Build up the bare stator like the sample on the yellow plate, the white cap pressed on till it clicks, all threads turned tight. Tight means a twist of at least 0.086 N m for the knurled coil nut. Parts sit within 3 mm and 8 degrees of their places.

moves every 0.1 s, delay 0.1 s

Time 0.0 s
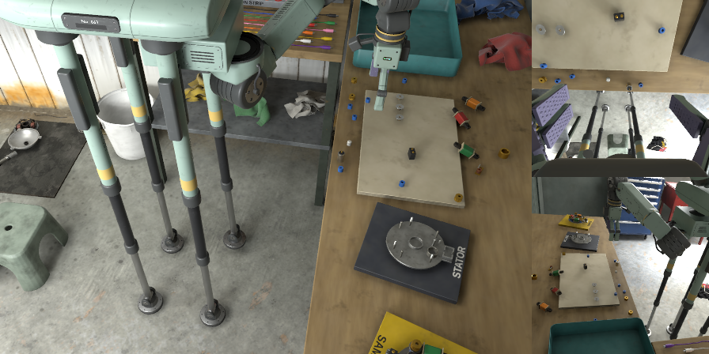C546 R562680492500600500486500401120e534650573

hold
B502503500
B505511500
B510521500
B514528500
B515530500
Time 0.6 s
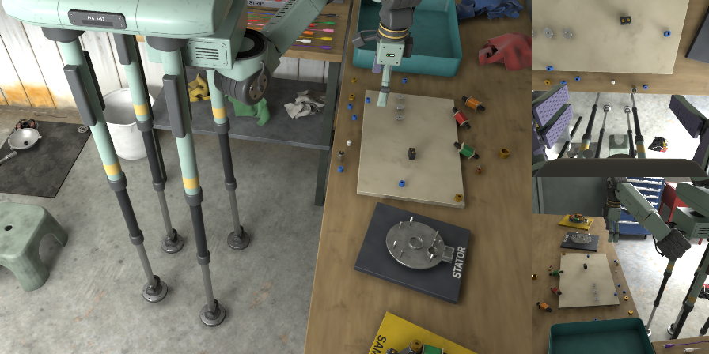C546 R566680497500600500486500401120e537650576

B513527500
B509519500
hold
hold
hold
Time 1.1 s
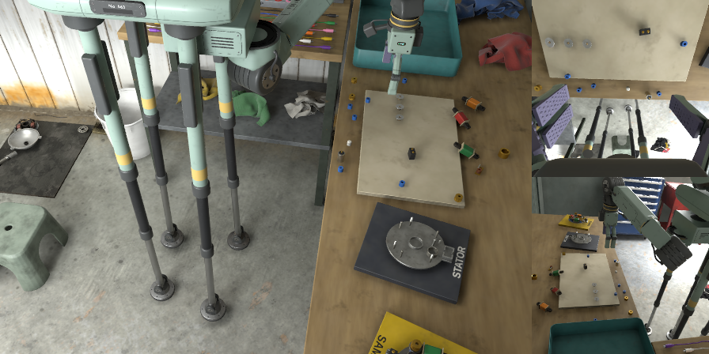C546 R572680507499600499486499401120e544650587

hold
hold
hold
R498500498500500500460
R491500492500500500460
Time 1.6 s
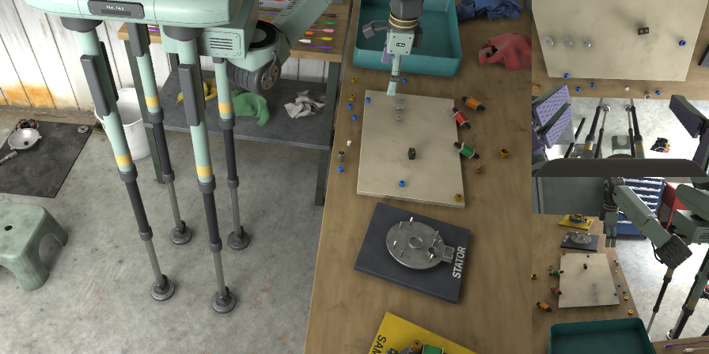C546 R572680506500600500486500401120e544650586

R482500483500499500460
R472500473501498499460
R466501466501498500460
R462506462500498500460e513488475
R462513463499498500460e521500473
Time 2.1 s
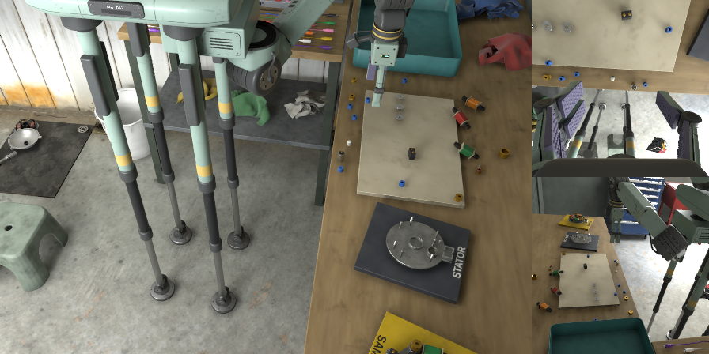C546 R560680494500600501488501401088e546645580

R466527468499498500460e529515473
R473540473499498501460e527519477
R482550482499498501460e520519486
R488554488e522530489
R493550494499499501500e519532493
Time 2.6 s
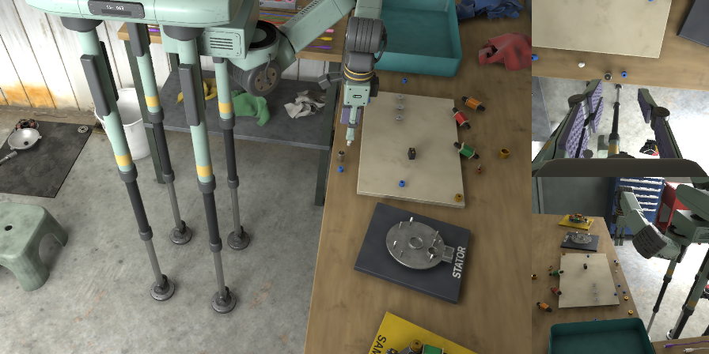C546 R546698480500600500492501400042e557649569

R496547496500498501500e514526496
R498538498
R499528499
R500515500
hold
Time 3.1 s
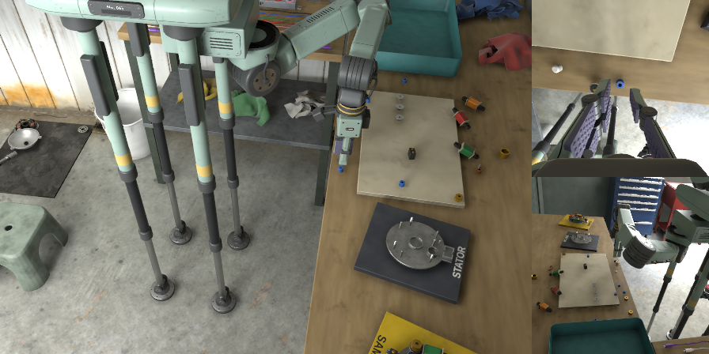C546 R544718478500600501493501400025e564660566

hold
hold
R500507501
R500514501
R500518500499499500500
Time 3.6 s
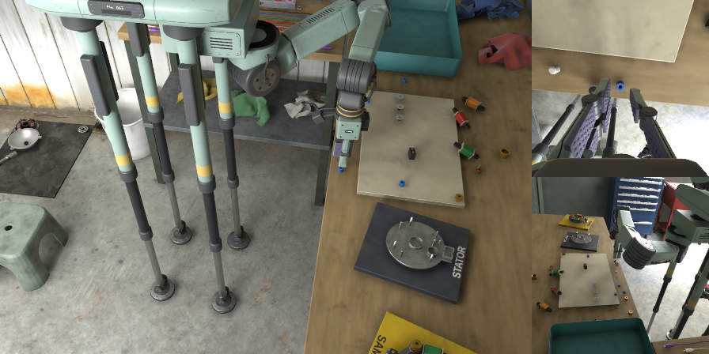C546 R544721478500600500493500400025e564661566

R500518500
R500515500500500499500
R500510500
R500505500
hold
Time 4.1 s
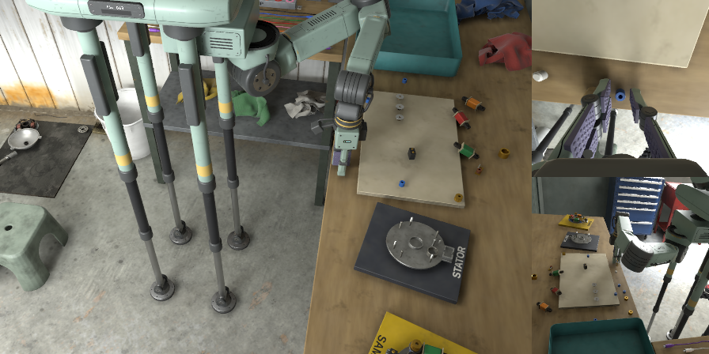C546 R544728478500600500494500400025e565664566

hold
R500500500500500500482
hold
hold
hold
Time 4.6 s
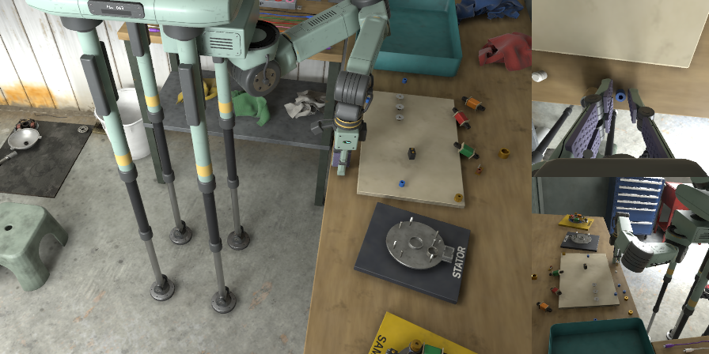C546 R544728479500600500494500400016e565665566

hold
hold
R500498500
R500489500500500500497
R500478499500501500497
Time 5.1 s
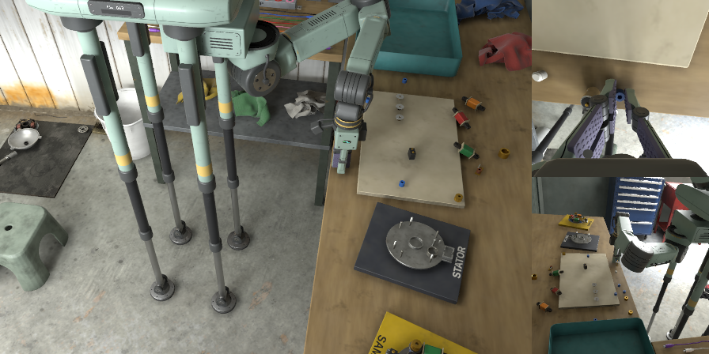C546 R544728479500600500494500400010e565665566

R503467496500504500497
R507463491500508500497
R516467480500513500497
R524478469500517501497
R530489462500519500500
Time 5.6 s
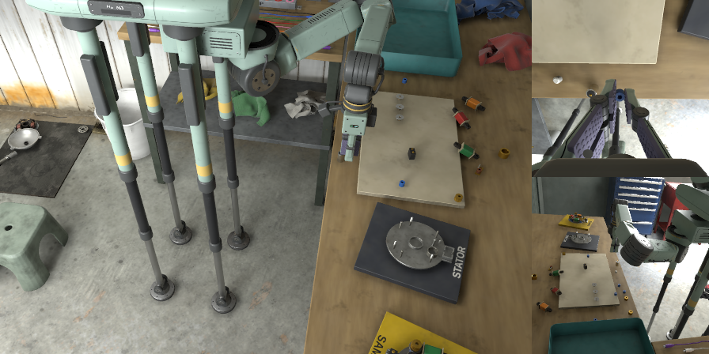C546 R549712473500600499480500402010e565660563

R531496460500519499500
R532499459500519499500
R532500459500519499500
R533501459500519499500
R532500459499519499500
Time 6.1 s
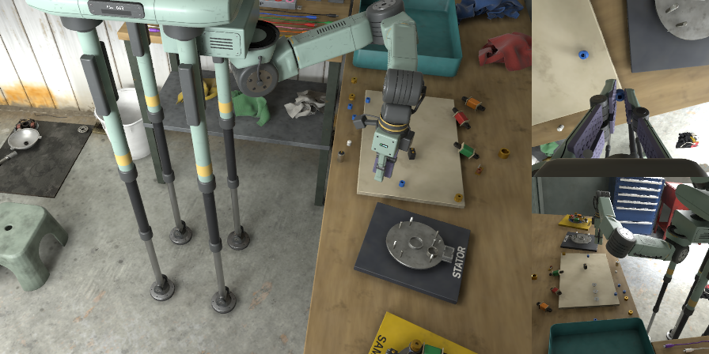C546 R565710453499600501449500414010e572663543

R533500459499519499500
R532501460499519499500
R532501459499519499500
R532501459500519499500
R529502463500517499500
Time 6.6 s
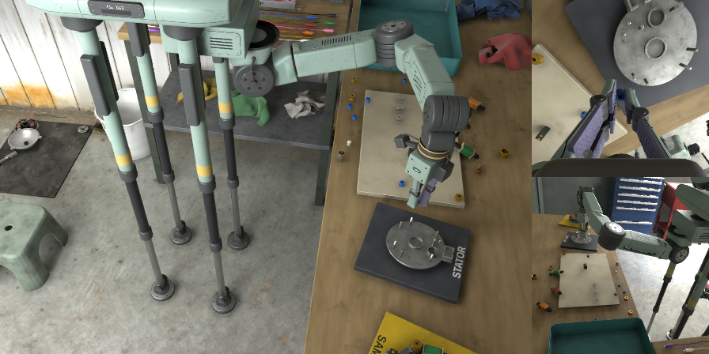C546 R582710433499600500423499436010e575666523

R525504469499514499497
R519509477499511499500
R512512485499508499500
R506510493
R502504498
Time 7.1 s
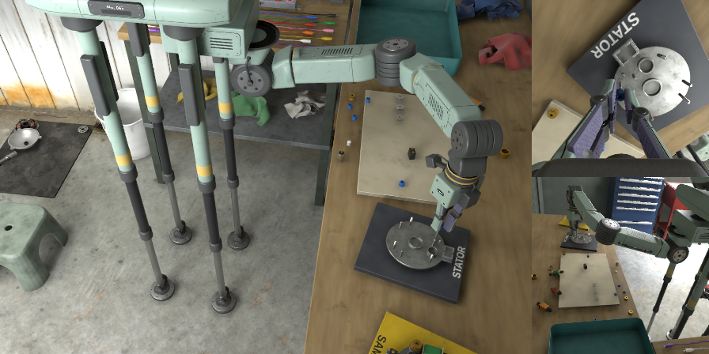C546 R592714420499600500412500453010e573669507

hold
hold
hold
hold
R499500500
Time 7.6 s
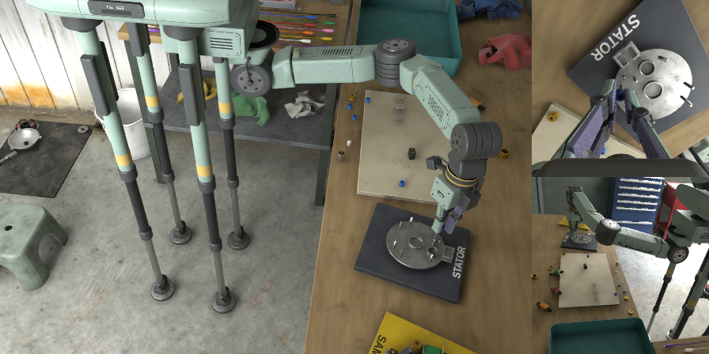C546 R592714420500600500412500453010e573670507

R498501500500501500500
R498503500
R499504500
R500505500
R500505500
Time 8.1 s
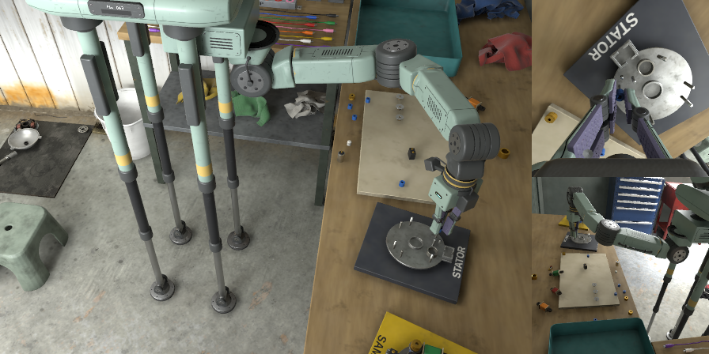C546 R591715420500600500411500454010e573670507

R500505500
R500505500
R500506500500500500497
R500506500500500500497
R500505500500500500497
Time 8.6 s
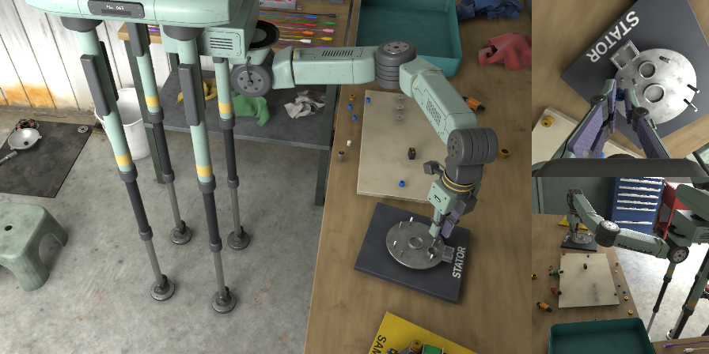C546 R591718420500600500411500453010e574671508

R500505500500500500497
R500505500500500500497
R500505500500500500497
R500504500500500500497
R500502500500500500497
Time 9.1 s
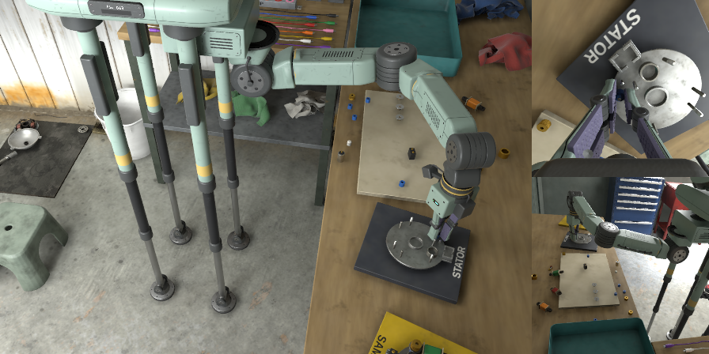C546 R591721420500600500411500454010e574673508

R501500500500500500497
R501500500500500500497
R500500500500500500497
R499500500500500500506
hold
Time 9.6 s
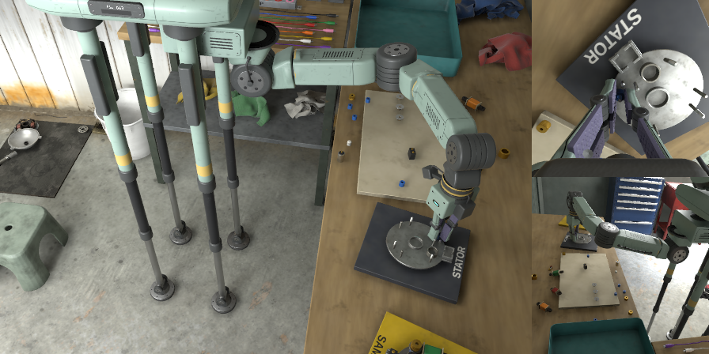C546 R591721420500600500411500454010e574673508

hold
hold
R500493500
R500481500
R498475509500493500500
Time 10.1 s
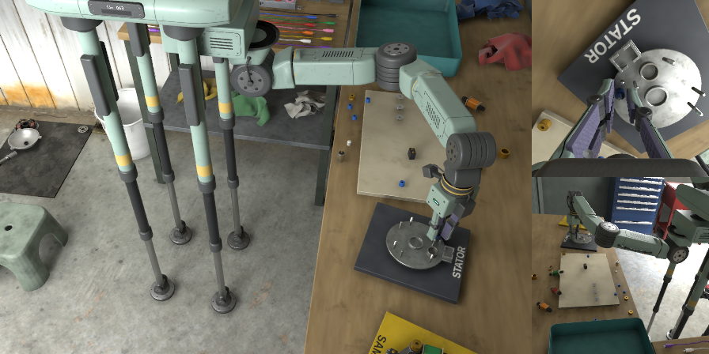C546 R591719420500600500411500453016e574672508

R494478526500481500500
R492486543500470500500
R489493553500464500500
R488499556500462500508
R487502557500462501500
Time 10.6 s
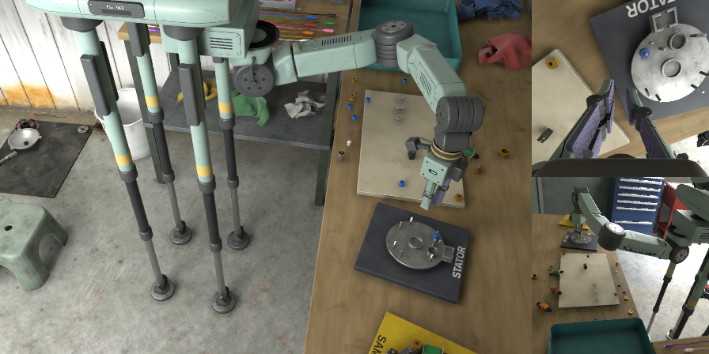C546 R587711438501600499439500421016e575667523

R488506555500463501500
R489511549501466501500
R492516537501472501500
R494520525501477501500
R497517513500485501500
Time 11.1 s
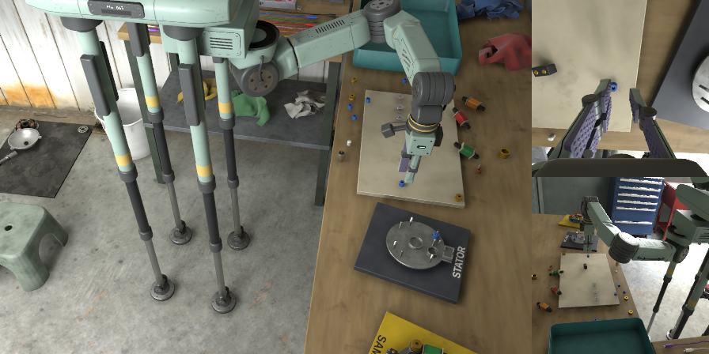C546 R581716461501600500492500400024e572665549

R499509505500493501500
hold
hold
R499508499
R499514499
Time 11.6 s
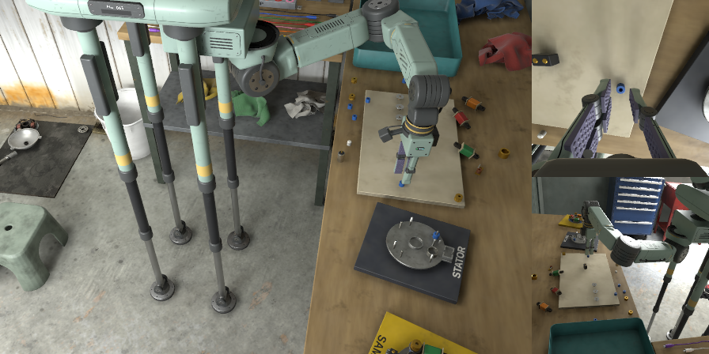C546 R581719464500600500502500400024e571667553

R499516499
R500512500
R500507500
R500502500500500500482
R500500500
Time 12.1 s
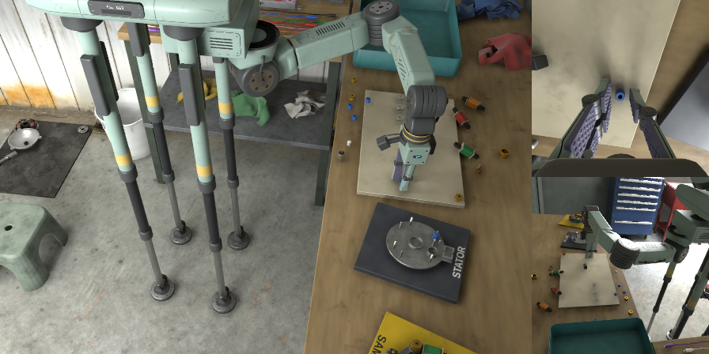C546 R581725463500600500502500400024e572670553

hold
hold
hold
hold
hold
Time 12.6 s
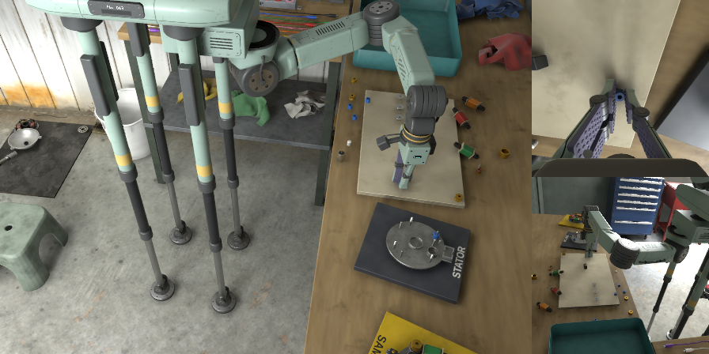C546 R581725463500600500502500400011e572670553

R500500500500500500504
R500498500500499500500
R500489499500495500500
R500479496500490500500
R501472486500482500500
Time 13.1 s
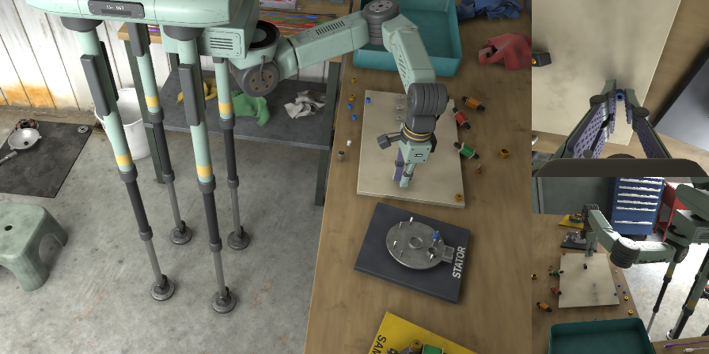C546 R581722463500600500507500400010e572669553

R502471475500474500500
R502476463500470500500
R502483455500468500500
R502491449500466499500
R503496448499466499500
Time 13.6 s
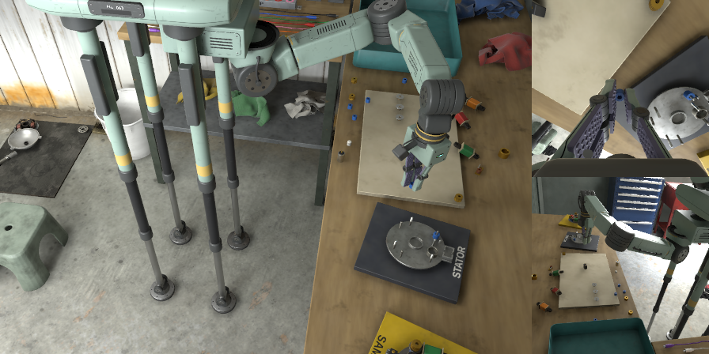C546 R582711446499600501553501415010e572659538

R503499448499466499500
R503500448499466499500
R503500449499467499500
R503500450499467499500
R503501454499470500500
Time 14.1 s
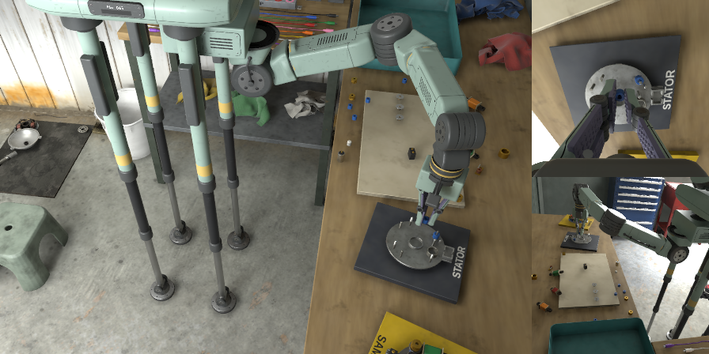C546 R584710420500600500592501460010e570656511

R502503462499475499500
R502506471499481499500
R502508481500486499500
R501507490
hold
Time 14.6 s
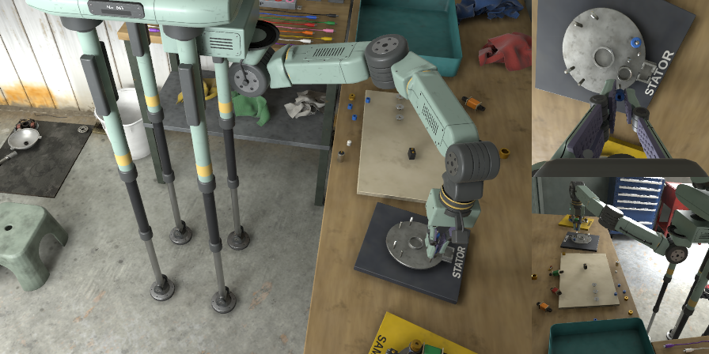C546 R585712404500600501600500496010e565659492

R500500500499500500500
hold
hold
R500502500
R500503500
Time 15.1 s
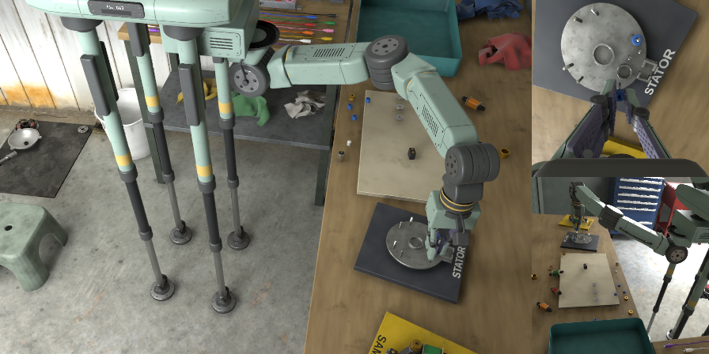C546 R585712404500600500600500496010e565659492

R500504500
R500505500
R500506500
R500505500
R500505500
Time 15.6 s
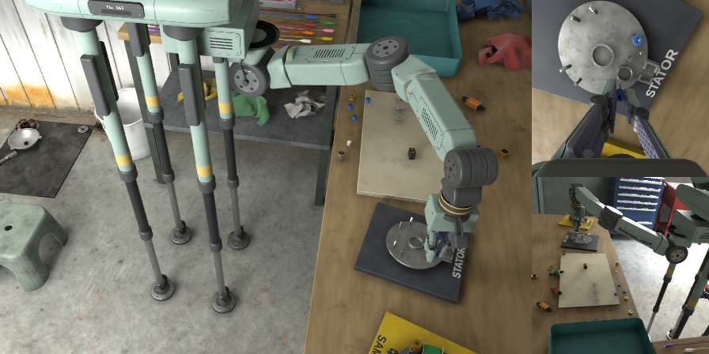C546 R585715404500600500600500496010e565660492

R500505500
R500506500
R500505500
R500505500
R500506500
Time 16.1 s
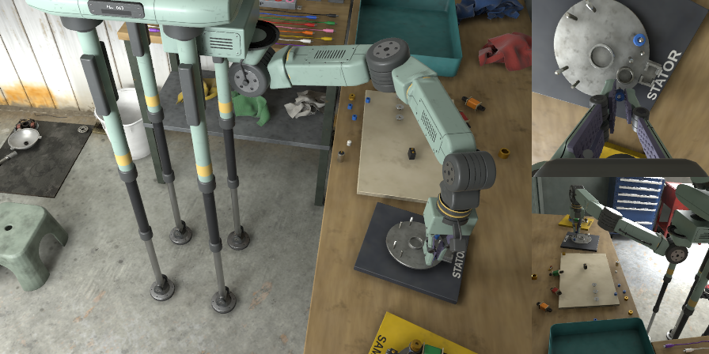C546 R585717404500600500600500496010e566661492

R500509500
R500500500
R500500500
hold
hold
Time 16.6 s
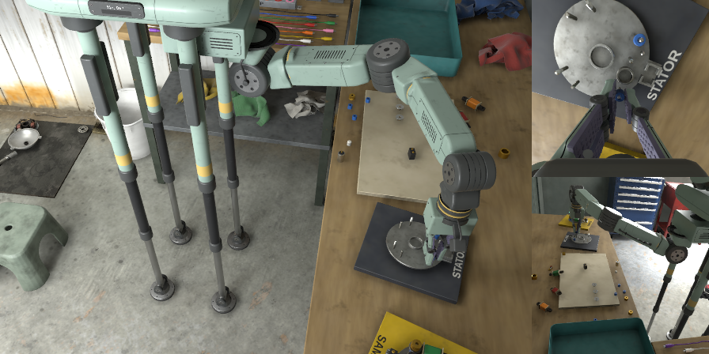C546 R585717404500600500600500496010e566661492

hold
hold
hold
hold
hold
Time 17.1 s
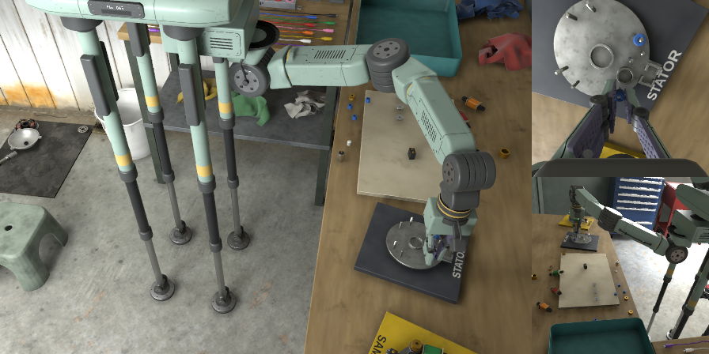C546 R585717404500600500600500496010e566661492

R500501500
hold
R499501500
hold
R499500499
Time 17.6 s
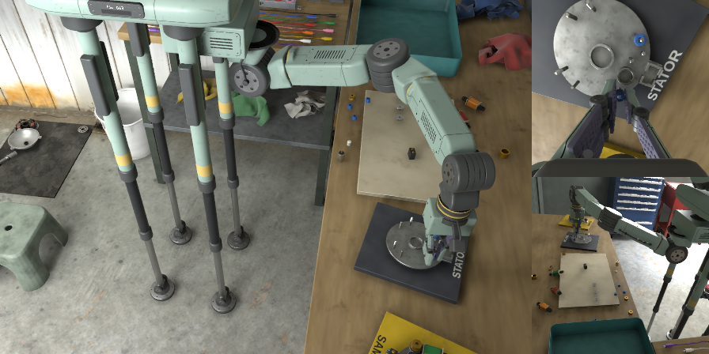C546 R585717404500600500600500496010e566661492

hold
R500500499
hold
R501500500
hold
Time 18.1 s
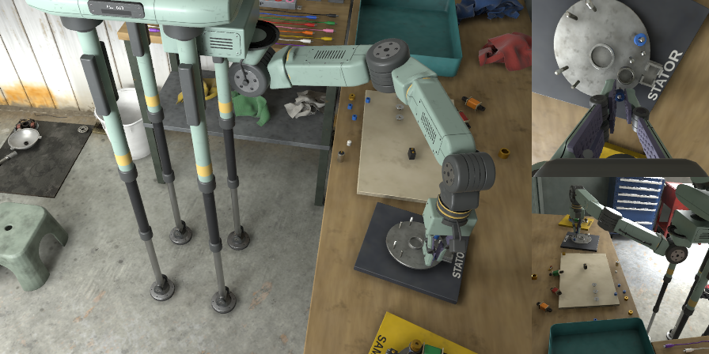C546 R585717404500600500600500496010e565661492

R500500500
R500501500
R500503500
R500506500
R500506500
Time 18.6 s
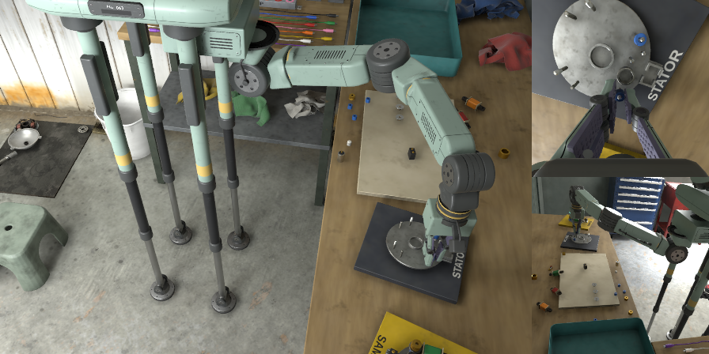C546 R585718404500600500600500496010e566661492

R500506500
R500506500
R500505500
hold
hold
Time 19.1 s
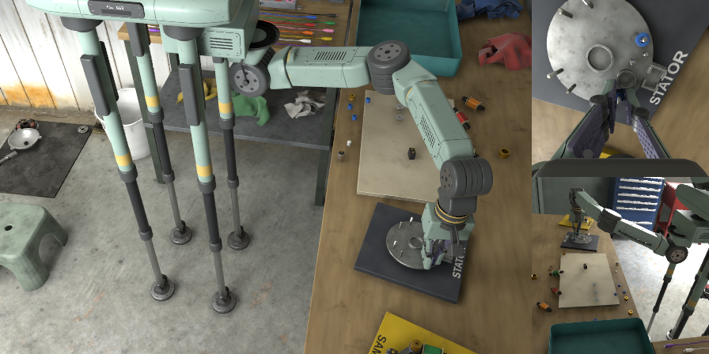C546 R585721404500600500600500496010e566663492

hold
R500500500500500500510
R500500500500500500506
hold
hold
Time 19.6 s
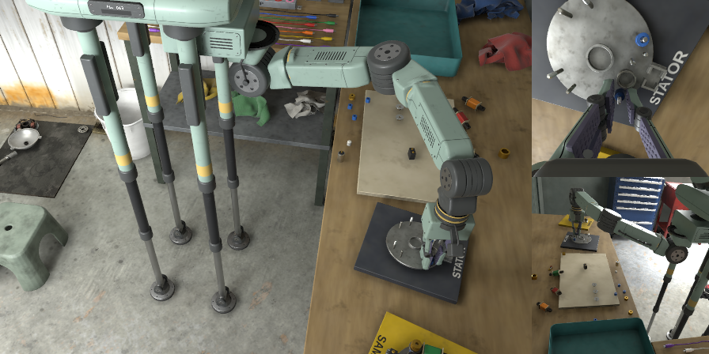C546 R585721404500600500600500496017e566663492

R500494500
R500483500
R498476507500502500500
R495477521500507500500
R494483537500511500500
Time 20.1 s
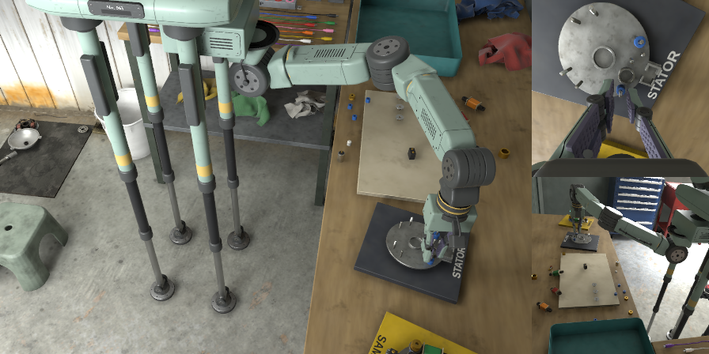C546 R584714405500600500600500494017e566660493

R492492548500514500500
R490498554501516500508e514498555
R489501556501516501500e514508555
R490501555501516501500e510508555
R491501555501516501500e504503554
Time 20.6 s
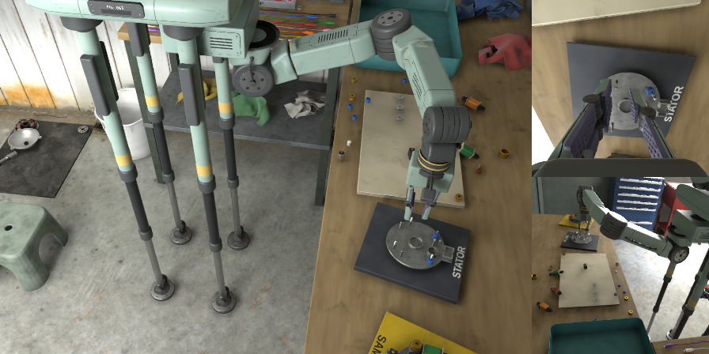C546 R579711430500600499595499469025e571657518

R490500556501516501500e500503554
R490501556501516501500
R490501556501516500500
R489501556501516500500
R489500555501515501500
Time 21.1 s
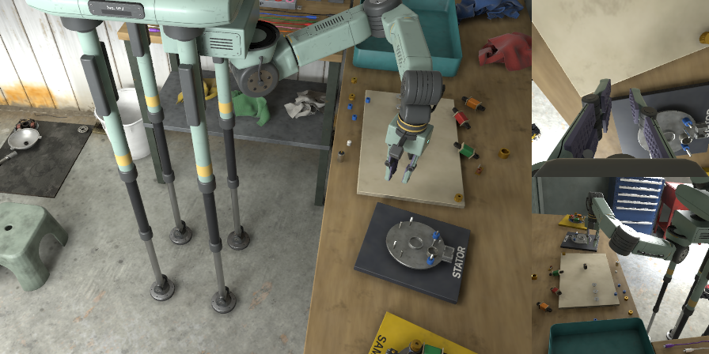C546 R574711458501600499583499444025e570659546

R490500555501516501500e483504552
R490501555501516501500e479504552
R490501555501516501500
R490501556501516501500
R490500554501516501500
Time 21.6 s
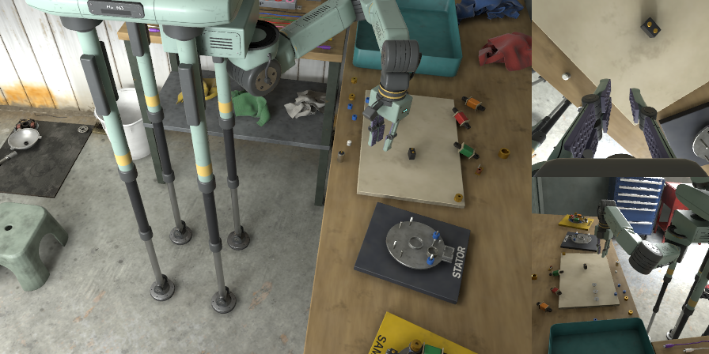C546 R568711486501600499564499423025e561662573

R489501556501516501500e463510549
R490502555501516501500e453497548
R490504555501515500500e448499546
R490507553501515500500e446501541
R491512549501515501500e450510536
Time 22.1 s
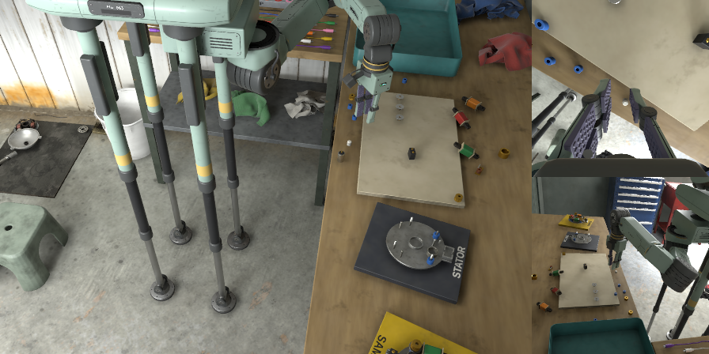C546 R562712514501600499541499409025e540666598

R492516543501513501500e457515528
R494520531501511501500e465509520
R497521518501509500500e477503511
R499517508501506500500e490503505
R499509503e496503503
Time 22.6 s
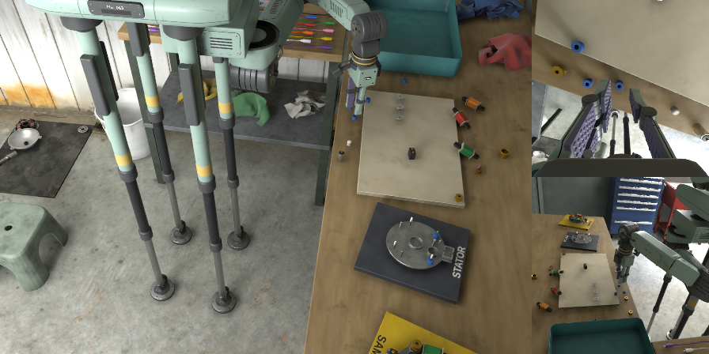C546 R558721530500600500521500402025e519671610

hold
R500499500500500500500
hold
R501504499
R501510499
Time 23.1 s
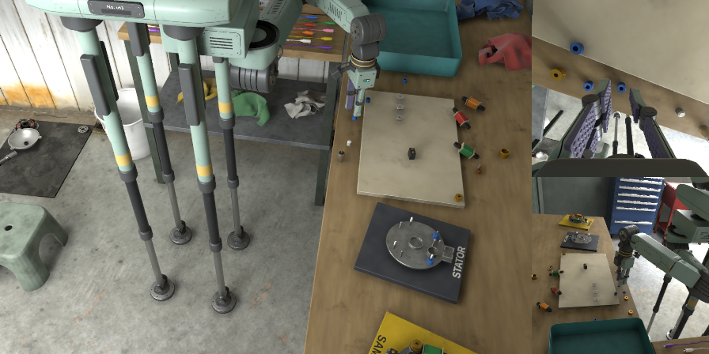C546 R558722531500600500520500402025e518672611

R501514499
R501513499
R500509499
R500504500
hold
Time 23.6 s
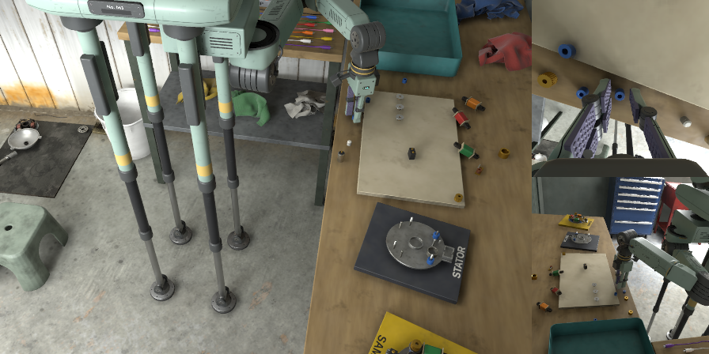C546 R559728530500600500520500402025e519674611

hold
R500500500500500500482
hold
hold
hold
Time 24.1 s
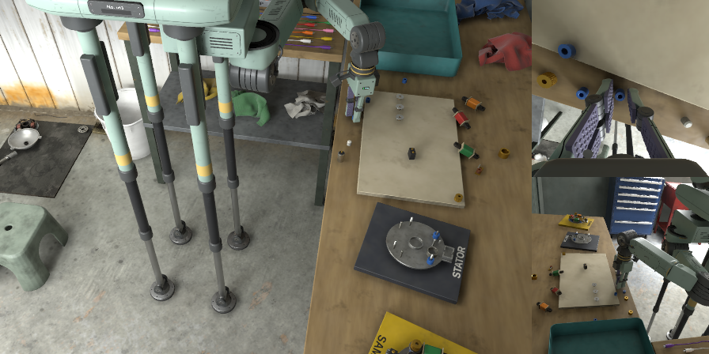C546 R559728530500600500520500402015e519674611

hold
hold
hold
R500500500500500500504
R500493500
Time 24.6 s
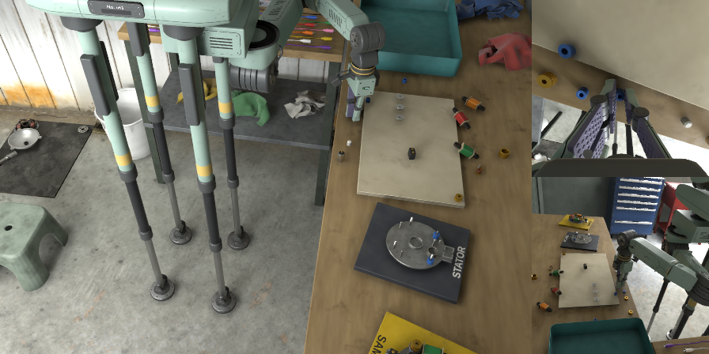C546 R559728530500600500520500402010e519674611

R500481499
R501470492
R504464480
R506467466
R508475454500499500500
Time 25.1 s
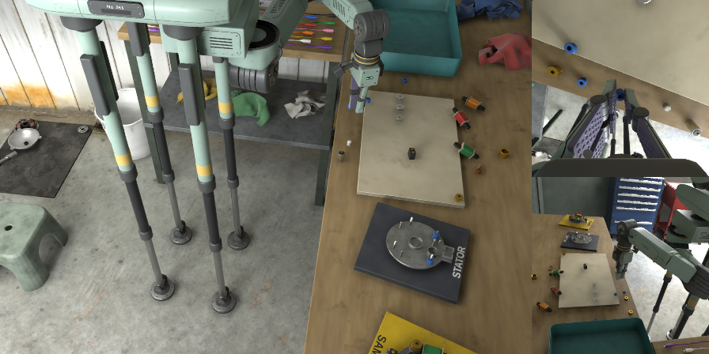C546 R560716525500600500520500402010e522668608

R509485446
R510492442e545474455
R510497443e542482454
R510499442499499500500e547500451
R510500441e545505449
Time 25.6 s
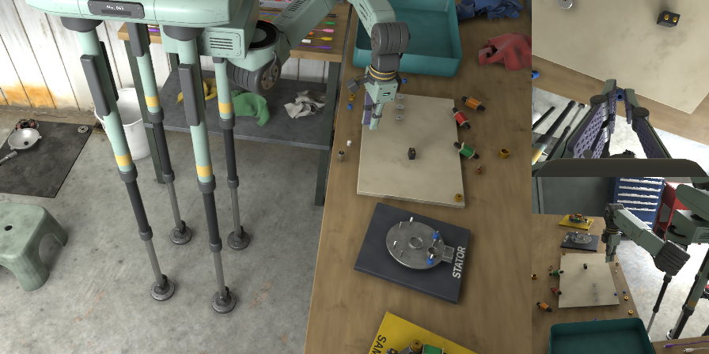C546 R565710498500600501521501402010e545655588

R510501442
R510500442
R510500442499499499500e530509445
R511501443e527514444
R511502443
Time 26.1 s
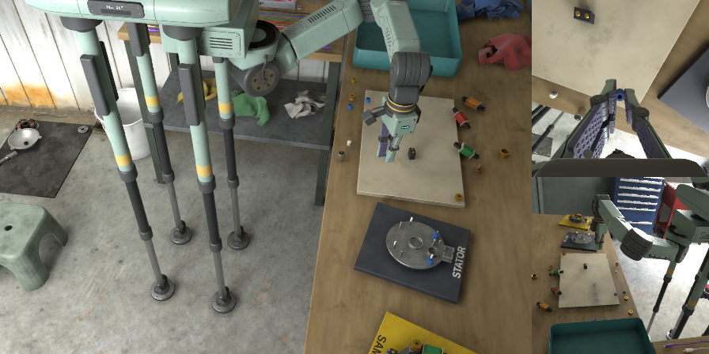C546 R570709468499600501522501403010e565656560

R511500442
R510500443499499499500
R510500446
R509501451
R508503460
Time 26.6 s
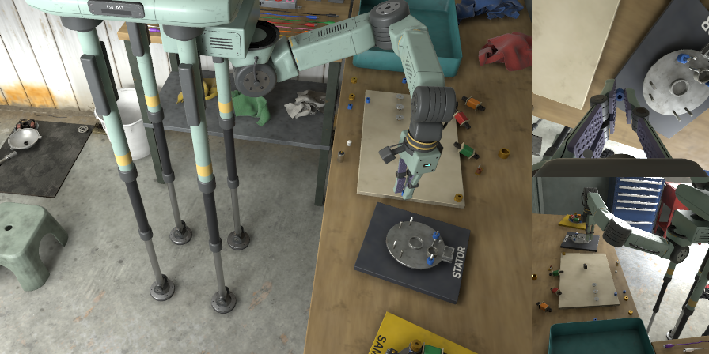C546 R576710439499600501523501403010e572658531

R506507472
R504508483
R502505493
hold
hold
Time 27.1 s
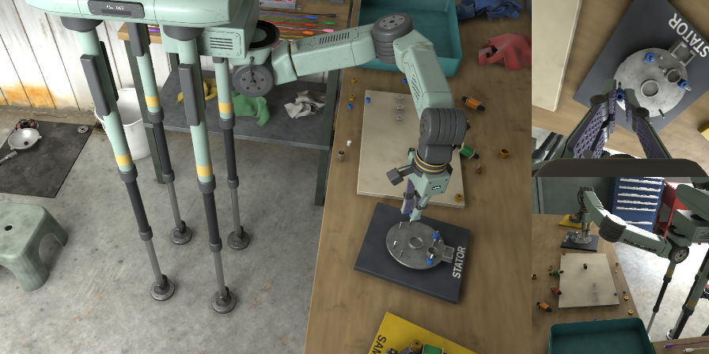C546 R578712428500600500523500403010e572660518

hold
R501502500
hold
R500504500500499500500
R500505500
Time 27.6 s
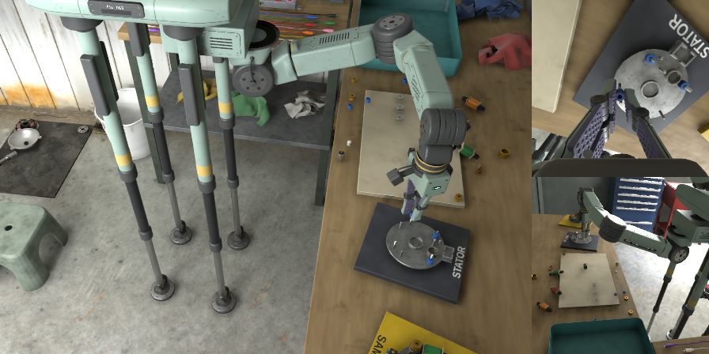C546 R578713428500600500523500403010e572660518

R500506500
R500505500
R500505500
R500506500
R500506501
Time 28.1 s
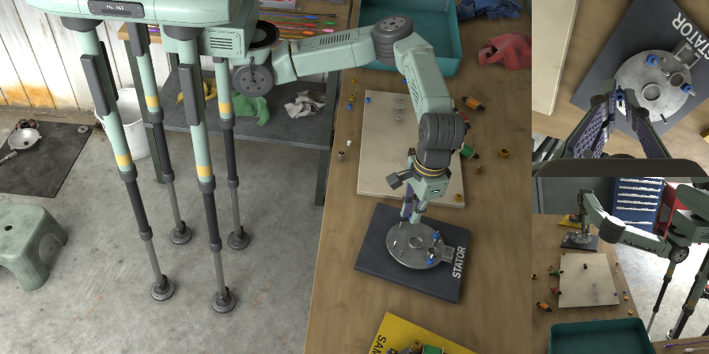C546 R578715428500600500524500403010e573661518

R500505501
R500505500
R500506500
R500506500
R500505500
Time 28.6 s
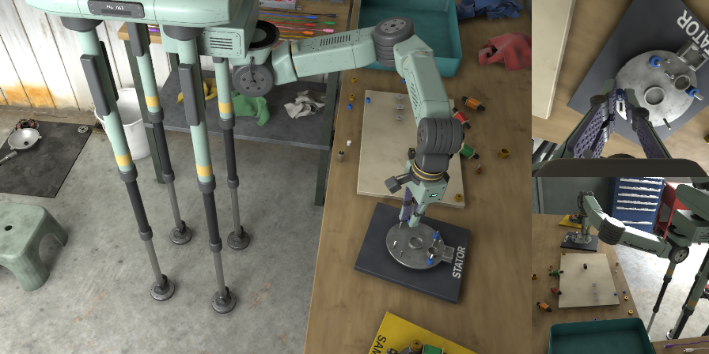C546 R578718428500600500524500403010e573663518

R500505500
R500505500
hold
R500501500
hold
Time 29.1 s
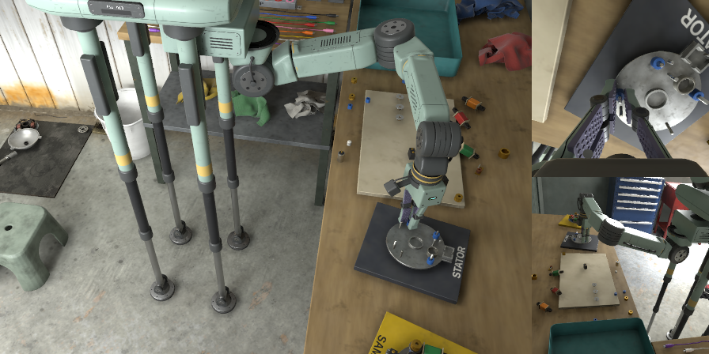C546 R578721428500600500524500403010e574664519

hold
R500500500500500500510
R500500500500500500506
hold
hold
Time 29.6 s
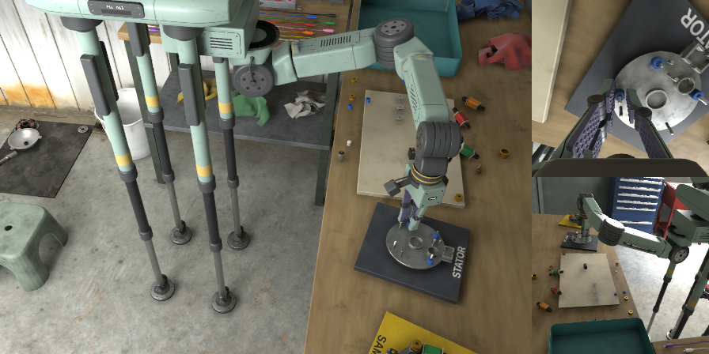C546 R578721428500600500524500403016e574664519

R500493500
R500481500
R498475510
R496478527
R493486544
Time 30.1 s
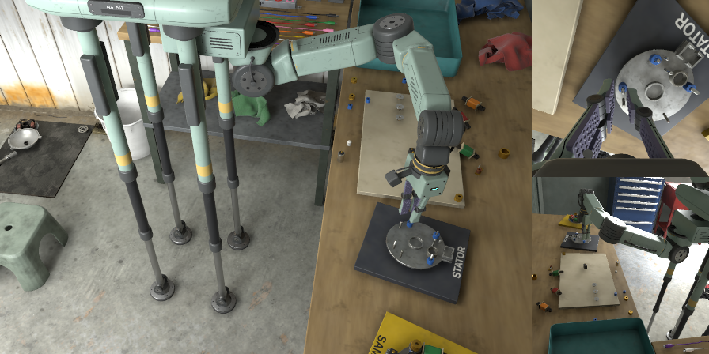C546 R578713431500600500524500403016e573661520

R491494553
R490499558501499501508
R491500558
R490500559
R490501560
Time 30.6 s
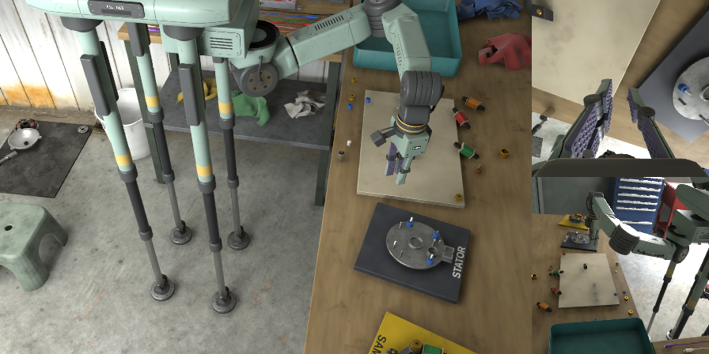C546 R573711458500600500525500403024e570658545

R490501559
R490501560501499500500
R490500558
R490500559501499501500
R490501560
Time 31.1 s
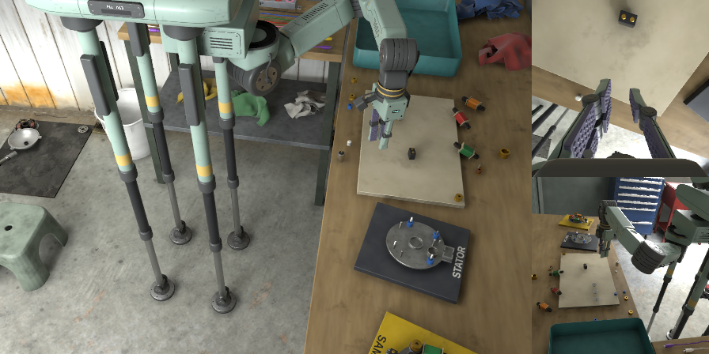C546 R567711488501600500526499403024e559661575

R490501559500499501500e458513552
R490501558e450504547
R490501558e442499545
R490503559e440505541
R490506558501499501500e436503535
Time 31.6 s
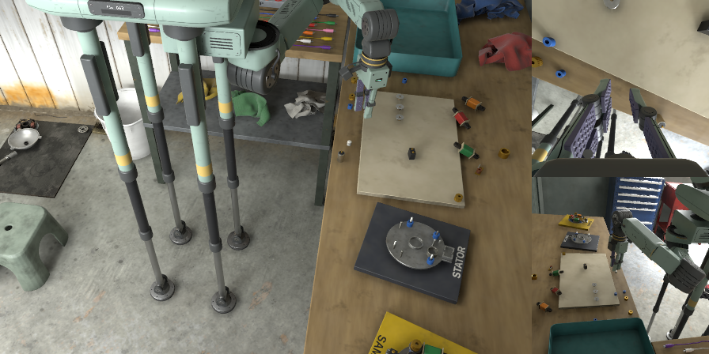C546 R561711518501600499527499404024e535666601

R491511554e439507529
R492515548e449515522
R494520536e463521516
R497523521e478519510
R498519511
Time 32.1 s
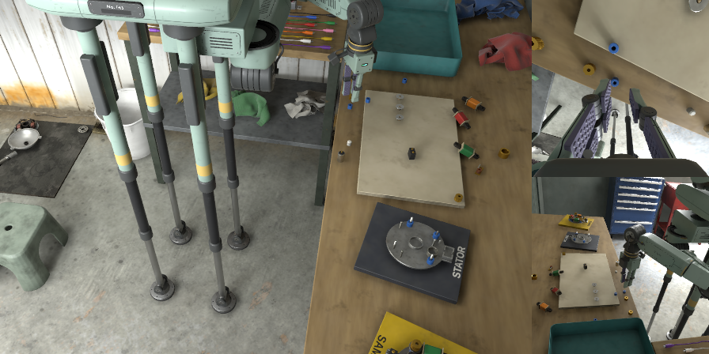C546 R557718542500600499528499404024e507672614

hold
R500502501
hold
hold
R502507498
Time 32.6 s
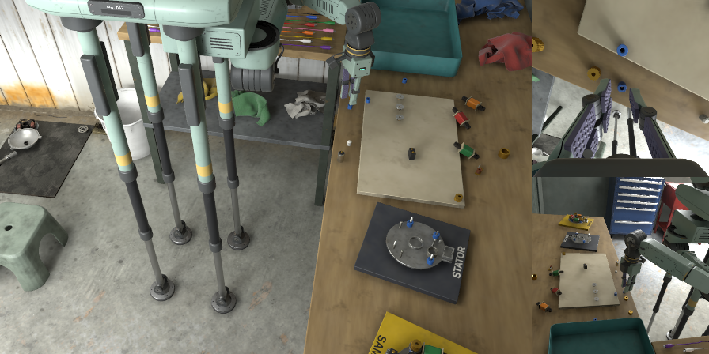C546 R556722543500600500528500404024e504676615

R503513497
R502515498
R500512500
R499507500
hold
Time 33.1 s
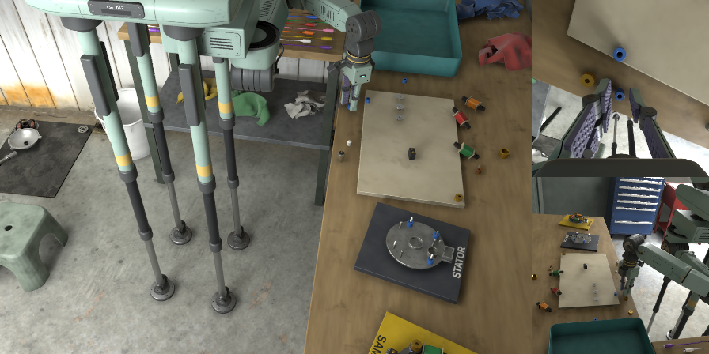C546 R557728543500600500528500404024e505678615

hold
R501500500500500500482
hold
R500500500
hold
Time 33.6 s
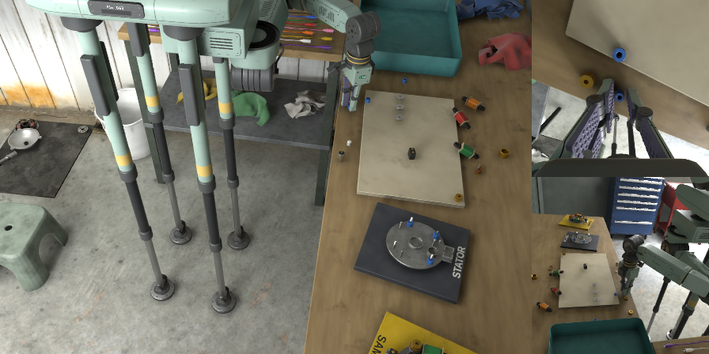C546 R557728543500600500528500404013e505679615

hold
hold
R500498500
R500487500500499500504
R501475497
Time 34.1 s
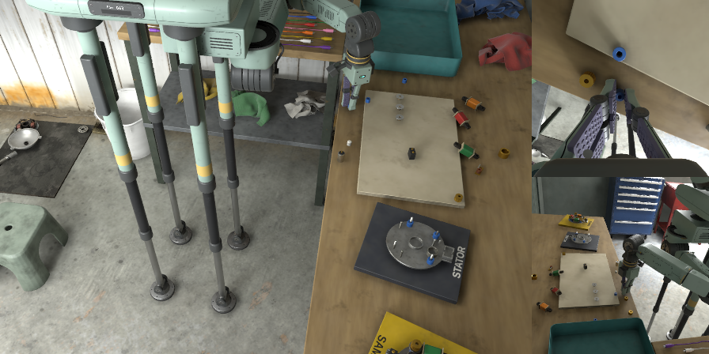C546 R557727543500600500528500404010e505678615

R502466486500498500500
R503464472500498500500
R505471458500497500500
R506481448500497500500e547466473
R506490442499497500500e550468466
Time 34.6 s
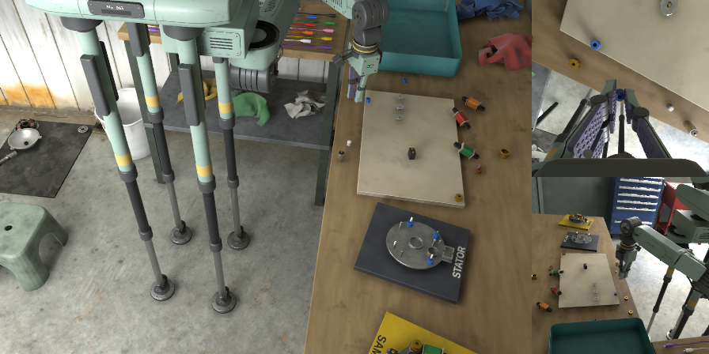C546 R559712530500600501532500405010e516667610

R506496441499497500500e549473462
R507499442499497500500e552487459
R507500441499497500500e554497455
R507501440499496500500e551499451
R507501440499496499500e548505448
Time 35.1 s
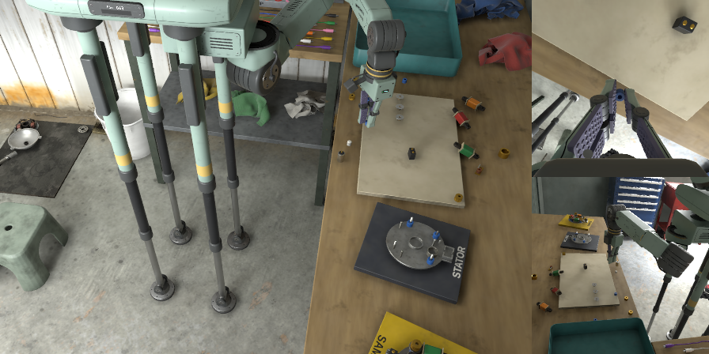C546 R563710500499600501537501407010e543655590

R507500440499497499500e542504445
R507501441499497500500
R507500441499497499500e530502444
R507500440499497499500e528509442
R507501441499497499500e522507442
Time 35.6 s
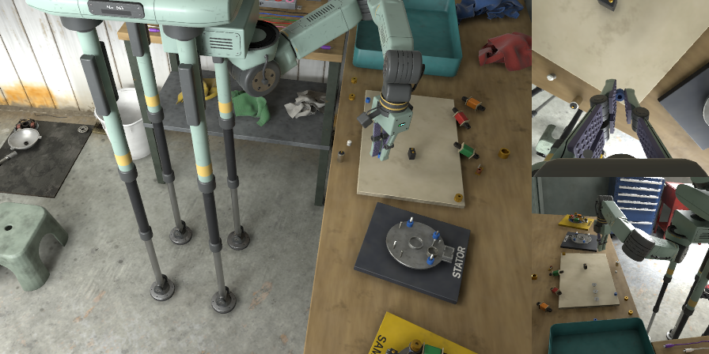C546 R567710469500600500542500409010e564656562

R508501441499496500500
R508500440
R507501442499497499500
R507502445500497499500
R506504453499497499500
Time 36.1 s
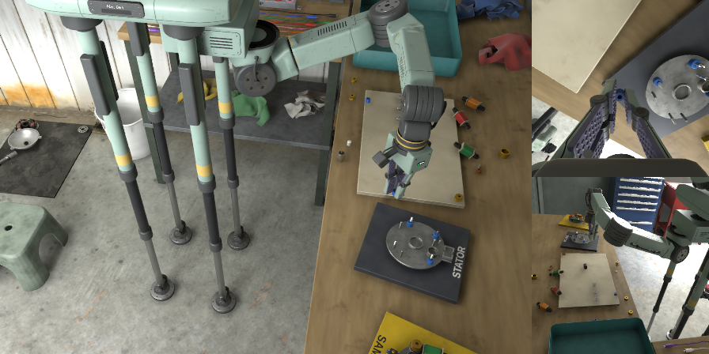C546 R571710439500600500547501412010e572657532

R505509466499498500500
R504513479
R503511490
hold
hold
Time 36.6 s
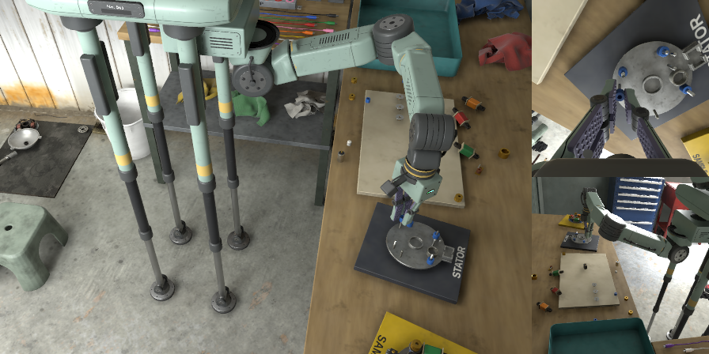C546 R573714426500600500549500413010e572659516

hold
hold
hold
R500501500
R500502500
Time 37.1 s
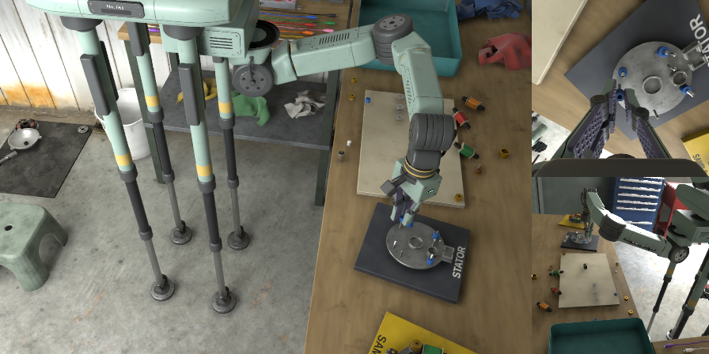C546 R573714426500600500549500413010e572660516

R500504500
R500505500
R500505500
R500505500
R500505500
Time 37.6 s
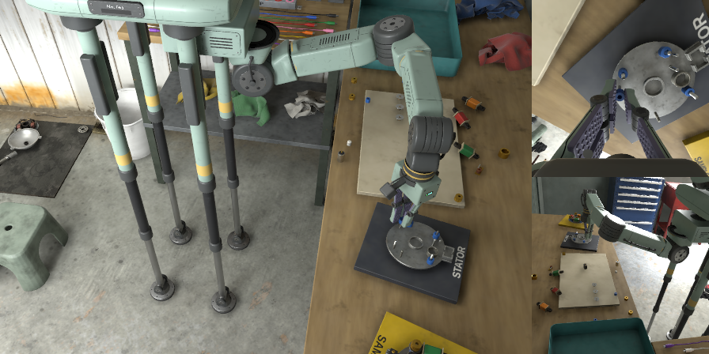C546 R573716426500600500549500413010e572660516

R500505500
R500505500
R500505500
R500505500
R500505500
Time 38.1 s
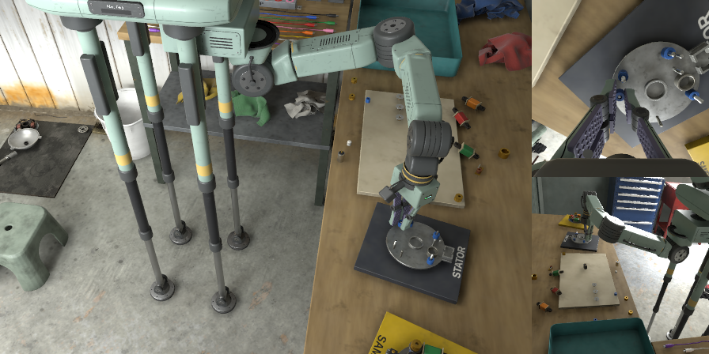C546 R573719426500600500549500413010e573662517

R500505500
R500505500
hold
hold
hold
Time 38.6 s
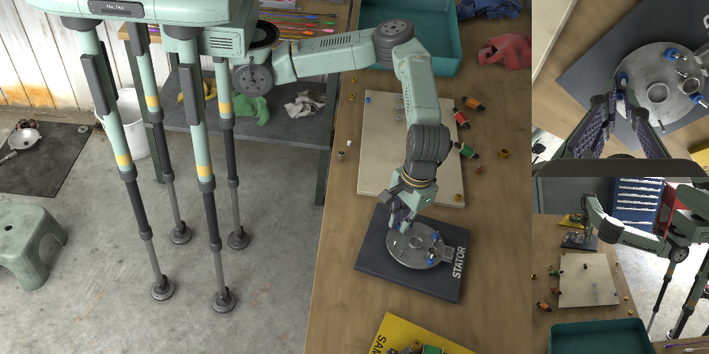C546 R573721426500600500549500413010e573663517

R500500500500499499510
R500500500500499499506
R500500500500500500500
hold
R500498500
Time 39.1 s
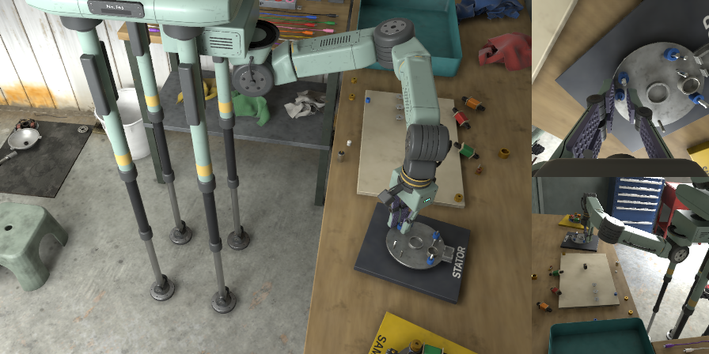C546 R573721426500600500550500413016e573662517

R500488500
R500478502
R499476515
R500480531500499500500
R500489545
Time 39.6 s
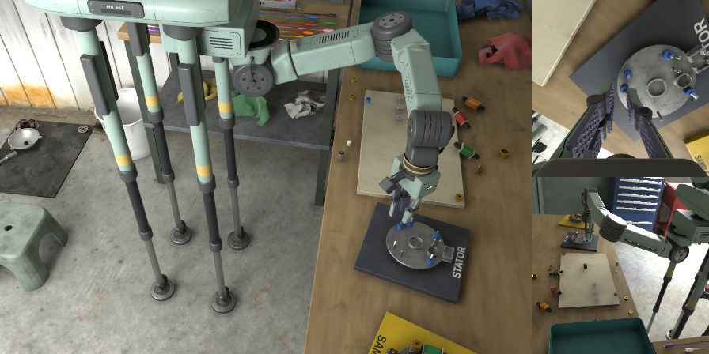C546 R572713430500600500550500413016e572659519

R500495553500498500508
R500500556
R500500556501498501500
R500501556
R500501557501498501500
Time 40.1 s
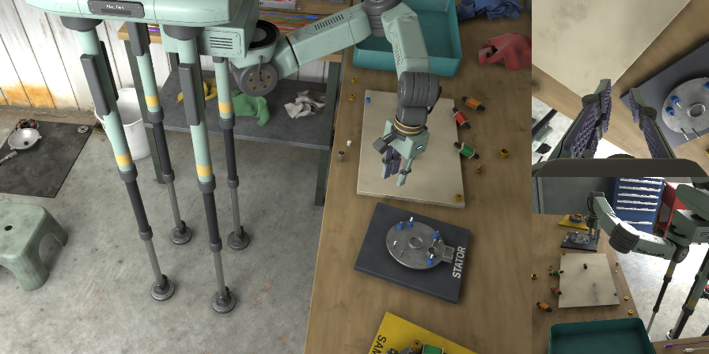C546 R572711457500600499552499415024e570657545

R500501557
R500500555501499500500
R500500556501499500500
R499500556501498501500
R499500557
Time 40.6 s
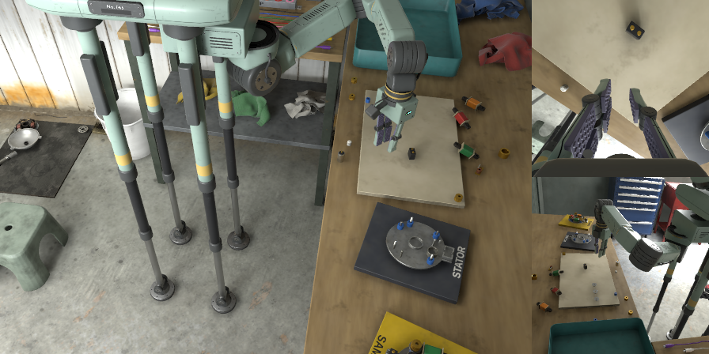C546 R571711486501600499554499416024e560660572

R500501555501499501500
R501501555501498500500
R500500555e459508541
R500500555e451497538
R500501557500499501500e448498535
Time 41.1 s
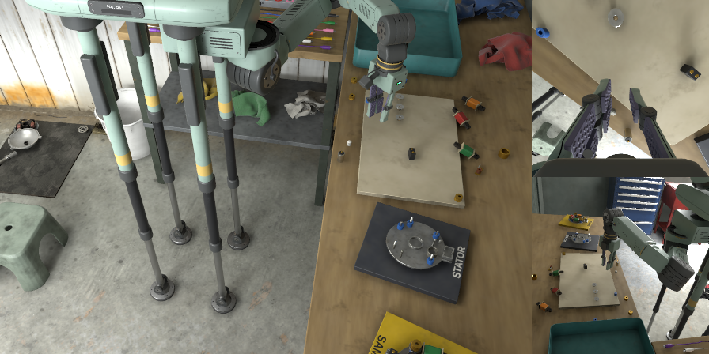C546 R571711514500600500556500417024e542666596

R500502555500498501500e452505530
R500505552501498500500e452499524
R500509548e455498519
R500512540501499500500
R500516528
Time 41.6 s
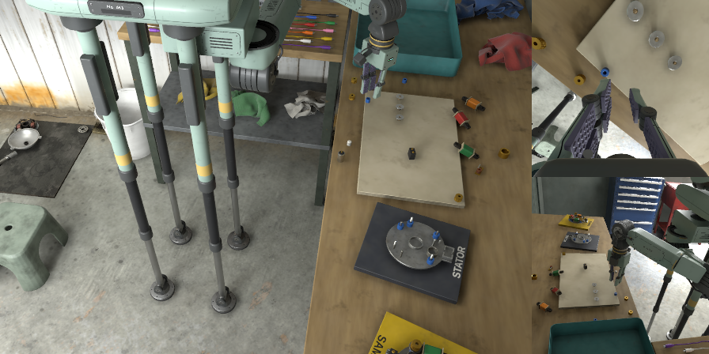C546 R570713541500600500558500419024e516666610

R500517516
R500512507501499500500
R500505502
hold
R500500500
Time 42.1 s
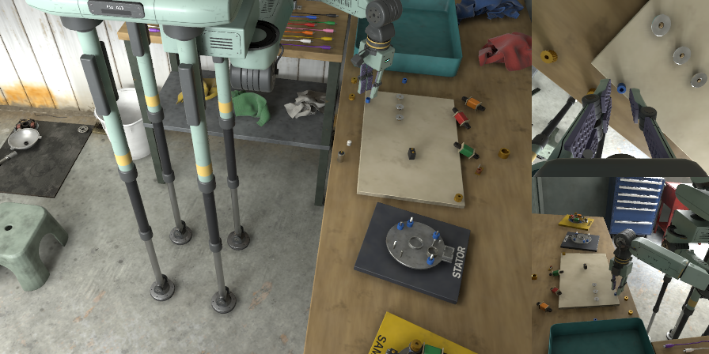C546 R570719547500600500559500420024e510671613

R500501500
R501507499
R501513497
R501515498
R501512499
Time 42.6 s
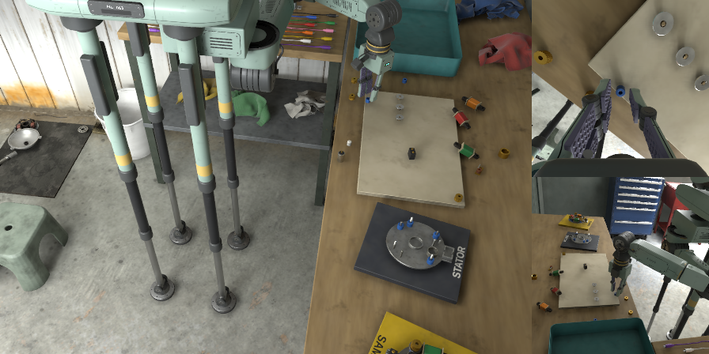C546 R570723547500600500560500420024e510672613

R500507500
hold
hold
R500499500500500500482
hold
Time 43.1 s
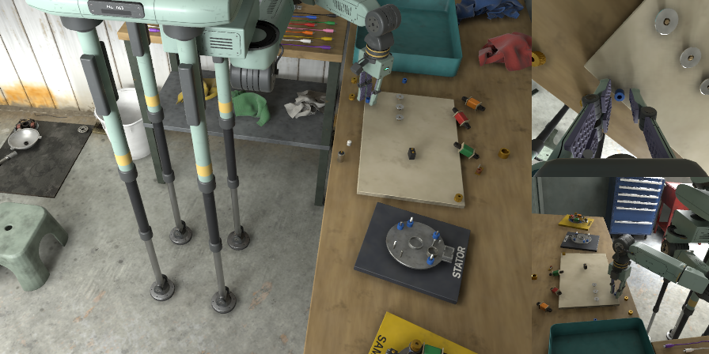C546 R570725547500600500560500420024e511673613

R500500500
hold
hold
hold
R500498500
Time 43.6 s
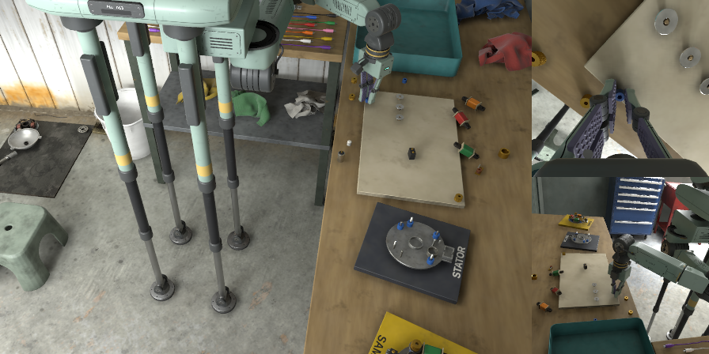C546 R570725547500600500560500420011e511673613

R500489498
R500478495500498500504
R499471484500496500500
R499470471500495500500
R498476457500495500500
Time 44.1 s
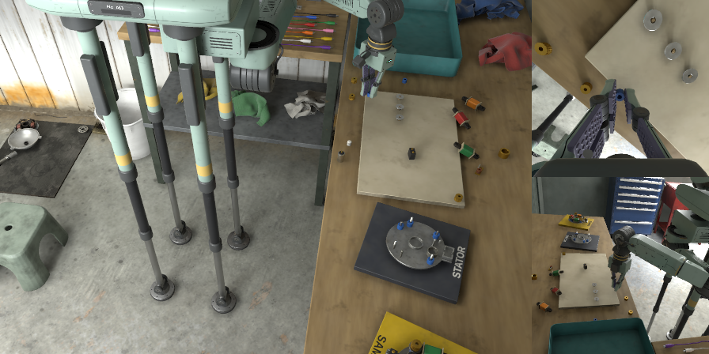C546 R570716542500600500562500422010e512669612

R498485450499495500500
R498493446499495500500e537476473
R498497445499494500500
R498499444499494500500e543488466
R498500444499494500500e547499464
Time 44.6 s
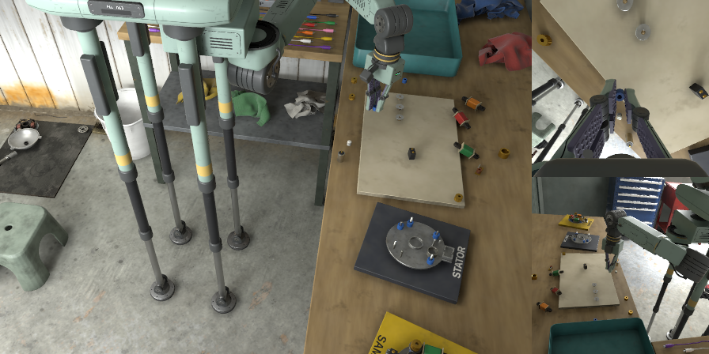C546 R570710516500600501570501428010e531656600

R498500443499494500500e550507460
R498500444499494499500e545507457
R497501444499494499500e538500454
R497500444499494500500e535500451
R498499445499494500500e533505449
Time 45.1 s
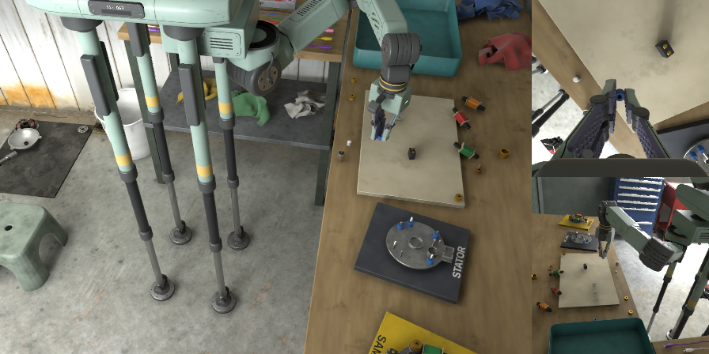C546 R569710487500600501577500436010e554656578

R498500444499494500500e528503447
R498501445500495499500
R497500445500495499500
R498499445499494499500e515503446
R498499444499494500500e515512445
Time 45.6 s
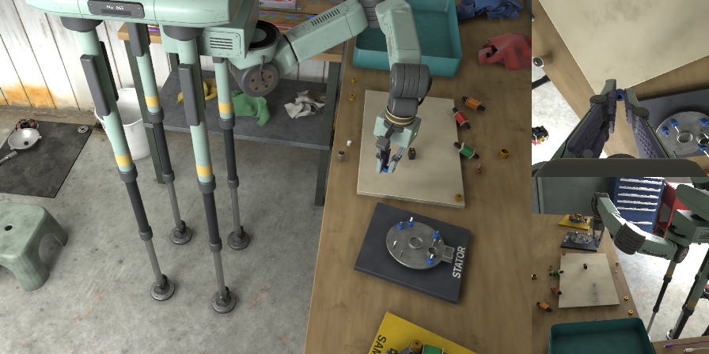C546 R568710458500600501583501444010e568655551

R498500445499494500500e509508446
R498500444499494500500e503502445
R498500446499495499500
R498500446499495499500
R498500451499495499500
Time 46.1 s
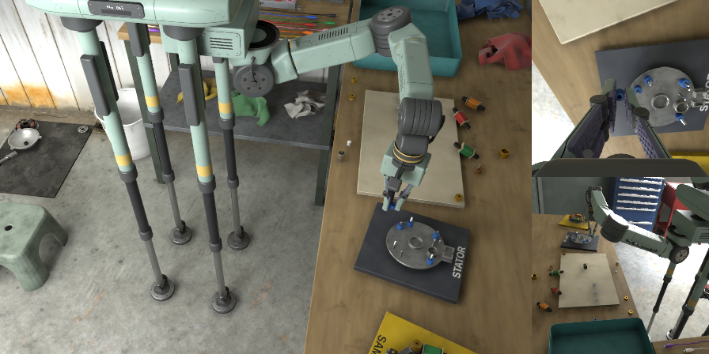C546 R567710430499600501588501453010e572658522

R499501457499495499500
R500505468499497499500
R501508479499498500500
R501506489
hold
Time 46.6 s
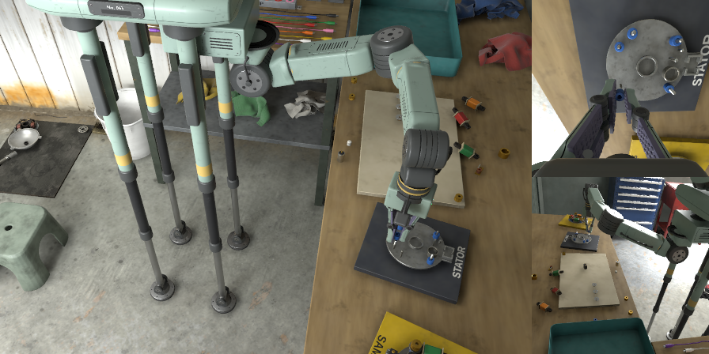C546 R567712412500600501591500459010e569659503

hold
hold
hold
hold
R500501500
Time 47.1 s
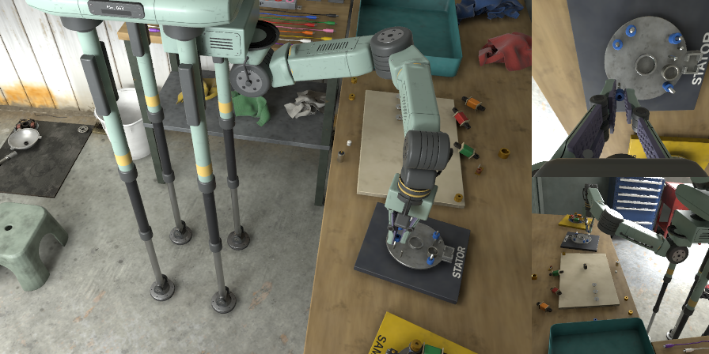C546 R567712412500600500591500459010e569659502

R500502500
R500504500
R500505500
R500506500
R500506500
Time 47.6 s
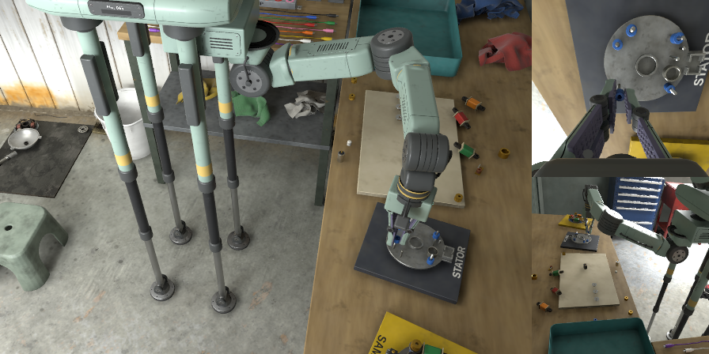C546 R567714412500600500591500459010e569660502

R500507500
R500506500
R500506500
R500506500
R500506500
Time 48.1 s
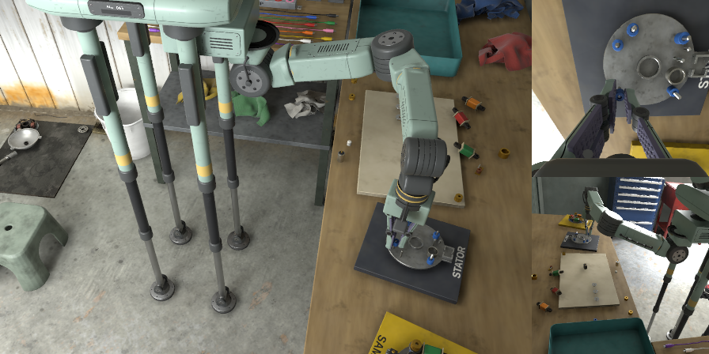C546 R567717412500600500591500459010e570661502

R500505500
R500505500
R500505500
R500506500
R500505500
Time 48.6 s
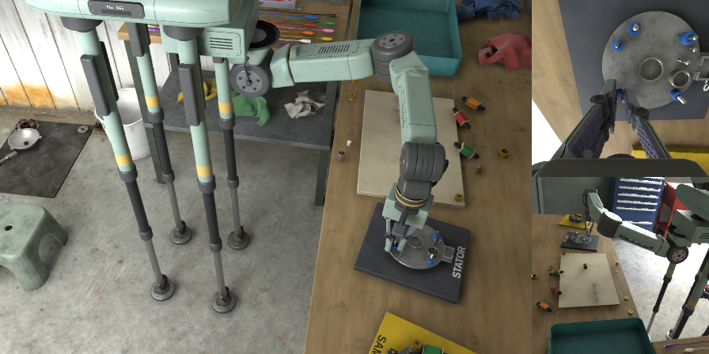C546 R567720412500600500591500459010e570663502

R500503500
hold
hold
R500500500500500500510
R500500500500500500506
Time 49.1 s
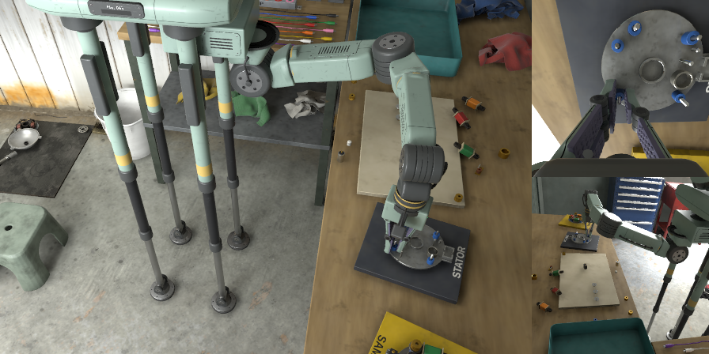C546 R567721412500600500591500459010e570663502

hold
hold
R500498500
R500488500
R501476502
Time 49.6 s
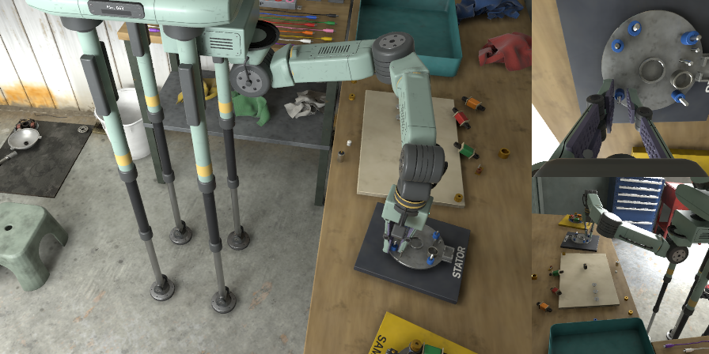C546 R567720412500600500591500459016e570663502

R503468514500499500500
R507469529
R511479544
R512491552500499500508
R514498557
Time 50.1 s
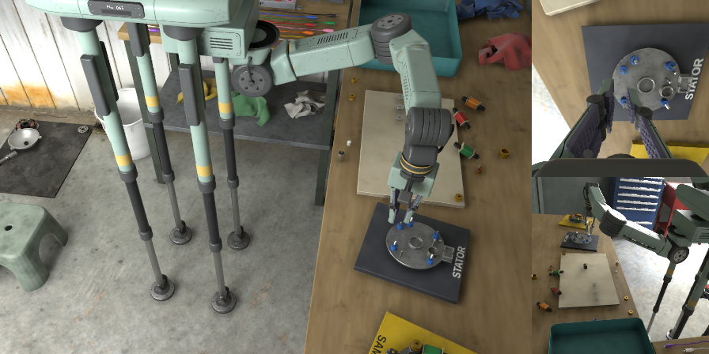C546 R570707425500600500592500460016e570657512

R513500557
R514501558501499500500
R514501558
R514500558501499501500
R514500558501499501500
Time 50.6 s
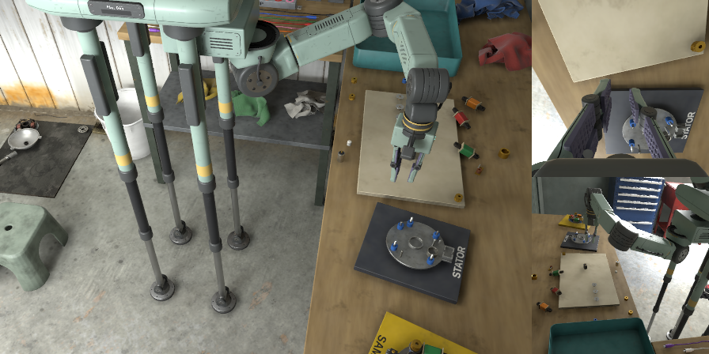C546 R576707455501600499592499461024e570656542

R513501557
R513501557501499500500
R514501557
R514500558501499501500
R514500558501499501500
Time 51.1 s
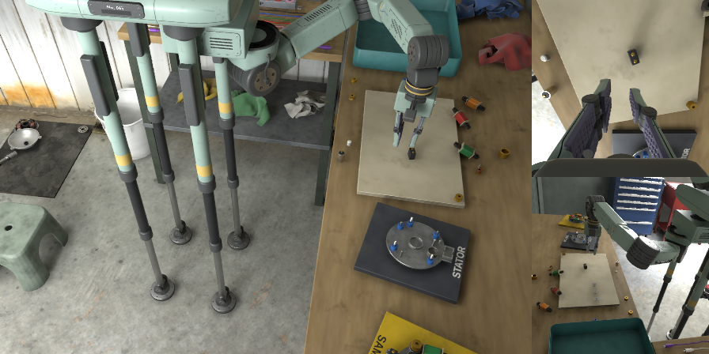C546 R583707485501600499593499463024e562660569

R514500558
R514500557500499500500
R514500558501498500500e468502536
R513500557e465494532
R513500558501499500500e466497529
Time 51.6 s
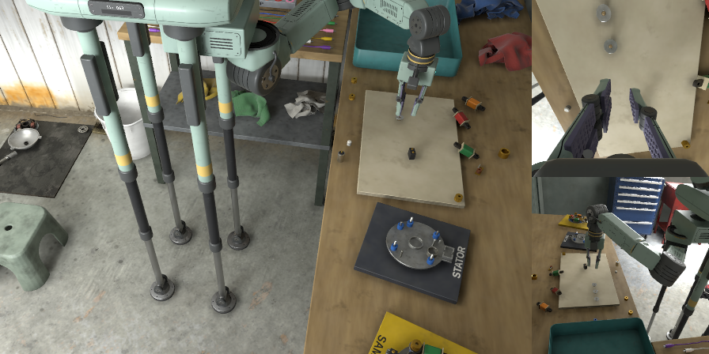C546 R589707514500600500594500465024e548664590

R514500558e470505526
R514500556500499500500e470499521
R514500557e469491517
R514499557501499500500e473494514
R514500558501499500500
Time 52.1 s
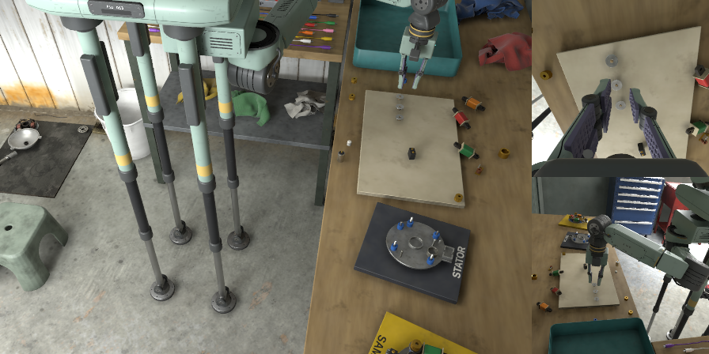C546 R596707544500600499594500466024e531663602

R513501556
R513500553501499500500
R511500546
R509503535500499500500
R507505526
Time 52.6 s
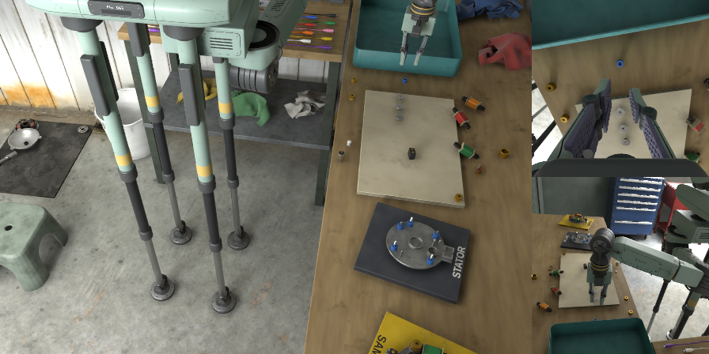C546 R601707571500600500594500467024e522665608

R504504514
R501502505501500499500
hold
hold
R501507498
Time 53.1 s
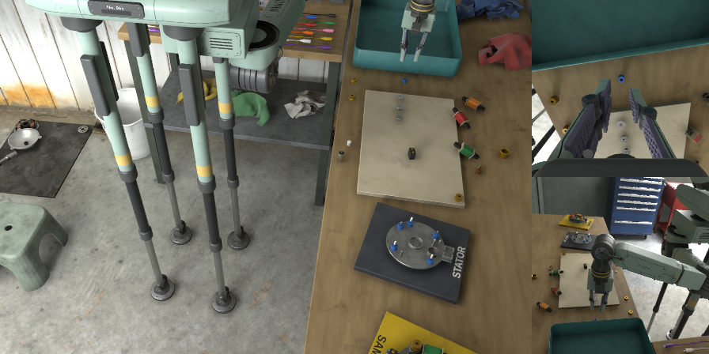C546 R602708576500600500595500468024e520667609

R502517497
R502528497
R501532498
R500531499
R499528500
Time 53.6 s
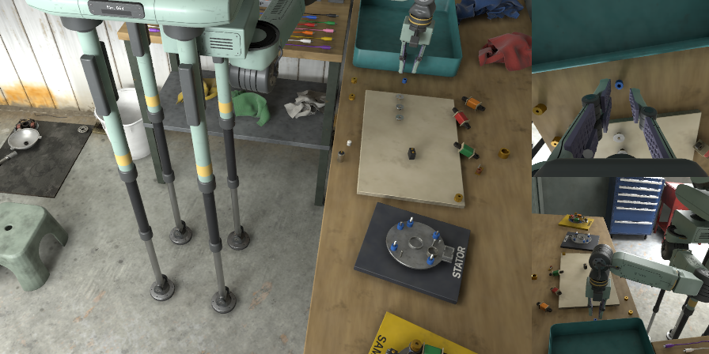C546 R603720575500600500595500468024e521671610

R500521501
R500514500
R500507500
hold
hold
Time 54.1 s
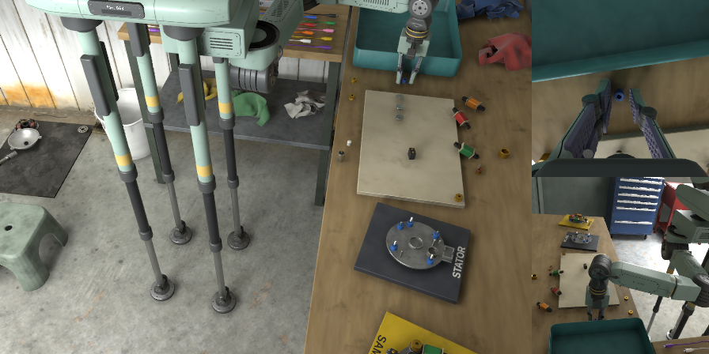C546 R603728575500600500595500468024e520676611

R500500500500500500482
hold
hold
hold
hold
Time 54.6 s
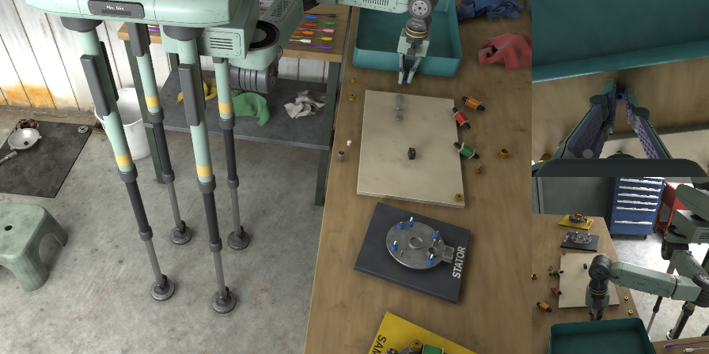C546 R603728575500600500595500468011e520676611

hold
R500498500
R500487500500499500504
R500475498500498500500
R498464489500495500500
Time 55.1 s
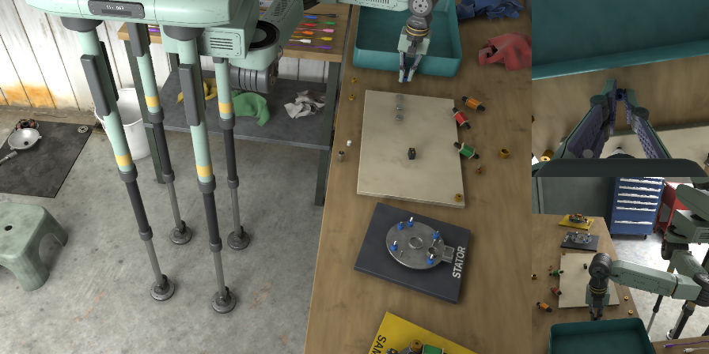C546 R603725575500600500595500469010e520675611

R495460478500493500500
R492463464500491500500
R490472453500490500500
R488483447500490501500
R488490445500491501500
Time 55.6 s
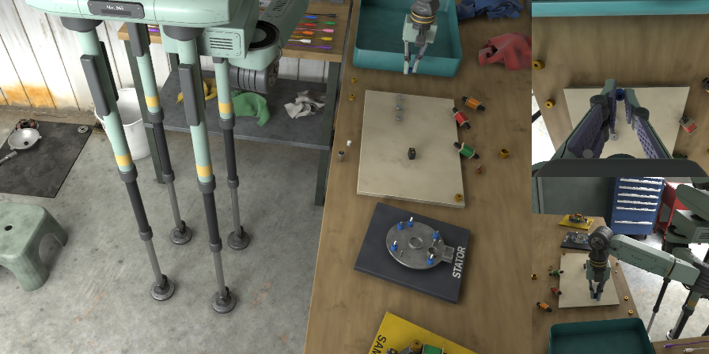C546 R600708559501600501598499483010e524665607

R488495443499491500500
R488498443499490500500
R487500443499490500500
R487500442499490500500
R487500442499490500500
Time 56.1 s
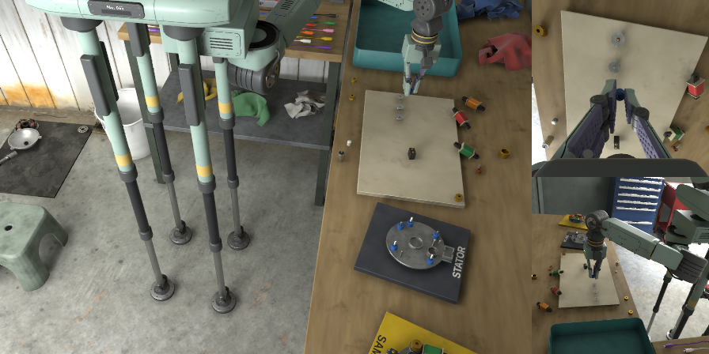C546 R594706529500600501600500500010e534657598

R488500444499491500500e529494472
R488500442499490500500e533501470
R488501442499490500500e531499467
R488500443500490500500e531501464
R488500444500491500500e531504461
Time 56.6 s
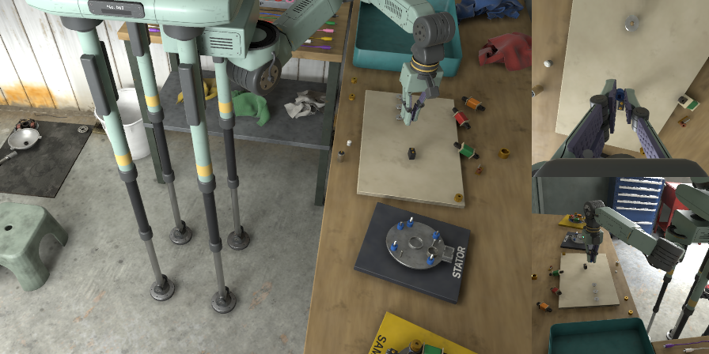C546 R588706500500600500599500517010e549654583

R488500444499491500500e527501459
R488500443499490500500e523496456
R487499444499490499500e525506453
R487500443499490499500e522505451
R488501443499490500500e516499449
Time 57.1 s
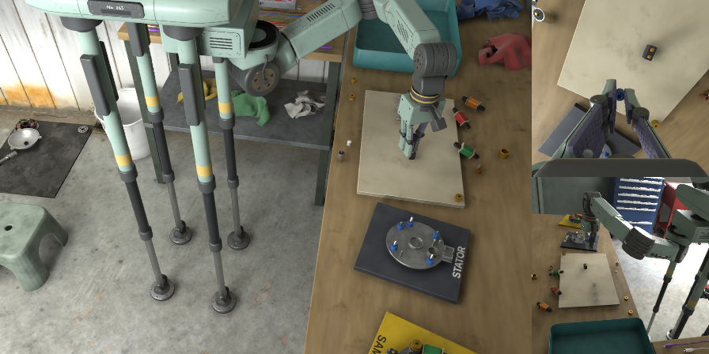C546 R582706470500600500594500534010e564654561

R488500444500491500500e510493448
R488499444499491499500e508497447
R488500443499491499500e509508445
R488500443499490500500e506511445
R487501442499490500500e501507443
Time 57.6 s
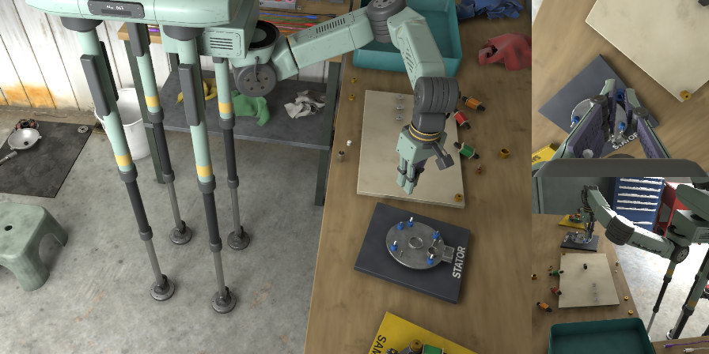C546 R576706441500600500587500549010e571655533

R488501443499490499500
R488502445499491499500
R489507449499491500500
R492512457499493500500
R495516472499495499500
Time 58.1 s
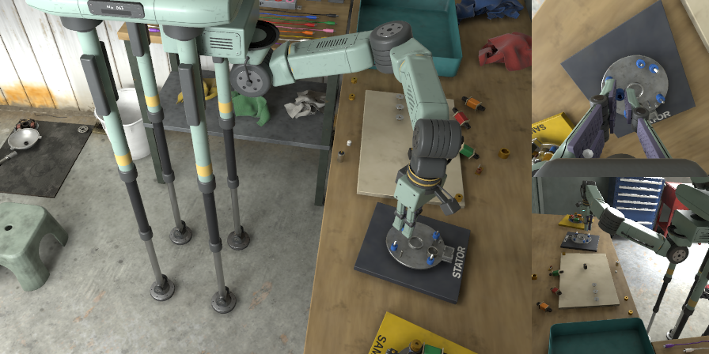C546 R570708413499600501578500563010e569657504

R498519484499496499500
R500513495
hold
R500500501500500500500
hold
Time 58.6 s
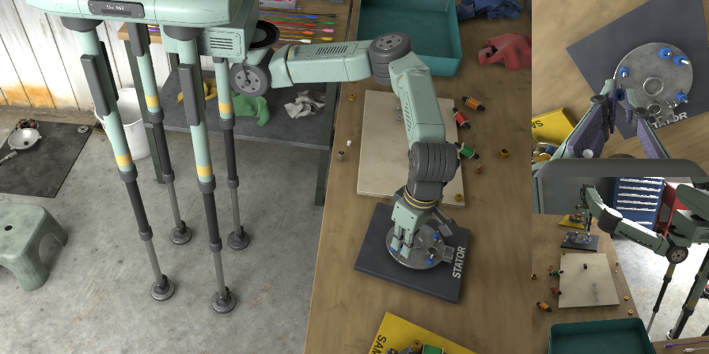C546 R570714407500600500575500567010e567660497

hold
R501501500
R501502500
R500504500
R500505500
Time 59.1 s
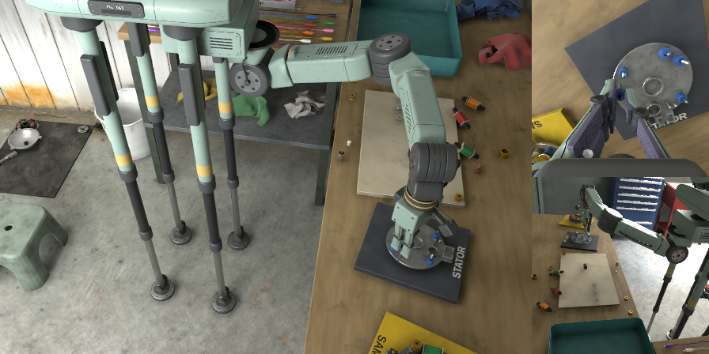C546 R570715407500600500575500567010e567660497

R500505500
R500505500
R500505500
R500505500
R500505500
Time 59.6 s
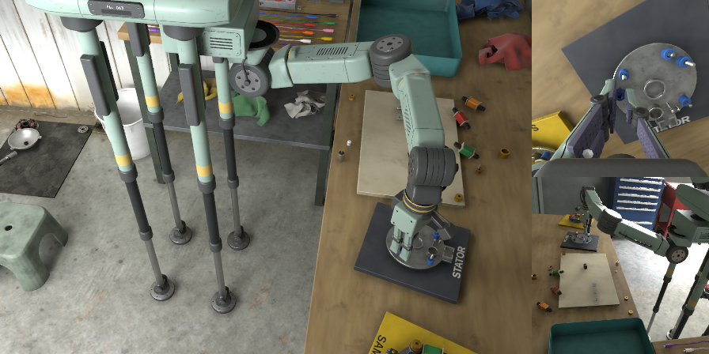C546 R570717407500600500575500567010e568662497

R500505500
R500505500
R500505500
R500505500
R500504500
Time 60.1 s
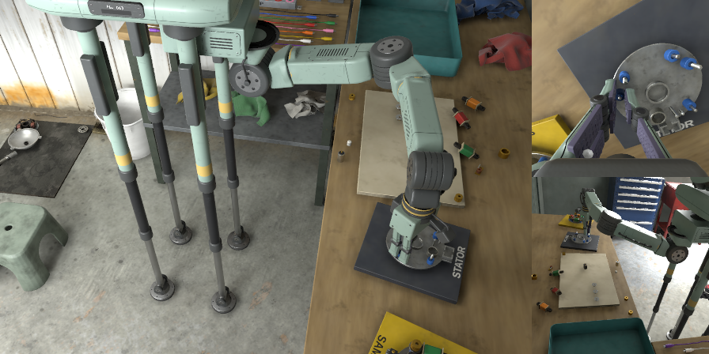C546 R570720407500600500575500567010e568663497

R500503500
hold
hold
R500501500500500500510
R500501500500500500506
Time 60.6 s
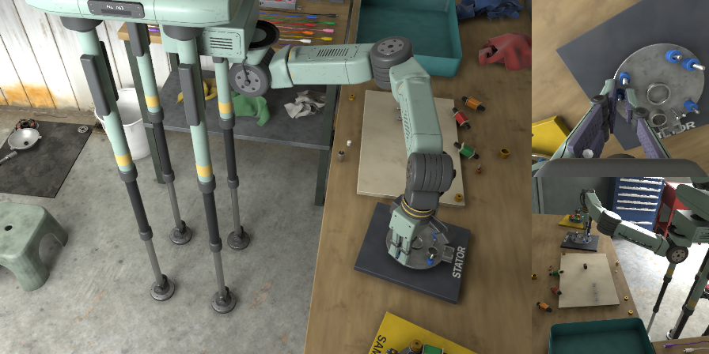C546 R570721407500600500575500567010e568663497

hold
hold
R500493500
R500482500
R506476506
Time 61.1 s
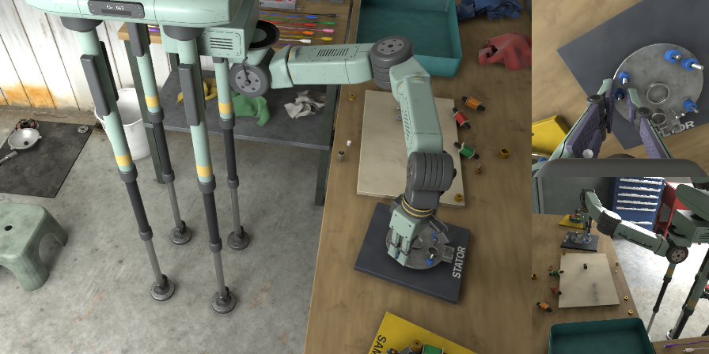C546 R570719407500600500575500567016e568663497

R517477517500499500500
R529484528500498500500
R536492535500498500500
R538498538500498500521
R539501539501498500500
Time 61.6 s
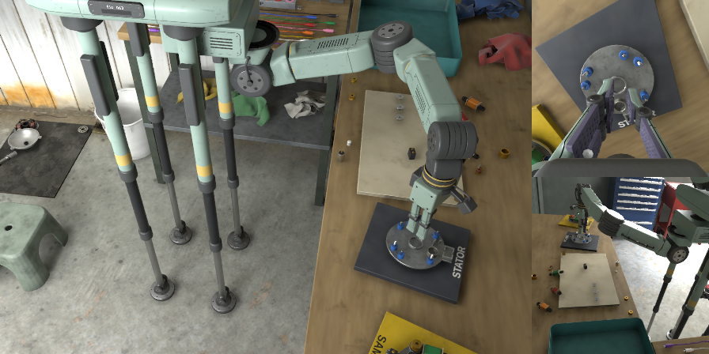C546 R581711419500600500573500568016e570659507

R541501540501498500500
R540500539500498500500
R540499540500497500500
R540500540
R540500539501498500500
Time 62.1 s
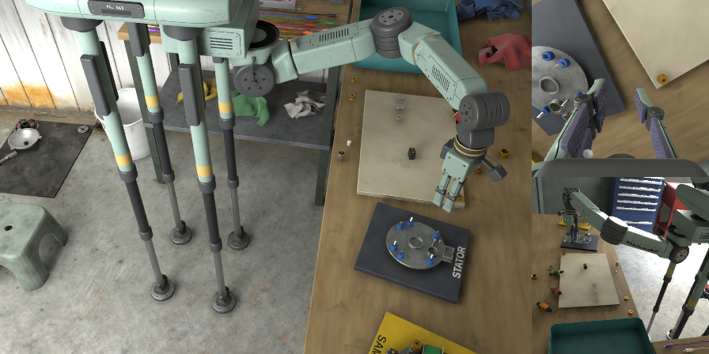C546 R602711440500600500570500571037e573660524

R540500539501498500500
R540500540500498500500
R539500539500498500500
R541500540500498500500
R540500538500498500500
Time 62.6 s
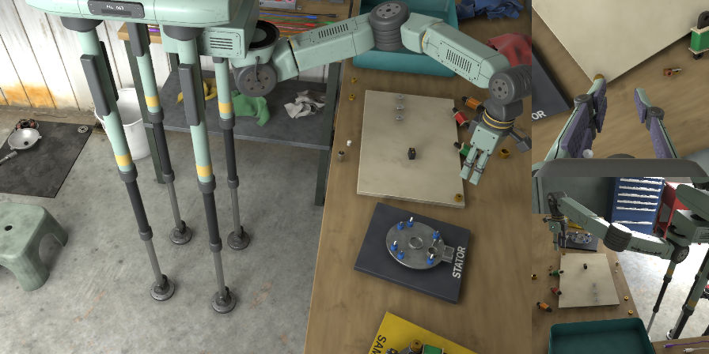C546 R622711461500600500568501574037e573661535

R540501540500497499500
R540501540
R540502540501498499500
R539505538501498500500
R536509535501498500500
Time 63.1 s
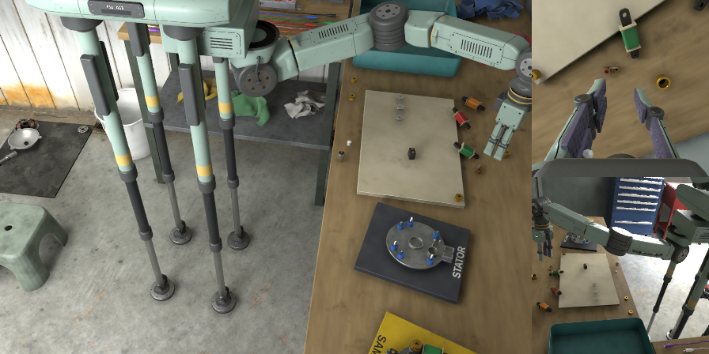C546 R642711481500600500565500576037e573664539

R531514530500498499500
R524517522
R516521514500499499500
R507517506
R502509502
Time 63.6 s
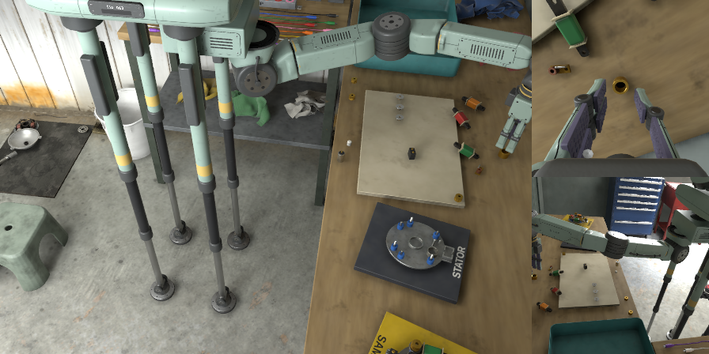C546 R654720494500600500563500578037e575669536

hold
hold
hold
hold
R500506498
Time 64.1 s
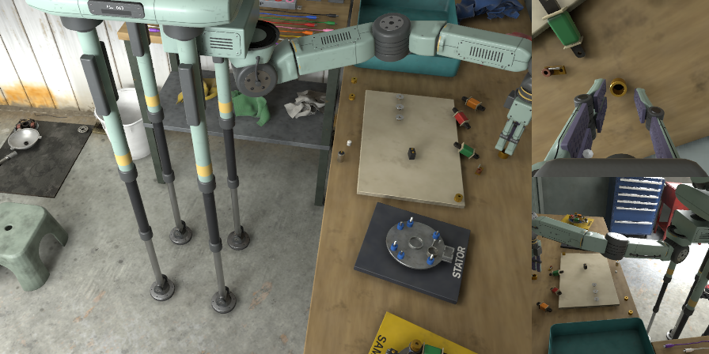C546 R655721494500600500563500578037e575670537

R500513497
R500516498
R500513500
R500508500
hold
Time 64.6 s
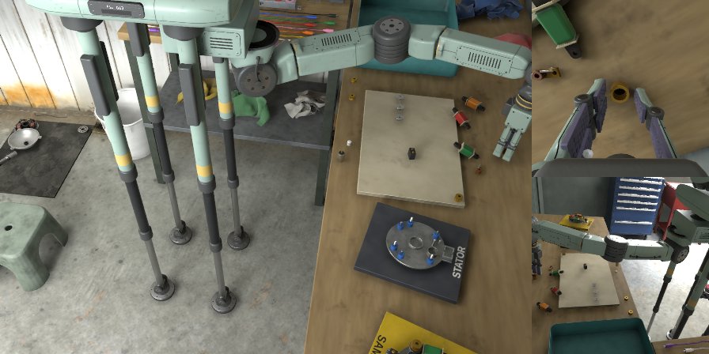C546 R655727494500600500563500578037e576673537

hold
R499499500500500500479
hold
hold
hold
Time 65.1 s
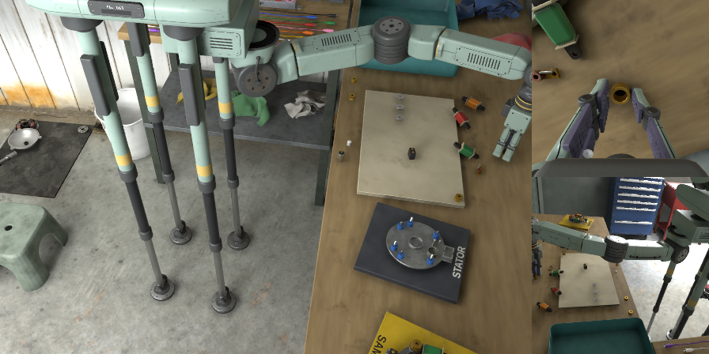C546 R654727494500600500563500578027e576673538

hold
hold
R500498500
R500488500
R498476498
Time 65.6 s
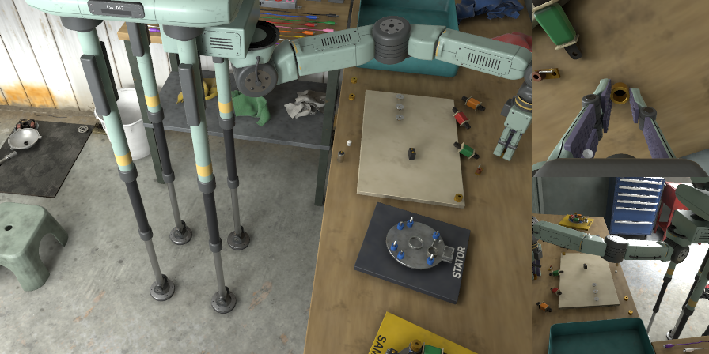C546 R654726494500600500563500578024e576673538

R491466491500499500500
R482464482
R472470472
R465480465
R462489462
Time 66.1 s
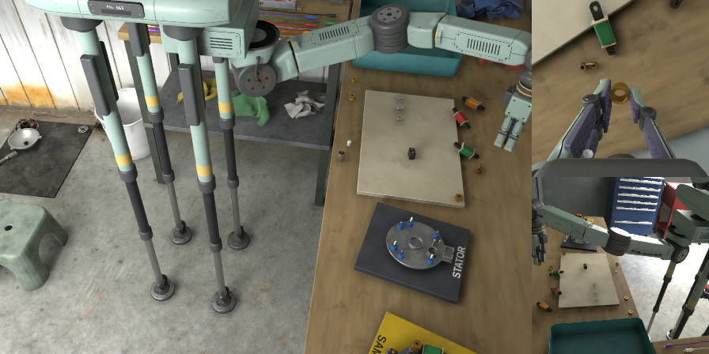C546 R646711485501600500562499578024e574665537

R460495460500499501500
R459498460
R459499459
R459500459
R460500459500499500500
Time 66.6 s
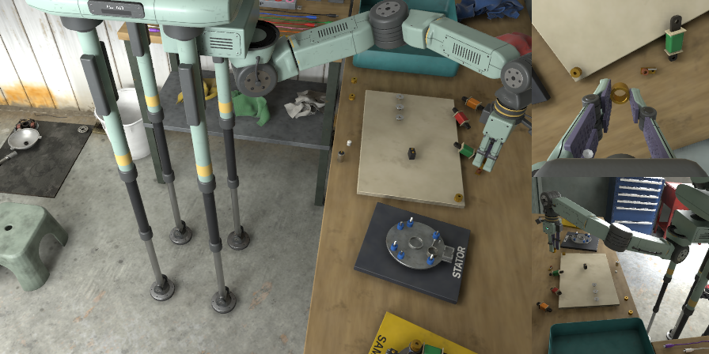C546 R626709464500600500561499579024e573661536

R460500460
R460500460
R459500460499499501500
R459500459
R460500460
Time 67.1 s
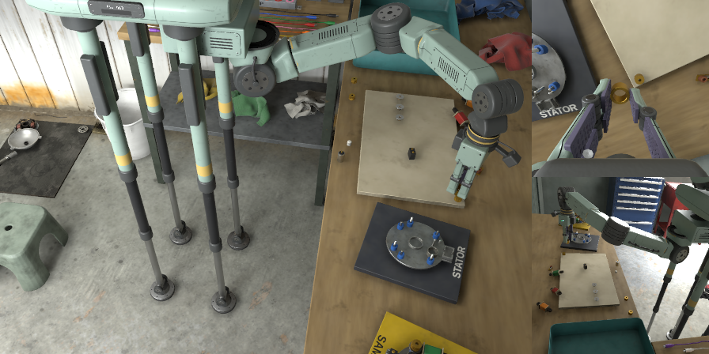C546 R605709443500600500560500580024e572659527

R459501459
R460501460
R461501461500499500500
R465505465
R472510471
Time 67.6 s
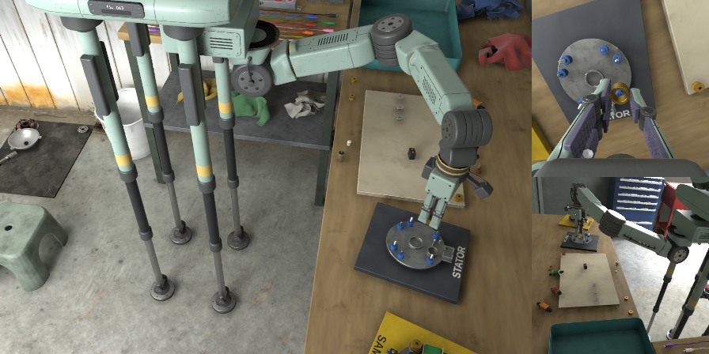C546 R585709422500600501559499581024e570657512

R484517483
R494520494
R499516500
hold
hold
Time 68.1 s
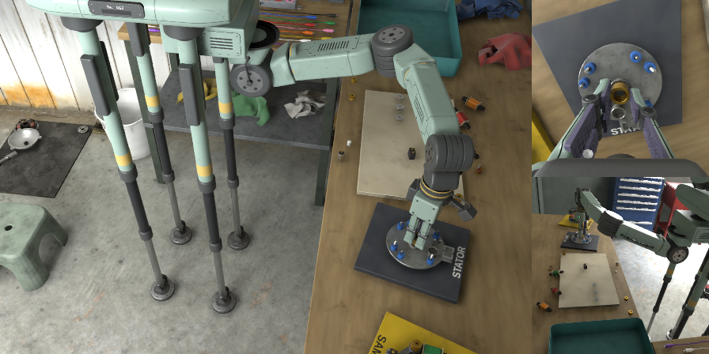C546 R579717415500600500559500581024e570660505

hold
hold
R501500501499500501500
R501500501494500504500
R502501502490500508500
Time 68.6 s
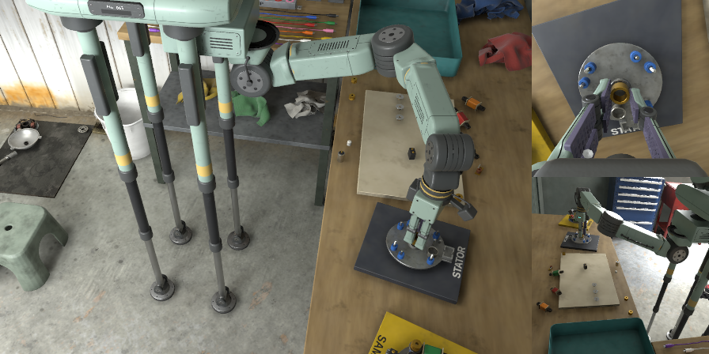C546 R579717416499600499559501581024e570660505

R502502502492500507500
R501503501496500503500
R500502500
R500502501
R501502501501500499500
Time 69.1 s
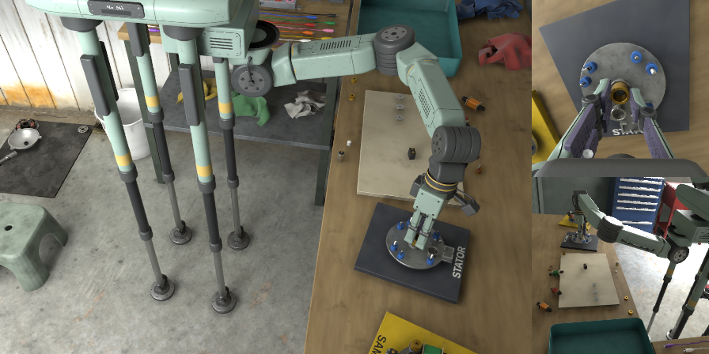C546 R580718416493599490559513580024e573664512

R500503500502500499500
R499503498505500496500
R499503498508500494500
R499502498507500495500
R499502499504500497500
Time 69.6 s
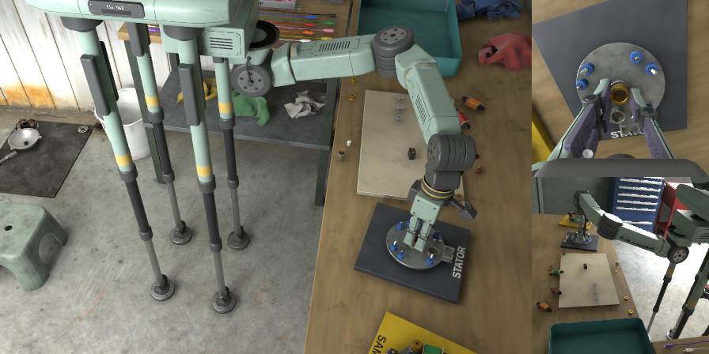C546 R580719416498600498559503581024e571662508

hold
hold
R500501500500500500500
hold
R500501500500500500510
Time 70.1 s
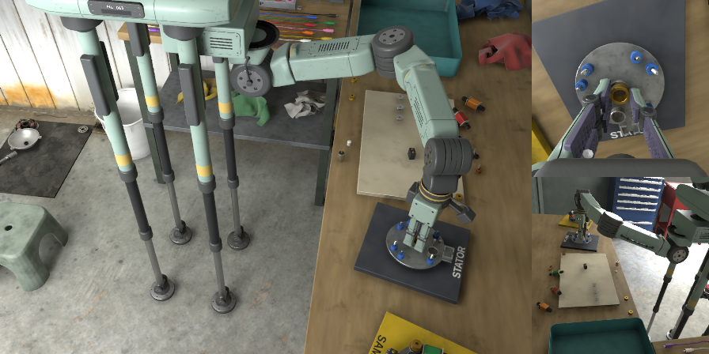C546 R580719416500600500559500581024e570661505

R500501500500500500505
hold
hold
R500498500
R500488500500499500500
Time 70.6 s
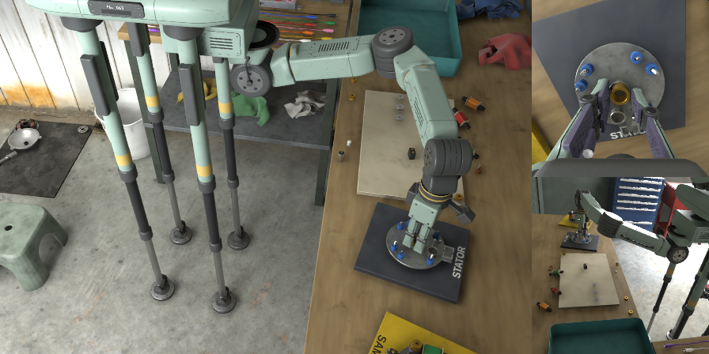C546 R579720416500600500559500581029e570661505

R502477503500497500500
R514477515500487500500
R527484530500477500494
R536494540500471500500
R539497544500468500500
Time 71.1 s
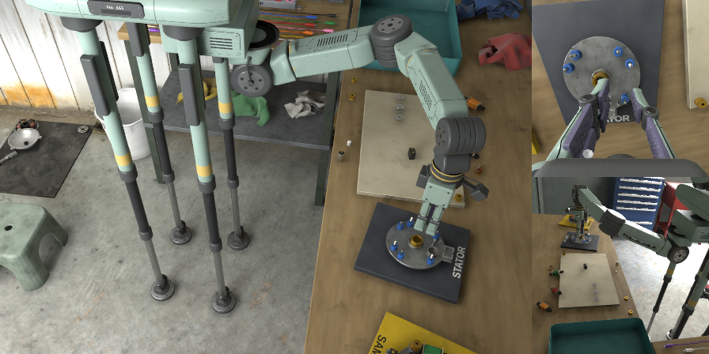C546 R587711424500600500540500592029e570657510

R539500543500468501500
R540500544500468500500
R539500544500469500500e501500531
R540500545500468500500
R540501545500468500500
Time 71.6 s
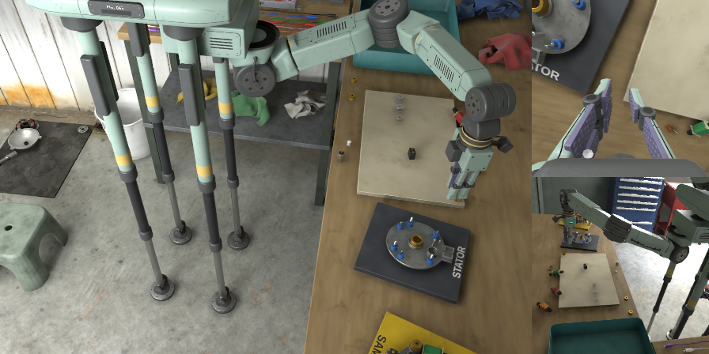C546 R606711447500600499484501599023e571655528

R540501545501468500500
R539503544501468500500
R538507541500470500500
R535513539500471499500
R529517532500475499500
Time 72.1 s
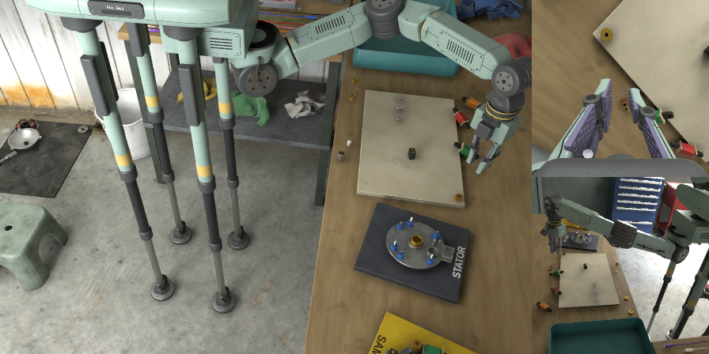C546 R626713470499600499434500575023e570656540

R519521521501480499500
R511522512501484500500
R505515505500491500500
hold
hold
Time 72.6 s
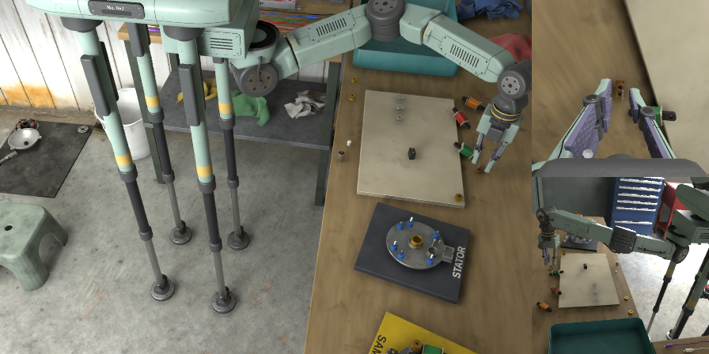C546 R634722478500600500415500553023e571660543

hold
R499507499
R499513498500501500500
R499515499
R500512499
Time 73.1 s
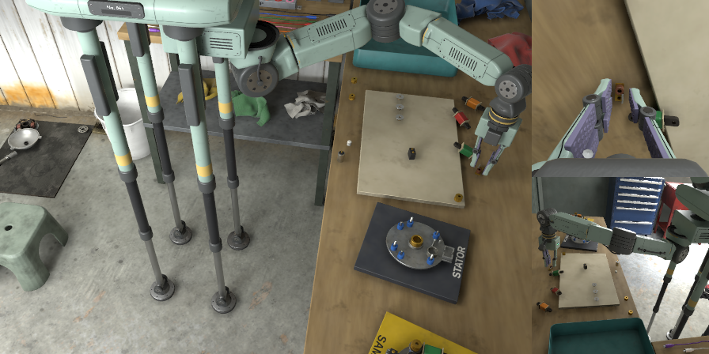C546 R633725478500600500416500554023e571661544

R500507500
hold
hold
R499500500500500500485
hold
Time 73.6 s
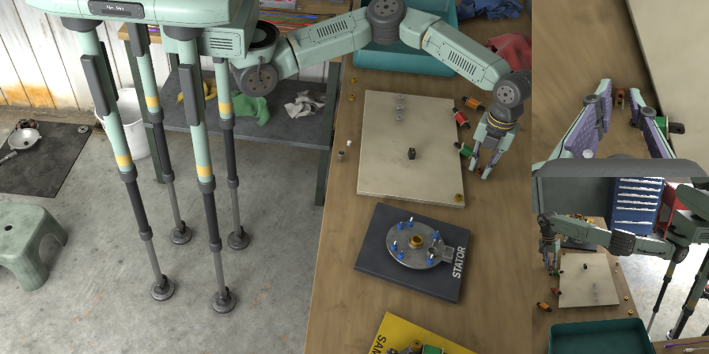C546 R633728477500600500416500554023e572662544

hold
hold
hold
hold
R500498500
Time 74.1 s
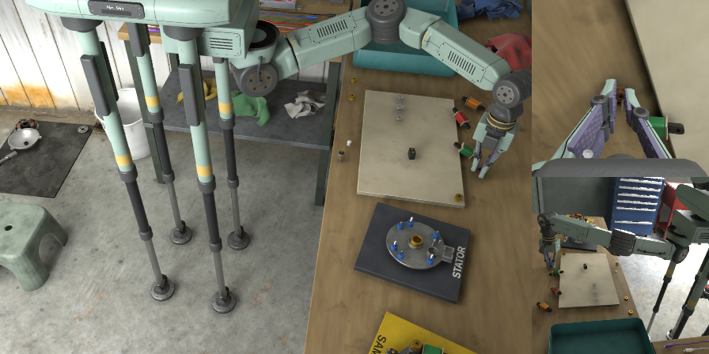C546 R633728478500600500416500554010e572662544

R500488500500501500500
R499476498500502500500
R493466489500505500500
R485464479500508500500
R476469468500511500500
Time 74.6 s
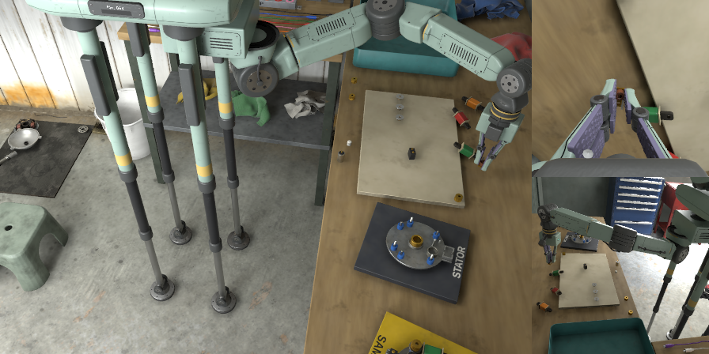C546 R631717475500600500419500558010e571659543

R470480461500511500500e502499483
R468489456501511500500e504506479
R467496454500511500500
R466498454500511500500
R465500454500511500500
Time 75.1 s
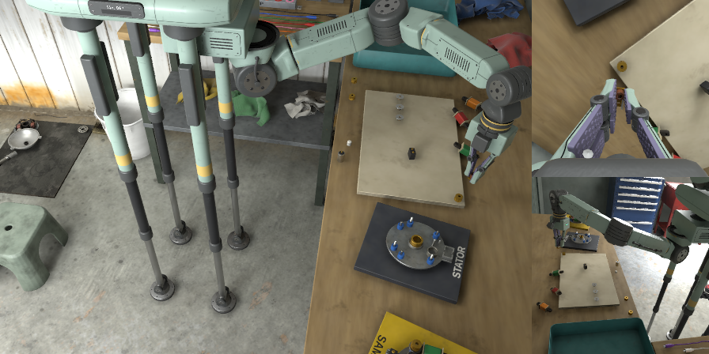C546 R616709453500600500432500573010e571656533

R466500454500511500500
R467501454500511500500
R467500455500510501500
R467500455500510501500
R470502459499510500500
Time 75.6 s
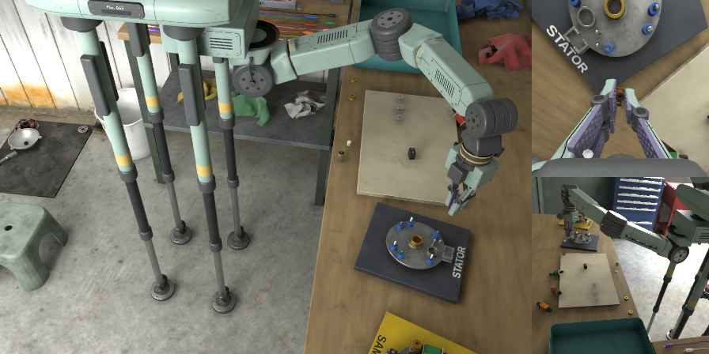C546 R599709429500600501447499585010e571656516

R473504464499509500500
R481509474499507500500
R489512484500504500500
R495509493500502500500
hold
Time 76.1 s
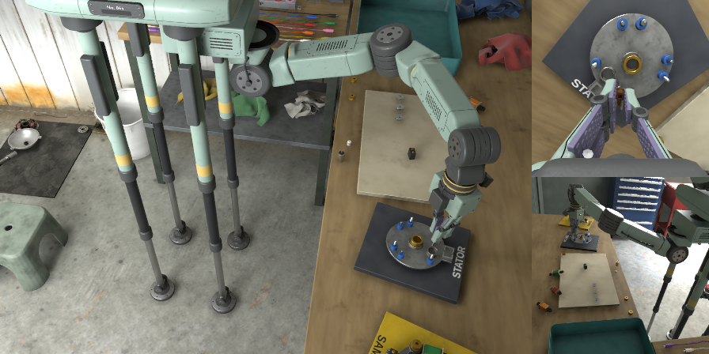C546 R589713415500600501458500591010e569658503

hold
hold
R500501500499498500500
R500502500500495500500
R500503500500494500500
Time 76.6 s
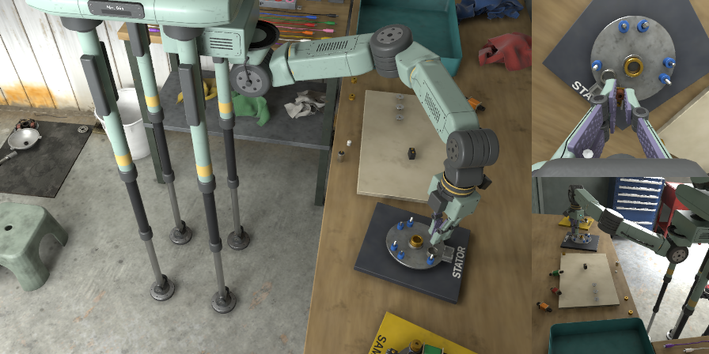C546 R589714415500600500456500590010e569659503

R500504500
R501505500
R501505500
R500505500
R500505500
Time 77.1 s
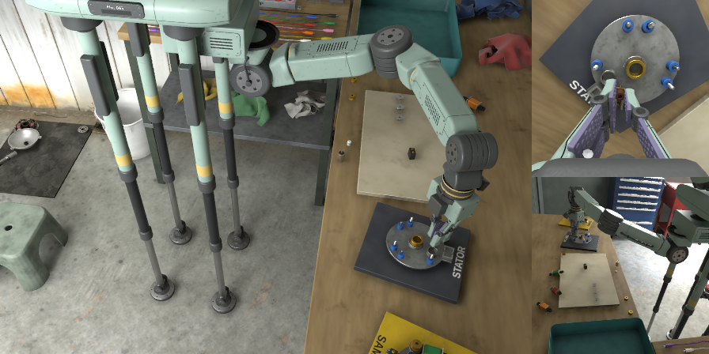C546 R589716415500600500453500588010e569660503

R500505500
R500504500
R500504500
R500505500
hold
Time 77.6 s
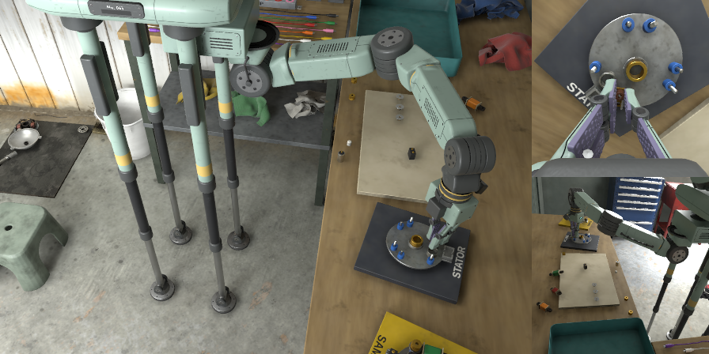C546 R589718415500600500453500588010e569661503

R500502500
hold
hold
R500500500500500500506
hold
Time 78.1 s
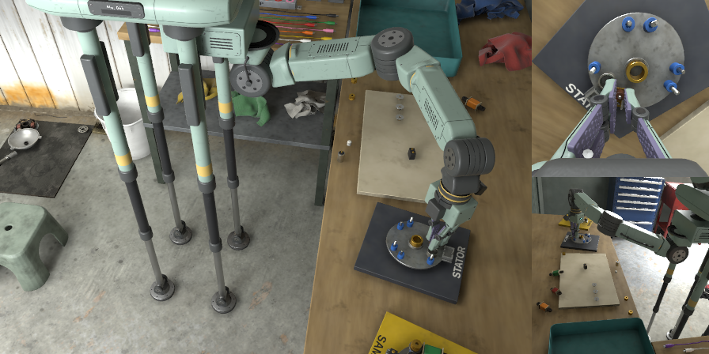C546 R589719415500600500452500588010e570661503

hold
hold
R500494500
R500484500
R496478509500502500500
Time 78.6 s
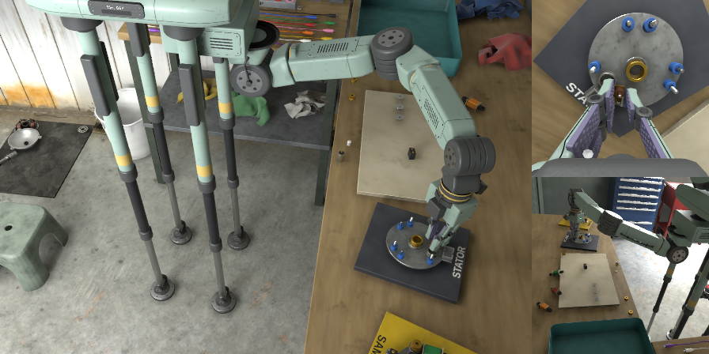C546 R589718415500600500452500588016e570661503

R490481525500505500500
R486489540500507500507
R482496547500508500500e509500549
R481500550501509500500e509508551
R481501552501509501500e506508552
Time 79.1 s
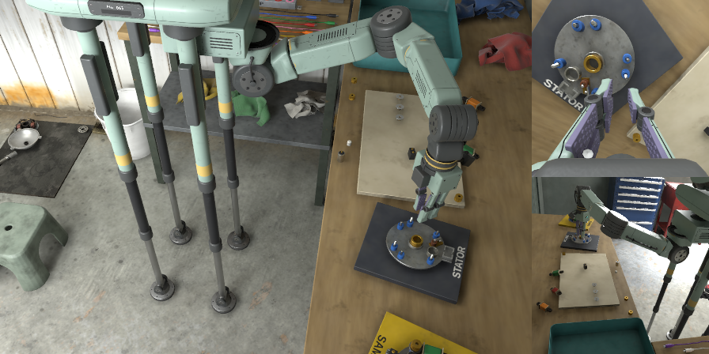C546 R582711431501600499462501592023e571656518

R481500552501508501500e501503551
R480501551501508501500
R480501552501509501500
R480501552501509501500
R480501551501509501500
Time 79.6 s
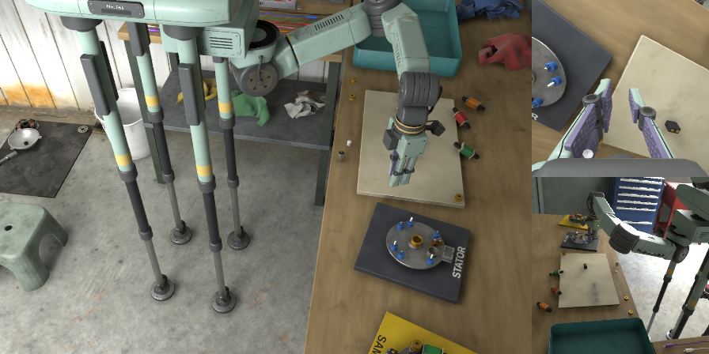C546 R572711457501600500476501597023e570657545

R479501552501509501500
R480501552501509501500
R480502552501509501500
R480504552501509501500e474508550
R480507550500508501500
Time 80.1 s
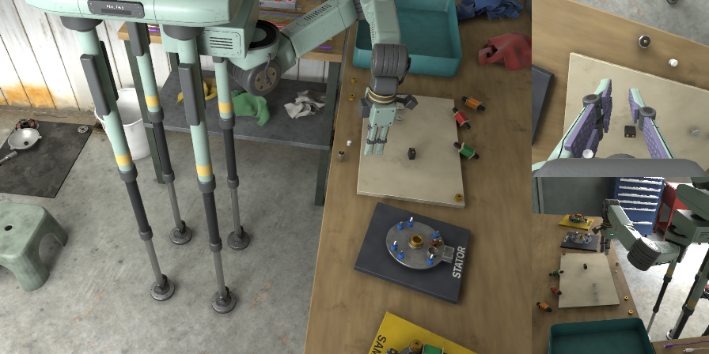C546 R561711483501600500492500600023e561660570

R482511546500508501500
R485516540501507501500
R489520530501506501500
R493521517501505500500
R496517508501504500500
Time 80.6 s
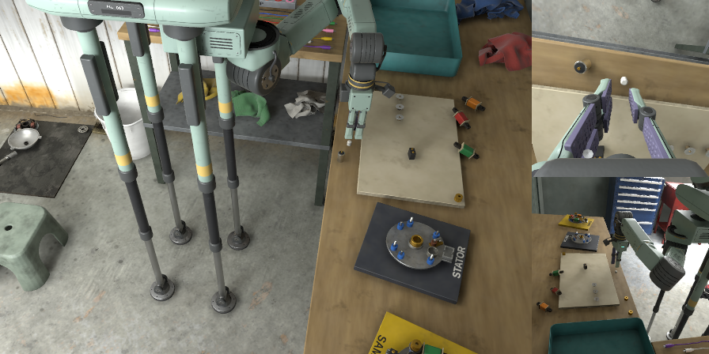C546 R553719503500600499504501600023e548668591

R499508503
hold
hold
hold
R500508499
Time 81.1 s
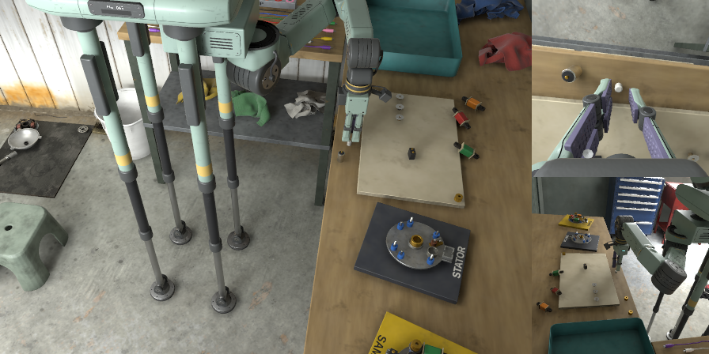C546 R552722504500600500506500600023e546671593

R500515499
R500517499
R500513499
R500507500
R500502500
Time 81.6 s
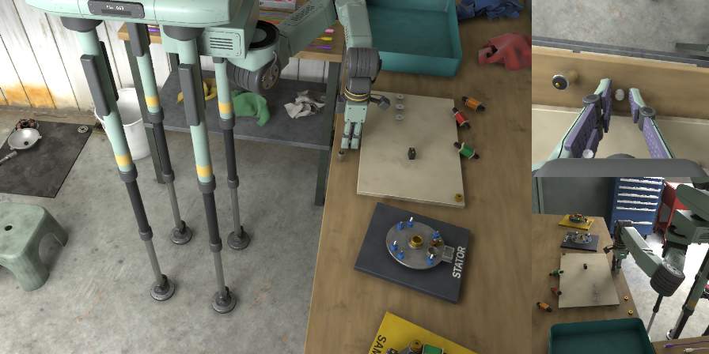C546 R552728504500600500506500600023e547673593

hold
R500500500500500500477
hold
hold
hold
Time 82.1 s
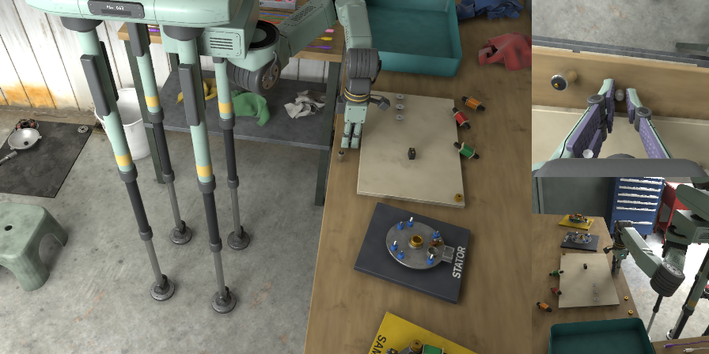C546 R552728504500600500506500600011e547674593

hold
hold
hold
hold
R500498500
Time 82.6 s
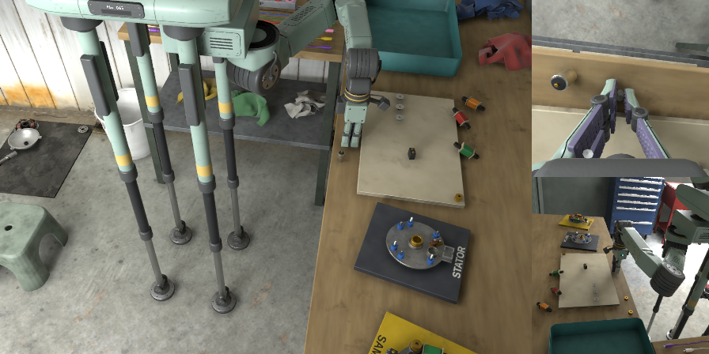C546 R552728504500600500506500600009e547674593

R500489500
R501478498500499500500
R504468489500498500500e508485489
R508465478500497500500
R514469465500497500500
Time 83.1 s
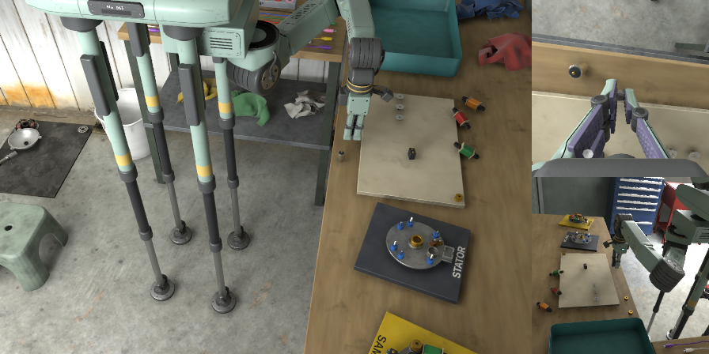C546 R553718501500600500505500600009e548670592

R517479457500497500500
R519488451499496500500
R520494448499496500500
R520498447499496500500
R520500447499497499500e521495449
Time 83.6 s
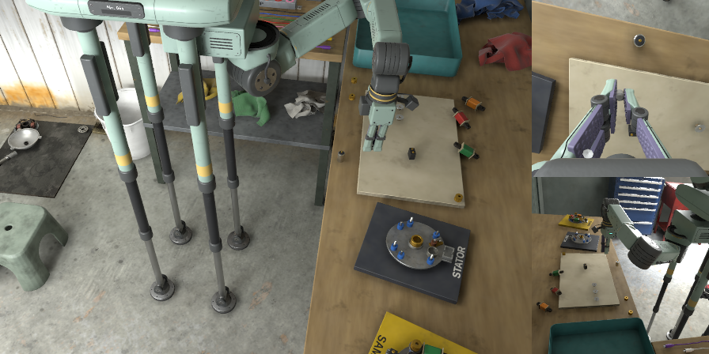C546 R563710478499600501498499600009e561659570

R521500448499497499500e518498449
R521500449499496499500e514497450
R521500448499496499500e512500449
R521501447499496499500e509501448
R520501448499496499500
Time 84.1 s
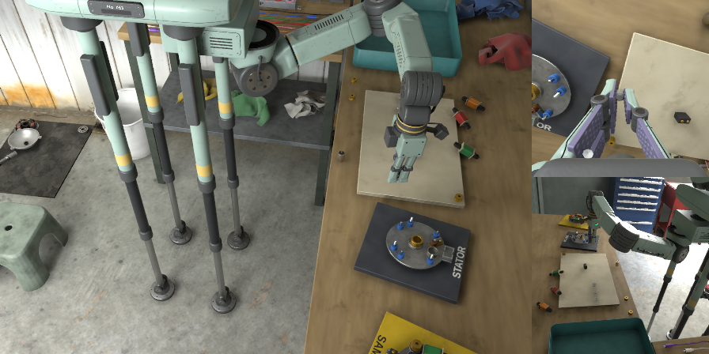C546 R574710451499600500492500600008e570657544

R520501449499497499500
R520501449500497499500
R521502449500496499500
R519502454499497499500
R516504461499497499500
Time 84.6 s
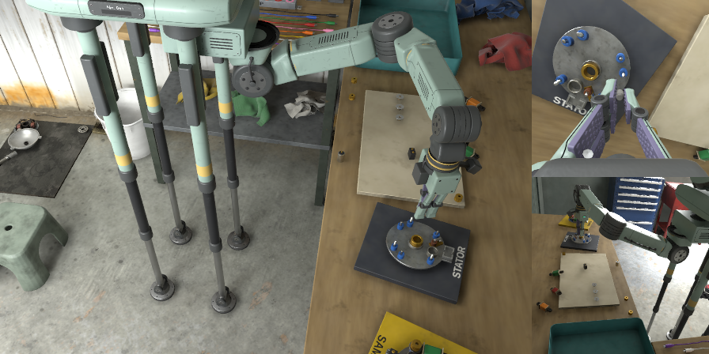C546 R584710425499600501485499599008e571658516

R512510472
R508514483
R504511493
R502505498499499500500
hold
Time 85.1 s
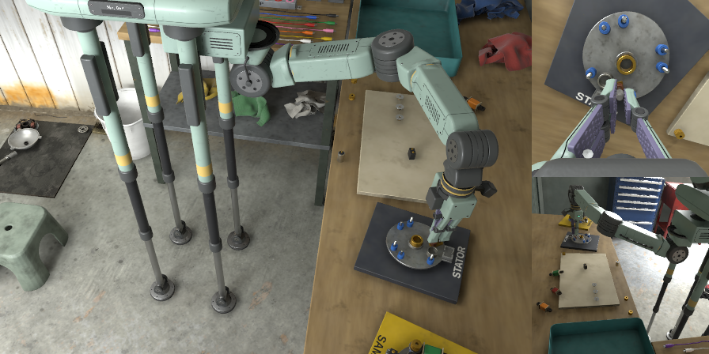C546 R589714415500600500483500599008e570662503

hold
hold
R500501500
R501502500
R501504500
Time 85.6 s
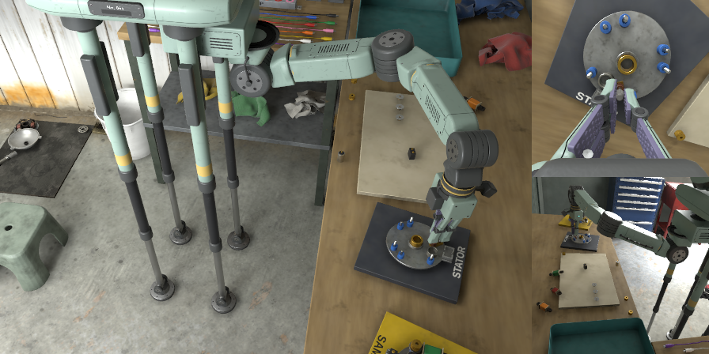C546 R589715415500600500483500598008e570662503

R500505500
R500506500
R500505500
hold
hold
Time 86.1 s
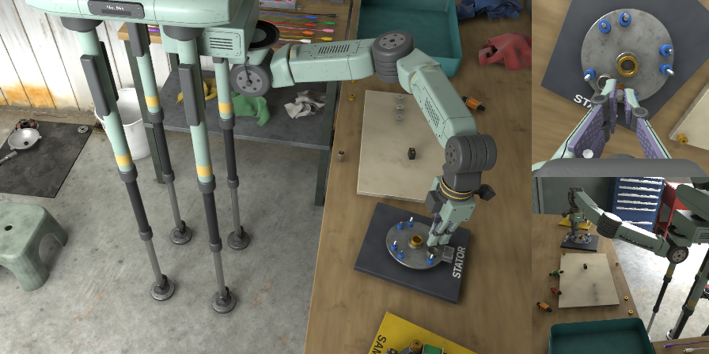C546 R589717415500600500483500598008e570663503

R501500500
hold
R500500500500500500510
R500500500500500500506
hold
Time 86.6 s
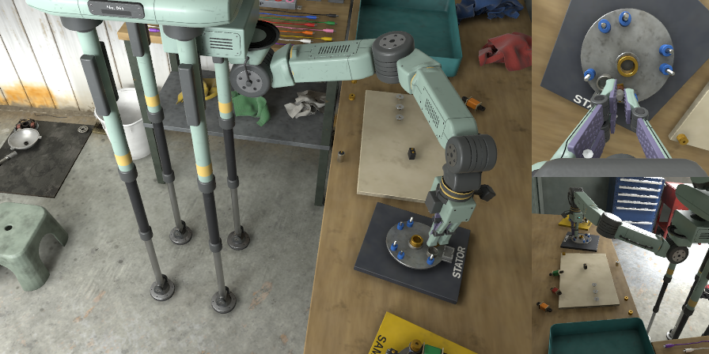C546 R589717415500600500483500598010e570663503

hold
hold
R500497500
R500494500
R500491500
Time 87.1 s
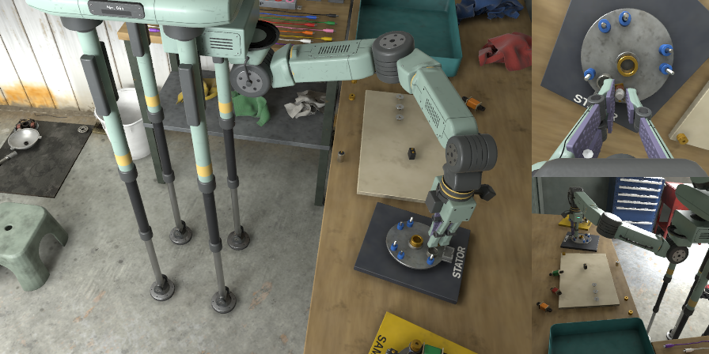C546 R589716415500600500483500598015e570663503

R500492500
R500495498
R500498496
hold
hold
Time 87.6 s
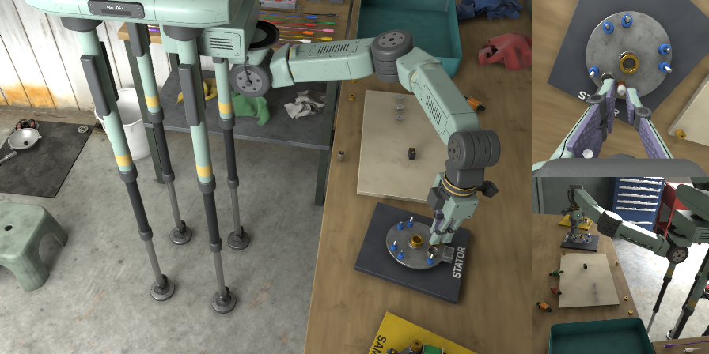C546 R589714414500600500483500598015e570662502

hold
R500500500500500500485
hold
hold
hold
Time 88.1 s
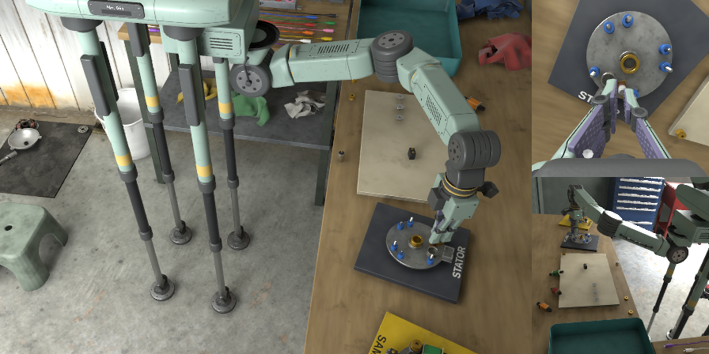C546 R589714414500600500483500598004e570662502

hold
hold
R500502500
R500505500
R500508500
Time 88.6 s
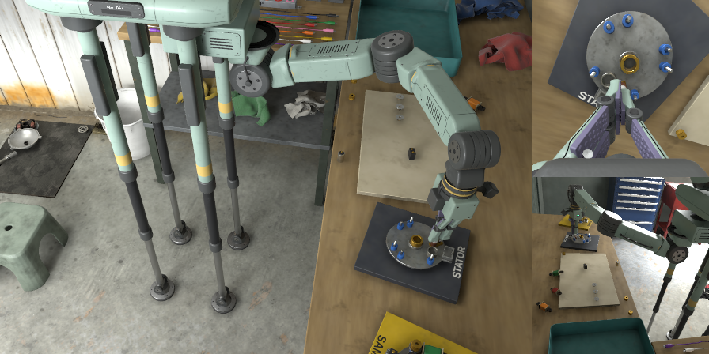C546 R589714414500600500483500598000e570662502

R500507500
R500507500
R500509500
R500511500
R500514500
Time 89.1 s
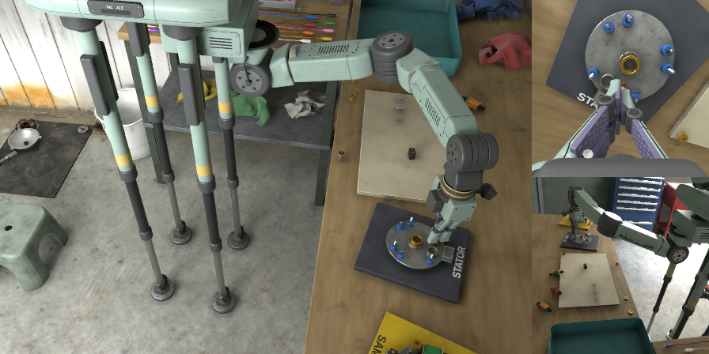C546 R589715414500600499483501598000e570663502

R500515500
R500516500
R500516500
hold
hold
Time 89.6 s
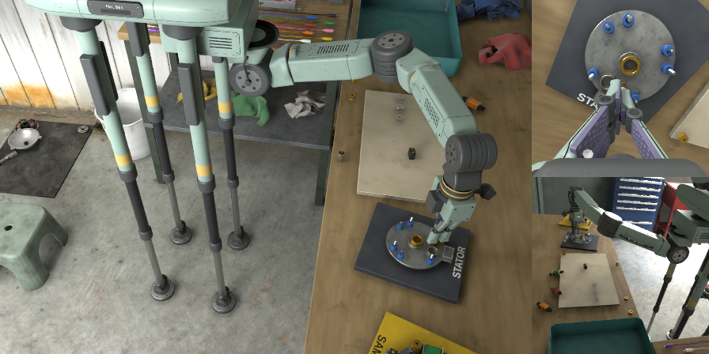C546 R589716414501600499483501598000e570663502

R500505500
R502494502501501501500
R508488515501504500500
R514484531500507500500
R520489545500510500500
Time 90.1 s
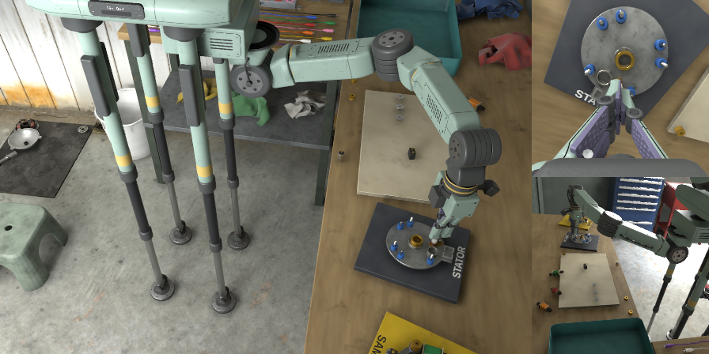C546 R591713417500600500486500599000e570662503

R523496550500511500536
R524500550500511500500
R524500551500511500500
R523500550501511501500e503506541
R523501550501511501500
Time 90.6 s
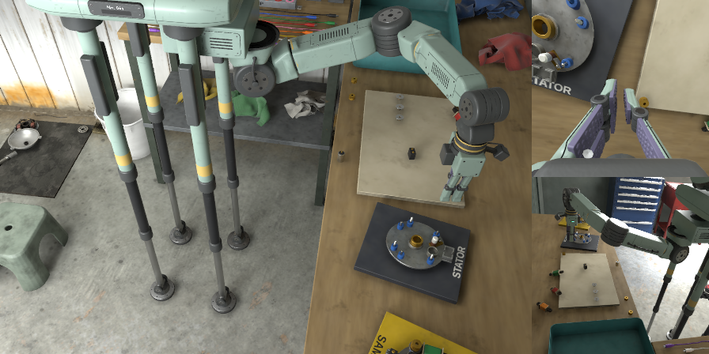C546 R602711443501600499506501600013e573660526

R523501549501511500500
R524500551500511500500
R524500550500511500500
R525501551501511500500
R523500549501511500500
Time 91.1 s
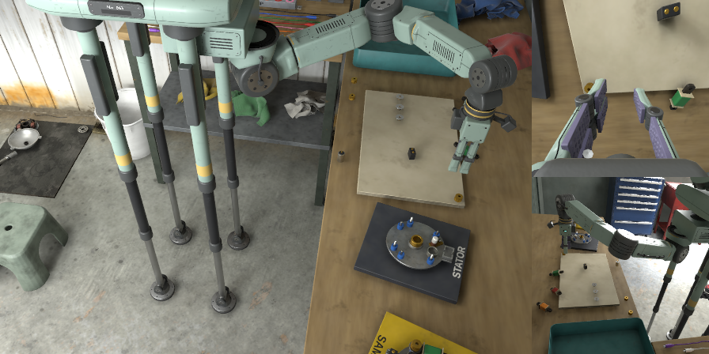C546 R614711469500600499525501597036e572663547

R523500551501511500500
R524500551500511500500
R524500551500511500500
R523500550500510500500
R524500551501511500500
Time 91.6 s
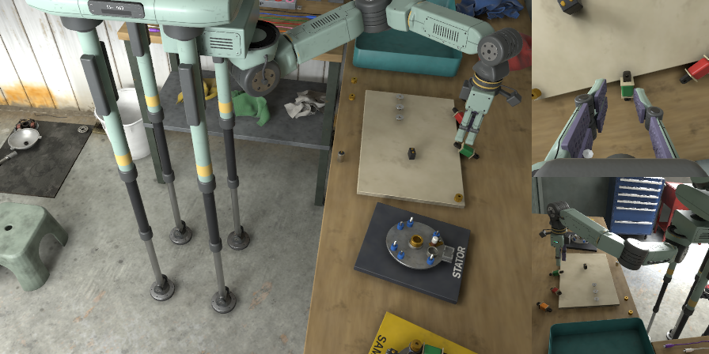C546 R625711495500600499544501590036e567665562

R524500550501511500500
R523500550501511500500
R523501550500511500500
R523501550500511500500
R524503550501511500500
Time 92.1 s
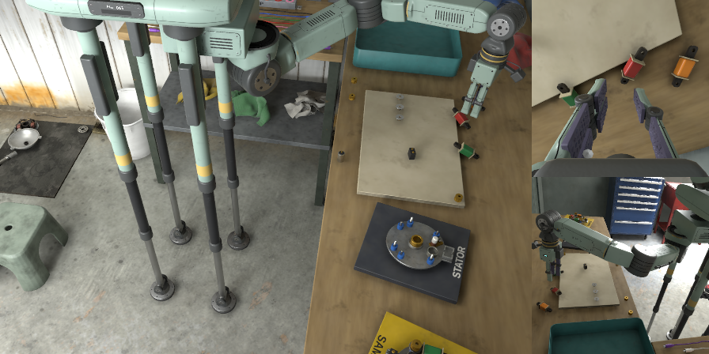C546 R637711522500600499560501580036e563667571

R522505547501511499500
R520510542500510499500
R517514537500508499500
R512518525501507500500
R507518515501506500500
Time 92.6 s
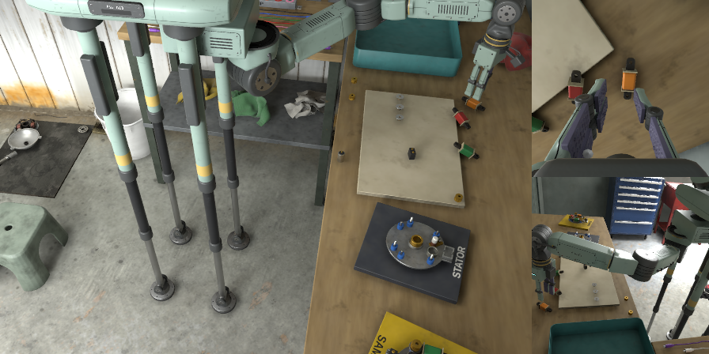C546 R646716544500600499573501569036e563670574

R503512505
hold
hold
hold
hold
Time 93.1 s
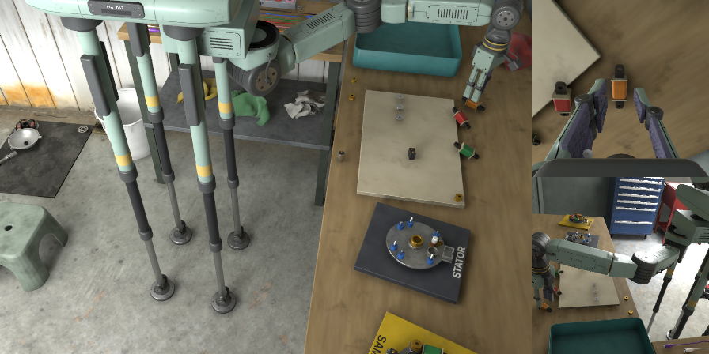C546 R647720546500600500576500566036e563672574

R501507498
R501514497
R500517497
R500513498
R500507499
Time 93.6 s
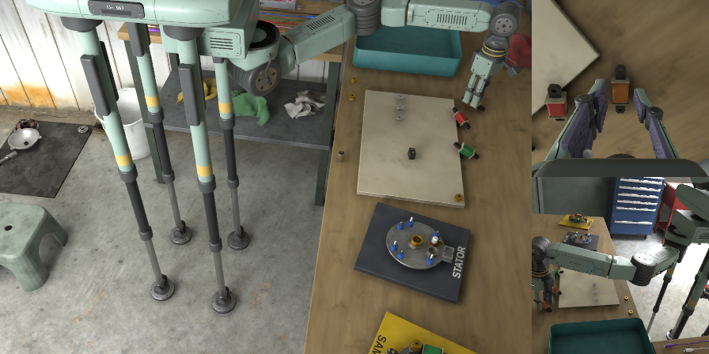C546 R648725545500600500575500566036e563675574

R500503500500500500481
hold
hold
hold
hold
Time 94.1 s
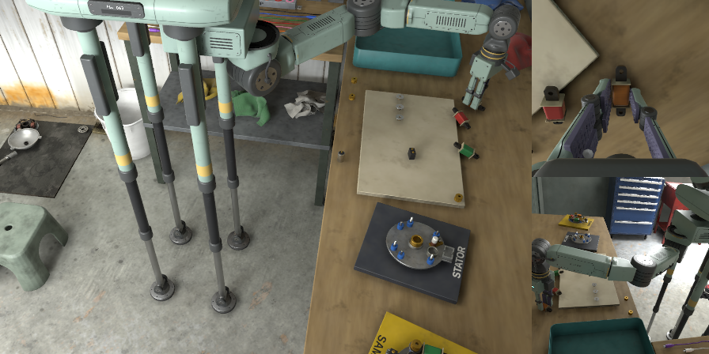C546 R648726545500600500575500566023e563676575

hold
hold
hold
R500498500
R500488500500502500500
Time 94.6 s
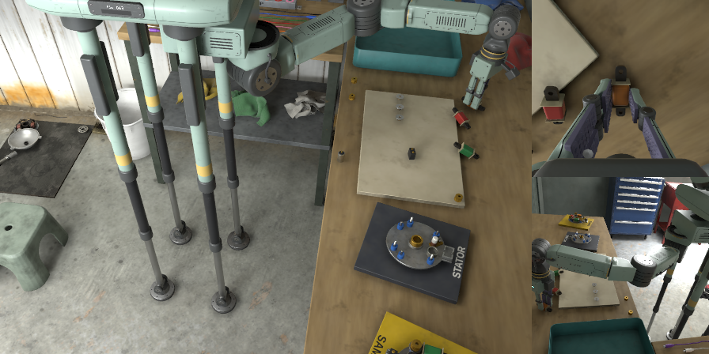C546 R648726545500600500575500566022e563676575

R499475498500507500500
R493465488500516500500
R487463477500525500500
R481469464500530500500
R476479456500532500500
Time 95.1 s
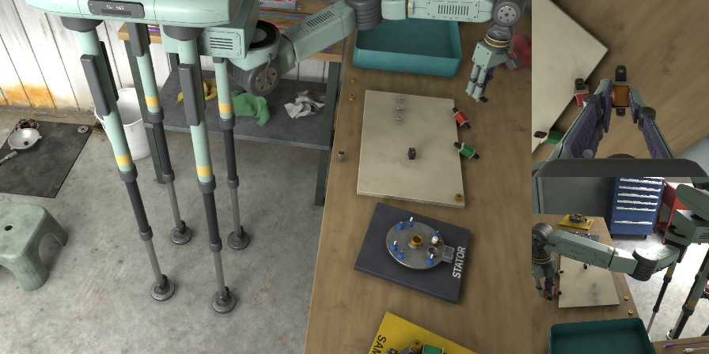C546 R644712539500600500590500544022e563670573

R473489450500533500500
R473494450500533501500e503501494
R473498449500533501500e504497491
R472500449500533501500e504491488
R472500449500533501500e505491485
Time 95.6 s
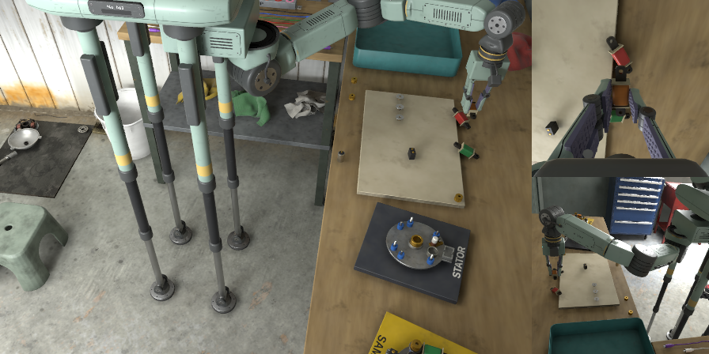C546 R631708514500600501599500488022e563667571

R472499449499533501500
R473500450499532501500
R472500449500533500500
R472500449500533500500
R473500449500533500500
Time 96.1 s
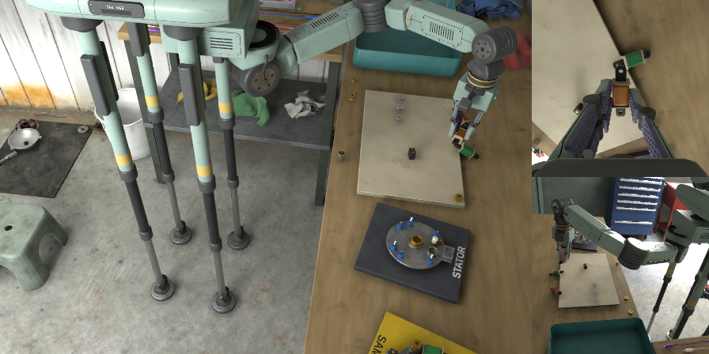C546 R618708487500600501575500434022e567665562

R473500450500532501500
R472500449500533500500
R472499450499532500500
R472499448499533500500
R473500449500532501500
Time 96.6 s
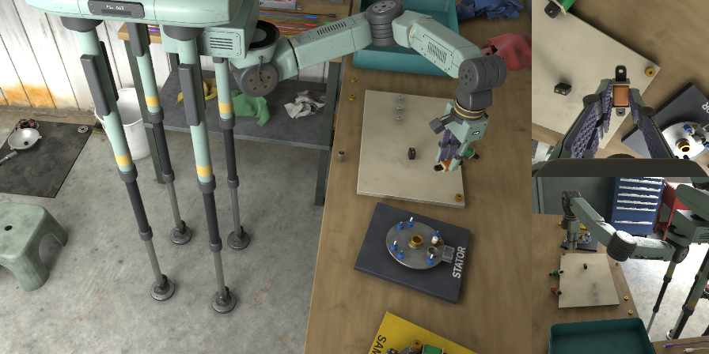C546 R604708461500600500527500404022e573665546

R473500449500533500500
R473500450500533500500
R474499451499532500500
R476501456499528500500
R479504462499525500500
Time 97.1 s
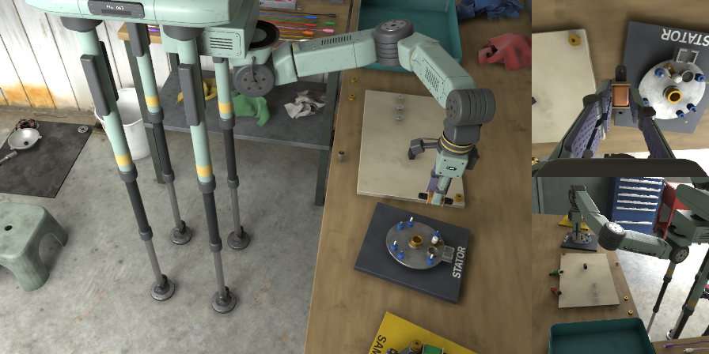C546 R591708435500600500470500405022e575666524

R485509473500519500500
R491513483500512500500
R496510492500506500500
hold
hold
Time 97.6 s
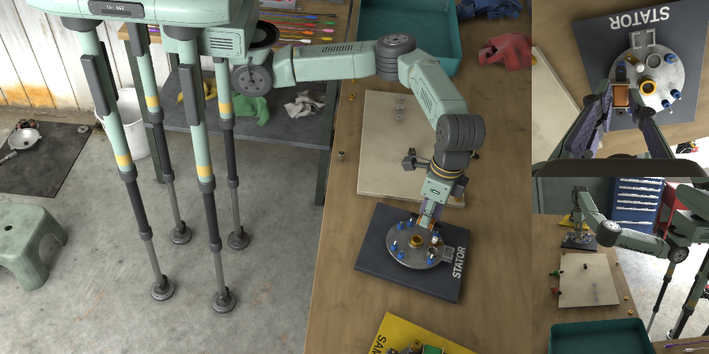C546 R585712424500600501447500415022e574669512

hold
hold
R500500500
R500501500
R499504500499501500500
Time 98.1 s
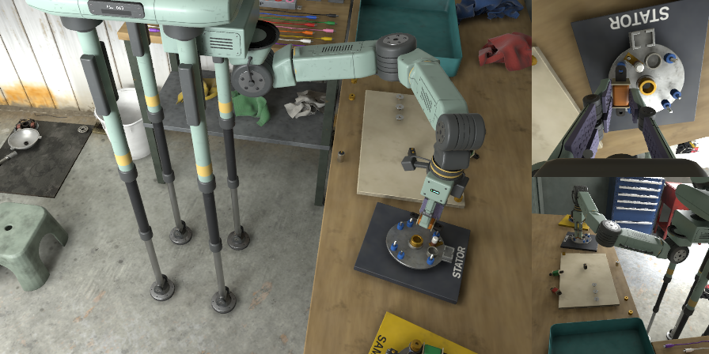C546 R585712425500600500447500415022e574669512

R499505501
R500505501500500500500
R500505500
R500506499
R500506500
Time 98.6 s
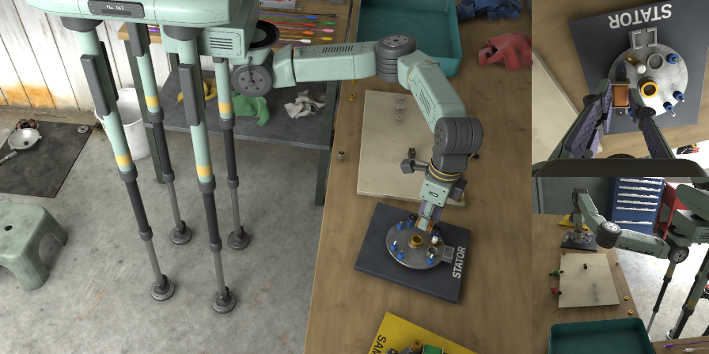C546 R585715425500600500447500415022e574670513

R500506500
R500505500
R500503500
hold
hold
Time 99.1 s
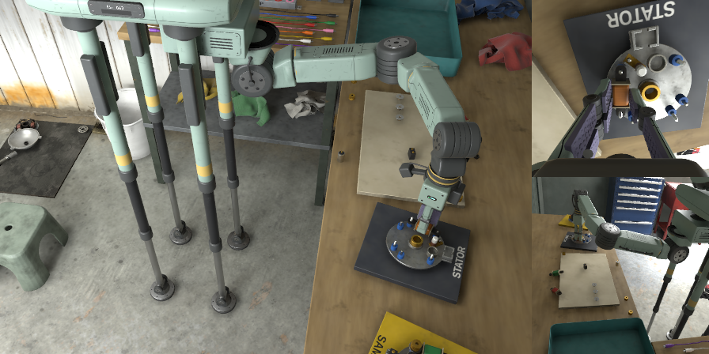C546 R585717425500600500446500416022e575671513

R500500500500500500510
R500500500500500500504
R500498501
R500490503
R501481508
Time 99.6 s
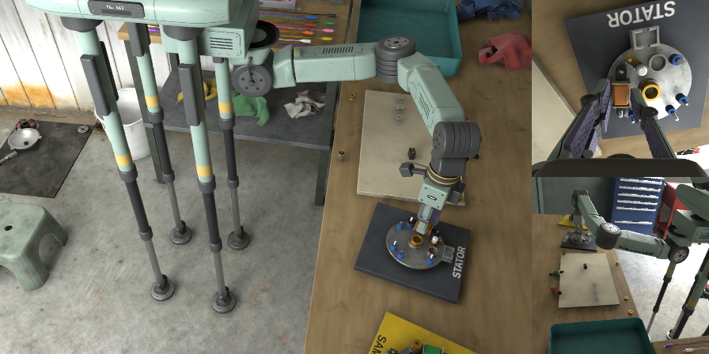C546 R585717425500600500447500416027e575671513

R502482523500498500500
R503490540500497500506e501485541
R504497552500496500500e500485553
R503499556500497500500
R503500556500497501500
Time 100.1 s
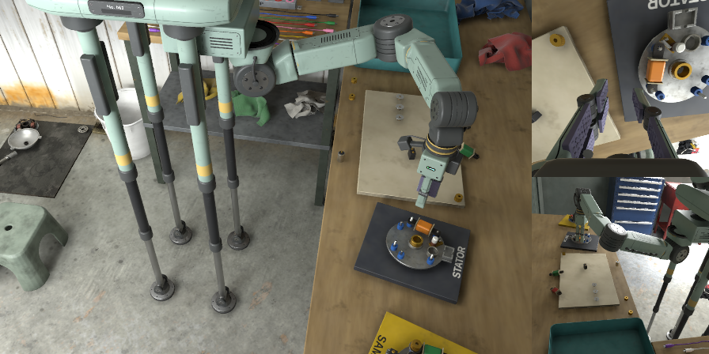C546 R586711442501600500450500413033e575665527

R504501555501496501500
R504500557501496501500
R503500556501497500500
R504500557501497500500
R504500556501496501500
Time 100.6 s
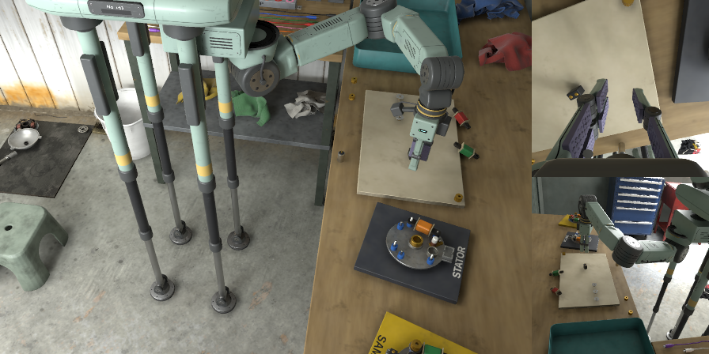C546 R587711471501600500455500411033e570666556

R504500557500496501500e475496549
R504501556500496500500e469488548
R504501557501496500500
R503500555501497501500
R504502555500497501500
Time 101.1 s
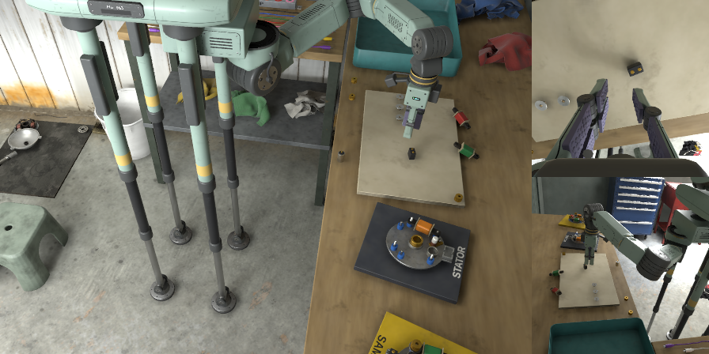C546 R588711500501600500462500408032e556665580

R504505553500496500500
R503509548501496500500
R503513541501497500500
R502517527501498500500
R501519516
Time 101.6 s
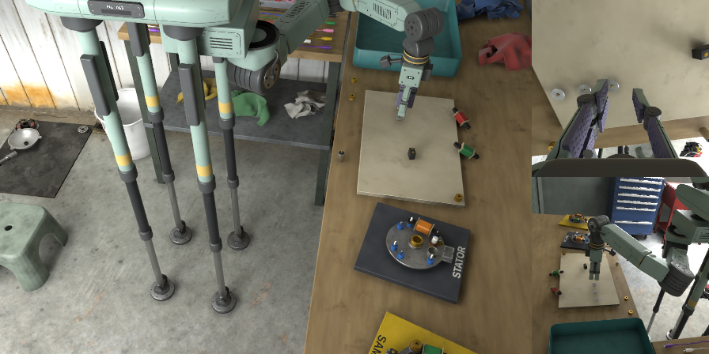C546 R590715524500600499467499406033e541671597

R500513507
hold
R500499500500499500500
hold
hold
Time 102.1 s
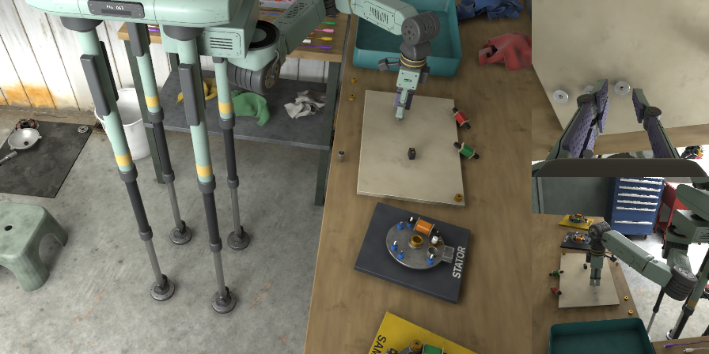C546 R590720527500600500468500405033e539674600

R501506498
R502512497
R501514497
R500511499
hold
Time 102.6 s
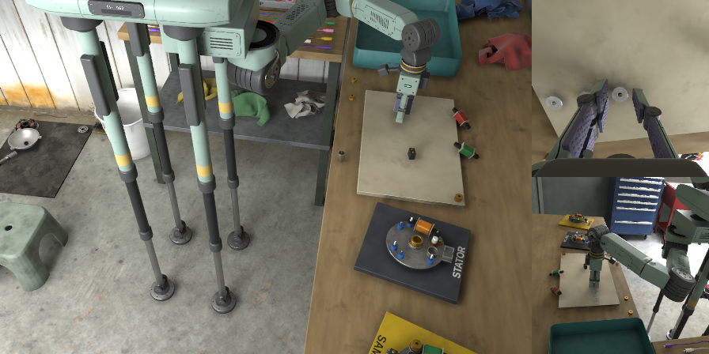C546 R590724526500600500468500405033e540675600

R500502500
hold
R500500500500500500486
hold
hold
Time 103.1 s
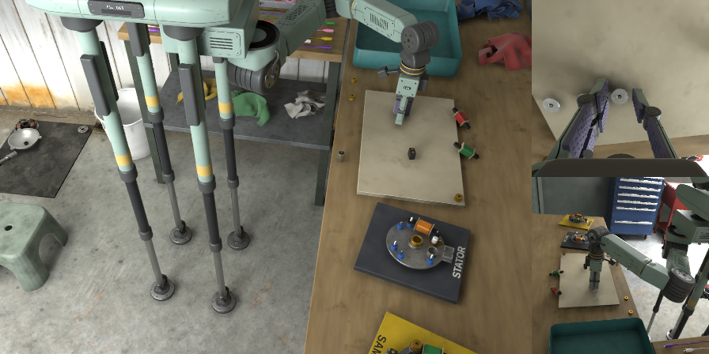C546 R590725526500600500468500405030e540676600

hold
hold
hold
R500494499
R500484498
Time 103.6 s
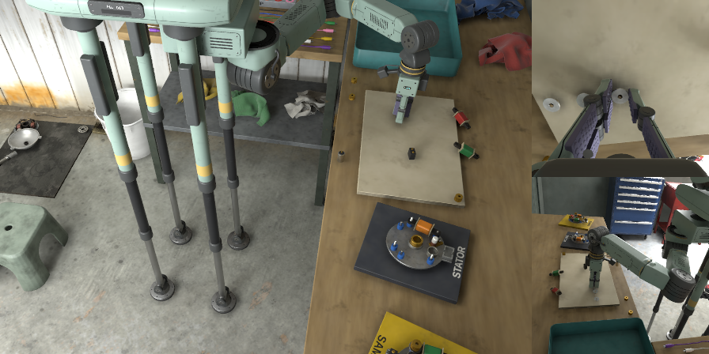C546 R590725526500600500468500405021e540676600

R498476489
R496473476500501500500
R495477463
R494485454
R493492448
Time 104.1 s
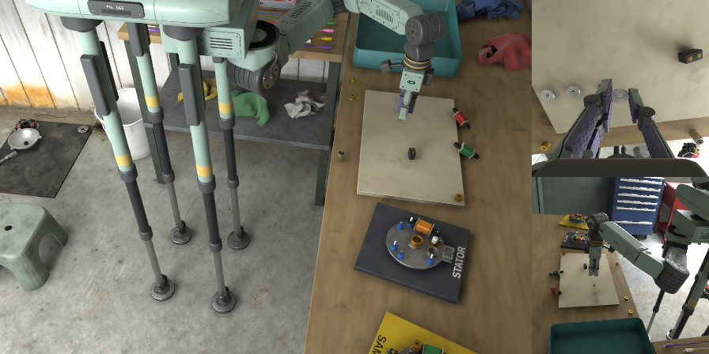C546 R589713515500600500468500405021e545669594

R492497445e528486463
R492499446
R493499445
R493500446499501500500
R493500447
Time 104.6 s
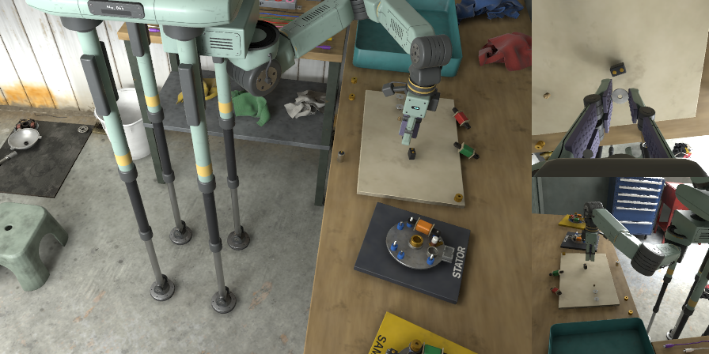C546 R585712487500600501468500405021e560663575

R492500447
R492500446
R493500447
R493500446
R493500447500501500500
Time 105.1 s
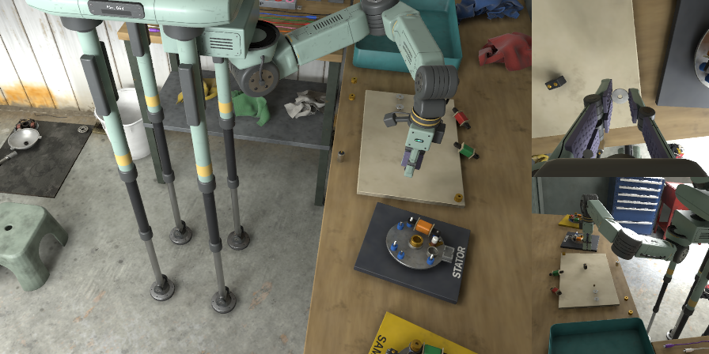C546 R582712459500600500467500406021e570660551

R493500448
R493500450
R494501456
R495503465
R496507474
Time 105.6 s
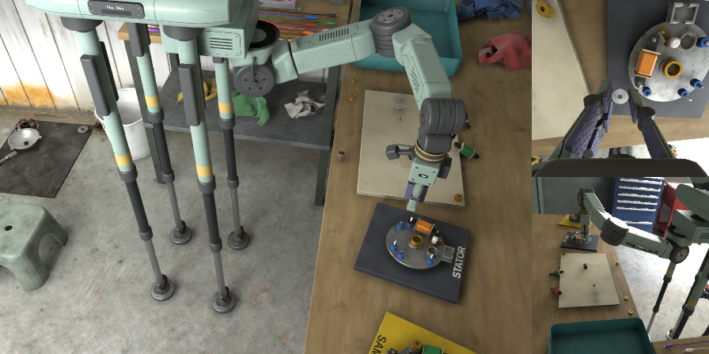C546 R579712434499600501466501406021e573660525

R498507484
hold
hold
R500500500499501499500
hold
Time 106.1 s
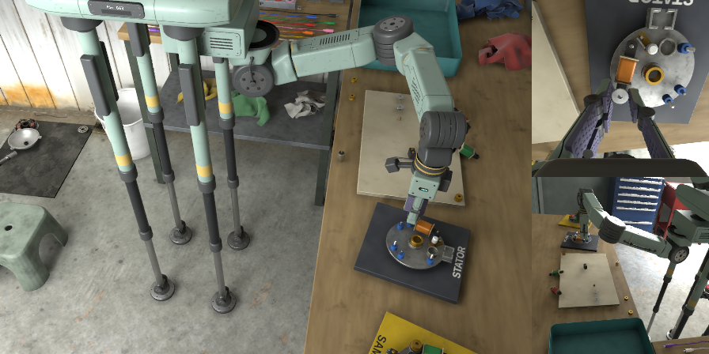C546 R578714429500600501466500406021e573661518

hold
hold
R500501500
R501503500
R501505500
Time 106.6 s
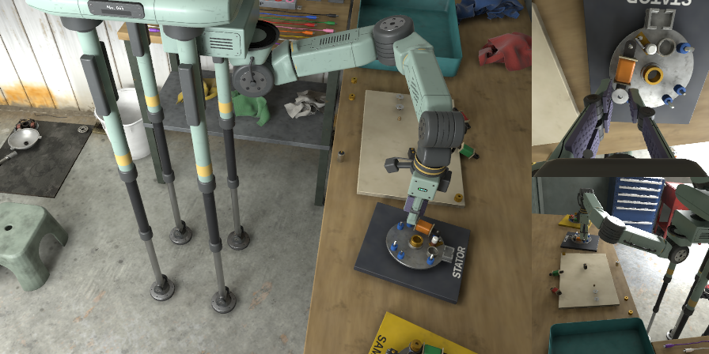C546 R578714428501600500465500406021e573661518

R500505500
R500505500
R500505500
R500506500
R500504500
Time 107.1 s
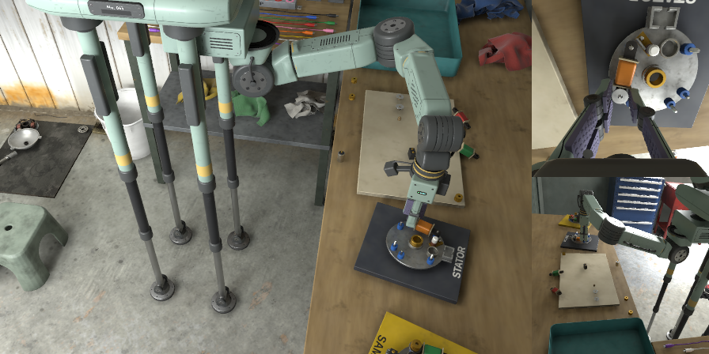C546 R578717428501600500465500406021e573662518

R500502500
hold
hold
R500500500500500501505
hold
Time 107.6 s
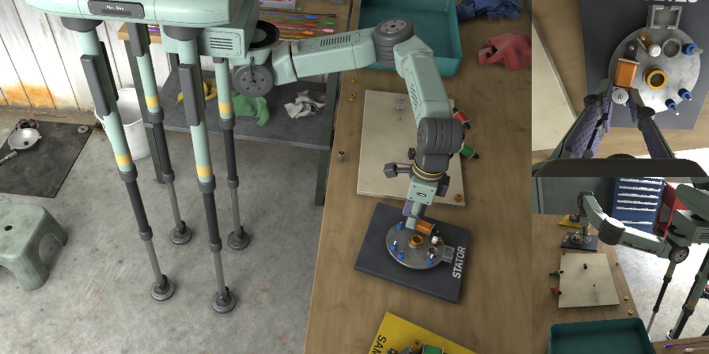C546 R578718428500600500465500406021e573663518

hold
hold
R501494501500499500500
R502484502500497500500
R510480507500490499500
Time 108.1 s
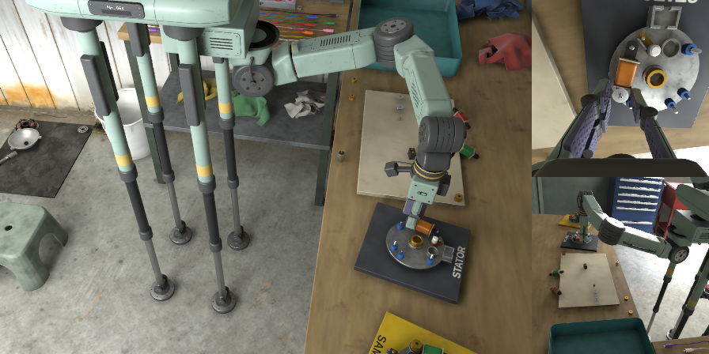C546 R579716429500600500466500406026e573663518

R524484516500481499500
R537492524500473500503
R543498528500469501500
R545501528500468500500
R545502529500467500500
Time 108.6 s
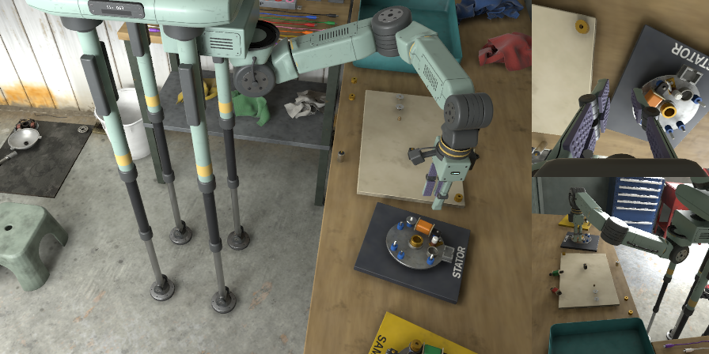C546 R594711439500600500506500400029e573659525

R542506528500469499500
R537510524500472499500
R527515518500477499500e501502508
R518518511500481500500
R508515505500488500500
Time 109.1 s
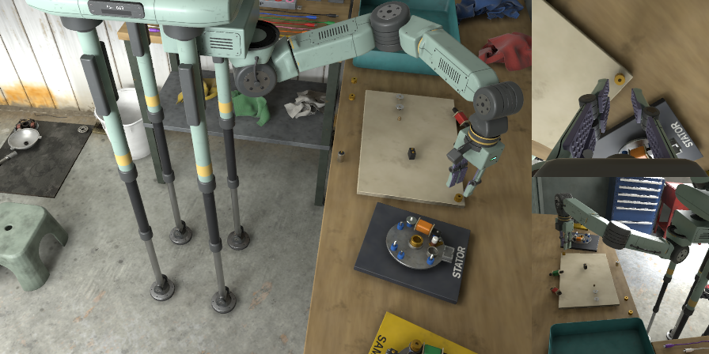C546 R612716451500600500553500415029e573660532

R504509502
hold
hold
hold
R499506499
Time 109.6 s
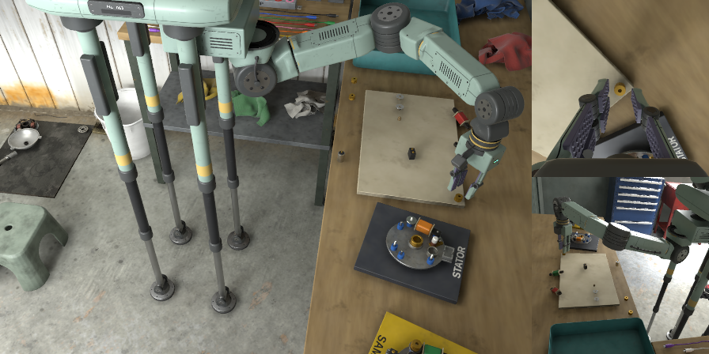C546 R614719452500600500559500419029e573662533

R499512499
R499515499
R499511500
R499506500
R500502500500500500482
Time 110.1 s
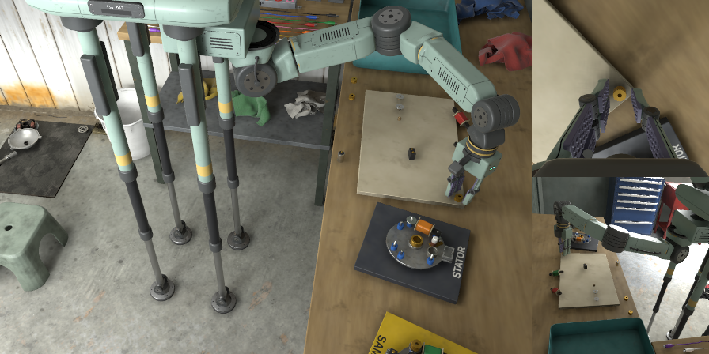C546 R613724452500600500559500419029e574664533

hold
hold
hold
hold
hold
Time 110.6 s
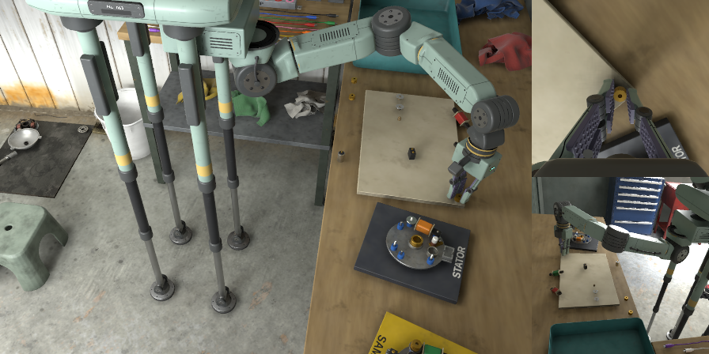C546 R613724452500600500559500419016e574664533

hold
hold
R500498500500499500500
R499489500500495500500
R497478498500489500500
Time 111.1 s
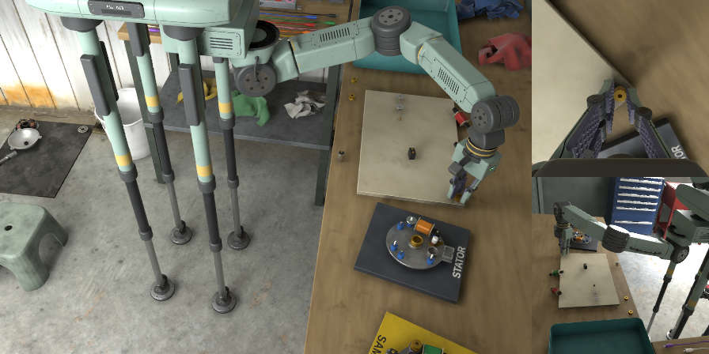C546 R613724452500600500560500420016e574664533

R488469492500480500500
R477467485500472500500
R465474478500467500500e496488489
R458485474500466500500e497493487
R455494471500465500500e499499484
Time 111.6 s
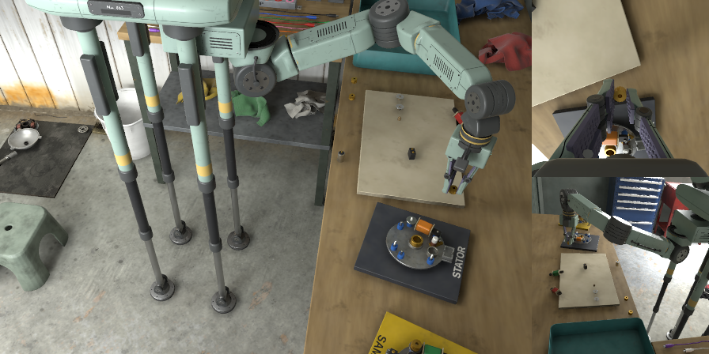C546 R602710445500600500588500453016e572656530

R455497471500464500500e500501481
R458500473500467500500
R463502476499471501500
R473505483499479501500e500503487
R483508489499485500500e504512491
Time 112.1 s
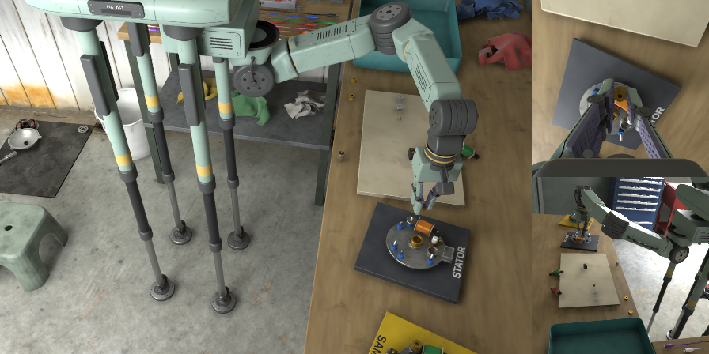C546 R582710431500600500600500507016e571655521

R491507494500491500500e504512494
hold
hold
hold
R500500500
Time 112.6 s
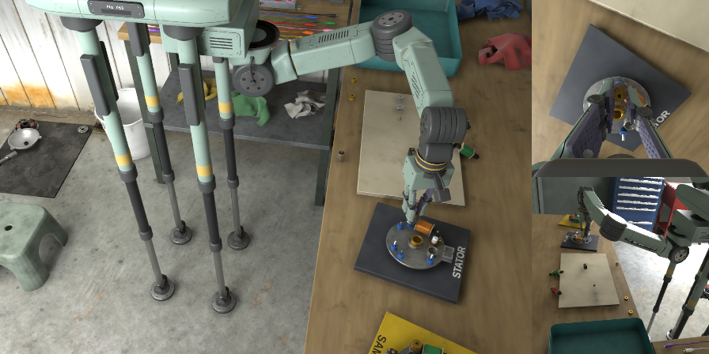C546 R578712429500600500598500517016e572658518

R500501500
R500503500
R500505500
R500506500
R500505500
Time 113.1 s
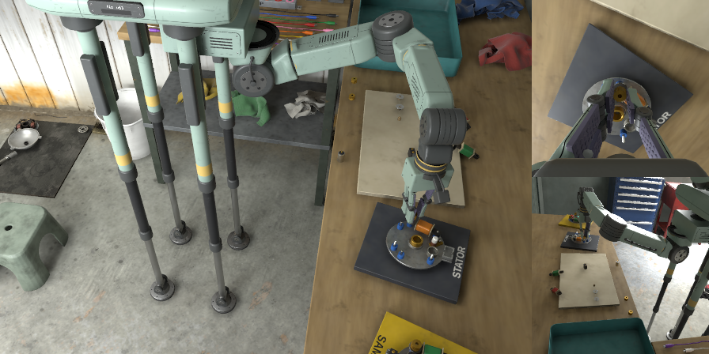C546 R578713429500600500598500517016e572659518

R500504500
hold
hold
R500501500500500500504
R500502500
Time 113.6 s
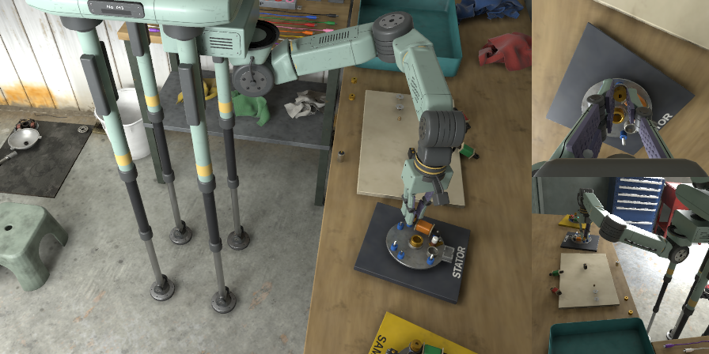C546 R578714429500600500598500517016e572659519

R500502500500512500500
R500502500500532500500
R500502500500548500500
R500502500500553500500
R499502499501556500500
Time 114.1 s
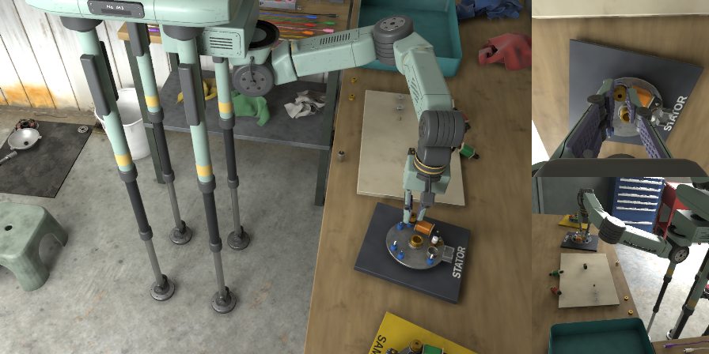C546 R578714429500600499596499471015e573662519

R499502499501556500500
R499502499501556500500
R499502500500555501500
R499502500500554501500
R499502500501556500500
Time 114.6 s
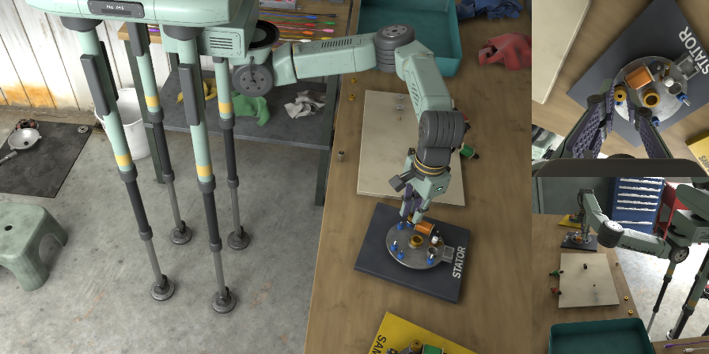C546 R578714428500600499531499405015e574666518

R499502500501556500500
R499502500501556500500
R499502500501556500500e501505499
R499502500501555500500e499496501
R499502500501555500500
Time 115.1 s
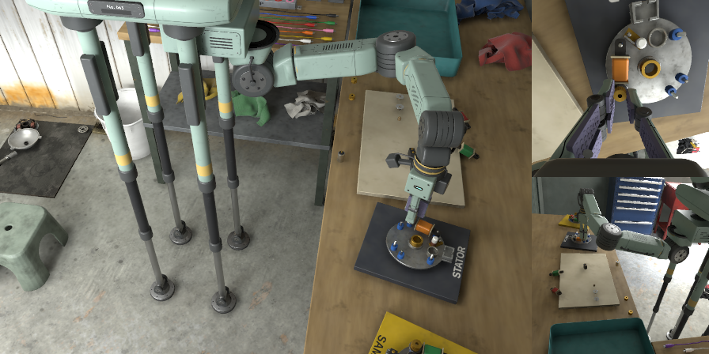C546 R578714428501600500439500421015e575670517

R499502500501554501500
R499502500501544501500
R499501500500523500500
hold
hold
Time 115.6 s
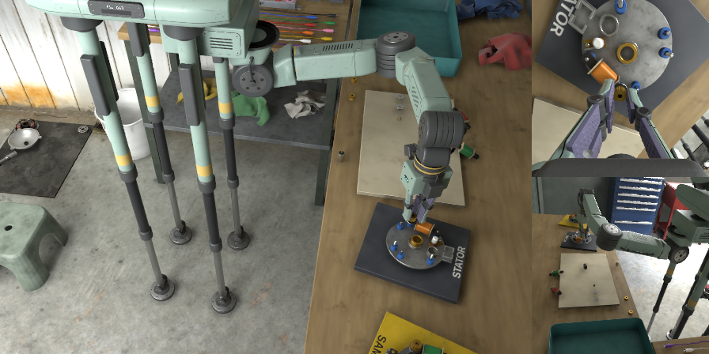C546 R578714429501600500403501476015e575670517

R499502500500501501510
R499502500500501501507
hold
R501500500
R501500500500496500500
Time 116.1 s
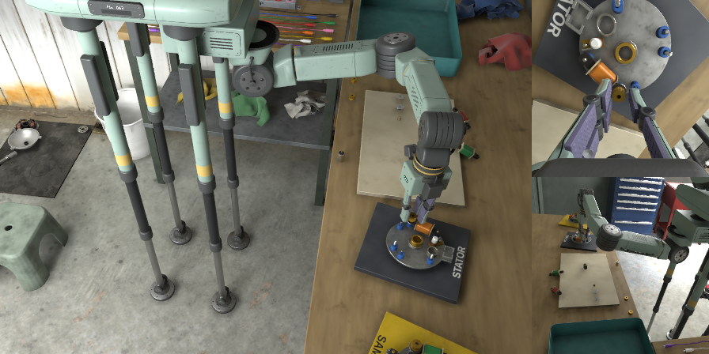C546 R578715429500600500403500477023e575671517

R501500500500477500500
R500500500500456500500
R500500500500445500500
R500500499500442500500
R500499499500441500500
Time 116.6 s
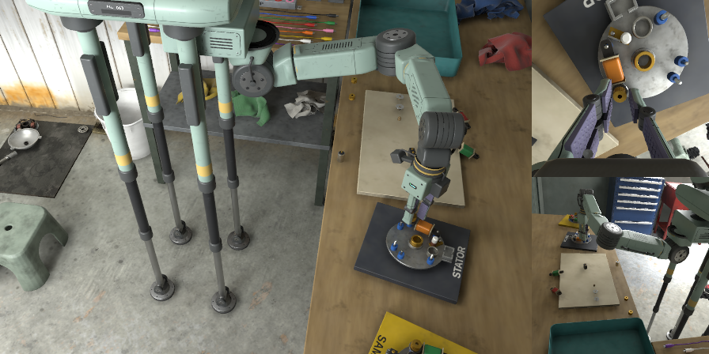C546 R578715429500600500433500426023e575669518

R500500500500441500500
R500500500499441500500
R501500500499442500500
R501500500500442500500
R501500500500441500500
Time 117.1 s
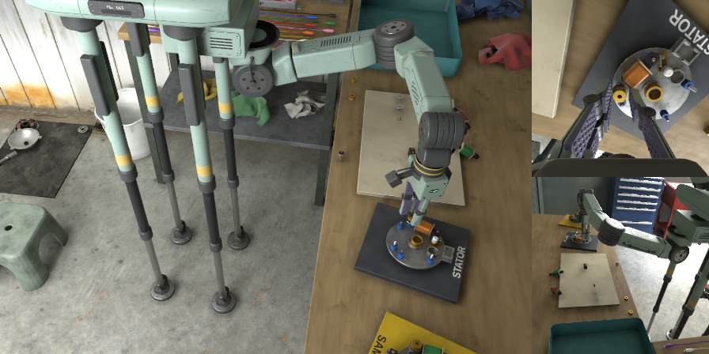C546 R578715428500600500530500405023e574664518

R500500500500442500500
R500500501499442500500
R500500501499442500500
R500500501500442500500e499497501
R500500500500441500500
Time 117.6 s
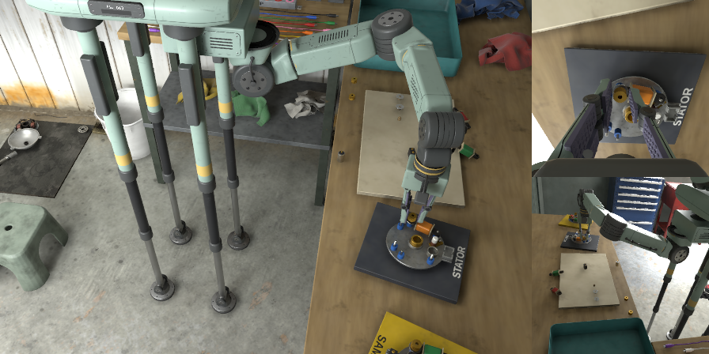C546 R578715429500600500597500476023e572658519

R500500500500442500500e499498500
R500500501500442500500e501503501
R500500500499442500500
R500500500499442500500e499497501
R500499500500442500500e500500500
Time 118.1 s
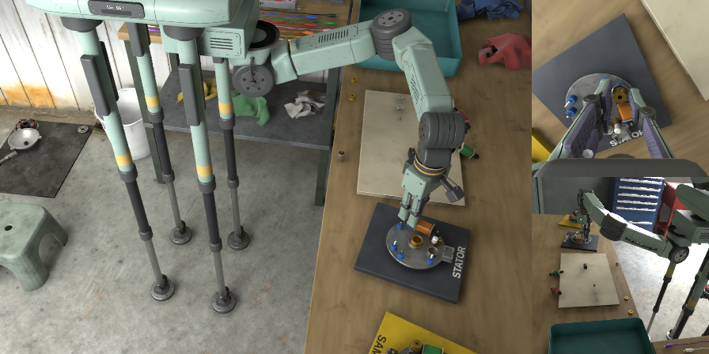C546 R579715429500600500570500571023e572658519

R500500501500442500500
R500501500500441500500e501503500
R499500500500441500500e502505500
R499500500499443500500
R500500500500441500500e500499500
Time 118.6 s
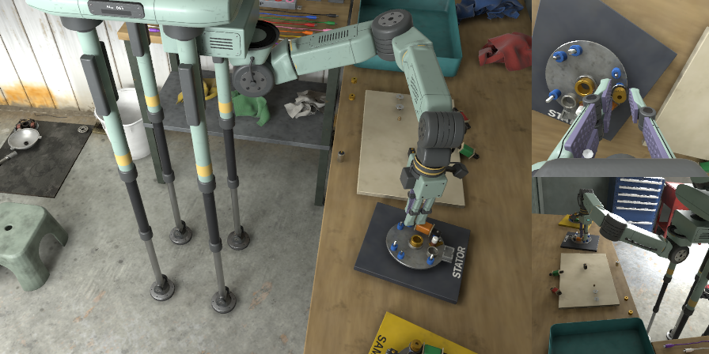C546 R578715429500600500476500597023e572658519

R500500500500441500500e500501499
R500500499500442500500
R500500500500445500487
R499499500500465500500
R500500500500490500500
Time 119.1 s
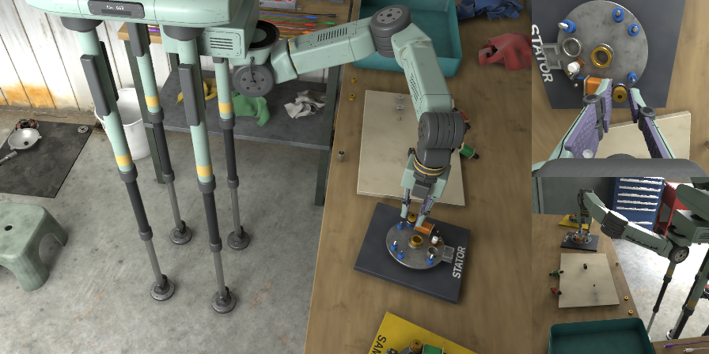C546 R578715429500600500406500534022e571655519

R500501500500520500500
R499500500500544500500e506515501
R500500500500556500500
R500500500500560501500
R500500501500559500500
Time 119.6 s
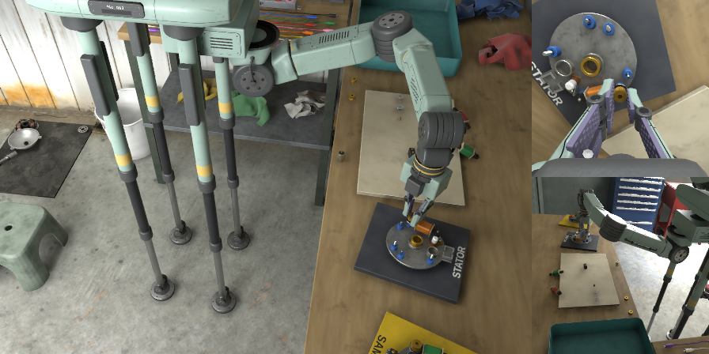C546 R578715429500600500438500579015e572659519

R500500500500558500500
R500500500501558500500
R500500500501559500500
R500500500500559500500
R500500500500559500500
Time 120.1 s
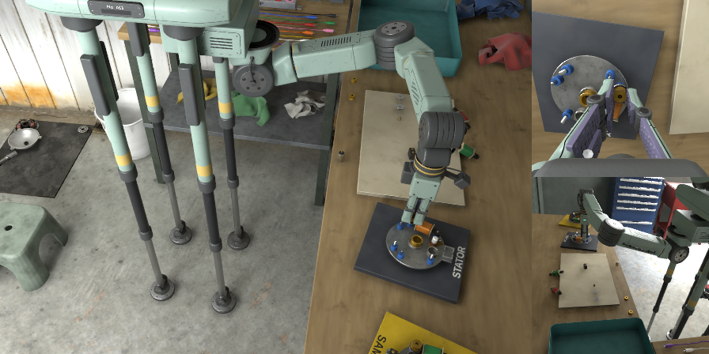C546 R578715429500600500537500593015e574664518

R500500500501558500500
R500500500501559500500
R500500500500558500500
R500500500500559500500
R500500500501560500500e500501499
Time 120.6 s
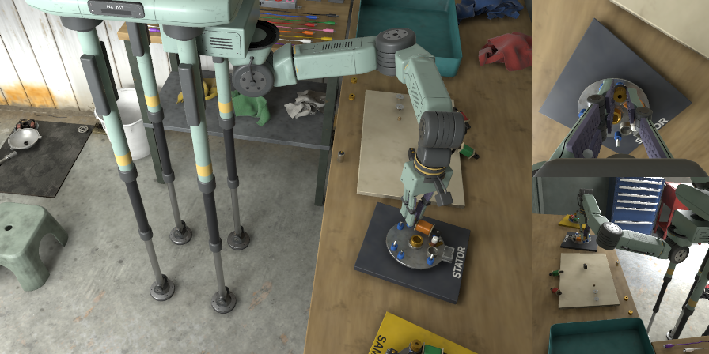C546 R578715429500600500599500517015e575669518

R500500500501559500500e499497499
R500500500500559500500
R500500500500559500500
R500500500501559500500
R500500500501560500500e499495499
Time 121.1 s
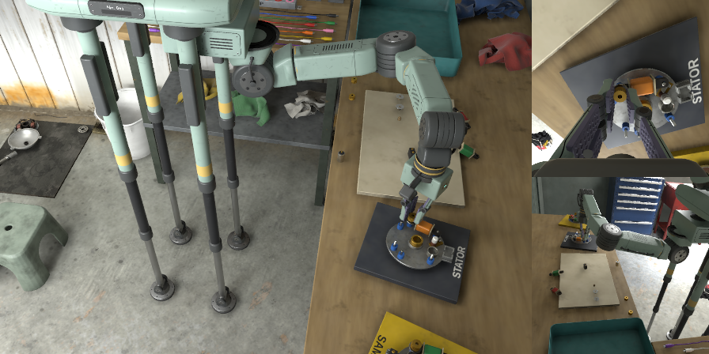C546 R578715428500600500565500424015e575670518

R500500500500559500500
R500500500500558500500
R500500500500558500500
R499500500500558500500e500501499
R499500500500558499500e498490501
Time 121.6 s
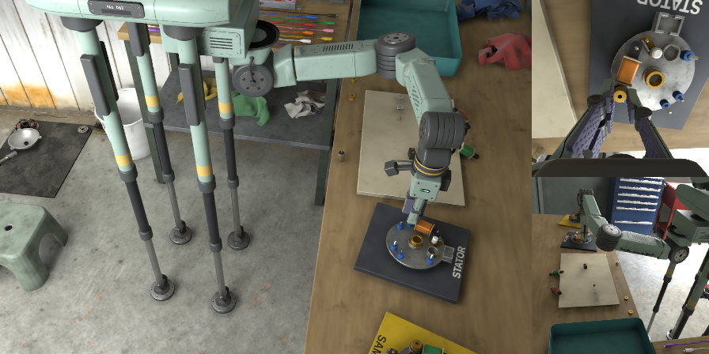C546 R578715428500600500466500406015e575671517

R499500500500558499500
R500499500501560500500
R500499500501555500500
R500499500500536500500
hold
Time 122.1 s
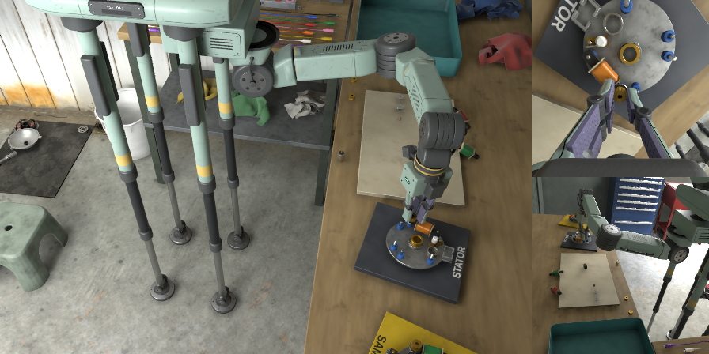C546 R578715429500600500403500476015e575671517

hold
R500499500500500500500
hold
R500499500500500500510
R500499500500500500507
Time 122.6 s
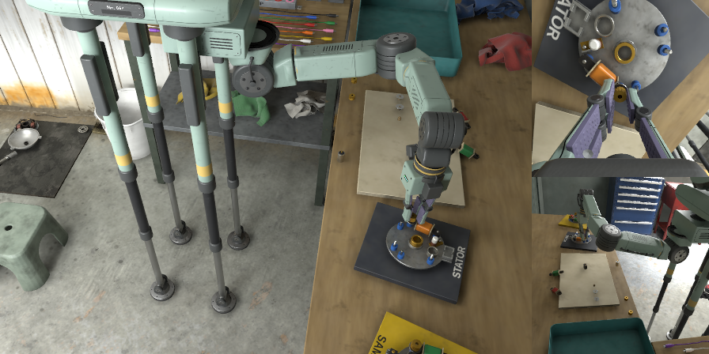C546 R578715429500600500402500481015e575671517

hold
hold
R500501500500496500500
R500501500500477500500
R500500500500456500500
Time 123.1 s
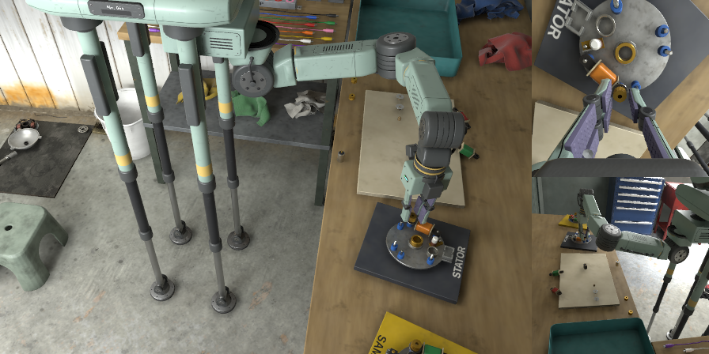C546 R578715428500600500403500477023e575671517

R500500500500445500500
R500500500500443500500
R500500500500441500500
R500500500499442500500
R500500499499442500500
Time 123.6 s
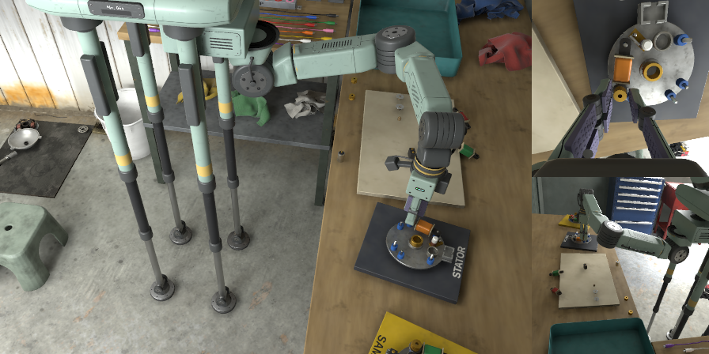C546 R578715429500600500465500406023e574667518

R500500500500442500500
R501500500500443500500
R501500500500442500500
R501500500499442500500
R500500500499441500500
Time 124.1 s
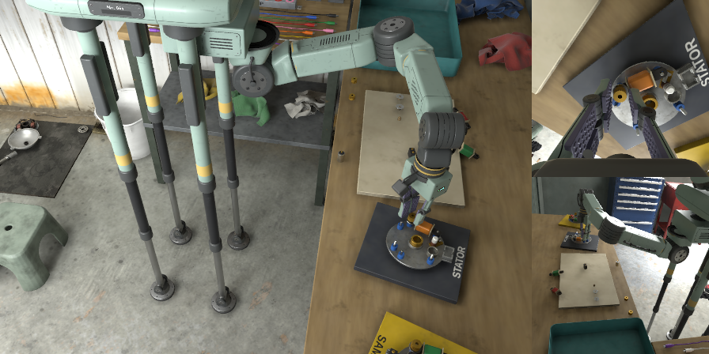C546 R579715428500600500562500421023e573662518

R500500501500442500500
R500500501500442500500e498494501
R500499500500442500500e500500501
R500500500499442500500
R500500500499442500500e500500501
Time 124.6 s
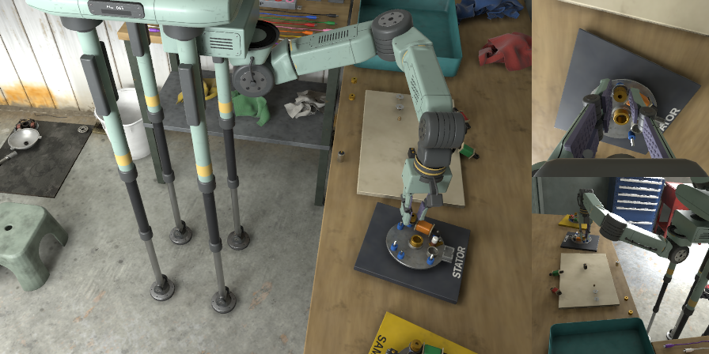C546 R579715429500600500599500513023e572658519

R500500501500442500500e501502501
R500500501500442500500
R500500500500441500500e500499500
R499500500500442500500e500501500
R500500500499442500500
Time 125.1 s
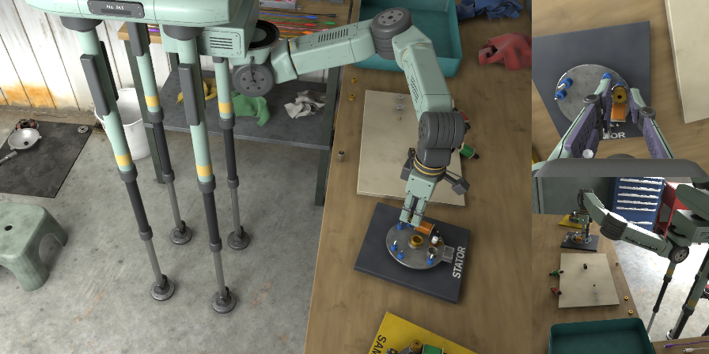C546 R578715429500600500540500592023e572657519

R500500500500442500500e501503501
R499499500500442500500
R499501500500442500500e499498500
R500500500500442500500e501503500
R500500500499442500500
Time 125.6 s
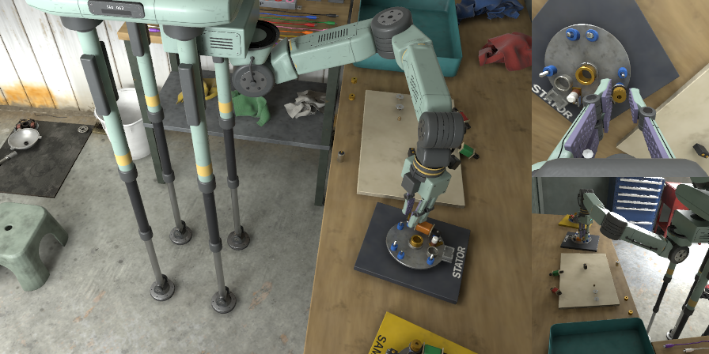C546 R578715429500600500442500582023e571657519

R500500499499446500487e499497500
R500500500500465500500
R500500500500490500500
R499500500500520500500
R500500500500544500500
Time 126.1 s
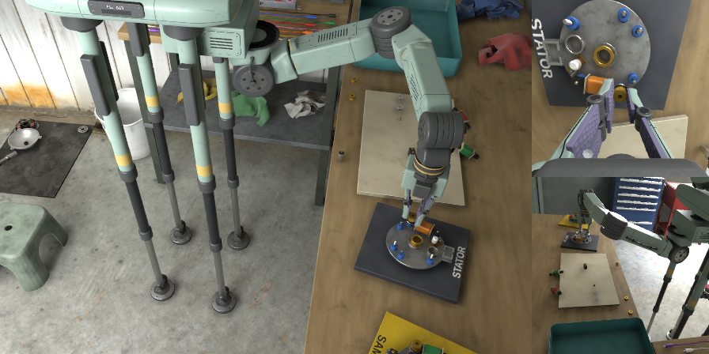C546 R578715429500600500407501537016e571657519

R500500500501556500500
R500500501501558500500
R500500500500558500500
R500500500500557500500
R500500500500558500500
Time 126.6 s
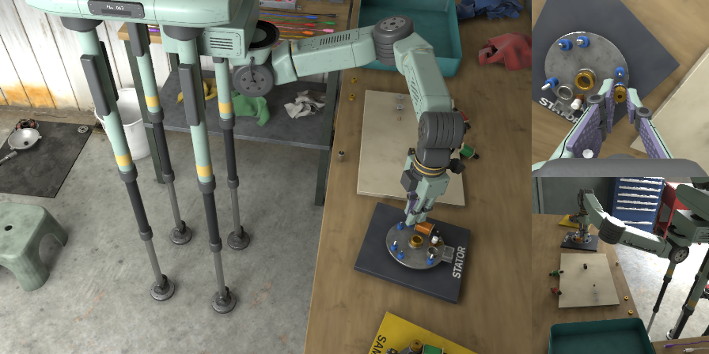C546 R578715429500600500479500598015e573662519

R500500500501558500500
R500499500501558500500
R500499500501559500500e503513498
R500499500500557500500
R500499500500558500500
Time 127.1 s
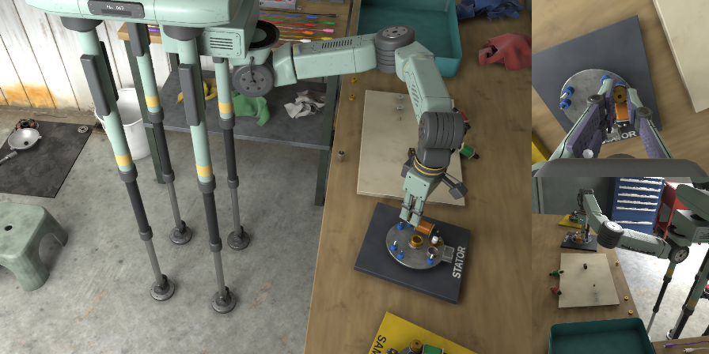C546 R578715429500600500573500568015e574667518

R500499500500557500500
R500499500501559500500
R500499500501558500500e499496499
R500499500501558500500
R500499500500558500500
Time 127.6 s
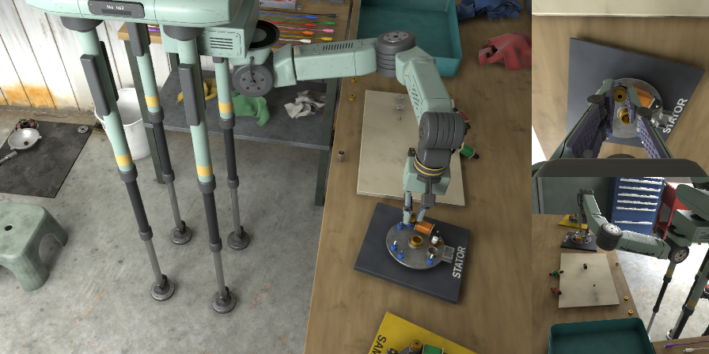C546 R578715429500600500596500473015e575670517

R500499500500558500500
R500499500500559500500e499495500
R500499500501557500500e498490500
R500499500501557500500
R500499500501559500500
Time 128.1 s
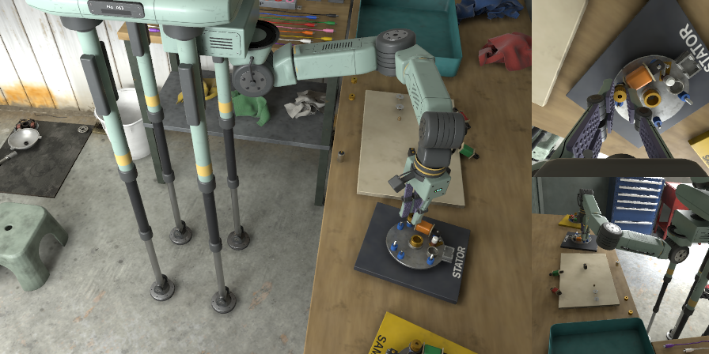C546 R578715428500600500527500404015e575669518

R499499500500558500500
R499499500500557500500e499497500
R499499500500558500500e498492501
R499499500500559500500
R500499500500559500500
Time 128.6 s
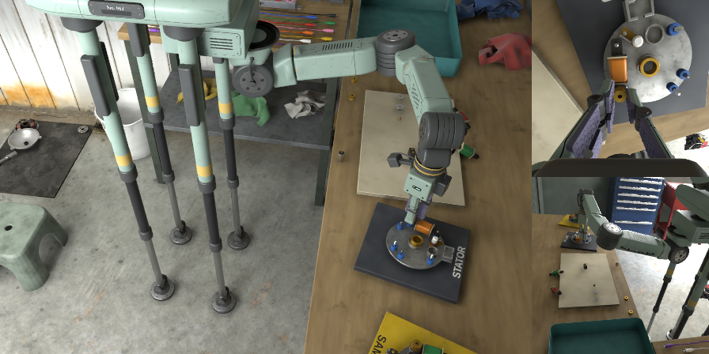C546 R578715428500600500432500427015e575669517

R500499500500554500500
R500499500500536500500
R500499500500515500500
hold
hold
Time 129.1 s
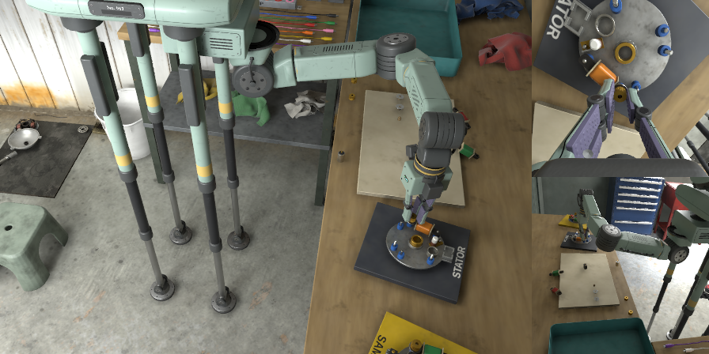C546 R578715429500600500402500480015e575672517

hold
hold
hold
R499498500
hold
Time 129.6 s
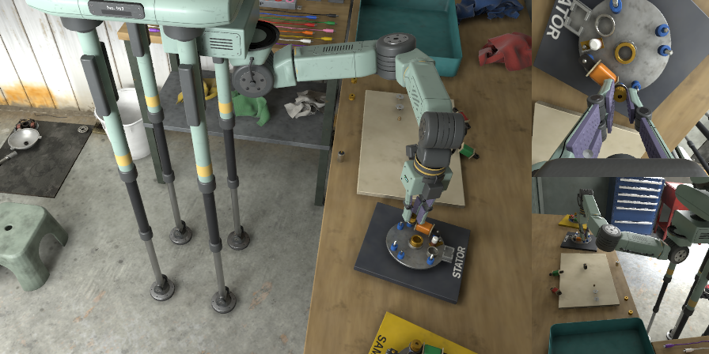C546 R578715429500600500402500480015e575672517

hold
R500498500500500500510
R500498500500500500507
hold
hold
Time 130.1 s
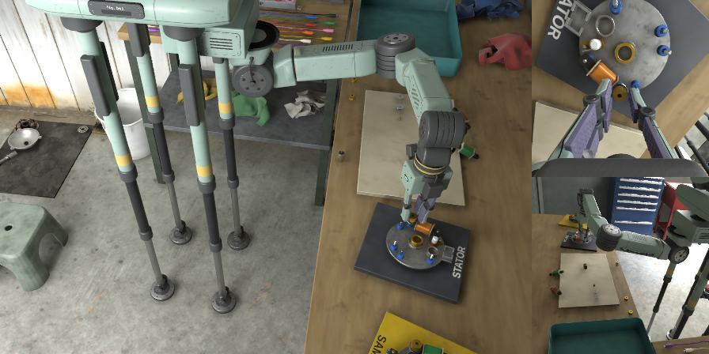C546 R578714428500600500402500480023e575671517

R500501500500488500500
R500500500500466500500
R500500500500449500500
R500500500500443500500
R500500500500442500500
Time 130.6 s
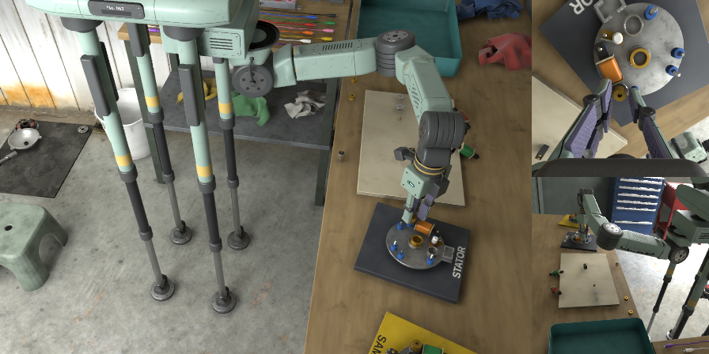C546 R578715428500600500424500435023e575670517

R500500500500442500500
R501500500500441500500
R501500499499442500500
R500500500499443500500
R500500500500442500500
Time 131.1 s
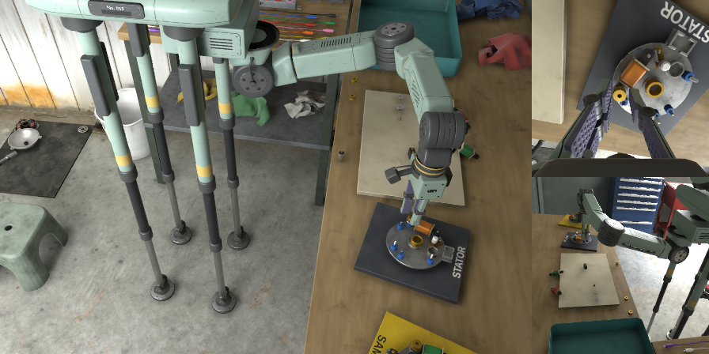C546 R578715428500600500516500401023e574665518

R500500500500442500500
R501500500500441500500
R500500501499442500500
R500500501500441500500
R500500500500442500500e499497501
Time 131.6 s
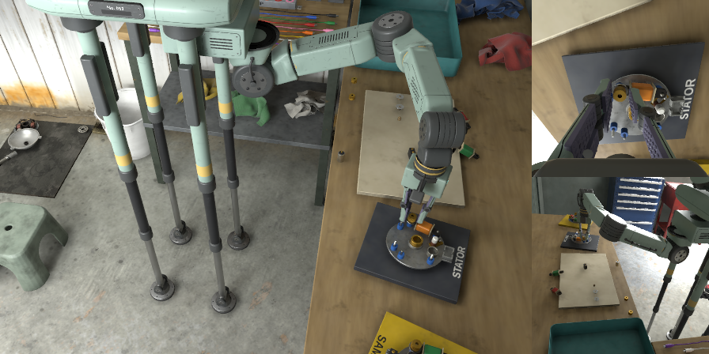C546 R578715429500600500593500463023e572659519

R501500500500442500500e501501500
R500500501499442500500
R500500501500441500500e500500501
R500499500500441500500e500501500
R500500500500442500500e499498500
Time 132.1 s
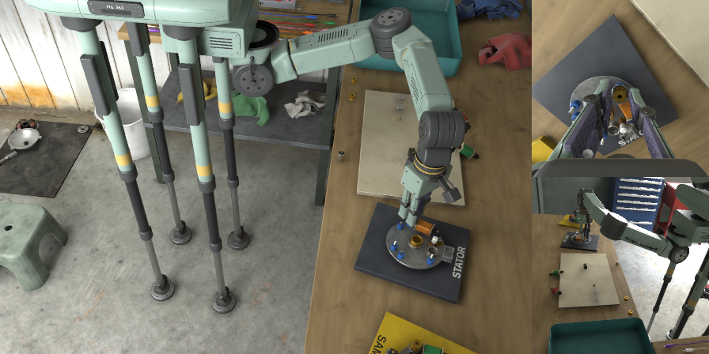C546 R578715429500600500579500561023e571657519

R499500500500443500500e501503501
R499500500500442500500
R500500500500441500500e499497501
R500500500500442500500e501502501
R499500500499442500500
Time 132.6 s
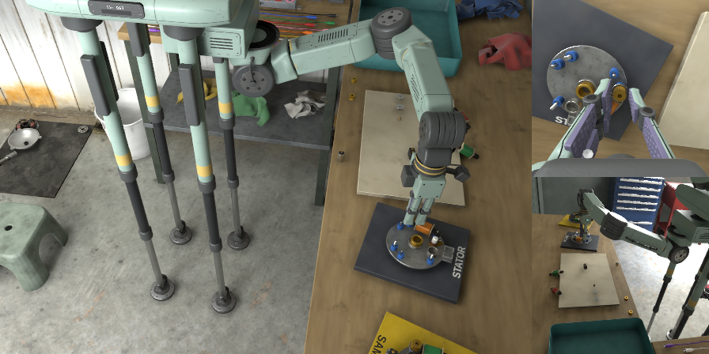C546 R578714429500600500490500599023e571657519

R500501500500441500500e499497500
R500499500500442500500e501503499
R499499499500441500500
R500500500500455500487
R500500500500476500500
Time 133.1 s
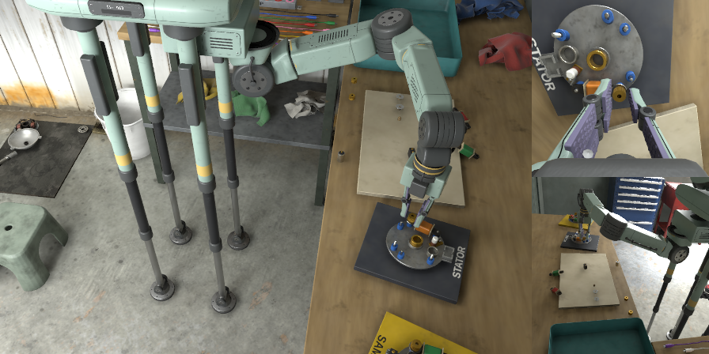C546 R578715429500600500410500544023e572657519

R500500500500505500500
R500500500500533500500
R500500501500552500500e506516500
R500500501500558500500
R500500500500558500500
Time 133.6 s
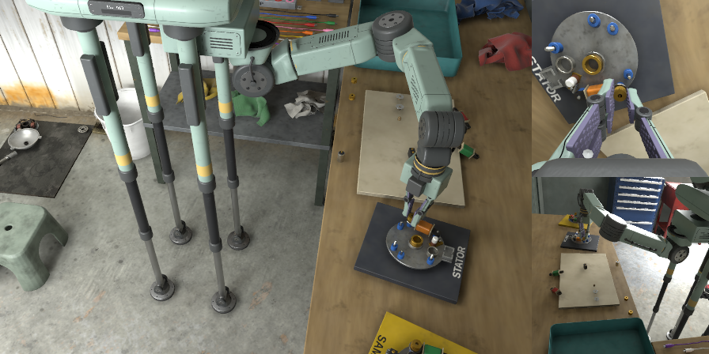C546 R578715429500600500432500574016e572659519

R500500500500559500500
R500500500501559500500
R500500500501558500500
R500500500500558500500
R500500500500557500500
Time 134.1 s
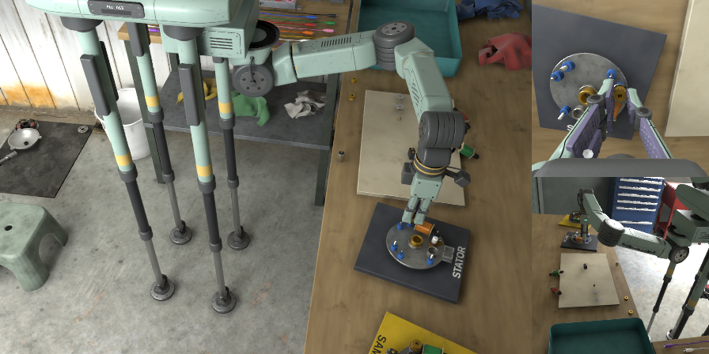C546 R578715429500600500529500596015e574665518

R500500500500558500500
R500500500500559500500
R500500500501559500500e502512497
R500500500501559500500e501506498
R500500500501559500500e499495500
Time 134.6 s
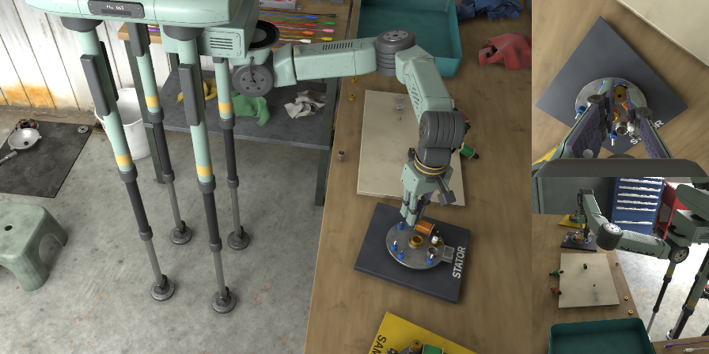C546 R578715429500600500597500525015e575670518

R500500500500559500500
R500500500500558500500
R500500500500558500500
R500500499501558500500e500502499
R500500499501558500500e498493500
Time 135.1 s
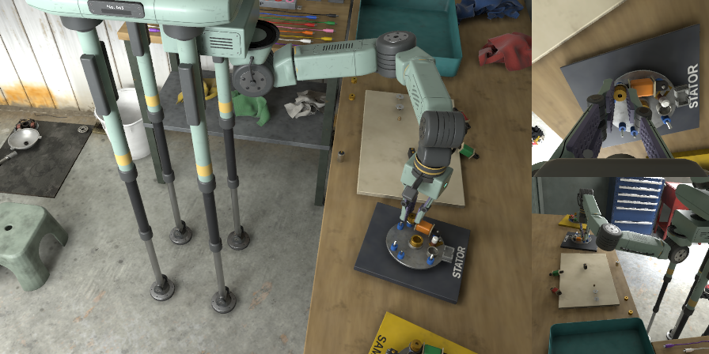C546 R578715428500600500571500429015e575670517

R500500500500557500500
R500500500500557500500
R499500500500558500500
R499500500500559500500e499495500
R499500500500558500500
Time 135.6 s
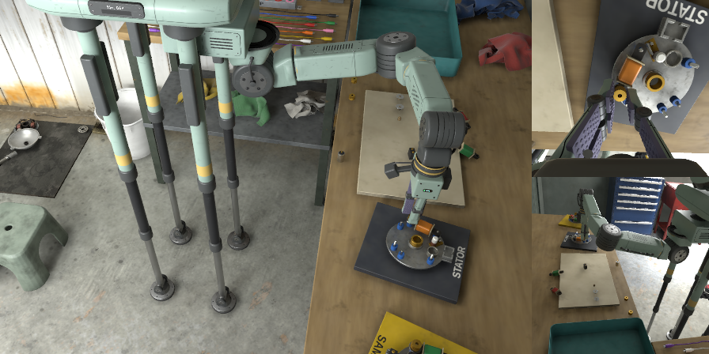C546 R578715428500600500476500403015e575671517

R499500500500558500500
R499500500501558499500
R499499500501558499500
R500499500500547500500
R500499500500524501500
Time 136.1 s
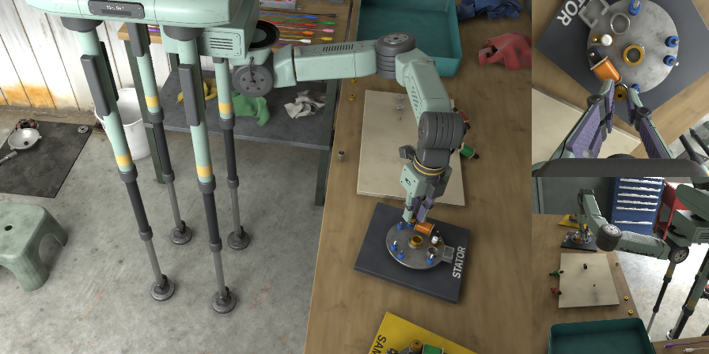C546 R578715429501600500405501469015e575671517

hold
hold
hold
R499499500500500500510
R499499500500500500507
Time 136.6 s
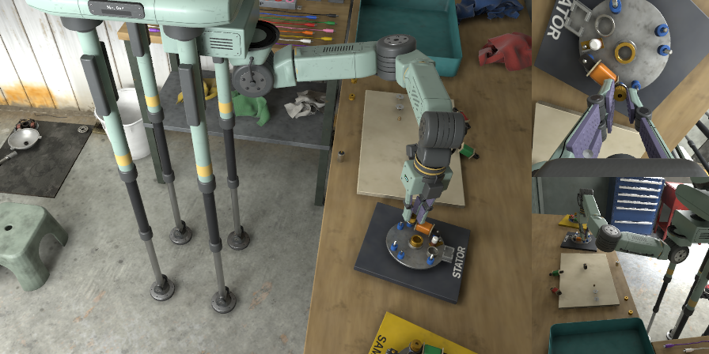C546 R578715429500600500402500481015e575672517

hold
hold
R501501500500487500500
R501501500500465500500
R501500500500449500500
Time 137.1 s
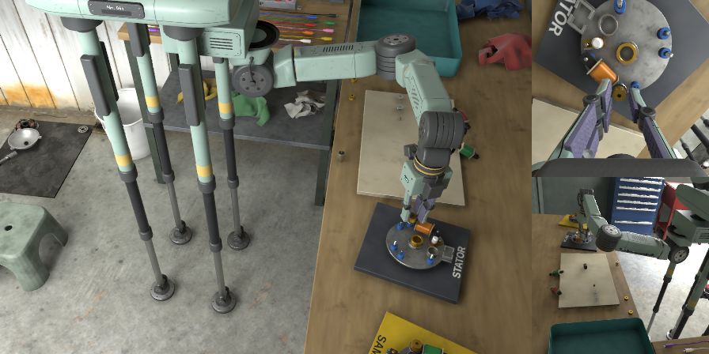C546 R578715428500600500405500469023e575672517

R500499500500443500500
R500500500500442500500
R500500500499442500500
R501500500499441500500
R501500500500441500500
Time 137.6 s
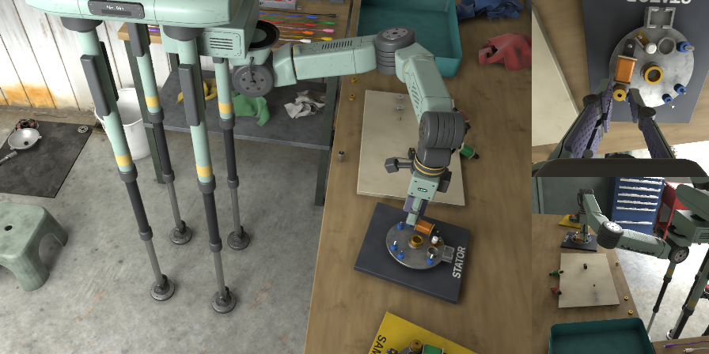C546 R578714428500600500475500403023e575668518

R500500499500443500500
R500500500500441500500
R500500501500441500500
R500500500499442500500
R500500500499442500500
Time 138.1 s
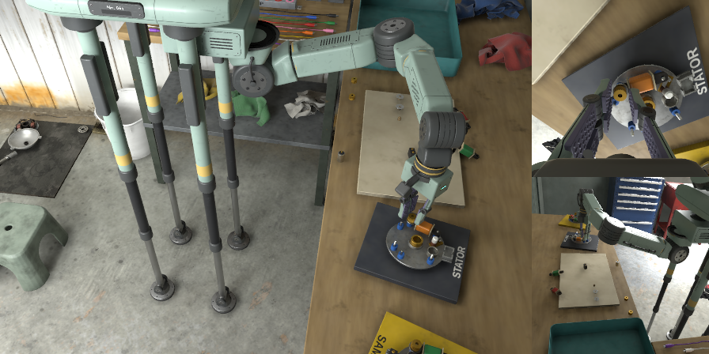C546 R578714428500600500570500429023e573663518

R500500500500442500500
R501500501500442500500
R500500500500442500500e499497501
R500500501500442500500
R500500500499442500500e500500501
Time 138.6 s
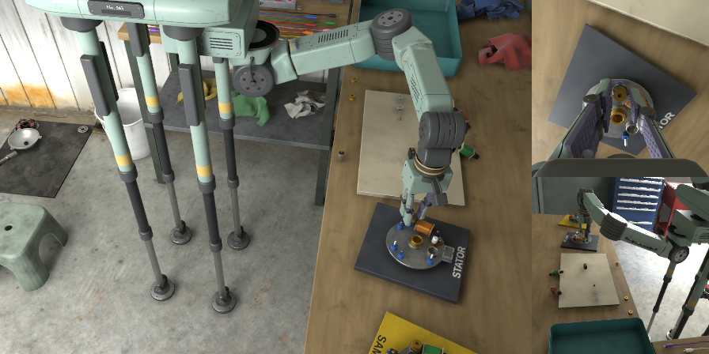C546 R578715429500600500597500524023e572658519

R500500501499443500500e502504501
R499500501500441500500
R500500500500441500500e499497500
R500499500500442500500e501503500
R500500500499442500500
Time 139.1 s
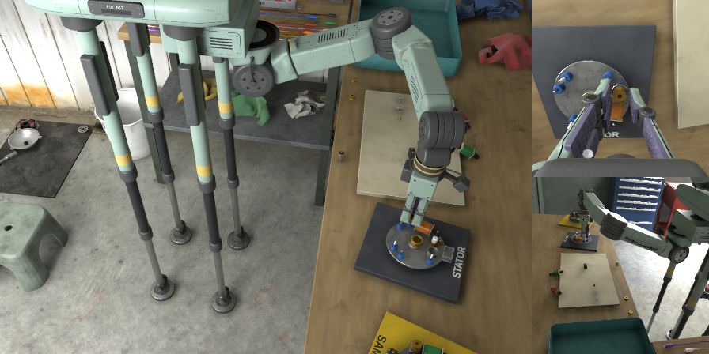C546 R578714429500600500530500596023e571657519

R500501500500442500500e499498500
R499500500500442500500e500501499
R499500500500443500500
R500500500500442500500
R500499500500442500500
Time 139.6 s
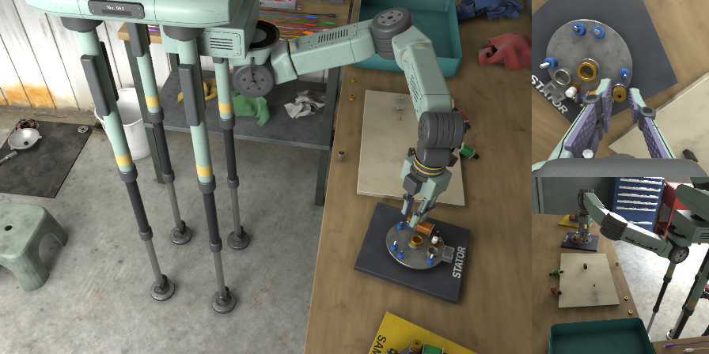C546 R578715429500600500433500575023e571657519

R500499499499455500484
R500500499499476500500
R500501500500505500500
R500500501501533500500e505512500
R500500501501550500500
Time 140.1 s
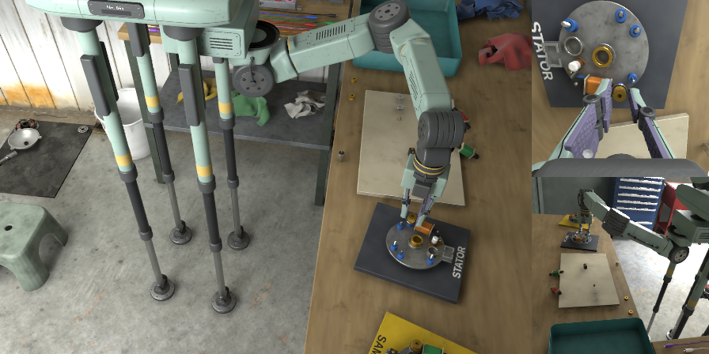C546 R578715429500600500409500542022e570653519

R500500500500556500500
R500500500500557500500
R500500500500556500500
R500500500501556500500
R500500500501556500500
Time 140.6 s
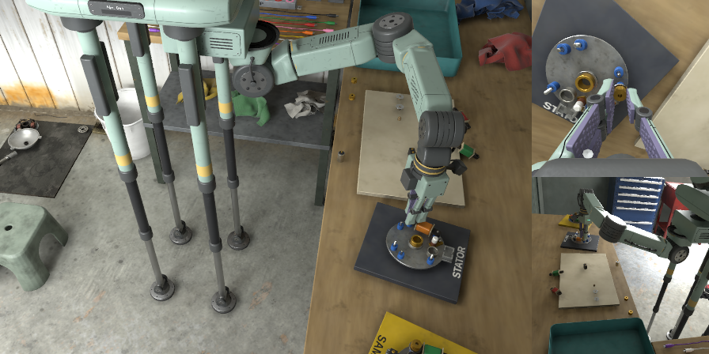C546 R578715429500600500484500599016e572660519

R500500500500557500500
R500500500500556500500
R500500500500557500500
R500500500501556500500
R500500500501557500500
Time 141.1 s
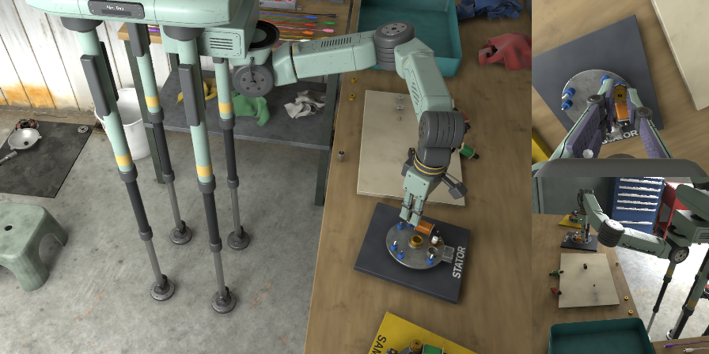C546 R578715429500600500575500566016e574665518

R500500500501556500500
R500500500500556500500
R500500500500557500500e502510498
R500500500500556500500e501504498
R500500500501556500500e499496500
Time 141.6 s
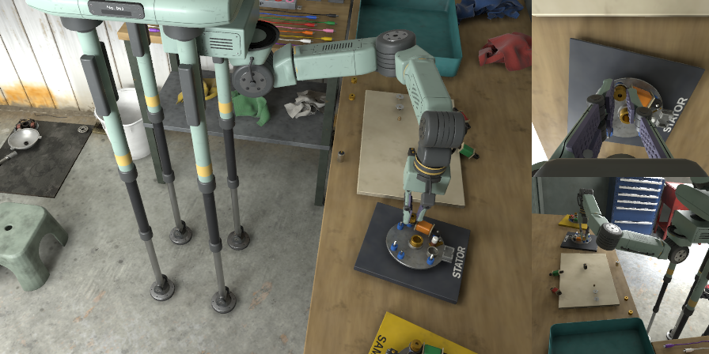C546 R578715429500600500596500473016e575670518

R500500500501557500500
R500500500501556500500
R500500500500556500500
R500500500500557500500e499495500
R500499500500553500500
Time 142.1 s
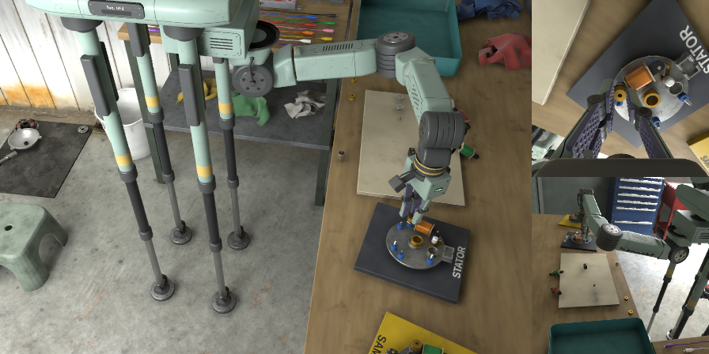C546 R578715428500600500530500405016e575671517

R500499500500545500500
R500499500501538500500
R499499500501535500500
R499499500500528500500
R499499500500515500500
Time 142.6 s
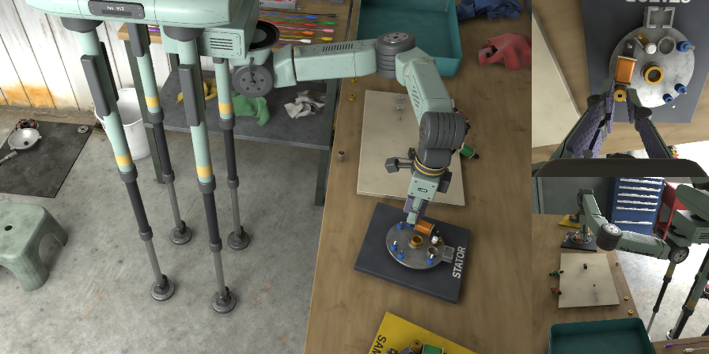C546 R578715428500600500458500409015e575671517

hold
hold
R500499500500512500500
R499499500500522500500
R499499500500518500500
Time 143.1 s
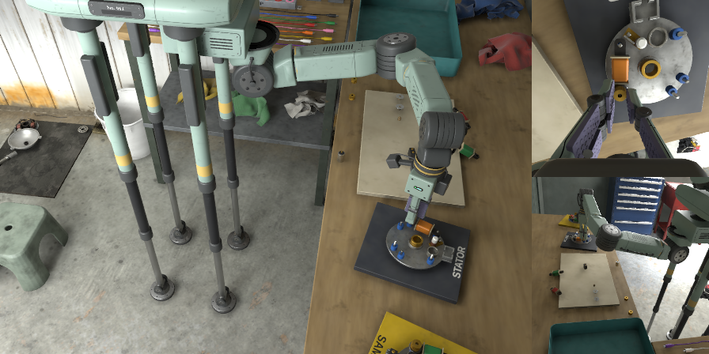C546 R578715428500600500442500418015e575671517

R499500500500508500500
hold
hold
R500500500500511500500
R500500500500520500500
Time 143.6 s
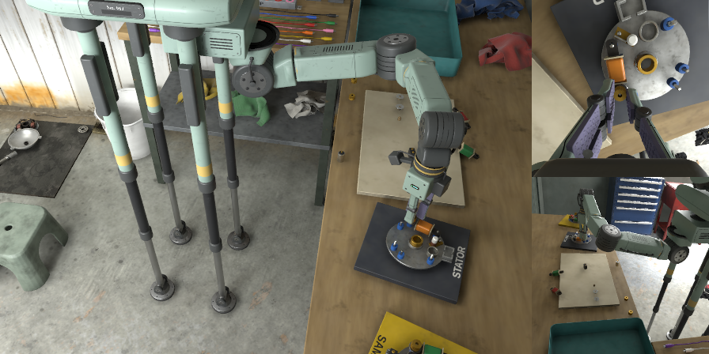C546 R578715428500600500433500426015e575672517

R500500500500516500500
hold
hold
hold
hold
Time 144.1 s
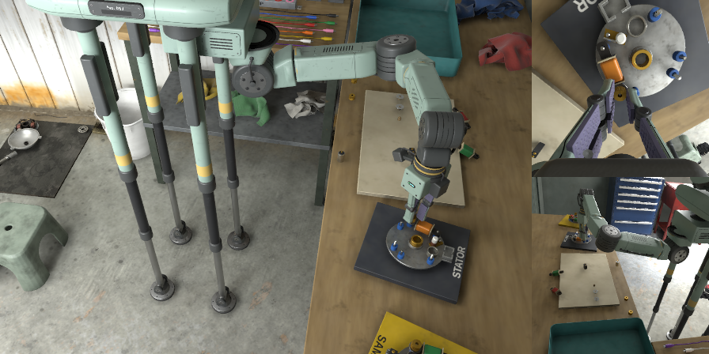C546 R578715428500600500420500439015e575672517

hold
hold
hold
R500501500500513500500
R500501500500523500500
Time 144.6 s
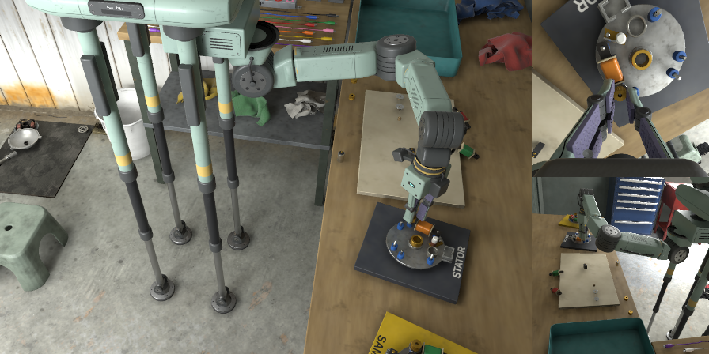C546 R578715428500600500420500440015e575672517

R500501500500518500500
R500500500500508500500
hold
hold
R500500500500501500510
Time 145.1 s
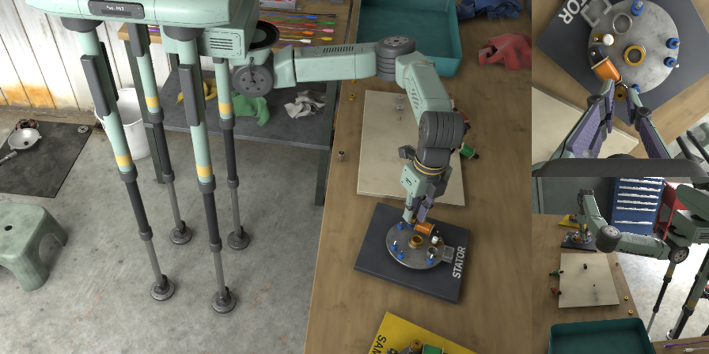C546 R578715429500600500409500458015e576673517

R500500500500501500507
hold
hold
hold
R500496500e499492500
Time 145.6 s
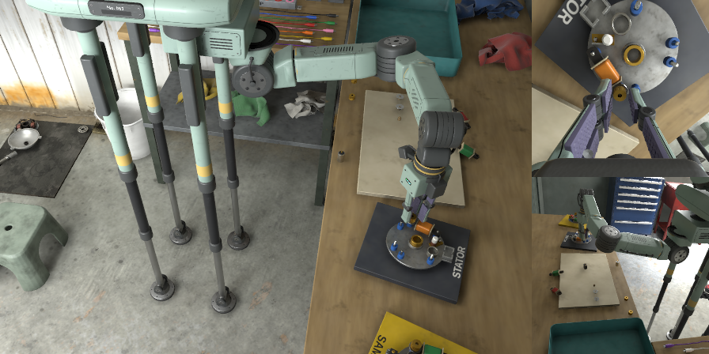C546 R578715429500600500409500459022e576673517

R500492501500499500500e498486501
R503489504500494500500e496479506
R507490510500488500500
R514492522500477500500
R521495533500468500513
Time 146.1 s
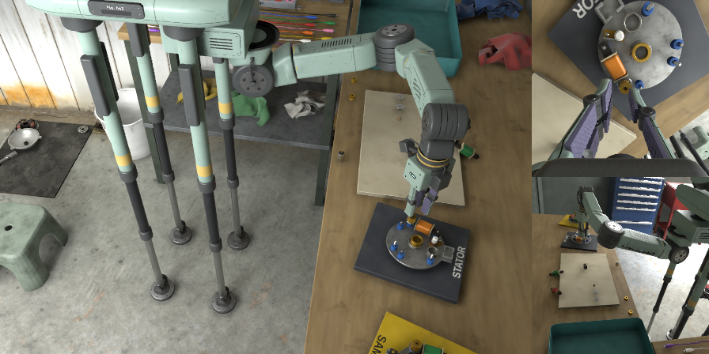C546 R580711431500600500414500449022e574667519

R526498540500463500500
R527500541500462500500
R527501541500461500500
R528500542500461501500
R528500542500460501500
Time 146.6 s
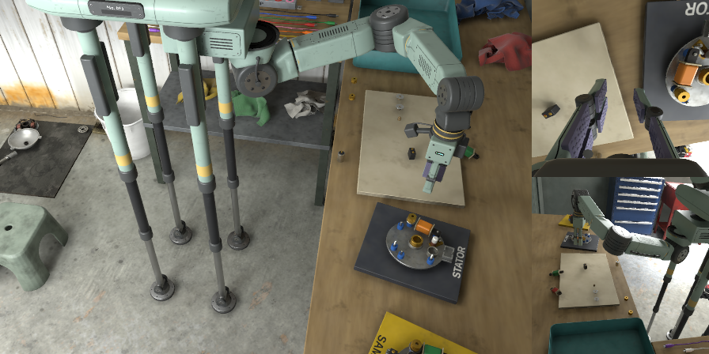C546 R593710452500600500464500407035e574664537

R527500541500461500500
R526500540500462500500
R527500541500462500500
R527500541501461500500
R527500542501461500500
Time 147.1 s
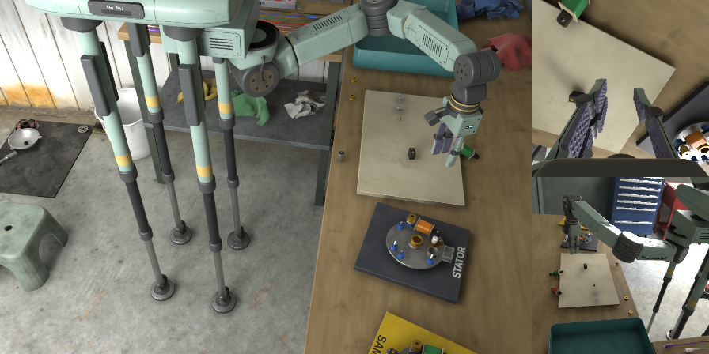C546 R607710473500600499533499406035e570662553

R526500540501462501500
R527500541502461503500
R528500542504461505500
R527500542505461507500
R526500541507461508500
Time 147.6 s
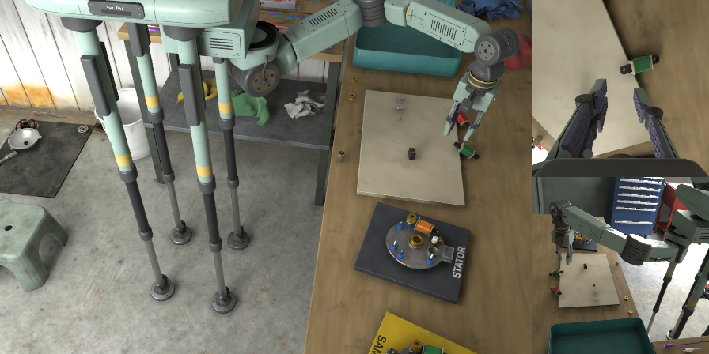C546 R620710495494600502585506448035e566660562

R526500541509461509500
R526501541511462510500
R526504540512463509500
R524508537513466508500
R521511533513469506500
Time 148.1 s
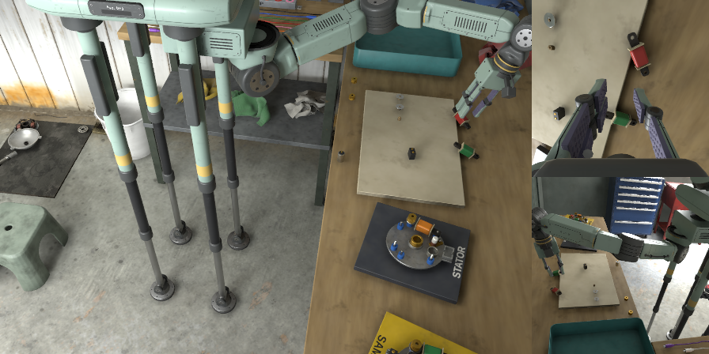C546 R633711516473596507596525516035e569662555

R515515523512474504500
R509517514509481502500
R504513506506490501500
hold
hold
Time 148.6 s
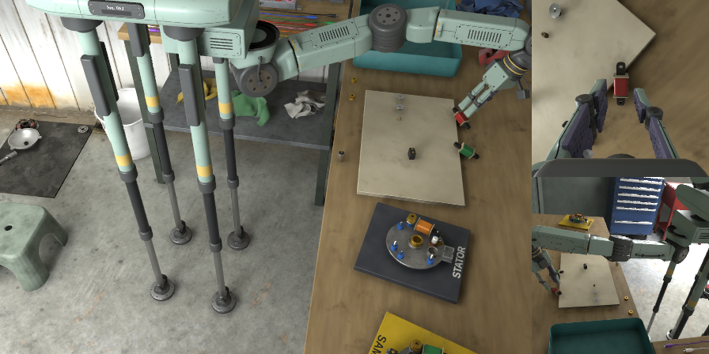C546 R638717525464593511582526551035e574668544

hold
R498506500
R496511501500500500500
R495514502
R495513501
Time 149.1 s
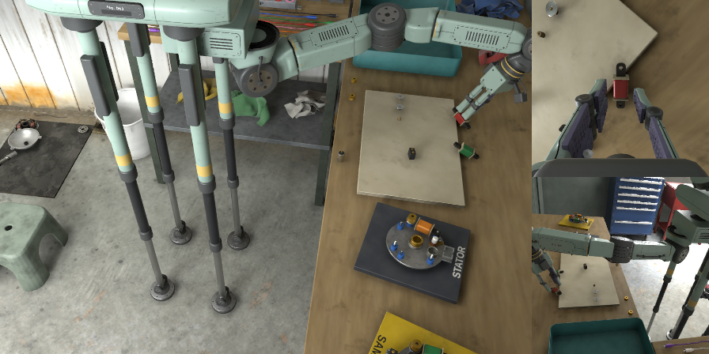C546 R637720526464593511582525551035e573669546

R496510501
R497507501
R499504501
R499502500
hold
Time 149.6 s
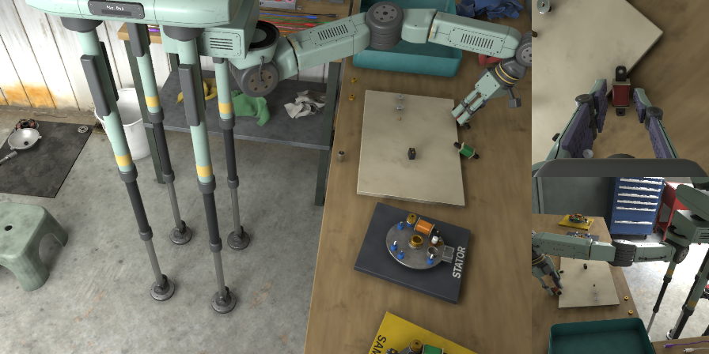C546 R635724526464593511582526551035e573670550

R500500500500500500481
hold
hold
hold
hold
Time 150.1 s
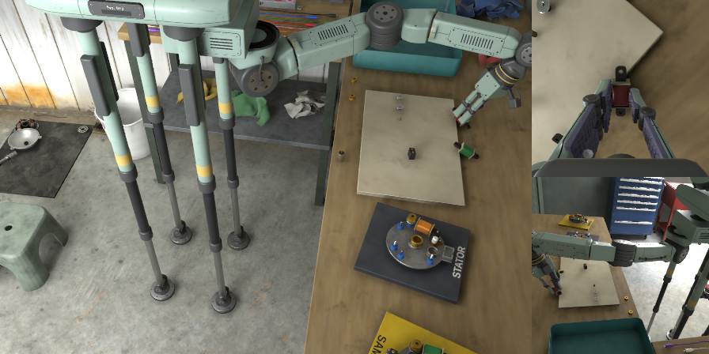C546 R635724526464593511582526551023e573670550

hold
hold
hold
R500498500
R500488499500501500500
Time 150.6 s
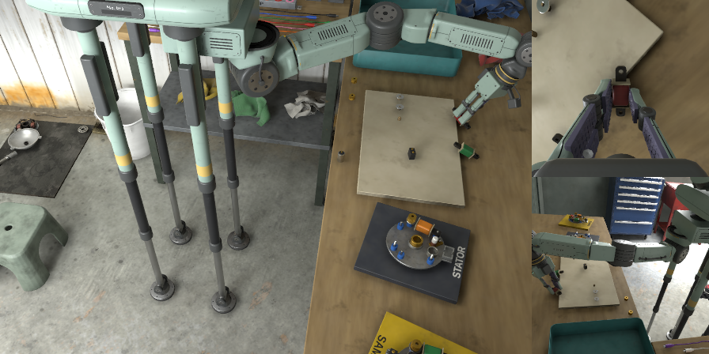C546 R635724526464593511582526551022e573670550

R498475497499502500500
R493465489498505499500
R486461480496508497500
R479468467494510493500
R473477458493511490500
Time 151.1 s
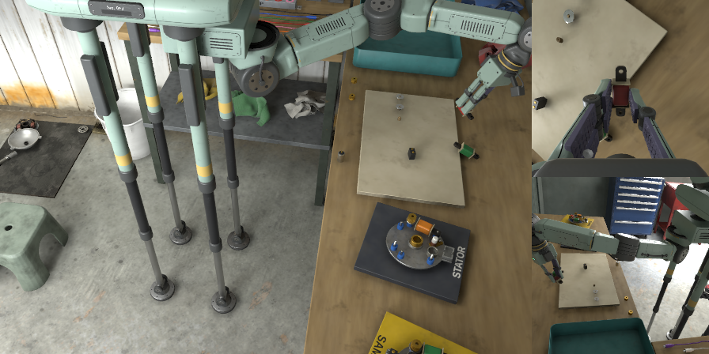C546 R632710520468594510587524543022e571663551

R469488453493511488500e484479523
R469494451492511487500e486482520
R468498449492511487500
R468499450493511488500
R469500451495511491500e503506498
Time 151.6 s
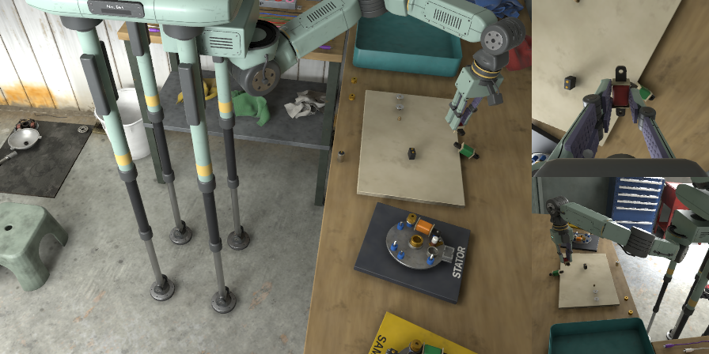C546 R617705495492600503597507523022e563653561

R469500450497511494500e509510488
R468501449498511497500
R468500450499511499500
R468500452499511500500
R468500451499512501500
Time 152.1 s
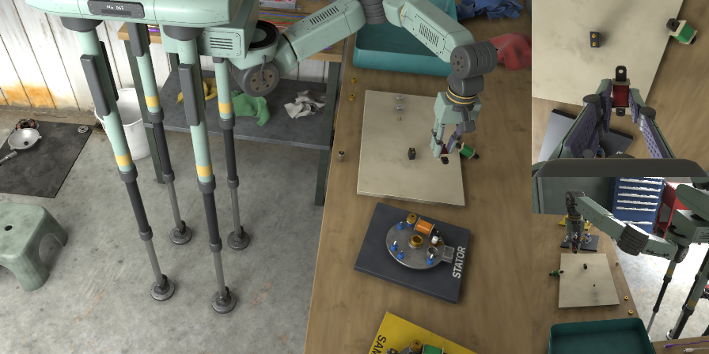C546 R601705470501600500600499503022e566654554

R468500451500512501500
R468499451500511500500
R468499451500511500500
R468500451499511500500
R468500451499512500500
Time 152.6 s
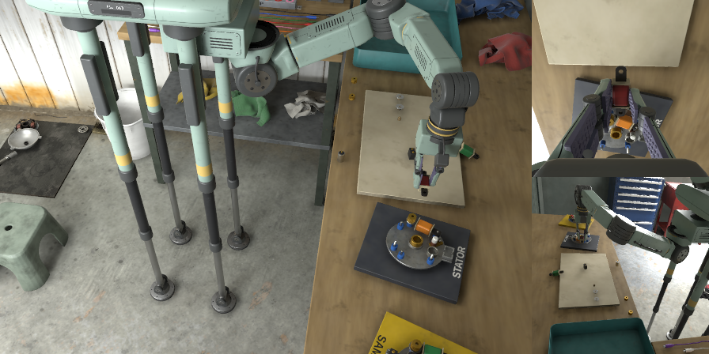C546 R585705444500600501598500483022e570653535

R469501452499511500500
R471504457500510500500
R475508463500509500500
R483514475499507500500
R491517486499504500500
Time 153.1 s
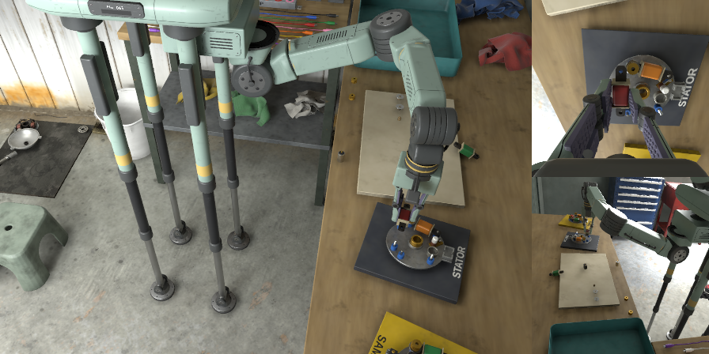C546 R571708422500600501594500465022e570655513

R497513495
R499504498500501500500
R500499500
hold
hold
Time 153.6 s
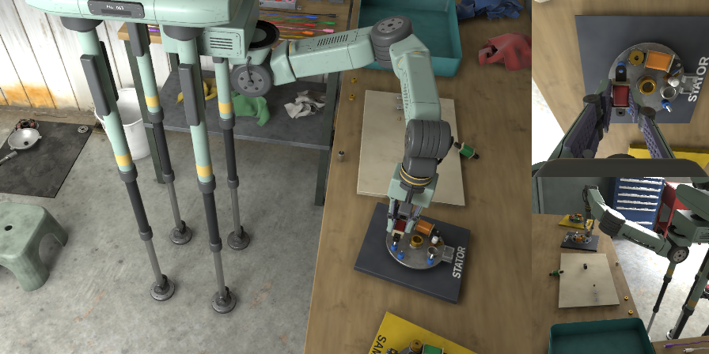C546 R569712420500600500593500462022e570657510

R500501500
R500502500
R501504500
R501505500
R500505500
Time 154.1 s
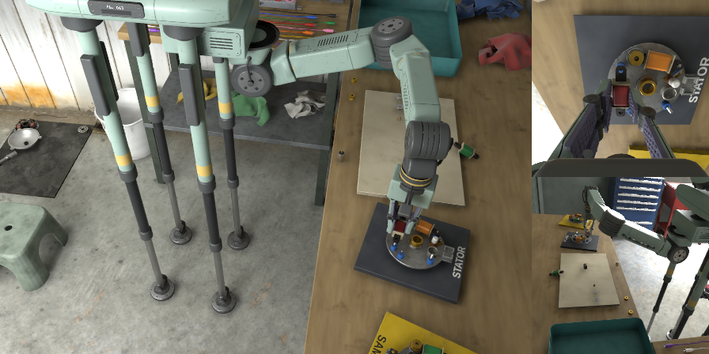C546 R569713420500600500593500462022e570657510

R500505500
R500506500
R500506501
R500506501
R500505500
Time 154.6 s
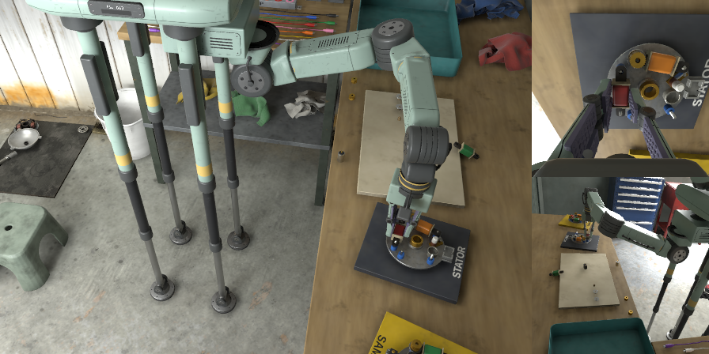C546 R570716420500600500593500462022e571659510

hold
hold
hold
R500501500500500500510
R500501500500500500504
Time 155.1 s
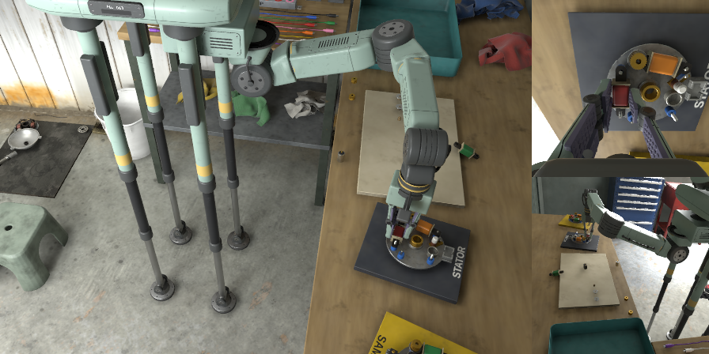C546 R570717420500600500593500462022e571659510

R500494502
R500482504
R503478516
R507484534
R511492550500499500506
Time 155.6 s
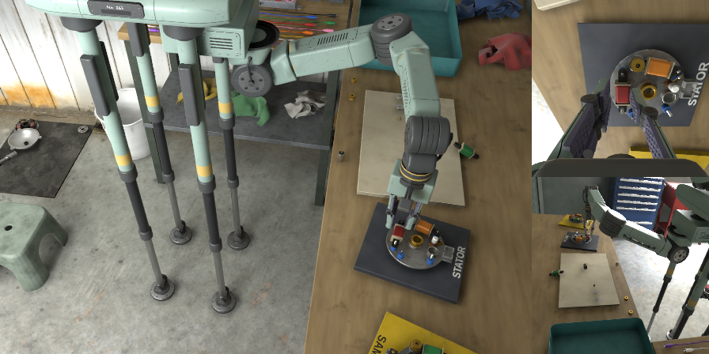C546 R570711424500600500593500462027e570657512

R512497557
R512500558
R512501558500499501500
R513501558
R513500559501499500500
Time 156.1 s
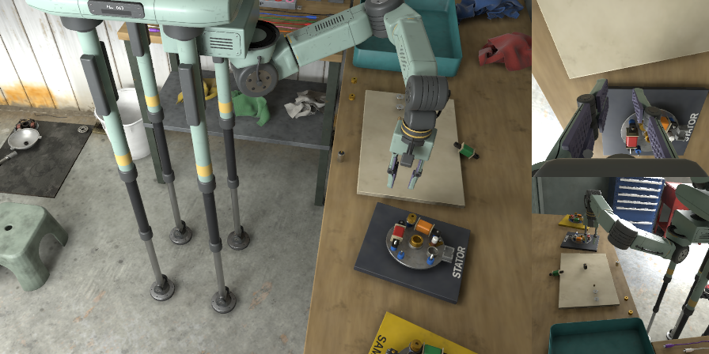C546 R576710453500600499593499464033e570655540

R512500558501499500500
R512500558
R512501559501499501500
R512500558
R512500558501499500500
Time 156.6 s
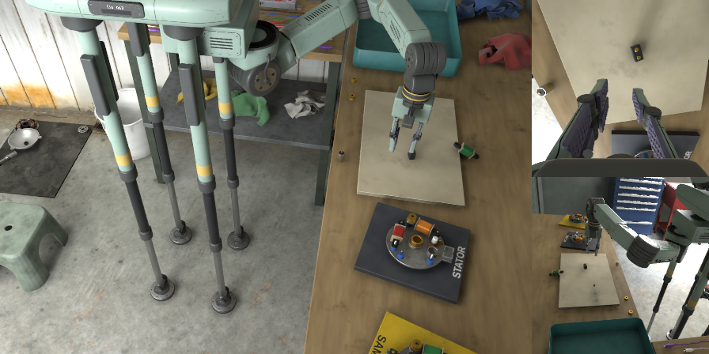C546 R581710483500600499594500465033e562658568

R513500559501499500500
R512501557501499500500
R512501558
R512502557501499500500
R513503558
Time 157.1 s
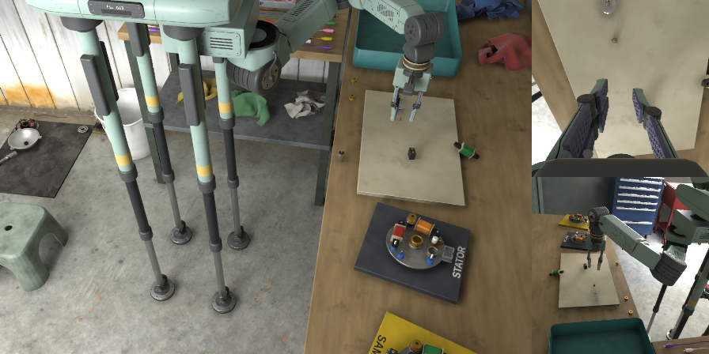C546 R587710513500600499594499466033e547664590

R512508553
R510513548500499500500e471502521
R507518536e475495515
R505520524501499500500
R502517511
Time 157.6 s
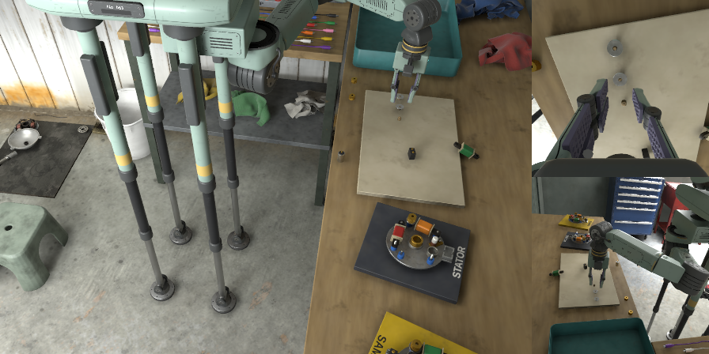C546 R591716537500600499595499468032e532667603

R501509504
hold
hold
hold
R501506499
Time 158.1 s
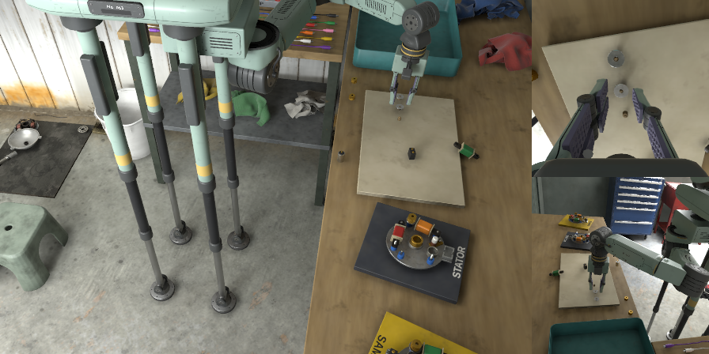C546 R592720539500600500595500468032e530668604

R501512498
R501514498
R500510499
R500506500
hold
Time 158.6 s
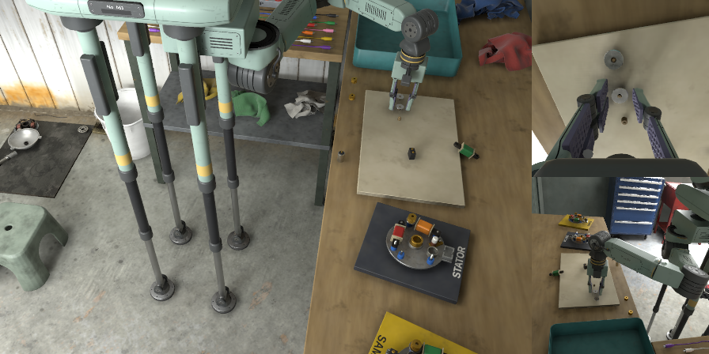C546 R592725538500600500595500468032e531670604

hold
R500499500500500500486
hold
R500500500
hold
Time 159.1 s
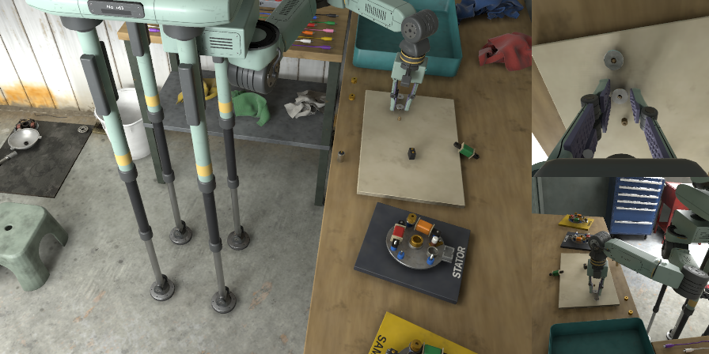C546 R592725538500600500595500468022e531670604

hold
hold
R500498499
R499489498
R499477494
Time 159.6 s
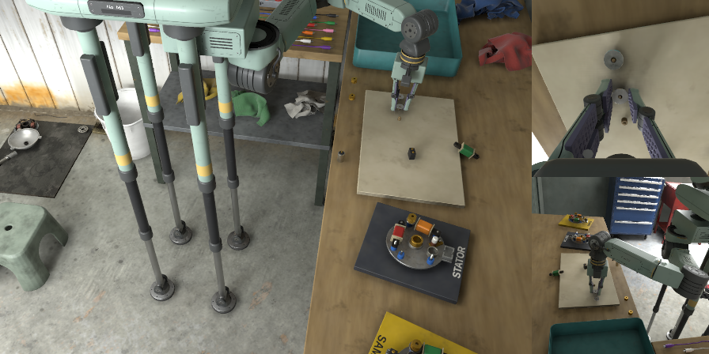C546 R592724538500600500595500468021e531670604

R496471482500499500500
R493471467500498500500
R490479455500498500500
R489487448500498500500
R488495444
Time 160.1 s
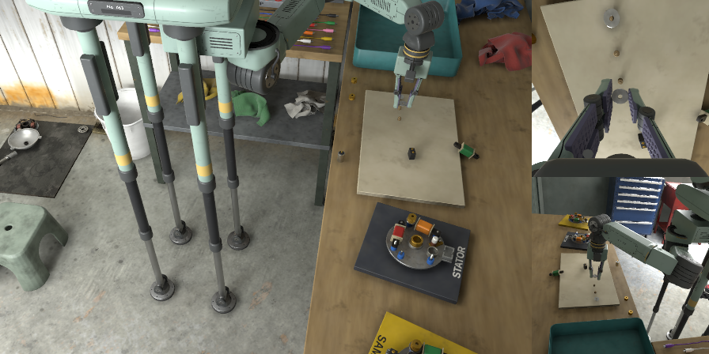C546 R589712523500600500595500470021e537662598

R487499444499498500500
R487500444499498500500
R488500444499498500500
R488500444500498500500e530497460
R488500445e532507457
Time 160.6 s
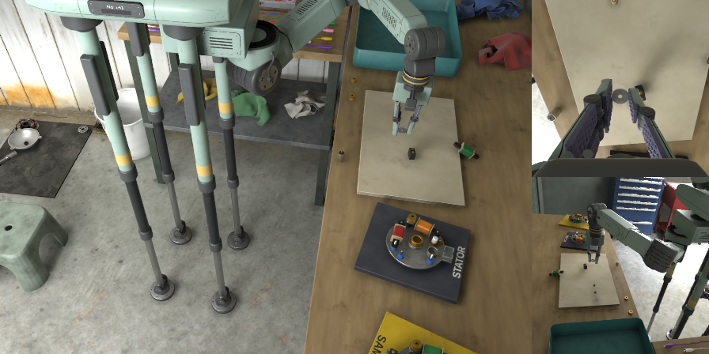C546 R583711494500600500596500474021e552656581

R488500444499499500500
R488500445499498500500
R487499444499498500500
R487500443499498500500
R488500444499498500500e518510447
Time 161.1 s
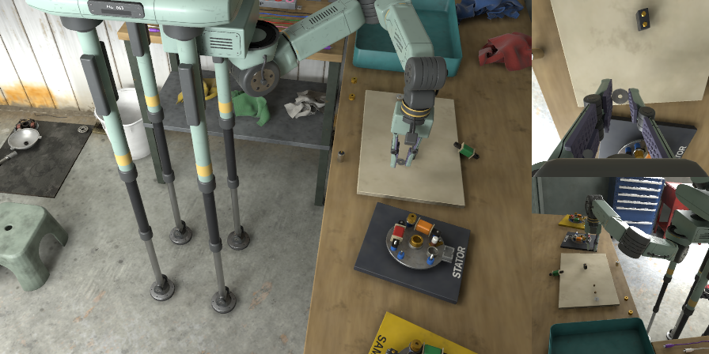C546 R577711465500600500597500477021e566655557

R488500444e516514445
R488500443499498500500e510508444
R488500445
R488499445499498499500
R488500445
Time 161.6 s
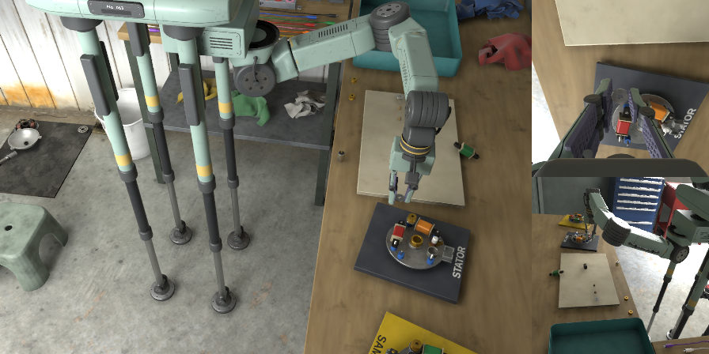C546 R571711436499600500598501480021e572658529

R490501450500498499500
R491502456
R494507468499499500500
R496510479
R499509490
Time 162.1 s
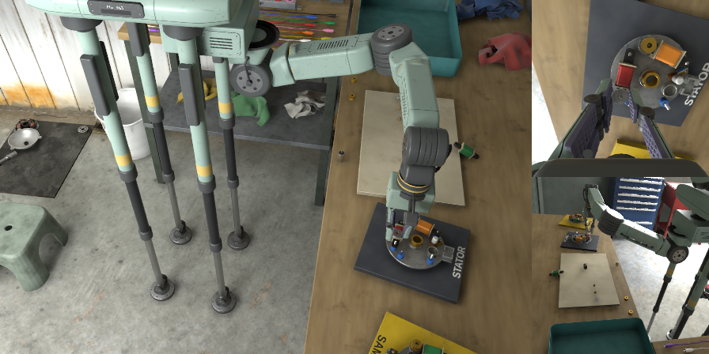C546 R567713414500600501598500482021e569659504

hold
hold
hold
hold
hold
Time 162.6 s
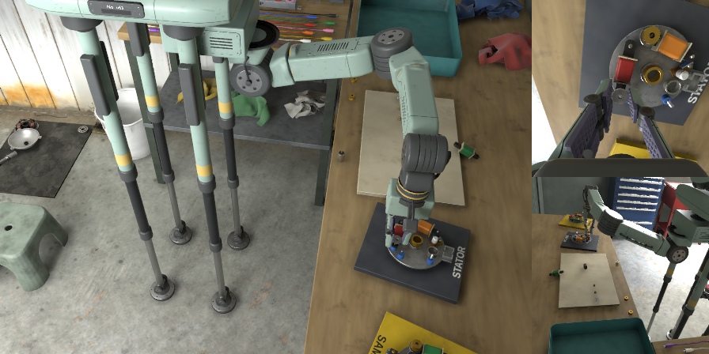C546 R567714412500600500598500482021e569660502

R500501500
R500502500
R500504501
R500505501
R500505500
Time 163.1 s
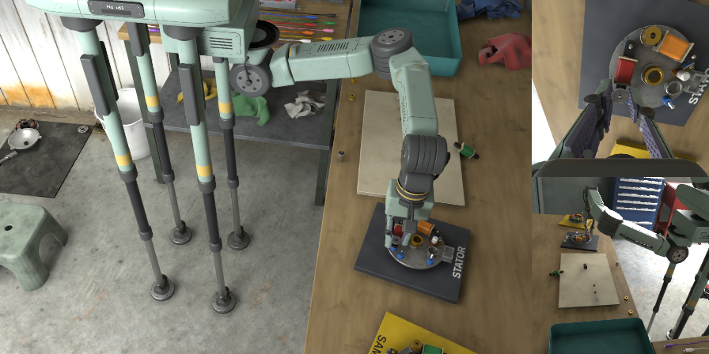C546 R567715413500600500598500482021e569660503

R500505500
R500505500
R500506500
hold
hold
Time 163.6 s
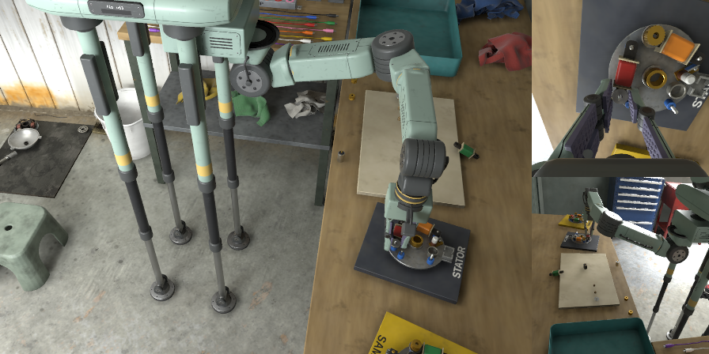C546 R567718412500600500598500482021e570662503

hold
R500500500500500500505
hold
hold
hold
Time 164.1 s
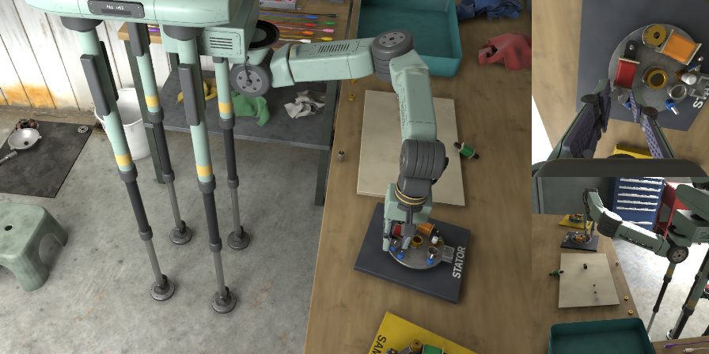C546 R567718412500600500598500482026e570662503

R500496501
R500485502
R500478509500499500500
R499481527500498500500
R499489545500497500503
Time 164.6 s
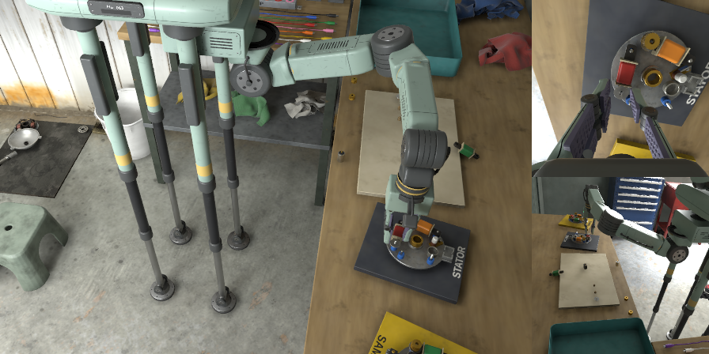C546 R567712415500600500599500483026e569659504

R499495556500497500500
R498499559500497500500
R497500559501497500500
R498501560501496501500
R498500560501496501500
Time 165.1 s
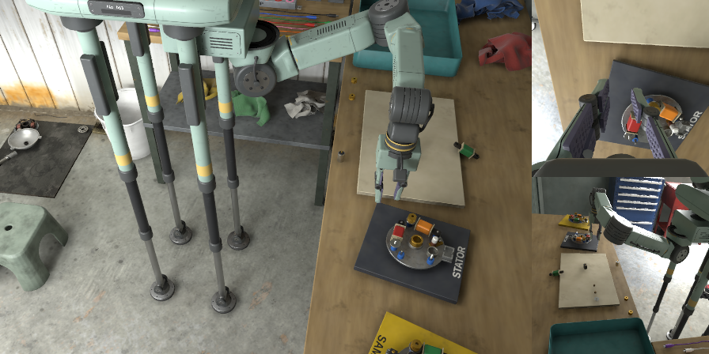C546 R565710443501600499599499488029e571656531

R498501559501497501500
R498501559501497500500
R498501561501496500500
R498500559501496501500
R498500559501497501500
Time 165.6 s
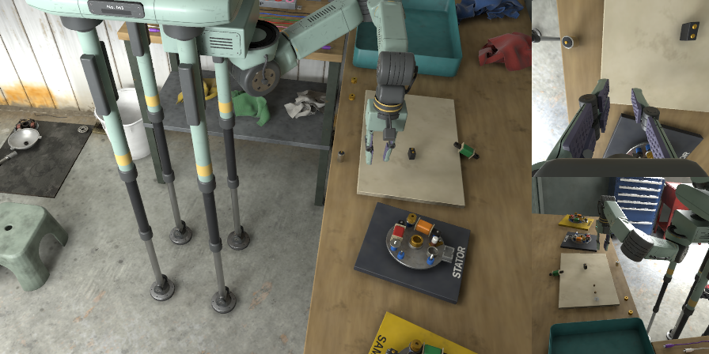C546 R564710474501600500600499495029e565656561

R498500558501497501500e472515555
R498501559501497501500
R498501560500497501500
R498500561500497500500
R498500559501496500500e448505545
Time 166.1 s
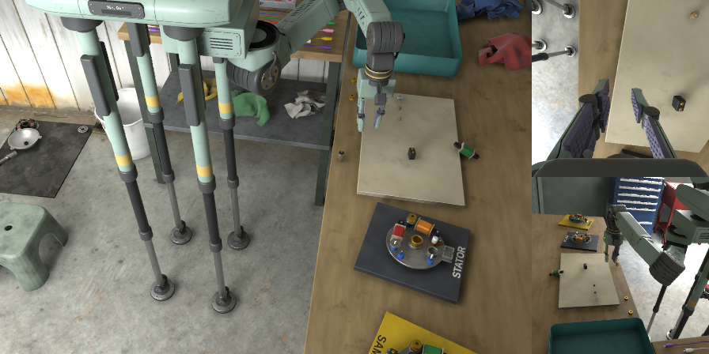C546 R562710504500600499600500500029e548664590

R498501559501496501500e442500541
R498501558501497501500e437494535
R498503558501497500500e438500529
R498506559501497500500e439505524
R498510557501497500500e440504519
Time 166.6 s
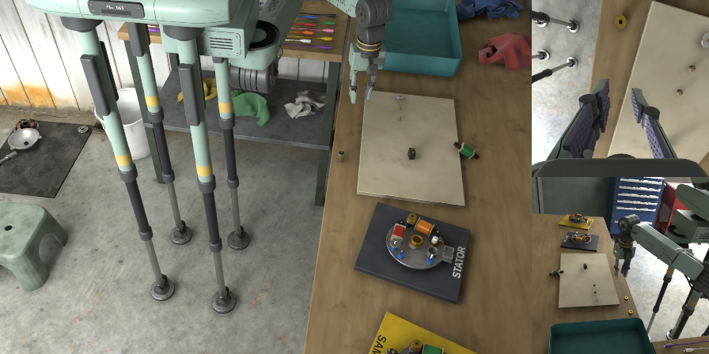C546 R560711534500600500600500506029e518666609

R499515548501497500500e451506513
R499520538501497500500e465513509
R499523525e479516506
R500522514500499500500
R500512504500499500500
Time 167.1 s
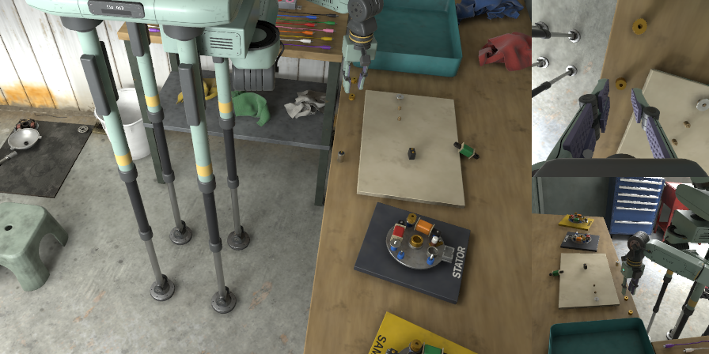C546 R559720554500600500599500510029e495672616

R500504501
hold
hold
R501506499
R502512498
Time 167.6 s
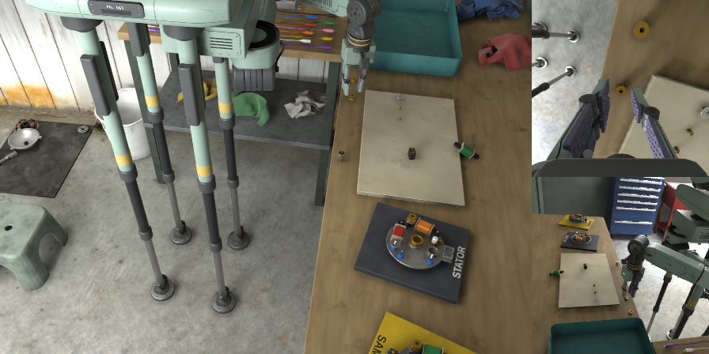C546 R559722555500600500599500511029e494674616

R502514498
R501511500
R500507500
R500502500500500500482
R500500500
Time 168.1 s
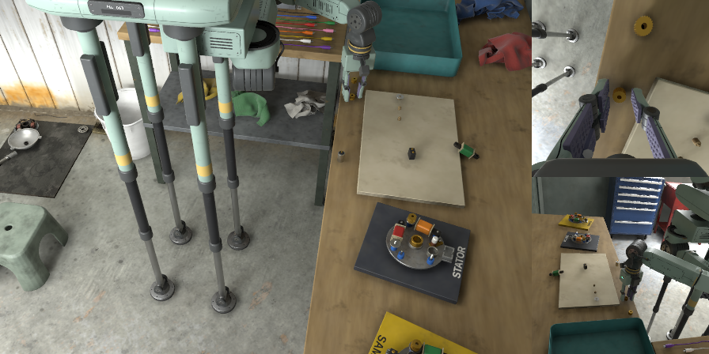C546 R560728554500600500599500511029e495676617

hold
hold
hold
hold
hold
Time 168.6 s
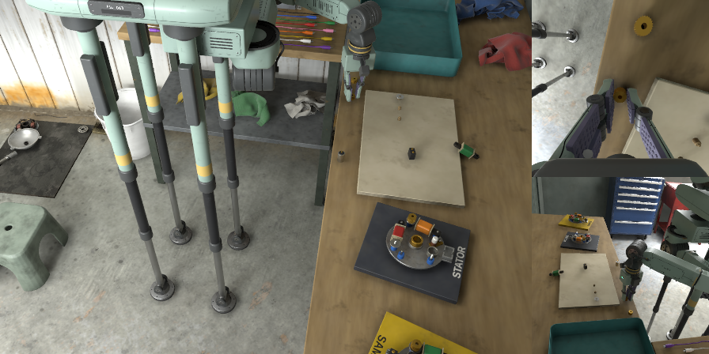C546 R560728554500600500599500511016e495676617

hold
R500498500
R500488499500498500500
R500475497500494500500
R500465486501486500500
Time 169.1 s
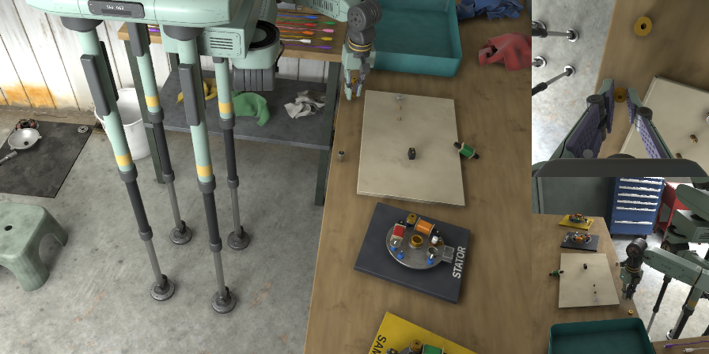C546 R560725554500600500599500513016e495675617

R501462473500480500500
R501469458500476500500
R502478449499474500500
R502488443500473500500e547472477
R502495442499474500500e554487476
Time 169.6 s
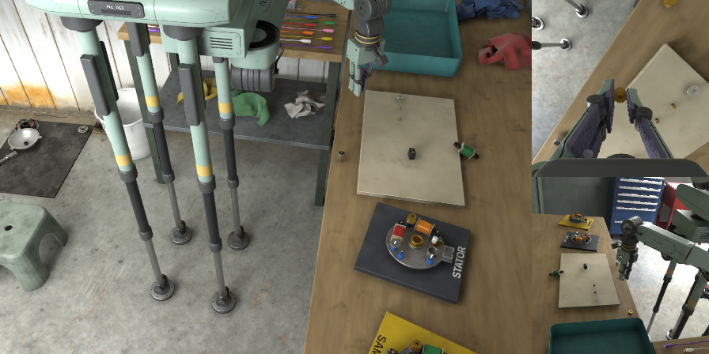C546 R561709536500600501587499550016e506657610

R502499440499474500500e562499473
R502499440499473500500e566506468
R502500441499473500500e561505462
R502500440499473499500e555500456
R501501441499474499500e550501451
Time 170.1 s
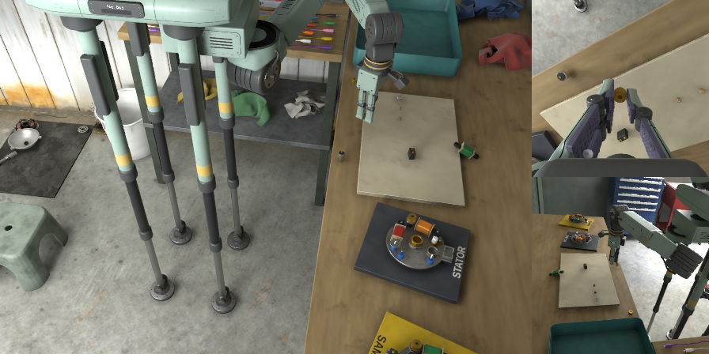C546 R562708505499600501555500583016e537654594

R501500440499473499500e546501448
R502500439499472500500e543503445
R503500439499473500500e538506442
R502500439499473499500e532505441
R502500441499473499500e522498443
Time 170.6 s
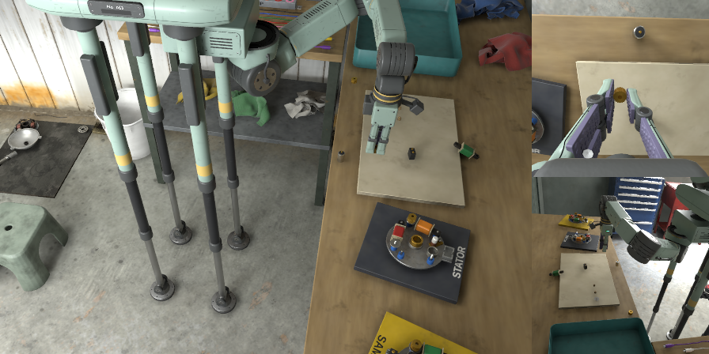C546 R563708474499600501511500599016e561655567

R502500441499473499500e519502442
R503501442499473499500e514503442
R503501441499473500500e509500442
R503499440499473500500e507505441
R502499441499474499500e503507442
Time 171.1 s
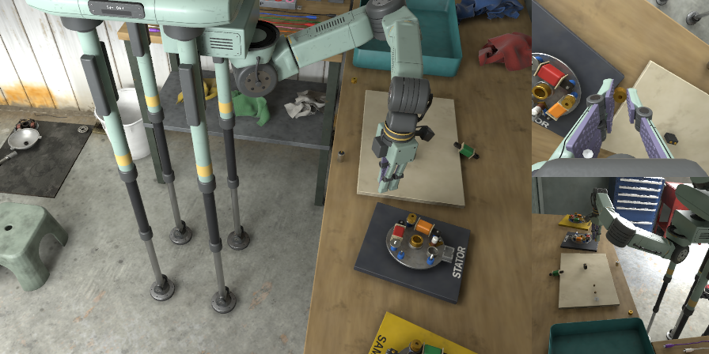C546 R565708444499600501464499593016e571655536

R503501442499474499500e497503444
R503501446499475499500e492498448
R503502452499478499500
R502507465499483499500
R502511477499488499500
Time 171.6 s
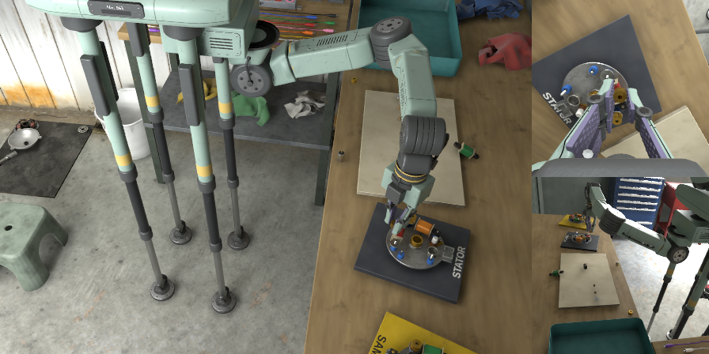C546 R566709417500600501429499571016e569656508

R502509489499493500500
hold
hold
R501500500
hold
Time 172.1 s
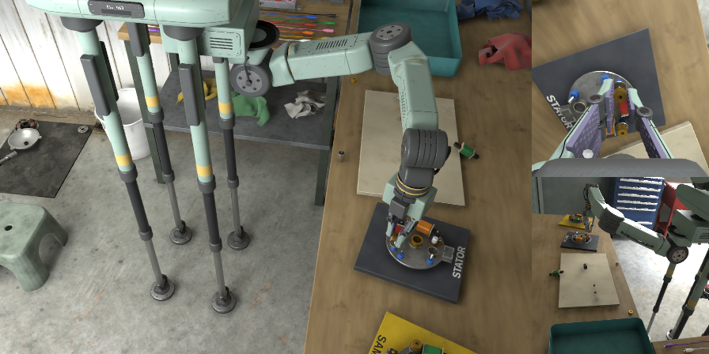C546 R566712413500600500423500564016e568658503

hold
R500501500
R500502500
R501504500
R501505500
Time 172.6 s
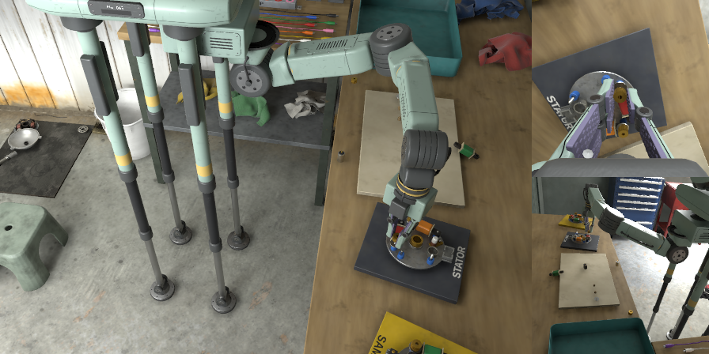C546 R566712412500600500423500564016e568658503

R500506500
R500505500
R500499500
R500496500
hold
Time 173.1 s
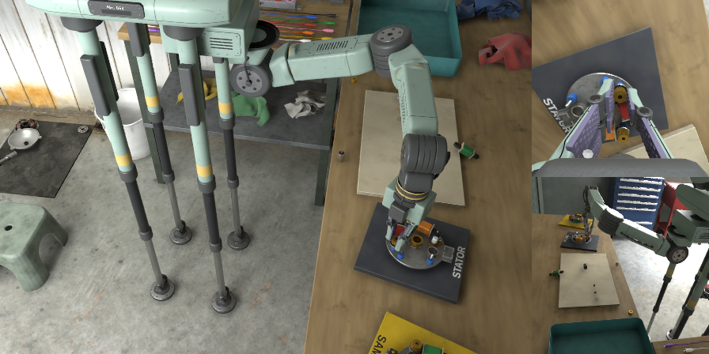C546 R566714412500600500424500564016e569659503

hold
hold
hold
hold
R500500500
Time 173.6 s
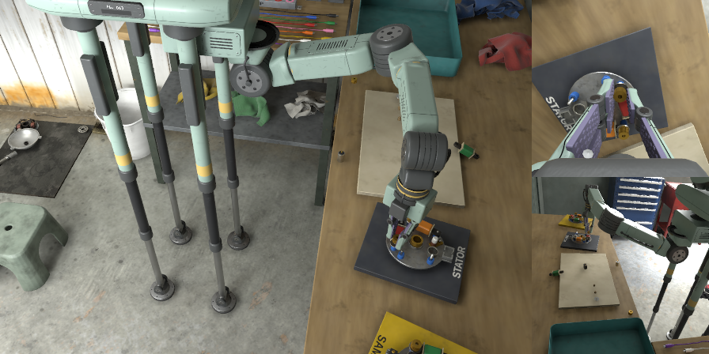C546 R567713412500600500423500564016e569658503

R500500499
hold
R500501500
hold
R500501500
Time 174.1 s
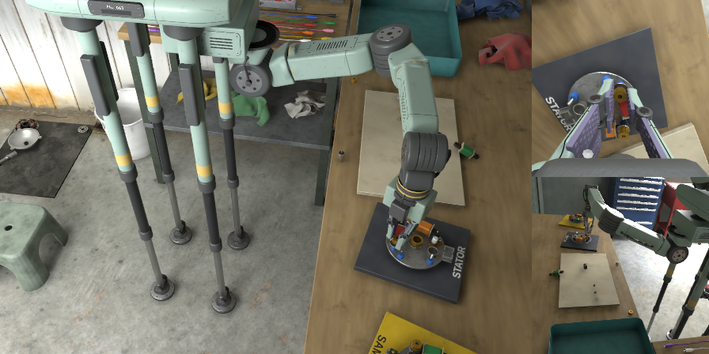C546 R567713412500600500423500564016e568658502

R499501499
hold
R500500499
R501500499
hold
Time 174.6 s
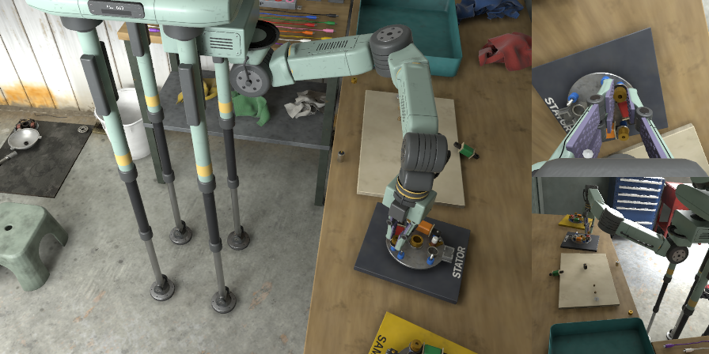C546 R566714412500600500423500564016e568658502

R501500500
hold
R500500500
hold
hold
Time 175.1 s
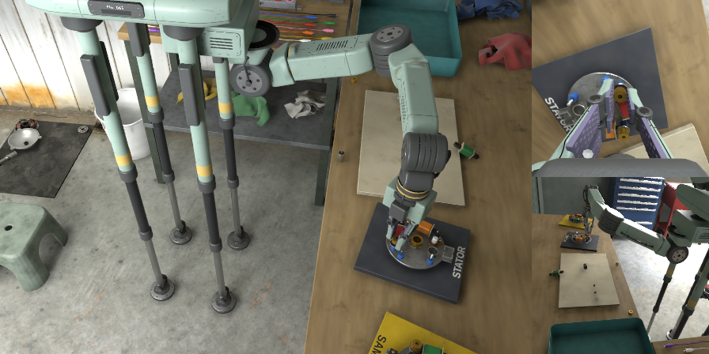C546 R566714412500600500423500564016e569658502

hold
R500500499500500500504
R500501499500504500500
R500501500500522500500
R500501500500541500500
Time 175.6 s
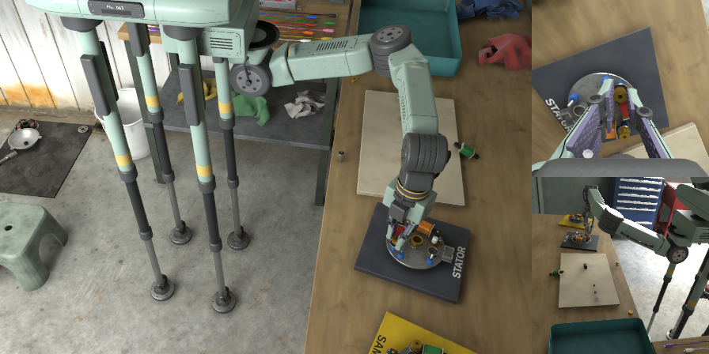C546 R566714412500600500426500568016e569659502

R501500500500553500500
R501500500500555500500
R501500499500554499500
R501500499500555499500
R501500499500556500500
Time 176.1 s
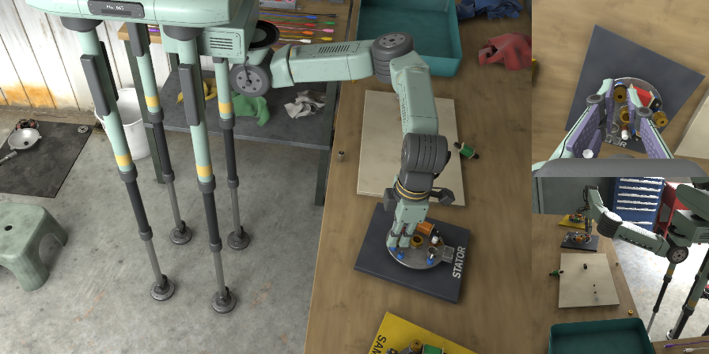C546 R566714412500600500509500600016e570663502

R501500499500555500500
R501500499500554500500
R501500499499554500500
R501500499499554500500
R501500498500554500500e502511499
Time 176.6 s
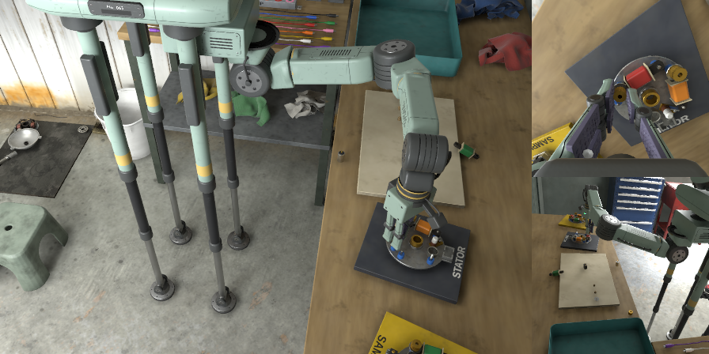C546 R567714412500600500588500548016e571667501

R501500498500555499500
R501500498500556500500
R501500499499555500500
R500500499500555500500e499494502
R500500499500554500500
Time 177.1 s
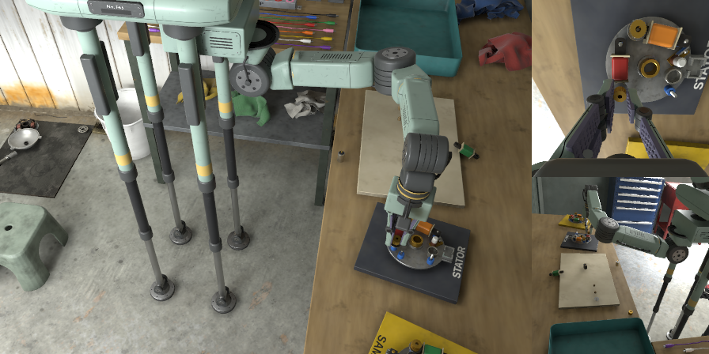C546 R567714412500600500589500455016e571671500

R500500499500555500500
R501500499499555500500
R500500499499555500500
R500500499500555500500e499497500
R500500499500555499500e498491501
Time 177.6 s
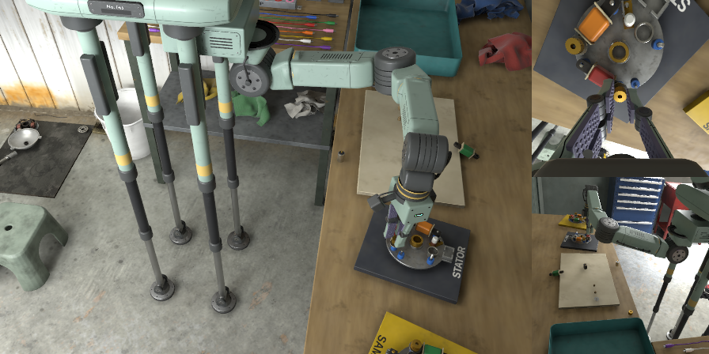C546 R567714412500600500513500401016e572671500

R500500499500554499500
R500500499499554500500
R500500499500556500500
R500500499500556500500
R500500499500555500500
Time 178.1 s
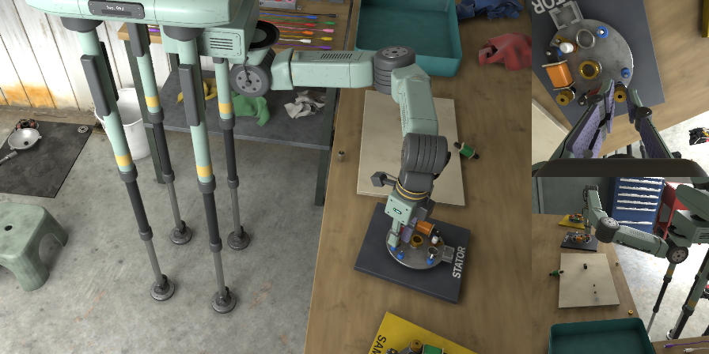C546 R566714412500600500426500433016e571670500

R500500499500552500500
R500500499499533500500
R500500499499513500500
hold
hold
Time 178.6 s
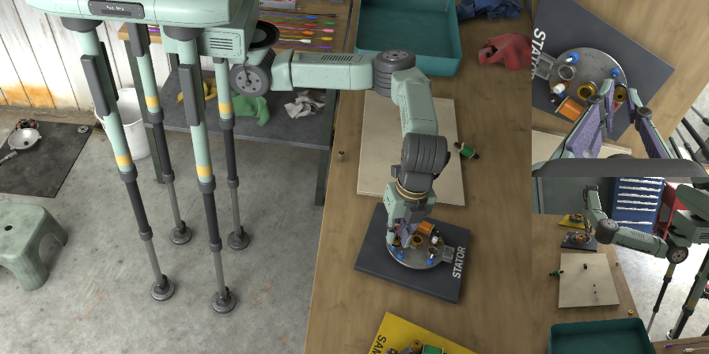C546 R566714412500600500401500486016e572672500

R500500500500500500500
hold
hold
hold
R500500500500500500510
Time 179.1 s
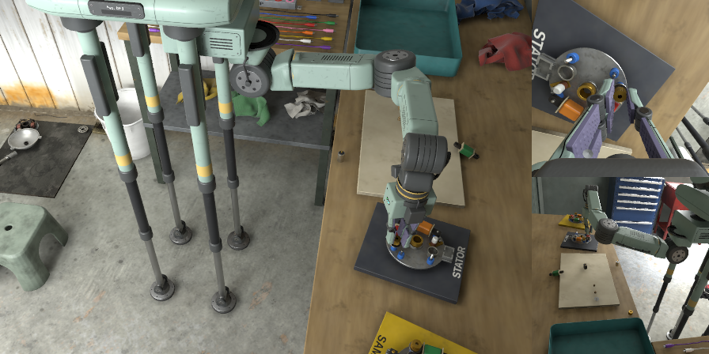C546 R566714412500600500401500486016e572672500

R500500500500500500506
hold
R500500500500499500500
R500500500500498500500
R500500500500481500500
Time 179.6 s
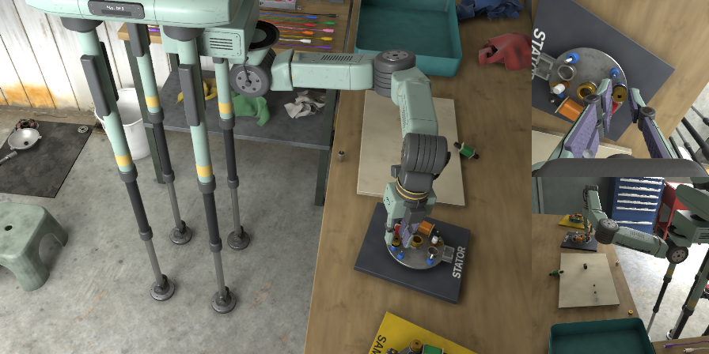C546 R566714412500600500401500485022e572672500

R500500499500460500500
R500500499500446500500
R500500499500442500500
R500500500500442500500
R501500500499442500500
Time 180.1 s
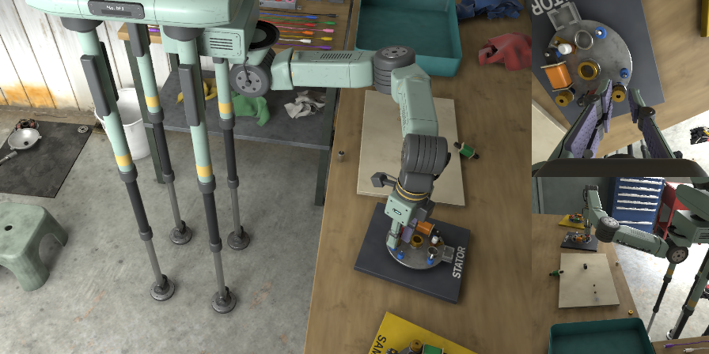C546 R566714412500600500439500421022e571670500

R501500500499441500500
R500500500500442500500
R500500500500443500500
R500500500500443500500
R501500501500442500500
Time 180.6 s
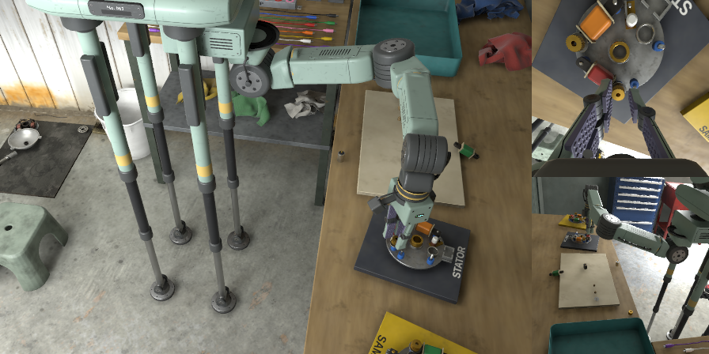C546 R567714412500600500537500407022e570666501

R501500500500442500500
R500500500499441500500
R500500501499442500500
R500499501500442500500
R500500500500441500500
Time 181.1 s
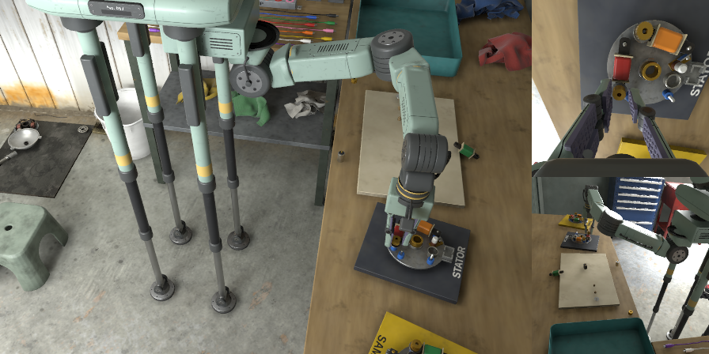C546 R567714412500600500599500484022e569661502

R500500500500442500500
R499500501500442500500e497492502
R500500501500442500500e501502501
R499500500499441500500
R500500500499443500500e499496501
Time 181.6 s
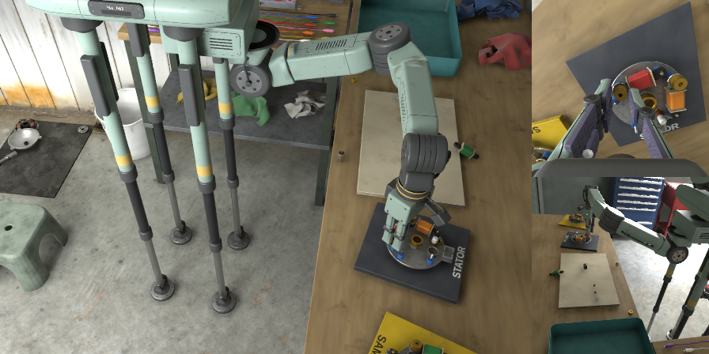C546 R567714412500600500565500576022e568657502

R500499500500441500500e501503500
R500500500500442500500
R499501500500441500500e499498500
R499500500500442500500e501503500
R499500500500443500500
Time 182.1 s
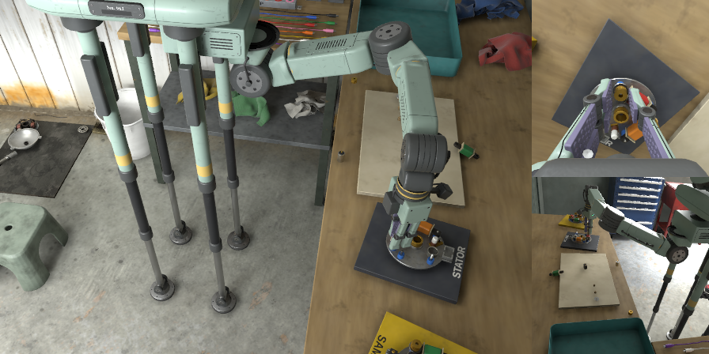C546 R566714412500600500468500595022e568657503

R500501500500442500500
R500499500500442500488
R499499499499460500500
hold
R500501500500515500500
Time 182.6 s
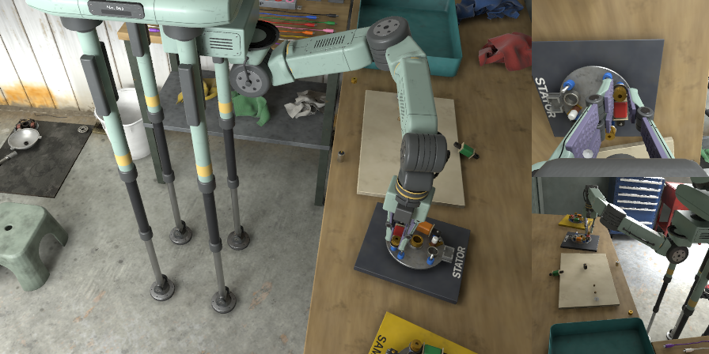C546 R566714412500600500407500538017e567654503

R500500500500540500500
R500500500500555500500
R501500500500558500500e506516499
R501500500500560500500
R501500499500558500500
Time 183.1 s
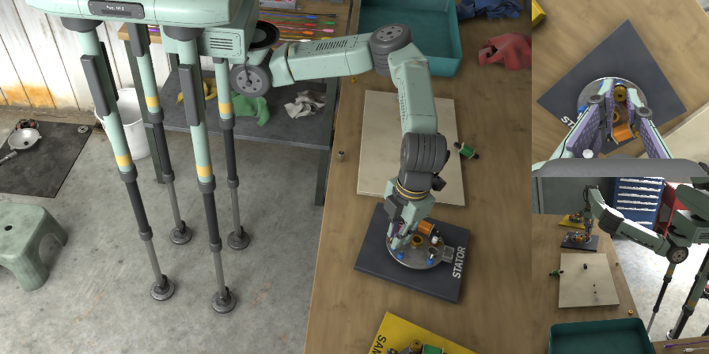C546 R566714412500600500460500592016e568658503

R501500499500558500500
R501500499500558500500
R501500499500559500500
R501500499500558500500
R501500498500559500500
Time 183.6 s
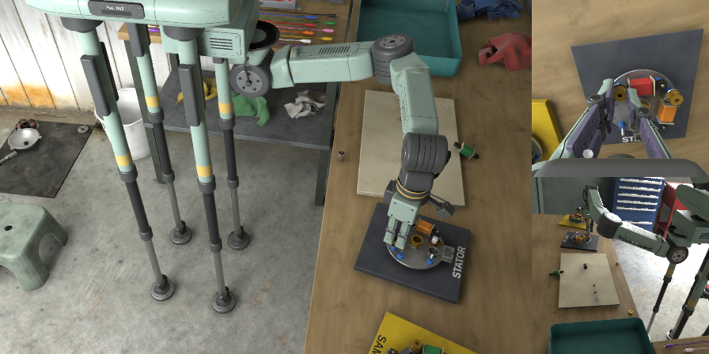C546 R567714413500600500558500581016e570664502

R501500498500559500500
R500500498499559500500
R500500498499558500500
R500500498500558500500
R500500498500559500500
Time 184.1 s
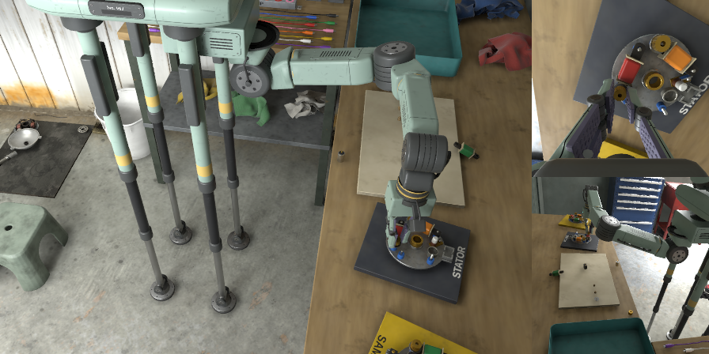C546 R567714412500600500600500492015e571668501

R500500498500560500500
R500500498499559500500e500498501
R500500498500559500500
R500500498500559500500
R500500498500559500500
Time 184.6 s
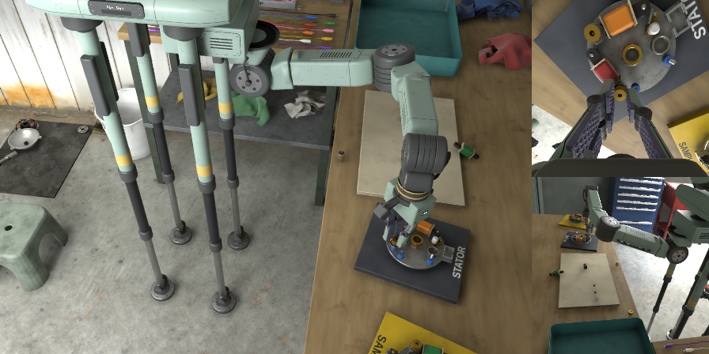C546 R567714412500600501543500410015e571669501

R500500498500558500500
R500500498500559500500e499496501
R500500499500558501500e499492502
R500500499500557500500
R500500499500559500500
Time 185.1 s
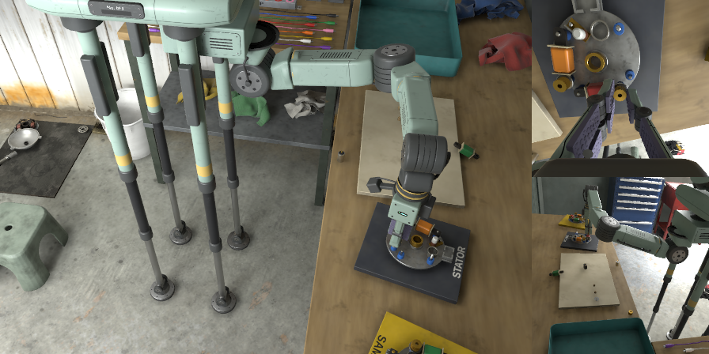C546 R567714412500600501444500417015e571669501

R500500499500558500500
R500500499500557500500
R500500499499540500500
R500500499499519500500
hold
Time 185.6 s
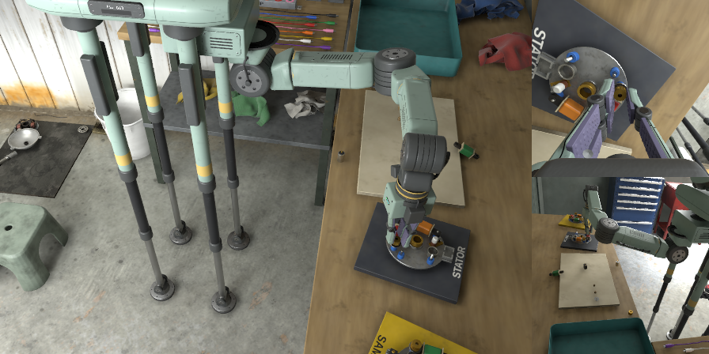C546 R566714412500600500401500488015e572671500

hold
R500499499500499500510
R500499499500499500507
hold
hold
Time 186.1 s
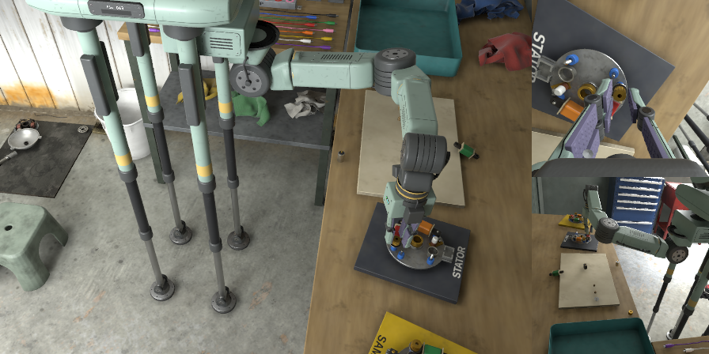C546 R566714412500600500401500489023e572671500

R500501500500498500500
R500501500500481500500
R500500499499460500500
R500499499499446500500
R500500500500442500500
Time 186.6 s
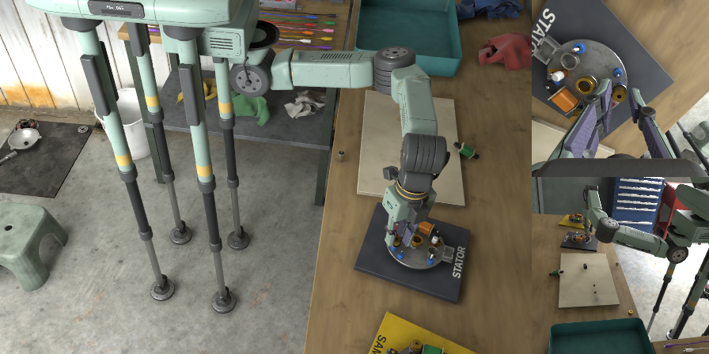C546 R566714412500600500411500454023e571670500

R501500500500442501500
R501500500500441500500
R500500500500442500500
R500500500499441500500
R501500500499442500500
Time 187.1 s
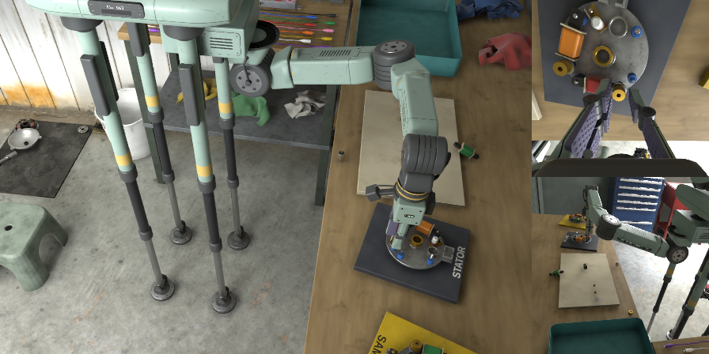C546 R566714412500600500493500400023e571667501

R501500500500442500500
R500500500500441500500
R500500500500441500500
R500500501499442500500
R500500500499443500500
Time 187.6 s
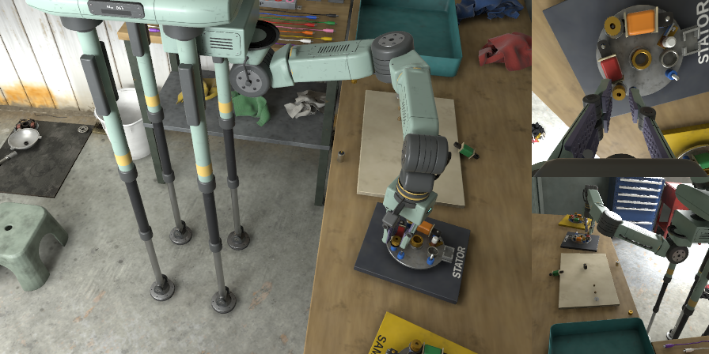C546 R567714412500600500582500443023e570662502

R500500500500442500500
R500500501500443500500
R500500501500441500500e498494501
R500500501499442500500e501502501
R500500500499441500500
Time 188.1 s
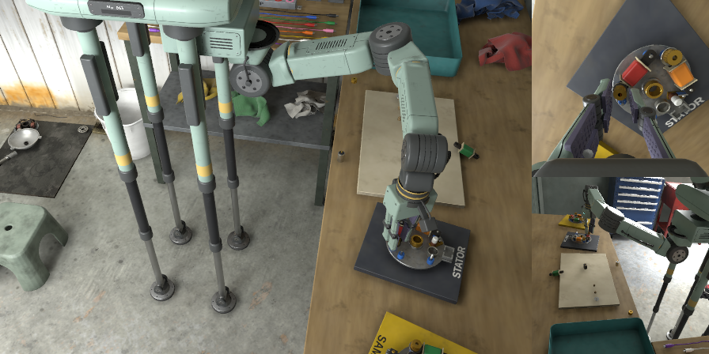C546 R567714412500600500592500540023e568657502

R500500500500441500500e499498500
R499499500500442500500e501503499
R499500500500442500500
R500500501500443500500e500499501
R500499500500442500500e501503501
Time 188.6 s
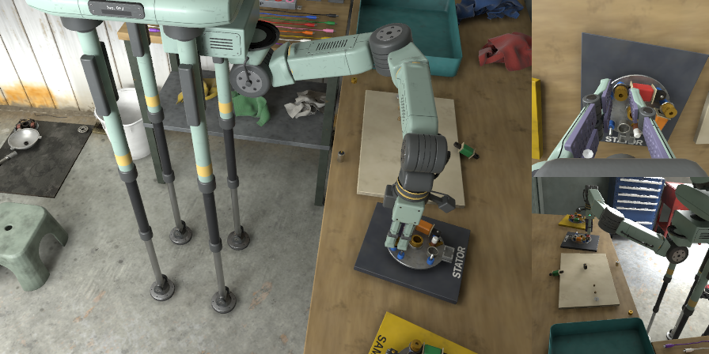C546 R567714412500600500512500599023e568658502

R499500500499442500500
R500501499500441500500
R500500500500441500500
R499500500500443500487
R499500500500460500500
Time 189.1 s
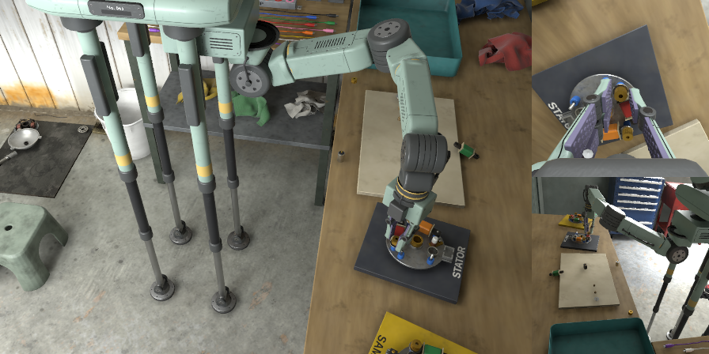C546 R566714412500600500422500562023e567655502

hold
R500500500500514500500
R500500500500540500500
R500500500500555500500
R500500500500558500500
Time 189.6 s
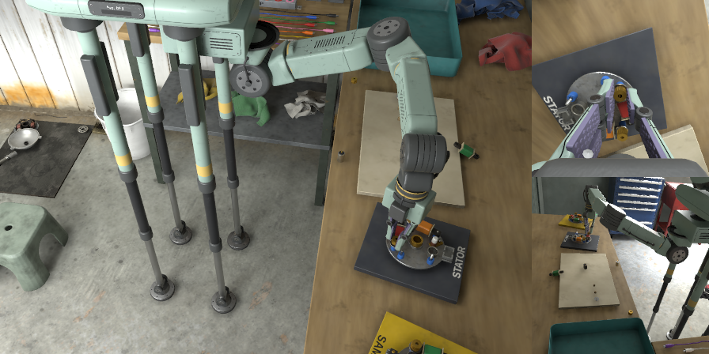C546 R566714412500600500429500570016e567654502

R501500500500559500500
R501500499500558501500
R501499499500558501500
R501499499500557500500
R501499499500559500500
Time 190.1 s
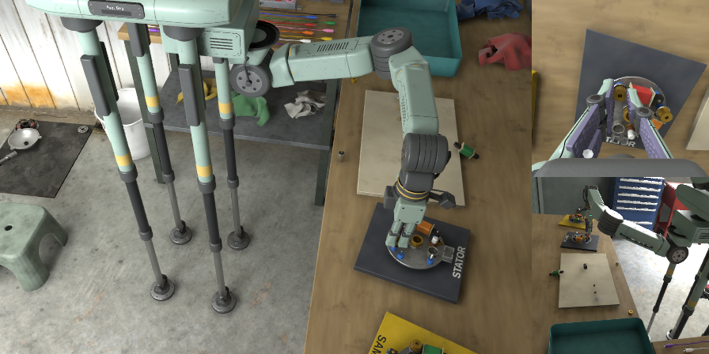C546 R567714413500600500524500597016e569660502

R501499499500558500500e503512498
R501499498499559500500
R501499498499557500500
R500499498499559500500
R500499498500558500500
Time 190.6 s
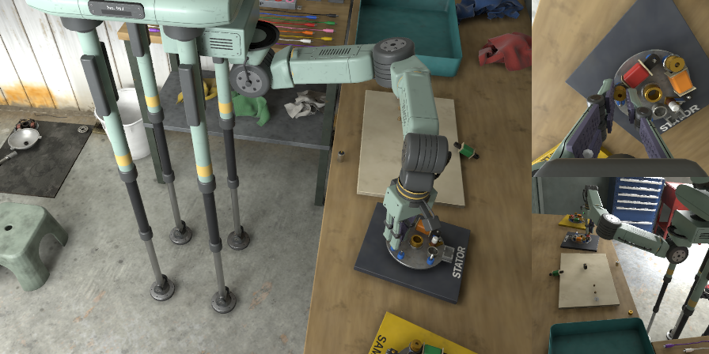C546 R567714412500600501595500531015e570666501

R500499498500559500500
R500499498499558500500
R500499498499558500500
R500499498499559500500
R500499498500558500500e500500500
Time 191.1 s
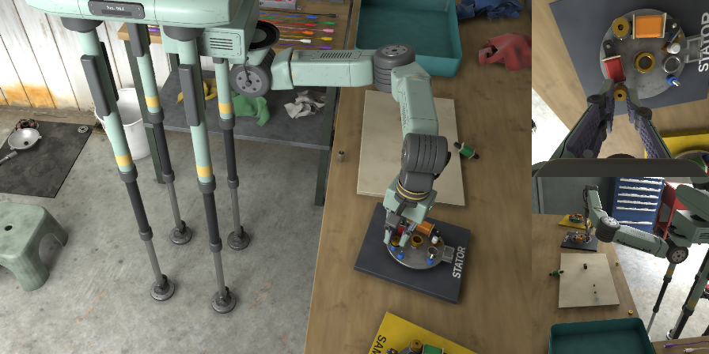C546 R567714412500600500575500434015e571669501

R500499498500558500500e499495500
R500499498500558500500
R500499498500559500500
R500499498500559500500
R499499499500559500500e500501500
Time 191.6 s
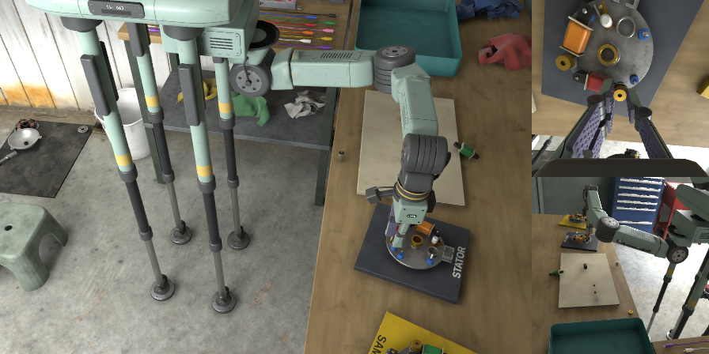C546 R567714412500600501483501401015e571670500

R499499499500559500500e499494503
R499499499500557500500
R500499499500557500500
R500499499500557500500
R500499499500540500500
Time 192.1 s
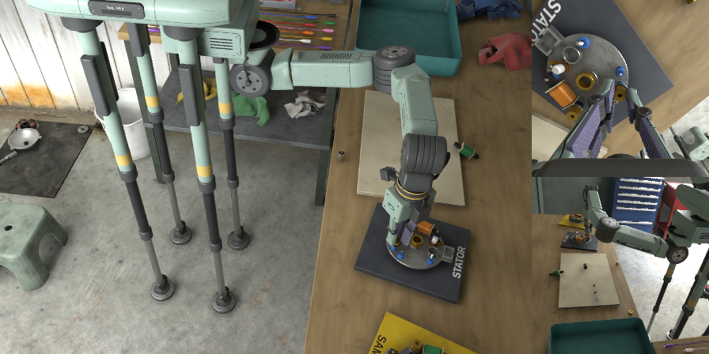C546 R566714412500600501407500464015e571670501

R500499499499518500500
hold
hold
R500499499500500500510
R500499499500500500507
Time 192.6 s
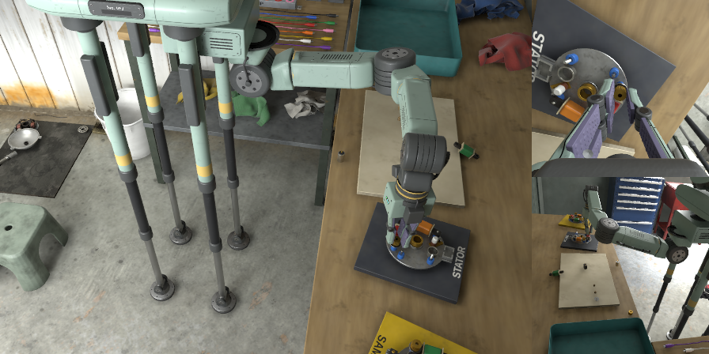C546 R566714412500600500401500489015e572671501

hold
hold
R500500500500498500500
R500500500500481500500
R500500499500459500500
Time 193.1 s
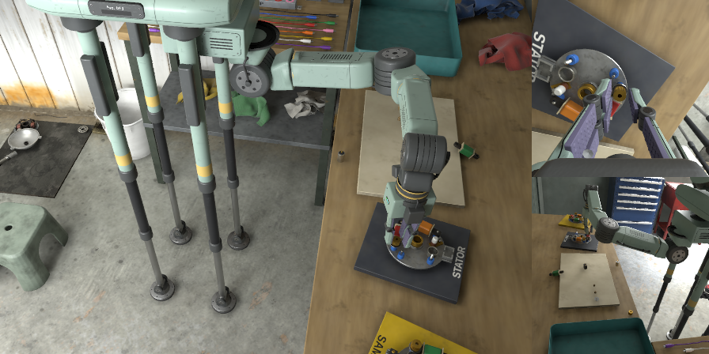C546 R566714412500600500401500487023e571671500

R500500500499446500500
R500500500499442500500
R501500500500442500500
R501500499500442500500
R500500500500442500500
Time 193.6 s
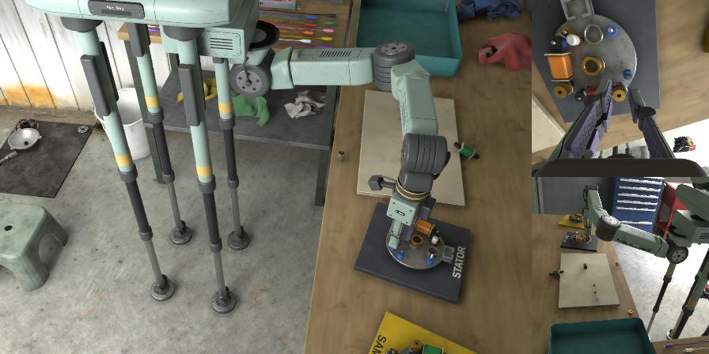C546 R567714412500600500453500412023e571668501

R500499500499441500500
R500500500499443500500
R500500500499442500500
R501500500500441500500
R500500500500443501500
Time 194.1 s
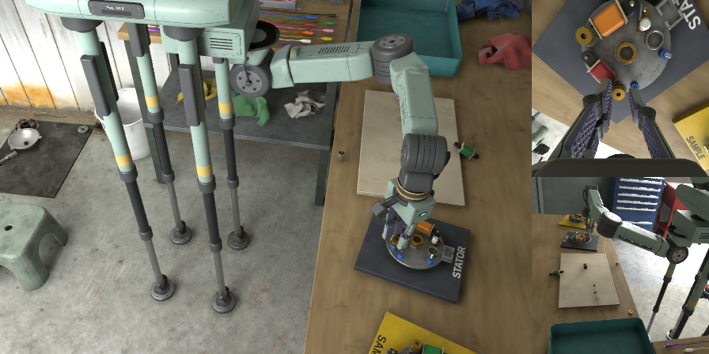C546 R567714412501600500552500414023e570663502

R500500500500441500500
R500500501499442500500
R500500501499442500500
R500500501500443500500e498494501
R500500500500442500500e500500501
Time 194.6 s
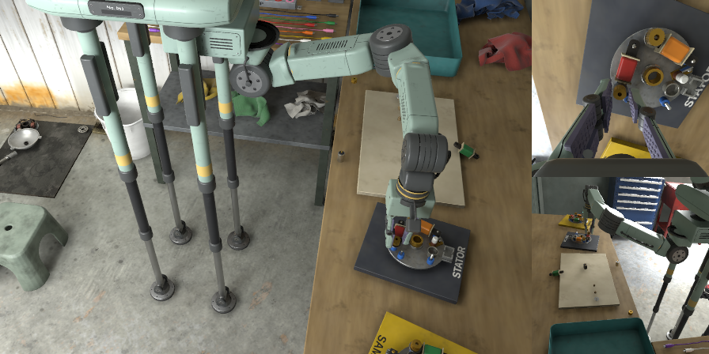C546 R567714412500600500600500500023e568658502

R500500500500441500500
R500500501500442500500e500500500
R500499500500442500500e501503500
R500500500500441500500
R500500500500442500500e500500501
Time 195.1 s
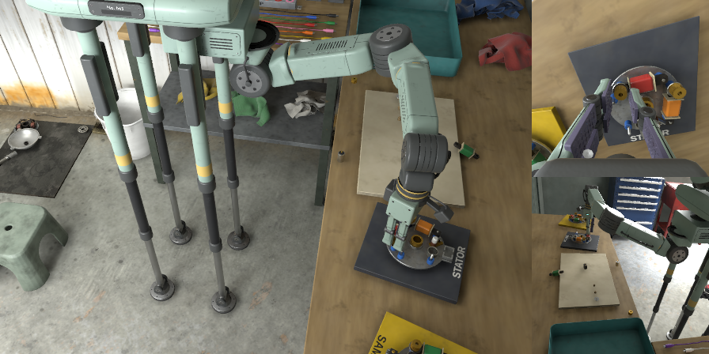C546 R567714412500600500551500586023e568658502

R499500500499442500500e501501501
R499500500499442500500
R500500500500441500500e500500500
R500500500500442500500e501504499
R500501500500443500500
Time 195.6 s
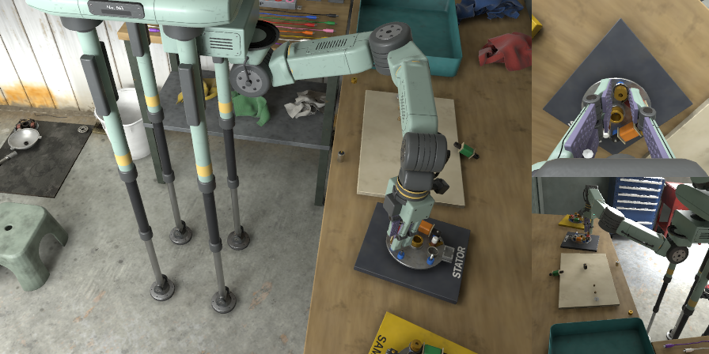C546 R566714412500600500452500588023e568657503

R500500500500444500487
R499499500500461500500
hold
R500500500500514500500
R500500500500540500500
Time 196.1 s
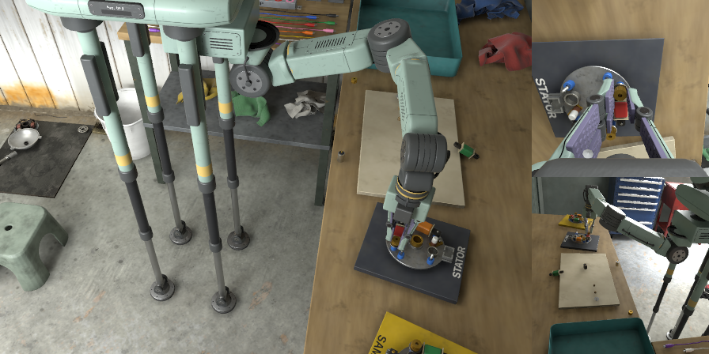C546 R566714412500600500409500542016e567655503

R500500500500555500500
R500500500500558500500
R501500500500559500500
R501500499500558500500
R501500499500559500500
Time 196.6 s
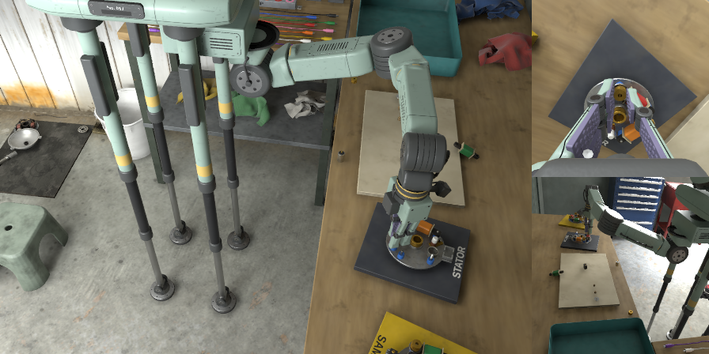C546 R566714412500600500482500598016e569660503

R501500499500559500500
R501500499500557500500
R501500499500557500500
R501500498500557500500
R501500498500559500500e502512497
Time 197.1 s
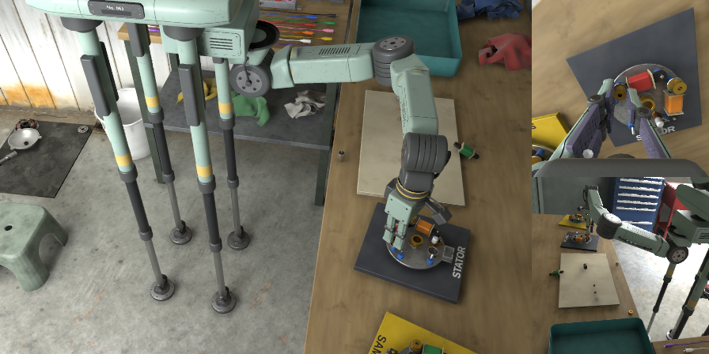C546 R567714413500600500575500566016e570665502

R501500498500558500500
R500500498499558500500
R500500498499559500500
R500500498500557500500
R500500498500559500500
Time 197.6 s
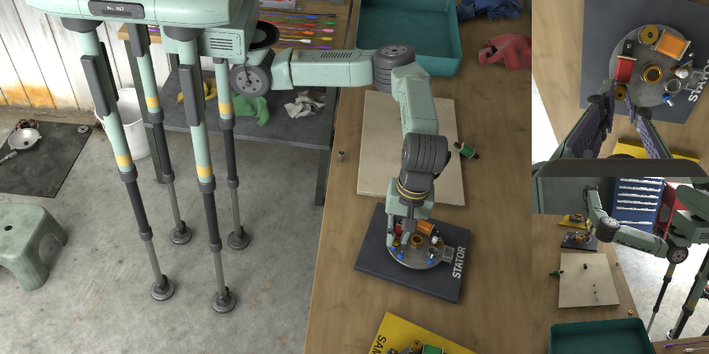C546 R567714412500600500595500470015e571669501

R500500498500559500500e499495501
R500500498499559500500
R500500498500558500500
R500500498500559500500
R500500498500558500500
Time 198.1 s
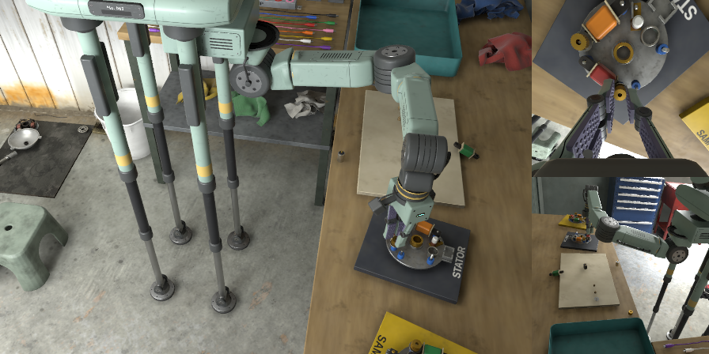C546 R567714412500600501524501403015e571670501

R499499498500559500500e499494501
R499499499500558500500
R500499499500558500500
R500499499500558500500
R500499499500559500500
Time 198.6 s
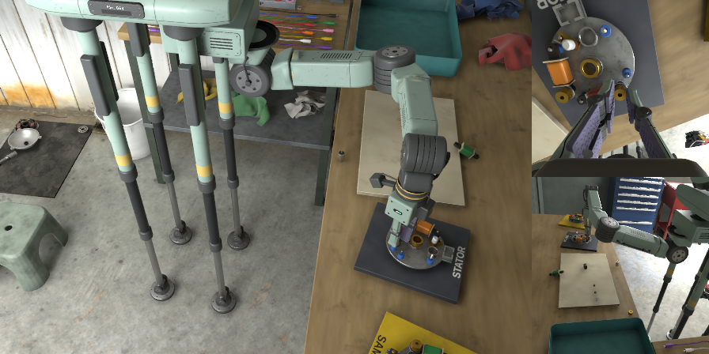C546 R566714412500600501429501430015e571670500

R500499499500558500500
R500499499500539500500
R500499499499517500500
hold
hold
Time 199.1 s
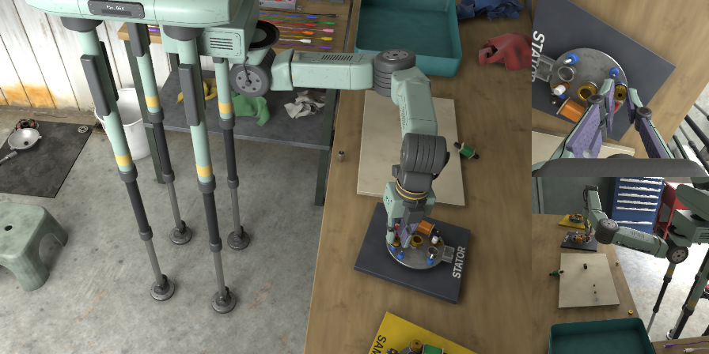C546 R566714412500600500401500490015e572672500

R500499499500500500510
R500499499500500500507
hold
hold
R500500500500498500500
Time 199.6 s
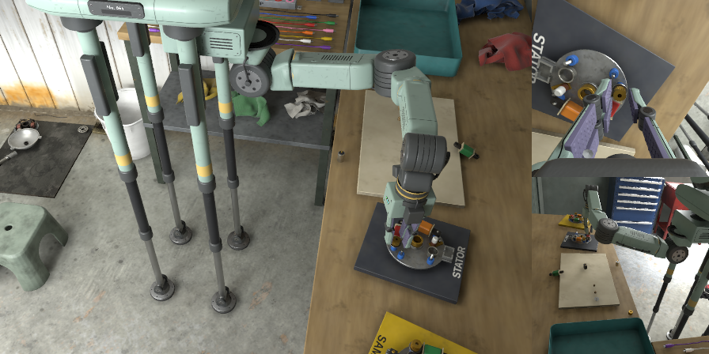C546 R566714412500600500400500490023e572672500

R500500500500481500500
R500500499500460500500
R500500499499446500500
R500500500499443500500
R500501501500443500500
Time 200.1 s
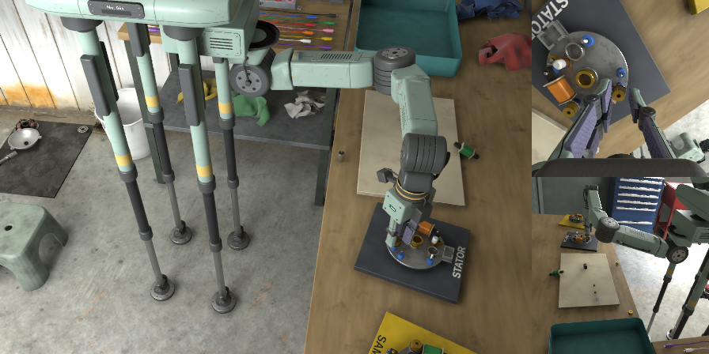C546 R566714412500600500421500438023e571670500

R500500500500442500500
R501500499499442500500
R501500500499442500500
R501500500500443501500
R500500500500442500500
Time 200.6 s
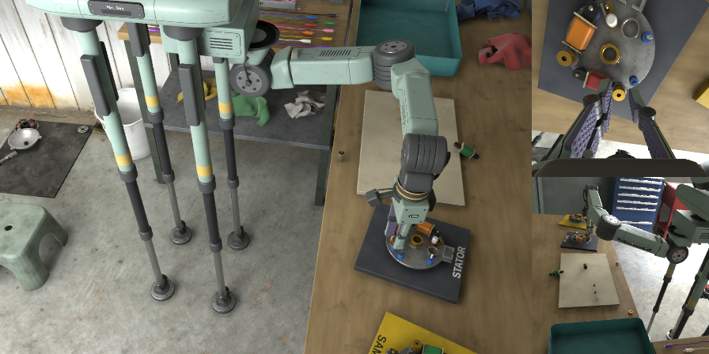C546 R567714412500600500511500401023e571667501

R500500500500442500500
R500500501499442500500
R501499500499442500500
R500500500500442500500
R500500500500443500500
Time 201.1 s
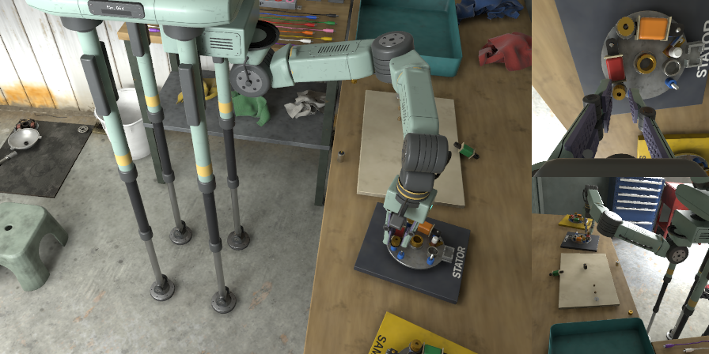C546 R567714412500600500591500458023e570662502

R499500501499443500500
R500500501499442500500
R500500500500445500484e498496499
R500500500500461500500e501504499
hold
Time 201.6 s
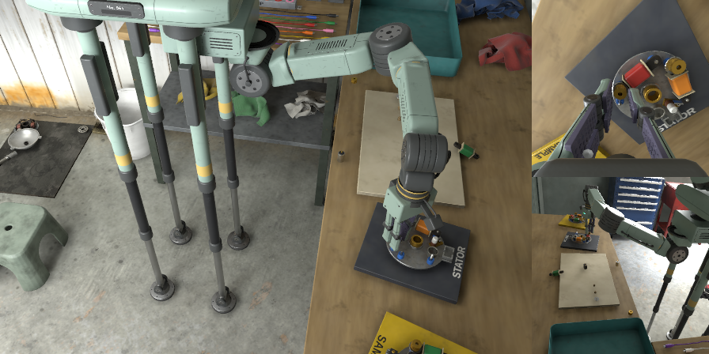C546 R567714412500600500585500552019e568657502

R500500500500514500500
R500500500500540500500
R500500499500554500500
R500500499500557500500
R500500499501557500500
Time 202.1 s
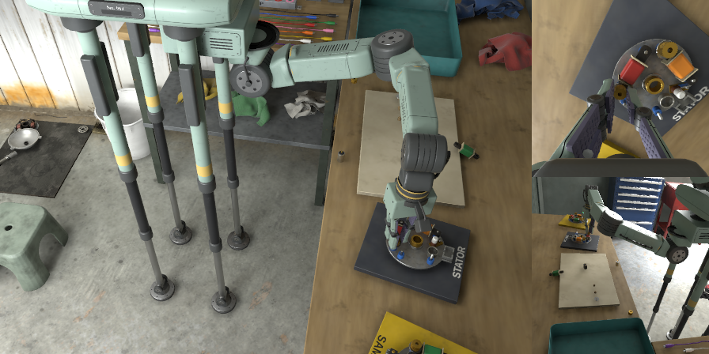C546 R567714412500600500600500506015e569661502

R500500499500557500500
R500500499500558500500
R500500499500557500500
R500501499500557500500
R500501499500550500500
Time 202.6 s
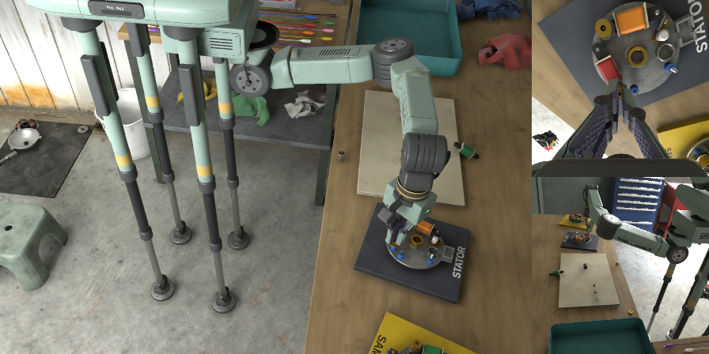C546 R567714412500600500559500419003e570666501

R500501500500529500500
hold
hold
R500500500500502500500
R500500500500512500500
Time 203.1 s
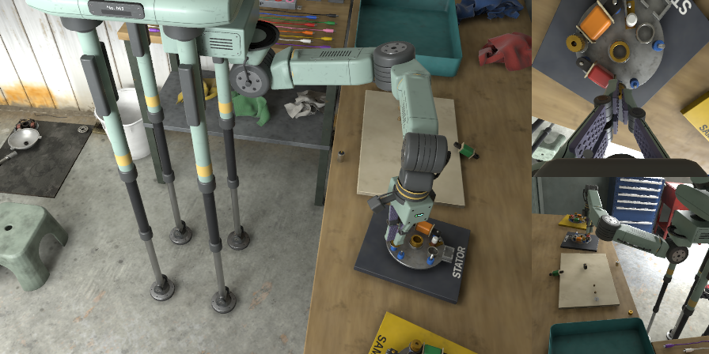C546 R567714412500600500527500404003e571668501

R500500500500521500500
R500500500500517500500
R500500500500508500500
hold
hold
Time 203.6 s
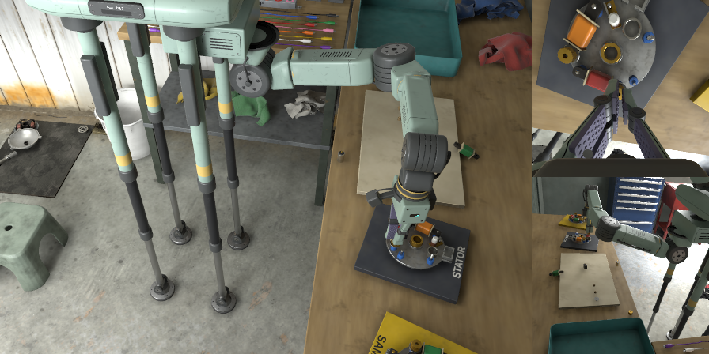C546 R567714412500600499505499400003e571668501

R500500500500512500500
R499500500500522500500
R499500500500518500500
hold
hold
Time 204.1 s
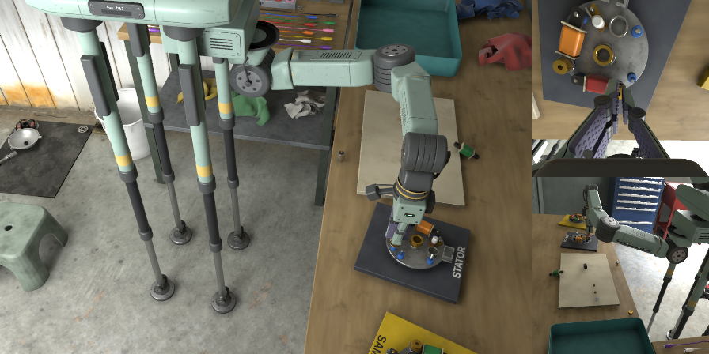C546 R566714412500600499483499401003e571669501

hold
R500500500500512500500
R500500500500523500500
R500500500500519500500
hold
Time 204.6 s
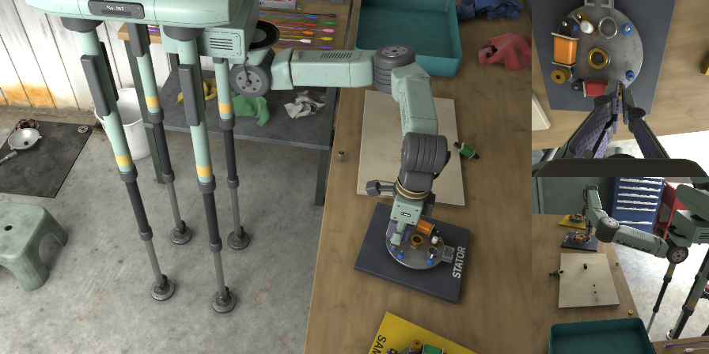C546 R566714412500600499464499407003e571670501

hold
hold
R500500500500512499500
R500500500500523499500
R500500500500519500500
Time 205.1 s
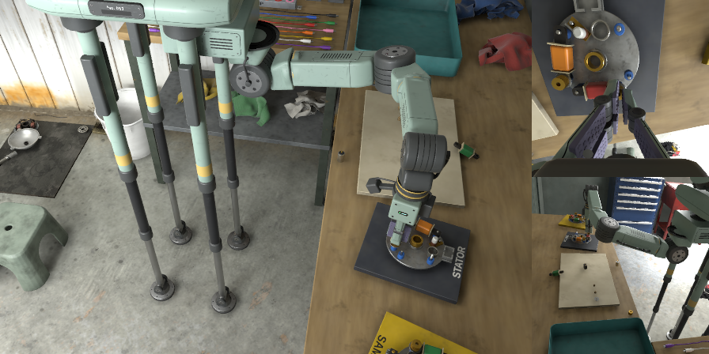C546 R566714412500600499452500412003e571670501

hold
hold
hold
R500500500500512500500
R500500500500522500500e500499500
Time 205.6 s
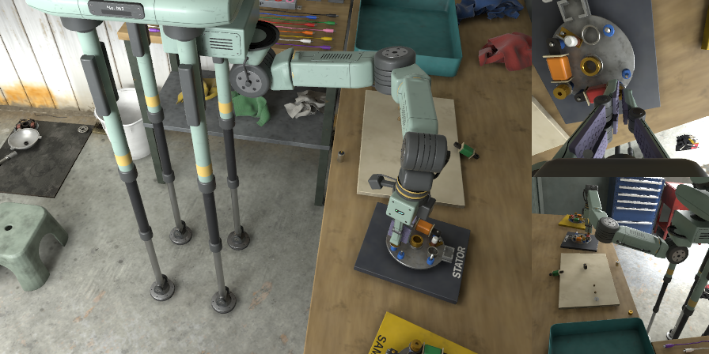C546 R566714412500600499442499419003e571671501

R500500500500518500500
hold
hold
hold
R500500500501512500500
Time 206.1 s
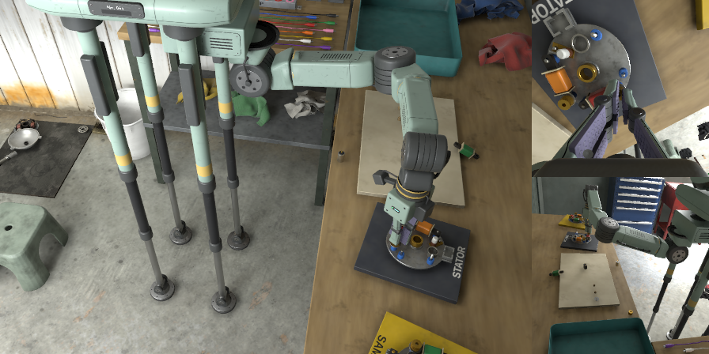C546 R566714412500600499426499433003e572670501

R500500500501522500500
R500501500500519500500
hold
R500500500
hold
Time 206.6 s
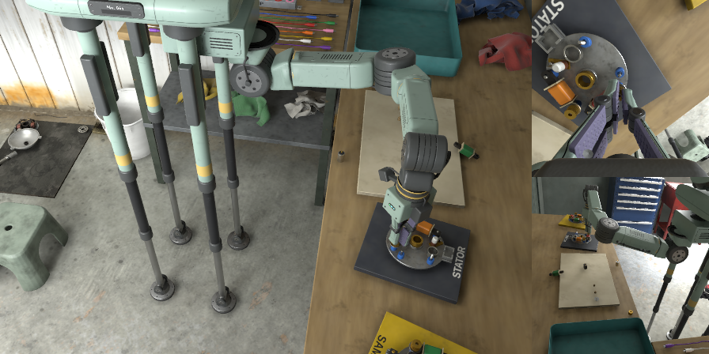C546 R566714412500600499413499450003e572671500

R500500500500502500500
R500500500500512500500
R500500500500521499500
R500500500500518499500
R500500500500508500500
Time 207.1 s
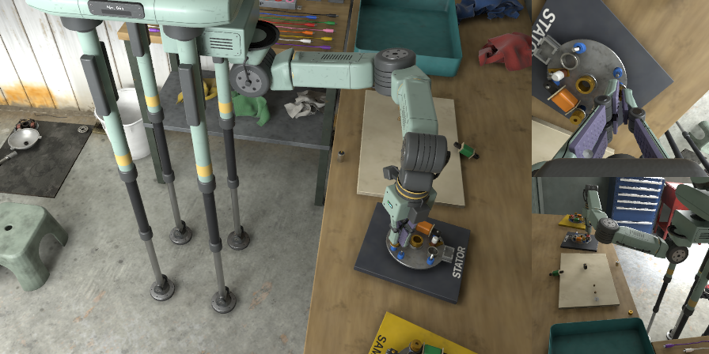C546 R566714412500600500405500468003e572671500

hold
R500500500
R500500500500500500519
hold
hold
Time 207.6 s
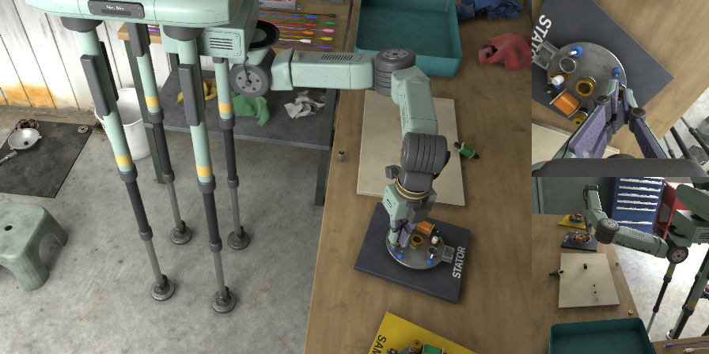C546 R566714412500600500404500471007e572672500

R501501500
hold
hold
R500500500500496500500
R500500500500477500500
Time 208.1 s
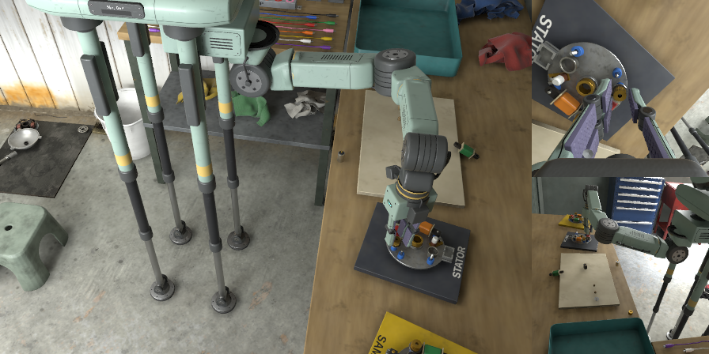C546 R567714412500600500405500470022e572672500

R500500500500457500500
R500500500500445500500
R500500500500443500500
R500500500499443500500
R500500500499443500500
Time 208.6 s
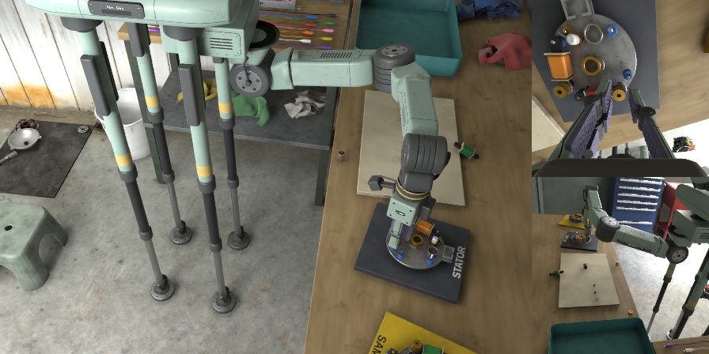C546 R567714412500600500455500411022e571669501

R500500500500444501500
R501500500500443501500
R501500500500443500500
R500500500500442500500
R500500500499443500500
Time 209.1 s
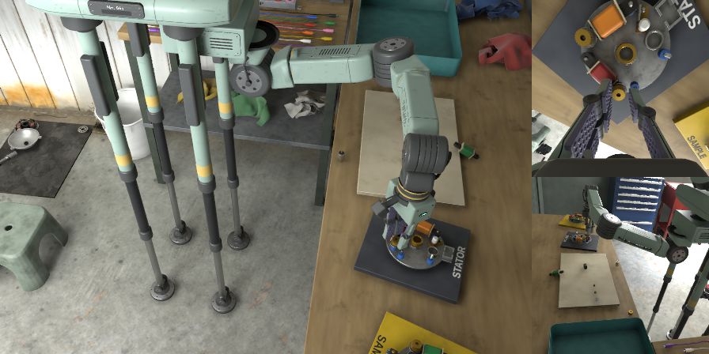C546 R567714412500600500550500414022e570665501

R500500500499442500500
R500500501500444500500
R500499500500444500500
R500500500499443500500
R500500501499442501500
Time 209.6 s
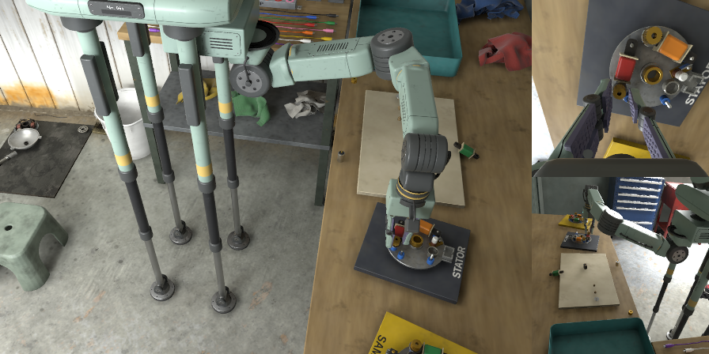C546 R567714412500600500600500497022e569660502

R500500501500443501500e499497501
R500500500500444500500
R500500500500444500500e498496500
R500499501500444500500e501503501
R500500501499442500500
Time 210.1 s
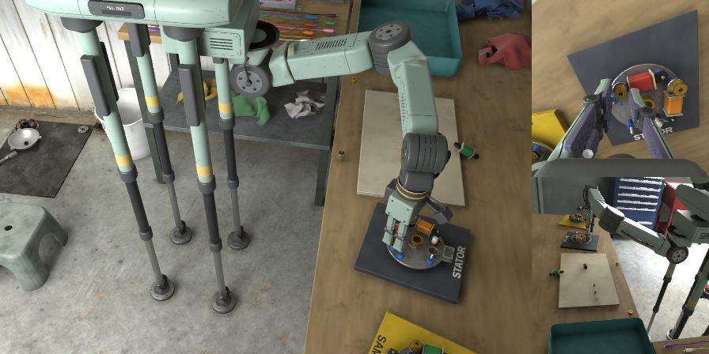C546 R567714412500600500556500583022e568657503

R499501500500442500500e499497501
R499500500500443500500e500500499
R499500499500444501500e501504499
R500500500499443501500
R500500500500447500484
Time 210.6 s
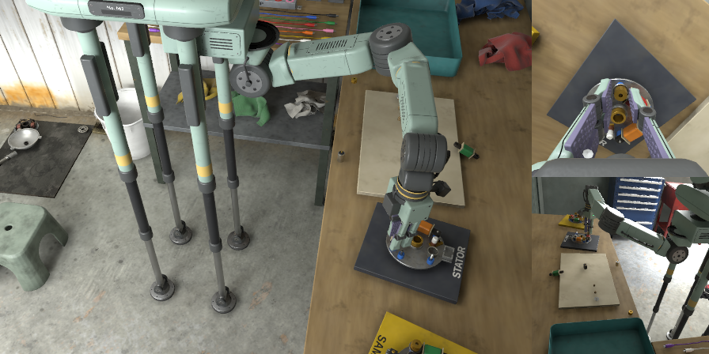C546 R567714412500600500459500591022e568658503

R500499500500466500500
hold
R500500500500498500500
hold
hold
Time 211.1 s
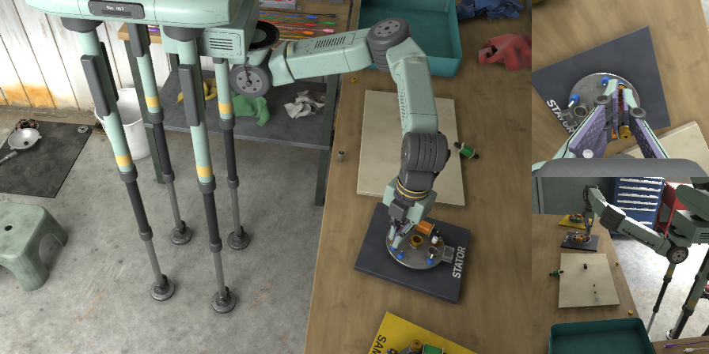C546 R567714412500600500426500568003e567655503

hold
hold
hold
R500501500500521500500
R500501500500543500500
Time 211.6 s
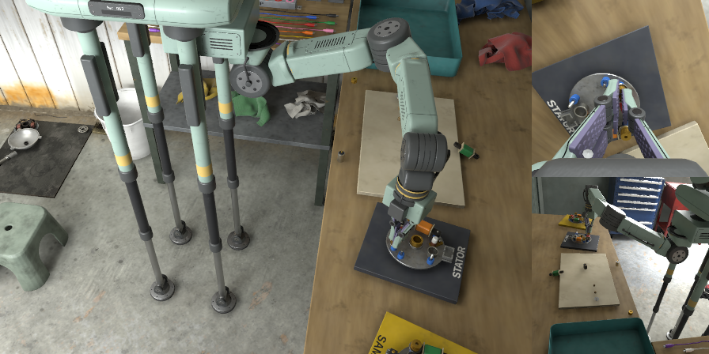C546 R566714412500600500428500569003e567655503

R501501500500554500500
R501501500500553500500
R501501500500540500500
R501501500500528499500
R501501500500520499500
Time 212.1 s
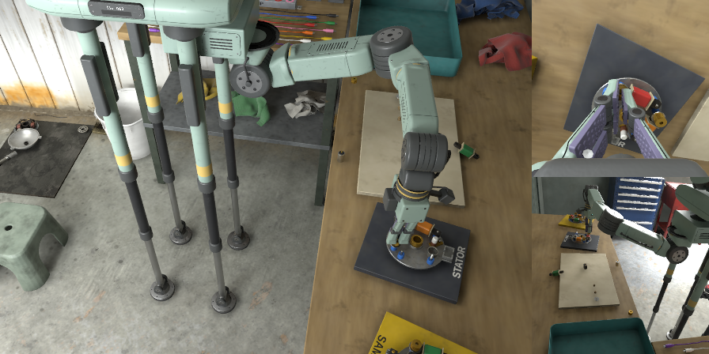C546 R566714412500600500501500600003e569659502

R501501500500518500500
R501501500500518500500e503508501
R501501500500520500500
R500500500500532500500
R500500500500546500500
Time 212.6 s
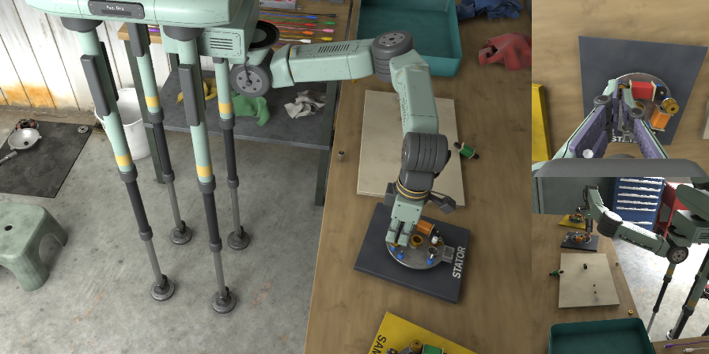C546 R567714412500600500536500593003e570662502

R500500499500553500500
R500501499500555500500
R500500499500555499500
R501500500500555499500
R500500500500555500500
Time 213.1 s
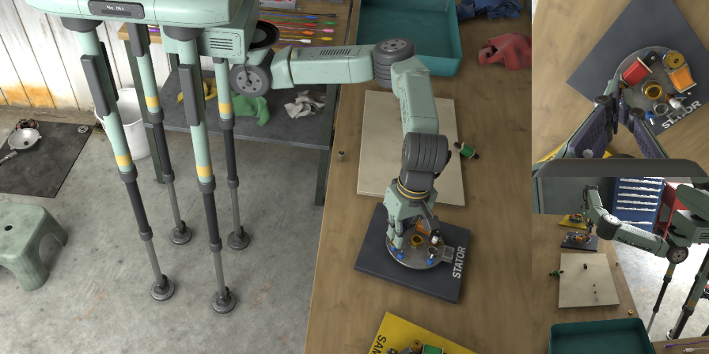C546 R567714412500600500596500527003e571666502

R500500499500554500500
R500500499500555500500
R500501500501553499500
R500501500500540499500
R500500500500528500500
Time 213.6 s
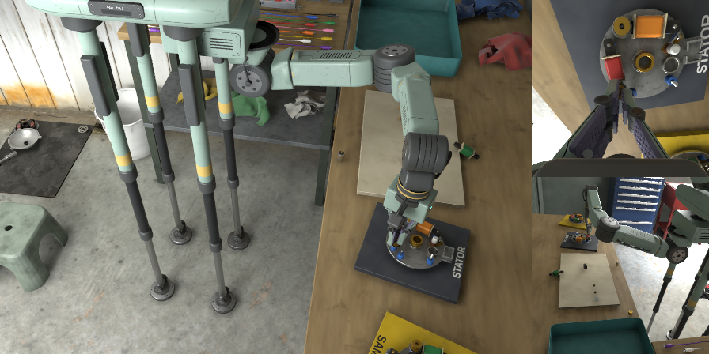C546 R567714412500600500578500438003e571669501

R500500500500520500500
R500500500500518500500
R499500500500518500500
R500500500500520500500e499495499
R500501500501532500500
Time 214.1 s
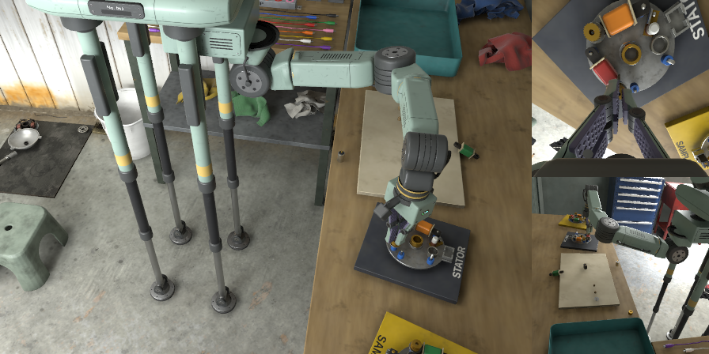C546 R567714412500600499551499414003e572670501

R500500500500546500500e499496499
R500500499500553500500
R500500500500555499500
R499500500500555499500
R499500500500554500500e500497502
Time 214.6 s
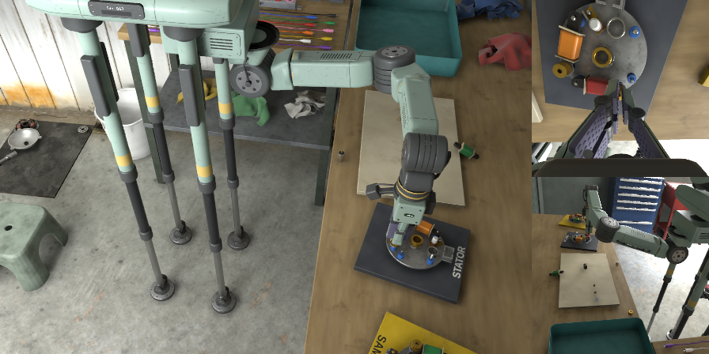C546 R567714412500600500471500404003e571670501

R500501501501555500500
R500500501501554500500
R500500500500555500500
R500500500500551500500
R500501500500533500500
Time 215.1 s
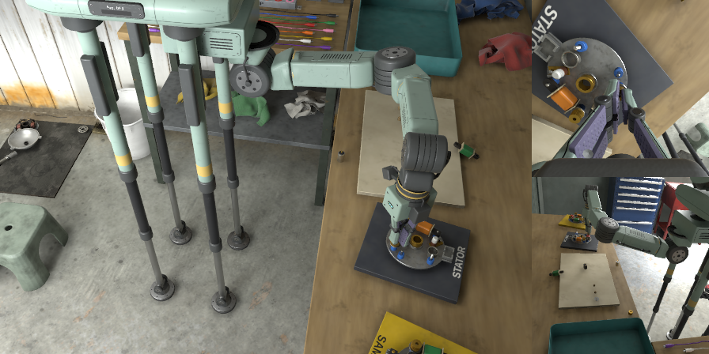C546 R567714412500600500405500469003e571671501

hold
R500500500500502500500
hold
R500500500500501500500
R500500500500505500500
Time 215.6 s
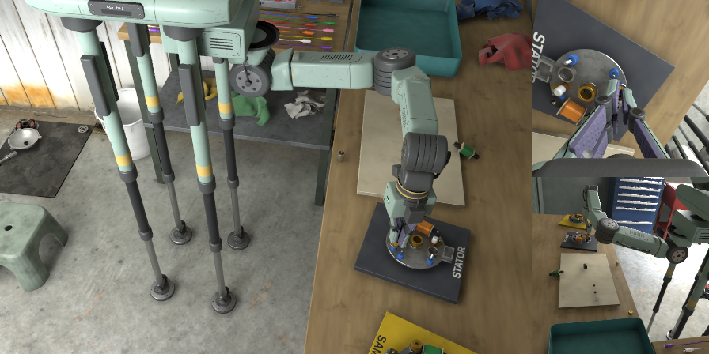C546 R566714412500600500401500489003e572671500

R500500500500509500500
R500500500500507500500
hold
hold
R500500500500500500519
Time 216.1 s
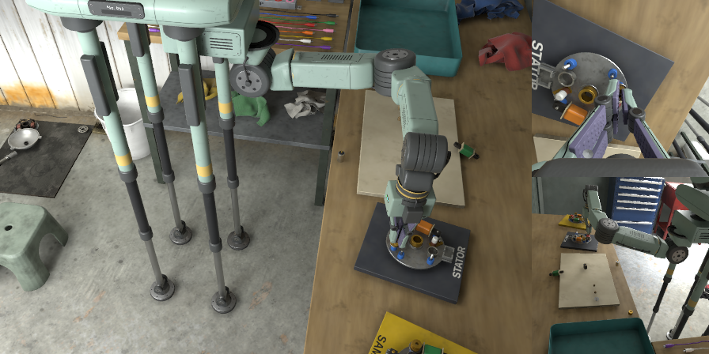C546 R566714412500600500400500498003e572672500

hold
hold
hold
hold
hold
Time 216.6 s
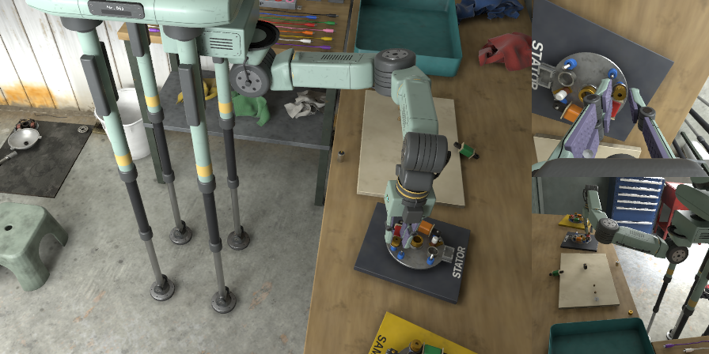C546 R566714412500600500400500498022e572672500

R500500500500497500500
R500500500500478500500
R500500499500456500500
R500500499499444500500
R500500500500442500500
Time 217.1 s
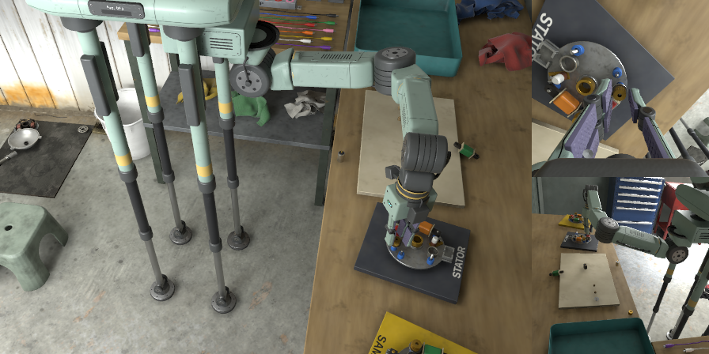C546 R566714412500600500409500460022e571671500

R501500500500442500500
R501500499500441500500
R500500500499441500500
R500500501499441500500
R500500500499441500500
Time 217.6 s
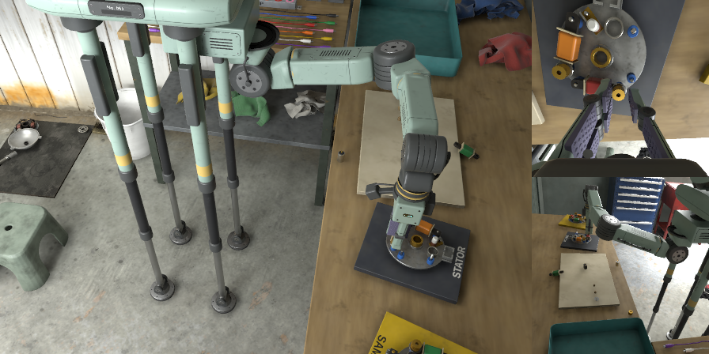C546 R567714412500600500488500401022e571667501

R500500500500443501500
R500500500500443501500
R501500500500441500500
R500500500500442500500
R500500500499442500500e496486503
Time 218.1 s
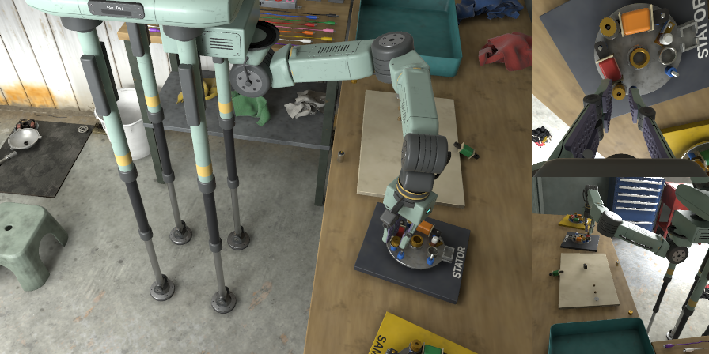C546 R567714412500600500579500439022e570662502

R500500501499443500500
R501500501500442500500
R500500501500442501500e500500499
R500500500499442501500
R500500500499443500500e500499501
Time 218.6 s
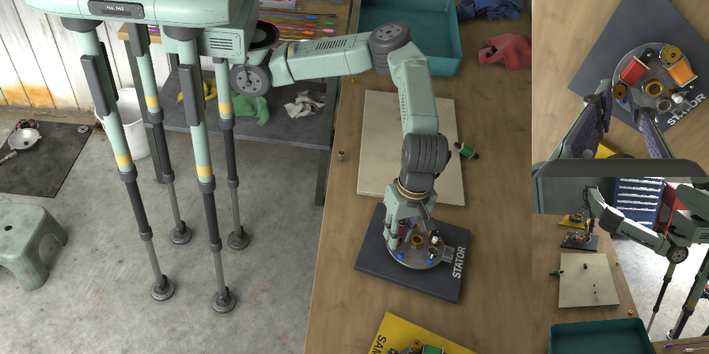C546 R567714412500600500594500535022e568657502

R500499501500441500500e501503500
R499500500500442500500
R500501500500442500500e499498500
R499499500500443500500e501502500
R499500500500441501500
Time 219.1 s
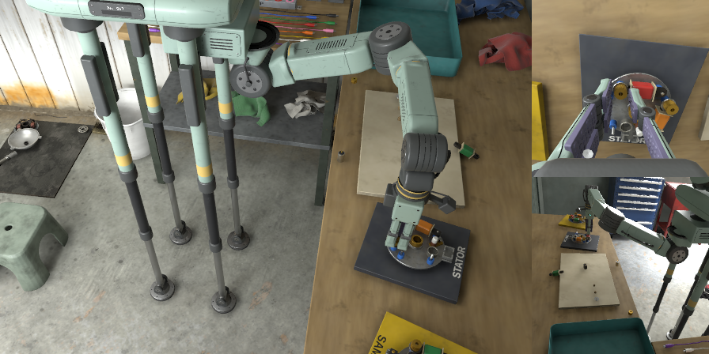C546 R567714412500600500518500598022e568657503

R500501500500442500500e499498501
R500500500500442500500e501503500
R499499500499442500500
R500500500500445500485
R500500500500465500500
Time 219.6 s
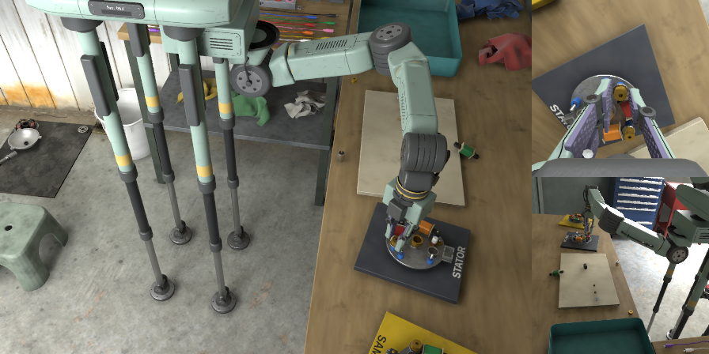C546 R567714412500600499425501566022e568657503

hold
hold
hold
R500500500500500500500
hold
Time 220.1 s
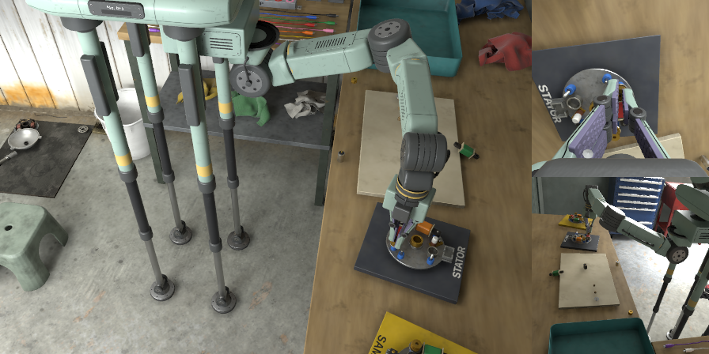C546 R566714412500600500413500549004e567655503

hold
hold
R500501500500523500500
R500501500500545500500
R501500500500557500500
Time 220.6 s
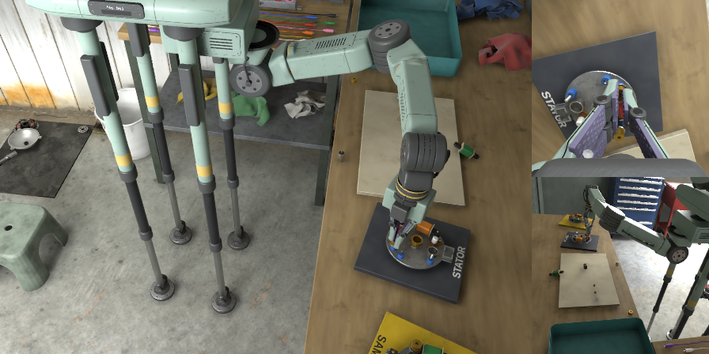C546 R566714412500600499424500565004e568656503

R501500500500557500500
R501501500500558499500
R500501500500557499500e504514498
R501501500500557499500
R501500500501556500500
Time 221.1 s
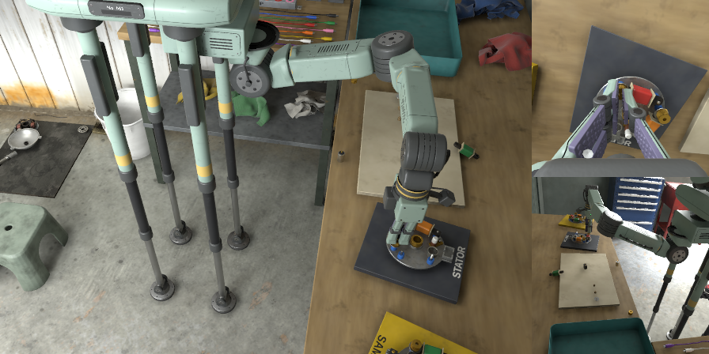C546 R567714412500600499515501599004e570662502

R500500500501557500500
R500500499500557500500
R500500499500558500500
R500500500500558500500
R500500500500557499500
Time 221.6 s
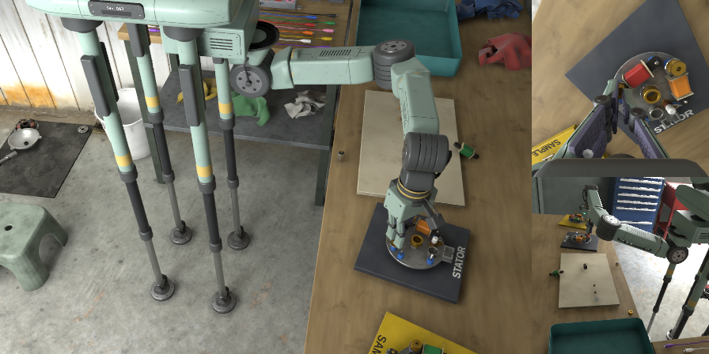C546 R567714412500600500592500539004e571667502

R500500500500556499500
R500501499500556500500
R500501499501555500500
R500500499500543500500
R500500500500528500500
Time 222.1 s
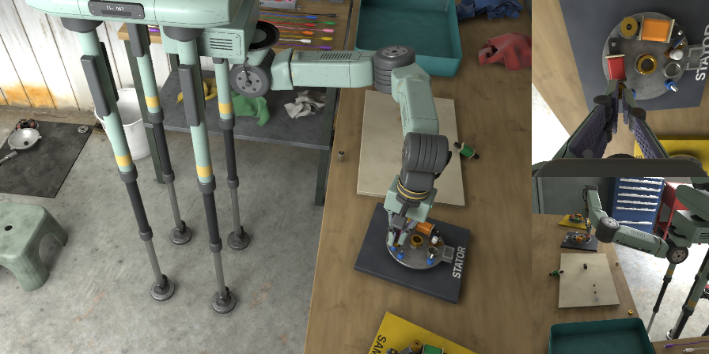C546 R567714412500600500584500446004e571670501

R500500500500521500500e500498501
R500500500500519500500e499492502
R500500500500519500500
R500500500500521499500
R500501500500534499500
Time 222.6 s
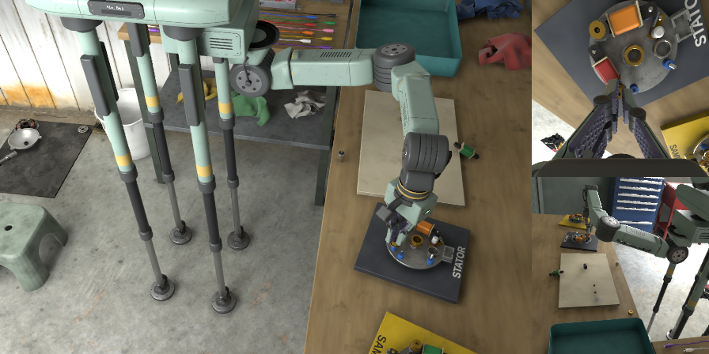C546 R567714412500600500558500419004e571669501

R499500500500547500500
R500500500500555500500
R500500500500554500500
R499501500501542500500e499497500
R499500500501528500500e498490502
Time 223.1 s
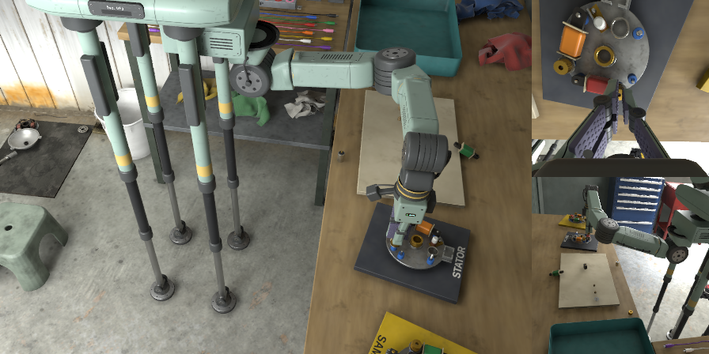C546 R567714412500600499478499402004e572671501

R500500500500521499500
R501500500500519499500
R500501500500518500500
R500500500500520500500
R500500500500533500500
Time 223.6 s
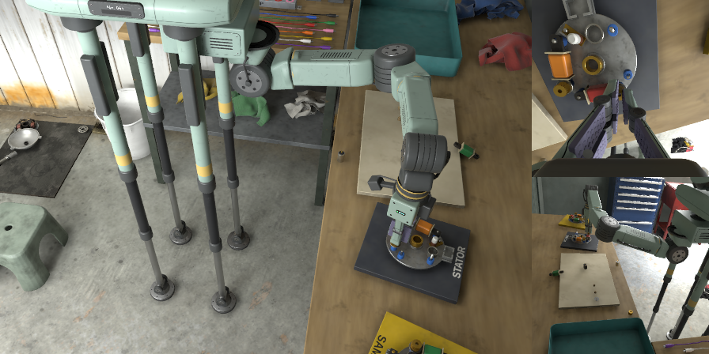C546 R567714412500600500444500417004e571669501

R500500500500548500500
R499500500500555500500
R499500500500553500500
R500500500500535500500
hold
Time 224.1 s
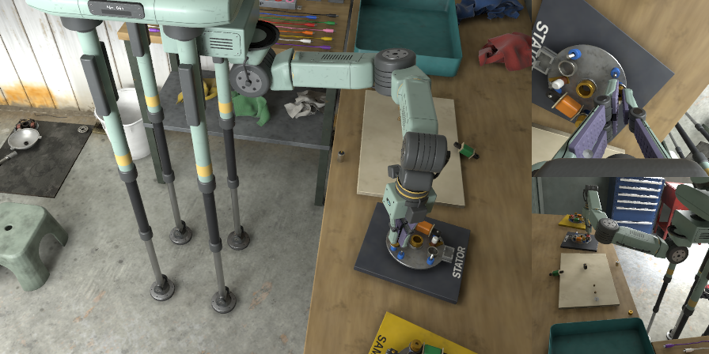C546 R566714412500600499401500485004e572672501

R500500500500502499500
hold
R500500500
R501500500500501500500
R501500500500505500500
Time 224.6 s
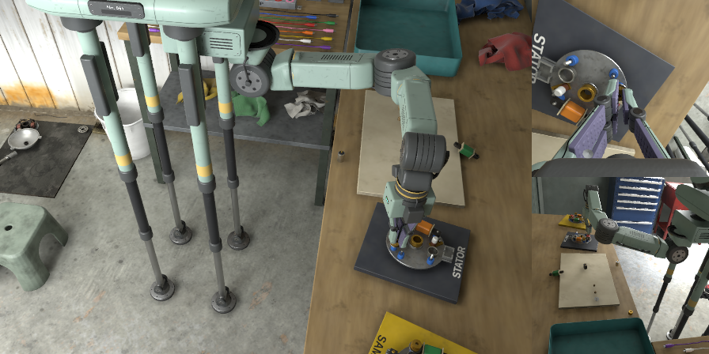C546 R566714412500600499400500490004e572672500

R500500500500508500500
R500500500500507500500
hold
hold
R500500500500500500518
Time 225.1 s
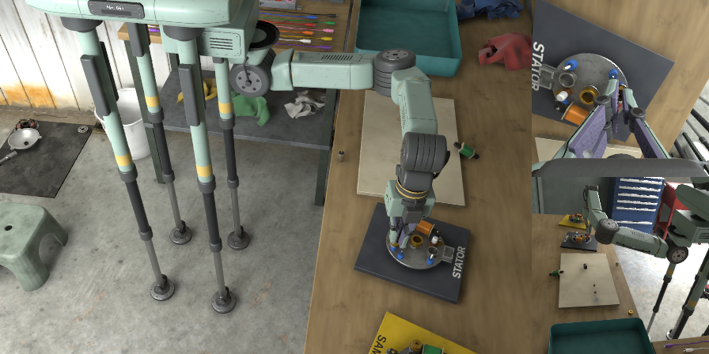C546 R567714412500600499400500499004e572672500

hold
hold
hold
R499501500
hold
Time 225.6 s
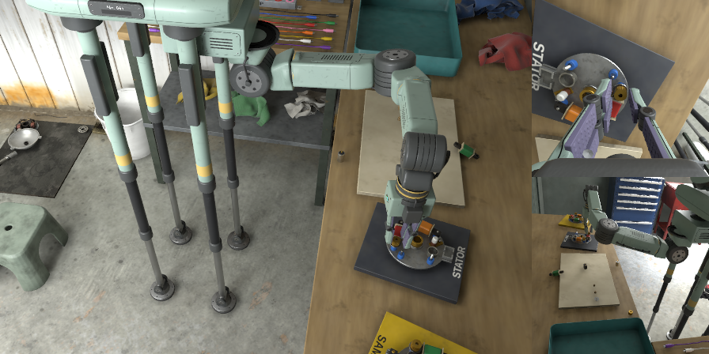C546 R567714412500600499400500499022e572672500

R500500500500496500500
R500500500500477501500
R500500500500456501500
R500500500500445500500
R500500500500443500500
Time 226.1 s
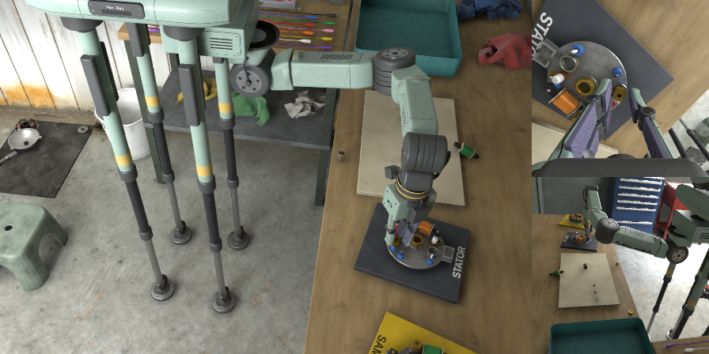C546 R566714412500600499408500460022e572671501

R500500500500441500500
R501500500500441500500
R501500499499443500500
R500500500499441501500
R500500500499442501500
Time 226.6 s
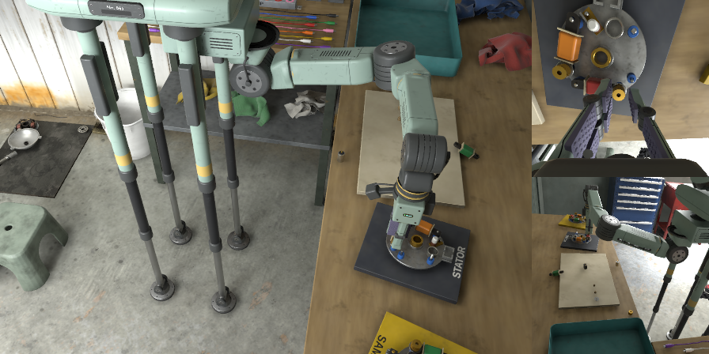C546 R567714412500600500488500401022e571667501

R501500500500443500500
R501500500500442500500
R500500500500442500500
R500500501499441501500
R500500501499442501500
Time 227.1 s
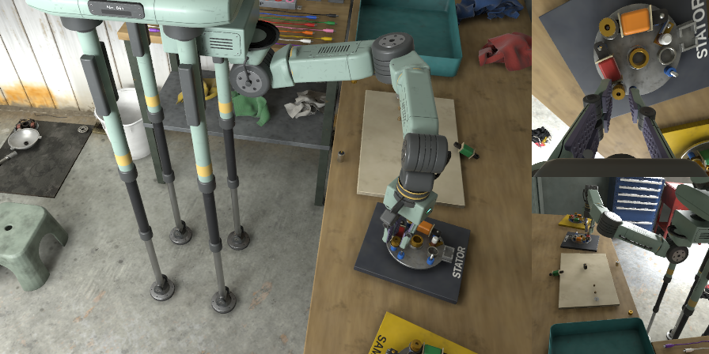C546 R567714412500600500578500438022e570663502

R500500500500441500500
R500500500500442500500
R500500500500442500500
R500500501500443501500e499497501
R500500501500442500500e501502500
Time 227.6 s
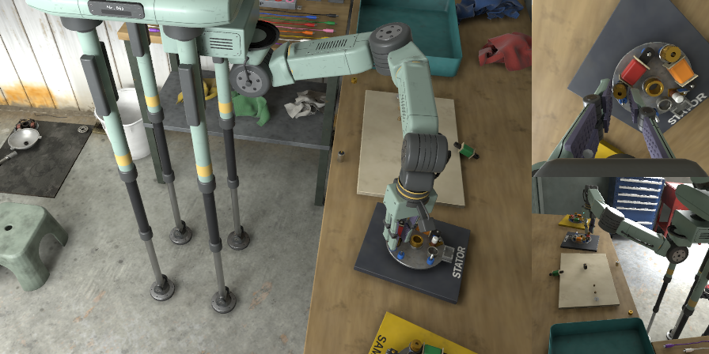C546 R567714412500600500594500535022e568657503

R500500500500441500500
R499500500500441500500e500500502
R499499500499442500500e501502501
R499500500499441500500
R500500500500443500500e499498500
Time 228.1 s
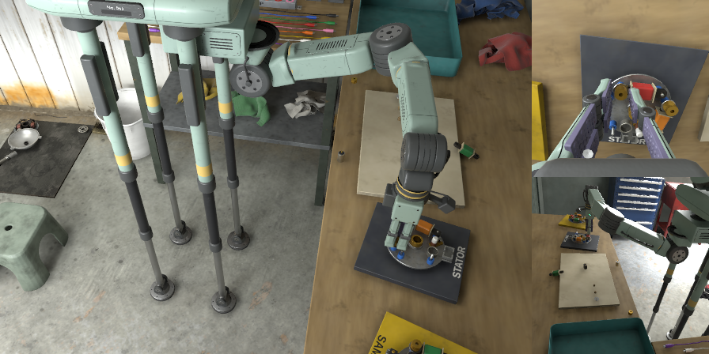C546 R567714412500600499518501598022e568658503

R500500500500441500500e500502498
R500500500500441501500
R500500500500442501500
R500500500500446500484
R499500500500465500500
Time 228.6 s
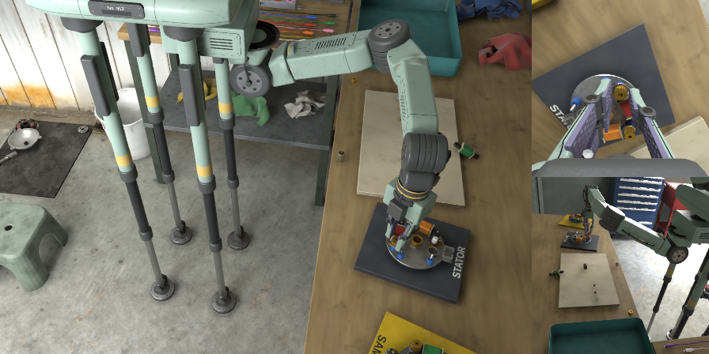C546 R567714412500600500425500566022e567656503

R499500500500487500500
R500500500
R500501500500500500500
hold
hold
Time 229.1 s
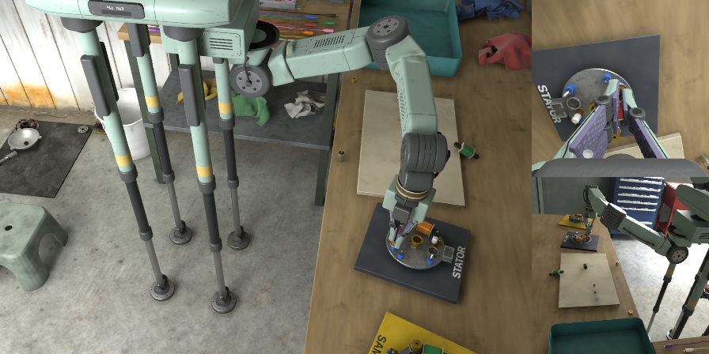C546 R566714412500600500413500549003e566653503

hold
hold
R500500500500523500500
R500500500500545500500
R501500500500556500500
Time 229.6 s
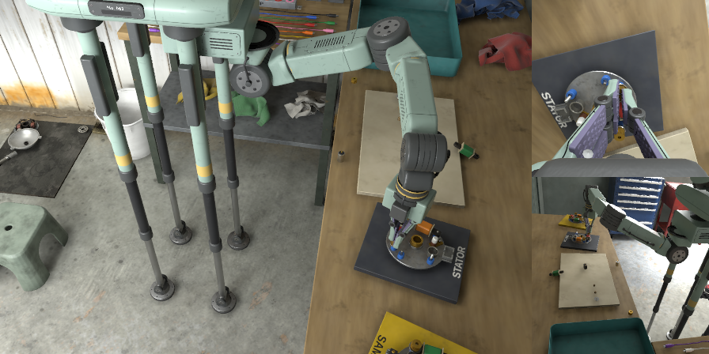C546 R566714412500600500424500565003e567654503

R501500500500557500500
R501500500500557500500
R500500500500557499500
R500500500500557499500
R500500500500557500500
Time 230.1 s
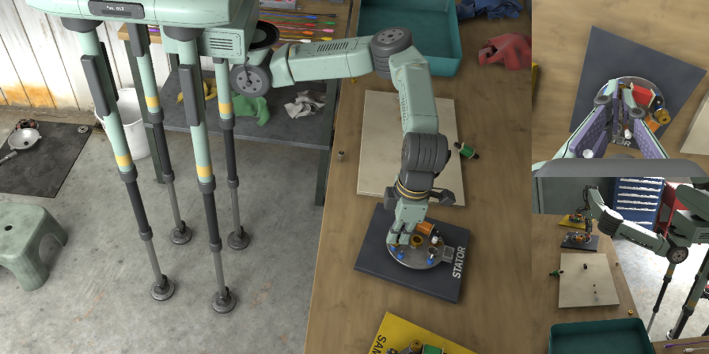C546 R567714412500600499515501599003e569660503

R501500500500557500500
R501501499500558500500e503513497
R500500500500557499500
R500501500500557499500
R500500500500557499500
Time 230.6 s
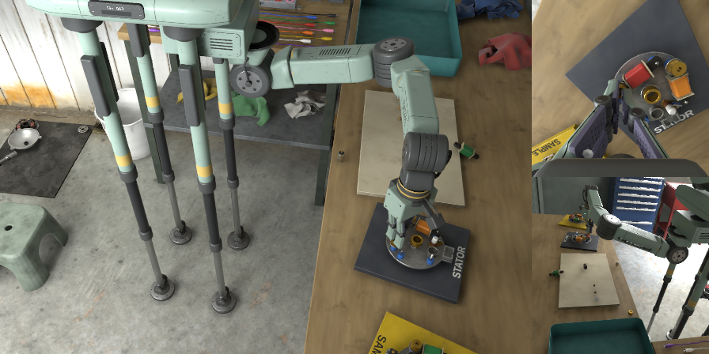C546 R567714412500600499592500540003e571666502

R500500499501558500500
R500500499501558500500
R500500499500555500500
R500500500500542500500
R500500500500529499500
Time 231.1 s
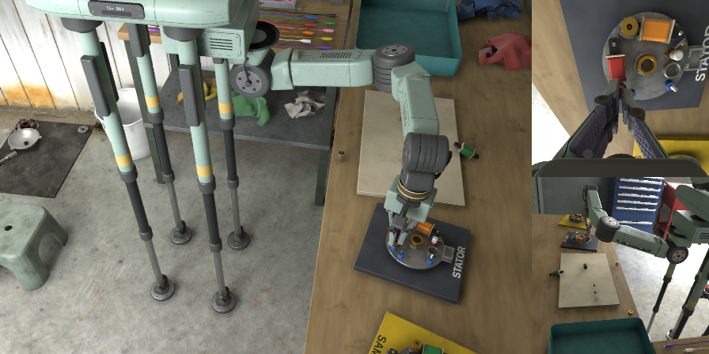C546 R567714412500600499584500446003e571669501

R500500500500521499500
R499500500500519500500
R500500500500519500500
R500500500500521500500
R500500500500533500500e499493500
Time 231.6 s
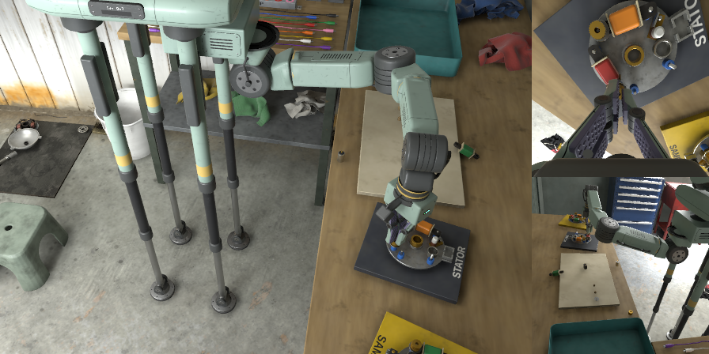C546 R567714412500600499558499419003e571670501

R499500500501547500500
R500500500501555499500
R499501500500555500500
R500500500500542500500
R500500500500530500500
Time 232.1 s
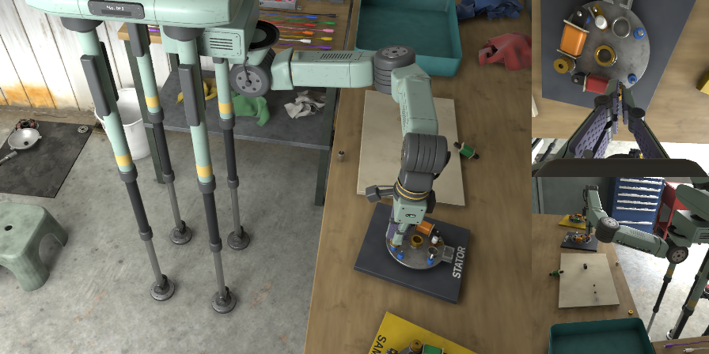C546 R567714412500600499479499402003e571670501

R500500500500521500500
R500500500500519500500
R500500500500518500500
R499500500500521500500e499493501
R500500500500534500500e498489501
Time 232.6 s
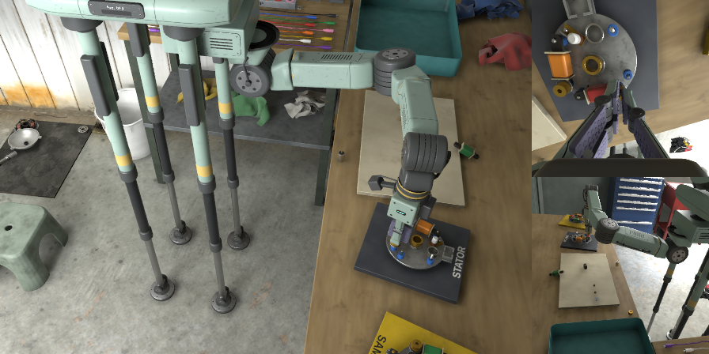C546 R567714412500600499444499417003e572671500

R500500501500548499500
R500500500500554499500
R500500500501553500500
R500500500500534500500
R500500500500515500500
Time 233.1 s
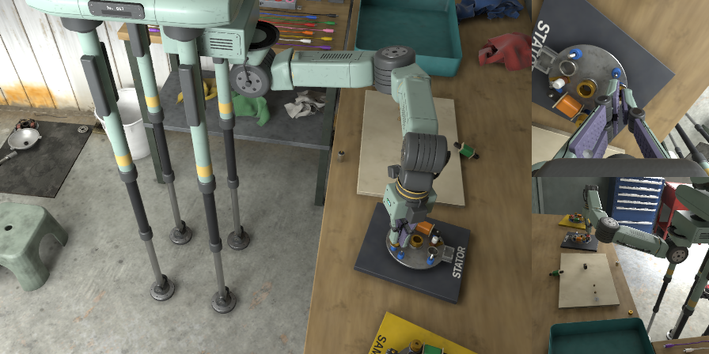C546 R567714412500600500401500484003e571670501

hold
hold
R500501500500500500519
hold
hold
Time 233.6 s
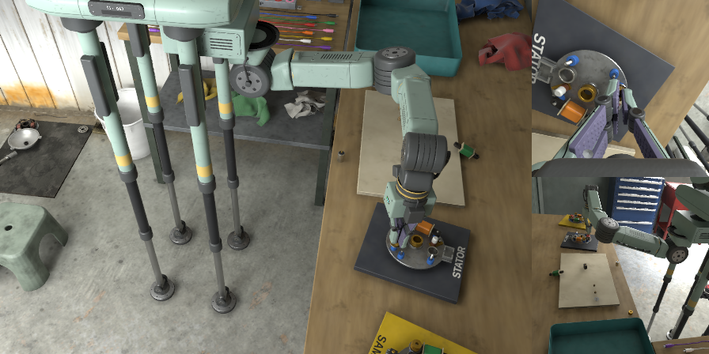C546 R567714412500600499400500490004e571671501

hold
hold
hold
R500499500500496500500
R500499500500477500500
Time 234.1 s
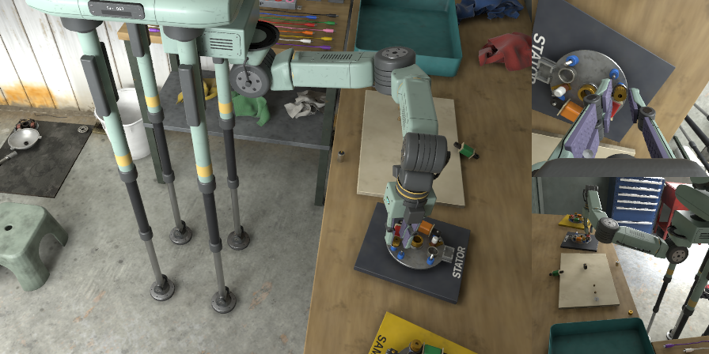C546 R567714412500600499401500490022e572671501

R500500500500456500500
R500500500500444500500
R500500500500441500500
R500500499499441500500
R500500500499443501500
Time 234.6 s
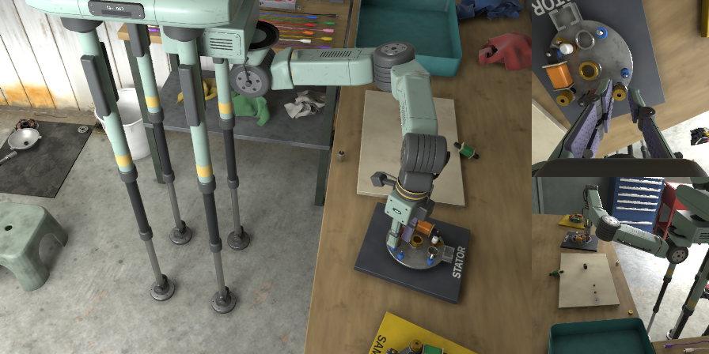C546 R566714412500600500440500420022e571668501

R501499500499443501500
R501500500500441500500
R500500500500441500500
R500500500500442500500
R500500500499442501500
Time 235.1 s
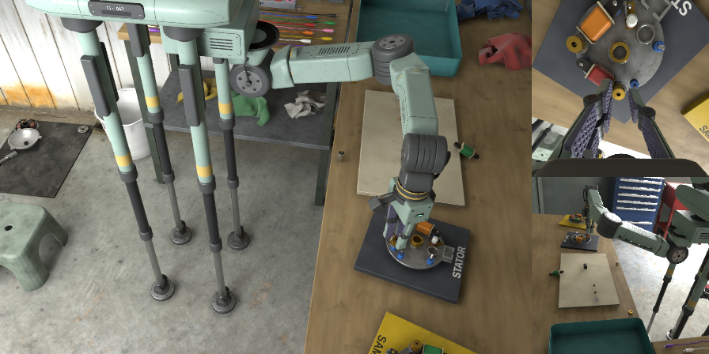C546 R567714412500600500536499407022e570664502

R500500500499441500500
R500500500500442500500
R500500501500443501500
R501500500500441501500
R500500501500441500500e499497501
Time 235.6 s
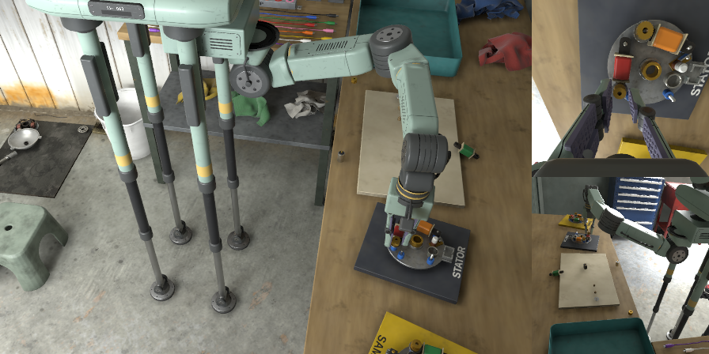C546 R567714412500600500599500483022e568659502

R500499500500441500500e501502501
R500500501499442500500
R500500501500442500500e500499501
R499500501500441500500e501502500
R500500499500441500500
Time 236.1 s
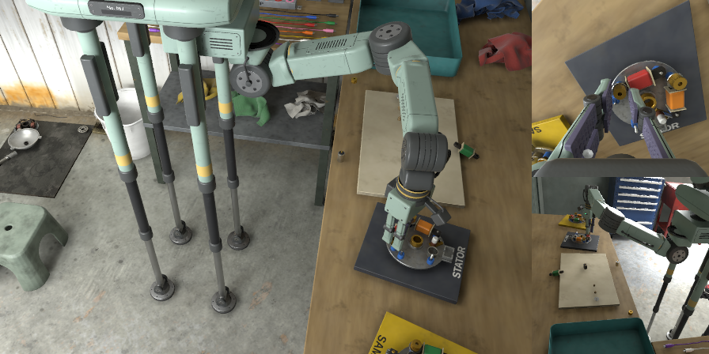C546 R567714412500600500565500576022e568657503

R500500500500442500500e500500501
R499500500499442500500e501502500
R499501500499443500500
R500500500500443500500e499498500
R500499500500443501500e501503499
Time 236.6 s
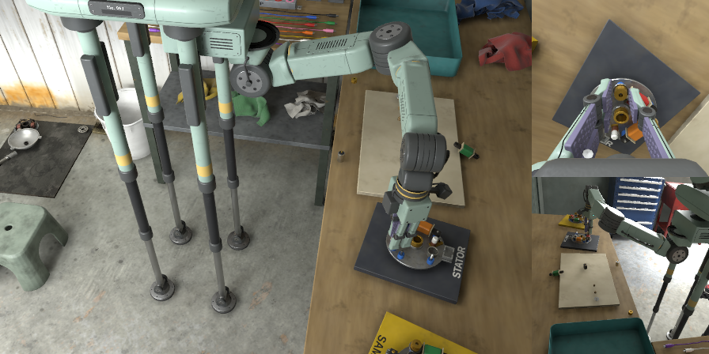C546 R567714412501600499469501595022e568657503

R500500500500441501500
R500500500500445500485
R499500499500465500500
hold
R500501500500498500500
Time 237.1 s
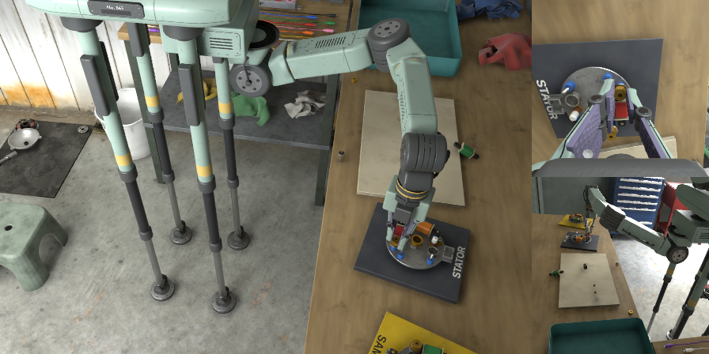C546 R566714412500600500409500541011e567655503

hold
hold
R501500501500523500500
R501500501500546500500
R501500500500558500500
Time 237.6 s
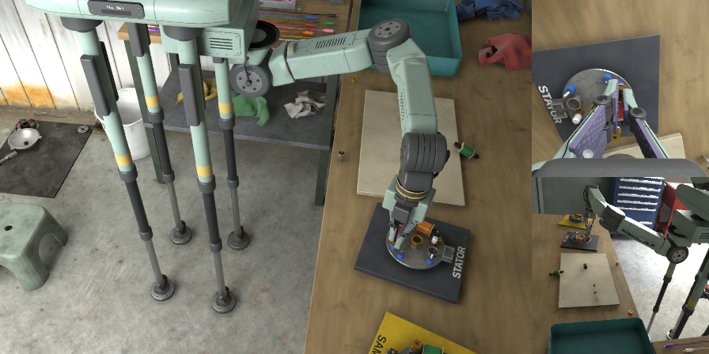C546 R566714412500600500419500558004e567655503

R500500500500555500500
R500500500500542500500
R500501500500528500500
R500500500500521499500
R500500500500519499500
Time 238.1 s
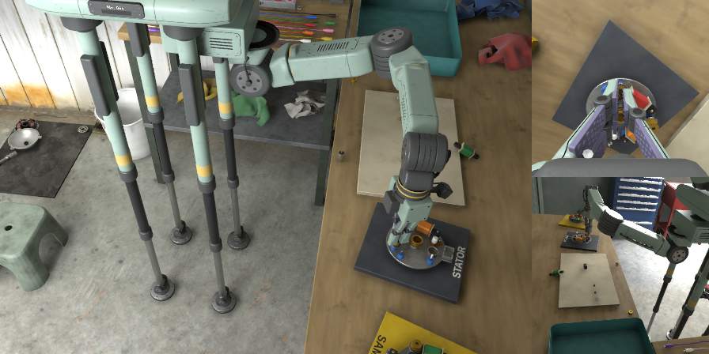C546 R567714412500600499481501598004e569660503

R500500500500519500500
R501500500500521500500e502508498
R501500500500535500500
R500501499500549500500
R500500499501557500500
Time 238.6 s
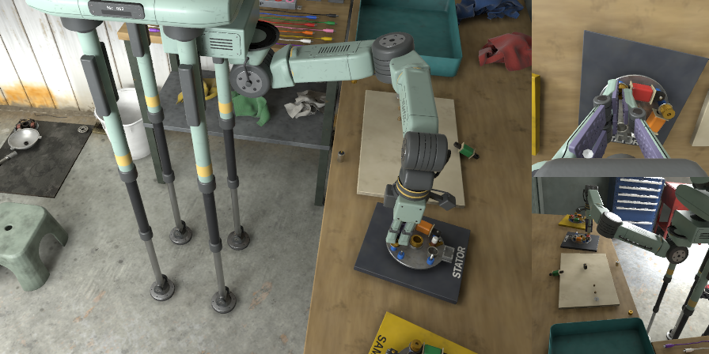C546 R567714412500600499528501596004e570663502

R500500500501557499500
R500500500500558499500
R500500500500557500500
R500501499500557500500
R500500499500558500500
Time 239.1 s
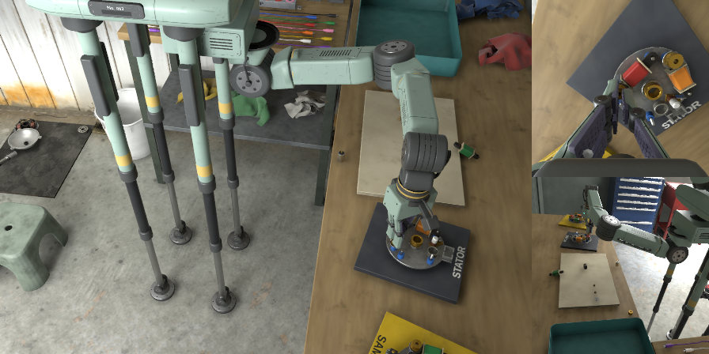C546 R567714412500600500596500527004e571667502

R500500500500559500500
R500500500501559500500
R500500499500558499500
R500500499500555499500e499496500
R500500500500543500500
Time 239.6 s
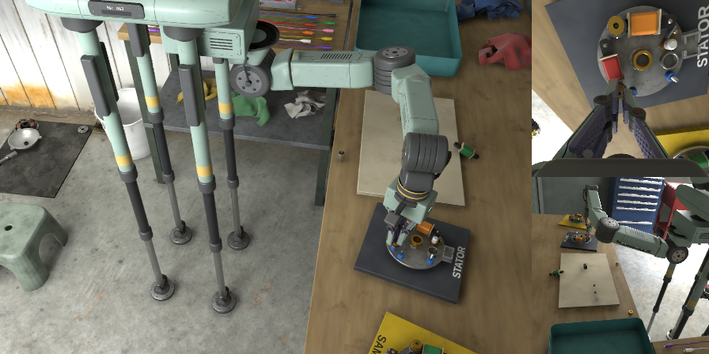C546 R567714412500600499572499431004e571670501

R500500500500529500500
R500501500500521500500
R500500500500519500500
R500500500500519500500
R500500500500522500500
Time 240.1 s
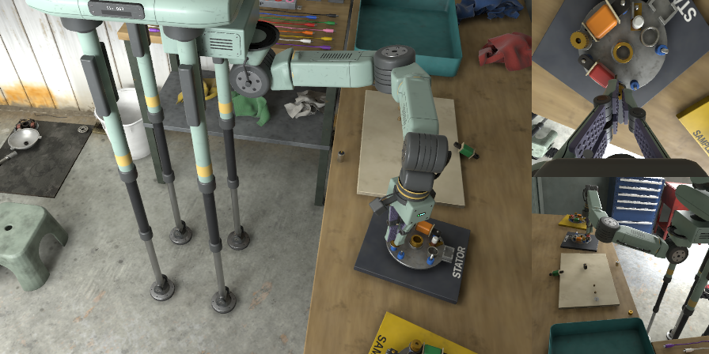C546 R567714412500600499532499405004e571670501

R500500500500534499500
R499500500501548499500
R499501500501556500500e499494502
R500501500500557500500
R500500501500558500500
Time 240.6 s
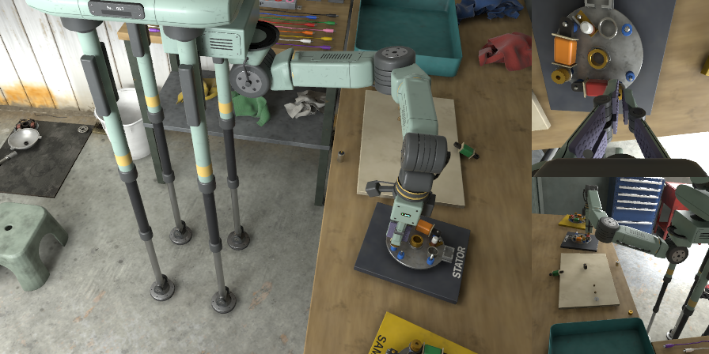C546 R566714412500600500458500409004e571670500

R500500500500555500500
R500500500500544500500
R500500500500530500500
R499500500500521499500
R500500500500519499500
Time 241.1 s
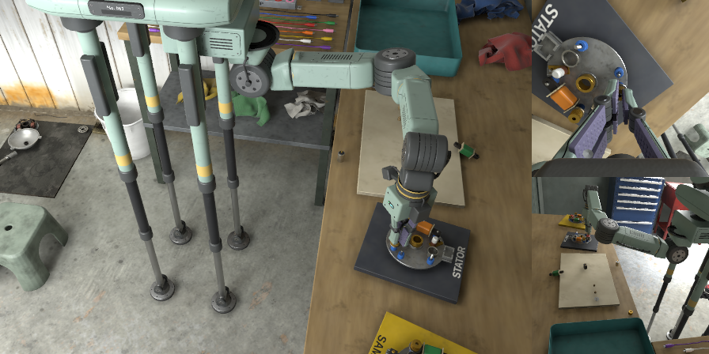C546 R567714412500600499407499463004e572671501

R500500500500519500500
R500500500500518500500
R500500500500511500500
hold
hold
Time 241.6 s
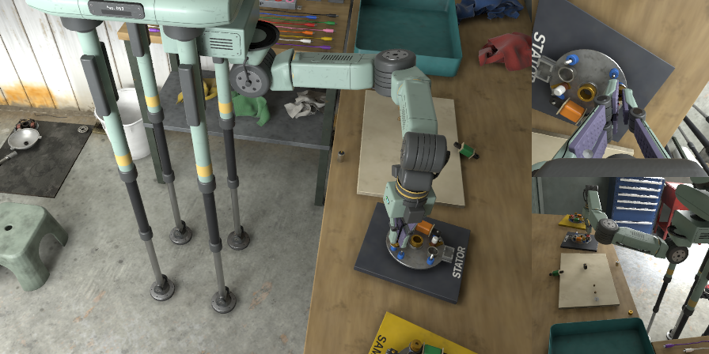C546 R566714412500600499401500489004e572672500

R500500500500500500500
R500500500500501500500
R500500500500506500500
R500500500500510500500
R500500500500508500500
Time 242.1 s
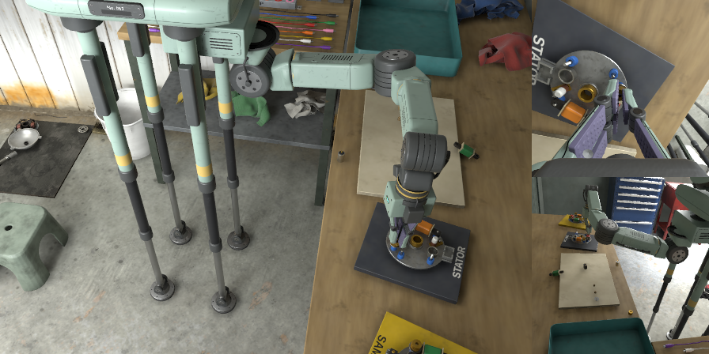C546 R566714412500600499400500494004e572672500

hold
hold
R500500500500500500518
hold
hold
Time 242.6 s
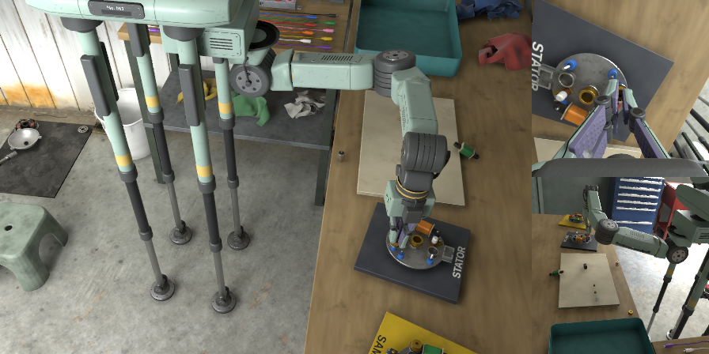C546 R566714412500600499400500499005e572672500

hold
hold
hold
hold
R500502501
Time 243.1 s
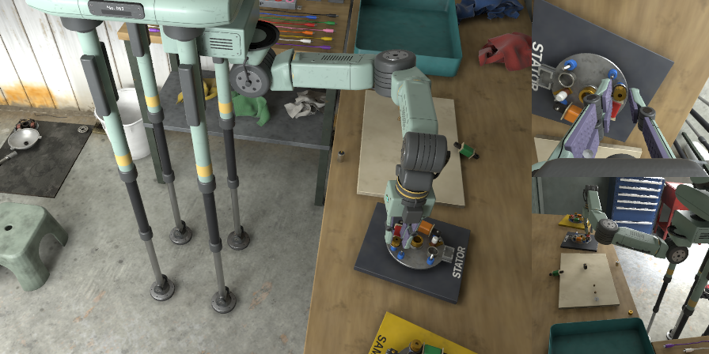C546 R566714412500600499400500499022e572672500

R500504501500497500500
R500503501500479500500
R500501500500460500500
R500500500500450500500
R500500500500447500500
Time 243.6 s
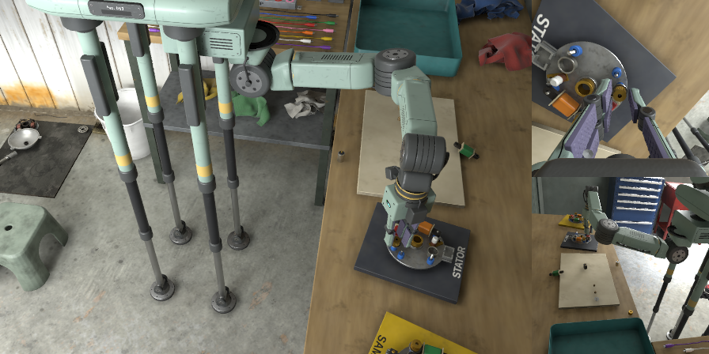C546 R566715412500600499407500463022e572672501

R500500500500447501500
R500500499500448501500
R500500499500448500500
R500500500500447500500
R500500501499447500500
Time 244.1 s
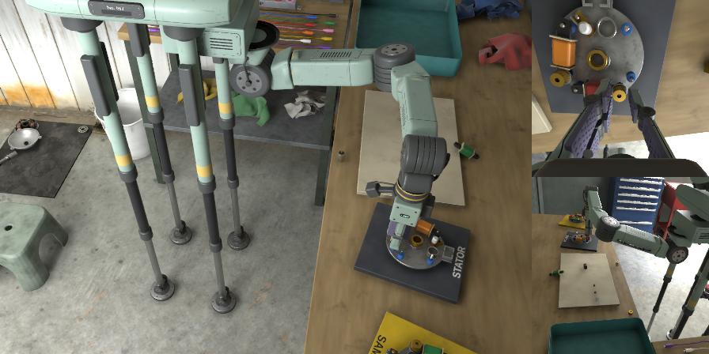C546 R566715412500600500475500403022e571669501

R501500500499448500500
R501500500500447500500
R500500500500448501500
R500500500500447500500
R501500500500451500485
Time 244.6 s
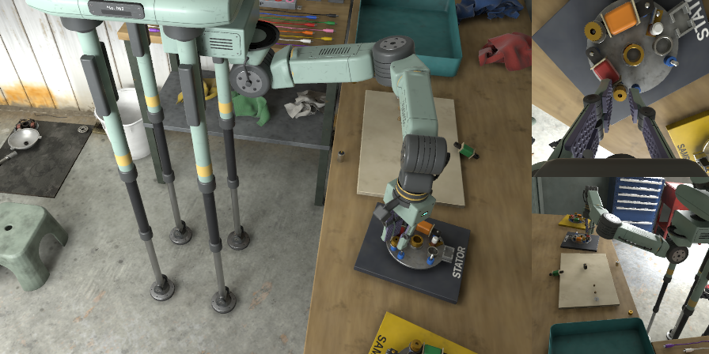C546 R567715412500600500563500422022e570665502

R500499500500468500500
R500500500499487500500
hold
R500500500
hold
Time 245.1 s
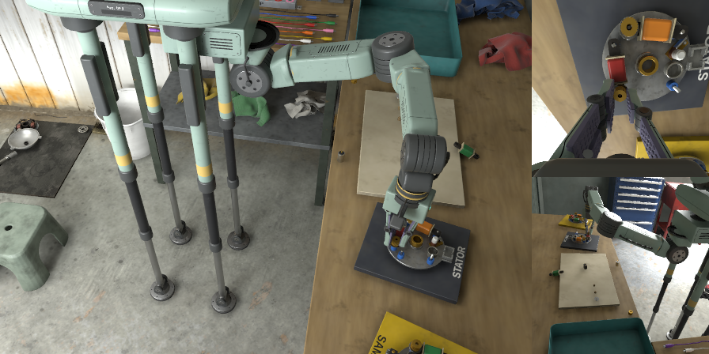C546 R567715412500600499587500451016e570662503

hold
R500500500500520500500
R500500500500540500500
R500500500501550500500
R500500500501549500500
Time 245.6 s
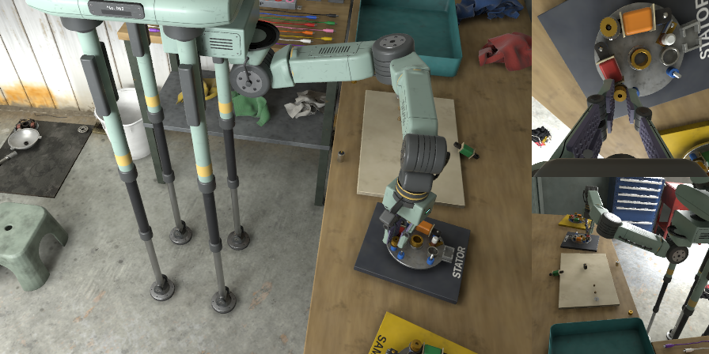C546 R567715412500600499565499424015e570664502

R500500500500537500500
R500500500500526500500
R500500500500518500500
R500500500500516500500
R500500500500516500500
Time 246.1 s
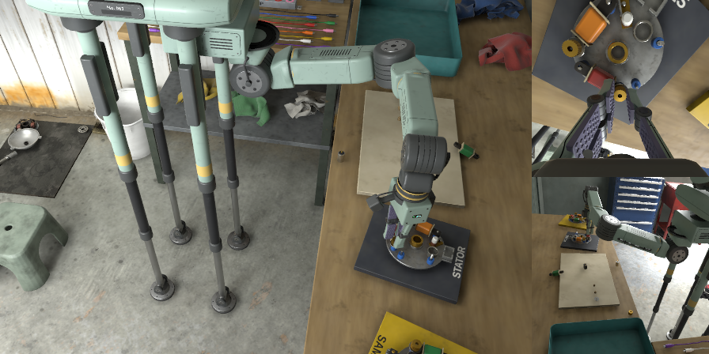C546 R567715412500600500516500401015e571667502

R500500500500519500500
R500500500500530499500
R500499500500542499500
R500499500500549500500
R500499500500550500500
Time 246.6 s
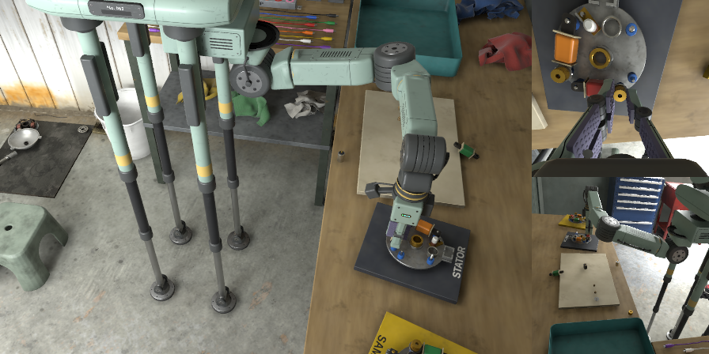C546 R566715412500600499464499407015e571668502

R500499500500551500500
R499499500500550499500
R499499500500550499500
R500499500500547499500
R500500500500498500500
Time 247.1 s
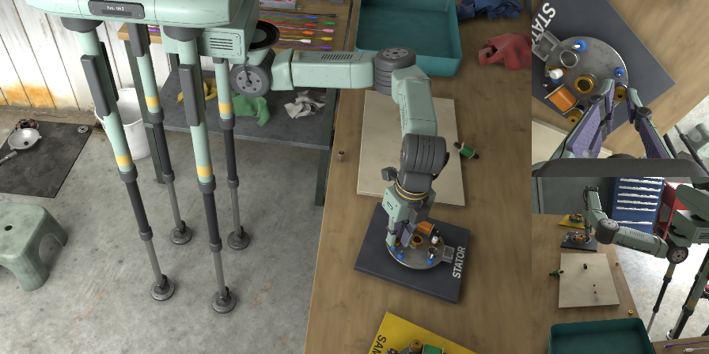C546 R566715412500600499405500469015e572671501

hold
hold
hold
hold
R500500500500512500500
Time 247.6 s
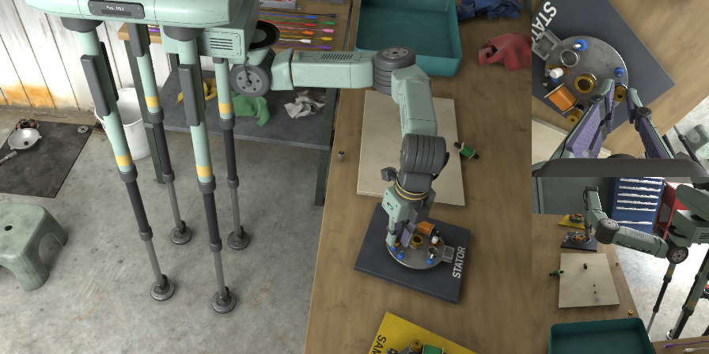C546 R566715412500600499409500459015e572671501

R500500500500522500500
R500500500500519500500
hold
hold
hold
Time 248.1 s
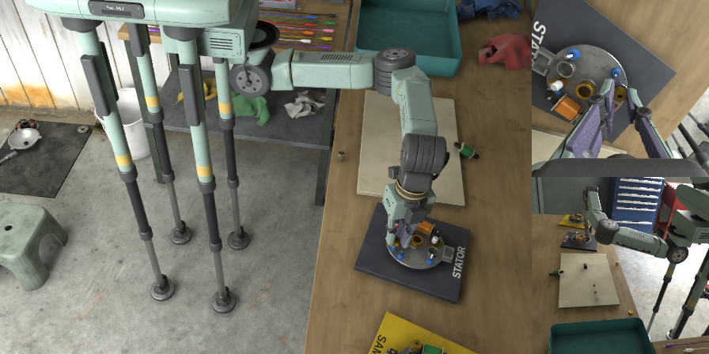C546 R566715412500600499402500479015e572672501

R500500500501501500510
R500499500501501500507
R500495500
R500491501
R503489504500498500500
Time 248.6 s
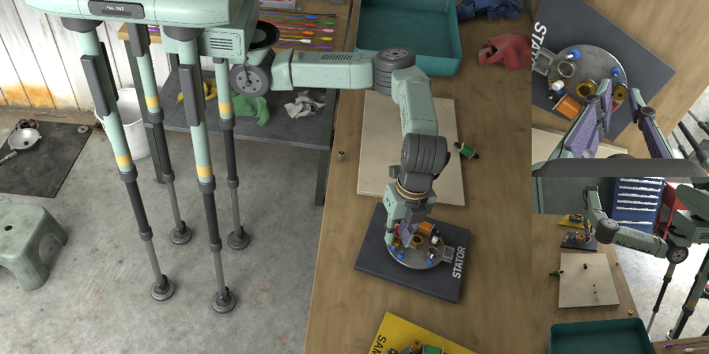C546 R566714412500600500402500480022e572671501

R508490509500495500500
R518493521500492500500
R528496532500489500513
R536498540500486500500
R536499541500485500500e505489542
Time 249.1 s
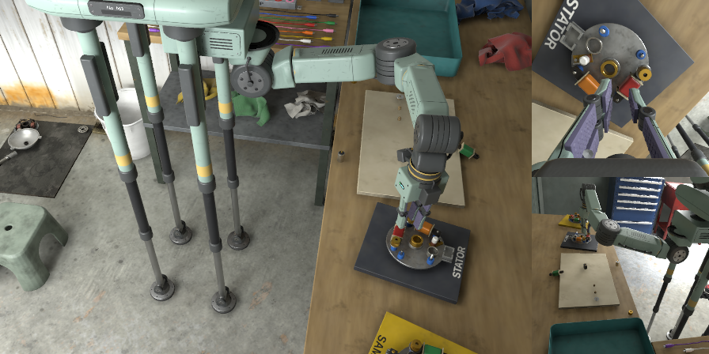C546 R575710422500600500405500468024e573669509

R537500543500485500500e502486545
R537500543500485500500e501492540
R537501542501485500500
R538500543501484500500
R536500542501485502500
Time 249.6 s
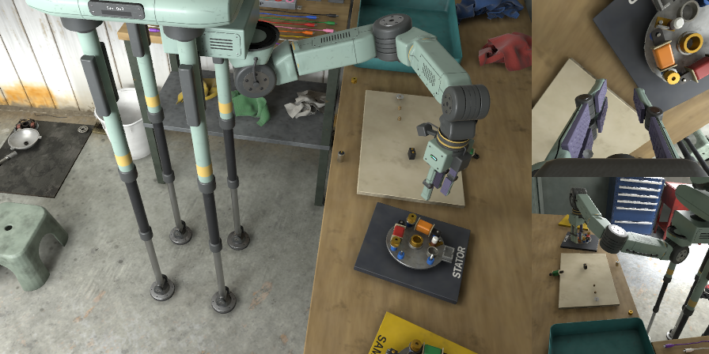C546 R593710445500600500417500444035e575666530

R537500543502485503500
R537500543503485506500
R537500542504485507500
R536500542506485509500
R536501542507486510500e499492495
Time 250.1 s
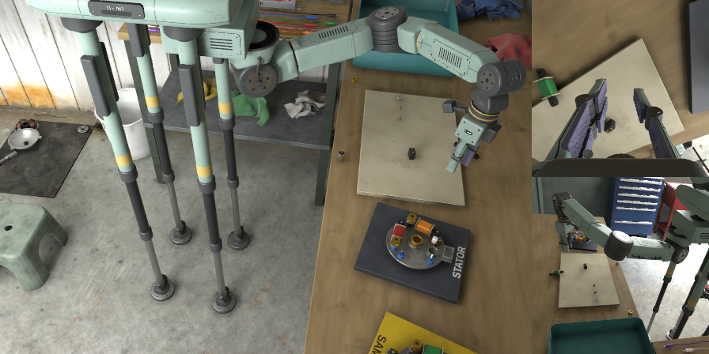C546 R612710467490599503436496423035e574667541

R535502541507486511500e499492490
R535503541508486510500
R532508537508487509500
R527513531508489508500e502506473
R518516521506491505500e502505478
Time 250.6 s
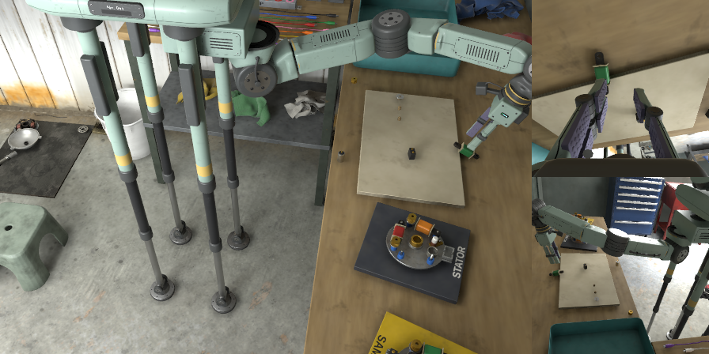C546 R629712488470595510457496410035e575667535

R511516513505494502500e502506486
R505513505503497501500e500505493
Re500503497
hold
R500499500
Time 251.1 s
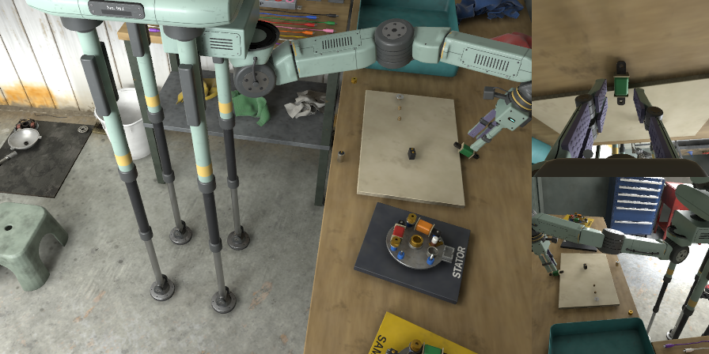C546 R633718493465593513465499406035e575670528

R500501500
R498505500
R496510500
R495513501
R495514501
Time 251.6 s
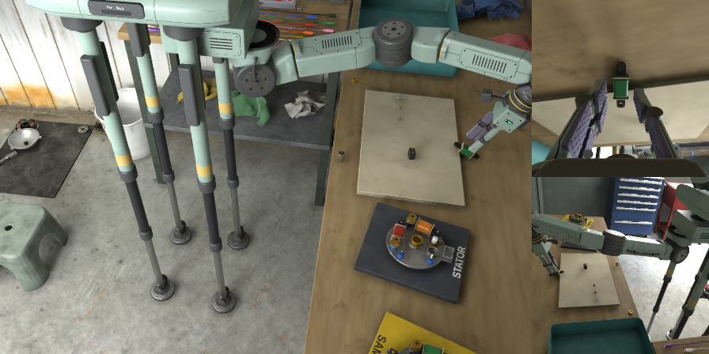C546 R632720493465593513465500406035e576670530

R496511501
R498507501
R499503501
R500502501
hold
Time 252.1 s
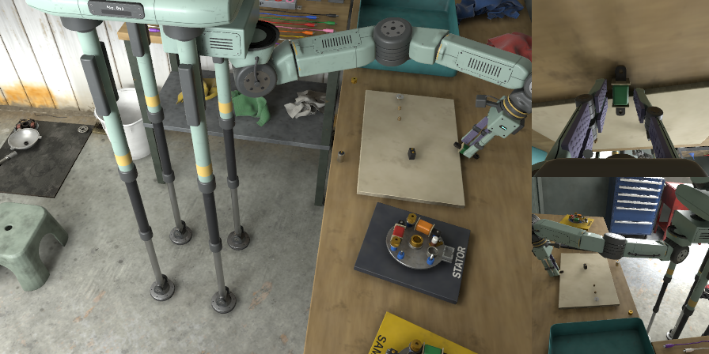C546 R631725493465593513465500406035e576672534

R500500500500499500481
hold
hold
hold
hold
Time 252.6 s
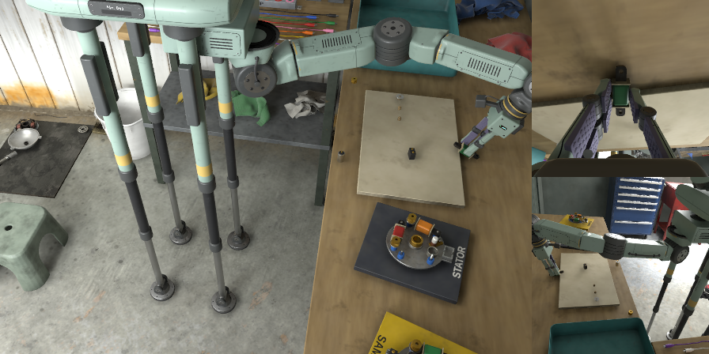C546 R631725493465593512466500406023e576672534

hold
hold
hold
R500498500
R500489500501498499500
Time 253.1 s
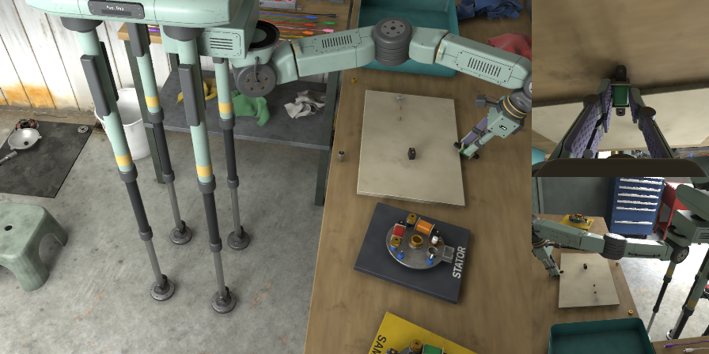C546 R631725493465593512466500406022e576672534

R499476498502493498500
R494466491506481495500
R489463483509470492500
R484470474508464488500
R480477467506462486500e489471513
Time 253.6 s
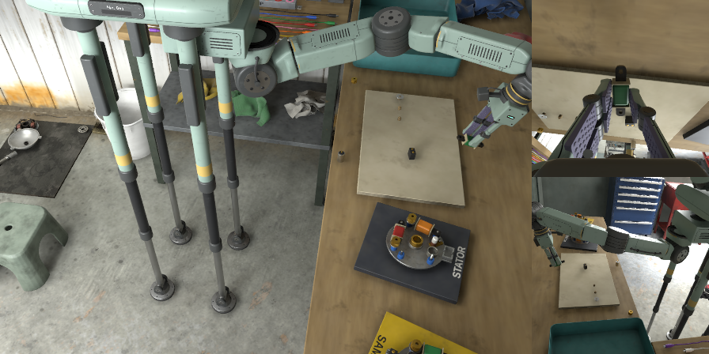C546 R628711489470595511496511401022e574665534

R476486463504461484500
R475491460502459484500
R475496460500460485500e493485509
R475498459498460487500e499500506
R475500459498460490500e503506497
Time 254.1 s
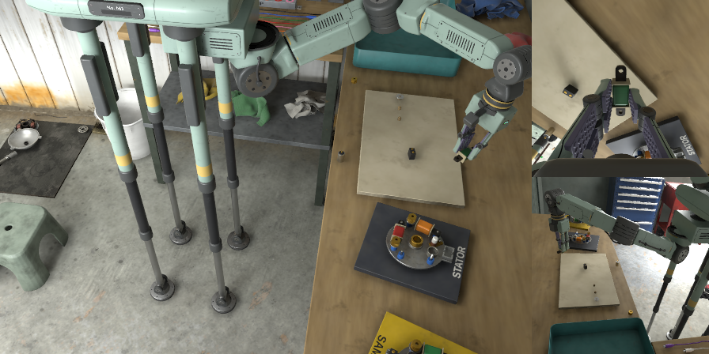C546 R616705469492600503563508423022e569652540

R475500459498459493500e504506488
R475500460499460497500e503501478
R474499459499459499500e504505474
R474499460500459500500e502503471
R474500460500460500500
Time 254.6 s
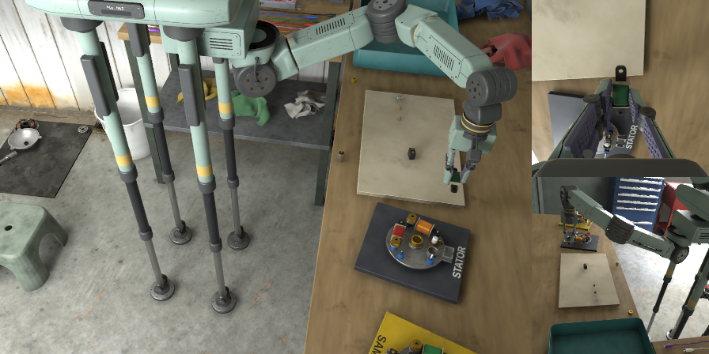C546 R603705447500600500599500484022e570654533

R474500460500460499500e499501468
R473500459499459499500e499504467
R474500460499459500500
R474500460499459500500
R474499460500460500500
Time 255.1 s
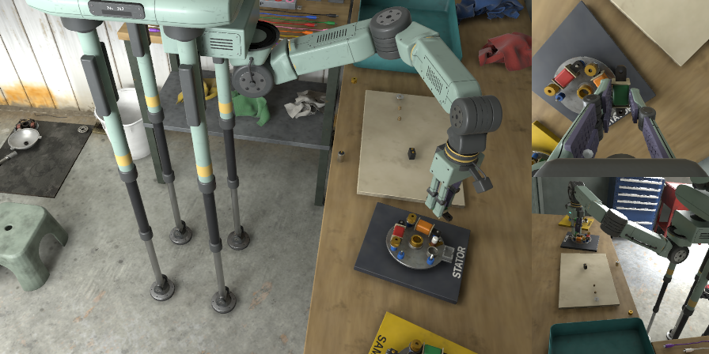C546 R590706426500600500585500553022e570655516

R474501461499461500500e492502464
R475504461499461500500e493509465
R478509466499464500500e493509469
R485513476500472500500
R492517487500481500500
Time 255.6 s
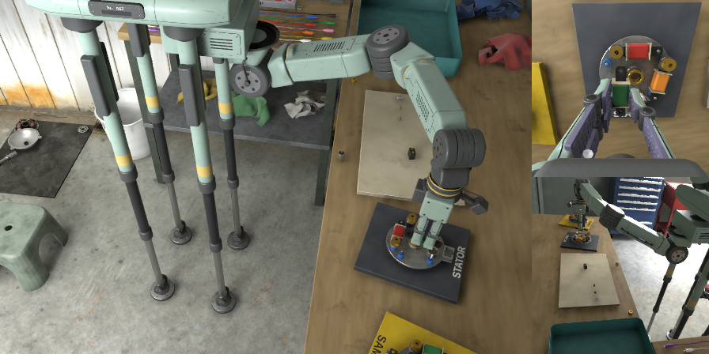C546 R578708407500600500535500594022e566656497

R497512495499490500500
R499505499
hold
hold
R500500500
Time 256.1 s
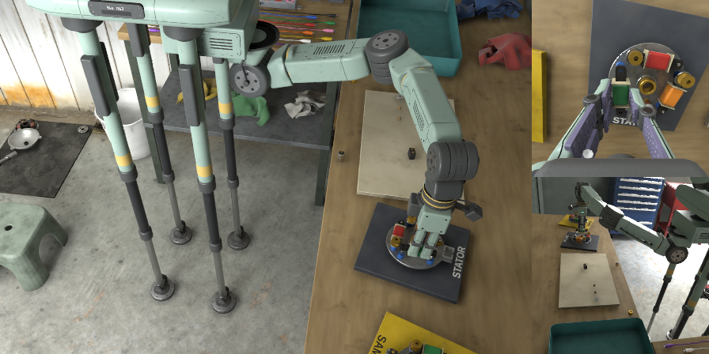C546 R577712405500600500522500597022e565658495

R500501500
R500502500
R501503500
R500504500
R500505500
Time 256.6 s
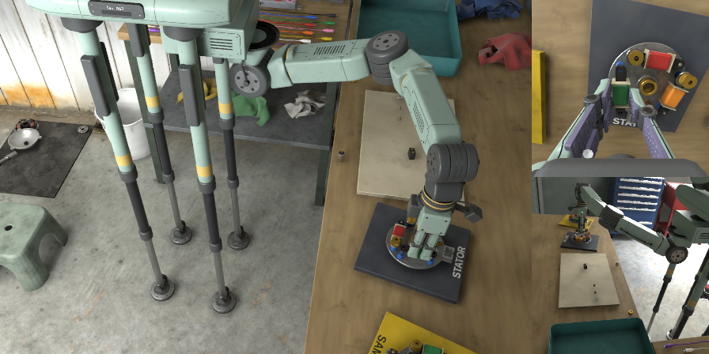C546 R577713405500600500522500597022e565658495

R500506500
R500506500
R500506500
R500505500
R500505500
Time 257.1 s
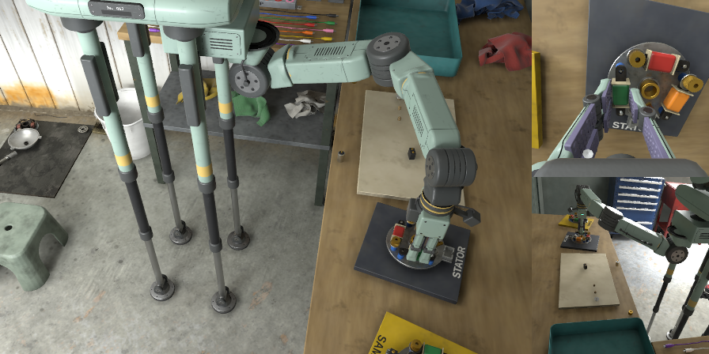C546 R577716405500600500522500597022e566659495

hold
hold
R500502500
R500500500501499501500
hold
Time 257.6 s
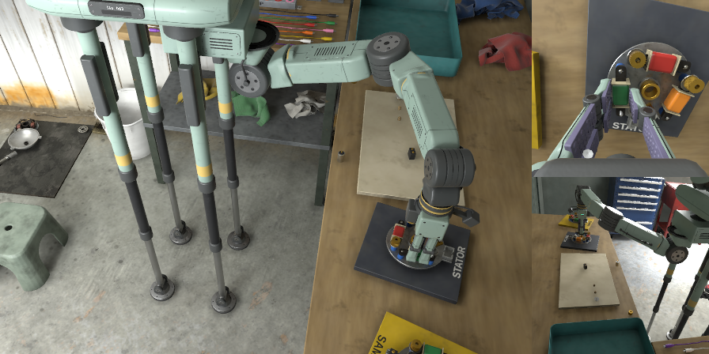C546 R577716405501600500522500597022e566659495

hold
R500500501
hold
R500500500
R499500499
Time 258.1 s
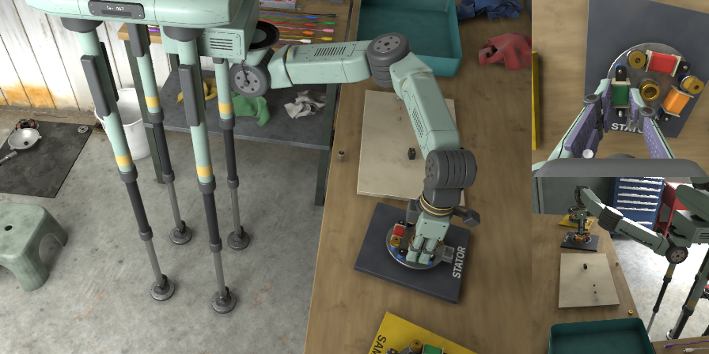C546 R577717405500600500522500598022e566660495

hold
R500499499
R501499500
hold
hold
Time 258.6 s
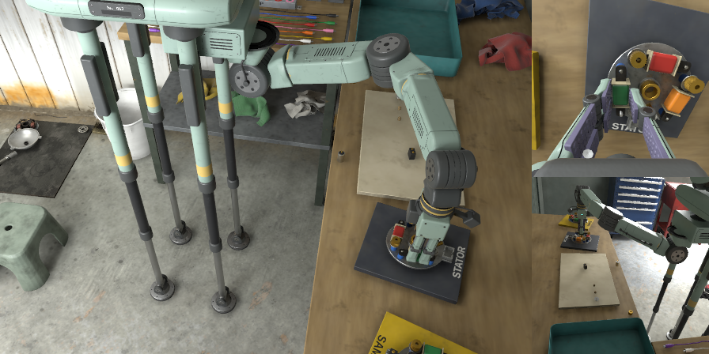C546 R577717405500600500522500598022e566660494

hold
R499501500
R499502500
R500502500
hold
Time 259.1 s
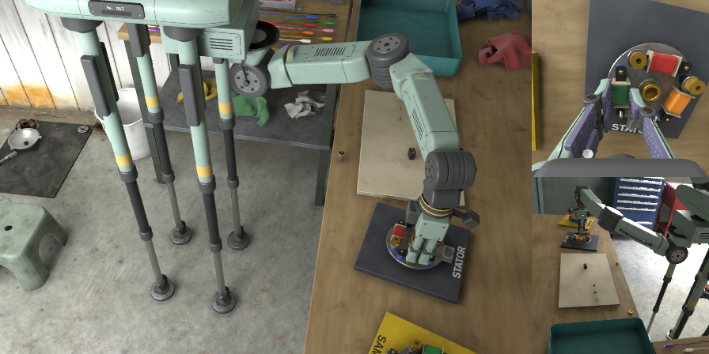C546 R577717405500600500522500598022e566660494

hold
R500501500500500499510
R500501500500500499504
R500494502
R501483504
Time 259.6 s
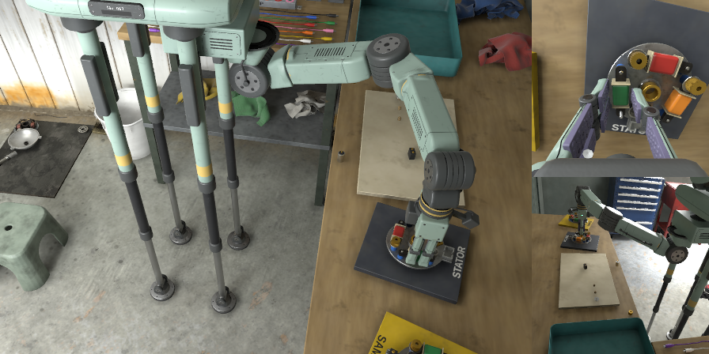C546 R577717405500600501522499598032e566660494

R502479514
R504484530500499500500
R506492545e514497546
R508497552e516505552
R508499555500499501506e513505555
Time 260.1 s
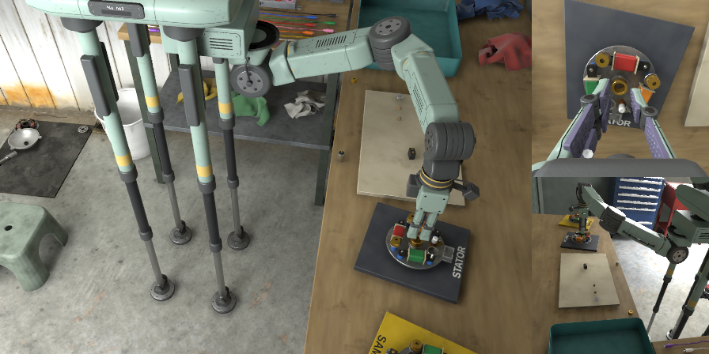C546 R578710419501600500521500598027e568655506

R508500556e508502555
R507500556
R507501556
R507501555501499500500
R508500555
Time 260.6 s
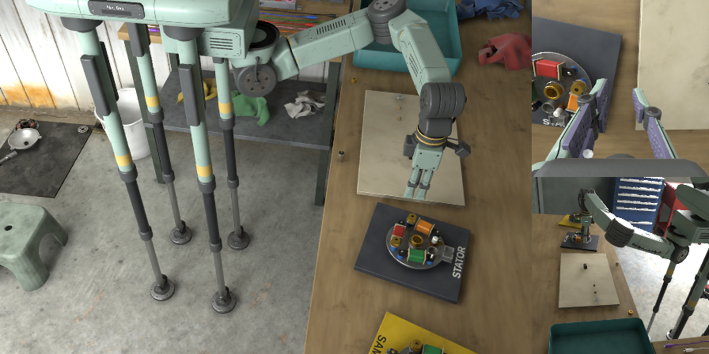C546 R582710447501600499520501598032e571656534

R508500556501499501500
R507500556
R507500555
R507500555501499500500
R508500555
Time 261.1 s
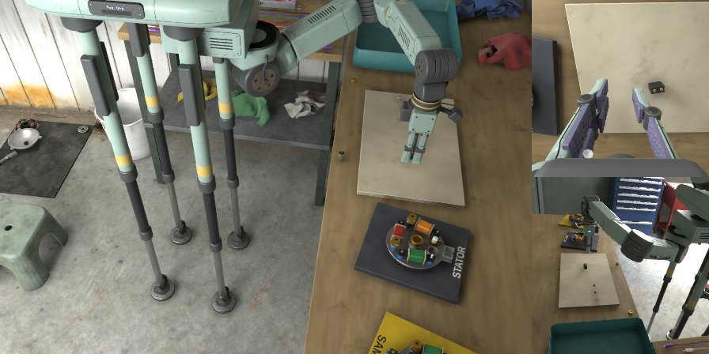C546 R585710476500600500519500598032e565657561

R508501556e478510545
R507500555500499501500
R507500556
R508500555e469500536
R508501554
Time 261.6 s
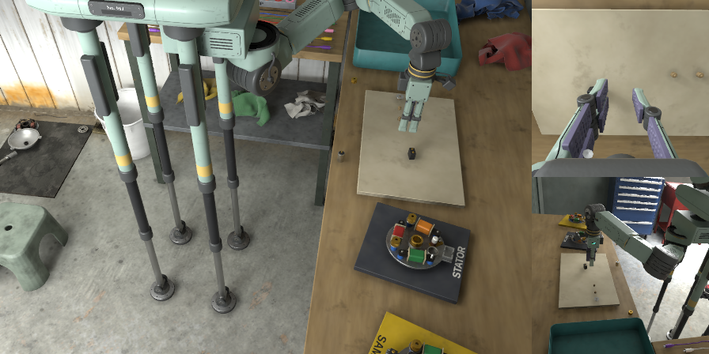C546 R588710505500600499517501599032e552661584

R507501554501499500500
R507500555
R507502555501499500500
R507504554
R507509550
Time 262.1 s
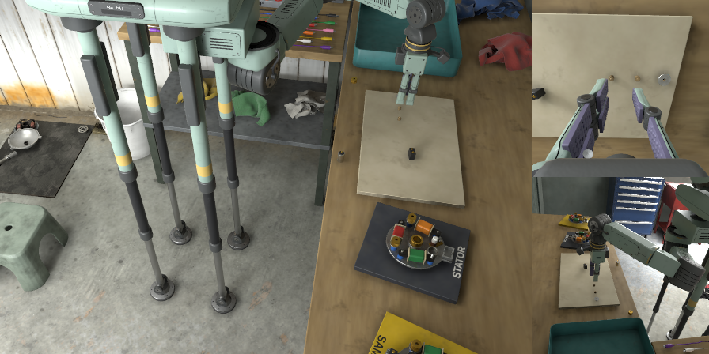C546 R591711533500600500516500599032e535664600

R506513544500499500500
R504517533
R503520521
R502516510501500500500
R501509503
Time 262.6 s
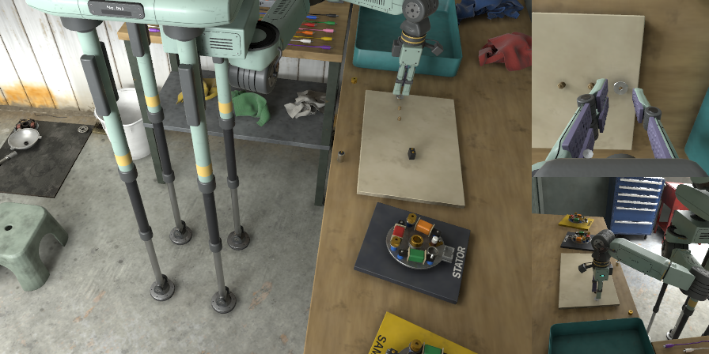C546 R593718550500600499515501599032e525670608

hold
hold
hold
R500505499
R501511498
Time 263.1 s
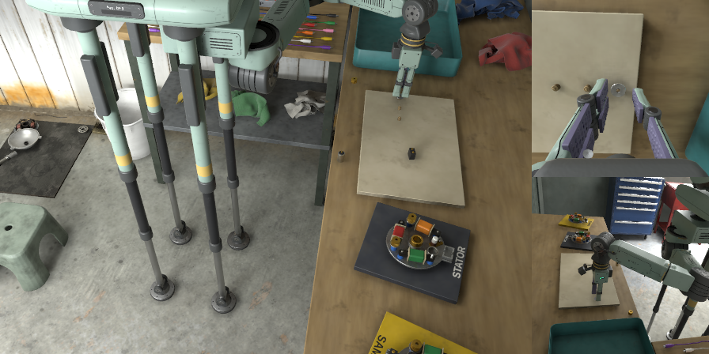C546 R594720551500600500515500599032e525671608

R501513498
R501511499
R500506499
hold
hold
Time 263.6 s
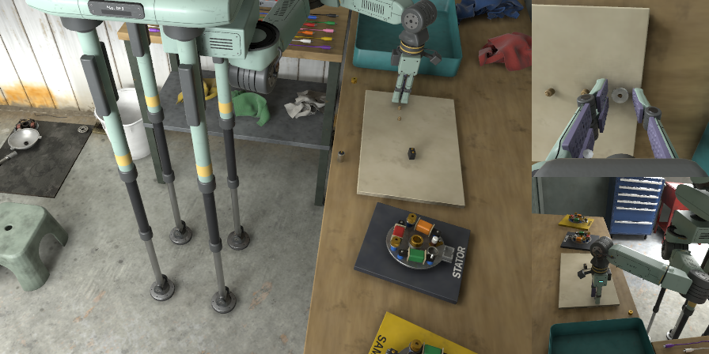C546 R594725550500600500515500599032e525673608

R500500500500500500486
hold
hold
hold
R500498500
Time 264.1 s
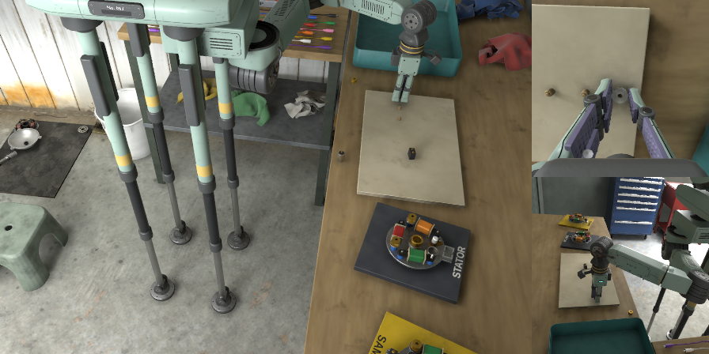C546 R594725550500600500515500599021e525673608

R500488499
R499478495500499500500
R499471482
R498472468500499500500
R496479455500499500500
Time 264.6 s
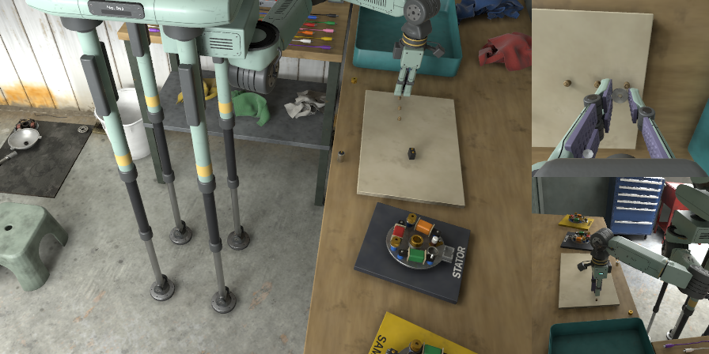C546 R594715545500600500514500599021e527669606

R495488450500498500500e528488478
R496494445e532490474
R496498445500498500500e532491472
R495500444
R495500444
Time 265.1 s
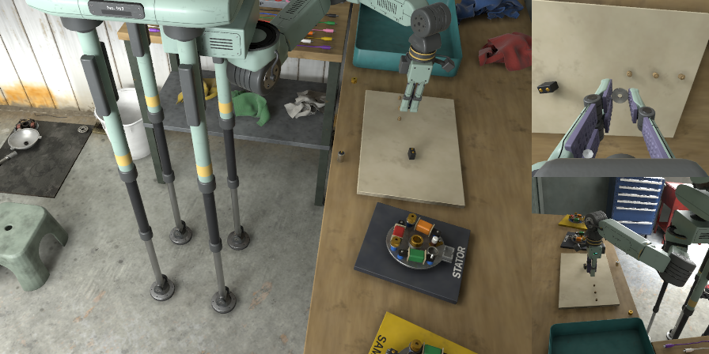C546 R592711519500600501511499599021e541662595

R496500444499499500500
R496500445499498500500
R495500444499498500500
R495500444
R495500445499499500500
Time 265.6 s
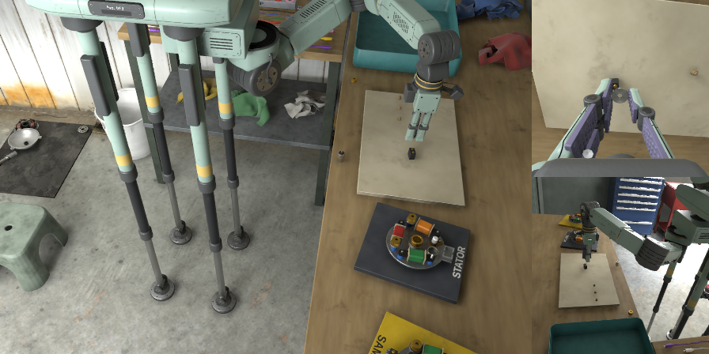C546 R590711490500600501509499600021e557657576

R496500444499498500500
R496500444
R496500445500498499500
R495500446e514501450
R495500445
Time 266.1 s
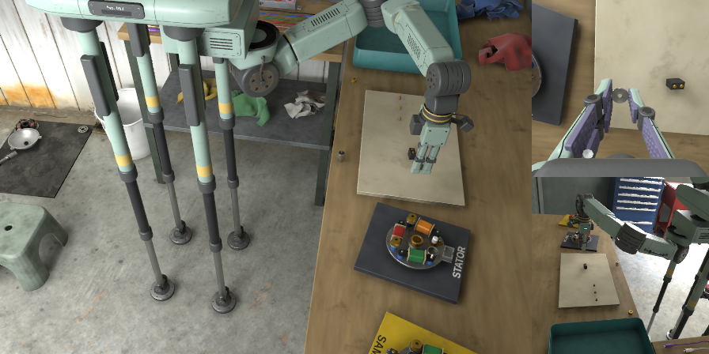C546 R588711461500600501506499600021e567654551

R495500444499499500500
R496500443499498500500
R496499445499498500500
R496500445499498499500
R496500444
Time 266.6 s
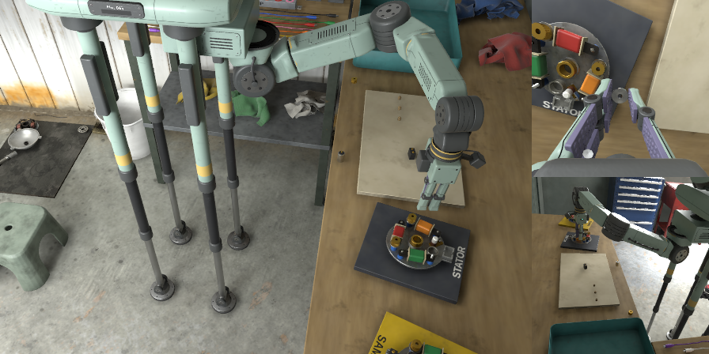C546 R586711433499600501503499600021e571656524

R496500445499499499500
R496501451499499500500
R497503458499499500500
R498507469
R499510480500499499500
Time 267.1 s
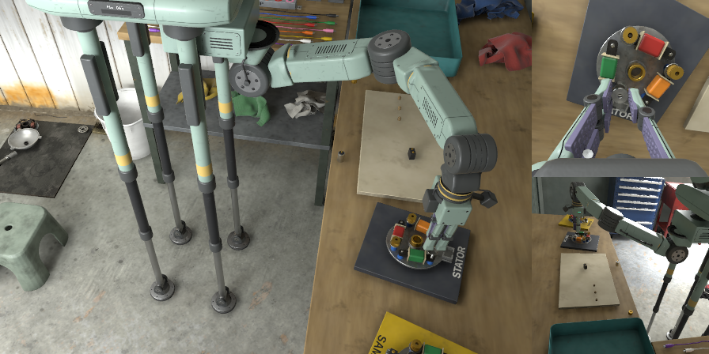C546 R585711408499600500501500600021e567659497

R500508490
hold
R501500500
R501500501499500500500
hold
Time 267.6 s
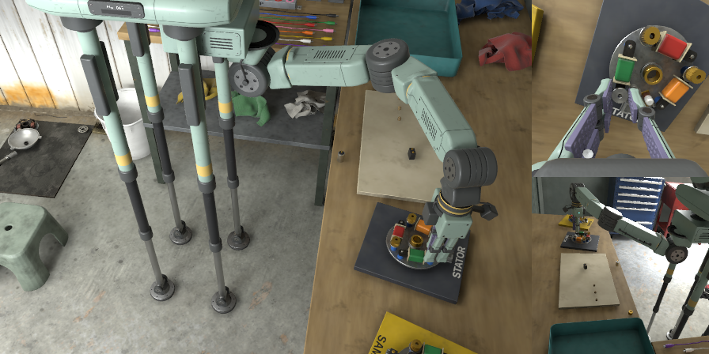C546 R585714404500600501500499600021e565661491

hold
hold
R500501500
R500502500
R500504500
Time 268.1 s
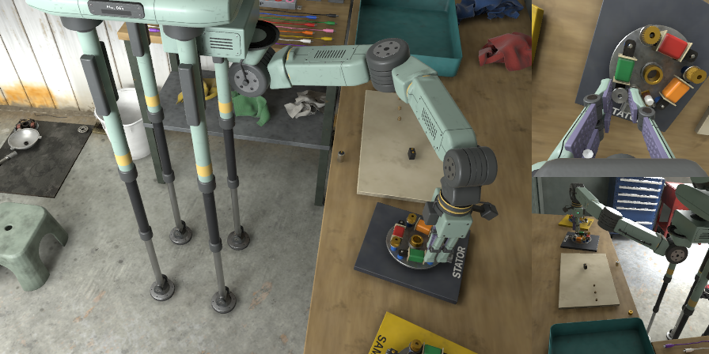C546 R585714404500600500500500600021e565661492

R500505500
R500505500
R500505500
R500506500
R500506500
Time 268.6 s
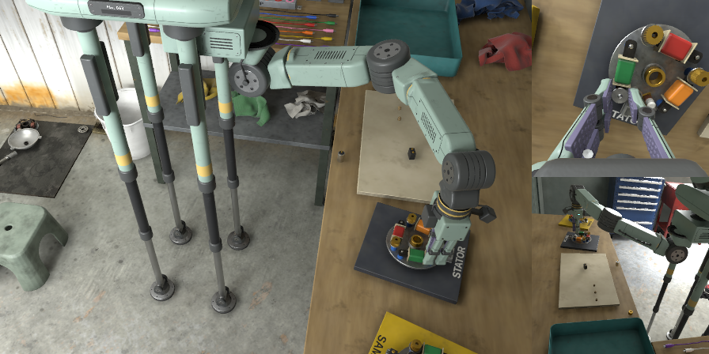C546 R585717404500600500500500600021e566662492

hold
hold
hold
R500500500500500500505
hold
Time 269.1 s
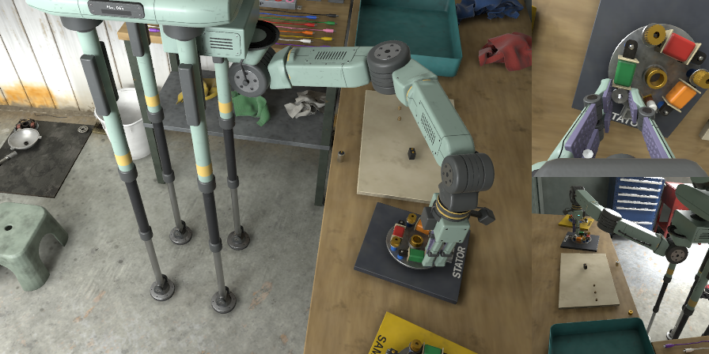C546 R585718404500600500500500600021e566663492

hold
hold
R500494501
R500483502
R499477513
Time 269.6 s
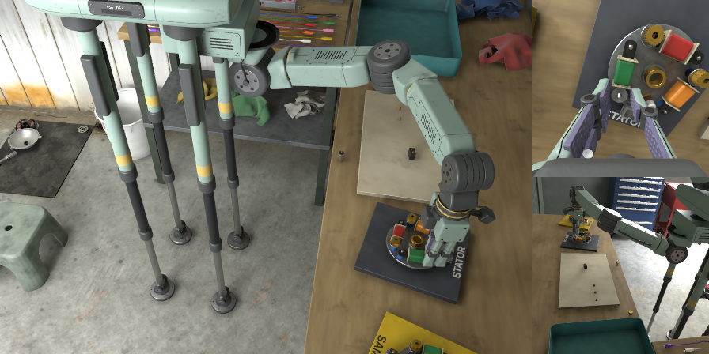C546 R585717404500600500500500600026e566662492

R496482531
R495490548500500500503
R495496555
R494499557e510495558
R493501557501499501500e511509556
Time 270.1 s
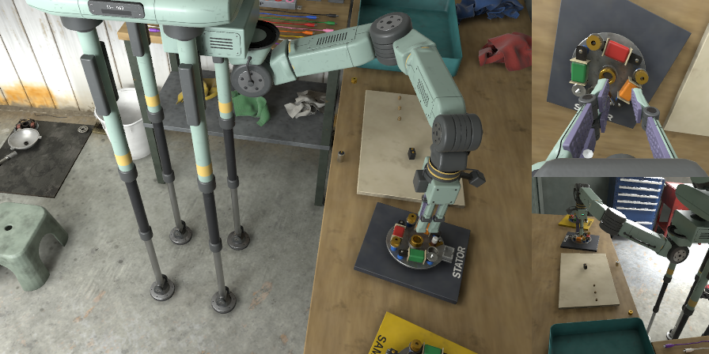C546 R582710423501600499500501600029e569655510

R494501558e508511557
R494501558
R494500558
R494500558
R494501559
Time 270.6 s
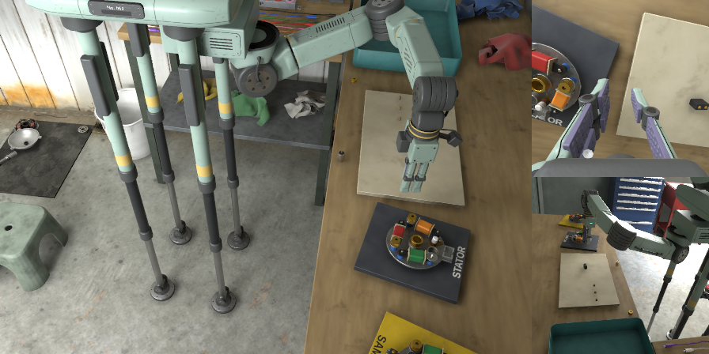C546 R578710453501600500499500600029e571657539

R493501558
R493501558
R494500558e479508554
R494500559e475510554
R494500558501499500500e471508550
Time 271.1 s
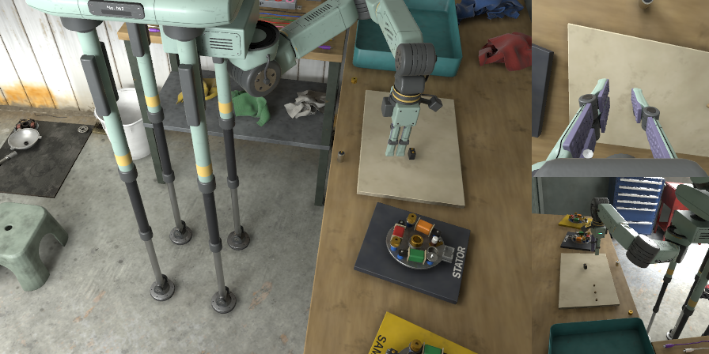C546 R575710482501600499499501600029e562659568

R494500557e464503550
R494500557e461505548
R494501559
R494501558
R494500558
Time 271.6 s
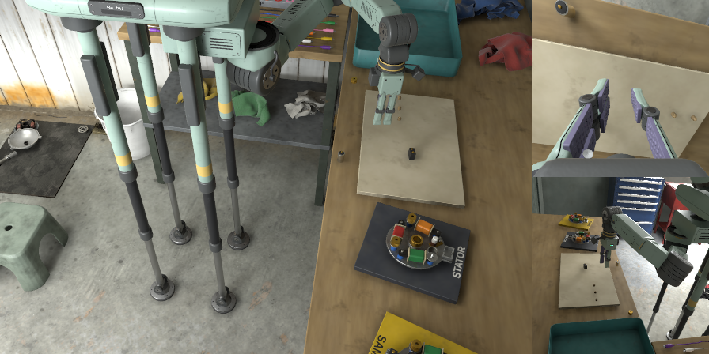C546 R571710511501600500499500600029e543663593

R494500558e448506534
R493500557e441494529
R493500558501499501500e441495524
R494500557e443496519
R495502556e446498514
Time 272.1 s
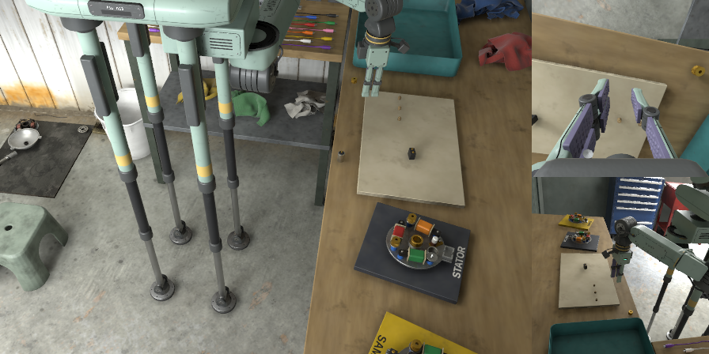C546 R567710541500600500498500600029e515665610

R494504556e450505512
R494507556e452505508
R495512552e457501504
R495517545e465504502
R496521532
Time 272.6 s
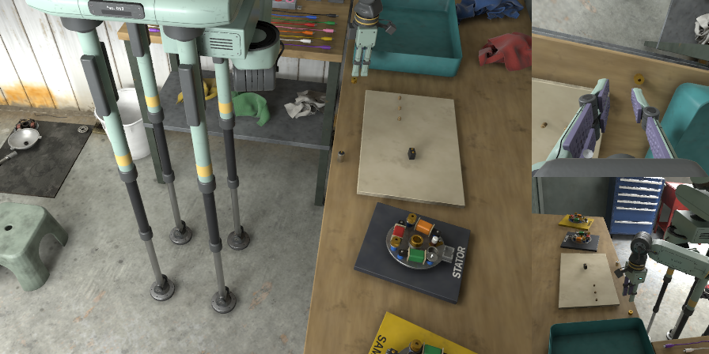C546 R564714569500600500498500600029e489666615

R498523520
R500518509
hold
R500502500
hold
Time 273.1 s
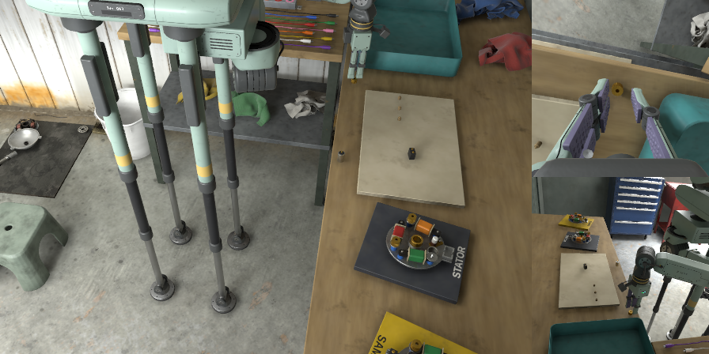C546 R563722576500600500498500600029e482672616

hold
R501506498
R502512497
R502515498
R500512499
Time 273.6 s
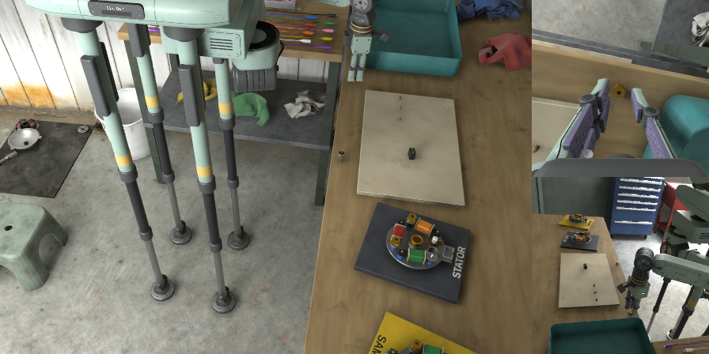C546 R563725575500600501498499600029e483672616

R500507499
hold
R500500500
R500500500500500500482
hold
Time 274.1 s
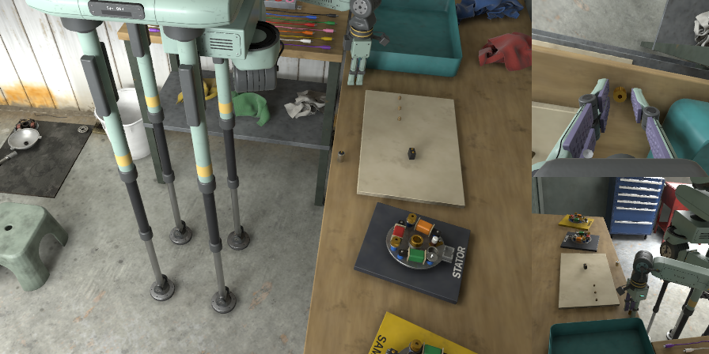C546 R563728575500600500498500600029e483674616

R500500500
hold
hold
hold
hold
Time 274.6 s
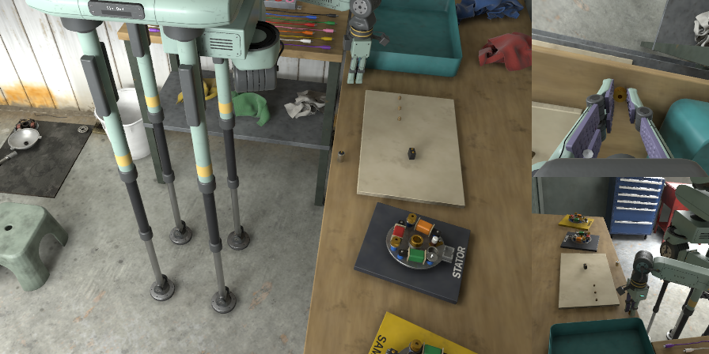C546 R563727575500600500498500600016e483674616

hold
R500498500
R500488499500499500500
R500476497500497500500
R501466488500495500500
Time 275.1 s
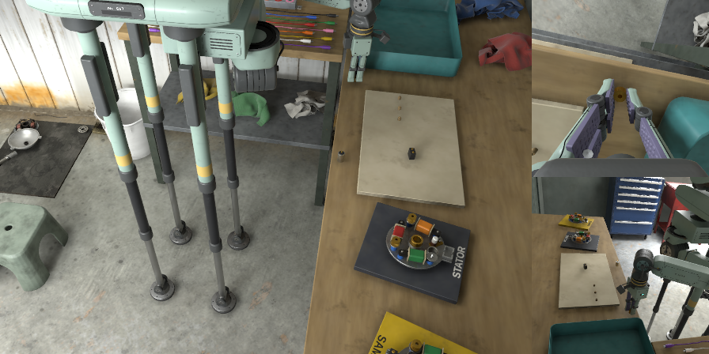C546 R563724575500600501497500600016e483673616

R503462476500493500500
R504469462500492500500
R505478451499491500500
R506487444499490500500
R506494443499490500500e542479486
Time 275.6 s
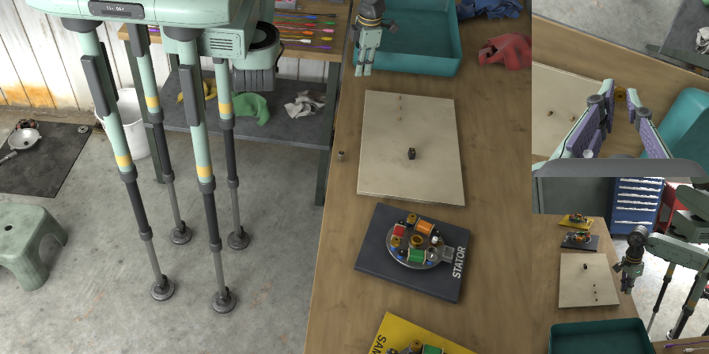C546 R565709558501600501483500599016e492660613

R506498443499490500500e549492487
R506500442499490500500e554497484
R507500442499490500500e557502481
R507500442499490500500e559506477
R506500443499491500500e557505472
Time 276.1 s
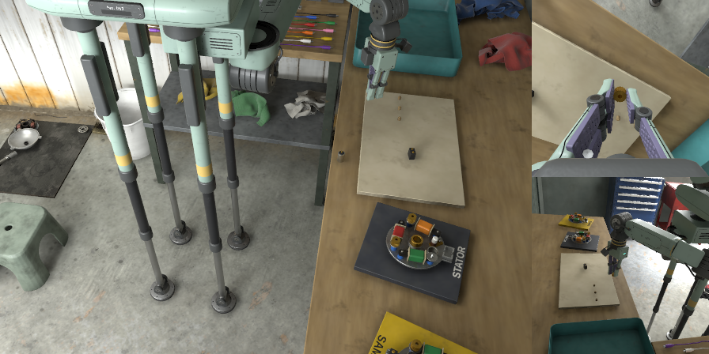C546 R569708528500600501466499594016e518654605

R506501442499491499500e552498466
R506500443500490499500e550500462
R506500442499490500500e548501458
R507500442499490500500e548508455
R507500442499490499500e541503452
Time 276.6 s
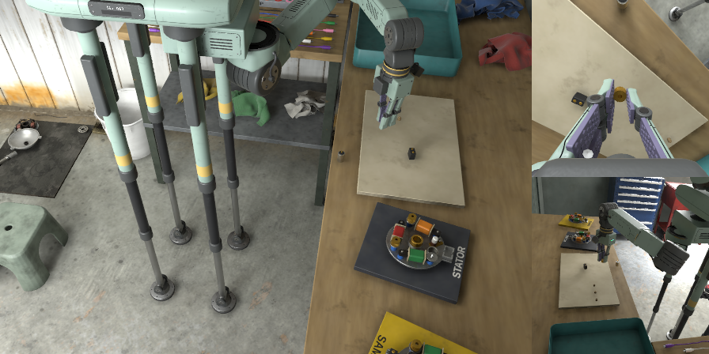C546 R573708499499600500451499587016e545655587

R506500443500490499500e532495450
R506500443499490499500e530499448
R506499443499490500500e529507447
R506500444499491500500e523505447
R506500442500491500500e517498444
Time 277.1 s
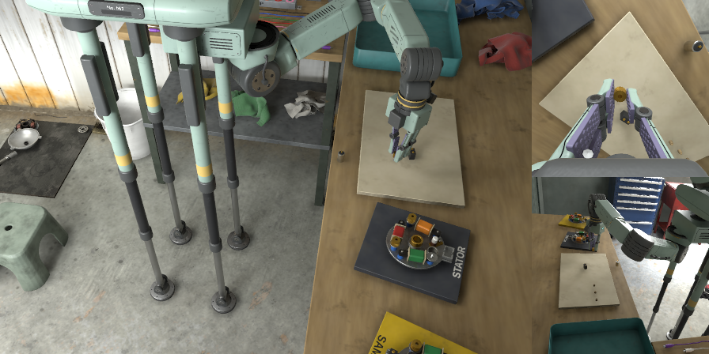C546 R576708470499600500436499577016e564656561

R507500441499490499500e512495444
R507500442499490499500e508496444
R507500444499491499500e504498446
R507499443499491499500e501500445
R507499442499490499500e498502443
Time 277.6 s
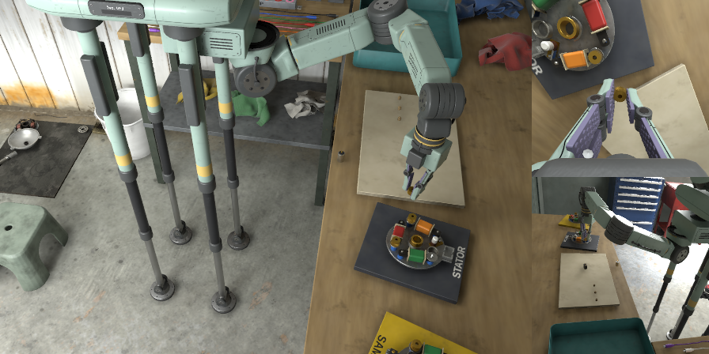C546 R580708440499600501424499565016e571655532

R507500443499490499500
R507501445499491499500
R506501449499491499500
R505502455499492499500
R505507468499494499500
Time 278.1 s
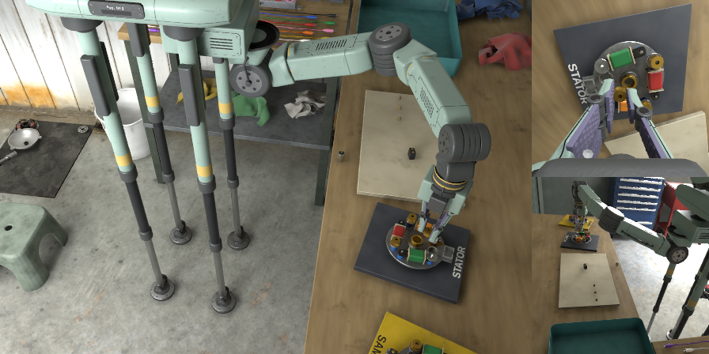C546 R583709412500600501414499552016e568657502

R505510478499496499500
R504508489
hold
R501500501
hold
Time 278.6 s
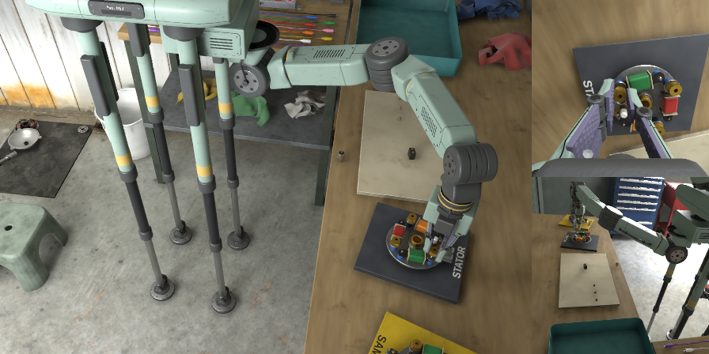C546 R584712404501600500412500547016e565660491

hold
hold
R500500500
R500501500
R501503500
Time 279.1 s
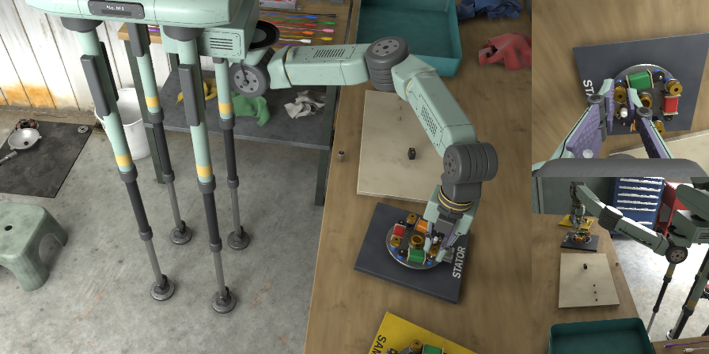C546 R584712404501600500412501547016e565660492

R501505500
R500506500
R500506500
R500505500
hold
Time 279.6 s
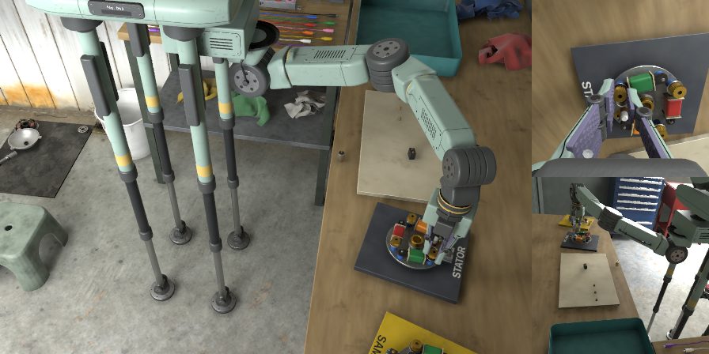C546 R585714404500600500412500547016e565661492

hold
R500501500500500500504
R500501500500504500500
R500501500500523500500
R501501500500544500500
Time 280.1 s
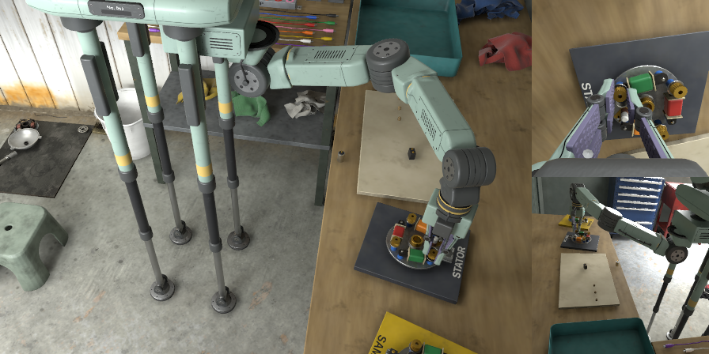C546 R584714404500600500414500551015e565661492

R501501501500556500500
R501501500500558500500
R501501500501558500500
R501501500501559500500
R501501500500560500500
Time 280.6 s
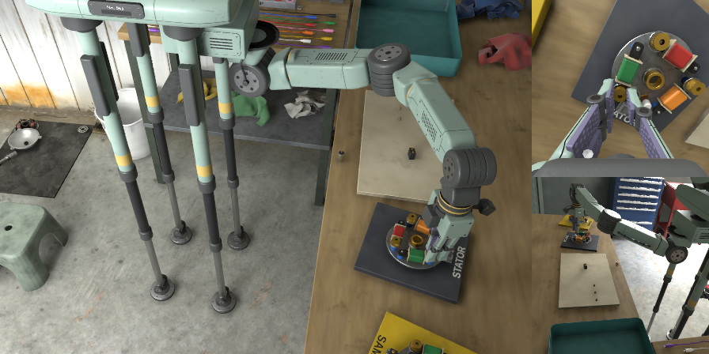C546 R585714404500600500495500600015e566664492

R501501500500559500500
R501501500500558500500
R501501500500559500500
R501501500500558500500
R501501500500559500500
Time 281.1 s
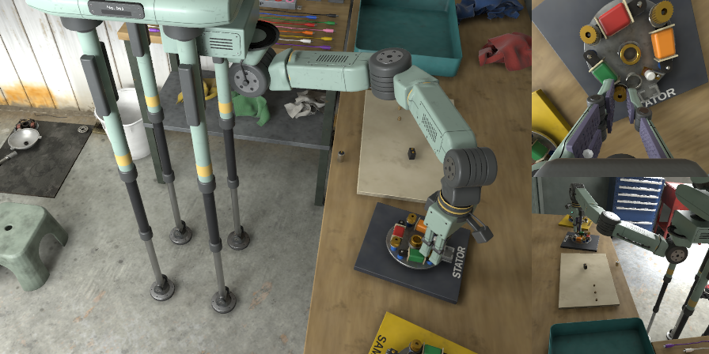C546 R585715404500600500584500554015e567667492

R501501500500559500500
R501501499500560499500
R501501499500559499500
R501501499501558500500
R501501500501560500500
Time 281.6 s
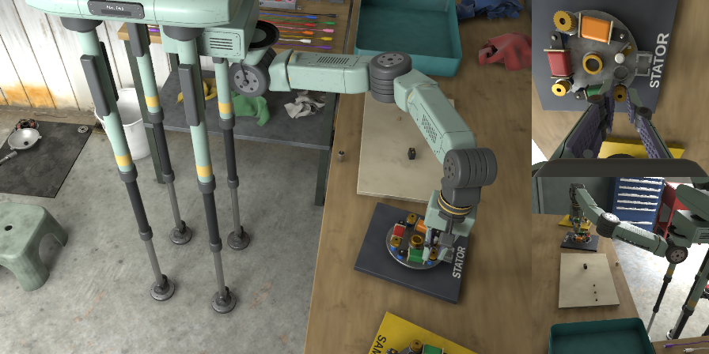C546 R585715404500600500589500455015e567669491

R501501500500558500500
R501501500500559500500
R500501500500559500500
R500500500500558500500
R500500500500559500500
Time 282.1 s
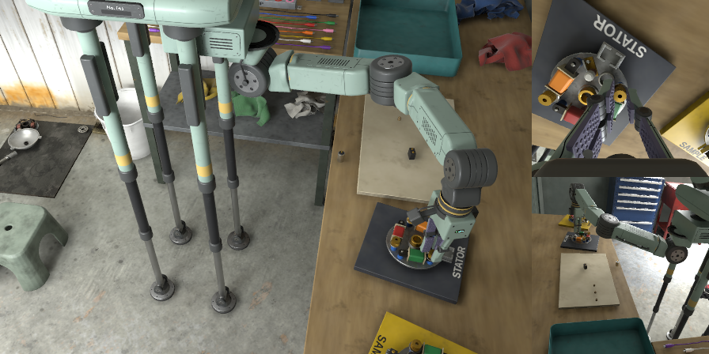C546 R585715404500600500506500400015e567670490

R500500500500559500500
R500500500500559500500
R500500500500558500500
R500500500500556500500
R500500500500536500500
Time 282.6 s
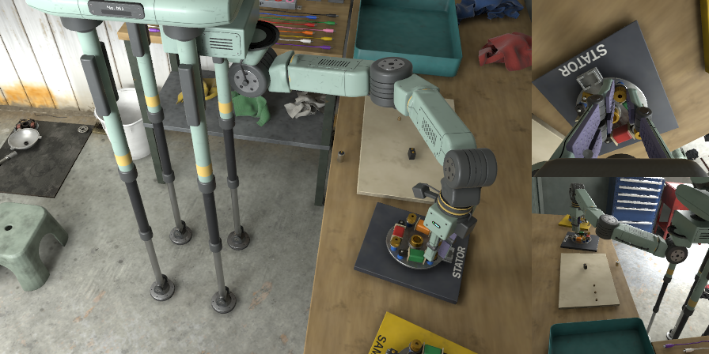C546 R584715404500600500417500444015e568671490

hold
hold
hold
R500500500500500500510
R500501500500500500507
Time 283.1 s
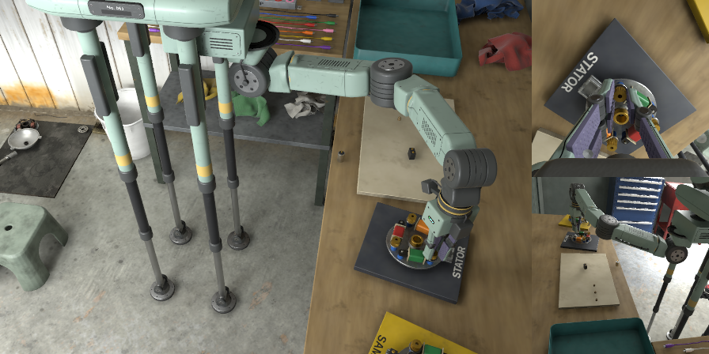C546 R584715404500600500407500463016e568672490

hold
hold
R500500500500488500500
R500500500500466500500
R500500499500449500500
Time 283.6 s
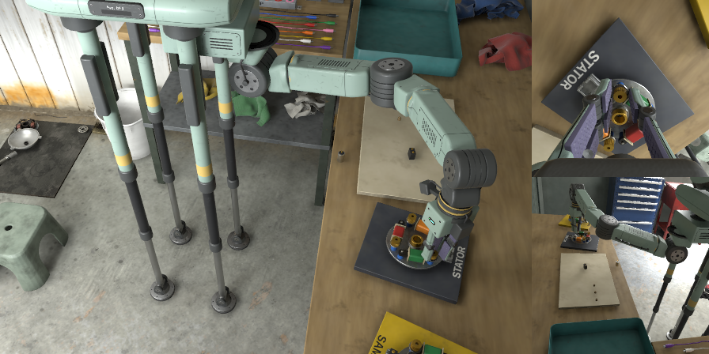C546 R584715404500600500412500452023e568672490

R500500499500443500500e500502500
R500500500500443500500
R500500500500442500500
R501500500500441499500
R500500500500442500500
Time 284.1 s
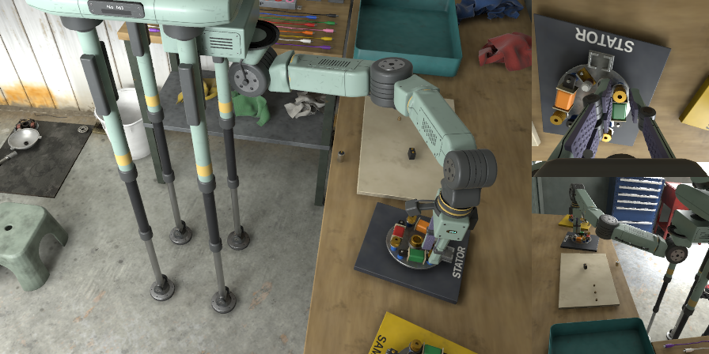C546 R585715403500600500494500400023e568671490

R500500500500443500500
R501500501500441500500
R501500500500441500500
R501500501499442500500
R500500500499441500500
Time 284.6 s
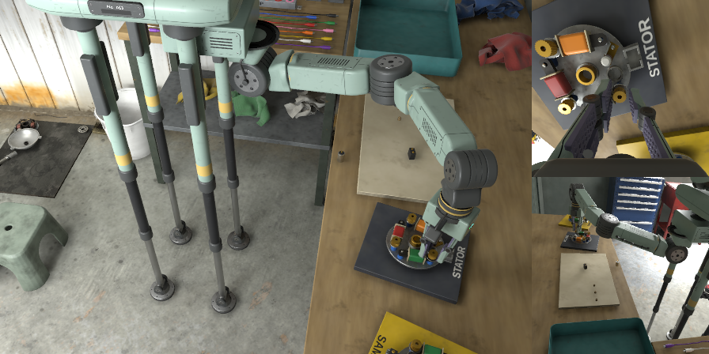C546 R585715403500600500582500443023e567670490

R500500501500443500500
R500500500500442500500
R500500500500441500500
R499500501500442500500
R500500501500442500500
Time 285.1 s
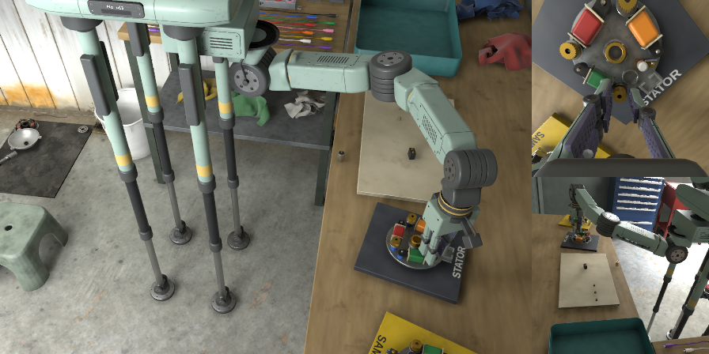C546 R585715404500600500591500541023e567668491

R500500500500442500500
R500500500500441500500
R499500500500443500500
R499500500500442500500
R499499500500442500500
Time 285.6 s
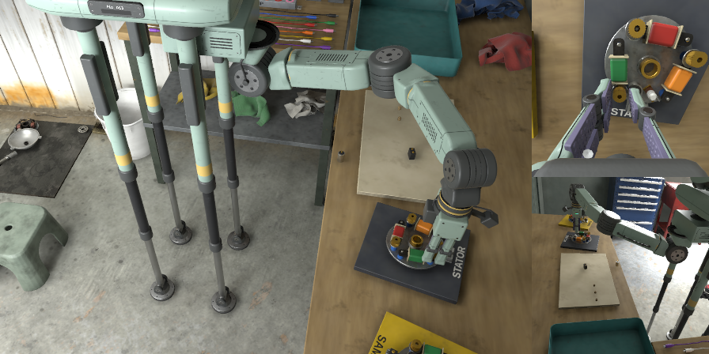C546 R585715404500600500512500599023e567665492

R500500500500442500500
R500500500500442500500
R500500500500441500500
R499500499500441499500
R499500499499441500500
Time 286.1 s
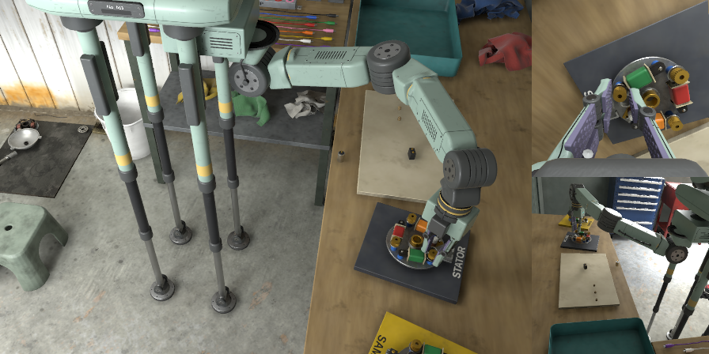C546 R585715404500600500421500562023e566662492

R500500500500454500487
R501500501500476500500
R500500500500506500500
R500500500500534500500
R500500500500552500500
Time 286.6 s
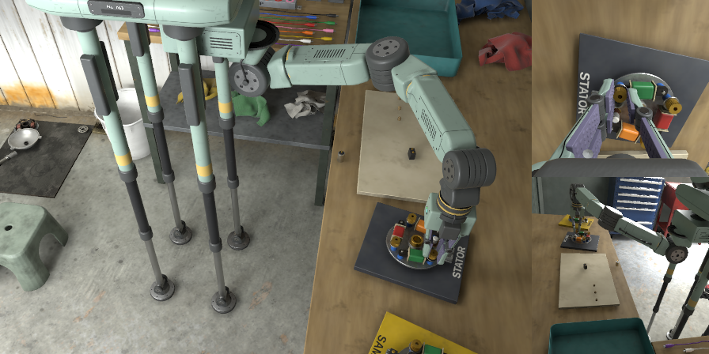C546 R585715404500600500403500526016e565660492

R500500500500557500500
R500500500500557500500
R500499500500558500500
R500499500500559500500
R500499500500559500500
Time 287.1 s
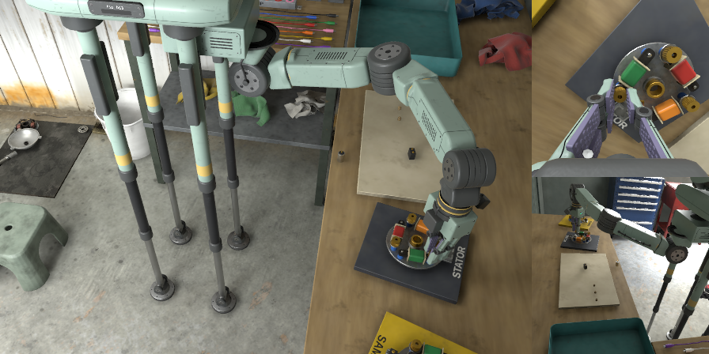C546 R585715404500600500470500595015e566663492

R500499500500559500500
R500499500500558500500
R500499500501559500500
R500499500501559500500
R500499500500559500500
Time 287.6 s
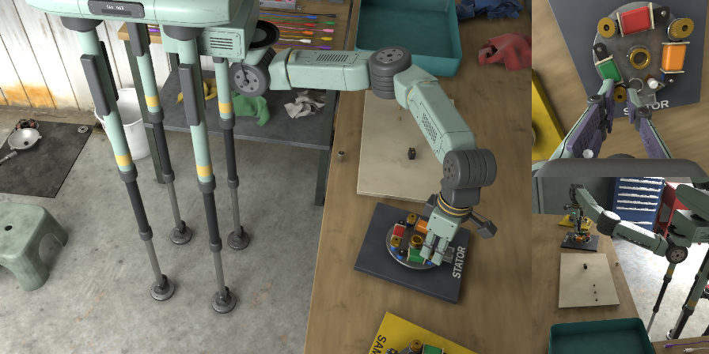C546 R585715404500600500567500574015e567666492

R500499500500558500500
R500499500500558500500
R500499500500559500500
R500499500500559500500
R500499500500559500500
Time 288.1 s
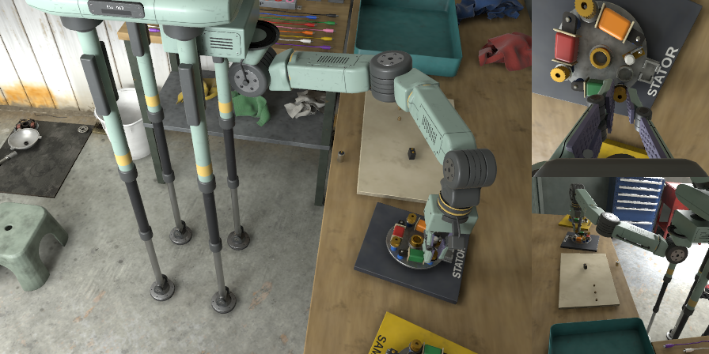C546 R585715404500600500598500481015e567668491

R500499500500559500500
R500499500501558500500
R500499500501559500500e499505497
R500499500500559500500
R500499500500559500500
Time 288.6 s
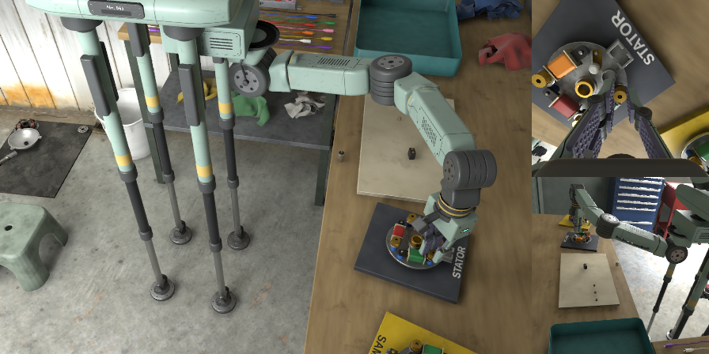C546 R585715404500600500533500406015e568670491

R500499500500558500500
R500499500500559500500
R500499500500559500500
R500499500500559500500
R500499500500558499500
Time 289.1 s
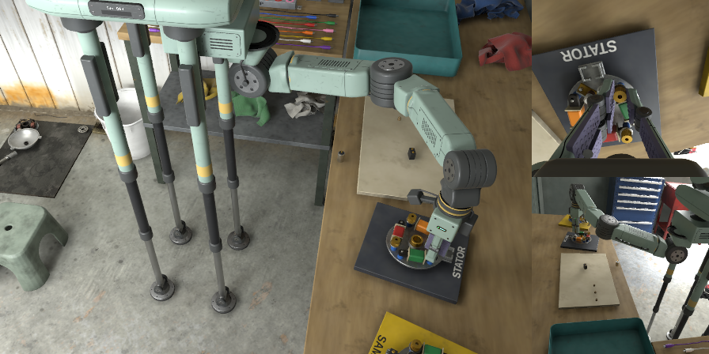C546 R584715404500600500436500423015e568672491

R500499500500546499500
R500499500500524500500
hold
hold
hold
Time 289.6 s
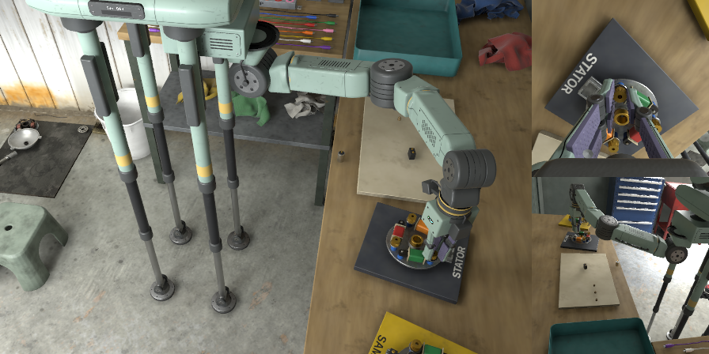C546 R584715404500600500406500465015e568672491

R500499500500500500510
R500499500500500500507
hold
hold
R500500500500488500500
R500500500500466500500
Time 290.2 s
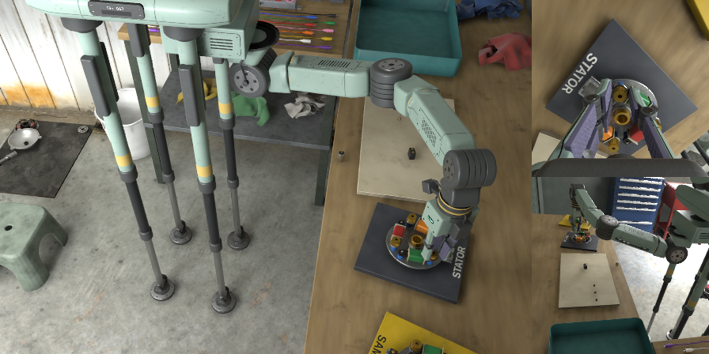C546 R584715404500600500406500465023e568672491

R500500500500449500500
R500500499500442500500
R500500499500441500500
R500500500500441500500e500501500
R501500501500443500500
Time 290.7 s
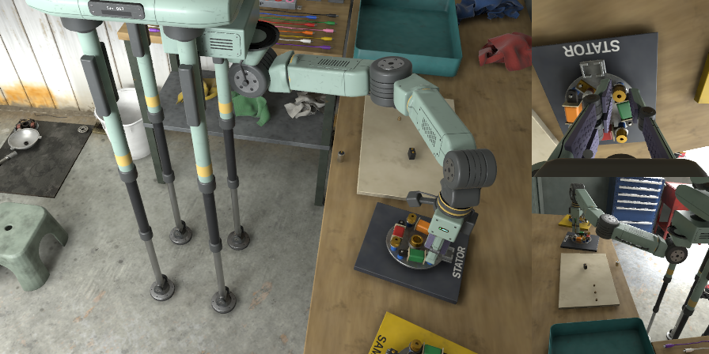C546 R584715403500600500462500408023e567671490

R501500501500441500500
R501500500500442500500
R501500500500441500500
R500500500499442500500
R500500500499441500500
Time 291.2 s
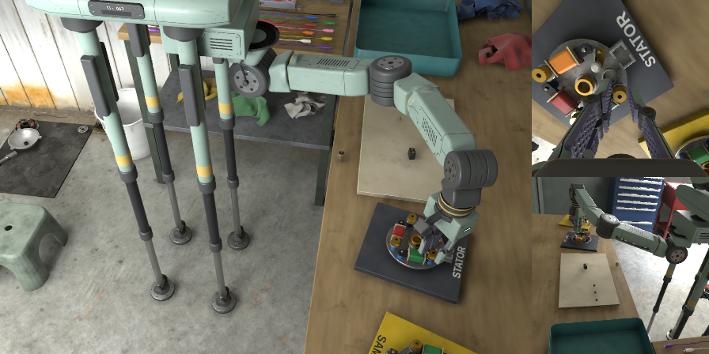C546 R585715404500600500558501419023e567670490

R500500500500441500500
R500500500500441500500
R500500500500442500500
R500500501500441500500
R500500501500443500500
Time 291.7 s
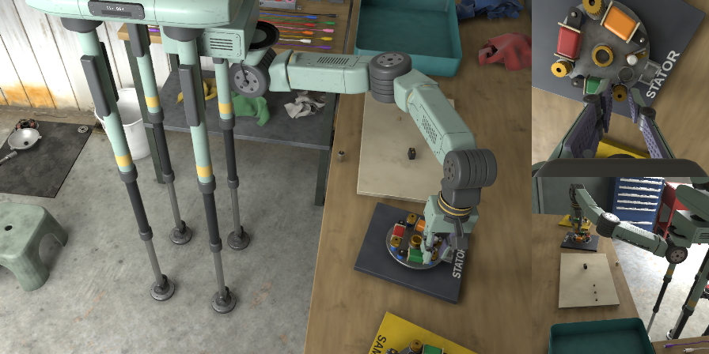C546 R585715404500600500600500509023e567668491

R500500501500442500500
R500500500500441500500
R499500500500442500500
R499500500500442500500
R499499500500442500500
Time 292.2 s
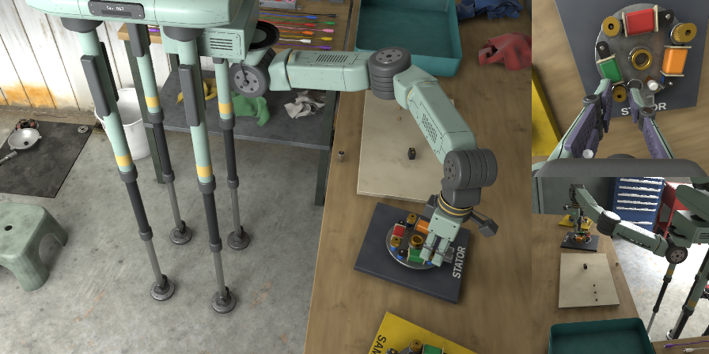C546 R585715404500600500544500590023e567666491

R500500500500442500500e500499501
R500500500500443500500
R500501500500442500500
R499500500500441499500
R499500500500442500500
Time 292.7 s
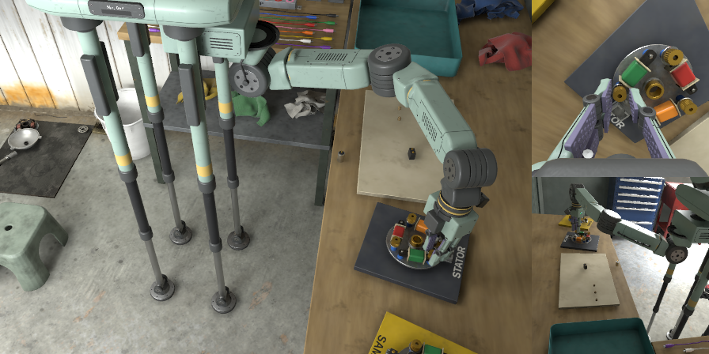C546 R585715404500600500446500584023e566664492

R500500500500442500500
R500500499499454500487
R499500499500475500500
R500500500500505500500
R500499500500534500500
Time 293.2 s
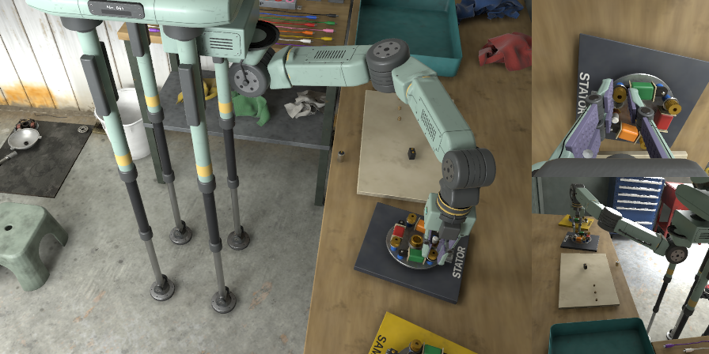C546 R584715404500600500401500517016e565661492

R500499501500552500500
R500499501500557500500
R500499500500559500500
R500499500500559500500
R500499500500558500500
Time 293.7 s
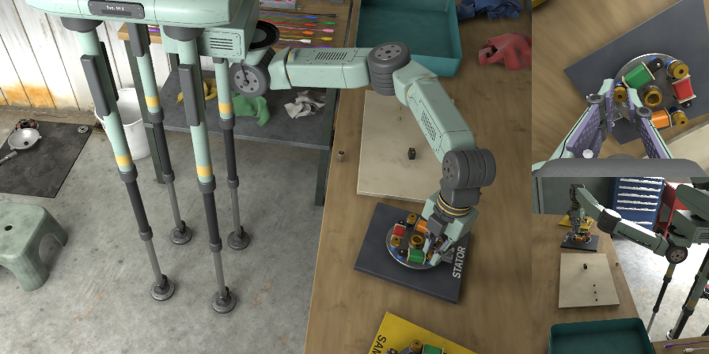C546 R585715404500600500445500584015e566664492

R500499500500557500500
R500499500500558500500
R500499500501559500500
R500499500501558500500
R500499500500559500500
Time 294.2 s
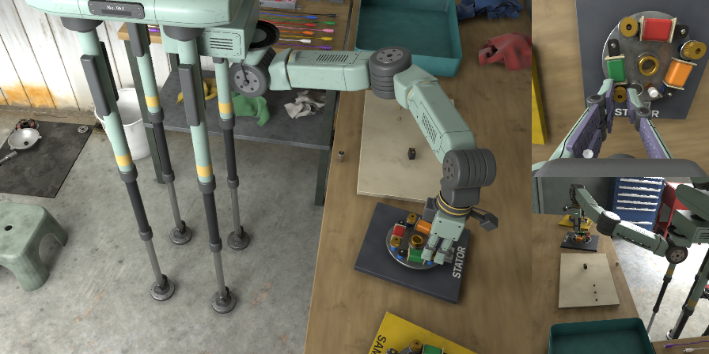C546 R585715404500600500543500590015e567666492

R500499500500559500500
R500499500500558500500
R500499500500559500500
R500499500500558500500
R500499500500557500500
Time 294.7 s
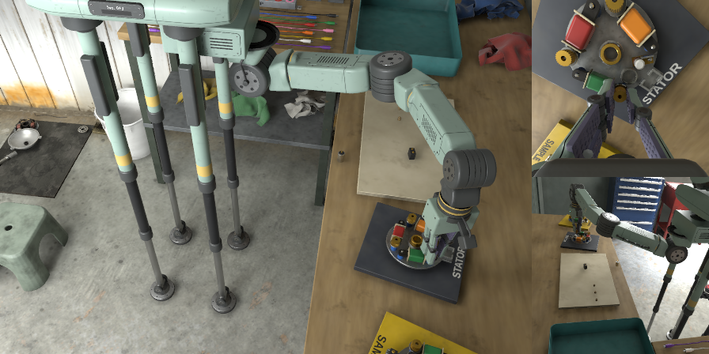C546 R585715404500600500600500509015e567668491

R500499499501558500500
R500499499501558500500
R500499500500558500500
R500499500500559500500
R500499500500559500500
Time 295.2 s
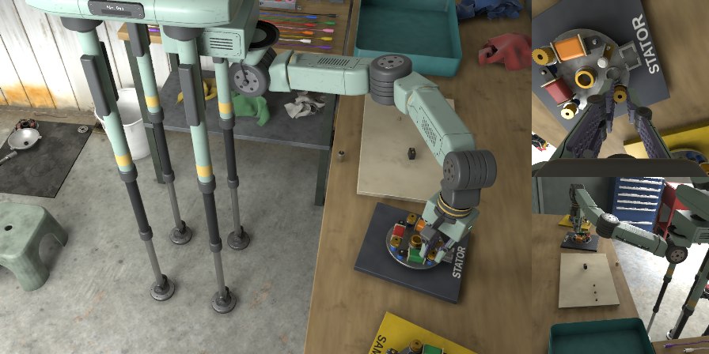C546 R585715404500600500560500420015e568670491

R500499500500559500500
R500499500500559500500
R500499500500558500500
R500499500500558500500
R500499500500558500500
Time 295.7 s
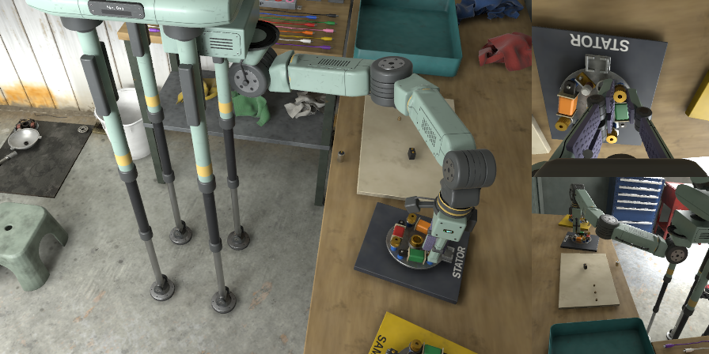C546 R585715404500600500462500407015e568671491

R500499500500558500500
R500499500500546500500
R500499500500524500500
hold
hold
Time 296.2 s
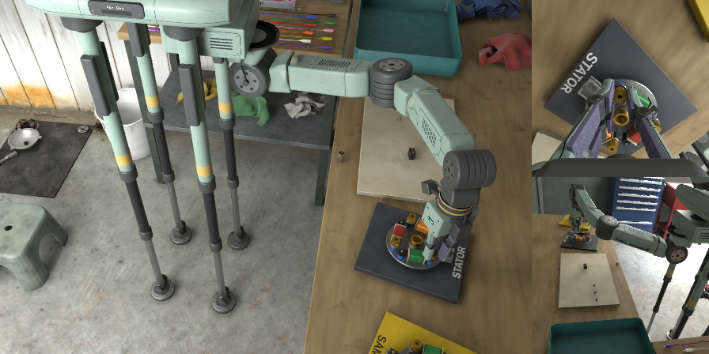C546 R584715404500600500406500465015e568672491

hold
hold
R500498500
hold
hold
R500498500500500500510
R500498500500500500507
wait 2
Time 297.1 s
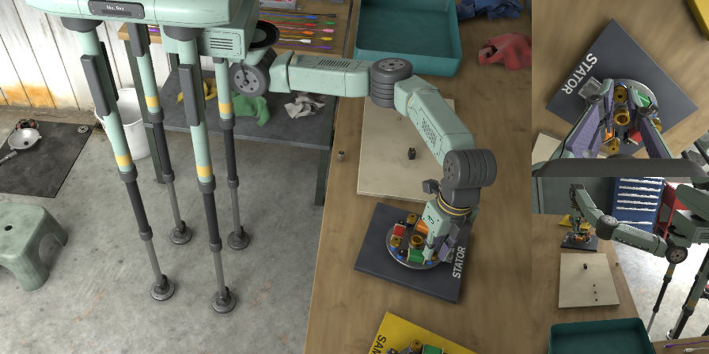C546 R585715404500600500406500466019e568672491

R500500500500488500500
R500500500500466500500
R500500500500449500500e500501499
R500501500500443500500
R500501499500442500500
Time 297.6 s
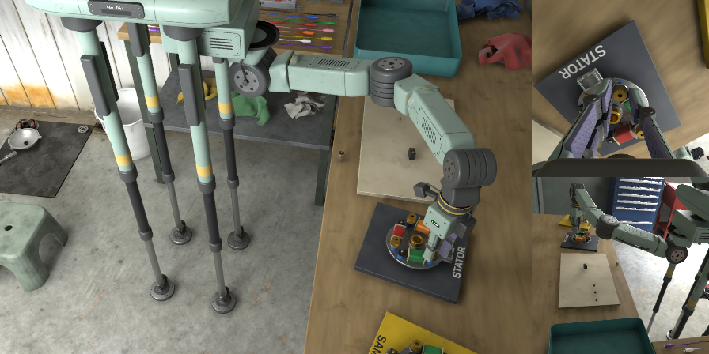C546 R585715404500600500427500432023e568672491

R501500500500442500500
R500499500500442500500
R501500500500442500500
R501500500500441500500
R501500500500441500500
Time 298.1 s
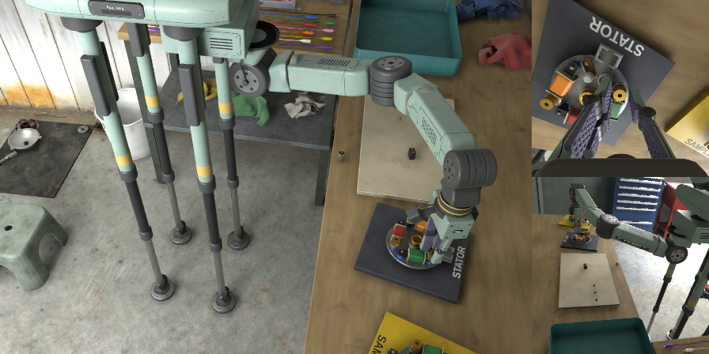C546 R585715403500600500520500402023e567670490

R500499501500442500500
R500500501499443500500
R500500500499442500500
R500500500500442500500
R500500500500442500500
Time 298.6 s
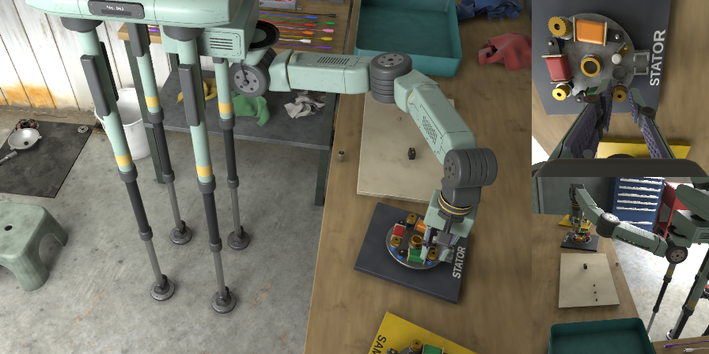C546 R585715404500600500595500468023e567669491

R500500501500443500500
R500500501500443500500e500499501
R500500500500441500500
R499500500500442500500
R500500500500442500500
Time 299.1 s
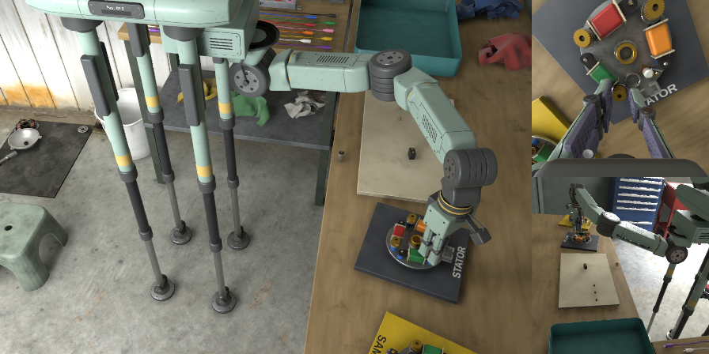C546 R585715404500600500577500564023e567667491

R499500500500443500500
R500500500500442500500
R499500500500441500500
R499500500500442500500
R500500500500441500500
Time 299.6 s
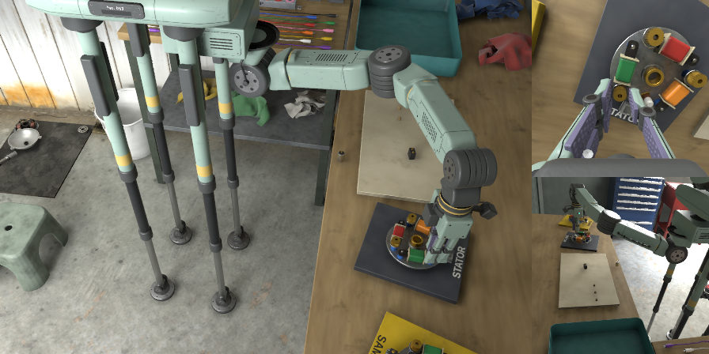C546 R585715404500600500485500599023e566665491

R500500500499442500500
R500500500500441500500
R499500500500442500500
R499500499500454500487
R500500500500476500500
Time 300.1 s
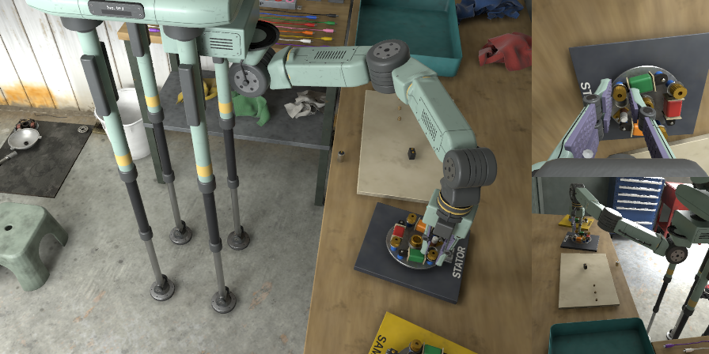C546 R584715404500600500407500538023e565661492

R500499500500505500500
R500500500500533500500
R500500501500551500500
R500500501500558500500
R500499501500558500500
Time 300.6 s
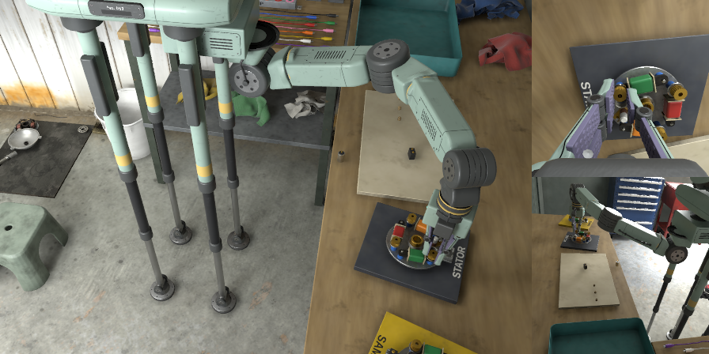C546 R584715404500600500416500555016e566662492

R500499500500558500500
R500499500500558500500
R500499500500558500500
R500499500500559500500
R500499500501559500500
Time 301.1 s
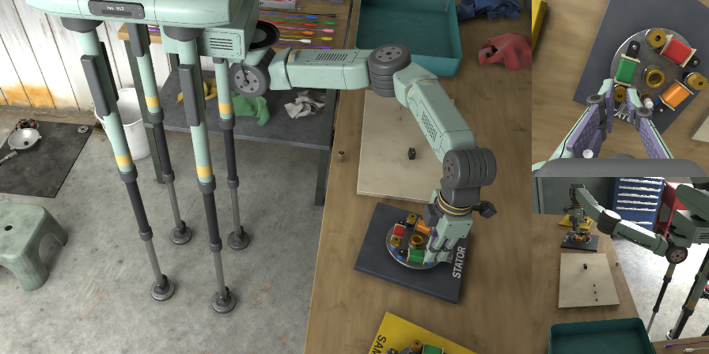C546 R585715404500600500503500600015e567665492

R500499500501558500500
R500499500500558500500
R500499500500558500500
R501499500500559500500
R500499500500559500500
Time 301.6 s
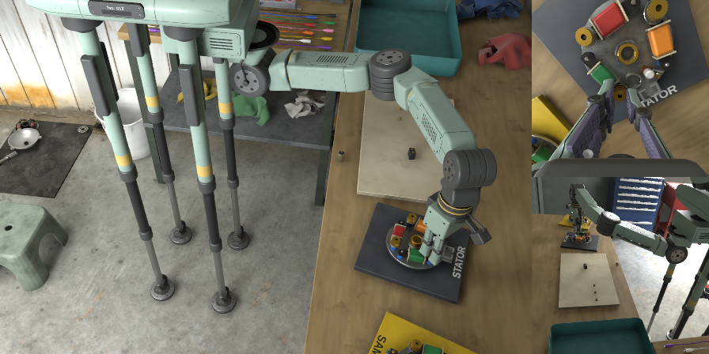C546 R585715404500600500587500549015e567667491

R500499500500558500500
R500499500500558500500
R500499500500558500500
R500499500500558500500
R500499500501558500500
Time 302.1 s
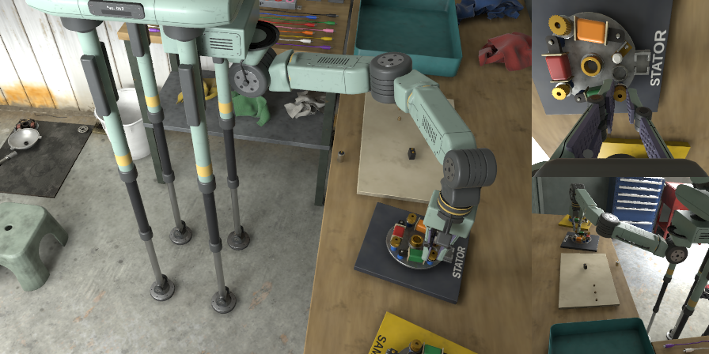C546 R585715404500600500587500450015e568669491

R500499500501558500500
R500499500500558500500
R500499500500559500500
R500499500500558500500
R500499500500558500500
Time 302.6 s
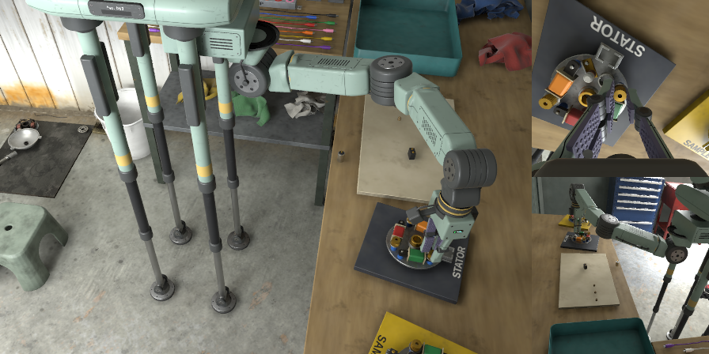C546 R585715404500600500502500400015e568671491

R500499500500559500500
R500499500500557500500
R500499500500558499500
R500499500500546499500
R500499500500525500500
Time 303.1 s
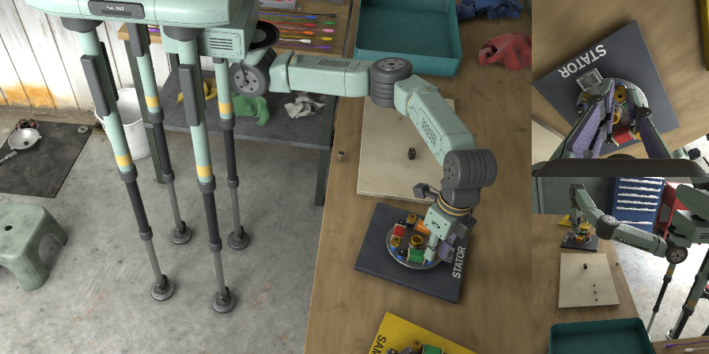C546 R584715404500600500416500446015e568672491

hold
hold
hold
R500499500500500500510
R500499500500500500507
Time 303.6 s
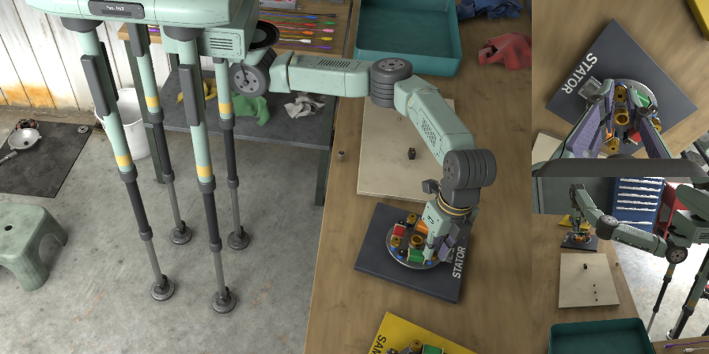C546 R584715404500600500406500465015e568672491

hold
hold
R500500500500488500500
R500500500500466500500e500502499
R500500500500449500500
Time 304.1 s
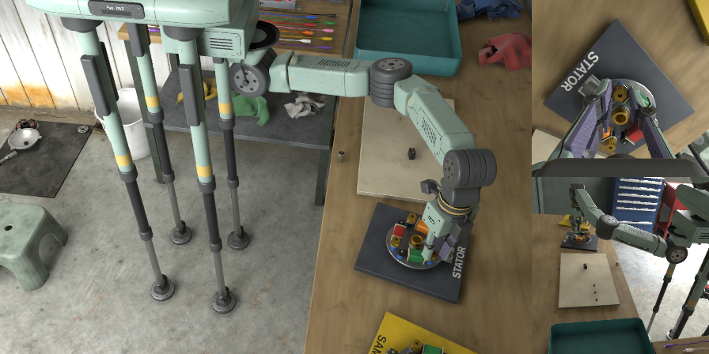C546 R584715404500600500411500455023e568672491

R500501499500444500500
R501500500500442500500
R500500500500442500500
R501500500500442500500
R500500500500443500500
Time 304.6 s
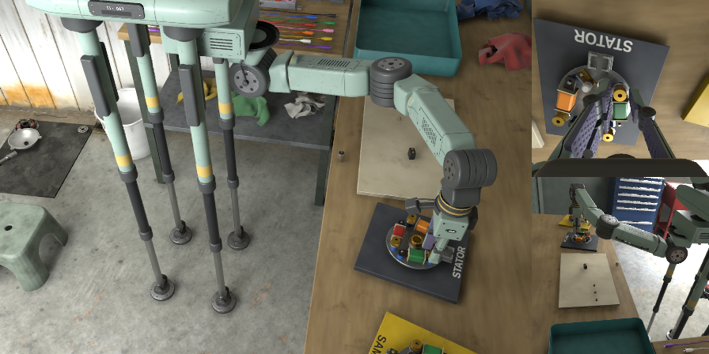C546 R585715403500600500490500401023e568671490

R501500500500443500500
R501500501500443500500
R500499500499443500500
R500499500499441500500
R500500500500442500500
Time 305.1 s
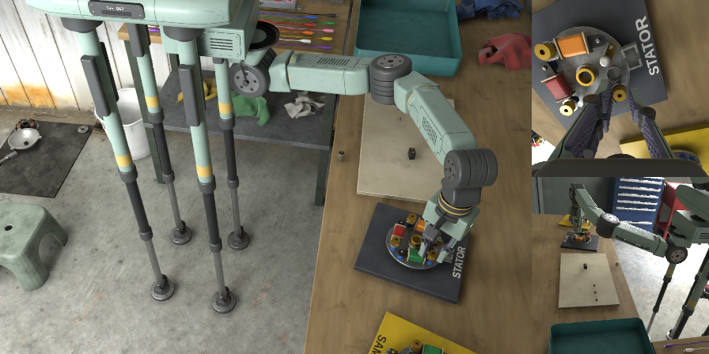C546 R585715403500600500579500439023e567670491

R500501501500443500500
R500500501500442500500e501501500
R500500501500442500500
R500500500500442500500
R500500500500443500500
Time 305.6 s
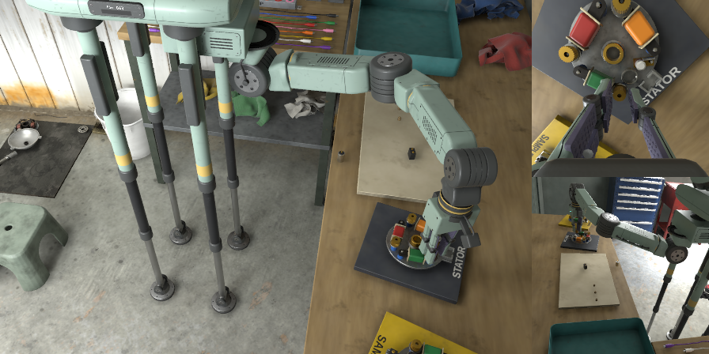C546 R585715404500600500593500536023e567669491

R499499500500456500484
R500500500500476500500
R500500500500505500500
R500500500500534500500
R500500500500552500500
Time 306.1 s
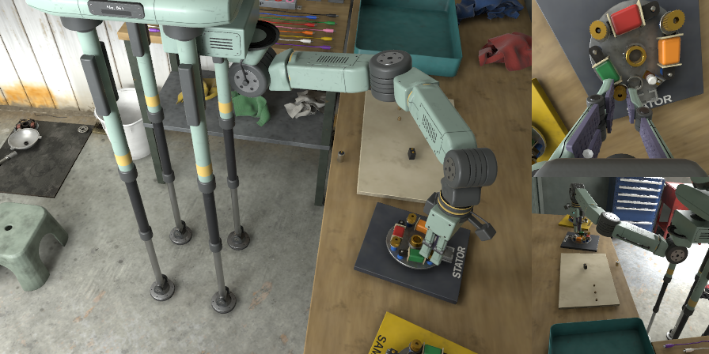C546 R585715404500600500572500569016e567668491

R500500500500557500500
R500500500500559500500
R500500500500560500500
R500500500500560500500
R500500500500559500500
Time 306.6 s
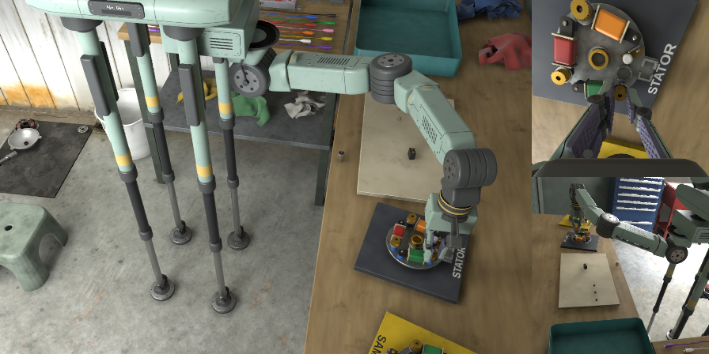C546 R585715404500600500597500475015e568669491

R500500500501559500500
R500500500501560500500
R500500500500555500500
R500500500500544500500
R500500500500538500500
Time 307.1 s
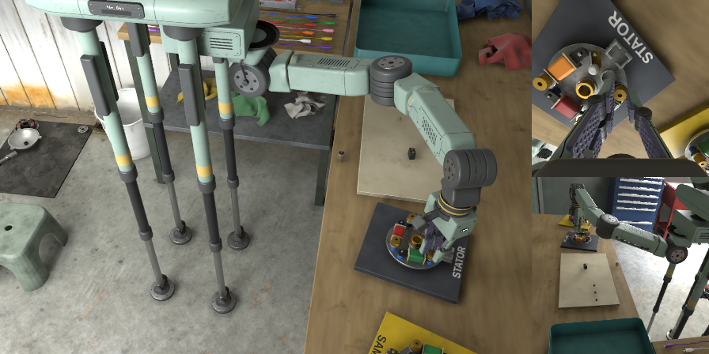C546 R585715404500600500532500405015e568671491

R500500500500536500500
R500500500500528500500
R500500500500515500500
hold
hold
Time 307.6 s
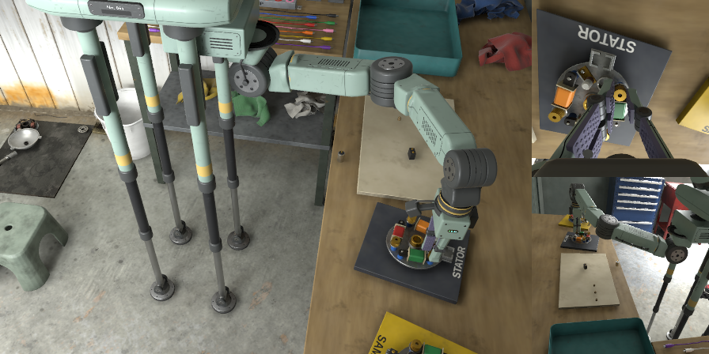C546 R585715404500600500488500401015e568671491

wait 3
R500501500
hold
hold
R500501500500509500500
R500501500500516500500
R500501500500514500500
hold
hold
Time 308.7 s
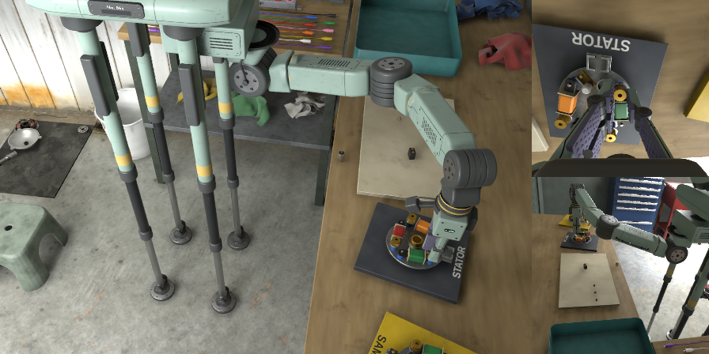C546 R585715404500600500473500404015e568671491

R500501500500501500510
R500501500500501500507
hold
hold
R500498500500499500500
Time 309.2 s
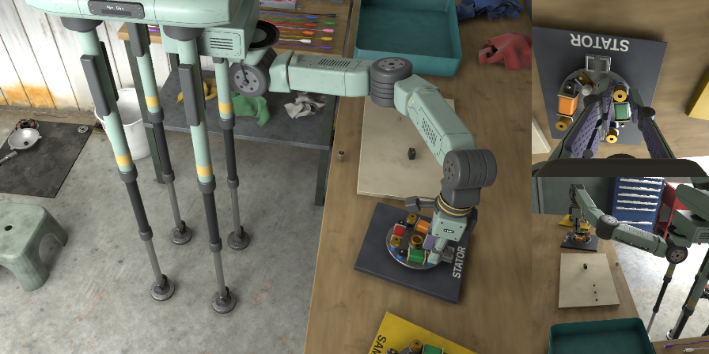C546 R585715404500600500472500404022e568672491

R498491504500495500500
R495485511500488500500
R489486524500477500500
R485493536500468500507
R482498543500464500500
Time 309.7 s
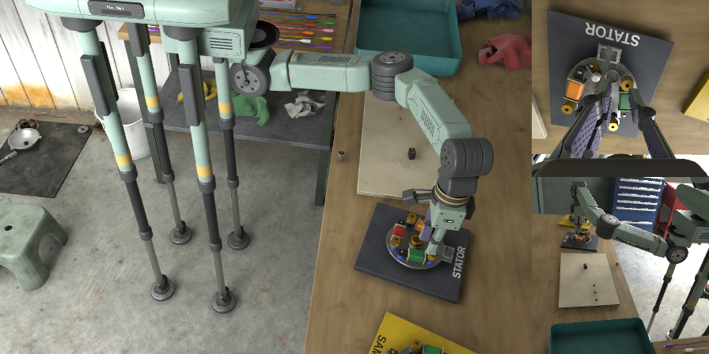C546 R582711408500600500489500401022e569669496

R481500545500462500500
R480500546500461501500
R480500545501461501500e506498543
R480500546501460501500
R480500546501460501500
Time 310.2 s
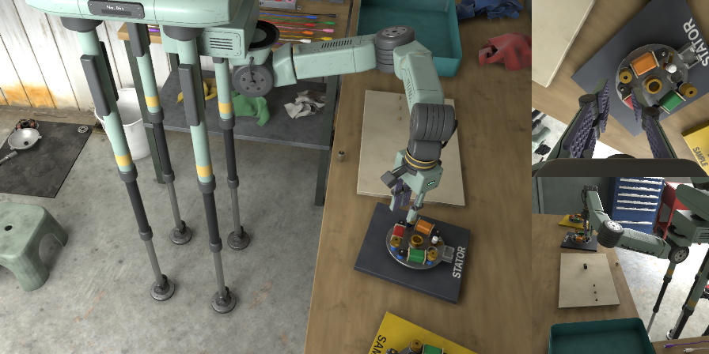C546 R572710430501600499552499415029e574667519

R481500546500461501500
R480500545500461501500
R480501545500461501500
R480500545500461501500
R480500546501461501500
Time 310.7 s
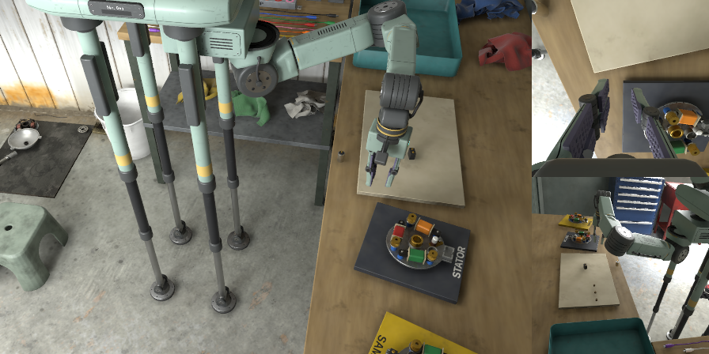C546 R561710453501600499595499468029e572662542

R480500546501461501500
R481502545500461501500
R480503545500461501500
R481506542500463501500e479500542
R484509536500468501500e485512533
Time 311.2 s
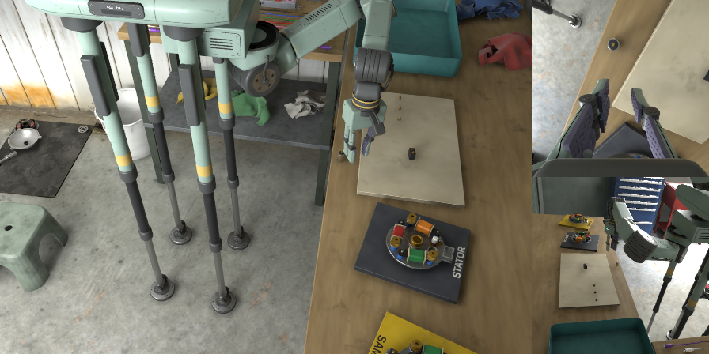C546 R551711477501600499593500537029e561655566

R489515527500472501500e488511526
R493516517501479501500e490502516
R497511507501488501500e495499507
hold
R500500500
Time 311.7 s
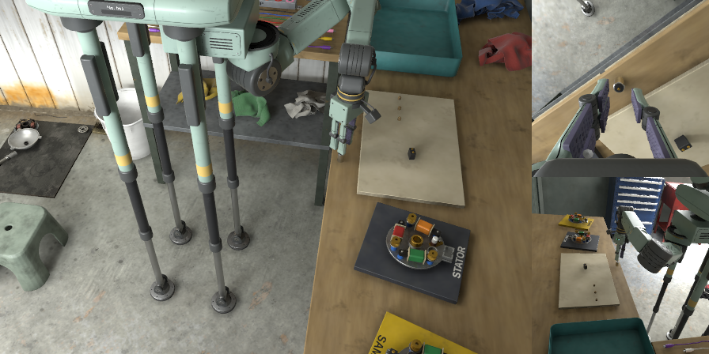C546 R545717488500600500569500572029e555658578

hold
R500501500
R500509500
R500516499
R499518499
R499514500
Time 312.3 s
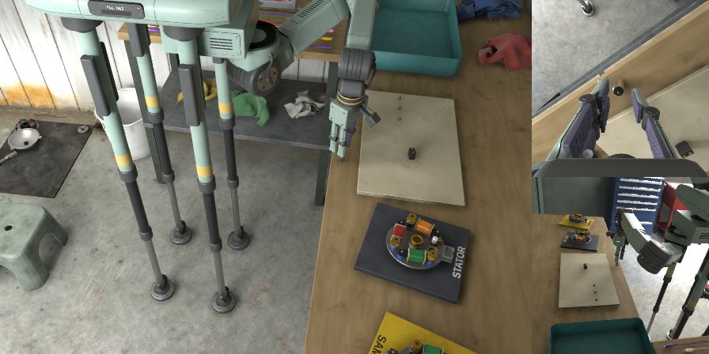C546 R545720488500600500569500572029e556659578

R500508500
R500503500500500499480
hold
hold
hold
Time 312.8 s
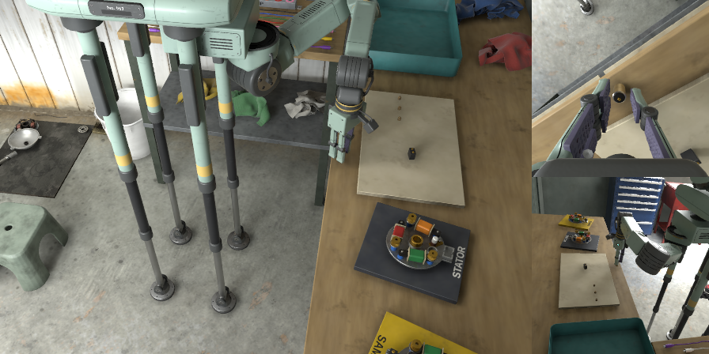C546 R545724488500600500569500572024e557660578

hold
hold
hold
R500500500500500500504
R500498500
R501489500500498500500
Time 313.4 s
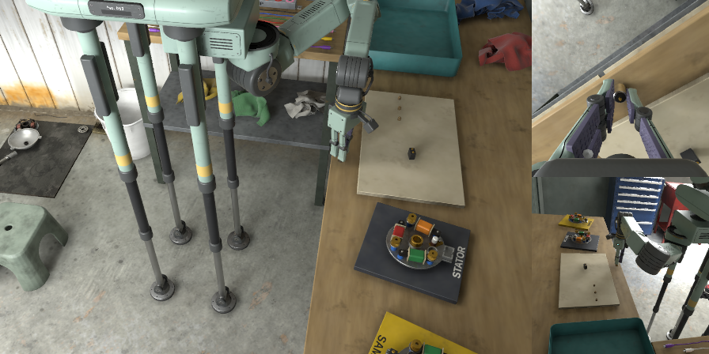C546 R545724488500600500569500572016e556660578

R502478498500494500500
R505468490500485500500e503491491
R509464481500476500500e509491481
R515469469500470501500e515491469
R520477460500468500500e519492459
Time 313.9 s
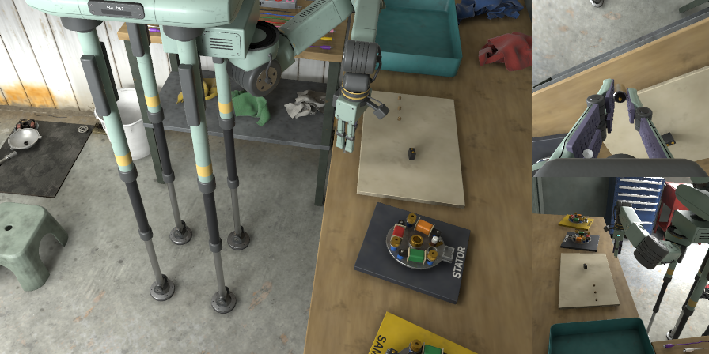C546 R548711483500600500549500587016e557656574

R523485453500467500500e523499452
R524492452499467499500e518497453
R524496452499467499500e515499454
R524499451499467499500e513502453
R524501451499468499500e509500454
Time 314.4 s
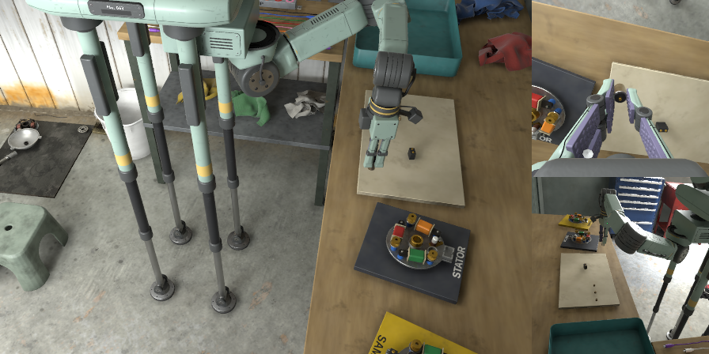C546 R560704460499600501493499600016e567654551

R525501451499467499500e505496454
R525499451499467499500e506504453
R525500451499467499500e504508452
R525502451499467499500
R525501450499467499500
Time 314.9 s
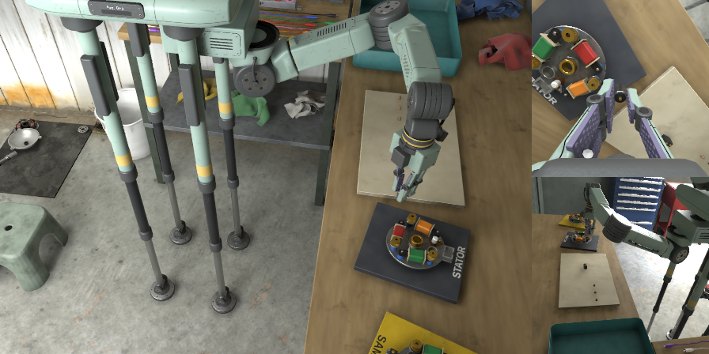C546 R573705435499600501439499579016e571655527

R524500452499468499500
R523502453499469499500
R521507458499471499500
R517513467500476499500
R511519482500486499500
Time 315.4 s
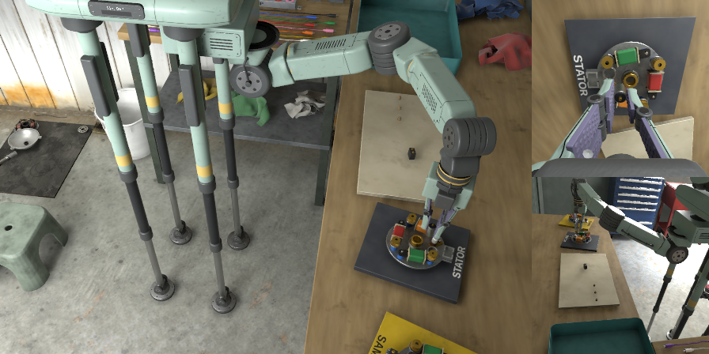C546 R585706412499600500407499536016e567656502

R505521493499494499500
R501515499
hold
hold
hold
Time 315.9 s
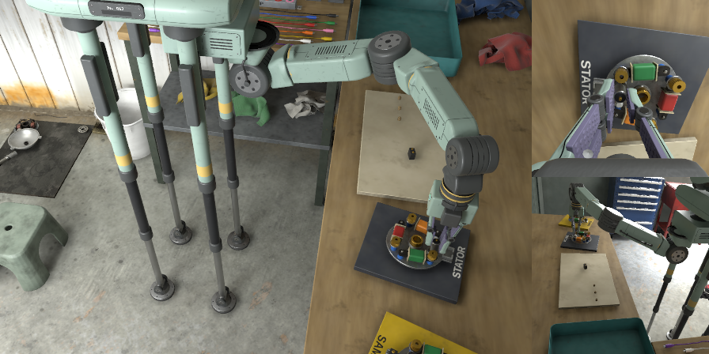C546 R587713409500600500404500527016e567660497

R501501500501501502500
R502501500502501506500
R503502499503500510500
R504501499504500511500
R503502499503500508500
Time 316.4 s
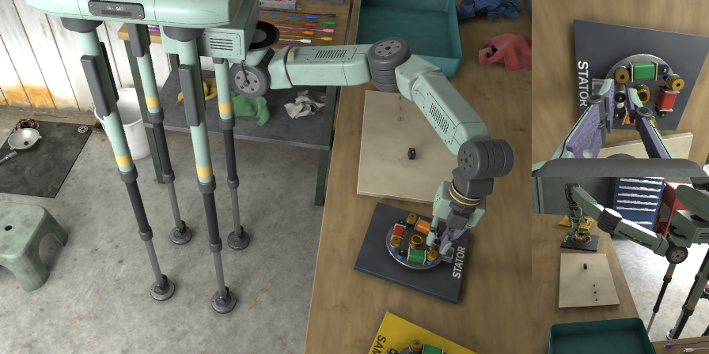C546 R588713409490599503405490528016e567662494

R501502499
R501502500
R502501500
R502502500
R500502500500500498500
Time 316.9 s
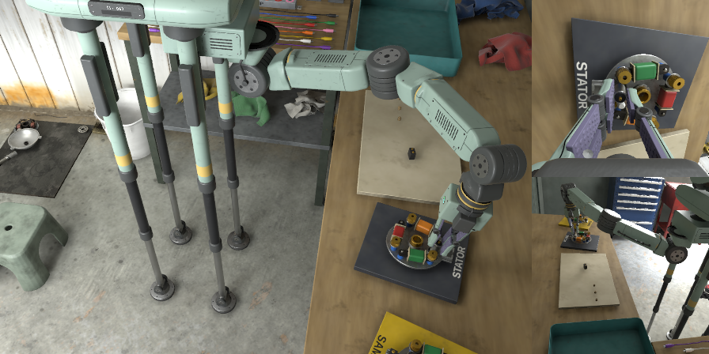C546 R588714409485599504405484528016e566664490

R498503500499500495500
R497504501497500492500
R496505501496500491500
R497507501498500493500
R497509501499500496500
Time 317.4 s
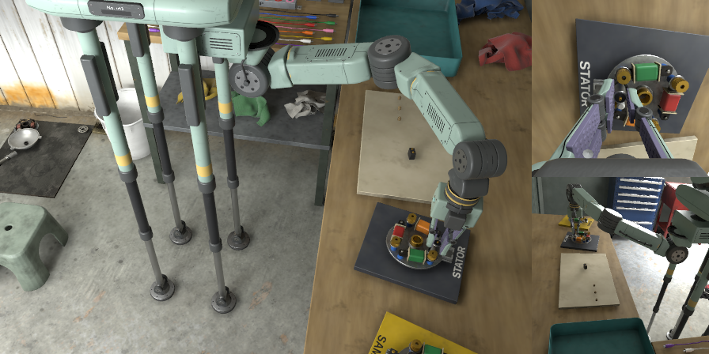C546 R587714409497600500404497528016e567662495

R499509501500500498500
R501501500500500501500
R502500500501500503500
hold
hold
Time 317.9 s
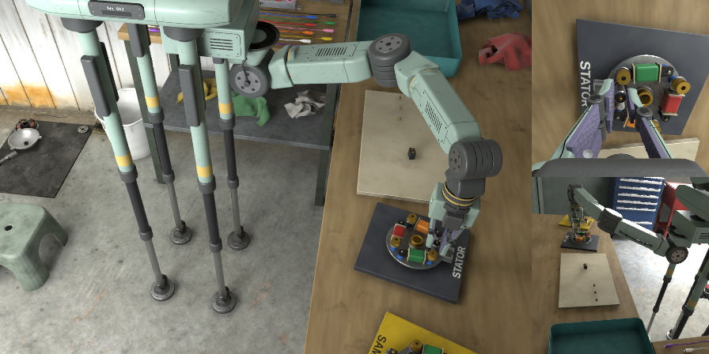C546 R587714409498600500404498528016e567661497

hold
hold
R500501500501500501500
R502500499502500506500
R503498498504500512500
R503499499504500512500
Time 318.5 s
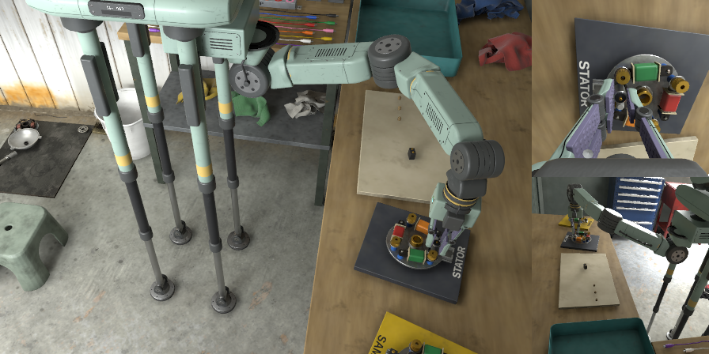C546 R587714409495600502404495528016e567662495

R501501499502500506500
hold
R501501500
R501502500
R500503500500500498500
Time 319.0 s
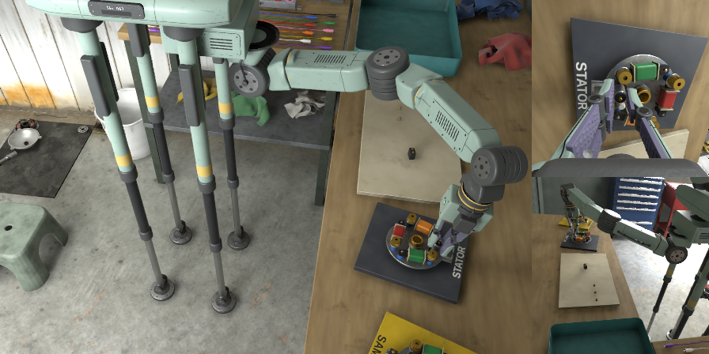C546 R588714409484599505405484528016e565665489

R499504500499500495500
R497505501498500492500
R497506501497500491500
R497508501497500493500
R497510501498500496500
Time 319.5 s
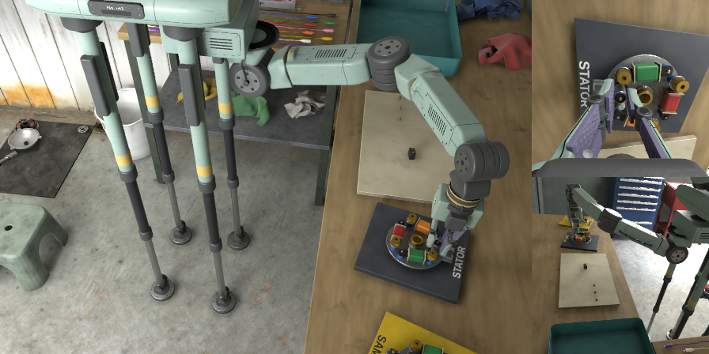C546 R587714409496600501404496528016e567662494

R498510500500500498500
R501500499501500502500
R502499499
hold
hold
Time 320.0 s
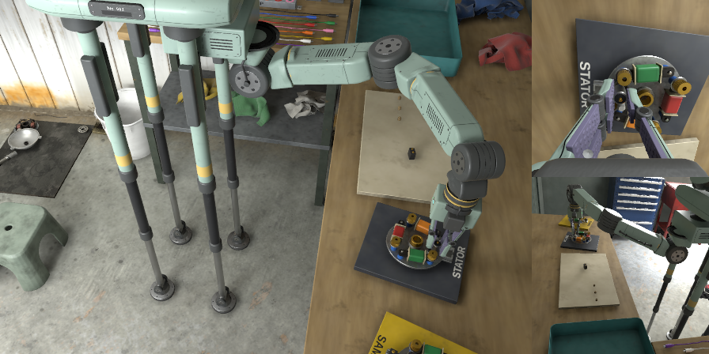C546 R588715409497600501404496528016e567661496

hold
hold
R501499500502500504500
R502497500504500511500
R501499499504500512500
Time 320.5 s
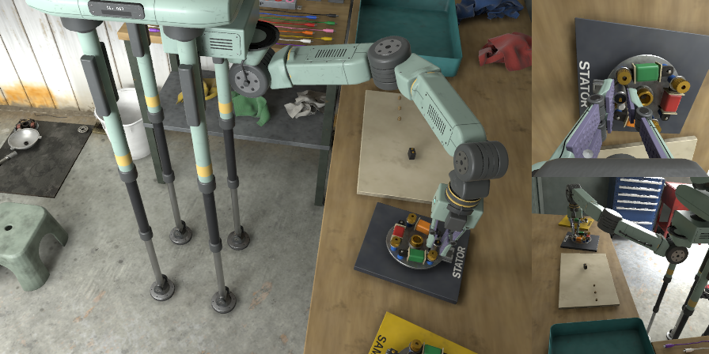C546 R588714409493600502404493528016e567662495

R500501499502500507500
R500502500
R501501500
R501502500
R500502500500500498500
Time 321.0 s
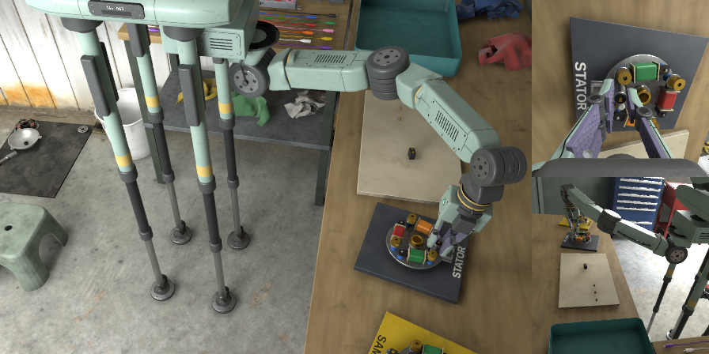C546 R588715409484599505405483527016e566665490

R499502501499500495500
R498503501497500491500
R498504501497500490500
R498505501498500493500
R498505501498500496500
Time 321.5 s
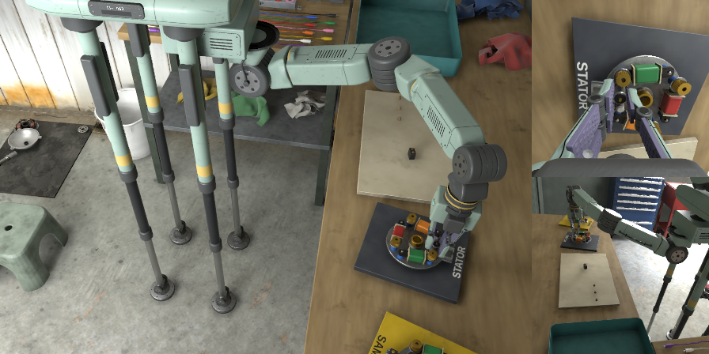C546 R587716409496600502404496528016e567662495

R499504501499500498500
hold
hold
R500501500501500501500
R501499500502500504500
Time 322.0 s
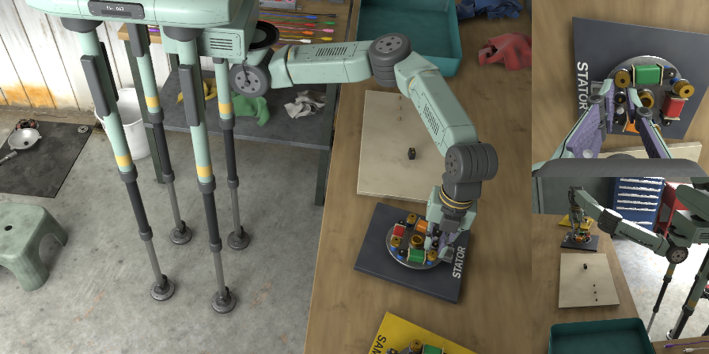C546 R587717409499600500404499528016e568661497

R501497499503500506500
R502495499503500507500
R502494499502500508500
R502494499502500508500
R501497500501500505500
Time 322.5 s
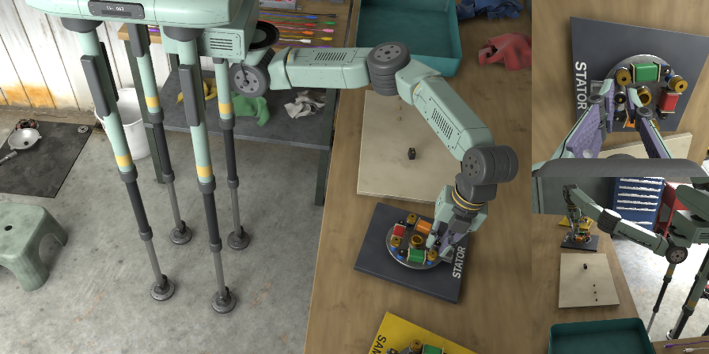C546 R588715409487599504405486527016e566663492

R500500500501500502500
R501502500
hold
R501502499500500499500
R499502500499500498500
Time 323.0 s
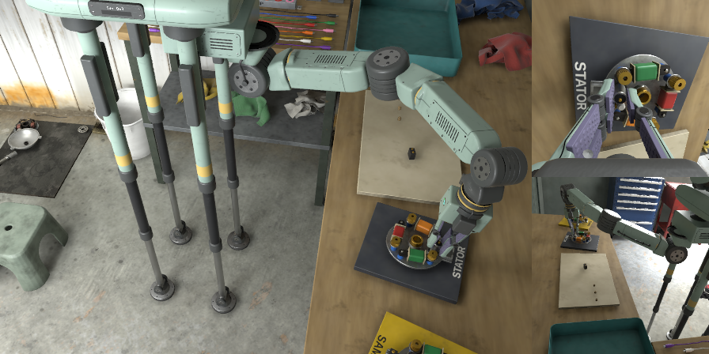C546 R588715409484599505405483527016e565665489

R498502501498500494500
R498503501497500491500
R497503501497500490500
R498504501497500493500
R498505501498501496500
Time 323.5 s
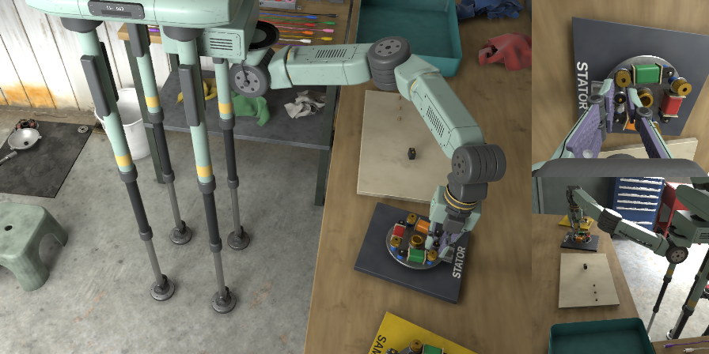C546 R587716409497600502404497528016e567662495

R499503501
hold
hold
R500501500502500502500
R501499500503500505500
R502497499503500507500
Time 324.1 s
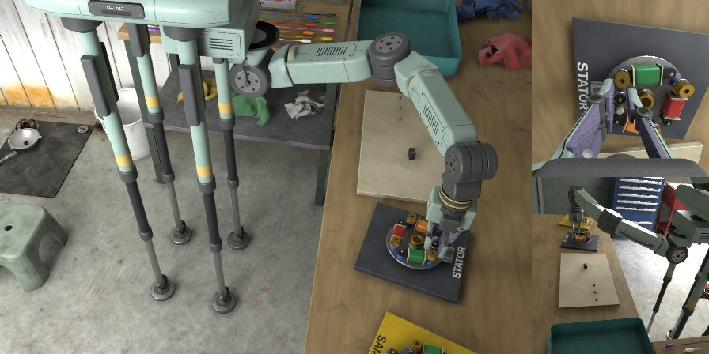C546 R587717409499600500404499528016e567661497

R502496499502500508500
R502494499502500507500
R501495500502500507500
R501497500502500505500
R501501500
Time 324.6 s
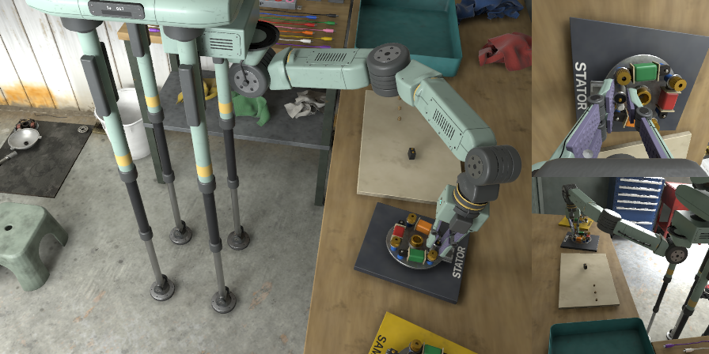C546 R588715409486599504405485528016e566664491

hold
R501501499
R500501499500500498500
R500503500499500497500
R498503501498500494500
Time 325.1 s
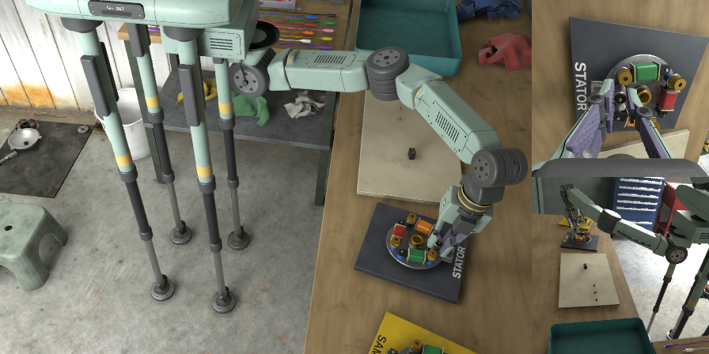C546 R588715409484599505405484528016e565665489

R498503501497500491500
R497503501497500490500
R498504501497500493500
R498505501498500497500
hold
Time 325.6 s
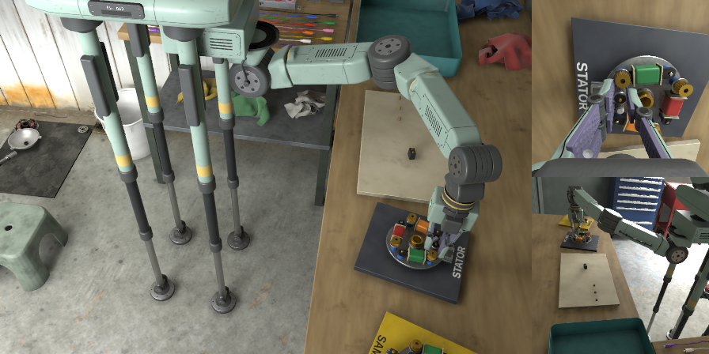C546 R587717409498600501404498528016e567661496

R500503501501500500500
hold
hold
R500501500
R500500500
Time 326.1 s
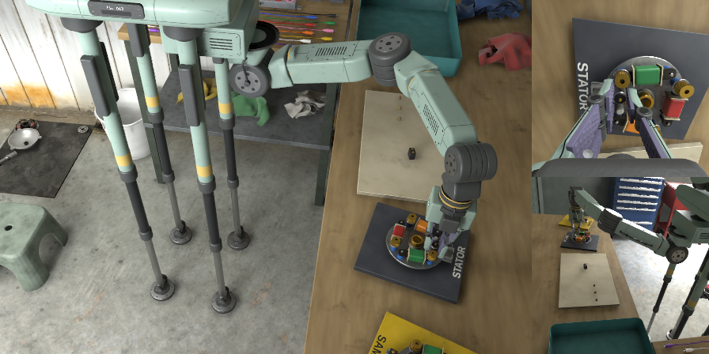C546 R587717409499600500404499528016e568661497

hold
R500500500500500500510
R500500500500500500505
hold
hold
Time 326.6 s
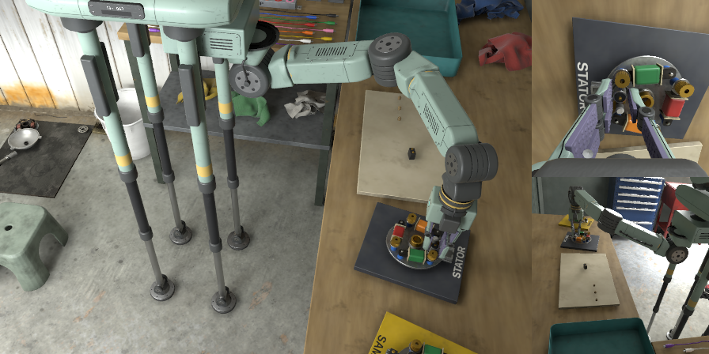C546 R587717409499600500404499528021e567661497

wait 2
R500498500
R500489502500501500500
R500479506500504500500
R502480522500511500500
R503489539500518500515
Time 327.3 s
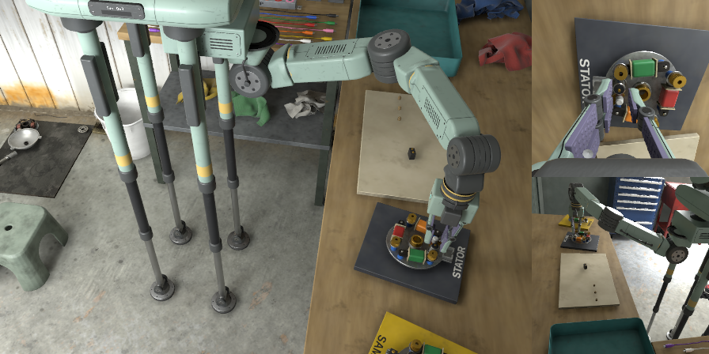C546 R587711411499600500405499532021e567659498

R505496552500523500500
R505499555500525501500
R505500557501525501500
R505501558501525501500
R504500557501525500500e502506554
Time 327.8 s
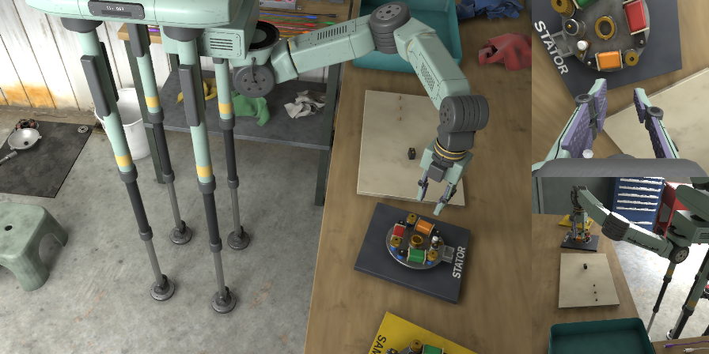C546 R589709437500600500426499567036e571656523

R504500557500526501500e499508554
R504500557500526501500e496508553
R505500557501525501500e493509552
R505501557501525501500
R504503554501525501500
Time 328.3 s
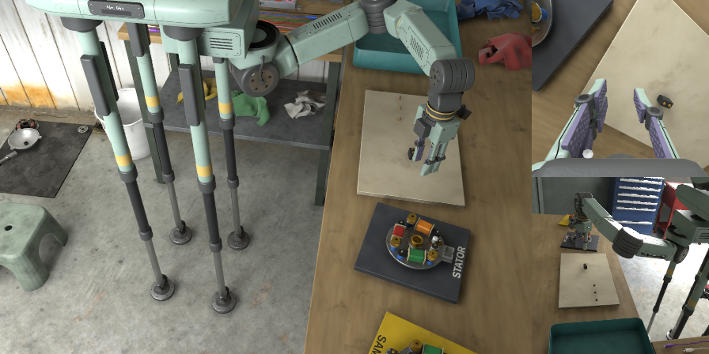C546 R590709467500600500463500593036e569659551

R504506549501523500500
R503509544501520500500
R502514531500516501500
R502516519500512501500
R501512509501507500500
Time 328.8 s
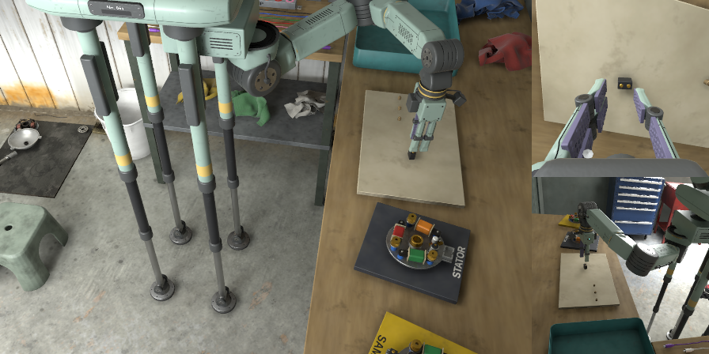C546 R591714488499600500498500600036e563665571

hold
hold
hold
R500509499499499500500
R499517499499498500500
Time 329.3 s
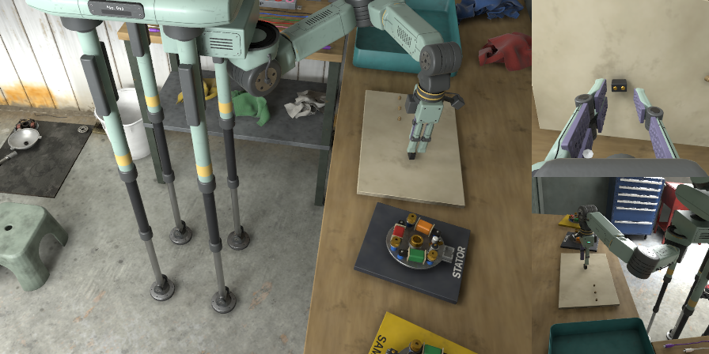C546 R591716489500600501501499600036e562667573

R498519499
R499514499
R500508500
hold
hold
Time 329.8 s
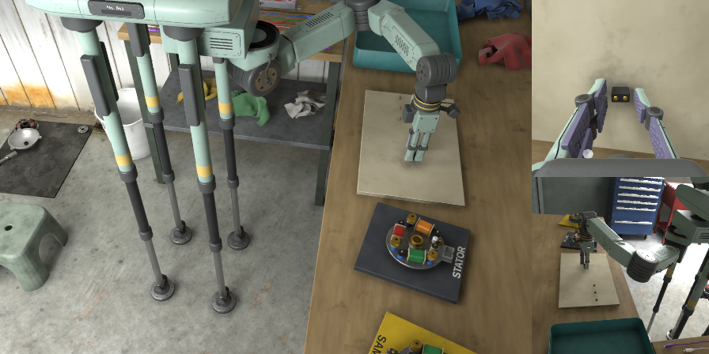C546 R591723489500600500500500600036e563671574

R499500500500500500480
hold
R500500500
hold
hold
hold
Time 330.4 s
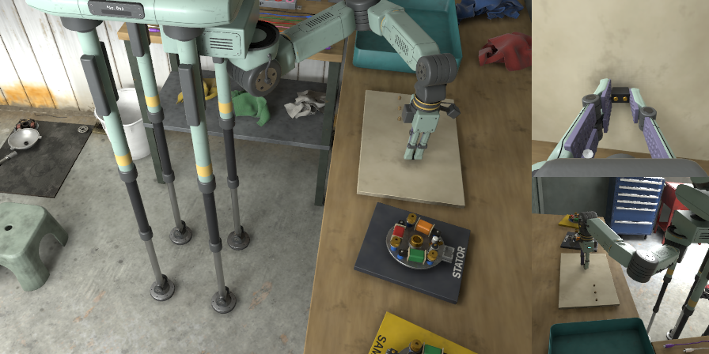C546 R591723489500600500500500600023e562671574

R500498500
R500489499500501500500
R500478496500502500500
R501470485500504500500
R501468473500506500500
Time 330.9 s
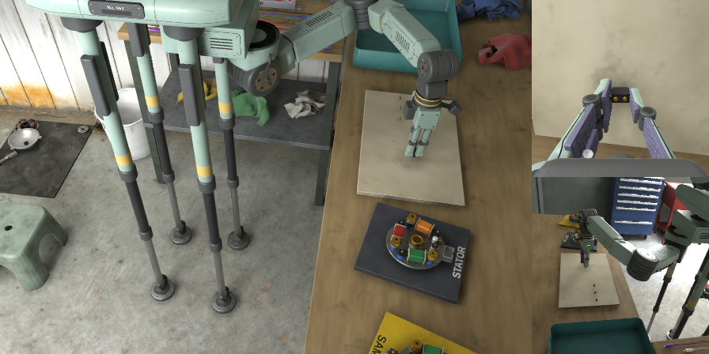C546 R591719488500600500501500600023e562669573

R502474460500506500504e515488461
R502481451500507500500e517492453
R502490447500507500500
R502495446500507499500
R502498445499507499500
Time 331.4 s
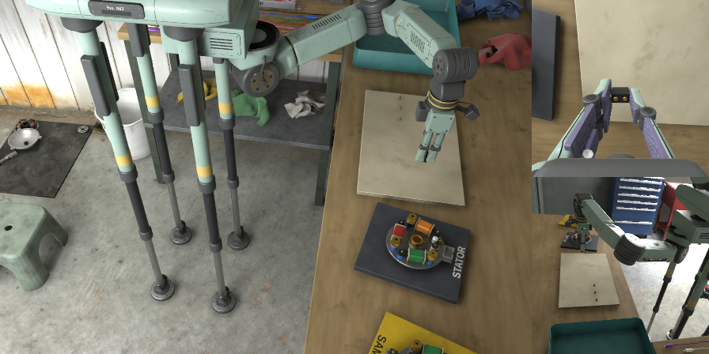C546 R592707468499600501512500599023e570663554

R502500446499507499500
R502501445499507500500
R502501445499507500500
R502500445499507499500
R502501446499506499500
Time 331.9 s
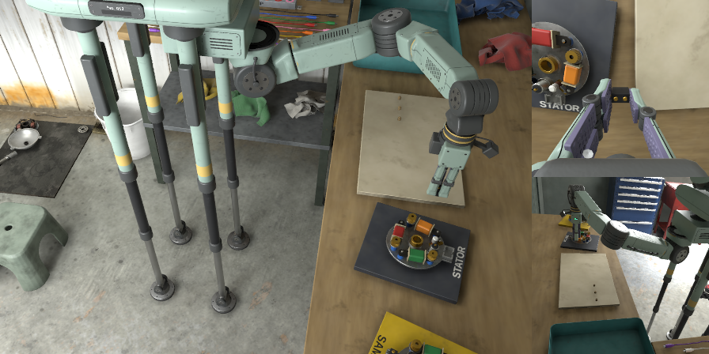C546 R594707440498600501525500597023e573662526

R502501445499506499500
R503503447500507499500
R503508456500506499500
R502515468499504499500
R501521482499502499500
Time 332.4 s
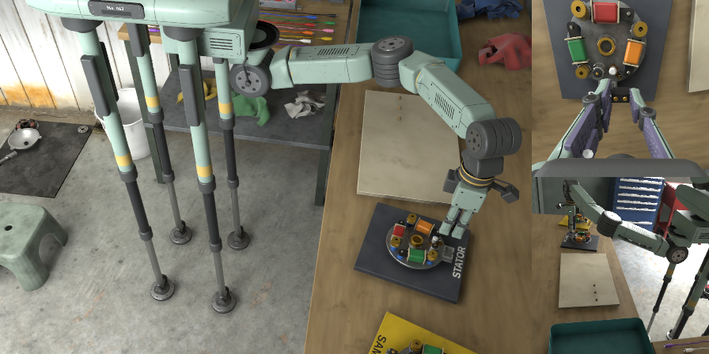C546 R595708413499600501536499593023e569664497

R501523494
R501515499
R501506501
hold
hold
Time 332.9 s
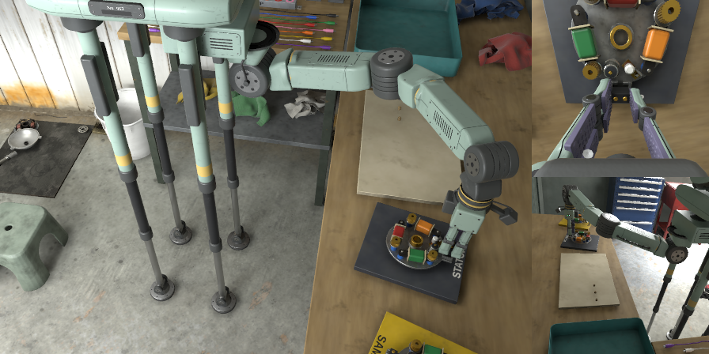C546 R595716409500600500537500593023e568668494

R501500500502500502500
R502500499506500505500
R501501498510500507500
R501501497512501508500
R500501498509501506500
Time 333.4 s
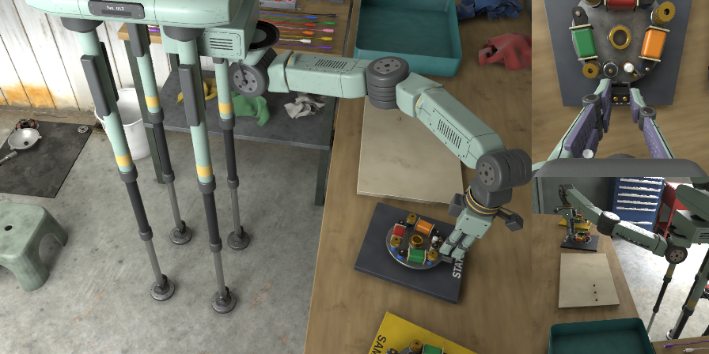C546 R596716408492599509538494592023e565669486

R500502500505500503500
R501503500
R501502498
R501502498499500499500
R500502499497500498500
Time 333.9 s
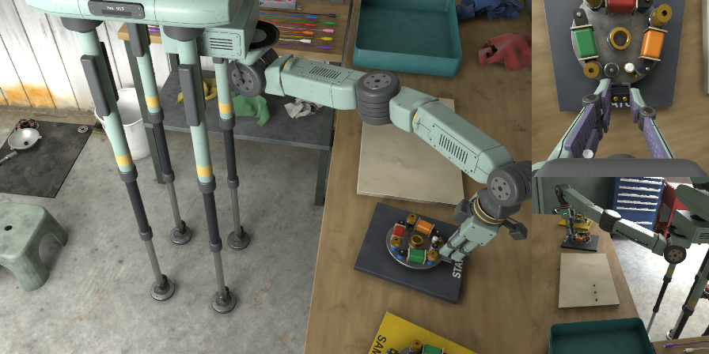C546 R596717408487598516538490592023e558671475

R501503500495500496500
R500504502492500494500
R499504503490500492500
R499504503490499494500
R500503502493499496500
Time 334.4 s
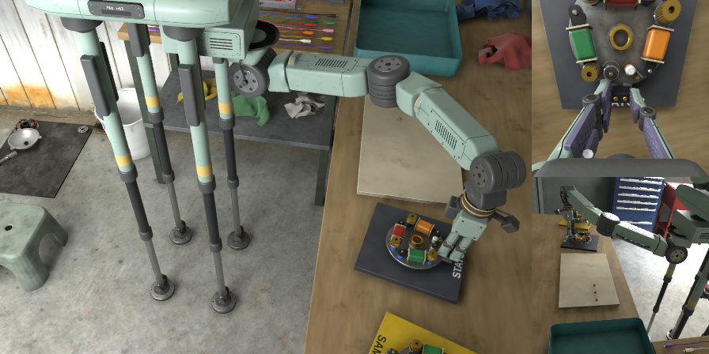C546 R595718409497600505538497592023e566669488

R500502501496500498500
R500501500
hold
hold
R500500500500500500510
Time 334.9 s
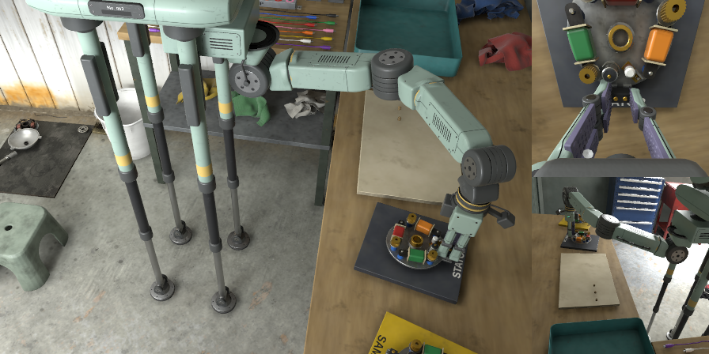C546 R595719409500600500538500593023e569669495

R500500500500500500505
hold
hold
R500497500
R500488500
R500477500
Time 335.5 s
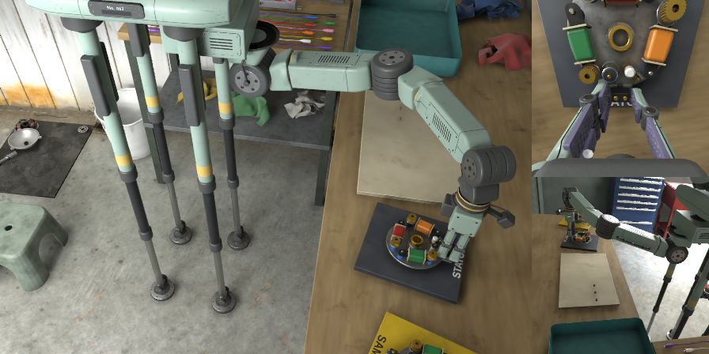C546 R595718409500600500538500593028e569669494

R500467500
R499462500
R497458501
R494458503500500500540
R490464504500500500540
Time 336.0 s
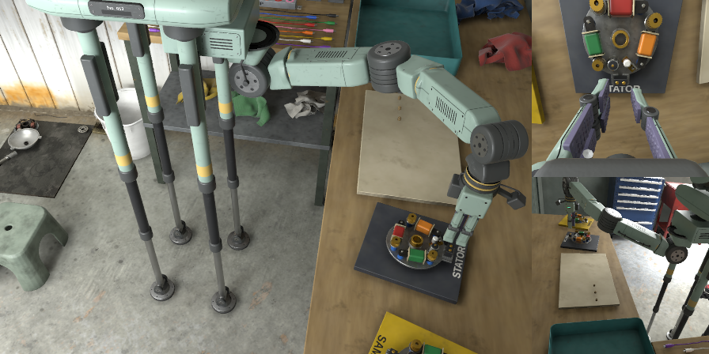C546 R595702409500600500538500593028e566661492

R486476506500500500540
R483488507500500500538
R485496507
R492500504
R497501501
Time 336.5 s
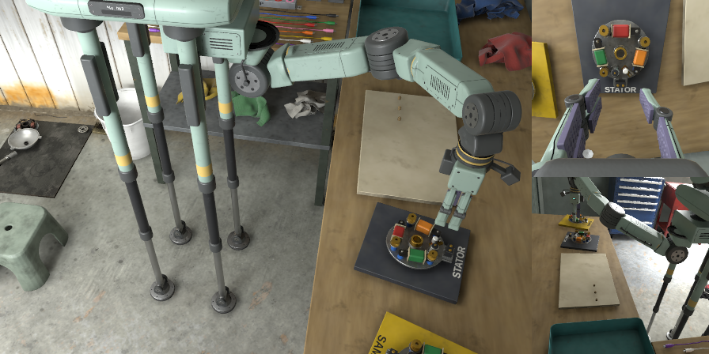C546 R588691412500600500538500593056e565655496

hold
hold
hold
hold
hold
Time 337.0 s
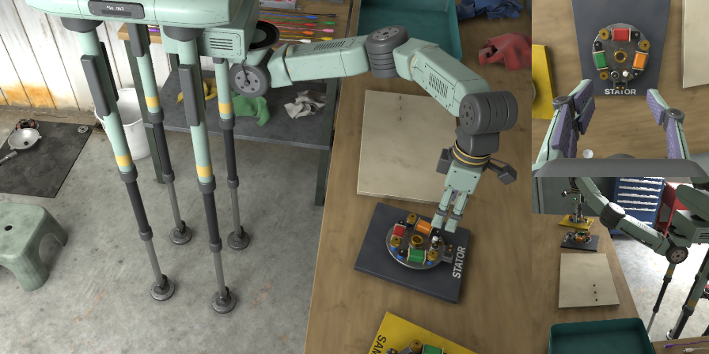C546 R587691412500600500538500593070e565655496

hold
hold
hold
hold
hold
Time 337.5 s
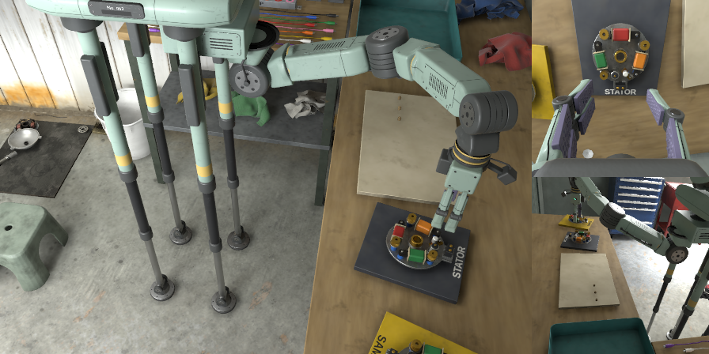C546 R587691412500600500538500593070e565655496

done
